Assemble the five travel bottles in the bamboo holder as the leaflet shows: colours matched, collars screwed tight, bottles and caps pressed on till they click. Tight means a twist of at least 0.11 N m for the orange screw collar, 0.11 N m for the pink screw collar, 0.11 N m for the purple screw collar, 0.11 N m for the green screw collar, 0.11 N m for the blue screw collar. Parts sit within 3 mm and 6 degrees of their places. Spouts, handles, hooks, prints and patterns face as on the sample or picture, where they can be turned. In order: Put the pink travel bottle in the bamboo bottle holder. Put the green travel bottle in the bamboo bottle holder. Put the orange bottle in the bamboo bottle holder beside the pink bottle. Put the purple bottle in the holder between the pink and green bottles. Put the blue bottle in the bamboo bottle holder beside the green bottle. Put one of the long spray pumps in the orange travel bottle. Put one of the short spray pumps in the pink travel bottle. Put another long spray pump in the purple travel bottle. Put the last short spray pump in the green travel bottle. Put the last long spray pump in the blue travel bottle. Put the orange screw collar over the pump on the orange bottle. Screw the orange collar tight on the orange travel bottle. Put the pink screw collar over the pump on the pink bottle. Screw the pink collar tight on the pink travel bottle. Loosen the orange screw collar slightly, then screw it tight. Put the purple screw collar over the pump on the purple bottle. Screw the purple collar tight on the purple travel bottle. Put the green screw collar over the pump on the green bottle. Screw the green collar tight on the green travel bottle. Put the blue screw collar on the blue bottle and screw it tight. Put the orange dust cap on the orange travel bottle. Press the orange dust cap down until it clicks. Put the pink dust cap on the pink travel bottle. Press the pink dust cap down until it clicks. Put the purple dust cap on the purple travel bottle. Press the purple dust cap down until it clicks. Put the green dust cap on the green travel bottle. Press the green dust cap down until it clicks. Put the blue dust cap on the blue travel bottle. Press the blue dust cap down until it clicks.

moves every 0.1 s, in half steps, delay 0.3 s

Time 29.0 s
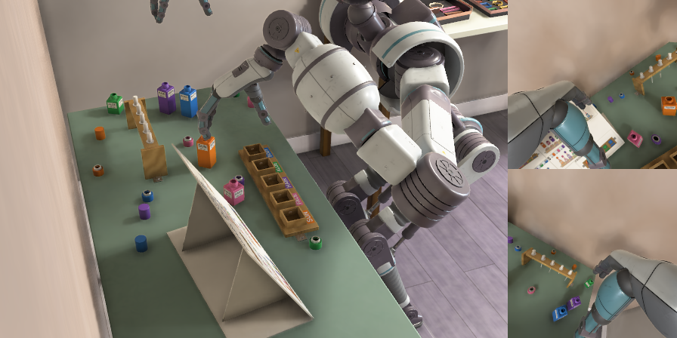C536 R445691705500600500403500475119t521486652i530630654m506630655e529628812 L485707578500600500597500524119t522514652i530370654m506370654e581704510

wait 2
R502500499497502499500
R504500499495502498500
R507500495491504495500
R509500494486506492500e507504508
R510500494483508489500e510504509
R514500492480510488500e511508513
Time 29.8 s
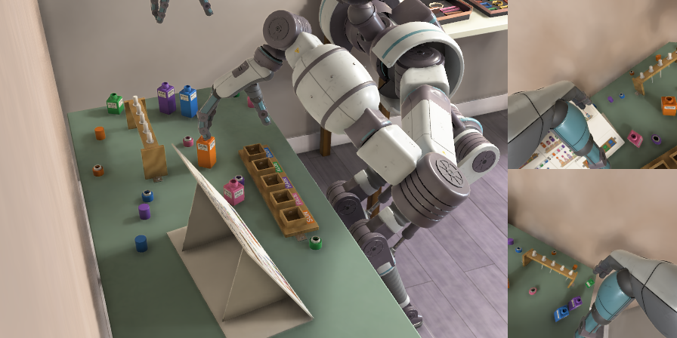C536 R446692705501600498403501477119t521486652i530630654m506630655e529629812 L485707578500600500597500524119t522514652i530370654m506370654e581704510

R517500489475512486500e510512515
R519498488472514483500e512514519
R518492486469516482500e513516523
R520490486466518479500e513520523
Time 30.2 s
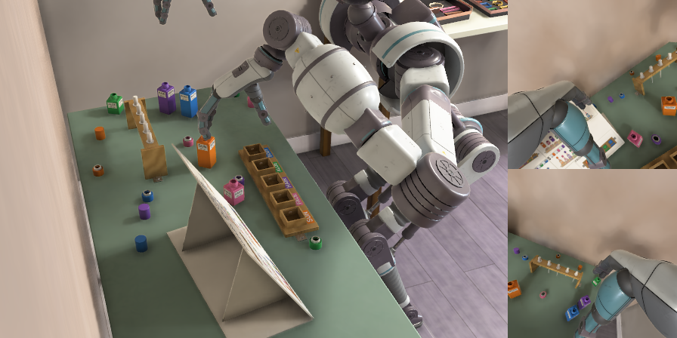C536 R448692702508599485402505482119t521486652i530630654m506630655e530630814 L485707578500600500597500524119t522514652i530370654m506370654e581704510

R521486483461520477500e517522526
R521480483457524474500e517524528
R521476481454526471500e517526528
R519470482451526468500e517530528
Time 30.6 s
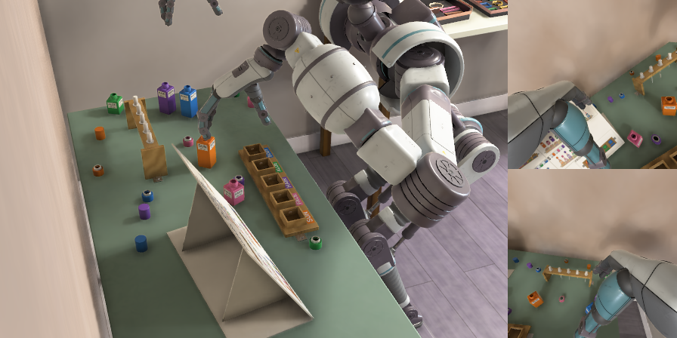C536 R453690698517591461402515492119t521486652i530630654m506630655e533633818 L485707578500600500597500524119t522514652i530370654m506370654e581704510

R515464483449526462500e518532529
R511456485445528459500e516536530
R508452488445530457500e516538530
R504446494441532454500e517542532
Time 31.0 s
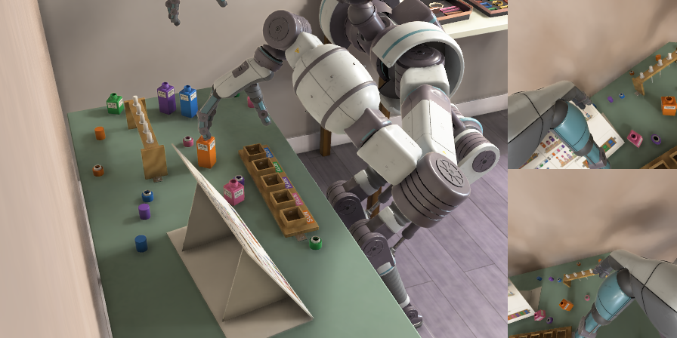C536 R457684694523572435405531500119t521486652i530630654m506630655e537638824 L485707578500600500597500524119t522514652i530370654m506370654e581704510

R498442501439532449500e517544532
R491440506438532445500e514548531
R484440513436530441500e512552530
R478440521435530438500e512554530
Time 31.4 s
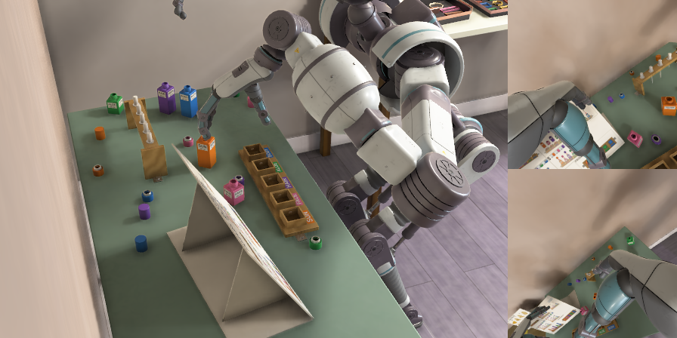C536 R458671690521527406422562500119t521486652i530630654m506630655e540645830 L485707578500600500597500524119t522514652i530370654m506370654e581704510

R471442531433530434500e509556529
R465448537432528430500e507558528
R459458544430526426500e503560525
R453470551431524422500e502562523
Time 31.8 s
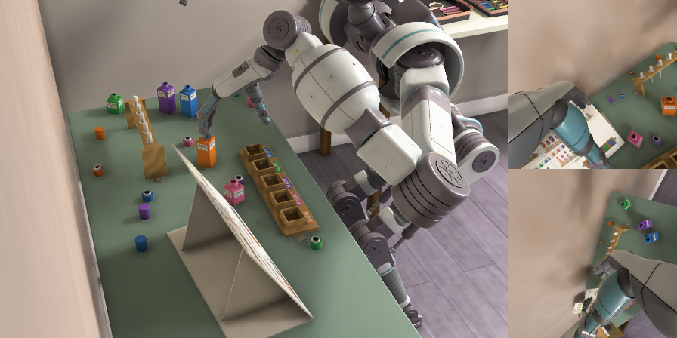C536 R454656693500477403452585480119t521486652i530630654m506630655e543655836 L485707578500600500597500524119t522514652i530370654m506370654e581704510

R450482554429522418500e499564520
R448496555428520416500e497566519
R448512553430516414500e494566517
R448530548429512412500e488568513
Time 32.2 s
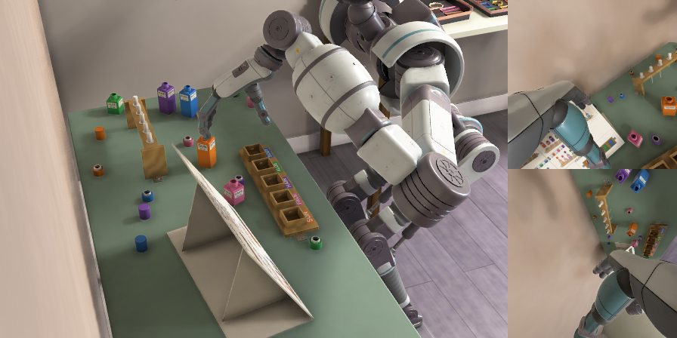C536 R444647703461444427491581442119t521486652i530630654m506630655e545667841 L485707578500600500597500524119t522514652i530370654m506370654e581704510

R451546541429510407500
R457558534431510407500
R467550530437510417500
R472534528451514435500
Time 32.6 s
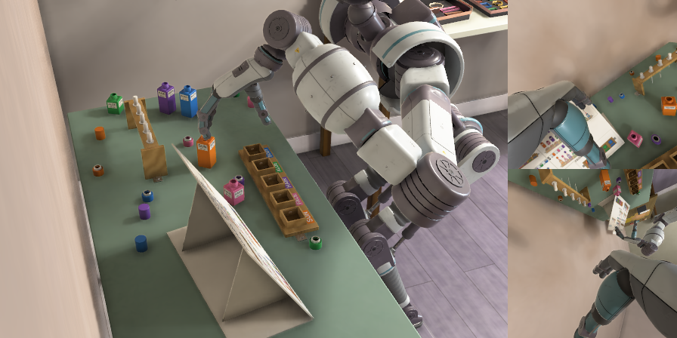C536 R431651715420453462521537410119t521486652i530630654m506630655e543680844 L485707578500600500597500524119t522514652i530370654m506370654e581704510

R479518528464514452500
R484516524471514460500
R488514520472514462500e487528499
R491520516474514461500e480532497
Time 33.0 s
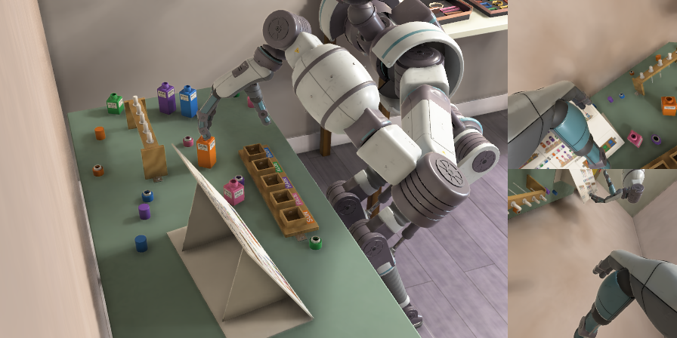C536 R424662722402490482519486403119t521486652i530630654m506630655e540693845 L485707578500600500597500524119t522514652i530370654m506370654e581704510

R494522511474512461500e479532495
R498524505474510461500e478526494
R502526499476510460500e478524494
R509524494478508461500e476518492 Le504496499
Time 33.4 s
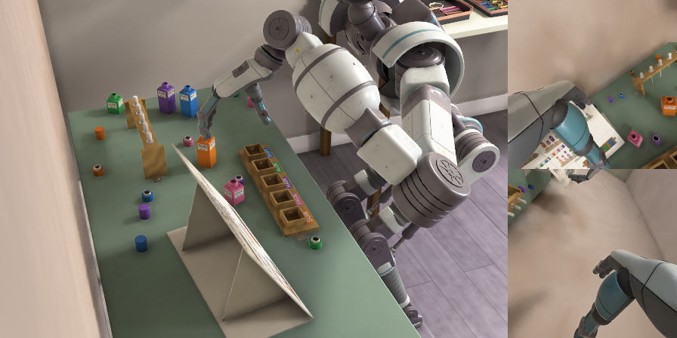C536 R421666727402515491503463407119t521486652i530630654m506630655e538698845 L485707578500600500597500524119t522514652i530370654m506370654e581704510

R512526491481508462500e475516491 Le501498497
R515528488481506462500e475514491
R518528485482506460500e470514490
R521526483485506461500e470508490
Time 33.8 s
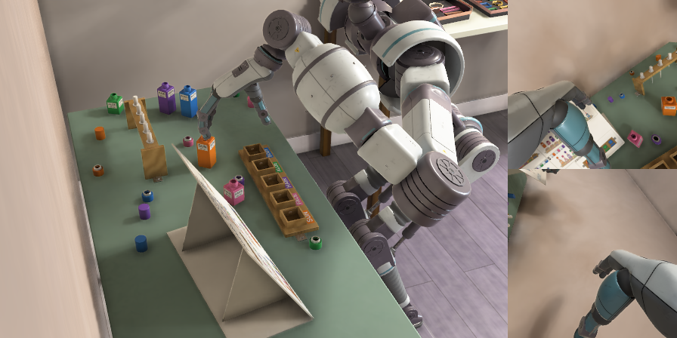C536 R422672727407537492488450414119t521486652i530630654m506630655e533702844 L485706578500600500597500524119t522514652i530370654m506370654e581704510

R522524480488506464500e470506490
R525522482489504466500e471502486
R529522480489504466500e474502489
R529524480491504467500e471504486
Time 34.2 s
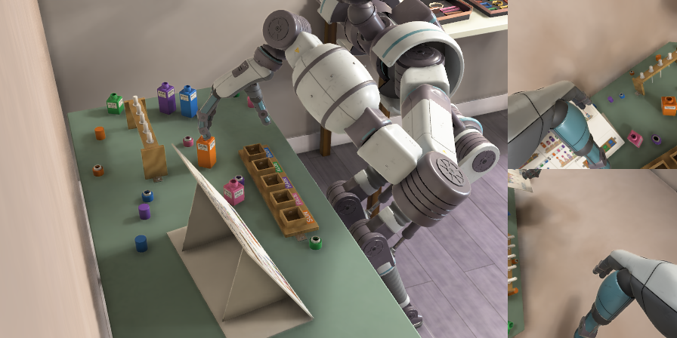C536 R426679724420559490470446421119t521486652i530630654m506630655e528705842 L485707578500600500597500524119t522514652i530370654m506370654e581704510

R527520481494506468500e469498486
R522520479495508465500e458500480
R513520480494510464500e451500474
R506520478494510464500e448500471
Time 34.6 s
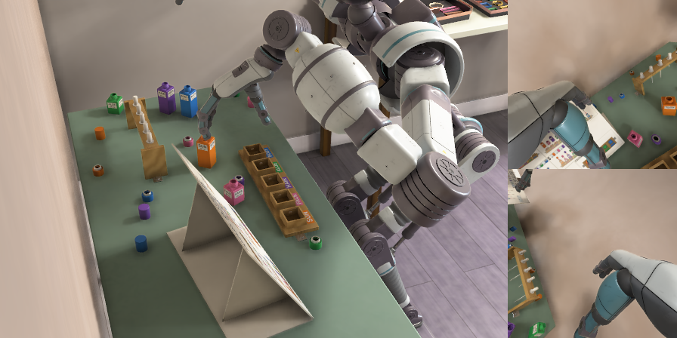C536 R433685719438577487453450427119t521486652i530630654m506630655e523705839 L485707578500600500597500524119t522514652i530370654m506370654e581704510

R504518477497512465500e444494466
R506514476498514468500e442494463
R508510477501514470500e445492464
R510508481502512473500e452490465
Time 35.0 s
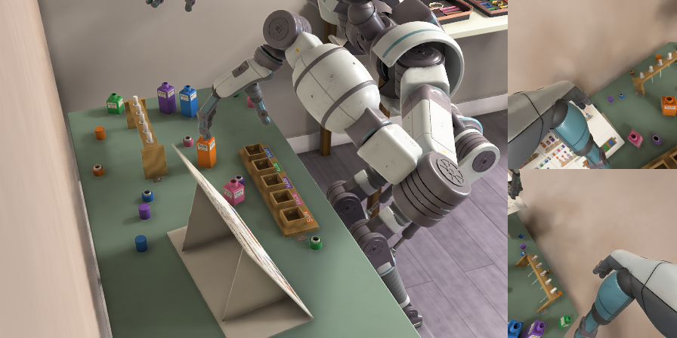C536 R436689715458590487437460433119t521486652i530630654m506630654e514705835 L485707578500600500597500524119t522514652i530370654m506370654e581704510

R512506480503512475500e458484469
R512504482504512477500
R511502485505510479500
R509500486506510483500
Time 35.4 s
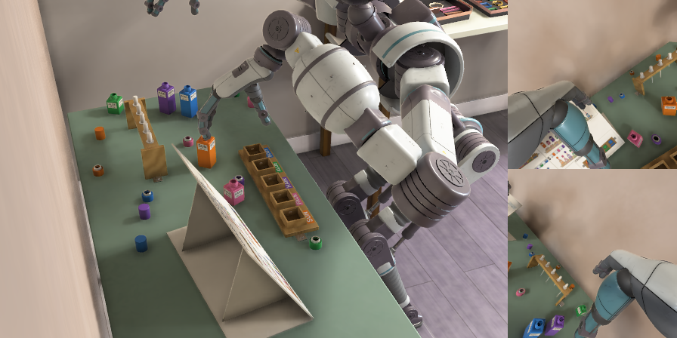C536 R439692710476597490425475439119t521486652i530630654m506630654e503704828 L485707578500600500597500524119t522514652i530370654m506370654e581704510

R510500487507508484500e471484475
R511500489506508487500e479478478
R510498492505508490500
R510498494505508490500
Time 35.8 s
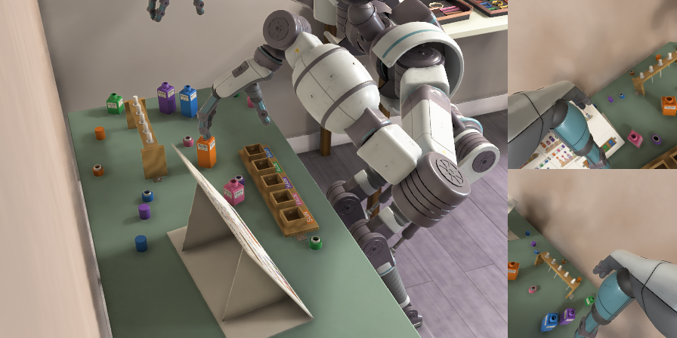C536 R442692707489599495417488445119t521486652i530630654m506630654e495701821 L485707578500600500597500524119t522514652i530370654m506370654e581704510

R509500494505506491500
R504498494504504494500
R503498497502502495500
R504498499501502497500
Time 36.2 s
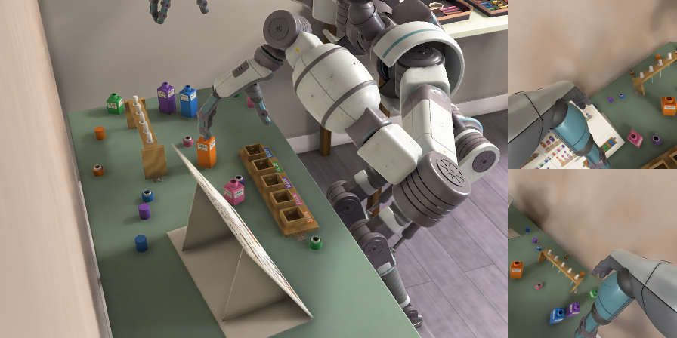C536 R444692706497600498414497449119t521486652i530630654m506630655e491698818 L485707578500600500597500524119t522514652i530370654m506370654e581704510

hold
hold
hold
hold
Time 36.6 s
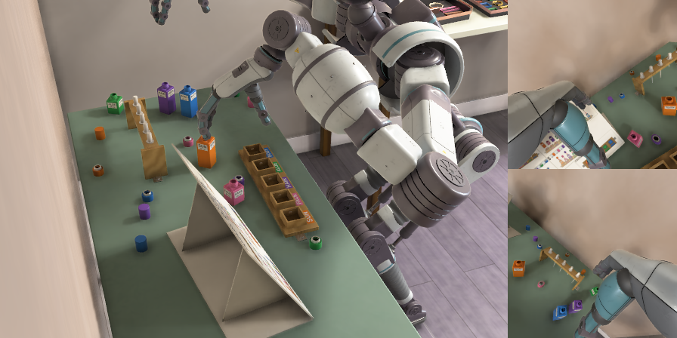C536 R445692705500600500413500451119t521486652i530630654m506630654e489696815 L485707578500600500597500524119t522514652i530370654m506370654e581704510

B495502508
B485506522
B473510539
B462514554
B454516565
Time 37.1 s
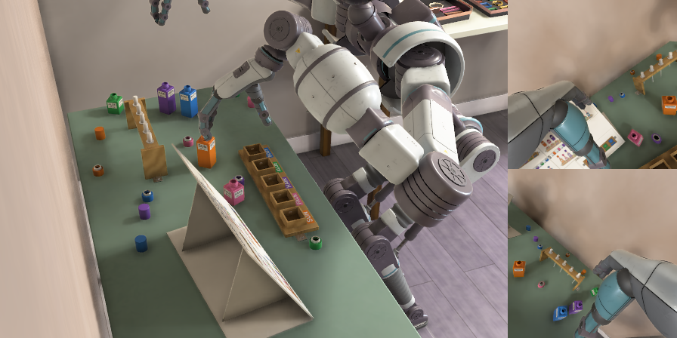C536 R445692705500600500413500450119t521486652i530630654m506630654e489696815 L486707577501600500597499525119t522514652i530370654m506370654e583704509

B449517572
B448517574
R499500503500500500500 B450517571
B456515564
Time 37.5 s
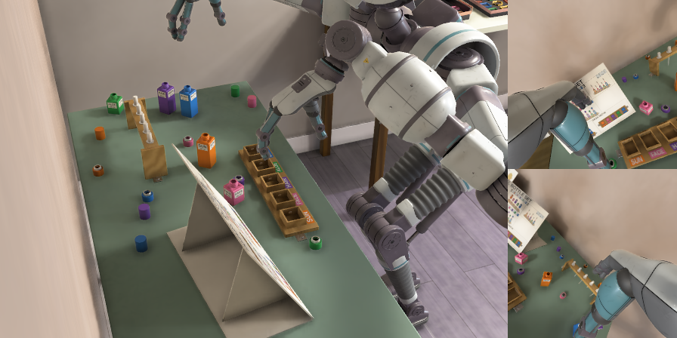C536 R462692676500600500423500437119t521486652i530630654m506630654e486696795 L523707557501600500591499540119t522514652i530370654m506370654e622704506

B464513552
R494504502 B474509537
B486505520
hold
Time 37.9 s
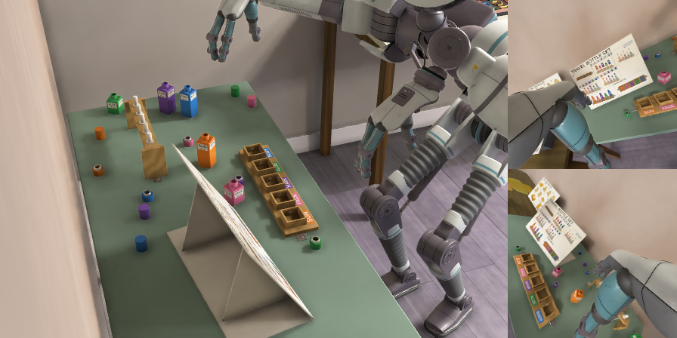C536 R488691646500600500436500423119t521486652i530630654m506630654e488696767 L571706542500600500582500557119t521514652i530370654m506370654e679704512

hold
hold
hold
hold
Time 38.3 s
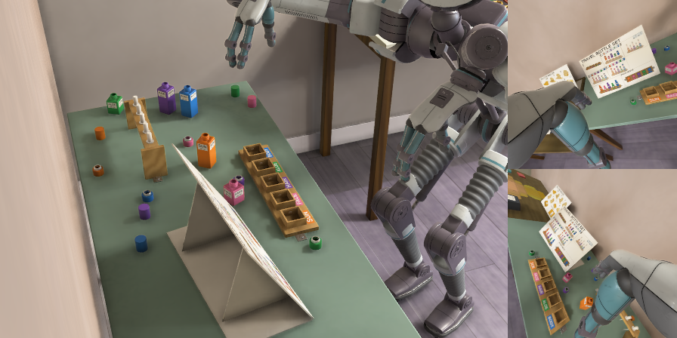C536 R496691640499600500440500420119t521486652i530630654m506630654e490696758 L584706540500600500579500562119t522514652i530370654m506370654e700704517

hold
hold
hold
R498504512 L489502504500504500500t500498501i500502501m500502500
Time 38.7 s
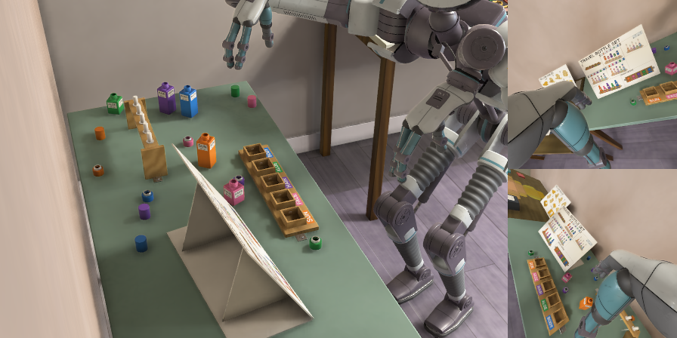C536 R495692640500600500440500420119t521486652i530630654m506630654e490696758 L583707540500600500579500561119t522514652i530370654m506370654e698704516

R499506526498498501500 L478504511500510500500t500495501i500505501m500506500
R495514553495494504500 L459510522500518500500t500492501i500508501m500509500
R491522576493492505500 L440514534500526500500t500490501i500509500m500510500
R489528597491490504500 L421520544500532500500t500490500i500510500m500510500
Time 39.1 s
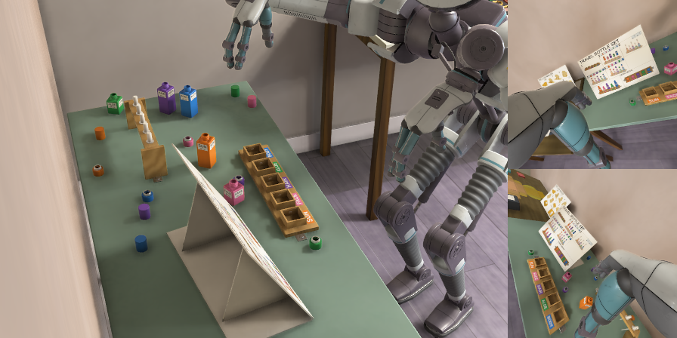C536 R495692641500600500440500420119t521486652i530630654m506630654e490697759 L582707540500600500580500560119t522512652i530372654m506371654e698704516

R488532606491490504500 L411522548500536500500t500490500i500510500m500511500
R489536609491490504500 L409524548500538500500t500490500i500510500m500511500e412518489
R490540605493490503500 L411526548500538500500t500489500i500510500m500511500e415518492
R491540602493490503500 L412526545501538502500t500488500i500511500m500511500e419518497
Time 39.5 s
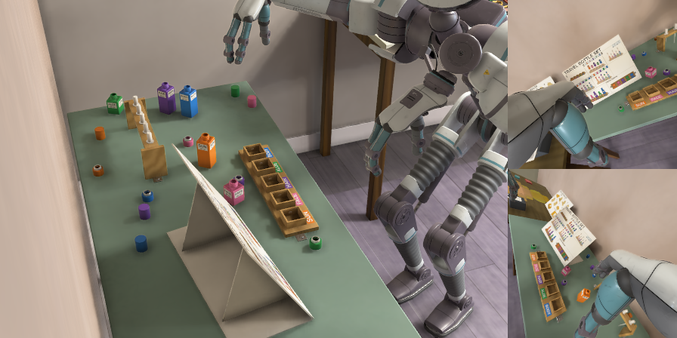C536 R493697657497600495446494416119t521486652i530630654m506630654e500700778 L569710547501600500590499544095t522500653i530384655m506384654e687707514

R488544601491490504500e647480618 L412528545501538502500t500490500i500511500m500511500
R489548603491490506500e653482605 L411528546501538502500t500490500i500510500m500505500
R489550603491490504500 L408532549501538502500t500498500i500504500m500505500
R489548597493490503500 L405534548501538502500t500498500i500503500m500504500
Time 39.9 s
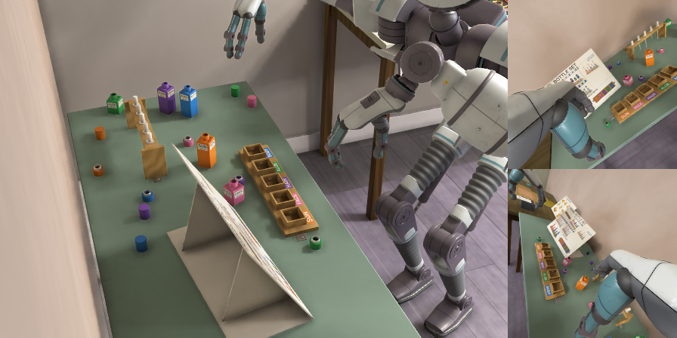C536 R491705678494599489452487413119t521486652i530630654m506630654e525699807 L551715557501600500598499518068t522487653i530398655m506398654e669710512

R491546585493492503500 L407538547500538500500t500497500
R492534561494494502500 L407540547500538500500t500495499i500505499m500501499
R495522541496496501500 L408540549501540502500t499500500i500501500m500501500e413524524
R497512519 L407542547501540502500t499500500i500499500
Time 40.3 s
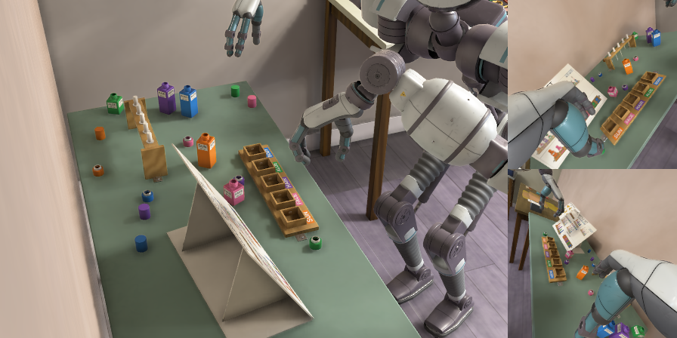C536 R489714696492598483458481411119t521486652i530630654m506630655e555696825 L534721566501600500600499494057t522482653i530405655m506404654e650716514

R500506506 L409544547501538502500
L409548547501538502500t500499500
L407548547501538502500
L408548549500538500500
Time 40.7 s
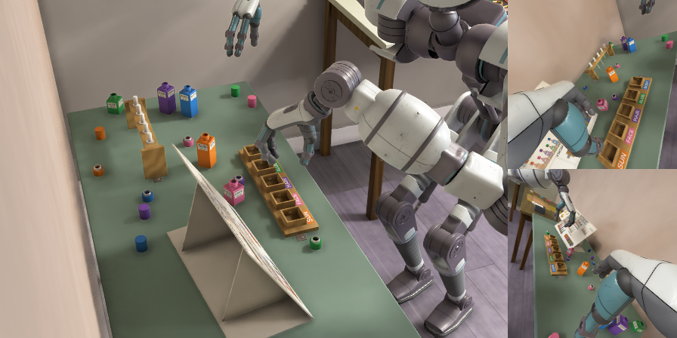C536 R488719706491597479461477411119t521486652i530630654m506630654e567696829 L515729576501600500594499466052t521479653i530407655m506406654e631721519

L409548548498538501500e408512551
L419544545499536503500
L431540538501530502500
L454534525501520502500
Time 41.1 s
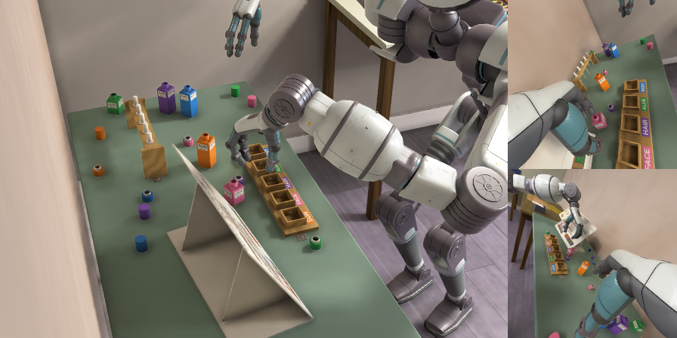C536 R488719705491598480461478410119t521486652i530630654m506630654e567696829 L494740587501600500580499439052t521478653i530406655m506406654e611726528

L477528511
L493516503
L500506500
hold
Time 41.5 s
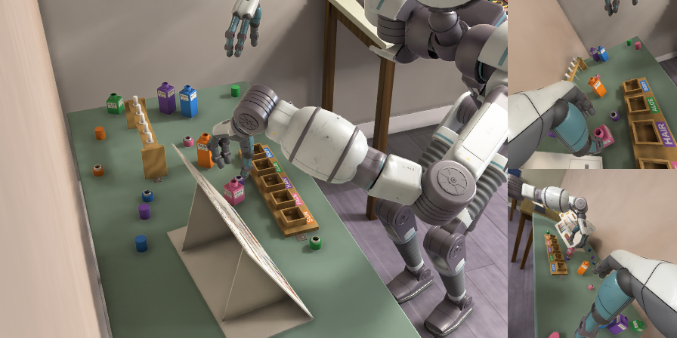C536 R488719706491598480461478411119t521486652i530630654m506630654e567696829 L482748594501600500567499425052t521478653i530406655m506406654e597729538

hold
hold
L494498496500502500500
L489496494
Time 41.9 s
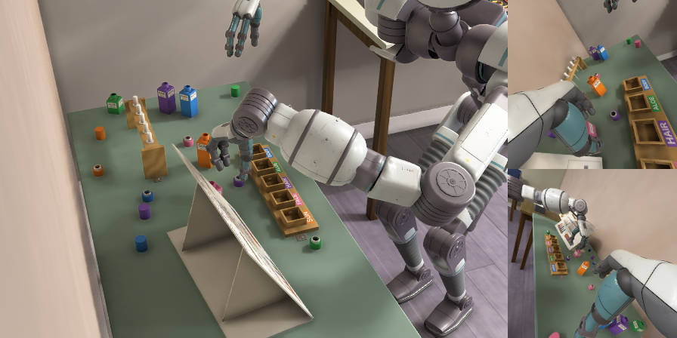C536 R488719706491597480461478411119t521486652i530630654m506630654e567696829 L481749594500600500567500426052t521478653i530406655m506406654e596730539

L489506494
L492516497
L495516498
L497506499
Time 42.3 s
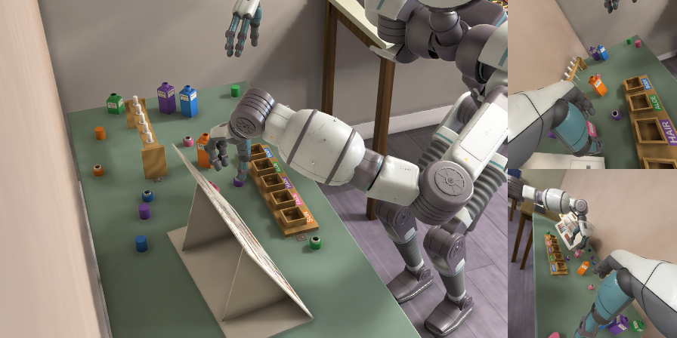C536 R488719705491597480461478411119t521486652i530630654m506630654e567696829 L480749593500600500566500425052t521478653i530406655m506406654e596730539

hold
hold
L496494500498502501500
L487490499
L468488500500504500500
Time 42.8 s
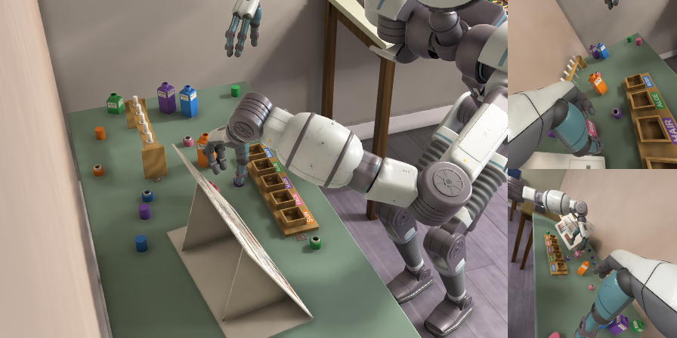C536 R488719706491597480461478411119t521486652i530630654m506630654e567696829 L479751593500600500566500425052t521478653i530406655m506406654e595731540

L450492498500506500500
L441498497500506500500
L445504498500506500500e459480533
L465512499
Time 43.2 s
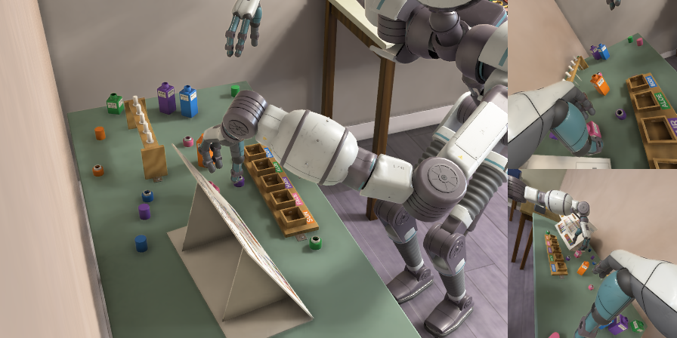C536 R489719705491598480461478411119t521486652i530630654m506630654e567696829 L475749593500600500564500424052t521478653i530406655m506406654e592729542

L487514499
hold
L502504499
hold
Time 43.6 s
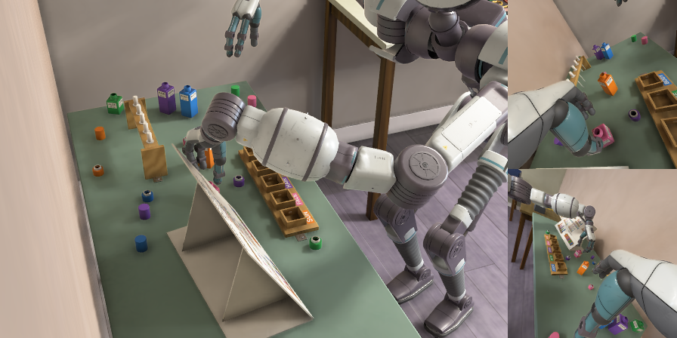C536 R488719706491598480461478411119t521486652i530630654m506630654e567696829 L465751592501600500562500421052t521478653i530406655m506406654e584725548

hold
L499508498
L499516498
L500524496498500501500
L501530497
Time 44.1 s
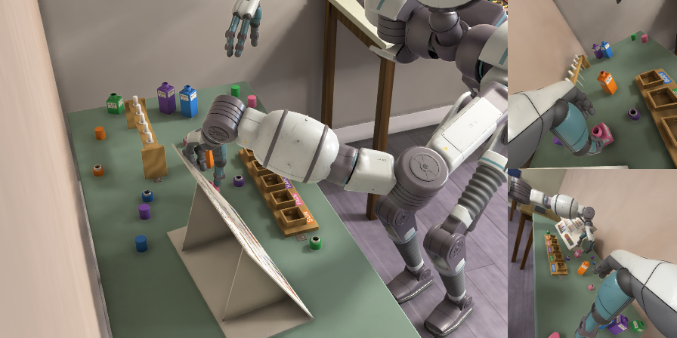C536 R488719706491597480461478411119t521486652i530630654m506630654e567696829 L466752592500600500562500422052t521478653i530406655m506406654e584726548

L501536497
L500540500t500498500i500502500m500502500
L499534498t500495500i500505500m500505500
L500524500i500505500
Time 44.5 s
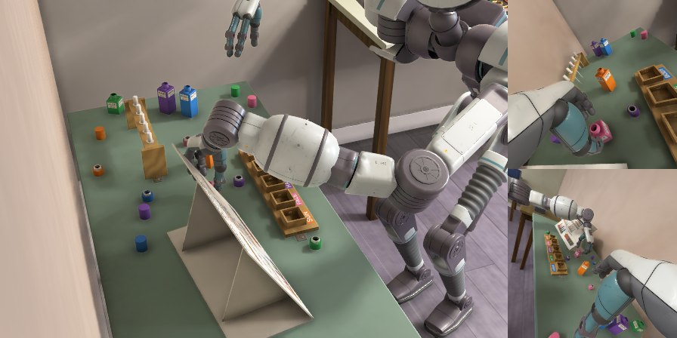C536 R488719705491597480461478411119t521486652i530630654m506630654e567696829 L466755592500600499562499421052t521478653i530406655m506406654e585729548

Lt500496500i500505500m500505500
Lt500496500i500505500m500505500
L500500500t500496500i500505500m500505500
Lt500496500i500505500m500505500
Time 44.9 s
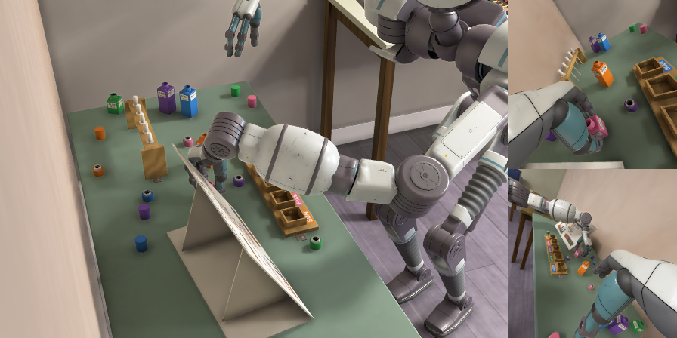C536 R488719705491597480461478411119t521486652i530630654m506630654e567696829 L466763592500600499562499422044t521475653i530410655m506410654e586733549

Lt500499500i500501500m500501500
Lt501491498i500505499m500502499
Lt501482496i500510497m500505498
Lt502476494i500515496m500508497
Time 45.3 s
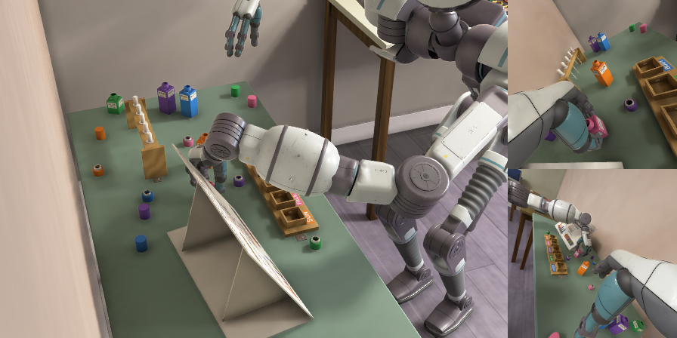C536 R488719706491597480461478411119t521486652i530630654m506630654e567696829 L466763592500600499562499421036t521472654i530415655m506415655e586733549

L500498500
L500488500t502477494i500515496m500509497
L503476501500498500500
L517464500498488501500
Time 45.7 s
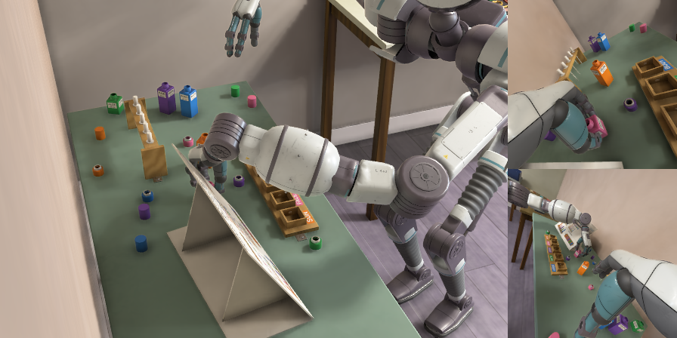C536 R488719705491597480461478411119t521486652i530630654m506630654e567696829 L466763592500600499562499422033t522469653i530416654m506416654e586733549

L531460496498476501500e537482462
L545460493501468502500
L549464494503464501500
L551474493502462499500
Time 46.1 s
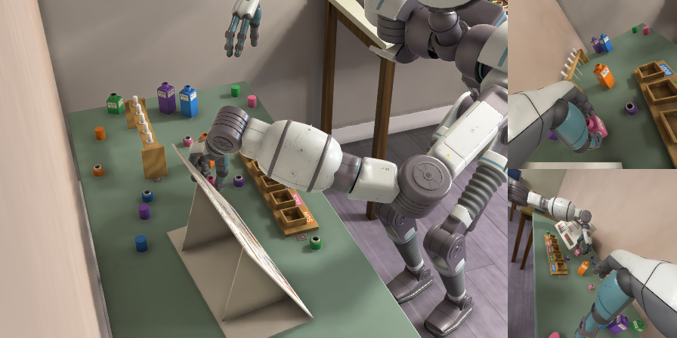C536 R488719706491597480461478411119t521486652i530630654m506630654e567696829 L468758592500600498566499425033t522469653i530416654m506416654e587731547

L549478494500462500500
L549484494500462500500
L552488495500462500500
L552492495502462499500
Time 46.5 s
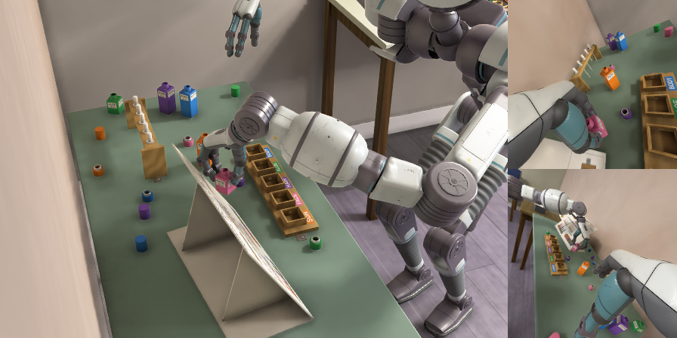C536 R488719705491597480461478411119t521486652i530630654m506630654e567696829 L478751590500600498583499444033t522469653i530416654m506416654e597729538

L551492493502462499500e543490472
L549492494502460499500
L549490494499460498500
L550492495499462498500
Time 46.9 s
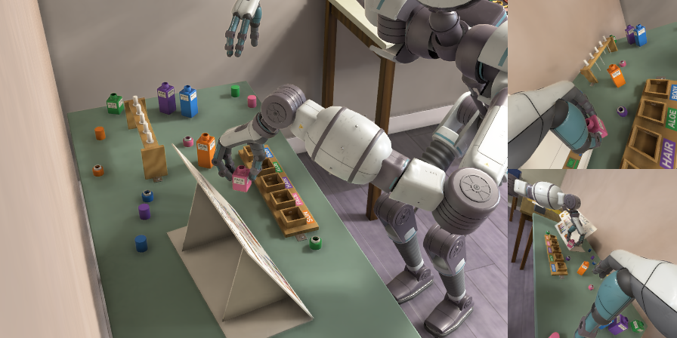C536 R488719705491597480461478411119t521486652i530630654m506630654e567696829 L488749589500600499595500469033t522469653i530416654m506416654e607729531

L550494495500462500500
L551500493500462500500
L551504493500462500500
L549508494499462498500
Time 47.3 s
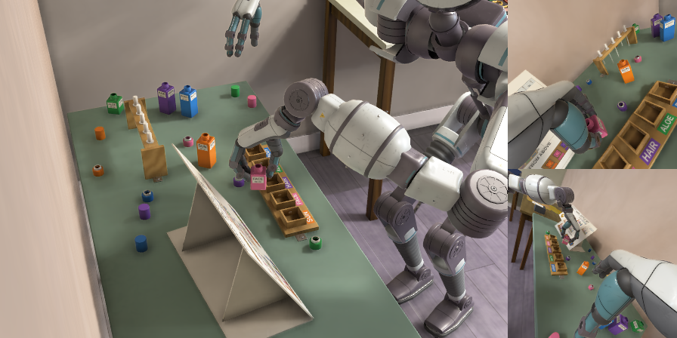C536 R488719706491597480461478411119t521486652i530630654m506630654e567696829 L498747588500600499600500496033t522469653i530416654m506416654e615728527

L546512497499464498500e517498493
L532518498499476498500
L514522499499488498500
L504518500
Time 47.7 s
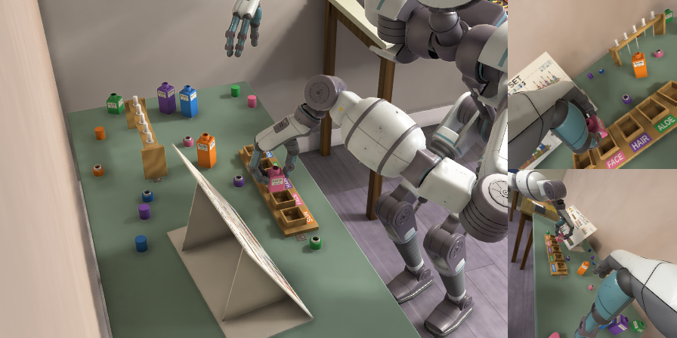C536 R488719705491597480461478411119t521486652i530630654m506630654e567696829 L509748586500600499597500523033t522469653i530416654m506416654e620728524

hold
hold
hold
L500504500500502500500
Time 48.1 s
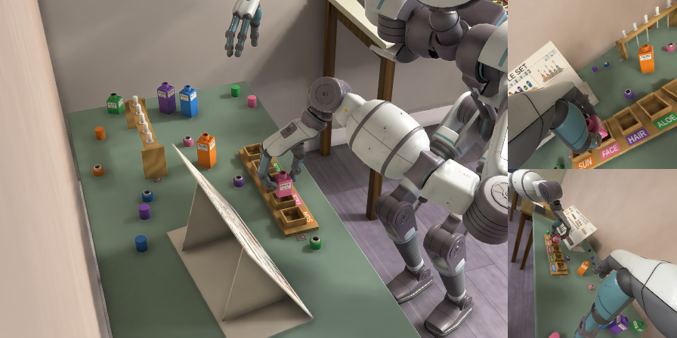C536 R488719705491598480461478411119t521486652i530630654m506630654e567696830 L512752586501600499595500532033t522470653i530416654m506416654e622730524

L500512500500504500500
L500520500
L500524500500502500500
L500522500
L500516500
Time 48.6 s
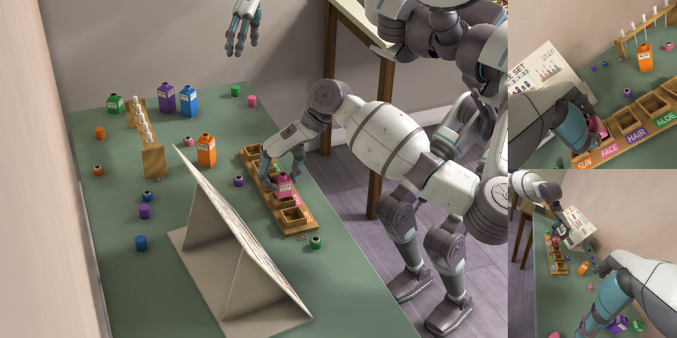C536 R488719706491597480461478411119t521486652i530630654m506630654e567696830 L512753586501600499595499530033t522470653i530416654m506416654e623730524

L500510500
hold
hold
hold
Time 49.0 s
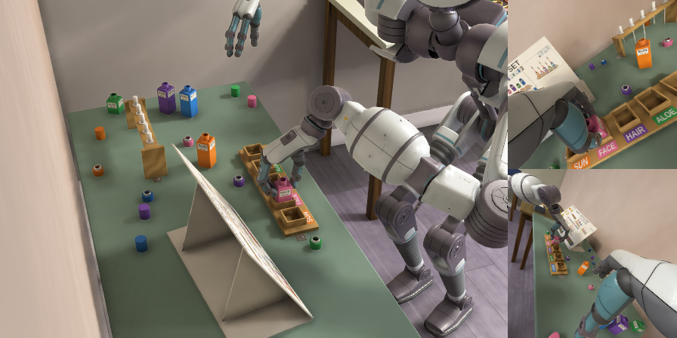C536 R488719705491597480461478411119t521486652i530630654m506630654e567696829 L512757586501600499596500529033t522470653i530416654m506416654e624733524

L503508501t502472492i499518495m501510497
L504516500t504459485i499527491m501514495
L504522499t504458484i499528490m501515495
L502522499t504458484i500529490m500516495
L502524499t504458484
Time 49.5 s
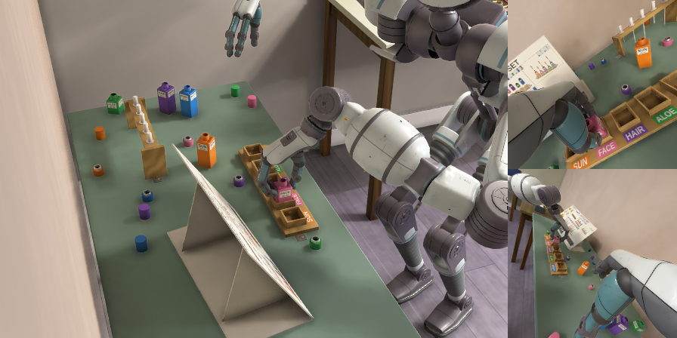C536 R488719706491597480461478411119t521486652i530630654m506630654e567696829 L512758586501600499596500529033t522470653i530416654m506416654e624733524

L500532500e506510500
L500538500e508512499
L502544499e509516501
L502544499501500497500
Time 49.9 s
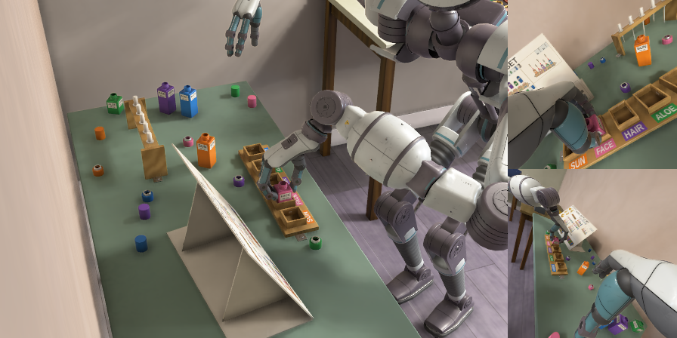C536 R489719706491597480461478411119t521486652i530630654m506630654e567696830 L512760586500600499596501529032t522469653i530416654m506415654e625735524

hold
hold
R483504496502504499500t500503501i500497501m500497500 L500524500501500497500
R469504497501510497500t500506501i500493501m500493500 L500506500500500500500t503468489i499522493m500513496
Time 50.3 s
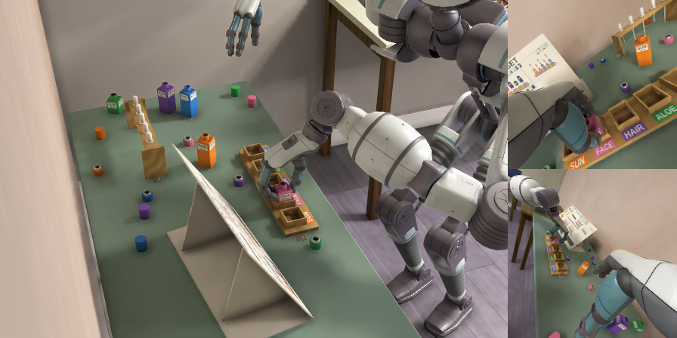C536 R489719706491597480461478411119t521486652i530630654m506630654e567696829 L512760586499600498595501530032t521468653i530416654m506415654e625734524

R447508497501518497500t500510501i500490501m500490500e471496488 L498504501t501489498i500508499m500505499
R428510498503526497500t500511501i500490500m500489500 L500502500t500499500i501500500m500501500
R409512499502534495500t500510500i500491500m500489500 L500492500t500499500i501499500m500499500
R399516499502538495500t500510500i500491500m500489500 L500478500t500500499
R395518500502540495500t500510500i500490500m500489500 L501454497i500500499m500500499e494470496
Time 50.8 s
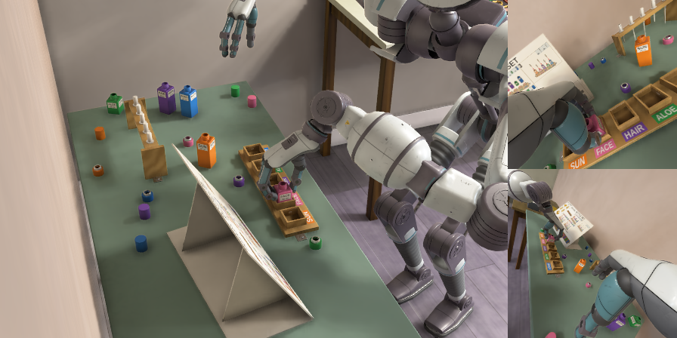C536 R483720706491598481455479413109t522493653i530622655m506624654e564695829 L512760586499600498595501530033t521469653i529416655m505415655e625735524

R395518500503540497500t500511500i500490500m500489500e432506469 L505434491500502500500t500501499i499498499m500498499e497462493
R395518500503540497500t500511500i500490500m500489500 L518436469501510502500t500506500i499494500m500494499e529464482
R394522499505540496500t500510500i500489500m500489500 L530448445501518504500t500508501i500492500m500492500e566476472
R394524499505542496500t500509500i500496500m500495500 L544454420502524506500e596482466
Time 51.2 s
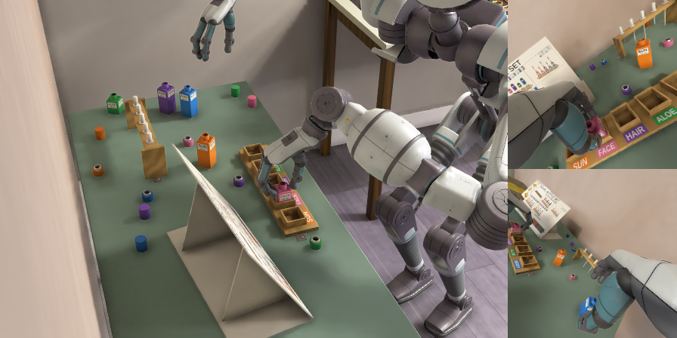C536 R464723706492599485434483427083t522506653i530610655m506609654e553693824 L512756586499600498596501530037t521471652i530414655m506413655e624732524

R393526497505542496500t500502500i500496500m500495500 L550456409503526507500e610484468
R392528499503540497500t500502500i500497500 L553456406503528507500
R393528501505540496500m500499500 L553456406501528508500
R393528501505540496500t500512498i500491499m500496499 L553458406501530508500
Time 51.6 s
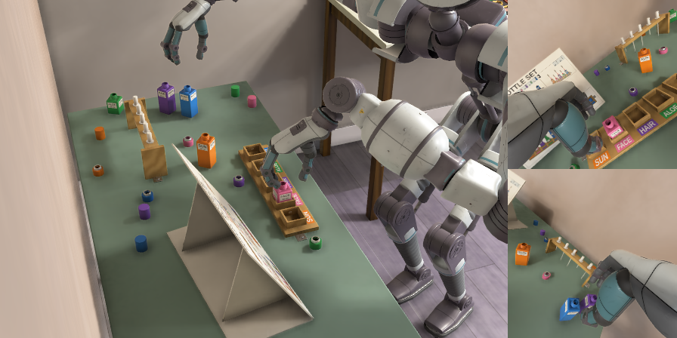C536 R445726706492599489418487444060t522517654i530598655m506597655e538696816 L516745579497600499598503522049t521477653i530407654m506407654e635726519

R392530499505542496500t500502500i500499500m499500500 L553462404502530506500
R392532499505542496500i500501500m500501500 L553464404502530506500e588488495
R392536499505540496500m500502500 L554466402503528507500e579488499
R393544501505540496500 L554470402503528507500e569492501
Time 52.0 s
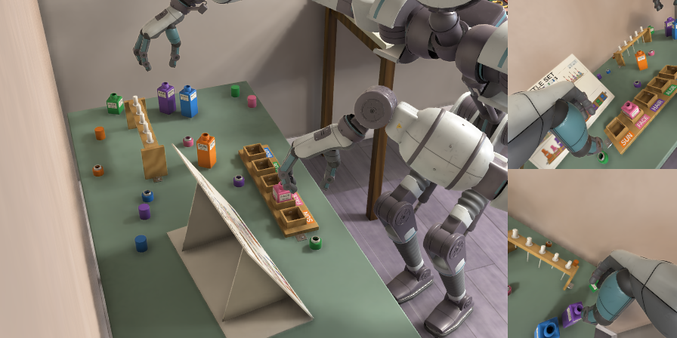C536 R421733707495600493404493472051t522522653i530593655m506594654e522702805 L528735557491600501600509499052t521478653i530405654m506406654e657724514

R397552500505540496500 L556474401502530506500e555496502
R406550501506536498500 L554474402500530506500e542496503
R420544499506530498500 L553476404501530508500e531498503
R449536501504520500500 L549482412502528506500
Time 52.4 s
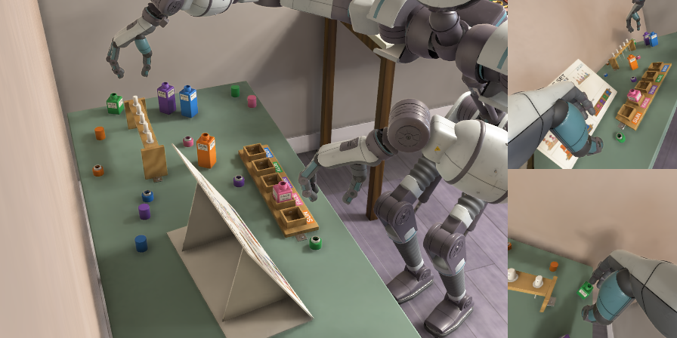C536 R402739707498600496400498496051t522522653i530594655m506595654e508709790 L537729540487599504597514481053t521478653i530405654m506405654e673722513

R477528501 L544484425501524504500
R493516503 L531488447499516503500
L518492469499510503500
L508498486
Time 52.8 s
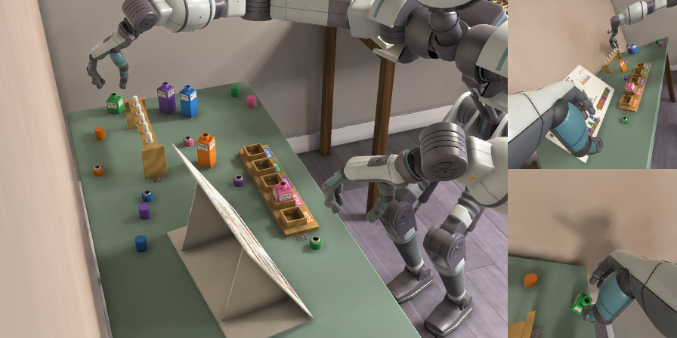C536 R384749707501600499402501520052t522522654i530594655m506595654e498714775 L548723518482598509589520459053t521479653i530405654m506405654e681721514

R500502500
hold
hold
R502506499
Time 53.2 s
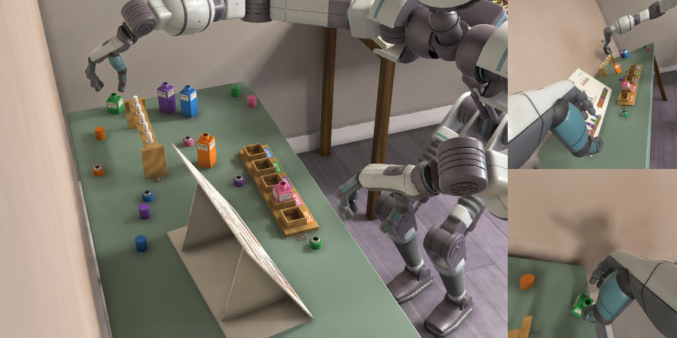C536 R383751708500600500402500521052t522522654i530594655m506595654e498714775 L553721511480597511585522452053t521479653i530405654m506405654e681722514

R504514500
R507524502499502498500e506498509
R507530502
R504536500
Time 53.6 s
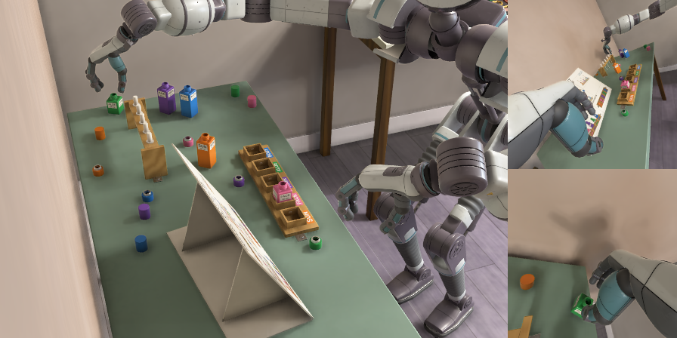C536 R383751707499600500402500521052t522522654i530594655m506595654e498715775 L553721511481598510585522452053t521479653i530405654m506405654e681722514

R502538499t500503500i500498500m500499501
R501534502t500506500i500494500m500496501
R500524500t500506500m500495500
R500512500t500505500i500494500m500494500
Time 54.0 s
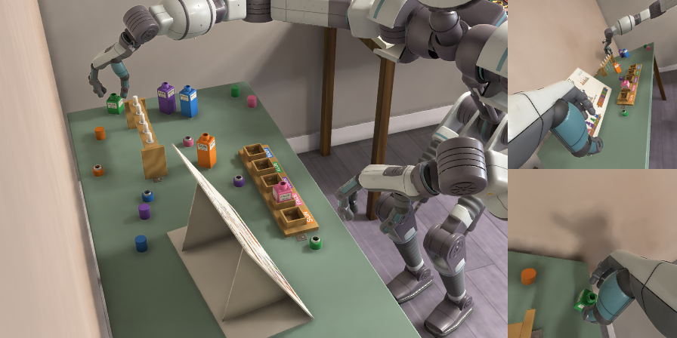C536 R384757708500600500402500522052t522522654i530594655m506595654e499715776 L553721511481598510585522452053t521479653i530405654m506405654e681722514

Rt500505500i500494500m500494500
Ri500494500m500495500
Rt500499500i500499500m500494500
Rt500505499i500496499m500498499
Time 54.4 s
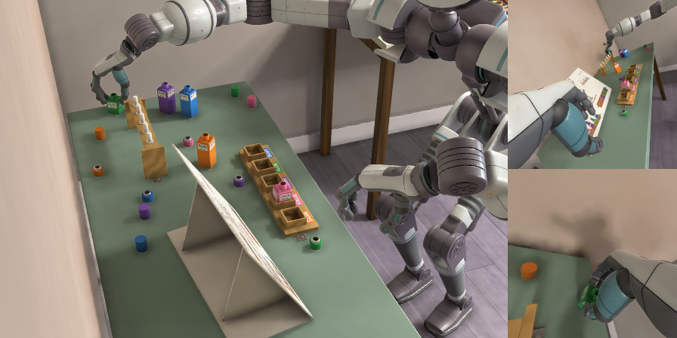C536 R385762708500600499402500522040t522528654i530588655m506590655e499716777 L553721511481598510585522452053t521479653i530405654m506405654e681722514

Rt501515496i500491497m500497498
Rt502524493i500486496m500495497
Rt502525493i500485496m500493498
R500498500t502523494
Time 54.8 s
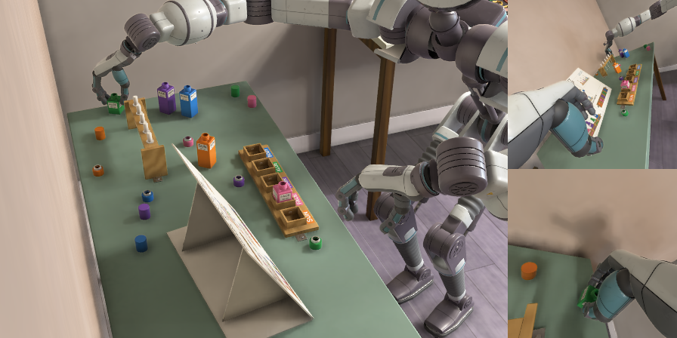C536 R385762708500600499402500522036t522528654i530585655m506585655e500716777 L553721511481598510585522452053t521479653i530405654m506405654e681722514

R501488502
R504474499i499484496
R517452489500498500500
R533434474500496500500
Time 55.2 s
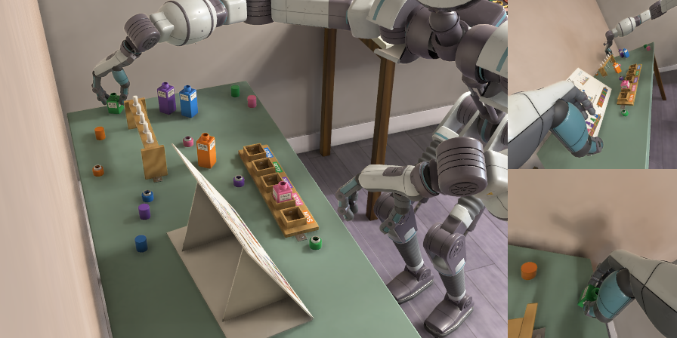C536 R385762708500600499402500522033t522532653i530584654m506585654e500716777 L553721511481598510585522452053t521479653i530405654m506405654e681722514

R548422464500492500500
R560418455499492498500e503476507
R565418453499492498500
R568420450500490500500
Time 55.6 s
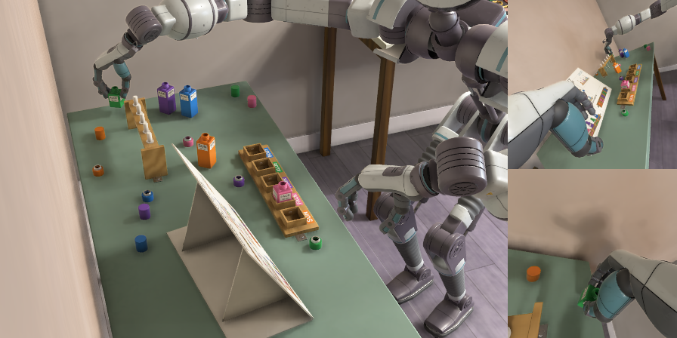C536 R388754705500600499402500521033t522531653i529584655m505585654e500715777 L553721511481598510585522452053t521479653i530405654m506405654e681722514

R573430445501490497500
R578442441501490497500
R584462435499488498500
R589480431499486498500e495492493
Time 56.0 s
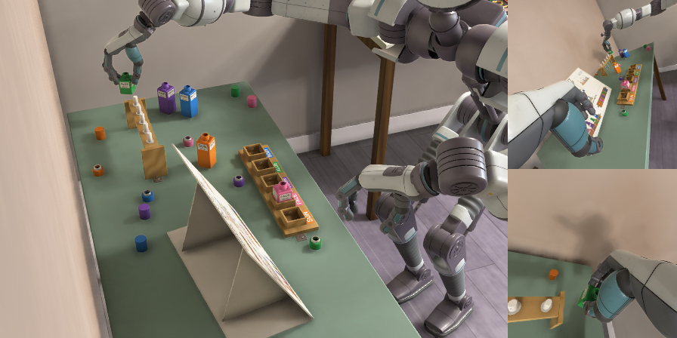C536 R399739697500600499401500516033t522531653i529584655m505585654e500710779 L553721511481598510585522452053t521479653i530405654m506405654e681722514

R593496429499486498500
R593506429499488498500
R593514429501488497500
R593516429501488497500
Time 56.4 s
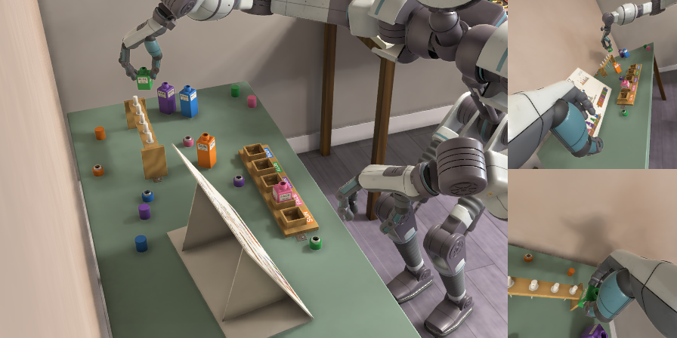C536 R415729685500600499400500508033t522531653i529584655m505585654e500709778 L553721510481598510585522452053t521479653i530405654m506405654e681722514

R593516431499486498500e489504477
R593514429499486498500e487504473
R593512431499488498500e483506468
R593516431501488497500e479510457
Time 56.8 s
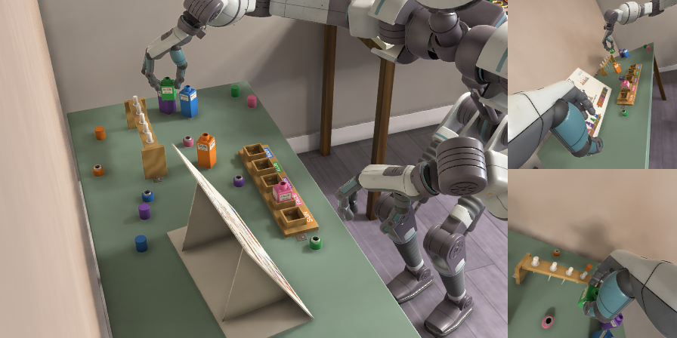C536 R433730671500600499400500500033t522531653i529584655m505585654e498710775 L553721511481598510585522452053t521479653i530405654m506405654e681722514

R593516429501486497500e477512453
R591512430499486498500e478510450
R591516432499488498500e477512447
R591518432500488500500
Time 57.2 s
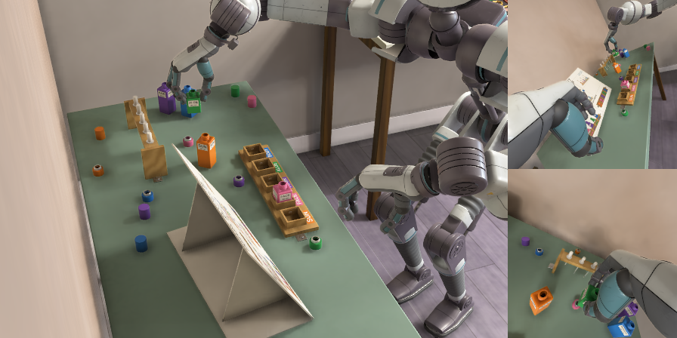C536 R452733657500600499400500491033t522531653i529584655m505585654e495712769 L553721511481598510585522452053t521479653i530405654m506405654e681722514

R590528433500488500500
R588534433499488498500
R587540436501488497500e482522427
R585540437501488497500e483522425
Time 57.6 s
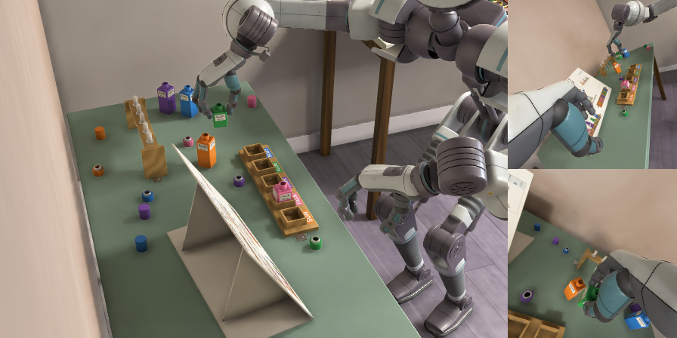C536 R473736641500600499402500481033t522531653i529584655m505585654e490714757 L553721511481598510585522452053t521479653i530405654m506405654e681722514

R576538442500490500500e486522432
R566536450500490500500e491524439
R543530468
R520524486
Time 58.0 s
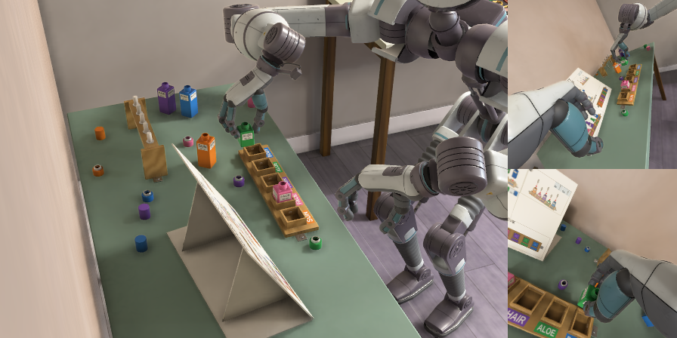C536 R491744627500600500404500473033t522531653i529584655m505585654e486719743 L553721511481598510585522452053t521479653i530405654m506405654e681722514

R506514498
R500506500
hold
R500500500
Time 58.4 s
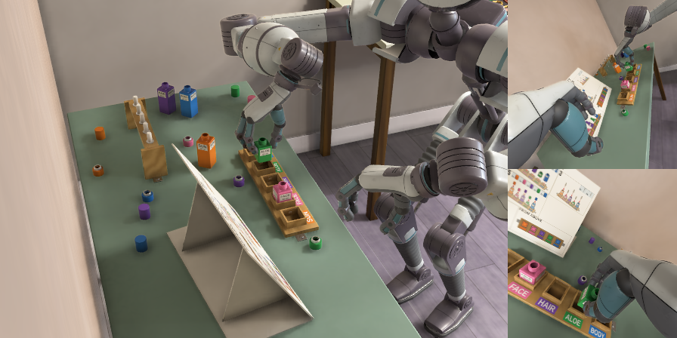C536 R500750620500600500405500468033t522531653i529584655m505585654e485723734 L553721510481598510585522452053t521479653i530405654m506405654e681722514

R500500500
R500504500498498501500
R497510499496498501500
R499518498
R499524498
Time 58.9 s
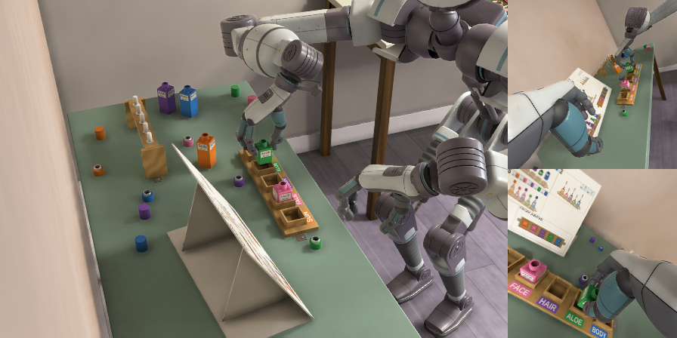C536 R500751620500600500405500468033t522531653i529585655m505585655e485724734 L553721510481598510585522452053t521479653i530405654m506405654e681722514

R500522500
R498518501
hold
hold
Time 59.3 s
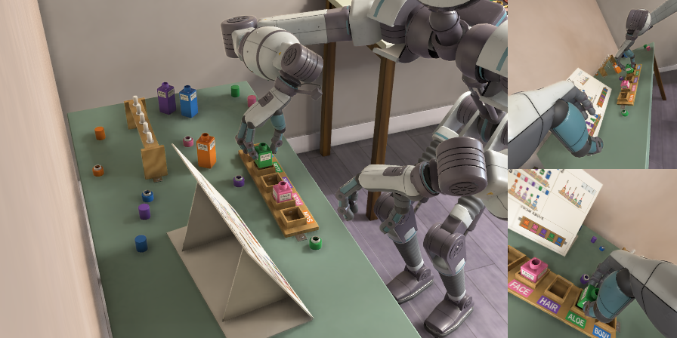C536 R500754620500600498405499467033t522531653i529585655m505585655e485725735 L553721511481598510585522452053t521479653i530405654m506405654e681722514

hold
R500500500
R500502500501500502500t501527492i500481494m501491496
R502510499t503540485i500472490m501486494
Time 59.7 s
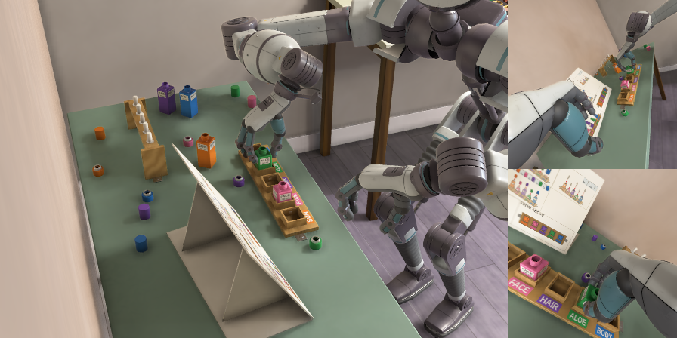C536 R500757620500600498405499468033t522531653i529585655m505585655e486727736 L553721511481598510585522452053t521479653i530405654m506405654e681722514

R503518501501502502500t504541485i500471490
R501524502t504543484i500471490m501485495
R500522500e501504502
R500524500
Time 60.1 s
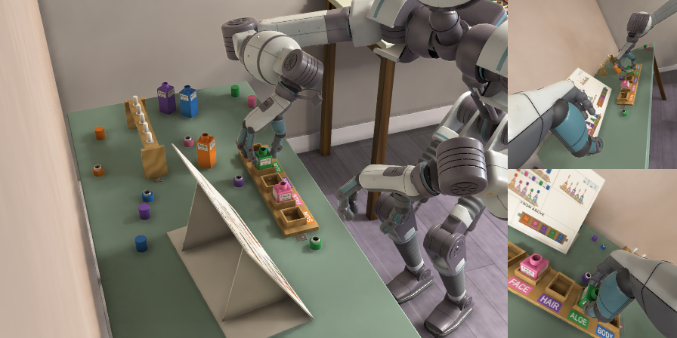C536 R500758620499600498405499468033t521531653i530584654m506585654e486727735 L553721511481598510585522452053t521479653i530405654m506405654e681722514

R500532500
R498540501
R500544500
R498546501
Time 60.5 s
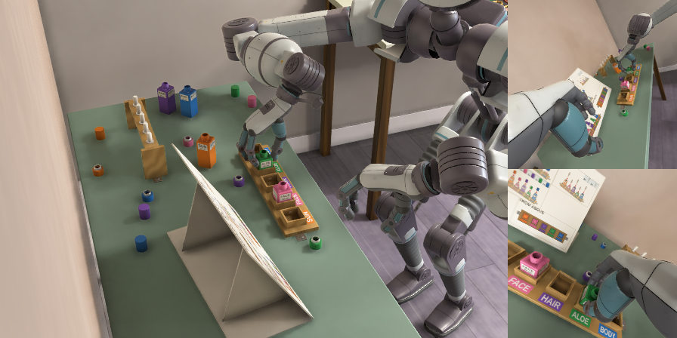C536 R500760620498600498405498469032t521532653i531584655m507585654e486728735 L553721511481598510585522452053t521479653i530405654m506405654e681722514

hold
hold
R498524501502500499500
R498506501500500500500t503533489i498478493m500489496
R500502500t501511497i499492498m500496499
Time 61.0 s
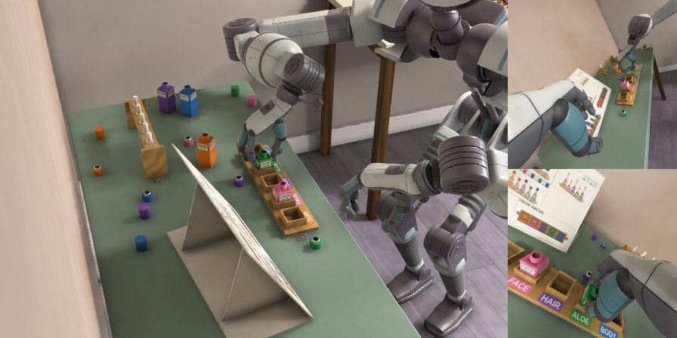C536 R500760620498600497405497469032t521532653i531584654m507585654e486728736 L554721511481598510585522452053t521479653i530405654m506405654e681722514

Rt500500499i501500500m500500499
Rt501500500i501501500m500501500
Rt500501500
Rt500501500i500501500m500501500
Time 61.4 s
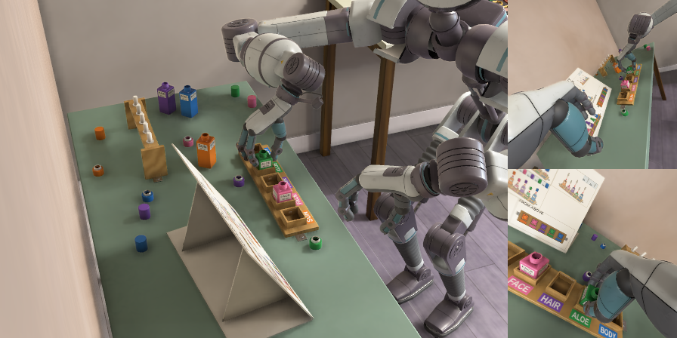C536 R500760620498600497405497469034t521531653i530584654m507585654e486728736 L553721510481598510585522452053t521479653i530405654m506405654e681722514

Rt500498500i500502500m500503500
Rt500495500i499505500m500505500
hold
Rt500498500i499502500m499502500
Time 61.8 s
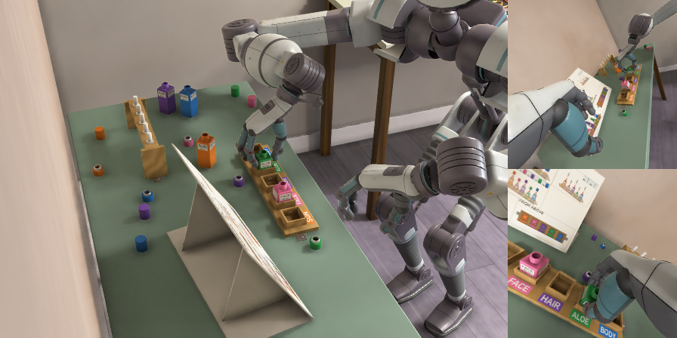C536 R500760620498600497405497469038t521529653i531587655m507588654e486728736 L553721511481598510585522452053t521479653i530405654m506405654e681722514

R498498501t500498500i499502500m499501500
R498488501t500497500i500503500m499503500
R500474500i500503500m500502500e496480495
R498452501500498500500
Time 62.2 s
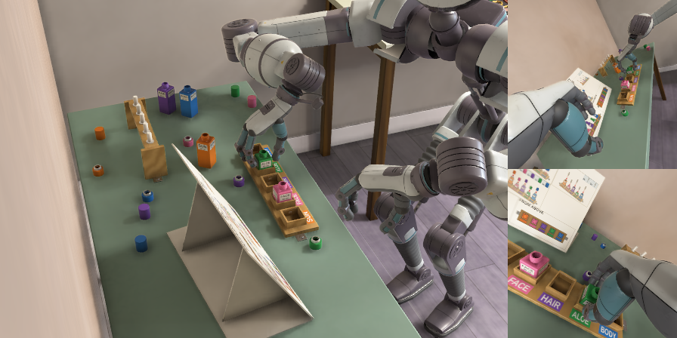C536 R500760620498600497405497469046t521525653i530591655m506592654e486728736 L553721511481598510585522452053t521479653i530405654m506405654e681722514

R490436502500494500500
R471438509500482500500
R453452516502470499500
R440468522502464499500
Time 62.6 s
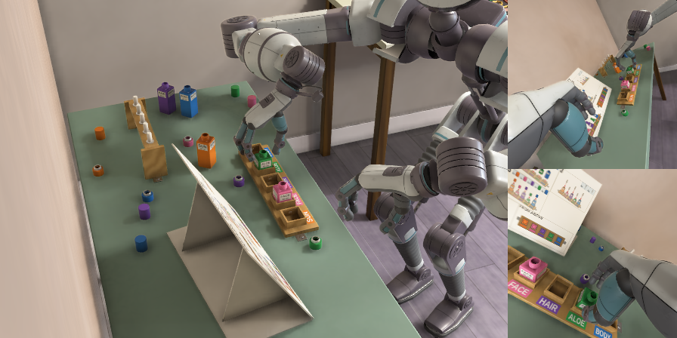C536 R500753620498600497405497468051t521522653i530594655m506594654e485725735 L553721510481598510585522452053t521479653i530405654m506405654e681722514

R436478523500460500500
R435486521500460500500e521482580
R435490521500460500500
R435490521500460500500
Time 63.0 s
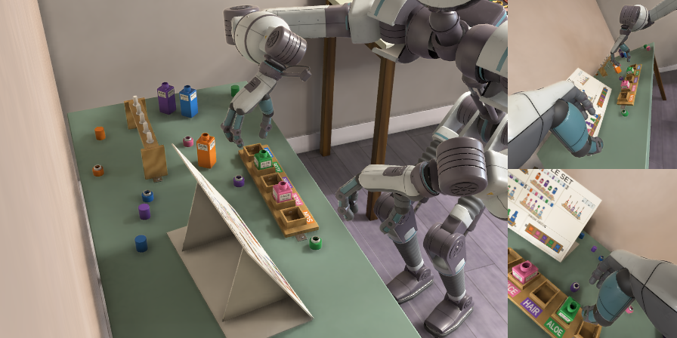C536 R490744623498600498414498449051t521522653i530594655m506594654e487720745 L553721511481598510585522452053t521479653i530405654m506405654e681722514

R436490523499460498500
R436492523501460497500
R437494520502460499500
R438494518500462500500
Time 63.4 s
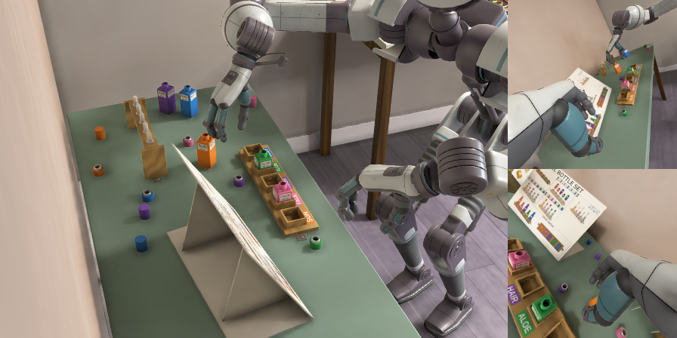C536 R478741627499600499432498427051t521522653i530594655m506594654e491717758 L553721510481598510585522452053t521479653i530405654m506405654e681722514

R445496517500466500500
R462506513500478500500
R481516507500488500500
hold
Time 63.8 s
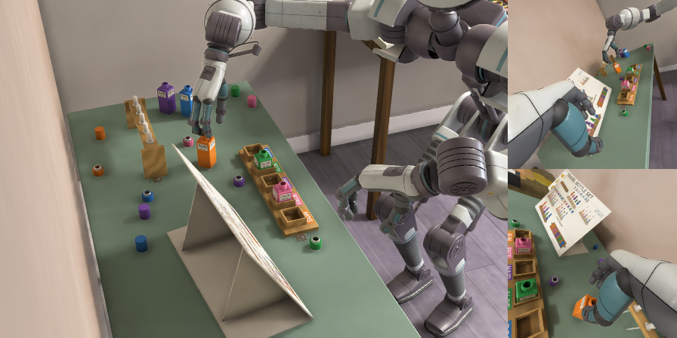C536 R465740632500600500454500411051t521522653i530594655m506594654e493716764 L553721511481598510585522452053t521479653i530405654m506405654e681722514

R500506500
hold
hold
R500506500
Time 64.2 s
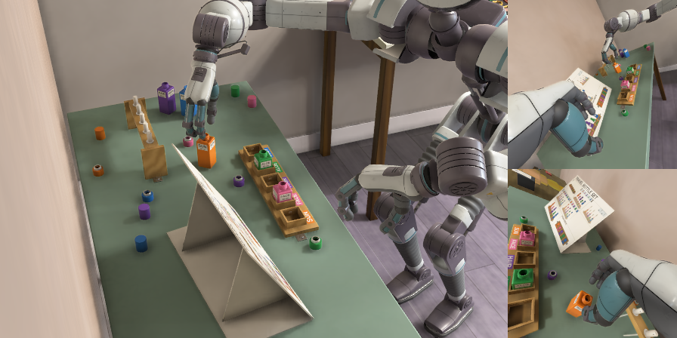C536 R461742633500600500462500408051t521522653i530594655m506594654e494717766 L553721511481598510585522452053t521479653i530405654m506405654e681722514

R500514500e501496504
R500524500
R500530500501502502500
R500538500
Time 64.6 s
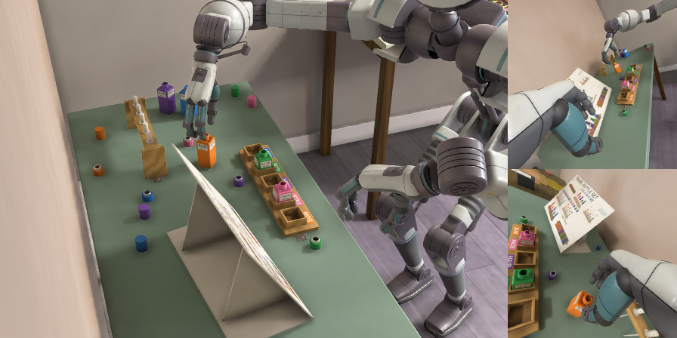C536 R462743633500600500462500408051t521522653i530594655m506594654e494717766 L553721511481598510585522452053t521479653i530405654m506405654e681722514

R500538500t500502501i500498500m500499501
R500532500t500505501i500494500m500495501
R500524500t500505500m500495500
Rt500505500i500494500m500494500
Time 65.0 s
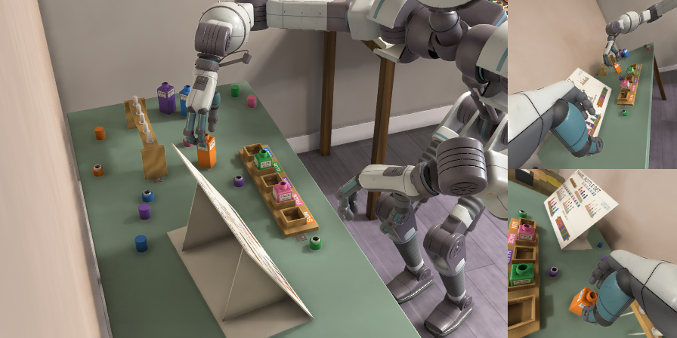C536 R461749633499600500461500408051t521522653i530594655m506594654e494718767 L553721511481598510585522452053t521479653i530405654m506405654e681722514

Rt500505500i500494500m500494500
Rt500504500i500494500m500494500
Rt500499500i500499500m500494500
Rt500506499i500496499m500498499
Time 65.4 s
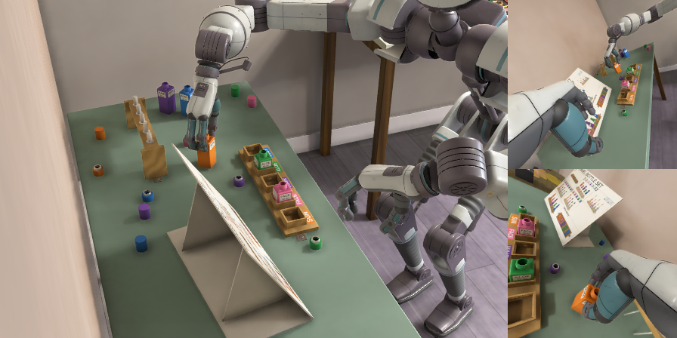C536 R461753633499600500461500408039t521528653i530587655m506588655e495719767 L553721511481598510585522452053t521479653i530405654m506405654e681722514

Rt501516497i499491498m500497498
Rt502525494i499486496m500495497
Rt502525493i500485496m500493497
Rt502525493i500483495m500491497
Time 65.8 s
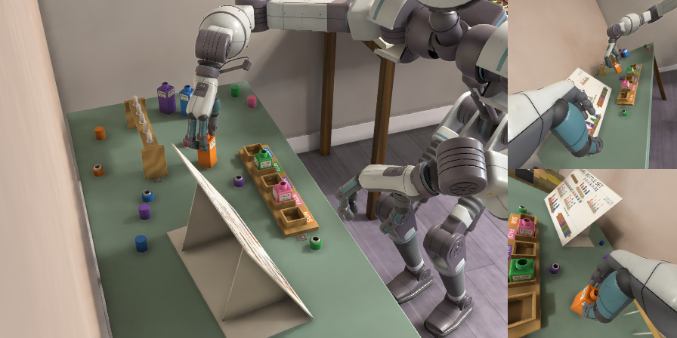C536 R461753633499600500461500408036t521528654i530584655m506584655e495719767 L553721511481598510585522452053t521479653i530405654m506405654e681722514

R500490500
R503478497500498500500
R515466483500494500500
R530462467500490500500
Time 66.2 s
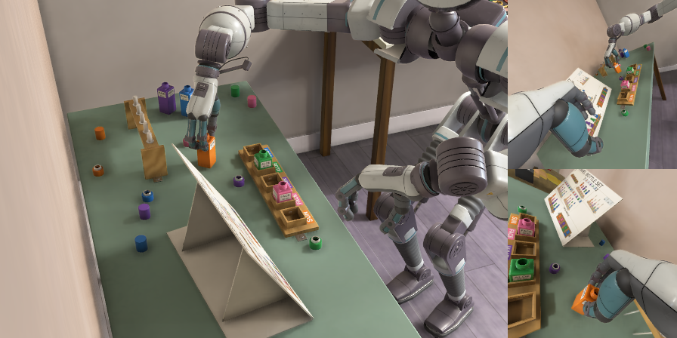C536 R461753633499600500461500408034t521530653i530584655m505585654e495719767 L553721511481598510585522452053t521479653i530405654m506405654e681722514

R547460445500484500500e478494450
R561462431500478500500e474496435
R568464422500474500500e473498425
R570466421500474500500e473500416
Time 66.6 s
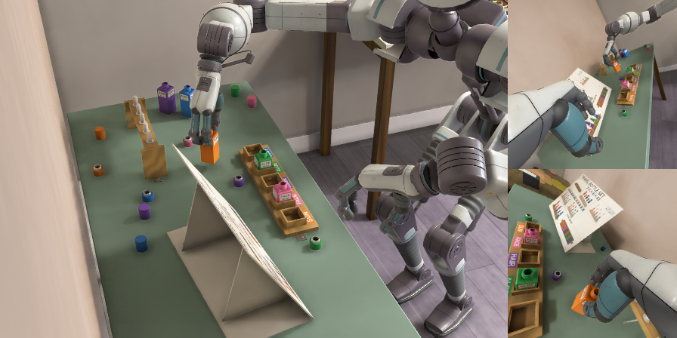C536 R465747629499600500466500406034t521530653i530584655m505585654e493719764 L553721511481598510585522452053t521479653i530405654m506405654e681722514

R569466419500476500500e475498415
R572468420500476500500e478496412
R572468420500474500500e481496413
R572470420499474498500e485496407
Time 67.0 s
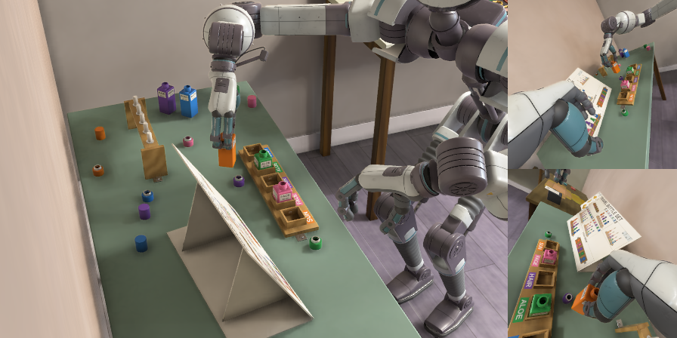C536 R479739613499600500482500402034t521530653i530584655m505585654e488718750 L553721511481598510585522452053t521479653i530405654m506405654e681722514

R571470418499474498500e488494408
R571472418499474498500
R572476420500474500500
R571484418498474501500
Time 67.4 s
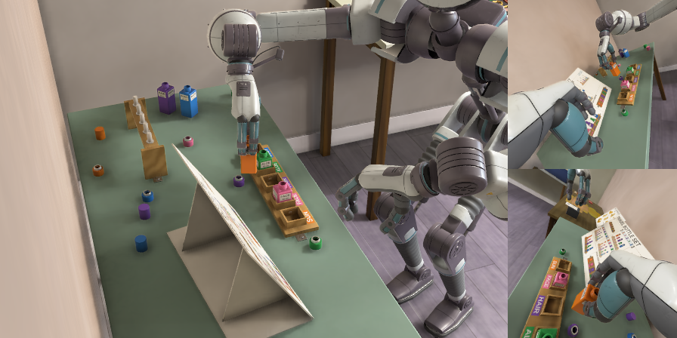C536 R493733596499600500500500400034t521530653i530584655m505585654e484717731 L553721511481598510585522452053t521479653i530405654m506405654e681722514

R570508421498476501500e505506410
R564534428499478498500e509516419
R552552441499482498500e510524438
R540558454497486499500
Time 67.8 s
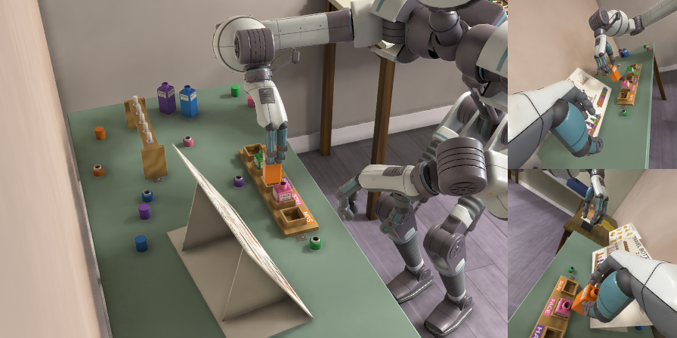C536 R508729580499600500519500402033t521530653i530584655m505585654e482716711 L553721511481598510585522452053t521479653i530405654m506405654e681722514

R522548474498492501500
R511532489
R502514499500498500500
hold
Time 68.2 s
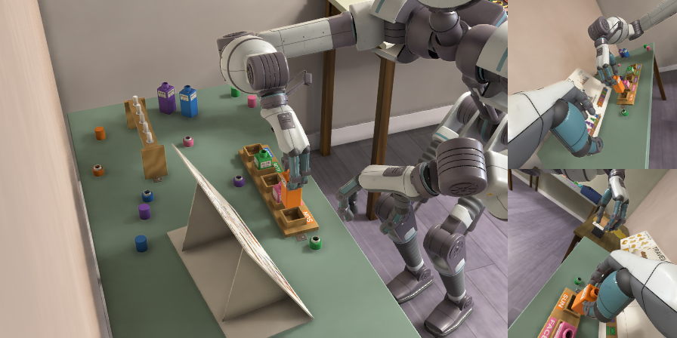C536 R518739568500600500531500405033t521530653i530584655m505585654e484720697 L553721510481598510585522452053t521479653i530405654m506405654e681722514

hold
hold
R498506501
R497512499499502498500
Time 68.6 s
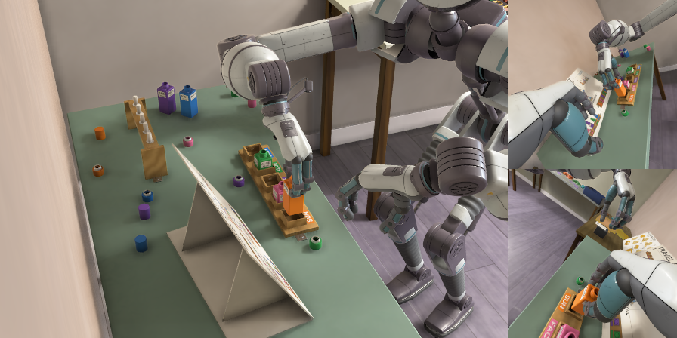C536 R518742567500600500532500405033t521530653i530584655m505585654e485723696 L553721511481598510585522452053t521479653i530405654m506405654e681722514

R497520499
R498524501501500497500
R500522500
R500518500500500500500
hold
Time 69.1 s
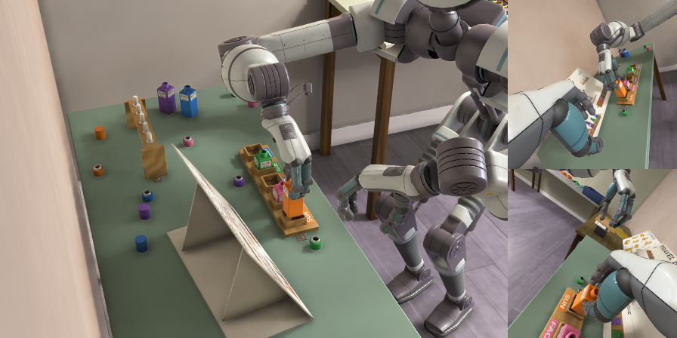C536 R518744567500600500531500405033t521530653i530584655m505585654e485725697 L553721511481598510585522452053t521479653i530405654m506405654e681722514

hold
hold
R500500500
R500502500t502529491i499480494m501490497
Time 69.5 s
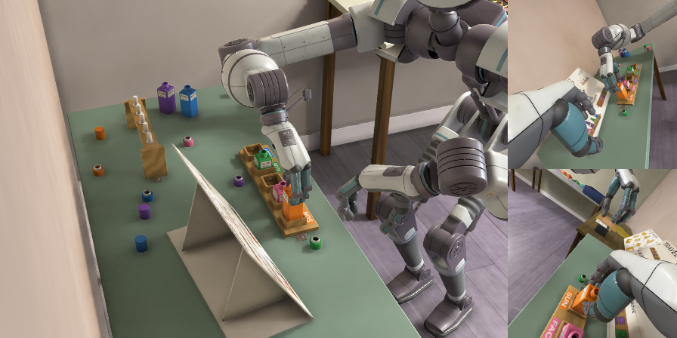C536 R518748567501600500531500405034t521530653i530584655m505585654e485727697 L553721510481598510585522452053t521479653i530405654m506405654e681722514

R502510499t504541485i499472490m501485495
R502516499t504543484i500471490
R502520499t505543483i500470489
R500520500m501484495
R500526500
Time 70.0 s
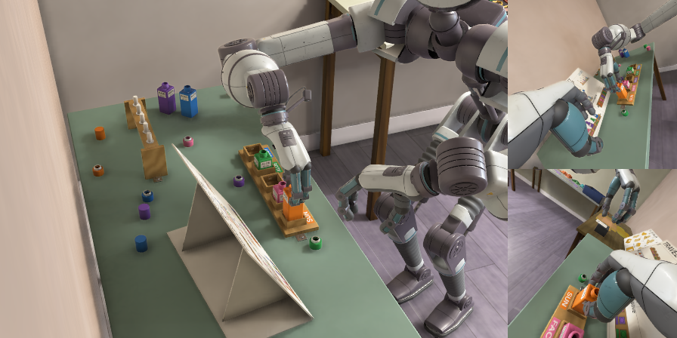C536 R518748567501600500531500405033t521531653i529584655m506585654e485727697 L553721511481598510585522452053t521479653i530405654m506405654e681722514

R500532500
R502538499501500497500e501512508
R502546499
R500546500504500499500
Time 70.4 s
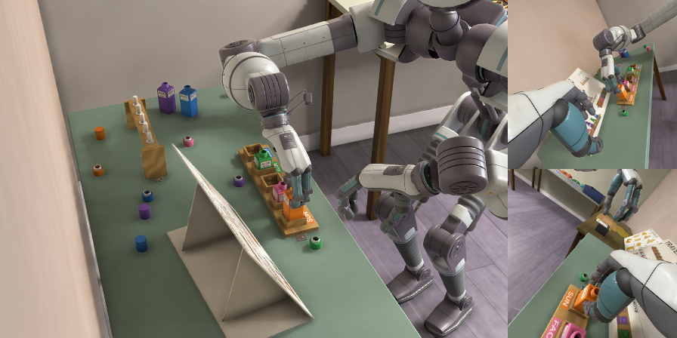C536 R518750567500600499531499405032t521531653i530584655m506585654e486728698 L553721511481598510585522452053t521479653i530405654m506405654e681722514

hold
hold
hold
R500524500502500499500
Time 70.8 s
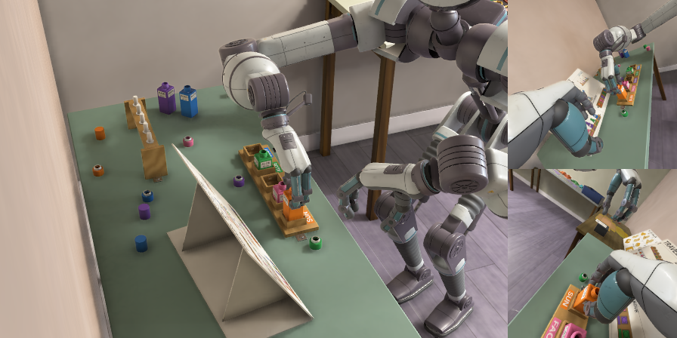C536 R518751567501600499531498405032t520531652i530583654m506584654e485728698 L553721511481598510585522452053t521479653i530405654m506405654e681722514

R500506500500500500500t504533489i499478493m500488496
R500502500t501512498i500492499m500496499
Rt500500499i501500500m500500499
Rt500499500i500501500m500501500
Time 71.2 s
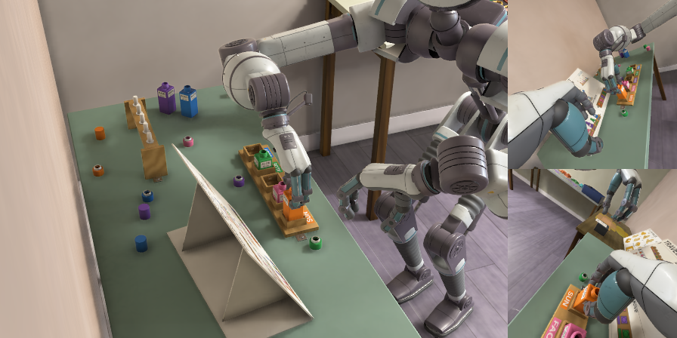C536 R518751567500600499530499405033t520531652i530583654m506584654e485728698 L553721511481598510585522452053t521479653i530405654m506405654e681722514

hold
Ri500500499m500501500
Rt500498500i500502500m500503500
Rt501496500i500505500m500505500
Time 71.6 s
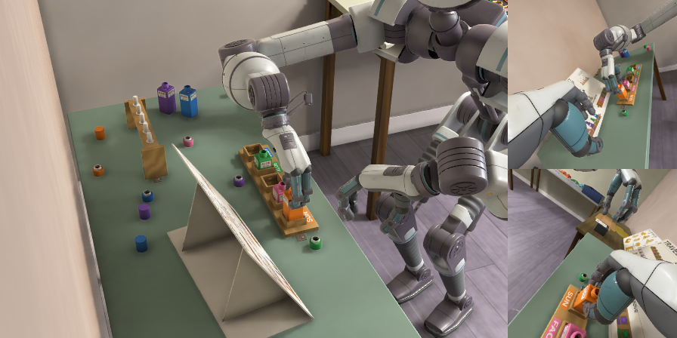C536 R518751567500600499531499405037t520528653i530585655m506586655e485728698 L553721511481598510585522452053t521479653i530405654m506405654e681722514

Ri500506500
Rt501499500i500503500m500502500
R500498500t501499501i500502500m500501500
R500488500t500497501i500503500m500503500
R500476500
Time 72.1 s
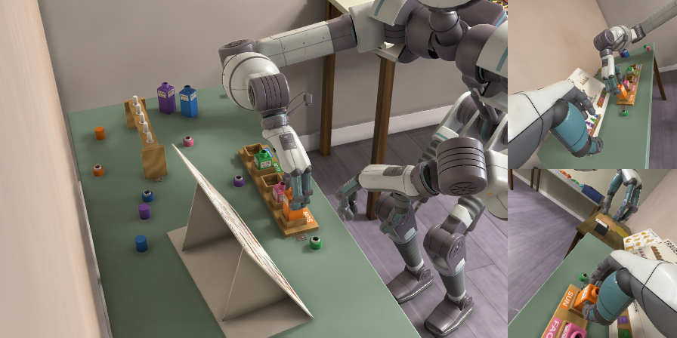C536 R518751567500600499531499405046t521524653i530591654m506591655e485728698 L553721511481598510585522452053t521479653i530405654m506405654e681722514

R498454501t500498500
R494440507m500501500
R479440530500504500500e491464525
R464454555500510500500
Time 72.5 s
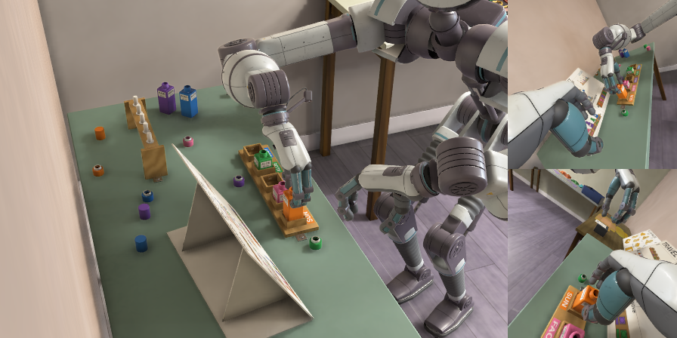C536 R518749567500600499531499405050t521522654i530593654m506593655e485727698 L553721511481598510585522452053t521479653i530405654m506405654e681722514

R448468576500514500500
R442482587502514499500
R436492594502516499500
R436498594502516499500e501492607
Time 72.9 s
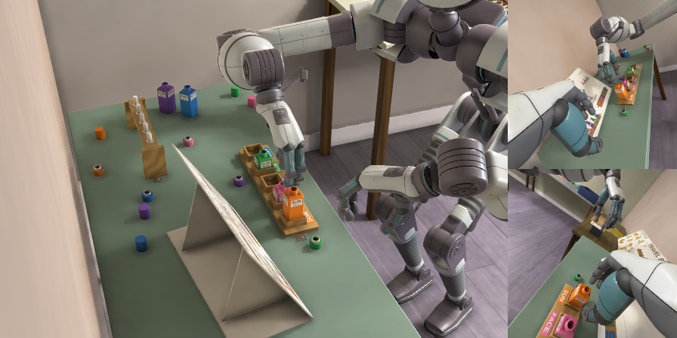C536 R513736575500600498526498404052t521522653i530594654m506594655e484721703 L553721510481598510585522452053t521479653i530405654m506405654e681722514

R436502594502516499500e506490607
R436500594500516500500e511490603
R438500593500516500500e515492604
R436500594502516499500
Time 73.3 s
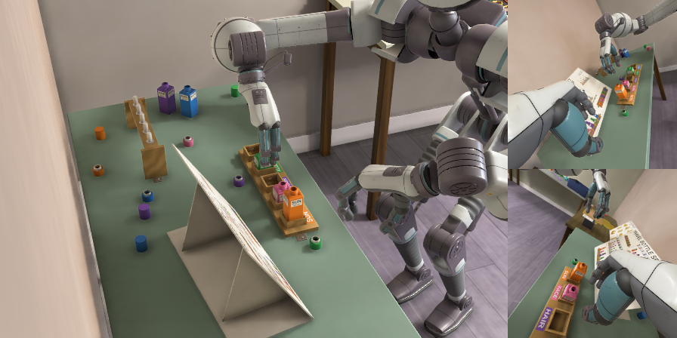C536 R501735594500600499515499401052t521522653i530594654m506594655e483720723 L553721510481598510585522452053t521479653i530405654m506405654e681722514

R438500593502516499500
R436502594502516499500
R435500592503516501500
R435500592503516501500e531484584
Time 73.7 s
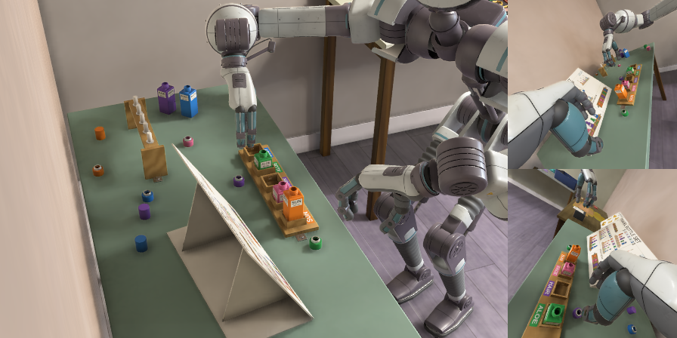C536 R488735613500600499504499400052t521522653i530594654m506594655e486718744 L553721511481598510585522452053t521479653i530405654m506405654e681722514

R438500593500516500500e536480585
R438500593500516500500e537478584
R436502594502516499500
R436502594502516499500
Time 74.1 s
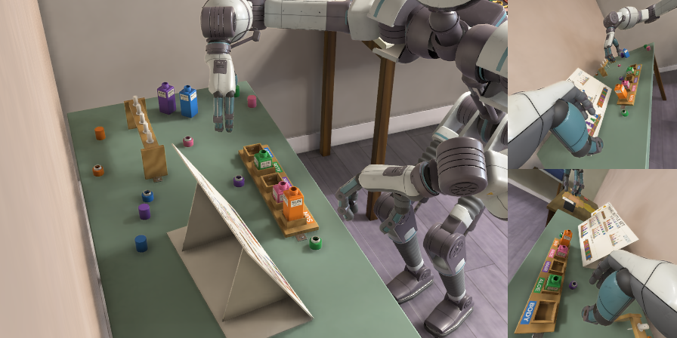C536 R477735630500600499494499400052t521522653i530594654m506594655e492716762 L553721511481598510585522452053t521479653i530405654m506405654e681722514

R436502594502518499500
R438506593503518501500
R438504593501516502500
R438506593501516502500
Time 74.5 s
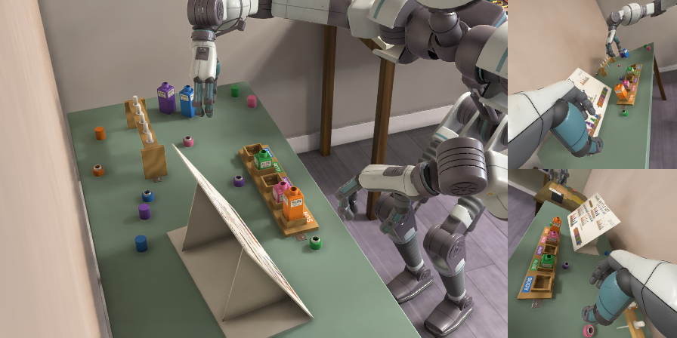C536 R462735652501600499481499402052t521522653i530594654m506594655e500713779 L553721510481598510585522452053t521479653i530405654m506405654e681722514

R435504592500516500500
R435506592502516499500
R436506594502516499500
R438506593501516502500
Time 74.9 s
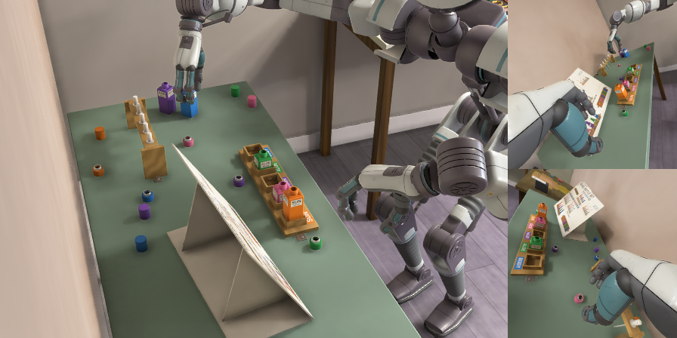C536 R450736671500600499470499405052t521522653i530594654m506594655e509709791 L553721511481598510585522452053t521479653i530405654m506405654e681722514

R438508593501516502500
R439512591501516502500
R445516580502514499500
R455514565502512499500
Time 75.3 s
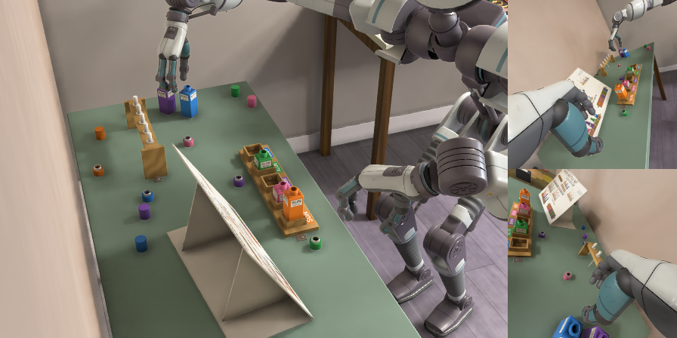C536 R437737690500600499459499409052t521522653i530594654m506594655e516706799 L553721511481598510585522452053t521479653i530405654m506405654e681722514

R471518541
R487520520501504502500
R497514503
hold
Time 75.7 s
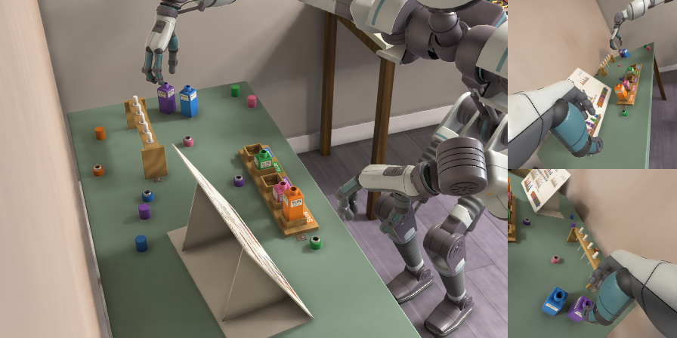C536 R426740706501600500451500413052t521522653i530594654m506594655e520704803 L553721511481598510585522452053t521479653i530405654m506405654e681722514

hold
hold
R502508499
R502516499500502500500
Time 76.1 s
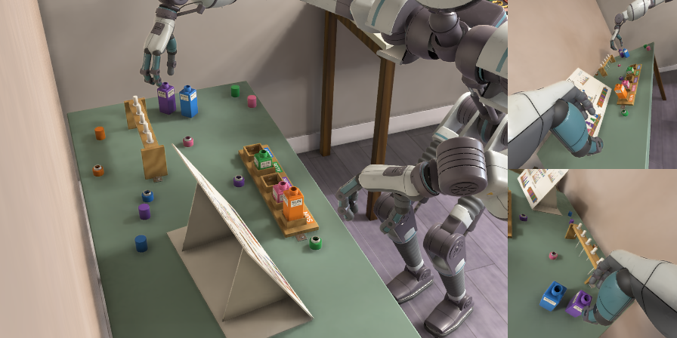C536 R426743707500600500450500413052t521522653i530594654m506594655e521703804 L553721511481598510585522452053t521479653i530405654m506405654e681722514

R504524499500504500500
R503528497500504500500
R503534497501504502500
R502538499t500502500i500499500m500498500
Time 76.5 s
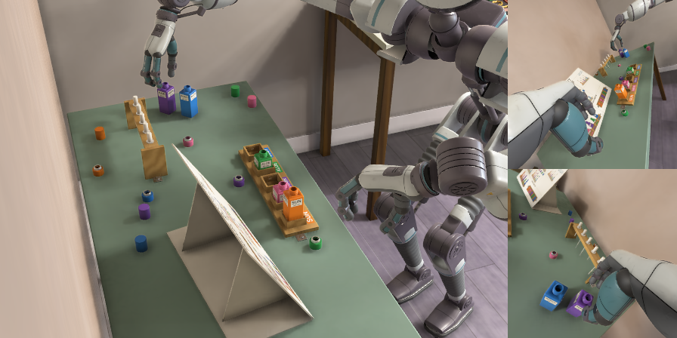C536 R426745707500600500449500414052t521522653i530594654m506594655e521703804 L553721511481598510585522452053t521479653i530405654m506405654e681722514

R502534499t500506500i500495500m500495500
R500524500m500495500
Rt500505500i500496500m500495500
R500504500t500504500i500496500m500495500
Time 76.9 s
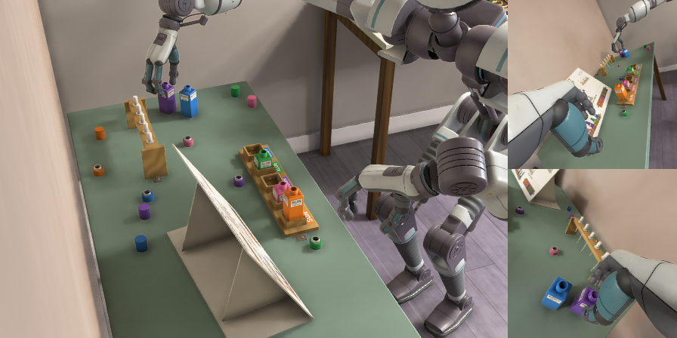C536 R426752707500600501447500415050t521522653i530593654m506593655e522703805 L553721511481598510585522452053t521479653i530405654m506405654e681722514

Rt500504500i500496500m500495500
Rt500504500i500496500m500495500
Rt500500499i500496500m500500499
Rt501509498i500496499m500497499
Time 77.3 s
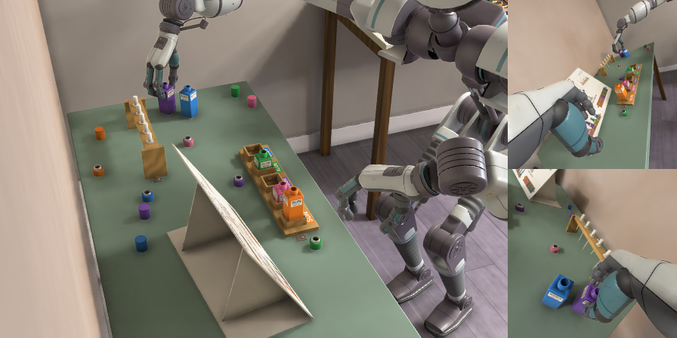C536 R426754706499600500447500415038t521528653i530587654m506587655e522703805 L553721511481598510585522452053t521479653i530405654m506405654e681722514

Rt502518496i500491498m500495498
Rt502525494i500487497m500492498
R500498500i500487496
R500488500t502523494i499485496m500491497
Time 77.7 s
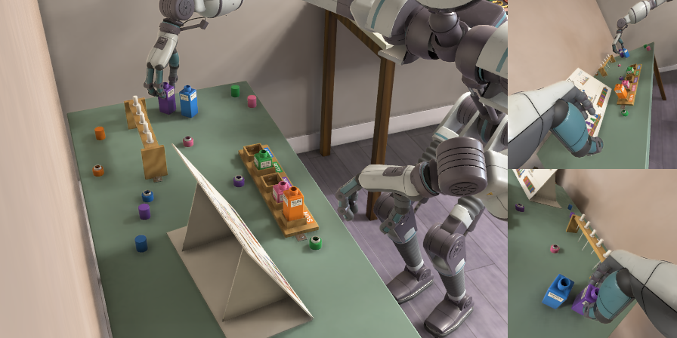C536 R426754706499600500447500415036t521529653i530585654m506585654e522703805 L553721511481598510585522452053t521479653i530405654m506405654e681722514

R502472499
R506446493500498500500
R512422487500496500500
R520404475500494500500
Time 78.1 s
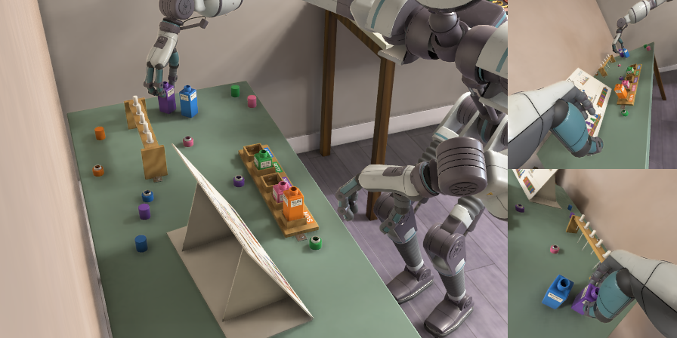C536 R426752706499600500447500415034t521531653i530585654m505585654e522703805 L553721511481598510585522452053t521479653i530405654m506405654e681722514

R527398466500492500500
R540410450500488500500e473504476
R552434435502484499500e470504473
R563464419500480500500e469506471
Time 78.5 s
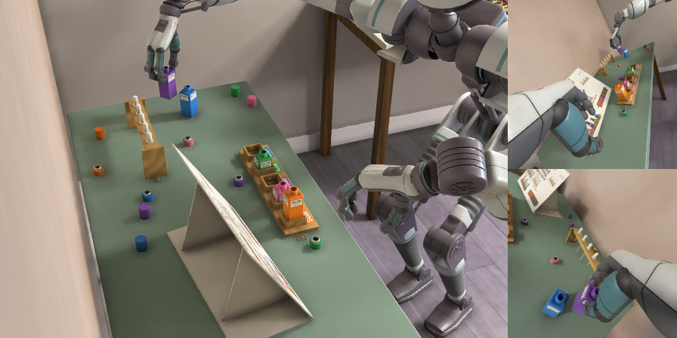C536 R429739704499600500449500414034t521531653i529585654m505585654e521703804 L553721511481598510585522452053t521479653i530405654m506405654e681722514

R570490410500478500500e471510470
R573502407499478498500
R573504407499478498500
R573506407499476498500
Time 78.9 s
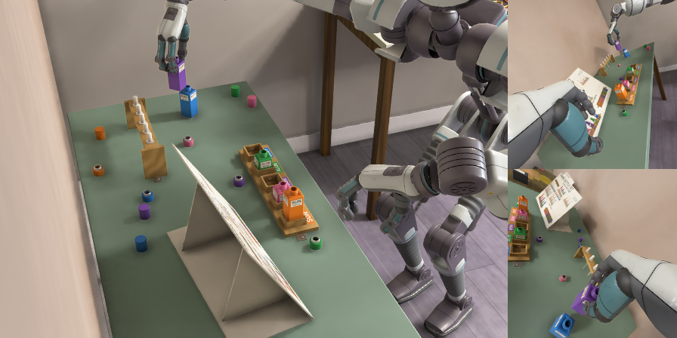C536 R440725689499600500461500408034t521531653i529585654m505585654e516704798 L553721511481598510585522452053t521479653i530405654m506405654e681721514

R574506409500476500500
R572504409499478498500e463512450
R571504408499478498500t501523494
R573504407499478498500
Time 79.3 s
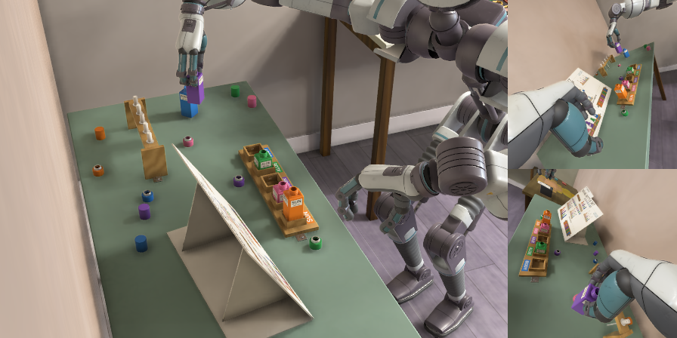C536 R455725670499600501476500403034t521531653i529585654m505585654e509707791 L553721511481598510585522452053t521479653i530405654m506405654e681722514

R573506407499478498500
R573504407500478500500e460516430
R571504408500476500500
R574504409499476498500
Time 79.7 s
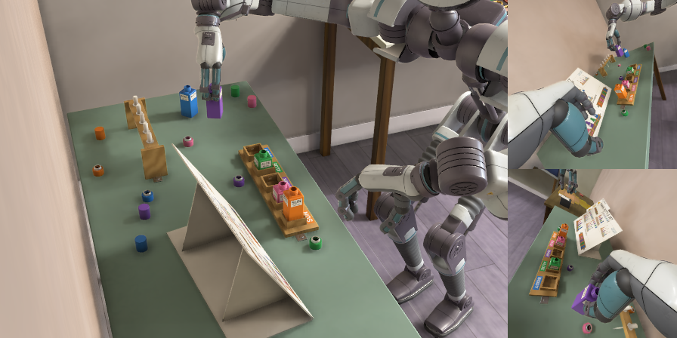C536 R470726651499600501491501400034t521531653i529585654m505585654e501711779 L553721511481598510585522452053t521479653i530405654m506405654e681721514

R573504407497478499500
R571506408497478499500e469514409
R572510409500478500500e472514406
R569524413500478500500e477516408
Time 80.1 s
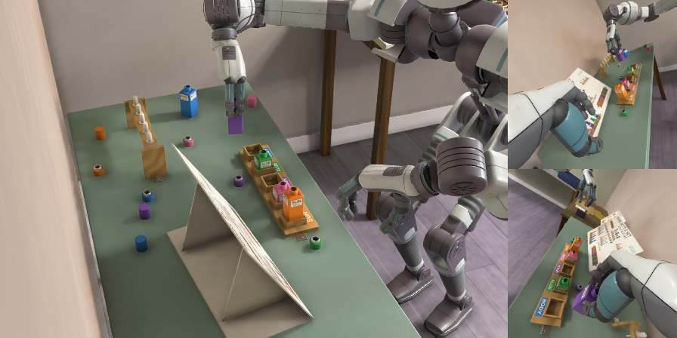C536 R485727631500600501508501400034t521531653i529585654m505585654e492714763 L553721510481598510585522452053t521479653i530405654m506405654e681722514

R565542419500480500500e483524419
R554556429499482498500e490530435
R543558445497486499500
R525550466
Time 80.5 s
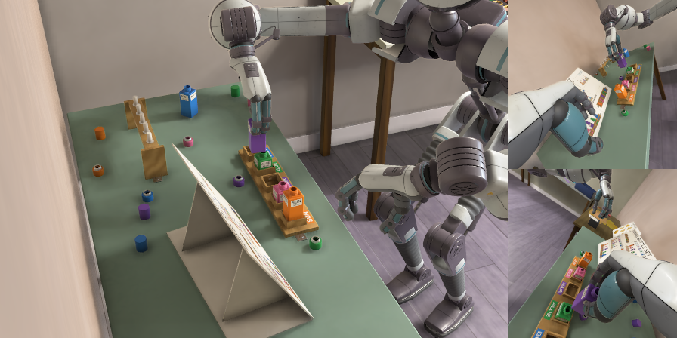C536 R499731613499600501523501403034t521531653i529585654m505585654e486717744 L553721510481598510585522452053t521479653i530405654m506405654e681722514

R512534487498496501500
R506516498
hold
R500500500
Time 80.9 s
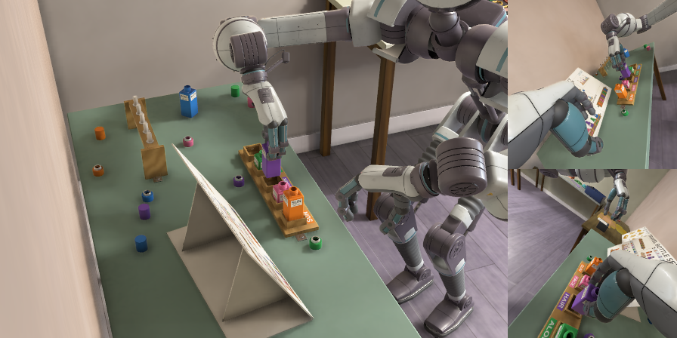C536 R506741603499600500531500405034t521531653i529585654m505585654e485723733 L553721510481598510585522452053t521479653i530405654m506405654e681722514

hold
R498502501
R500506500499500498500
R501510502499498498500
R501516502
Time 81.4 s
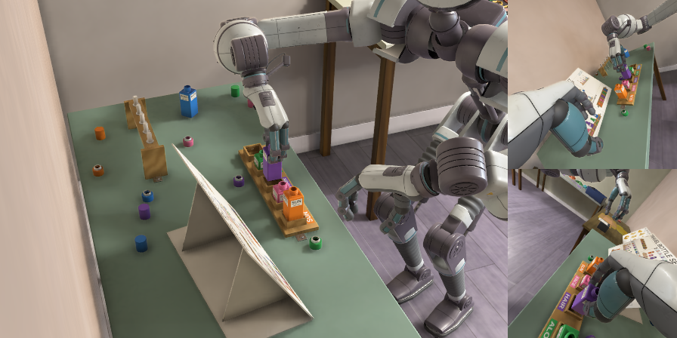C536 R507743603499600500532500405034t521531653i529585654m505585654e485724733 L553721511481598510585522452053t521479653i530405654m506405654e681722514

R500522500497498499500
R500520500
R500516500
hold
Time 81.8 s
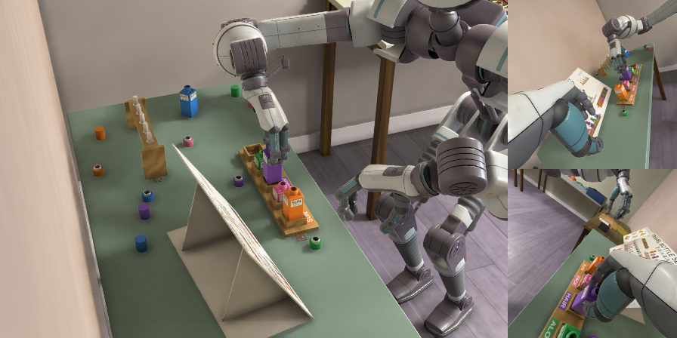C536 R507745603500600499533499405034t521531653i529585654m505585654e485726734 L553721511481598510585522452053t521479653i530405654m506405654e681722514

hold
hold
R500510500501500502500t501528492i500483495m501490497
R500520500t503540485i500474491m501486495
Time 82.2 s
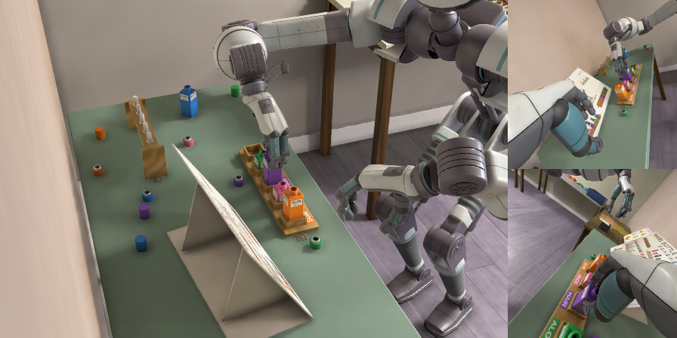C536 R507748603500600498533498406034t521531653i529585654m505585654e486728735 L553721511481598510585522452053t521479653i530405654m506405654e681722514

R500524500t503542484i500473491m501485495
R500520500t504542484m501484495
R500524500
R500532500
R499538498t506542484
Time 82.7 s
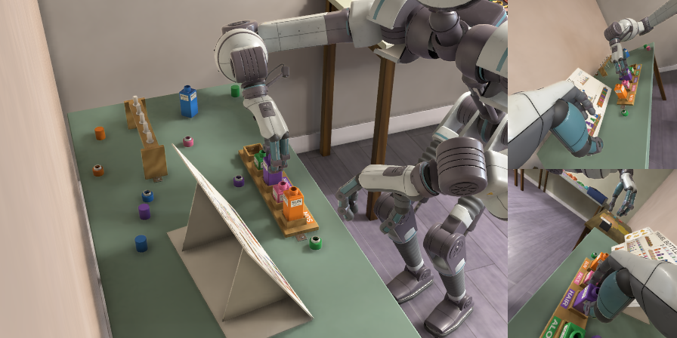C536 R507751603500600499533499406033t520531653i529584654m506585654e486729735 L553721511481598510585522452053t521479653i530405654m506405654e681722514

R500544500
R500546500
hold
hold
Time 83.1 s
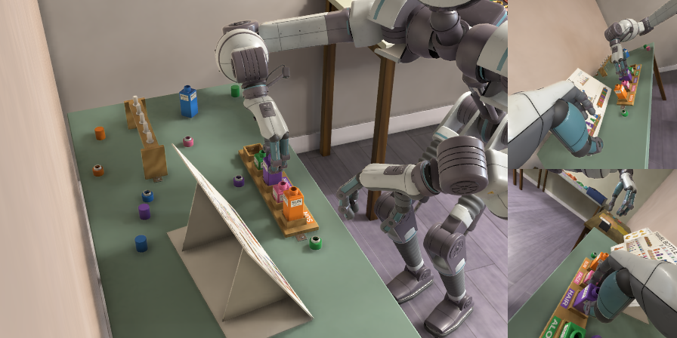C536 R507751603499600497533498406032t520532653i530584654m506585654e486729736 L553721511481598510585522452053t521479653i530405654m506405654e681722514

R500524500502500499500e501502504
R500506500500500500500t504533489i500479494m500488496e500494506
R500504500t501511498i500493499m500496499
R500504500t499500500i499500500m500500499
Rt499500500i500501500m500501500
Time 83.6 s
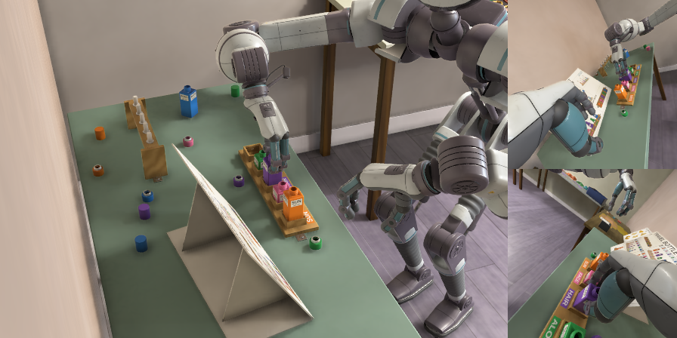C536 R507751603499600497533498406032t520532653i530584654m506585654e486729736 L553721511481598510585522452053t521479653i530405654m506405654e681722514

Rt500500499
Rt500500499i500501500m500501500
Rt500498500i500503500m500503500
Rt501495500i500505500m500505500
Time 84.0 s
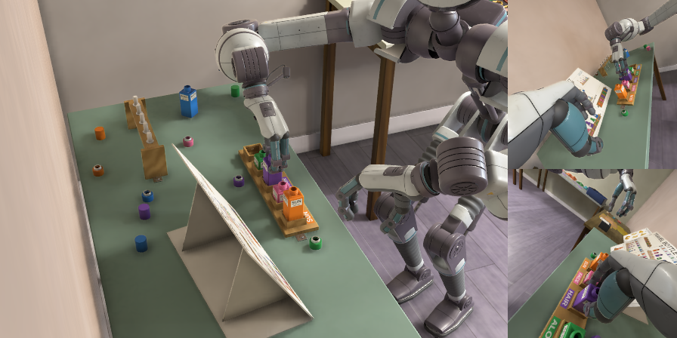C536 R507751603499600497533498406036t520529653i529586654m506586654e486728736 L553721511481598510585522452053t521479653i530405654m506405654e681722514

Rm500503500
Rt501498500i500502500
R500498500t501498501i500502500m500502500
R500488500t501497501i500503500m500503500
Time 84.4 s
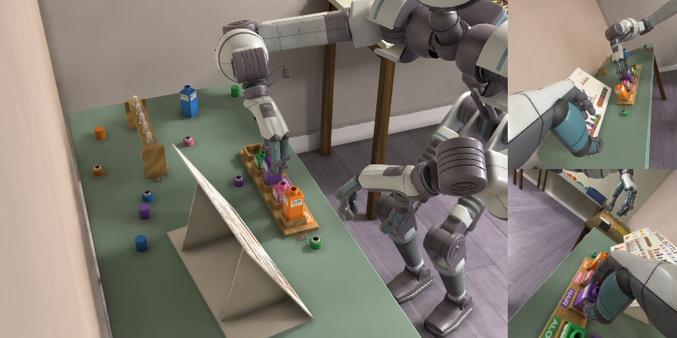C536 R507751603499600497533498406042t520527653i530589654m506589654e486728736 L553721511481598510585522452053t521479653i530405654m506405654e681722514

R498472501m500503500
R497450503
R494436511500502500500
R479440534500510500500
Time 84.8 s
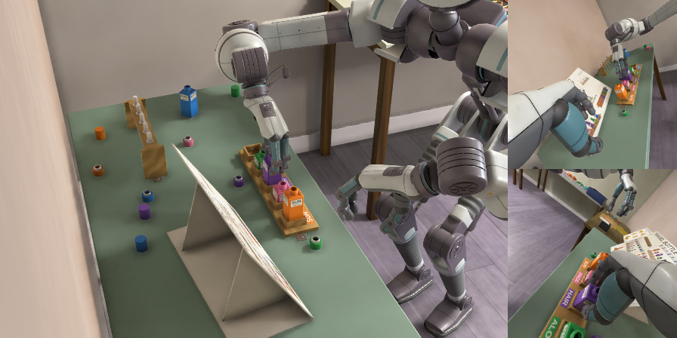C536 R507751603499600497533498406049t521523653i530593654m506592655e486728736 L553721511481598510585522452053t521479653i530405654m506405654e681722514

R460452561500516500500e507468562
R445470584502520499500e516470595
R439484595501522497500
R436494598501526497500
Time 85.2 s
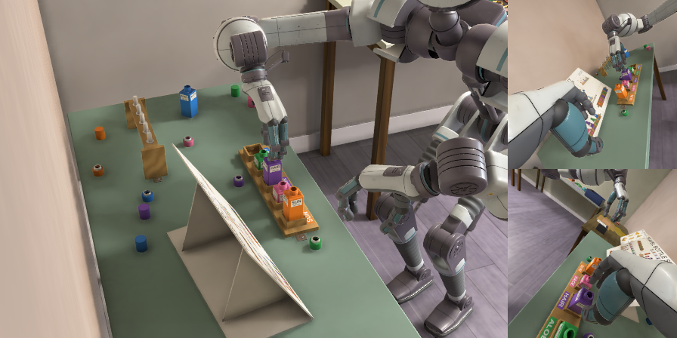C536 R505739606499600497530498405052t522522653i530594654m506594655e486724737 L553721510481598510585522452053t521479653i530405654m506405654e681722514

R434500599502526499500
R436500598502524499500
R436500598502524499500e545472598
R436502598502526499500e550468594
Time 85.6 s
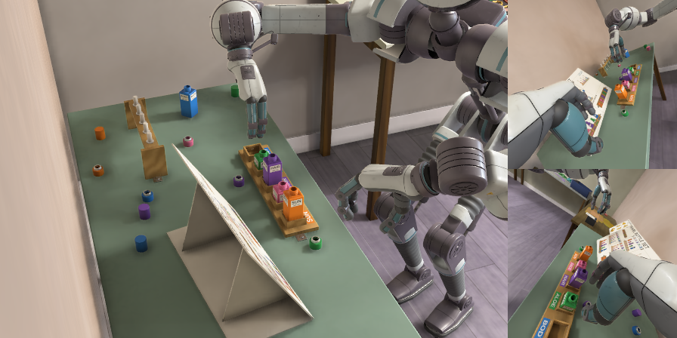C536 R493735624499600498515498401052t522522653i530594654m506594655e490719757 L553721511481598510585522452053t521479653i530405654m506405654e681722514

R434500599502526499500
R434502599502524499500
R434506599502524499500
R435506597503526501500
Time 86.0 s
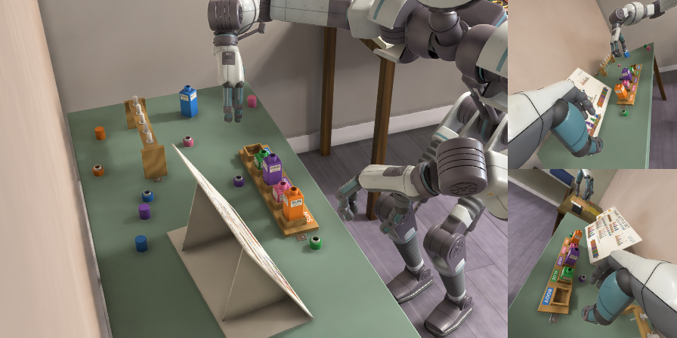C536 R480735645499600498497498400052t522522653i530594654m506594655e500714778 L553721511481598510585522452053t521479653i530405654m506405654e681722514

R435506597503526501500
R436508598500524500500
R436510598500524500500
R436514598502526499500
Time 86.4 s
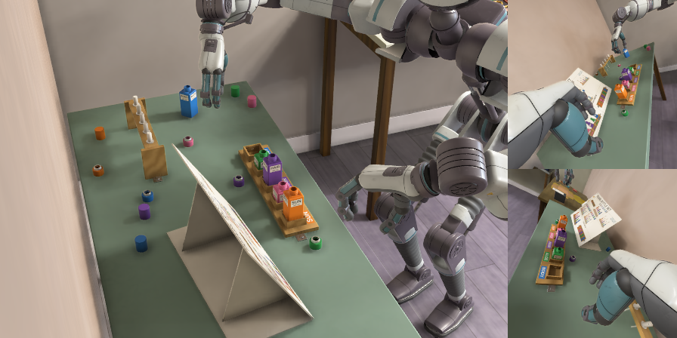C536 R467736665500600499479499402052t522522653i530594654m506594655e511708793 L553721511481598510585522452053t521479653i530405654m506405654e681721514

R437514596502524499500e541478538
R443514585502522499500e534486532
R452514570501518502500
R470516544501512502500
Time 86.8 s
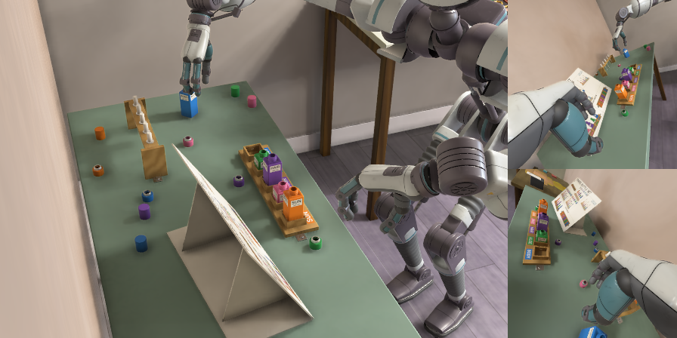C536 R454738685500600499462499407052t522522653i530594654m506594655e522701804 L553721511481598510585522452053t521479653i530405654m506405654e681721514

R485520523
R495514504
hold
hold
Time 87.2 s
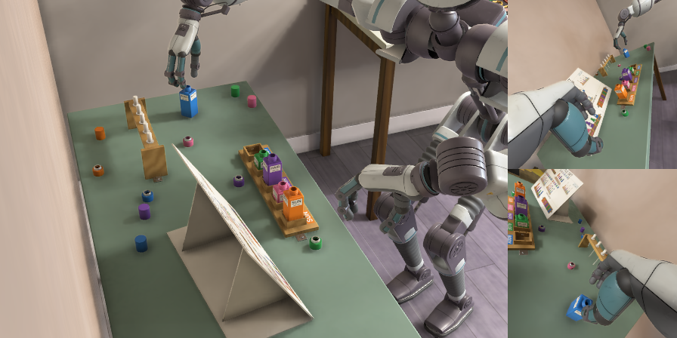C536 R444741700500600500451500413052t522522653i530594654m506594655e528699809 L553721511481598510585522452053t521479653i530405654m506405654e681722514

hold
R502506499
R502514499
R502524499
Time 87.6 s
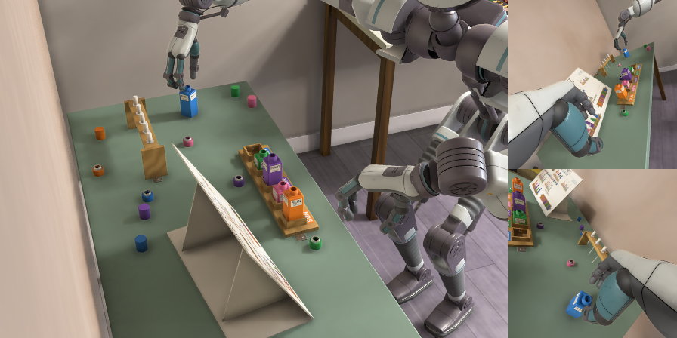C536 R443743701500600500451500413052t522522653i530594654m506594655e528698810 L553721510481598510585522452053t521479653i530405654m506405654e681722514

R502530499502500499500
R502536499
R502538499t500503500i500499500m500498500
R502532499t500506500i500495500m500495500
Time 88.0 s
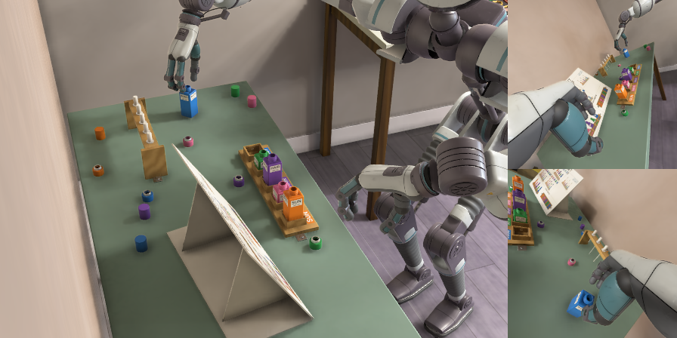C536 R444745701500600500451500413052t522522653i530594654m506594655e528698810 L553721511481598510585522452053t521479653i530405654m506405654e681722514

R500522500t500506500m500495500
R500510500t500505500i500495500m500495500
R500504500t500505500i500495500m500495500
Ri500495500m500495500
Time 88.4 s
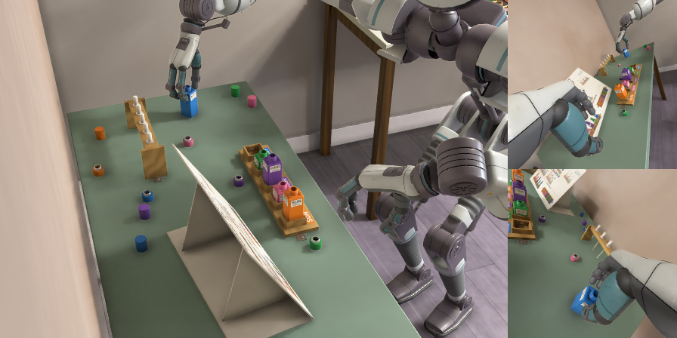C536 R444753701501600501451501413048t522524653i530593654m506592655e528698810 L553721511481598510585522452053t521479653i530405654m506405654e681722514

Rt499500500i500495500m500495500
Rt500505499i500498500m500499500
Rt501515496i500493498m500497498
Rt502524494i500489497m500495498
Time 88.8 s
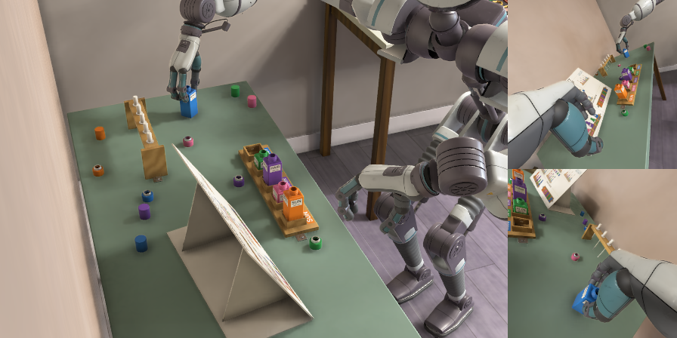C536 R444754701500600501451501413037t522529654i530586655m506586655e528698810 L553721511481598510585522452053t521479653i530405654m506405654e681722514

Rt502524493i500487496m500493497
R500498500t502523494i500485496m500491497
R500490500
R503478497500502500500
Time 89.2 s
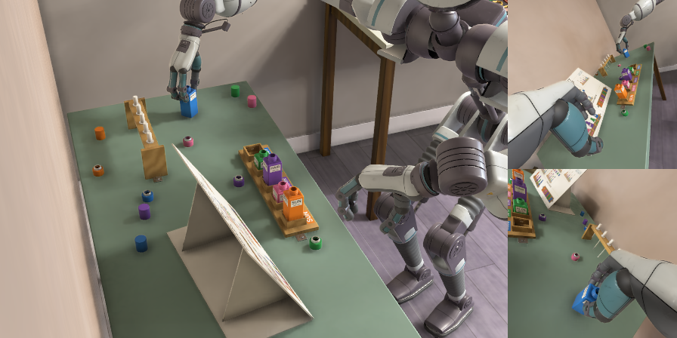C536 R444754701500600501451501413034t522531653i530586655m506586654e528698810 L553721511481598510585522452053t521479653i530405654m506405654e681722514

R512470482500506500500i499485496
R527466464500512500500
R545470444502518499500
R559472427500524500500
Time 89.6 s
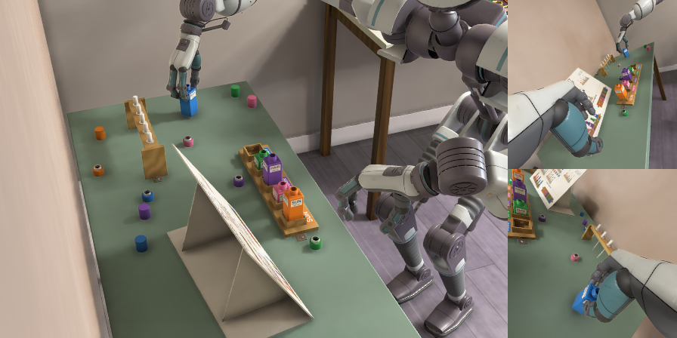C536 R444752701501600501450501413034t522531653i530585654m505586654e528698810 L553721511481598510585522452053t521479653i530405654m506405654e681722514

R567476418500528500500
R568478415500528500500
R567482413500528500500
R569482413500528500500
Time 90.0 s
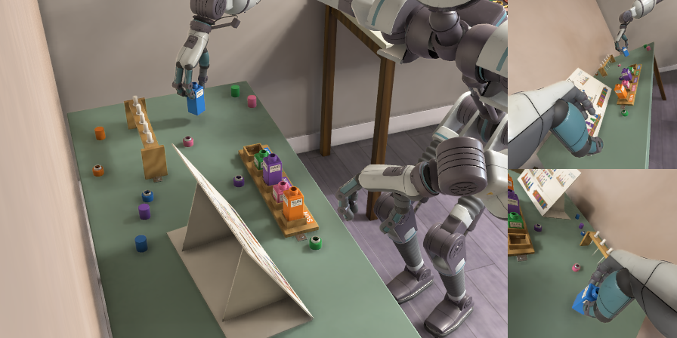C536 R452746690501600501440502420034t522531653i529585654m505586654e526699808 L553721511481598510585522452053t521479653i530405654m506405654e681722514

R570484415500528500500e436536435
R570488415500528500500e431536418 Le502496499
R571486412500530500500e424536399
R572488409500530500500 L500498500500500500500
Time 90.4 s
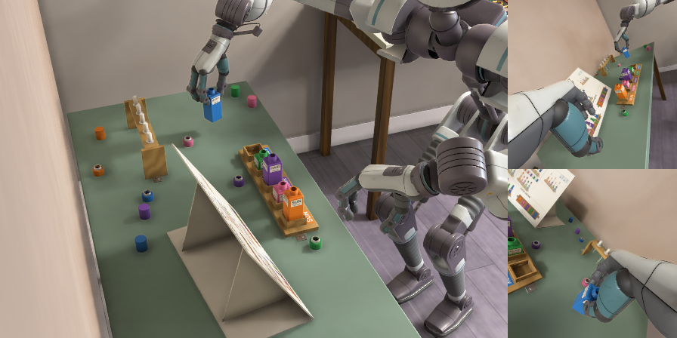C536 R466742673501600501425501433034t522531653i529585654m505586654e516706799 L553721511481598510585522452053t521479653i530405654m506405654e681722514

R569492413500528500500
R568496415500528500500 L500500500
R561506425502524499500
R551514437502520499500e458522392
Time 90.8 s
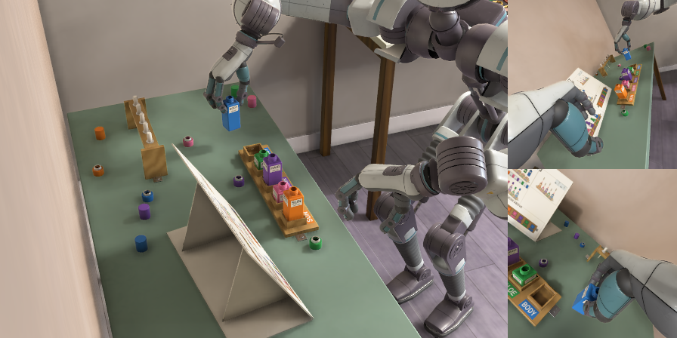C536 R480739655501600500413501450034t522531653i529585654m505585654e502713781 L553721511481598510585521452053t521479653i530405654m506405654e681721514

R532522462502512499500
R513522484
R504516499
R500506500499500498500
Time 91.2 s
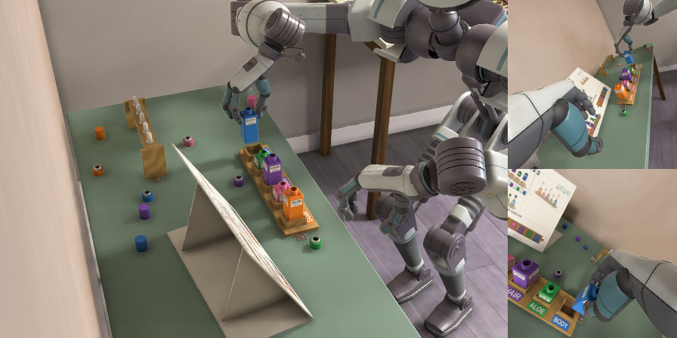C536 R492740639501600500406501466034t522531653i529585654m505585654e490720756 L553721510481598510585521452053t521479653i530405654m506405654e681721514

hold
hold
R501504502498498501500
R503510503
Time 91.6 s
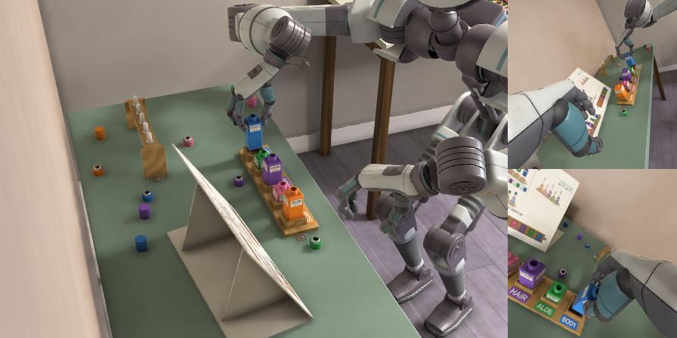C536 R494743638501600501405501468034t522531653i529585654m505585654e489721753 L553721511481598510585521452053t521479653i530405654m506405654e681721514

R503518503498498501500
R503524501498498501500 L500500500
R501522502
R501516502
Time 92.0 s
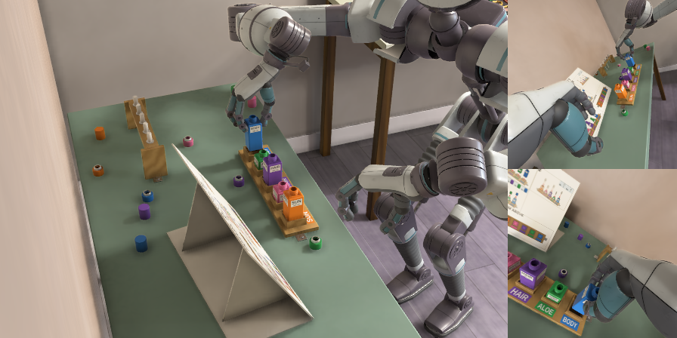C536 R494744637501600500405501468034t522531653i529585654m505585654e490722754 L553721511481598510585521452053t521479653i530405654m506405654e681721514

R500508500t501522494
hold
hold
hold
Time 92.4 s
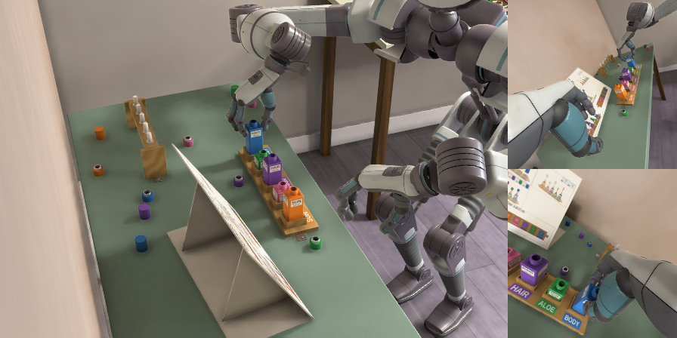C536 R494748638500600499406500467034t522531653i529585654m505585654e490723756 L553721511481598510585521452053t521479653i530405654m506405654e681721514

R500510500500498500500t502534489i500478493m501487496
R500520500t504541485i500473491m501485495
R500524500t504542484i500472490m501484494
R500520500
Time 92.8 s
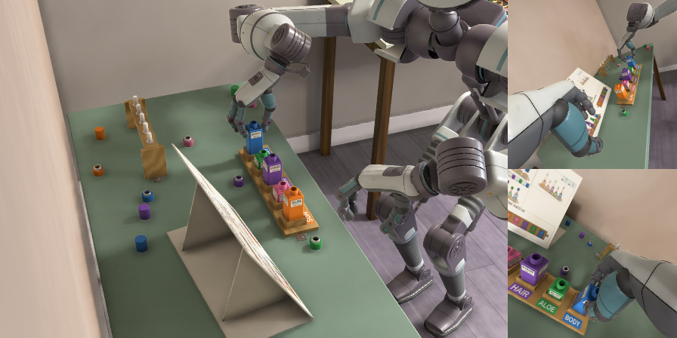C536 R494748638500600499406500467034t521531653i529585654m505586654e491723756 L553721511481598510585521452053t521479653i530405654m506405654e681721514

R500526500
R498532501
R498540501501500497500t505542483i499473491m501485495
R498544501
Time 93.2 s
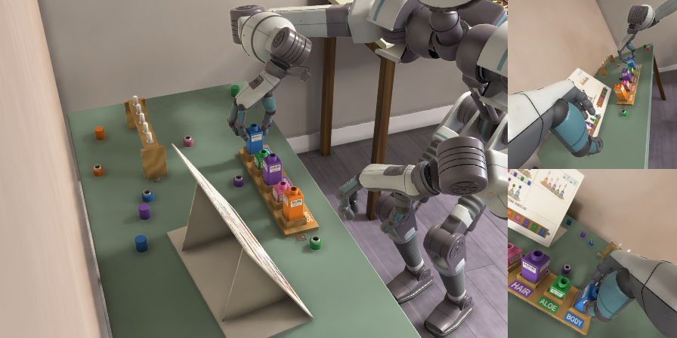C536 R495751638500600498406499466032t521532653i530585654m506585654e491725756 L553721511481598510585522452053t521479653i530405654m506405654e681721514

R498546501
hold
hold
R498524501501500497500e502498506
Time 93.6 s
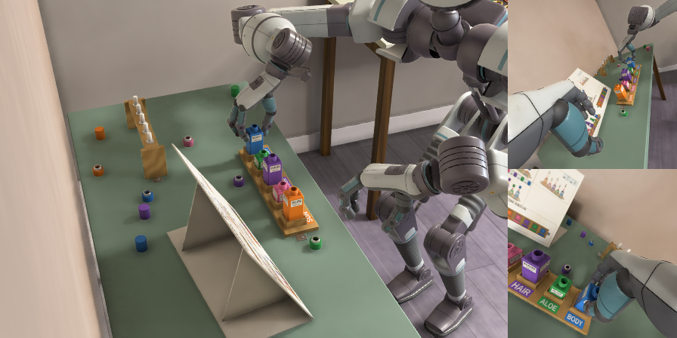C536 R495751637500600498406499466032t521532652i530585654m506585653e491725757 L554721511481598510585522452053t521479653i530405654m506405654e681721514

R498506501500500500500t503532490i499479494m500489497
R498502501t501511498i500493499m500496499
Rt500500499i500501500m500500499
Rt500500499m500501500
Ri500501500
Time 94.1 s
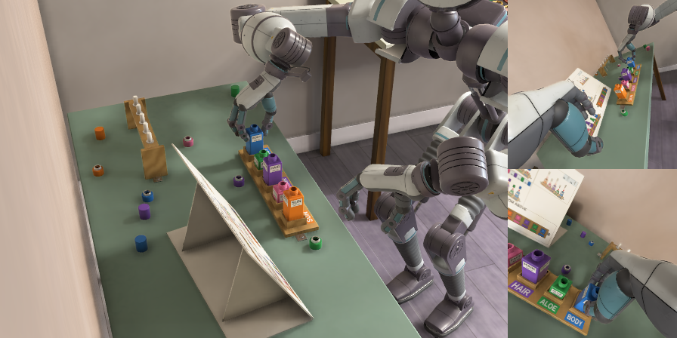C536 R495751637500600498406499466033t521532652i530585654m506585654e491724757 L553721511481598510585522452053t521479653i530405654m506405654e681721514

Rt500501500m500501500
R500500500t500498500i500503500m500503500
R500490500t500492501i500508500m500508500
R500476500t500491501i500509500
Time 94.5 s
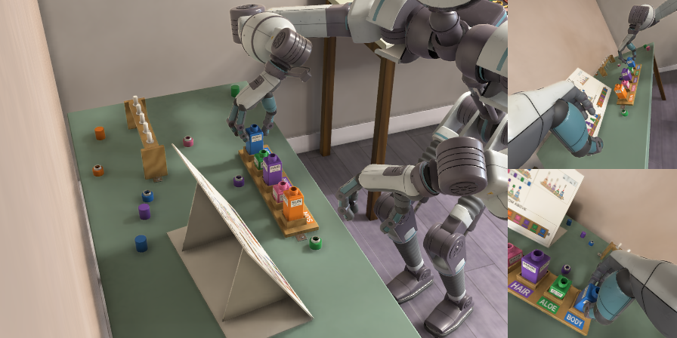C536 R494751638499600498406499466037t521529652i530587654m506587654e491724757 L553721511481598510585521452053t521479653i530405654m506405654e681721514

R500454500t500494501i500505500m500504501
R500438500t500499500i500501500
R500444500i500499500
R499462498t500501500
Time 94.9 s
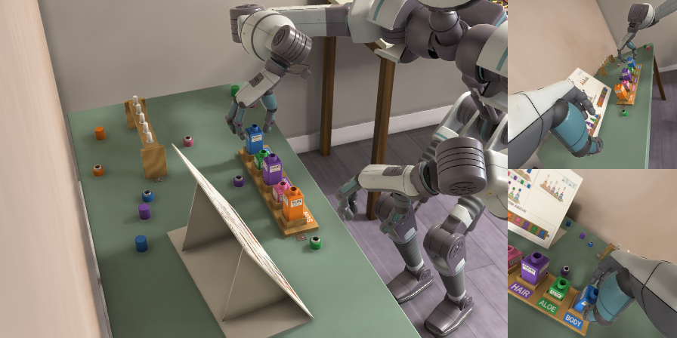C536 R495748638500600498406499466052t521522653i530595654m506594654e491724757 L553721511481598510585521452053t521479653i530405654m506405654e681721514

R500482500
hold
hold
hold
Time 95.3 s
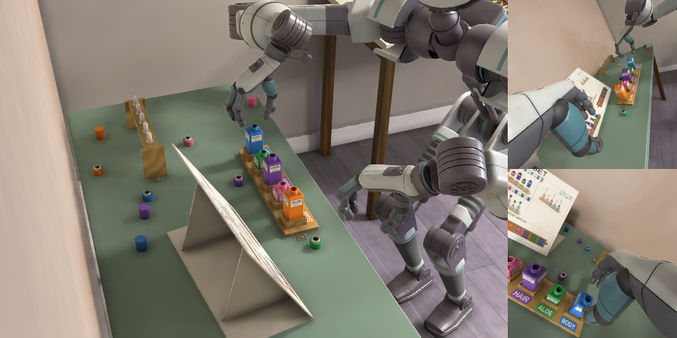C536 R495739637499600498406499466052t521522653i530595654m506594655e489720754 L553721511481598510585521452053t521479653i530405654m506405654e681721514

Rt500499501i499502501m500499499
Rt500491502i498510502m500487494
Rt500479501i495522501m501472476
Rt500471499i493528498m502465454
Rt500474497i494522497m502475448
Ri496513497m502489470
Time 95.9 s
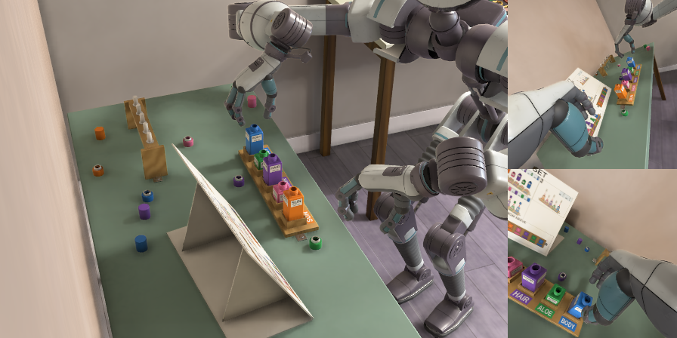C536 R495738638500600498406499466053t521521654i530596655m506593654e489720754 L553721511481598510585521452053t521479653i530405654m506405654e681721514

Rm501496489
Rm500500495
hold
R496498500t500508501i500497501
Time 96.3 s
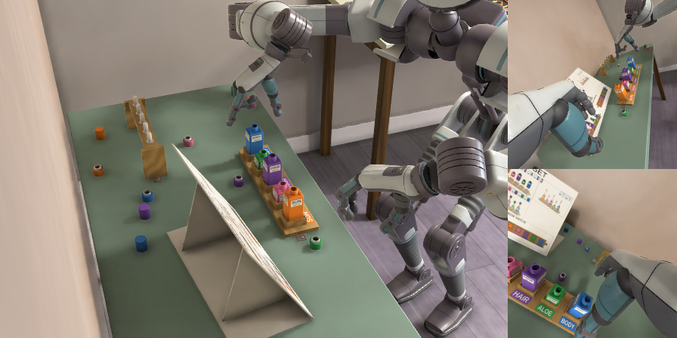C536 R495738638500600498406499466082t521489652i522628653m508554598e489720754 L553721511481598510585521452053t521479653i530405654m506405654e681721514

R491496499500498500500t500511501i500494502
R485494500500496500500t500513501i500491502e503490512
R478494500500494500500t500511500i500489501
R470492501500490500500t500511500i500489500
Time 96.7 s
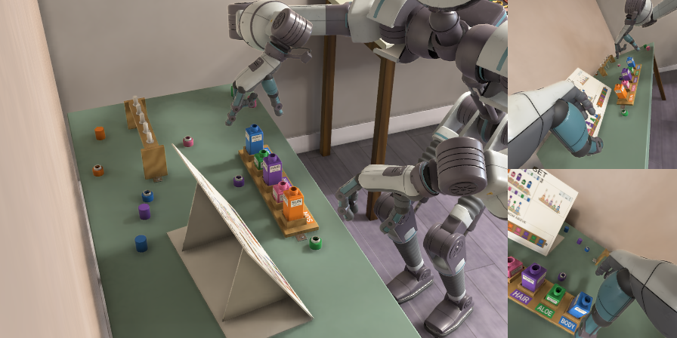C536 R494738638500600498406499466083t521488652i521629653m508554593e489720754 L553721511481598510585521452053t521479653i530405654m506405654e681721514

R462490502500488500500t500511500i500490499
R453488501500486500500t500511500i500491500
R447488502500486500500t500511500i500491500
R442492501500484500500t500511500i500490500
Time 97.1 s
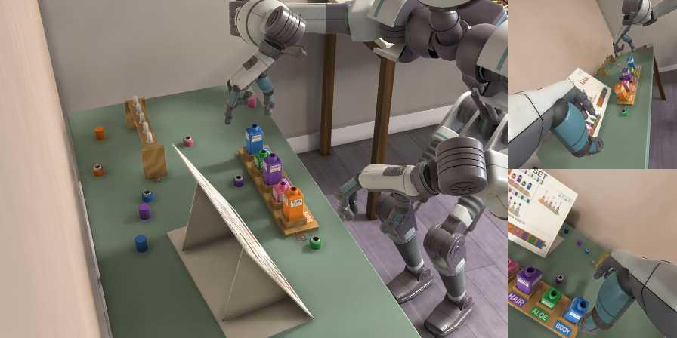C536 R490736638500600498408499462060t521504653i521615655m508555593e490718756 L553721511481598510585521452053t521479653i530405654m506405654e681721514

R436494501500482500500t500509500i500489500
R432494501500480500500t500509500i500489500
R434494500498480501500t500508500i501489500
R434496500498480501500t500508500i501489500
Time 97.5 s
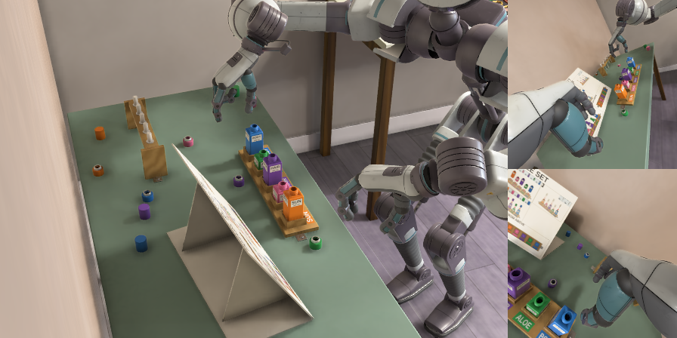C536 R481734638500600499411500454043t521516653i521605655m508555593e492718761 L553721511481598510585521452053t521479653i530405654m506405654e681721514

R434496502498482501500t500508500i501489500e505494513
R432496503501482502500t501508498i501490498m500500498
R434496502501482502500t500498500i500499500m501500500
R434496500500480500500t500499500i500499500m500500501
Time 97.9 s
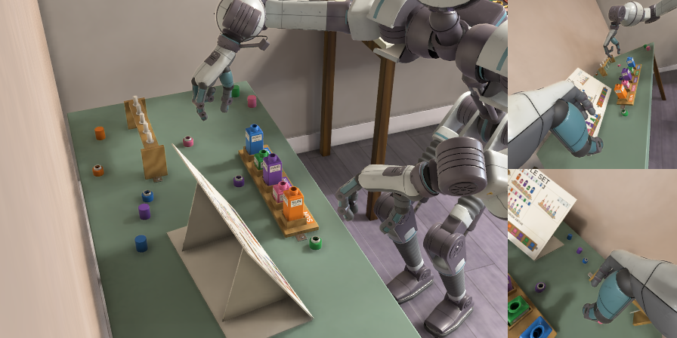C536 R468733638501600499419500442025t521527653i522591655m508554593e493718764 L553721511481598510585521452053t521479653i530405654m506405654e681721514

R434498500498480501500t500502500i500498500m500500501
R434498500498480501500t502520495i503481495m500500497
R434498502501482502500t500501500i500500501m500500499
R434498502501482502500t500503500i500498500
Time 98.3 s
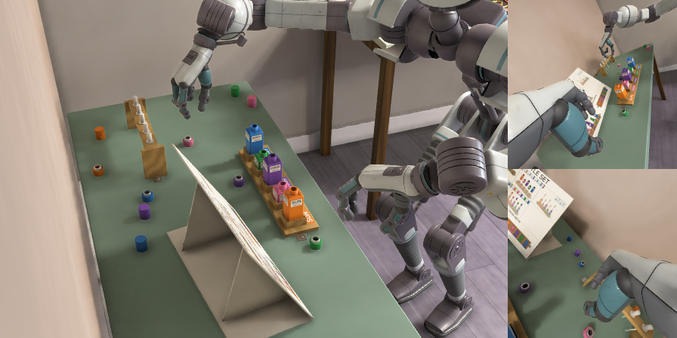C536 R453732639501600500428500430017t521531653i523583655m509554593e493717764 L553721511481598510585521452053t521479653i530405654m506405654e681721514

R434500500501482502500t499491503i498510503m500500502
R434504502500482500500i499505501e492498480
R438504501500482500500
R445506502501484502500
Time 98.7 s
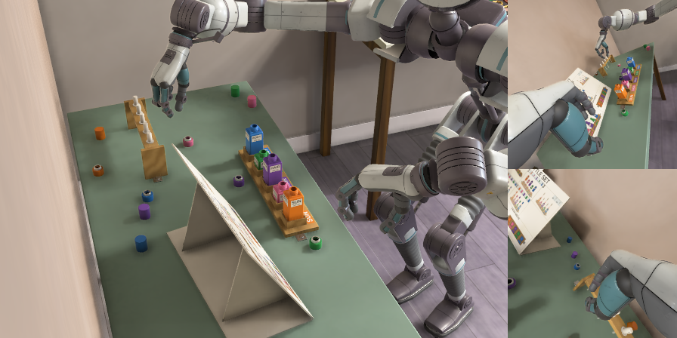C536 R439732639501600500439500421006t522539652i524577654m509554592e492718760 L553721511481598510585521452053t521479653i530405654m506405654e681721514

R452510499501486502500
R461512500498490501500
R472512500498492501500
R484512502
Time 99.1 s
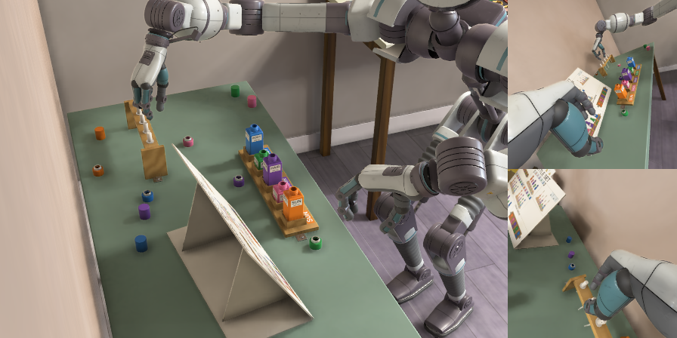C536 R426733640501600500449501414013t521534653i523581655m509554593e490718755 L553721511481598510585521452053t521479653i530405654m506405654e681721514

R492512501501498502500
R496510500
R499506498
hold
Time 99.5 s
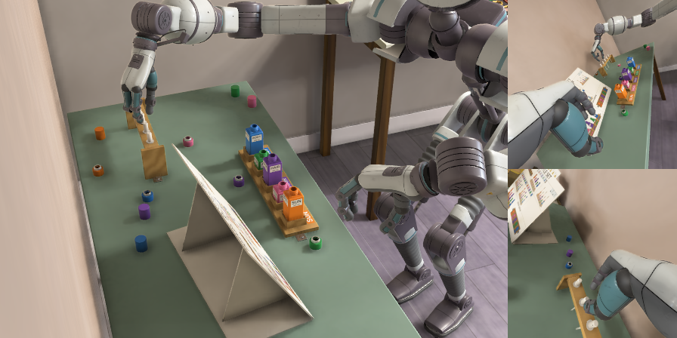C536 R420735640501600500455500411013t521534653i523581655m509554593e489719752 L553721511481598510585521452053t521479653i530405654m506405654e681721514

hold
hold
R500506500
R502514499
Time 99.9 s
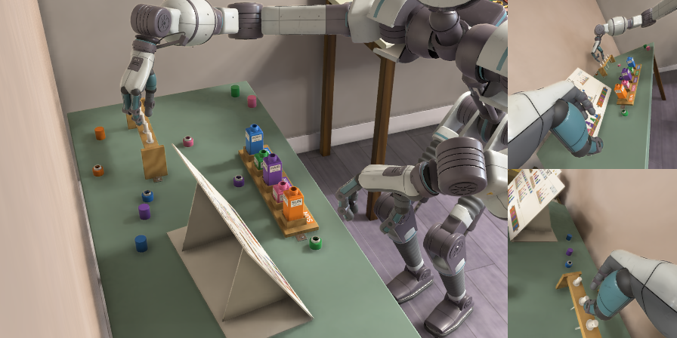C536 R420737640500600500455500411013t521534653i523581655m509554593e489720752 L553721511481598510585521452053t521479653i530405654m506405654e681721514

R502526499
R502532499t500504500i500497500
R501532502t500507500i501494500
R501522502i501494500
R500510500t500506500i501494500
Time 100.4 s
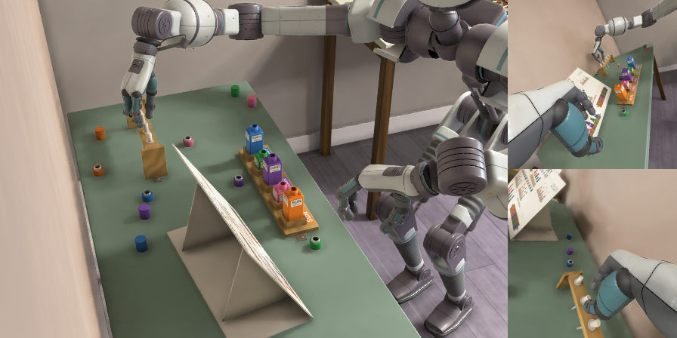C536 R420739639500600500455500411013t521534653i523581655m509554593e489721753 L553721511481598510585521452053t521479653i530405654m506405654e681721514

Rt500505500i501494500
Rt500505500i501494500
Rt500501499i500498499
Rt500505498i500495498m500500499
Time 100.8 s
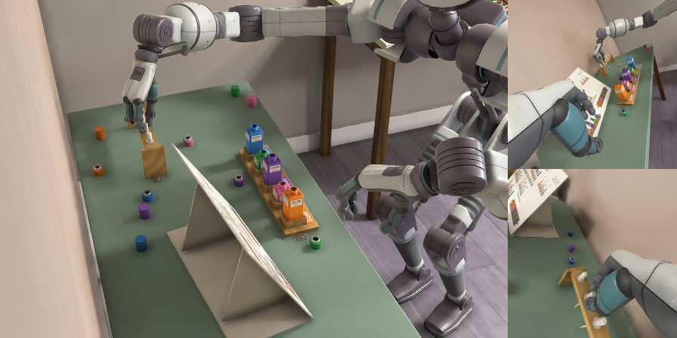C536 R420744640500600500455500411003t521541654i524575655m509554593e490722754 L553721511481598510585521452053t521479653i530405654m506405654e681721514

Rt501510497i501491497m500499496
Rt501513496i502488496
Rm500500496
R500498500i502488496m500500496
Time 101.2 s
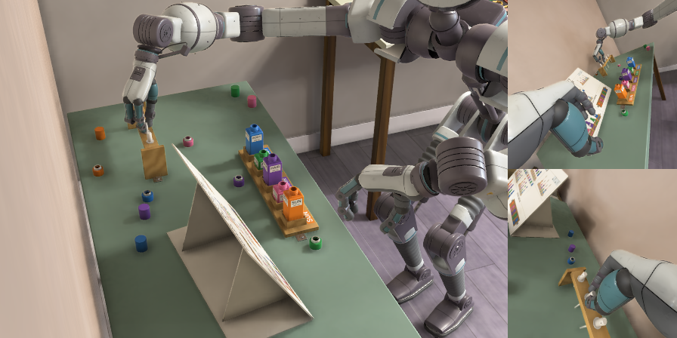C536 R420744639500600500455500411000t521543653i524572655m509554593e490722754 L553721511481598510585521452053t521479653i530405654m506405654e681721514

R501488502m500500496
R501472502498500501500m500500496
R501446502496500500500e496476500
R501420502m500500496
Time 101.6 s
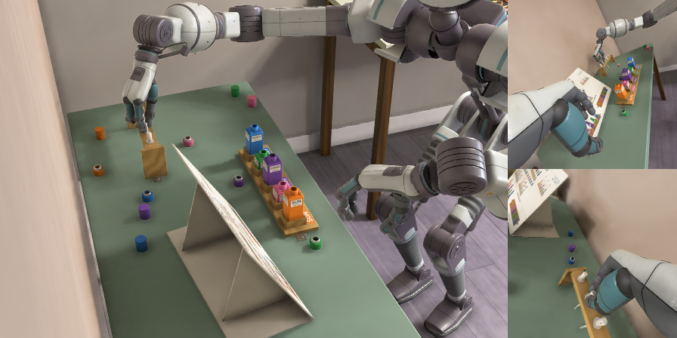C536 R420744639500600500455500411000t521544653i524572655m509554588e490722754 L553721511481598510585521452053t521479653i530405654m506405654e681721514

R501400502498500501500
R504396499m500500496
R516412487
R533432474m500501498
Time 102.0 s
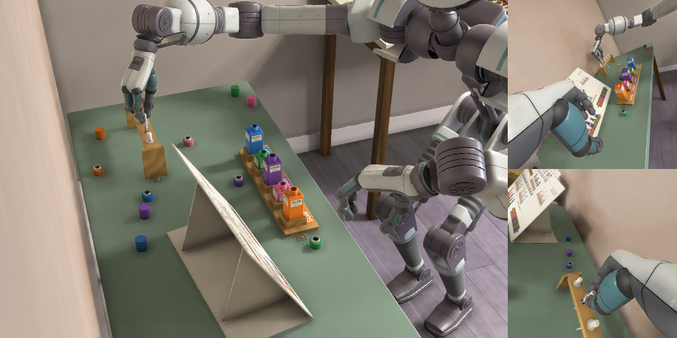C536 R420737640500600498455498411000t521544653i524572655m509554584e489719753 L553721511481598510585521452053t521479653i530405654m506405654e681721514

R558456456
R579470443e495490481
R591484432e495490481
R594490433
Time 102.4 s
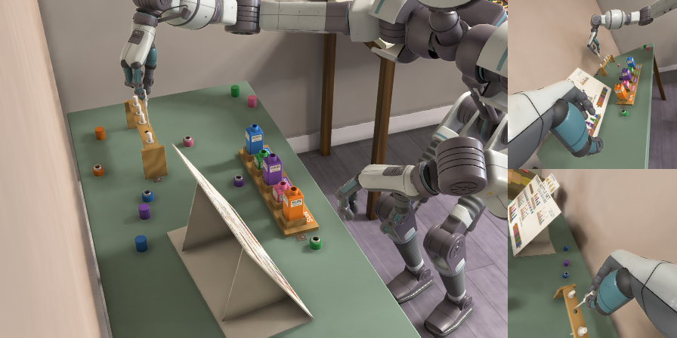C536 R422717638500600498455498411000t521544653i524572655m509554580e487713748 L553721511481598510585521452053t521479653i530405654m506405654e681721514

R595494430
R593494431
R593494431
R593494431e491492450
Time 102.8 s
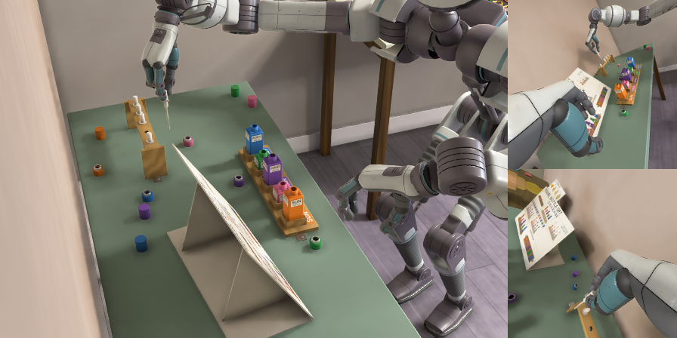C536 R440712625499600498455498411000t521544653i524572655m509555579e485711744 L553721511481598510585521452053t521479653i530405654m506405654e681721514

R595494430
R595494430
R595498430
R593500431499500498500e495494433
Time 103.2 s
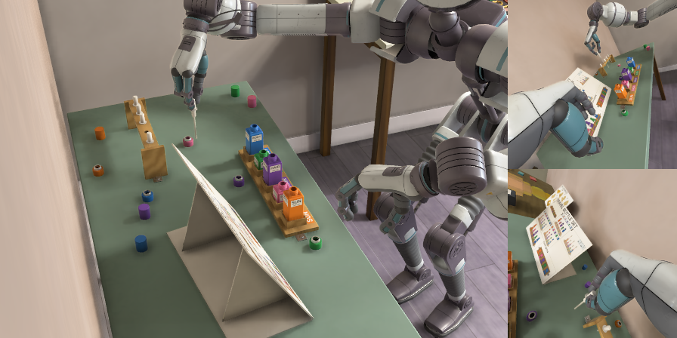C536 R459710610499600498455498411000t521544653i524572655m509555579e484711735 L553721511481598510585521452053t521479653i530405654m506405654e681721514

R593502431e497492432
R593502431e499492427
R596506432e502494422
R595506430e505494419
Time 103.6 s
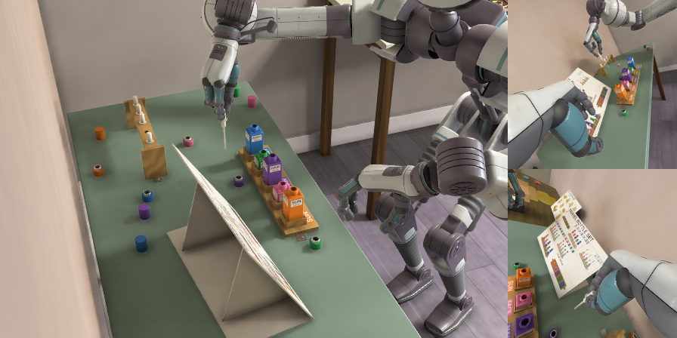C536 R479710596499600498455498411000t521544653i524572655m509555579e482710722 L553721511481598510585521452053t521479653i530405654m506405654e681721514

R593508431e508494415
R591510432e510494416
R584512439
R568510450
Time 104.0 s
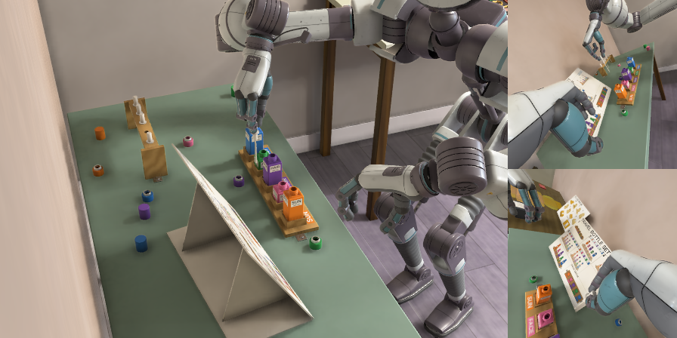C536 R498711582500600498455498411000t521544653i524572655m509555579e482709706 L553721511481598510585521452053t521479653i530405654m506405654e681721514

R544514470
R520518486
R506514498
Rt503511497m500501500
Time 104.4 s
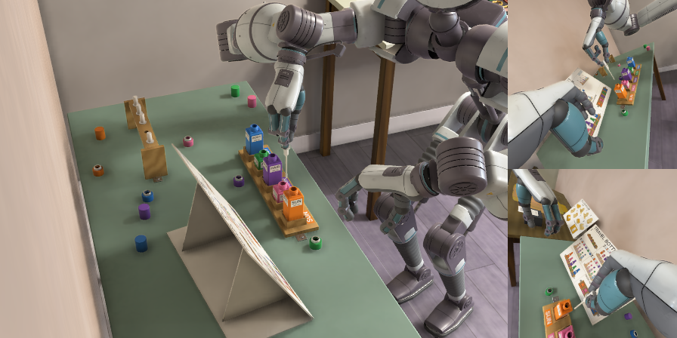C536 R515713569500600498455498411000t521544653i524572655m509555579e484708690 L553721510481598510585521452053t521479653i530405654m506405654e681721514

R500500500
hold
hold
hold
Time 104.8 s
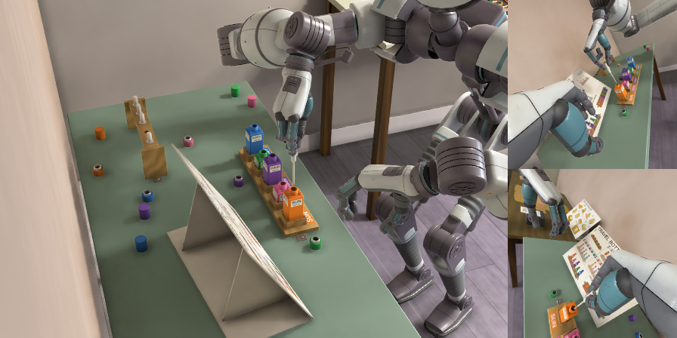C536 R517715568500600498455498411000t521544653i524572655m509555579e485709688 L553721511481598510585521452053t521479653i530405654m506405654e681721514

R500506500496498501500
R500514500494496502500
R501532502496496501500
R500548500
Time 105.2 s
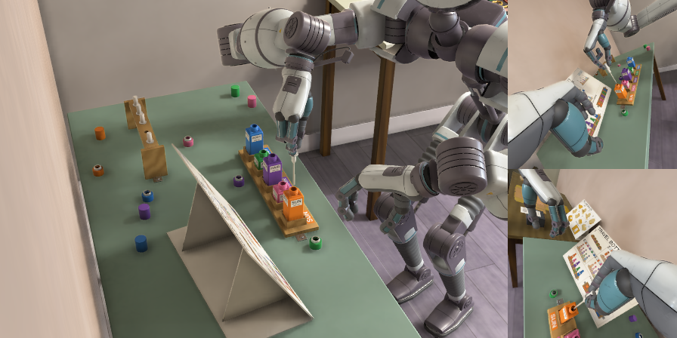C536 R517715567500600498455498411000t522544653i524572655m509556579e485709688 L553721511481598510585521452053t521479653i530405654m506405654e681721514

R500562500e500530515
R500566500
R500564500
R500562500
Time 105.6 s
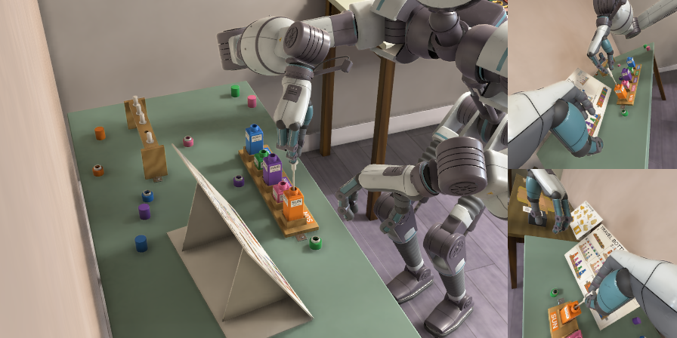C536 R518721567499600495457495410000t522544653i524571655m509556579e485713690 L553721511481598510585521452053t521479653i530405654m506405654e681721514

R500548500
R500538500
R500526500
R500518500
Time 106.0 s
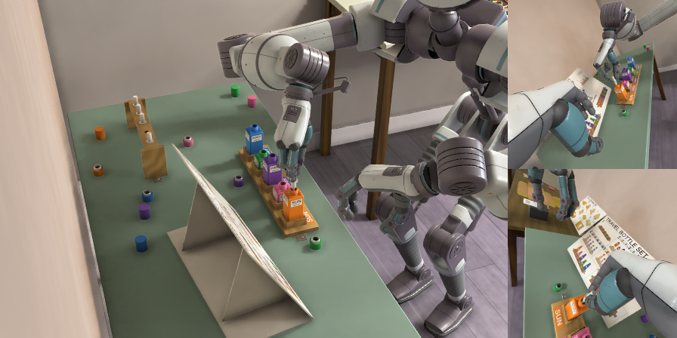C536 R518735567499600495457495410000t522544653i524572655m509556579e485720693 L553721511481598510585521452053t521479653i530405654m506405654e681721514

R500508500
Rt501512496
hold
hold
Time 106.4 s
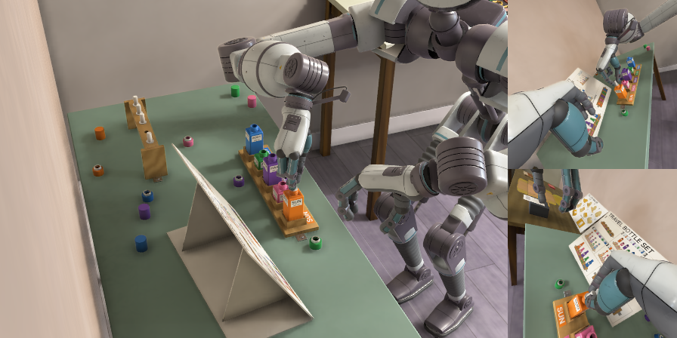C536 R518740567499600495457495410000t522544653i524572655m509556579e485724694 L553721511481598510585521452053t521479653i530405654m506405654e681721514

R500504500
R500506500
hold
Rt501508498i502491497
Rt500503499i500497499
Rt500499500i499500500
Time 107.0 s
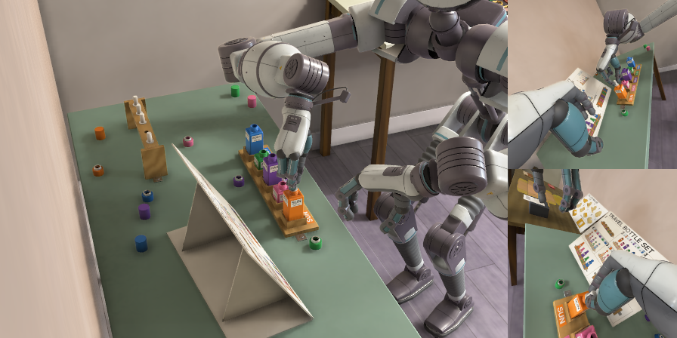C536 R518740567499600495457495410000t522544653i524572655m509556579e485725694 L553721511481598510585521452053t521479653i530405654m506405654e681721514

Ri500501500
Rt500499500i500501500
Rt500499500
Rt500497500i499503500
hold
Rm500499502
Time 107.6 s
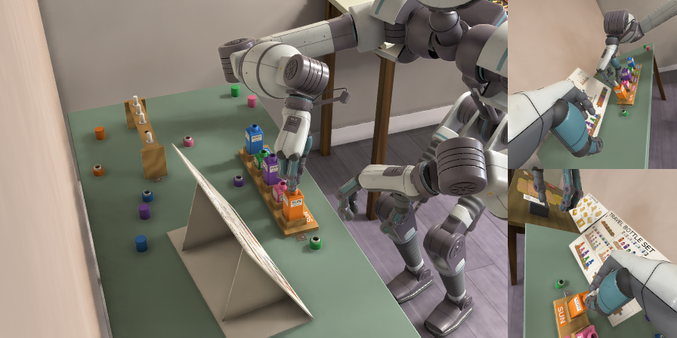C536 R518741567499600495457495410002t522543653i524573655m509556579e485725694 L553721511481598510585521452053t521479653i530405654m506405654e681721514

Rm500501505
R500498500t500499500i500501500m500500506
R500486500t500495500i499505499m500499504
R498472501m500497506e497478497
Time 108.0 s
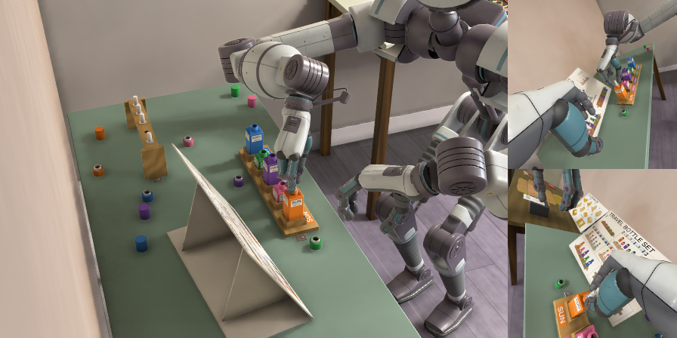C536 R518741567499600495457495410005t521540653i524576655m509556579e485725694 L553721511481598510585521452053t521479653i530405654m506405654e681721514

R491460506t500496500i499504500m500498505
R479456513500498500500m500499505
R457464528500496500500
R433478542502494499500m500501503
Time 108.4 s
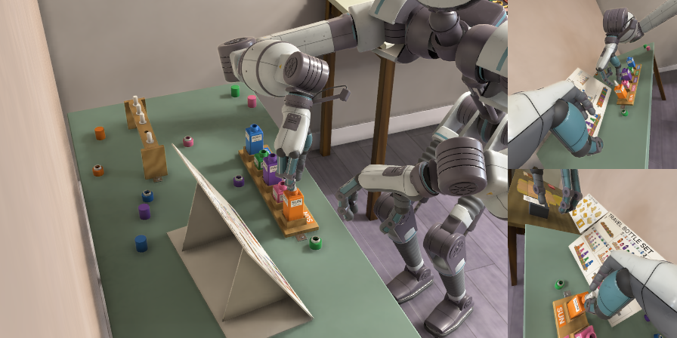C536 R518738567499600495457495410010t521536653i523580654m509554586e485723694 L553721511481598510585521452053t521479653i530405654m506405654e681721514

R414488553502494499500e491492575
R407490558502494499500e492492583
R405488559500494500500
R408490560502492499500
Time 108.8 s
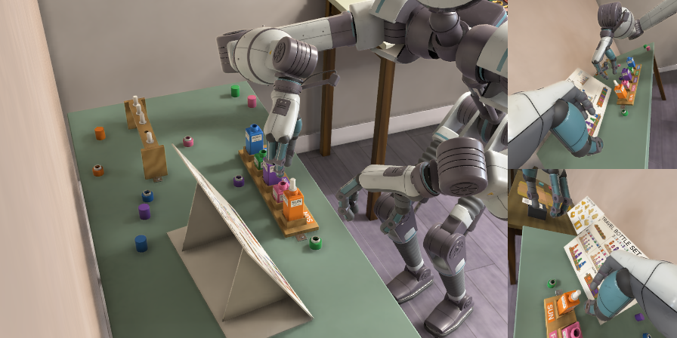C536 R512732571499600496458495409012t521535653i523582655m509553591e484720700 L553721510481598510585522452053t521479653i530405654m506405654e681721514

R405492559502492499500
R405494559503494501500
R405498559503494501500e503494561
R405498559502494499500e504494554
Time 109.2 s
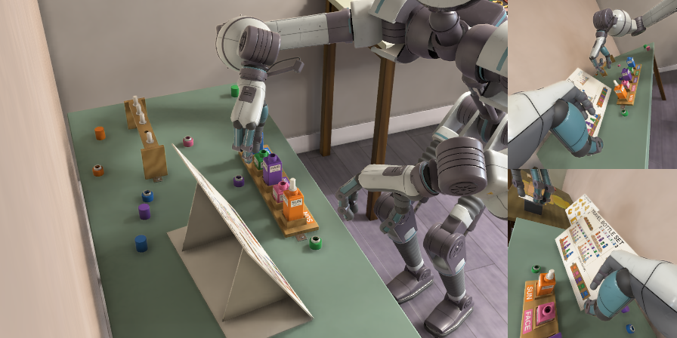C536 R491729584499600497463497407013t521535653i523582655m509554592e483719716 L553721511481598510585522452053t521479653i530405654m506405654e681721514

R405502559502494499500e505496552
R405506559502494499500e506496547
R405508559501492502500
R405508559501492502500
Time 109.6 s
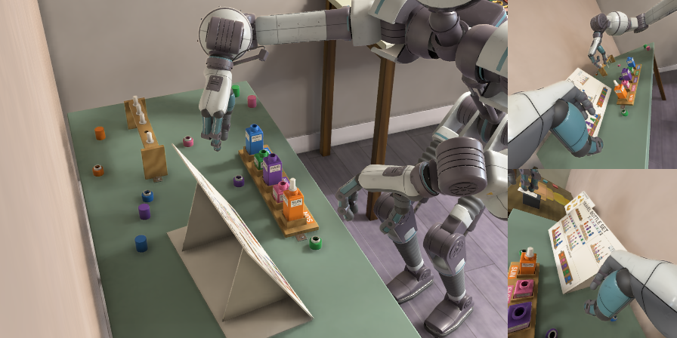C536 R471728597500600498468498405013t521535653i523582655m509554592e483718729 L553721511481598510585522452053t521479653i530405654m506405654e681721514

R407510558502494499500
R406512556502494499500
R406514556503494501500
R409516557503494501500e503498512
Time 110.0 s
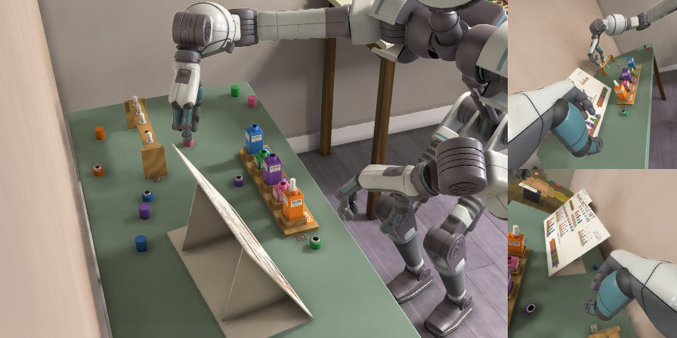C536 R452730609500600498473498404013t521535653i523582655m509554592e485718737 L553721511481598510585521452053t521479653i530405654m506405654e681721514

R419516551502494499500e501494508
R433514542
R460518524501498502500
R483518511
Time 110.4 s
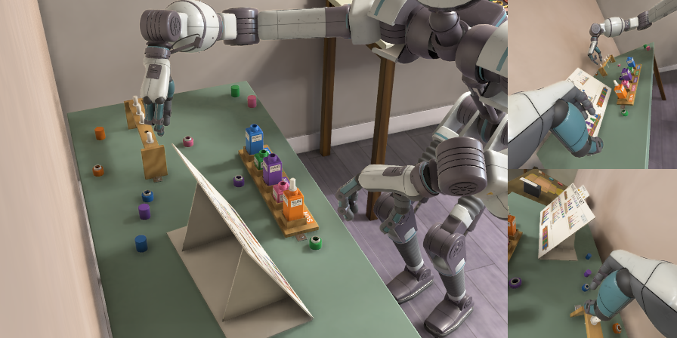C536 R433733621500600500478500403013t521535653i523582655m509554592e485719740 L553721511481598510585521452053t521479653i530405654m506405654e681721514

R497514503
hold
hold
hold
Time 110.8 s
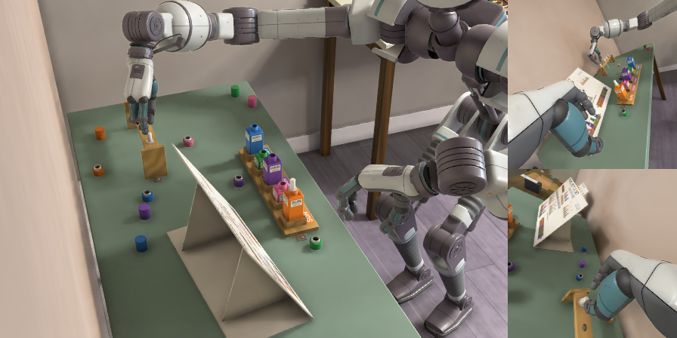C536 R424736627501600500480500402013t521535653i523582655m509554592e485719741 L553721511481598510585521452053t521479653i530405654m506405654e681721514

R499506498
R501516497
R502528499
R503534501501500502500t500501500i500498500
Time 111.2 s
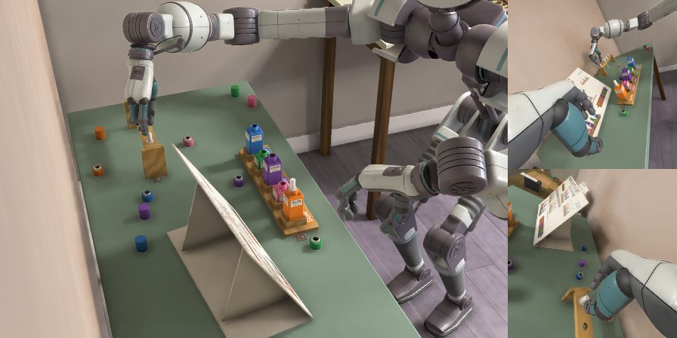C536 R424737627500600500479500402013t521535653i523582655m509554592e486719741 L553721511481598510585521452053t521479653i530405654m506405654e681721514

R501530502t500504500i501495500
R500522500i501495500
Rt500504500i501495500
Rt500503500i500495500
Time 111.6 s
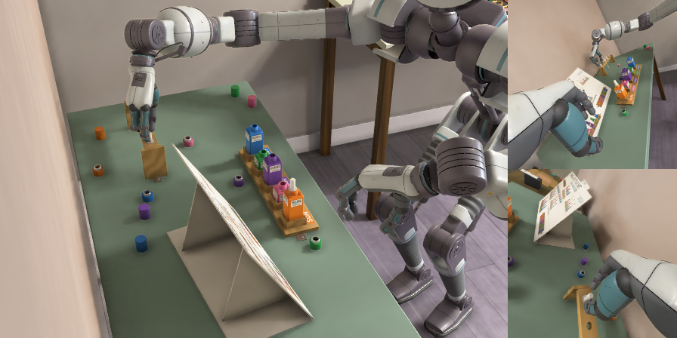C536 R424742627499600501480500402012t521535653i523581655m509554592e486721742 L553721511481598510585521452053t521479653i530405654m506405654e681721514

R500500500t500503500i500495500
Rt500503500i501495500
Rt500503500i501494500
Rt500499500i500498499
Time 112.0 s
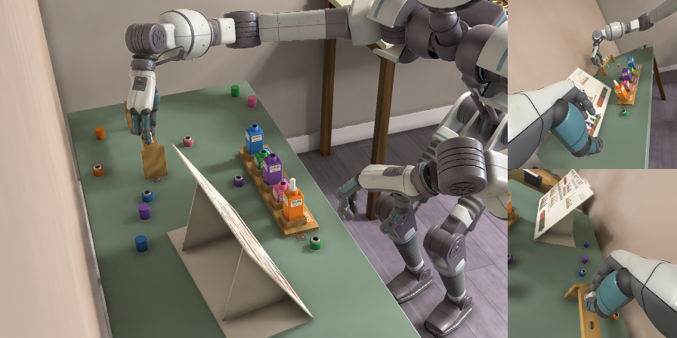C536 R424744627499600500479500402004t521540653i524574655m509554593e486722743 L553721511481598510585521452053t521479653i530405654m506405654e681721514

Rt500504499i500495498m500500499
Rt501509497i501492496m500500496
R500498500t502512497i502490497
R500490500t501511497m500500496
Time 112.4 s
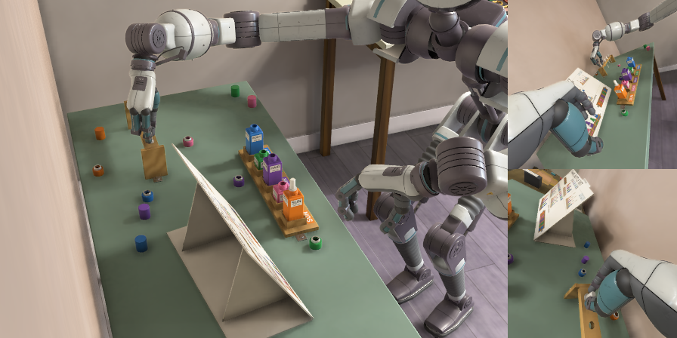C536 R424744627499600500479500402002t521540653i524571655m509554592e486722743 L553721511481598510585521452053t521479653i530405654m506405654e681721514

R500476500m500500496
R500454500i501489496m500500496
R502432499t502510497m500500496e492468486
R507424495e492462484
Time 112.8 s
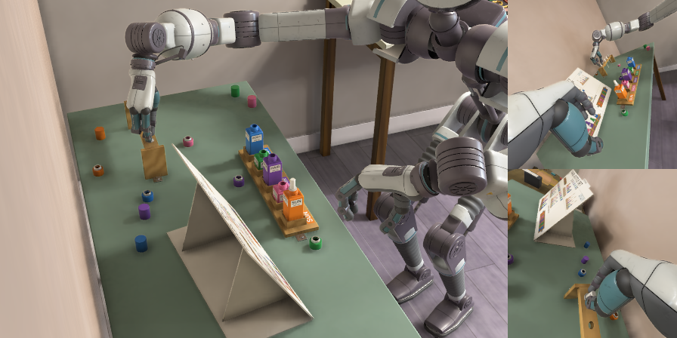C536 R424743627499600500479500402000t521542653i525570655m509554588e486722742 L553721511481598510585521452053t521479653i530405654m506405654e681721514

R516430492i502490497m500500496
R539450480
R564468471502500499500m500500497
R585486460m500501498
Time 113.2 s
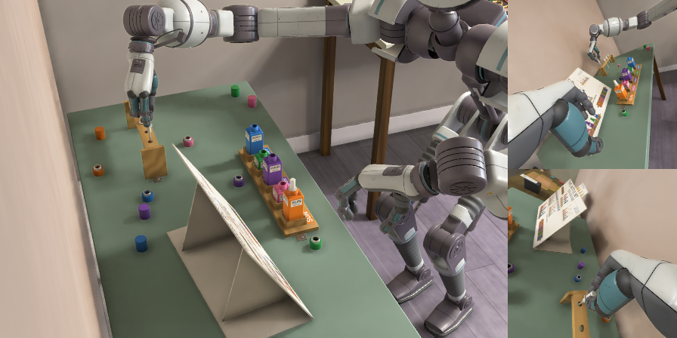C536 R425730627499600500479500402000t521542653i524570655m509554583e485717740 L553721511481598510585521452053t521479653i530405654m506405654e681721514

R594494455
R599500452e499500498
R599502452
R600502454
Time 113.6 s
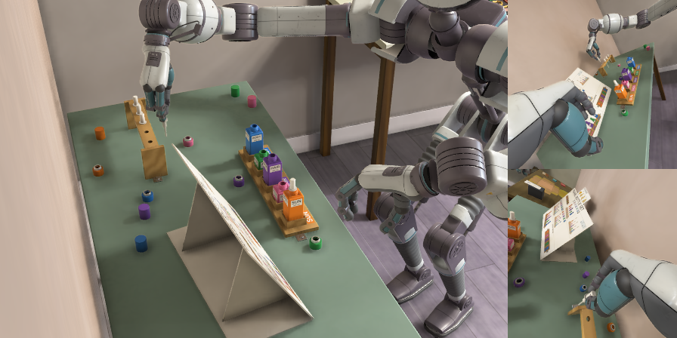C536 R438724620499600501479501402000t521543653i525570655m509555580e485715739 L553721511481598510585521452053t521479653i530405654m506405654e681721514

R599502452
R599504452
R599506452e496504469
R599508452e496502469
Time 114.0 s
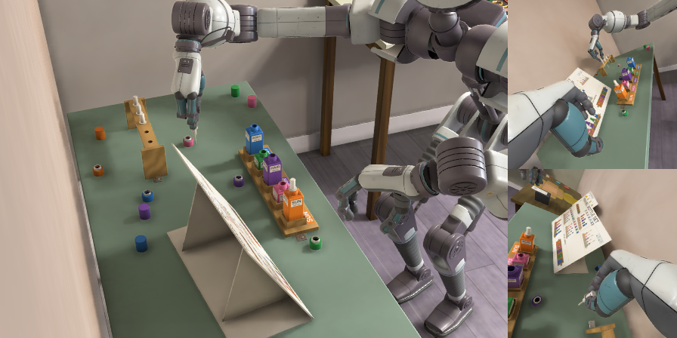C536 R459724610499600501479501402000t521543653i525570655m509555579e484715737 L553721511481598510585521452053t521479653i530405654m506405654e681721514

R599510452e496502463
R598514453e496506457
R598516453e496508452
R598518453499500498500e497510449
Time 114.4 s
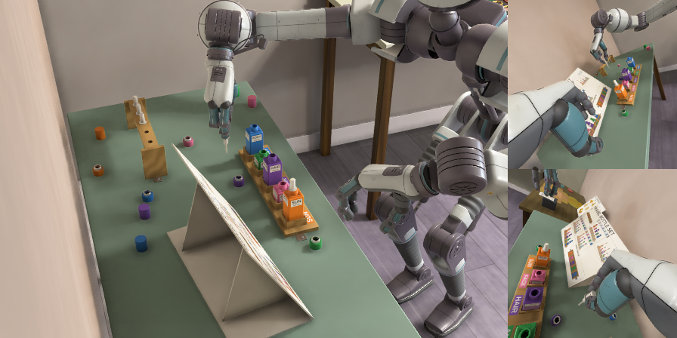C536 R479726600499600501479501402000t521543653i525570655m509555579e483716731 L553721511481598510585521452053t521479653i530405654m506405654e681721514

R596518456e498508447
R585518460
R569518468
R543518479
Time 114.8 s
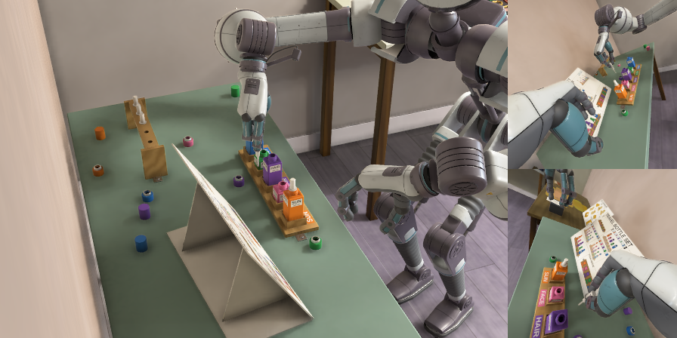C536 R499729591500600501479501402000t521543653i525570655m509555579e483718721 L553721511481598510585521452053t521479653i530405654m506405654e681721514

R520520490
R506514498t503510497
hold
hold
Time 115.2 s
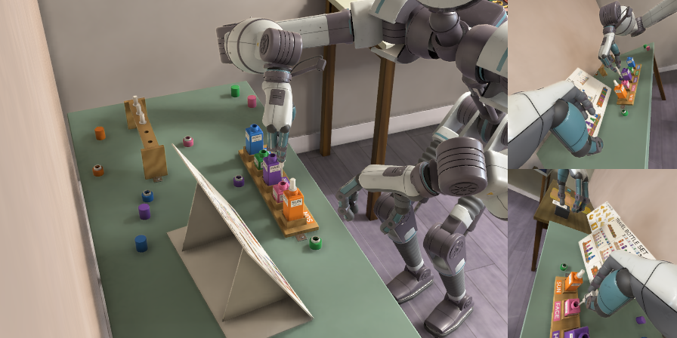C536 R511733585500600501479501402000t521543653i525570655m509555579e483719712 L553721510481598510585521452053t521479653i530405654m506405654e681721514

hold
R499504503496502500500
R499510503492506501500
R500526504493508503500
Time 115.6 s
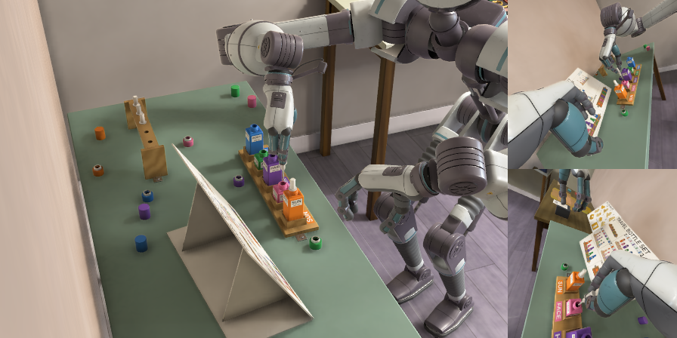C536 R512734585500600501479501402000t522543652i525570655m509555579e483720712 L553721511481598510585521452053t521479653i530405654m506405654e681721514

R499540503493506503500
R501554502
R500558500e505524517
R500548500
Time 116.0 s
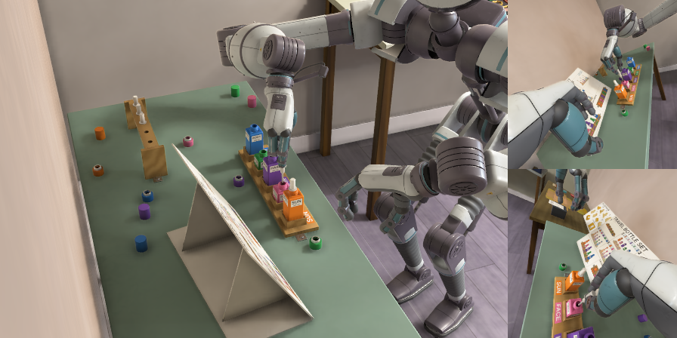C536 R511737585498600497476496403000t522543652i525570655m509555579e483723715 L553721511481598510585521452053t521479653i530405654m506405654e681721514

R500534500
R502524499
R500518500
R498510501
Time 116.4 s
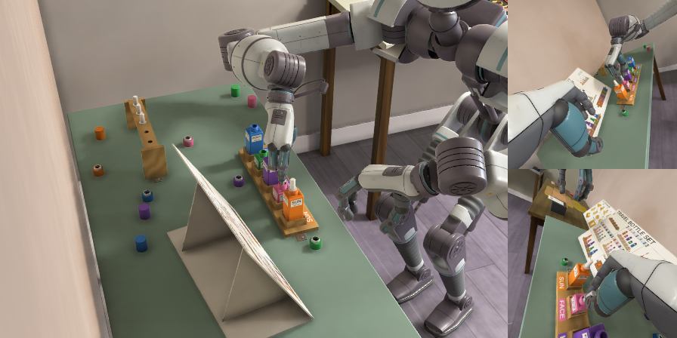C536 R511748585498600495475495403000t522543652i525570655m509555579e484728718 L553721511481598510585521452053t521479653i530405654m506405654e681721514

hold
hold
hold
R500500500
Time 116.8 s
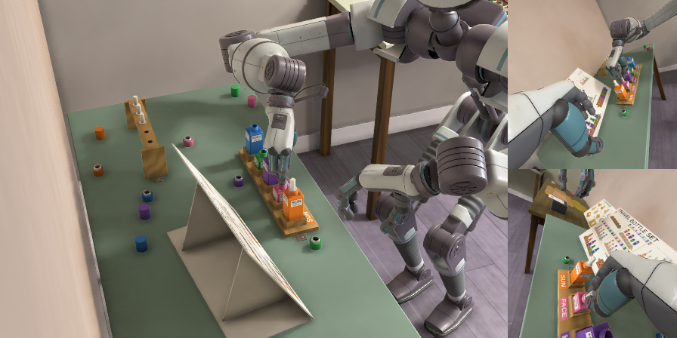C536 R511750585498600495475494403000t522543652i525570655m509555579e485730719 L553721511481598510585521452053t521479653i530405654m506405654e681721514

hold
hold
hold
R500500500
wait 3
Rt502507498i501492497
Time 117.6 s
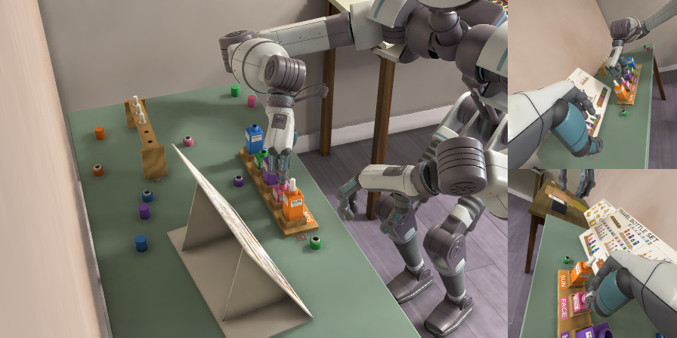C536 R511750585498600495475495403000t522543652i525570655m509555579e484730719 L553721511481598510585521452053t521479653i530405654m506405654e681721514

Rt500502499i500498499
Rt500499500i500501500
hold
Rt500499500i500501500
Ri500501500
Rt500498500i500502500
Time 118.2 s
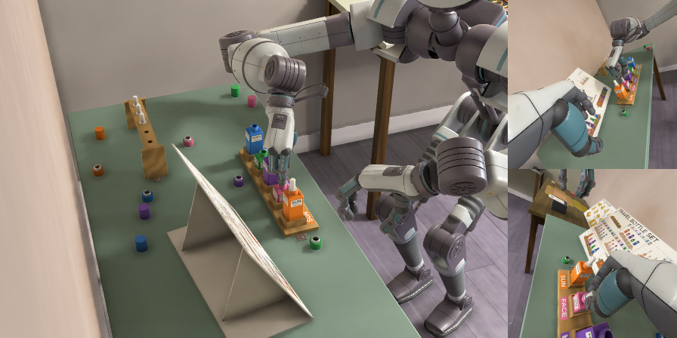C536 R511750585498600495475495403001t522542652i525571655m509555579e484730719 L553721511481598510585521452053t521479653i530405654m506405654e681721514

Rt500498500i500502500
R500498500m500500501
R500490500t500495501i499507500m500499507
R496478501t500494501i499508500m500500507
R488458507i499506500m500500507
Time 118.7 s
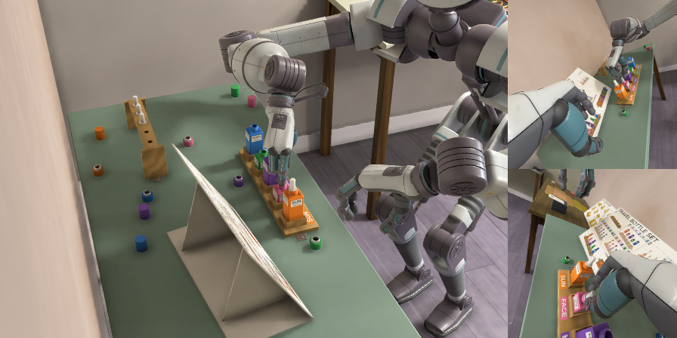C536 R511750585498600495475495403004t522540652i525573655m509555579e484730719 L553721511481598510585521452053t521479653i530405654m506405654e681721514

R474442517t500499500i499503500m499500507
R449440535502500499500
R425452551
R410472561502498499500m500500502e503478572
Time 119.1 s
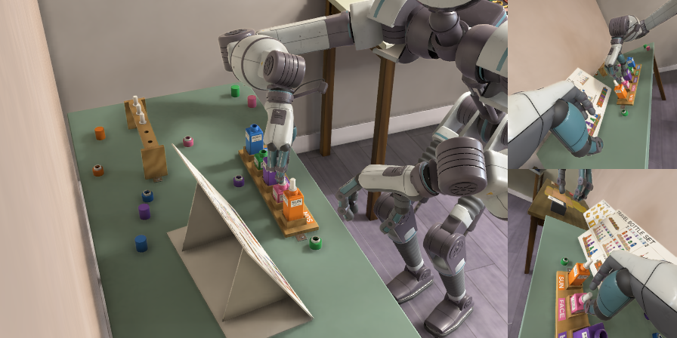C536 R510746586498600495475495403014t522534653i524581655m509555586e484728719 L553721511481598510585521452053t521479653i530405654m506405654e681721514

R405486565e507482577
R403492566502498499500e508488576
R405494565e511492567
R405496565e512492558
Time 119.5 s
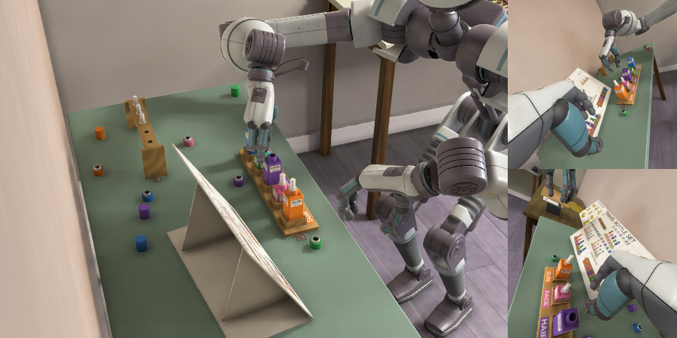C536 R497736595499600496476496403013t522534653i523582655m508554592e484722728 L553721511481598510585522452053t521479653i530405654m506405654e681721514

R405496563502500499500e512490558
R405496565502498499500
R405494565503498501500
R405494565
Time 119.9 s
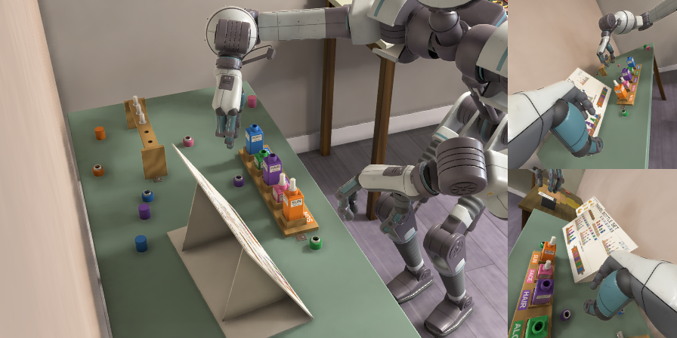C536 R480734607499600497477496403013t522534653i523582655m508554593e486720743 L553721511481598510585522452053t521479653i530405654m506405654e681721514

R405494563503500501500
R405496563502498499500e508492525
R405500563e506490521
R403502566e505492517
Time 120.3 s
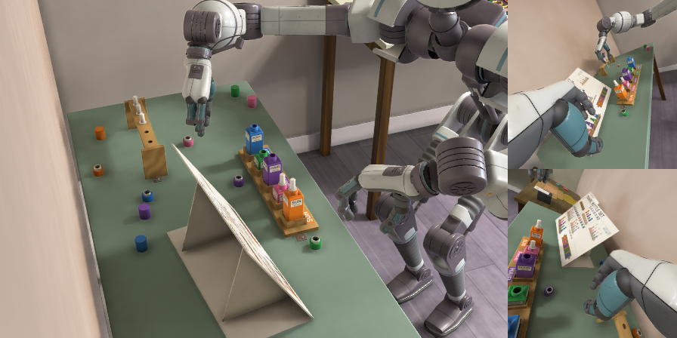C536 R459733622499600498478498403013t522534653i523582655m508554593e489719752 L553721511481598510585522452053t521479653i530405654m506405654e681721514

R405504565503500501500e502492510
R405504565
R408504562503498501500
R419506556
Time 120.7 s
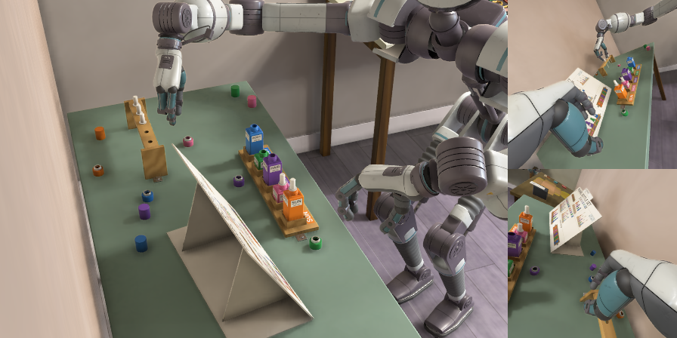C536 R442733633500600498479498402013t522534653i523582655m508554593e490718756 L553721511481598510585522452053t521479653i530405654m506405654e681721514

R433508543
R461514526502500499500
R483518511
R496512501
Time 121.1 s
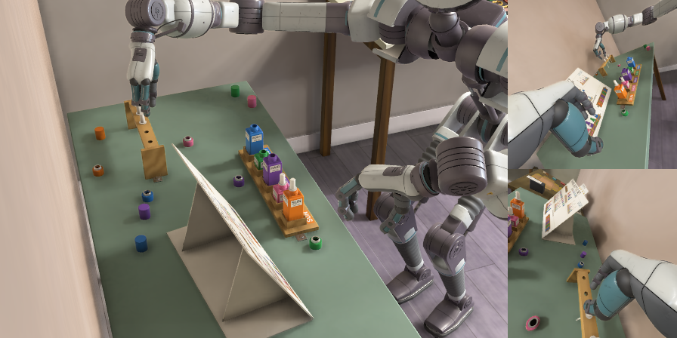C536 R421734648500600499480499402013t522534653i523582655m508554593e490717756 L553721511481598510585521452053t521479653i530405654m506405654e681721514

hold
R500500500501500502500
R500500500
R500502500
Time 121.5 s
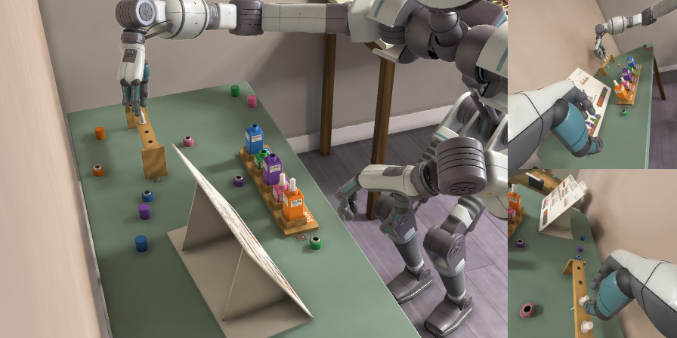C536 R415737652501600500480500402013t522534653i523582655m508554593e490718756 L553721511481598510585521452053t521479653i530405654m506405654e681721514

R502508499
R502516499501500502500
R502526499
R503532501501500502500t500502500i500497500
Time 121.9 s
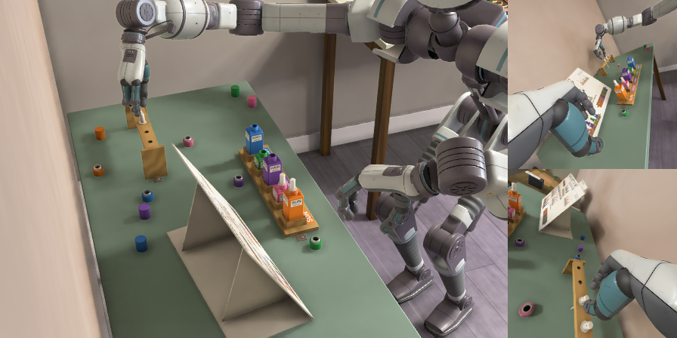C536 R415737652500600500480500402013t522534653i523582655m508554593e490718756 L553721511481598510585521452053t521479653i530405654m506405654e681721514

R501530502t499505500i500494500
R500520500e503500507
R500510500t500504500i501494500
Rt500504500i501494500
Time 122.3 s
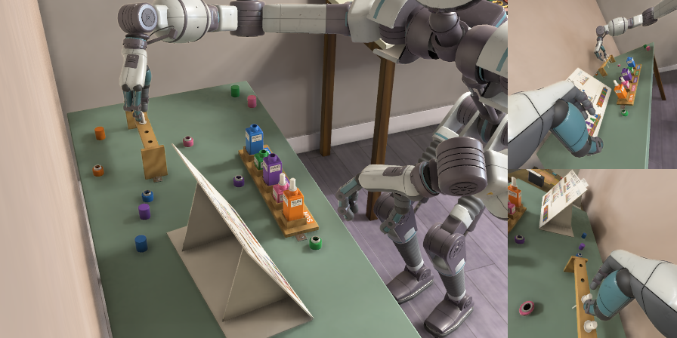C536 R416740652499600501480501402013t522534653i523582655m508554593e490720757 L553721511481598510585521452053t521479653i530405654m506405654e681721514

Rt500504500i501494500
Rt500504500i501494500
Rt500501500i500498500
Rt501505499i501494498m500500499
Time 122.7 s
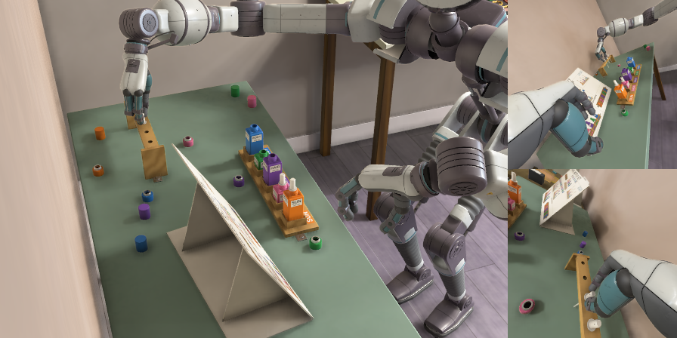C536 R416744652499600501480501402004t521540653i524574655m508554593e491720758 L553721511481598510585521452053t521479653i530405654m506405654e681721514

Rt501509497i501490496m500499496
Rt501512496i502488495
R500498500m500500496
R500488500t502513496i502488496m500500496
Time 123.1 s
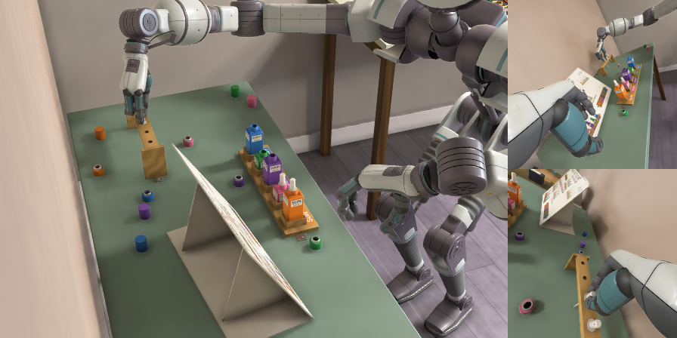C536 R416744652499600501480501402001t521541654i524572656m508554593e491720758 L553721511481598510585521452053t521479653i530405654m506405654e681721514

R500472500t502512497m500500496
R500446500499500503500m500500496
R502424499
R502406499m500500496
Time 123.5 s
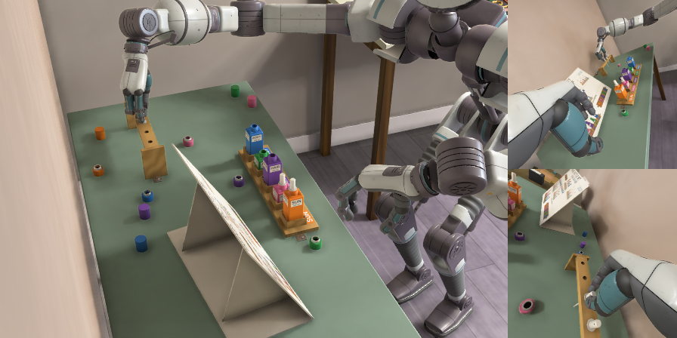C536 R416743652499600501480501402000t521543653i525570655m508554587e491719758 L553721511481598510585521452053t521479653i530405654m506405654e681721514

R504402499e489462477
R510418494m500500497e490464480
R525440486m500501497
R552464473
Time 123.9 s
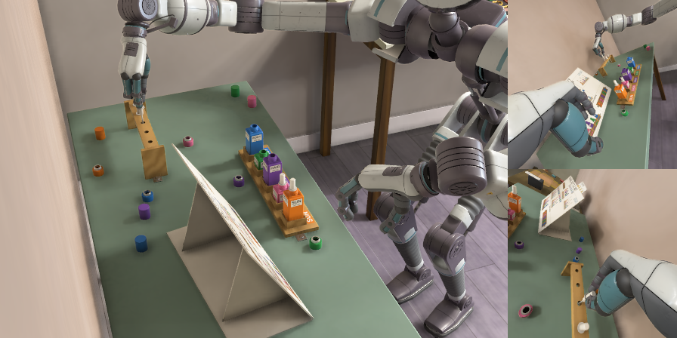C536 R416729652498600500480500402000t521543653i524570655m508554583e489716755 L553721511481598510585521452053t521479653i530405654m506405654e681721514

R576476459
R592482451
R597482447e501496502
R599484446e499494498
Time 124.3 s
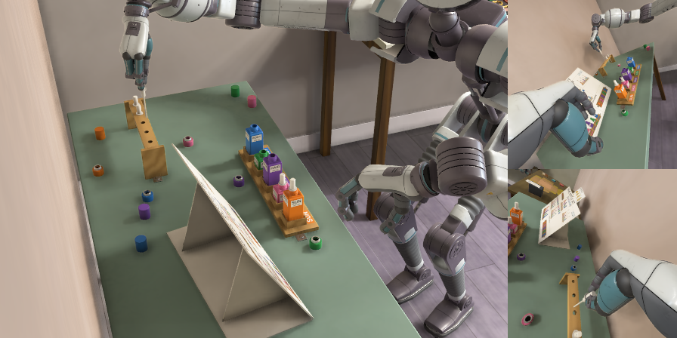C536 R421716649498600500480500402000t521543653i524570655m508555579e488710753 L553721511481598510585521452053t521479653i530405654m506405654e681721514

R597486447e497494493
R598490449
R597490447
R599494446
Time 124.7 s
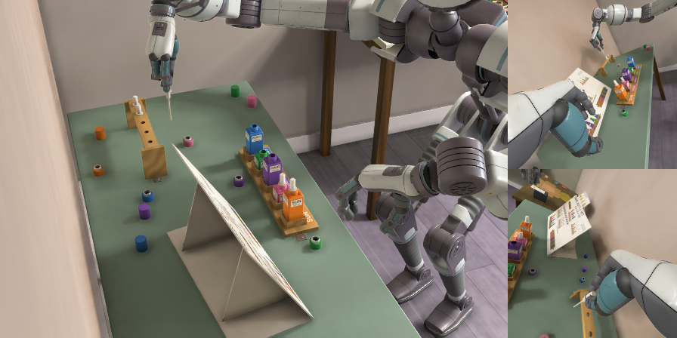C536 R438713640497600501480500402000t521543653i524570655m508555579e488710754 L553721511481598510585521452053t521479653i530405654m506405654e681721514

R601496445
R599500446e491496467
R599502446499500496500e491494467
R599504446
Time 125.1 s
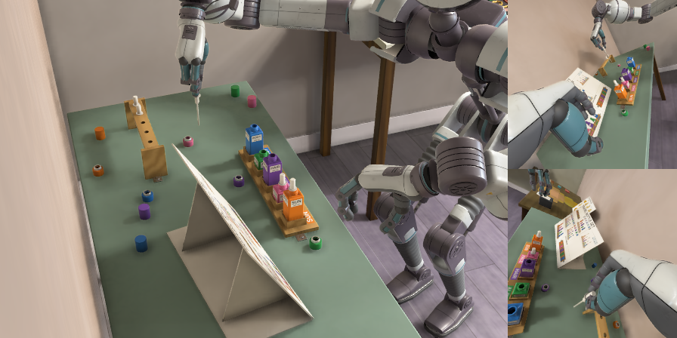C536 R460710627497600500480500402000t521543653i524570655m508555579e487710750 L553721511481598510585521452053t521479653i530405654m506405654e681721514

R600506448
R599508446
R595510447
R583510454e492498447
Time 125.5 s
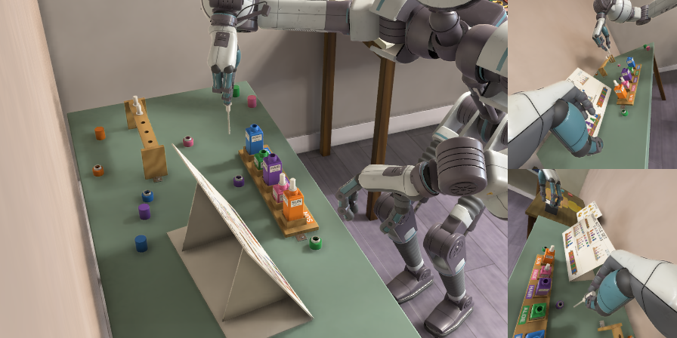C536 R478710617498600500479500402000t521543653i524570655m508555579e485709742 L553721511481598510585521452053t521479653i530405654m506405654e681721514

R568510465e495494459
R541514479
R518518491
R504514499
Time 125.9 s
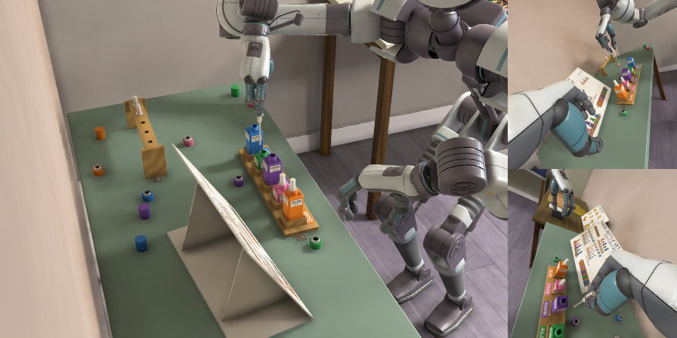C536 R500712605498600500480500402000t521543653i524570655m508555579e483709731 L553721511481598510585521452053t521479653i530405654m506405654e681721514

hold
hold
R500500500
R500506500
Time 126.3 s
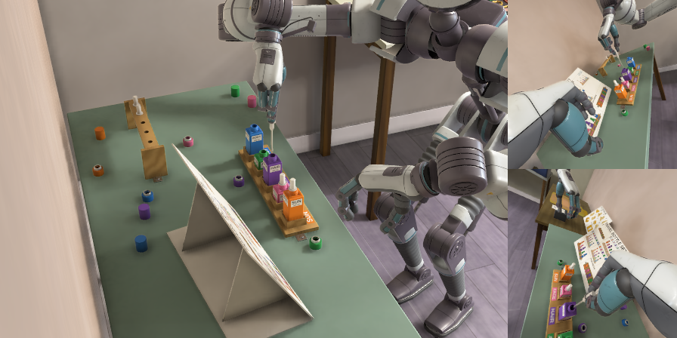C536 R505715603499600500480500402000t521543653i524570655m508555579e483710728 L553721511481598510585521452053t521479653i530405654m506405654e681721514

R499516498500502500500
R499534498
R500550500500502500500
R501562502
R500566500t503512496i502488496m500501500
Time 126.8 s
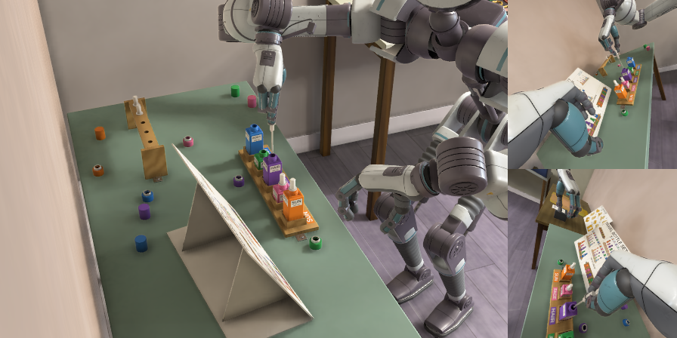C536 R505717602499600500479500402000t521543653i524570655m508555579e483711728 L553721511481598510585521452053t521479653i530405654m506405654e681721514

R500566500e505526519
R500562500
R500550500
R500536500
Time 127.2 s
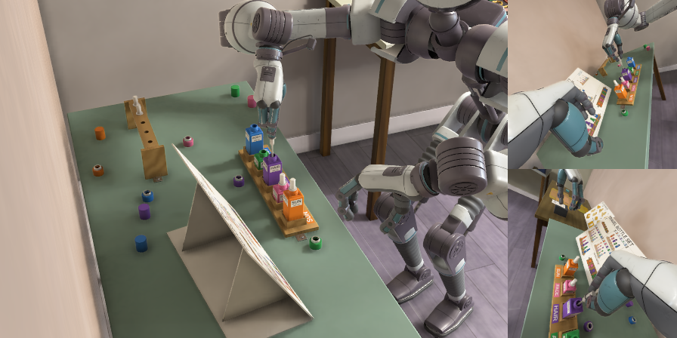C536 R506727603499600500478500402000t521543653i524570655m508555579e483717731 L553721511481598510585521452053t521479653i530405654m506405654e681721514

R500524500
R500518500
hold
R500506500
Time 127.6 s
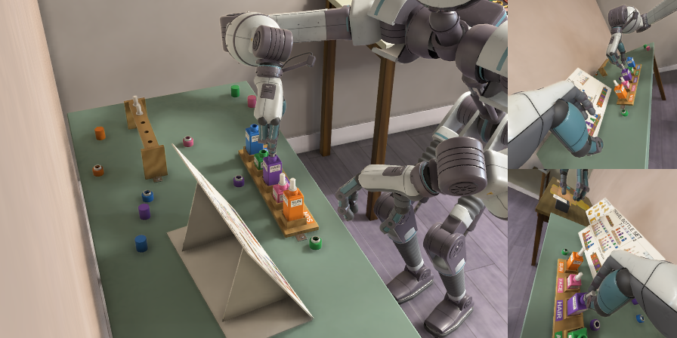C536 R506739602499600500478500402000t522543653i524571655m508556579e484721734 L553721511481598510585521452053t521479653i530405654m506405654e681721514

hold
hold
R500500500
hold
hold
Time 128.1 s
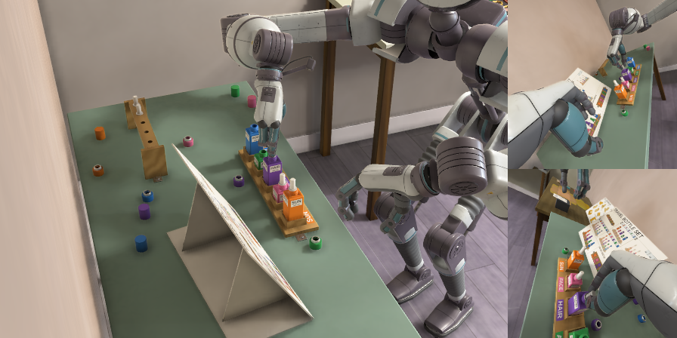C536 R505741602499600500478499402000t522543653i525570655m508556579e485722734 L553721511481598510585521452053t521479653i530405654m506405654e681721514

R500502500
hold
Rt502508498i501492498
Rt500502500i500498500
Rt500499500i500501500
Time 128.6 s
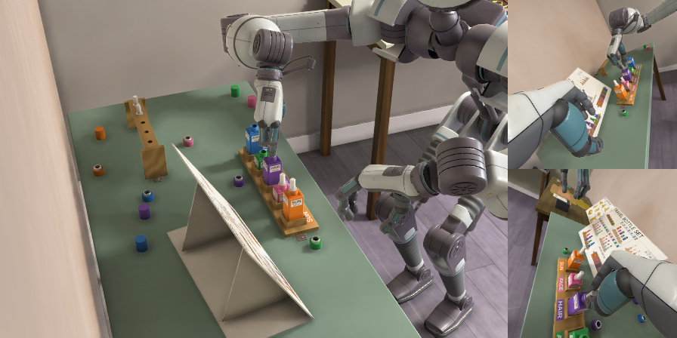C536 R506740602499600500478500402000t522543653i525570655m508556579e485722734 L553721511481598510585521452053t521479653i530405654m506405654e681721514

hold
Rt500499499i500501499
Rt500499500i500501500
Rt501497500i500503500
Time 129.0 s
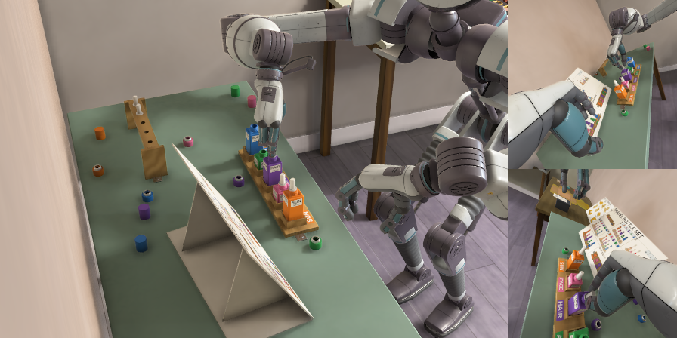C536 R506740602499600500478500402002t521542653i524571655m508556579e485722734 L553721511481598510585521452053t521479653i530405654m506405654e681721514

hold
Rt500499500i499503500m500500502
Ri499503500m500498505
R500498500t499499500i499504500m500499509
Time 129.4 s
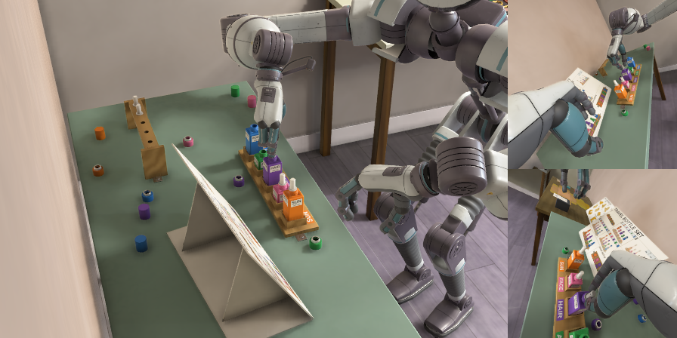C536 R505741602499600500478500402005t522539653i524574655m508556579e485722734 L553721511481598510585521452053t521479653i530405654m506405654e681721514

R500490500t500496500i499506500m500499505
R496478501m500500503
R490464506m500500503
R476458516
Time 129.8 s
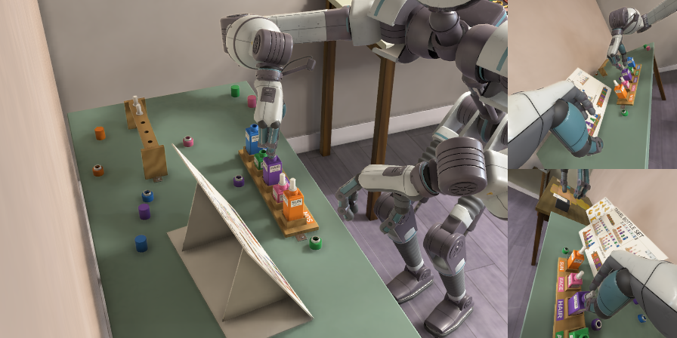C536 R505741602499600500478500402007t521539653i524577655m509554584e485722734 L553721511481598510585521452053t521479653i530405654m506405654e681721514

R450466532m500500503
R427480548m500500503
R413488558e513488566
R408490560m500500503e515486565
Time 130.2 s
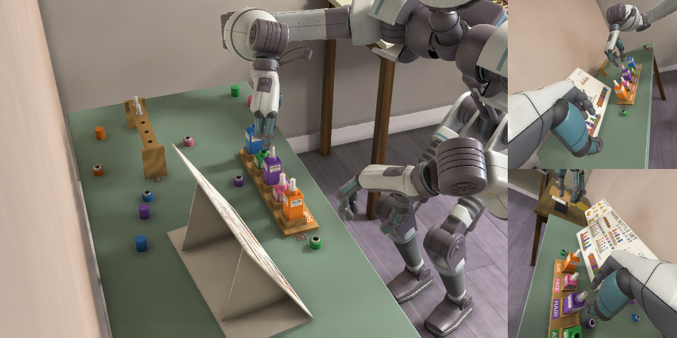C536 R503734604499600500478500402013t522535653i523582655m509554589e484719735 L553721511481598510585521452053t521479653i530405654m506405654e681721514

R406488561e516488562
R406490561e516492556
R406492561e515492550
R405494559
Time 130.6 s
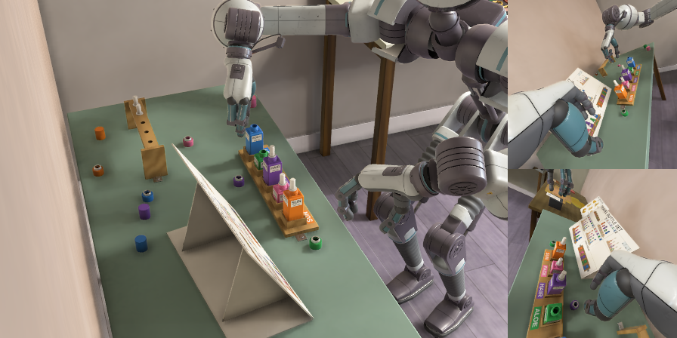C536 R485731616499600500478500402013t522535653i523582655m509554592e487717747 L553721511481598510585522452053t521479653i530405654m506405654e681721514

R405496559500498500500
R406500561
R406502561502500499500
R404504561e509494522
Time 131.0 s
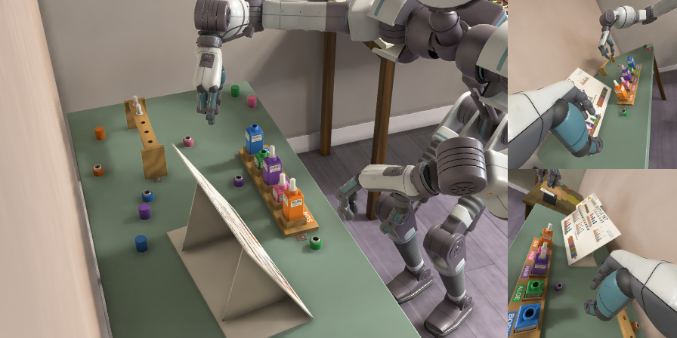C536 R465729629499600500479499402013t522535653i523582655m509554593e490716757 L553721511481598510585522452053t521479653i530405654m506405654e681721514

R406506561e507492519
R406508561e505496513
R406510561e502500506
R405512559500500500500
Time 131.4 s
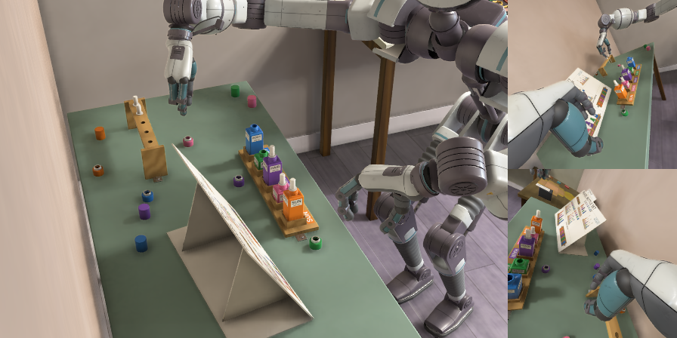C536 R446730641500600500479500402013t522535653i523582655m509554593e492715763 L553721511481598510585521452053t521479653i530405654m506405654e681721514

R407514558
R411516557
R423514550
R438514539e496496491
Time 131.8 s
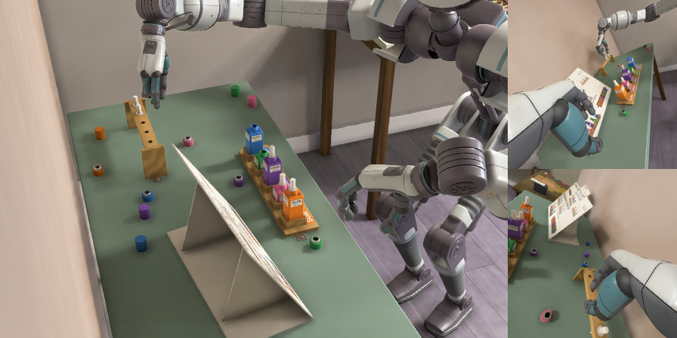C536 R429731652500600500479500402013t522535653i523582655m509554593e493715764 L553721511481598510585521452053t521479653i530405654m506405654e681721514

R464518523
R485518510
R498514501
hold
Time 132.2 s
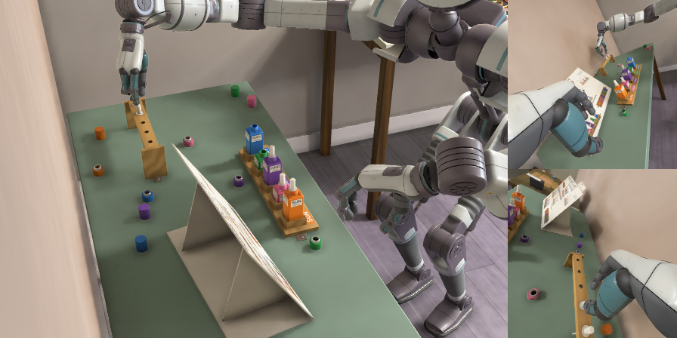C536 R412735664501600500479500402013t522535653i523582655m509554593e492716762 L553721511481598510585521452053t521479653i530405654m506405654e681721514

hold
hold
R502506499
R502514499501498502500
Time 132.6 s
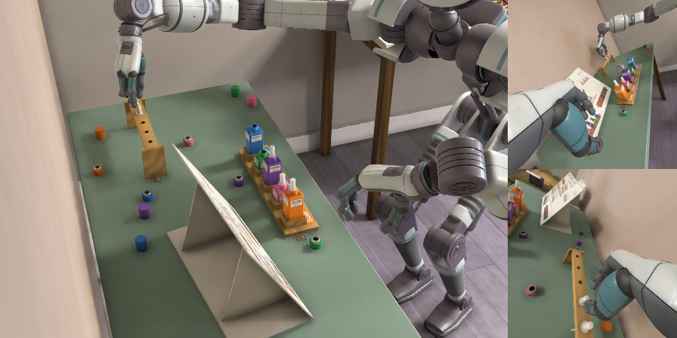C536 R411737664500600500479500402013t522535653i523582655m509554593e492716762 L553721511481598510585521452053t521479653i530405654m506405654e681721514

R502526499
R503532501i500497500
R501528502t500504501i501494500
R500520500
R500510500t500504500i501494500
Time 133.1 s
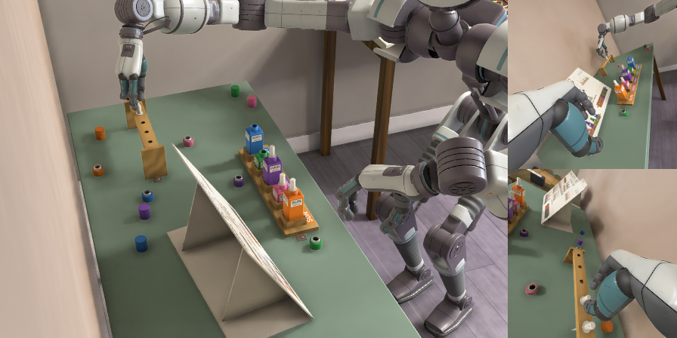C536 R412739664499600500480500402013t522535653i523582655m509554593e493717763 L553721511481598510585521452053t521479653i530405654m506405654e681721514

Rt500506500i501494500
R500500500i501494500
Rt500505500i501494500
Rt500501499i500498499
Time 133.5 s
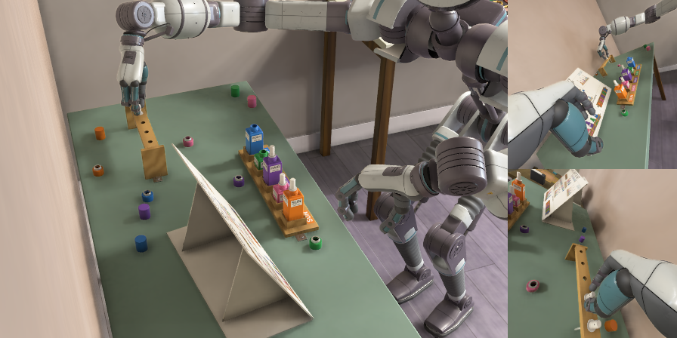C536 R412744664499600500480500402007t522538654i524577655m509554593e493719764 L553721511481598510585521452053t521479653i530405654m506405654e681721514

Rt500506498i500494498m500500498
Rt501510497i501491497m500499496
Rt501513496i502489496
R500498500i502489496m500500496
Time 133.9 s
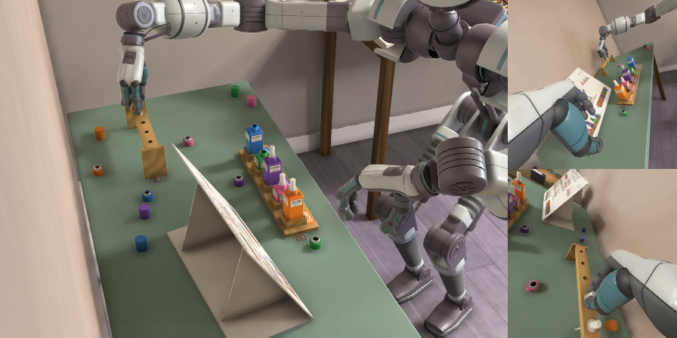C536 R412744664499600500480500402001t522541654i525571656m509554593e493719764 L553721511481598510585521452053t521479653i530405654m506405654e681721514

R500488500i502488496m500500496
R500476500m500500496
R502452499m500500496
R502432499501500502500e491474488
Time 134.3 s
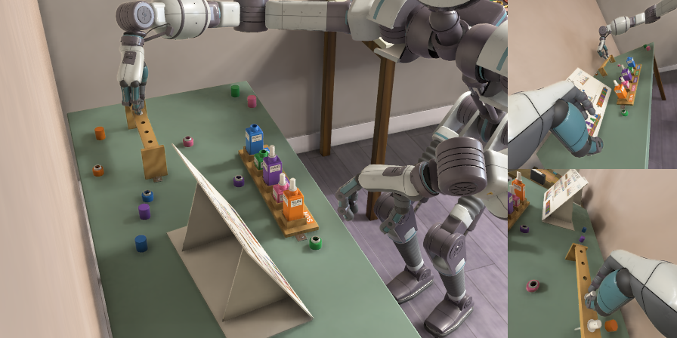C536 R412744664499600500480500402000t521543653i524571655m509553589e493719764 L553721511481598510585521452053t521479653i530405654m506405654e681721514

R506424498m500500496e491470488
R514434492
R538458481m500501497
R563478469
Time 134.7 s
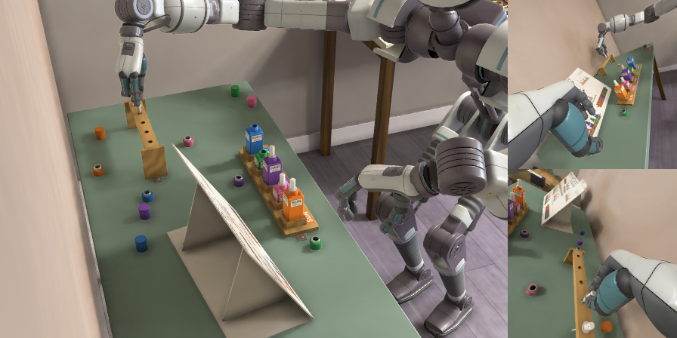C536 R412737664499600500480500402000t521543653i524571655m509554584e492716762 L553721511481598510585521452053t521479653i530405654m506405654e681721514

R585490460
R596492454m500501498
R599492452499500498500e507494517
R599494450
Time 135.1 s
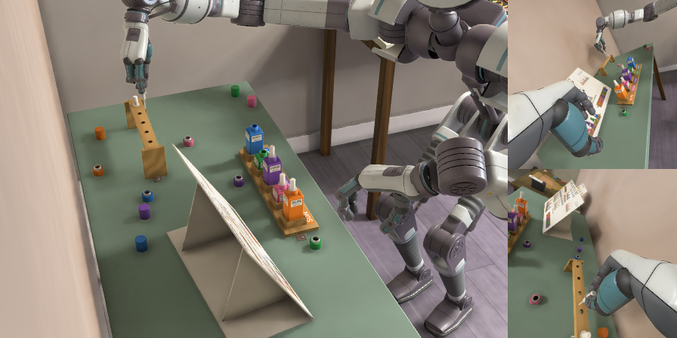C536 R419726660498600501480501402000t521543653i524571655m509555580e492713763 L553721511481598510585521452053t521479653i530405654m506405654e681721514

R599498452
R601502452
R601504452
R601506450
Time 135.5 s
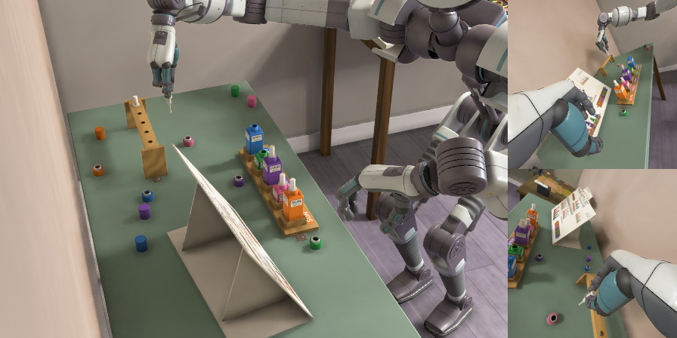C536 R439724651498600501480501402000t521543653i524571655m509556578e494713766 L553721511481598510585521452053t521479653i530405654m506405654e681721514

R599508450e495500487
R599512450e493500483
R599512452e491502478
R599516452e488508470
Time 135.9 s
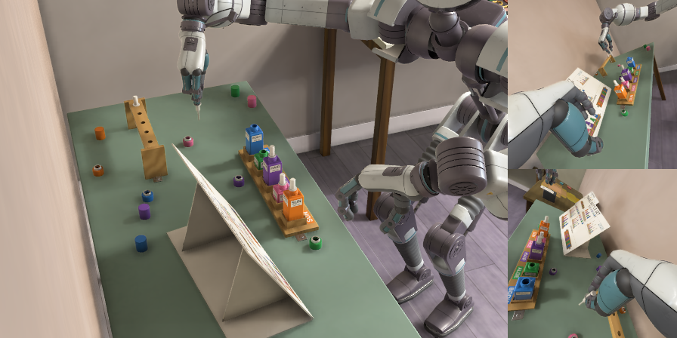C536 R459725641498600501480501402000t521543653i524571655m509556578e493714766 L553721511481598510585521452053t521479653i530405654m506405654e681721514

R599516450e486508465
R597518451e485510463
R585518458499500498500e487510462
R570520466e489510468
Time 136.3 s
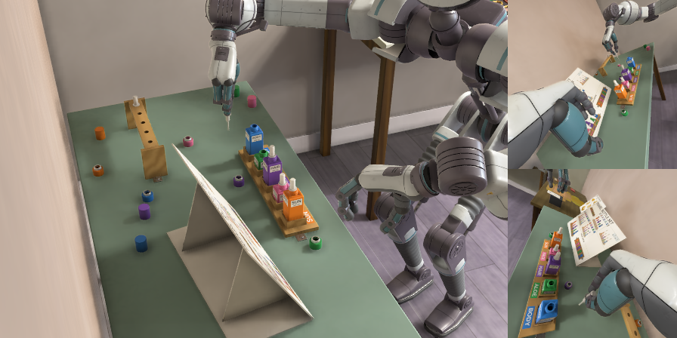C536 R479727630499600501480501402000t521543653i524571655m509556578e492714761 L553721511481598510585521452053t521479653i530405654m506405654e681721514

R543522479
R520522490
R506514498
hold
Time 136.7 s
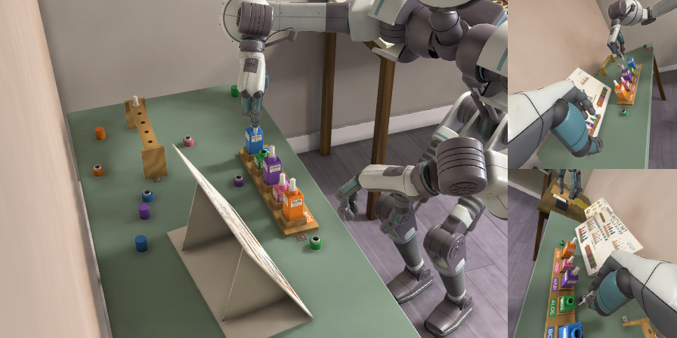C536 R495730622499600501480501402000t521543653i524571655m509556578e489716753 L553721511481598510585521452053t521479653i530405654m506405654e681721514

R500500500497500499500
hold
hold
R499504503498496501500
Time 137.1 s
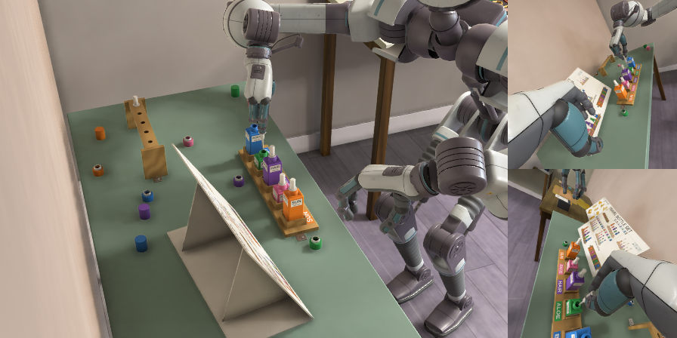C536 R500734620499600501480501402000t521543653i524571655m509556578e489717752 L553721511481598510585521452053t521479653i530405654m506405654e681721514

R501510502494494500500
R501524504492494501500
R501538502494496500500
R501550502
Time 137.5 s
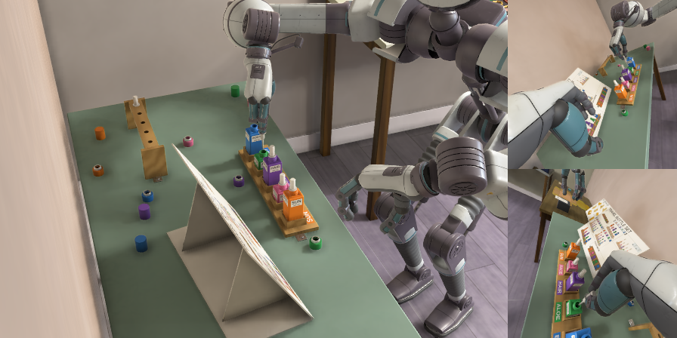C536 R500734620500600499481499402000t521543653i524571655m509556578e489718753 L553721511481598510585521452053t521479653i530405654m506405654e681721514

R500552500
R500544500498500501500t502511497
R500532500
R500522500
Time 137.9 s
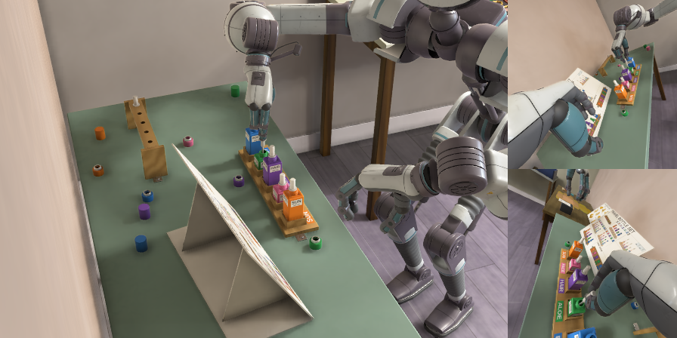C536 R500740620499600495484495401000t521543653i524571655m509556578e491721758 L553721511481598510585521452053t521479653i530405654m506405654e681721514

R500516500
R500510500
hold
hold
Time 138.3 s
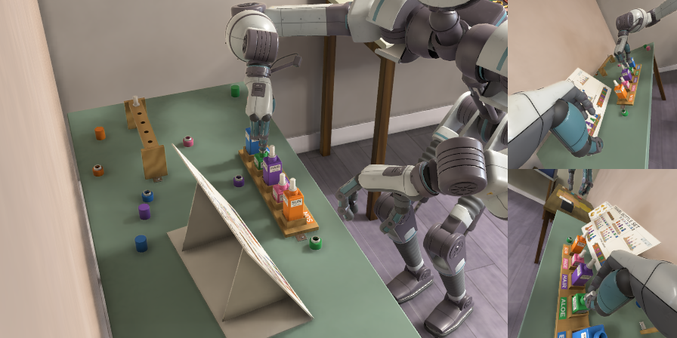C536 R500748620499600495484494401000t522543653i524571655m509556578e492724760 L553721511481598510585521452053t521479653i530405654m506405654e681721514

hold
R500502500
R500504500
hold
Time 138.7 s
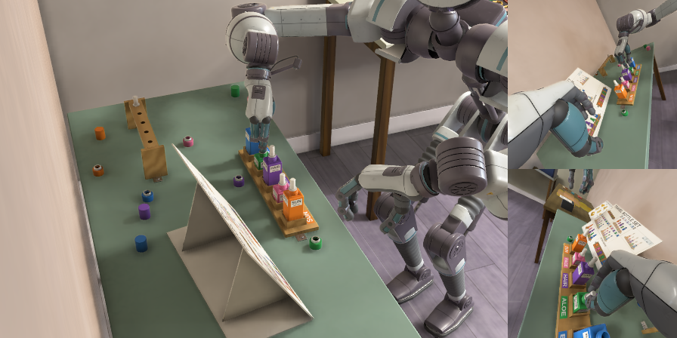C536 R500750620499600495484495401000t522543653i524571655m509556578e492724760 L553721511481598510585521452053t521479653i530405654m506405654e681721514

R500504500t501508498i501491497
Rt500503499i500497499
Rt500499500i500501500
hold
Rt500499500i500501500
Rt500499500
Rt501497500i500503500
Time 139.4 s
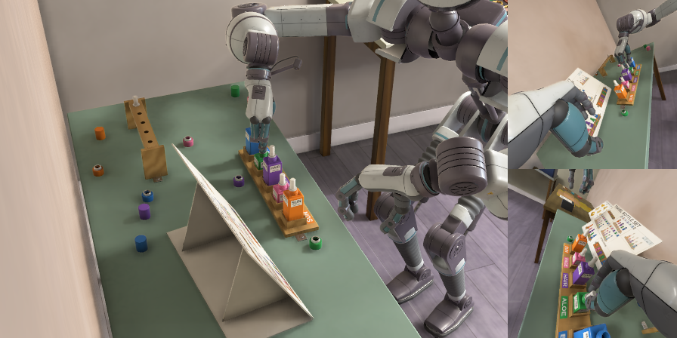C536 R500750620499600495484494401001t521542653i524572655m509556578e492724760 L553721511481598510585521452053t521479653i530405654m506405654e681721514

Rt501496500i500503500
Rt500498500m500500502
Ri500502500m500499506
R499498498i499502500m500499505
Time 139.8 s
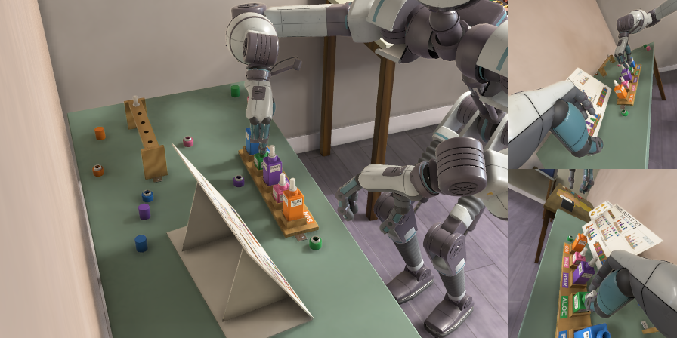C536 R500750620499600495484495401005t522540653i524574655m509556578e492724760 L553721511481598510585521452053t521479653i530405654m506405654e681721514

R500486500t500497500i499505500m500499508
R498470501t500496500i499505500m500500505e495482493
R490450506m500501505
R474442517502502499500m500500503
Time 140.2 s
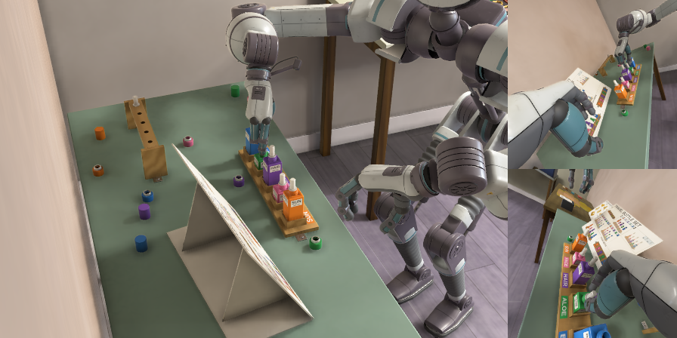C536 R500750620499600495484495401007t522538653i524577655m509555584e492724760 L553721511481598510585521452053t521479653i530405654m506405654e681721514

R447446534502506499500m500500503
R419456547502508499500m500500503
R402472558502508499500
R399484559502510499500m500500502e520480546
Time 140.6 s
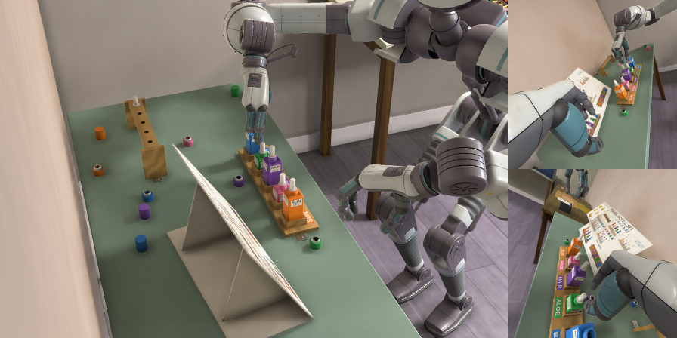C536 R497740622499600495483495402013t521535653i523582655m509554590e492721760 L553721511481598510585521452053t521479653i530405654m506405654e681721514

R399494559502510499500e520482546
R399492559502510499500e518484540
R399494561503510501500
R399492559503510501500
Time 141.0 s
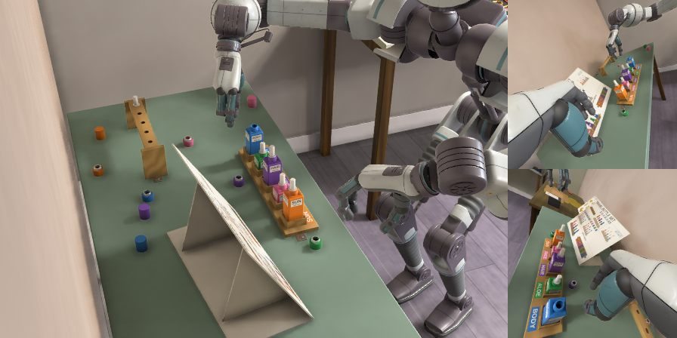C536 R477735634500600496477496403013t521535653i523582655m509554593e495717768 L553721511481598510585522452053t521479653i530405654m506405654e681721514

R399494559503510501500
R399494559502510499500
R399496559503510501500
R399498559503510501500e501490504
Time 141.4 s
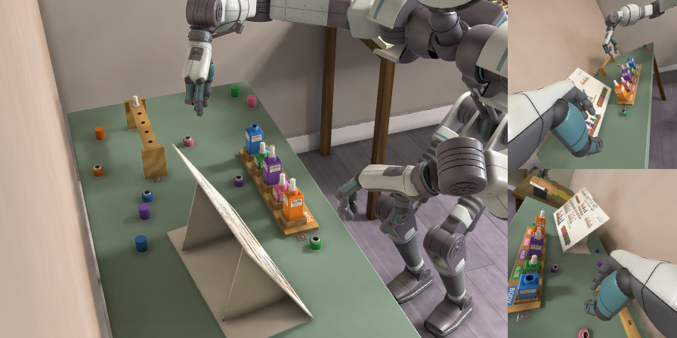C536 R459733645500600497471497404013t521535653i523582655m509554593e498714775 L553721511481598510585522452053t521479653i530405654m506405654e681721514

R399500559503510501500
R399500561503510501500
R399506561503510501500
R400506558503510501500
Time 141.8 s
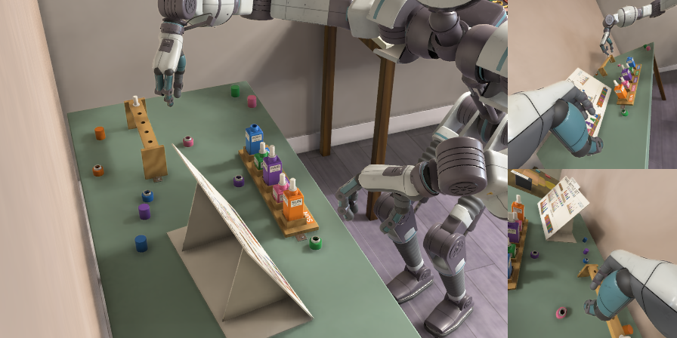C536 R436733659500600499464499407013t521535653i523582655m509554593e499714777 L553721511481598510585521452053t521479653i530405654m506405654e681721514

R410508550503508501500
R426508542501508502500
R455514526e495498493
R479516513e501498502
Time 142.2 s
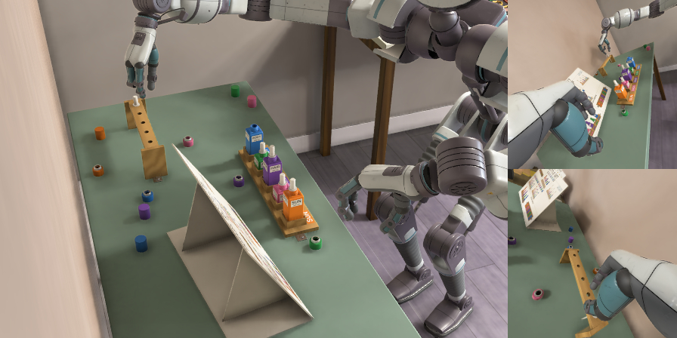C536 R416734672501600500458500409013t521535653i523582655m509554593e498714775 L553721511481598510585521452053t521479653i530405654m506405654e681721514

R494512502
hold
hold
hold
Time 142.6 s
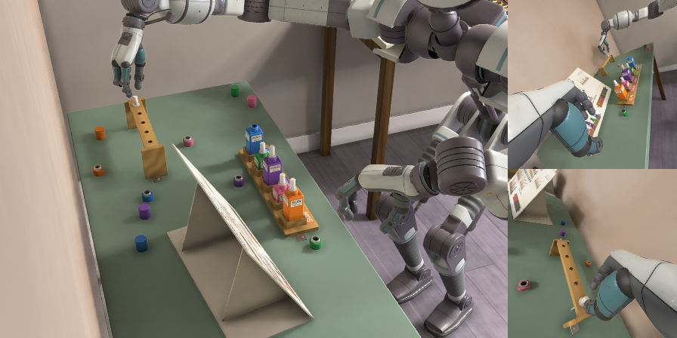C536 R407736677501600500455500411013t521535653i523582655m509554593e497714773 L553721511481598510585521452053t521479653i530405654m506405654e681721514

R502506499502500499500
R502514499
R501526497503500501500
R501532497t500501500i500497500
R502530499t500504500i501494500
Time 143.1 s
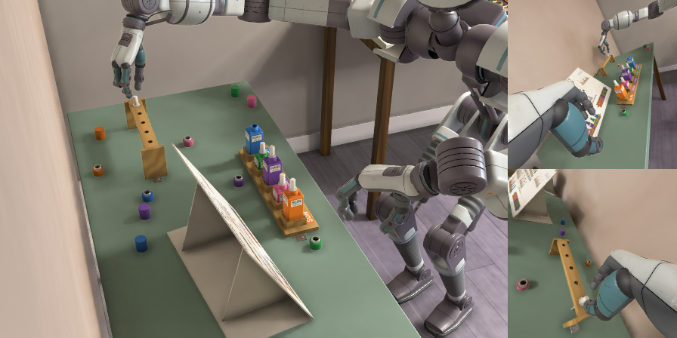C536 R407737677500600500455500411013t521535653i523582655m509554593e497714773 L553721511481598510585521452053t521479653i530405654m506405654e681721514

R501522502i501494500
R500510500t500504500i501494500
R500504500t500504500i501494500
Ri501494500
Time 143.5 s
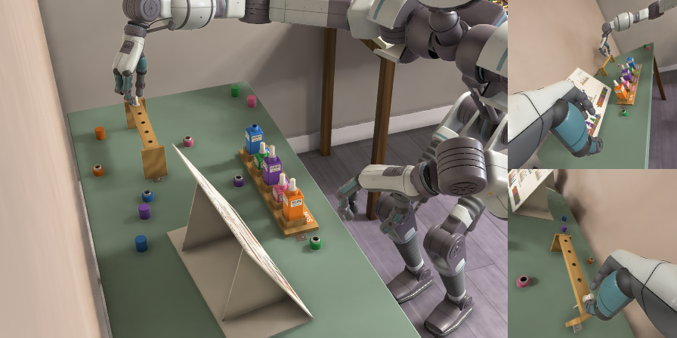C536 R408743676500600501455501411011t522536653i523579655m509554593e498715774 L553721511481598510585521452053t521479653i530405654m506405654e681721514

Rt500504500i501494500
Rt499500500i500498499
Rt500504499i500495498m500500499
Rt501509497i501491496m500499496
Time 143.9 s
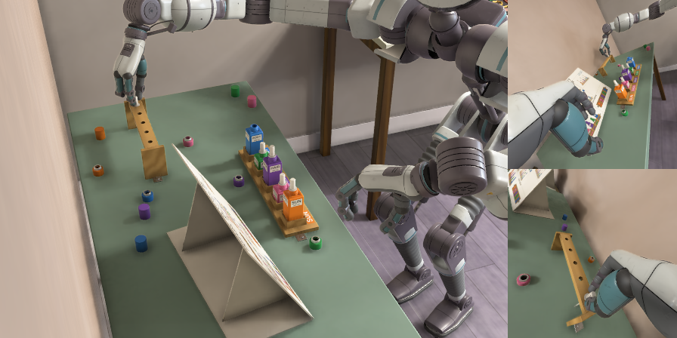C536 R408744676500600501455501411003t522540653i525572655m509554593e498716774 L553721511481598510585521452053t521479653i530405654m506405654e681721514

Rt502512496i502489496
R500498500m500500496
R500488500t501511497i502489496m500500496
R499474498m500500496
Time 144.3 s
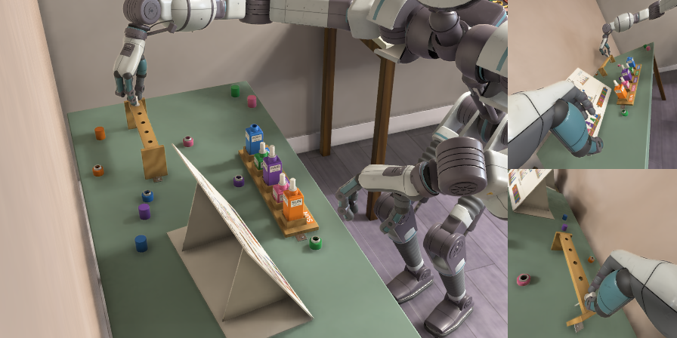C536 R408744677500600501455501411000t521541653i524570655m509554592e498716774 L553721511481598510585521452053t521479653i530405654m506405654e681721514

R501448497m500500496
R501422497
R499402498503500501500m500500496e487470477
R502400499
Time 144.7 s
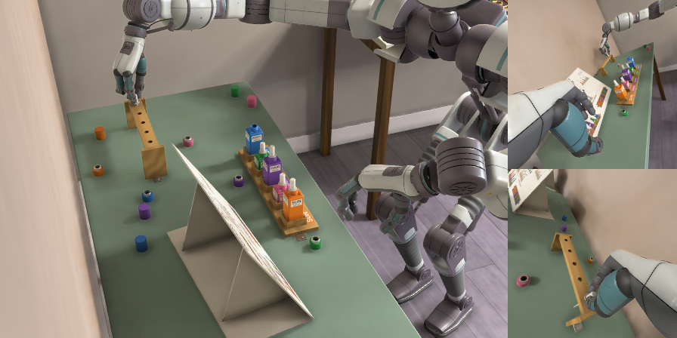C536 R408742676500600501455501411000t521542653i525569655m509554586e498715773 L553721511481598510585521452053t521479653i530405654m506405654e681721514

R513416495m500500496
R532442488
R558462473m500501498
R582474463
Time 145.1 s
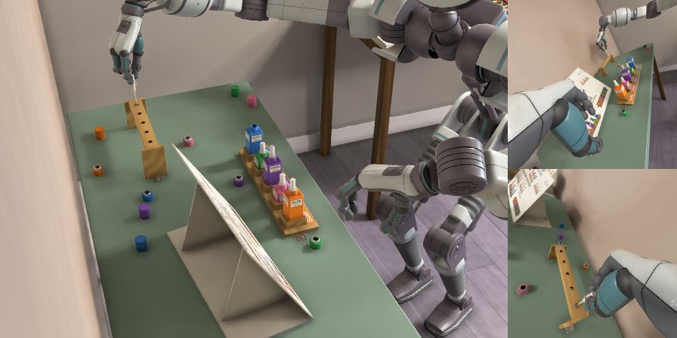C536 R408727676499600502455501411000t521542653i525569655m509554582e495710769 L553721511481598510585521452053t521479653i530405654m506405654e681721514

R599480457
R604484457499500498500e511490523
R605486455
R605488455
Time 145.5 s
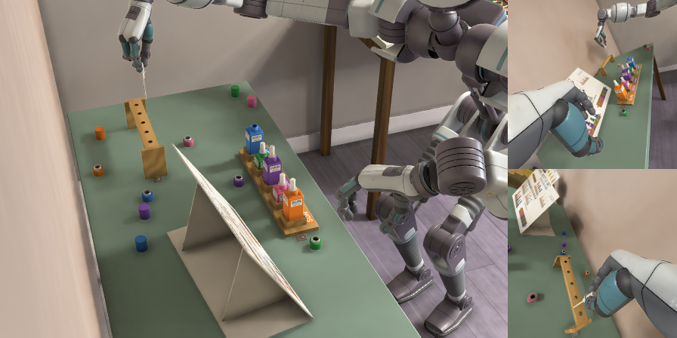C536 R418715671499600502455502411000t521542653i525569655m509555579e495709770 L553721511481598510585521452053t521479653i530405654m506405654e681721514

R606490454
R606494454
R606498454
R606500454e497494493
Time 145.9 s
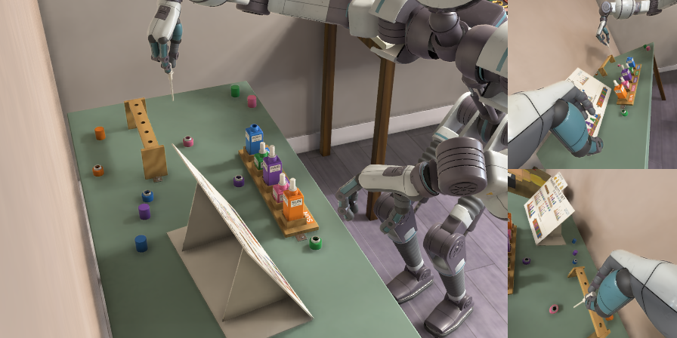C536 R437712663499600502455501411000t521542653i525569655m509555579e497707774 L553721511481598510585521452053t521479653i530405654m506405654e681721514

R605502455
R605504455497500499500
R606510454
R602508453
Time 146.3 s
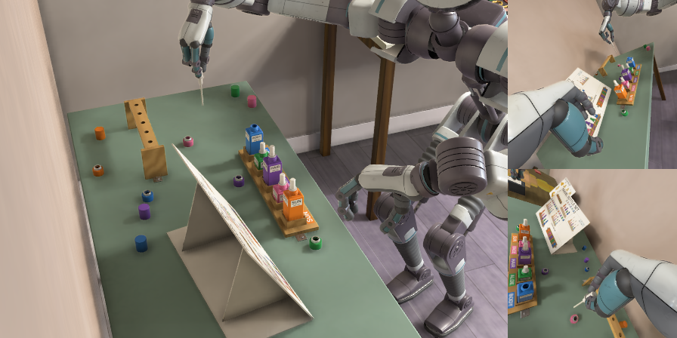C536 R458710654499600502455502411000t521542653i525569655m509555579e497707773 L553721511481598510585521452053t521479653i530405654m506405654e681721514

R591510458t502511497i501489497m500501500e483498468
R577510466e485496474
R548514479
R522516491
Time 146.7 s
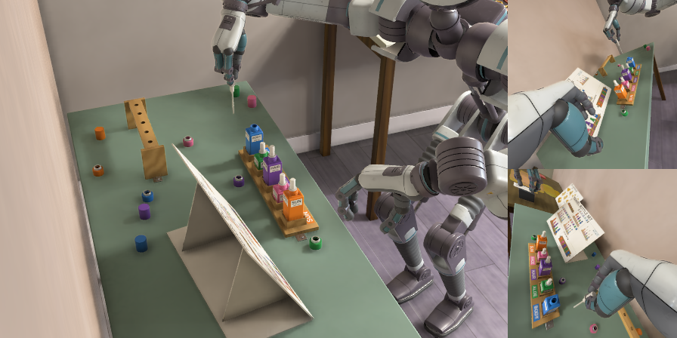C536 R482712643499600501455501411000t521542653i525569655m509555579e495707769 L553721511481598510585521452053t521479653i530405654m506405654e681720514

R506514498
R502506499499498496500
hold
R500500500
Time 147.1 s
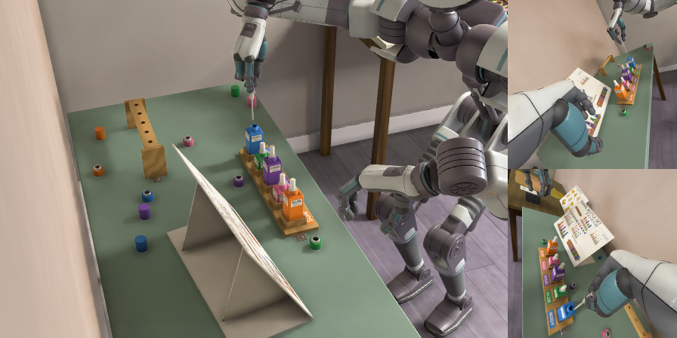C536 R493714638499600501455501411000t522542653i524570655m509556579e493707765 L553721510481598510585521452053t521479653i530405654m506405654e681721514

hold
R501504502496500501500
R501512502491500504500
R501528504491500504500
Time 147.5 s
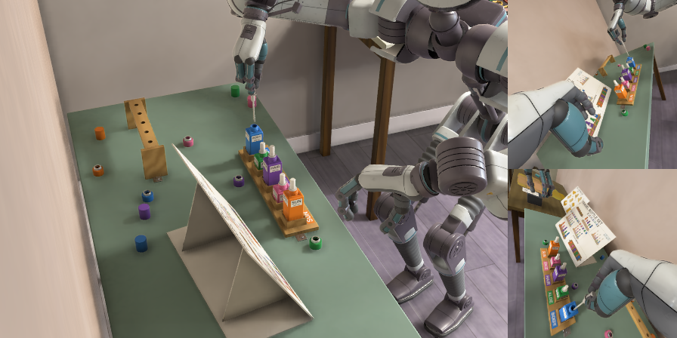C536 R494715638501600501456501410000t522542653i524570655m509556579e493708765 L553721511481598510585521452053t521479653i530405654m506405654e681721514

R501546504494498500500
R501560502
R500568500
R499568498
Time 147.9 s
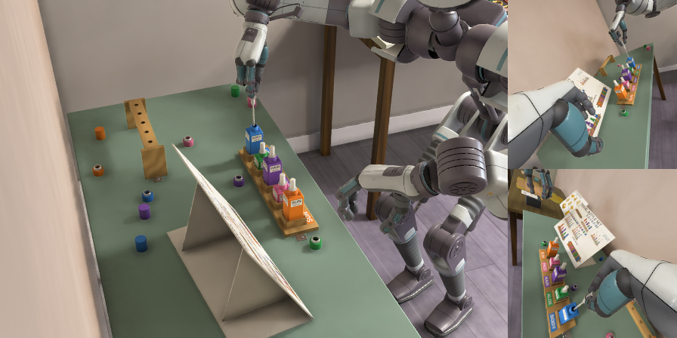C536 R494719638499600496456496410000t522542653i524570655m509556579e495709769 L553721511481598510585522452053t521479653i530405654m506405654e681721514

R500562500
R500550500
R500538500
R500526500
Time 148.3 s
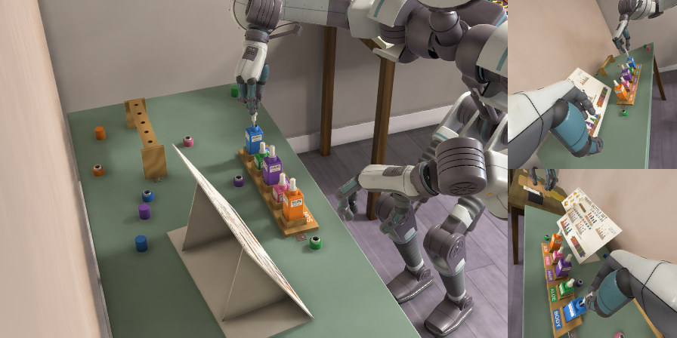C536 R494732638499600495456495410000t522542653i524570655m509556579e497713774 L553721511481598510585521452053t521479653i530405654m506405654e681721514

R500518500e504496505
R500510500
hold
hold
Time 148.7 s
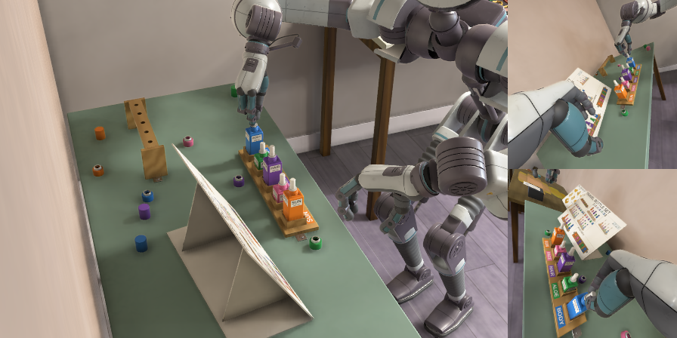C536 R494740638499600495456495410000t522542653i524570655m509556579e499715776 L553721511481598510585521452053t521479653i530405654m506405654e681721514

hold
Rt502508498i502492497
Rt500503499i500497499
Rt500499500i500501500
hold
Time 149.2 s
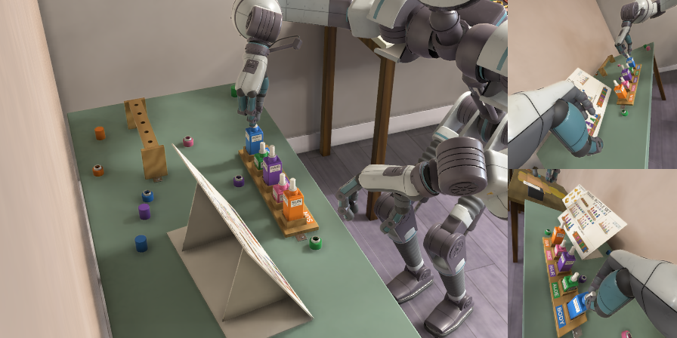C536 R494740638499600495456495410000t522542653i524570655m509556579e499714776 L553721511481598510585521452053t521479653i530405654m506405654e681721514

Rt500499500i500501500
Rt500499500
Rt500497500i499503500
Rt500496500i499504500
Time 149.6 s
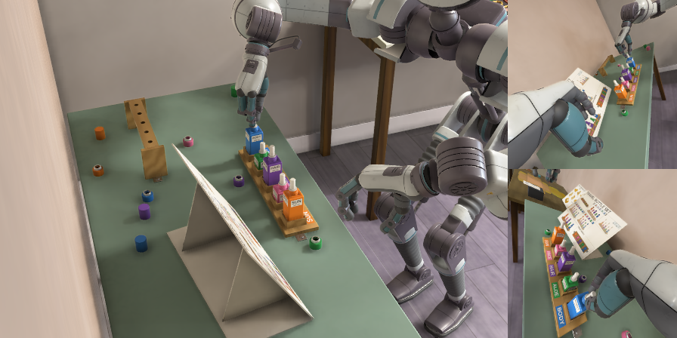C536 R494740638499600495456495410002t521541653i524571655m509556579e499714776 L553721511481598510585521452053t521479653i530405654m506405654e681721514

Rt500498500m500500501
Ri499504499m500498505
R500498500t500500501i500503500m500496507
R500488500t500496501i499506500m500500506
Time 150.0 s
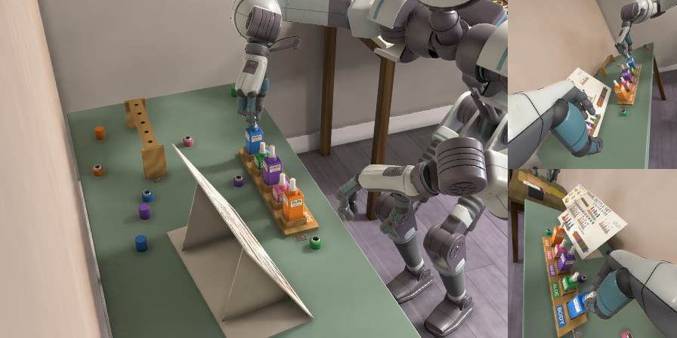C536 R494741638499600495456495410005t521539653i524573655m509556579e499715776 L553721511481598510585521452053t521479653i530405654m506405654e681721514

R498476501t500498500i499503500m500500504
R488462498t500495500i499505500m500500503
R473454496t500493500i499507500m500500503
R443464492t500491500i499509500m500500503
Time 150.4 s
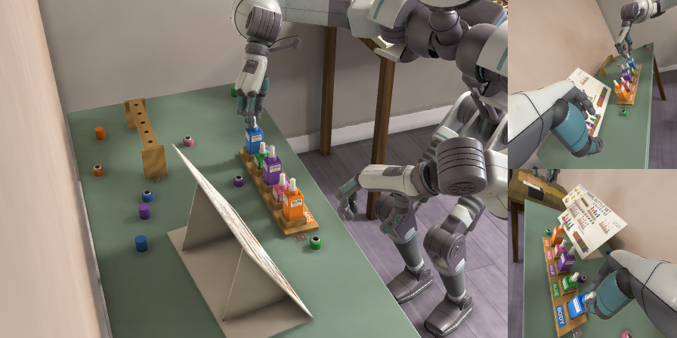C536 R494740638499600495456495410009t521536653i523578655m509553585e499714776 L553721511481598510585521452053t521479653i530405654m506405654e681721514

R414478489m500500503
R394498488502502499500t500497500m500500503
R387508486e486506469
R386514484m499501502e486506469
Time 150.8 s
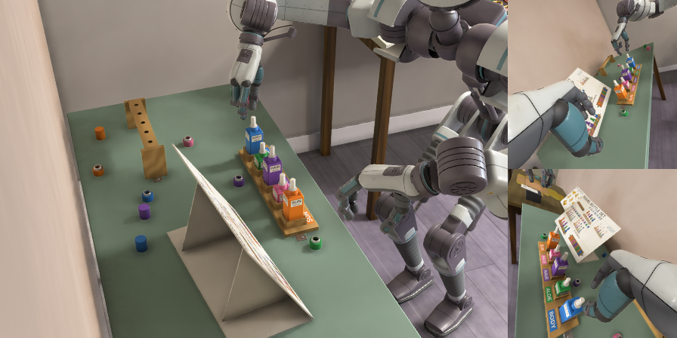C536 R488732637499600495456495410021t521529653i522586655m509554589e497713773 L553721511481598510585521452053t521479653i530405654m506405654e681721514

R386512484501500502500e484506465
R386512484e483506462
R387514486503502501500
R387514486
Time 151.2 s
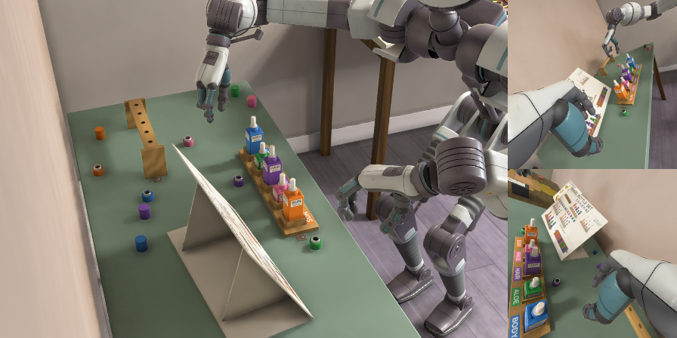C536 R466732635500600496456497410025t521526653i522590655m509554592e495715768 L553721511481598510585521452053t521479653i530405654m506405654e681721514

R386512484
R386512484501500504500
R386514484
R388518484e481498435
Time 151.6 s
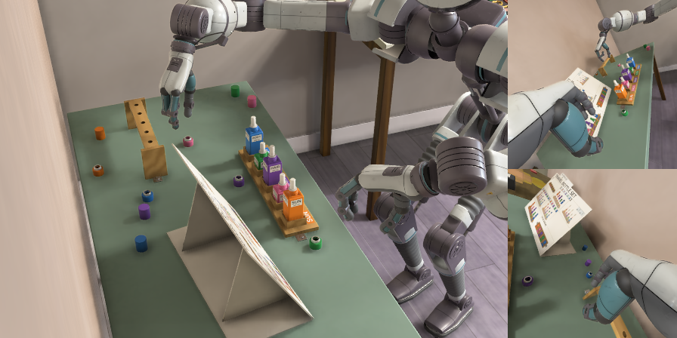C536 R446734632501600498455498410026t521526653i522590655m508554593e491716759 L553721511481598510585521452053t521479653i530405654m506405654e681721514

R389524486501502502500
R393536486
R401554488
R407568487
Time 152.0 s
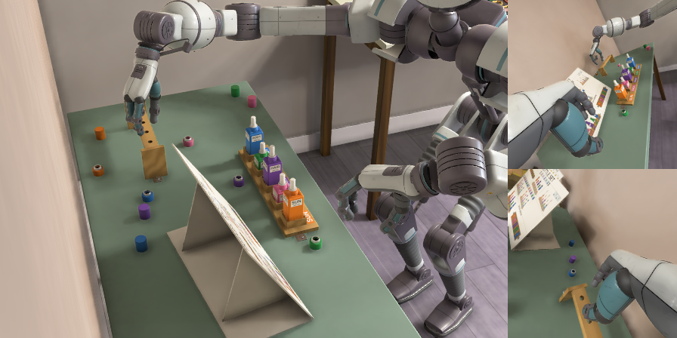C536 R420738629501600499456499410026t521526653i522590655m508554593e487718746 L553721511481598510585521452053t521479653i530405654m506405654e681721514

R411574488503500503500
R420570488
R434560490
R457548495
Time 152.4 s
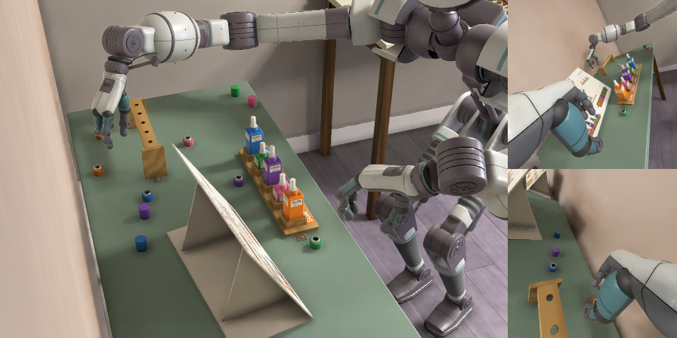C536 R400747627501600499455499411026t521526653i522590655m508554593e484720731 L553721511481598510585521452053t521479653i530405654m506405654e681721514

R480534497
R494518500
R498506501501502502500
R500500500
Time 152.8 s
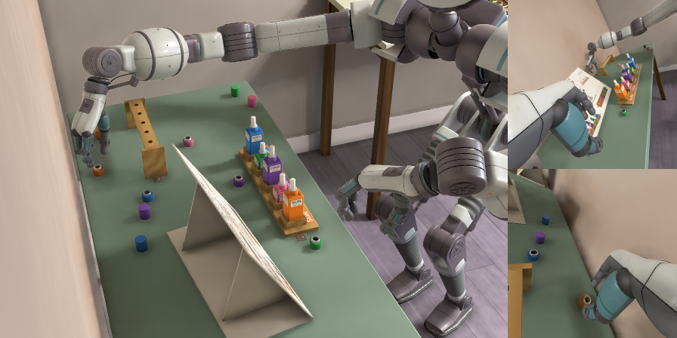C536 R387759625501600500456501410026t521526653i522590655m508554593e483722717 L553721510481598510585521452053t521479653i530405654m506405654e681721514

Re500494504
hold
hold
R500506500
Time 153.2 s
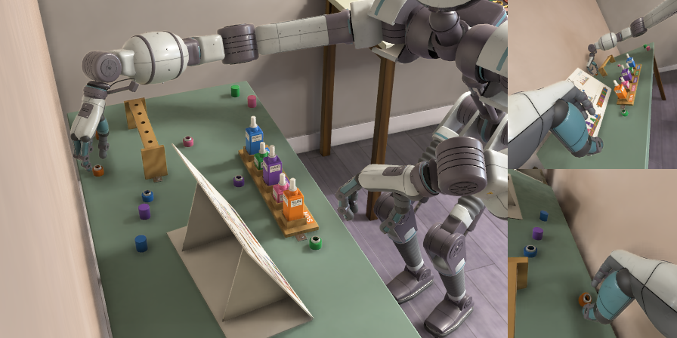C536 R386762625500600501455501411026t521526653i522590655m508554593e483723717 L553721511481598510585521452053t521479653i530405654m506405654e681721514

R500514500
R502526499
R502532499t500502500i500497500
R500528500t500506500i500494500
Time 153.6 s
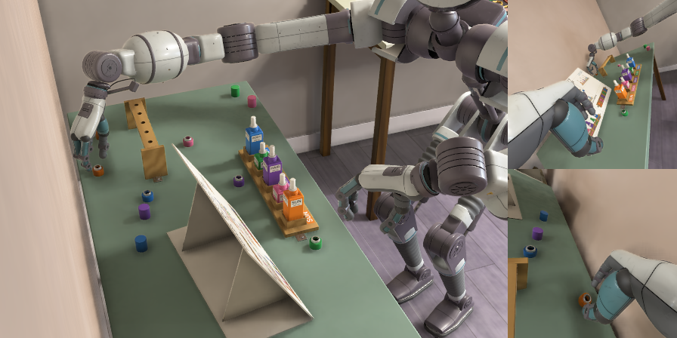C536 R386762625500600501455500411026t521526653i522590655m508554593e483722717 L553721511481598510585521452053t521479653i530405654m506405654e681721514

R500520500498500501500
R500510500t501505500i501494500
R500504500t500504500i501494500
Rt500504500i501494500
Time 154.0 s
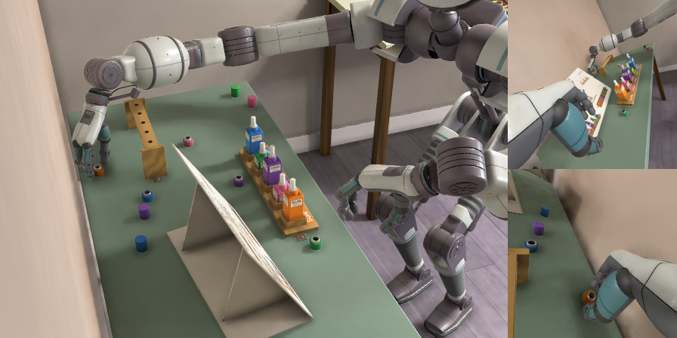C536 R386767625500600501455501411022t521528653i522588655m508554593e484725717 L553721511481598510585521452053t521479653i530405654m506405654e681721514

Rt500504500i500494500
Rt500503499i500496499
Rt501509498i501490497m501500497
Rt502516496i503484495m501499496
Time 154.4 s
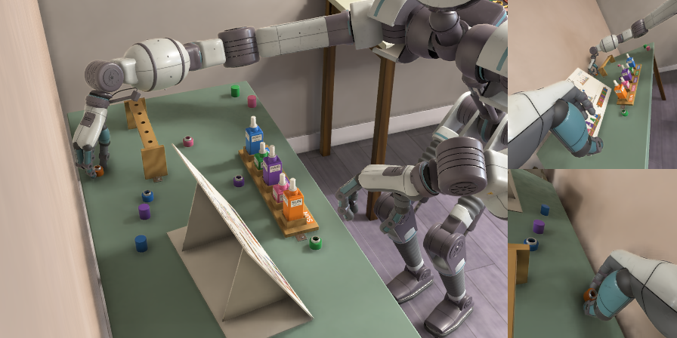C536 R386769625500600500455500411014t521533653i523581655m508554593e484726718 L553721511481598510585521452053t521479653i530405654m506405654e681721514

Rt502518495i503483495
R500498500t502519495i503482495m500500496
R500488500t501518495m500500496
R504474499m500500496
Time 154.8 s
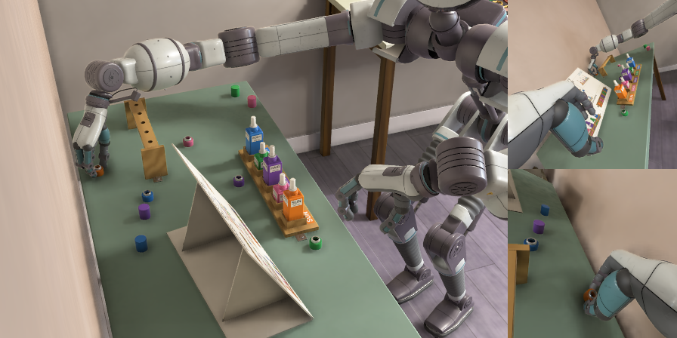C536 R386769625500600500455500411012t521534653i523579655m509554591e484725718 L553721511481598510585521452053t521479653i530405654m506405654e681721514

R519456493m500500496
R537442485
R557430475m500500496e499478535
R572424470
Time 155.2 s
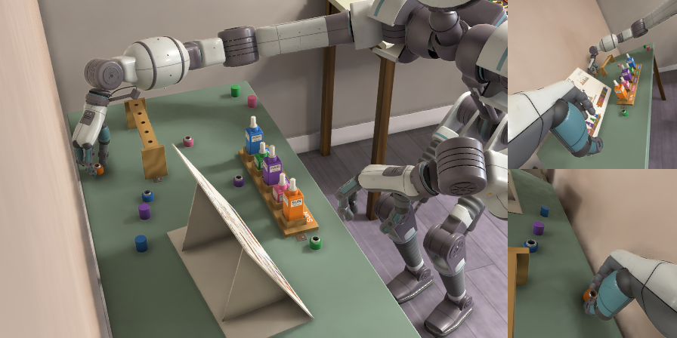C536 R386766625500600500455500411011t521535653i524579655m509554586e484725718 L553721511481598510585521452053t521479653i530405654m506405654e681721514

R577424467m500501497
R579428467
R583434465
R588442461m500501499e501484513
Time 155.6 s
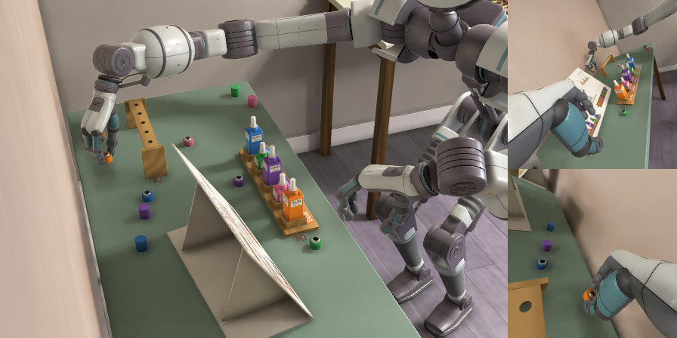C536 R396753620499600500455500411011t521535653i524579655m509554581e483721724 L553721511481598510585521452053t521479653i530405654m506405654e681721514

R594458461e500486511
R600474459e500494506
R602486458e500498506
R600490454
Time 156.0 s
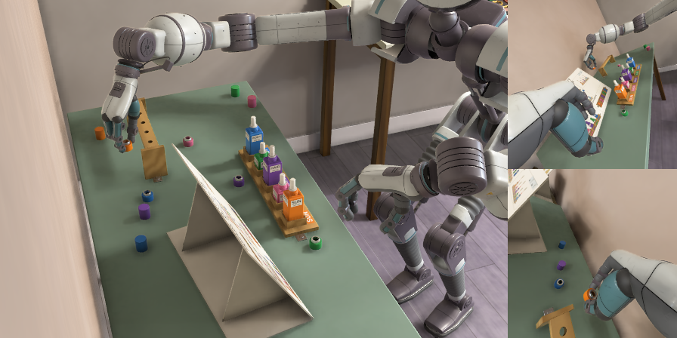C536 R413740613499600500455499411011t521535653i524579655m509555580e483718728 L553721511481598511585521452053t521479653i530405654m506405654e681721514

R603490455
R603488455
R604488457
R603488455e498496477
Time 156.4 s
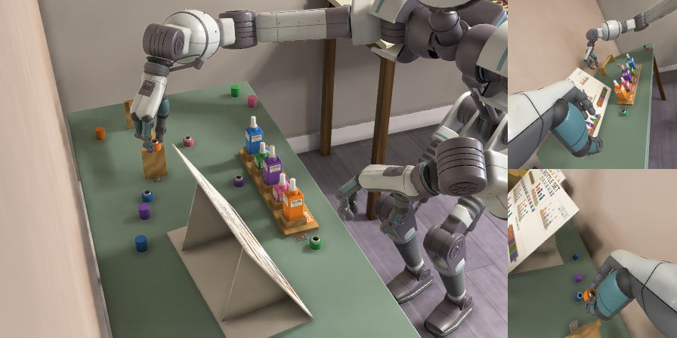C536 R433736604499600500455500411012t521535653i524579655m509556579e483717729 L553721511481598510585521452053t521479653i530405654m506405654e681721514

R603488455e497492471
R603488455e498494467
R603492455e498498462
R601492456e498498458
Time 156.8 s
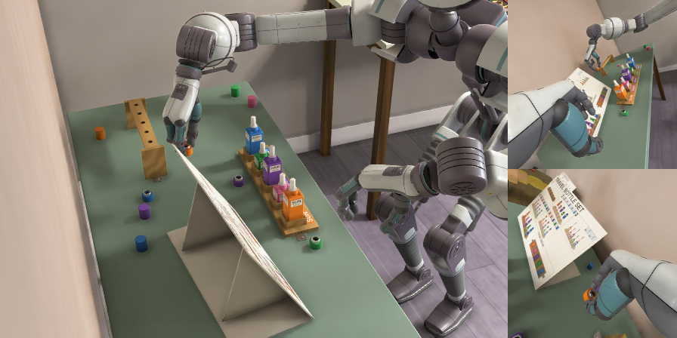C536 R455733595499600500455499411012t521535653i524579655m509556579e483717726 L553721511481598510585521452053t521479653i530405654m506405654e681721514

R603492455e499496449
R603492455499498498500t503517495e500496446
R603492455e501494444
R603492455e504492434
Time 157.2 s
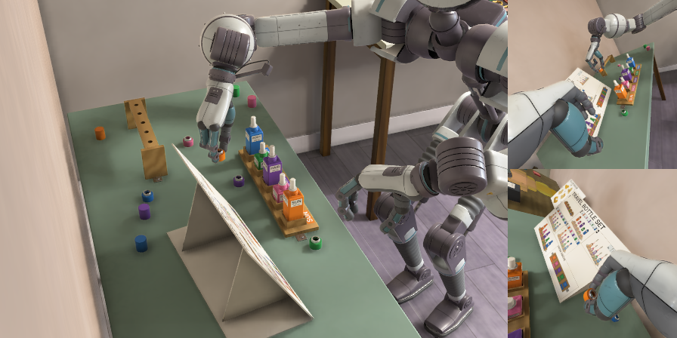C536 R475731586499600500455499411012t521535653i524579655m509556579e482716718 L553721511481598510585521452053t521479653i530405654m506405654e681721514

R603492455e506492429
R601496456e508494428
R588498461e509494436
R571502468e509496447
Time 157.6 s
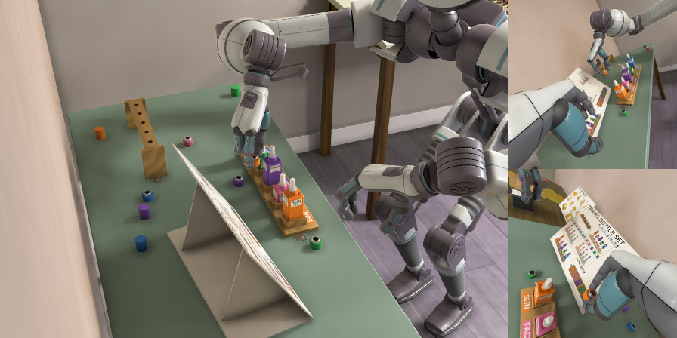C536 R496730577500600499455499411012t522535653i524579655m509556579e483715706 L553721511481598510585521452053t521479653i530405654m506405654e681721514

R544510481499500498500
R520516492
R504514499
hold
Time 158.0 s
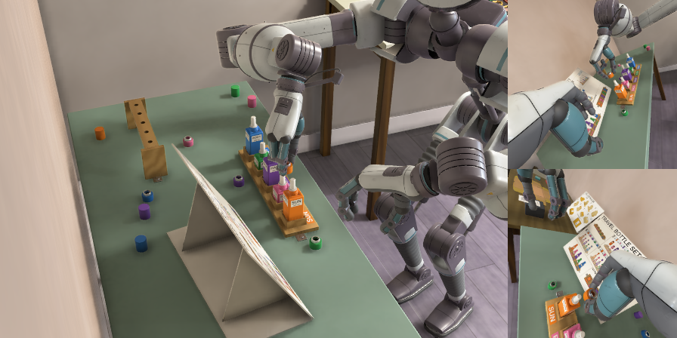C536 R514729568500600500455499411012t522535653i524579655m509556579e484714693 L553721510481598510585521452053t521479653i530405654m506405654e681721514

hold
hold
R500506500501500502500
R498512501499500503500
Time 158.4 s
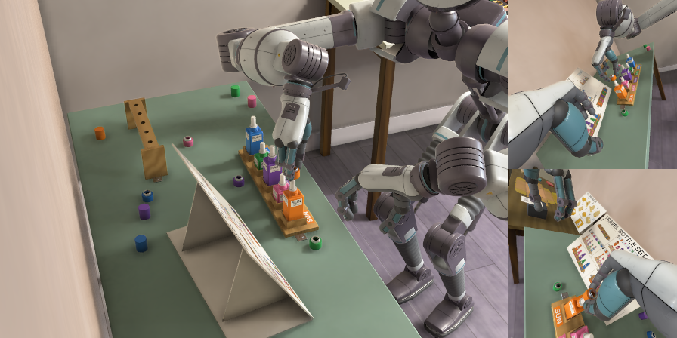C536 R517732567500600499455499411012t523535653i524579655m509556579e485715692 L553721511481598510585521452053t521479653i530405654m506405654e681721514

R498520501497500503500
R499526503497500503500
R501528502
R500526500501500502500t501517496i503481494
R499520498
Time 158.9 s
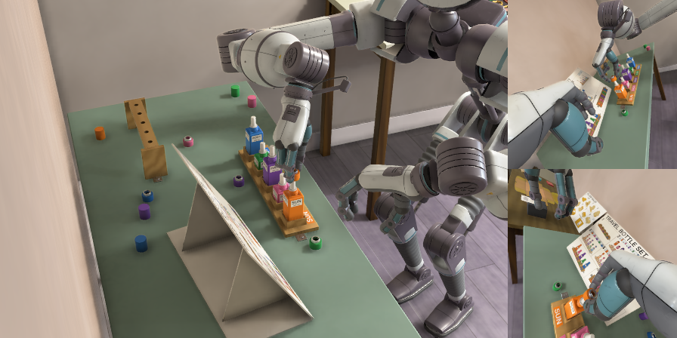C536 R517734567499600498455498411012t523535653i524579655m509556579e485716692 L553721511481598510585521452053t521479653i530405654m506405654e681721514

R500518500
R500516500
R500516500
R500514500
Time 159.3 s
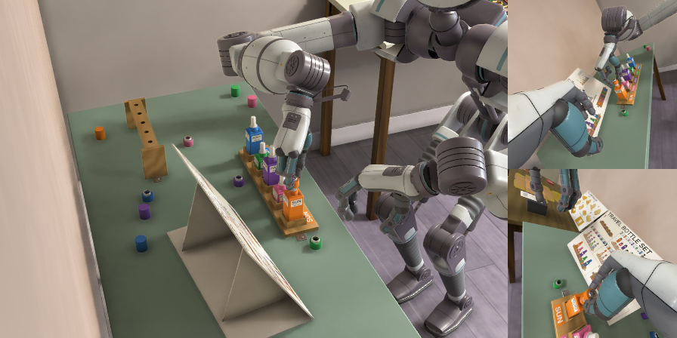C536 R517739567497600498455497411012t522535653i524579655m509556579e485719693 L553721511481598510585521452053t521479653i530405654m506405654e681721514

R500512500
hold
R498502501
hold
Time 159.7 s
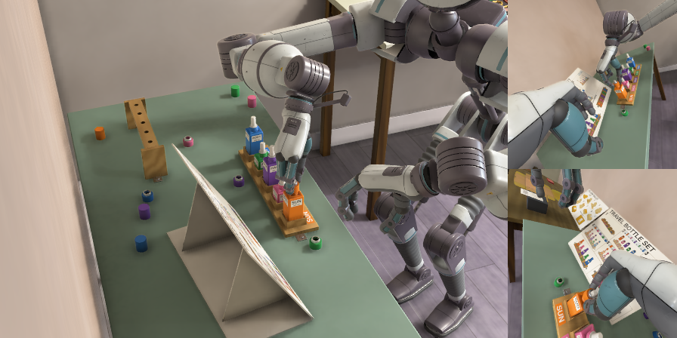C536 R517742567498600498455497411012t522535653i524579655m509556579e485721694 L553721511481598510585521452053t521479653i530405654m506405654e681721514

hold
Rt501508498i501493498m500500502
Rt500496500i500504500m500500503
Rt498496500i502504500m500500503
Rt491498500i508502500m500500503
R500502500t485503500i514497500m500500503
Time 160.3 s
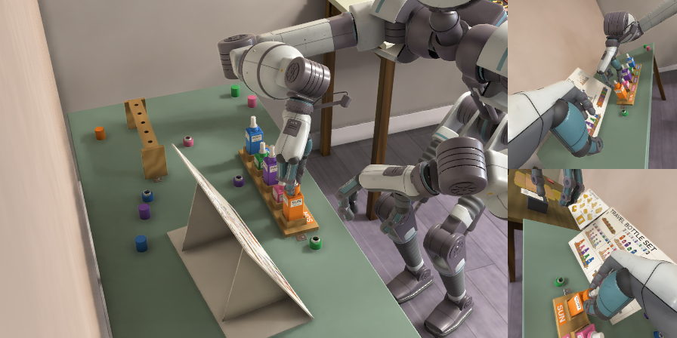C536 R517743567498600498455497411012t523535653i524579655m509556579e485722694 L553721511481598510585521452053t521479653i530405654m506405654e681721514

Rt483508500i516492500
Rt489510500i511491500m500500502
Rt498511500i502490499
Rt508513499i494487497m500500502
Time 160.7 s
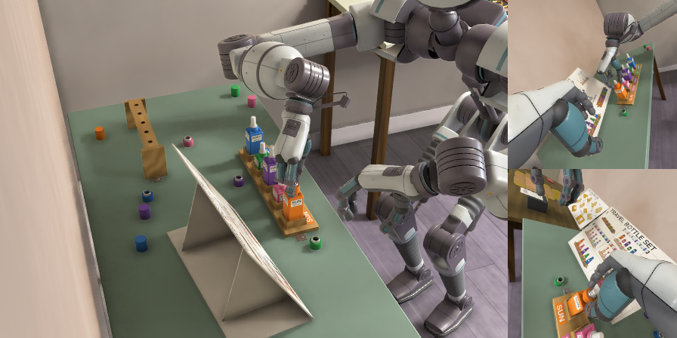C536 R517743567498600498455497411016t514532653i533581655m509556584e485722694 L553721511481598510585521452053t521479653i530405654m506405654e681721514

Rt512514498i491485495
Rt513508499i493489496
Rt513508499i493489496
Rt514508499i492489496
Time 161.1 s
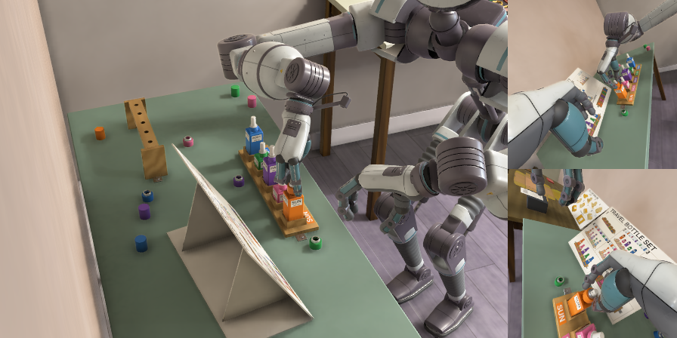C536 R517743567497600498455497411001t505542654i542571655m509556585e485722694 L553721511481598510585521452053t521479653i530405654m506405654e681721514

Rt514510498i491489495
Rt514511497i491489495m500500501
Rt514512496i492488495
Rt513514495i493486495
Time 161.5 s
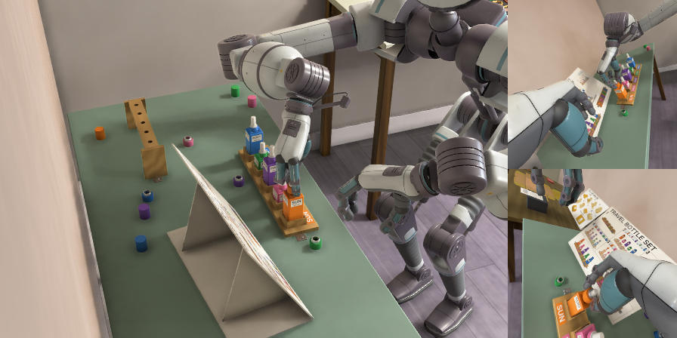C536 R517743567497600498455497411004t509540654i538573656m509556587e485722694 L553721511481598510585521452053t521479653i530405654m506405654e681721514

Rt512515495i495485495
Rt510516495
Rt503499500i498501500
Rt501496500i499504500
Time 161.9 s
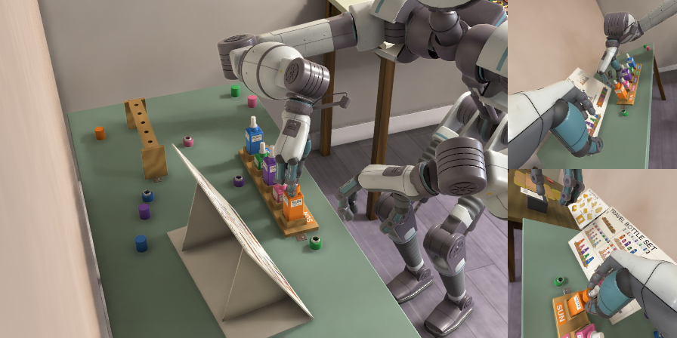C536 R517743567497600498455497411011t519535654i528578656m509556587e485722694 L553721511481598510585521452053t521479653i530405654m506405654e681721514

Rt499496500i499505500
Rt494498499i505503499
Rt486502500i512499500
Rt482507500i518493500
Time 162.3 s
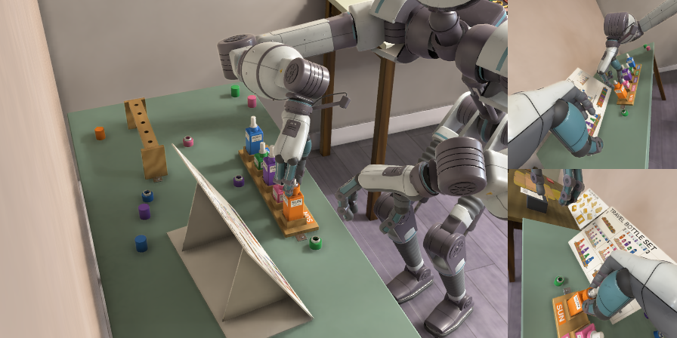C536 R517743567497600498455497411015t524533654i523580656m509556588e485722694 L553721511481598510585521452053t521479653i530405654m506405654e681721514

Rt484510500i516491500
Rt494511499i507490499
Rt504512499i497488498
Rt511514499i491485496
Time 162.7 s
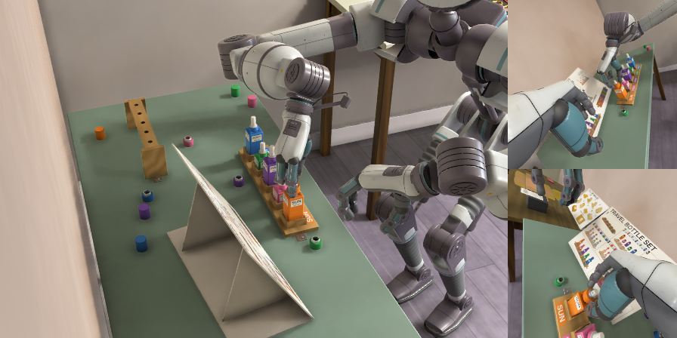C536 R517743567497600498455497411017t515532654i532582655m509556588e485722694 L553721511481598510585521452053t521479653i530405654m506405654e681721514

Rt513509500i492489497
hold
Rt513509499i493490496
Rt513509497i493489495
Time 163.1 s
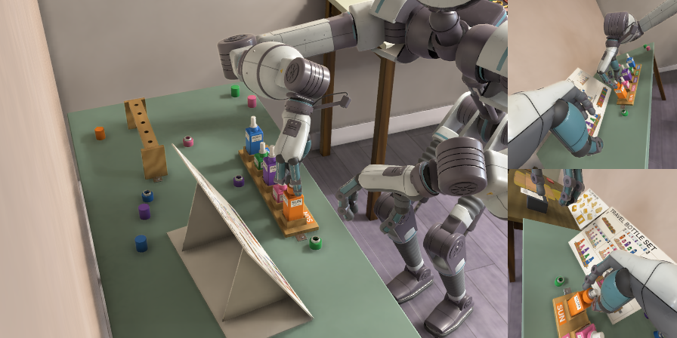C536 R517743567497600498455497411000t506543653i541570655m509556588e485722694 L553721511481598510585521452053t521479653i530405654m506405654e681721514

Rt514510496i492489494
Rt514511496i492488495
Rt514513496i492487495
Rt513515495i494486495
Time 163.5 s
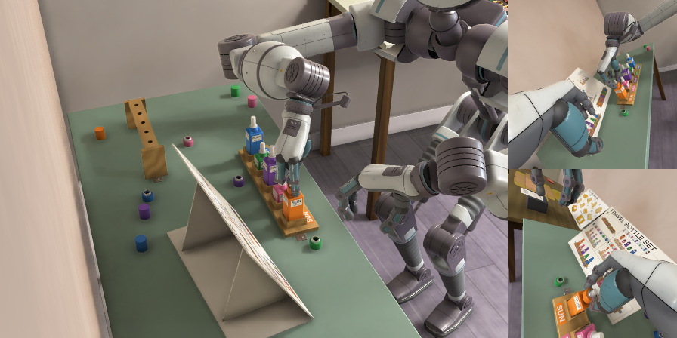C536 R517743567497600498455497411004t510540654i538573656m509556588e485722694 L553721511481598510585521452053t521479653i530405654m506405654e681721514

Rt511516495i496485495
Rt505500500i497501500
Rt502498500i498503500
Rt501496500i499504500
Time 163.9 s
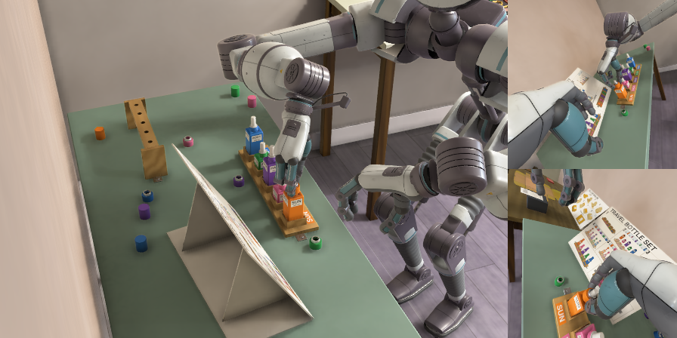C536 R517743567497600498455497411012t520535654i527578656m509556588e485722694 L553721511481598510585521452053t521479653i530405654m506405654e681721514

R502500499t498497499i503503499
Rt490500500i510500500
Rt483505500i516496500
Rt482510500i517491500
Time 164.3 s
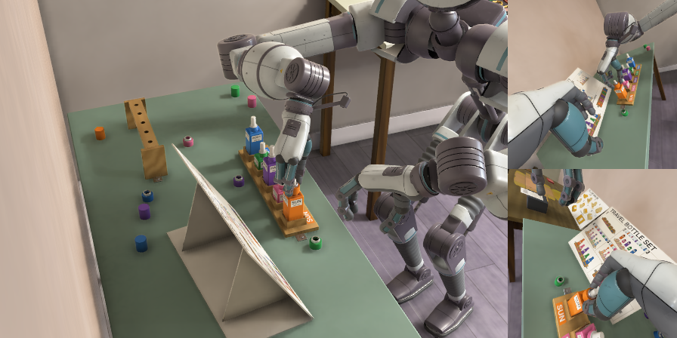C536 R517743567497600498455497411016t524532654i523581656m509556588e485722694 L553721511481598510585521452053t521479653i530405654m506405654e681721514

Rt489510499i510490499
Rt500512499i500489498
Rt509513499i493486497
Rt512514499i492486496
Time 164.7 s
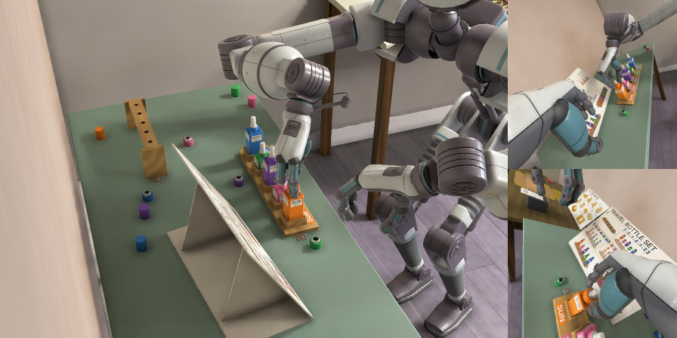C536 R517743567497600498455497411012t508535654i539578655m509556588e485722694 L553721511481598510585521452053t521479653i530405654m506405654e681721514

Rt513508500i493490497
Rt513508499i493490496
Rt514508498i492490495
Rt514510497i492490495
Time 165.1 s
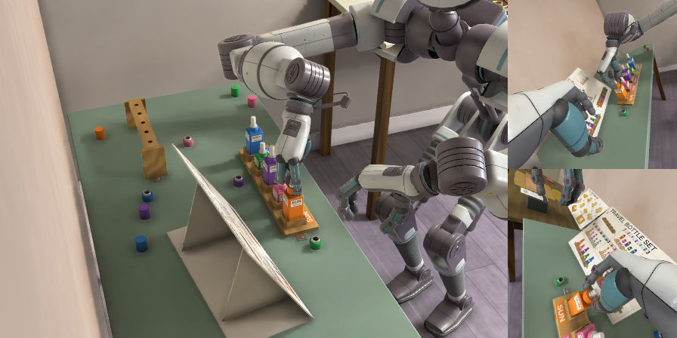C536 R517743567497600498455497411000t506543653i541570655m509556588e485722694 L553721511481598510585521452053t521479653i530405654m506405654e681721514

Rt515511497i492489495
Rt515513496i492488495
Rt514514495i493487495
Rt513516495i495485495
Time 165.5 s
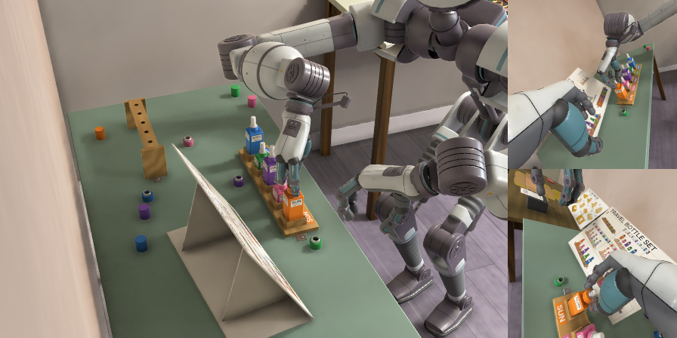C536 R517743567498600498455497411005t510539654i537573655m509556588e485722694 L553721511481598510585521452053t521479653i530405654m506405654e681721514

R500500500
Rt503499500i498501500
Rt501496500i499504500
Rt498496500i500504500
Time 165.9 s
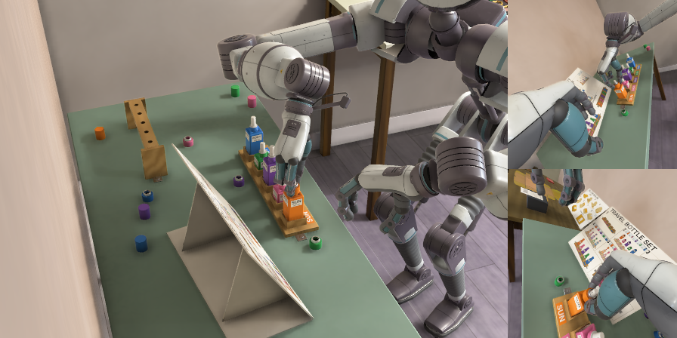C536 R517743567497600498455497411012t521534654i525578655m509556588e485722694 L553721511481598510585521452053t521479653i530405654m506405654e681721514

Rt492498499i506502499
Rt485503500i514498500
Rt481508500i517493500
Rt486510500i514490500
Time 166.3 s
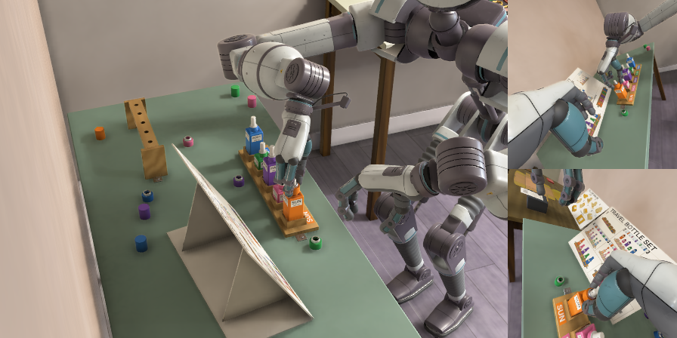C536 R517743567497600498455497411017t524531654i523582655m509556588e485722694 L553721511481598510585521452053t521479653i530405654m506405654e681721514

Rt496511499i505489499
Rt506513499i496487497
Rt511514499i491485496
Rt513509500i492489497
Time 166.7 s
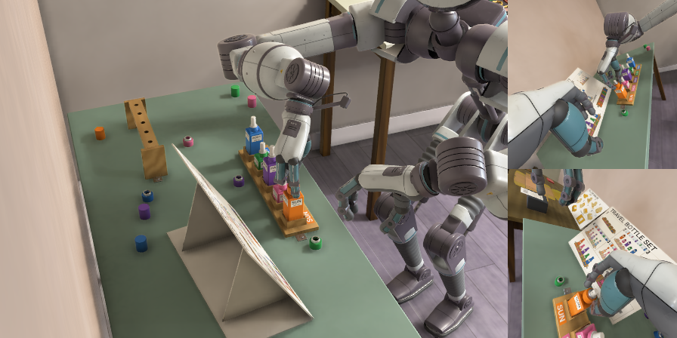C536 R517743567497600498455497411009t505537654i542576655m509556588e485722694 L553721511481598510585521452053t521479653i530405654m506405654e681721514

Rt513508499
R500502500t514509498i493490495
Rt514510498i492489495
Rt514511497i491489495
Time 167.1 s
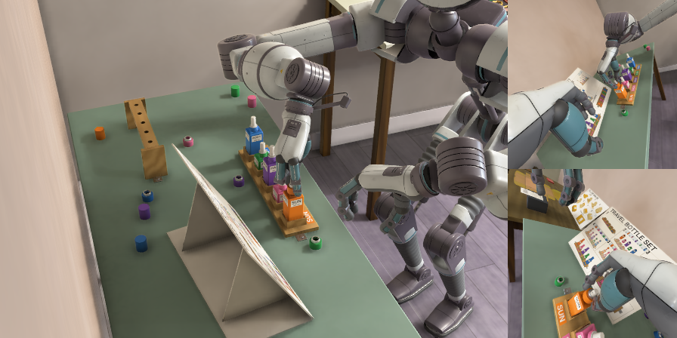C536 R517743567497600498455497411001t506542654i540571655m509556588e485722694 L553721511481598510585521452053t521479653i530405654m506405654e681721514

Rt515512496i491488495
Rt514513495i492487494
Rt512515495i494486495
Rt510516495
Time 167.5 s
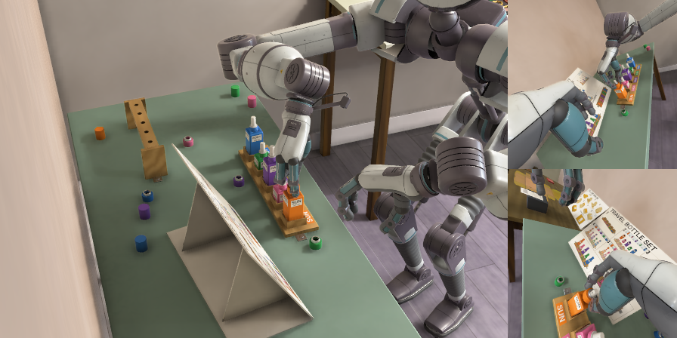C536 R517743567497600498455497411007t512538654i535575656m509556588e485722694 L553721511481598510585521452053t521479653i530405654m506405654e681721514

Rt503500500i498501500
Rt501497500i499503500
Rt500496500i499504500
Rt496497500i503503500
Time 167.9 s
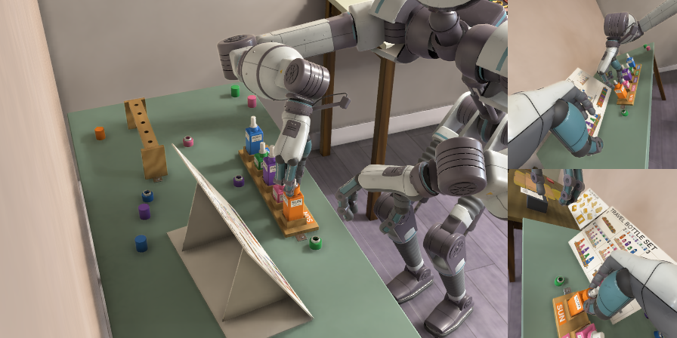C536 R517744567497600498455497411012t523535654i524578655m509556588e485722694 L553721511481598510585521452053t521479653i530405654m506405654e681721514

Rt488500500i511500500
Rt482506500i517494500
Rt483510499i517491499
Rt491511499i508490499
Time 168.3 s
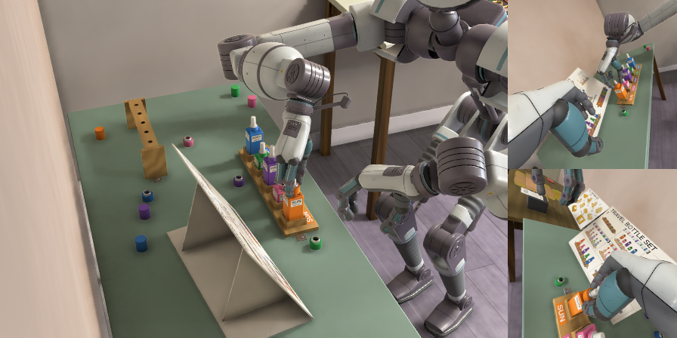C536 R517743567497600498455497410018t523531654i524582655m509556588e485722694 L553721511481598510585521452053t521479653i530405654m506405654e681721514

Rt502512499i498489498
Rt510514499i492486497
Rt512513499i492486496
Rt514508500i494489497
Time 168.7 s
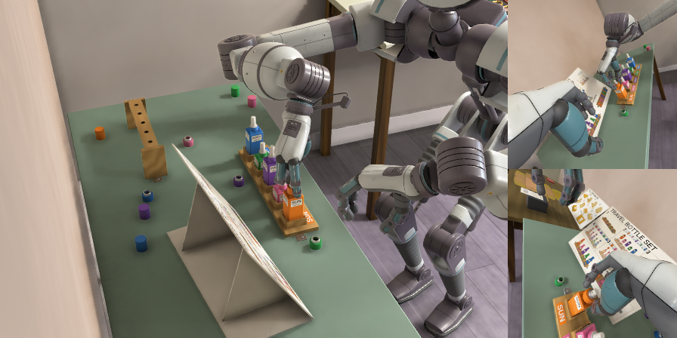C536 R517743567497600498455497411005t504539653i543574655m509556588e485722694 L553721511481598510585521452053t521479653i530405654m506405654e681721514

Rt514508499i494490496
R500502500t514509498i492490495
Rt514510497i491489495
Rt514511496i491489495
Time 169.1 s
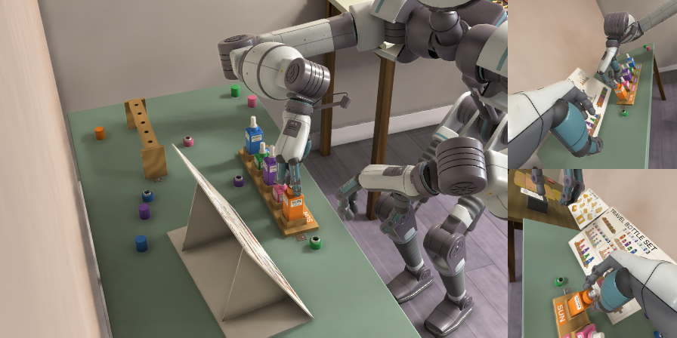C536 R517743567497600498455497411001t507542654i540571655m509556588e485722694 L553721511481598510585521452053t521479653i530405654m506405654e681721514

Rt514513496i492487495
Rt514514496i494486495
Rt512516495i496485495
hold
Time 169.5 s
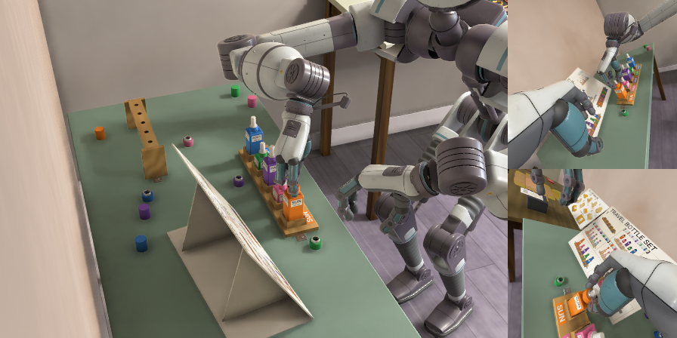C536 R517743567497600498455497411008t514537654i533576656m509556588e485722694 L553721511481598510585521452053t521479653i530405654m506405654e681721514

Rt503498499i498502499
Rt501496500i499505500
R502500499t498496500i501504500
Rt491499500i508501500
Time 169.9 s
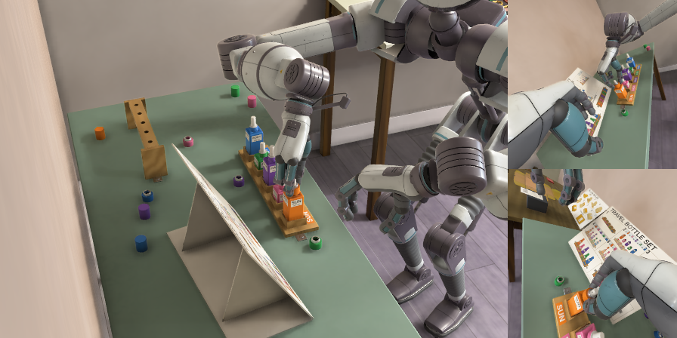C536 R517744567497600498455497411012t524534654i524578655m509556588e485722694 L553721511481598510585521452053t521479653i530405654m506405654e681721514

Rt484504500i515496500
Rt482509500i518492500
Rt488510500i512491500
Rt498511500i503490499
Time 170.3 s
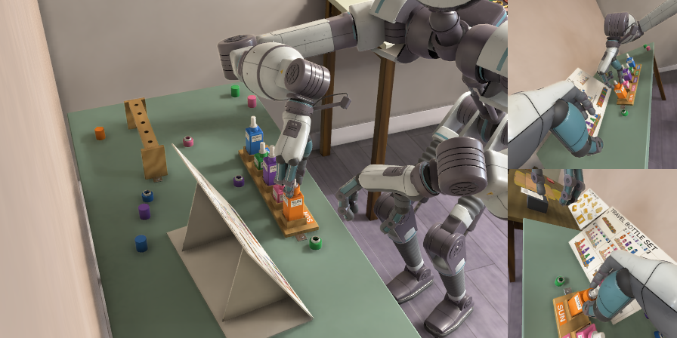C536 R517744567497600498455497410018t521530654i526582655m509556588e485722694 L553721511481598510585521452053t521479653i530405654m506405654e681721514

Rt507513499i494487497
Rt511514498i491485495
Rt513509499i493489496
Rt513508499i493490496
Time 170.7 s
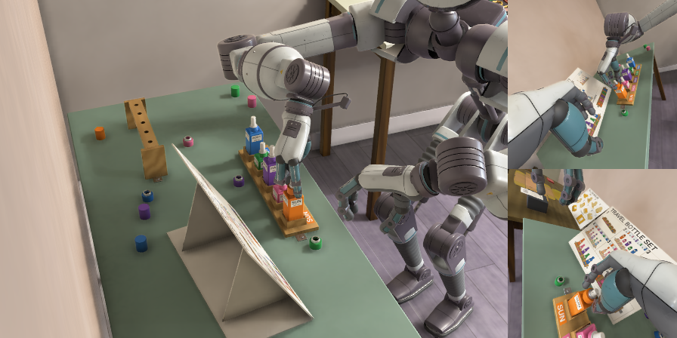C536 R517744567497600498455497411005t504539654i543574655m509556588e485722694 L553721511481598510585521452053t521479653i530405654m506405654e681721514

Rt514508499i493490496
Rt514509497i492490495
Rt514511496i491489495
Rt515512496i492488495
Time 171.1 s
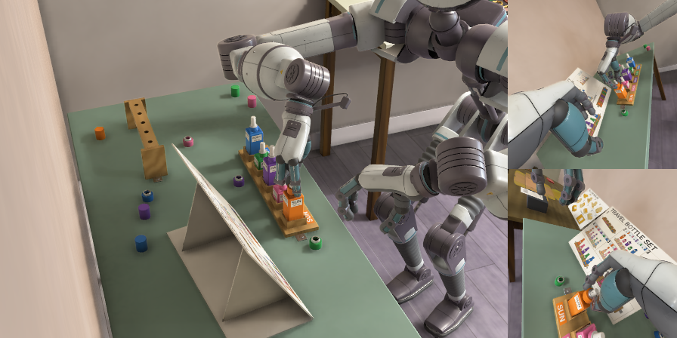C536 R517744567497600498455497411001t507542654i540571655m509556588e485722694 L553721511481598510585521452053t521479653i530405654m506405654e681721514

Rt514514496i493487495
Rt513516495i495486495
hold
Rt504500499i497501500
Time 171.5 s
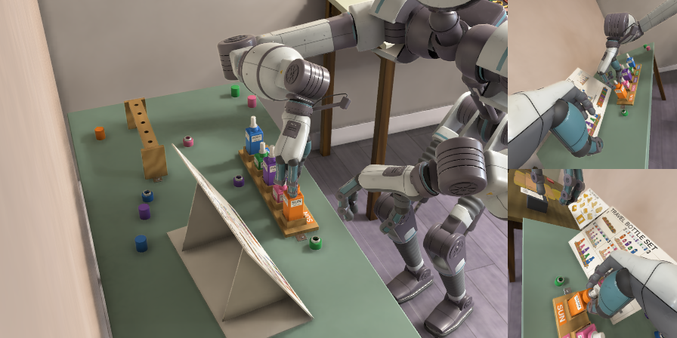C536 R517744567497600498455497411010t515536654i531577656m509556588e485722694 L553721511481598510585521452053t521479653i530405654m506405654e681721514

Rt502497500i499504500
Rt500496500i499504500
Rt495498500i505502500
R500502500t486502500i512498500
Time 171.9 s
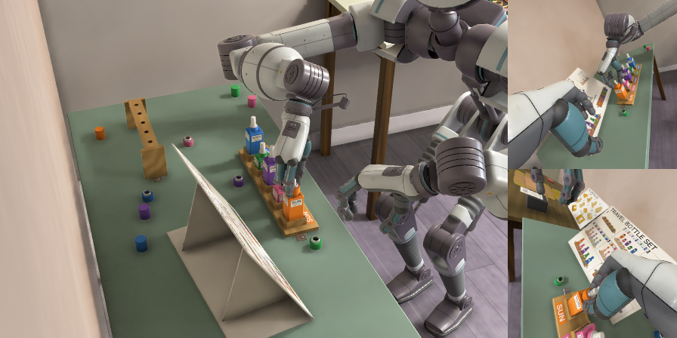C536 R517744567497600498455497411013t524534654i523579655m509556588e485722694 L553721511481598510585521452053t521479653i530405654m506405654e681721514

Rt481507500i517493500
Rt483510499i515491499
Rt494511499i507491499
Rt505512499i498489498
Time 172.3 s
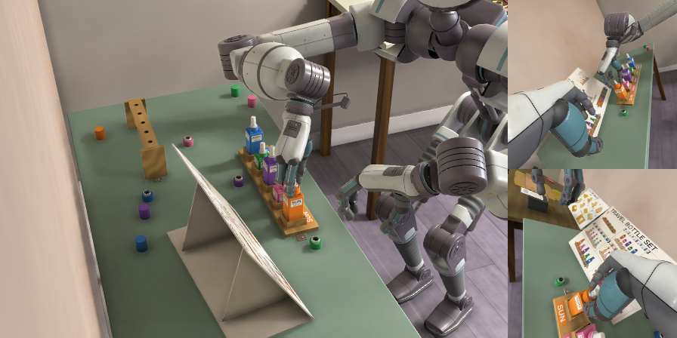C536 R517744567497600498455497411018t518531654i529582656m509556588e485722694 L553721511481598510585521452053t521479653i530405654m506405654e681721514

Rt511514499i492486496
Rt513509500
Rt513508500i493489497
Rt513508499i493490496
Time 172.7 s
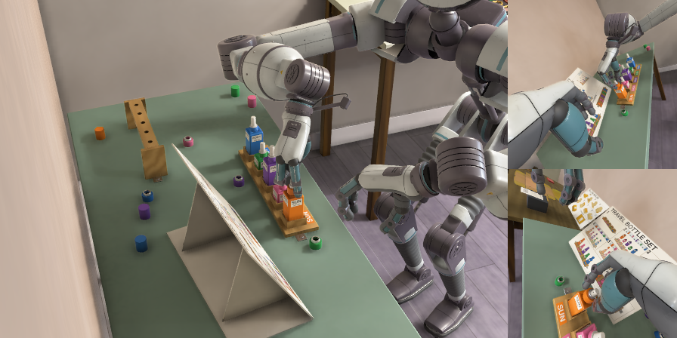C536 R517744567497600498455497411001t505542653i542571655m509556588e485722694 L553721511481598510585521452053t521479653i530405654m506405654e681721514

R500500500t514509498i492489496
Rt514510497i491489495
Rt515511496i491488494
Rt515513495i492487494
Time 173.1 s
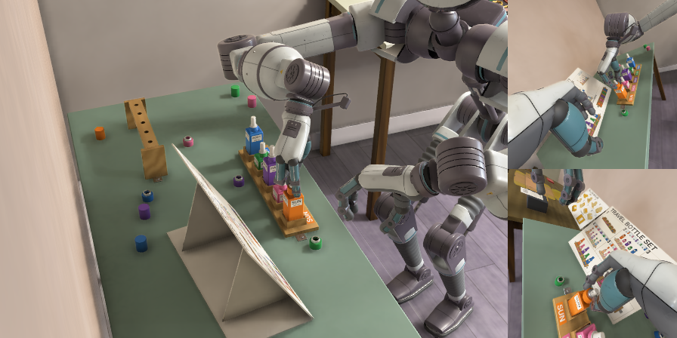C536 R517744567497600498455497411003t508541654i539572656m509556588e485722694 L553721511481598510585521452053t521479653i530405654m506405654e681721514

Rt514515495i494486495
Rt511516495
Rt503500500i497500500
Rt501498500i499503500
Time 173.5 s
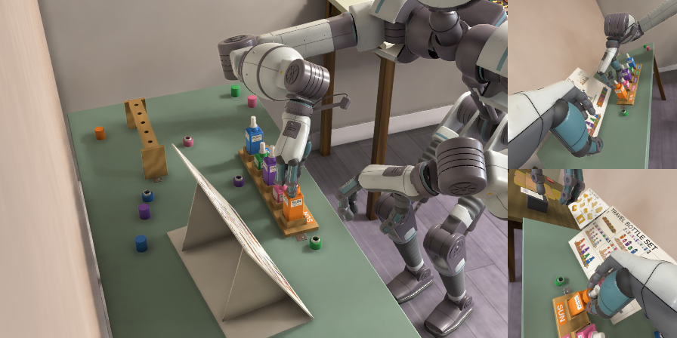C536 R517744567497600498455497411011t517535654i529578655m509556588e485722694 L553721511481598510585521452053t521479653i530405654m506405654e681721514

Rt500496500i499504500
Rt497497499i502503499
Rt490500500i510500500
Rt483505500i517495500
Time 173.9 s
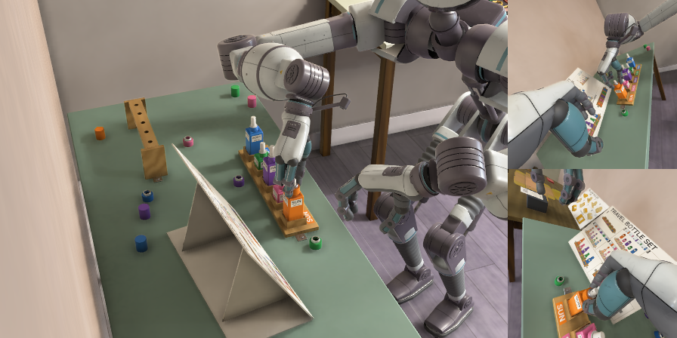C536 R517744567497600498455497411015t524533654i523580656m509556588e485722694 L553721511481598510585521452053t521479653i530405654m506405654e681721514

R500502500t482509500i517491500
Rt489510500i510491500
Rt500511499i500489498
Rt509514499i493486497
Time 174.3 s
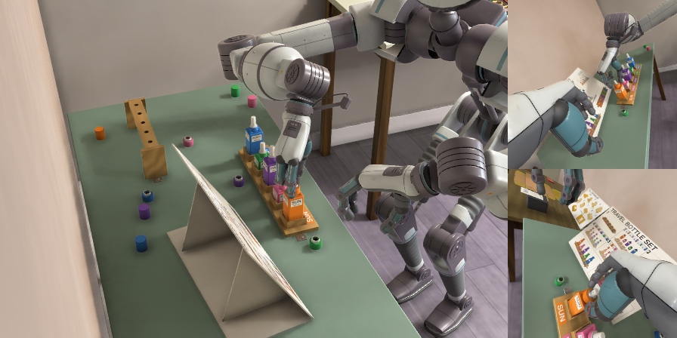C536 R517744567497600498455497411016t514532654i533581656m509556588e485722694 L553721511481598510585521452053t521479653i530405654m506405654e681721514

Rt512514498i492485495
Rt513509500i493489497
Rt514508499i493490496
Rt514508498i492490495
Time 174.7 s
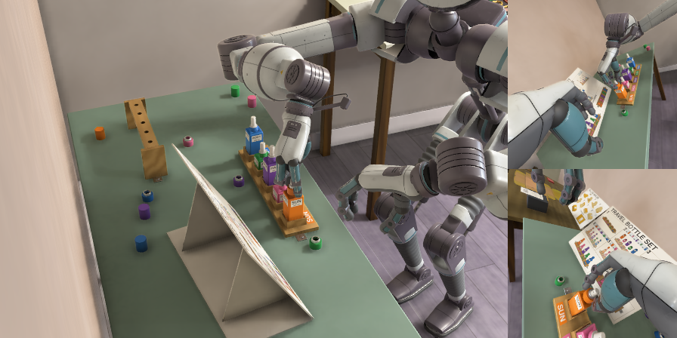C536 R517744567497600498455497411000t505542653i541570655m509556588e485722694 L553721511481598510585521452053t521479653i530405654m506405654e681721514

Rt514510497i491489495
R500500500t514511497i491489495
Rt514513496i492488495
Rt513515496i493487495
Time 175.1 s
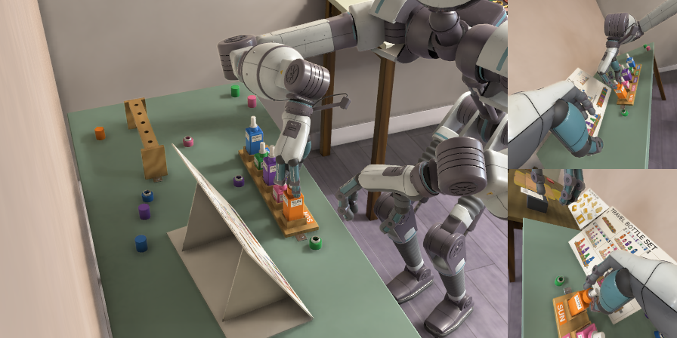C536 R517744567497600498455497411004t510539654i538573656m509556588e485722694 L553721511481598510585521452053t521479653i530405654m506405654e681721514

Rt511516495
Rt509516495i498485495
Rt503499499i498502500
Rt501496499i499505500
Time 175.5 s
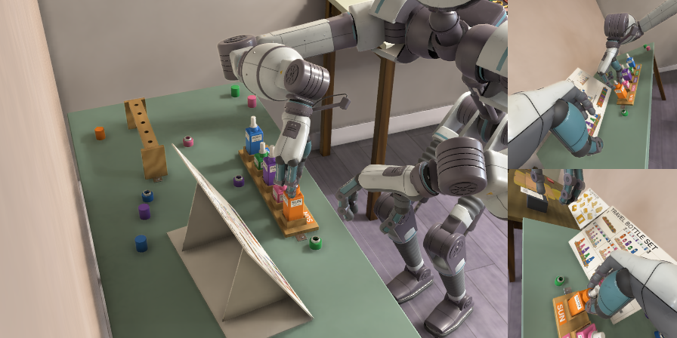C536 R517744567497600498455497411011t519535654i528578656m509556588e485722694 L553721511481598510585521452053t521479653i530405654m506405654e681721514

Rt499496500
Rt493498500i506502500
Rt485503500i514497500
Rt481508500i518492500
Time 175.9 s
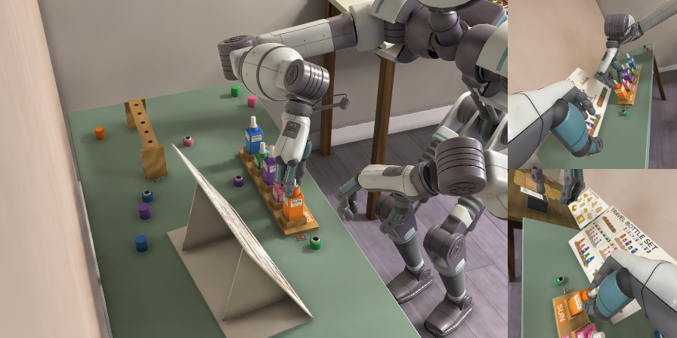C536 R517744567497600498455497411015t524532653i523581656m509556588e485722694 L553721511481598510585521452053t521479653i530405654m506405654e681721514

Rt486510500i514490500
Rt496511500i504490499
Rt506513499i495488497
Rt511514498i491486495
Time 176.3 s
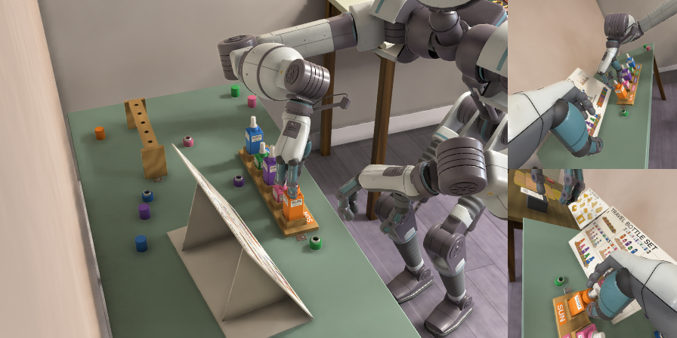C536 R517744567497600498455497411014t510533654i537579656m509556588e485722694 L553721511481598510585521452053t521479653i530405654m506405654e681721514

Rt513509499i493489496
R500500500t513508499
Rt513508499i493490496
Rt513509498i492490496
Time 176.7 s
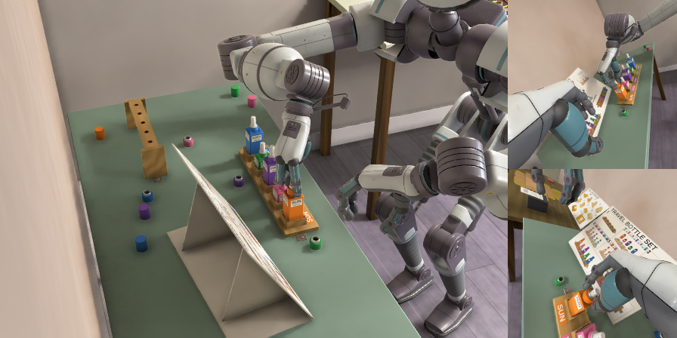C536 R517744567497600498455497411000t506543653i540571655m509556588e485722694 L553721511481598510585521452053t521479653i530405654m506405654e681721514

Rt514510497i491489495
Rt515512496i492488495
Rt514513496i492487495
Rt513515495i494486495
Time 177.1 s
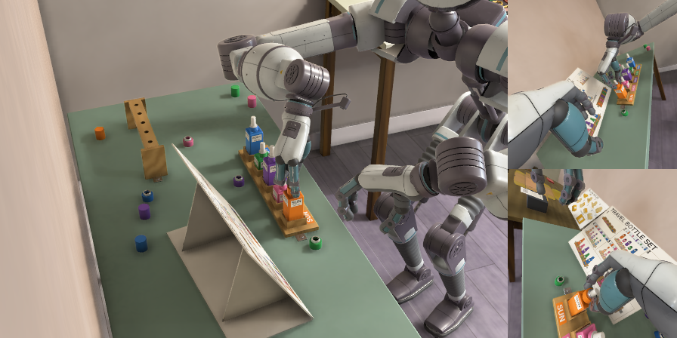C536 R517744567497600498455497411004t510540654i538573656m509556588e485722694 L553721511481598510585521452053t521479653i530405654m506405654e681721514

Rt511516495
Rt504500499i498501499
Rt502497500i499504500
Rt501496500i499504500
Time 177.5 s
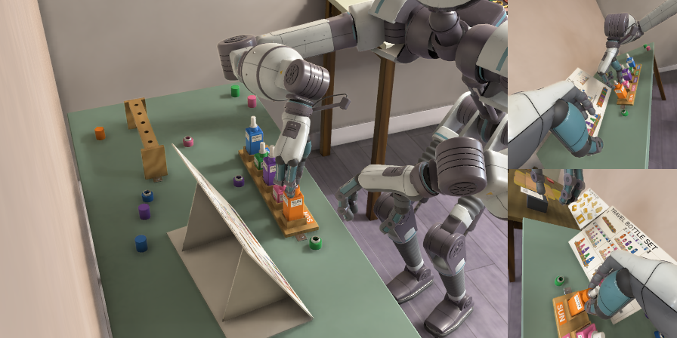C536 R517744567497600498455497411012t520534654i525578656m509556588e485722694 L553721511481598510585521452053t521479653i530405654m506405654e681721514

R502500499t496498500i503503500
Rt488501500i511499500
Rt482506500i517494500
Rt483510500i517491500
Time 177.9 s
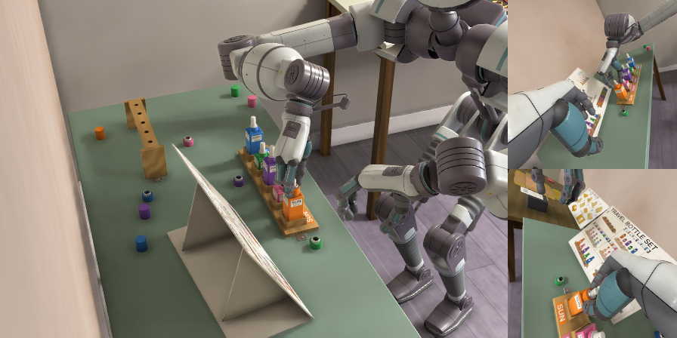C536 R517744567497600498455497411017t524531654i523582655m509556588e485722694 L553721511481598510585521452053t521479653i530405654m506405654e681721514

Rt491510499i508491499
Rt502512499i498489498
Rt510514498i492486496
Rt512513499i492486496
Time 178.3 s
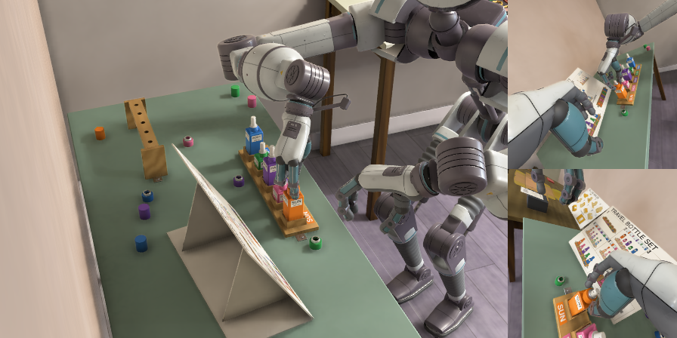C536 R517744567497600498455497411011t506535654i540577656m509556588e485722694 L553721511481598510585521452053t521479653i530405654m506405654e681721514

Rt513508500i494489497
Rt514508499i494490496
Rt514508498i492490495
Rt514509497i491489495
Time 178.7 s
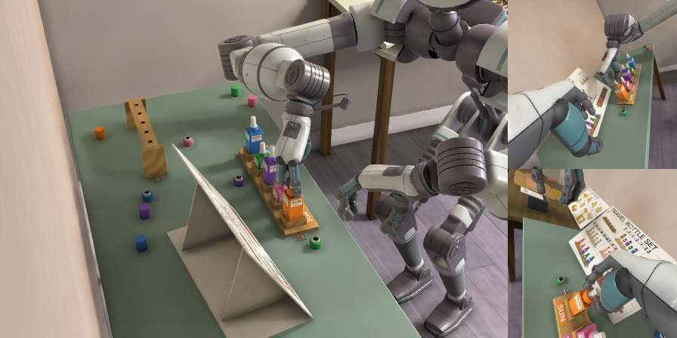C536 R517744567497600498455497411000t506543653i540571655m509556588e485722694 L553721511481598510585521452053t521479653i530405654m506405654e681721514

Rt515511496i492489495
Rt515513496i493487495
Rt514515496i494486495
Rt512516495i495485495
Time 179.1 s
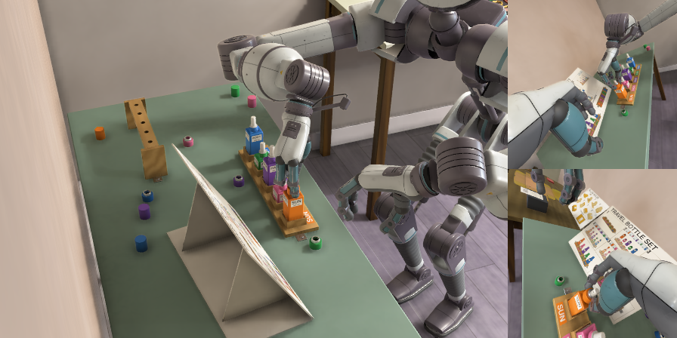C536 R517744567498600498455497411007t511538654i535575656m509556588e485722694 L553721511481598510585521452053t521479653i530405654m506405654e681721514

Rt510517495
Rt503498499i498502499
Rt501496500i499505500
Rt498496500i501504500
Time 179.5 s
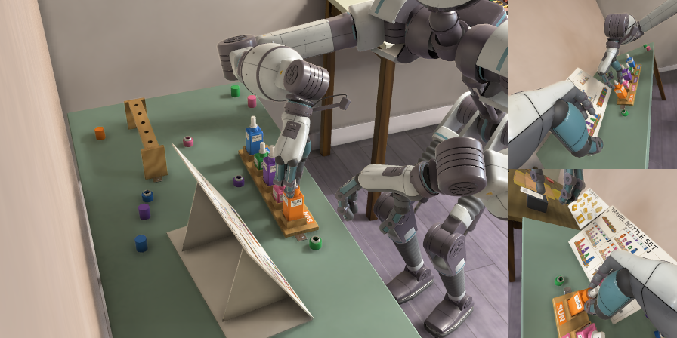C536 R517744567497600498455497411012t521535654i525578656m509556588e485722694 L553721511481598510585521452053t521479653i530405654m506405654e681721514

Rt492499500i508501500
Rt484504500i515496500
Rt481509500i517492500
Rt487510500i512491500
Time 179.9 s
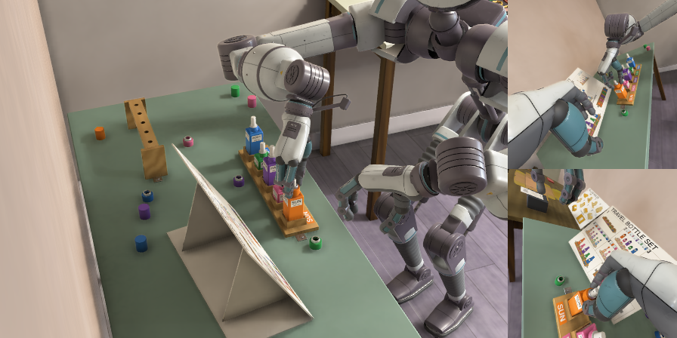C536 R517744567497600498455497410017t524531654i523582655m509556588e485722694 L553721511481598510585521452053t521479653i530405654m506405654e681721514

Rt498511500i503490499
Rt508513499i495487497
Rt512514498i491485495
Rt513509499i493489496
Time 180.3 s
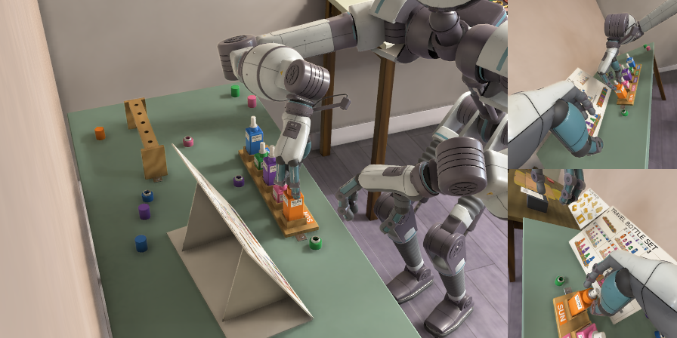C536 R517744567497600498455497411008t504537654i542576655m509556588e485722694 L553721511481598510585521452053t521479653i530405654m506405654e681721514

Rt513508499i493489496
Rt514508499i493490496
Rt515509497i492490495
Rt515511497i491489495
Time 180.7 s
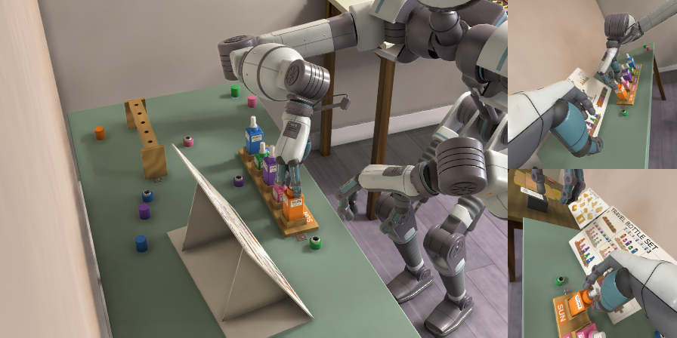C536 R517744567497600498455497411000t506543654i540571655m509556588e485722694 L553721511481598510585521452053t521479653i530405654m506405654e681721514

Rt515512496i491488495
Rt514514496i493486495
Rt512516495i495485495
hold
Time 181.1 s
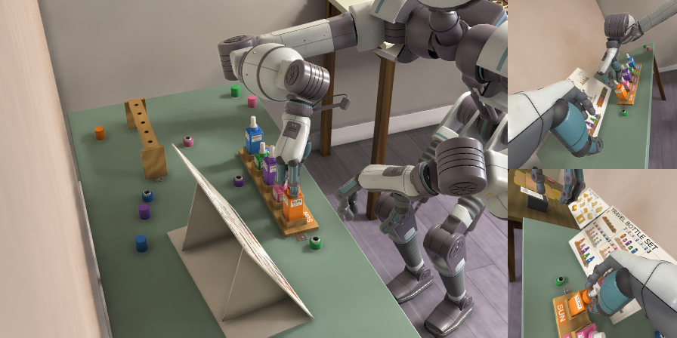C536 R517744567497600498455497411007t511538654i536575656m509556588e485723694 L553721511481598510585521452053t521479653i530405654m506405654e681721514

Rt503500499i498501500
Rt500496499i499504500
Ri500505500e498492501
R502500499t494498500i505503500
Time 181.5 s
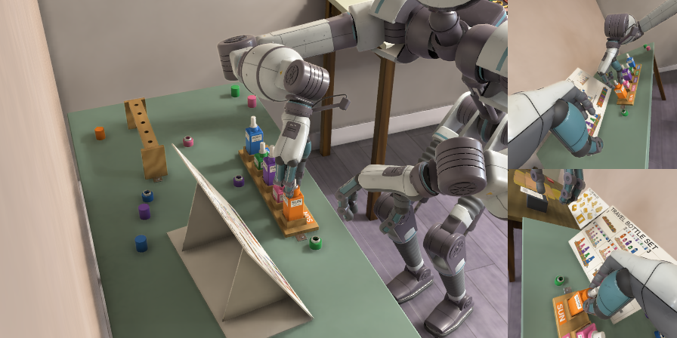C536 R517744567497600498455497411012t524534654i523578655m509556588e485723694 L553721511481598510585521452053t521479653i530405654m506405654e681721514

Rt487502500i513499500
Rt481507500i517493500
Rt484510500i515490500
Rt493510500i506490499
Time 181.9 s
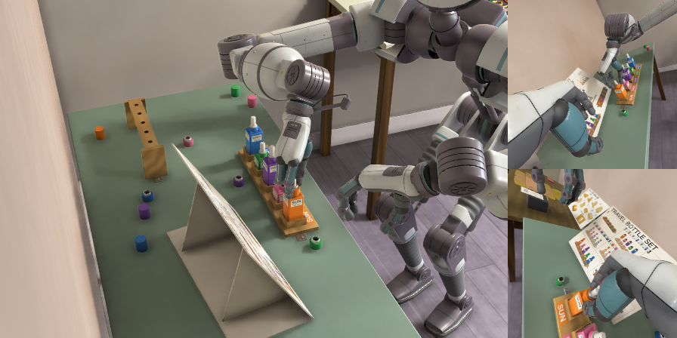C536 R517744567497600498455497410017t524531653i523582655m509556588e485722694 L553721511481598510585521452053t521479653i530405654m506405654e681721514

Rt504512499i497488497
Rt511514499i492486496
Rt514509500i493489497
Ri493490497
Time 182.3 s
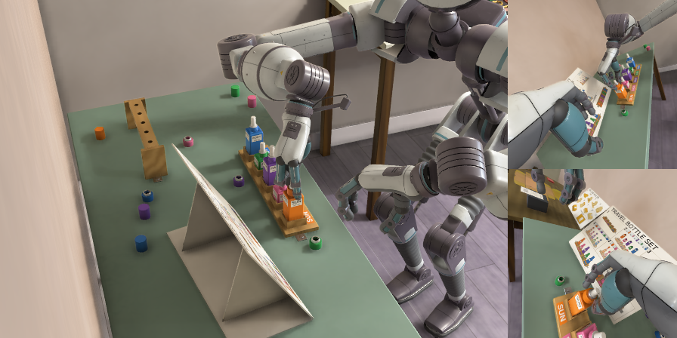C536 R517744567497600498455497411005t503539654i543573656m509556588e485722694 L553721511481598510585521452053t521479653i530405654m506405654e681721514

Rt513509499i493490496
Rt513510497i492489495
Rt514510496i492489494
Rt515511496i492488495
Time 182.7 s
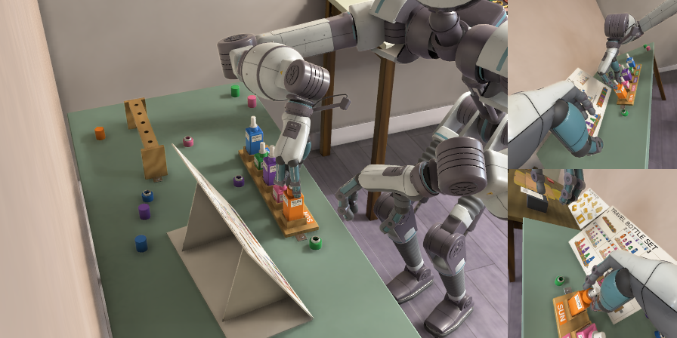C536 R517744567497600498455497411001t507542654i540571656m509556588e485722694 L553721511481598510585521452053t521479653i530405654m506405654e681721514

Rt514513496i493487495
Rt513515495i494486495
Rt511516495i496485495
Rt505500500i496501500
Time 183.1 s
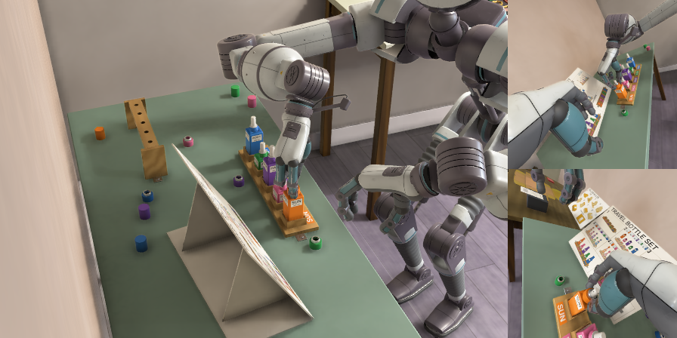C536 R517745567497600498455497411009t515536654i532576655m509556588e485722694 L553721511481598510585521452053t521479653i530405654m506405654e681721514

Rt502498500i498503500
Rt501496500i499505500
R500500500t498497499i503503499
Rt490500500i510500500
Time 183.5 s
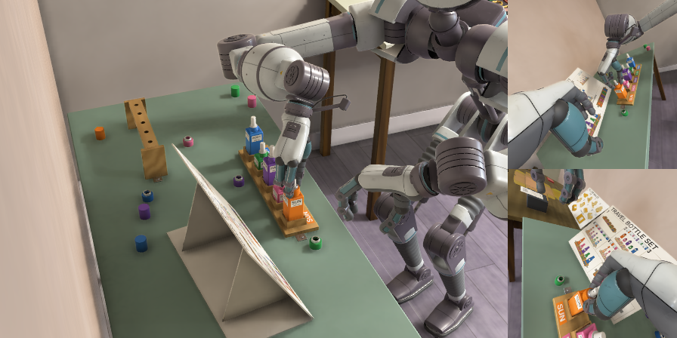C536 R517745567497600498455497411012t523534654i524578655m509556588e485722695 L553721511481598510585521452053t521479653i530405654m506405654e681721514

Rt483505500i516495500
Rt482510500i517491500
Rt489510499i510491499
Rt500512499i500489498
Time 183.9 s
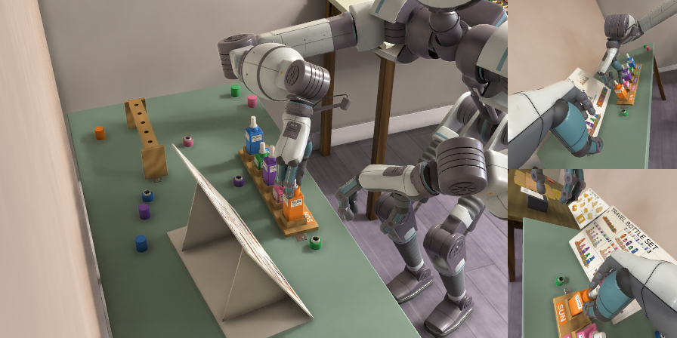C536 R517744567497600498455497411018t521530653i527582655m509556588e485722694 L553721511481598510585521452053t521479653i530405654m506405654e681721514

Rt509513499i493486497
Rt512514499i492486496
Rt513508500i493489497
Rt513508499i493490496
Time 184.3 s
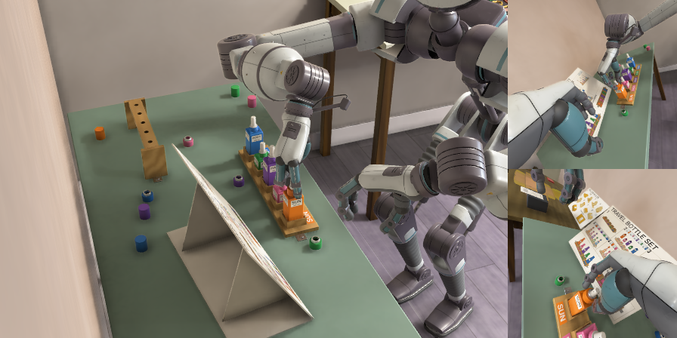C536 R517745567497600498455497411002t504541653i542572655m509556588e485722695 L553721511481598510585521452053t521479653i530405654m506405654e681721514

Rt514508498i492490495
Rt514509497i492489495
Rt514511497i491489495
Rt515512496i492488495
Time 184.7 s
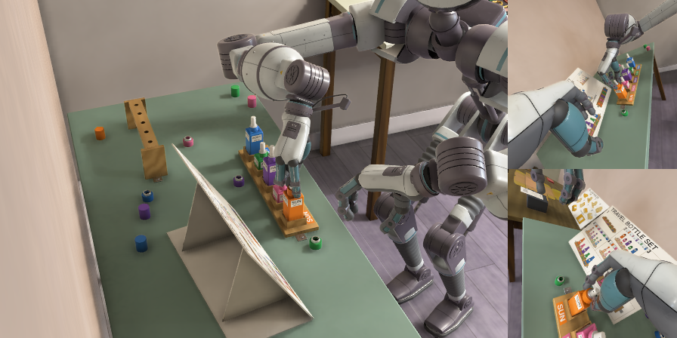C536 R517744567497600498455497411002t508541654i539572656m509556588e485722695 L553721511481598510585521452053t521479653i530405654m506405654e681721514

Rt514514496i493487495
Rt512516495i495485495
Rt510517495
Rt504499499i498502500
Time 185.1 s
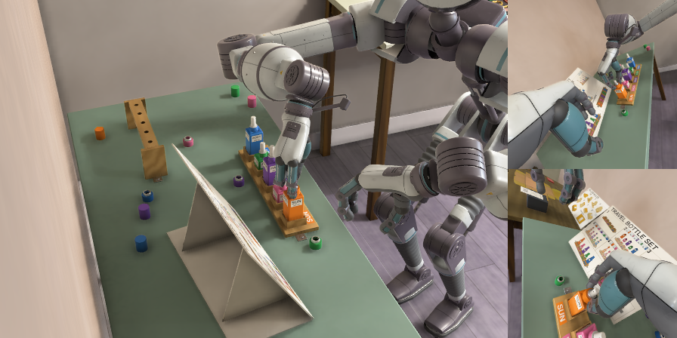C536 R517745567497600498455497411010t515536654i531577656m509556588e485722695 L553721511481598510585521452053t521479653i530405654m506405654e681721514

Rt501496499i499504500
Rt499496500i500504500
R502500499t493498500i506502500
Rt485503500i514498500
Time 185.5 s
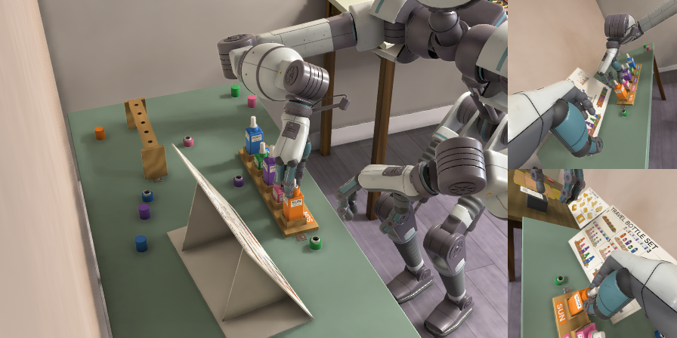C536 R516745567497600498455497411013t524534654i523579655m509556588e485722695 L553721511481598510585521452053t521479653i530405654m506405654e681721514

Rt482508500i518493500
Rt486510500i514490500
Rt496511500i505490499
Rt506513499i496487497
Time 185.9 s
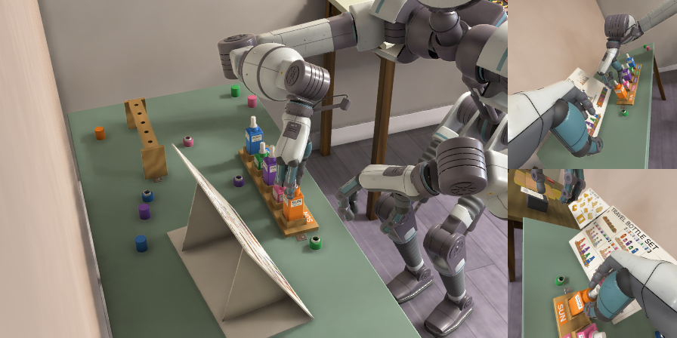C536 R517745567497600498455497411018t516531653i530582656m509556588e485722694 L553721511481598510585521452053t521479653i530405654m506405654e681721514

Rt511514498i491485495
Rt513509499i492489496
hold
Rt514508499i493490496
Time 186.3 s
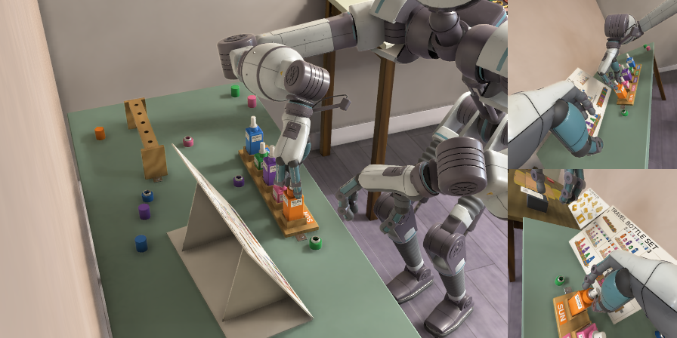C536 R517745567497600498455497411000t505543654i542571655m509556588e485722695 L553721511481598510585521452053t521479653i530405654m506405654e681721514

Rt514509498i492489496
Rt515510497i492489495
Rt515512496i492488495
Rt515514495i493487494
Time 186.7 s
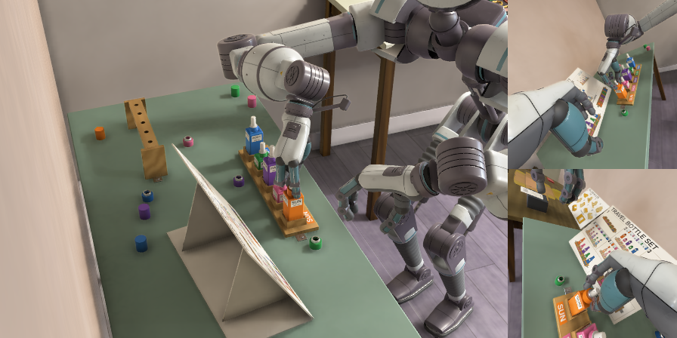C536 R517745567497600498455497411003t508541654i539572655m509556588e485722695 L553721511481598510585521452053t521479653i530405654m506405654e681721514

Rt514515496i494486495
Rt512516495i496485495
Rt506499500i496501500
Rt506496500i498503500
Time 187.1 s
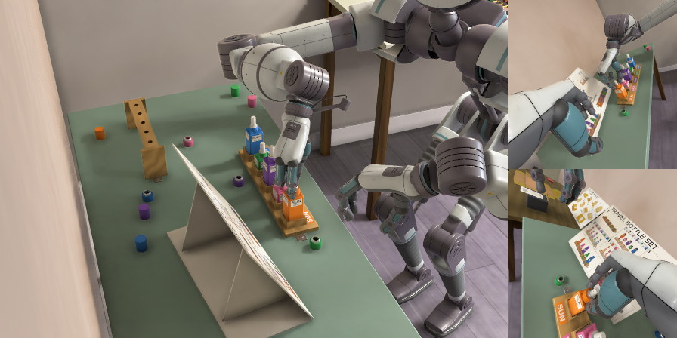C536 R517745567497600498455497411011t517535654i530578656m509556588e485722695 L553721511481598510585521452053t521479653i530405654m506405654e681721514

Rt505496500i498505500
Rt498498500i503503500
Rt489501500i511500500
Rt482506500i517494500
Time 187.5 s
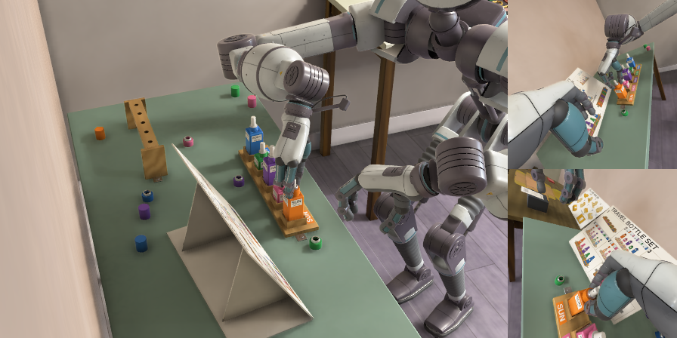C536 R517745567497600498456497410015t522532654i524580656m509556588e485722695 L553721511481598510585521452053t521479653i530405654m506405654e681721514

Rt483510500i516491500
Rt491510499i508490499
Rt502512499i498488498
Rt510514499i492486496
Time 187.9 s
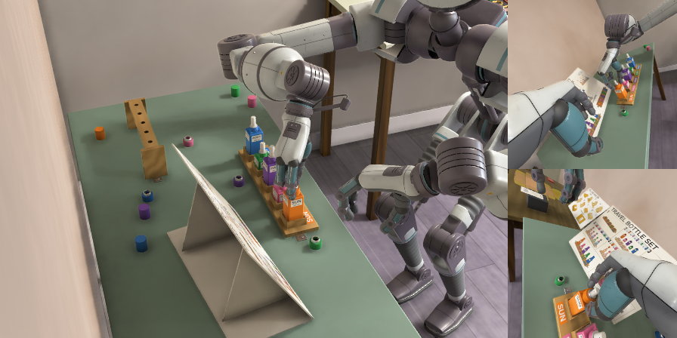C536 R517745567497600498455497410016t513532654i534581656m509556588e485722695 L553721511481598510585521452053t521479653i530405654m506405654e681721514

Rt512513499i492486496
Rt513508499i494489496
Rt514508499i494490496
R500502500t514508498i492490495
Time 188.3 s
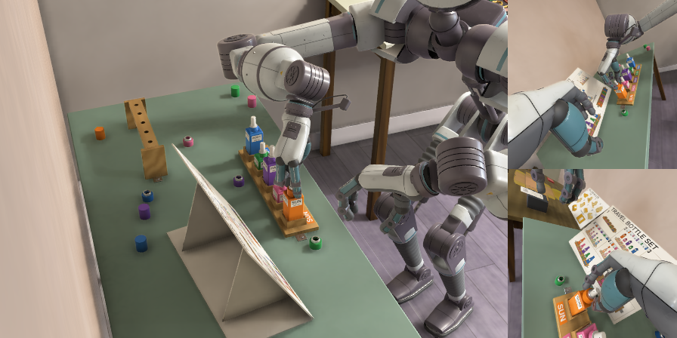C536 R517745567497600498455497411000t506543653i541571655m509556588e485722695 L553721511481598510585521452053t521479653i530405654m506405654e681721514

Rt515508498i491490495
Rt517509497i491489495
Rt518510497i491489495
Rt520511497i493488495
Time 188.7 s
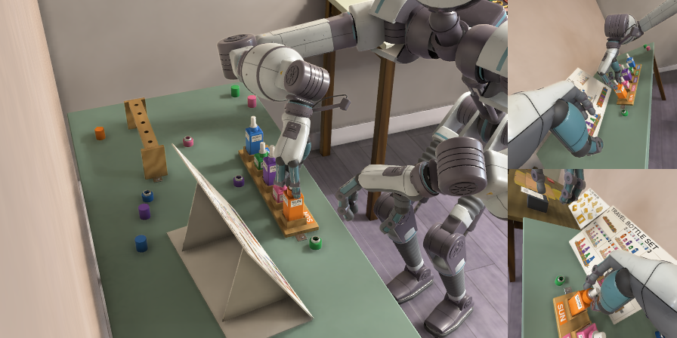C536 R517745567498600498456497410002t507542653i538572655m509556588e485722695 L553721511481598510585521452053t521479653i530405654m506405654e681721514

Rt520513497i494487496
Rt518513497
Rt513508498i499491497
Rt511498500i500501499
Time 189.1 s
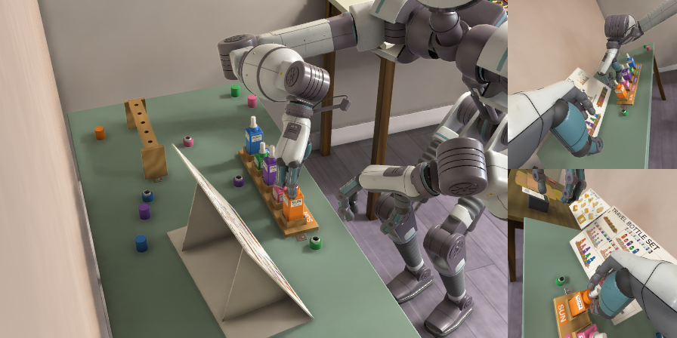C536 R517745567497600498456497410007t510538652i528577655m509556588e485722695 L553721510481598510585521452053t521479653i530405654m506405654e681721514

Rt510492501i499507500
hold
Rt504496500i500503500
Rt499498500i501501500
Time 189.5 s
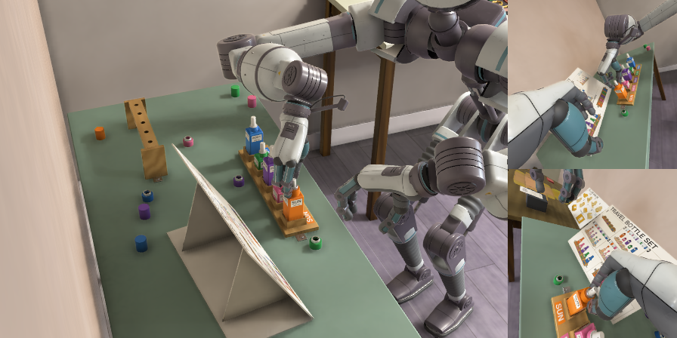C536 R516745568497600498456497410009t515537652i524577655m509556588e485722695 L552721511481598510585521452053t521479653i530405654m506405654e681721514

hold
Rt500501500
Rt499501500i499501500m500499503
Rt498501500m499499505
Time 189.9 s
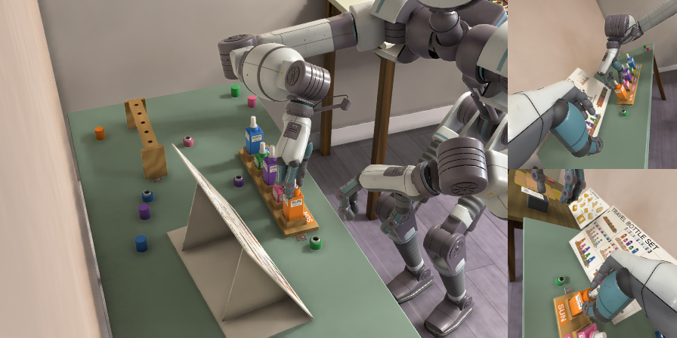C536 R517745567497600498456497410019t524530653i523583655m509556588e485722694 L553721510481598510585521452053t521479653i530405654m506405654e681721514

Ri499501500
R500494500t499497500i499504500
R500482500t500495500i499506500m500500501
R496464506t500496500
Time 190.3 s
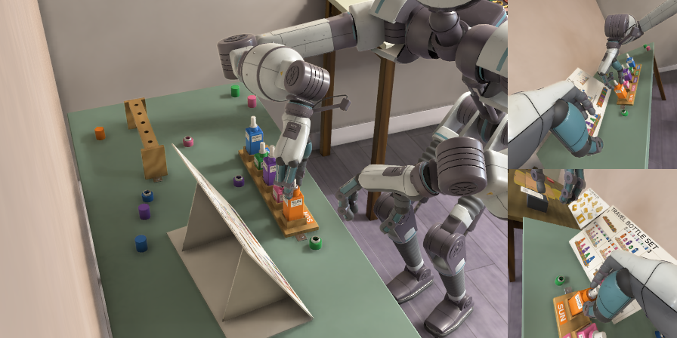C536 R517745567497600498455497411018t522531653i523584655m509555590e485722695 L553721511481598510585521452053t521479653i530405654m506405654e681721514

R487448516500502500500
R470444538500504500500
R451454562502506499500e488474563
R433466582502506499500e488478589
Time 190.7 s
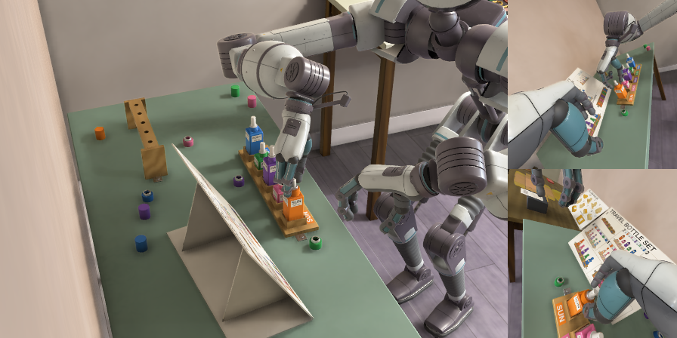C536 R517741568498600498455497411025t521527653i522589655m508555593e485720694 L553721511481598510585521452053t521479653i530405654m506405654e681721514

R428472591501508497500e491484598
R427482593501508497500e495494607
R428494591502508499500e500498605
R427512589502508499500e506506607
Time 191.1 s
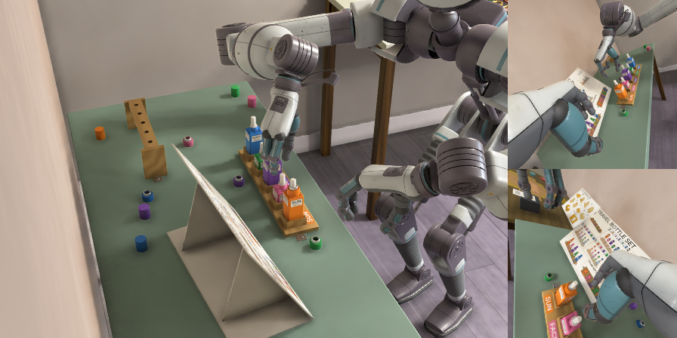C536 R508732579497600499452497412025t521527653i522590655m508555593e483715705 L553721510481598510585522452053t521479653i530405654m506405654e681721514

R429528588502508499500e511510605
R429538588502508499500e516514607
R429540588500508500500e522512605
R431540587500506500500e526508599
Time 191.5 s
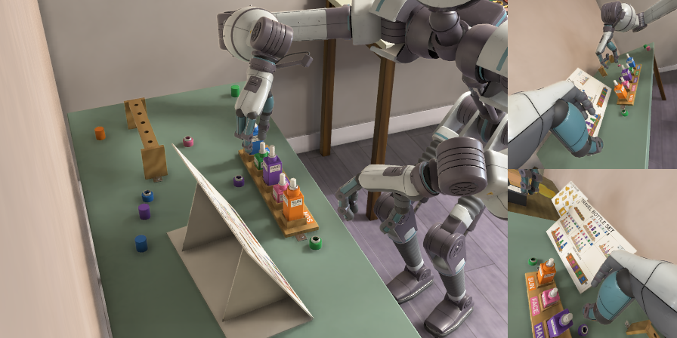C536 R493730597499600499447498415025t521527653i522590655m508555593e483715727 L553721511481598510585522452053t521479653i530405654m506405654e681721514

R433542587502506499500e528506594
R433542587502508499500e531502591
R431542587502508499500e534498592
R429542588500508500500e537496582
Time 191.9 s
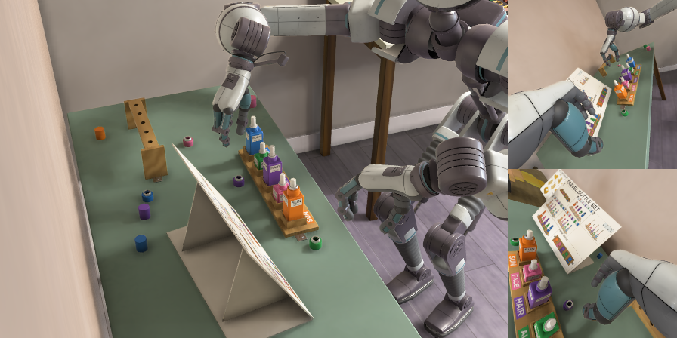C536 R479738616499600499443498418025t521527653i522590655m508555593e487717749 L553721511481598510585522452053t521479653i530405654m506405654e681721514

R430542585500508500500e537494578
R430542585500508500500e537490573
R433542587502508499500
R434538584502506499500
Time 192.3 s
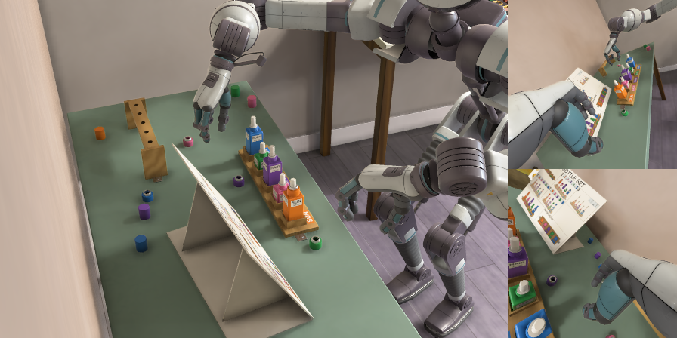C536 R465747634499600500439499421025t521527653i522590655m508555593e494717767 L553721511481598511585522452053t521479653i530405654m506405654e681721514

R441536575500506500500
R455532556
R476530531
R490522513
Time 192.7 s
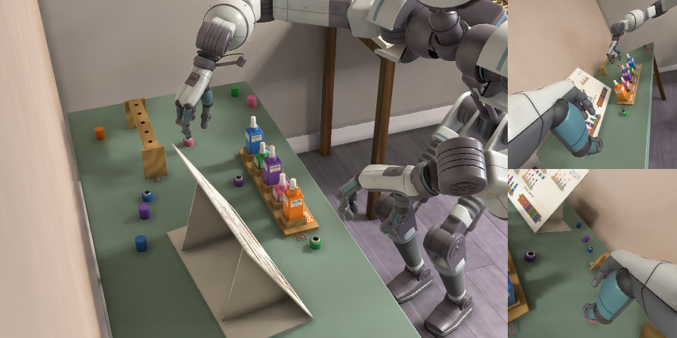C536 R453754649500600500435500424025t521527653i522590655m508555593e502715781 L553721511481598510585522452053t521479653i530405654m506405654e681721514

R498512501
hold
R502500499502502499500
hold
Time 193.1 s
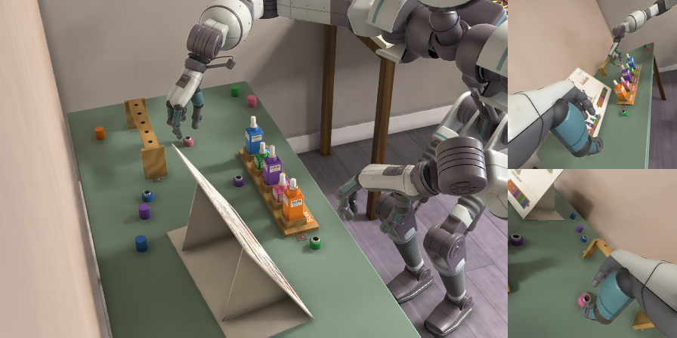C536 R446761659500600500434500425025t521527653i522590655m508555593e505715786 L553721511481598510585521452053t521479653i530405654m506405654e681721514

hold
hold
R499506498
R499516498
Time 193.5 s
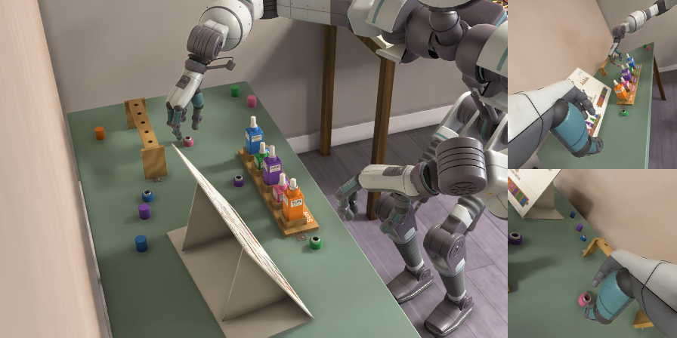C536 R446761659500600501433501426025t521527653i522590655m508555593e505715785 L553721511481598510585521452053t521479653i530405654m506405654e681721514

R499528498
R499534498t500503500i500497500
R499532498t500506500i500494500
R499522498i501494500
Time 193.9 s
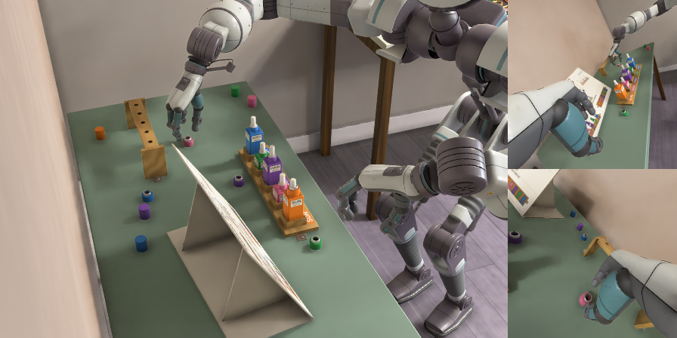C536 R446763659500600501433501426025t521527653i522590655m508555593e505715785 L553721511481598510585521452053t521479653i530405654m506405654e681721514

R500512500t500504500i501493500
Rt500503500i501494500
Rt500503500i501494500
Rt500504500i501494500
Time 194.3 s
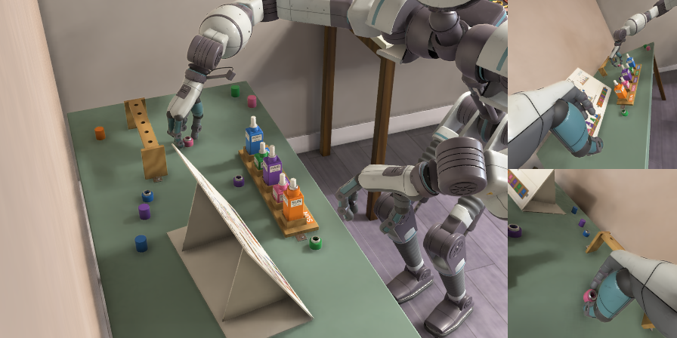C536 R445769659500600501433501426017t521532653i523584655m508555593e505717785 L553721511481598510585521452053t521479653i530405654m506405654e681721514

Rt500503499i500495498
Rt501510498i501489497m500500497
Rt501516496i502484495m500499496
Rt502518495i503484495
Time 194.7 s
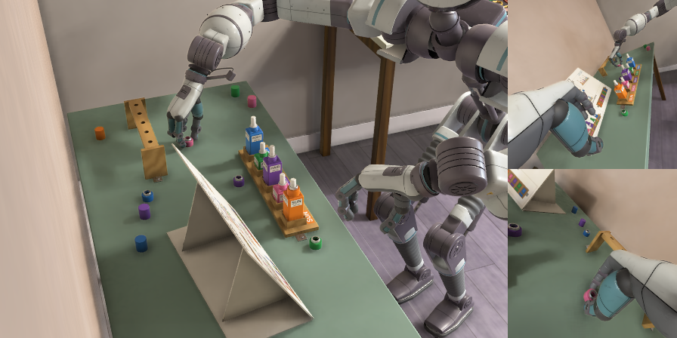C536 R445769659500600501433501426013t522533653i524580656m508555593e505717785 L553721511481598510585521452053t521479653i530405654m506405654e681721514

R500498500t502519495i503483495m500500496
R500488500m500500496
R503476497m500500496
R516462481500498500500m500500496
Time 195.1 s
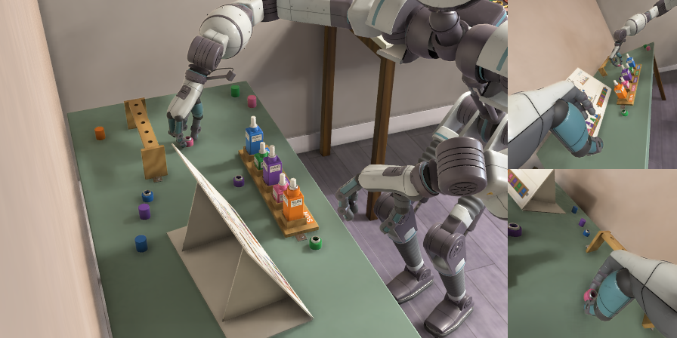C536 R445769659500600501433501426011t522534653i524578655m508554589e505717785 L553721511481598510585521452053t521479653i530405654m506405654e681721514

R534456461500496500500e485496478
R552452441500494500500m500500496e476496466
R563452430500492500500
R571454423502492499500m500501497
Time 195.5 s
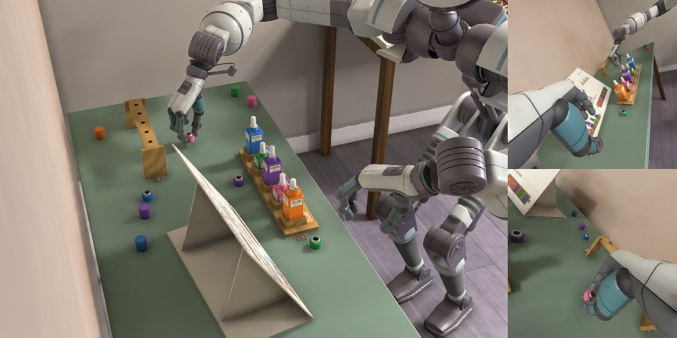C536 R448764656500600500434501425011t522535653i524578655m508554584e505717784 L553721511481598510585521452053t521479653i530405654m506405654e681721514

R571450423502492499500
R571452423500492500500
R571452423500492500500
R571454423500492500500e467498427
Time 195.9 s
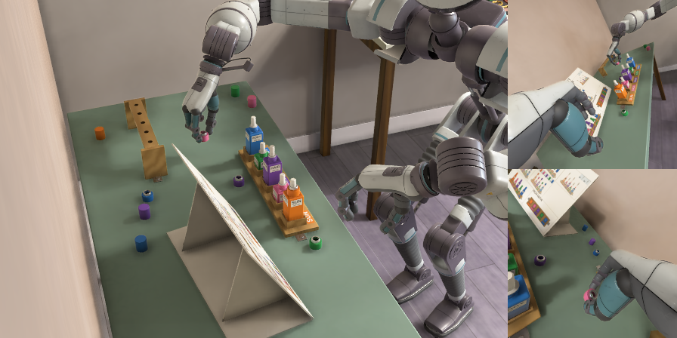C536 R460754642500600501437501422012t522535653i524578655m509555580e499717776 L553721511481598510585521452053t521479653i530405654m506405654e681721514

R571454423499492498500
R571452423499492498500
R571454423500492500500
R570452421500492500500e473488403
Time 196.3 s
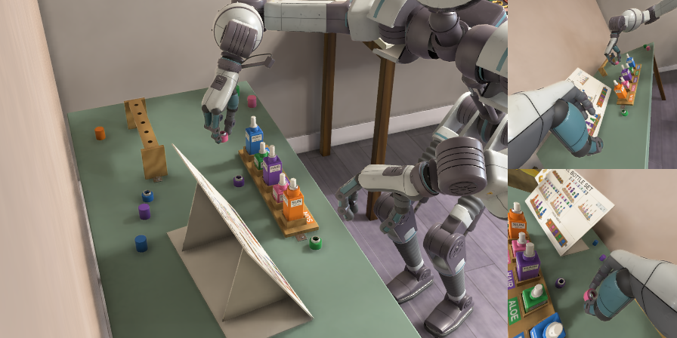C536 R475744626500600501442501419012t522535653i524578655m508555579e492718761 L553721511481598510585521452053t521479653i530405654m506405654e681721514

R570452421500492500500e476482402
R570456421500492500500e480482400
R573466422500490500500e485486403
R573492422499490498500e491496407
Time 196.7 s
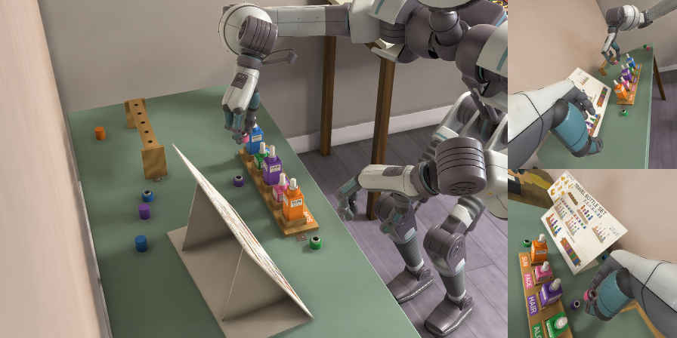C536 R487736612500600501446501416012t522535653i524578655m508555579e486717743 L553721511481598510585521452053t521479653i530405654m506405654e681721514

R569518424499492498500
R558546434500494500500
R547556449498496501500
R528550472498496501500
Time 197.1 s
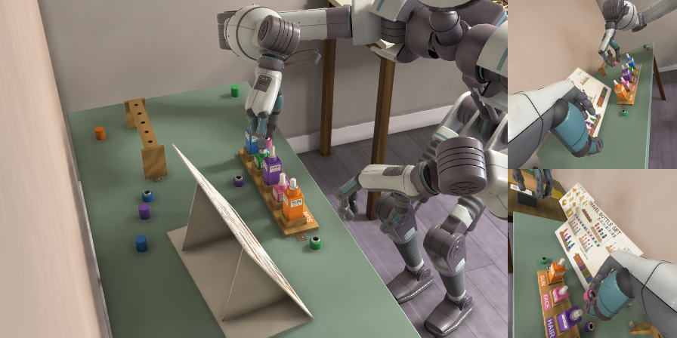C536 R503730594500600501452501412012t522535653i524578655m508555579e482714723 L553721511481598510585521452053t521479653i530405654m506405654e681721514

R513536489
R502516499
R500506500
R500500500
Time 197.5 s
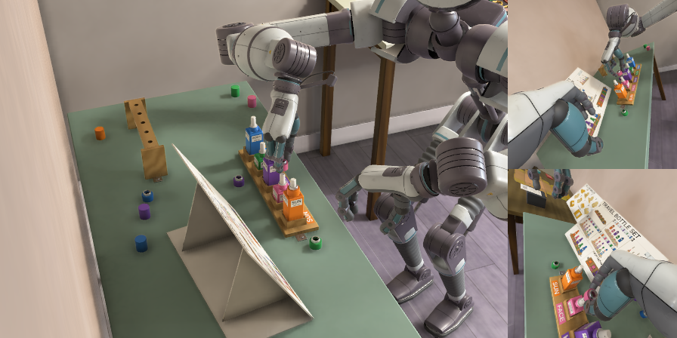C536 R511740585500600501455501411012t522535653i524578655m508555579e483719711 L553721510481598510585521452053t521479653i530405654m506405654e681721514

hold
R500500500
R500508500
R500516500
R501524502498500501500
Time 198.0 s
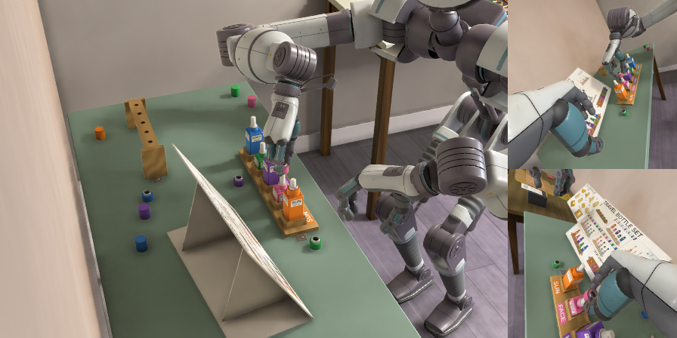C536 R512741585500600501455501411012t522535653i524578655m508555579e483721711 L553721511481598510585521452053t521479653i530405654m506405654e681721514

R499528503
R498526501e501508508
R500522500
R500520500
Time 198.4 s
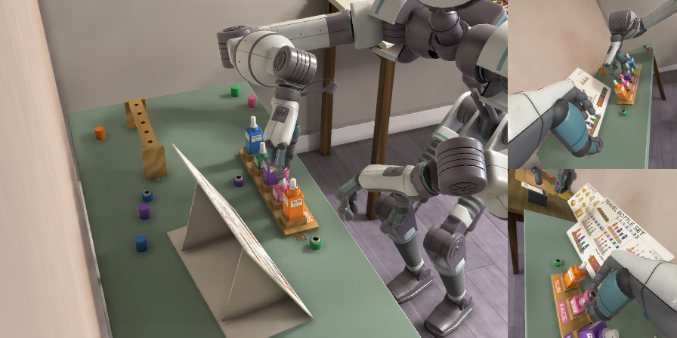C536 R512745585500600500455500411012t522535653i524578655m508555579e483722712 L553721511481598510585521452053t521479653i530405654m506405654e681721514

R500520500
R500518500
R500514500
R500508500
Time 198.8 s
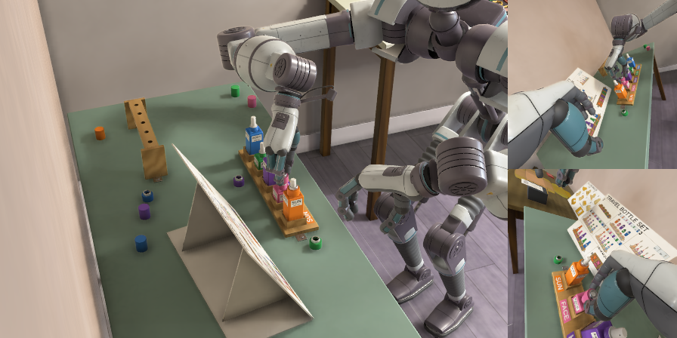C536 R512749585499600500455500411012t522535653i524578655m508555579e483724714 L553721511481598510585521452053t521479653i530405654m506405654e681721514

Rt503518495m500501499
hold
hold
Rt501507498i501493498m500499502
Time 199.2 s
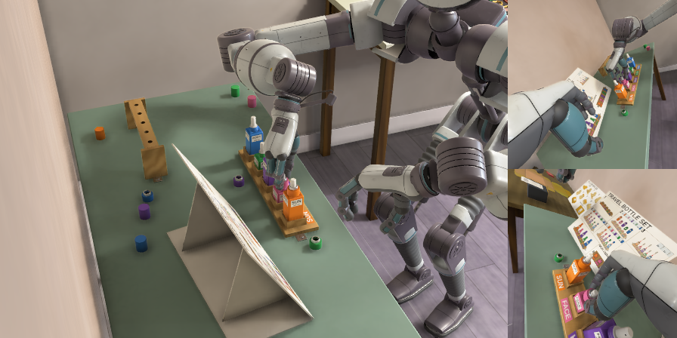C536 R512752585500600500455500411011t522535653i524579655m508555579e484726714 L553721511481598510585521452053t521479653i530405654m506405654e681721514

Rt499496500i500504500m500499503
Rt497495500i502504500m500499504
Rt491498500i508502500m500500503
Rt485504500i514496500m500500503
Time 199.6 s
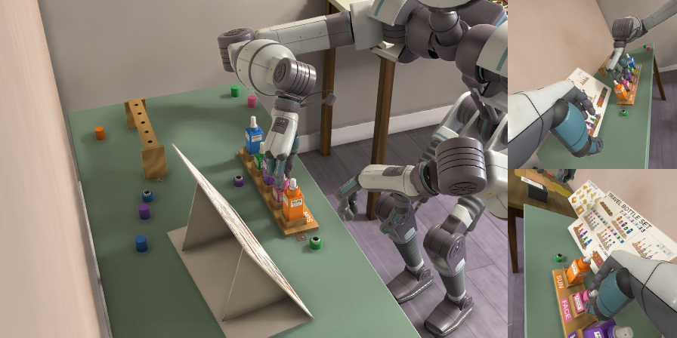C536 R512752585499600500455500411012t522535653i524580655m508556580e484726714 L553721511481598510585521452053t521479653i530405654m506405654e681721514

Rt484509500i516492500
Rt489510500i511491500m500500502
Rt499511500i502490499m500500502
Rt508513499i494487497
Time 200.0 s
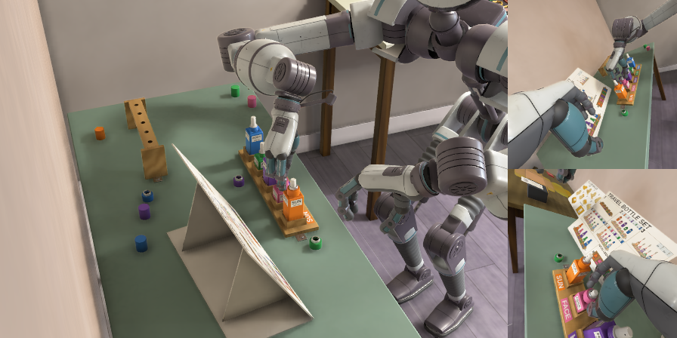C536 R512752585499600500455500411014t510534653i536580655m508555584e484726714 L553721511481598510585521452053t521479653i530405654m506405654e681721514

Rt512514498i491485495
Rt513509500i493490497m500500501
Rt513508499
Rt514509499i493490496
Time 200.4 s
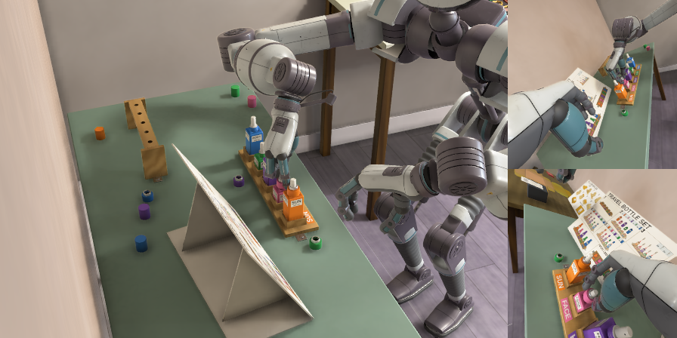C536 R512752585499600500455500411000t505543653i540570655m508555586e484726714 L553721511481598510585521452053t521479653i530405654m506405654e681721514

Rt514510497i492490495m500500501
Rt515511497i492490495
Rt515513496i492488495
Rt514514495i493487495
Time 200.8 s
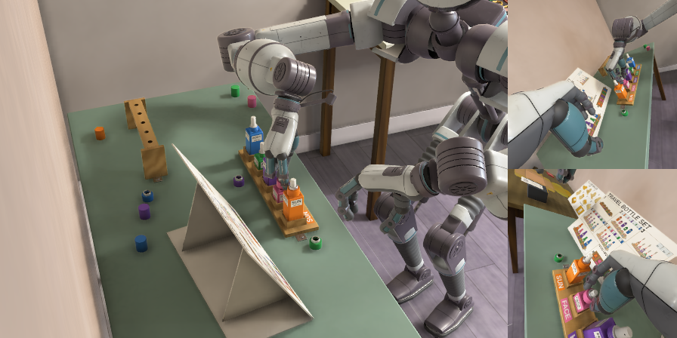C536 R512752585499600500455499411004t509539654i537573656m508555587e484726714 L553721511481598510585521452053t521479653i530405654m506405654e681721514

Rt513515495i495486495
hold
Rt503499500i498501500
Rt501496500i499504500
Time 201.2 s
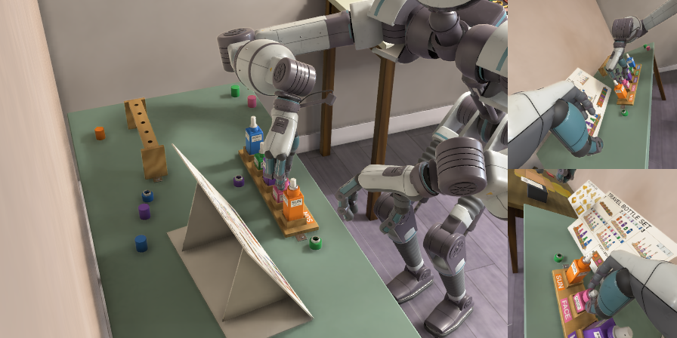C536 R511752585499600500455500411010t518536654i528578656m508555587e484726714 L553721511481598510585521452053t521479653i530405654m506405654e681721514

Ri499504500
R502500499t495498499i505502499
Rt486502500i512498500
Rt481507500i517493500
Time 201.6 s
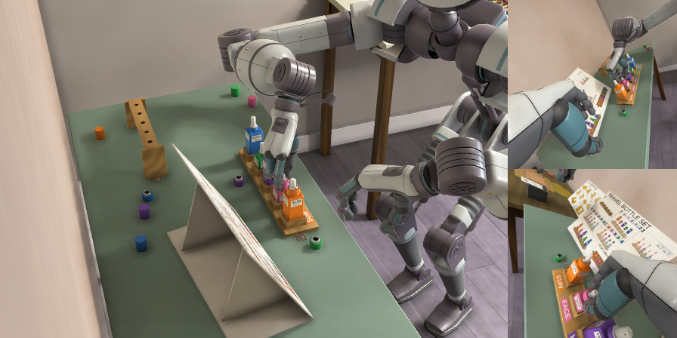C536 R511752585499600500455499411014t523533654i523581656m508555587e484726714 L553721511481598510585521452053t521479653i530405654m506405654e681721514

Rt484510500i515491500
Rt493511499i506490499
Rt504512499i497488498
Rt511514498i492486496
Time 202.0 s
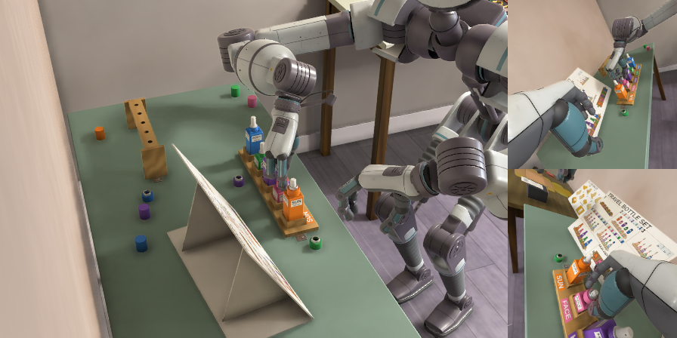C536 R512752585499600500455500411011t507535654i538578656m508555587e484726714 L553721511481598510585521452053t521479653i530405654m506405654e681721514

Rt514509500i493490497
hold
Rt514508499i494491496
Rt514509498i493490496
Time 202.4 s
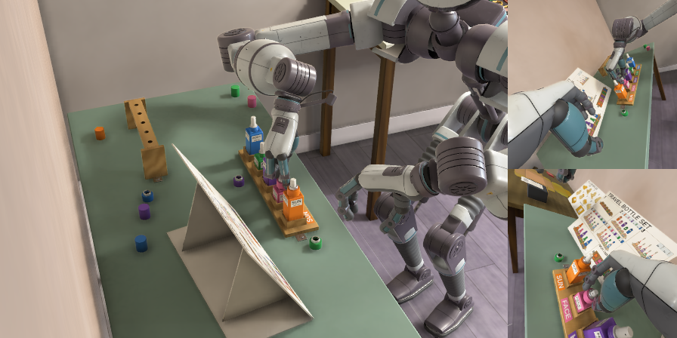C536 R512752585500600500455500411000t504543653i540570655m508555587e484726714 L553721511481598510585521452053t521479653i530405654m506405654e681721514

Rt515510497i492490495
Rt515512496i492489495
Rt514513495i492488495
Rt513515495i493487495
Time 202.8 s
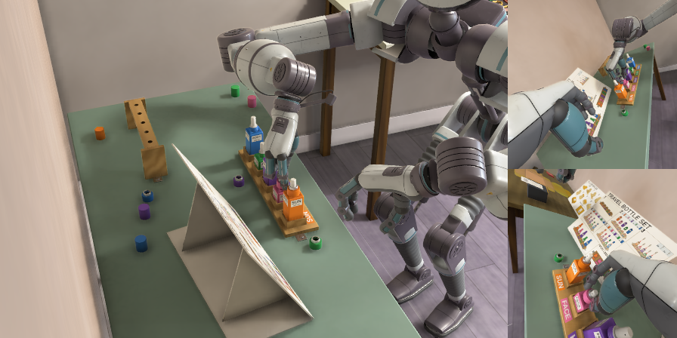C536 R511752585499600500455500411005t510539654i536574656m508555587e484726714 L553721511481598510585521452053t521479653i530405654m506405654e681721514

Rt512516495
Rt505500500i497501500
Rt503498499i499503500
Rt501496500i499504500
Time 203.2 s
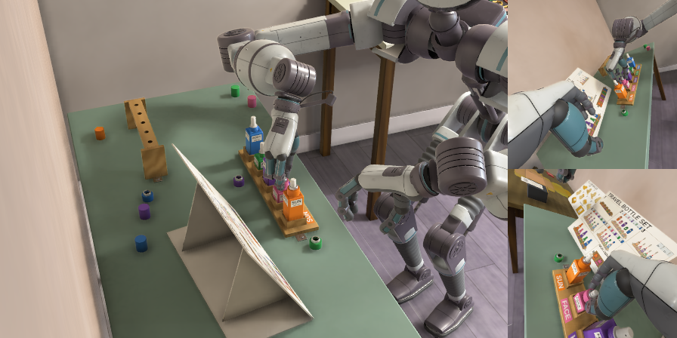C536 R511752585499600500455499411011t520535653i525578655m508555587e484726714 L553721511481598510585521452053t521479653i530405654m506405654e681721514

Rt497497500i502503500
Rt490500500i510500500
Rt483505500i516495500
Rt482510500i517491500
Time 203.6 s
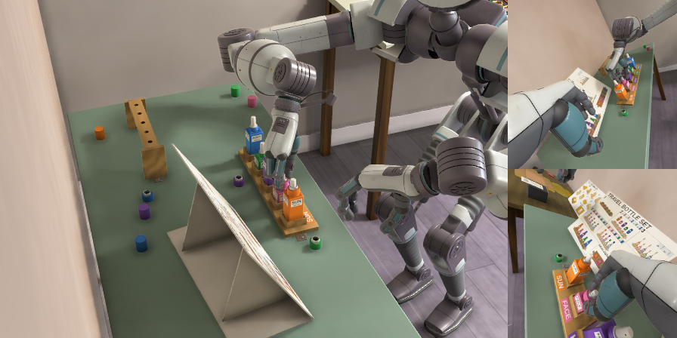C536 R512752585499600500455499411016t523532653i523582655m508555587e484726714 L553721511481598510585521452053t521479653i530405654m506405654e681721514

Rt489510499i510490499
Rt500512499i500489498
Rt509513499i493486497
Rt512514499i491486496
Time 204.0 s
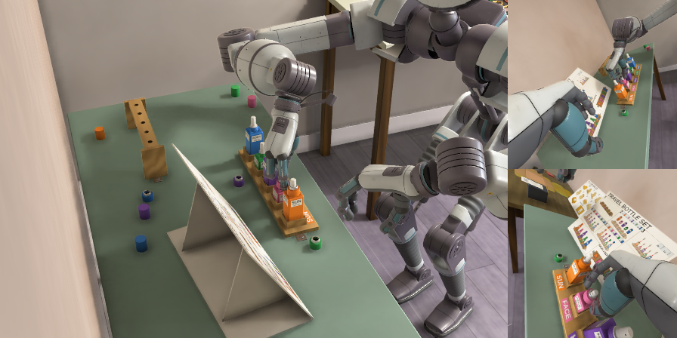C536 R512752585499600500455500411008t504537654i541577656m508555587e484726714 L553721511481598510585521452053t521479653i530405654m506405654e681721514

Rt514509500i494490497
Rt514508499i494491496
Rt515509498i494491496
R500502500t515510497i493490495
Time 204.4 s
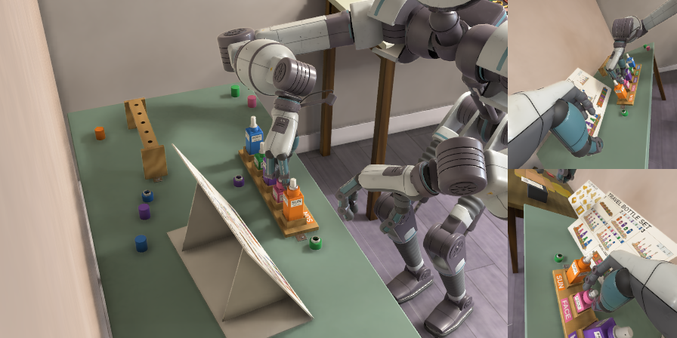C536 R512752585500600500455500411000t505543653i539570655m508555587e484726714 L553721511481598510585521452053t521479653i530405654m506405654e681721514

Rt515511496i492490495
Rt515512496i492489495
Rt514514495i492487495
Rt513515495
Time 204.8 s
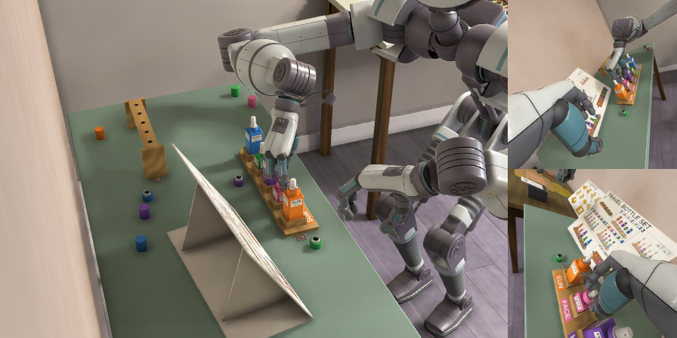C536 R511752585500600500455500411006t511538653i535575655m508555587e484726714 L553721511481598510585521452053t521479653i530405654m506405654e681721514

hold
Rt503499500i498502500
Rt501496500i499504500
R502500499t499496500i500504500
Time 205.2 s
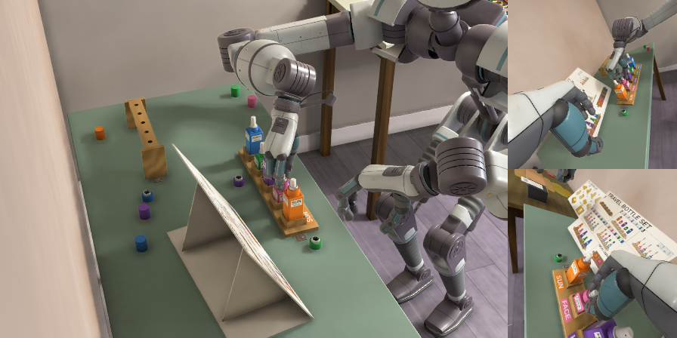C536 R511752585499600500455499411012t522534653i524579655m508555587e484726714 L553721511481598510585521452053t521479653i530405654m506405654e681721514

Rt493498500i506501500
Rt485503500i513497500
Rt481509500i517492500
Rt485511500i513490500
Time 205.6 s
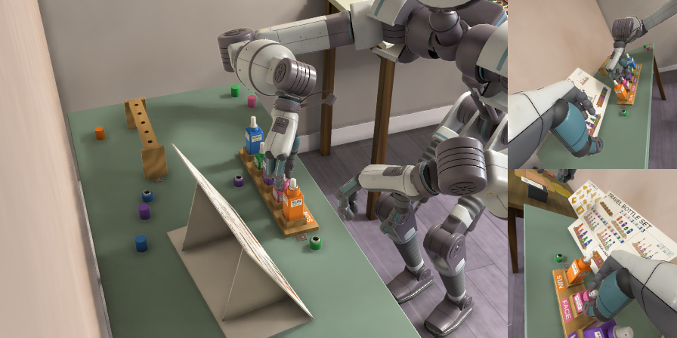C536 R512752585499600500455499411018t523531653i524583655m508555587e484726714 L553721511481598510585521452053t521479653i530405654m506405654e681721514

Rt496511499i505490499
Rt507513499i496488497
Rt512514498i492486495
Rt513509500i493490497
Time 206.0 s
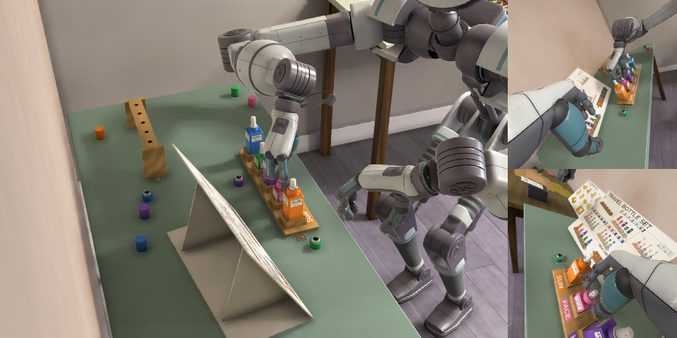C536 R512752585500600500455500411008t504537654i541576656m508555587e484726714 L553721511481598510585521452053t521479653i530405654m506405654e681721514

Rt513508499
Rt514508499i493490496
Rt514510497i492490495
Rt515511497i492490495
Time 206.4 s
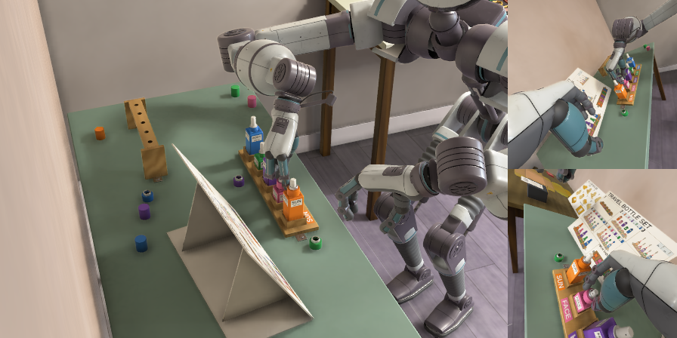C536 R512752585499600500455500411000t506542653i539571655m508555587e484726714 L553721511481598510585521452053t521479653i530405654m506405654e681721514

Rt515512496i492489495
Rt515514495i493488495
Rt513516495i494486495
Ri497485495
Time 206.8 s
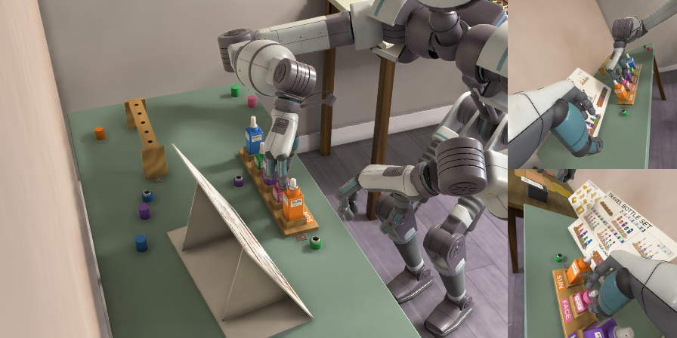C536 R512752585500600500455500411008t513536654i533576655m508555587e484726714 L553721511481598510585521452053t521479653i530405654m506405654e681721514

Rt503500499i497501500
Rt501497499i499504500
Rt500496499i499505500
Rt496498500i504503500
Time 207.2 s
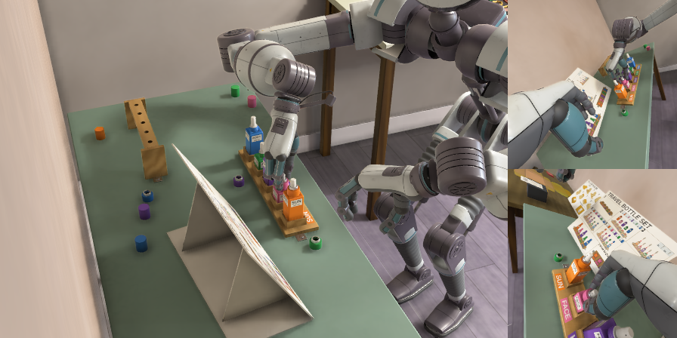C536 R511752585499600500455499411012t524534654i524578655m508555587e484726714 L553721511481598510585521452053t521479653i530405654m506405654e681721514

Rt488501500i511499500
R500502500t482507500i517494500
Rt483510500i516491500
Rt491510500i508490499
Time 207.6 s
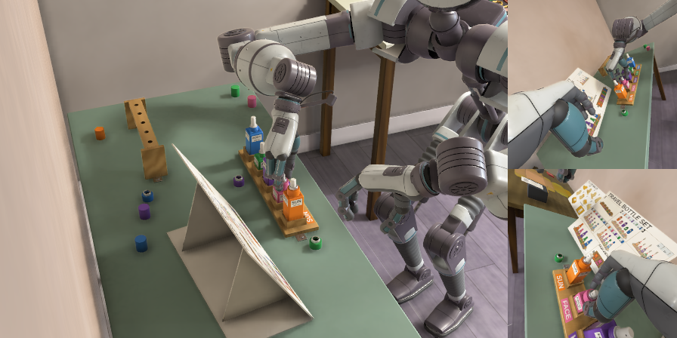C536 R512752585499600500455499411018t521531653i525583655m508555587e484726714 L553721511481598510585521452053t521479653i530405654m506405654e681721514

Rt502512500i498488498
Rt510514499i492486496
Rt512514498i492487496
Rt513509499i494491497
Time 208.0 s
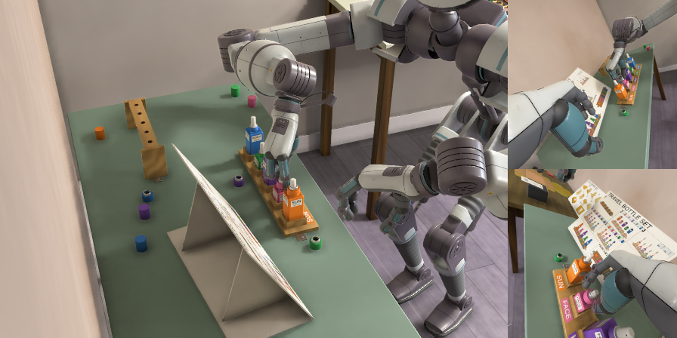C536 R512752585499600500455500411005t503539653i543574655m508555587e484726714 L553721511481598510585521452053t521479653i530405654m506405654e681721514

Rt514509499i494491497
Rt514509498i493491496
Rt515511497i493491495
Rt515512496i492490495
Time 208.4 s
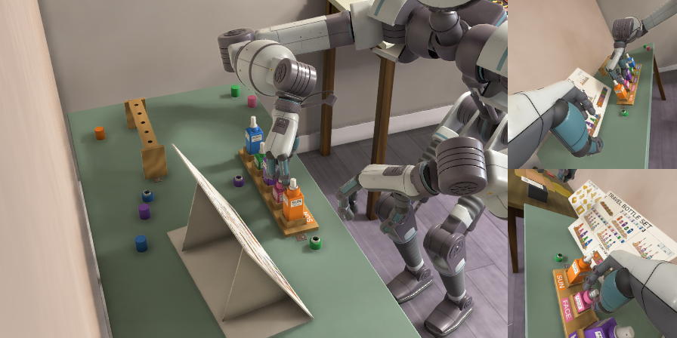C536 R512752585499600500455500411001t506541653i538571655m508555587e484726714 L553721511481598510585521452053t521479653i530405654m506405654e681721514

R500500500t515514495i493489495
Rt513515495i493487495
Rt512516495
Ri498485496
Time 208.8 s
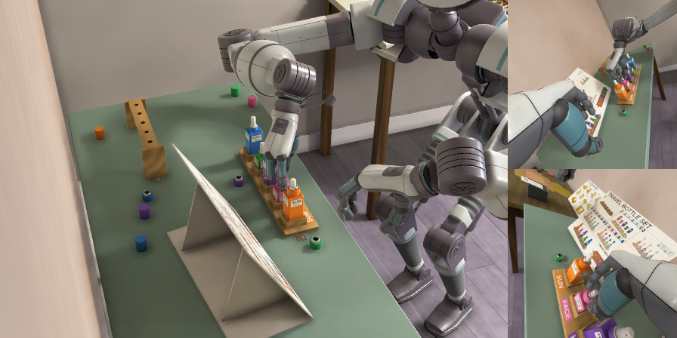C536 R511752585500600500455500411009t514536654i531576655m508555587e484726714 L553721511481598510585521452053t521479653i530405654m506405654e681721514

Rt502498499i498503500
Rt500496499i499505500
Rt498496500i501504500
Rt491499500i508501500
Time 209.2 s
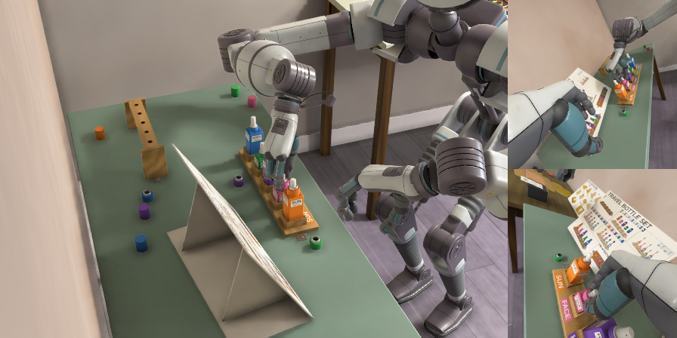C536 R511753585499600500455499411012t523535653i524578655m508555587e484726714 L553721511481598510585521452053t521479653i530405654m506405654e681721514

Rt484504500i515496500
Rt481509500i517492500
Rt487510500i511491500
Rt498511500i502490499
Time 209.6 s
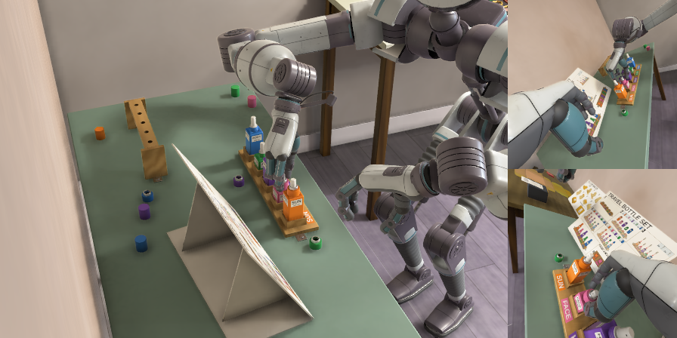C536 R512752585499600500455499411017t518531653i528582655m508555587e484726714 L553721511481598510585521452053t521479653i530405654m506405654e681721514

Rt508514499i495487497
Rt512514498i492485495
Rt514509500i494490497
Rt514508499
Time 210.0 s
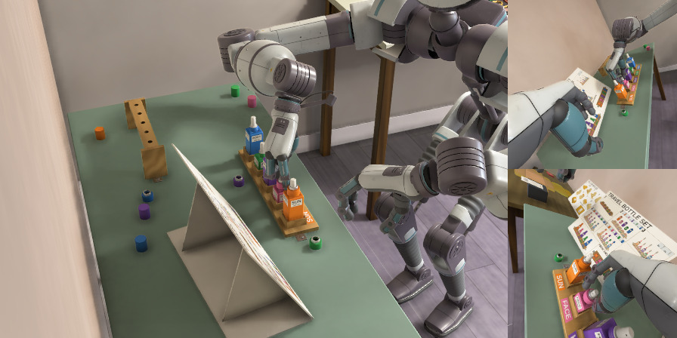C536 R512752585499600500455500411001t503542653i541571655m508555587e484726714 L553721511481598510585521452053t521479653i530405654m506405654e681721514

Rt514508499i493491496
Rt514510497i492490495
Rt515511497i492490495
Rt515512496i492489495
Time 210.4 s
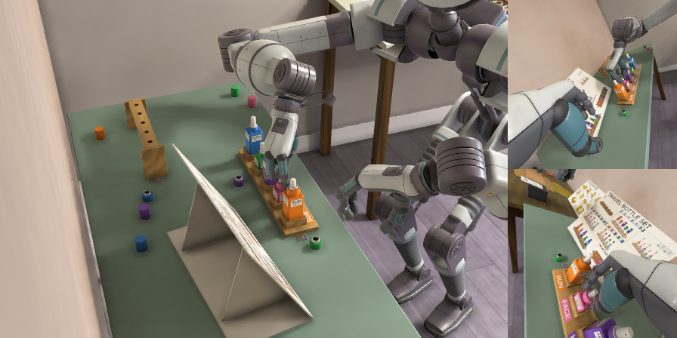C536 R511752585499600500455500411001t507541654i539571655m508555587e484726714 L553721511481598510585521452053t521479653i530405654m506405654e681721514

Rt515514495i493488495
Rt513515495i494486495
Rt511516495
Rt504500500i497501500
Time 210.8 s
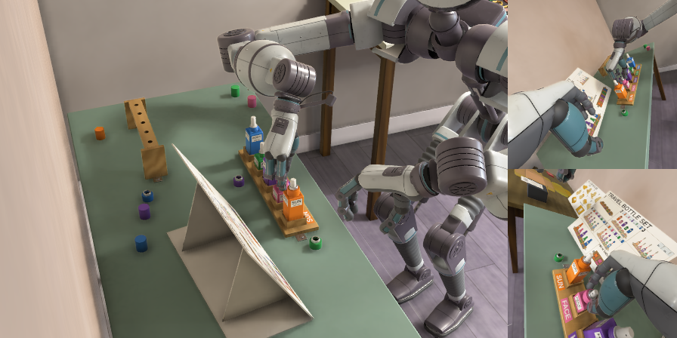C536 R511752585499600500455500411010t515536654i530577655m508555587e484726714 L553721511481598510585521452053t521479653i530405654m506405654e681721514

Rt502497499i499504500
Rt501496500i500505500
R500500500t495498500i505502500
R500502500t487502500i513498500
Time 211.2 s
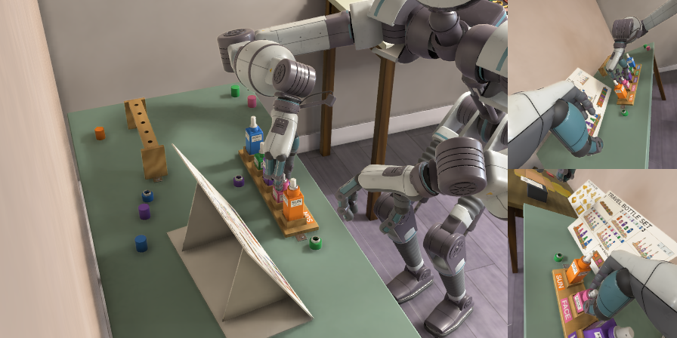C536 R511752585499600500455499411014t523533653i523580655m508555587e484726714 L553721511481598510585521452053t521479653i530405654m506405654e681721514

Rt481508500i517493500
Rt484510500i515491500
Rt493511499i506490499
Rt505512499i497488498
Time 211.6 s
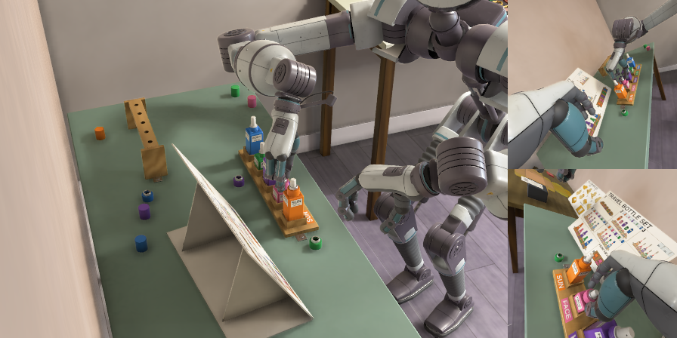C536 R512752585499600500455500411017t517531653i529582656m508555587e484726714 L553721511481598510585521452053t521479653i530405654m506405654e681721514

Rt511514499i491485496
Rt514509500i493490497
hold
Rt514509499i494491496
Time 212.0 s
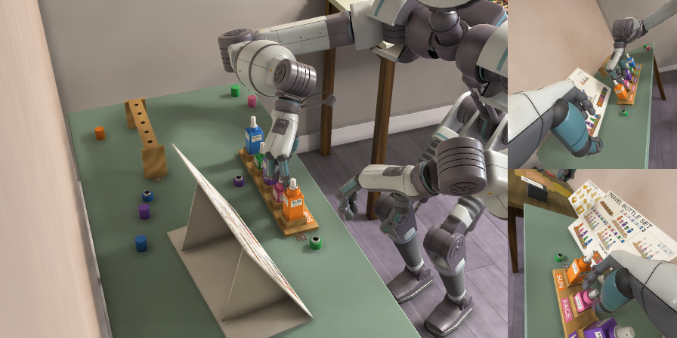C536 R512753585499600500455500411000t504543653i541570655m508555587e484726714 L553721511481598510585521452053t521479653i530405654m506405654e681721514

Rt514510497i493491495
Rt515510497i492490495
Rt515512496i492489495
Rt515513495i493488495
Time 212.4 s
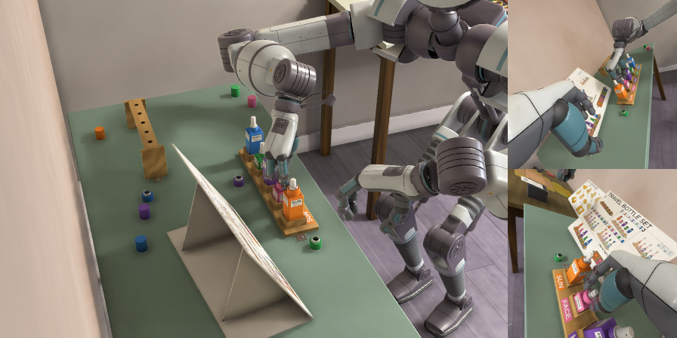C536 R512752585499600500455500411003t508540654i538572656m508555587e484726714 L553721511481598510585521452053t521479653i530405654m506405654e681721514

Rt514515495i494487495
Rt512516495
Rt505500500i496501500
Rt502498499i498503500
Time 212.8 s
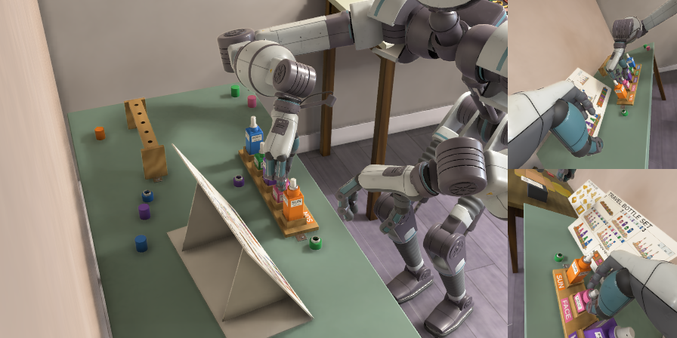C536 R511753585500600500455500411011t517535653i528578655m508555587e484726714 L553721511481598510585521452053t521479653i530405654m506405654e681721514

Rt501496500i499504500
Rt497497500i502503500
Rt490500500i509500500
Rt483506500i516495500
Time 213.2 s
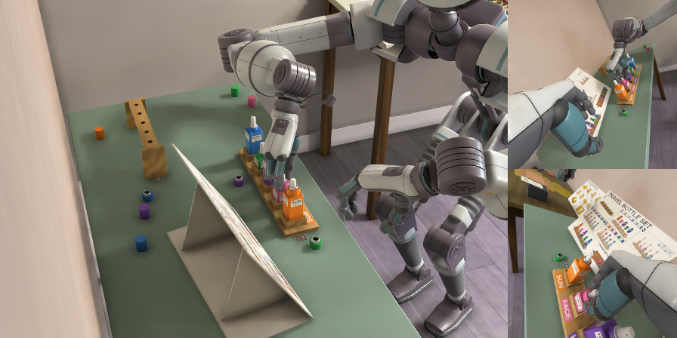C536 R512753585499600500455499411015t523533653i523581655m508555587e484727714 L553721511481598510585521452053t521479653i530405654m506405654e681721514

Rt482510500i517491500
Rt489510499i510490499
Rt500512499i500489498
Rt509514499i493486497
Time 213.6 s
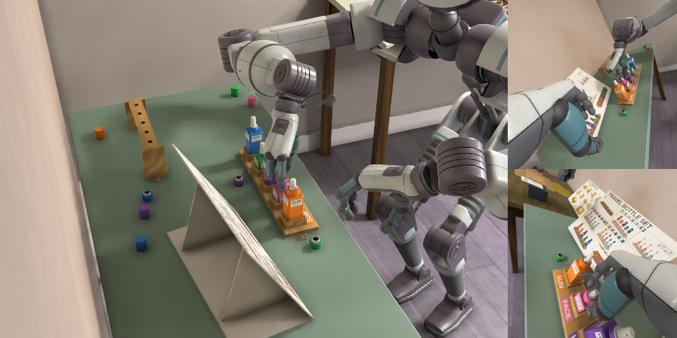C536 R512753585499600500455500411014t510534653i536580656m508555587e484726714 L553721511481598510585521452053t521479653i530405654m506405654e681721514

Rt512514499i492486496
Rt514509500i494490497
Rt514508499i494491496
Rt515509498i493491496
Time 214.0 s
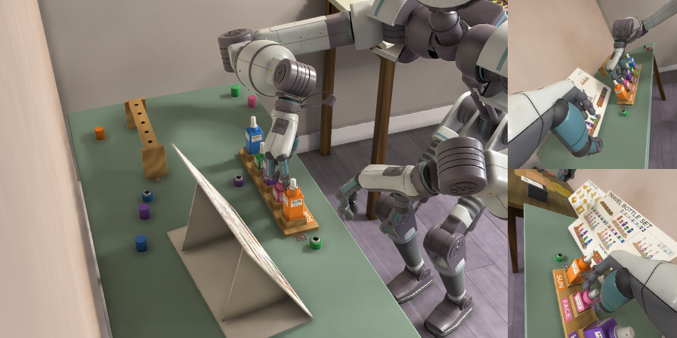C536 R512752585499600500455500411000t505543653i540570655m508555587e484726714 L553721511481598510585521452053t521479653i530405654m506405654e681721514

R500502500t515510497i492490495
Rt515511496i491490495
Rt515513496i492489495
Rt514515495i493487495
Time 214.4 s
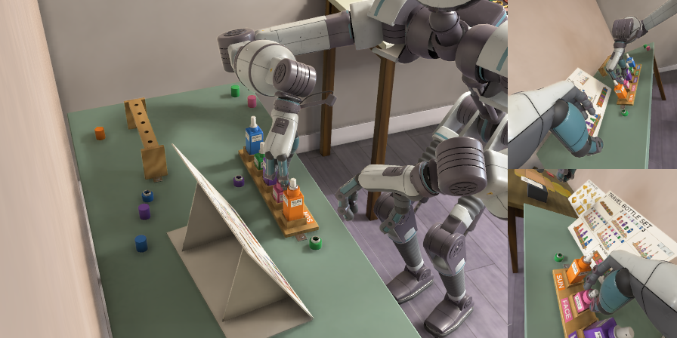C536 R512752585499600500455500411004t509539654i537573655m508555587e484726714 L553721511481598510585521452053t521479653i530405654m506405654e681721514

Rt512516495i495486495
hold
Rt501499499i498502500
Rt499496499i499505500
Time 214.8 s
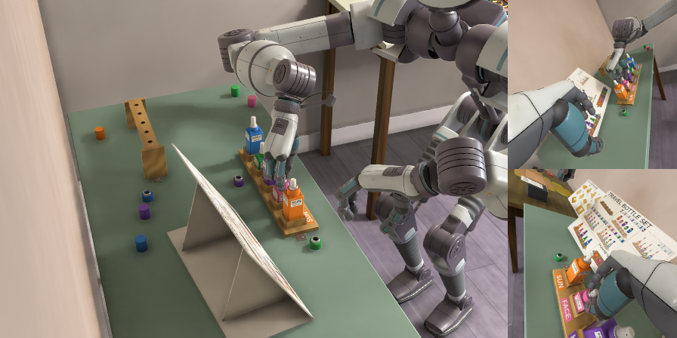C536 R511753585499600500455499411011t521535654i526578655m508555587e484726714 L553721511481598510585521452053t521479653i530405654m506405654e681721514

Rt498496500i500504500
Rt492498500i506502500
Rt485503500i514497500
Rt482508500i518492500
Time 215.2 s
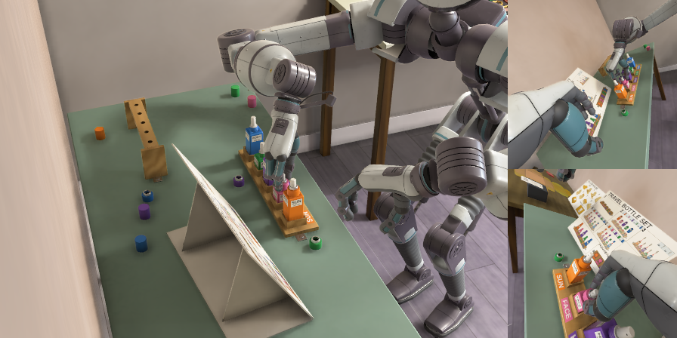C536 R512753585499600500455499411016t524532653i523582655m508555587e484727714 L553721511481598510585521452053t521479653i530405654m506405654e681721514

R500502500t486510500i513490500
Rt495511500i504490499
Rt506513499i496488497
Rt512514499i492486496
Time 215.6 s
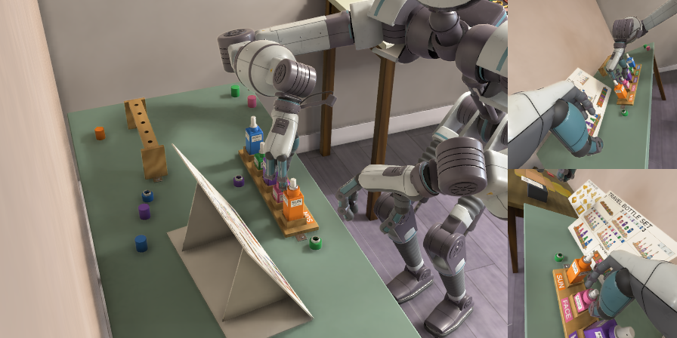C536 R512753585499600500455500411010t506536653i540578655m508555587e484726714 L553721511481598510585521452053t521479653i530405654m506405654e681721514

Rt514509499i494490497
Ri494490497
Rt514509498i493491496
Rt514510498i492491496
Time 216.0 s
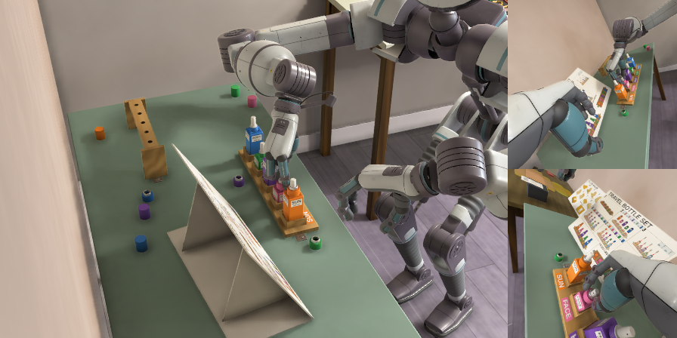C536 R512753585500600500455500411000t505543653i540570655m508555587e484727714 L553721511481598510585521452053t521479653i530405654m506405654e681721514

Rt515511497i492490495
Rt514512496i492489495
Rt514514495i493488495
Rt513515495i494486495
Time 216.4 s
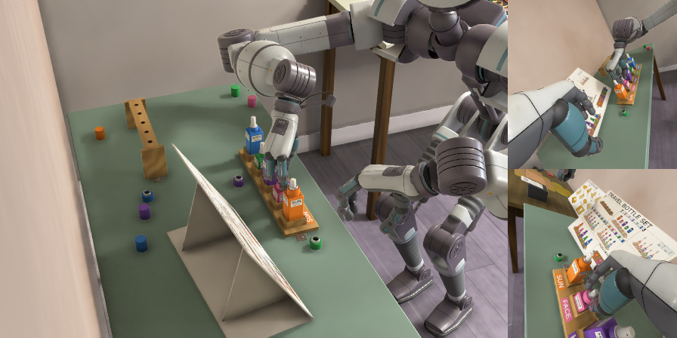C536 R511753585500600500455499411005t510539654i536574655m508555587e484727714 L553721511481598510585521452053t521479653i530405654m506405654e681721514

Rt511516495
Rt504500500i497501500
Rt502497499i499504500
Rt501496500i500505500
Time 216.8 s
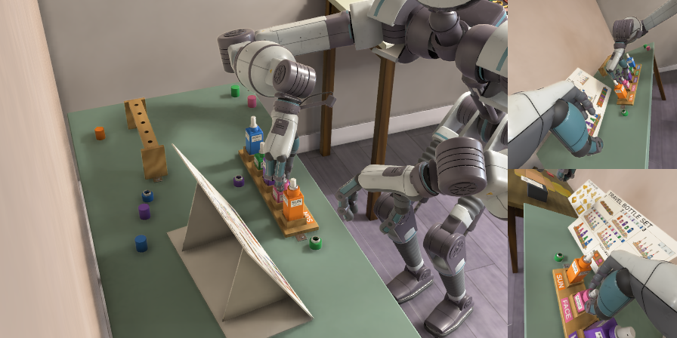C536 R511753585499600500455499411011t521535653i525578655m508555587e484727714 L553721511481598510585521452053t521479653i530405654m506405654e681721514

Rt496497500i504503500
Rt488501500i511499500
Rt481506500i516494500
Rt483510500i516490500
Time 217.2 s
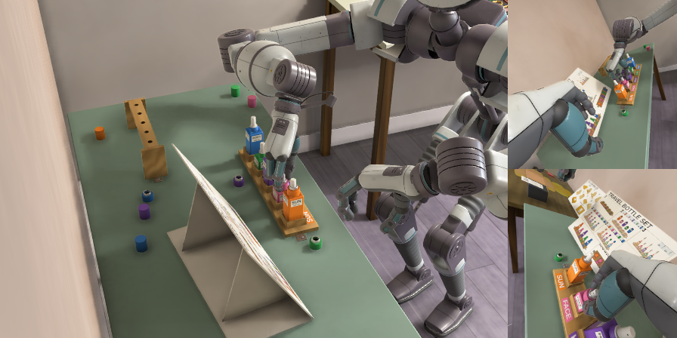C536 R512753585499600500455499411017t524532653i523583655m508555587e484727714 L553721511481598510585521452053t521479653i530405654m506405654e681721514

Rt491510499i508490499
Rt503512499i499488498
Rt510514498i492486496
Rt512514499i492487496
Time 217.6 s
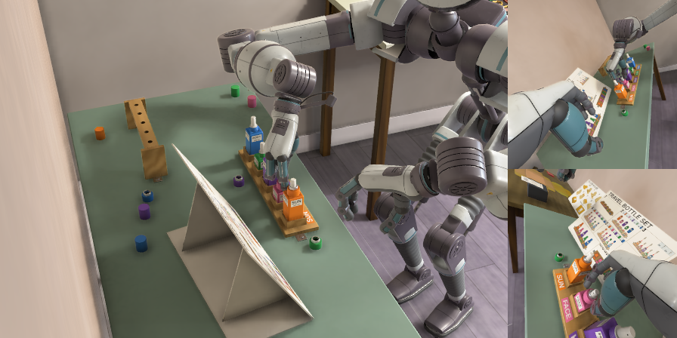C536 R512753585499600500455500411008t504537654i542576656m508555587e484727714 L553721511481598510585521452053t521479653i530405654m506405654e681721514

Rt513509500i494491497
Rt514508499i494491496
Rt515509498i493491496
Rt515510497i492490495
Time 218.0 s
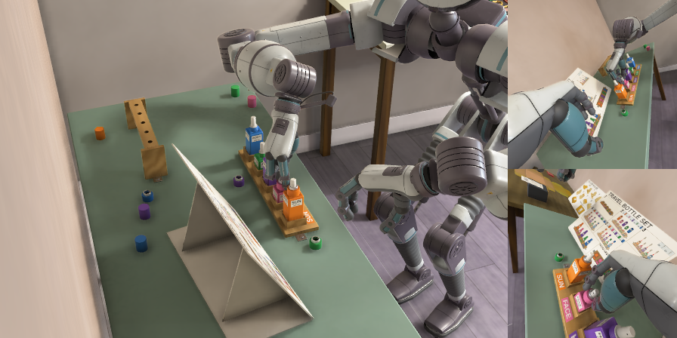C536 R512753585499600500455500411000t505543653i539570655m508555587e484727714 L553721511481598510585521452053t521479653i530405654m506405654e681721514

Rt515511496i492489495
Rt515513496i492488495
Rt514514495i493487495
Rt512516495
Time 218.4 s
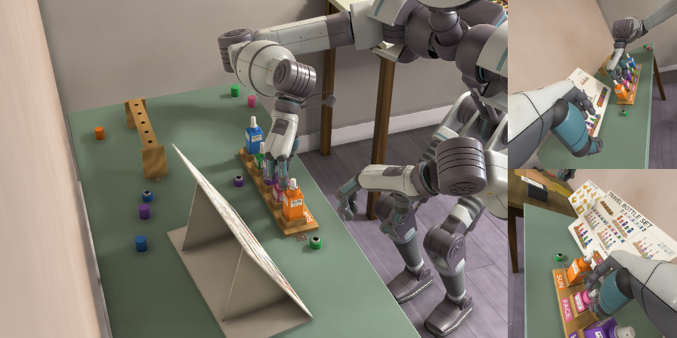C536 R512753585499600500455500411007t511538654i534575655m508555587e484727714 L553721511481598510585521452053t521479653i530405654m506405654e681721514

Rt510517495i499485496
Rt503498500i499502500
Rt501496500i499504500
Rt497496500i501504500
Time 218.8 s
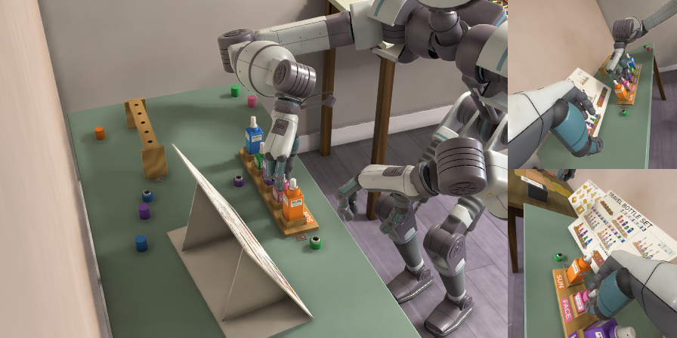C536 R511753585499600500455499411012t522535653i524579655m508555587e484727714 L553721511481598510585521452053t521479653i530405654m506405654e681721514

Rt491499500i508501500
Rt484504500i515496500
Rt481509500i517491500
Rt487510499i511490499
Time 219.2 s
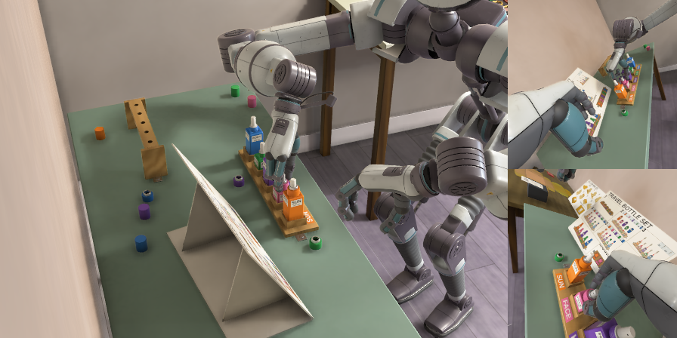C536 R512753585499600500455499411017t523531653i524583655m508555587e484727714 L553721511481598510585521452053t521479653i530405654m506405654e681721514

R500502500t498511499i502490498
Rt508513499i495487497
Rt512514499i492486496
Rt513509500i493490497
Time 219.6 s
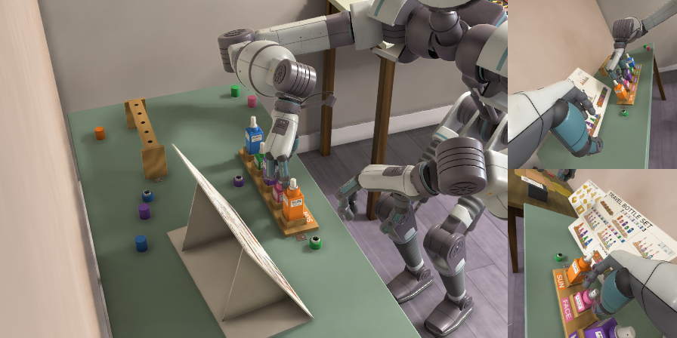C536 R512753585499600500455500411004t503540653i542574655m508555587e484727714 L553721511481598510585521452053t521479653i530405654m506405654e681721514

Rt513508499
Rt514508498i493491496
Rt515510497i493490495
Rt515511497i492490495
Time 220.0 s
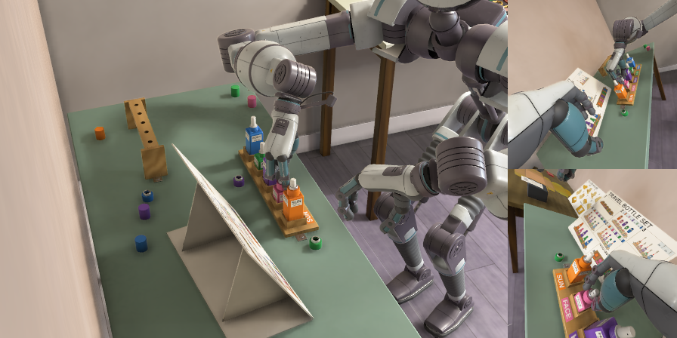C536 R512753585499600500455500411000t505543653i539570655m508555587e484727714 L553721511481598510585521452053t521479653i530405654m506405654e681721514

R500500500t515512496i492489495
Rt515514495i493487495
Rt513515495i494486495
Rt510517495
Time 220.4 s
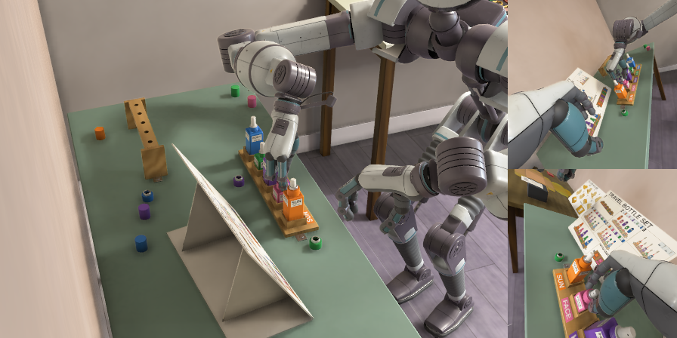C536 R512753585500600500455500411008t512537653i533576655m508555587e484727714 L553721511481598510585521452053t521479653i530405654m506405654e681721514

Rt503500500i497501500
Rt500497499i499504500
Rt499496500i500504500
Rt494498500i505502500
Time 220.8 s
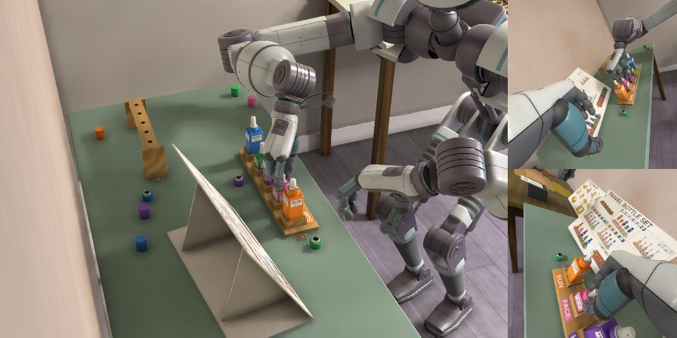C536 R511753585499600500455499411012t524535653i523579655m508555587e484727714 L553721511481598510585521452053t521479653i530405654m506405654e681721514

Rt486502500i512498500
Rt481507500i517493500
Rt484510500i515491500
Rt494511499i507490499
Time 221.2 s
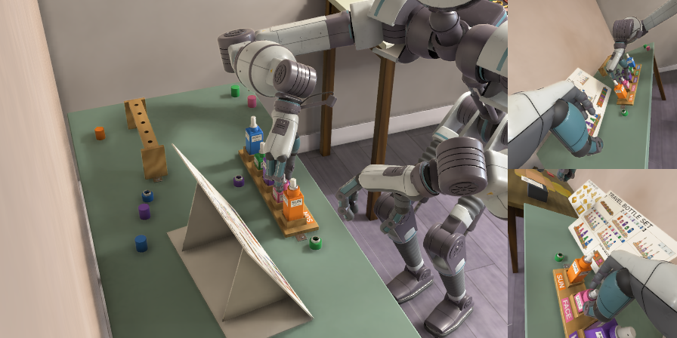C536 R512753585499600500455500411017t520531653i526583655m508555587e484727714 L553721511481598510585521452053t521479653i530405654m506405654e681721514

Rt504513499i497488498
Rt511514499i492486496
Rt514509500i493490497
hold
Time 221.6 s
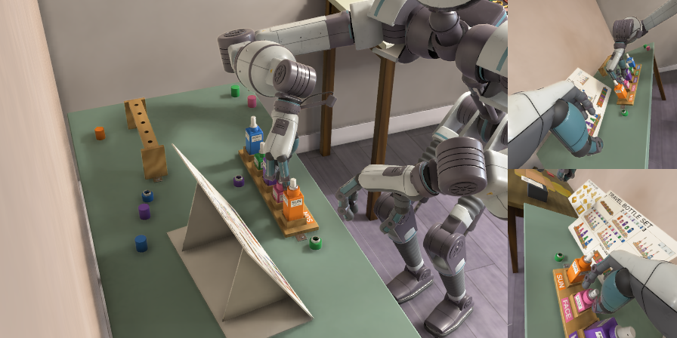C536 R512753585499600500455500411004t503540653i543574655m508555587e484727714 L553721511481598510585521452053t521479653i530405654m506405654e681721514

Rt514509498i494491496
Rt514510497i493491495
Rt514511497i491490495
Rt515512496i491490495
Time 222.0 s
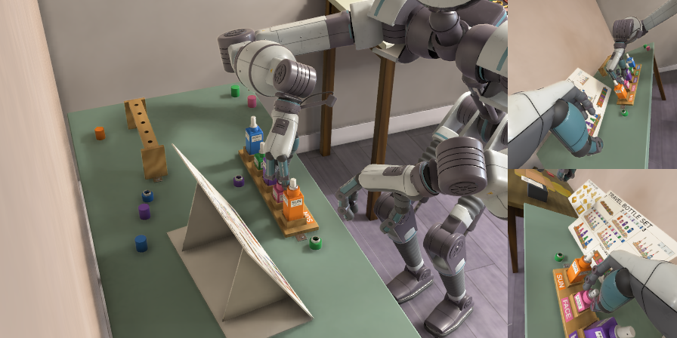C536 R512753585499600500455500411002t507541654i539571655m508555587e484727714 L553721511481598510585521452053t521479653i530405654m506405654e681721514

Rt514513495i492488495
Rt513515495i494487495
Rt511516495
Rt504500500i497501500
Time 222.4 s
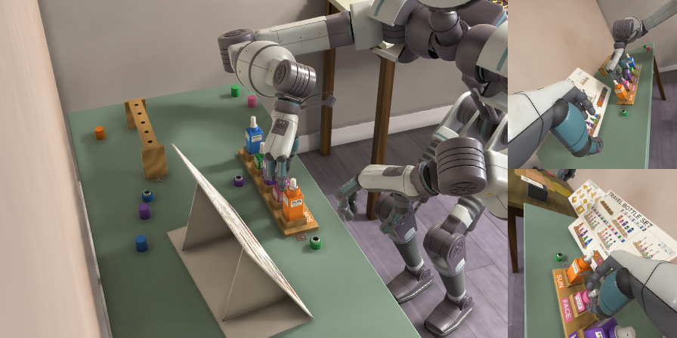C536 R511753585499600500455500411009t514536654i532576655m508555587e484727714 L553721511481598510585521452053t521479653i530405654m506405654e681721514

Rt502498499i499503500
Rt500496499i499504500
R500500500t497497500i502503500
R500502500t489499500i509500500
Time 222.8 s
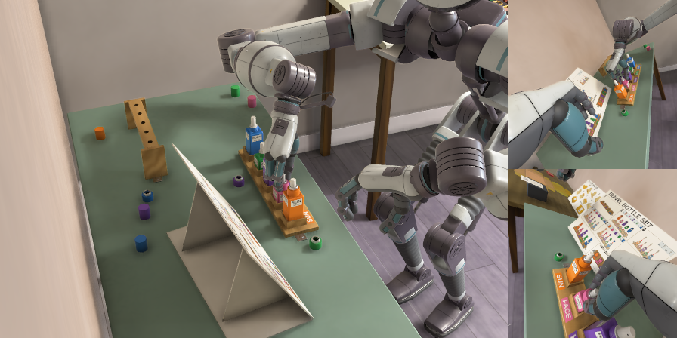C536 R511753585499600500455499411013t523534653i523580655m508555587e484727714 L553721511481598510585521452053t521479653i530405654m506405654e681721514

Rt483505500i516495500
Rt482510500i517491500
Rt489511500i510490500
Rt500512500i500489499
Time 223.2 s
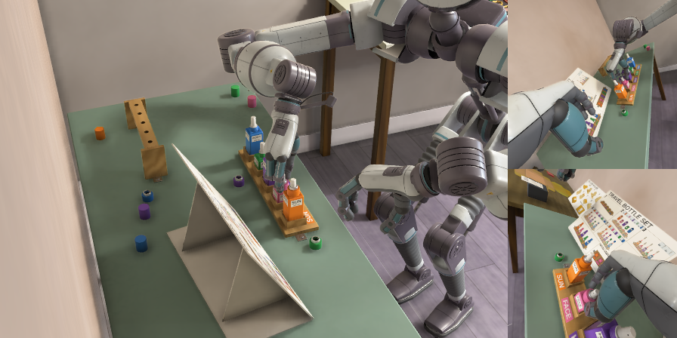C536 R512753585499600500455500411017t516531653i529582655m508555587e484727714 L553721511481598510585521452053t521479653i530405654m506405654e681721514

Rt509514499i493486497
Rt513514498i492486495
Rt514508499i494490496
Rt514508499i494491496
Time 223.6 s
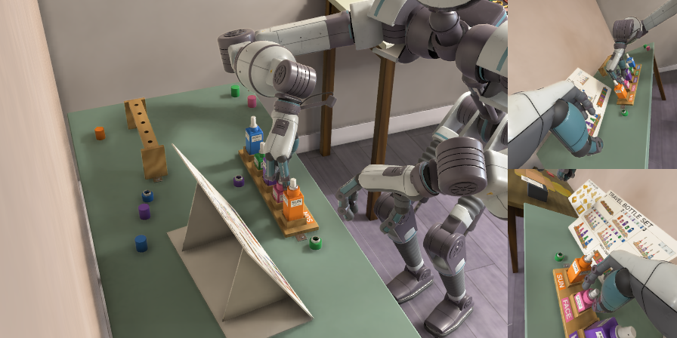C536 R512753585499600500455500411000t503543653i541570655m508555587e484727714 L553721511481598510585521452053t521479653i530405654m506405654e681721514

Rt515508499i493491496
Rt514510497i492490495
Rt515511497i492490495
Rt515512496i492488495
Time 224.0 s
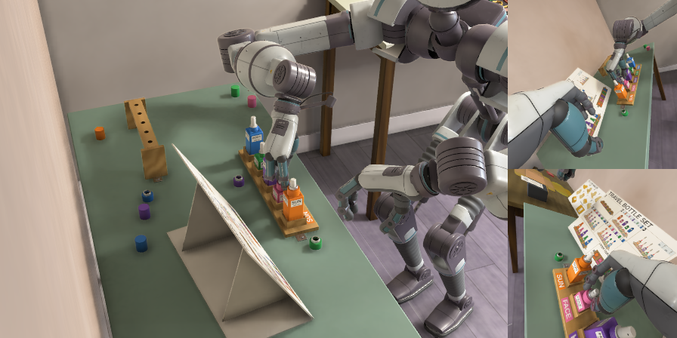C536 R512753585499600500455500411001t507541653i539571655m508555587e484727714 L553721511481598510585521452053t521479653i530405654m506405654e681721514

Rt514514495i493487495
Rt513516495
hold
Rt503499500i498502500
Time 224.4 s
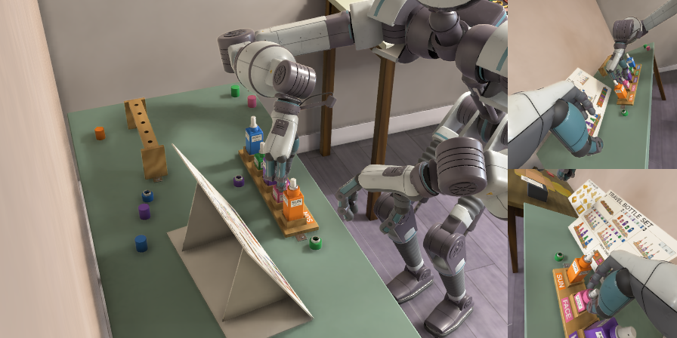C536 R511753585499600500455500411010t516536654i529578655m508555587e484727714 L553721511481598510585521452053t521479653i530405654m506405654e681721514

Rt502496499i499504500
Rt500496500i500504500
R500500500t493498500i506502500
Rt485503500i514497500
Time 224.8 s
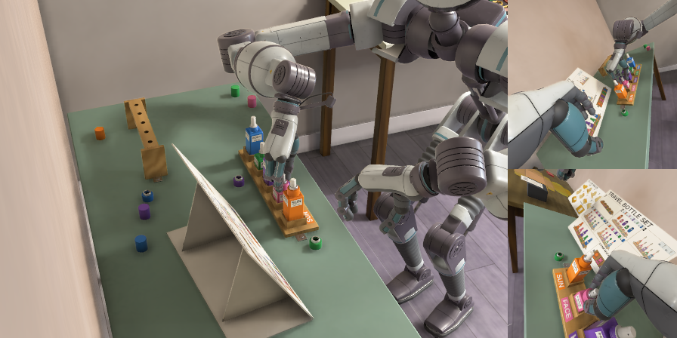C536 R511754585499600500455499411014t522534653i523580655m508555587e484727714 L553721511481598510585521452053t521479653i530405654m506405654e681721514

Rt481508500i517492500
Rt486511500i513490500
Rt496511500i504490499
Rt507513499i496488497
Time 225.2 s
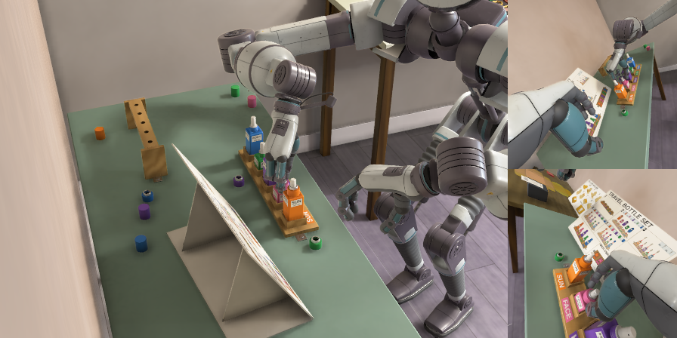C536 R512753585499600500455500411015t512532653i534581656m508555587e484727714 L553721511481598510585521452053t521479653i530405654m506405654e681721514

Rt512514498i492486495
Rt513509499i493490497
Rt513508499
Rt514508498i494490496
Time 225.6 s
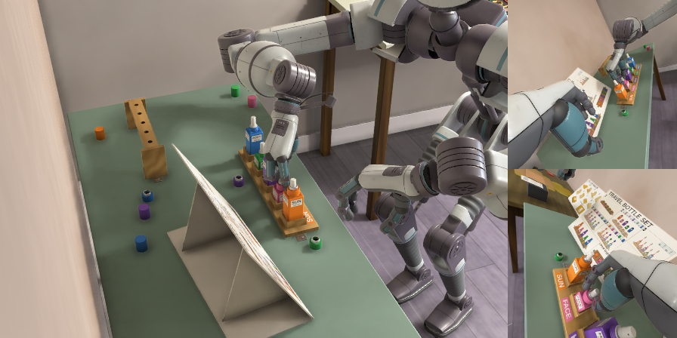C536 R511753585499600500455500411000t505543653i540570655m508555587e484727714 L553721511481598510585521452053t521479653i530405654m506405654e681721514

Rt514509497i493490495
Rt515511497i492490495
Rt515512496i492489495
Rt514514496i492488495
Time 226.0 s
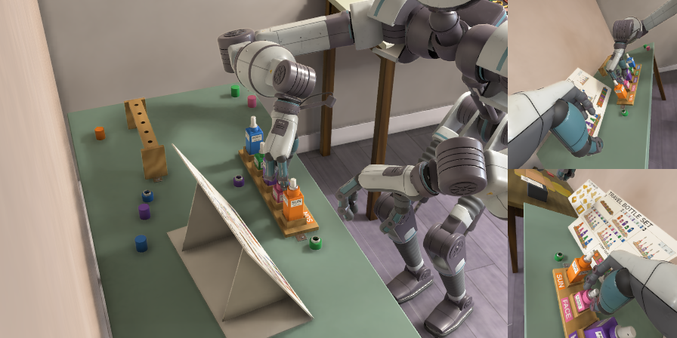C536 R511753585500600500455499411003t508540653i538572655m508555587e484727714 L553721511481598510585521452053t521479653i530405654m506405654e681721514

Rt513515495i494486495
Rt512516495
Rt505500499i497501500
Rt503497500i498504500
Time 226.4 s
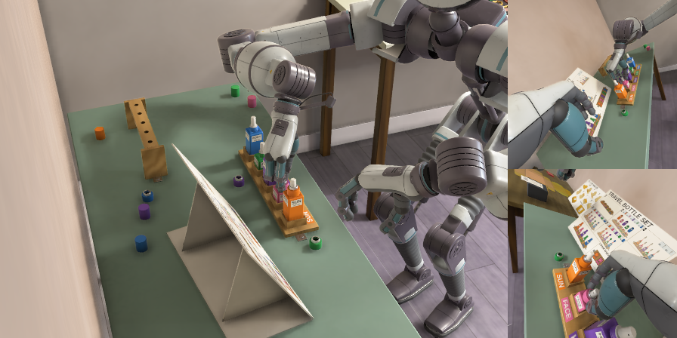C536 R511754585500600500455499411011t518535653i527578655m508555587e484727714 L553721511481598510585521452053t521479653i530405654m506405654e681721514

Rt502496500i499505500
R500500500t496497500i503503500
Rt488501500i511499500
Rt482506500i517494500
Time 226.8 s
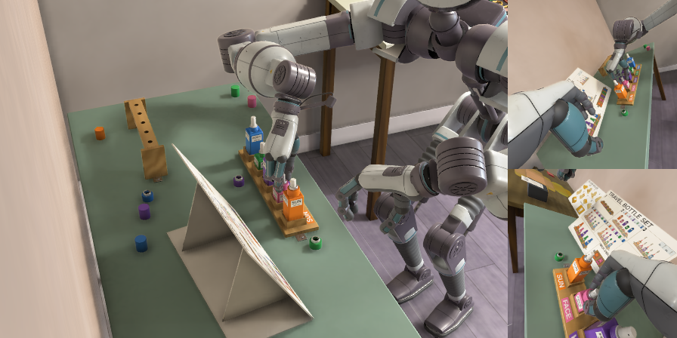C536 R512753585499600500455499411015t523533653i523581655m508555587e484727714 L553721511481598510585521452053t521479653i530405654m506405654e681721514

Rt483510500i516490500
Rt491511499i508490499
Rt503512499i499488498
Rt511514499i493486496
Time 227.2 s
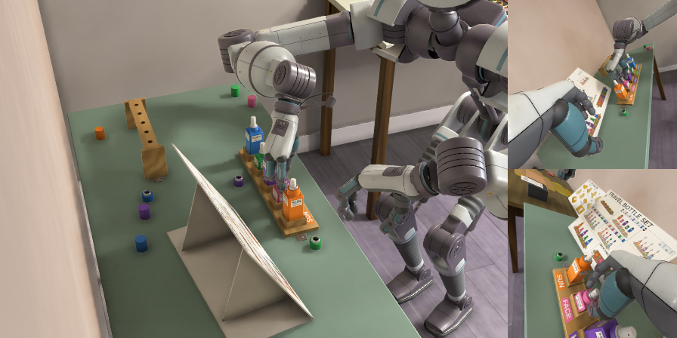C536 R512754585499600500455500411013t508534653i537580656m508555587e484727714 L553721511481598510585521452053t521479653i530405654m506405654e681721514

Rt512513499i492487496
Rt513508500i493491497
Rt514508499
Rt515508498i493491496
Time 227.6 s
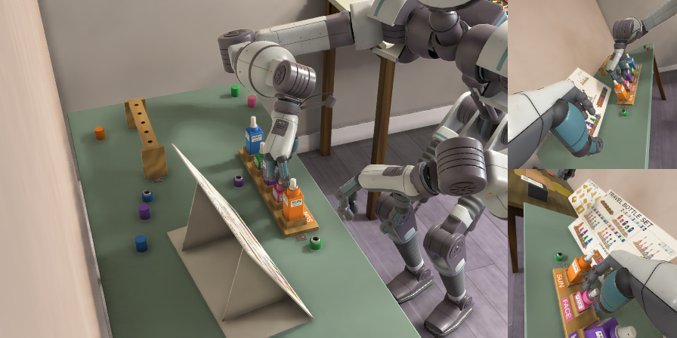C536 R511754585499600500455500411000t505543653i540569655m508555587e484727714 L553721511481598510585521452053t521479653i530405654m506405654e681721514

Rt516509497i492491495
R500502500500502500500t517510497i491491495
Rt518511497i492490495
Rt519512497i493489496
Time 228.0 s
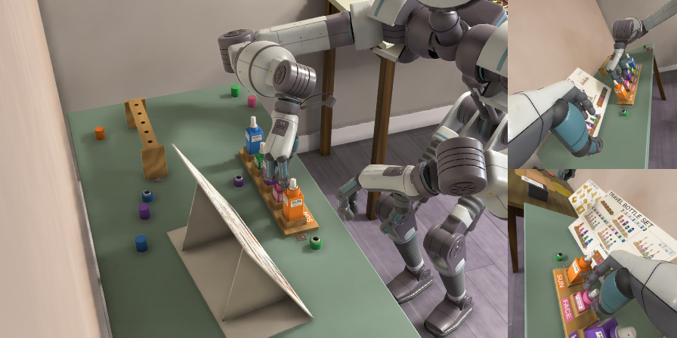C536 R512753585500600500455500410002t506541653i537572655m508555587e484727714 L553721511481598510585521452053t521479653i530405654m506405654e681721514

Rt520513497
Rt520514497
Rt515509498i498491497
Rt512499500i498500499
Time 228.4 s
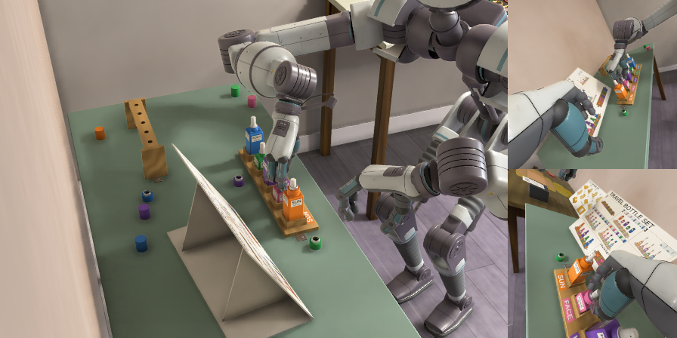C536 R512754584500600500456500410008t507537652i528576655m508555587e484727714 L553721510481598510585522452053t521479653i530405654m506405654e681721514

Rt511493501i498506500
hold
Rt503497500
Ri501501500
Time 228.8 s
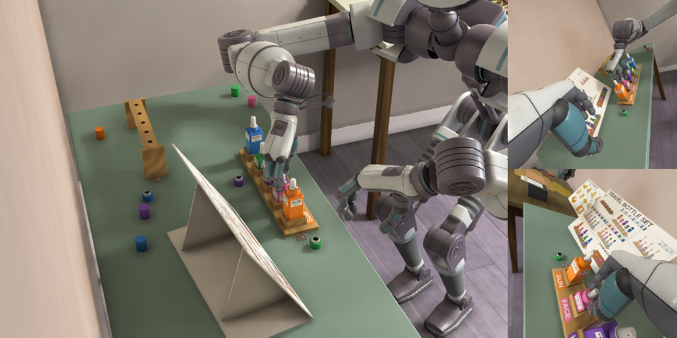C536 R511754585500600500455499411011t513536652i524578655m508555587e484727714 L553721511481598510585521452053t521479653i530405654m506405654e681721514

Rt498500500
Rt500500501i499500500
Rt499501501i499501500m500500502
Rm500499505
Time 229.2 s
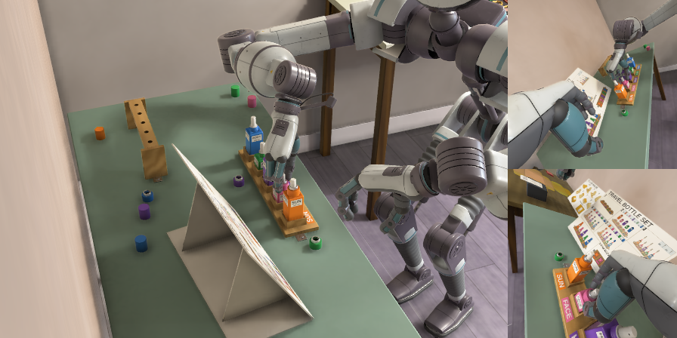C536 R512754585499600500455500411018t523530653i524583655m508555587e484727714 L553721511481598510585521452053t521479653i530405654m506405654e681721514

Rt499501500
R500494500t499498500i499503500m500500503
R500484500t500495500i499505500
R501466497
R502448495e496470484
R505430485e495458470
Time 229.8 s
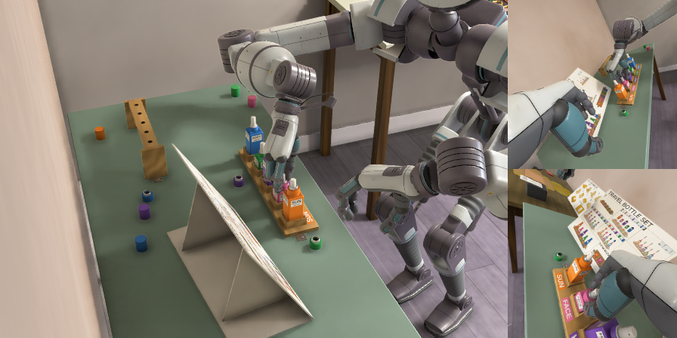C536 R512753585499600500455500411018t521531653i523585655m509554592e484727714 L553721511481598510585521452053t521479653i530405654m506405654e681721514

R510418470e496452452
R515426456
R517444446
R519478443502498499500
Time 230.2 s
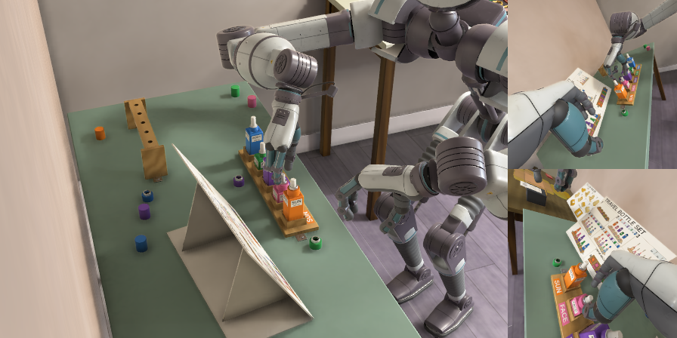C536 R512746584499600500455499411025t521526654i522589655m509555593e483722711 L553721511481598510585521452053t521479653i530405654m506405654e681721514

R518504441
R514524454
R509526475
R503520492
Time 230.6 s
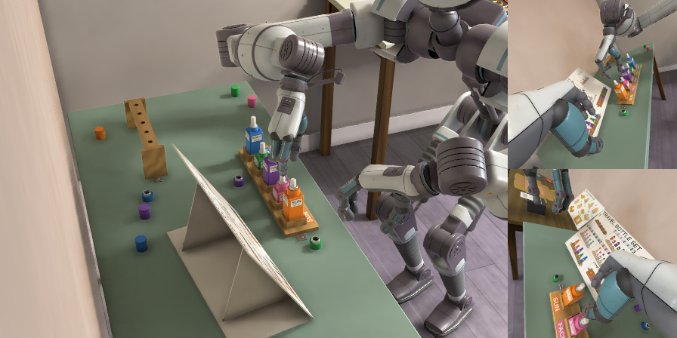C536 R515732573500600500455500411025t521526654i522589655m509555593e484715698 L553721511481598510585521452053t521479653i530405654m506405654e681721514

hold
hold
hold
hold
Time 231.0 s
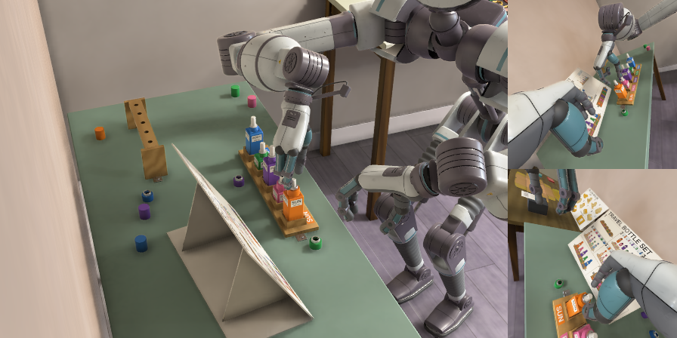C536 R517737567500600501455501411025t521526654i522589655m509555593e485718692 L553721510481598510585521452053t521479653i530405654m506405654e681721514

R500508500
R500516500
R500528500e499510509
R500534500498500501500t500504500i501496500e500512511
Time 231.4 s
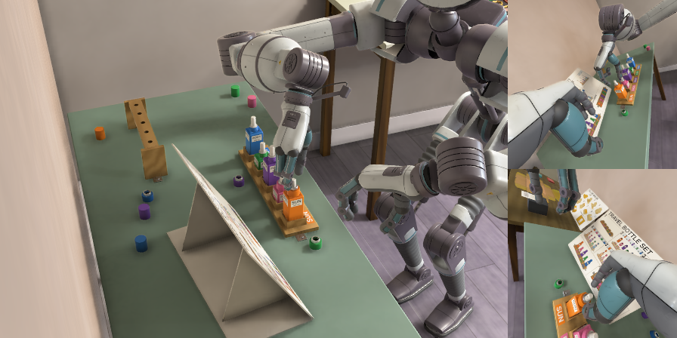C536 R517737567500600500455500411025t521526654i522589655m509555593e485718692 L553721511481598510585521452053t521479653i530405654m506405654e681721514

R501532502t500507500i501493500
R501524502t500507500i501493500
R498512501t500506500i501493500
Rt500505500i501493500
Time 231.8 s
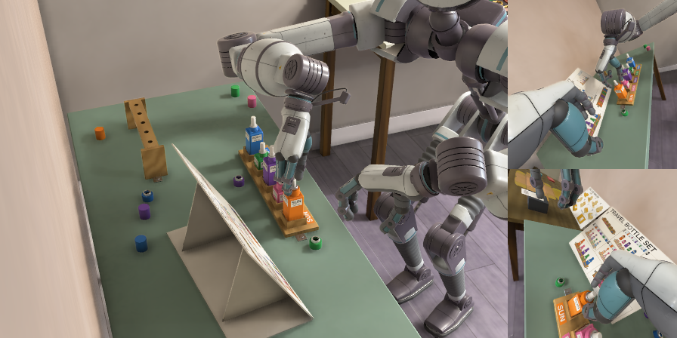C536 R517741567500600500455500411025t521526654i522589655m509555593e485720693 L553721511481598510585521452053t521479653i530405654m506405654e681721514

Rt500500499i500498500
Rt500508497i501491497m500500499
R500502500t501517495i502483494m500499496
Rt502523493i504478492
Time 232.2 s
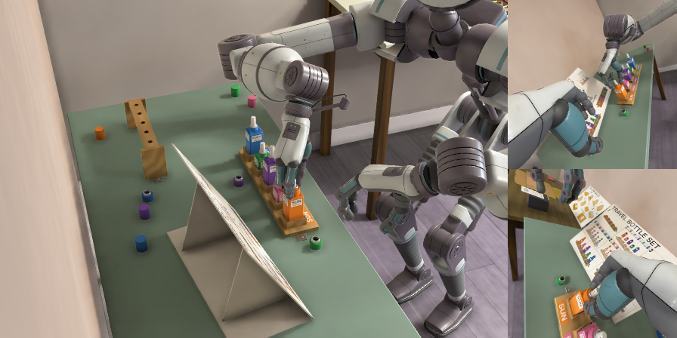C536 R517745567499600500455499411014t522533654i524580656m509555593e485722694 L553721511481598510585521452053t521479653i530405654m506405654e681721514

R500500500500494500500t502522494i503479493m500500496
R500500500500488500500m500500496
R500498500500478500500m500500496
R500498500500468500500m500500496
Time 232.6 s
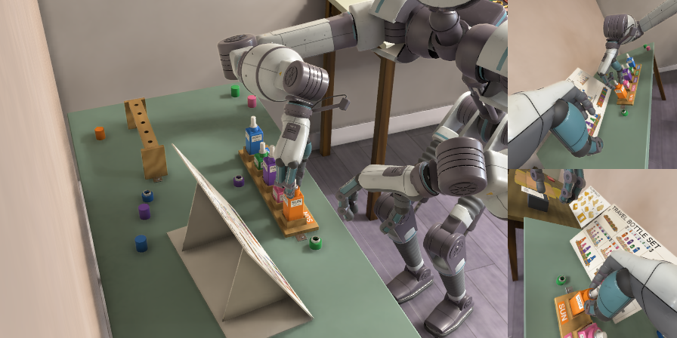C536 R517745567499600500456499410011t521535653i524579655m509554589e485722694 L553721511481598510585521452053t521479653i530405654m506405654e681721514

R500500500500460500500
R502500499500454500500m500500496
R502500499500452500500
R502500499499452498500t497520494m500500496e498502512
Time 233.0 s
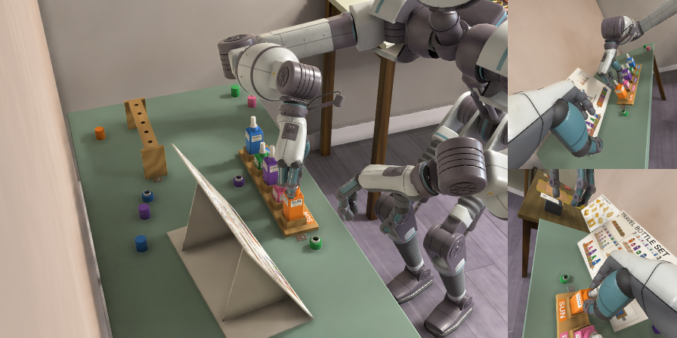C536 R517745567499600500472500404011t524535653i523579655m509554584e485722696 L553721511481598510585521452053t521479653i530405654m506405654e681721514

R502500499499456498500
R500498500499462498500t497520494i504479493m500501498
R500500500500472500500
R500500500500480500500
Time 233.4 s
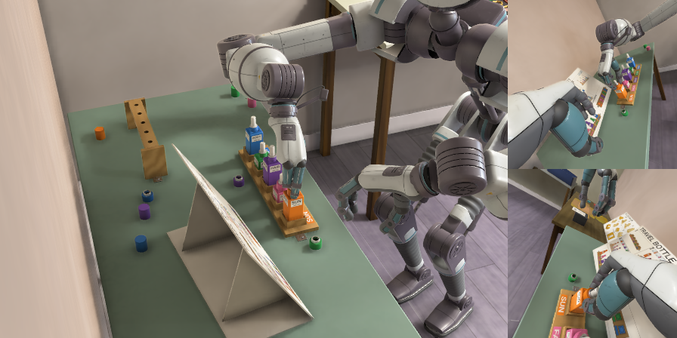C536 R517745567499600499504500400011t525536653i523579655m509554580e485723698 L553721511481598510585521452053t521479653i530405654m506405654e681721514

hold
hold
hold
Rt500510497i501489497
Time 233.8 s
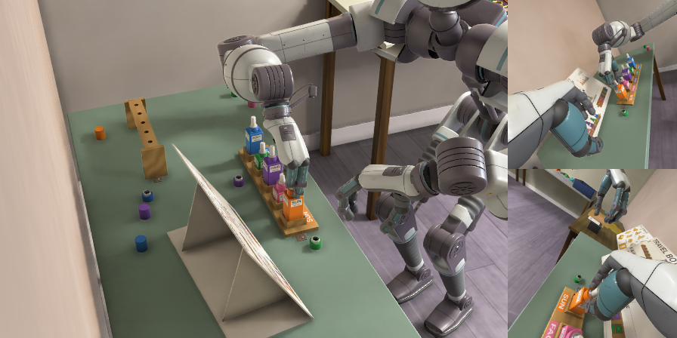C536 R517745567499600499523499403011t522535653i524579655m509555579e485724698 L553721511481598510585521452053t521479653i530405654m506405654e681721514

Rt500499500i500499500
Ri500501500
hold
Rt500500499i500501500
Rt500499500i500501500
Rt500497500i500503500
hold
Rt500499500i499503500m500500502
Rm500499507
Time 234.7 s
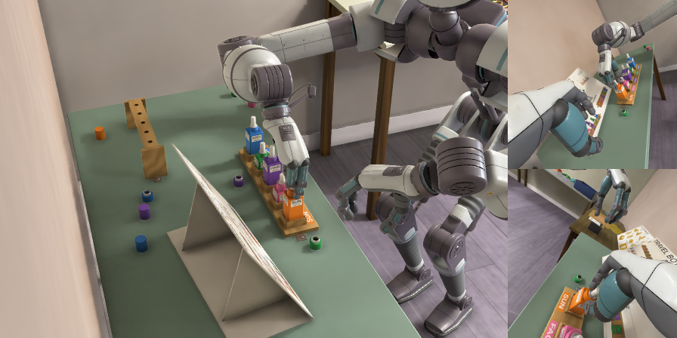C536 R517745567500600499523499403015t522533653i524581655m509555579e485724698 L553721511481598510585521452053t521479653i530405654m506405654e681721514

R500494500t500498501i499504500m500500507
R500484500t500495501i499505500m500500508
R500464500500504500500t500503500i500496500m500500509
R500446500502510499500i500495499m500500506
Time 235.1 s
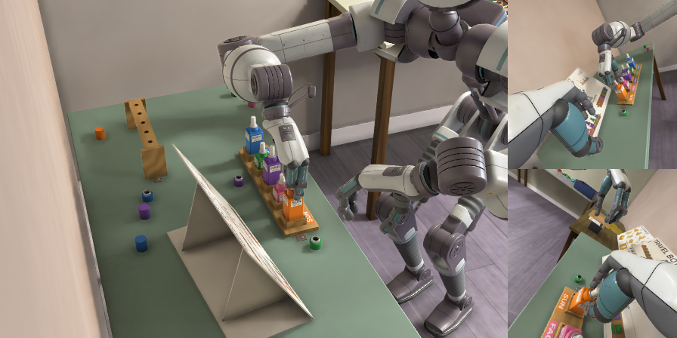C536 R517745567500600499523499403018t522531653i524584655m509555580e485724698 L553721511481598510585521452053t521479653i530405654m506405654e681721514

R500438500502516499500t501512498i501488498m500500501
R500448500502524499500t500502500i500498500m500500501
R500468500500522500500t500503499i500497499m500500501e496470501
R498494501500514500500t500509498i501491498m500500498e498484501
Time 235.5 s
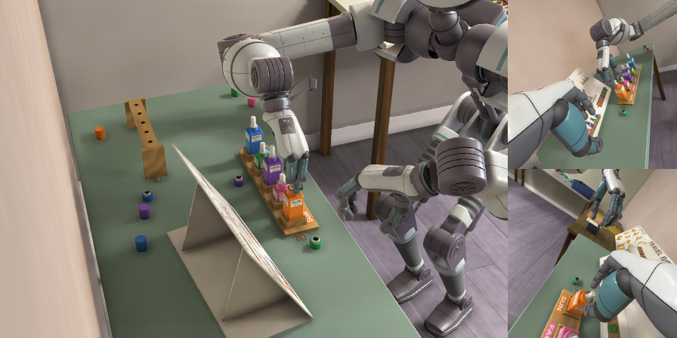C536 R517738567500600500520500402017t522531653i523584655m509554592e484721697 L553721511481598510585521452053t521479653i530405654m506405654e681721514

R497506499500506500500t500499500i499500500m500500501
R500510500t500503500i500496500m500500499
Rt499494502i499507502m500500502
hold
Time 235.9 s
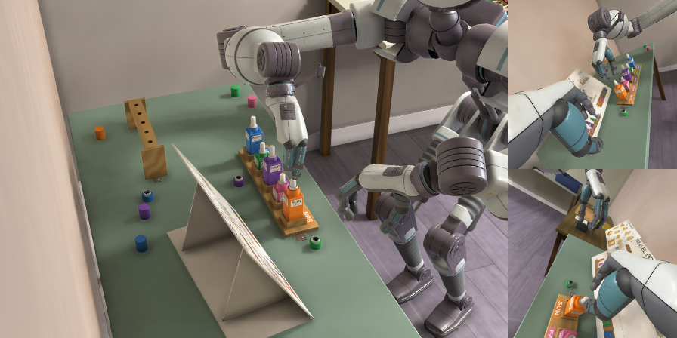C536 R517731567500600500506500400007t522538652i524577653m509554592e484715696 L553721511481598510585521452053t521479653i530405654m506405654e681721514

hold
R498508501501500502500t500498500
R497516499i500501500
R499528498
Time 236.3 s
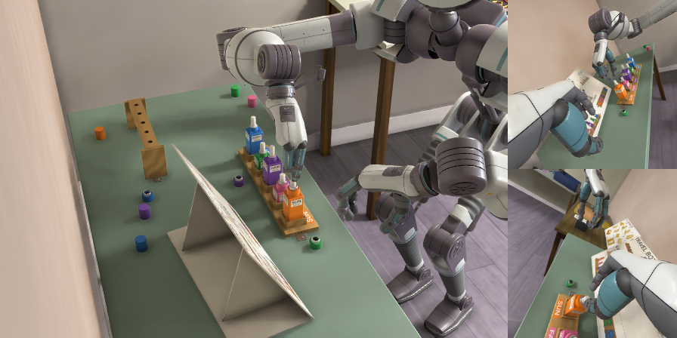C536 R517732567500600500506500400010t521536653i523579655m509554593e484716696 L553721511481598510585521452053t521479653i530405654m506405654e681721514

R499534498t500503500i500498500
R500532500t500505500i500495500
R500522500
R500512500t500504500i501495500
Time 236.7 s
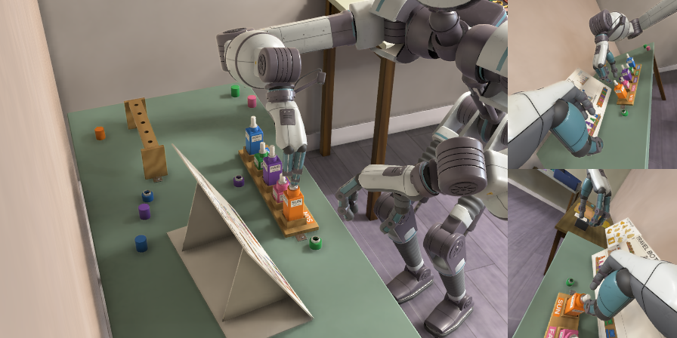C536 R517735567499600501506501400013t521534653i523581655m509554593e484718696 L553721511481598510585521452053t521479653i530405654m506405654e681721514

Rt500504500i501495500
Rt500504500i501495500
Rt500504500i501495500
Rt500501500i500498500
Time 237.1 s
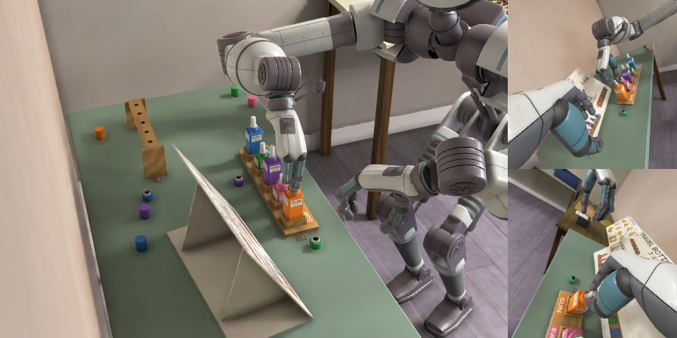C536 R517740567499600501506501400005t521539653i524576655m509554593e484720697 L553721511481598510585521452053t521479653i530405654m506405654e681721514

Rt500504498i500494498m500500499
R500500500500492500500t501505498m500500496
R500502500500484500500t500508498i501492498
R500502500500480500500t501508498i502491497m500500496
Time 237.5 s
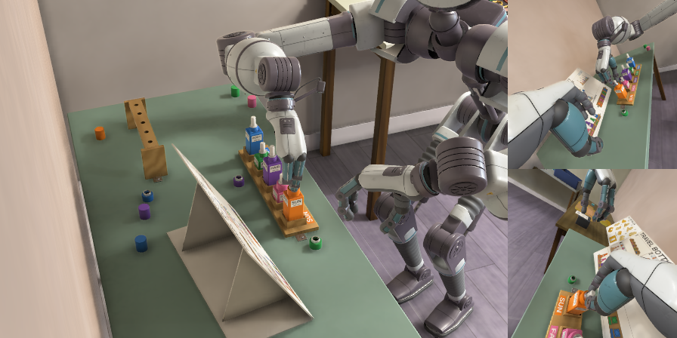C536 R517740567499600501506501400001t521542654i524573656m509554593e484720697 L553721511481598510585521452053t521479653i530405654m506405654e681721514

R501502502500482500500t501509498m500500496
R500504500500488500500t501509498i502490497m500500496
Rt501510498i501489497m500500496
Rt501511497i501488496m500500496
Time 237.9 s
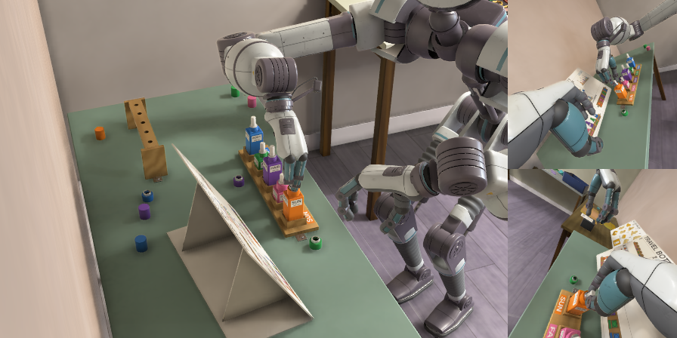C536 R517740567499600500513500401000t521543653i524572655m509554589e484721697 L553721511481598510585521452053t521479653i530405654m506405654e681721514

hold
Rt501509497i501490497m500500498
Rt500503499i500497499m500500501
Rt500499500i500501500m500500502
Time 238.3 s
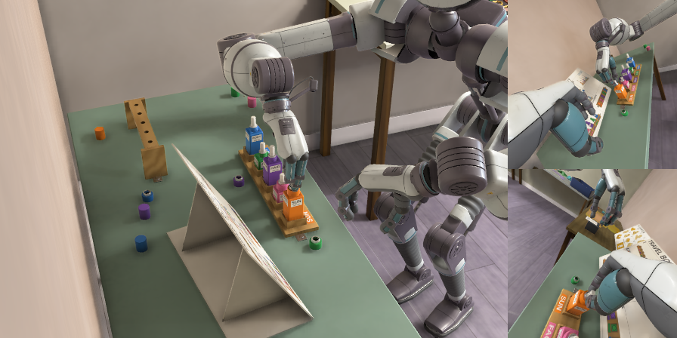C536 R517740567499600500520500402000t521544653i524572655m509555584e484722697 L553721511481598510585521452053t521479653i530405654m506405654e681721514

hold
Rt500499500i500501500
Rt500499500i500501500
Rt500497500i499503500
Rt500495500i499504500
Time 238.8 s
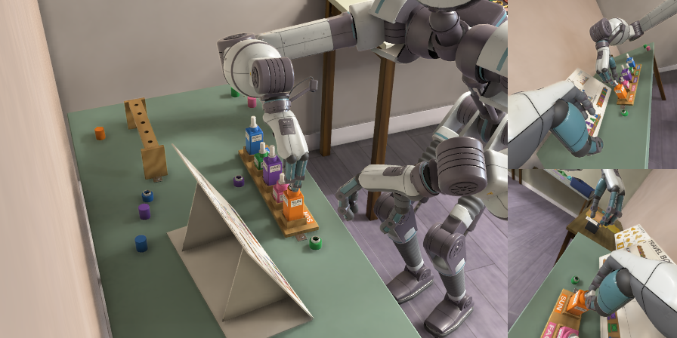C536 R517740567499600500520500402001t521542653i524573655m509555584e484722697 L553721511481598510585521452053t521479653i530405654m506405654e681721514

Ri499504500
Rt501498500i500502500
R501498502i500502500m500499504
R501492502t500497500i499504500m500498505
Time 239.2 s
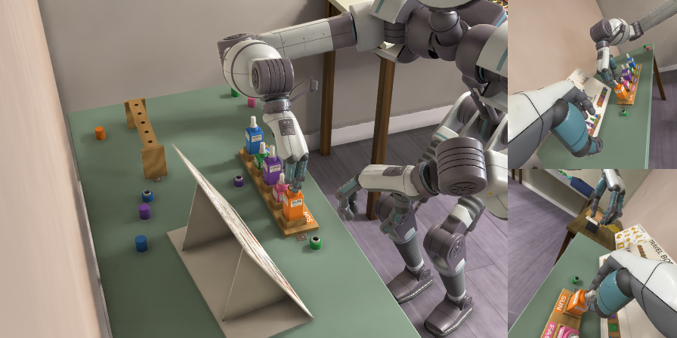C536 R517741567499600500520500402007t521538653i524576655m509555584e485722697 L553721511481598510585521452053t521479653i530405654m506405654e681721514

R500482500t500497500m500498505
R500470500500502500500m500500503
R500464500500506500500m500501502e498472494
R502476499500516500500m500501502
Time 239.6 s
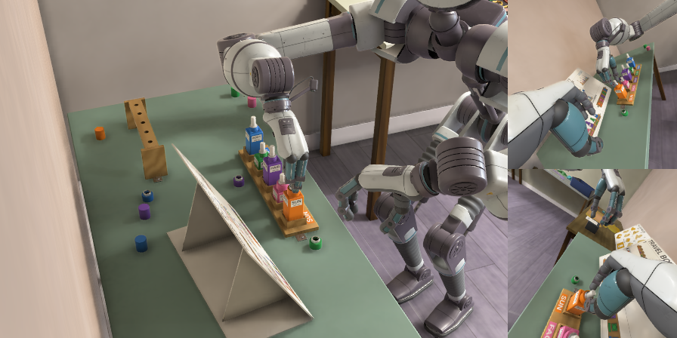C536 R517740567499600500519500402010t521536653i523580655m509553588e484722697 L553721511481598510585521452053t521479653i530405654m506405654e681721514

R503498501500524500500m500501502
R503516501502520499500
R500518500
R500512500
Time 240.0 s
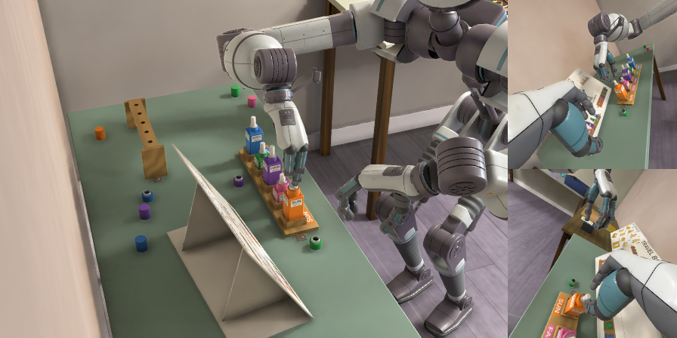C536 R517734567499600500514500401012t521535653i523582655m509553591e484717696 L553721511481598510585521452053t521479653i530405654m506405654e681721514

hold
hold
Rm499500501
R500502500
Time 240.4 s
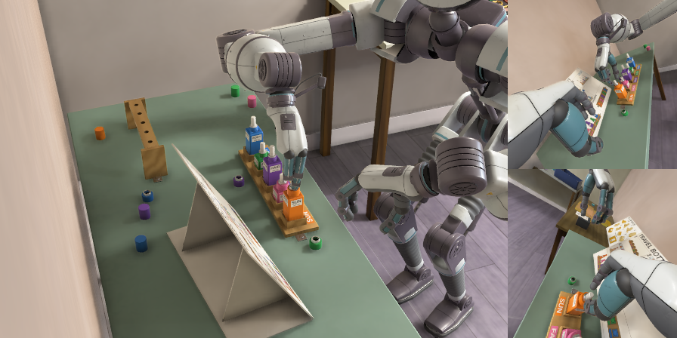C536 R517738567500600501506501400013t521535653i523582655m509554592e484718696 L553721511481598510585521452053t521479653i530405654m506405654e681721514

R500508500
R500516500498500501500
R499526498
R497532499t500501500i500496499
R498530501t500504500i501493500
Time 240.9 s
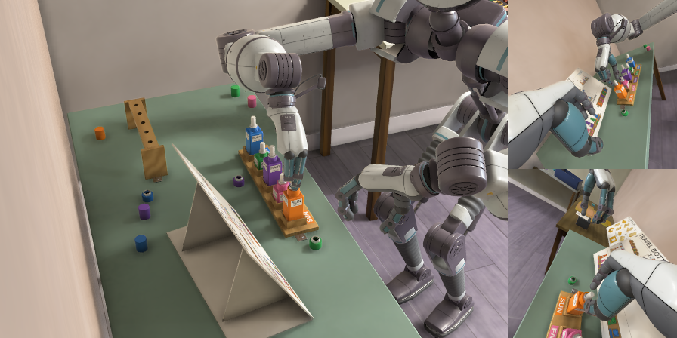C536 R517738567500600501506501400013t521535653i523582655m508554593e484719697 L553721511481598510585521452053t521479653i530405654m506405654e681721514

R500522500
Rt501505499i501495499m500500499
Rt501513496i502486495m500500497
Rt503521494i504479492m501499496
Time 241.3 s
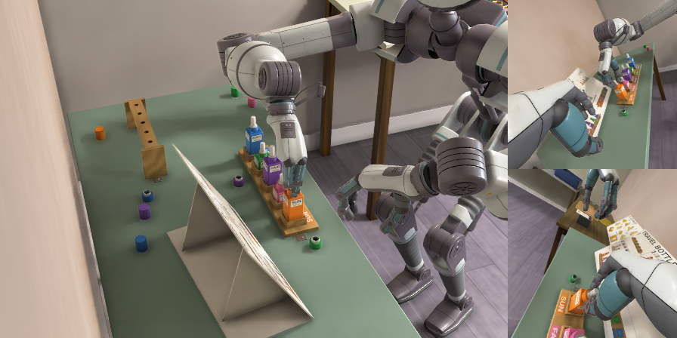C536 R517743567499600500506500400012t521535653i523580656m508554593e484722698 L553721511481598510585521452053t521479653i530405654m506405654e681721514

R500508500t503522493i504477492m501500496
Rm500500496
Ri503478493m500500496
R502508499499504498500m500500496
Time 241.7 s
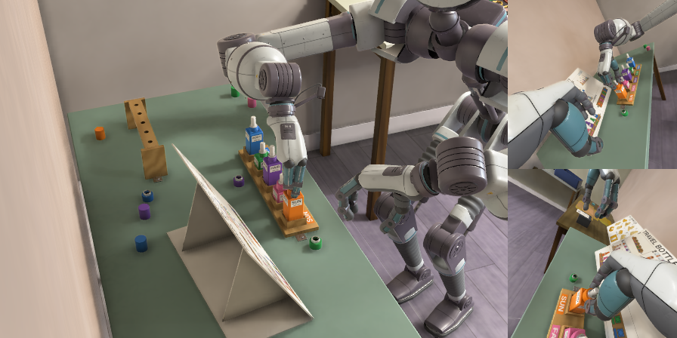C536 R517744567499600500506500400011t521535653i524579655m509554590e484723698 L553721511481598510585521452053t521479653i530405654m506405654e681721514

R502508499499510498500
R500506500500520500500m500500496
R500506500500528500500e498490501
R502506499500534500500t505521494m500500496
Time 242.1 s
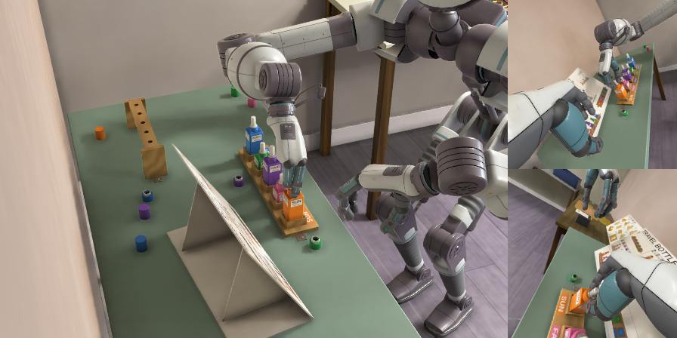C536 R517744567500600500504500400010t520536652i523579655m509554585e484723698 L553721511481598510585521452053t521479653i530405654m506405654e681721514

R500506500500540500500
R500506500500546500500m500501498
R500506500500550500500
R499506498500550500500
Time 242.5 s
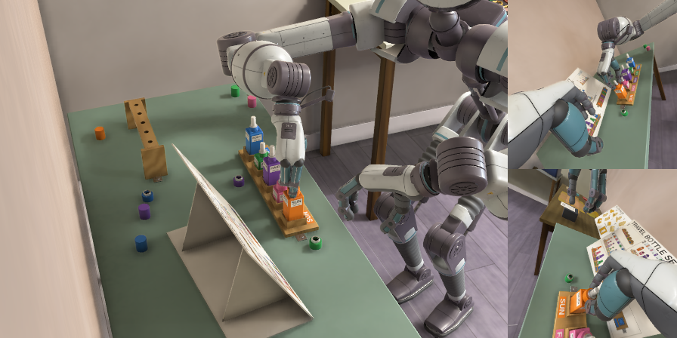C536 R517744567500600500484500401010t520536652i524579655m509554580e484721698 L553721511481598510585521452053t521479653i530405654m506405654e681721514

R499506498501550502500
R499506498503548501500e506488465
R500506500503546501500t507522494i503479493m500501499
R500506500501540502500
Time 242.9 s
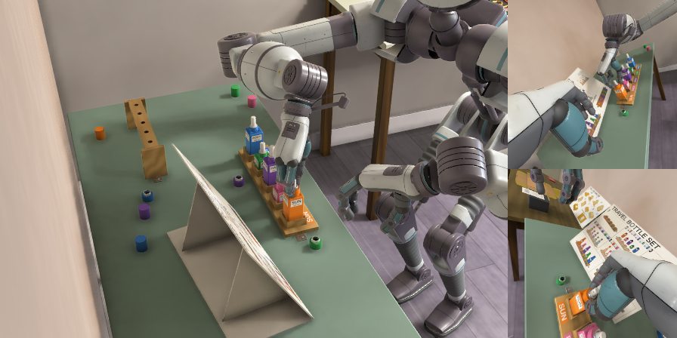C536 R517744567500600500452500412011t519536652i524579655m509555579e485721694 L553721511481598510585521452053t521479653i530405654m506405654e681721514

R498506501501534502500
R498506501500526500500t511522494
R498506501500518500500
hold
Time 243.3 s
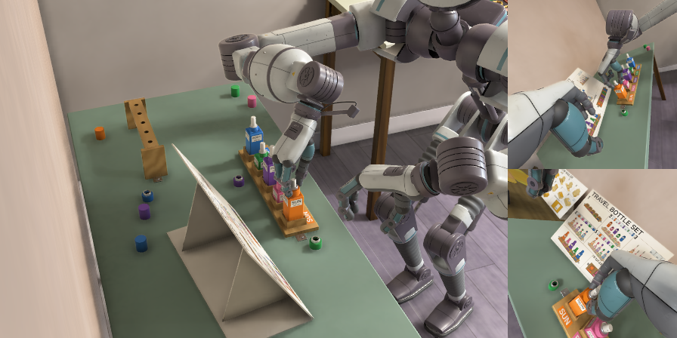C536 R517744567500600500429500430011t516536652i524578655m509556578e486719687 L553721511481598510585521452053t521479653i530405654m506405654e681721514

hold
R500500500500500500500t513522494i502480493
hold
hold
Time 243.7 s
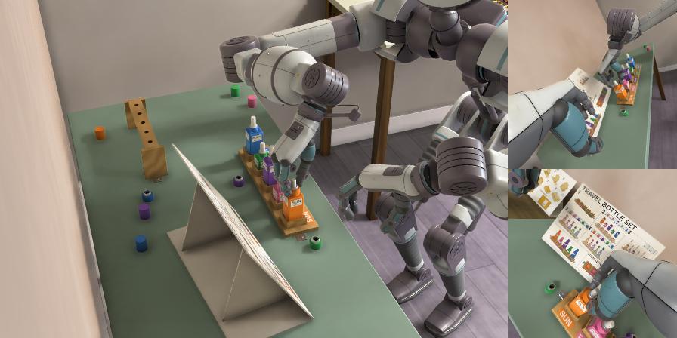C536 R517744567500600500422500437010t516536652i525578655m509556578e487719684 L553721511481598510585521452053t521479653i530405654m506405654e681721514

Rt514522494
hold
R500500500500500500500
hold
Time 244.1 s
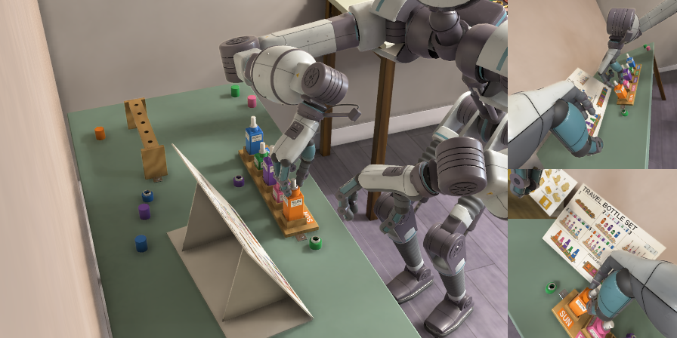C536 R517744567500600500423500436010t516536652i524578655m509556578e487719685 L553721511481598510585521452053t521479653i530405654m506405654e681721514

Rt515522494
hold
Rt511517496i501485495
Rt503506499i500495499
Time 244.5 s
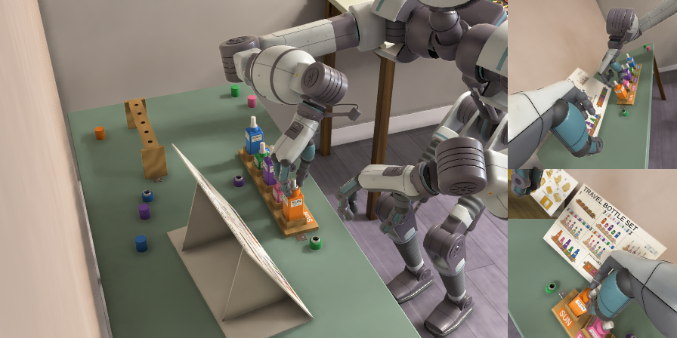C536 R517744567500600500423500436011t517536652i524578655m509556578e487719685 L553721511481598510585521452053t521479653i530405654m506405654e681721514

Rt499500500i501500500
Rt499499500i501500500
Ri500501500
Rt501499500
Rt501497500i499502500
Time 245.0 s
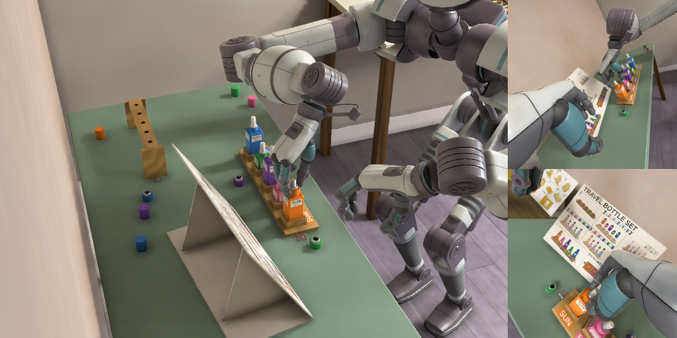C536 R517744567500600500423500436012t517535653i524579655m509556578e487719685 L553721511481598510585521452053t521479653i530405654m506405654e681721514

Rt501496500i499503500
hold
Rt502499500i500503499m500499505
R500498500t503501500i500502499m500499507
R500492500501504502500t503497501i499505500m500500507
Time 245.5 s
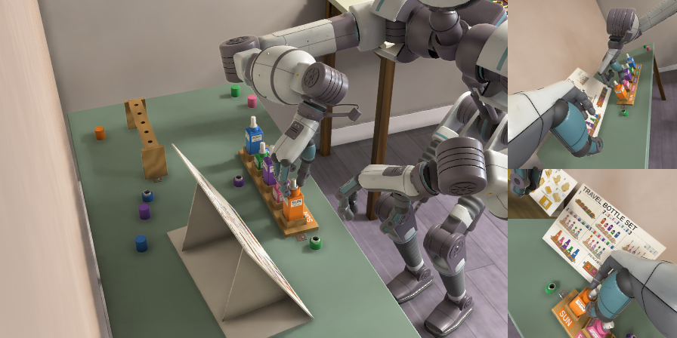C536 R517744567500600500423500436016t517532653i524582655m509556578e487719685 L553721511481598510585521452053t521479653i530405654m506405654e681721514

R496480501t502496500i498505500m500500508
R493466509502498499500m500500507
R483454522502490499500t501498500m500499506
R464458544500480500500m500500502
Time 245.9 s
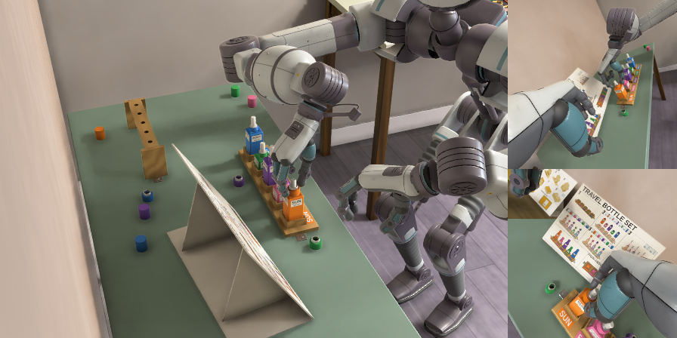C536 R517744567500600500423500436019t519530653i524585654m509555584e487719684 L553721511481598510585521452053t521479653i530405654m506405654e681721514

R446464564500470500500m500500501e477488601
R433470580499464498500e479492627
R429472586499460498500e485496633
R429488588500458500500e494508631
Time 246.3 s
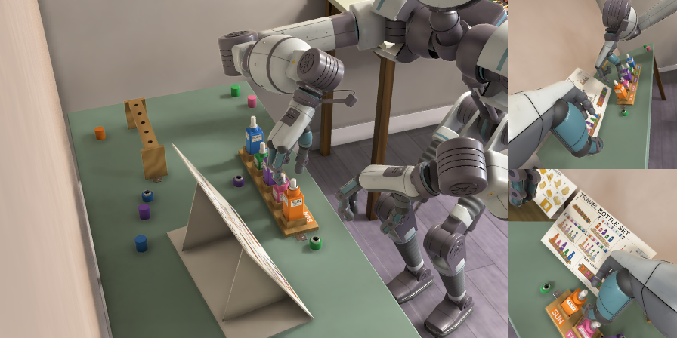C536 R514736571499600501426500432025t521526653i522590654m509554592e485715689 L553721510481598511585522452053t521479653i530405654m506405654e681721514

R432506583500460500500e501516624
R439542574499466498500e509528615
R447572562499470498500e514536602
R457594554502474499500e517540588
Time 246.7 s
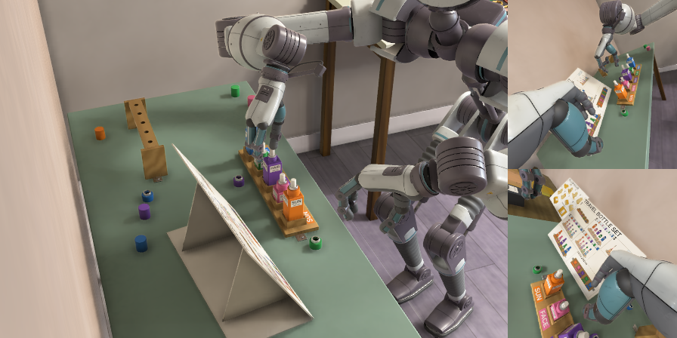C536 R500731588499600500447500415025t521526653i522590654m509554592e482715715 L553721511481598510585522452053t521479653i530405654m506405654e681721514

R461596548500478500500e519536576
R465590542499480498500
R469580536500484500500
R481558523500490500500
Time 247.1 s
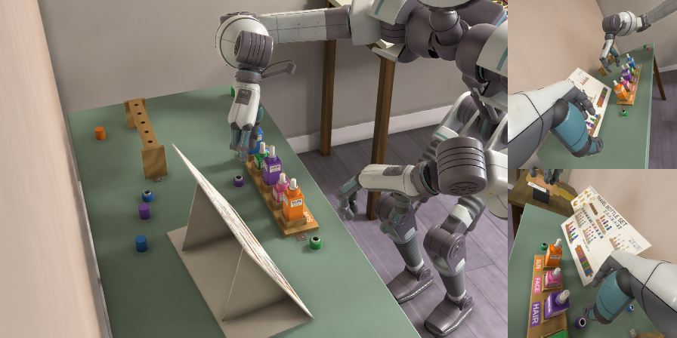C536 R490740600499600500466500406025t521526653i522590654m509554592e485721736 L553721511481598510585522452053t521479653i530405654m506405654e681721514

R493540509
R499520503500498500500
hold
hold
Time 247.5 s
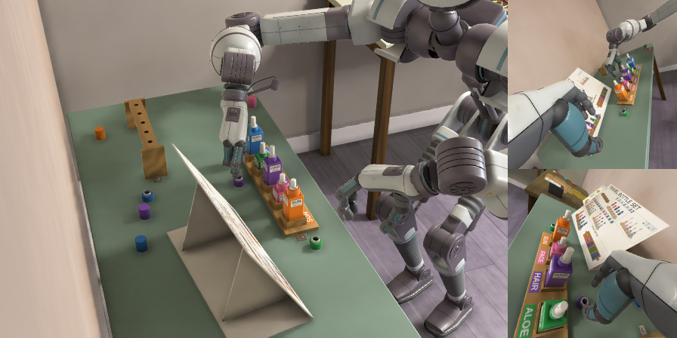C536 R484758609499600500478500402025t521526653i522590654m509554592e488727747 L553721511481598510585521452053t521479653i530405654m506405654e681721514

hold
R500506500
R499516498
R499528498
R499536498t500502500
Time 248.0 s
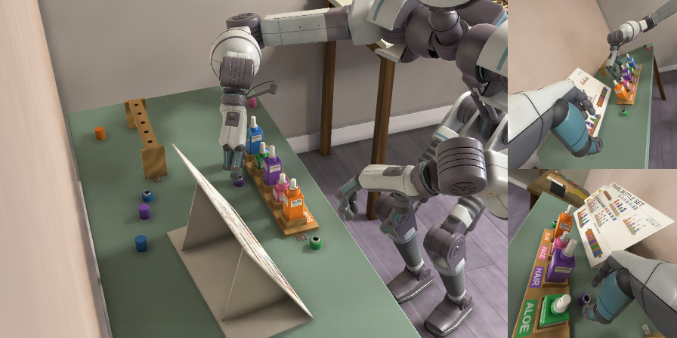C536 R483762609500600500480500402025t521526653i522590654m509554592e489728748 L553721511481598510585521452053t521479653i530405654m506405654e681721514

R500532500t500505500i500496500
R500522500
R500512500t500504500
Rt500504500i500496500
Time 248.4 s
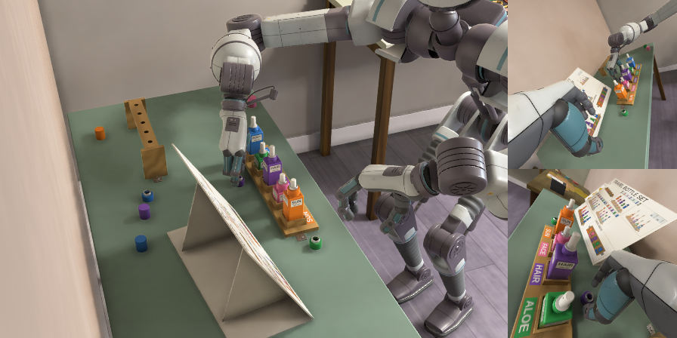C536 R483767609500600500480500402025t521527653i522590654m509554592e489730748 L553721511481598510585521452053t521479653i530405654m506405654e681721514

hold
Rt500504500i500496500
Rt500504500i501496500
Rt500504500i501496500
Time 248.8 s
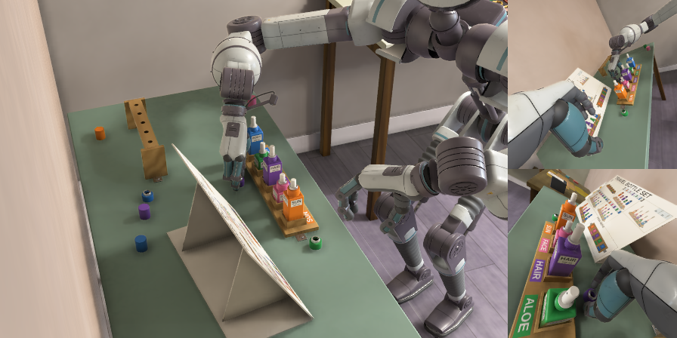C536 R483769609500600500480500402018t521531653i522586655m509554592e490731748 L553721511481598510585521452053t521479653i530405654m506405654e681721514

Rt500504500i501495500
Rt500503499i500496499
R501500502t501509497i501490497m500500497
R501492502t501516495i502484495m500499496
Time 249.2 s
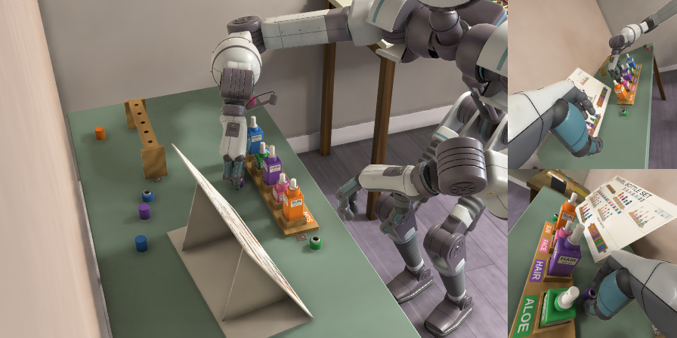C536 R483769609499600500480500402013t521535653i523583655m509554592e490731748 L553721511481598510585521452053t521479653i530405654m506405654e681721514

R500478500t502517495e496482500
R507454497500502500500i503484496m500500496e493476492
R517434495500506500500m500500496
R529414491500510500500m500500496
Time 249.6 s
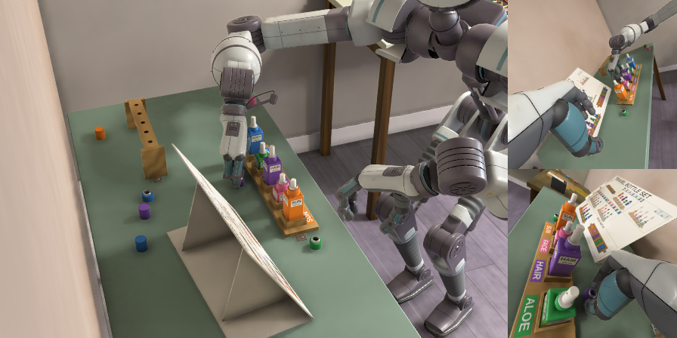C536 R483768609500600500480500402010t521537653i523581654m509554589e490731748 L553721511481598510585521452053t521479653i530405654m506405654e681721514

R535404491500512500500i502484495m500500496
R541400488502512499500
R542402488502514499500m500500496e485458461
R548410485500516500500e486456458
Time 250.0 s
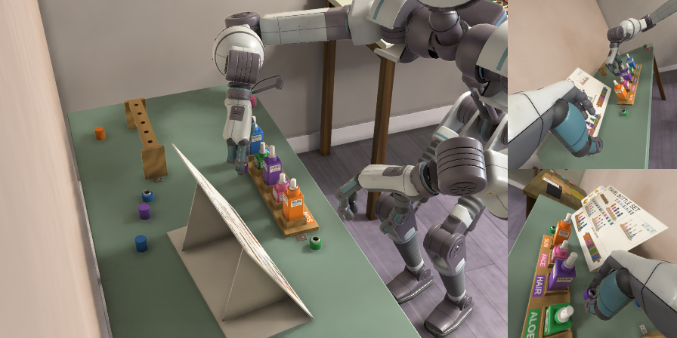C536 R486757608499600500476500403010t521537653i524581655m509554585e488726746 L553721511481598510585521452053t521479653i530405654m506405654e681721514

R554420485500518500500
R558448484500518500500m500502498
R554476483500518500500
R537504490502512499500
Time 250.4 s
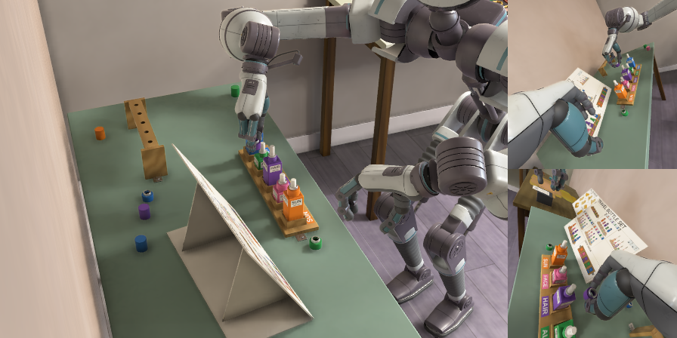C536 R496735605499600500465500406010t521537653i524580654m509554580e485718739 L553721511481598510585521452053t521479653i530405654m506405654e681721514

R517514495
R504514499
hold
hold
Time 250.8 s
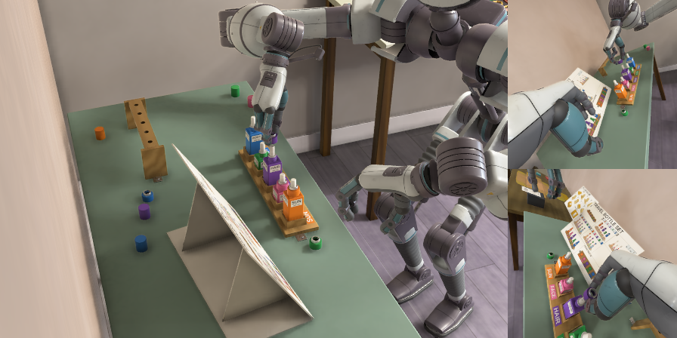C536 R505731603500600501455500411011t521537653i524580654m509556579e483715730 L553721510481598510585521452053t521479653i530405654m506405654e681721514

hold
R500506500501500502500
R501512502501500504500
R501520502501500504500
R499524503501500504500
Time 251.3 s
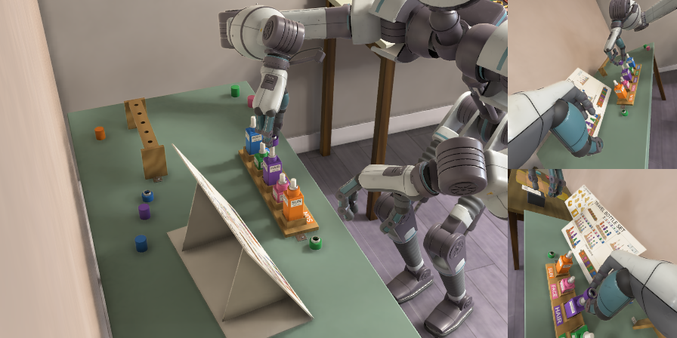C536 R506732603500600501455501411011t521537653i524580654m509556579e483716730 L553721511481598510585521452053t521479653i530405654m506405654e681721514

R500526500
R500524500
R500522500
R500518500e500502506
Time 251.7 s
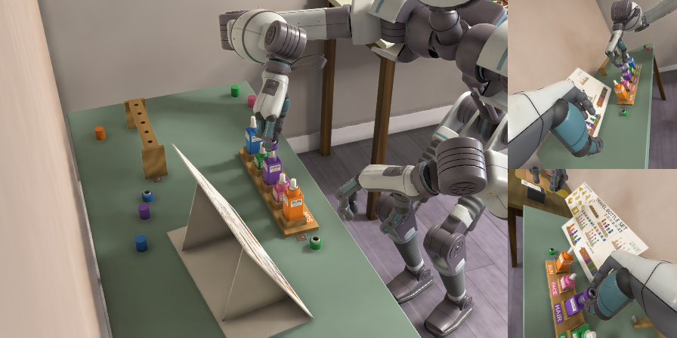C536 R505736603497600502455500411011t521537653i524580654m509556579e484717730 L553721511481598510585521452053t521479653i530405654m506405654e681721514

R500516500
R500516500
R500514500
R500512500t504516496
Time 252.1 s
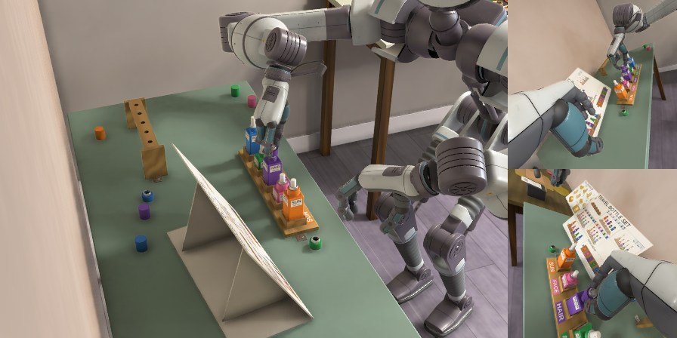C536 R506741603497600502455500411011t521537653i524580654m509556579e484719731 L553721511481598510585521452053t521479653i530405654m506405654e681721514

R500508500
R500504500
hold
hold
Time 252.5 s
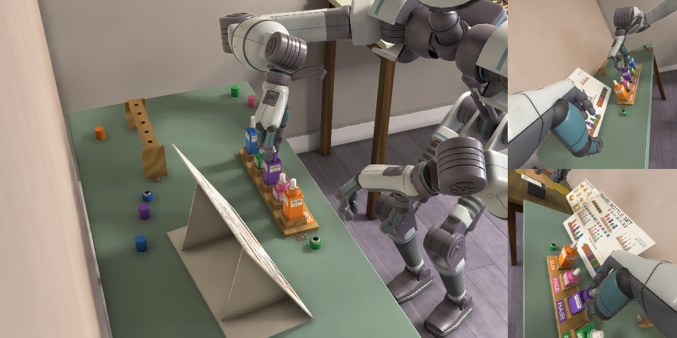C536 R506743603497600502455500411011t522537653i524580654m509556579e484720731 L553721511481598510585521452053t521479653i530405654m506405654e681721514

Rt501507498i501493498m500500501
Rt500496500i500504500m500500503
Rt498496500i502504500m500500504
Rt492498500i508502500
Rt485503500i514497500m500500503
Rt483508500i516492500
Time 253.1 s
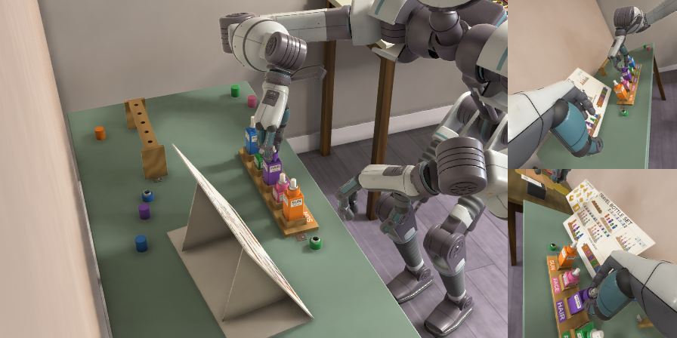C536 R506743603497600502455500411013t522535653i524581654m509556580e484720732 L553721511481598510585521452053t521479653i530405654m506405654e681721514

Rt489510500i511491500m500500502
Rt498511500i502490499
Rt508513499i495487497m500500501
Rt512514498i492486496m500500501
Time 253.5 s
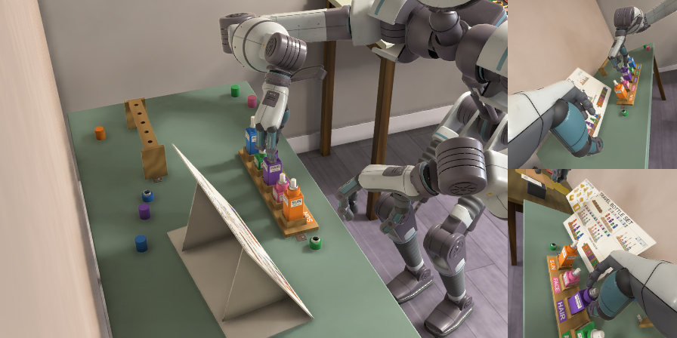C536 R506744603497600502455500411012t508536653i538580654m509556584e484720732 L553721511481598510585521452053t521479653i530405654m506405654e681721514

Rt513509500i493490497
Rt513508499m500500501
Rt513508498i493490495
Rt514510497i493490495
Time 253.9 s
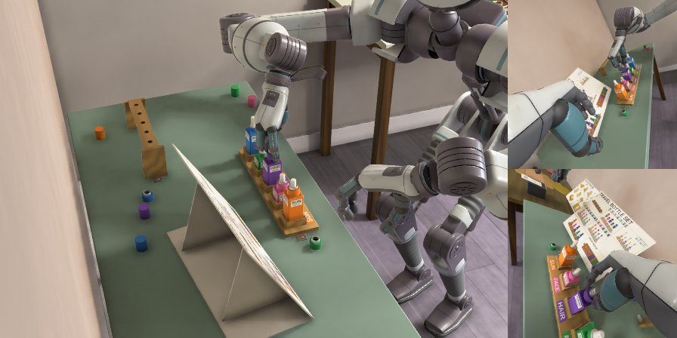C536 R506744603497600502455500411000t505545653i540572654m509556585e484720732 L553721511481598510585521452053t521479653i530405654m506405654e681721514

Rt514511496i492489495m500500501
Rt515512495i492488495
Rt514514495i492487495
Rt513515495
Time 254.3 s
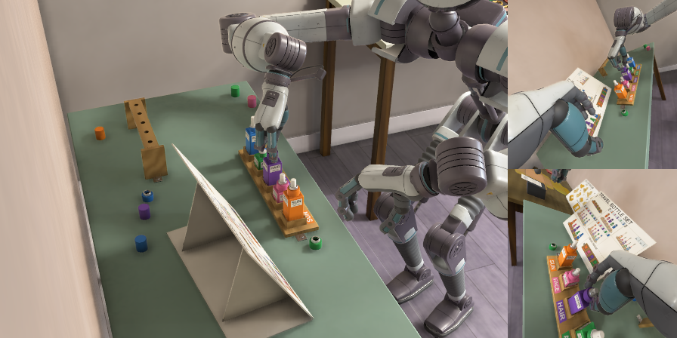C536 R505744603497600502455500411005t510541653i536576654m509556586e484720732 L553721511481598510585521452053t521479653i530405654m506405654e681721514

Ri498485496
Rt503500499i498501500
Rt502497500i499504500
Rt501496500i499504500
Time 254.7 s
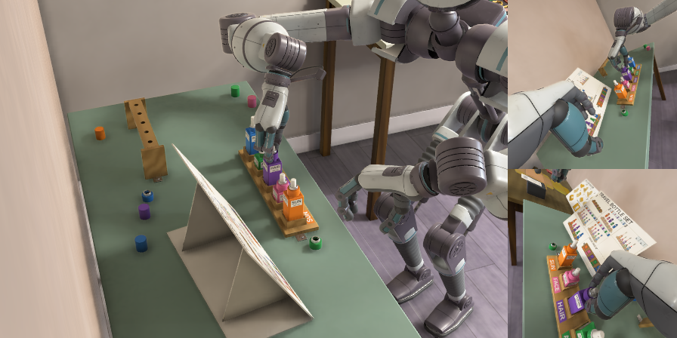C536 R505744603497600502455500411011t521536653i525580654m509556587e484721732 L553721511481598510585521452053t521479653i530405654m506405654e681721514

Rt495498500i504502500
Rt487501500i512499500
Rt481507500i517494500
Rt483510500i515491500
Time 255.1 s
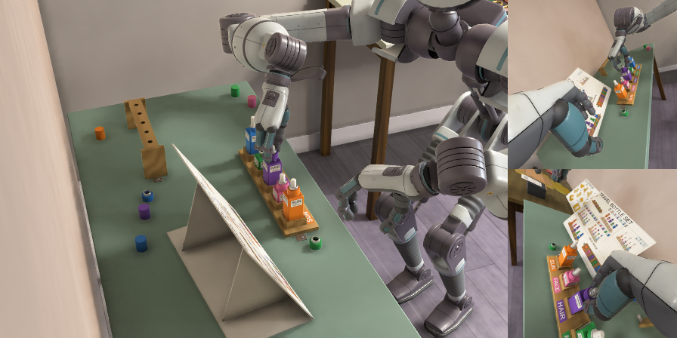C536 R506744603497600502455500411015t523534653i523583655m509556587e484720732 L553721511481598510585521452053t521479653i530405654m506405654e681721514

Rt493511499i507490499
Rt505513499i498488498
Rt512514498i493486496
Rt514509500i493489497
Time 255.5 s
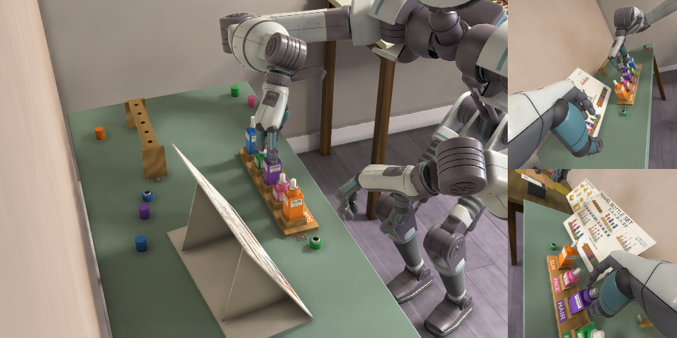C536 R506744603497600502455500411012t508536653i538581655m509556587e484720732 L553721511481598510585521452053t521479653i530405654m506405654e681721514

Rt513508499i493490496
Rt513508499i493490496
Rt513509497i493490495
Rt514510497i492489495
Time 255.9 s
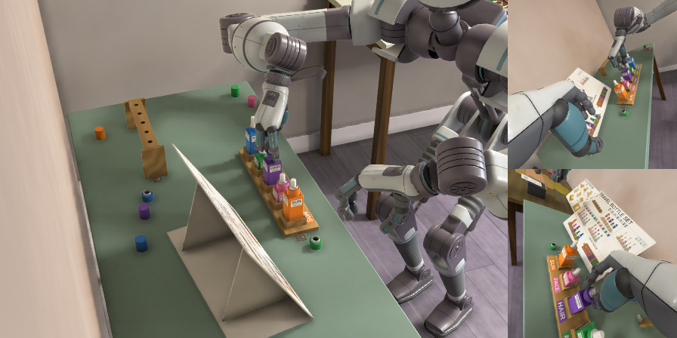C536 R506743603497600502455500411000t506545653i540572655m509556587e484720732 L553721511481598510585521452053t521479653i530405654m506405654e681721514

Rt515512496i492489495
Rt514513495i492488495
Rt513515495i494486495
Rt512516495
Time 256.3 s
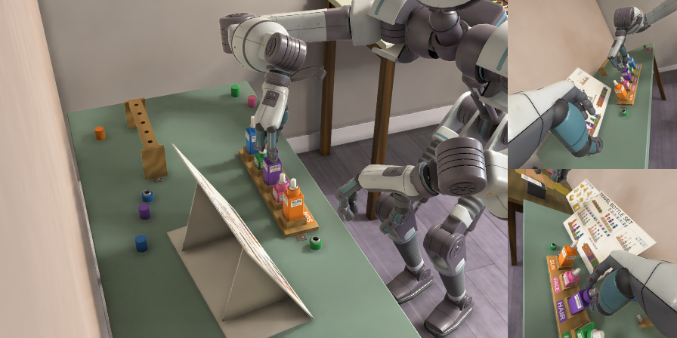C536 R505744603497600502455500411006t511540653i535577655m509556587e484720732 L553721511481598510585521452053t521479653i530405654m506405654e681721514

Rt505500500i497500500
Rt503498499i499503500
Rt501496500i499504500
R502500499t498497499i502503499
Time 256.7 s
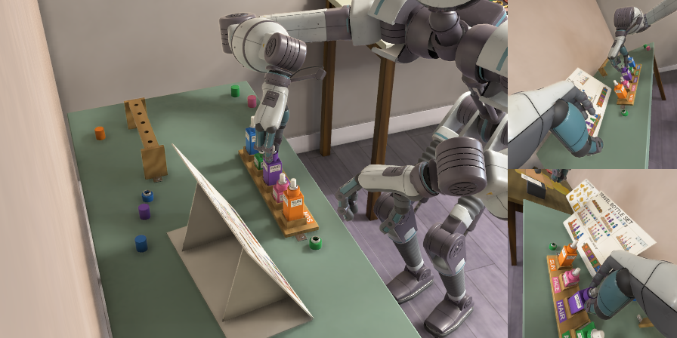C536 R505744603497600502455500411011t521536653i524580654m509556587e484721732 L553721511481598510585521452053t521479653i530405654m506405654e681721514

Rt490500500i509500500
Rt483505500i516496500
Rt482510500i517491500
Rt489510500i510491500
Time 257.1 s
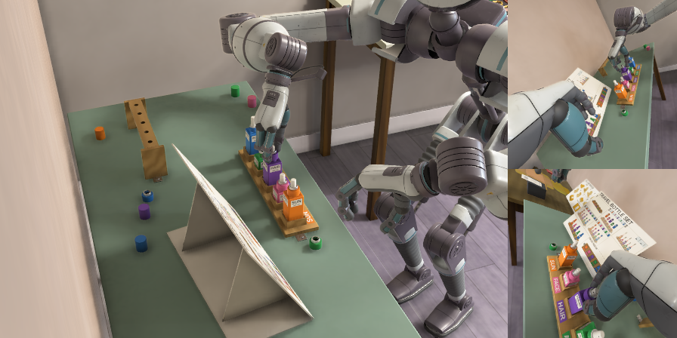C536 R506744603497600502455500411016t524533653i523584655m509556587e484720732 L553721511481598510585521452053t521479653i530405654m506405654e681721514

Rt500512499i501489498
Rt509514499i494486497
Rt512514498i492486496
Rt513508500i493490497
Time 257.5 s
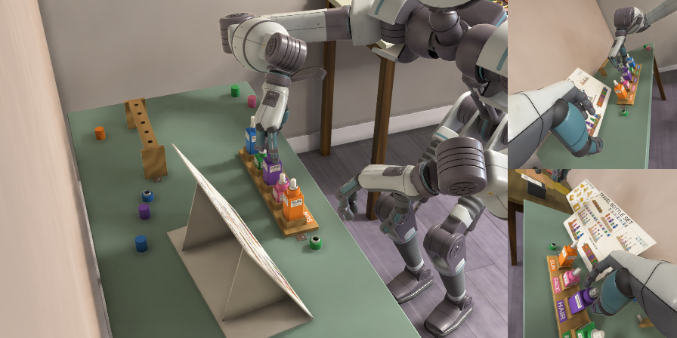C536 R506744603497600502455500411006t504540653i542577655m509556587e484721732 L553721511481598510585521452053t521479653i530405654m506405654e681721514

Rt513508499
Rt514508498i493490495
Rt514510497i492490495
Rt515511496i492489495
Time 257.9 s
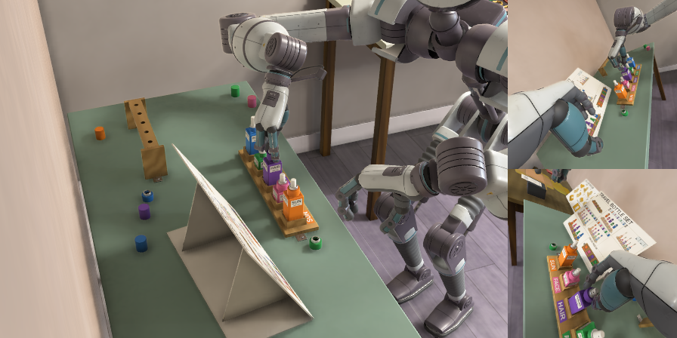C536 R506744603497600502455500411000t506545653i540572655m509556587e484721732 L553721511481598510585521452053t521479653i530405654m506405654e681721514

Rt515513495i492488495
Rt514514495i493487495
Rt513516495
hold
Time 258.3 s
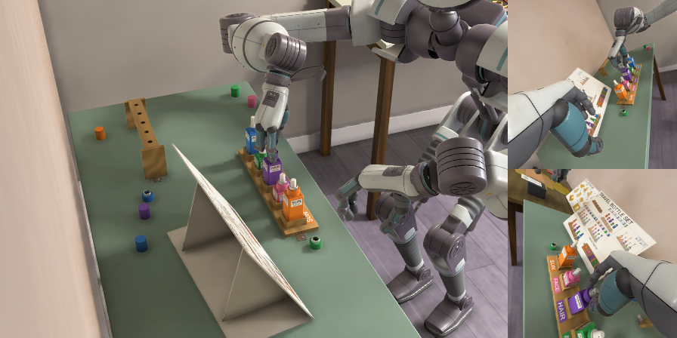C536 R506744603497600502455500411008t512539654i533578655m509556587e484721732 L553721511481598510585521452053t521479653i530405654m506405654e681721514

Rt502499500i499501500
Rt500496499i499504500
R502500499t499496500i500504500
Rt493498500i506502500
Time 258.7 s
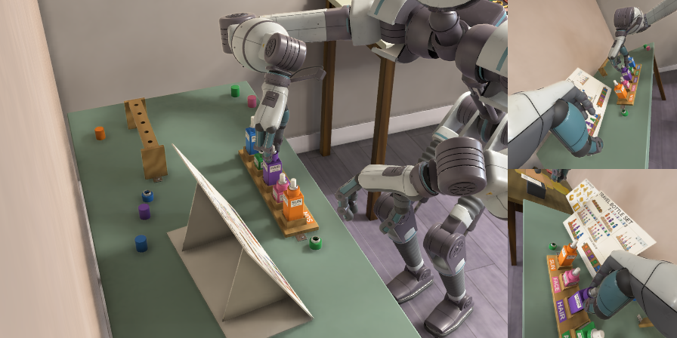C536 R505744603497600502455500411011t524536653i523580654m509556587e484721732 L553721511481598510585521452053t521479653i530405654m506405654e681721514

Rt485503500i514498500
Rt481508500i517493500
R500500500t485510499i513490499
Rt495511500i504490499
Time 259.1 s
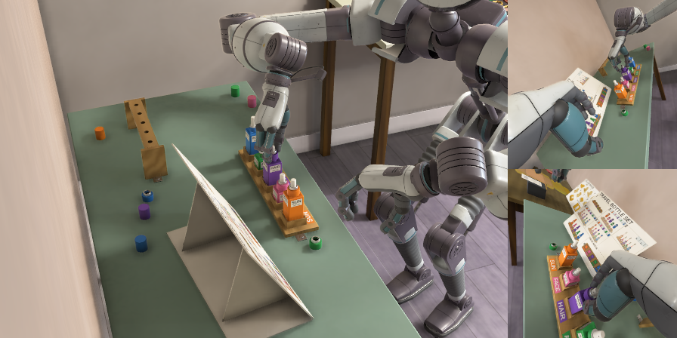C536 R506744603497600502455500410017t522532653i524584655m509556587e484721732 L553721511481598510585521452053t521479653i530405654m506405654e681721514

Rt506513499i496488497
Rt512514498i493486496
Rt513509499i493489497
Rt513508499
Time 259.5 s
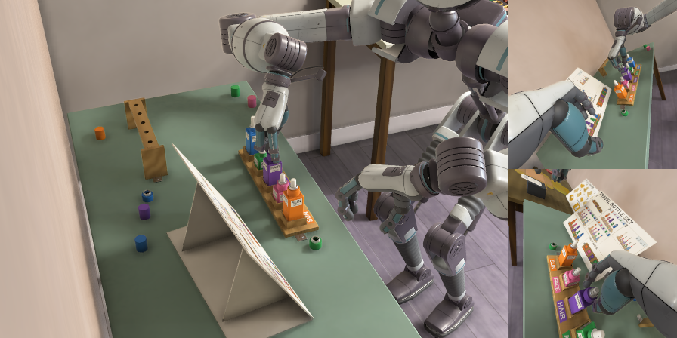C536 R506744603497600502455500411003t503542653i542575654m509556587e484721732 L553721511481598510585521452053t521479653i530405654m506405654e681721514

Rt514508499i493490496
Rt514510497i493489495
Rt514511496i492489495
Rt514512496i492488495
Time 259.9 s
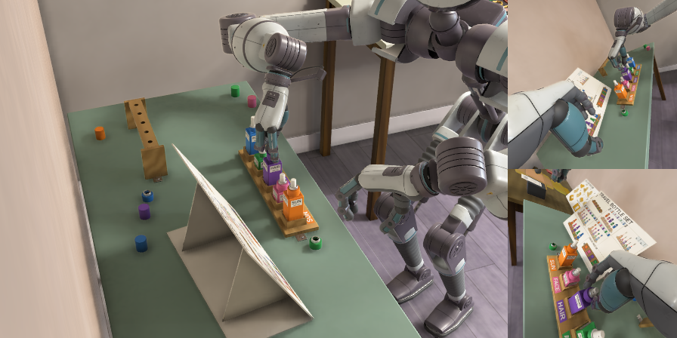C536 R505744603497600502455500411002t508543653i539574655m509556587e484721732 L553721511481598510585521452053t521479653i530405654m506405654e681721514

Rt513514495i492487495
Rt512515495i494486495
Rt510516495
Rt504500499i498501500
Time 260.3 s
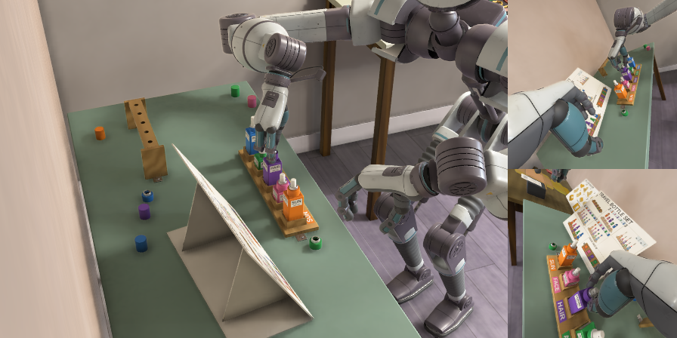C536 R505744603497600502455500411009t515538653i531578655m509556587e484721732 L553721511481598510585521452053t521479653i530405654m506405654e681721514

Rt502497499i500504500
Rt501496500i499505500
Rt496497500i503503500
Rt488501500i510499500
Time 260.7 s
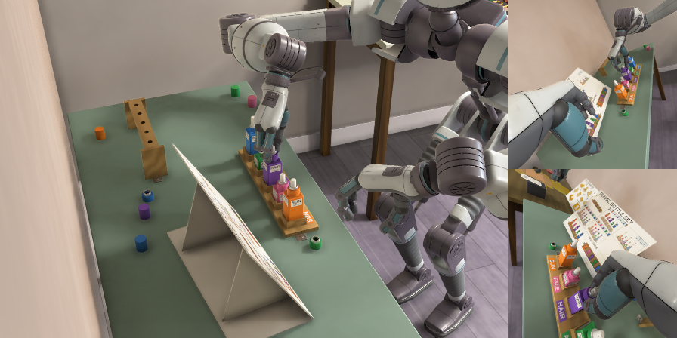C536 R505744603497600502455500411011t523536653i523580654m509556587e484721732 L553721511481598510585521452053t521479653i530405654m506405654e681721514

Rt482506500i517494500
Rt483510500i516491500
Rt491510500i508490499
Rt502512499i499489498
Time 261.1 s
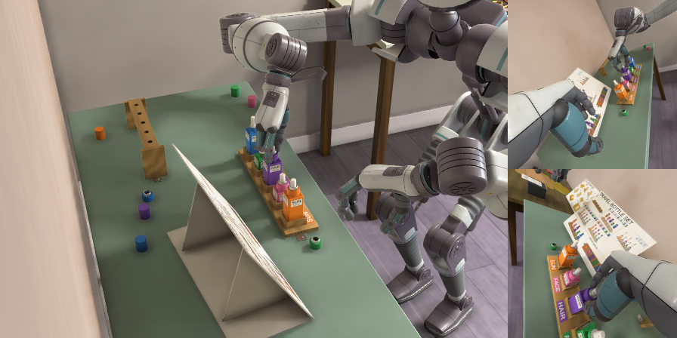C536 R506744603497600502455500411017t519532653i527584655m509556587e484721732 L553721511481598510585521452053t521479653i530405654m506405654e681721514

Rt510514498i493486496
Rt512513498i493486496
Rt513508500i494490497
Rt513508499i493490496
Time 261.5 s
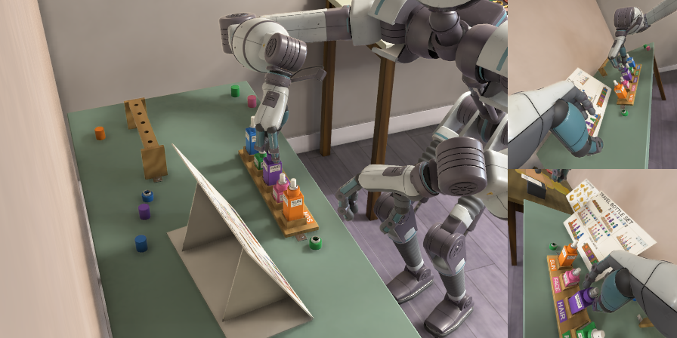C536 R506744603497600502455500411001t504544653i541573654m509556587e484721732 L553721511481598510585521452053t521479653i530405654m506405654e681721514

Rt514508498i492490496
R500502500t514510497i492490495
Rt514511496i492489495
Rt515513495i493488495
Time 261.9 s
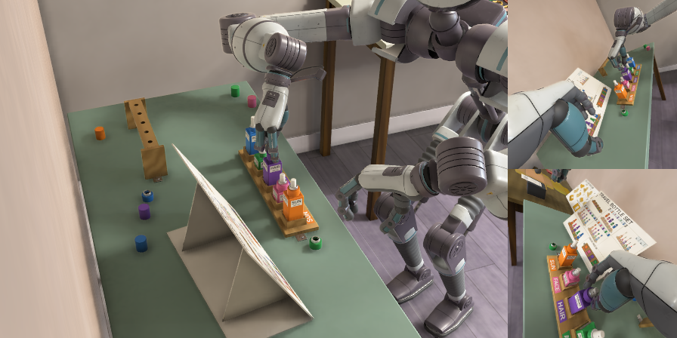C536 R505744603497600502455500411002t508543654i538574655m509556587e484721732 L553721511481598510585521452053t521479653i530405654m506405654e681721514

Rt514514495i494487495
Rt512516495
Ri499485496
Rt502499499i498502500
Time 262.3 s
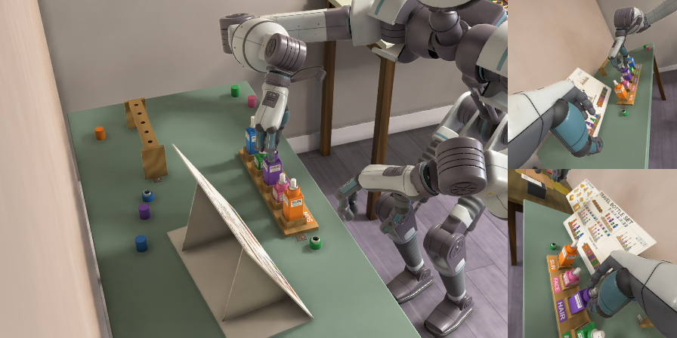C536 R505744603497600502455500411010t516537653i529579655m509556587e484721732 L553721511481598510585521452053t521479653i530405654m506405654e681721514

Rt501496499i498505500
Rt499496500i500504500
Rt492499500i507501500
R500500500t484504500i515496500
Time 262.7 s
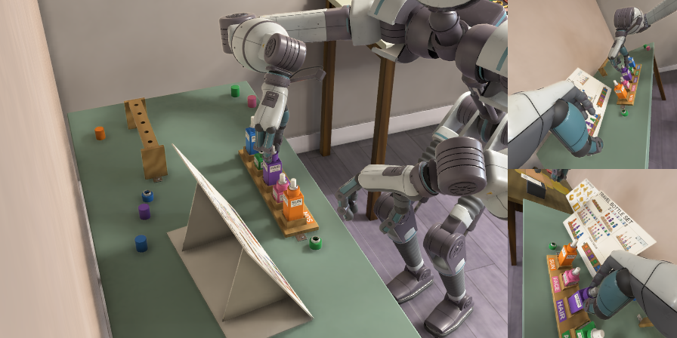C536 R505744603497600502455500411012t523536653i524580655m509556587e484721732 L553721511481598510585521452053t521479653i530405654m506405654e681721514

Rt481509500i517492500
Rt487510500i512491499
Rt498511500i503490499
Rt508513499i495487497
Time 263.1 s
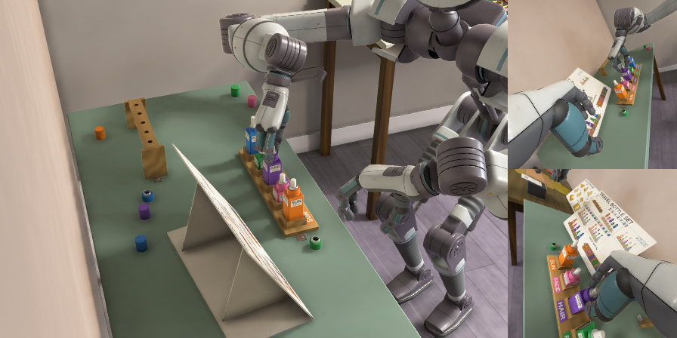C536 R506744603497600502455500411016t515533653i531583655m509556587e484721732 L553721511481598510585521452053t521479653i530405654m506405654e681721514

Rt512514498i492486496
Rt513508499i494490496
Rt513508499i494490496
Rt513508498i493490496
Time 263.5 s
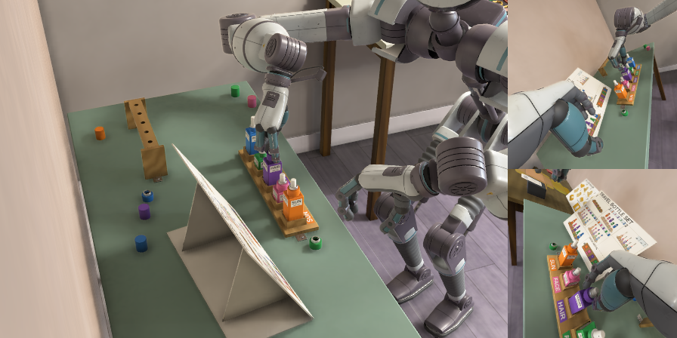C536 R506744603497600502455500411000t505544653i541572654m509556587e484721732 L553721511481598510585521452053t521479653i530405654m506405654e681721514

Rt513509497i492490495
Rt514510496i492489495
Rt515512496i492488495
Rt514514496i493487496
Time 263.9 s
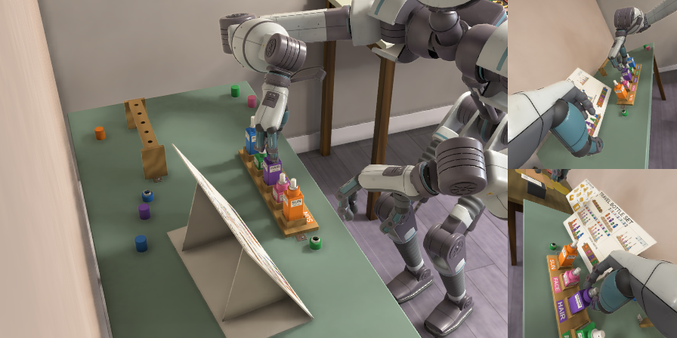C536 R505744603497600502455500411002t508543653i539574654m509556587e484721732 L553721511481598510585521452053t521479653i530405654m506405654e681721514

Rt513516495i495486495
Rt511517495i498485496
Rt504500499i498501500
Rt502496500i499504500
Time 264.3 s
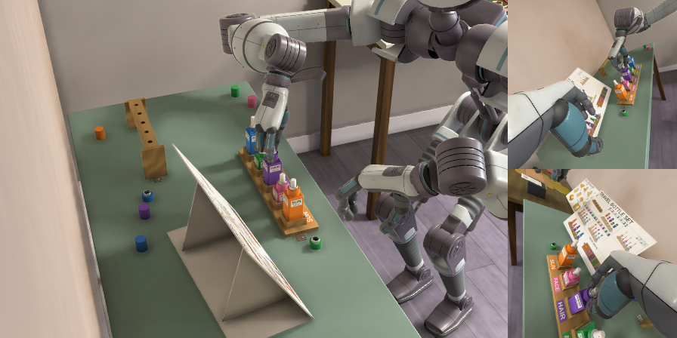C536 R505744603497600502455500411011t517536653i528579655m509556587e484721732 L553721511481598510585521452053t521479653i530405654m506405654e681721514

Rt500496499i500504499
R502500499t495498499i505502499
Rt486502500i512498500
Rt481507500i517493500
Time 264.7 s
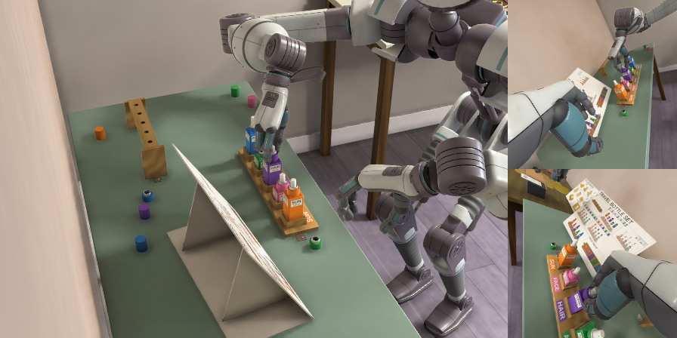C536 R505744603497600502455500411014t523534653i523582655m509556587e484721732 L553721511481598510585521452053t521479653i530405654m506405654e681721514

Rt484510500i515491500
Rt493510499i506491499
Rt504512499i497489498
Rt511514499i492486497
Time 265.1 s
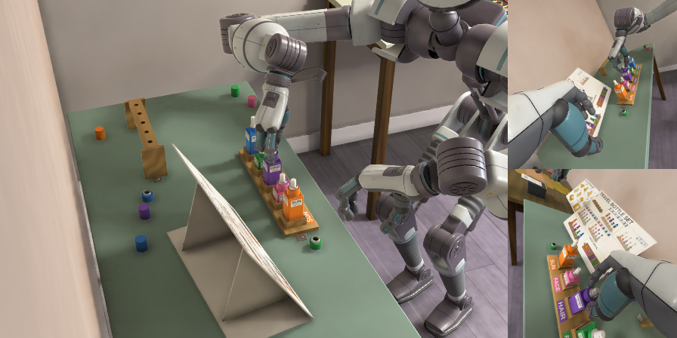C536 R506744603497600502455500411014t511535653i535582654m509556587e484721732 L553721511481598510585521452053t521479653i530405654m506405654e681721514

Rt513509500i493489497
Rt513508500
Rt513508499i494490496
Rt514509497i493490495
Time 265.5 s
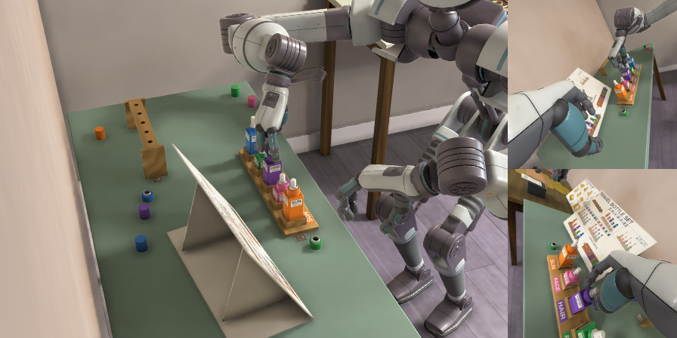C536 R506744603497600502455500411000t505545653i540573654m509556587e484721732 L553721511481598510585521452053t521479653i530405654m506405654e681721514

Rt514510497i492489495
Rt515511496i492489495
Rt515513495i493487495
Rt514515495i494486495
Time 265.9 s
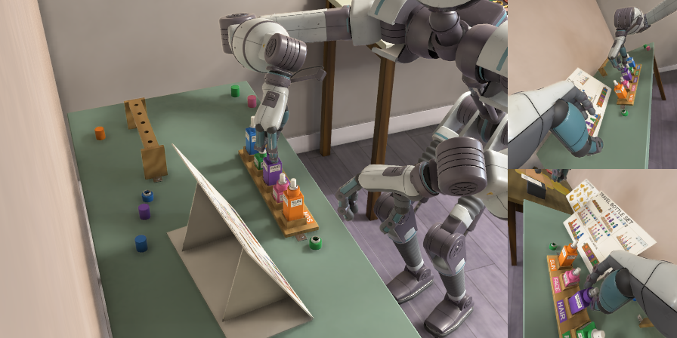C536 R506744603497600502455500411003t508542654i538575655m509556587e484721732 L553721511481598510585521452053t521479653i530405654m506405654e681721514

Rt511516495
Rt504500500i497500500
Rt501498500i498503500
Rt501496500i499504500
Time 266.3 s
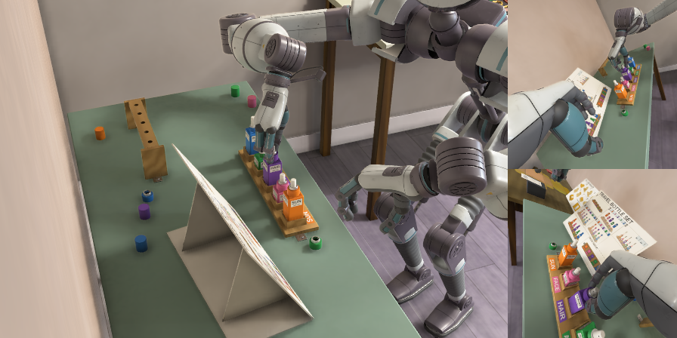C536 R505744603497600502455500411011t520536653i526580655m509556587e484721732 L553721511481598510585521452053t521479653i530405654m506405654e681721514

R502500499t498497499i502503499
Rt490499499i509500499
Rt482505500i515495500
Rt481509500i516491500
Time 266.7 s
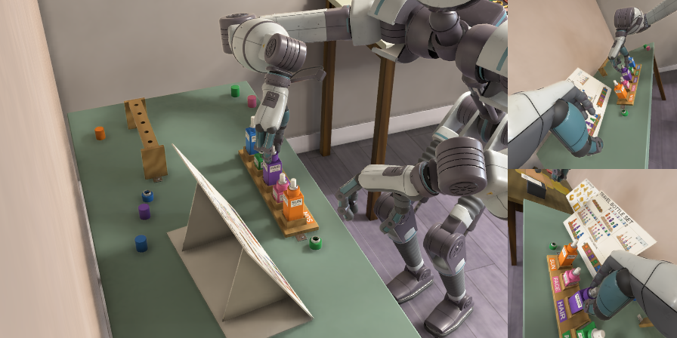C536 R506744603497600502455500411015t524534653i523583655m509556587e484721732 L553721511481598510585521452053t521479653i530405654m506405654e681721514

Rt489510500i510491500
Rt500512500i501490499
Rt509514499i494487497
Rt512514498i492486496
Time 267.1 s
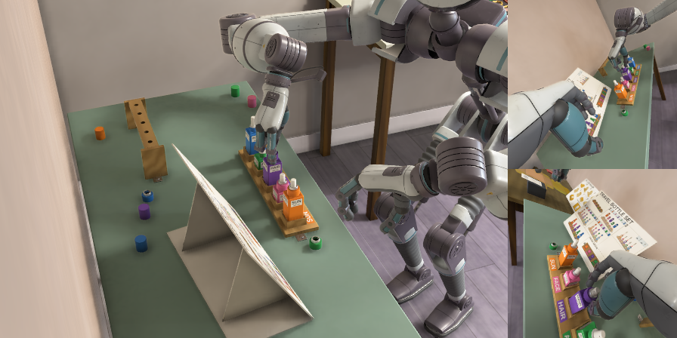C536 R506744603497600502455500411011t507536653i538580654m509556587e484721732 L553721511481598510585521452053t521479653i530405654m506405654e681721514

Rt514508499i494489496
Ri494489496
Rt514509498i493489496
Rt514510497i492489495
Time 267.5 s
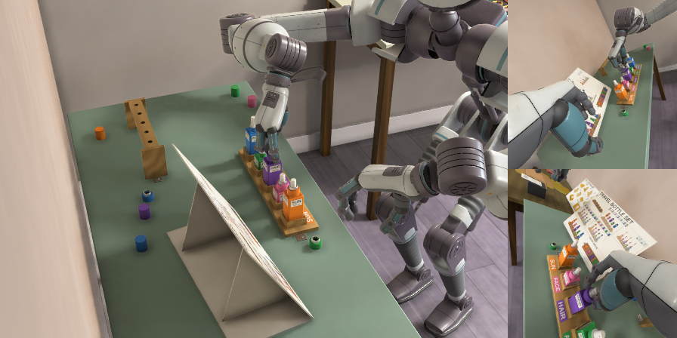C536 R506744603497600502455500411000t505545653i540573654m509556587e484721732 L553721511481598510585521452053t521479653i530405654m506405654e681721514

Rt514511496i492489495
Rt514513495i492488494
Rt513514495i493487495
Rt512515495
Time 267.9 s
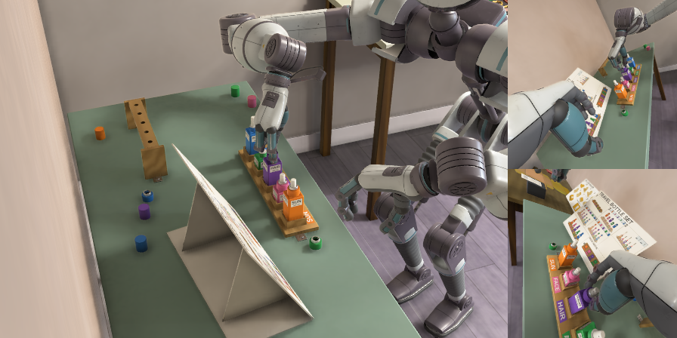C536 R505744603497600502455500411006t511540654i535576655m509556587e484721732 L553721511481598510585521452053t521479653i530405654m506405654e681721514

hold
R502498499t503499499i498502500
Rt501496499i498504500
Rt500496500i499504500
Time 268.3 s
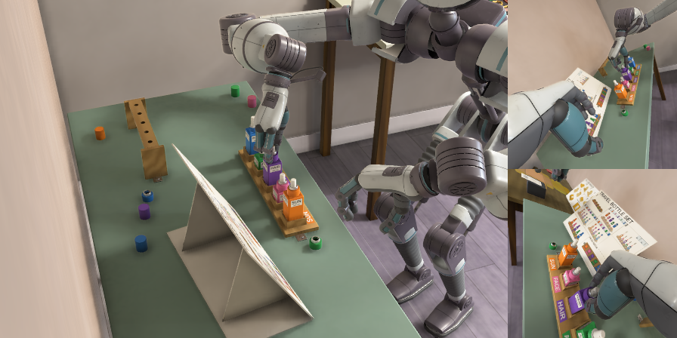C536 R505745603497600502455500411011t521536653i525580654m509556587e484721732 L553721511481598510585521452053t521479653i530405654m506405654e681721514

R502500499t493498500i506502500
Rt485502500i513498500
Rt481508500i517493500
Rt486510500i514491500
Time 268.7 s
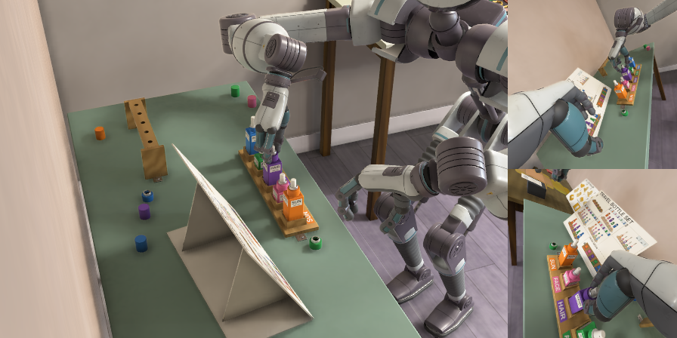C536 R506744603497600502455500411016t524533653i523583654m509556587e484721732 L553721511481598510585521452053t521479653i530405654m506405654e681721514

Rt496511500i505490499
Rt506513499i496487497
Rt511514498i492485496
Rt513509500i493489497
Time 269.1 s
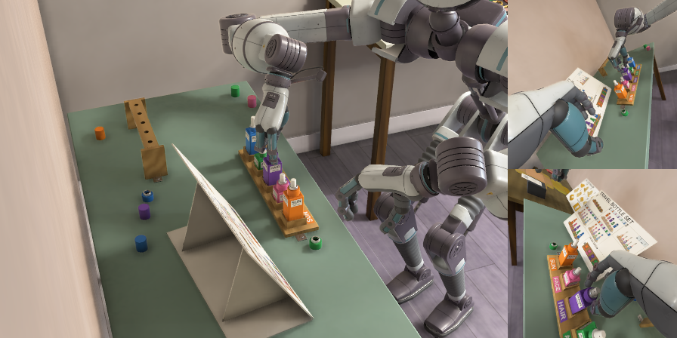C536 R506745603497600502455500411008t504538653i541578655m509556587e484721732 L553721511481598510585521452053t521479653i530405654m506405654e681721514

Rt513508499i494490496
Rt513509499i493490496
Rt514510497i493490495
Rt514511496i492489495
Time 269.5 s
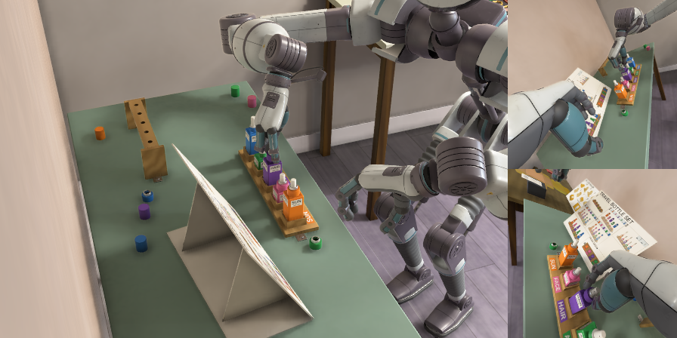C536 R506744603497600502455500411000t506544653i539573655m509556587e484721732 L553721511481598510585521452053t521479653i530405654m506405654e681721514

Rt514512495i492488495
Rt514514495i493487495
Rt513515495i495486495
hold
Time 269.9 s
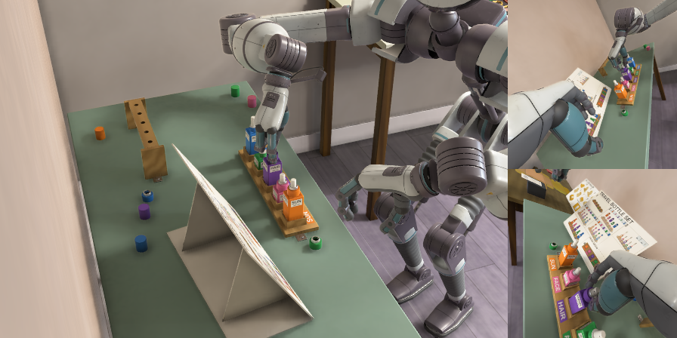C536 R506745603497600502455500411007t512539654i534577655m509556587e484721732 L553721511481598510585521452053t521479653i530405654m506405654e681721514

Rt504500500i498501500
Rt502497499i499504500
Rt501496500i499504500
Rt496498499i502503499
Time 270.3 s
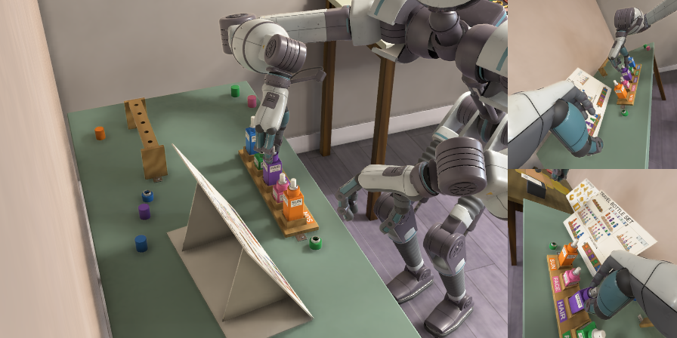C536 R505745603497600502455500411011t522536653i524580654m509556587e484721732 L553721511481598510585521452053t521479653i530405654m506405654e681721514

Rt488501500i510499500
Rt482506500i516494500
Rt483509500i516491500
Rt491510500i508491500
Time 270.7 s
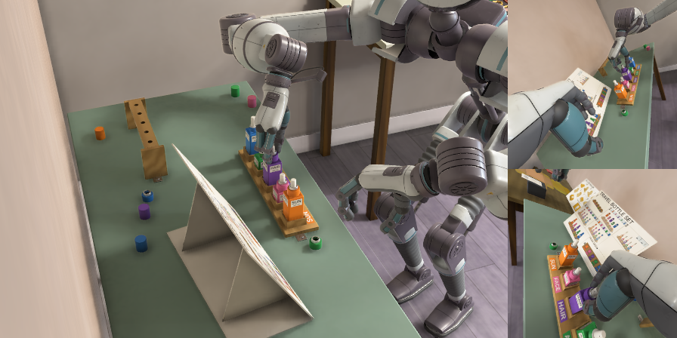C536 R506744603497600502455500411017t523533653i524584654m509556587e484721732 L553721511481598510585521452053t521479653i530405654m506405654e681721514

Rt502512499i499489498
Rt510514498i493486496
Rt512514498i493486496
Rt513508500i494490497
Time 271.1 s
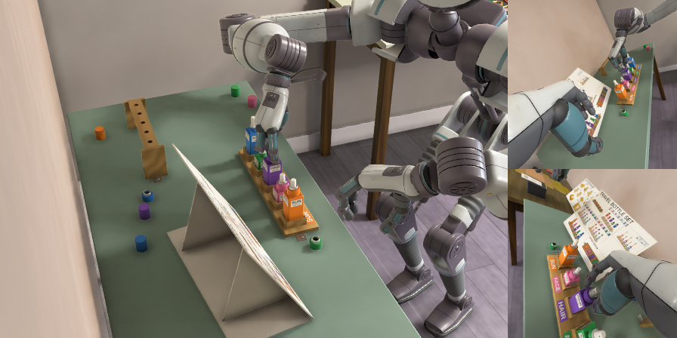C536 R506745603497600502455500411005t503540653i542576654m509556587e484721732 L553721511481598510585521452053t521479653i530405654m506405654e681721514

Rt514508499i494490496
Rt514508498i493490495
R500502500t514510497i492490495
Rt515511496i492489495
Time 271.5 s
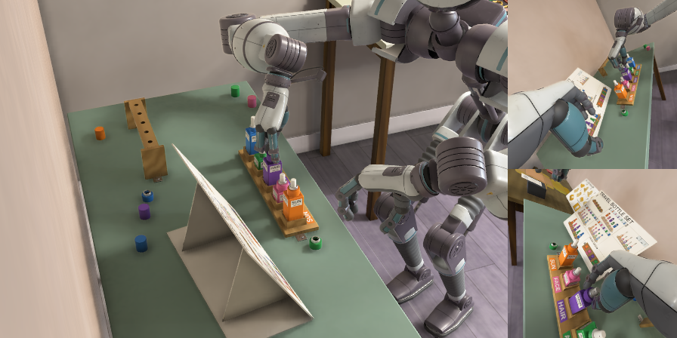C536 R506744603497600502455500411000t506544653i539573655m509556587e484721732 L553721511481598510585521452053t521479653i530405654m506405654e681721514

Rt515513495i492488495
Rt514514495i493487495
Rt512516495
Ri499485496
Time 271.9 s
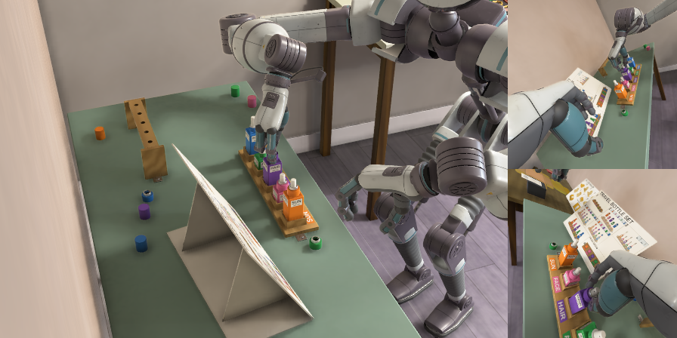C536 R505745603497600502455500411008t513539653i533578655m509556587e484721732 L553721511481598510585521452053t521479653i530405654m506405654e681721514

Rt503499499i499502500
Rt501496499i499505500
Rt499496500i501504500
Rt492499500i508501500
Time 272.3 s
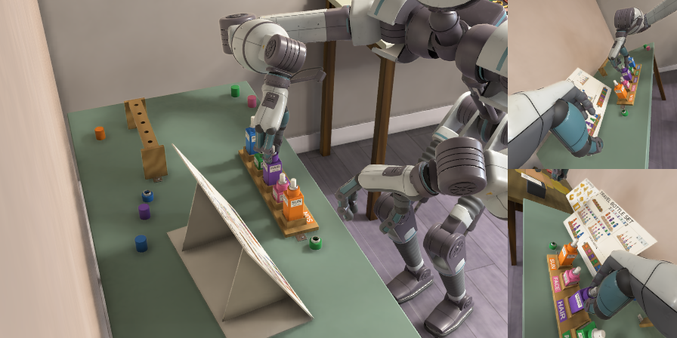C536 R505745603497600502455500411011t523536653i523580654m509556587e484721732 L553721511481598510585521452053t521479653i530405654m506405654e681721514

Rt484504500i515496500
Rt481509500i517492500
Rt487510500i512491500
Rt498511500i503490499
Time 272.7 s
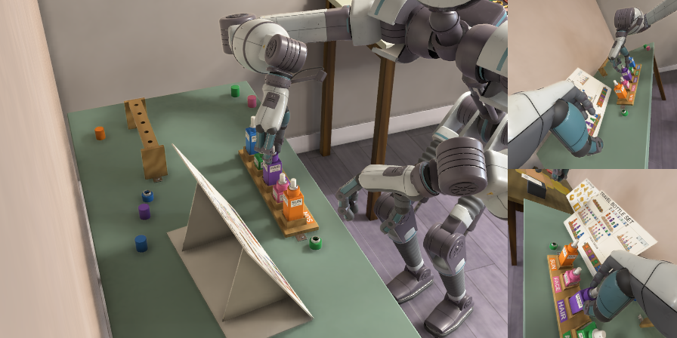C536 R506745603497600502455500410017t523532653i524585654m509556587e484721732 L553721511481598510585521452053t521479653i530405654m506405654e681721514

Rt508513499i495487497
Rt512514498i492485495
Rt513509499i493490496
Rt513508499
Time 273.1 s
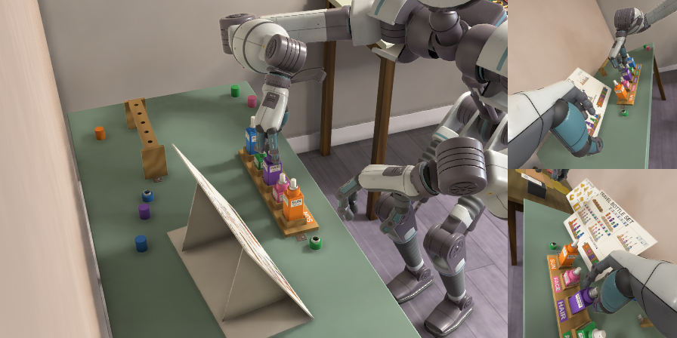C536 R506745603497600502455500411002t504543653i542575654m509556587e484721732 L553721511481598510585521452053t521479653i530405654m506405654e681721514

Rt514508498i493490496
Rt514509497i492490495
Rt514511496i491489495
Rt515512496i492488495
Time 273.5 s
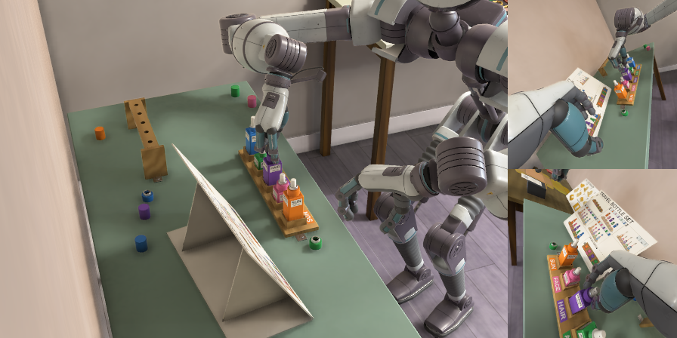C536 R506745603497600502455500411001t508543653i539574654m509556587e484721732 L553721511481598510585521452053t521479653i530405654m506405654e681721514

Rt514514495i493487495
Rt513516495i495486495
Rt511517495i498485496
Rt503500499i498501500
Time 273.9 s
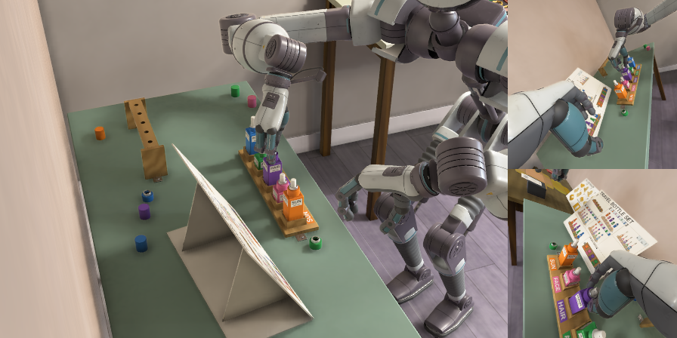C536 R505745603497600502455500411009t514537653i530579655m509556587e484721732 L553721511481598510585521452053t521479653i530405654m506405654e681721514

Rt501496499i499504500
R502500499i499504500
Rt494498500i504502500
Rt486502501i512498500
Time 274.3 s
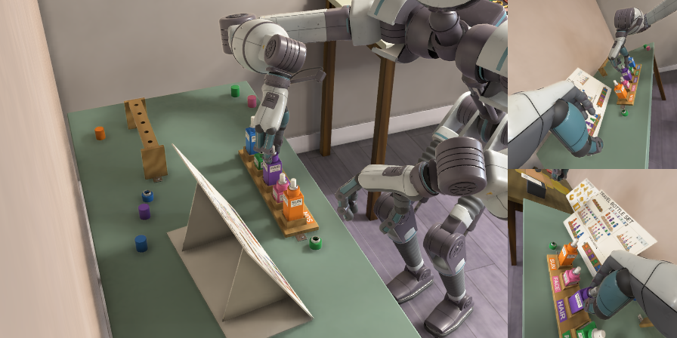C536 R505745603497600502455500411012t524536653i523581655m509556587e484721732 L553721511481598510585521452053t521479653i530405654m506405654e681721514

Rt481507500i517493499
Rt484510500i515491500
Rt494510499i507491499
Rt505512499i498489498
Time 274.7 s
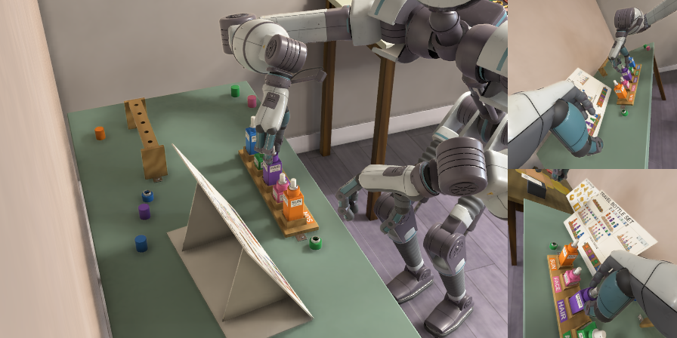C536 R506745603497600502455500411017t518533653i528584655m509556587e484721732 L553721511481598510585521452053t521479653i530405654m506405654e681721514

Rt511514498i492486496
Rt513509500
Ri494489497
Rt513509499i493489496
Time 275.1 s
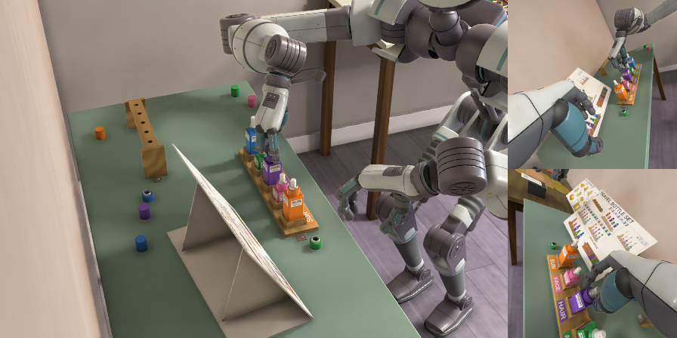C536 R506745603497600502455500411000t505544653i542573654m509556587e484721732 L553721511481598510585521452053t521479653i530405654m506405654e681721514

Rt513510497i492489495
Rt514510497i491489495
Rt514512496i492488495
Rt514513495i493487495
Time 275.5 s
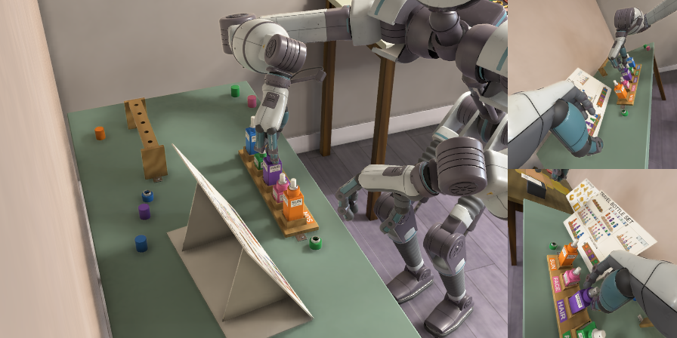C536 R505745603497600502455500411002t507542654i539574655m509556587e484721732 L553721511481598510585521452053t521479653i530405654m506405654e681721514

Rt513515495i495486495
Rt511516495
Rt505500500i497501500
Rt503498499i498503500
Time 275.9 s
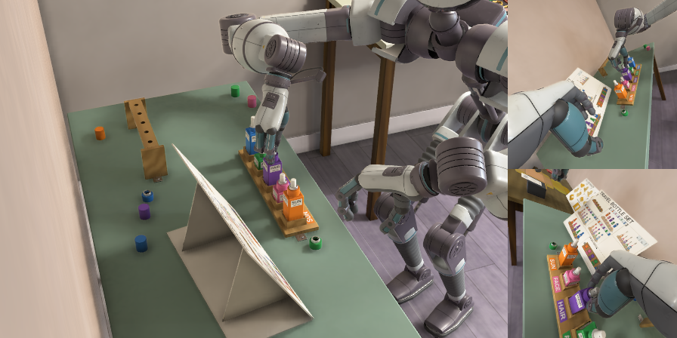C536 R505745603497600502455500411010t517537654i528579655m509556587e484721732 L553721511481598510585521452053t521479653i530405654m506405654e681721514

Rt502496499i499505500
Rt498497499i502503499
Rt490499500i509500500
Rt483505500i516495500
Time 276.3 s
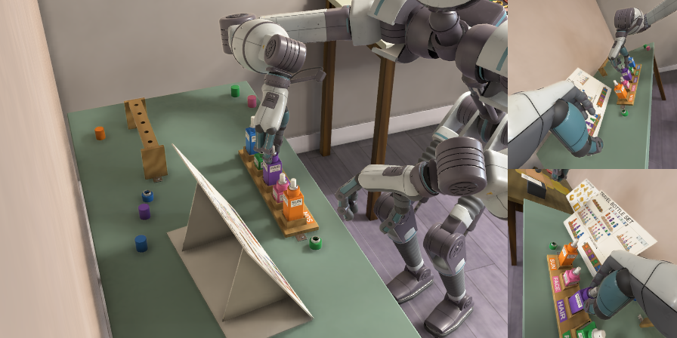C536 R505745603497600502455500410013t523535653i523582655m509556587e484721732 L553721511481598510585521452053t521479653i530405654m506405654e681721514

Rt482509500i517491500
Rt489510500i510491499
Rt500512500i500490499
R500502500t509514499i494487497
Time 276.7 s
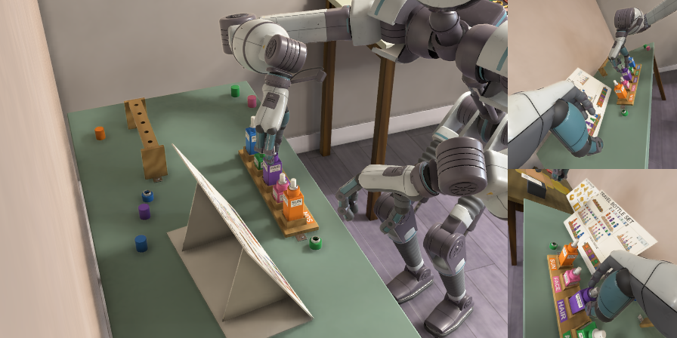C536 R506745603497600502455500411016t514533653i533583655m509556587e484721732 L553721511481598510585521452053t521479653i530405654m506405654e681721514

Rt512514498i492486496
Rt513509499i493490496
Rt513508499
Rt514508498i493490496
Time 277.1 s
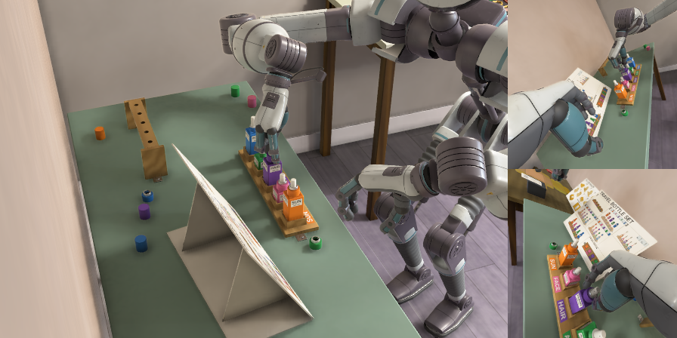C536 R506745603497600502455500411000t505544653i541573654m509556587e484721732 L553721511481598510585521452053t521479653i530405654m506405654e681721514

Rt514510497i493489495
Rt515511496i492489495
Rt514512496i492488495
Rt514514495i493487495
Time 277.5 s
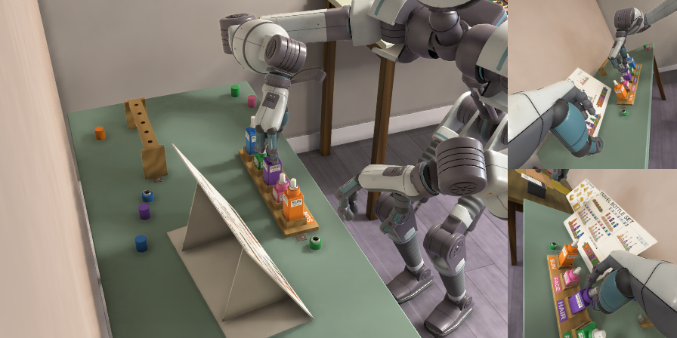C536 R505745603497600502455500411003t509542653i537575655m509556587e484721732 L553721511481598510585521452053t521479653i530405654m506405654e681721514

Rt512515495i495486496
Rt511517495
Rt506499500i497502500
Rt504496500i498505500
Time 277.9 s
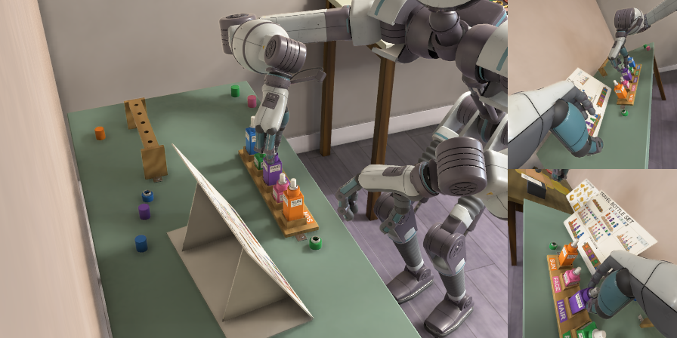C536 R505745603497600502455500410010t517537653i528579654m509556587e484721732 L553721511481598510585521452053t521479653i530405654m506405654e681721514

R500502500503502501500
Rt494498500i506503500
Rt485503500i513499500
Rt481508500i518493500
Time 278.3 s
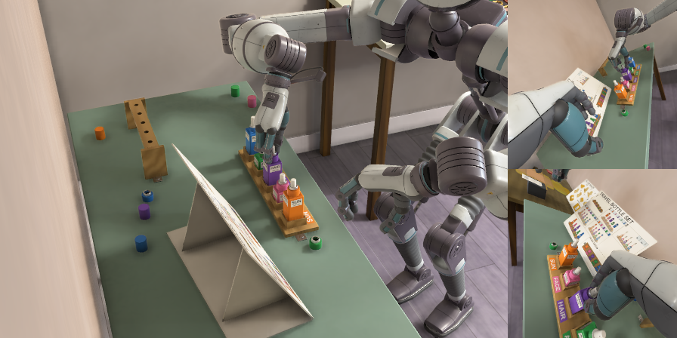C536 R505745603497600501456500410014t523534653i523582654m509556587e484721732 L553721511481598510585521452053t521479653i530405654m506405654e681721514

Rt486510500i514491500
Rt496511499i505490499
Rt506513498i496488497
Rt511514498i492485496
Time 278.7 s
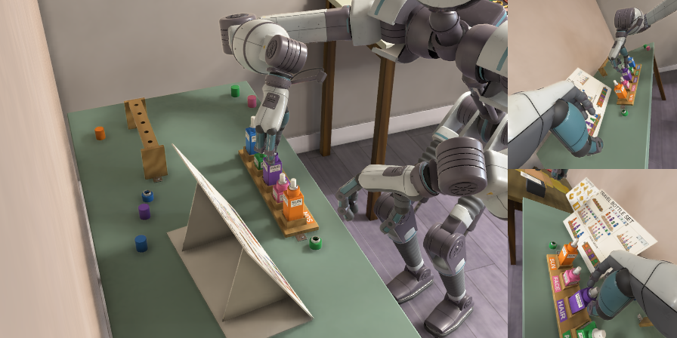C536 R505745603497600502455501411013t509535654i536581655m509556587e484721732 L553721511481598510585521452053t521479653i530405654m506405654e681721514

Rt513508500i493489497
Rt513508500
Rt513508499i493490496
Rt513509497i492489495
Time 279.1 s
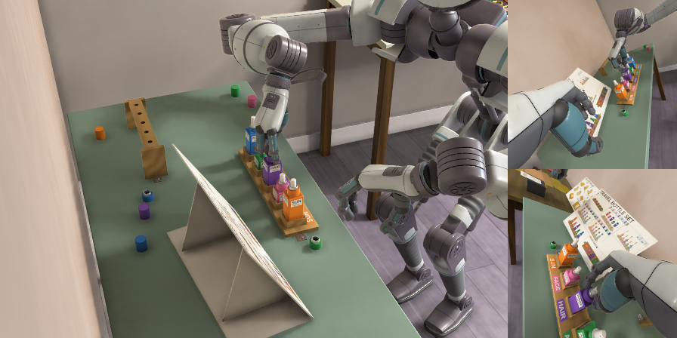C536 R505745603497600503455501411000t505545653i541573654m509556587e484721732 L553721511481598510585521452053t521479653i530405654m506405654e681721514

Rt514510496i491489495
Rt515511496i491488495
Rt516513496i492487495
Rt514516495i493486495
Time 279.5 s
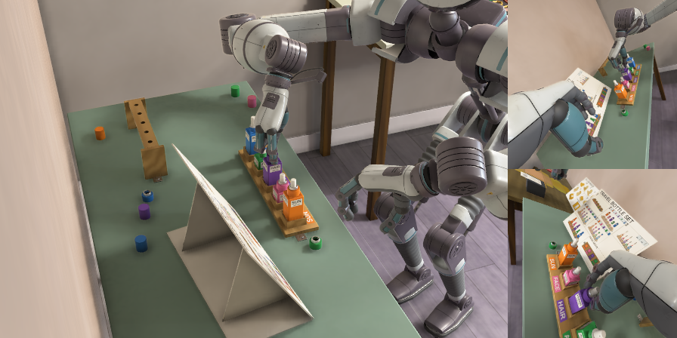C536 R505745603497600502455501411004t510541654i537576655m509556587e484721732 L553721511481598510585521452053t521479653i530405654m506405654e681721514

Rt512517495
Rt508516495i497486495
Rt508508497i497494497
Rt508499499i496503499
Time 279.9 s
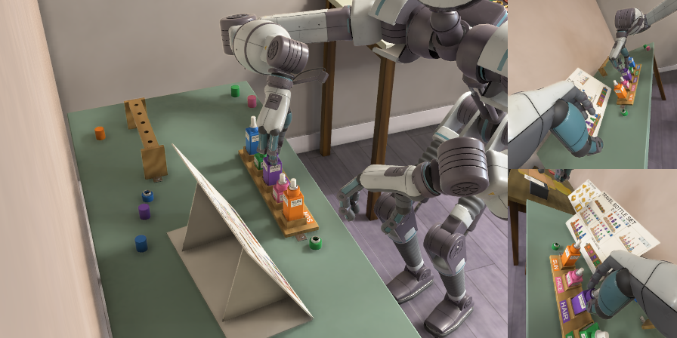C536 R507745602497600502457501410011t517536654i529579655m509556587e484722731 L554721510481598510585522452053t521479653i530405654m506405654e681721514

Rt507497500i495506500
hold
Rt500498500i499500499
Rt499499500
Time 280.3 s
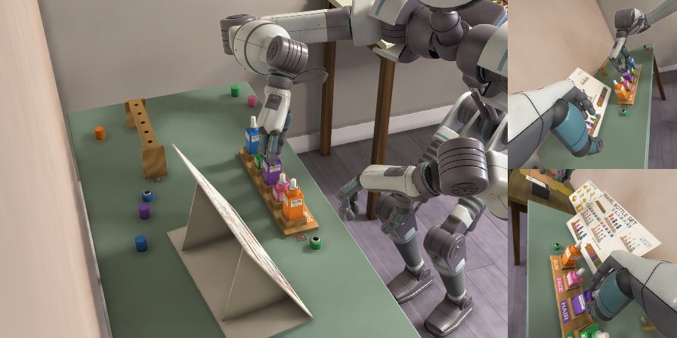C536 R507745602497600502457501410014t521535653i526583655m509556587e484722731 L553721510481598510585522452053t521479653i530405654m506405654e681721514

Rt498500500
R502500499500500500500t499500500m500500501
Rt499500501i500499501m500499505
Rm499499506
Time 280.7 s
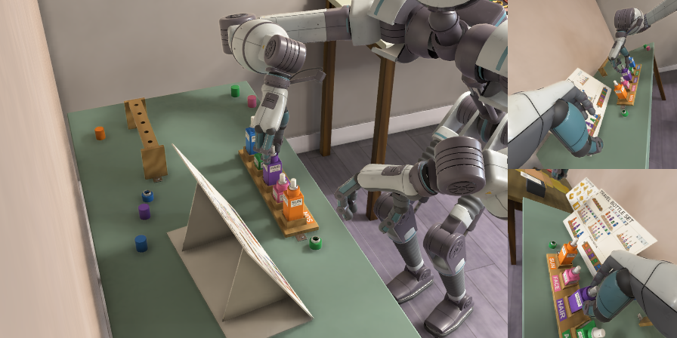C536 R505745603497600502455501411018t524532653i523585654m509556587e484721732 L553721511481598510585521452053t521479653i530405654m506405654e681721514

Rt499500500
Lt500503501i499496502m500504498
Lt500513502i497485503m501520487
Lt500525501i494474501m502537464
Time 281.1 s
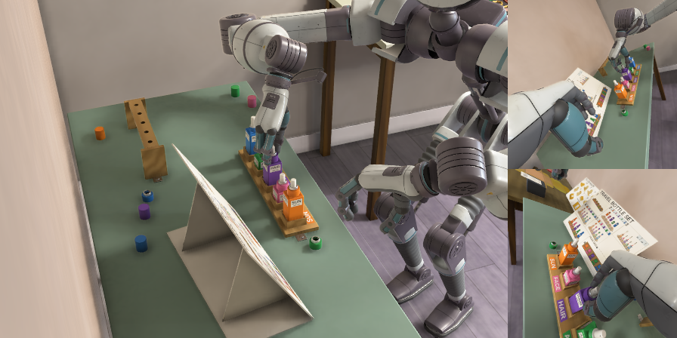C536 R505745603497600502455501411018t522531654i523585655m509555591e484721732 L553721511481598510585521452053t521479653i530405654m506405654e681721514

Lt501528498i493474497m502532451
Lt501522497i495482496m502517457
Li497492497m501504476
Lt500505499m501501490
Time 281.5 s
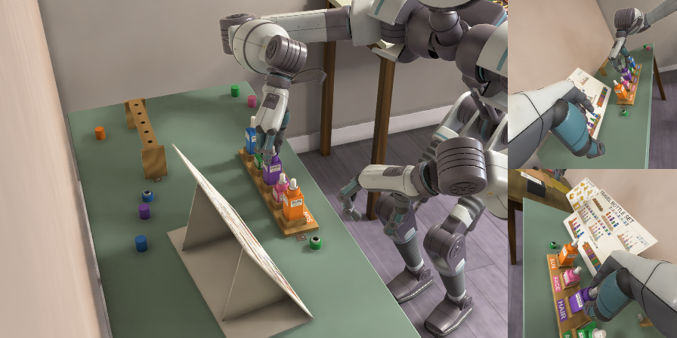C536 R505745603497600502455501411018t522532653i523585655m508555593e484721732 L553721511481598510585521452063t521492655i527389657m506428638e681721514

hold
R500498500t500499500i500501500 Lt500499500i500502500
R500490500t500495500i499504499 L497504503500498500500t500496501i500505501m500500499
R500476500t500495500 L493508509499494498500t500493501i500507500
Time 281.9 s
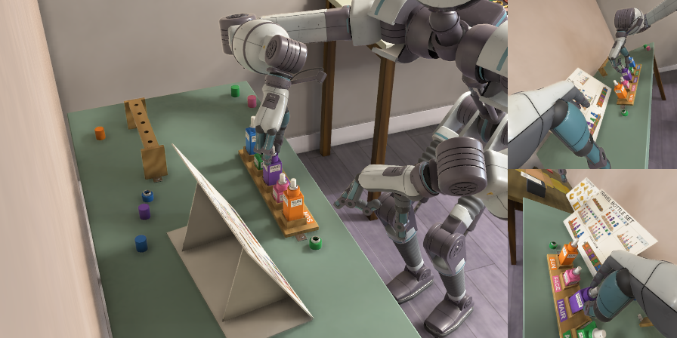C536 R505745603497600502455501411018t522532653i523585655m508555593e484721732 L553721511481598510585521452083t522514652i522374654m508445595e681721514

R498454507i499504500 L489514517500490496500t499490501i499506499
R497434519498500501500 L487516522500486496500t500489500i500506498
R491430549496500501500t500499500e504462543 L482522526499482496500t500489500i500507499
R489440575496498501500e511466582 L481528533499480496500t500490500i500508500
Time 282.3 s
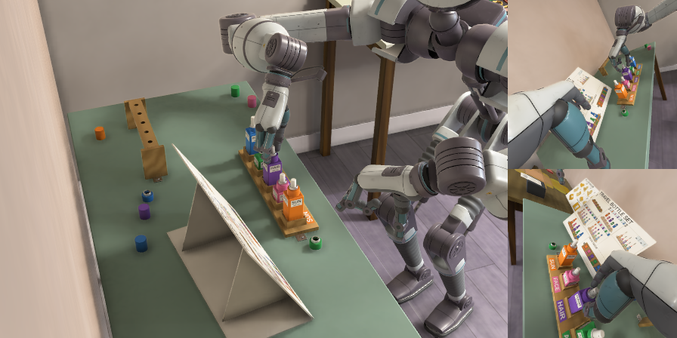C536 R505744603497600502455501411021t522529653i523587655m508555593e484720731 L552722511481598510586521453077t522511652i522382656m509445593e681721514

R485458598494498500500e523478613 L477530539500478496500t500490500i500510500
R480476609494498500500e535488632 L474532543500476494500t500489500i500511500
R480488613494498500500e548488644 L473536541500474494500t500489500i500511500
R480490613494498500500e560482642 L473538541498474494500t499489500i500511500
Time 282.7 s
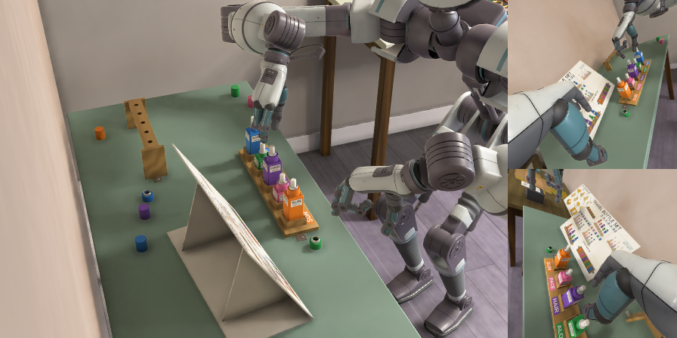C536 R504730611496600500455498411025t521527653i522590655m508555593e485714740 L549727516484598508592518464057t522496653i522391654m509445593e682722514

R482490612494498502500e571476642 L475538540498474494500t500490500i500505500
R481488611494498502500 L475536540500474494500t500491500i500505500
R479490611494498500500 L475540540500474494500t500499500i500504500
R479490611494500500500 L473542541500476494500t501487498i503518497m500500497
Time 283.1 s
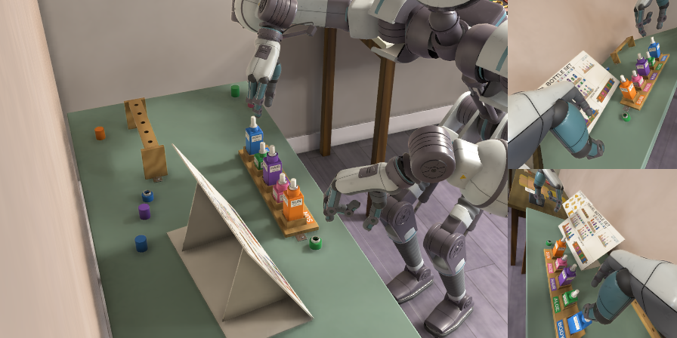C536 R500726634495600495457493410026t521526653i522590655m508555593e494711768 L544734525487599505597513481037t521483653i521405655m509445593e682722514

R479490611494500500500 L473544541499476492500t501500500i500501500m499500500
R481488611494498500500 L474542538499474492500t500498500i500501500m500500501
R481490611494498500500e631456603 L474544538498474494500t499504501i498492502
R479492611494498500500e634458589 L475544540498474494500
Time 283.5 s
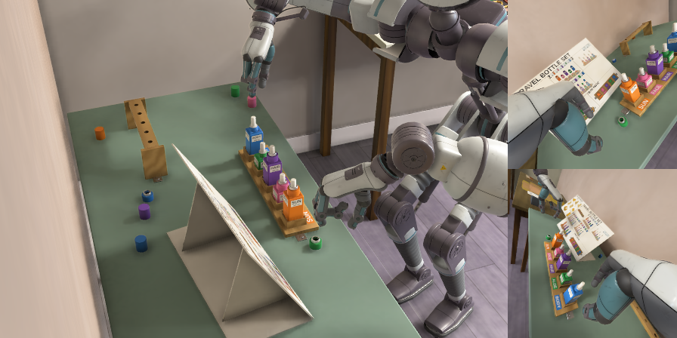C536 R497724654494599491458489410026t521526653i522590655m508555593e513704796 L540741532491600503600509497028t521476653i522410655m509446593e677724514

R479494611494498500500e634466578 L474544538498476494500t500501500i500497500
R479496611494498500500e626474562 L477538535500480494500e456512502
R482496602494498502500e609490547 L482534526500484494500e465508503
R484498590494500502500e591498535 L487530520499486496500
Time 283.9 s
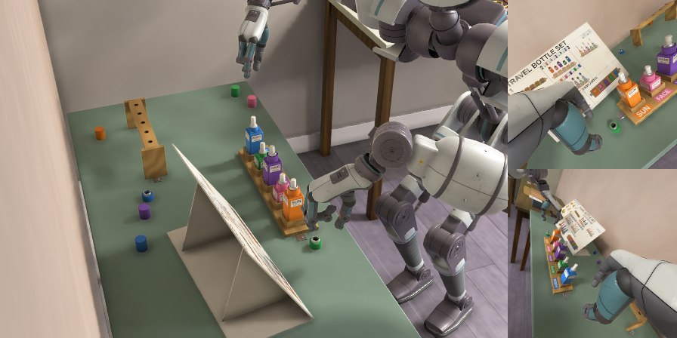C536 R493722679492599485459483410026t521526653i522590655m508555593e540694818 L534751541496600501598504517025t521474653i522411655m509446593e669728514

R487500565 L492528512
R492500540497500499500 L494522507499496498500
R497502519
L498506501
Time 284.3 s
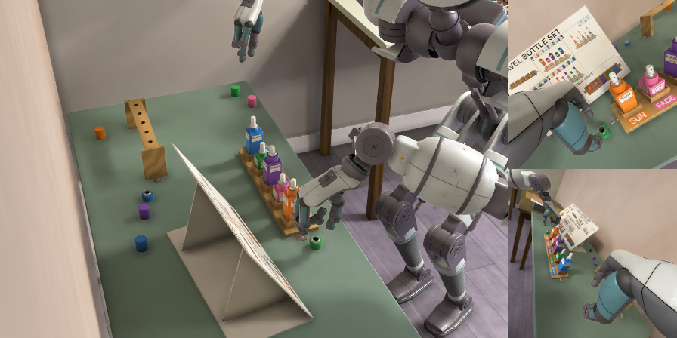C536 R489721700491598480460478411026t521526653i522590655m508555593e564691828 L531758547500600500596500529026t521474653i522410655m509445593e661730515

R500500500
hold
L502502499
L502508499
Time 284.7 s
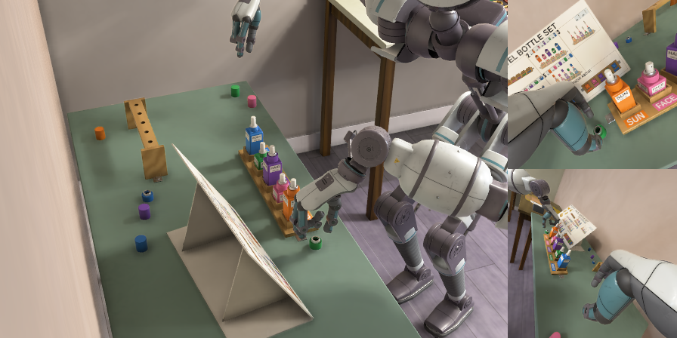C536 R488721706491597479460477411026t521526653i522590655m508555593e569692830 L530761547500600500595499531026t521474653i522410655m509445593e660732516

L502514499
L500526500
L500534500499500503500t500498500i500501500
L500532500t500495500i500504500
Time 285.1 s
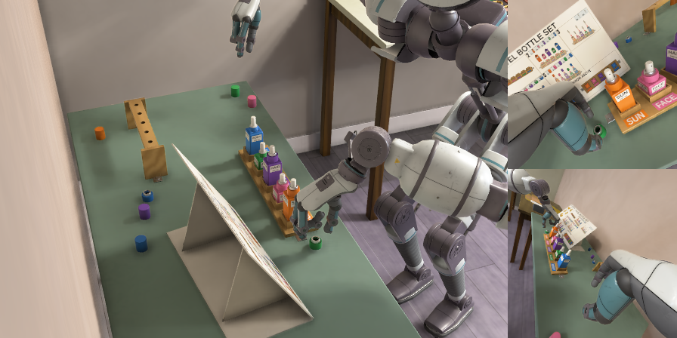C536 R488721705491597479460478411026t521526653i522590655m508555593e569691830 L530762547500600500595500531026t521474653i522410655m509445593e660732516

L500522500t500495500
L500512500t500496500i500504500
Lt500496500i500504500
Li501504500
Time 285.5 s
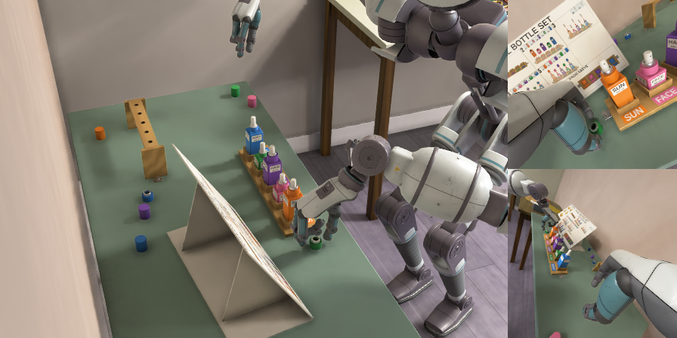C536 R488721705491597479460478411026t521526653i522590655m508555593e569691830 L530768547500600500595501531023t522472653i522411655m509445593e662735516

Lt500496500i501504500
Lt499496500i500504500
Lt500496500i500504500
Lt500498499i500502499
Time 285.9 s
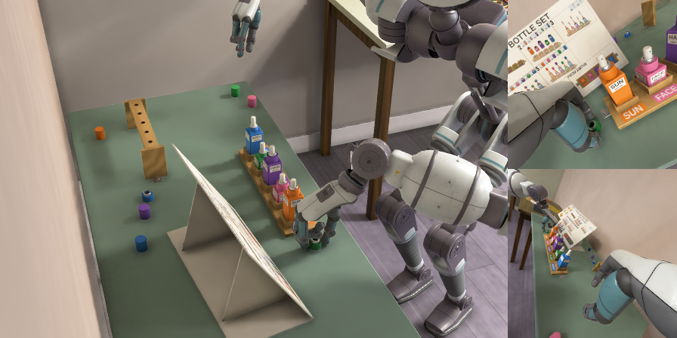C536 R488721705491597479460478411026t521526653i522590655m508555593e569691830 L530769547499600500595501531016t522467653i523417655m509445593e662736516

Lt501492498i501508498m500500497
Lt501485496i502514496m500501496
L500490500t502484496i503516496
L501478502t502483496i503516496m500500496
L497454508m500500496e487478494
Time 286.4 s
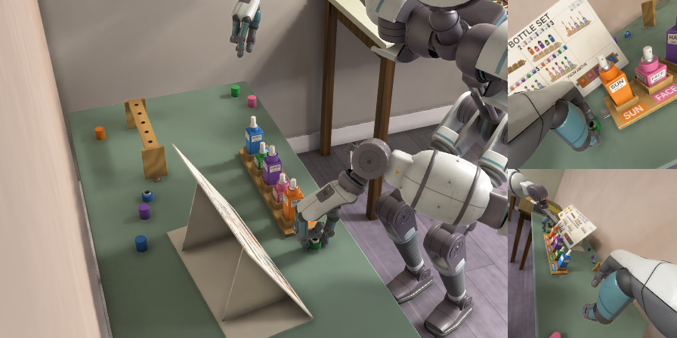C536 R488721705491597479460478411026t521526653i522590655m508555593e569691830 L530769547499600500595501531012t521465653i523420654m509445591e662736516

L494434517m500500496e476472494
L488414529i502516495m500500496e463464493
L486404536e453462495
L484398536m500500496e447460497
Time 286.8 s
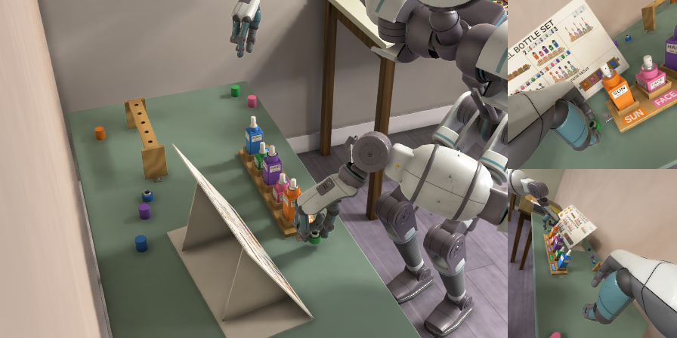C536 R488721705491597479460478411026t521526653i522590655m508555593e569692830 L530763548499600500595501531010t521464653i524420655m509446586e661734516

L481398540e442456499
L478406547t502484495m500499497e436454501
L474418560
L468440577
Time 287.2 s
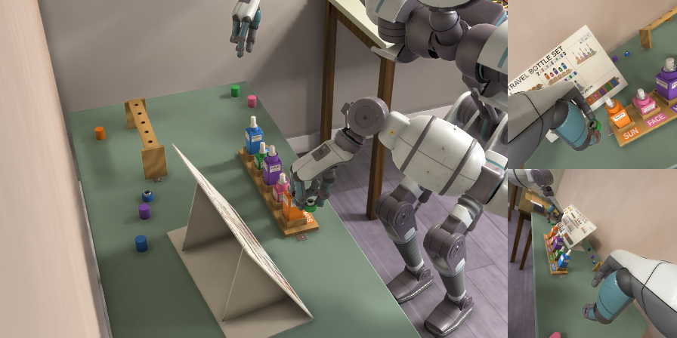C536 R488721705491597479460478411026t521526653i522590655m508555593e569692830 L527743555499600499595501531010t521464653i524420655m509446582e653726515

L461464593
L458486600
L456492601e408486530
L458498600e409484536
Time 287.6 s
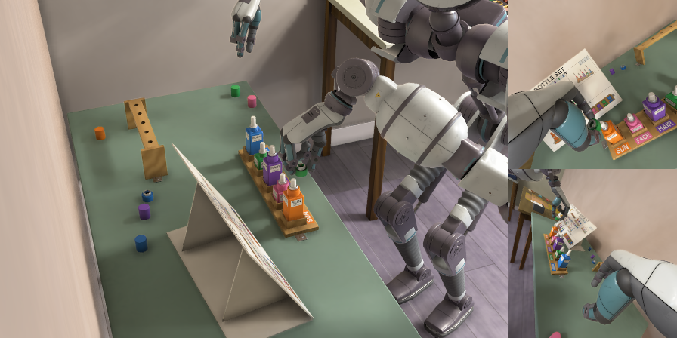C536 R488721705491597479460478411026t521526653i522590655m508555593e569692830 L521729568499600500595501531011t521464653i524420655m509445580e638718517

L459496602e408486540
L459502602e410492544
L458508600e413494547
L458524596e420504549
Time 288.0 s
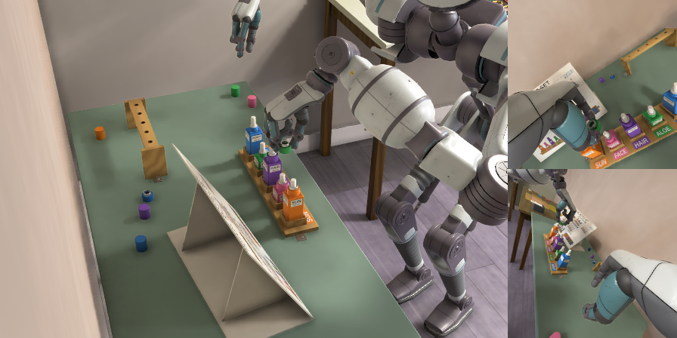C536 R488721705491597479460478411026t521526653i522590655m508555593e569692830 L514727586500600499595501531011t521464653i524420655m509445580e619715523

L462542588e432516546
L468554577
L475554561
L485544538
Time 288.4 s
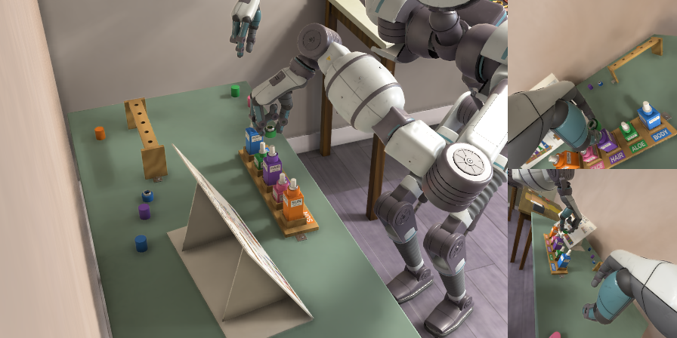C536 R488721705491597479460478411026t521526653i522590655m508555593e569692830 L505729607500600499595501531011t521464653i524420655m509445580e601714533

L493532516
L499516503
hold
L500500500
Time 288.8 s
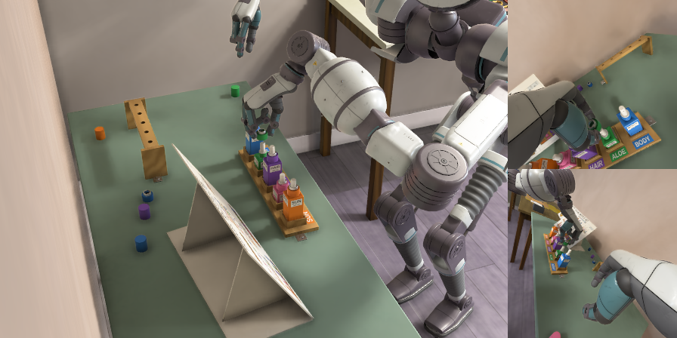C536 R488721705491597479460478411026t521526653i522590655m508555593e569692830 L500740620500600499595500531011t521464653i524420655m509445580e592719540

hold
L500502500
L502508499
L504514500499500503500t503484496m500499499
L504522500497500503500
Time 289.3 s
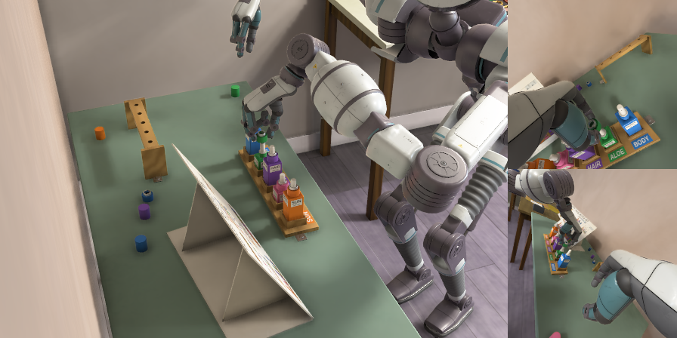C536 R488721705491597479460478411026t521526653i522590655m508555593e569692830 L500741620499600499595501531011t521464653i524420655m509445580e592721540

L504528500
L502528499499500503500e509512496
L502524499e507508497
L500520500
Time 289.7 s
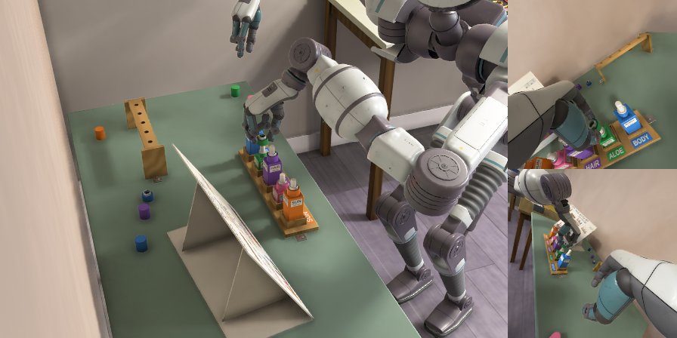C536 R488721705491597479460478411026t521526653i522590655m508555593e569692830 L501745620498600498595502531011t522464653i524420655m509444579e593723540

L500520500
L500518500
L500516500
hold
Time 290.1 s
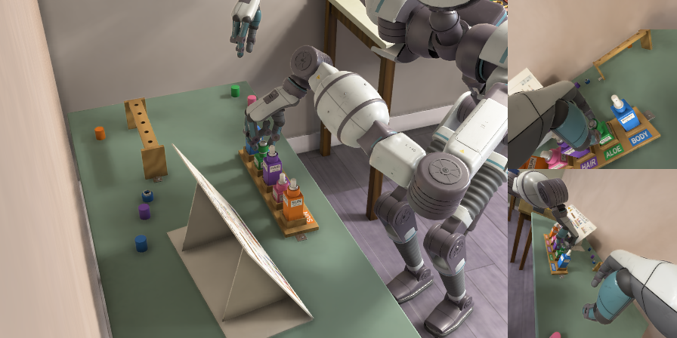C536 R488721705491597479460478411026t521526653i522590655m508555593e569692830 L501749620497600498595504531011t522464653i524420654m509444579e594725539

hold
hold
hold
hold
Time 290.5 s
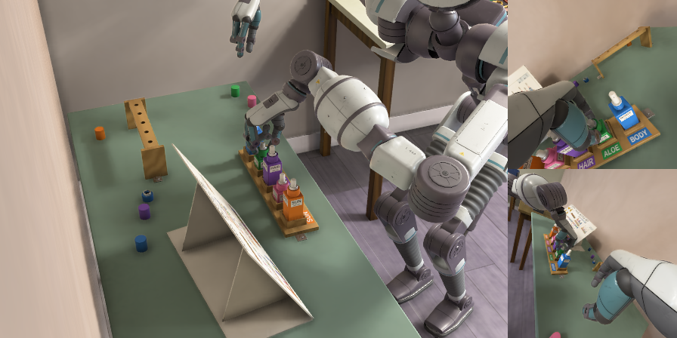C536 R488721705491597479460478411026t521526653i522590655m508555593e569692830 L501752620497600498595503531011t522464653i524420654m509444579e595727539

Lt501491498i501508498m500500501
Lt500503500i500497500m500500503
Lt500505500i500495500m500500504
L500500500t501504500
Li499498500m500500503
Lt502501500
Lt501499500i499501500m500500502
Lt501494499i500506499
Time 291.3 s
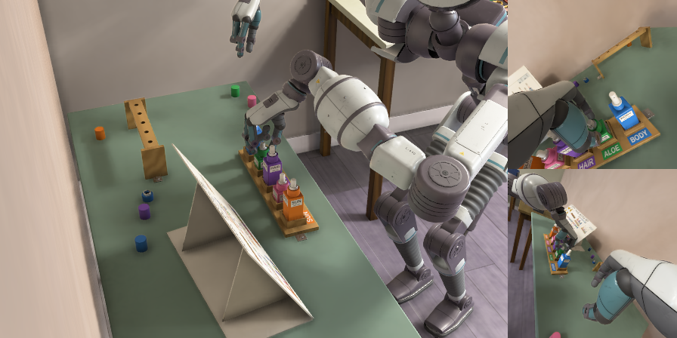C536 R488721705491597479460478411026t521526653i522590655m508555593e569692830 L501752620497600498595503531018t522468653i524416655m509444582e595727539

Lt501486498i502514498m500500501
Lt501482496i503518496m500500501
Lt497484496i503517496
Lt497484496m500500501
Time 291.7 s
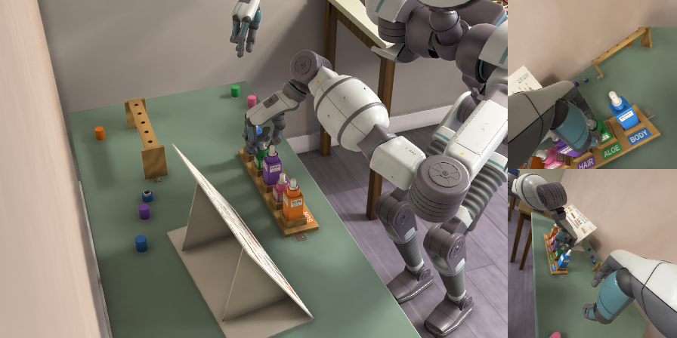C536 R488721705491597479460478411026t521526653i522590655m508555593e569692830 L501752620497600498595503531014t524466653i523419654m509444585e595727539

Lt496483496i504517495m500500501
Lt496482496i505517495
Lt496481496i505518495
Lt497480496i504519495m500500501
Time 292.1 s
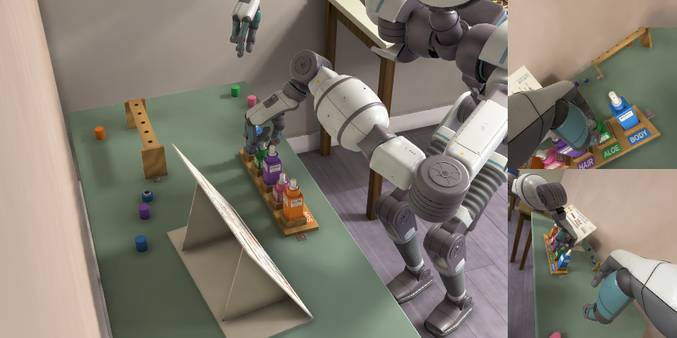C536 R488721705491597479460478411026t521526653i522590655m508555593e569692830 L501752620497600498595504531011t521464653i524420655m509444586e595727539

Lt499479496i503519494
Lt501478497i502519495
Lt503479497i499519495
Lt496496500i504503500
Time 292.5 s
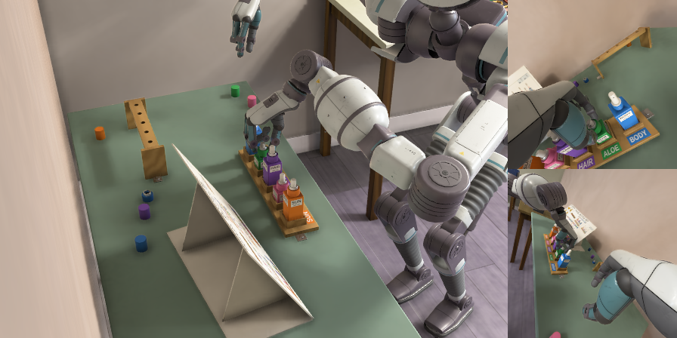C536 R488721706491597479460478411026t521526653i522590655m508555593e569692830 L501752621497600498595503531008t512462653i533423655m509444587e595727540

Lt495499500i504499500
Lt496501499i504497499
Lt501504499i500494499
Lt509509500i491491500
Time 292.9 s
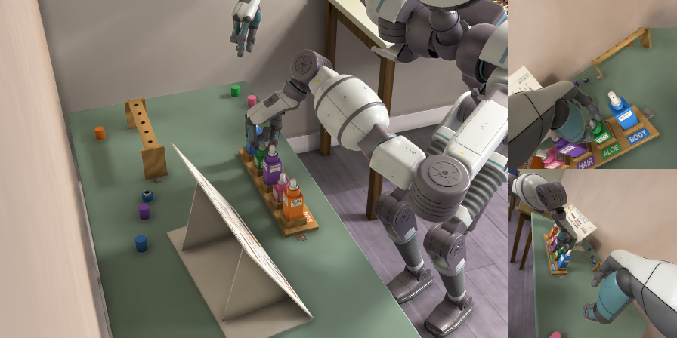C536 R488721706491597479460477411026t521526653i522590655m508555593e569692830 L501752621497600498595503531001t505458653i540428655m509444587e595727540

Lt517510500i484491500
Lt518508500i483494500
Lt512500499i490501499
Lt506491498i497510498
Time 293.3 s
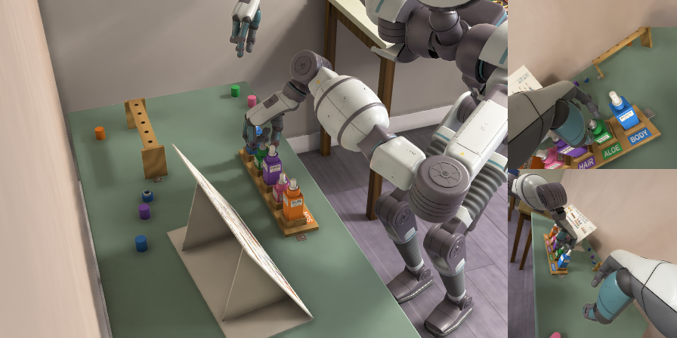C536 R488721705491597479460478411026t521526653i522590655m508555593e569692830 L501752620497600498595503531011t509463653i537420654m509444587e595727539

Lt502483497i501516497
Lt498483496i503517496
hold
Lt497483496i504517496
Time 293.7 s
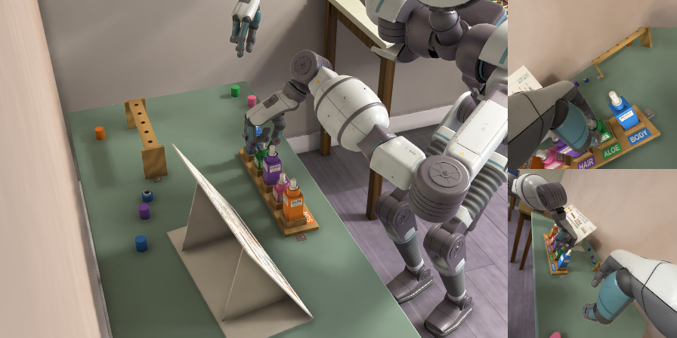C536 R488721705491597479460478411026t521526653i522590655m508555593e569692830 L501752620497600498595503531013t523465652i524419654m509444587e595727539

Lt497483496i504517495
Lt497481496i505518495
Lt497480496i505518495
Lt498479496i504519495
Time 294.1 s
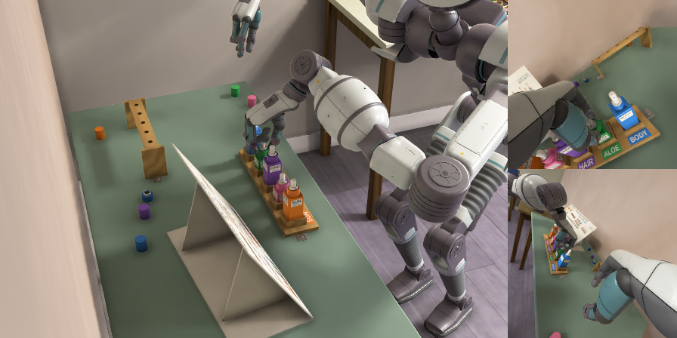C536 R488721705491597479460478411026t521526653i522590655m508555593e569692830 L501752620497600498595504531011t520464653i526420655m509444587e595727539

Lt500478497i501519495
Lt503479497i499519495
Lt496496500i503503500
Lt497499500i504500500
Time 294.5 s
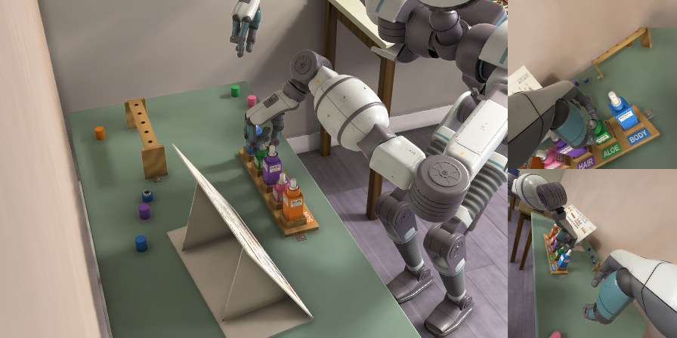C536 R488721705491597479460478411026t521526653i522590655m508555593e569692830 L501752621497600498595504531005t510460653i536425655m509444587e595727539

Lt496501500i504498500
Lt499502500i502496500
L500502500t506507500i495492500
Lt514510500i486490500
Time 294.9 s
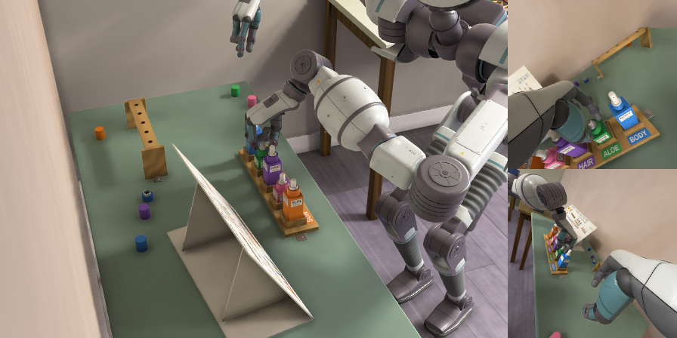C536 R488721705491597479460478411026t521526653i522590655m508555593e569692830 L501752620497600498595504531002t504458653i541427655m509444587e595727539

Lt519509500i482492500
Lt515504499i487498499
Lt508495498i494506498
Lt503486497i500514497
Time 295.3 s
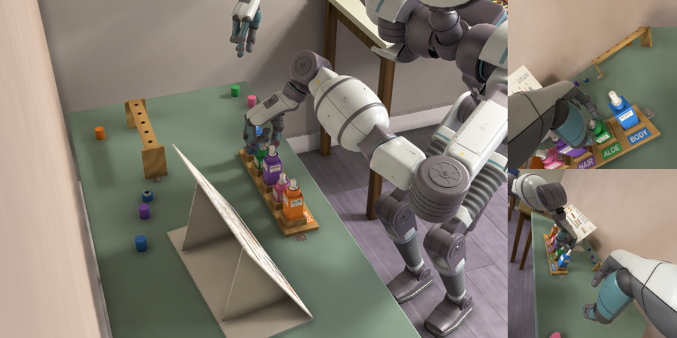C536 R488721705491597479460478411026t521526653i522590655m508555593e569692830 L501752620497600498595503531011t509463653i536419655m509444587e595727539

Lt501482496i502518496
Lt498484496i503517496
Lt497484496
Lt496483496i505517495
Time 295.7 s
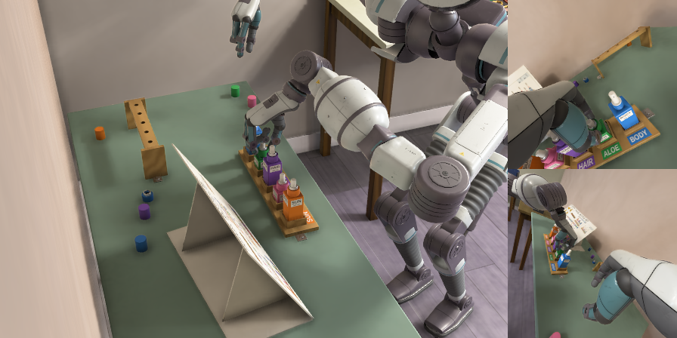C536 R488721705491597479460478411026t521526653i522590655m508555593e569692830 L501752620497600498595503531012t524465652i523419654m509444587e595727539

Lt496482496i505518495
Lt497480496i505518495
Lt498480497i504519495
Lt500479497i503519495
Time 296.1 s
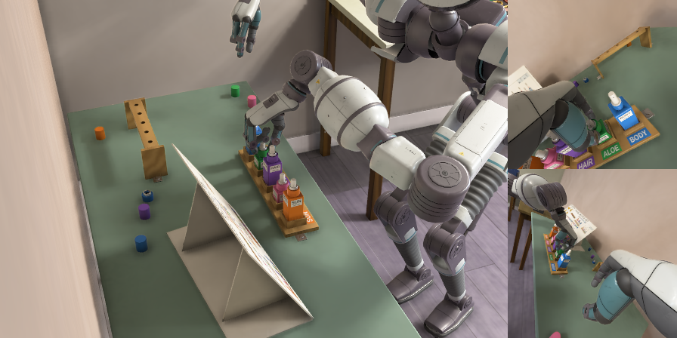C536 R488721705491597479460478411026t521526653i522590655m508555593e569692830 L501752621497600498595504531011t518464653i526420655m509444587e595727539

Lt502479497i501519495
Lt505480497i499518495
Lt497497500i504502500
Lt496501500i505498500
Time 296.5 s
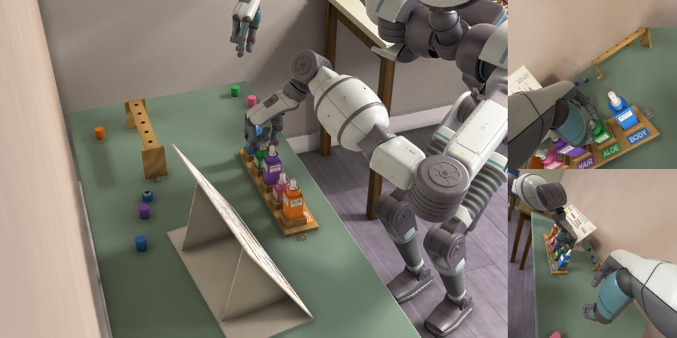C536 R488721705491597479460478411026t521526653i522590655m508555593e569692830 L501752621497600498595503531004t508459653i536425655m509444587e595727540

Lt497502500i503496500
L499502498t503506500i498493500
Lt511509500i490491500
Lt518510500i483491500
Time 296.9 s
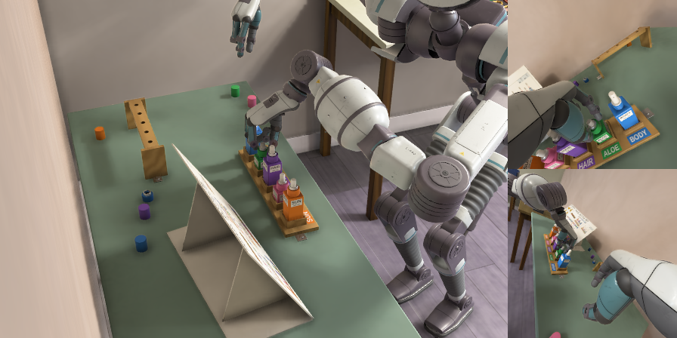C536 R488721705491597479460478411026t521526653i522590655m508555593e569692830 L501752620497600498595503531001t503457653i542427655m509444587e595727539

Lt517507500i484494500
Lt511499499i491502499
Lt505489498i498512498
Lt502482496i502518496
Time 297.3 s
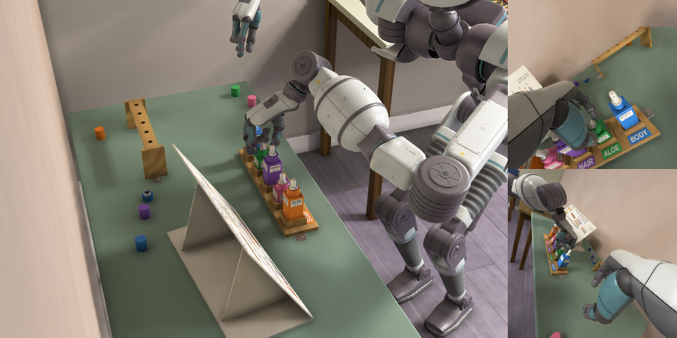C536 R488721705491597479460478411026t521526653i522590655m508555593e569692830 L501752620497600498595503531016t517467653i529417655m509444587e595727539

Lt497483496i502517496
hold
Lt496484496i503517495
Lt497483496i505517495
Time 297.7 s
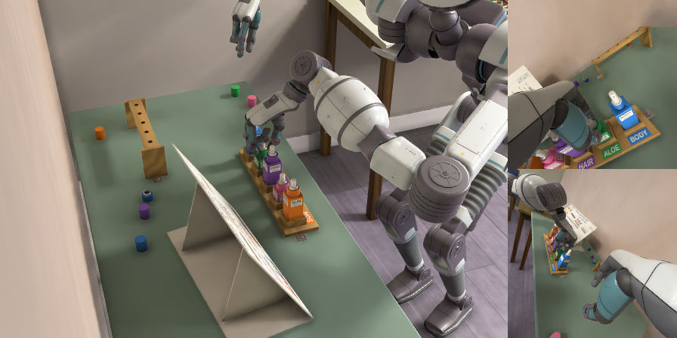C536 R488721705491597479460478411026t521526653i522590655m508555593e569692830 L501752620497600498595503531012t524464653i524420654m509444587e595727539

Lt496481496i506518495
Lt497480496i506518495
Lt498479497i504519495
Lt501479497i502519495
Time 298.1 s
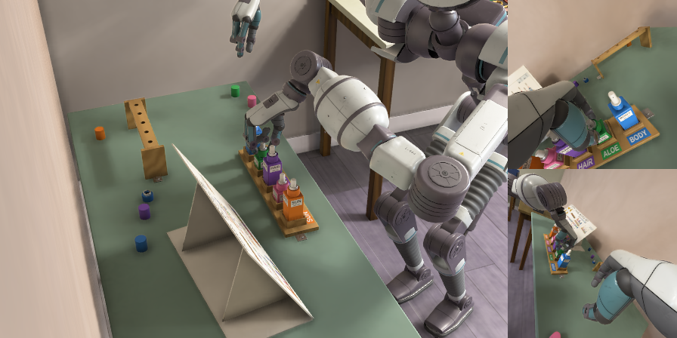C536 R488721706491597479460478411026t521526653i522590655m508555593e569692830 L501752621497600498595504531011t519464653i525420655m509444587e595727540

Lt503479497i499519495
Lt497496500i504503500
Lt496499500i504500500
Lt496501500i504498500
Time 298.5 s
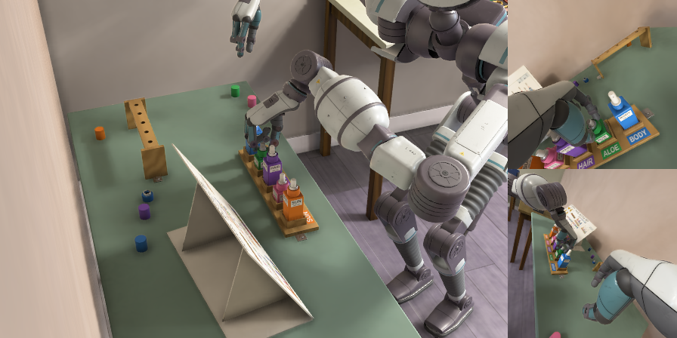C536 R488721705491597479460478411026t521526653i522590655m508555593e569692830 L501752621497600498595503531004t509459653i537425655m509444587e595727539

Lt500503499i501495499
Lt507508500i493491500
Lt515510500i485490500
Lt518508500i482493500
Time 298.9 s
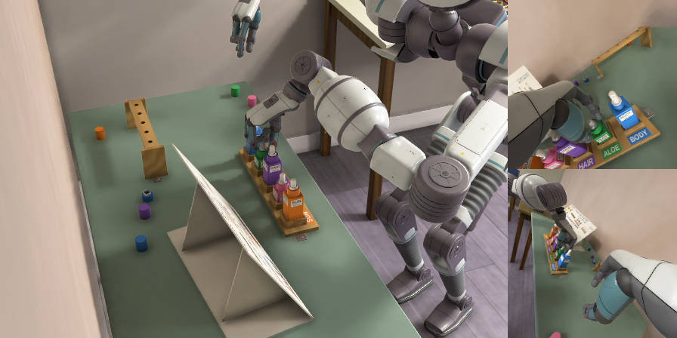C536 R488721705491597479460478411026t521526653i522590655m508555593e569692830 L501752620497600498595503531002t503458653i543427655m509444587e595727539

Lt514502499i488499499
L500502500t507493498i495508498
Lt503485497i501516497
Lt501482496i502517496
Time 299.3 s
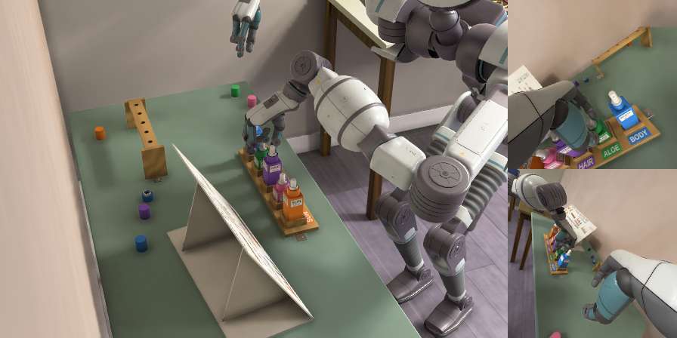C536 R488721705491597479460478411026t521526653i522590655m508555593e569692830 L501752620497600498595503531017t520467653i526416655m509444587e595727539

Lt498484496i503517496
Lt497484496i504517496
Lt496483496i505517495
Lt496482496i505518495
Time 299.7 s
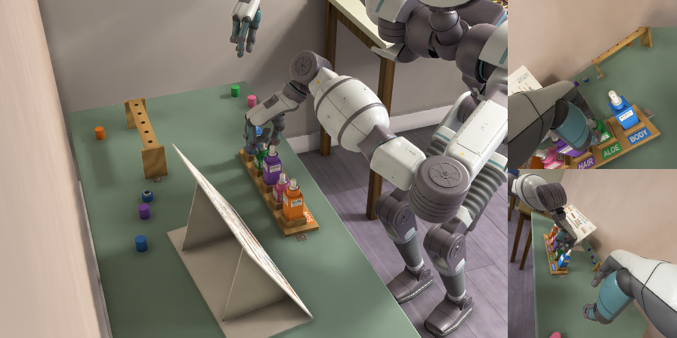C536 R488721705491597479460478411026t521526653i522590655m508555593e569692830 L501752620497600498595504531011t523464653i523420654m509444587e595727539

Lt497480496i505518495
Lt498479497i504519495
Lt500479497i503519495
Lt502479497i500519495
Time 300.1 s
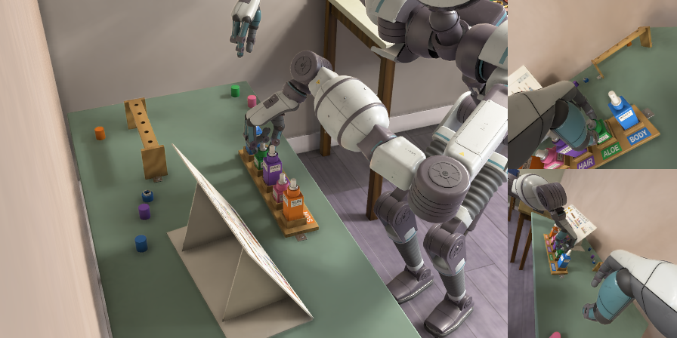C536 R488721705491597479460478411026t521526653i522590655m508555593e569692830 L501752621497600498595504531010t516463653i529421655m509444587e595727539

Lt505480497i498518495
Lt496498500i503501500
L499502496t496501500i505498500
Lt498503500i503496500
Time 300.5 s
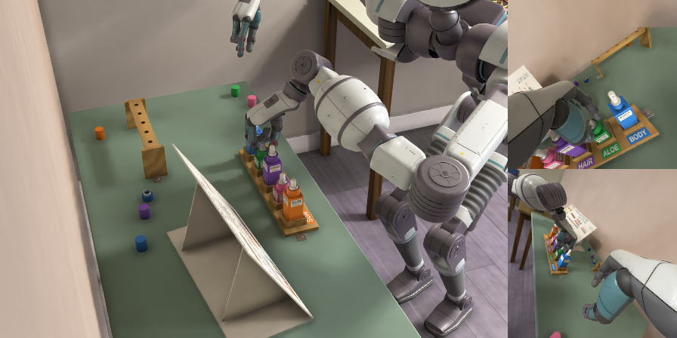C536 R488721706491597479460478411026t521526653i522590655m508555593e569692830 L501752621497600498595503531002t507458653i538427655m509444587e595727539

Lt504507500i497493500
Lt513510500i488490500
Lt518509500i482491500
Lt516505499i485496499
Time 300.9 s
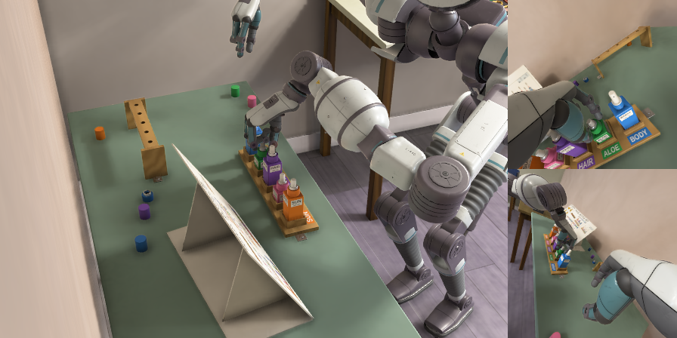C536 R488721705491597479460478411026t521526653i522590655m508555593e569692830 L501753620497600498595503531003t503458653i543425655m509444587e595727539

Lt509497499i492504499
Lt504488497i499513497
Lt502482496i502518496
Lt498483496i503517496
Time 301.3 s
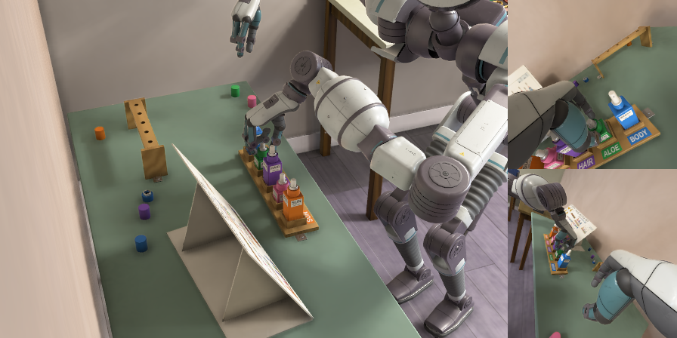C536 R488721705491597479460478411026t521526653i522590655m508555593e569692830 L501752620497600498595503531017t521467653i526416655m509444587e595727539

Lt497484496
Lt496483496i504517495
Lt496482496i505518495
Lt497481496i506518495
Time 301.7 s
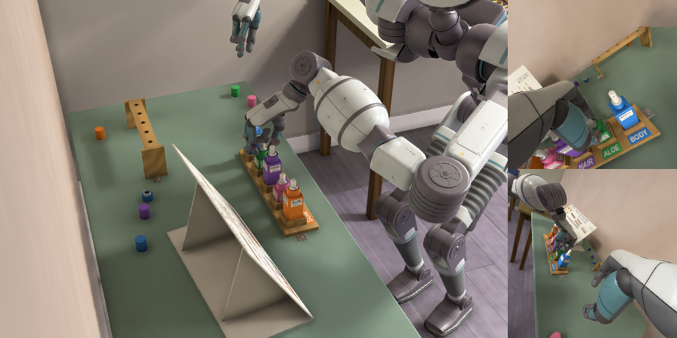C536 R488721705491597479460478411026t521526653i522590655m508555593e569692830 L501752620497600498595503531012t523464653i524420654m509444587e595727539

Lt497479496i505519495
Lt499478496i503519494
Lt501479497i501519495
Lt504480497i499519495
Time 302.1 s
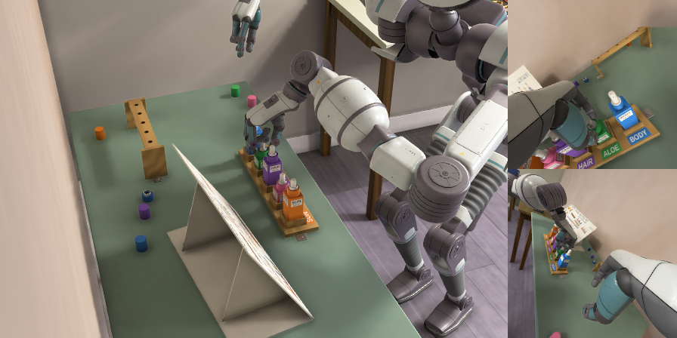C536 R488721705491597479460478411026t521526653i522590655m508555593e569692830 L501752621497600498595504531010t515463653i531422655m509444587e595727539

Lt497497500i504503500
Lt496500500i504499500
Lt497502500i504497500
L499502498t501505500i499494500
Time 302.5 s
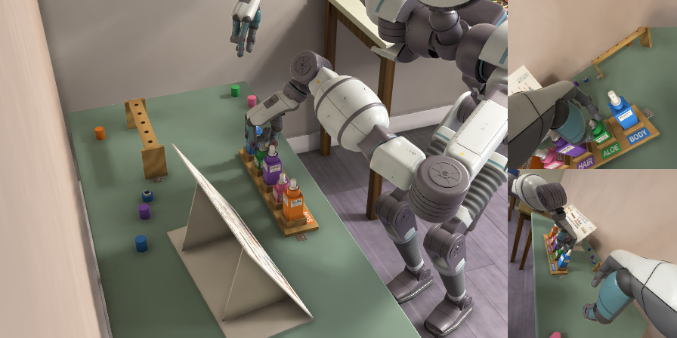C536 R488721705491597479460478411026t521526653i522590655m508555593e569692830 L501752621497600498595503531000t506456653i539428655m509444587e595727539

L500502500t509509500i491491500
Lt517510500i484491500
Lt518507500i483494500
Lt512500499i490501499
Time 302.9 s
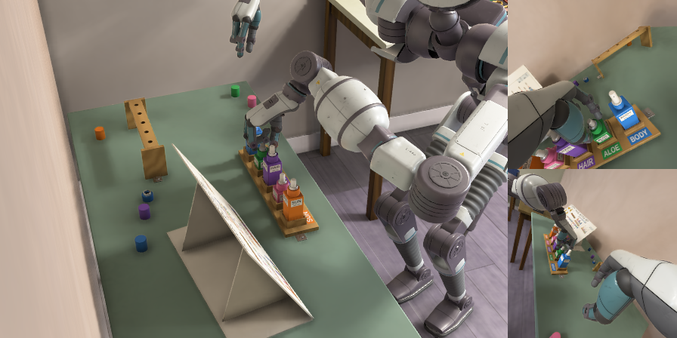C536 R488721705491597479460478411026t521526653i522590655m508555593e569692830 L501753620497600498595503531005t504460653i541424655m509444587e595727539

Lt506491498i497510498
Lt502484497i501517497
Lt498483496i503518496
hold
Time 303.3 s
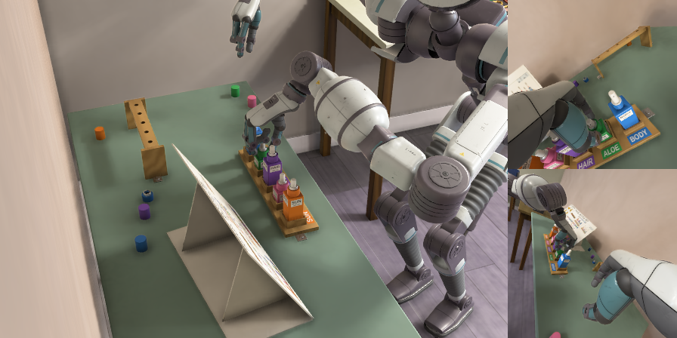C536 R488721705491597479460478411026t521526653i522590655m508555593e569692830 L501753620497600498595503531015t523466653i524418654m509444587e595727539

Lt497483496i504517495
Lt498482496i504517495
Lt498481496i505518494
Lt498480496i505518494
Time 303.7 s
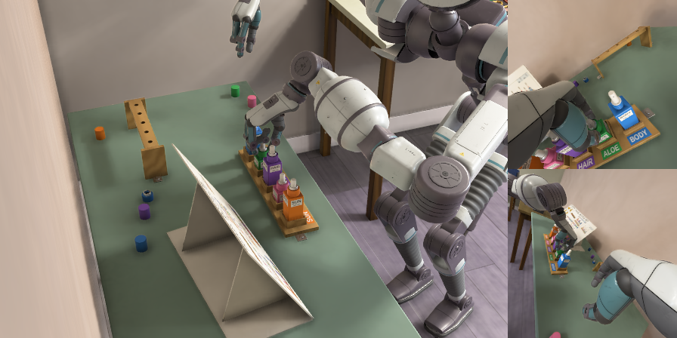C536 R488721705491597479460478411026t521526653i522590655m508555593e569692830 L501753620497600498595504531012t520464653i525420655m509444587e595727539

Lt499479496i503519494
Lt501479497i501519495
Lt503480497i499519495
Lt497496500i504504500
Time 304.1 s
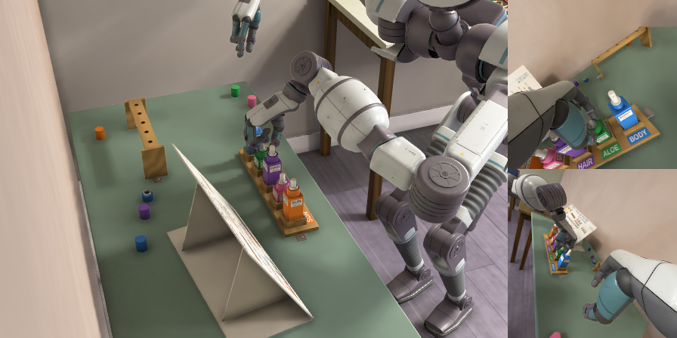C536 R488721705491597479460478411026t521526653i522590655m508555593e569692830 L501753621497600498595503531007t512461653i533423655m509444587e595727539

Lt496499500i504501500
Lt496501500i505498500
Lt499503500i502497500
Lt506507500i495492500
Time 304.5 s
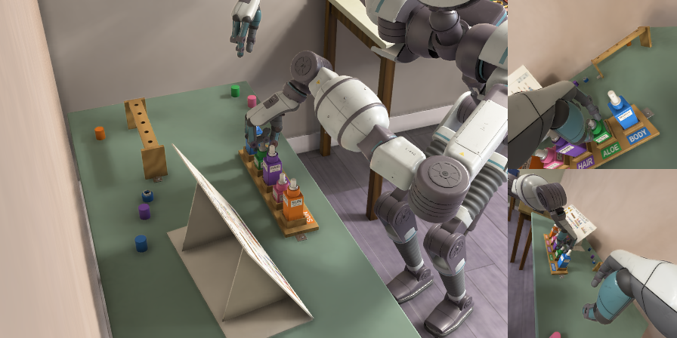C536 R488721705491597479460478411026t521526653i522590655m508555593e569692830 L501753621497600498595503531001t505457653i540427655m509444587e595727539

Lt514510500i486491500
Lt518509500i482492500
Lt515504499i487497499
Lt508495499i494506499
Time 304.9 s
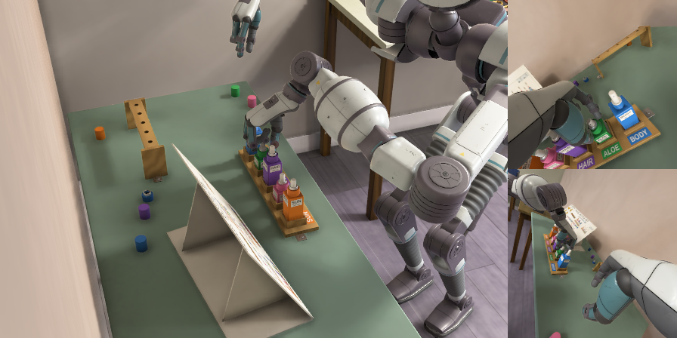C536 R488721705491597479460478411026t521526653i522590655m508555593e569692830 L501753620497600498595503531006t505460653i541423655m509444587e595727539

Lt503486497i500514497
Lt501482496i502518496
Lt498484496
Lt497484496i504517495
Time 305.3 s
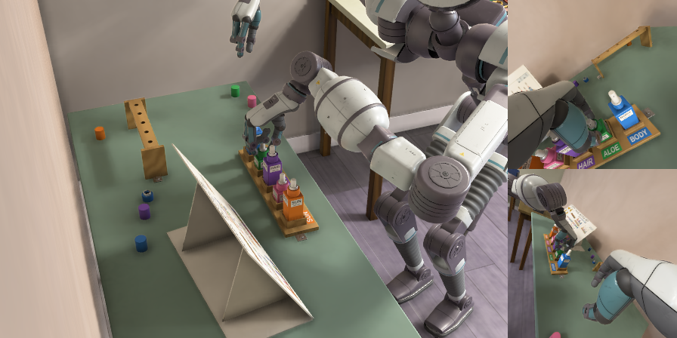C536 R488721705491597479460478411026t521526653i522590655m508555593e569692830 L501753620497600498595503531014t523466653i523419654m509444587e595727539

Lt497483496i505517495
Lt497482496i506518495
Lt498481496i505518495
Lt499480497i504519495
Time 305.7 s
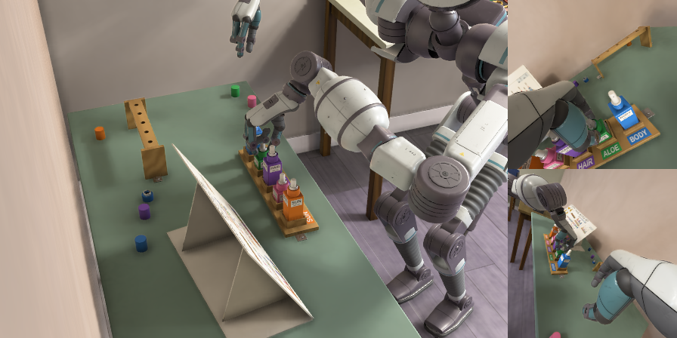C536 R488721705491597479460478411026t521526653i522590655m508555593e569692830 L501753620497600498595504531011t520464653i525420655m509444587e595727539

Lt500479497i502519495
Lt502479497i500519495
Lt504480497
L499502498t497497500i503502500
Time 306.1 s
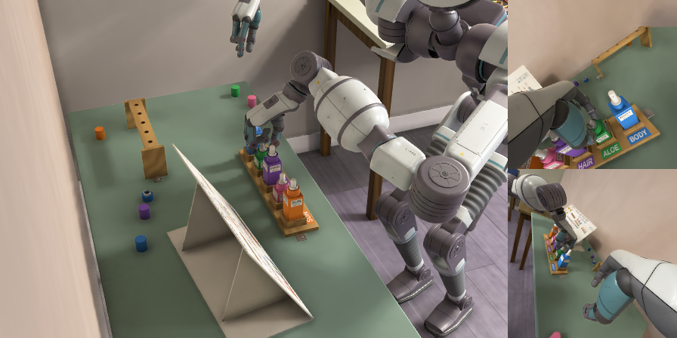C536 R488721705491597479460478411026t521526653i522590655m508555593e569692830 L501753620497600498595503531006t511461653i535424655m509444587e595727539

Lt496501500i505499500
Lt497502500i504497500
Lt502506500i498494500
Lt511509500i490491500
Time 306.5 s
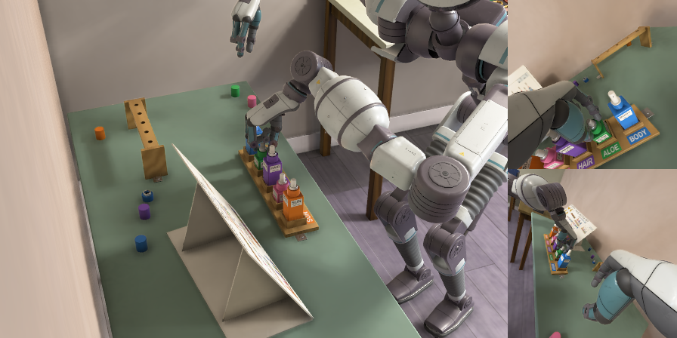C536 R488721705491597479460478411026t521526653i522590655m508555593e569692830 L501752621497600498595503531001t505457653i540428655m509444587e595727539

Lt518510500i483491500
Lt517507500i484494500
Lt511499499i491502499
Lt505489498i498511498
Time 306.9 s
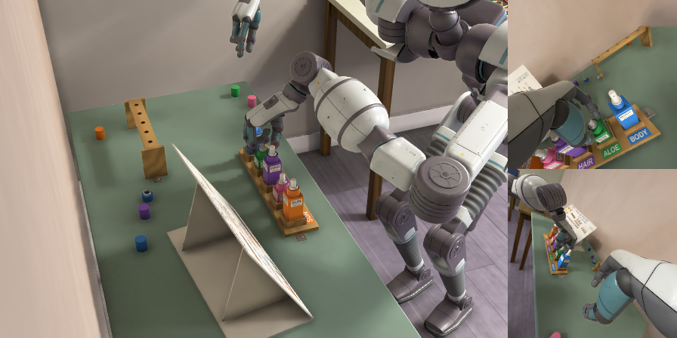C536 R488721705491597479460478411026t521526653i522590655m508555593e569692830 L501753620497600498595503531011t510463653i536420655m509444587e595727539

Lt502482496i502518496
Lt497483496i502517496
hold
Lt497484496i504517495
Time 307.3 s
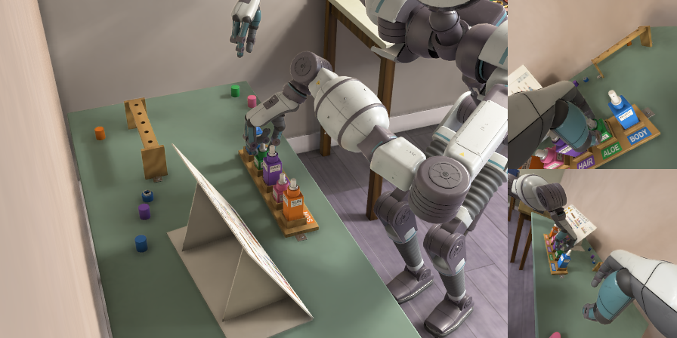C536 R488721705491597479460478411026t521526653i522590655m508555593e569692830 L501753620497600498595503531012t524465653i524420655m509444587e595727539

Lt497483496i505517495
Lt497481496i506518494
Lt498480496i505518494
Lt499479497i504519495
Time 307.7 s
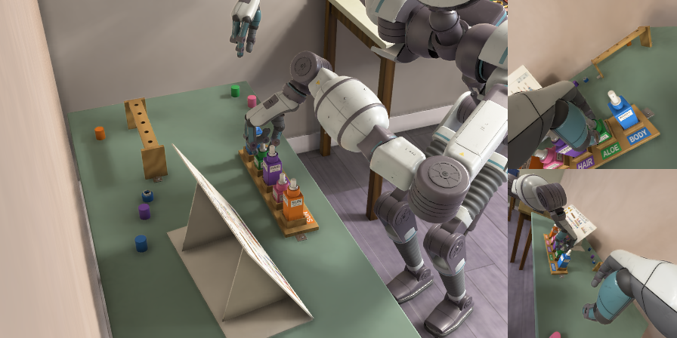C536 R488721705491597479460478411026t521526653i522590655m508555593e569692830 L501753620497600498595504531011t519464653i525420655m509444587e595727539

Lt501479497i501519495
Lt503479497i499519495
Lt497496500i503503500
Lt496499500i504500500
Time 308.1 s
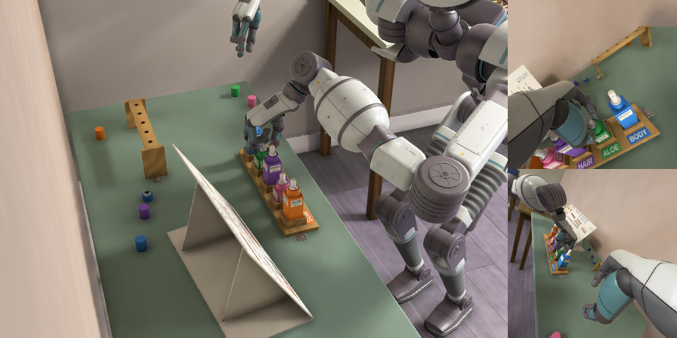C536 R488721705491597479460478411026t521526653i522590655m508555593e569692830 L501753620497600498595503531005t510460653i536425655m509444587e595727539

Lt496501500i504497500
Lt500503500i500495500
L500502500t508508500i493492500
Lt516510500i485491500
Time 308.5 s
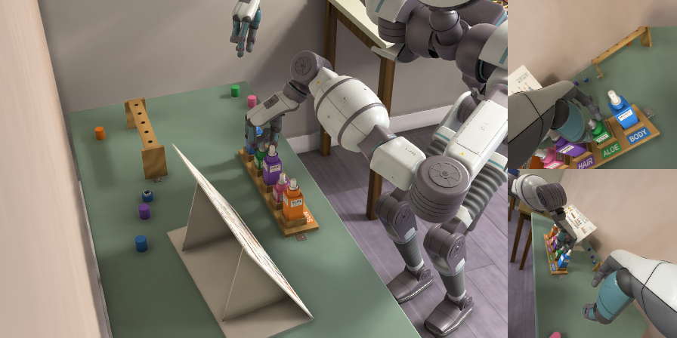C536 R488721705491597479460478411026t521526653i522590655m508555593e569692830 L501753620497600498595503531001t504458653i542427655m509444587e595727539

Lt518509500i482493500
Lt513502499i488499499
Lt506493498i495508498
Lt503484497i501515497
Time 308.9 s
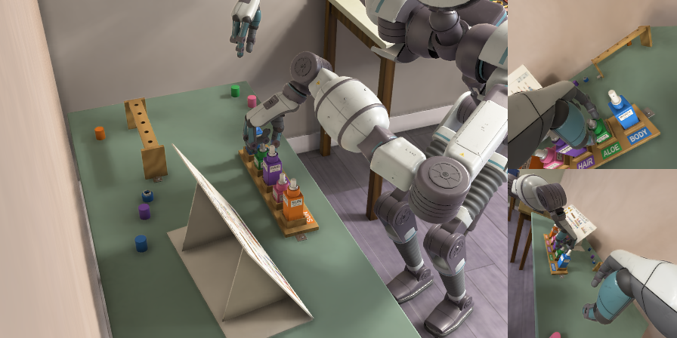C536 R488721705491597479460478411026t521526653i522590655m508555593e569692830 L501753620497600498595503531012t511464654i535419655m509444587e595728539

Lt501482496i502517496
L500500500t498484496i503517496
Lt497484496
Lt496483496i505517495
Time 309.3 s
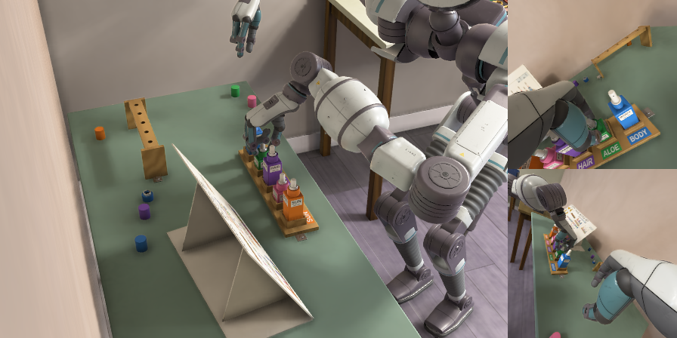C536 R488721705491597479460478411026t521526653i522590655m508555593e569692830 L501753620497600498595503531012t523464653i523420654m509444587e595728539

Lt496482496i505518495
Lt497480496i506518495
Lt498479496i505519495
Lt500479496i503519494
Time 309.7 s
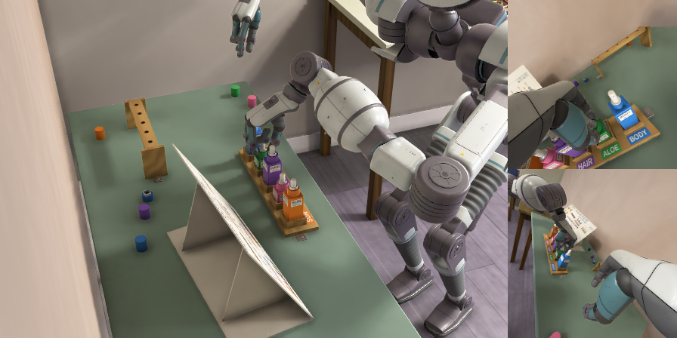C536 R488721705491597479460478411026t521526653i522590655m508555593e569692830 L501753620497600498595504531011t519464653i526421655m509444587e595728539

Lt502479497i500519495
Lt504480497i497518495
Lt496498500i503501500
Lt496501500i505498500
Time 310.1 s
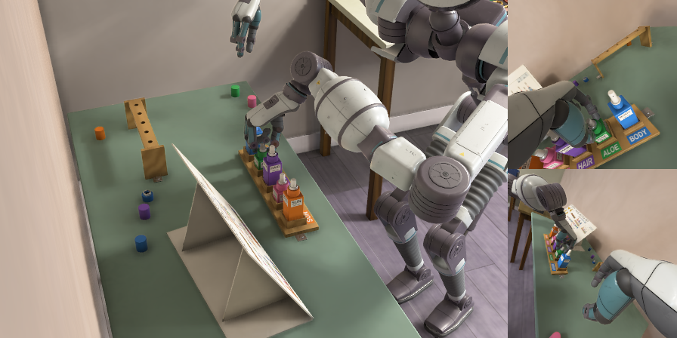C536 R488721705491597479460478411026t521526653i522590655m508555593e569692830 L501753621497600498595503531004t509459653i537425655m509444587e595728539

Lt498503500i503496500
L499502498t504506500i497493500
Lt512510500i488491500
Lt518509500i482492500
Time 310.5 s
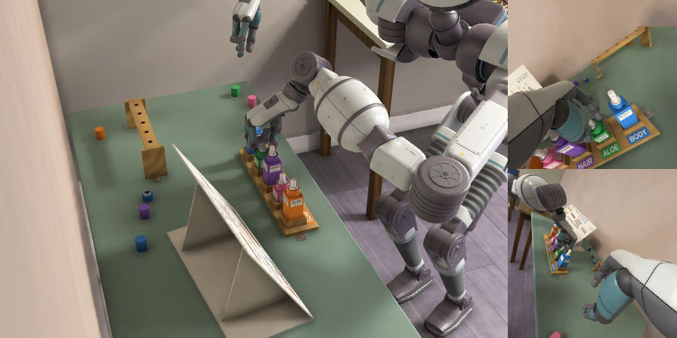C536 R488721705491597479460478411026t521526653i522590655m508555593e569692830 L501753620497600498595503531002t503458653i542427655m509444587e595728539

Lt516505500i485496500
Lt509497499i492504499
Lt504487497i499513497
Lt502482496i502518496
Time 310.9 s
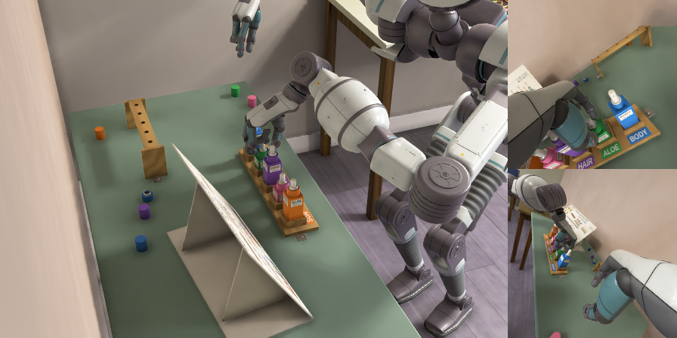C536 R488721705491597479460478411026t521526653i522590655m508555593e569692830 L501753620497600498595503531015t515466653i531418655m509444587e595728539

Lt498483496i503517496
Lt497484496
Lt496483496i504517495
Lt496482496i505518495
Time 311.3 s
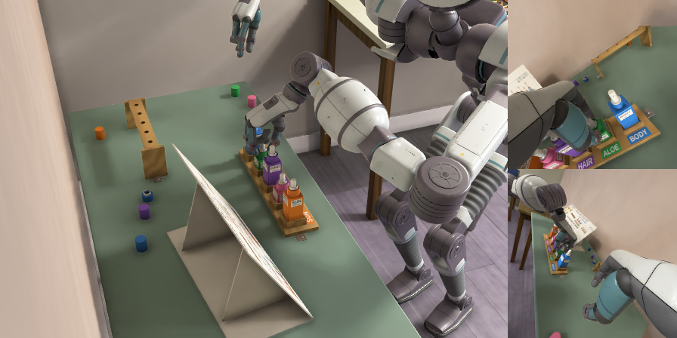C536 R488721705491597479460478411026t521526653i522590655m508555593e569692830 L501753620497600498595503531012t524464653i523420655m509444587e595728539

Lt496481496i506518495
Lt497480496i505519495
Lt499479496i504520494
Lt501478496i501520494
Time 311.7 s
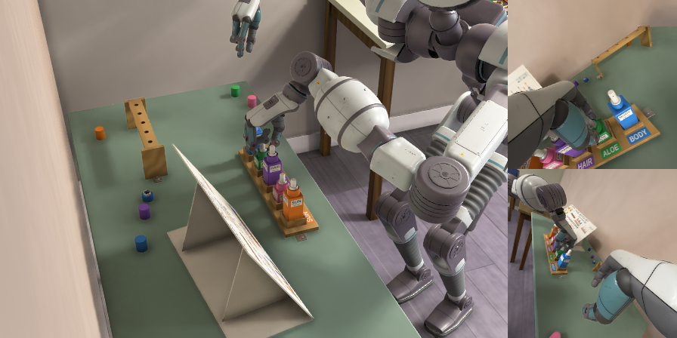C536 R488721705491597479460478411026t521526653i522590655m508555593e569692830 L501753620497600498595504531011t517464653i527420655m509444587e595728539

Lt504479497
Lt497497500i503502500
Lt496500500i505499500
Lt496502500
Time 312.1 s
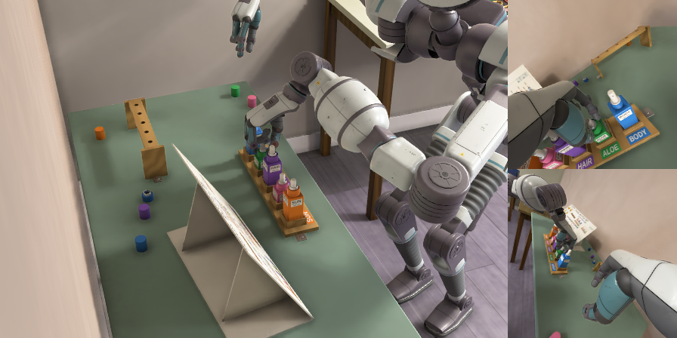C536 R488721705491597479460478411026t521526653i522590655m508555593e569692830 L501753621497600498595503531003t508459653i537426655m509444587e595728539

L499502498t501505500i500495500
Lt509509500i491491500
Lt517510500i484490500
Lt518507500i483494500
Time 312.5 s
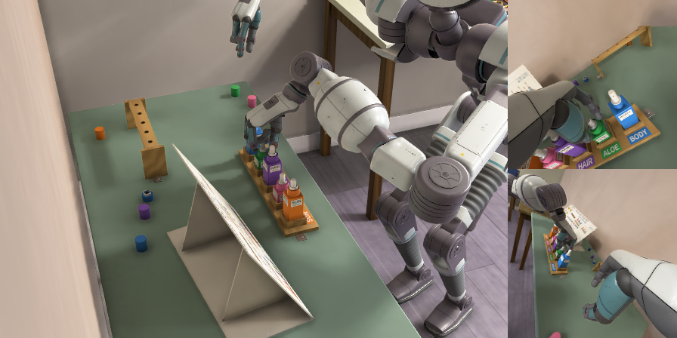C536 R488721705491597479460478411026t521526653i522590655m508555593e569692830 L501753620497600498595503531002t503457653i542426655m509444587e595728539

Lt512500499i489501499
Lt506491498i497510498
Lt502484497i501517497
Lt498483496i503518496
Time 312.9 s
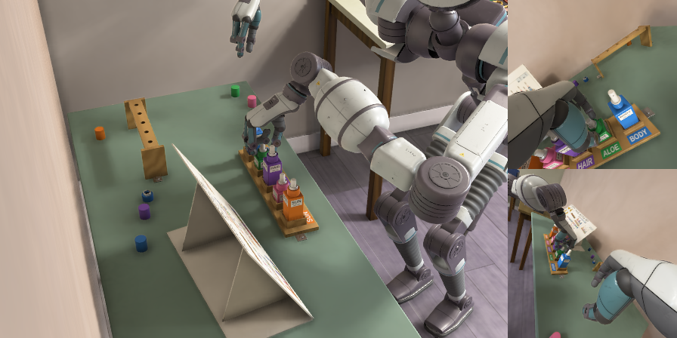C536 R488721705491597479460478411026t521526653i522590655m508555593e569692830 L501753620497600498595503531017t521468653i525416655m509444587e595728539

hold
Lt497483496i504517495
Lt497482496i505518495
Lt497481496i505518495
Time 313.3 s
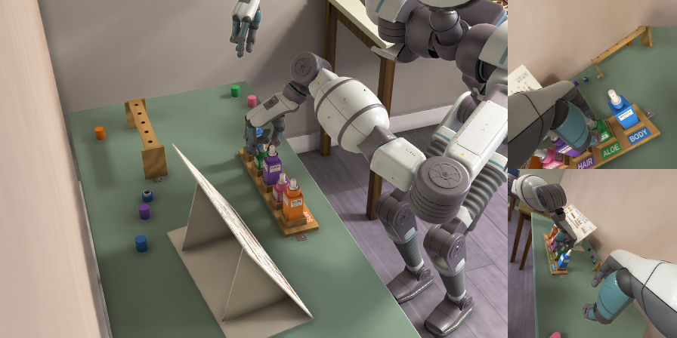C536 R488721705491597479460478411026t521526653i522590655m508555593e569692830 L501753620497600498595504531012t522464653i523420655m509444587e595728539

Lt498480496i505519494
Lt500479496i504519494
Lt501479497i502519495
L499500498t503480497i499519495
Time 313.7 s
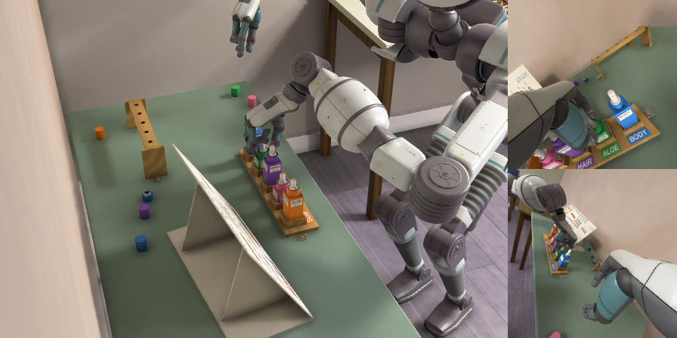C536 R488721705491597479460478411026t521526653i522590655m508555593e569692830 L501753621497600498595504531009t514463653i530421655m509444587e595728539

Lt497496500i503504500
Lt497499500i504501500
Lt496501500i505498499
Lt499503500i502496500
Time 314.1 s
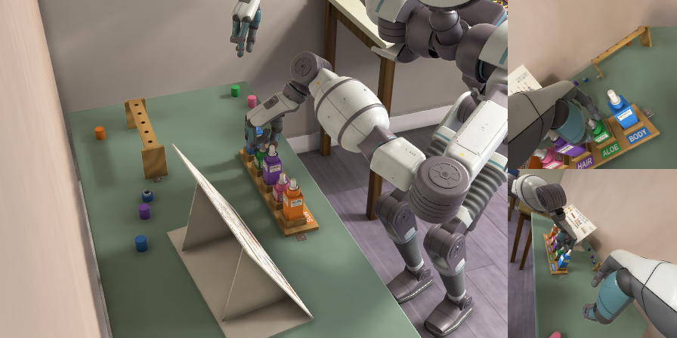C536 R488721705491597479460478411026t521526653i522590655m508555593e569692830 L501753621497600498595503531001t506457653i538427655m509444587e595728539

Lt506507500i495492500
Lt514510500i486490500
Lt519509500i482492500
Lt515504500i487497500
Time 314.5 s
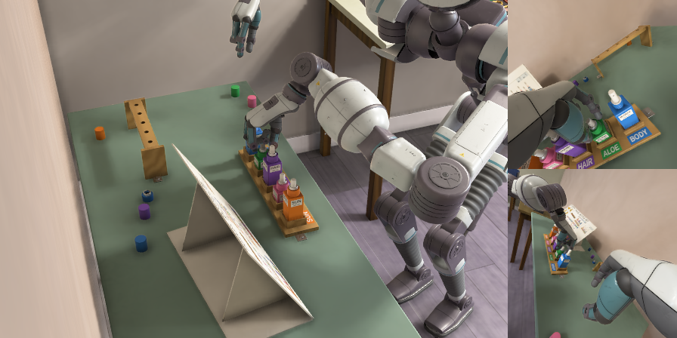C536 R488721705491597479460478411026t521526653i522590655m508555593e569692830 L501753620497600498595503531003t502458653i543426654m509444587e595728539

Lt508495499i494506499
Lt503486497i500515497
Lt501482496i502518496
L500500500t498483496i503517496
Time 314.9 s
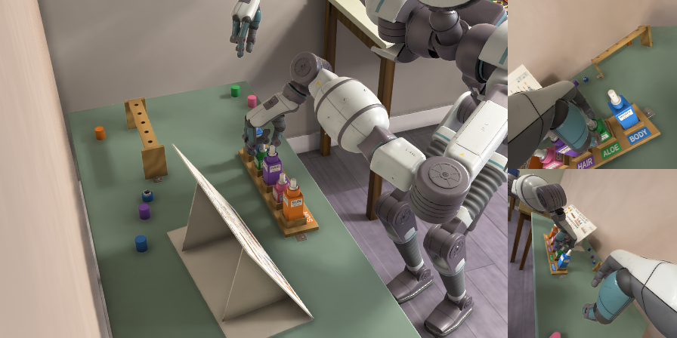C536 R488721705491597479460478411026t521526653i522590655m508555593e569692830 L501753620497600498595503531017t523467653i524416655m509444587e595728539

Lt497483496
Lt496483496i504517495
Lt497482496i505517495
Lt498481496i506518495
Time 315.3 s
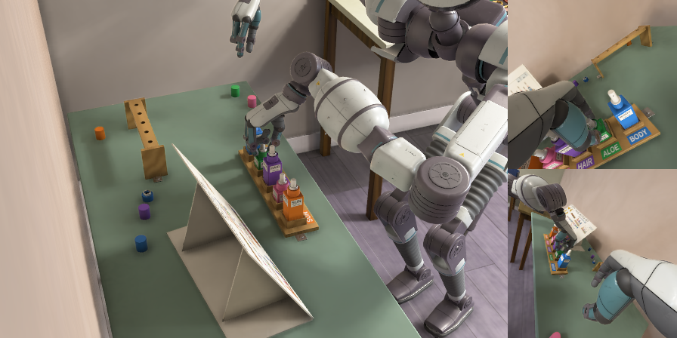C536 R488721705491597479460478411026t521526653i522590655m508555593e569692830 L501753620497600498595504531012t522464653i524420655m509444587e595728539

Lt499479496i505519495
Lt500479497i503519495
Lt502479497i500519495
Lt504480497
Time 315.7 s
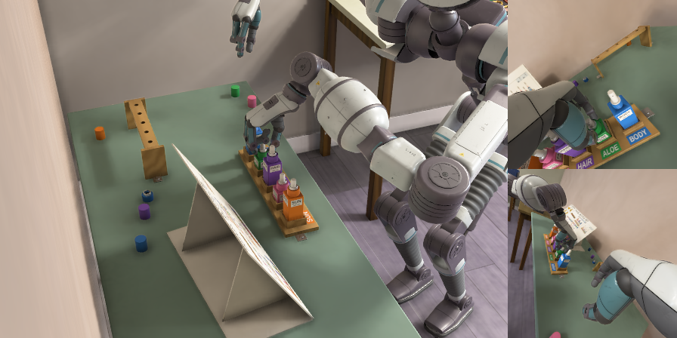C536 R488721705491597479460478411026t521526653i522590655m508555593e569692830 L501753620497600498595503531008t514462653i532422655m509444587e595728539

Lt497497500i503502500
Lt496501500i505498500
Lt497502500
Lt502506500i498494500
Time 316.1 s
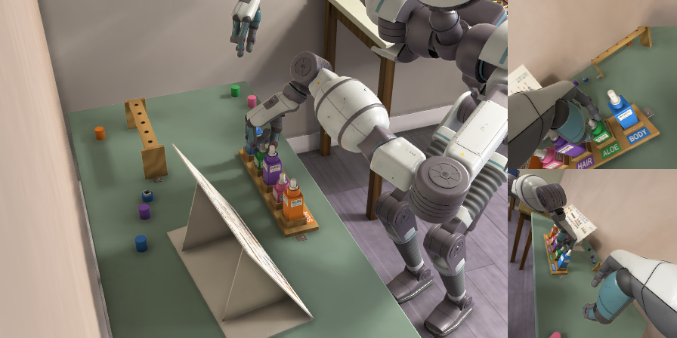C536 R488721705491597479460478411026t521526653i522590655m508555593e569692830 L501753621497600498595503531000t506457653i539428655m509444587e595728539

L500502500t511509500i490491500
Lt518510500i483491500
Lt517507499i484494499
Lt511499499i491502499
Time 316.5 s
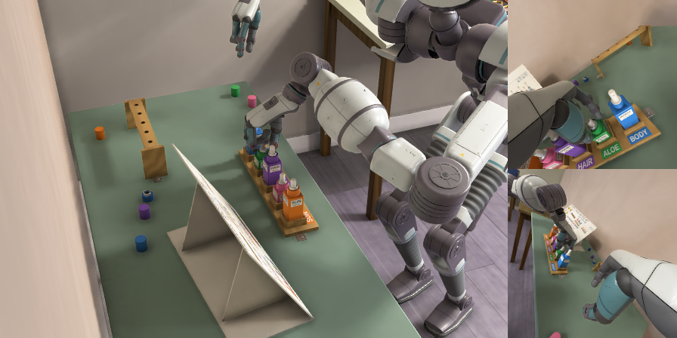C536 R488721705491597479460478411026t521526653i522590655m508555593e569692830 L501753620497600498595503531006t505460653i541423655m509444587e595728539

Lt505489498i498511498
Lt502482497i502517497
Lt497483496i502517496
hold
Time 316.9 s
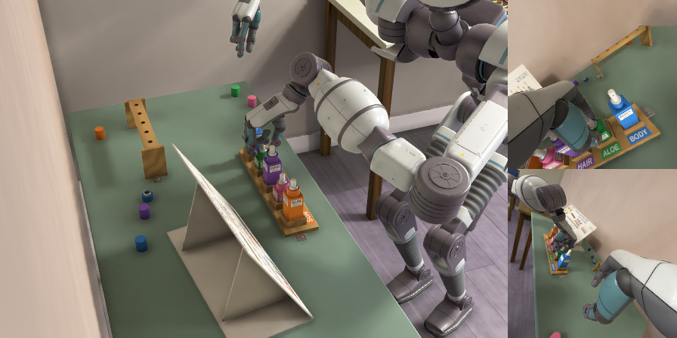C536 R488721705491597479460478411026t521526653i522590655m508555593e569692830 L501754620497600498595503531015t524466653i524418654m509444587e595728539

Lt497483496i504517495
Lt497482496i505517495
Lt497481496i506518495
Lt498480496i505518495
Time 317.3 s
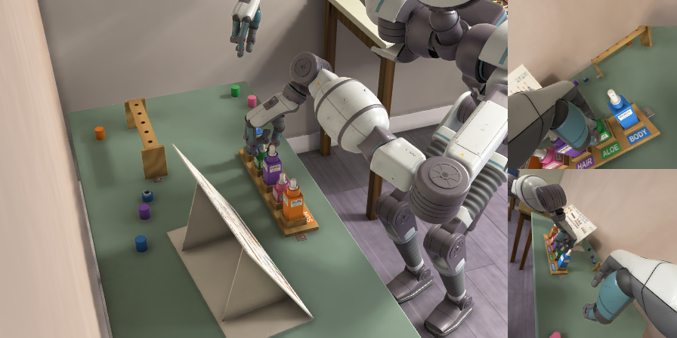C536 R488721705491597479460478411026t521526653i522590655m508555593e569692830 L501753620497600498595504531011t521464653i524420655m509444587e595728539

Lt499479496i504519494
Lt501479497i501519495
Lt503479497i499519495
Lt496496500i503503500
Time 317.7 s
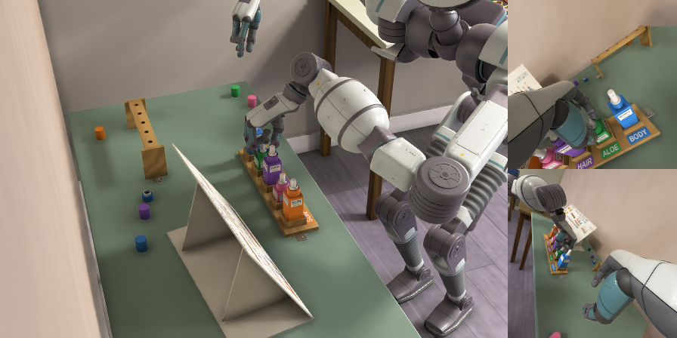C536 R488721705491597479460478411026t521526653i522590655m508555593e569692830 L501753620497600498595503531007t512461653i533423655m509444587e595728539

Lt496499500i504500500
Lt496501500i504498500
Lt500504500i500495500
Lt508508500i493491500
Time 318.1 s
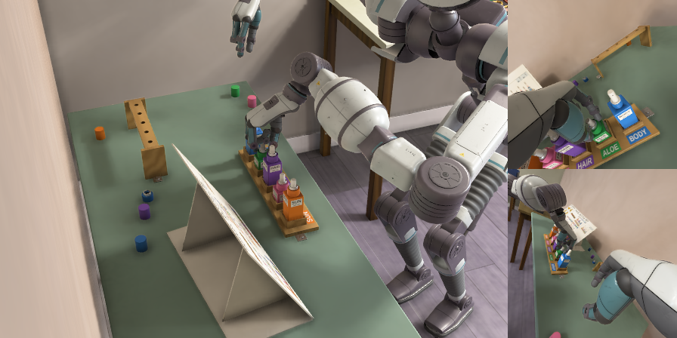C536 R488721705491597479460478411026t521526653i522590655m508555593e569692830 L501753620497600498595503531000t505457653i540428655m509444587e595728539

Lt516510500i485490500
Lt519508499i483493499
Lt513502499i488499499
Lt507493498i496508498
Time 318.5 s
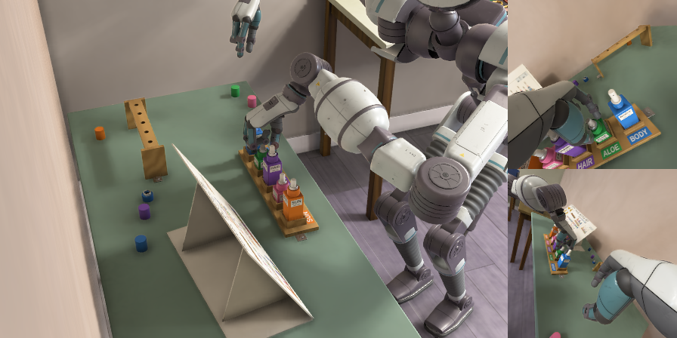C536 R488721705491597479460478411026t521526653i522590655m508555593e569692830 L501754620497600498595503531009t508462653i538421655m509444587e595728539

Lt502485497i500516497
Lt501482496i502517496
Lt497484496i502516496
Lt497484496i504516495
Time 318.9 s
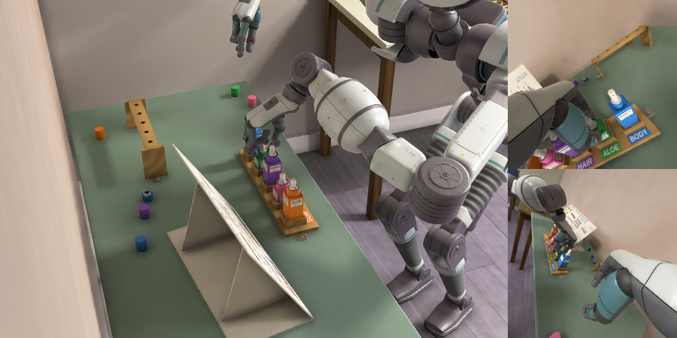C536 R488721705491597479460478411026t521526653i522590655m508555593e569692830 L501754620497600498595503531013t524465652i524419654m509444587e595728539

Lt496483496i505517495
Lt497482496i506518495
Lt497480496i505518495
Lt497479496i504519495
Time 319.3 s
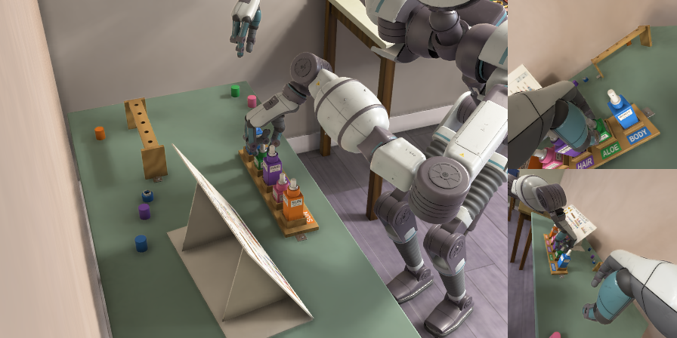C536 R488721705491597479460478411026t521526653i522590655m508555593e569692830 L501753620497600498595503531011t520464653i525420654m509444587e595728539

Lt498478497i503519495
Li501520495
Lt500478496
Lt500486498i498510497
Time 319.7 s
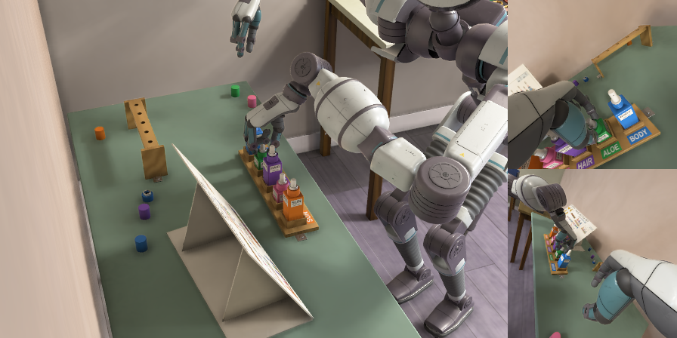C536 R488721705491597479460478411026t521526653i522590655m508555593e569692830 L501753620497600498595503531008t515462654i534423655m509444587e595728539

Lt494493498i501501499
Lt490498498i505496500
Lt492500498i502495500
Lt501505499i496492500
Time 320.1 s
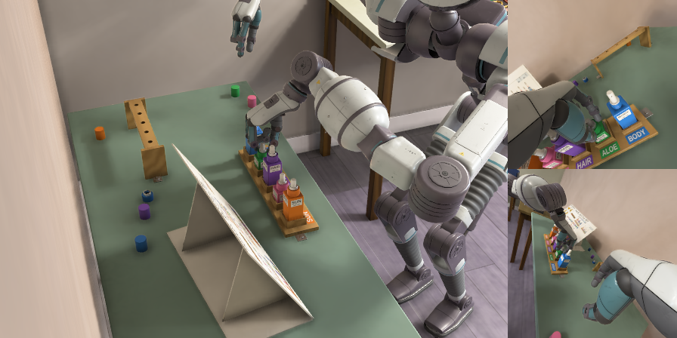C536 R488721706491597479460477411026t521526653i522590655m508555593e569692830 L501753621497600498595503531003t512460655i539429654m509444587e595728540

Lt512509500i488490500
Lt517508500i484492500
Lt499499500i501501500
Lt501500500i499500500m500501503
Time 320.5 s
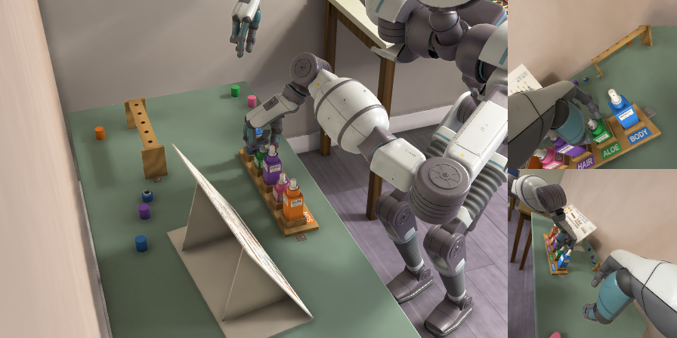C536 R488721705491597479460478411026t521526653i522590655m508555593e569692830 L501754620497600498595503531008t506462653i539422654m509444587e595728539

Lt505502500i495498501m500501505
Lm500501505
hold
L500494500t502502500i496499500
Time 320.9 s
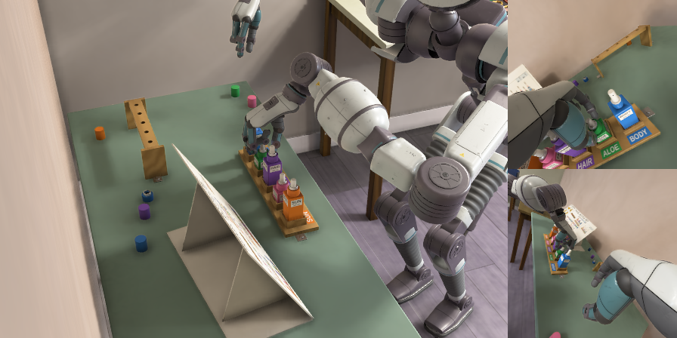C536 R488721705491597479460478411026t521526653i522590655m508555593e569692830 L501754620497600498595503531013t512465654i534419654m509444588e595728539

L500482500t501505500i497496499
L495460498i498496499
L484434493t500504500e486456501
L462428485
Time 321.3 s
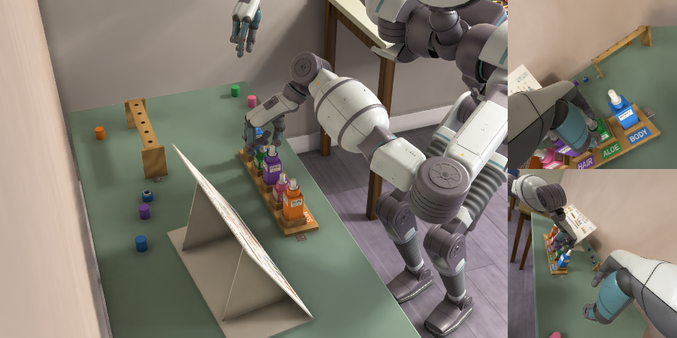C536 R488721705491597479460478411026t521526653i522590655m508555593e569692830 L501753620497600498595503531018t521468653i524415655m509445593e595728539

L434440474501500497500
L411474464
L397504457e472490522
L394528456e475502523
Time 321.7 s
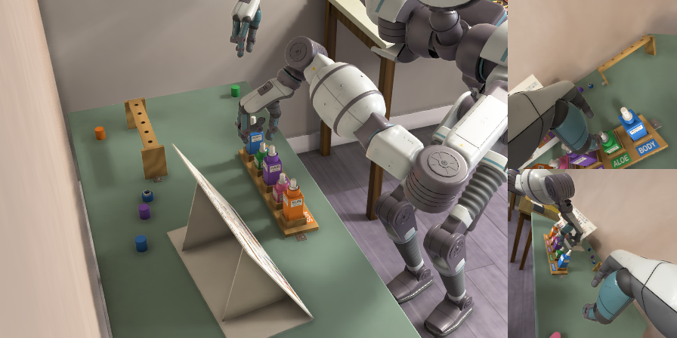C536 R488721705491597479460478411026t521526653i522590655m508555593e569692830 L496741618497600498595503531025t521473653i522411654m509445593e592721540

L394536456e470508529
L395538457501500502500e466510535
L393540463e460510541
L392540467e456506547
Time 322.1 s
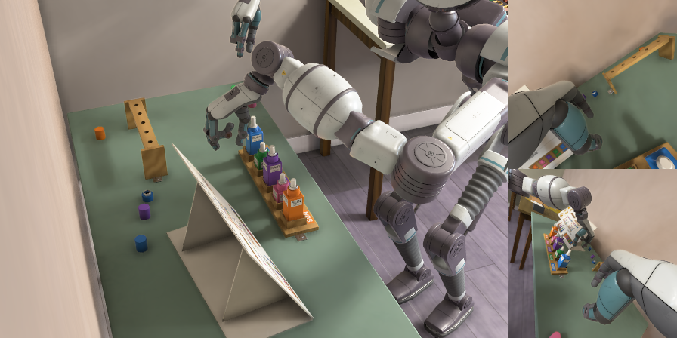C536 R488721705491597479460478411026t521526653i522590655m508555593e569692830 L475741610499600499595501531025t521473653i522411654m509445593e586718545

L390540470500500500500e450504558
L390538470e449498563
L390540472e446494571
L395540474e448474570
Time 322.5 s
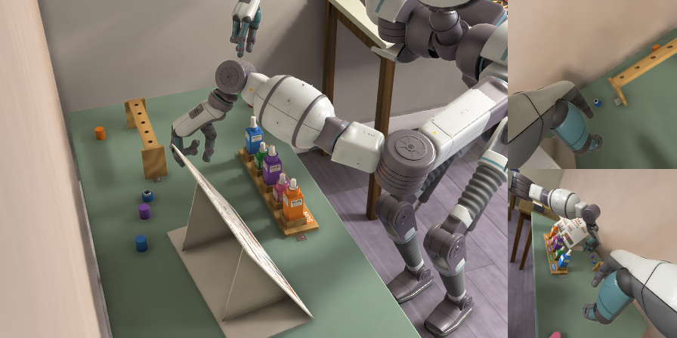C536 R488721705491597479460478411026t521526653i522590655m508555593e569691830 L456748603500600500595500531025t521473653i522411654m509445593e578719554

L405536477499500503500e451458571
L429528483e464460557
L460526490e481480533
L485520495e495496510
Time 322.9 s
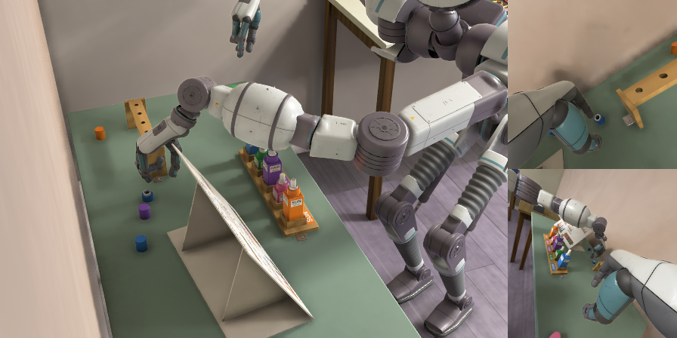C536 R488721705491597480460478411026t521526653i522590655m508555593e569691830 L432756597502600500595498531025t521473653i522411654m509445593e567716568

L497512497e502504499
Le503500497
hold
hold
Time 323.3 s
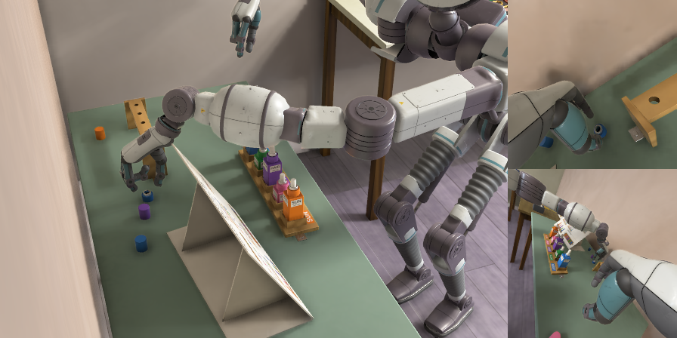C536 R488721705491597479460478411026t521526653i522590655m508555593e569692830 L424761595501600500595499531025t521473653i522411654m509445593e561711577

L500508500
L500516500
L500528500501500502500
L501534502t500496500i500501500
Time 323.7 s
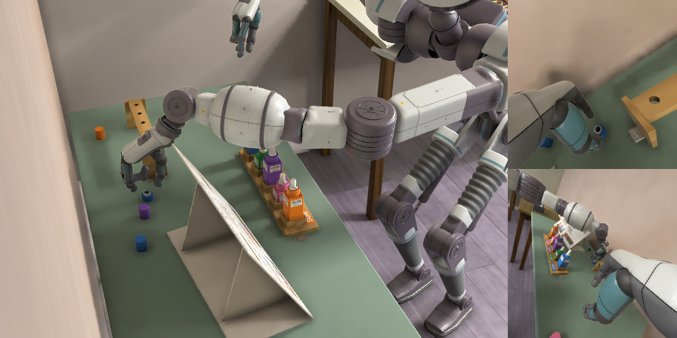C536 R488721705491597479460478411026t521526653i522590655m508555593e569692830 L424761595500600500595500531025t521473653i522411654m509445593e561711577

L500534500t500493500i500504500
L500524500
Lt500495500i500504500
Lt500496500i500504500
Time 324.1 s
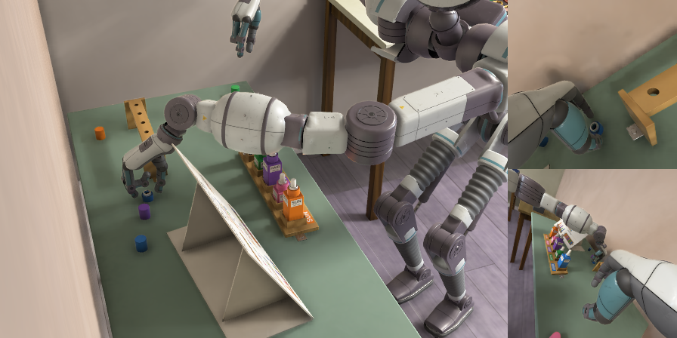C536 R488721705491597479460478411026t521526653i522590655m508555593e569692830 L424767596500600500595500531023t521472653i522411654m509445593e562714576

L500500500t500496500i501504500
Lt500495500i501504500
Lt500497499i500502500
Lt501491497i501509498m500500497
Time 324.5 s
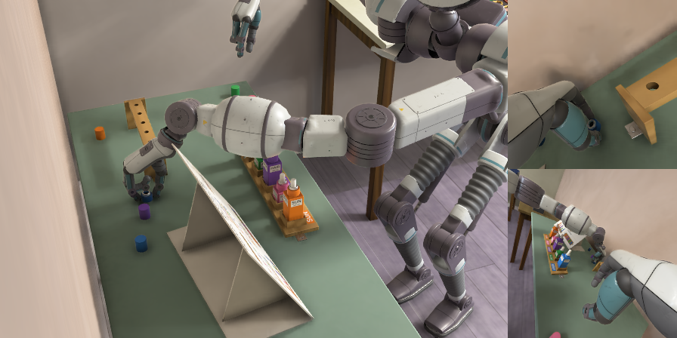C536 R488721705491597479460478411026t521526653i522590655m508555593e569692830 L424769596499600500595500531014t522465654i523416655m509445593e562715577

Lt501485495i502515496m500501496
Lt501484495i502517495
L500498500t501484495i502517495m500500496
L500488500t501484496m500500496
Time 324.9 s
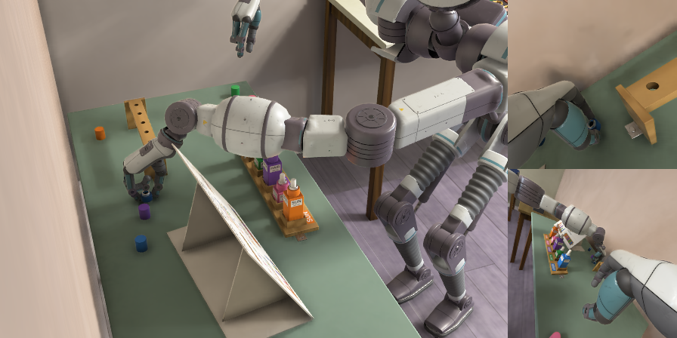C536 R488721705491597479460478411026t521526653i522590655m508555593e569692830 L424769596499600500595501531011t522463653i523417655m509445591e562716577

L505474502m500500496
L523458515500498500500m500500496
L545448527500496500500e527470453
L567442540500494500500m500500496
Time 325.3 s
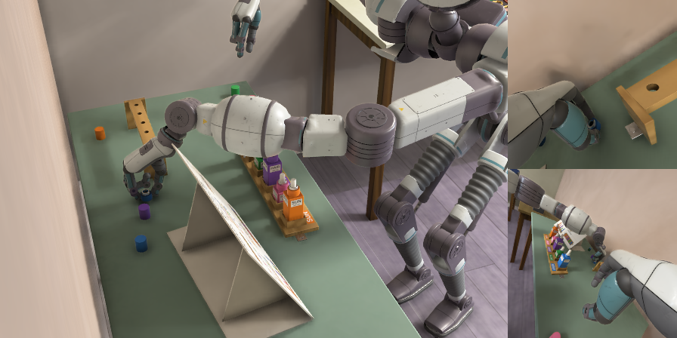C536 R488721705491597479460478411026t521526653i522590655m508555593e569692830 L424768596499600500595500531010t522462653i523418654m509446587e562715577

L582442550500492500500
L588444556500490500500m500499497
L591444557501490497500e529468459
L591446557501490497500e524466467
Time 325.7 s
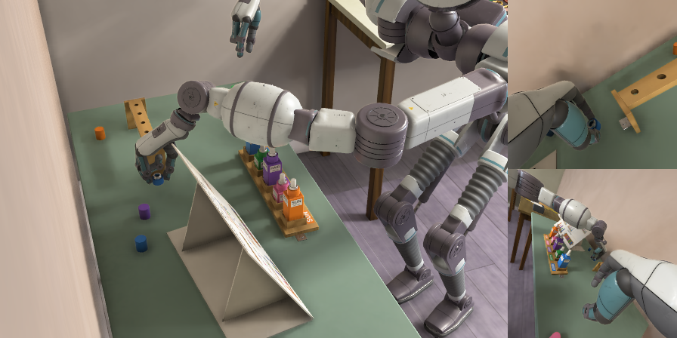C536 R488721705491597479460477411026t521526653i522590655m508555593e569692830 L434758602499600500594501534010t522462653i523418654m509446582e566710568

L591446557500490496500e520466475
L591448557500490496500e516470481
L591448557500490496500e512466487
L591448557501490497500e511464489
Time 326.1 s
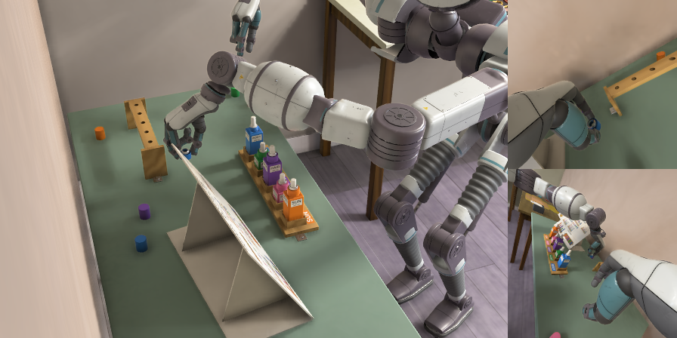C536 R488721705491597479460477411026t521526653i522590655m508555593e569692830 L450748611498600500592502540010t522462653i523418654m509445580e573705559

L592448558501490497500
L592450558501490497500
L594458558500490496500e501470502
L586476554500492496500e506446500
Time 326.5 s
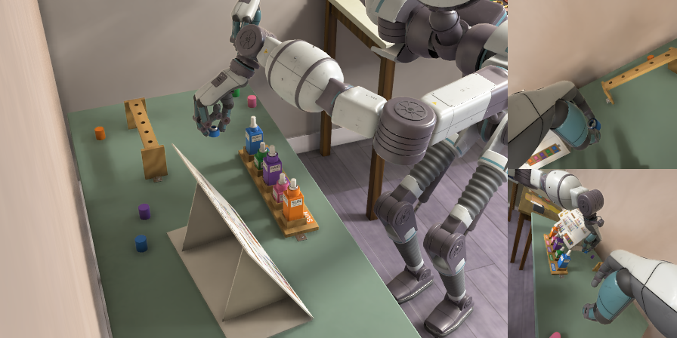C536 R488721705491597479460477411026t521526653i522590655m508555593e569692830 L471736624498600500588502547010t522462653i523418654m509445579e576699555

L575496548500492496500e504444505
L548512530
L524520516
L506516504
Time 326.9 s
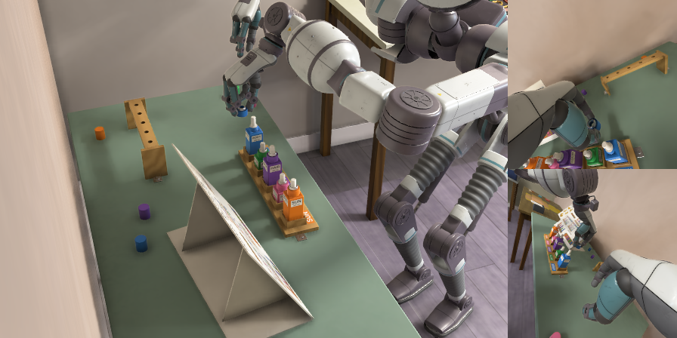C536 R488721705491597479460478411026t521526653i522590655m508555593e569692830 L488729634499600500585501552010t522462653i523418654m509445579e577692554

hold
hold
hold
L503508501501500502500
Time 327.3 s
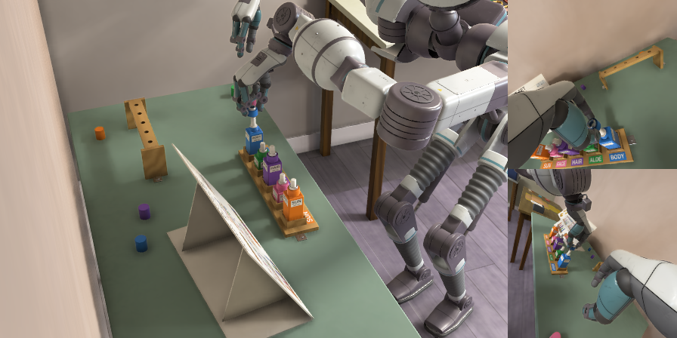C536 R488721705491597479460478411026t521526653i522590655m508555593e569691830 L494732638500600500584500554010t522462653i523418654m509445579e577689554

L503518501
L503528501501500502500
L501530502
L500528500
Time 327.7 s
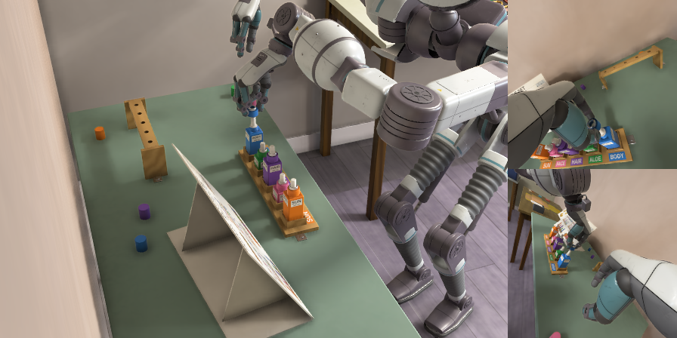C536 R488721705491597479460478411026t521526653i522590655m508555593e569691830 L495732638500600500584500554010t522462653i523418654m509445579e577689554

L500524500
L500522500e501506497
L500520500501500502500
L500516500
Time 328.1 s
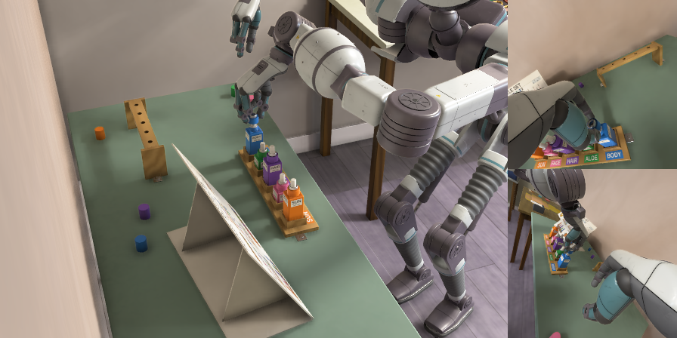C536 R488721705491597479460478411026t521526653i522590655m508555593e569691830 L495738638499600501584501554010t522462653i523418654m509445579e577693554

L500514500
L500510500
hold
hold
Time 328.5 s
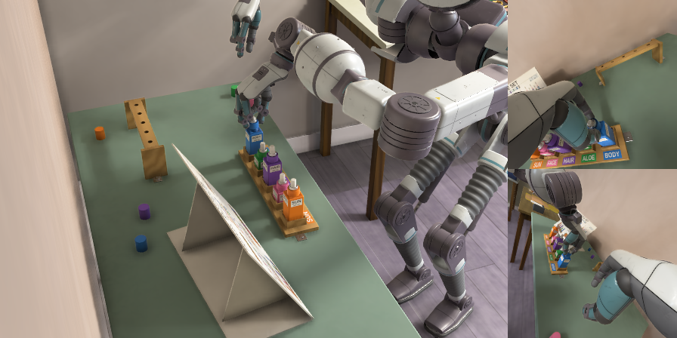C536 R488721705491597479460478411026t521526653i522590655m508555593e569692830 L495742638498600501584501554010t522462653i523418654m509445579e578695553

Lt501486497i502513497m500500501
Lt500499499i500500499m500500502
Lt500505500i500495500m500500503
Lt500504500m500500503
Lm500500503
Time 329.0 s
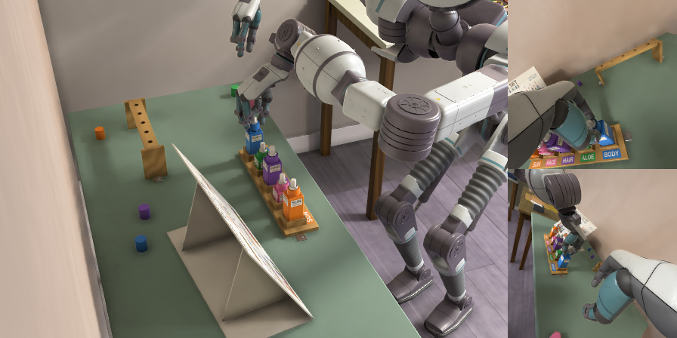C536 R488721705491597479460478411026t521526653i522590655m508555593e569692830 L495743638498600501584501554011t522463653i523419654m509445580e578695553

Lm500500503
hold
Lt500497500i500503500m500500502
Lt501489498i501510498
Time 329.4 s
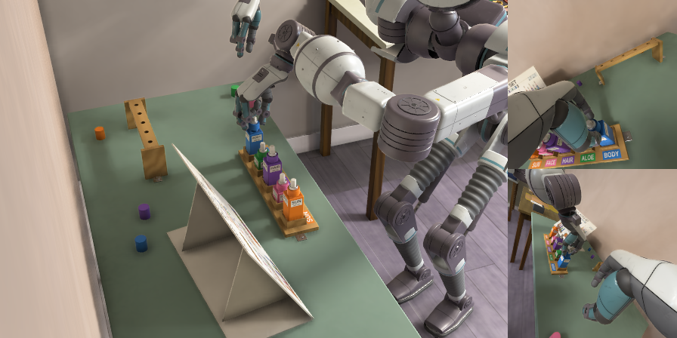C536 R488721705491597479460478411026t521526653i522590655m508555593e569692830 L495743638498600501584501554017t521468653i523415654m509445584e578696553

Lt502482497i502517497m500500502
Lt498482496i503517496
hold
Lt497482495i503516495
Lt498481495i504516495
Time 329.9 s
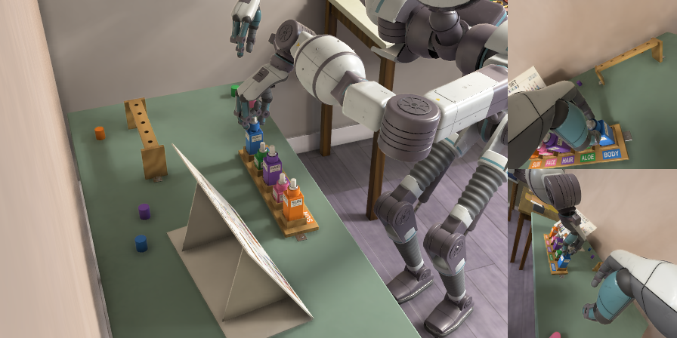C536 R488721705491597479460478411026t521526653i522590655m508555593e569692830 L495743638498600501584501554011t522464653i523419654m509445586e578696553

Lt498480495i505517495
Lt498479496i505517495
Lt499478496i504518495m500500501
Lt501478497i502518495
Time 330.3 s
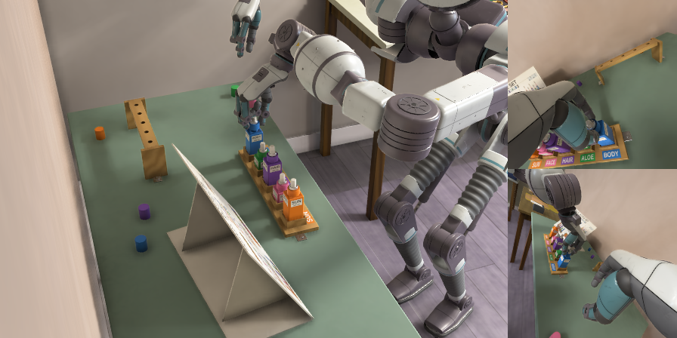C536 R488721705491597479460478411026t521526653i522590655m508555593e569692830 L495743639498600501584501554010t517464653i526420654m509445587e578696553

Lt503478497i500517495
Lt497495500i504502500
Lt496498499i504499500
Lt496500499i505497500
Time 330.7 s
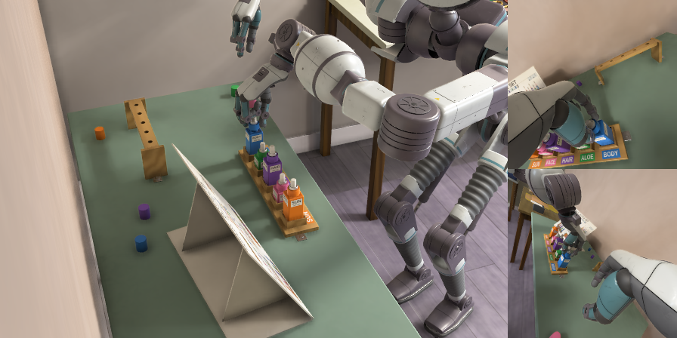C536 R488721706491597479460477411026t521526653i522590655m508555593e569692830 L495743639498600501584501554004t508459653i535425654m509445588e577696553

Lt498502500i502496500
Lt505506500i496493500
Lt513509500i488491500
Lt517508500i484492500
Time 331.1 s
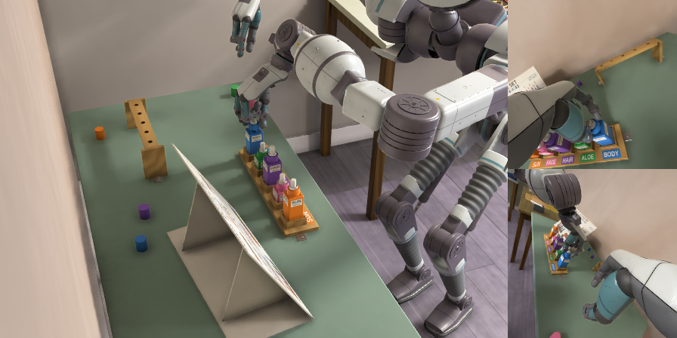C536 R488721705491597479460478411026t521526653i522590655m508555593e569692830 L495743638498600501584501554002t503458653i541426654m509445588e578696553

Lt514504500i487497500
Lt508494499i493506499
Lt504486497i499514497
Lt503481496i502517497
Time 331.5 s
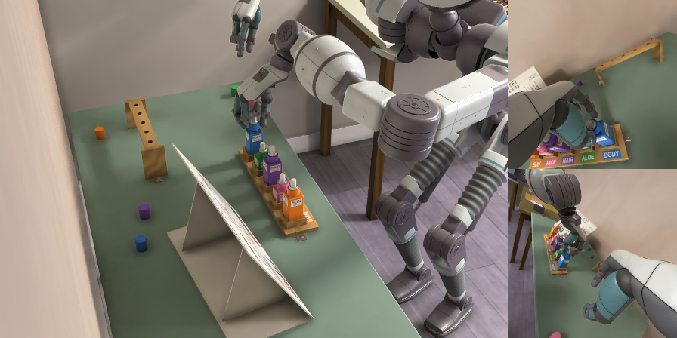C536 R488721705491597479460478411026t521526653i522590655m508555593e569692830 L495743638498600501584501554015t513466653i530416654m509445588e578696553

L500500500t499482496i503516496
hold
Lt498482495i504516495
Lt498481495i505517495
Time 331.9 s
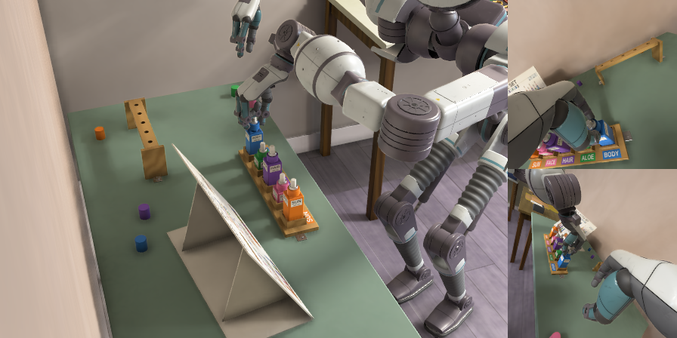C536 R488721705491597479460478411026t521526653i522590655m508555593e569692830 L495743638498600501584501554011t521464653i524420654m509445588e578696553

Lt498480496i505517495
Lt499479496i504518495
Lt501478497i503518495
Lt503478497i501518495
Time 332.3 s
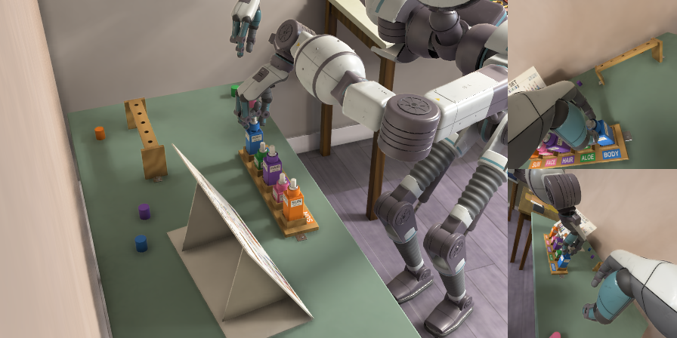C536 R488721705491597479460478411026t521526653i522590655m508555593e569692830 L495743638498600501584501554010t516463653i528421654m509445588e578696553

Lt505479497i499517495
Lt497497500i503501500
Lt496500500i504497500
Lt497502500i503496500
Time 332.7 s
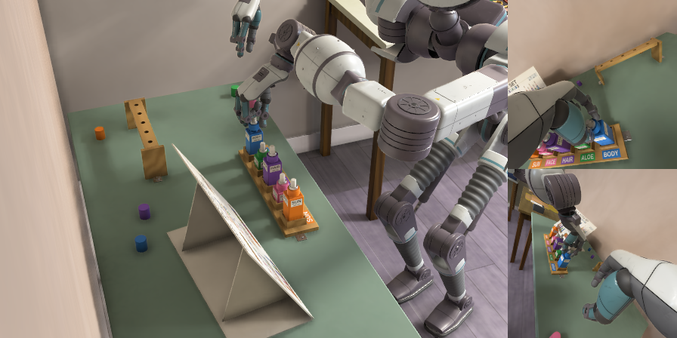C536 R488721706491597479460478411026t521526653i522590655m508555593e569692830 L495743639498600501584501554002t507458653i537426654m509445588e578696553

L499502498t502505500i498493500
Lt510508500i491491500
Lt516509500i485491500
Lt516507499i485494500
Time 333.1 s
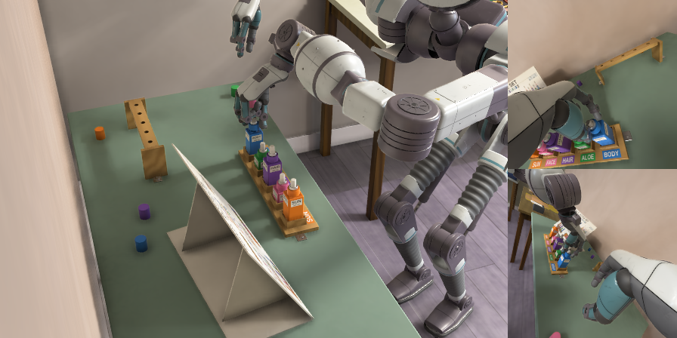C536 R488721705491597479460478411026t521526653i522590655m508555593e569692830 L495743638498600501584501554001t502457654i541426654m509445588e578696553

Lt511499499i491502500
Lt505489498i497511498
Lt503483497i501518497
Lt499482496i503517496
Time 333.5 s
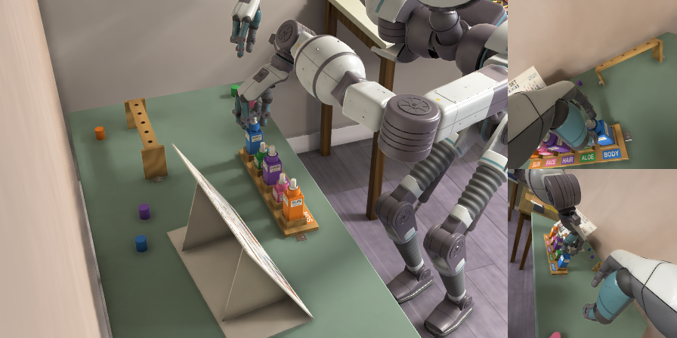C536 R488721705491597479460478411026t521526653i522590655m508555593e569692830 L495743638498600501584501554014t514465654i530416654m509445588e578696553

hold
Lt498482495i504516495
Lt498482496i504517495
Lt498480496i505517495
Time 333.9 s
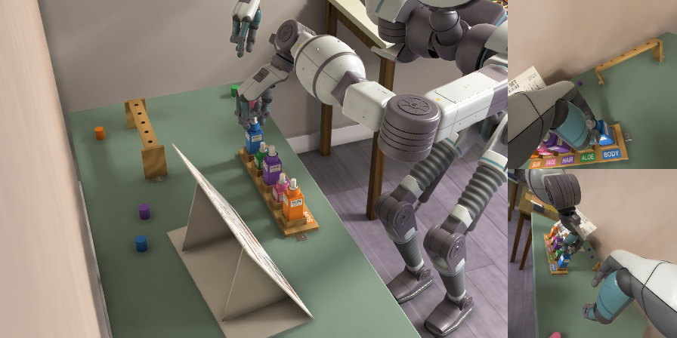C536 R488721705491597479460478411026t521526653i522590655m508555593e569692830 L495743638498600501584501554011t521463653i523420654m509445588e578696553

Lt499479496i505518495
Lt500478496i504518495
Lt502478497i501518495
Lt504479497i499518495
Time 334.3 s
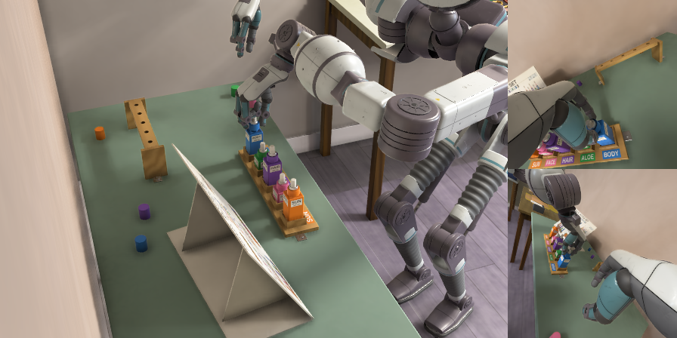C536 R488721705491597479460478411026t521526653i522590655m508555593e569692830 L495743638498600501584501554010t516463653i527420654m509445588e578696553

Lt497496500i503502500
Lt497500500i504499500
Lt496501500i504497500
Lt500503500i501495500
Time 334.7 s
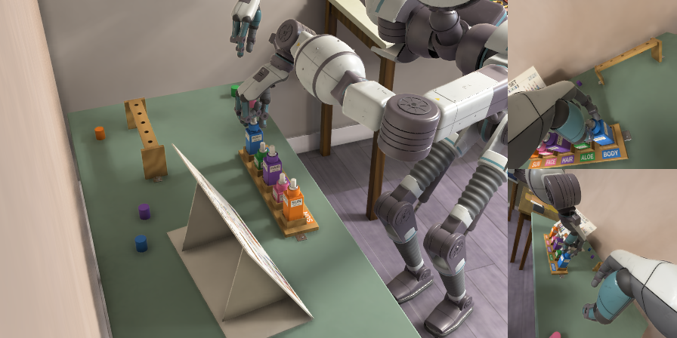C536 R488721706491597479460478411026t521526653i522590655m508555593e569692830 L495743639498600501584501554000t506456653i537426654m509445588e578696553

Lt507507500i494492500
Lt515510500i487491500
Lt517509500i484493500
Lt513502499i489499499
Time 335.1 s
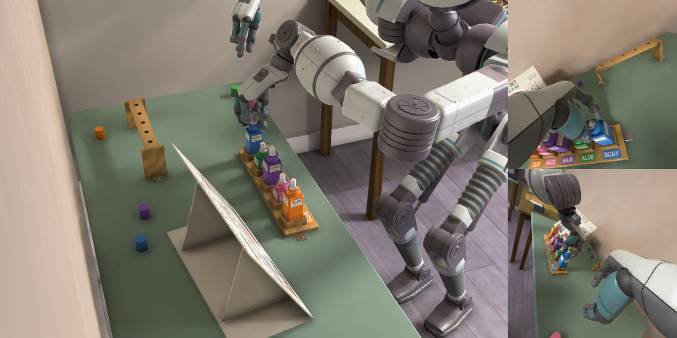C536 R488721705491597479460478411026t521526653i522590655m508555593e569692830 L495743638498600501584501554002t501457653i542424654m509445588e578696553

Lt507493498i495507498
Lt504484497i500515497
Lt502481496i501517497
Lt498483496i502516496
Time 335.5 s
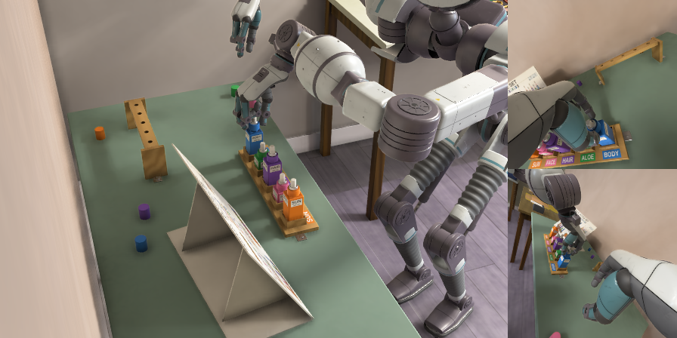C536 R488721705491597479460478411026t521526653i522590655m508555593e569692830 L495743638498600501584501554016t520467653i525416654m509445588e578696553

Lt498483496i504516496
Lt497482495i505517495
Lt498481496i505517495
Lt498479496i504517495
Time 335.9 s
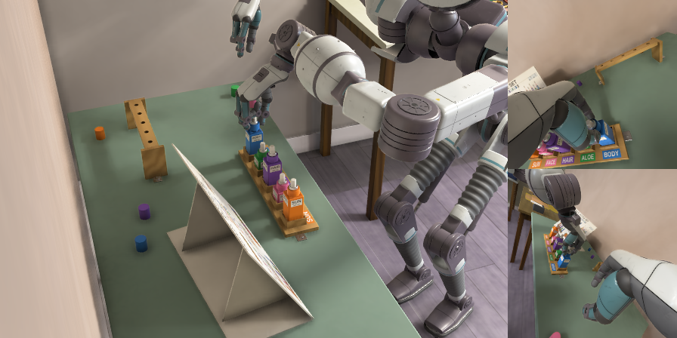C536 R488721705491597479460478411026t521526653i522590655m508555593e569692830 L495743638498600501584501554011t520464653i523419654m509445588e578696553

L499502498t499478496i503518495
Lt501478497i502518495
Lt503479497i500518495
Lt506479497i499517495
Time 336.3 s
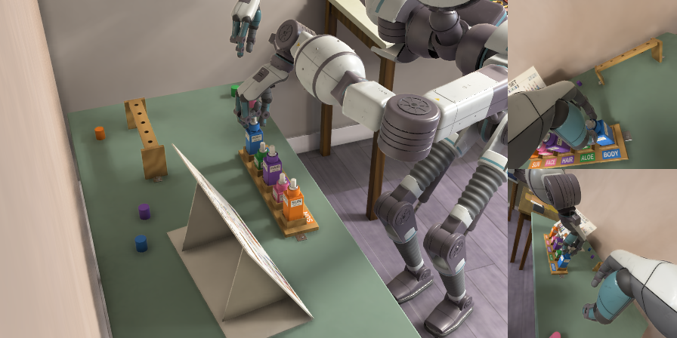C536 R488721705491597479460478411026t521526653i522590655m508555593e569692830 L495743639498600501584501554008t513462653i531422654m509445588e578696553

Lt497498500i504501500
Lt496501500i505497500
Lt498503500i503495500
Lt504506500i498492500
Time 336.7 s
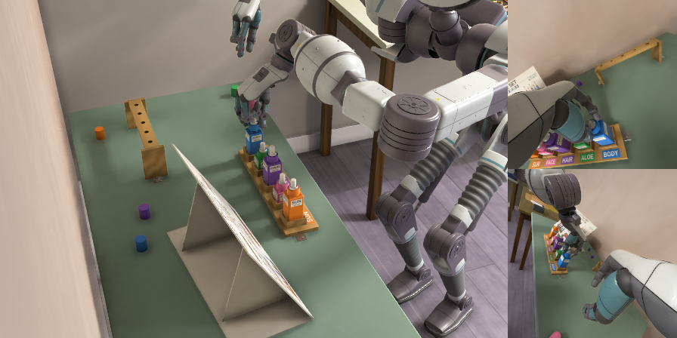C536 R488721706491597479460477411026t521526653i522590655m508555593e569692830 L495743639498600501584501554000t505456653i538427654m509445588e578696553

Lt512509500i490491500
Lt517509500i484492500
Lt515505500i486496500
Lt509497499i492504499
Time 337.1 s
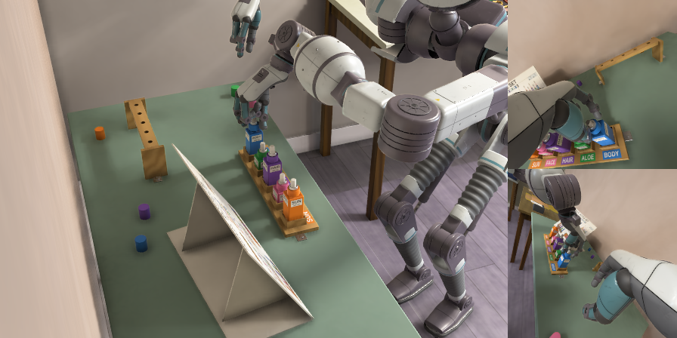C536 R488721705491597479460478411026t521526653i522590655m508555593e569692830 L495744638498600501584501554004t503459653i541423654m509445588e578696553

Lt504487497i498513497
Lt503481496i501517497
Lt499482496i502516496
Li503516496
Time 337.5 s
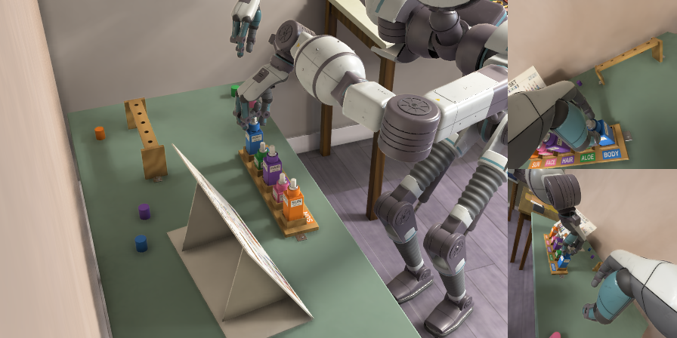C536 R488721705491597479460478411026t521526653i522590655m508555593e569692830 L495743638498600501584501554015t520466654i524416654m509445588e578696553

Lt498482495i504516495
Lt498481495i505517495
Lt498479496i506517495
Lt499478496i505518495
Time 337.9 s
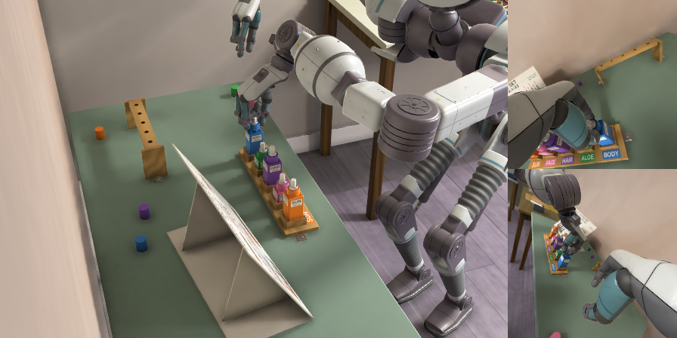C536 R488721705491597479460478411026t521526653i522590655m508555593e569692830 L495743638498600501584501554011t519464654i524420654m509445588e578696553

Lt501478497i503518495
Lt503479497i501518495
Lt505479497i499517495
Lt497497500i503501500
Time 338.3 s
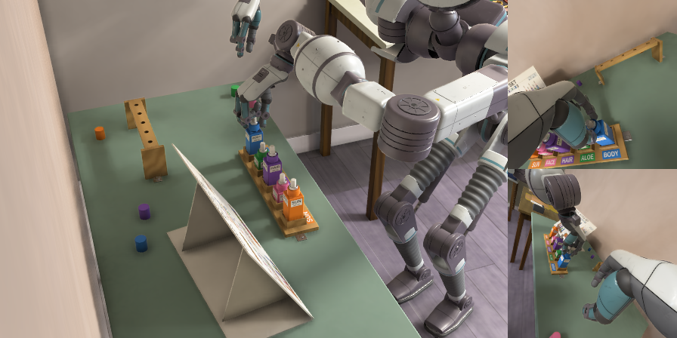C536 R488721705491597479460478411026t521526653i522590655m508555593e569692830 L495743638498600501584501554006t511461653i532423654m509445588e578696553

Lt497500500i504498500
Lt497502500i504496500
L499502498t501504500i500494500
Lt508508500i492491500
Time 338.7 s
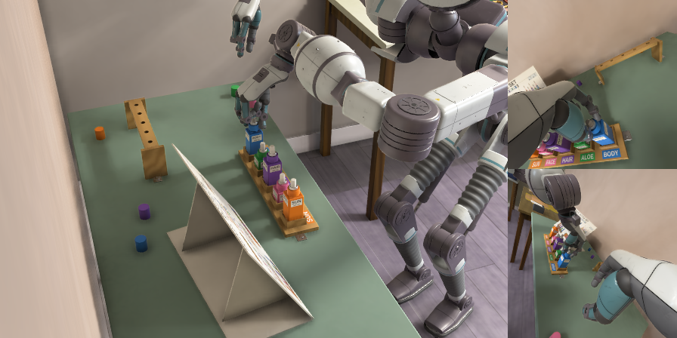C536 R488721705491597479460478411026t521526653i522590655m508555593e569692830 L495743639498600501584501554000t504456653i539428654m509445588e578696553

Lt516509500i486491500
Lt517508500i485493500
Lt512501499i490500500
Lt506491498i496509499
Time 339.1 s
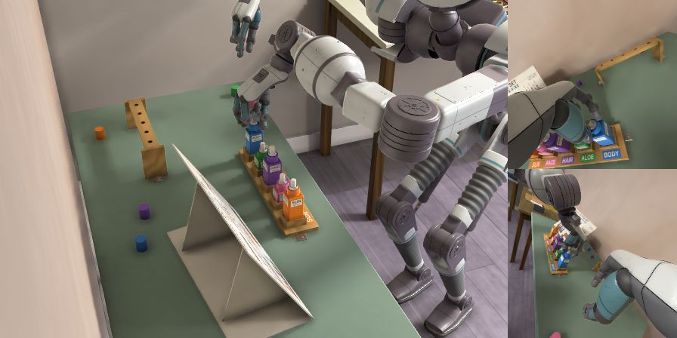C536 R488721705491597479460478411026t521526653i522590655m508555593e569692830 L495744638498600501584501554004t503459653i541423654m509445588e578696553

Lt503483497i500517497
Lt499482496i502517496
hold
Lt498482495i504516495
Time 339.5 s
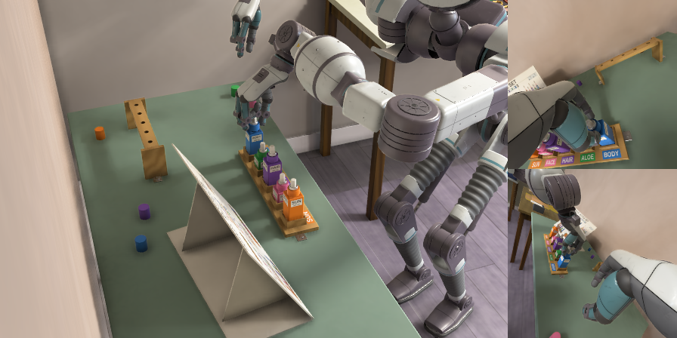C536 R488721705491597479460478411026t521526653i522590655m508555593e569692830 L495744638498600501584501554015t521466653i524416654m509445588e578696553

Lt498481496i504517495
Lt499480496i505517495
Lt500479496i505517495
Lt501479496i504518495
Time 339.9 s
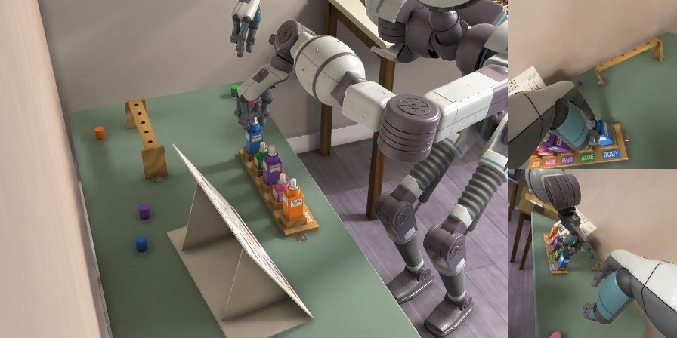C536 R488721705491597479460478411026t521526653i522590655m508555593e569692830 L495744638498600501584501554011t518464653i525420654m509445588e578696553

Lt502479497i502518495
Lt504479497i500518495
Lt497496500i503503500
Lt497499500i504499500
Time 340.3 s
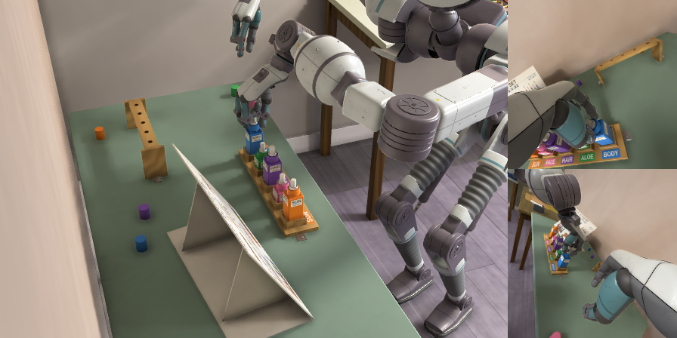C536 R488721705491597479460478411026t521526653i522590655m508555593e569692830 L495744639498600501584501554005t509460653i534423654m509445588e578696553

Lt496501500i504497500
Lt499502500i502496500
Lt505506500i495492500
Lt513509500i488491500
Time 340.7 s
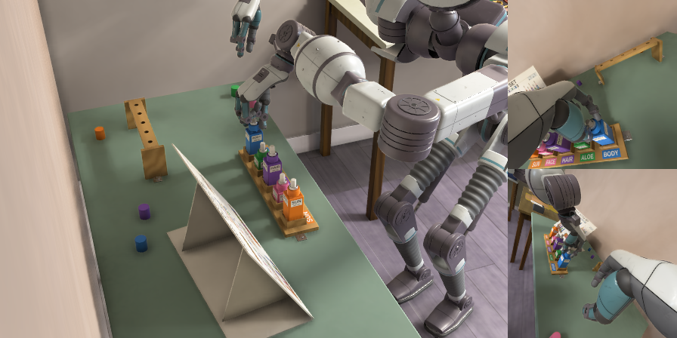C536 R488721705491597479460478411026t521526653i522590655m508555593e569692830 L495744638498600501584501554001t503457653i540427654m509445588e578696553

Lt517509500i484492500
Lt514504500i487497500
Lt509495499i494506499
Lt504486497i499514497
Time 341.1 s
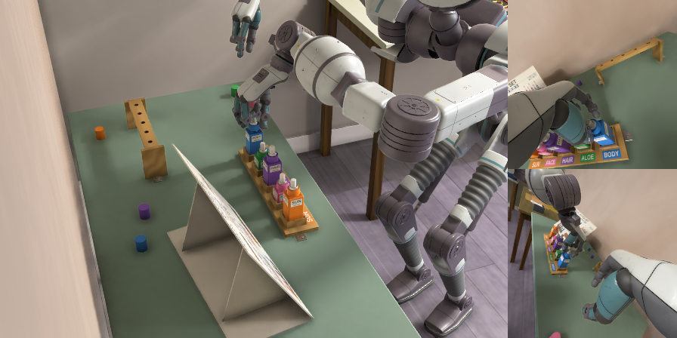C536 R488721705491597479460478411026t521526653i522590655m508555593e569692830 L495744638498600501584501554010t507462653i536419654m509445588e578696553

Lt503481496i502517496
Lt499482496i503516496
Lt498482496i503516496
Lt498482495i504517495
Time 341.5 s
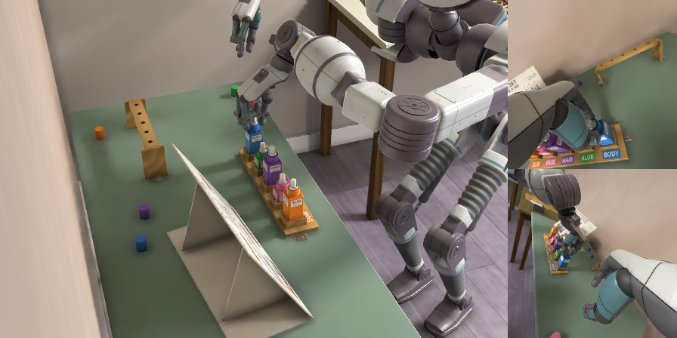C536 R488721705491597479460478411026t521526653i522590655m508555593e569692830 L495744638498600501584501554012t521465653i524419654m509445588e578696553

Lt499481495i504517495
Lt500480496i505517495
Lt500479496i504517495
Lt502478497i503518495
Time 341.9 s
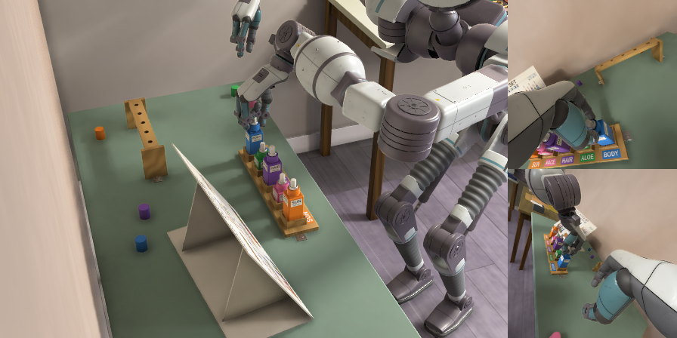C536 R488721705491597479460478411026t521526653i522590655m508555593e569692830 L495744638498600501584501554010t516463653i526420654m509445588e578696553

Lt503479497i500518495
Lt505480497i498517495
Lt498498500i503500500
Lt497501500i505498500
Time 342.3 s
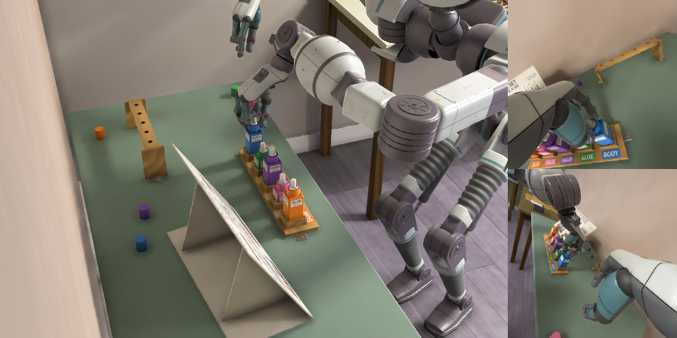C536 R488721705491597479460478411026t521526653i522590655m508555593e569692830 L495744638498600501584501554004t508459653i535425654m509445588e578696553

L499502498t497502500i504496500
Lt502505500i499494500
Lt510508500i491491500
Lt516509500i484491500
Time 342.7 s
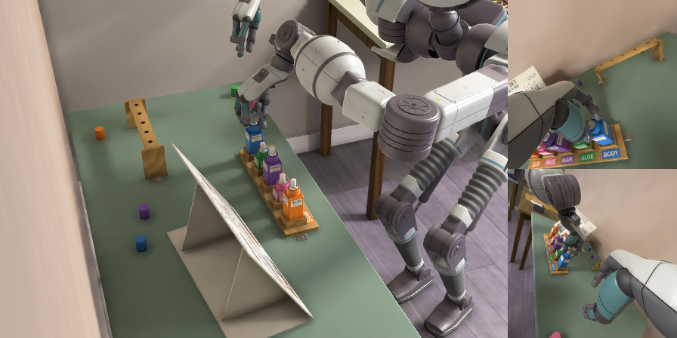C536 R488721705491597479460478411026t521526653i522590655m508555593e569692830 L495744638498600501584501554001t503457653i540427654m509445588e578696553

Lt516507500i485494500
Lt511499499i491502499
Lt505489498i497511498
Lt503482497i501517497
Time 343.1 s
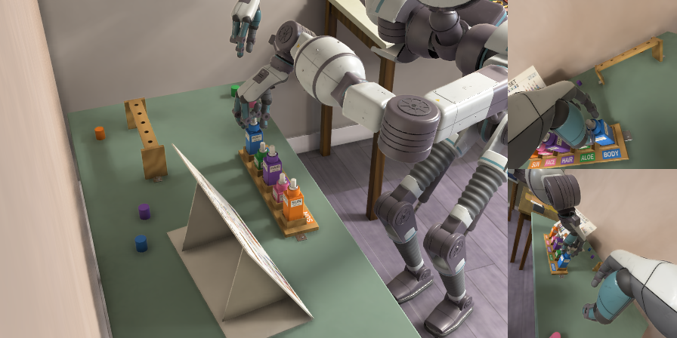C536 R488721705491597479460478411026t521526653i522590655m508555593e569692830 L495744638498600501584501554013t511464653i533417654m509445588e578696553

Lt498482496i502517496
Li503516496
Lt498482495i504517495
Lt499482495i505517495
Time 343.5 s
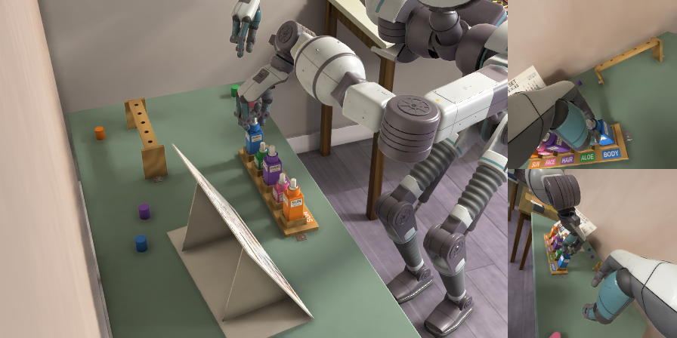C536 R488721705491597479460478411026t521526653i522590655m508555593e569692830 L495744638498600501584501554011t521464653i523419654m509445588e578696553

Lt499481496i505517495
Lt499479496i505518495
Lt500479497i503518495
Lt502479497i502518495
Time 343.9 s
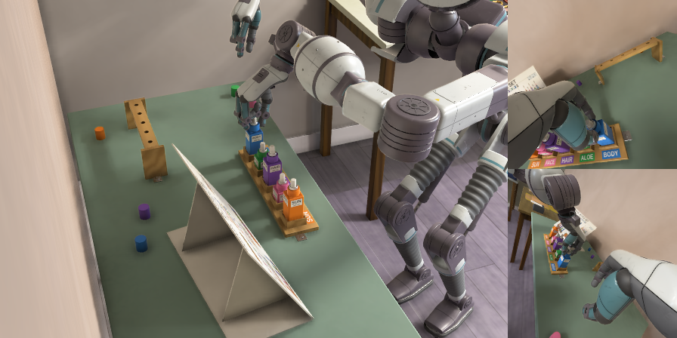C536 R488721705491597479460478411026t521526653i522590655m508555593e569692830 L495744638498600501584501554010t516463653i526420654m509445588e578696553

Lt504479497i499517495
Lt498496500i504502500
Lt496500500i504499500
Lt496501500i505498500
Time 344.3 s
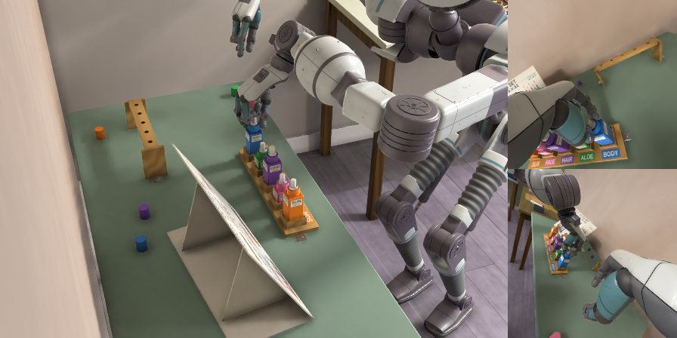C536 R488721706491597479460478411026t521526653i522590655m508555593e569692830 L495744639498600501584501554003t507458653i536425654m509445588e578696553

Lt500503500i501496500
Lt507507500i494492500
Lt515510500i487490500
Lt517508500i484492500
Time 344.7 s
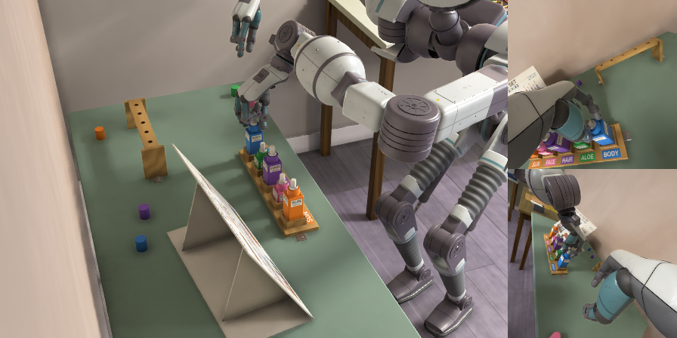C536 R488721705491597479460478411026t521526653i522590655m508555593e569692830 L495744638498600501584501554001t502457653i541426654m509445588e578696553

Lt513502500i488498500
Lt507493498i495508498
Lt504484497i500516497
Lt503482496i502517496
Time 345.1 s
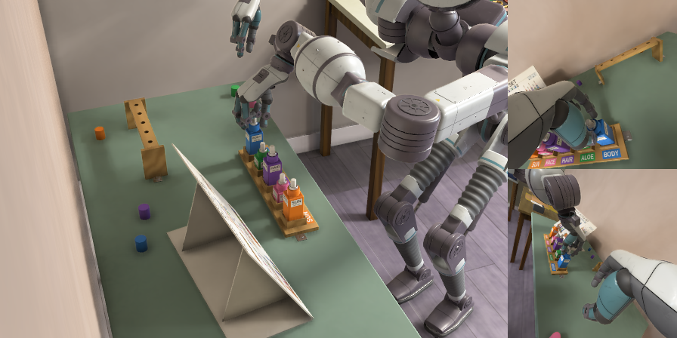C536 R488721705491597479460478411026t521526653i522590655m508555593e569692830 L495744638498600501584501554015t515466654i529415654m509445588e578696553

Lt498483496i502517496
Lt497483496i503516496
Lt497482495i504517495
Lt498481495i505517495
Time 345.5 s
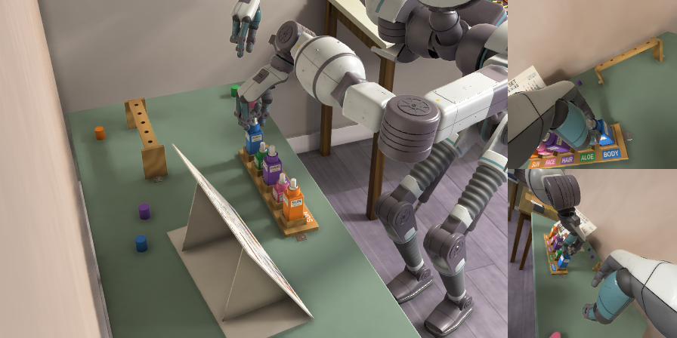C536 R488721705491597479460478411026t521526653i522590655m508555593e569692830 L495744638498600501584501554011t521464653i524419654m509445588e578696553

Lt499480496i505517495
Lt500479496i505518495
L499500498t501478497i503518495
Li501518495
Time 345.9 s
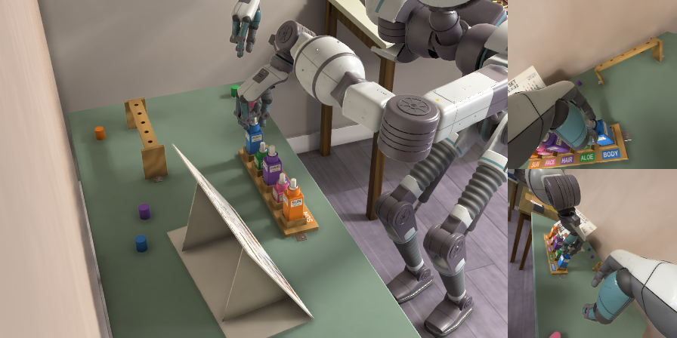C536 R488721705491597479460478411026t521526653i522590655m508555593e569692830 L495744638498600501584501554009t514463653i527421654m509445588e578696553

Lt506480497
Lt498498500i504500500
Lt496501500i504497500
Lt498503500i503495500
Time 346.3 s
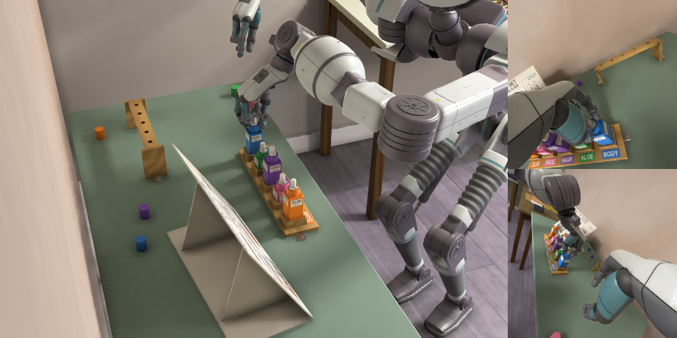C536 R488721705491597479460478411026t521526653i522590655m508555593e569692830 L495744639498600501584501554001t506457653i537427654m509445588e578696553

Lt504506500i497492500
L500502500t512509500i490491500
Lt517509500i484492500
Lt515505500i486496500
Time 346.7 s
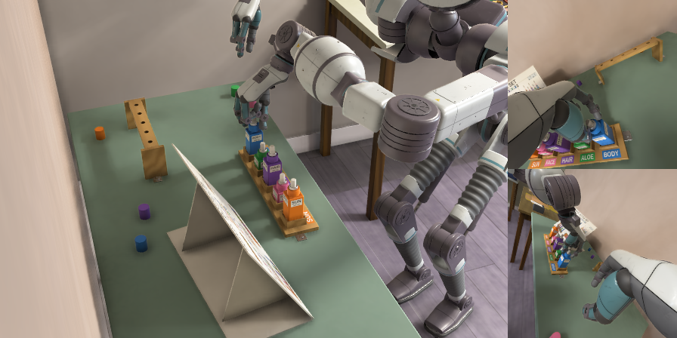C536 R488721705491597479460478411026t521526653i522590655m508555593e569692830 L495744638498600501584501554002t502457653i542425654m509445588e578696553

Lt509497499i492504499
Lt504487498i498512498
Lt503481497i502517497
Lt499482496i503516496
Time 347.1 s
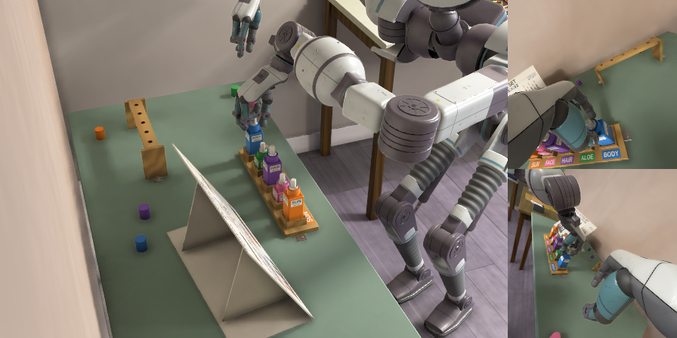C536 R488721705491597479460478411026t521526653i522590655m508555593e569692830 L495744638498600501584501554016t518467653i526415654m509445588e578696553

Lt498483496i503516496
Lt498482495i504516495
Lt498481495i504517495
Lt499480496i504517495
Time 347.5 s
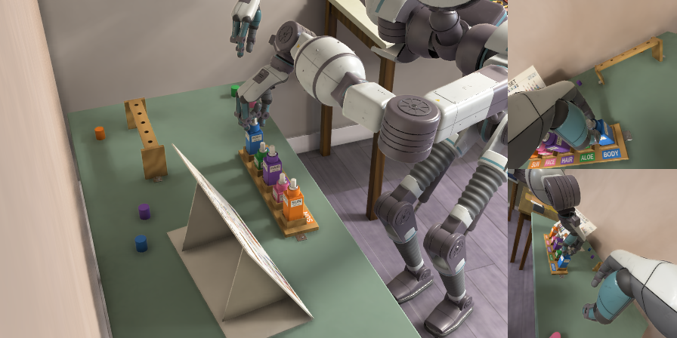C536 R488721705491597479460478411026t521526653i522590655m508555593e569692830 L495744638498600501584501554011t521464654i524420654m509445588e578696553

Lt500479496i504517495
Lt501479497i503518495
Lt503478497i502518495
L499500498i499517495
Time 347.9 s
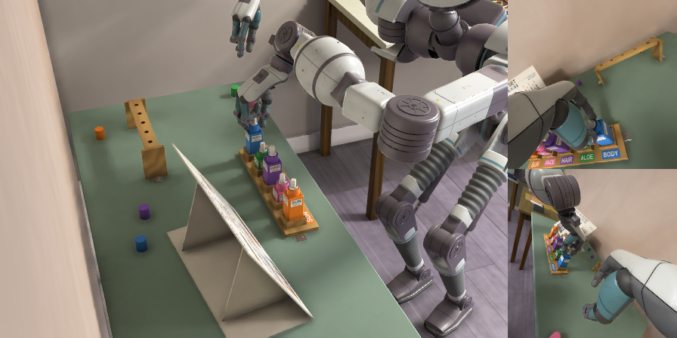C536 R488721705491597479460478411026t521526653i522590655m508555593e569692830 L495744638498600501584501554008t513462653i529422654m509445588e578696553

Lt498497500i504501500
Lt496500500i504498500
Lt496501500i504497500
Lt501504500i500494500
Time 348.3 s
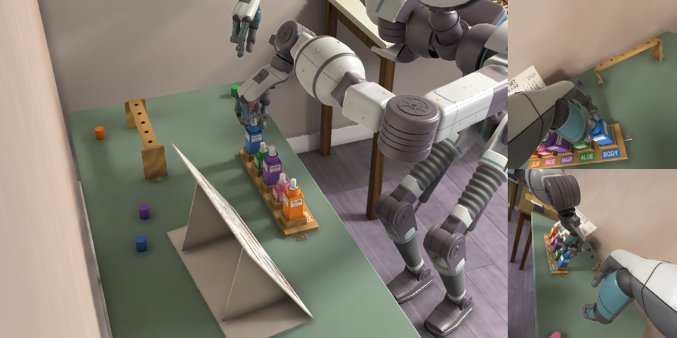C536 R488721705491597479460478411026t521526653i522590655m508555593e569692830 L495744638498600501584501554000t505456653i538427654m509445588e578696553

Lt509508500i493491500
Lt516510500i486491500
Lt517508499i484493500
Lt512500499i490500500
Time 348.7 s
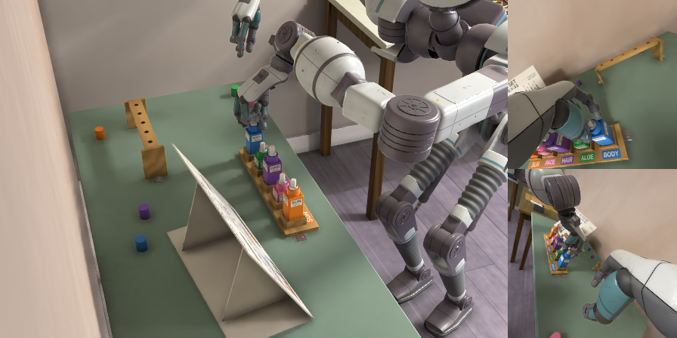C536 R488721705491597479460478411026t521526653i522590655m508555593e569692830 L495744638498600501584501554002t501457653i542425654m509445588e578696553

Lt506491498i496509498
Lt503483497i500517497
Lt499482496i502517496
Li503516496
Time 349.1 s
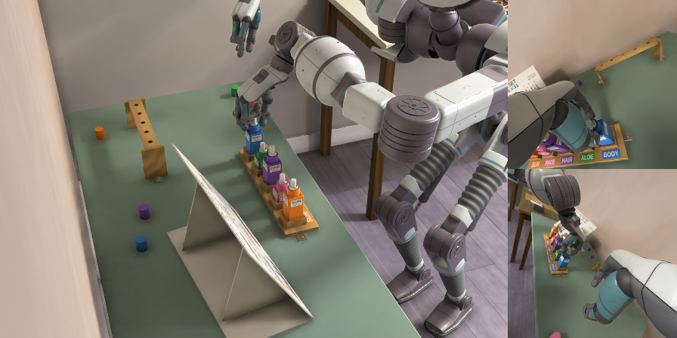C536 R488721705491597479460478411026t521526653i522590655m508555593e569692830 L495744638498600501584501554016t520467653i525415654m509445588e578696553

Lt498482496i504516496
Lt498482496i504517495
Lt499481496i505517495
Lt499480496i504517495
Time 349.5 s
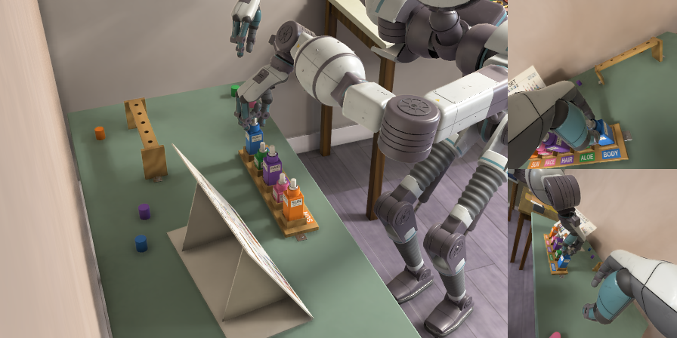C536 R488721705491597479460478411026t521526653i522590655m508555593e569692830 L495744638498600501584501554011t520464653i524420654m509445588e578696553

Lt501479496i504518495
Lt502479497i501518495
Lt504479497i500517495
Lt497495500i503502500
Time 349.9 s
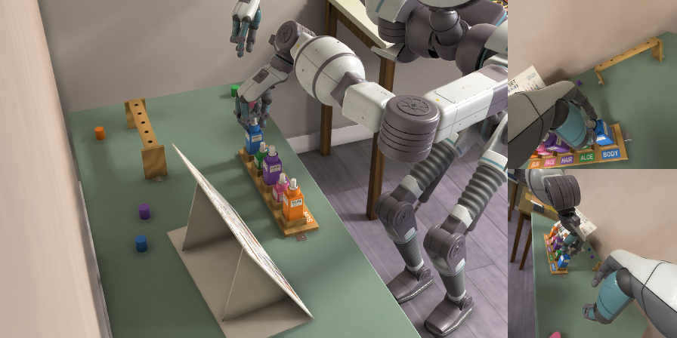C536 R488721705491597479460478411026t521526653i522590655m508555593e569692830 L495744639498600501584501554007t512461653i531422654m509445588e578696553

Lt497498500i504500500
Lt497501500i505497500
L499502498t499502500i502496500
Lt505506500i496492500
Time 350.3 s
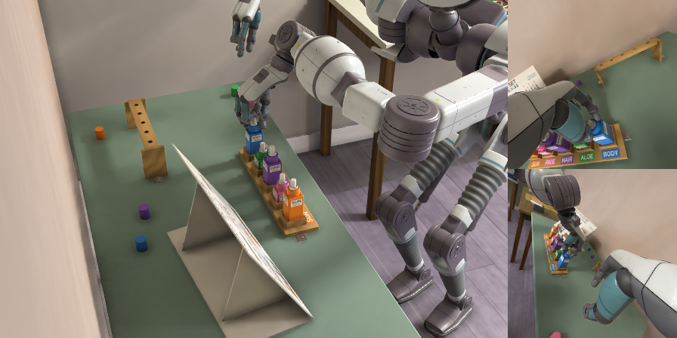C536 R488721705491597479460478411026t521526653i522590655m508555593e569692830 L495744639498600501584501554000t504457653i538427654m509445588e578696553

Lt513509500i488491500
Lt517509500i484492500
Lt514504500i487497500
Lt508495499i493506499
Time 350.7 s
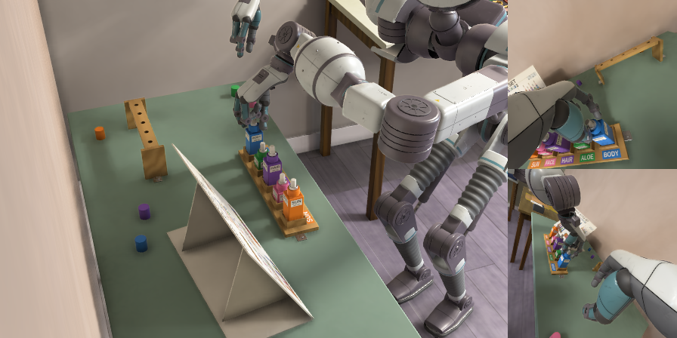C536 R488721705491597479460478411026t521526653i522590655m508555593e569692830 L495744638498600501584501554005t503459653i541422654m509445588e578696553

Lt504486497i499514497
Lt503481496i502517496
Lt499482496i503517496
Lt498483496
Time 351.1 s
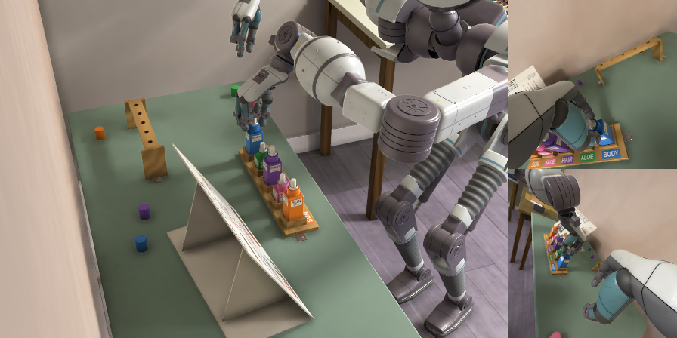C536 R488721705491597479460478411026t521526653i522590655m508555593e569692830 L495744638498600501584501554014t520466653i524417654m509445588e578696553

Lt498482495i504517495
Lt499481496i505517495
Lt499480496i505517495
Lt500479496i504518495
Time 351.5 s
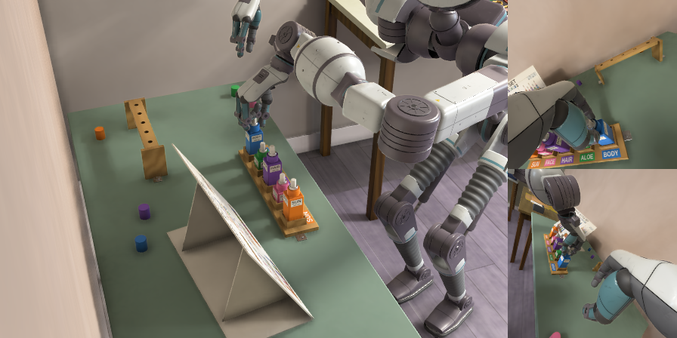C536 R488721705491597479460478411026t521526653i522590655m508555593e569692830 L495744638498600501584501554011t518463653i524420654m509445588e578696553

Lt501479497i502518495
Lt503479497i501518495
Lt505480497i499517495
Lt498497500i504501500
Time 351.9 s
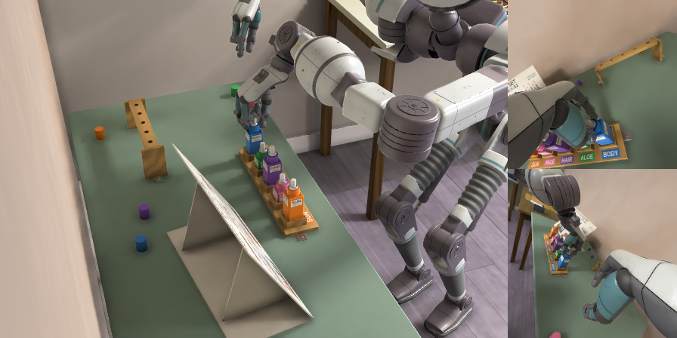C536 R488721705491597479460478411026t521526653i522590655m508555593e569692830 L495744638498600501584501554006t510460653i532423654m509445588e578696553

Lt496501500i504498500
L497502499t497502500i503496500
Lt502505500i498493500
Lt510508500i491491500
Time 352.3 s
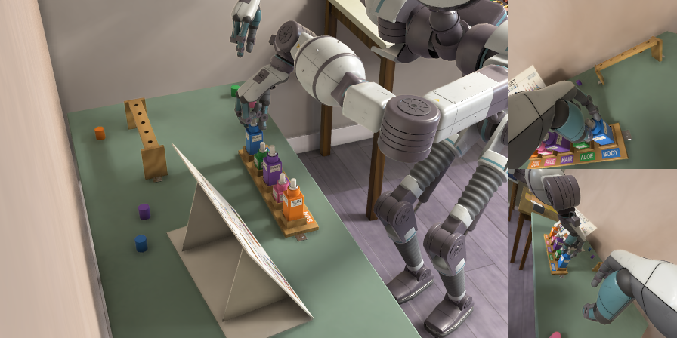C536 R488721705491597479460478411026t521526653i522590655m508555593e569692830 L495744639498600501584501554000t504456653i539428654m509445588e578696553

Lt516509500i485491500
Lt516507500i485494500
Lt511499499i491502499
Lt506489498i498511498
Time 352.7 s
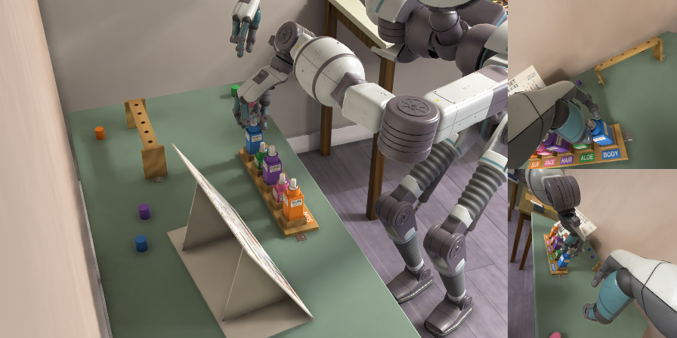C536 R488721705491597479460478411026t521526653i522590655m508555593e569692830 L495744638498600501584501554008t505461653i538420654m509445588e578696553

Lt503482496i501517496
Lt499482496i503517496
Lt498483496
Lt498482496i504516496
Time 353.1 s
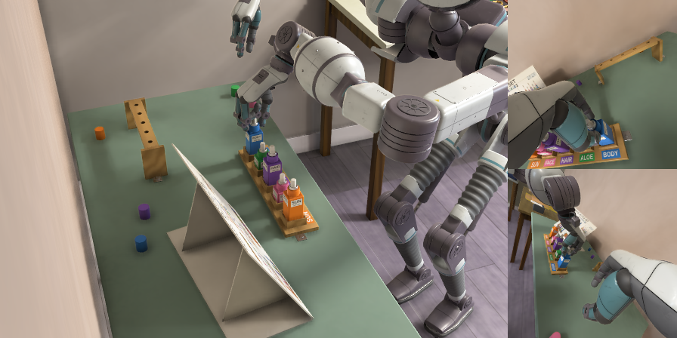C536 R488721705491597479460478411026t521526653i522590655m508555593e569692830 L495744638498600501584501554013t521465653i524418653m509445588e578696553

Lt499481496i504516496
Lt499480496i504517495
Lt499479496i504517495
Lt501479496i504518495
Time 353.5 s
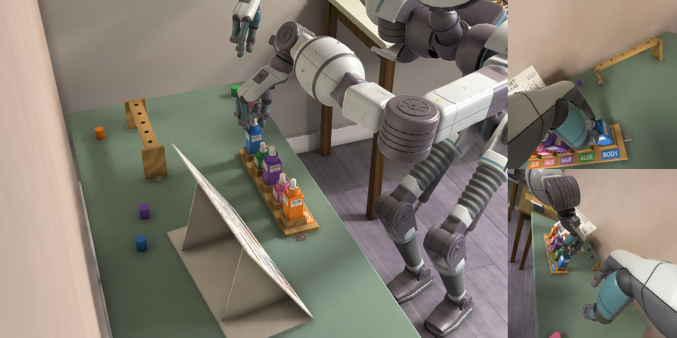C536 R488721705491597479460478411026t521526653i522590655m508555593e569692830 L495744639498600501584501554010t517463653i525420654m509445588e577696553

Lt502478497i502518495
Li500517495
Lt498496500i503501500
Lt497499500i504498500
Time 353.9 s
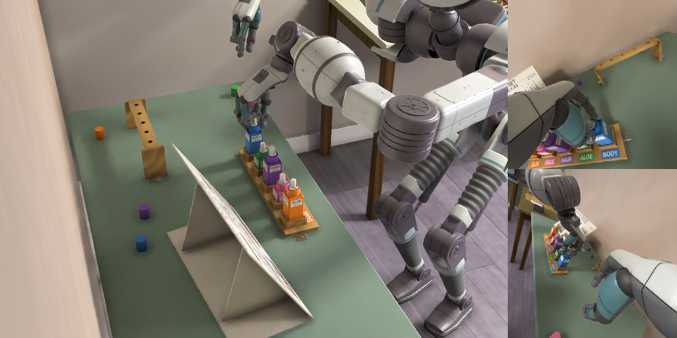C536 R488721705491597479460478411026t521526653i522590655m508555593e569692830 L495744639498600501584501554005t509460653i534424654m509445588e577696553

Lt497501500i505497500
Lt500503500i501495500
Lt507507500i494492500
Lt514509500i486491500
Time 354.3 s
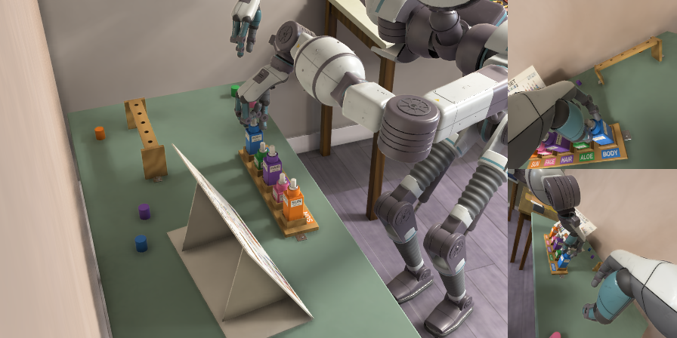C536 R488721705491597479460478411026t521526653i522590655m508555593e569692830 L495744639498600501584501554000t503457653i539427654m509445588e577696553

Lt517508500i484493500
Lt513502499i489498500
Lt507493498i495507499
Lt504484497i500515497
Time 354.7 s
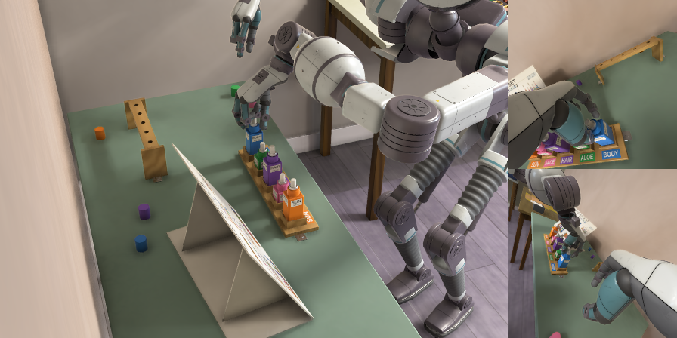C536 R488721705491597479460478411026t521526653i522590655m508555593e569692830 L495744638498600501584501554011t509463654i535418654m509445588e578696553

Lt503482496i502517496
Lt499483496i503516496
Lt498483496i503516496
Lt497482496i504516496
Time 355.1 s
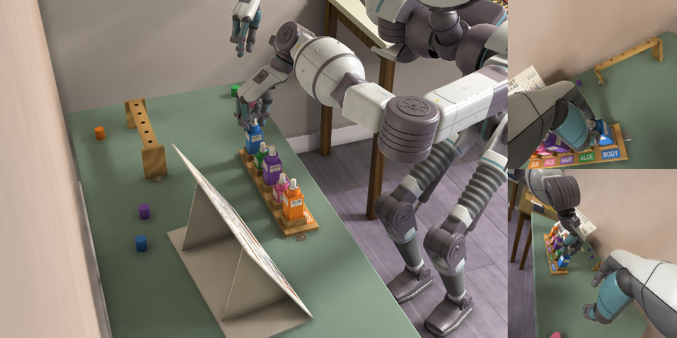C536 R488721705491597479460478411026t521526653i522590655m508555593e569692830 L495744638498600501584501554012t521464653i524419654m509445588e578696553

Lt498481496i504517495
Lt499480496i505517495
Lt500479496i504518495
Lt502478497i503518495
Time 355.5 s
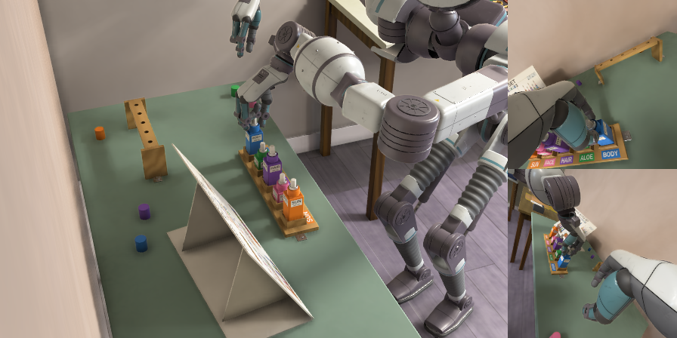C536 R488721705491597479460478411026t521526653i522590655m508555593e569692830 L495744639498600501584501554010t516463653i526420654m509445588e577696553

Lt504479497i500517495
Lt506480497i498516495
Lt497498500i503500500
L499502496t496501500i505497500
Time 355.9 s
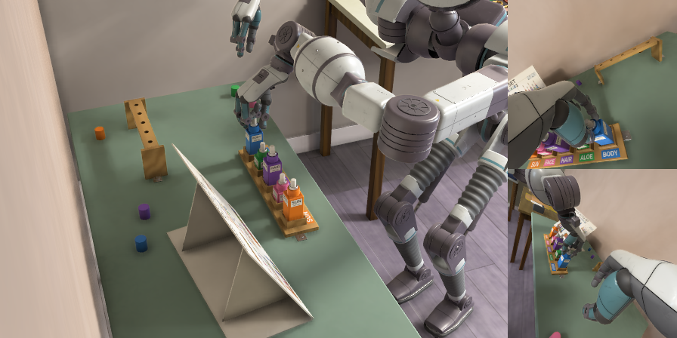C536 R488721705491597479460478411026t521526653i522590655m508555593e569692830 L495744639498600501584501554003t507459653i535425654m509445588e577696553

Lt498502500i504495500
Lt504505500i498493500
Lt512509500i490491500
Lt517509500i484492500
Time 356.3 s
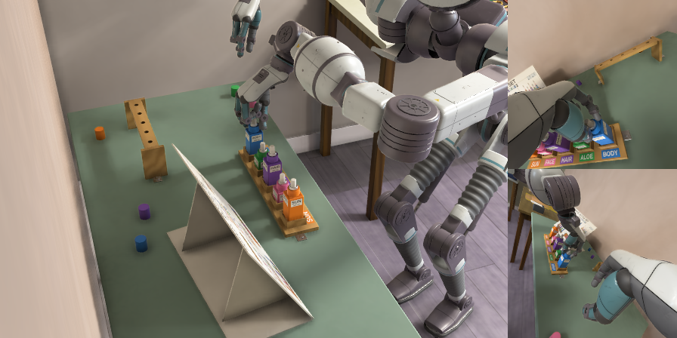C536 R488721705491597479460478411026t521526653i522590655m508555593e569692830 L495744639498600501584501554000t503457653i539427654m509445588e578696553

Lt515505500i486496500
Lt509497499i492504499
Lt505487498i498512498
Lt503482496i501517496
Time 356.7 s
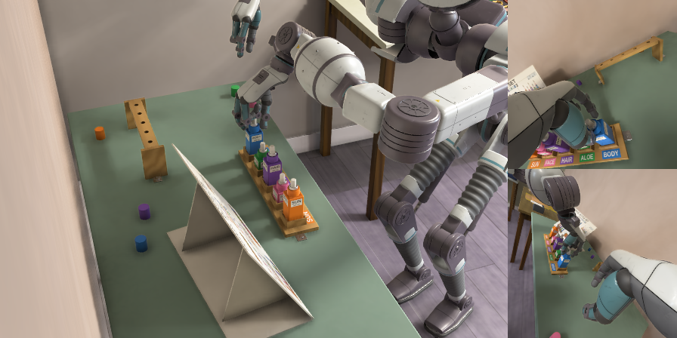C536 R488721705491597479460478411026t521526653i522590655m508555593e569692830 L495744638498600501584501554014t513465653i532417654m509445588e578696553

Lt499482496i502516496
Li503516496
Lt498482496i505516496
Lt498481495i505517495
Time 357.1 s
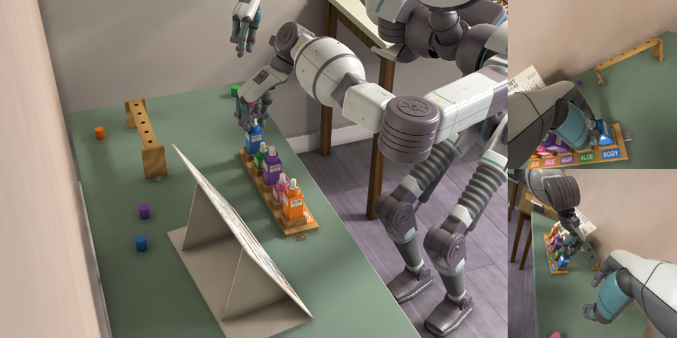C536 R488721705491597479460478411026t521526653i522590655m508555593e569692830 L495745638498600501584501554011t521464653i523419654m509445588e578696553

Lt499480496i505517495
Lt500479496i504517495
Lt501479497i503518495
Lt503479497i501518495
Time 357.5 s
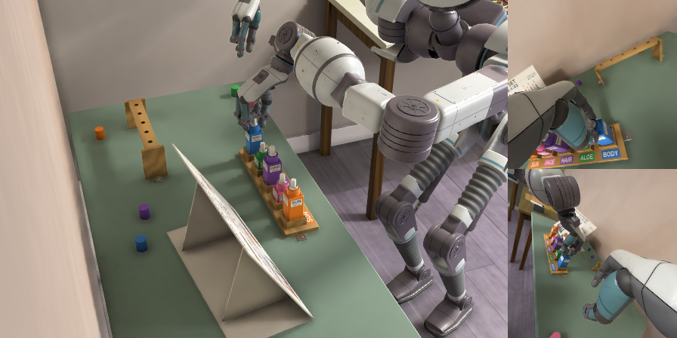C536 R488721705491597479460478411026t521526653i522590655m508555593e569692830 L495744638498600501584501554009t515463653i528421654m509445588e578696553

Lt505479497i499517495
Lt497496500i503501500
Lt496500500i504498500
L497502499t497501500i504497500
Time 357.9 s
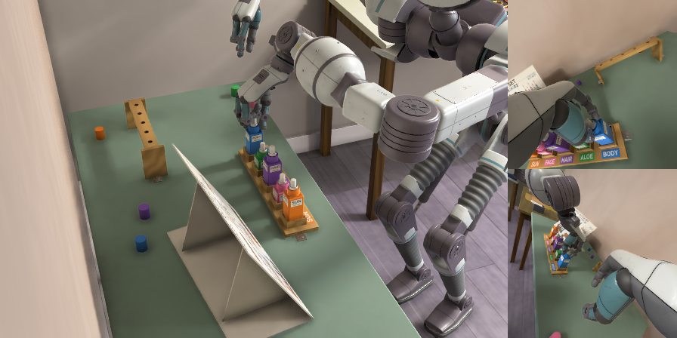C536 R488721705491597479460478411026t521526653i522590655m508555593e569692830 L495744638498600501584501554003t508459653i536425654m509445588e578696553

Lt501504500i500494500
Lt509508500i493491500
Lt516509500i486491500
Lt517507500i484494500
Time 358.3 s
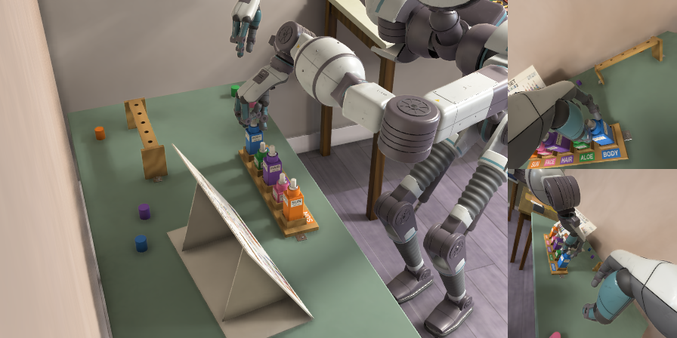C536 R488721705491597479460478411026t521526653i522590655m508555593e569692830 L495744638498600501584501554002t502457653i541426654m509445588e578696553

Lt511500499i489500500
Lt506491498i496509499
Lt503483496i500516496
Lt499482496i502517496
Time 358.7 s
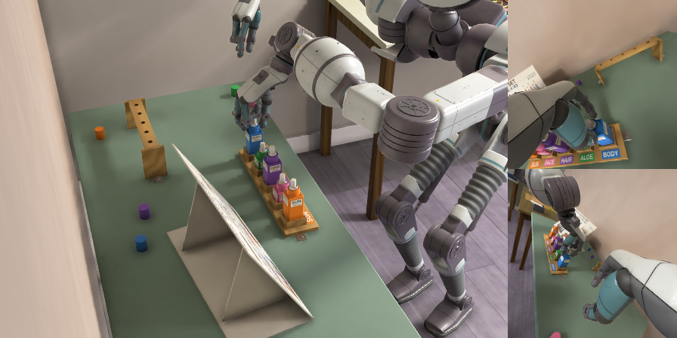C536 R488721705491597479460478411026t521526653i522590655m508555593e569692830 L495745638498600501584501554014t513465654i531416654m509445588e578697553

Li503516496
Lt498483496i504516496
Lt499482495i505516495
Lt499480496i505517495
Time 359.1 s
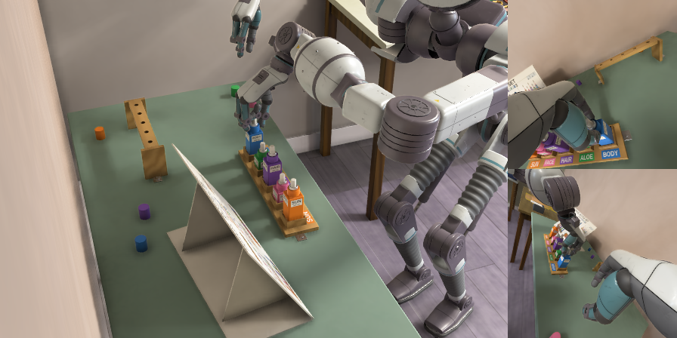C536 R488721705491597479460478411026t521526653i522590655m508555593e569692830 L495745638498600501584501554011t520464653i523419654m509445588e578697553

Lt499479496i504517495
Lt500478496i504518495
Lt500478496i502518495
Lt501478497i500519495
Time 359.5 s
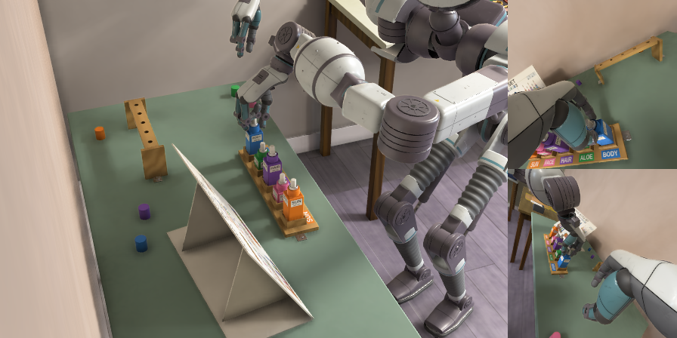C536 R488721705491597479460478411026t521526653i522590655m508555593e569692830 L495745638498600501584501554009t515463653i529421654m509445588e577697553

Lt493494499i503504500
Lt492496499i504500500
Lt492497498i506497500
Lt497500499i503495500
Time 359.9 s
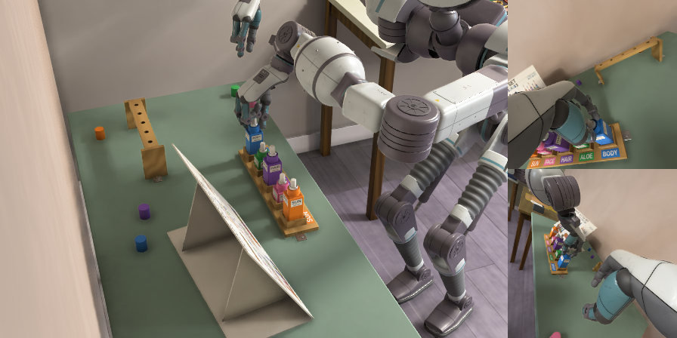C536 R488721706491597479460477411026t521526653i522590655m508555593e569692830 L495744639498600501584501554004t510460654i537426654m509445588e577696553

Lt505505500i496492500
Lt513509500i488491500
Lt517508500i484492500
L500502500t514504499i487497499
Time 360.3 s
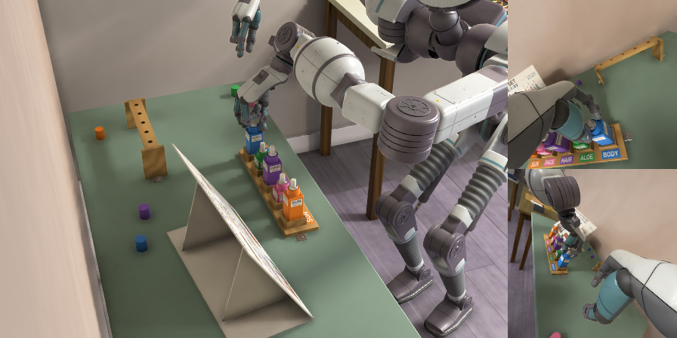C536 R488721705491597479460478411026t521526653i522590655m508555593e569692830 L495745638498600501584501554002t502458653i542425654m509445588e578697553

Lt508495499i493506499
Lt504486497i499514497
Lt503481496i502517496
Lt499482496i503516496
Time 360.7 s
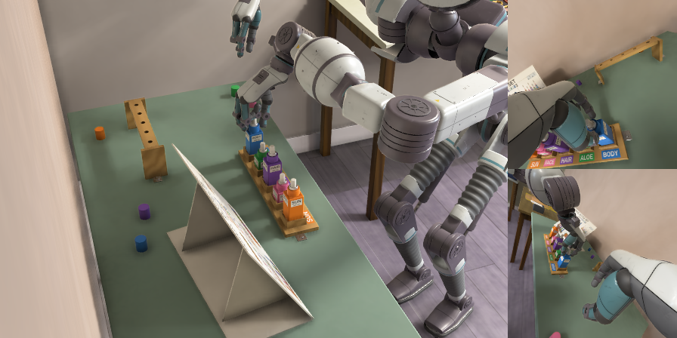C536 R488721705491597479460478411026t521526653i522590655m508555593e569692830 L495745638498600501584501554016t519467653i526415654m509445588e578697553

Lt498483496i503516496
Lt497482496i504517496
Lt497481495i505517495
Lt496479496i505518495
Lt496478496i504518495
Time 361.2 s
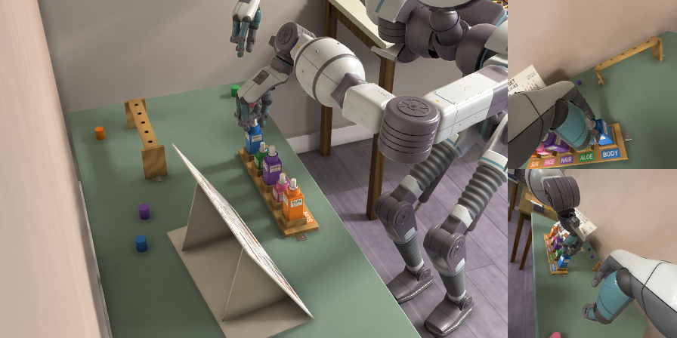C536 R488721705491597479460478411026t521526653i522590655m508555593e569692830 L495745638498600501584501554011t520464653i525419654m509445588e578697553

Lt496478496i503518495
Lt496477496i501518495
Li499518495
Lt498484497i499509497
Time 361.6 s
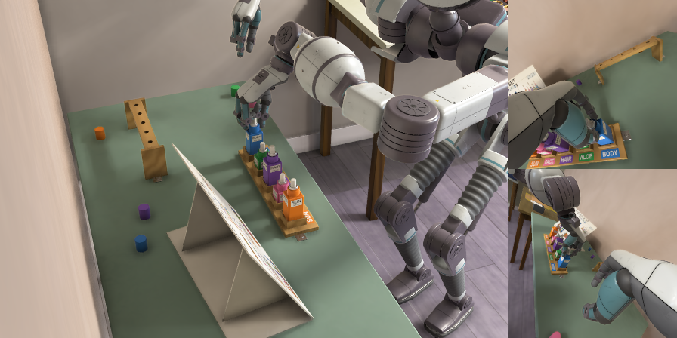C536 R488721706491597479460477411026t521526653i522590655m508555593e569692830 L495745639498600501584501555008t518462655i532422654m509445588e577697553

Lt492491497i502501499
Lt487497497i505495500
Lt487498498i504494501
Lt497503498i498491501
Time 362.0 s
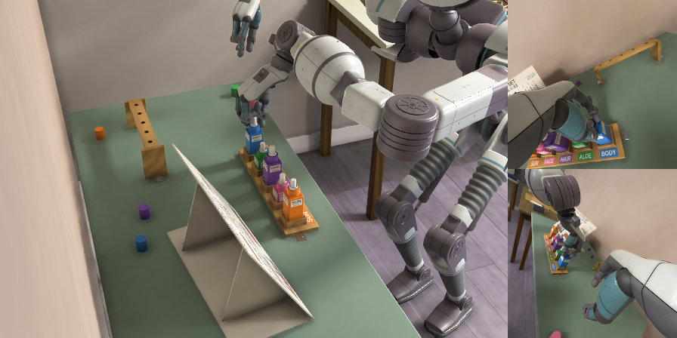C536 R488721706491597479460477411026t521526653i522590655m508555593e569692830 L495744640498600501584501554002t514460656i537430653m509445588e577696554

Lt510507499i490490500
Lt517509499i484491500
Lt499500500i501500500
Lt500500501i499501501m500500502
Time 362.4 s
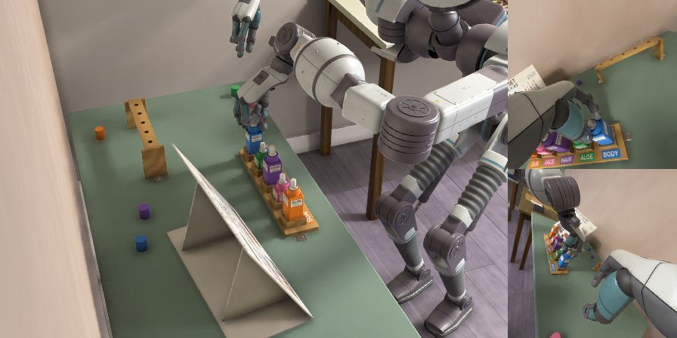C536 R488721705491597479460478411026t521526653i522590655m508555593e569692829 L495745638498600501584501554004t503459654i541423654m509445588e578697553

Lt507503500i495499501m499501505
hold
hold
R498500501i500499500 L500498500t503500499i496502499
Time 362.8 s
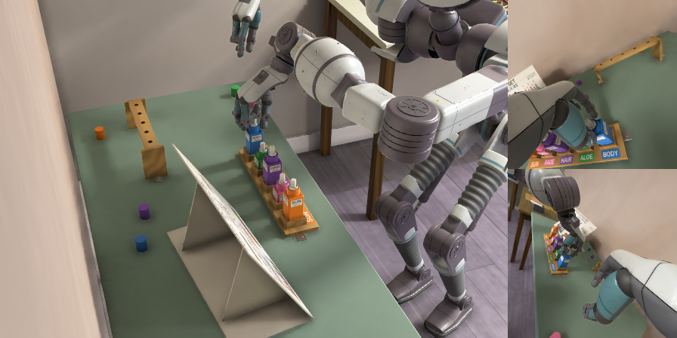C536 R488721705491597479460478411026t521526653i522590655m508555593e569692830 L495745638498600501584501554012t510464654i534417654m509445589e578697553

R488502496502500499500 L500488500t501502500i497499500
R475504491502502499500 L501474497t501506500i498495500
R452508482504504499500 L505452490500502500500t500506500e509472494
R431512478504506499500 L510438477500506500500e521462483
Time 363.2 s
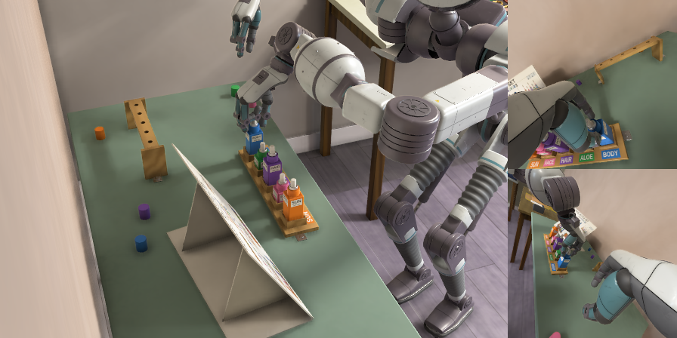C536 R488721705491597479460478411026t521526653i522590655m508555593e569692830 L495745638498600501584501554017t521468653i524415655m508446593e578697553

R410516469504506499500 L523440450499512503500t500501500e550472452
R398518465506508498500 L536456421500518504500e577488429
R393518463506510498500 L545474401500522504500e600506411
R393516463506510498500 L547482396500526504500e613512410
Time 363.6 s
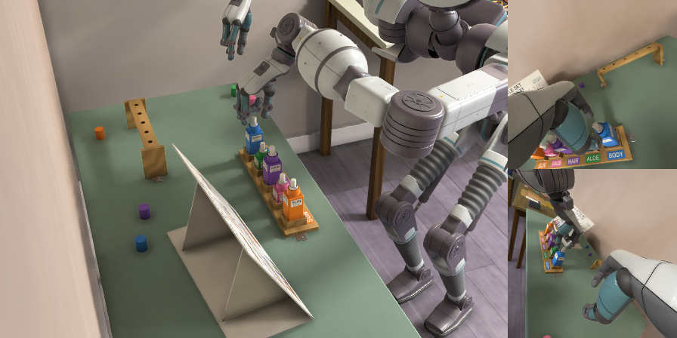C536 R479723703492598481458480412025t521526653i522589655m508555593e559691826 L496736636498600501585501553025t521474653i523411655m508446593e580692551

R393516463506510498500 L549486395500526504500e620518416
R392516465506510500500 L550482397500524504500e625520423
R394520464506510500500 L550486397501524504500e626522433
R394518464506510500500 L550488397501526504500e631524440
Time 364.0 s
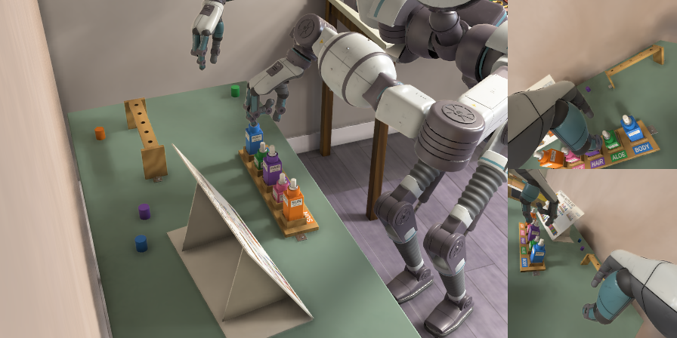C536 R458726696494599485452484414025t521526653i522589655m508555593e539695817 L504730619495600500592505539025t521474653i523410655m508446593e598691535

R391516463506510500500 L547488396500526504500e627520452
R391516463506510500500 L549488395500524504500e625522462
R391518463506510500500 L547488396500524504500e623518469
R392520465506510500500 L549490395501524504500
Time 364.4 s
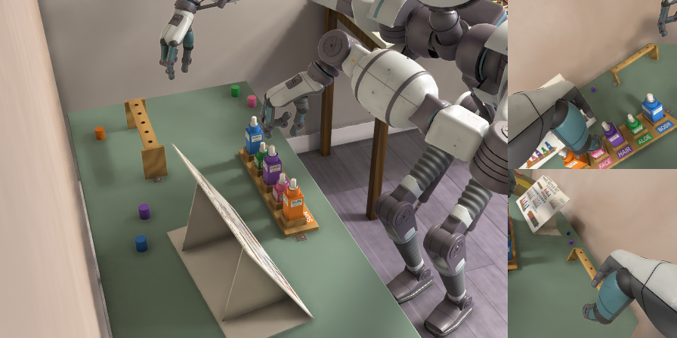C536 R437730689496599489447489416025t521526653i522589655m508555593e521702804 L513726598491600501597508522025t521474653i523410655m508446593e624695521

R392518465506508500500 L550488397501526504500
R392518465506508500500 L549486395500526504500
R394524464506510500500e444512402 L547492396500526504500e597516494
R398534465506510500500e451508403 L547492396500524504500e587512498
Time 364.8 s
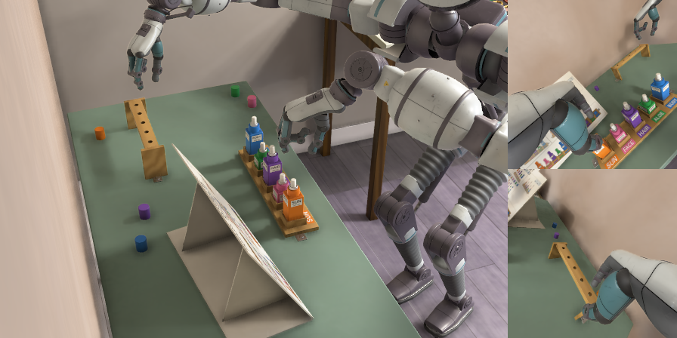C536 R415734682497600493441493419025t521526653i522589655m508555593e506709787 L523724576488599503599512505025t521474653i523410655m508446593e649700514

R411554470506508500500e462512414 L550494397500524504500e578514502
R424576476504506500500e471520427 L550494397500526504500e568516503
R439582481503506501500 L547496396500526504500e558514505
R454576486503506503500 L547496396500526504500e547514505
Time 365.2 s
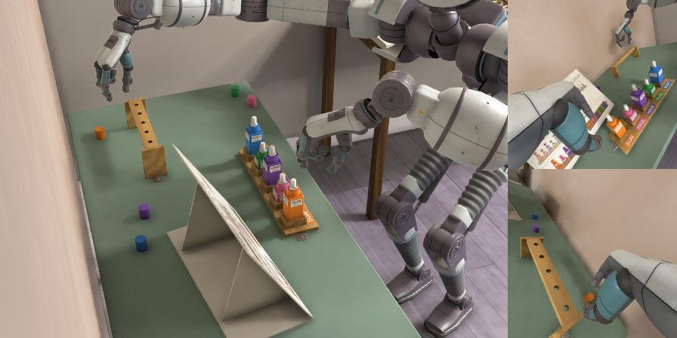C536 R396738676499600497437497422025t521526653i522589655m508555593e494712767 L531722558486599504598515489025t521474653i523410655m508446593e669703512

R472558494 L550498397500526504500e536514505
R488538498 L550498397500524504500e527512504
R496516501 L545500407499522503500e519508503
L538500421499520503500
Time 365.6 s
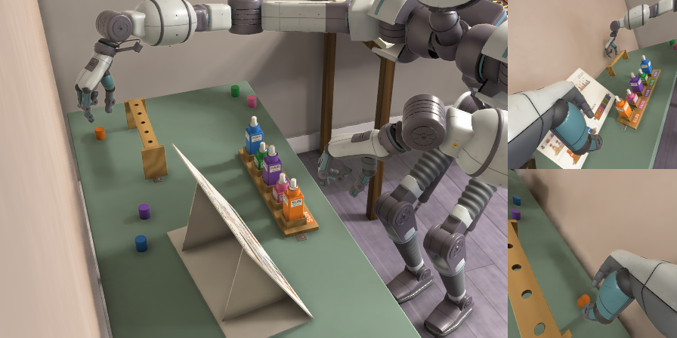C536 R382752671501600499434500425025t521526653i522589655m508555593e489716754 L541720537483598507594518472025t521474653i523410655m508446593e682706513

R498500501500500500500 L526500445498514501500
L514502464498508501500
R500500500 L505502485499504498500
L502500495499502498500
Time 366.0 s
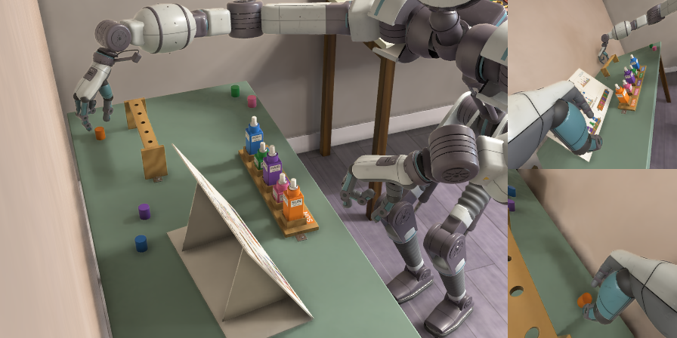C536 R379759671500600500433500426025t521526653i522589655m508555593e489718753 L550720517481598510588522457025t521474653i523410655m508446593e686709514

hold
hold
R500508500
R500516500
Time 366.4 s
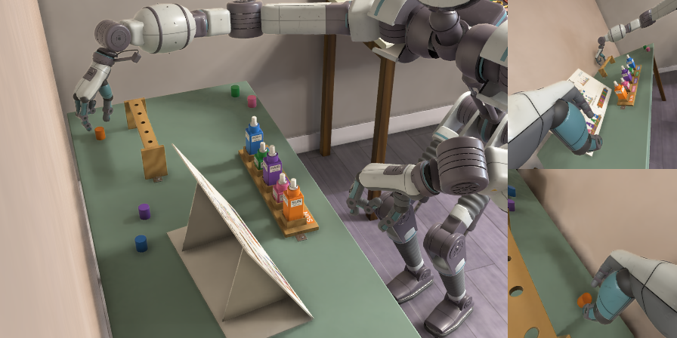C536 R379759671500600500433500426025t521526653i522589655m508555593e489718752 L553720510481598511585522452025t521474653i523410655m508446593e686709514

R500528500
R500534500t500501500i500498500
R500532500t500505500i500494500
R500524500
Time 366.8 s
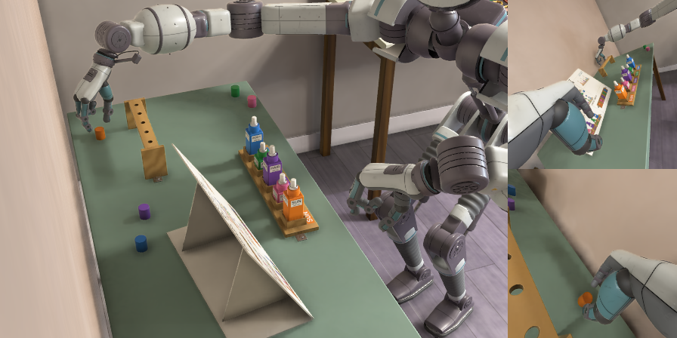C536 R379761671500600501433500426025t521526653i522589655m508555593e489718753 L553720510481598510585522452025t521474653i523410655m508446593e686709514

R500512500t500504500i501494500
R500504500t500504500i501494500
Ri501494500
Rt499504500i500494500
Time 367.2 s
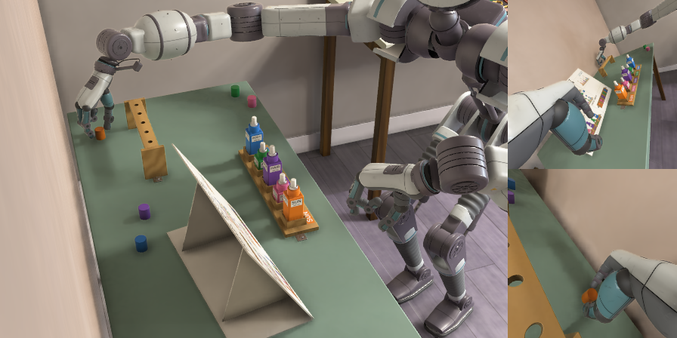C536 R379767671500600501433500426020t522530653i522585655m508555593e489721753 L553720510481598510585522452025t521474653i523410655m508446593e686709514

Rt499504500i500494500
Rt500503499i500496499
Rt501509498i501490497m501499497
Rt502516496i503485495m501499496
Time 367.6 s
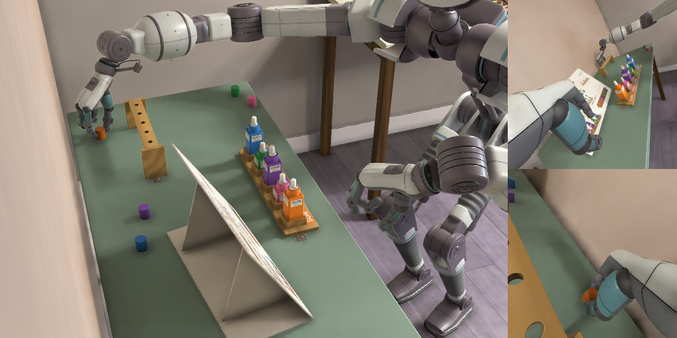C536 R379767671500600500433500426013t521533653i524579655m508555593e489721753 L553720510481598510585522452025t521474653i523410655m508446593e686709514

R500498500t502518495i503484494
R500488500t502519495i503482494m500500496
R503474497m500500496
R518454486m500500496
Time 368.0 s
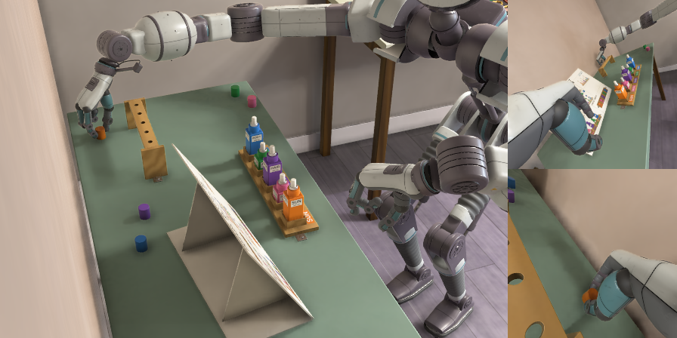C536 R379767671500600500433500426010t521534653i524576655m509554590e489721753 L553720510481598510585522452025t521474653i523410655m508446593e686709514

R535438473m500500496
R552426462
R563422454m500500496e503470518
R569424447
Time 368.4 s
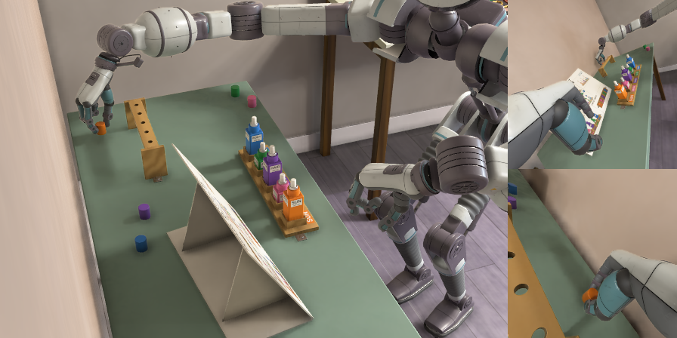C536 R380762670500600500433500426010t521535653i524576655m509554586e489720753 L553720510481598510585522452025t521474653i523410655m508446593e686709514

R573428445m500501497
R576440442
R581448438
R586464434
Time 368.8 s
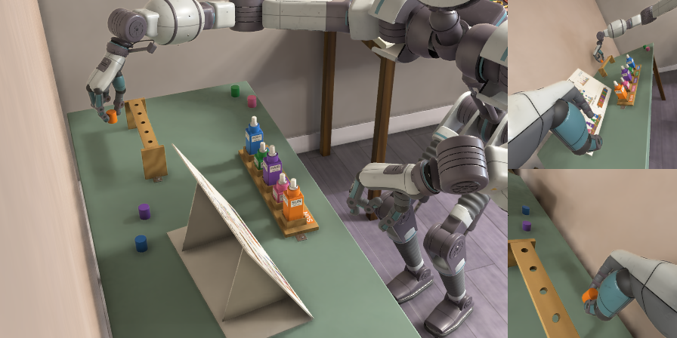C536 R394745659499600500433500426010t521535653i524576655m509554581e490714757 L553720510481598510585522452025t521474653i523410655m508446593e686709514

R589474431e497492493
R591486430e496492491
R591490432e494494485
R591494432e492498480
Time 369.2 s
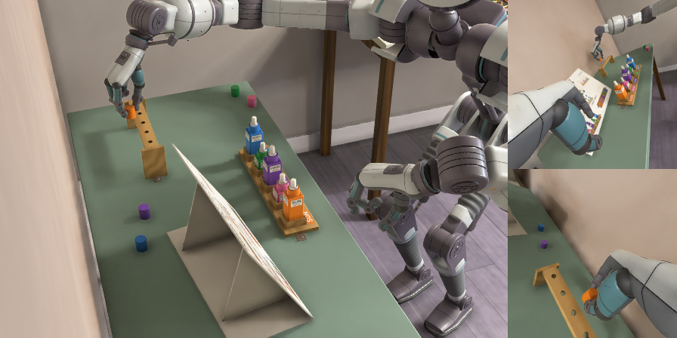C536 R411736646499600500433500426010t521535653i524576655m509555580e490712757 L553720510481598510585522452025t521474653i523410655m508446593e686709514

R591494430
R591492430
R593490429 L500498500
R591492432
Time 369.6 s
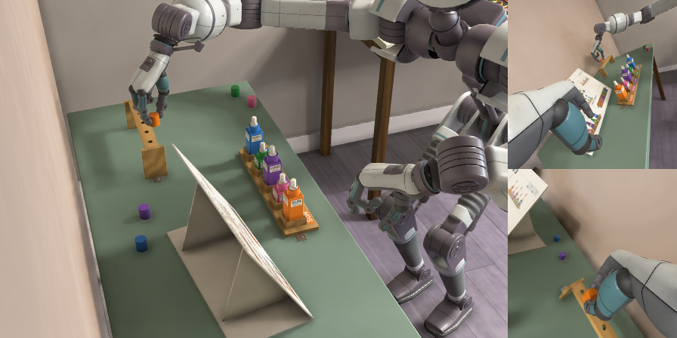C536 R427734634499600501433500426010t521535653i524576655m509555580e489711754 L553720510481598510585522452025t521474653i523410655m508446593e686709514

R593492429e488496453
R591492430e488492449
R593492429e488494442
R593496431e488498438
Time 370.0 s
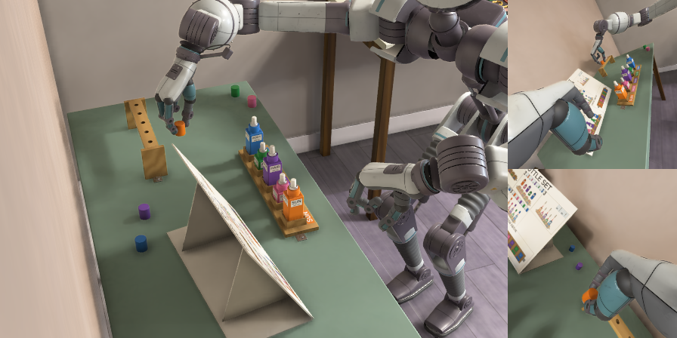C536 R448732618499600500433500426010t521535653i524576655m509555580e486712747 L553720510481598510585522452025t521474653i523410655m508446593e686709514

R594494433t503518495m500501499e490498435
R592490434e491496428
R594492433e492494426
R594494433e495494420
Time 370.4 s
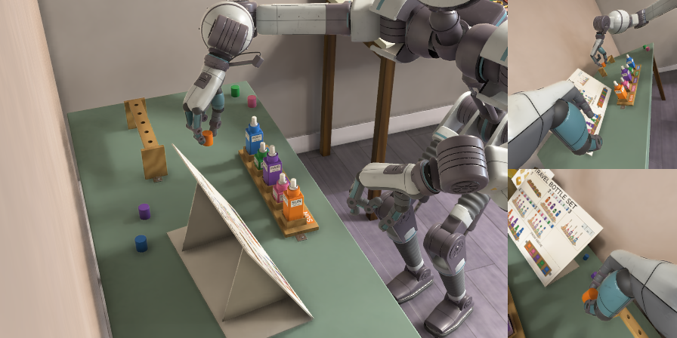C536 R467731603499600500433500426010t521535653i524576655m509555580e484711735 L553720510481598510585521452025t521474653i523410655m508446593e686709514

R595494435e497492422
R595492435e500492418
R595492435e505490408
R594492433e508492405
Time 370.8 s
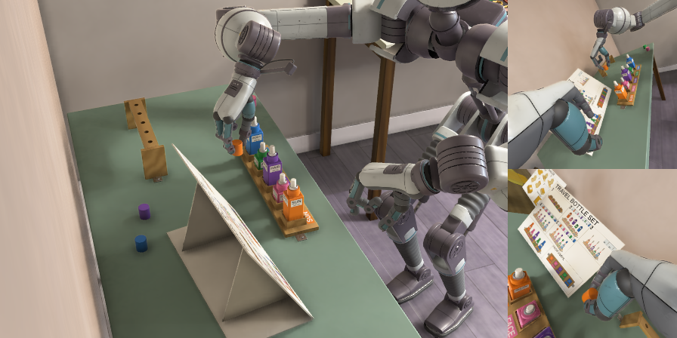C536 R486729590500600500433500426011t522535653i524577655m509556579e482710720 L553720510481598510585521452025t521474653i523410655m508446593e686709514

R592494434e511490408
R582496442e513490418
R568500454e514494432
R543510472e510504460
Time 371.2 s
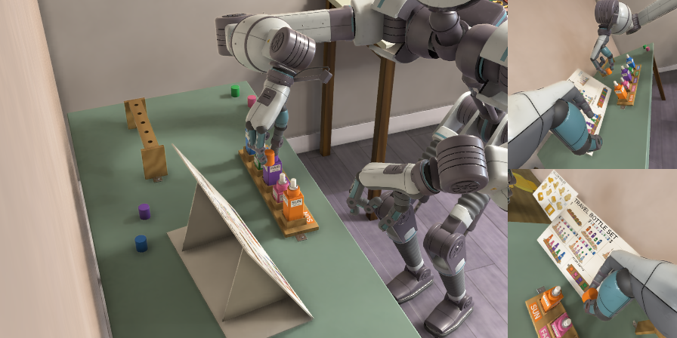C536 R502728578499600500433500426011t522535653i524577655m509556579e483708702 L553720510481598510585521452025t521474653i523410655m508446593e686709514

R520516486e504508483
R505516496499500498500
hold
hold
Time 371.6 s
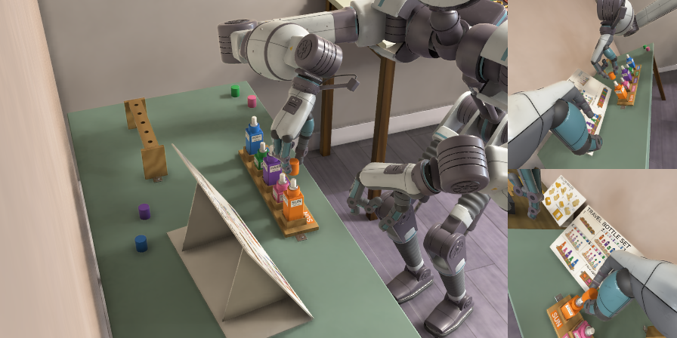C536 R516728568499600501433500426011t522535653i524577655m509556579e485706687 L553720510481598510585522452025t521474653i523410655m508446593e686709514

hold
R500506500
R497512499498500501500
R497522499
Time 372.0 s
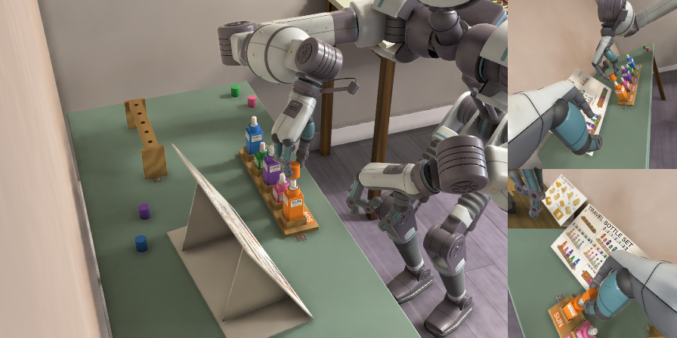C536 R517730567500600500433500426011t522535653i524577655m509556579e485708687 L553720510481598510585522452025t521474653i523410655m508446593e686709514

R498526501
R500530500
R500528500
R500524500
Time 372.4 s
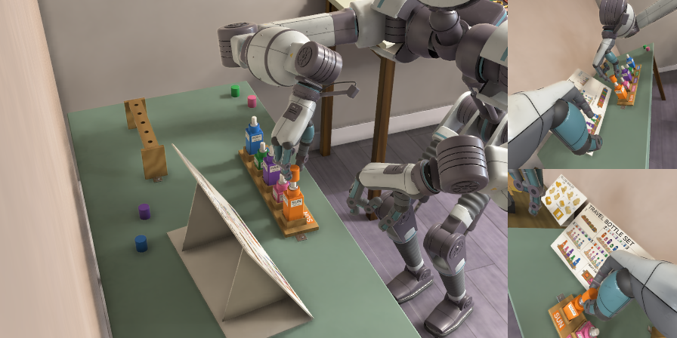C536 R517732567500600499433499426011t522535653i524577655m509556579e485709688 L553720510481598510585522452025t521474653i523410655m508446593e686709514

R500518500t502514497i502487496
Rt501505499i501496499
Rt500499500i500501500
hold
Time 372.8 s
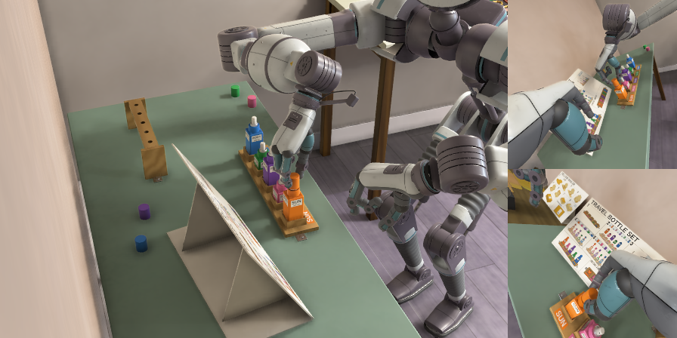C536 R517738567500600500433499426011t522535653i524577655m509556579e485713688 L553720510481598510585522452025t521474653i523410655m508446593e686709514

Rt500499500
Rt500499500i500501500
Rt500497500i499503500
Rt500496500i499504500
Rt500497500m500500501
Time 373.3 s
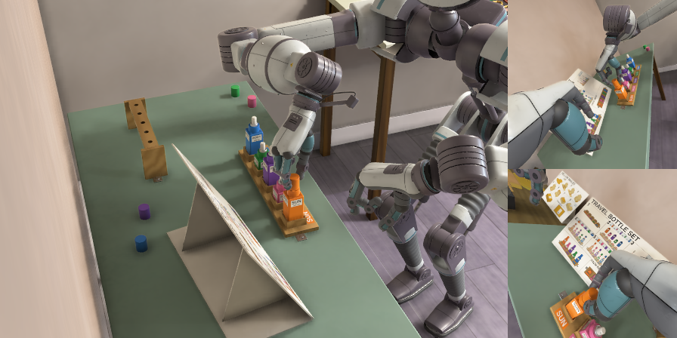C536 R517739567500600499433499426014t522533653i524579655m509556579e485713688 L553720510481598510585522452025t521474653i523410655m508446593e686709514

Rt500499500i500503500m500499506
Rt500502500m500500507
R500492500m500500507
R500480500m500500504
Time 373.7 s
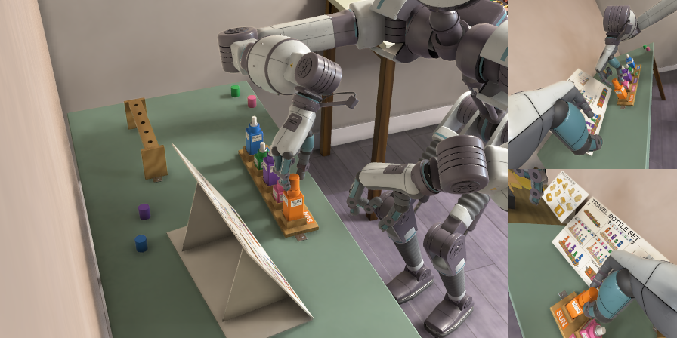C536 R517739567500600500433499426019t522530653i523582655m509556579e485713688 L553720510481598510585522452025t521474653i523410655m508446593e686709514

R501464502e499472498
R504456505m499500503
R514466518
R524488529m500500503
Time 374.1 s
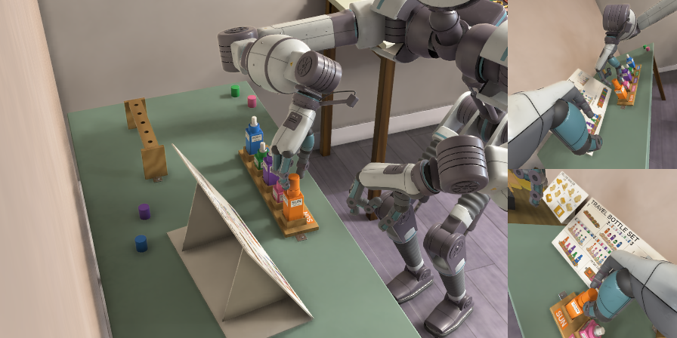C536 R517737567500600499433499426018t522531653i523584655m509556587e485713688 L553720510481598510585522452025t521474653i523410655m508446593e686709514

R521506526m500500502
R511516513m500500502
R506520504m500499502
R502518499
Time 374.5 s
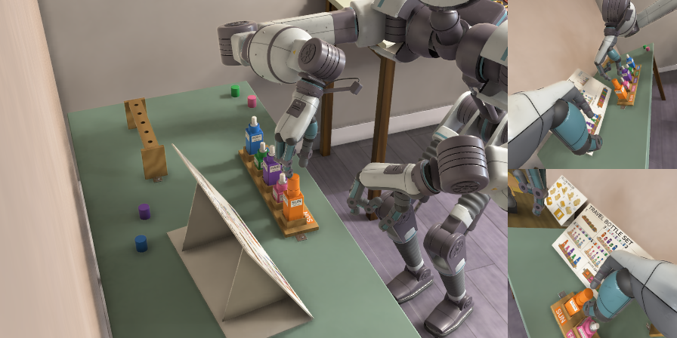C536 R520731570500600499433499426018t522531653i523584655m508555590e485709689 L553720510481598510585522452025t521474653i523410655m508446593e686709514

R500524500
R500530500504500499500
R500536500
R499542498
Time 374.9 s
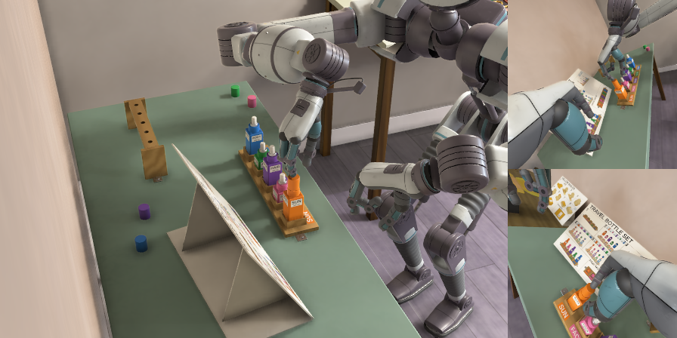C536 R521733572499600498433498426018t522531653i523585655m509554593e485710690 L553720510481598510585522452025t521474653i523410655m508446593e686709514

hold
R500542500i500501501
hold
hold
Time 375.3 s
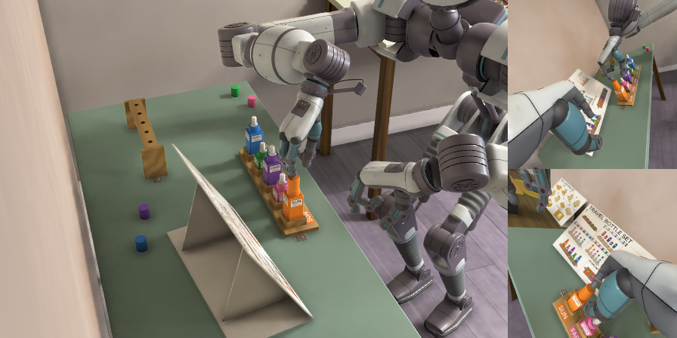C536 R521733572498600497433496426017t522531653i523584654m509554593e485711691 L554720511481598510585522452025t521474653i523410655m508446593e686709514

R500520500506500498500
R498502501502500499500t500497500i499505501e499492503
R496490501t500495500i499507501e496486506
R495480510501498497500i499508501
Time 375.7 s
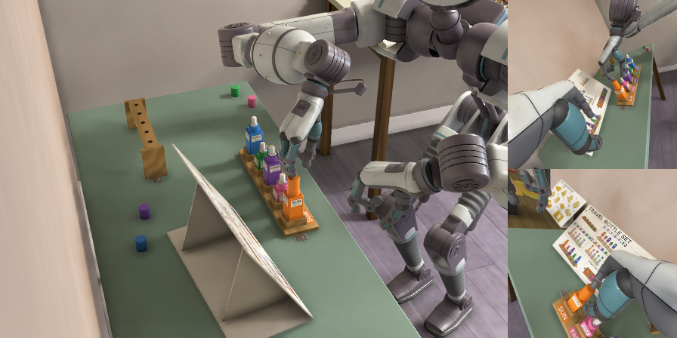C536 R521733572497600496433495426017t522531653i523584654m509554593e485711691 L554720511481598510585522452025t521474653i523410655m508446593e686709514

R493472537502496499500i500503500
R486474568502494499500i500499499
R479484594502490499500e488496599
R475494606502488499500e489504620
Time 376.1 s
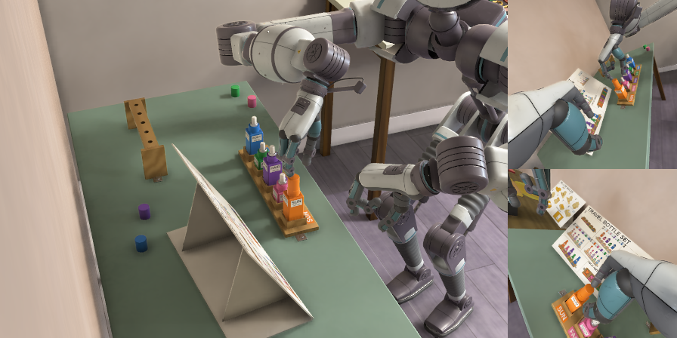C536 R520732573497600495433495426024t522527653i522590655m509554593e484710692 L553720510481598511585522452025t521474653i523410655m508446593e686709514

R476500613502488499500e495504631
R476502613502488499500e503506634
R476502613502488499500e512502639
R476504613502488499500e521504640
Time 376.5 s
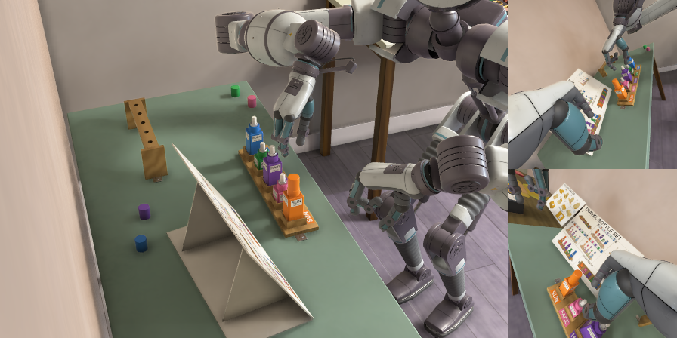C536 R517728590497600496438495422025t522527653i522589655m509554593e482709710 L553720510481598510585522452025t521474653i523410655m508446593e686709514

R476508613504488499500e528502644
R476510613503488497500e540498645
R476510613503488497500e550494650
R476512613502488499500e562490647
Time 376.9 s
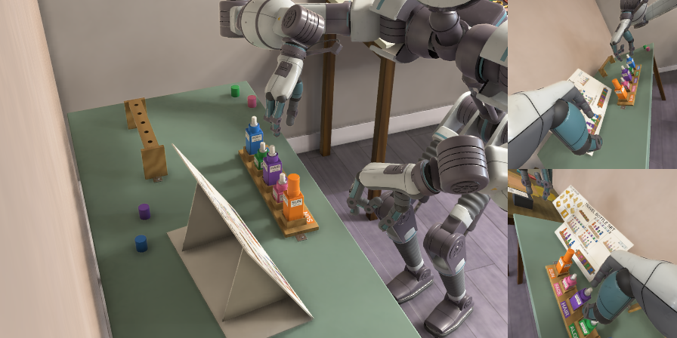C536 R512728612497600496445495417025t522527653i522589654m509554593e484710739 L553720510481598510585522452025t521474653i523410655m508446593e686709514

R475512611502488499500
R475516611502488499500
R476526608502488499500
R477534606502488499500
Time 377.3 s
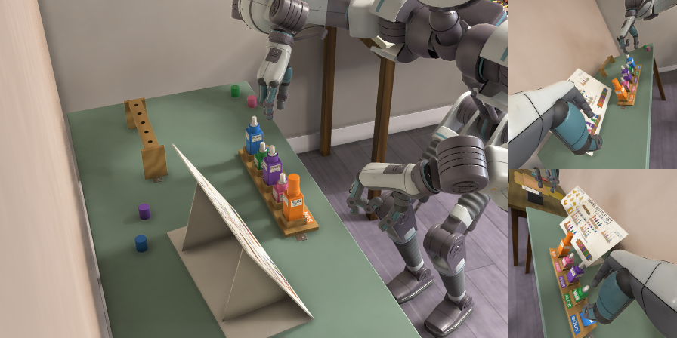C536 R508730636498600497452497412025t522527653i522589654m509554593e495709769 L553720510481598511585522452025t521474653i523410655m508446593e686709514

R476540604504488499500
R476542604504490499500
R478542603501490497500
R478542603501488497500e609460582
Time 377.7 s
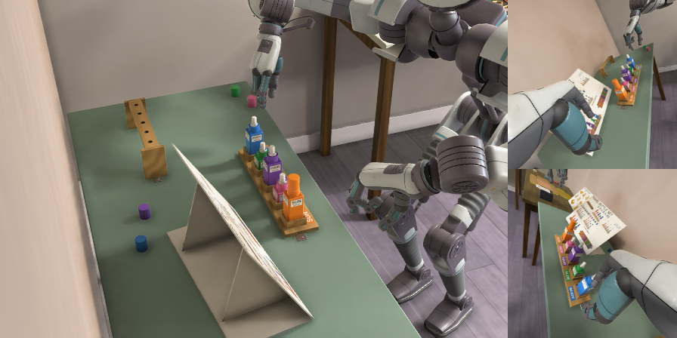C536 R504734655499600497459497409025t522527653i522589654m509554593e513705796 L553720510481598511585522452025t521474653i523410655m508446593e686709514

R476542604502488499500e604464567
R476542604502490499500e597472556
R476542604502490499500
R477540601502488499500
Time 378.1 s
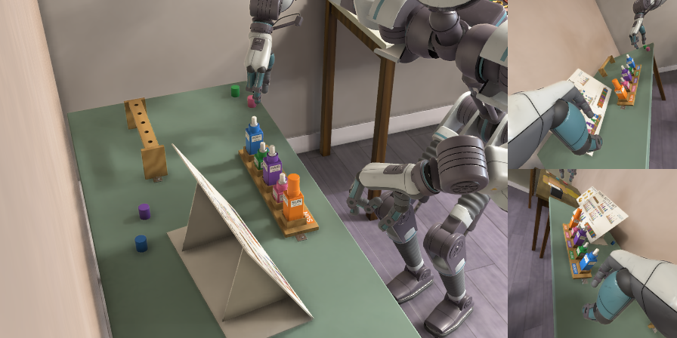C536 R499744679500600499467499405025t522527653i522589654m509554593e536696815 L553720510481598511585522452025t521474653i523410655m508446593e686709514

R478540592502490499500
R481536578502492499500
R489530549502494499500e528500511
R494526524
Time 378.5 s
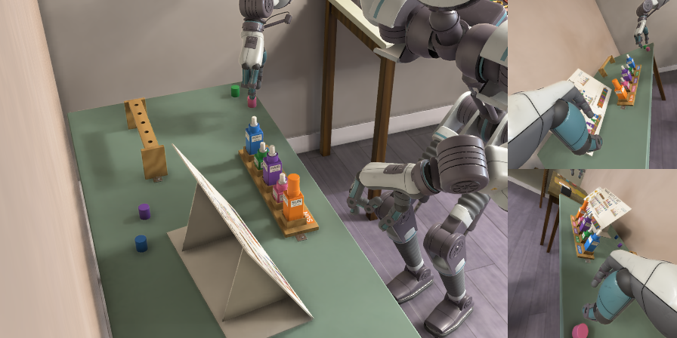C536 R494752701500600499475499403025t522527653i522589654m509554593e555690825 L553720510481598510585522452025t521474653i523410655m508446593e686709514

R498516505
hold
hold
hold
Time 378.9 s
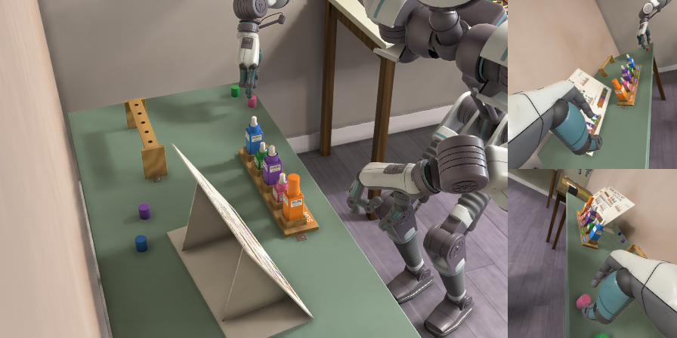C536 R492759712500600499479499402025t522527653i522589654m509554593e562689827 L553720510481598510585522452025t521474653i523410655m508446593e686709514

R500508500
R499518498
R499530498503500501500
R499536498t500501500i500499500
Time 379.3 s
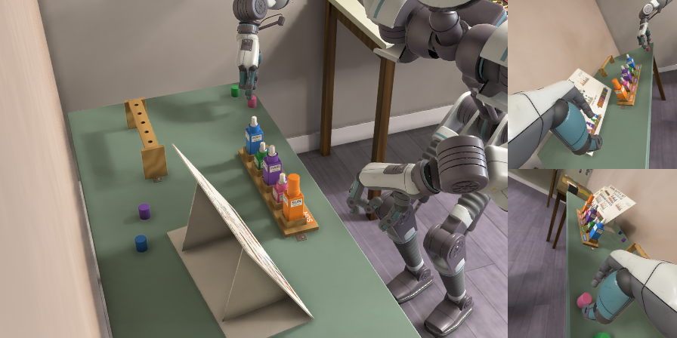C536 R492759712500600500479500402025t522527653i522589654m509554593e562689827 L553720510481598510585522452025t521474653i523410655m508446593e686709514

R499534498t500505500i501496500
R500526500
R500514500i500496500
Rt500504500i500496500
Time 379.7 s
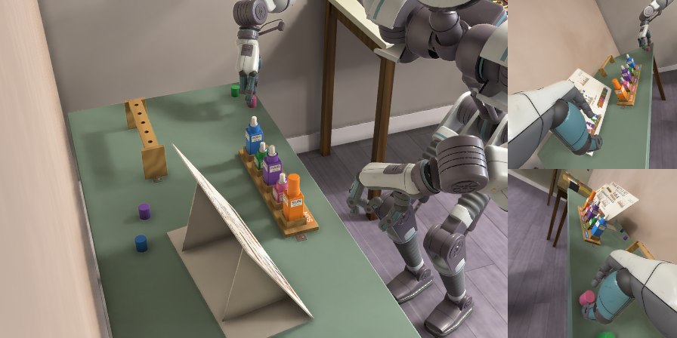C536 R492765712500600501479501402025t522527653i522589654m509554593e560689826 L553720510481598510585522452025t521474653i523410655m508446593e686709514

Ri500496500
Rt499504500i500496500
Rt499504500i500496500
Rt500504500i501496500
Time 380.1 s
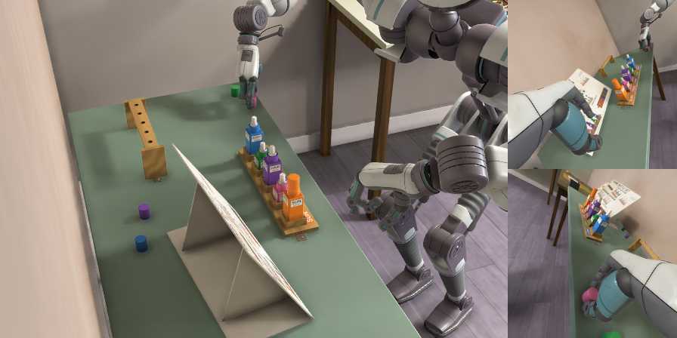C536 R492768712500600501479501402017t522532653i523584655m509554593e559689826 L553720510481598510585522452025t521474653i523410655m508446593e686709514

Rt501500500i500499500
Rt501506498i501494498m500500499
R500498500t501513496i501488496m500499496
R500488500t501517495i502484495
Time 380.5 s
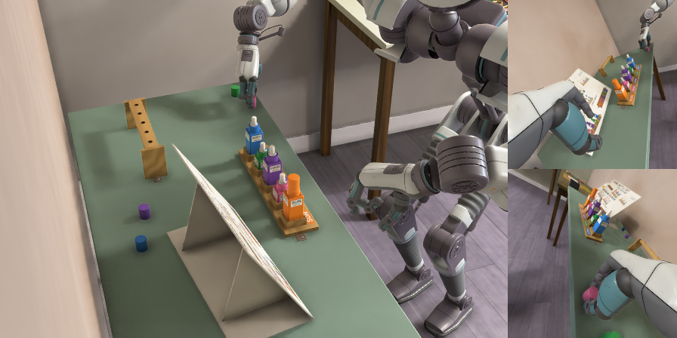C536 R492768712500600501479501402011t521535653i523581655m509554593e559689826 L553720510481598510585522452025t521474653i523410655m508446593e686709514

R500476496m500500496
R504462473500502500500m500500496e488508496
R509452445502506499500m500500496e465514488
R513448419502510499500t503515496m500500496
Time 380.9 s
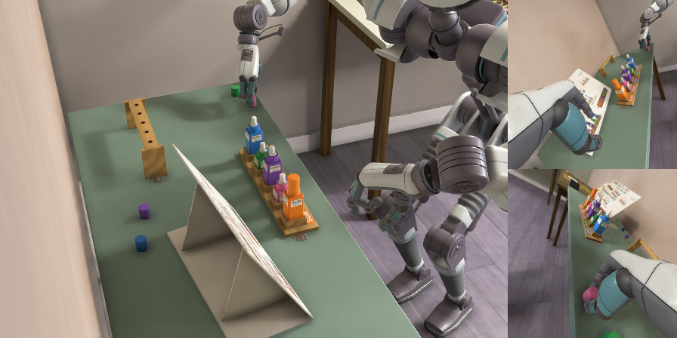C536 R492767712500600501479501402009t521537652i523579654m509554590e560689826 L553720510481598510585522452025t521474653i523410655m508446593e686709514

R516446404500512500500
R517446396500512500500m500500496
R517446395500512500500
R517446396498512501500m500501497
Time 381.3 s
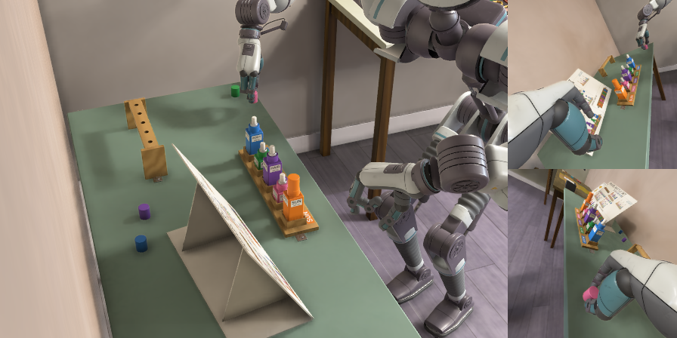C536 R493758702500600502475502403009t521537652i523579654m509554585e554691824 L553720510481598510585522452025t521474653i523410655m508446593e686709514

R517446396498512501500
R517446396498512501500
R517446395498512501500m500501498
R517446395498512501500
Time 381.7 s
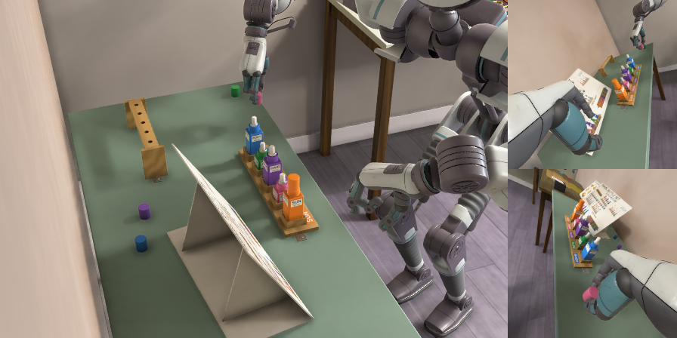C536 R496747681500600502467502406009t521537653i523579654m509554581e535696814 L553720510481598510585521452025t521474653i523410655m508446593e686709514

R517448395500512500500e395530380
R518458392500514500500
R518466388501514502500
R519478385501514502500
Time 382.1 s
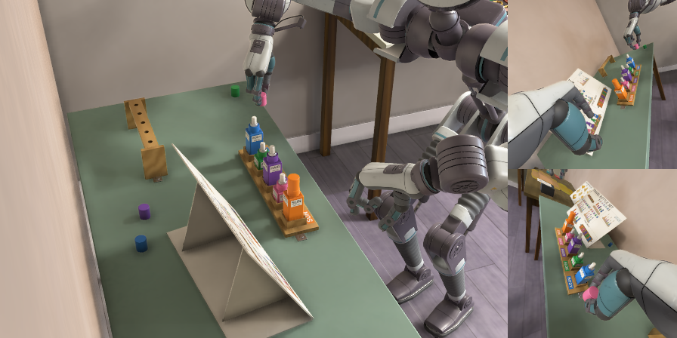C536 R500736660500600501459501409010t521537653i523579654m509556579e513705796 L553720510481598510585521452025t521474653i523410655m508446593e686709514

R519486385499512503500
R519490383498512501500e447504355
R519490383498514501500e457496358
R520492382500514500500
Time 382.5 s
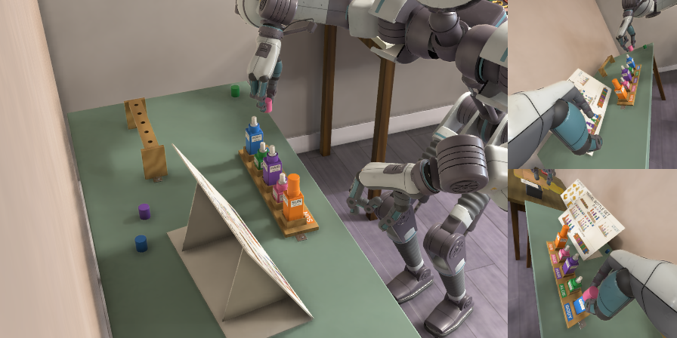C536 R503729637500600502450502413010t521537653i523579654m509556578e494709767 L553720510481598510585521452025t521474653i523410655m508446593e686709514

R521500384500514500500
R518516388498512501500
R517536395499512503500e494512386
R515552408499510503500e499516406
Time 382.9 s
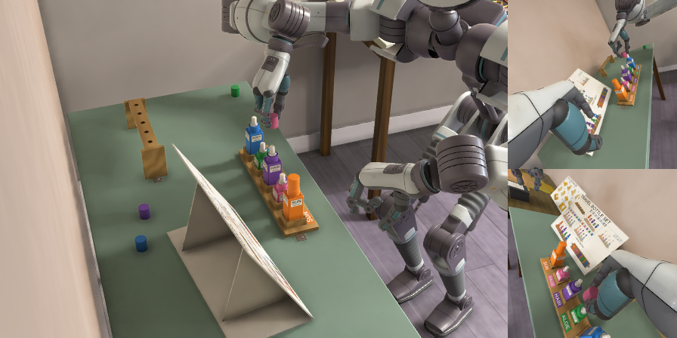C536 R507727613501600501442501418010t521537653i523579654m509556578e484709737 L553720510481598510585521452025t521474653i523410655m508446593e686709514

R511556425498510501500
R508550454
R503536480
R499520498
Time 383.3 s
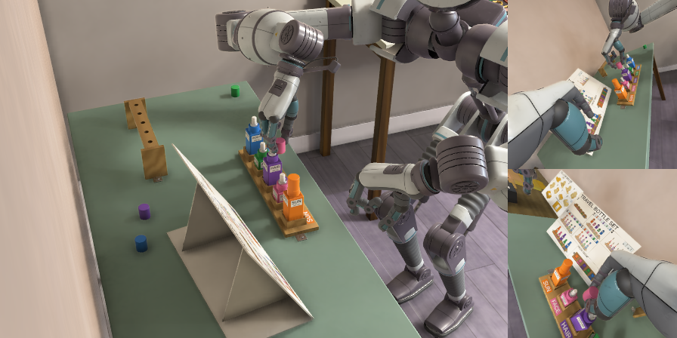C536 R510731593500600501436501423010t521537653i523579654m509556578e482711712 L553720510481598510585521452025t521474653i523410655m508446593e686709514

hold
hold
hold
R501506502501500502500
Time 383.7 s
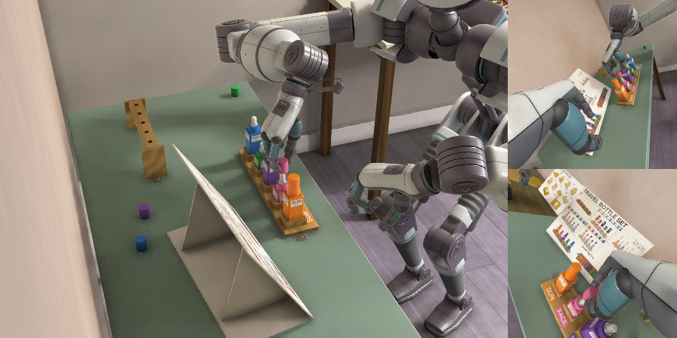C536 R511739585500600501433501425010t521537653i523579654m509556578e483715707 L553720510481598510585522452025t521474653i523410655m508446593e686709514

R500512504499500503500
R500522504
R499528503499500503500
R501530502
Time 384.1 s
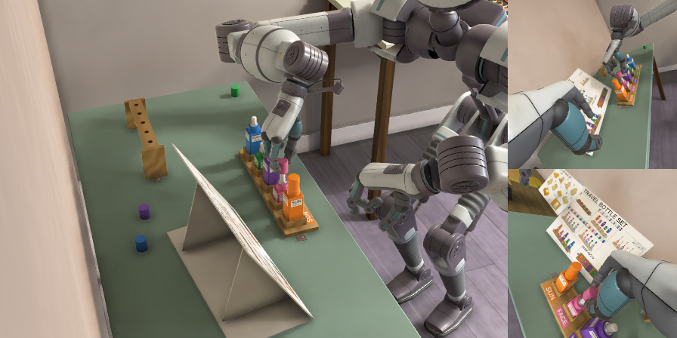C536 R511740585500600501434500425010t521537653i523579654m509556578e483715707 L553720510481598510585522452025t521474653i523410655m508446593e686709514

R500530500
R500526500
R500520500t502512497i501489497
Rt501504499i501496499
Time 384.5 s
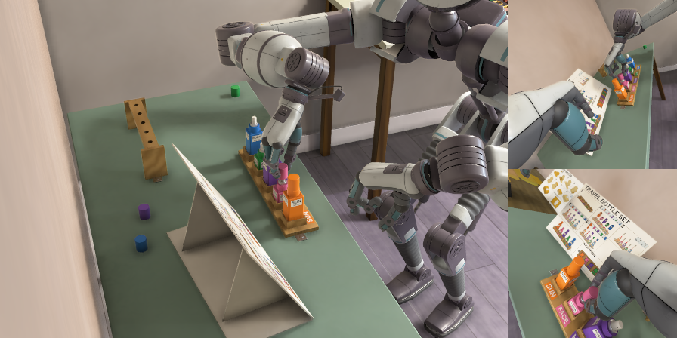C536 R511745586498600500434499425010t521537653i523579654m509556578e483718708 L553720510481598510585522452025t521474653i523410655m508446593e686709514

Rt499500500i500501500
Rt500499500
Rt500499500
Rt500499500i500501500
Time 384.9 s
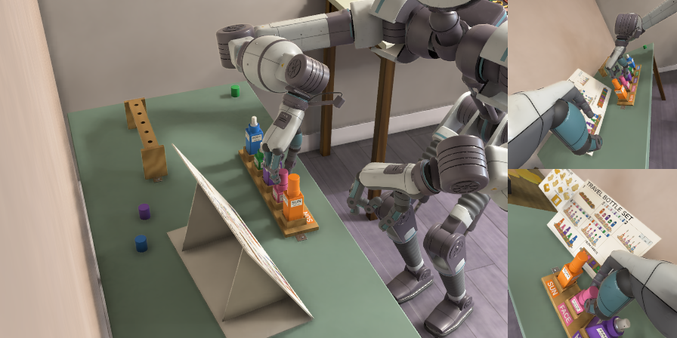C536 R511749586498600500434499425011t522537653i523580654m509556578e483720709 L553720510481598510585522452025t521474653i523410655m508446593e686709514

R500500500t500499500
R500492500t500499500e499490503
R500480500e498484501
R500462500e498478494
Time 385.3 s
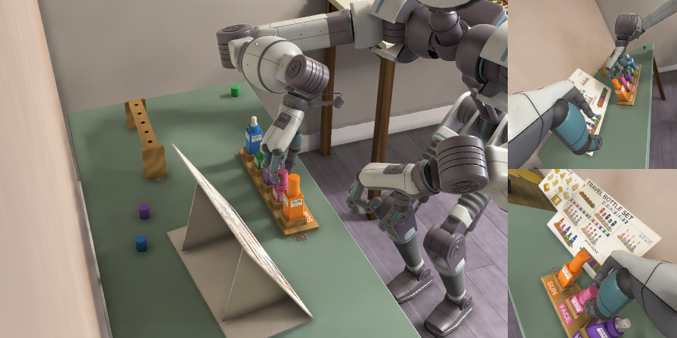C536 R511749586498600500434499425013t521535653i523581654m509556578e483721709 L553720510481598510585522452025t521474653i523410655m508446593e686709514

R503456503499500498500t500498500i500501500m500499506e498478494
R514464514m500498509e498480501
R523482525501500497500i499502500m500498509
R522502524t500499500m500500504
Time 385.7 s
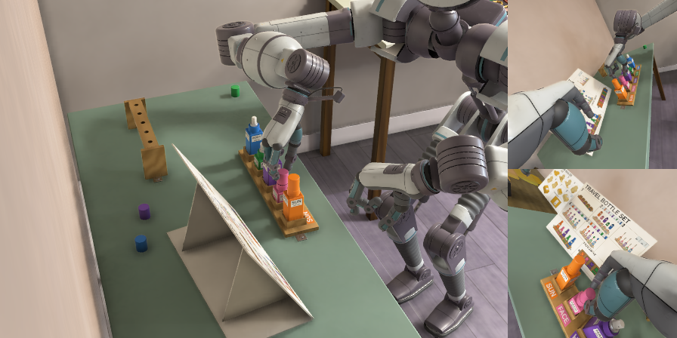C536 R511745586498600500434499425014t521534653i523582654m509556578e483718709 L553720510481598510585522452025t521474653i523410655m508446593e686709514

R511512513m500500503
R504520505m500500503
R500520500m500500503
R500524500i500500501m500500503
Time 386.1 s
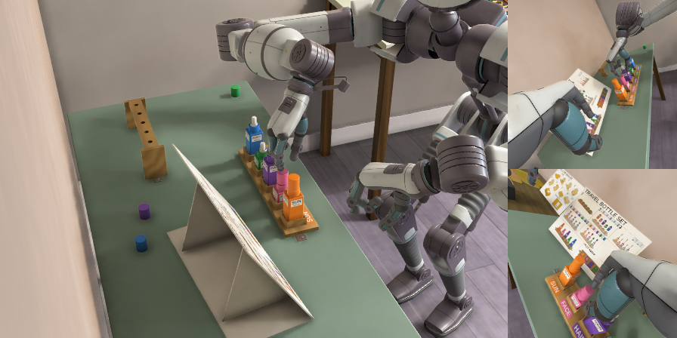C536 R515741590499600500434499425016t521532653i523584654m509554588e482716710 L553720510481598510585522452025t521474653i523410655m508446593e686709514

R500530500m500501502
R499536503
R501542502i500501501
R500542500
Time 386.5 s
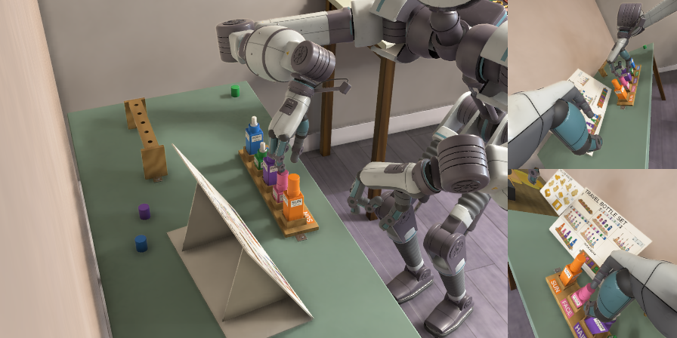C536 R515742590498600498434498425016t521532653i523584654m509553591e483717711 L553720511481598510585522452025t521474653i523410655m508446593e686709514

hold
hold
R500520500506500498500
R498502501502500499500t500497501i499505501
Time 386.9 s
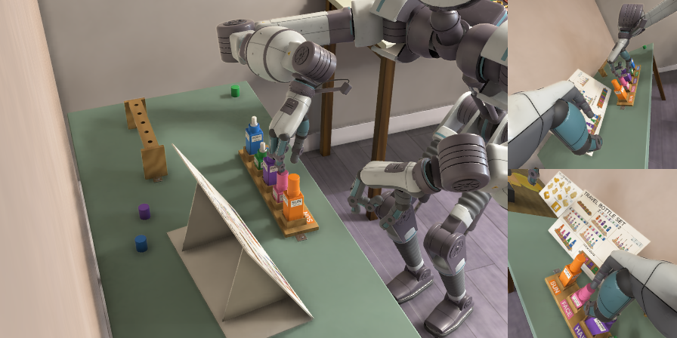C536 R515742590497600496433495426016t521532653i523584654m509554592e483718712 L554720511481598510585522452025t521474653i523410655m508446593e686709514

R496488500t500494501i499507501m500500501e498488501
R489474500501500497500i499509500e499478503
R471454503i500503500
R449440507i500499500
R423444511502500499500i500498500
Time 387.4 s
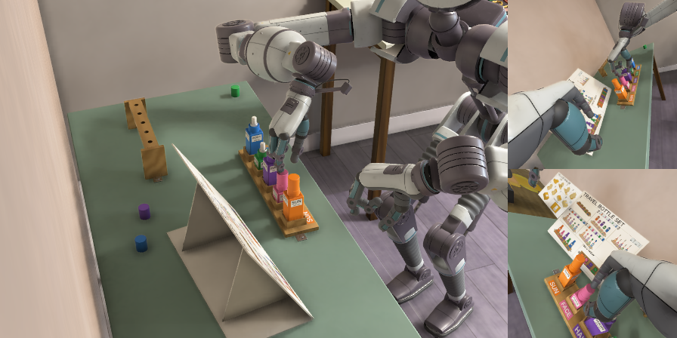C536 R515742590497600496433494426021t521530653i522587655m509554592e483718712 L553720510481598510585522452025t521474653i523410655m508446593e686709514

R402460513
R389490513502500499500e500494545
R389518513e502506549
R390536515e504514543
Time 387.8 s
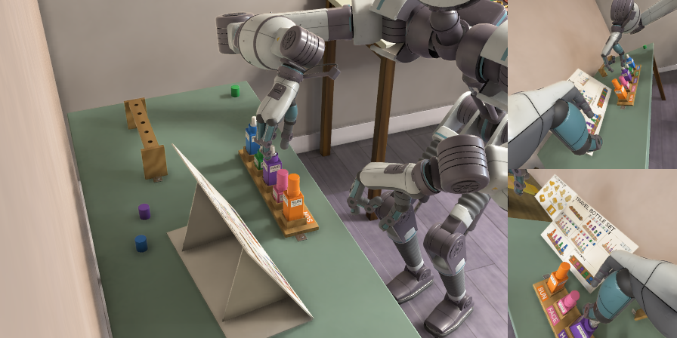C536 R506731591497600496433495426025t521527654i522590655m509554593e482712716 L553720510481598510585522452025t521474653i523410655m508446593e686709514

R391542513500500500500e505518539
R390542505
R392544493502500499500
R394544477
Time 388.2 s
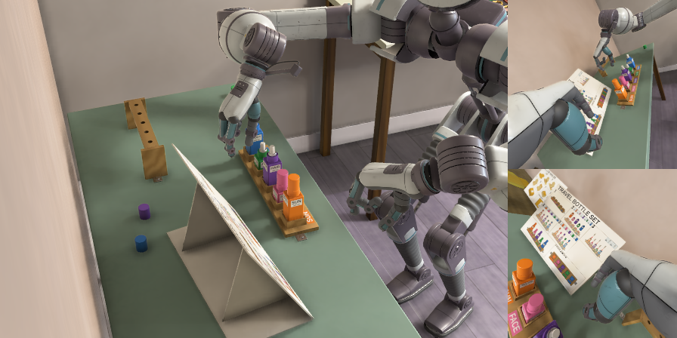C536 R483733594498600498433497426025t521526654i522590655m509554593e483713725 L553720510481598510585522452025t521474653i523410655m508446593e686709514

R397544463e499516464
R399542456e498510456
R401540455501500502500e498508447
R401540455e501510442
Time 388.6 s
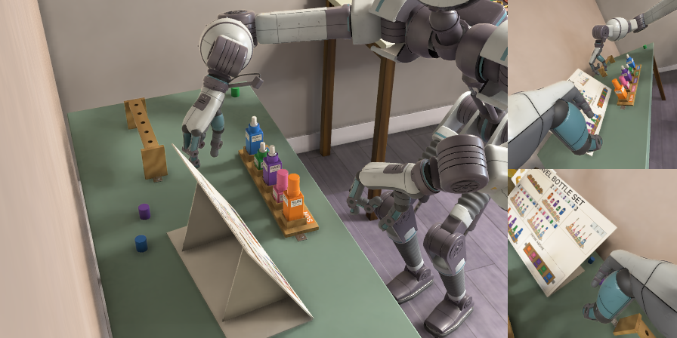C536 R461741593500600499434499425025t521526654i522590655m509554593e483717726 L553720510481598510585521452025t521474653i523410655m508446593e686709514

R401542455e502512435
R410540458e504510438
R424536465501500502500
R452530476
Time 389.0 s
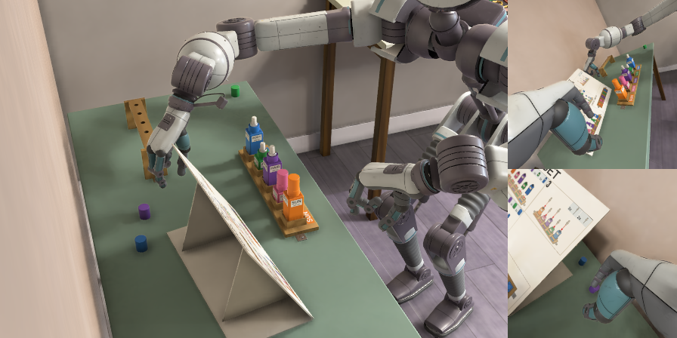C536 R440749585500600500434500425025t521526654i522590655m509554593e483718715 L553720510481598510585521452025t521474653i523410655m508446593e686709514

R478526487
R496516495
hold
hold
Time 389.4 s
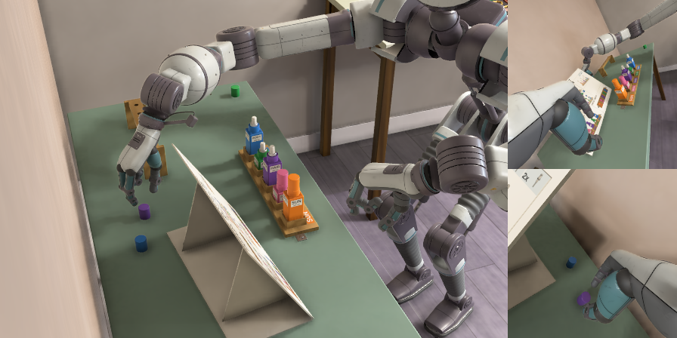C536 R424757579500600501434501425025t521526654i522590655m509554593e483720704 L553720510481598510585521452025t521474653i523410655m508446593e686709514

hold
hold
hold
R499508498
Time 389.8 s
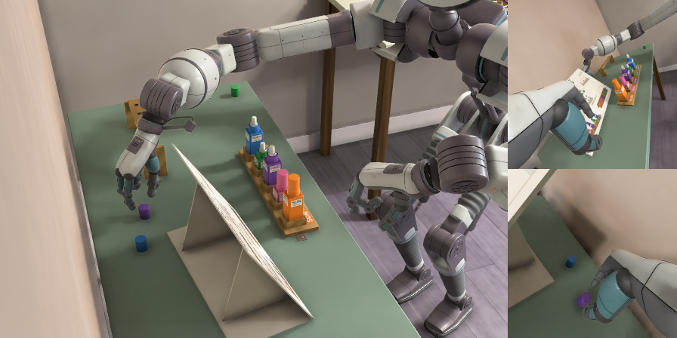C536 R424759578499600500434500425025t521526654i522590655m509554593e484721703 L553720510481598510585522452025t521474653i523410655m508446593e686709514

R499516498
R499530498
R501536497t500503500i500496500
R502534499t500506500i501493500
R500522500t500506500i501493500
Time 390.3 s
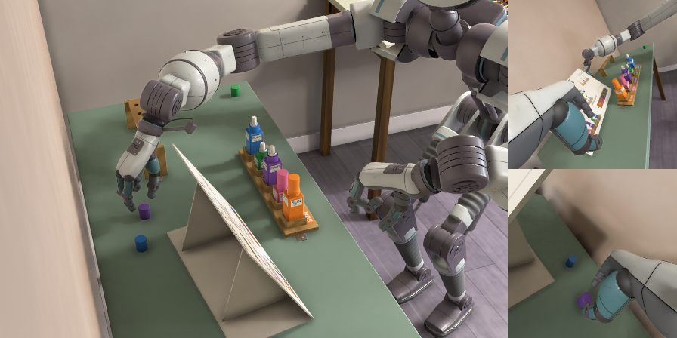C536 R424760578499600500434500425025t521526654i522590655m509554593e484722703 L553720510481598510585522452025t521474653i523410655m508446593e686709514

R500512500t500506500i501493500
Rt500505500i501493500
Rt500505500i501493500
Rt500501499i500497499
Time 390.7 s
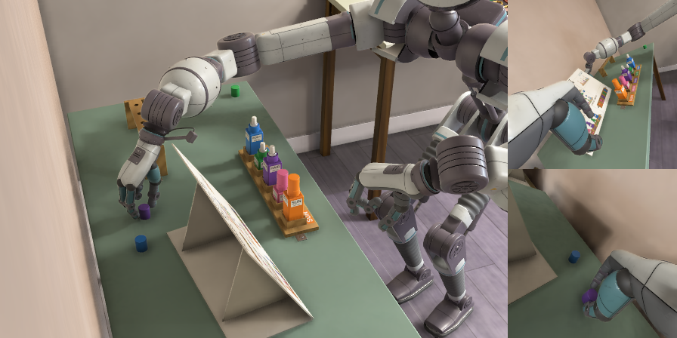C536 R424767578499600500434500425017t521531654i523584655m509554593e484725703 L553720510481598510585522452025t521474653i523410655m508446593e686709514

Rt501508498i501492498m500500498
R498502501499502498500t501515496i502486496m500499496
Rt502519495i503482494
R500500500500500500500m500500496
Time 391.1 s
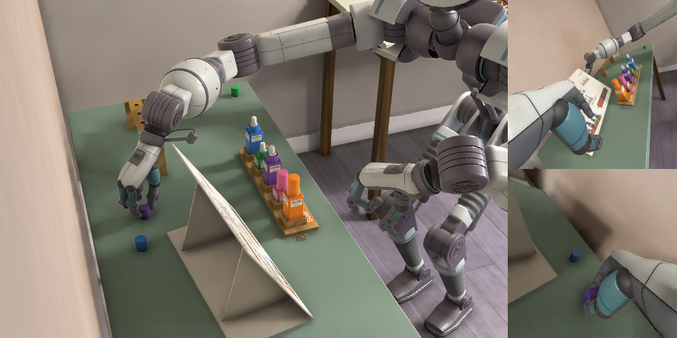C536 R424767578499600500434500425012t521534654i523579656m509554593e484725703 L553720510481598510585522452025t521474653i523410655m508446593e686709514

R502498499t502519495i503482494m500500496
R500488500m500500496
R503476501m500500496
R520462507499500498500e496482517
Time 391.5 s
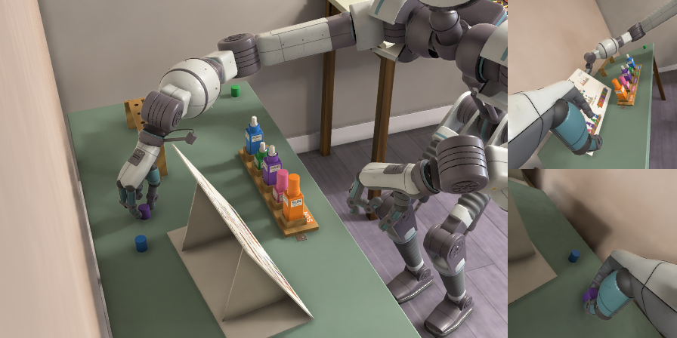C536 R424767578500600500433500426009t521535653i524577655m509554589e484725703 L553720510481598510585522452025t521474653i523410655m508446593e686709514

R543454515m500500496e493478533
R566448526e493480548
R581446531m500500497e495482553
R590448533m500501498
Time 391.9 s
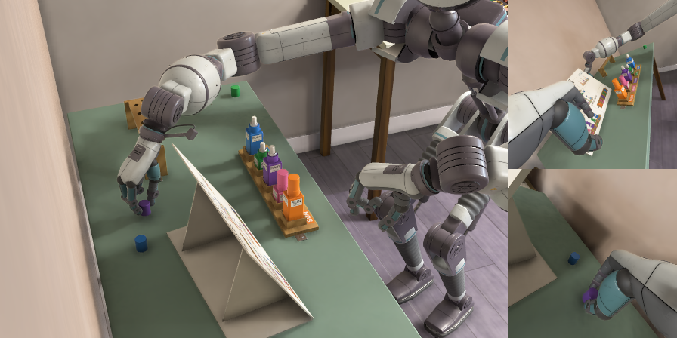C536 R425763578500600500433500426009t521535653i524577655m509554584e484724704 L553720510481598510585522452025t521474653i523410655m508446593e686709514

R592448533
R594452532m500502498
R595452529
R597454528e499480530
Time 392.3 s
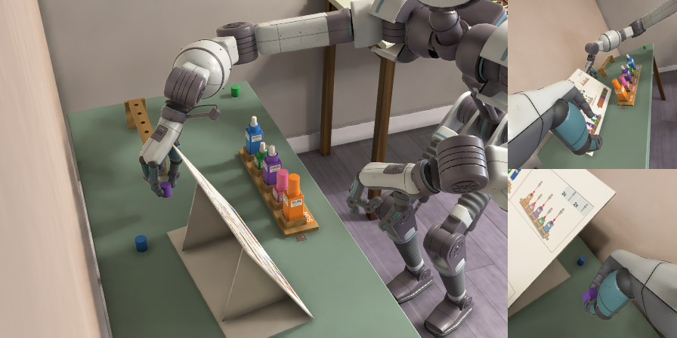C536 R440753584500600499433499426010t521535653i524577655m509554580e483720714 L553720510481598510585522452025t521474653i523410655m508446593e686709514

R597456528e499478524
R600458530e499478524
R600460530
R600458530
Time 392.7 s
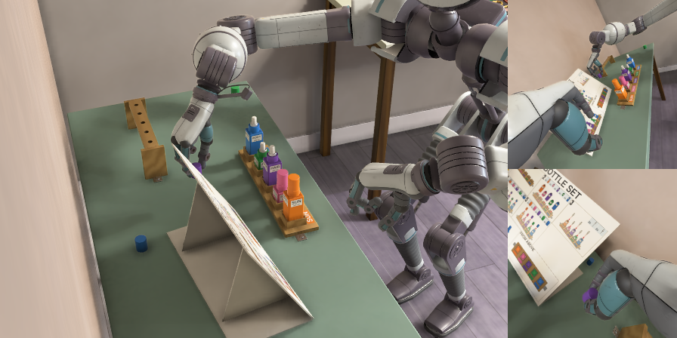C536 R460743590500600499433499426011t521535653i524577655m509556578e483717722 L553720510481598511585522452025t521474653i523410655m508446593e686709514

R600460530
R600464530e499478503
R597468528e499480496
R585476525e499482496
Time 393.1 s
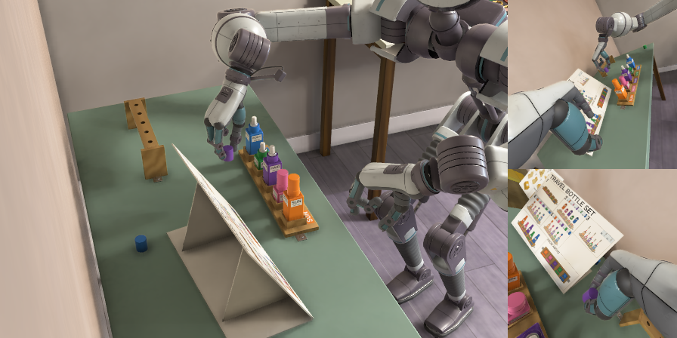C536 R480735595500600499433499426011t521535653i524577655m509556578e483714726 L553720510481598511585522452025t521474653i523410655m508446593e686709514

R570490520
R544504513
R522516506
hold
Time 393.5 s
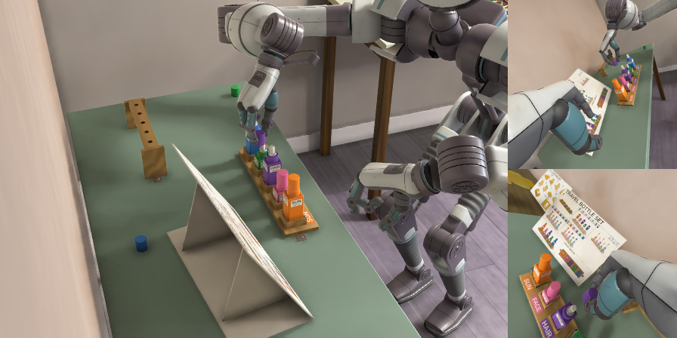C536 R497729600500600499433499426011t521535653i524577655m509556578e483710726 L553720510481598511585522452025t521474653i523410655m508446593e686709514

R502506499
hold
hold
R497506499
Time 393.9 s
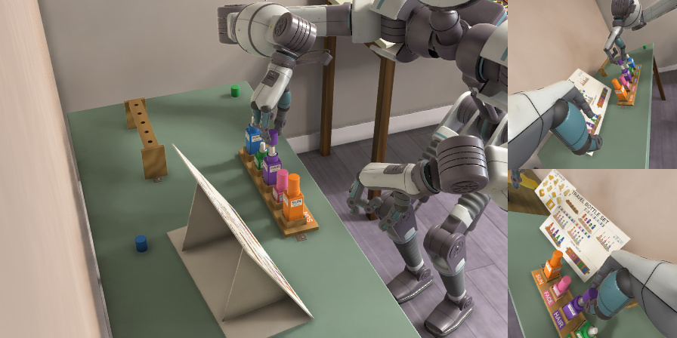C536 R505730603500600500433500426011t521535653i524577655m509556578e483711726 L553720510481598510585522452025t521474653i523410655m508446593e686709514

R497512497
R497522497t503520495
R499526498
R500528500
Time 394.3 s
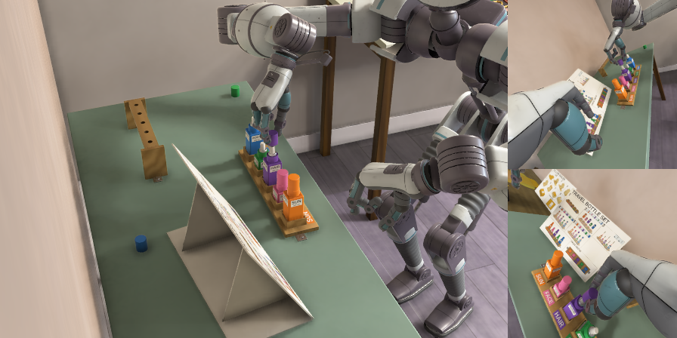C536 R506730603501600500433500425011t521535653i524577655m509556578e483711726 L553720510481598510585522452025t521474653i523410655m508446593e686709514

R501528502
R500524500
R500518500t502514496i502487496
Rt501505499i501496499
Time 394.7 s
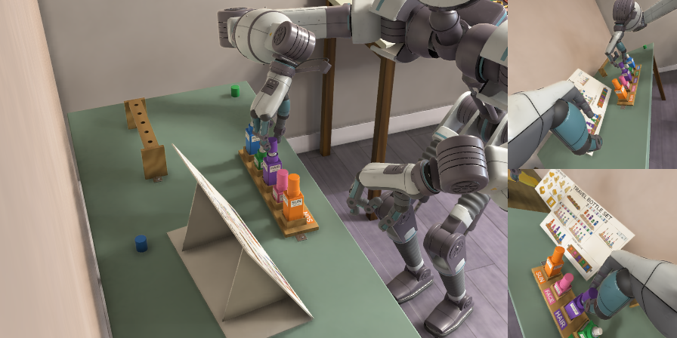C536 R505736602501600500433500425010t521536653i524577655m509556578e483713726 L553720510481598510585522452025t521474653i523410655m508446593e686709514

Rt500499500i500501500
hold
Ri500501500
Rt500499500
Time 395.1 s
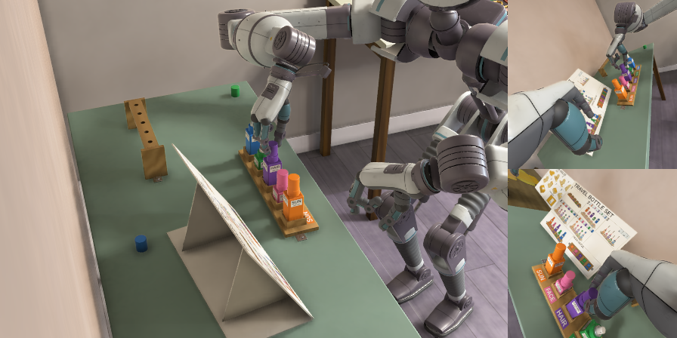C536 R505738602501600500433500425012t522535653i524578655m509556578e483715727 L553720510481598510585522452025t521474653i523410655m508446593e686709514

Rt500498500i499503500
Rt500496500i499506500m500499504
Ri499505500m500498509
Rt500499500m500498509
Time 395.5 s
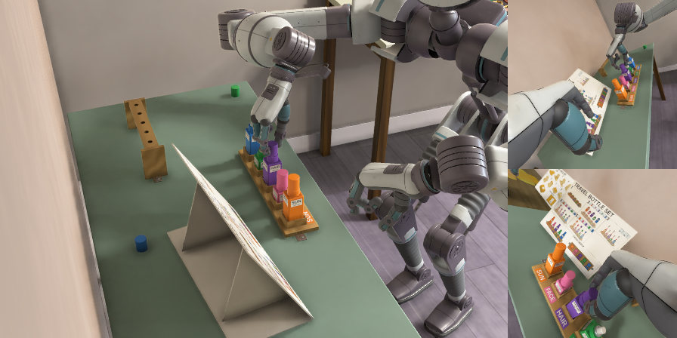C536 R505739602501600500433500425014t521533654i524579655m509556578e483715727 L553720510481598510585522452025t521474653i523410655m508446593e686709514

Rt500501500m499499509
R500492500m499500503
R500480500501500502500t500501500m500500503
R500464500m500501503e497476493
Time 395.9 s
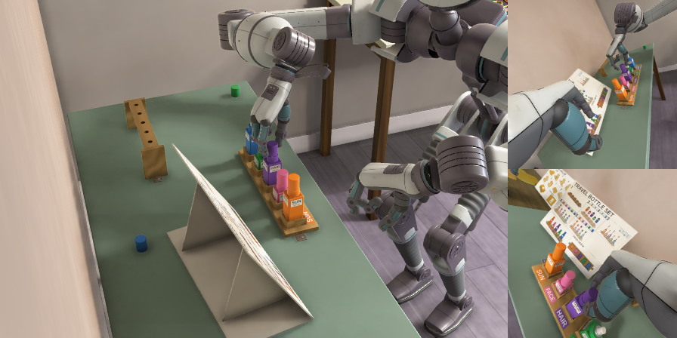C536 R505739602501600500433500425019t521530654i523585655m509554587e483715727 L553720510481598510585522452025t521474653i523410655m508446593e686709514

R503456503e497470497
R515466518
R525486531
R524506527
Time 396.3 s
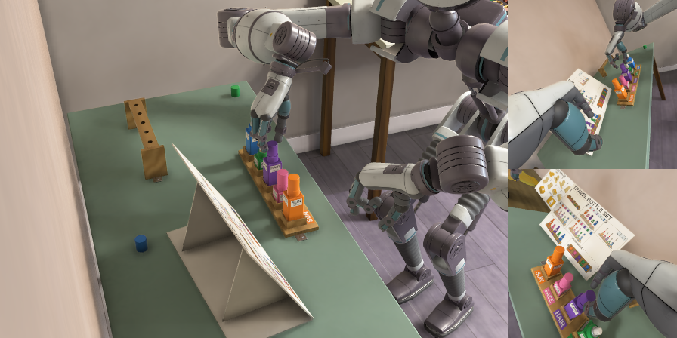C536 R505734602500600500433500425018t521531654i523585655m509554592e483713726 L553720510481598510585522452025t521474653i523410655m508446593e686709514

R512514515
R503518503
R500520500
R500526500
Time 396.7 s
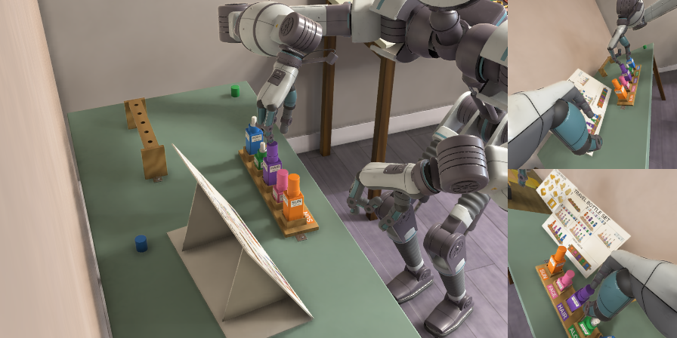C536 R509732607500600500433500426018t521531654i523585655m509554593e483711729 L553720511481598510585522452025t521474653i523410655m508446593e686709514

R498530501
R500536500
R500542500
R500542500
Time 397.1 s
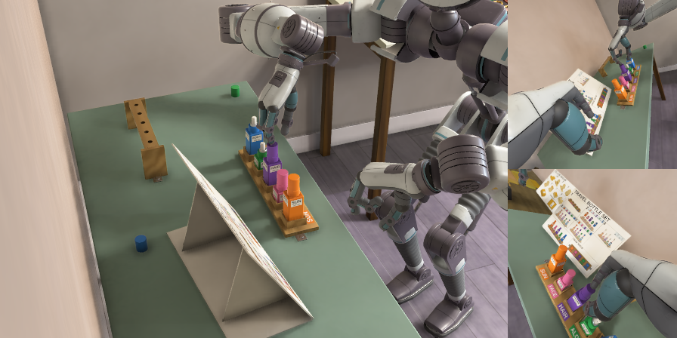C536 R509733607498600498433498426018t521531654i523584655m509555593e483712730 L553720510481598510585522452025t521474653i523410655m508446593e686709514

hold
hold
R500520500506500498500
R498502501502500499500t500498499i499504501
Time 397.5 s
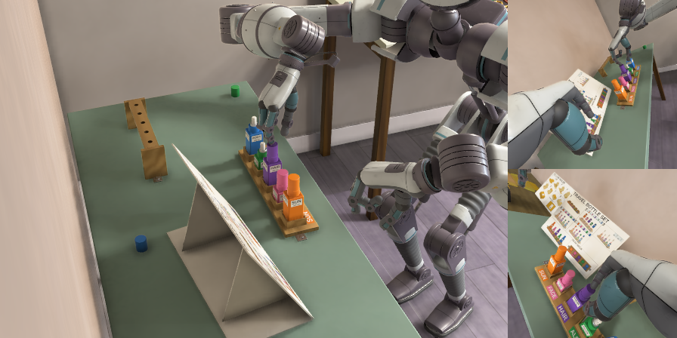C536 R509733607497600496433495426018t521531654i523584654m509555593e483713731 L554720511481598510585522452025t521474653i523410655m508446593e686709514

R497490503t500496500i499507501e499490503
R495480510501500497500t500496500i499508501e501480508
R492474533i499503500
R486478562502500499500
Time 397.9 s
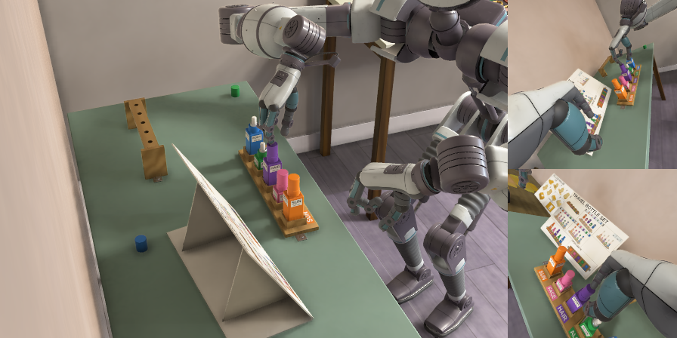C536 R509733607496600495433494426019t521530653i522585655m509555593e483713731 L553720510481598510585522452025t521474653i523410655m508446593e686709514

R477486589i500499499
R474494603
R471498608e541490632
R471498608502500499500e550484633
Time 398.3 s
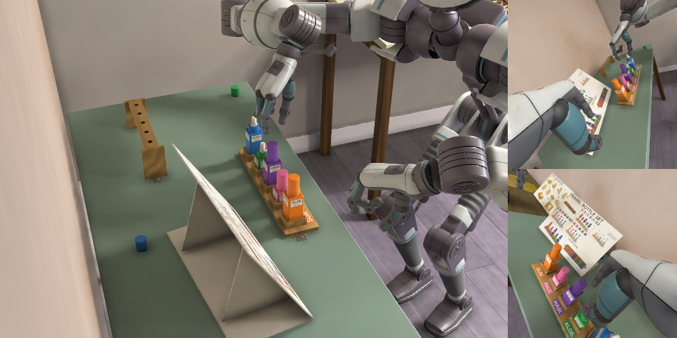C536 R507729616497600496433495426025t521527653i522590655m508555593e484710738 L553720510481598511585522452025t521474653i523410655m508446593e686709514

R473502605
R473508605503500497500
R473520605
R472526603
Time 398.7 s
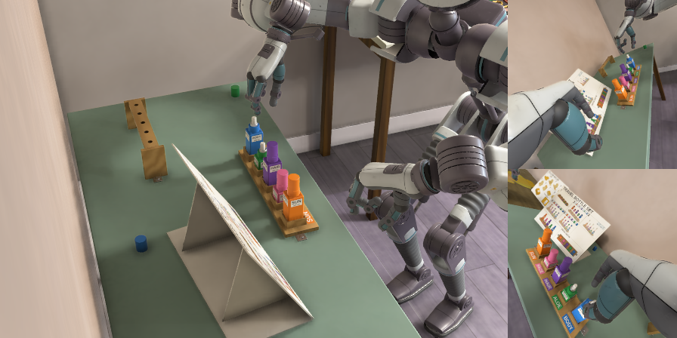C536 R502728635497600496433495426025t521527653i522590654m508555593e492708764 L553720510481598510585522452025t521474653i523410655m508446593e686709514

R473534601
R473536601502500499500
R473536601
R473536601e608468589
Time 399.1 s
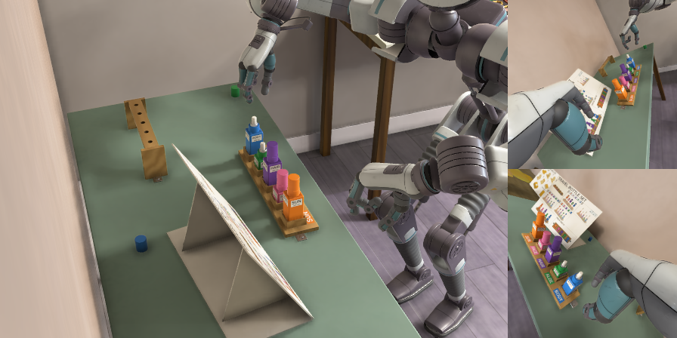C536 R496732659498600497433497426025t521527653i522590654m508555593e508706790 L553720510481598511585522452025t521474653i523410655m508446593e686709514

R473536601502500499500e609466582
R473534601e606468568
R473536601e605464560
R473536601e601470550
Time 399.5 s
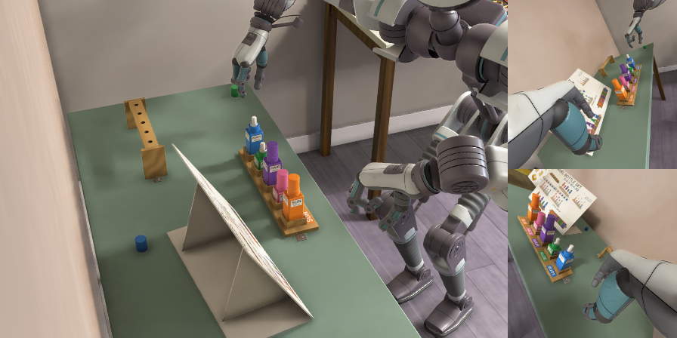C536 R491740680499600498433498426025t521527653i522590654m508555593e530699811 L553720510481598511585522452025t521474653i523410655m508446593e686709514

R473536601502500499500e591472540
R473536601e583476532
R473536601e577482526
R472536599501500497500
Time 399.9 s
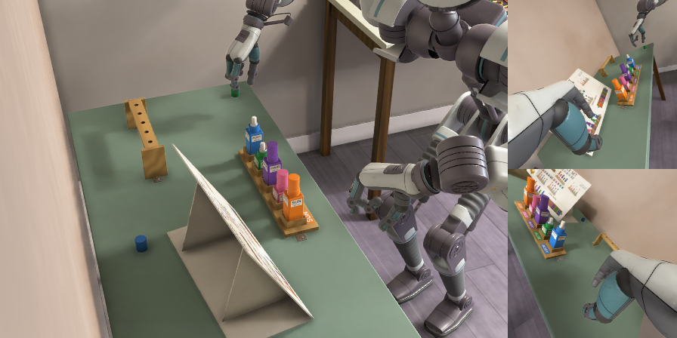C536 R486747701499600498433498426025t521527653i522590654m508555593e552692823 L553720510481598511585522452025t521474653i523410655m508446593e686709514

R475530589
R480530575502500499500
R488526546
R495524519
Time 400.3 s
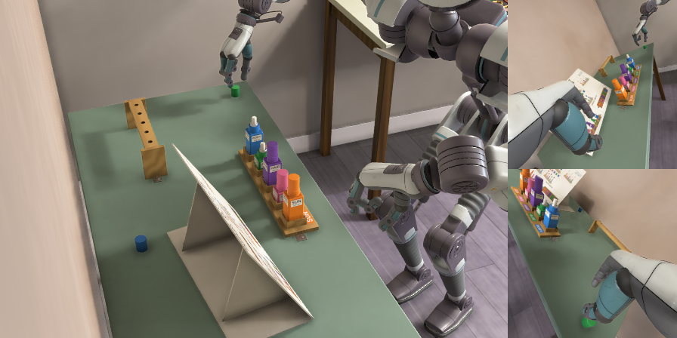C536 R481754721500600499433499426025t521527653i522590654m508555593e568688829 L553720510481598510585522452025t521474653i523410655m508446593e686709514

R500516504
hold
hold
hold
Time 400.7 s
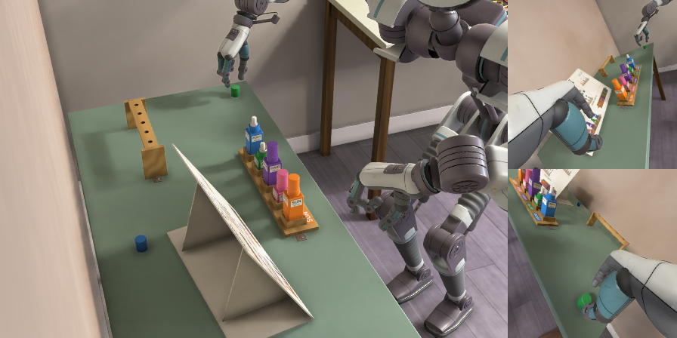C536 R479759729500600499433500426025t521527653i522590654m508555593e573686830 L553720510481598510585522452025t521474653i523410655m508446593e686709514

R499508498
R499516498e496508500
R501530497
R502536499502500499500t500502500i500499500
R502534499t500506500i500496500
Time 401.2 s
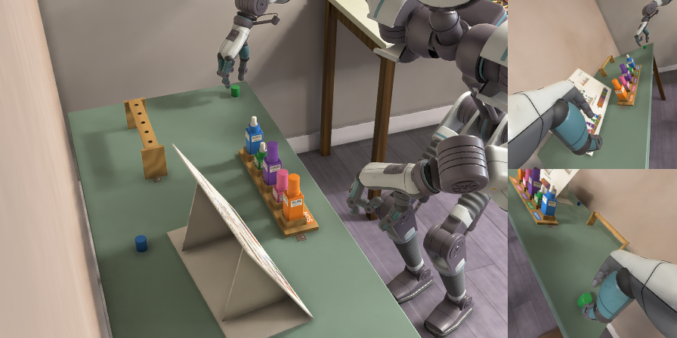C536 R478760729500600500433500426025t521527653i522590654m508555593e573686830 L553720510481598510585522452025t521474653i523410655m508446593e686709514

R500524500
R500514500t500505500i500496500
Rt500505500i500496500
Rt500504500i501496500
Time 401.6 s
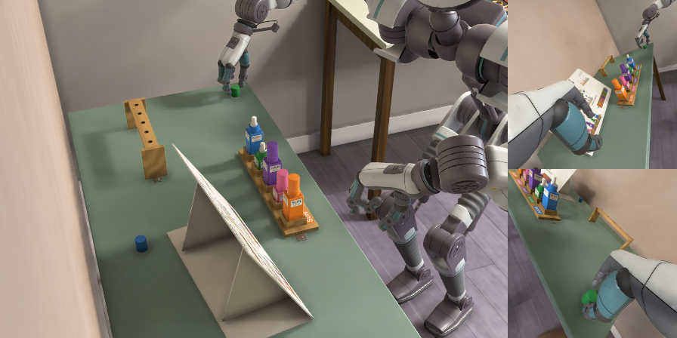C536 R479766729500600500433501426022t521529653i522589655m508555593e571687830 L553720510481598510585522452025t521474653i523410655m508446593e686709514

Rt500504500i501496500
Rt500505500i501496500
Rt500505500i500496500
Rt500505498i500495499m500500499
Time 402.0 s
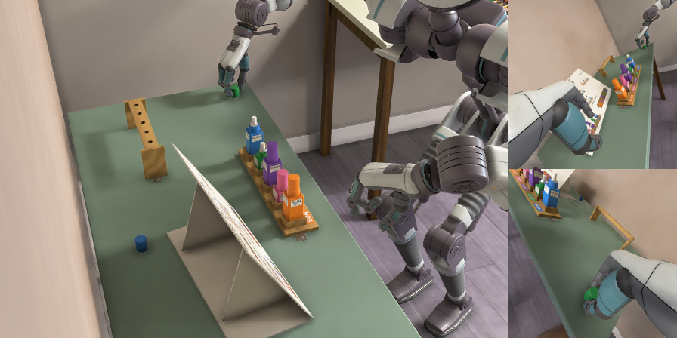C536 R479768729500600501433501426013t521535653i523584655m509555593e571687829 L553720510481598510585522452025t521474653i523410655m508446593e686709514

Rt501511496i501489497m500499496
R500498500t502517495i503483495
R500490500m500500496
R500478496t501517495i502483495m500500496
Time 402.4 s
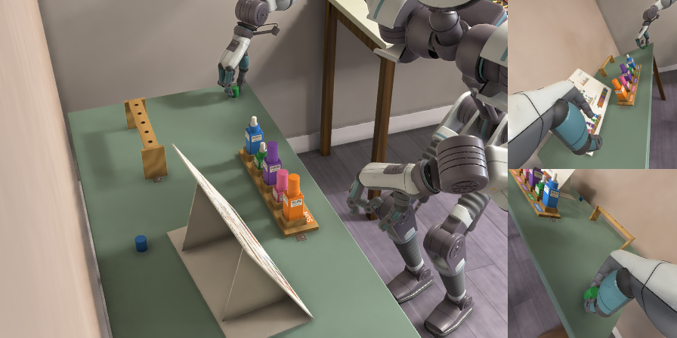C536 R479768729500600501433501426010t521538654i523582655m508555593e571687829 L553720510481598510585522452025t521474653i523410655m508446593e686709514

R506466476i502483495m500500496e493504498
R511460451m500500496e476510494
R517456422e454510486
R519456407502500499500t502516495m500500496e437516482
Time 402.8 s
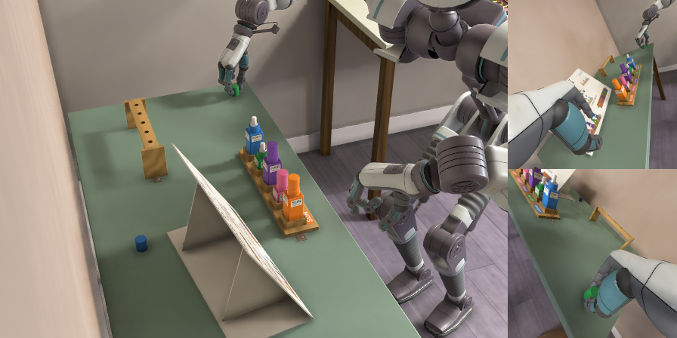C536 R479766729500600500433500426008t522539653i524581655m509554587e571686830 L553720510481598510585522452025t521474653i523410655m508446593e686709514

R520456398e425522478
R520458398500500500500m500500497e417526470
R520456398m500501498e409528460
R522456397
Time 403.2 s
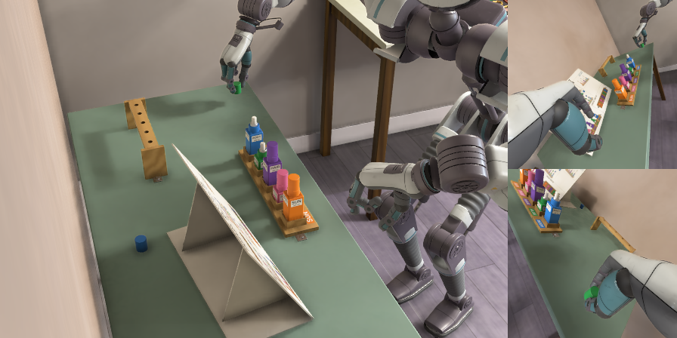C536 R482757715500600501433501426008t521539653i523581655m509554583e563688827 L553720510481598510585522452025t521474653i523410655m508446593e686709514

R521456395
R522458397
R522458397
R520456398
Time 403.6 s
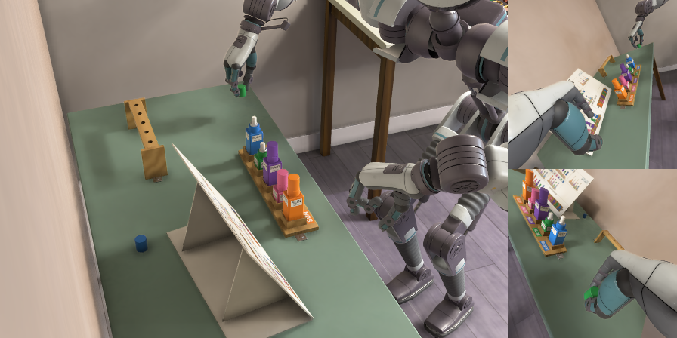C536 R485748694500600501433501426008t521539653i523581655m509555580e545694820 L553720510481598510585521452025t521474653i523410655m508446593e686709514

R520456398
R520456398
R521456395e402524386
R521458395e409514379
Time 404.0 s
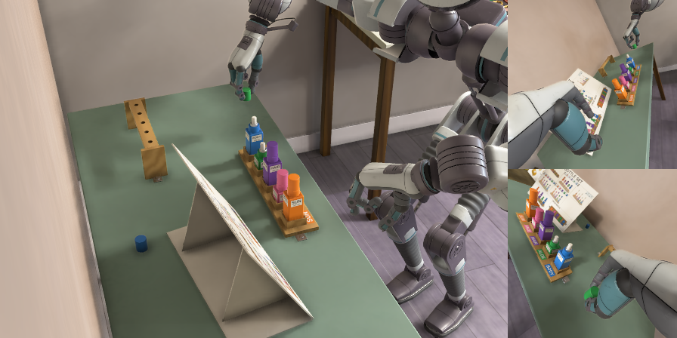C536 R490739673500600501433501426008t521539653i523581655m509555580e523701805 L553720510481598510585521452025t521474653i523410655m508446593e686709514

R521462395e419506375
R523476394498500501500
R521504395
R521532399
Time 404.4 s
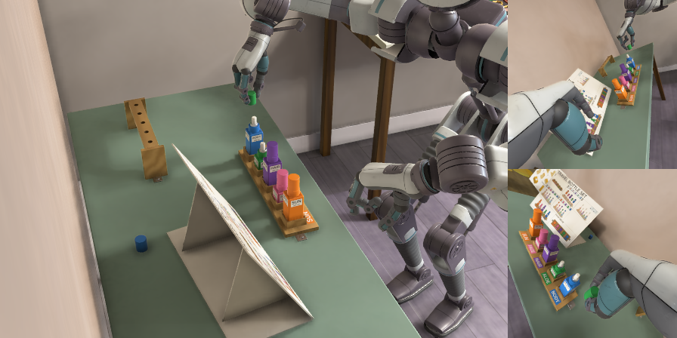C536 R493731654500600501433501426008t521539653i523581655m509555580e502706782 L553720510481598510585521452025t521474653i523410655m508446593e686709514

R518550414
R515554430
R509544458
R503534481
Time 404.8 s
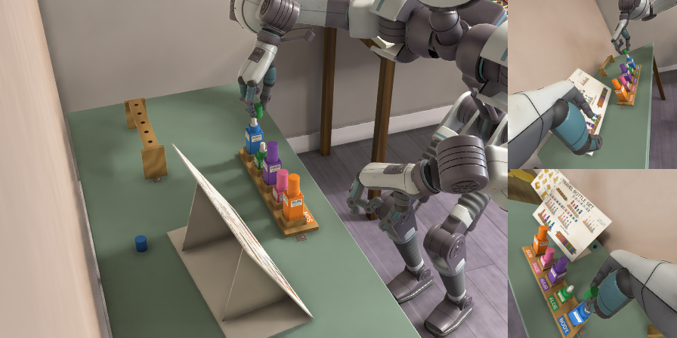C536 R498730630500600501433501426008t521539653i523581655m509555580e490710758 L553720510481598510585521452025t521474653i523410655m508446593e686709514

R501516497
R501506502
hold
hold
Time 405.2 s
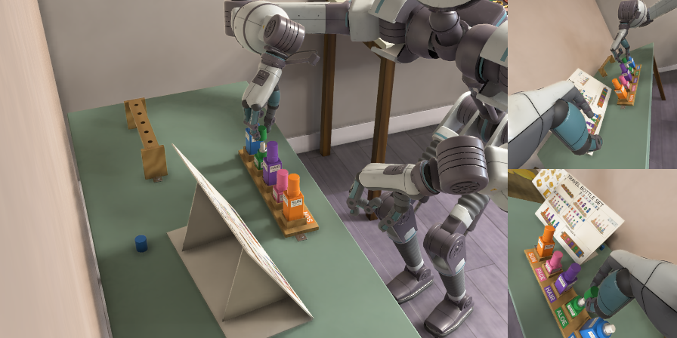C536 R500739620500600501433501426008t521539653i523581655m509555580e487715748 L553720510481598510585522452025t521474653i523410655m508446593e686709514

R503504501498500501500
R506510504496500501500e504498511
R507520506497500503500
R504524505
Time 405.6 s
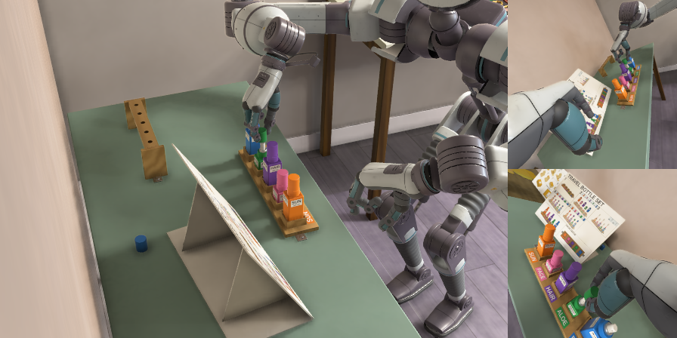C536 R500740620500600501433500425008t521539653i523581655m509555580e487715748 L553720510481598510585522452025t521474653i523410655m508446593e686709514

R503532501
R499530498498500501500
R500526500
R500518500t502512497i502487497m500501499
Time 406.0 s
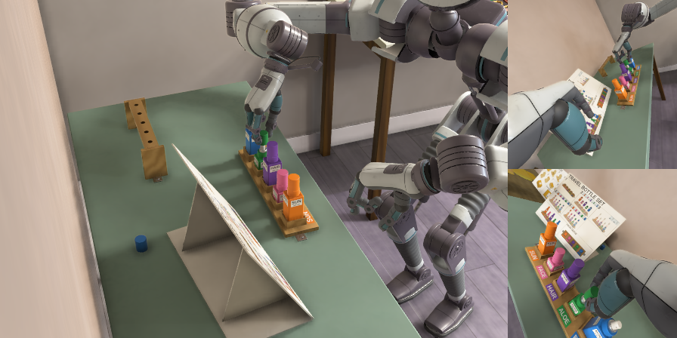C536 R501743621498600499433498426008t521539653i523581655m509555580e488716750 L553720510481598510585522452025t521474653i523410655m508446593e686709514

Rt501504499i501496499m500500499
R500504500t500499500i500501500m500499500
Rm500499501
Rt500499500
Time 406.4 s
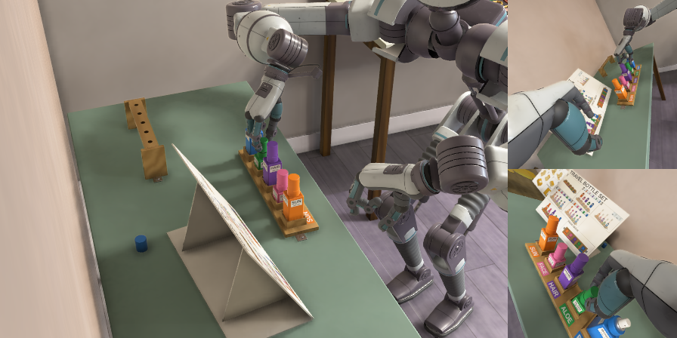C536 R501748621498600498433497426008t521539653i523581655m509555579e488718751 L553720510481598510585522452025t521474653i523410655m508446593e686709514

Rt500499500i500501500
Rt500497500i499503500
Rt500497500
Rt500497500m500500501
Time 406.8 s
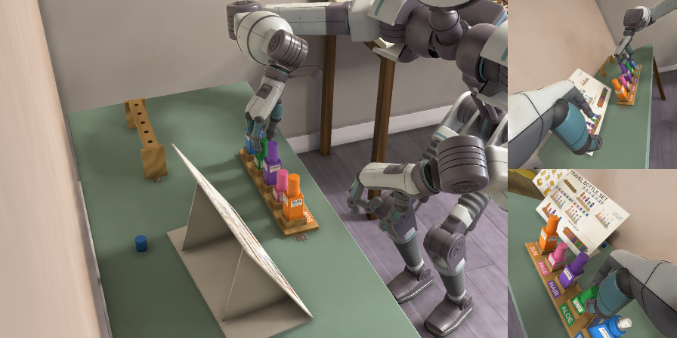C536 R501749621498600498433497426011t521537653i523583655m509555580e488719751 L553720510481598510585522452025t521474653i523410655m508446593e686709514

Rt500497500i500499500m500499507
R500498500m500499509
R500490500m500499509
R500480500502500499500m500500503
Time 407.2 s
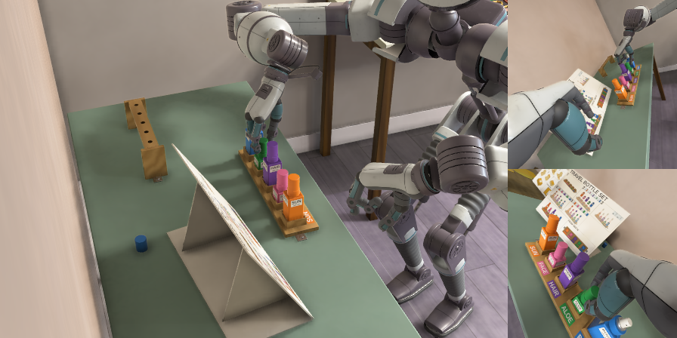C536 R501749621498600498433497426016t521534653i522586655m509555580e488719751 L553720510481598510585522452025t521474653i523410655m508446593e686709514

R500466500m500500503
R503456501501500497500m500501503
R512464515501500497500t501499500e500476504
R519482527503500497500
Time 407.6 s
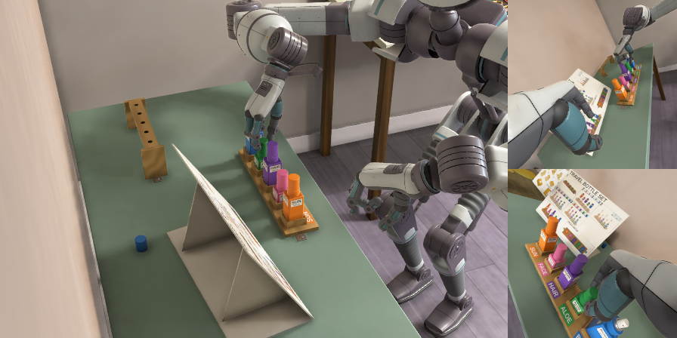C536 R501746621498600499433498426016t521532653i523584655m509553589e488718751 L553720510481598510585522452025t521474653i523410655m508446593e686709514

R517500526
R510512513
R501520504
R500520500
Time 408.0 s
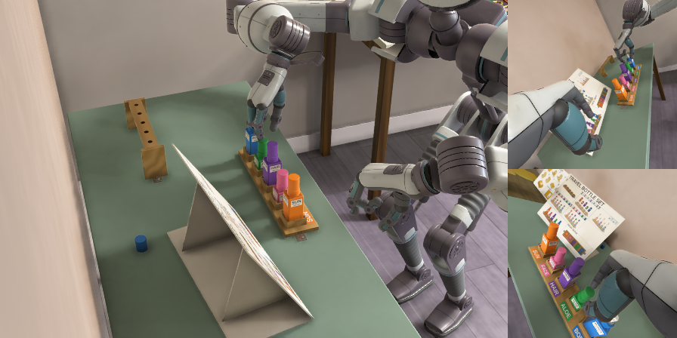C536 R503740624500600500433500426017t521532653i523584655m509554592e488714752 L553720510481598510585522452025t521474653i523410655m508446593e686709514

R500524500
R498530501i500501500
R498536501
R501540502i500502501
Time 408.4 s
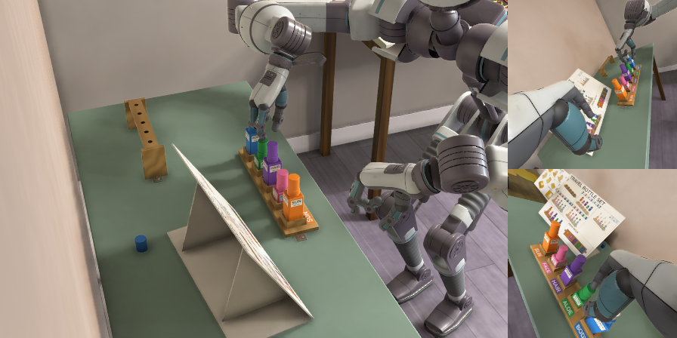C536 R504742625499600499433499425017t522532653i523584654m509554592e489715754 L553720510481598510585522452025t521474653i523410655m508446593e686709514

R501540502
hold
hold
R500520500506500498500i499503502
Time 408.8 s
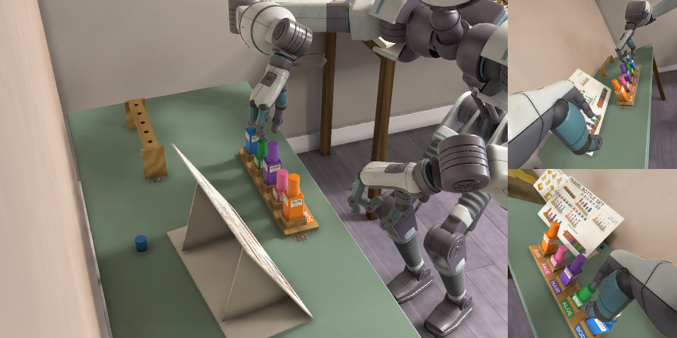C536 R504742625498600497433496426017t522532653i523583654m509554592e489716755 L554720511481598510585522452025t521474653i523410655m508446593e686709514

R498502501502500499500t500497500i499507502
R495492498t500495500i499510502
R489482494501498497500i499511501
R470470484502494499500i500502499e494484491
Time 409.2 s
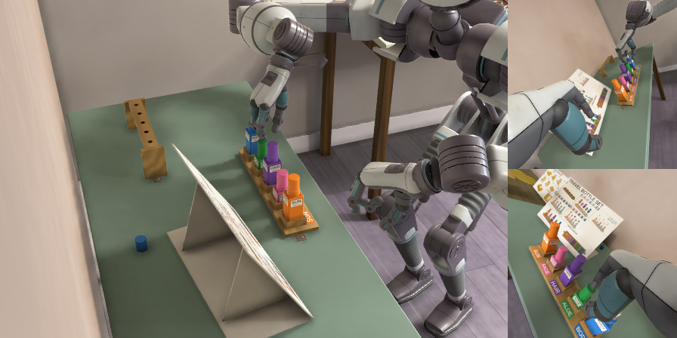C536 R504742625497600496433495426017t522531653i523583655m509554592e489716755 L553720510481598510585522452025t521474653i523410655m508446593e686709514

R447466474502488499500i500498499e495484487
R420474461502484499500i500497499e493492481
R406490453500480500500e494502479
R399508451500480500500e493508477
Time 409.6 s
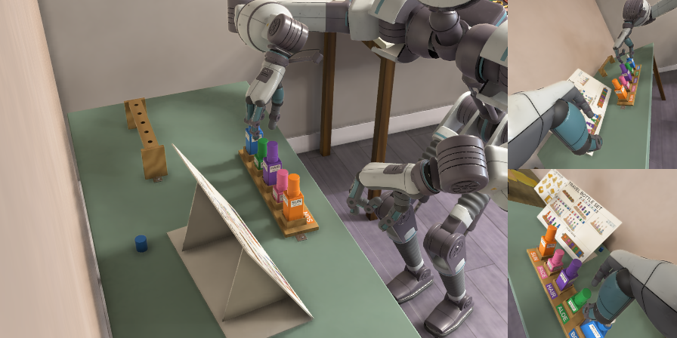C536 R500738623497600496435496424026t521527653i522592655m509554592e489715754 L553720510481598510585522452025t521474653i523410655m508446593e686709514

R399514451500480500500
R401518451501478502500
R400520449501478502500 L500500500
R400522449499480503500e491510454
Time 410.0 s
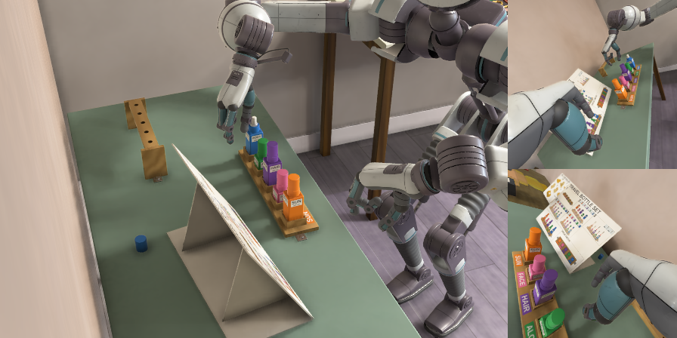C536 R484736615499600497445497417025t521527653i522590655m509554592e487714750 L553720510481598510585522452025t521474653i523410655m508446593e686709514

R401522451498480501500
R401520451499480503500
R403522446501478502500
R415524432501478502500
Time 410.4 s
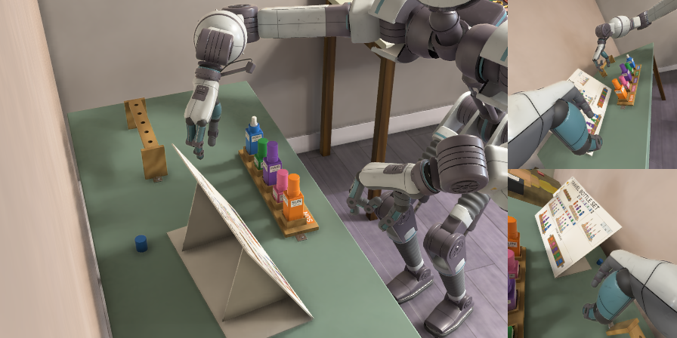C536 R461741604499600498460498409025t521527653i522590655m509554592e485717740 L553720510481598510585521452025t521474653i523410655m508446593e686709514

R429524418501478502500e494504397
R447524405501480502500e498500387
R460522398501480502500e506500377
R467524395501480502500e513500370
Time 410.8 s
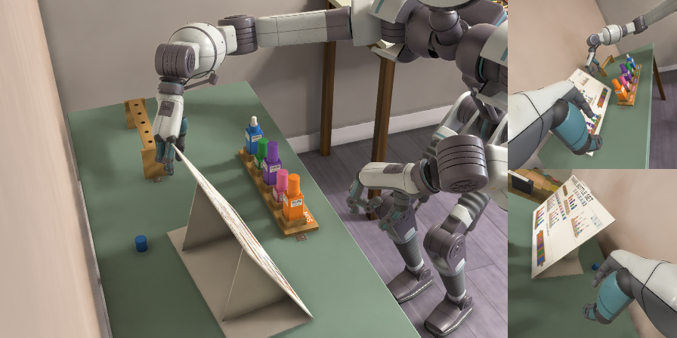C536 R443745592500600499474499403025t521527653i522590655m509554592e483719725 L553720510481598510585521452025t521474653i523410655m508446593e686709514

R465526395499480503500e519494363
R467528399499480503500e528488362
R468528403501482504500e538478356
R475524415501484504500
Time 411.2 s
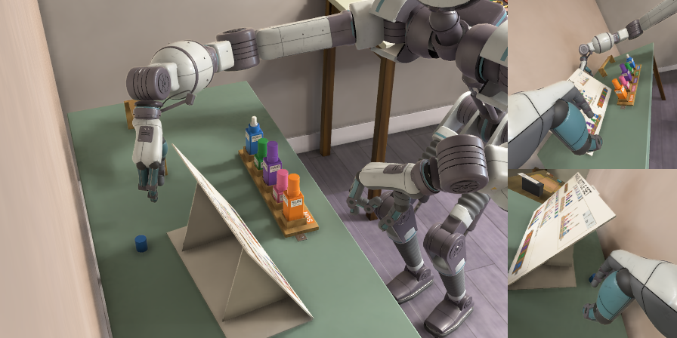C536 R435749575500600500487500401025t521527653i522590655m509554592e484719700 L553720510481598510585521452025t521474653i523410655m508446593e686709514

R481518430501488504500
R484518448501490502500
R492520469
R496522484
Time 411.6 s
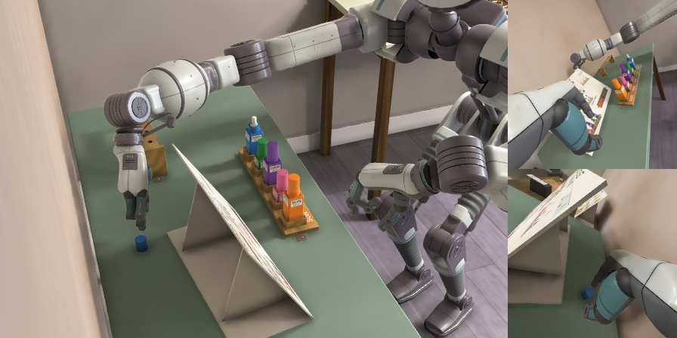C536 R428755554500600500502500400025t521527653i522590655m509554592e491715670 L553720510481598510585521452025t521474653i523410655m508446593e686709514

R497516497500500504500
R497506499
hold
hold
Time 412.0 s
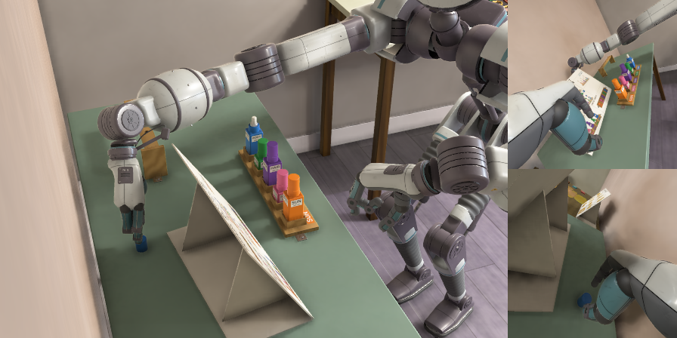C536 R426758548500600500505500400025t521527653i522590655m509554592e499710653 L553720510481598510585522452025t521474653i523410655m508446593e686709514

hold
R500508500
R498518501501500497500
R498530501
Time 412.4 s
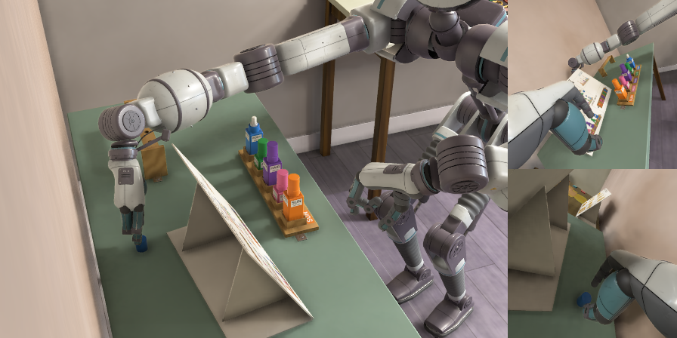C536 R426758548499600500505500400025t521527653i522590655m509554592e499711654 L553720510481598510585522452025t521474653i523410655m508446593e686709514

R501534497t500501500i500499500
R501534497t500504500i500496500
R499524498
R500512500t500504500i501495500
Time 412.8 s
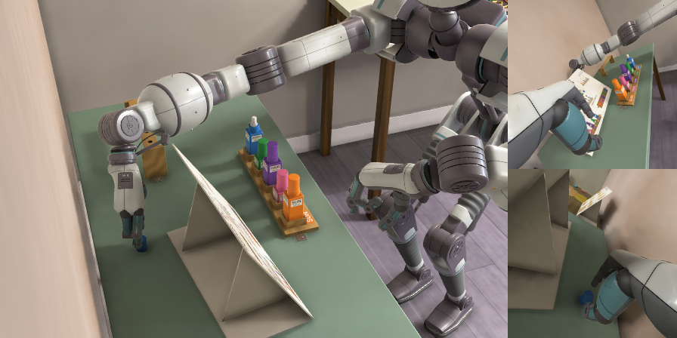C536 R425761548500600500505500400025t521527653i522590655m509554592e500711652 L553720510481598510585522452025t521474653i523410655m508446593e686709514

Rt500503500i501495500
Rt500503500
Rt500503500i500496500
Rt500503500i500496500
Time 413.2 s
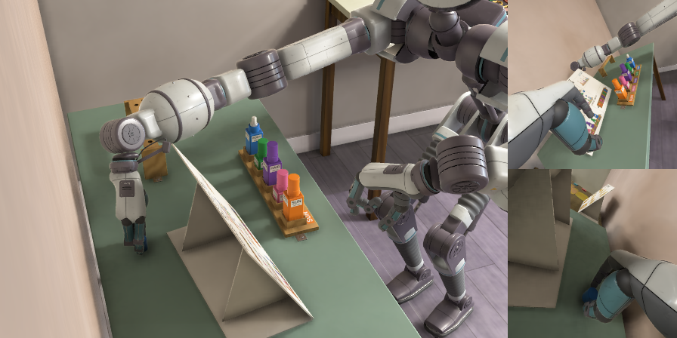C536 R426767548500600500505500400019t522530653i522586655m509554592e501714651 L553720510481598510585522452025t521474653i523410655m508446593e686709514

Rt499504500i500496500
Ri500495500
Rt500505499i501495499m500500499
R500498500t502511497i502489496m500500496
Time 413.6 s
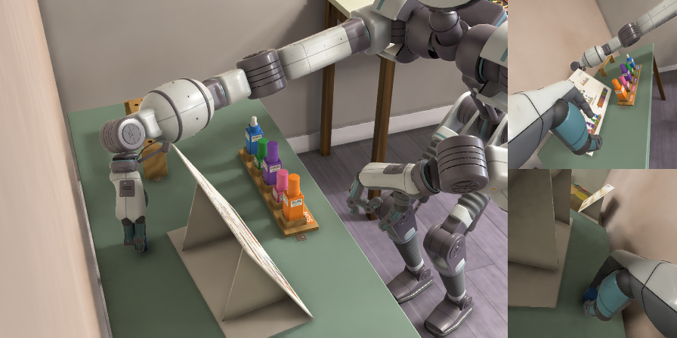C536 R426767548500600500505500400013t522534653i523581655m509554592e500714652 L553720510481598510585522452025t521474653i523410655m508446593e686709514

R500488500t502517495i503484494
R499476503m500500496
R504468516500502500500t501516496i502484496m500500496
R510468531500506500500m500500496
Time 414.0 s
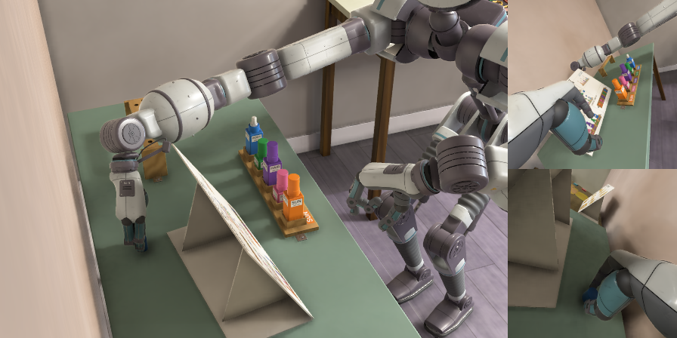C536 R426766548500600500505501400011t522535653i524578654m509554590e500714652 L553720510481598510585522452025t521474653i523410655m508446593e686709514

R511470545500508500500m500500496e450520601
R517466560499512498500
R524462572499514498500t502516496i503484495m500500496
R530464587499518498500
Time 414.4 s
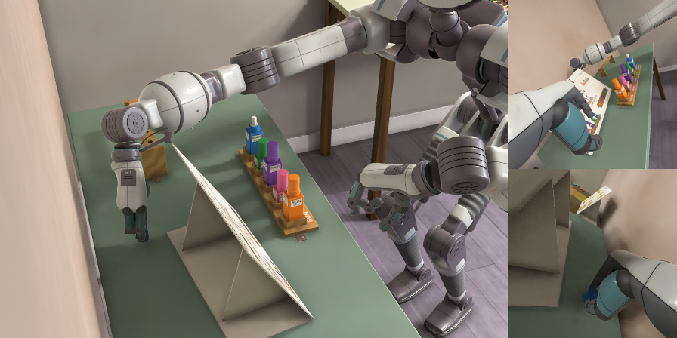C536 R427761552499600501502501400010t522536653i523578655m509555585e496715660 L553720510481598511585522452025t521474653i523410655m508446593e686709514

R531458595499518498500m500500497
R532456603499520498500m500501497e473498639
R535458605499520498500e481492632
R539458605501522497500e490490627
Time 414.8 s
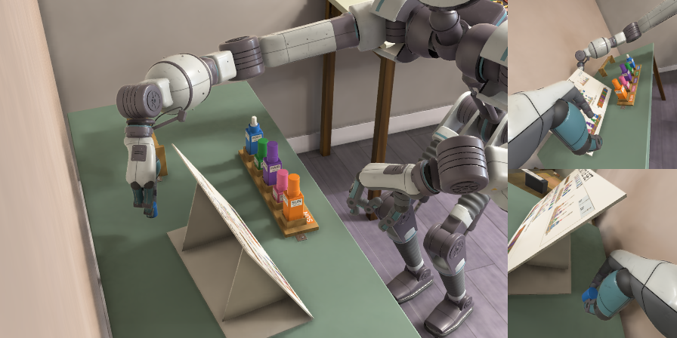C536 R432753567499600501492501400010t522536653i524578655m509555581e487719685 L553720510481598511585522452025t521474653i523410655m508446593e686709514

R543460604500522496500e497490617
R553462595501522497500e502484615
R566464586499520498500
R578466579501520497500
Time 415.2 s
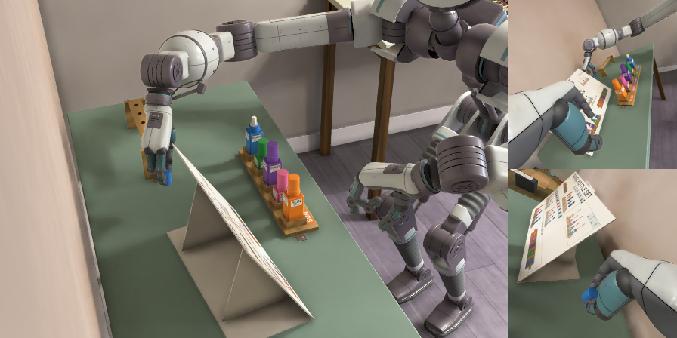C536 R440745588499600500477500403010t522536653i524578655m509556578e483718713 L553720510481598511585522452025t521474653i523410655m508446593e686709514

R586468576501522497500
R587470573501522497500e515482582
R588472575501522497500e517480577
R588472575501522497500e519478570
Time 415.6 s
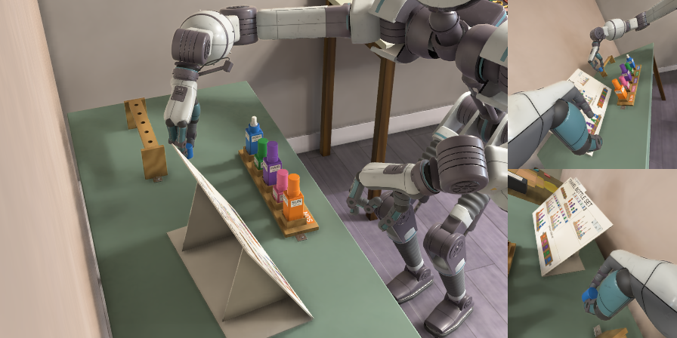C536 R453738605500600500463500407010t522536653i524578655m509556578e484715735 L553720510481598511585522452025t521474653i523410655m508446593e686709514

R587474573501522497500e519480565
R587474573501520497500e520480563
R587476573502520499500e521480558
R581480569502520499500
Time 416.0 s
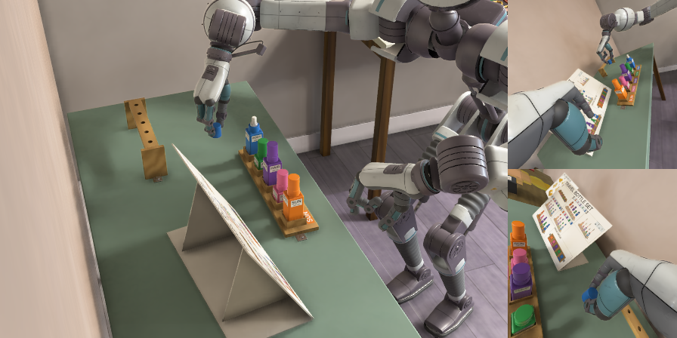C536 R471732620500600499449499414010t522536653i524578655m509556578e488712751 L553720510481598511585522452025t521474653i523410655m508446593e686709514

R571488560501518497500
R550500545501514497500
R527514524
R510516509
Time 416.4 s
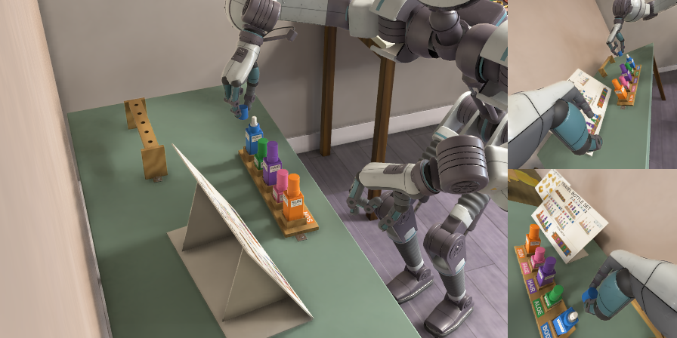C536 R488728634499600499437499422010t522536653i524578655m509556578e492708764 L553720510481598511585522452025t521474653i523410655m508446593e686709514

R503510501
hold
hold
hold
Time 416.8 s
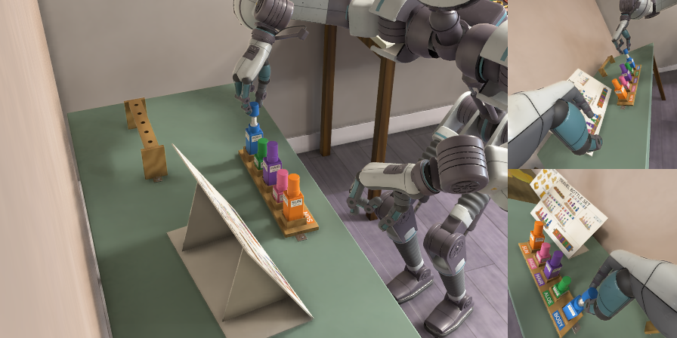C536 R494730638500600499434500425010t522536653i524578655m509556578e495708769 L553720510481598510585522452025t521474653i523410655m508446593e686709514

R500506500
R500512500
R500520500
R500524500
R501528502
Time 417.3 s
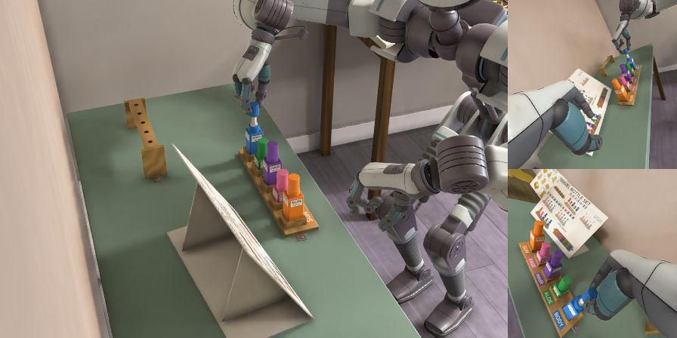C536 R494730638500600500434500425010t522536653i524578655m509556578e495708769 L553720510481598510585522452025t521474653i523410655m508446593e686709514

R501528502
R498522501
R500516500t501512497i501488496
R500508500t500504499i500496499
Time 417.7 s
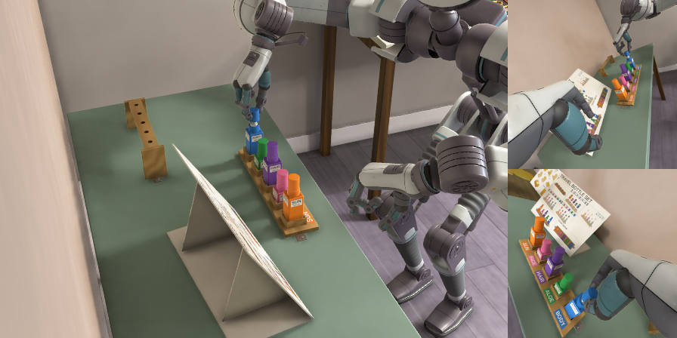C536 R494734638500600500434500425010t522536653i524578655m509556578e495710770 L553720510481598510585522452025t521474653i523410655m508446593e686709514

Rt500499500i500501500
hold
Rt500499500
Rt500499500i500501500
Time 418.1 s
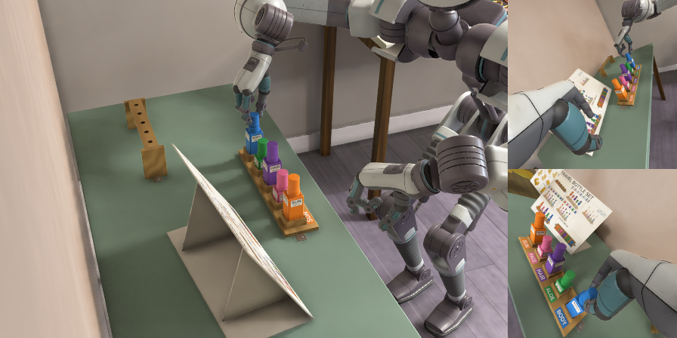C536 R494738638500600499434500425011t522536653i523579655m509556578e496711771 L553720510481598510585522452025t521474653i523410655m508446593e686709514

Rt500497500i500503500
Rt500497500i500503500
Ri500503500m500500502
Rt500499500i499502500m500499507
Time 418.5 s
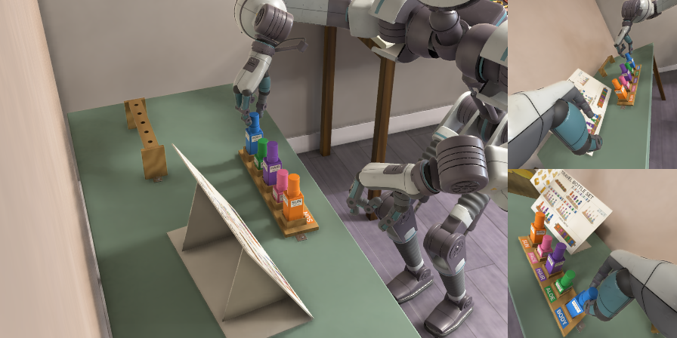C536 R494739638500600500434500425013t522534653i524580655m509556578e496711771 L553720510481598510585522452025t521474653i523410655m508446593e686709514

R500498500t500501500
R500490500m500500507
R500480500e498488494
R500466500e496482491
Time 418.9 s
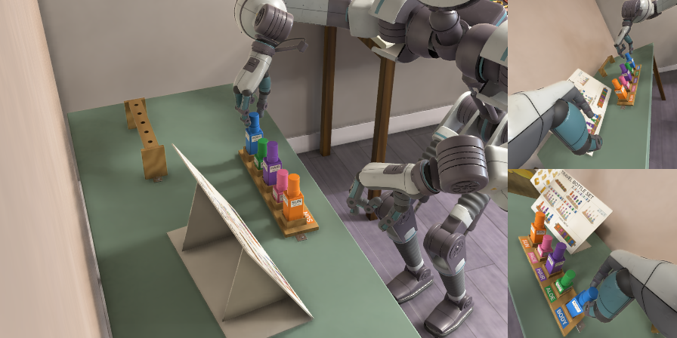C536 R494739638500600500434500425018t522531653i523584655m509555581e496711771 L553720510481598510585522452025t521474653i523410655m508446593e686709514

R503458503m500500503
R515468516503502501500
R526488528m500500503
R523504525500500500500m499500503
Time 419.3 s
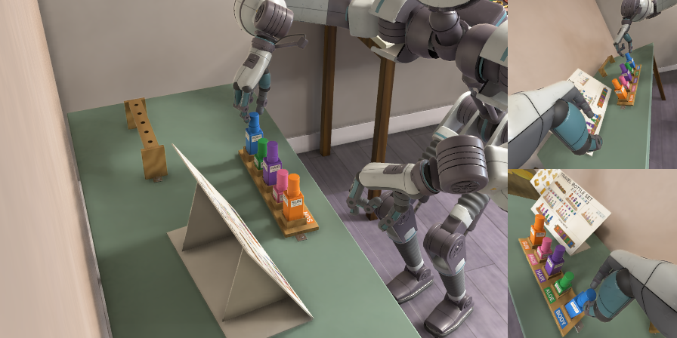C536 R494735639500600500434500425017t522532653i523584655m509555588e495709770 L553720510481598510585522452025t521474653i523410655m508446593e686709514

R511514513
R503520503m500500502
R500520500
R500524500
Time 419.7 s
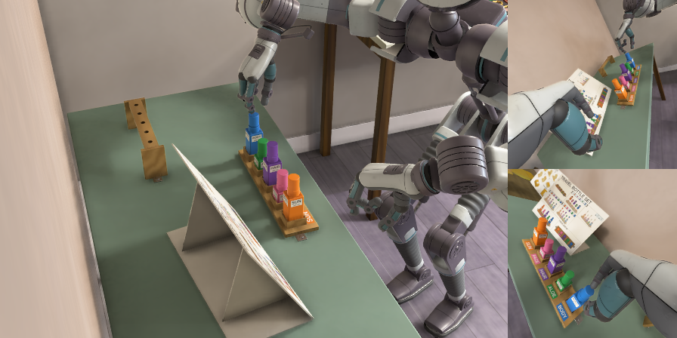C536 R498731643500600500433500426017t522532653i523584655m509555591e497708773 L553720510481598511585522452025t521474653i523410655m508446593e686709514

R500530500
R498536501
R499540503
R501540502i500502501
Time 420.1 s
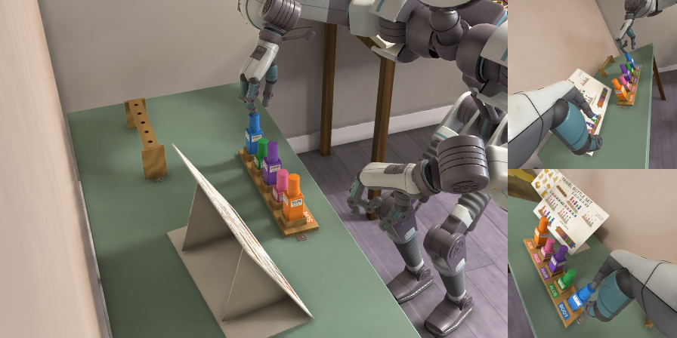C536 R498733643499600499433498425017t522532653i523584654m509555593e497708774 L553720510481598510585522452025t521474653i523410655m508446593e686709514

hold
hold
R500520500505500496500
R500502500502500499500t500496500i499506502
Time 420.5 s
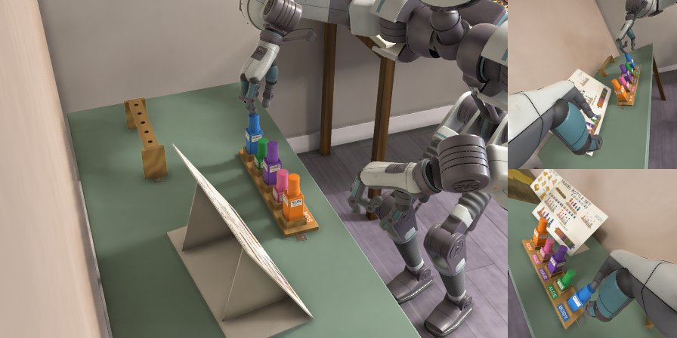C536 R498733643498600497433496426016t522532653i523583654m509555593e498709775 L554720511481598510585522452025t521474653i523410655m508446593e686709514

R497490503500500500500t500493500i499510501
R493478509t500490500i498515501
R479462528503500497500t500489500i499512499
R463450547i500505499e524474534
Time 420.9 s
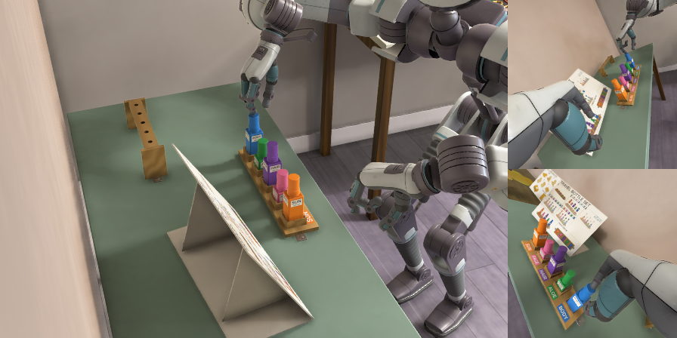C536 R498733643497600495433495426017t522531653i523584655m509555593e499709776 L553720510481598510585522452025t521474653i523410655m508446593e686709514

R448444564506500498500e532472554
R441444573
R441448573503500497500
R446456564503500497500
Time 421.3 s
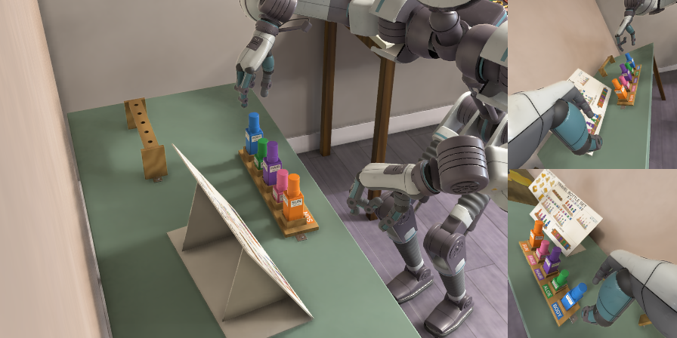C536 R494726648498600496433496426037t522519653i521599655m509555593e501706780 L553720510481598511585522452025t521474653i523410655m508446593e686709514

R461470548
R477484528
R490492513
R497498503
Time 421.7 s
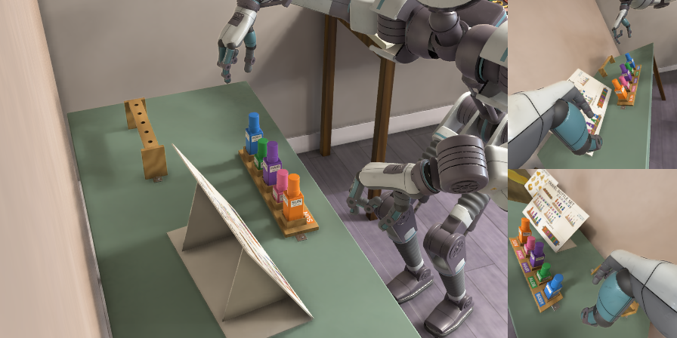C536 R483716662500600499433499426038t522518653i522598654m509555593e509702791 L553720510481598510585522452025t521474653i523410655m508446593e686709514

hold
hold
R500500500
hold
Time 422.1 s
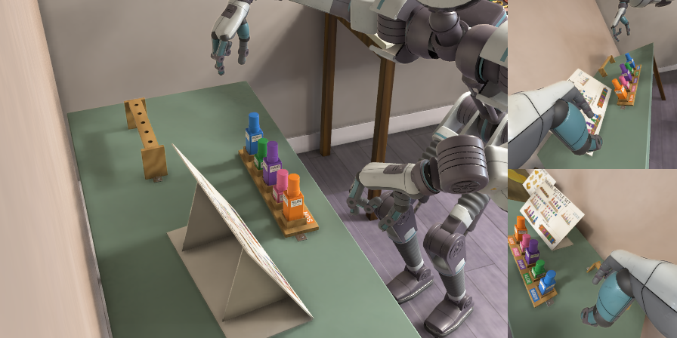C536 R480713666500600499433499426038t522518653i522598654m509555593e510702793 L553720510481598510585522452025t521474653i523410655m508446593e686709514

hold
hold
hold
hold
hold
R500500500502500499500
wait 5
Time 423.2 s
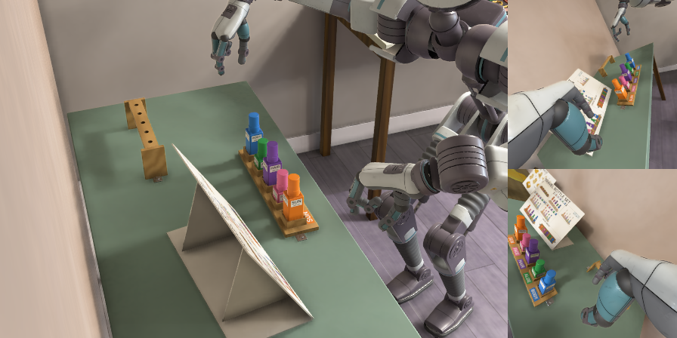C536 R480713666500600500433500426038t522518653i522598654m509555593e510702792 L553720510481598510585522452025t521474653i523410655m508446593e686709514

hold
hold
hold
hold
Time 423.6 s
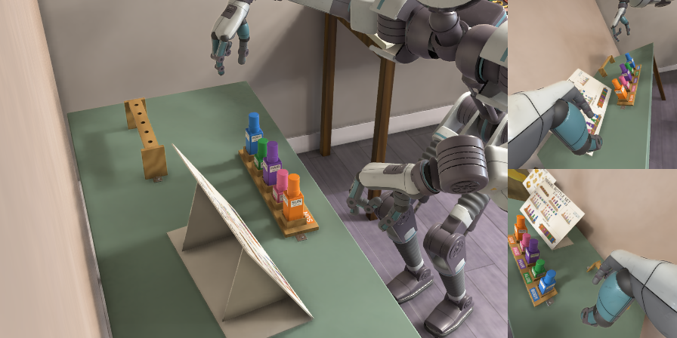C536 R480713666500600500433500426038t522518653i522598654m509555593e510702792 L553720510481598510585522452025t521474653i523410655m508446593e686709514

done
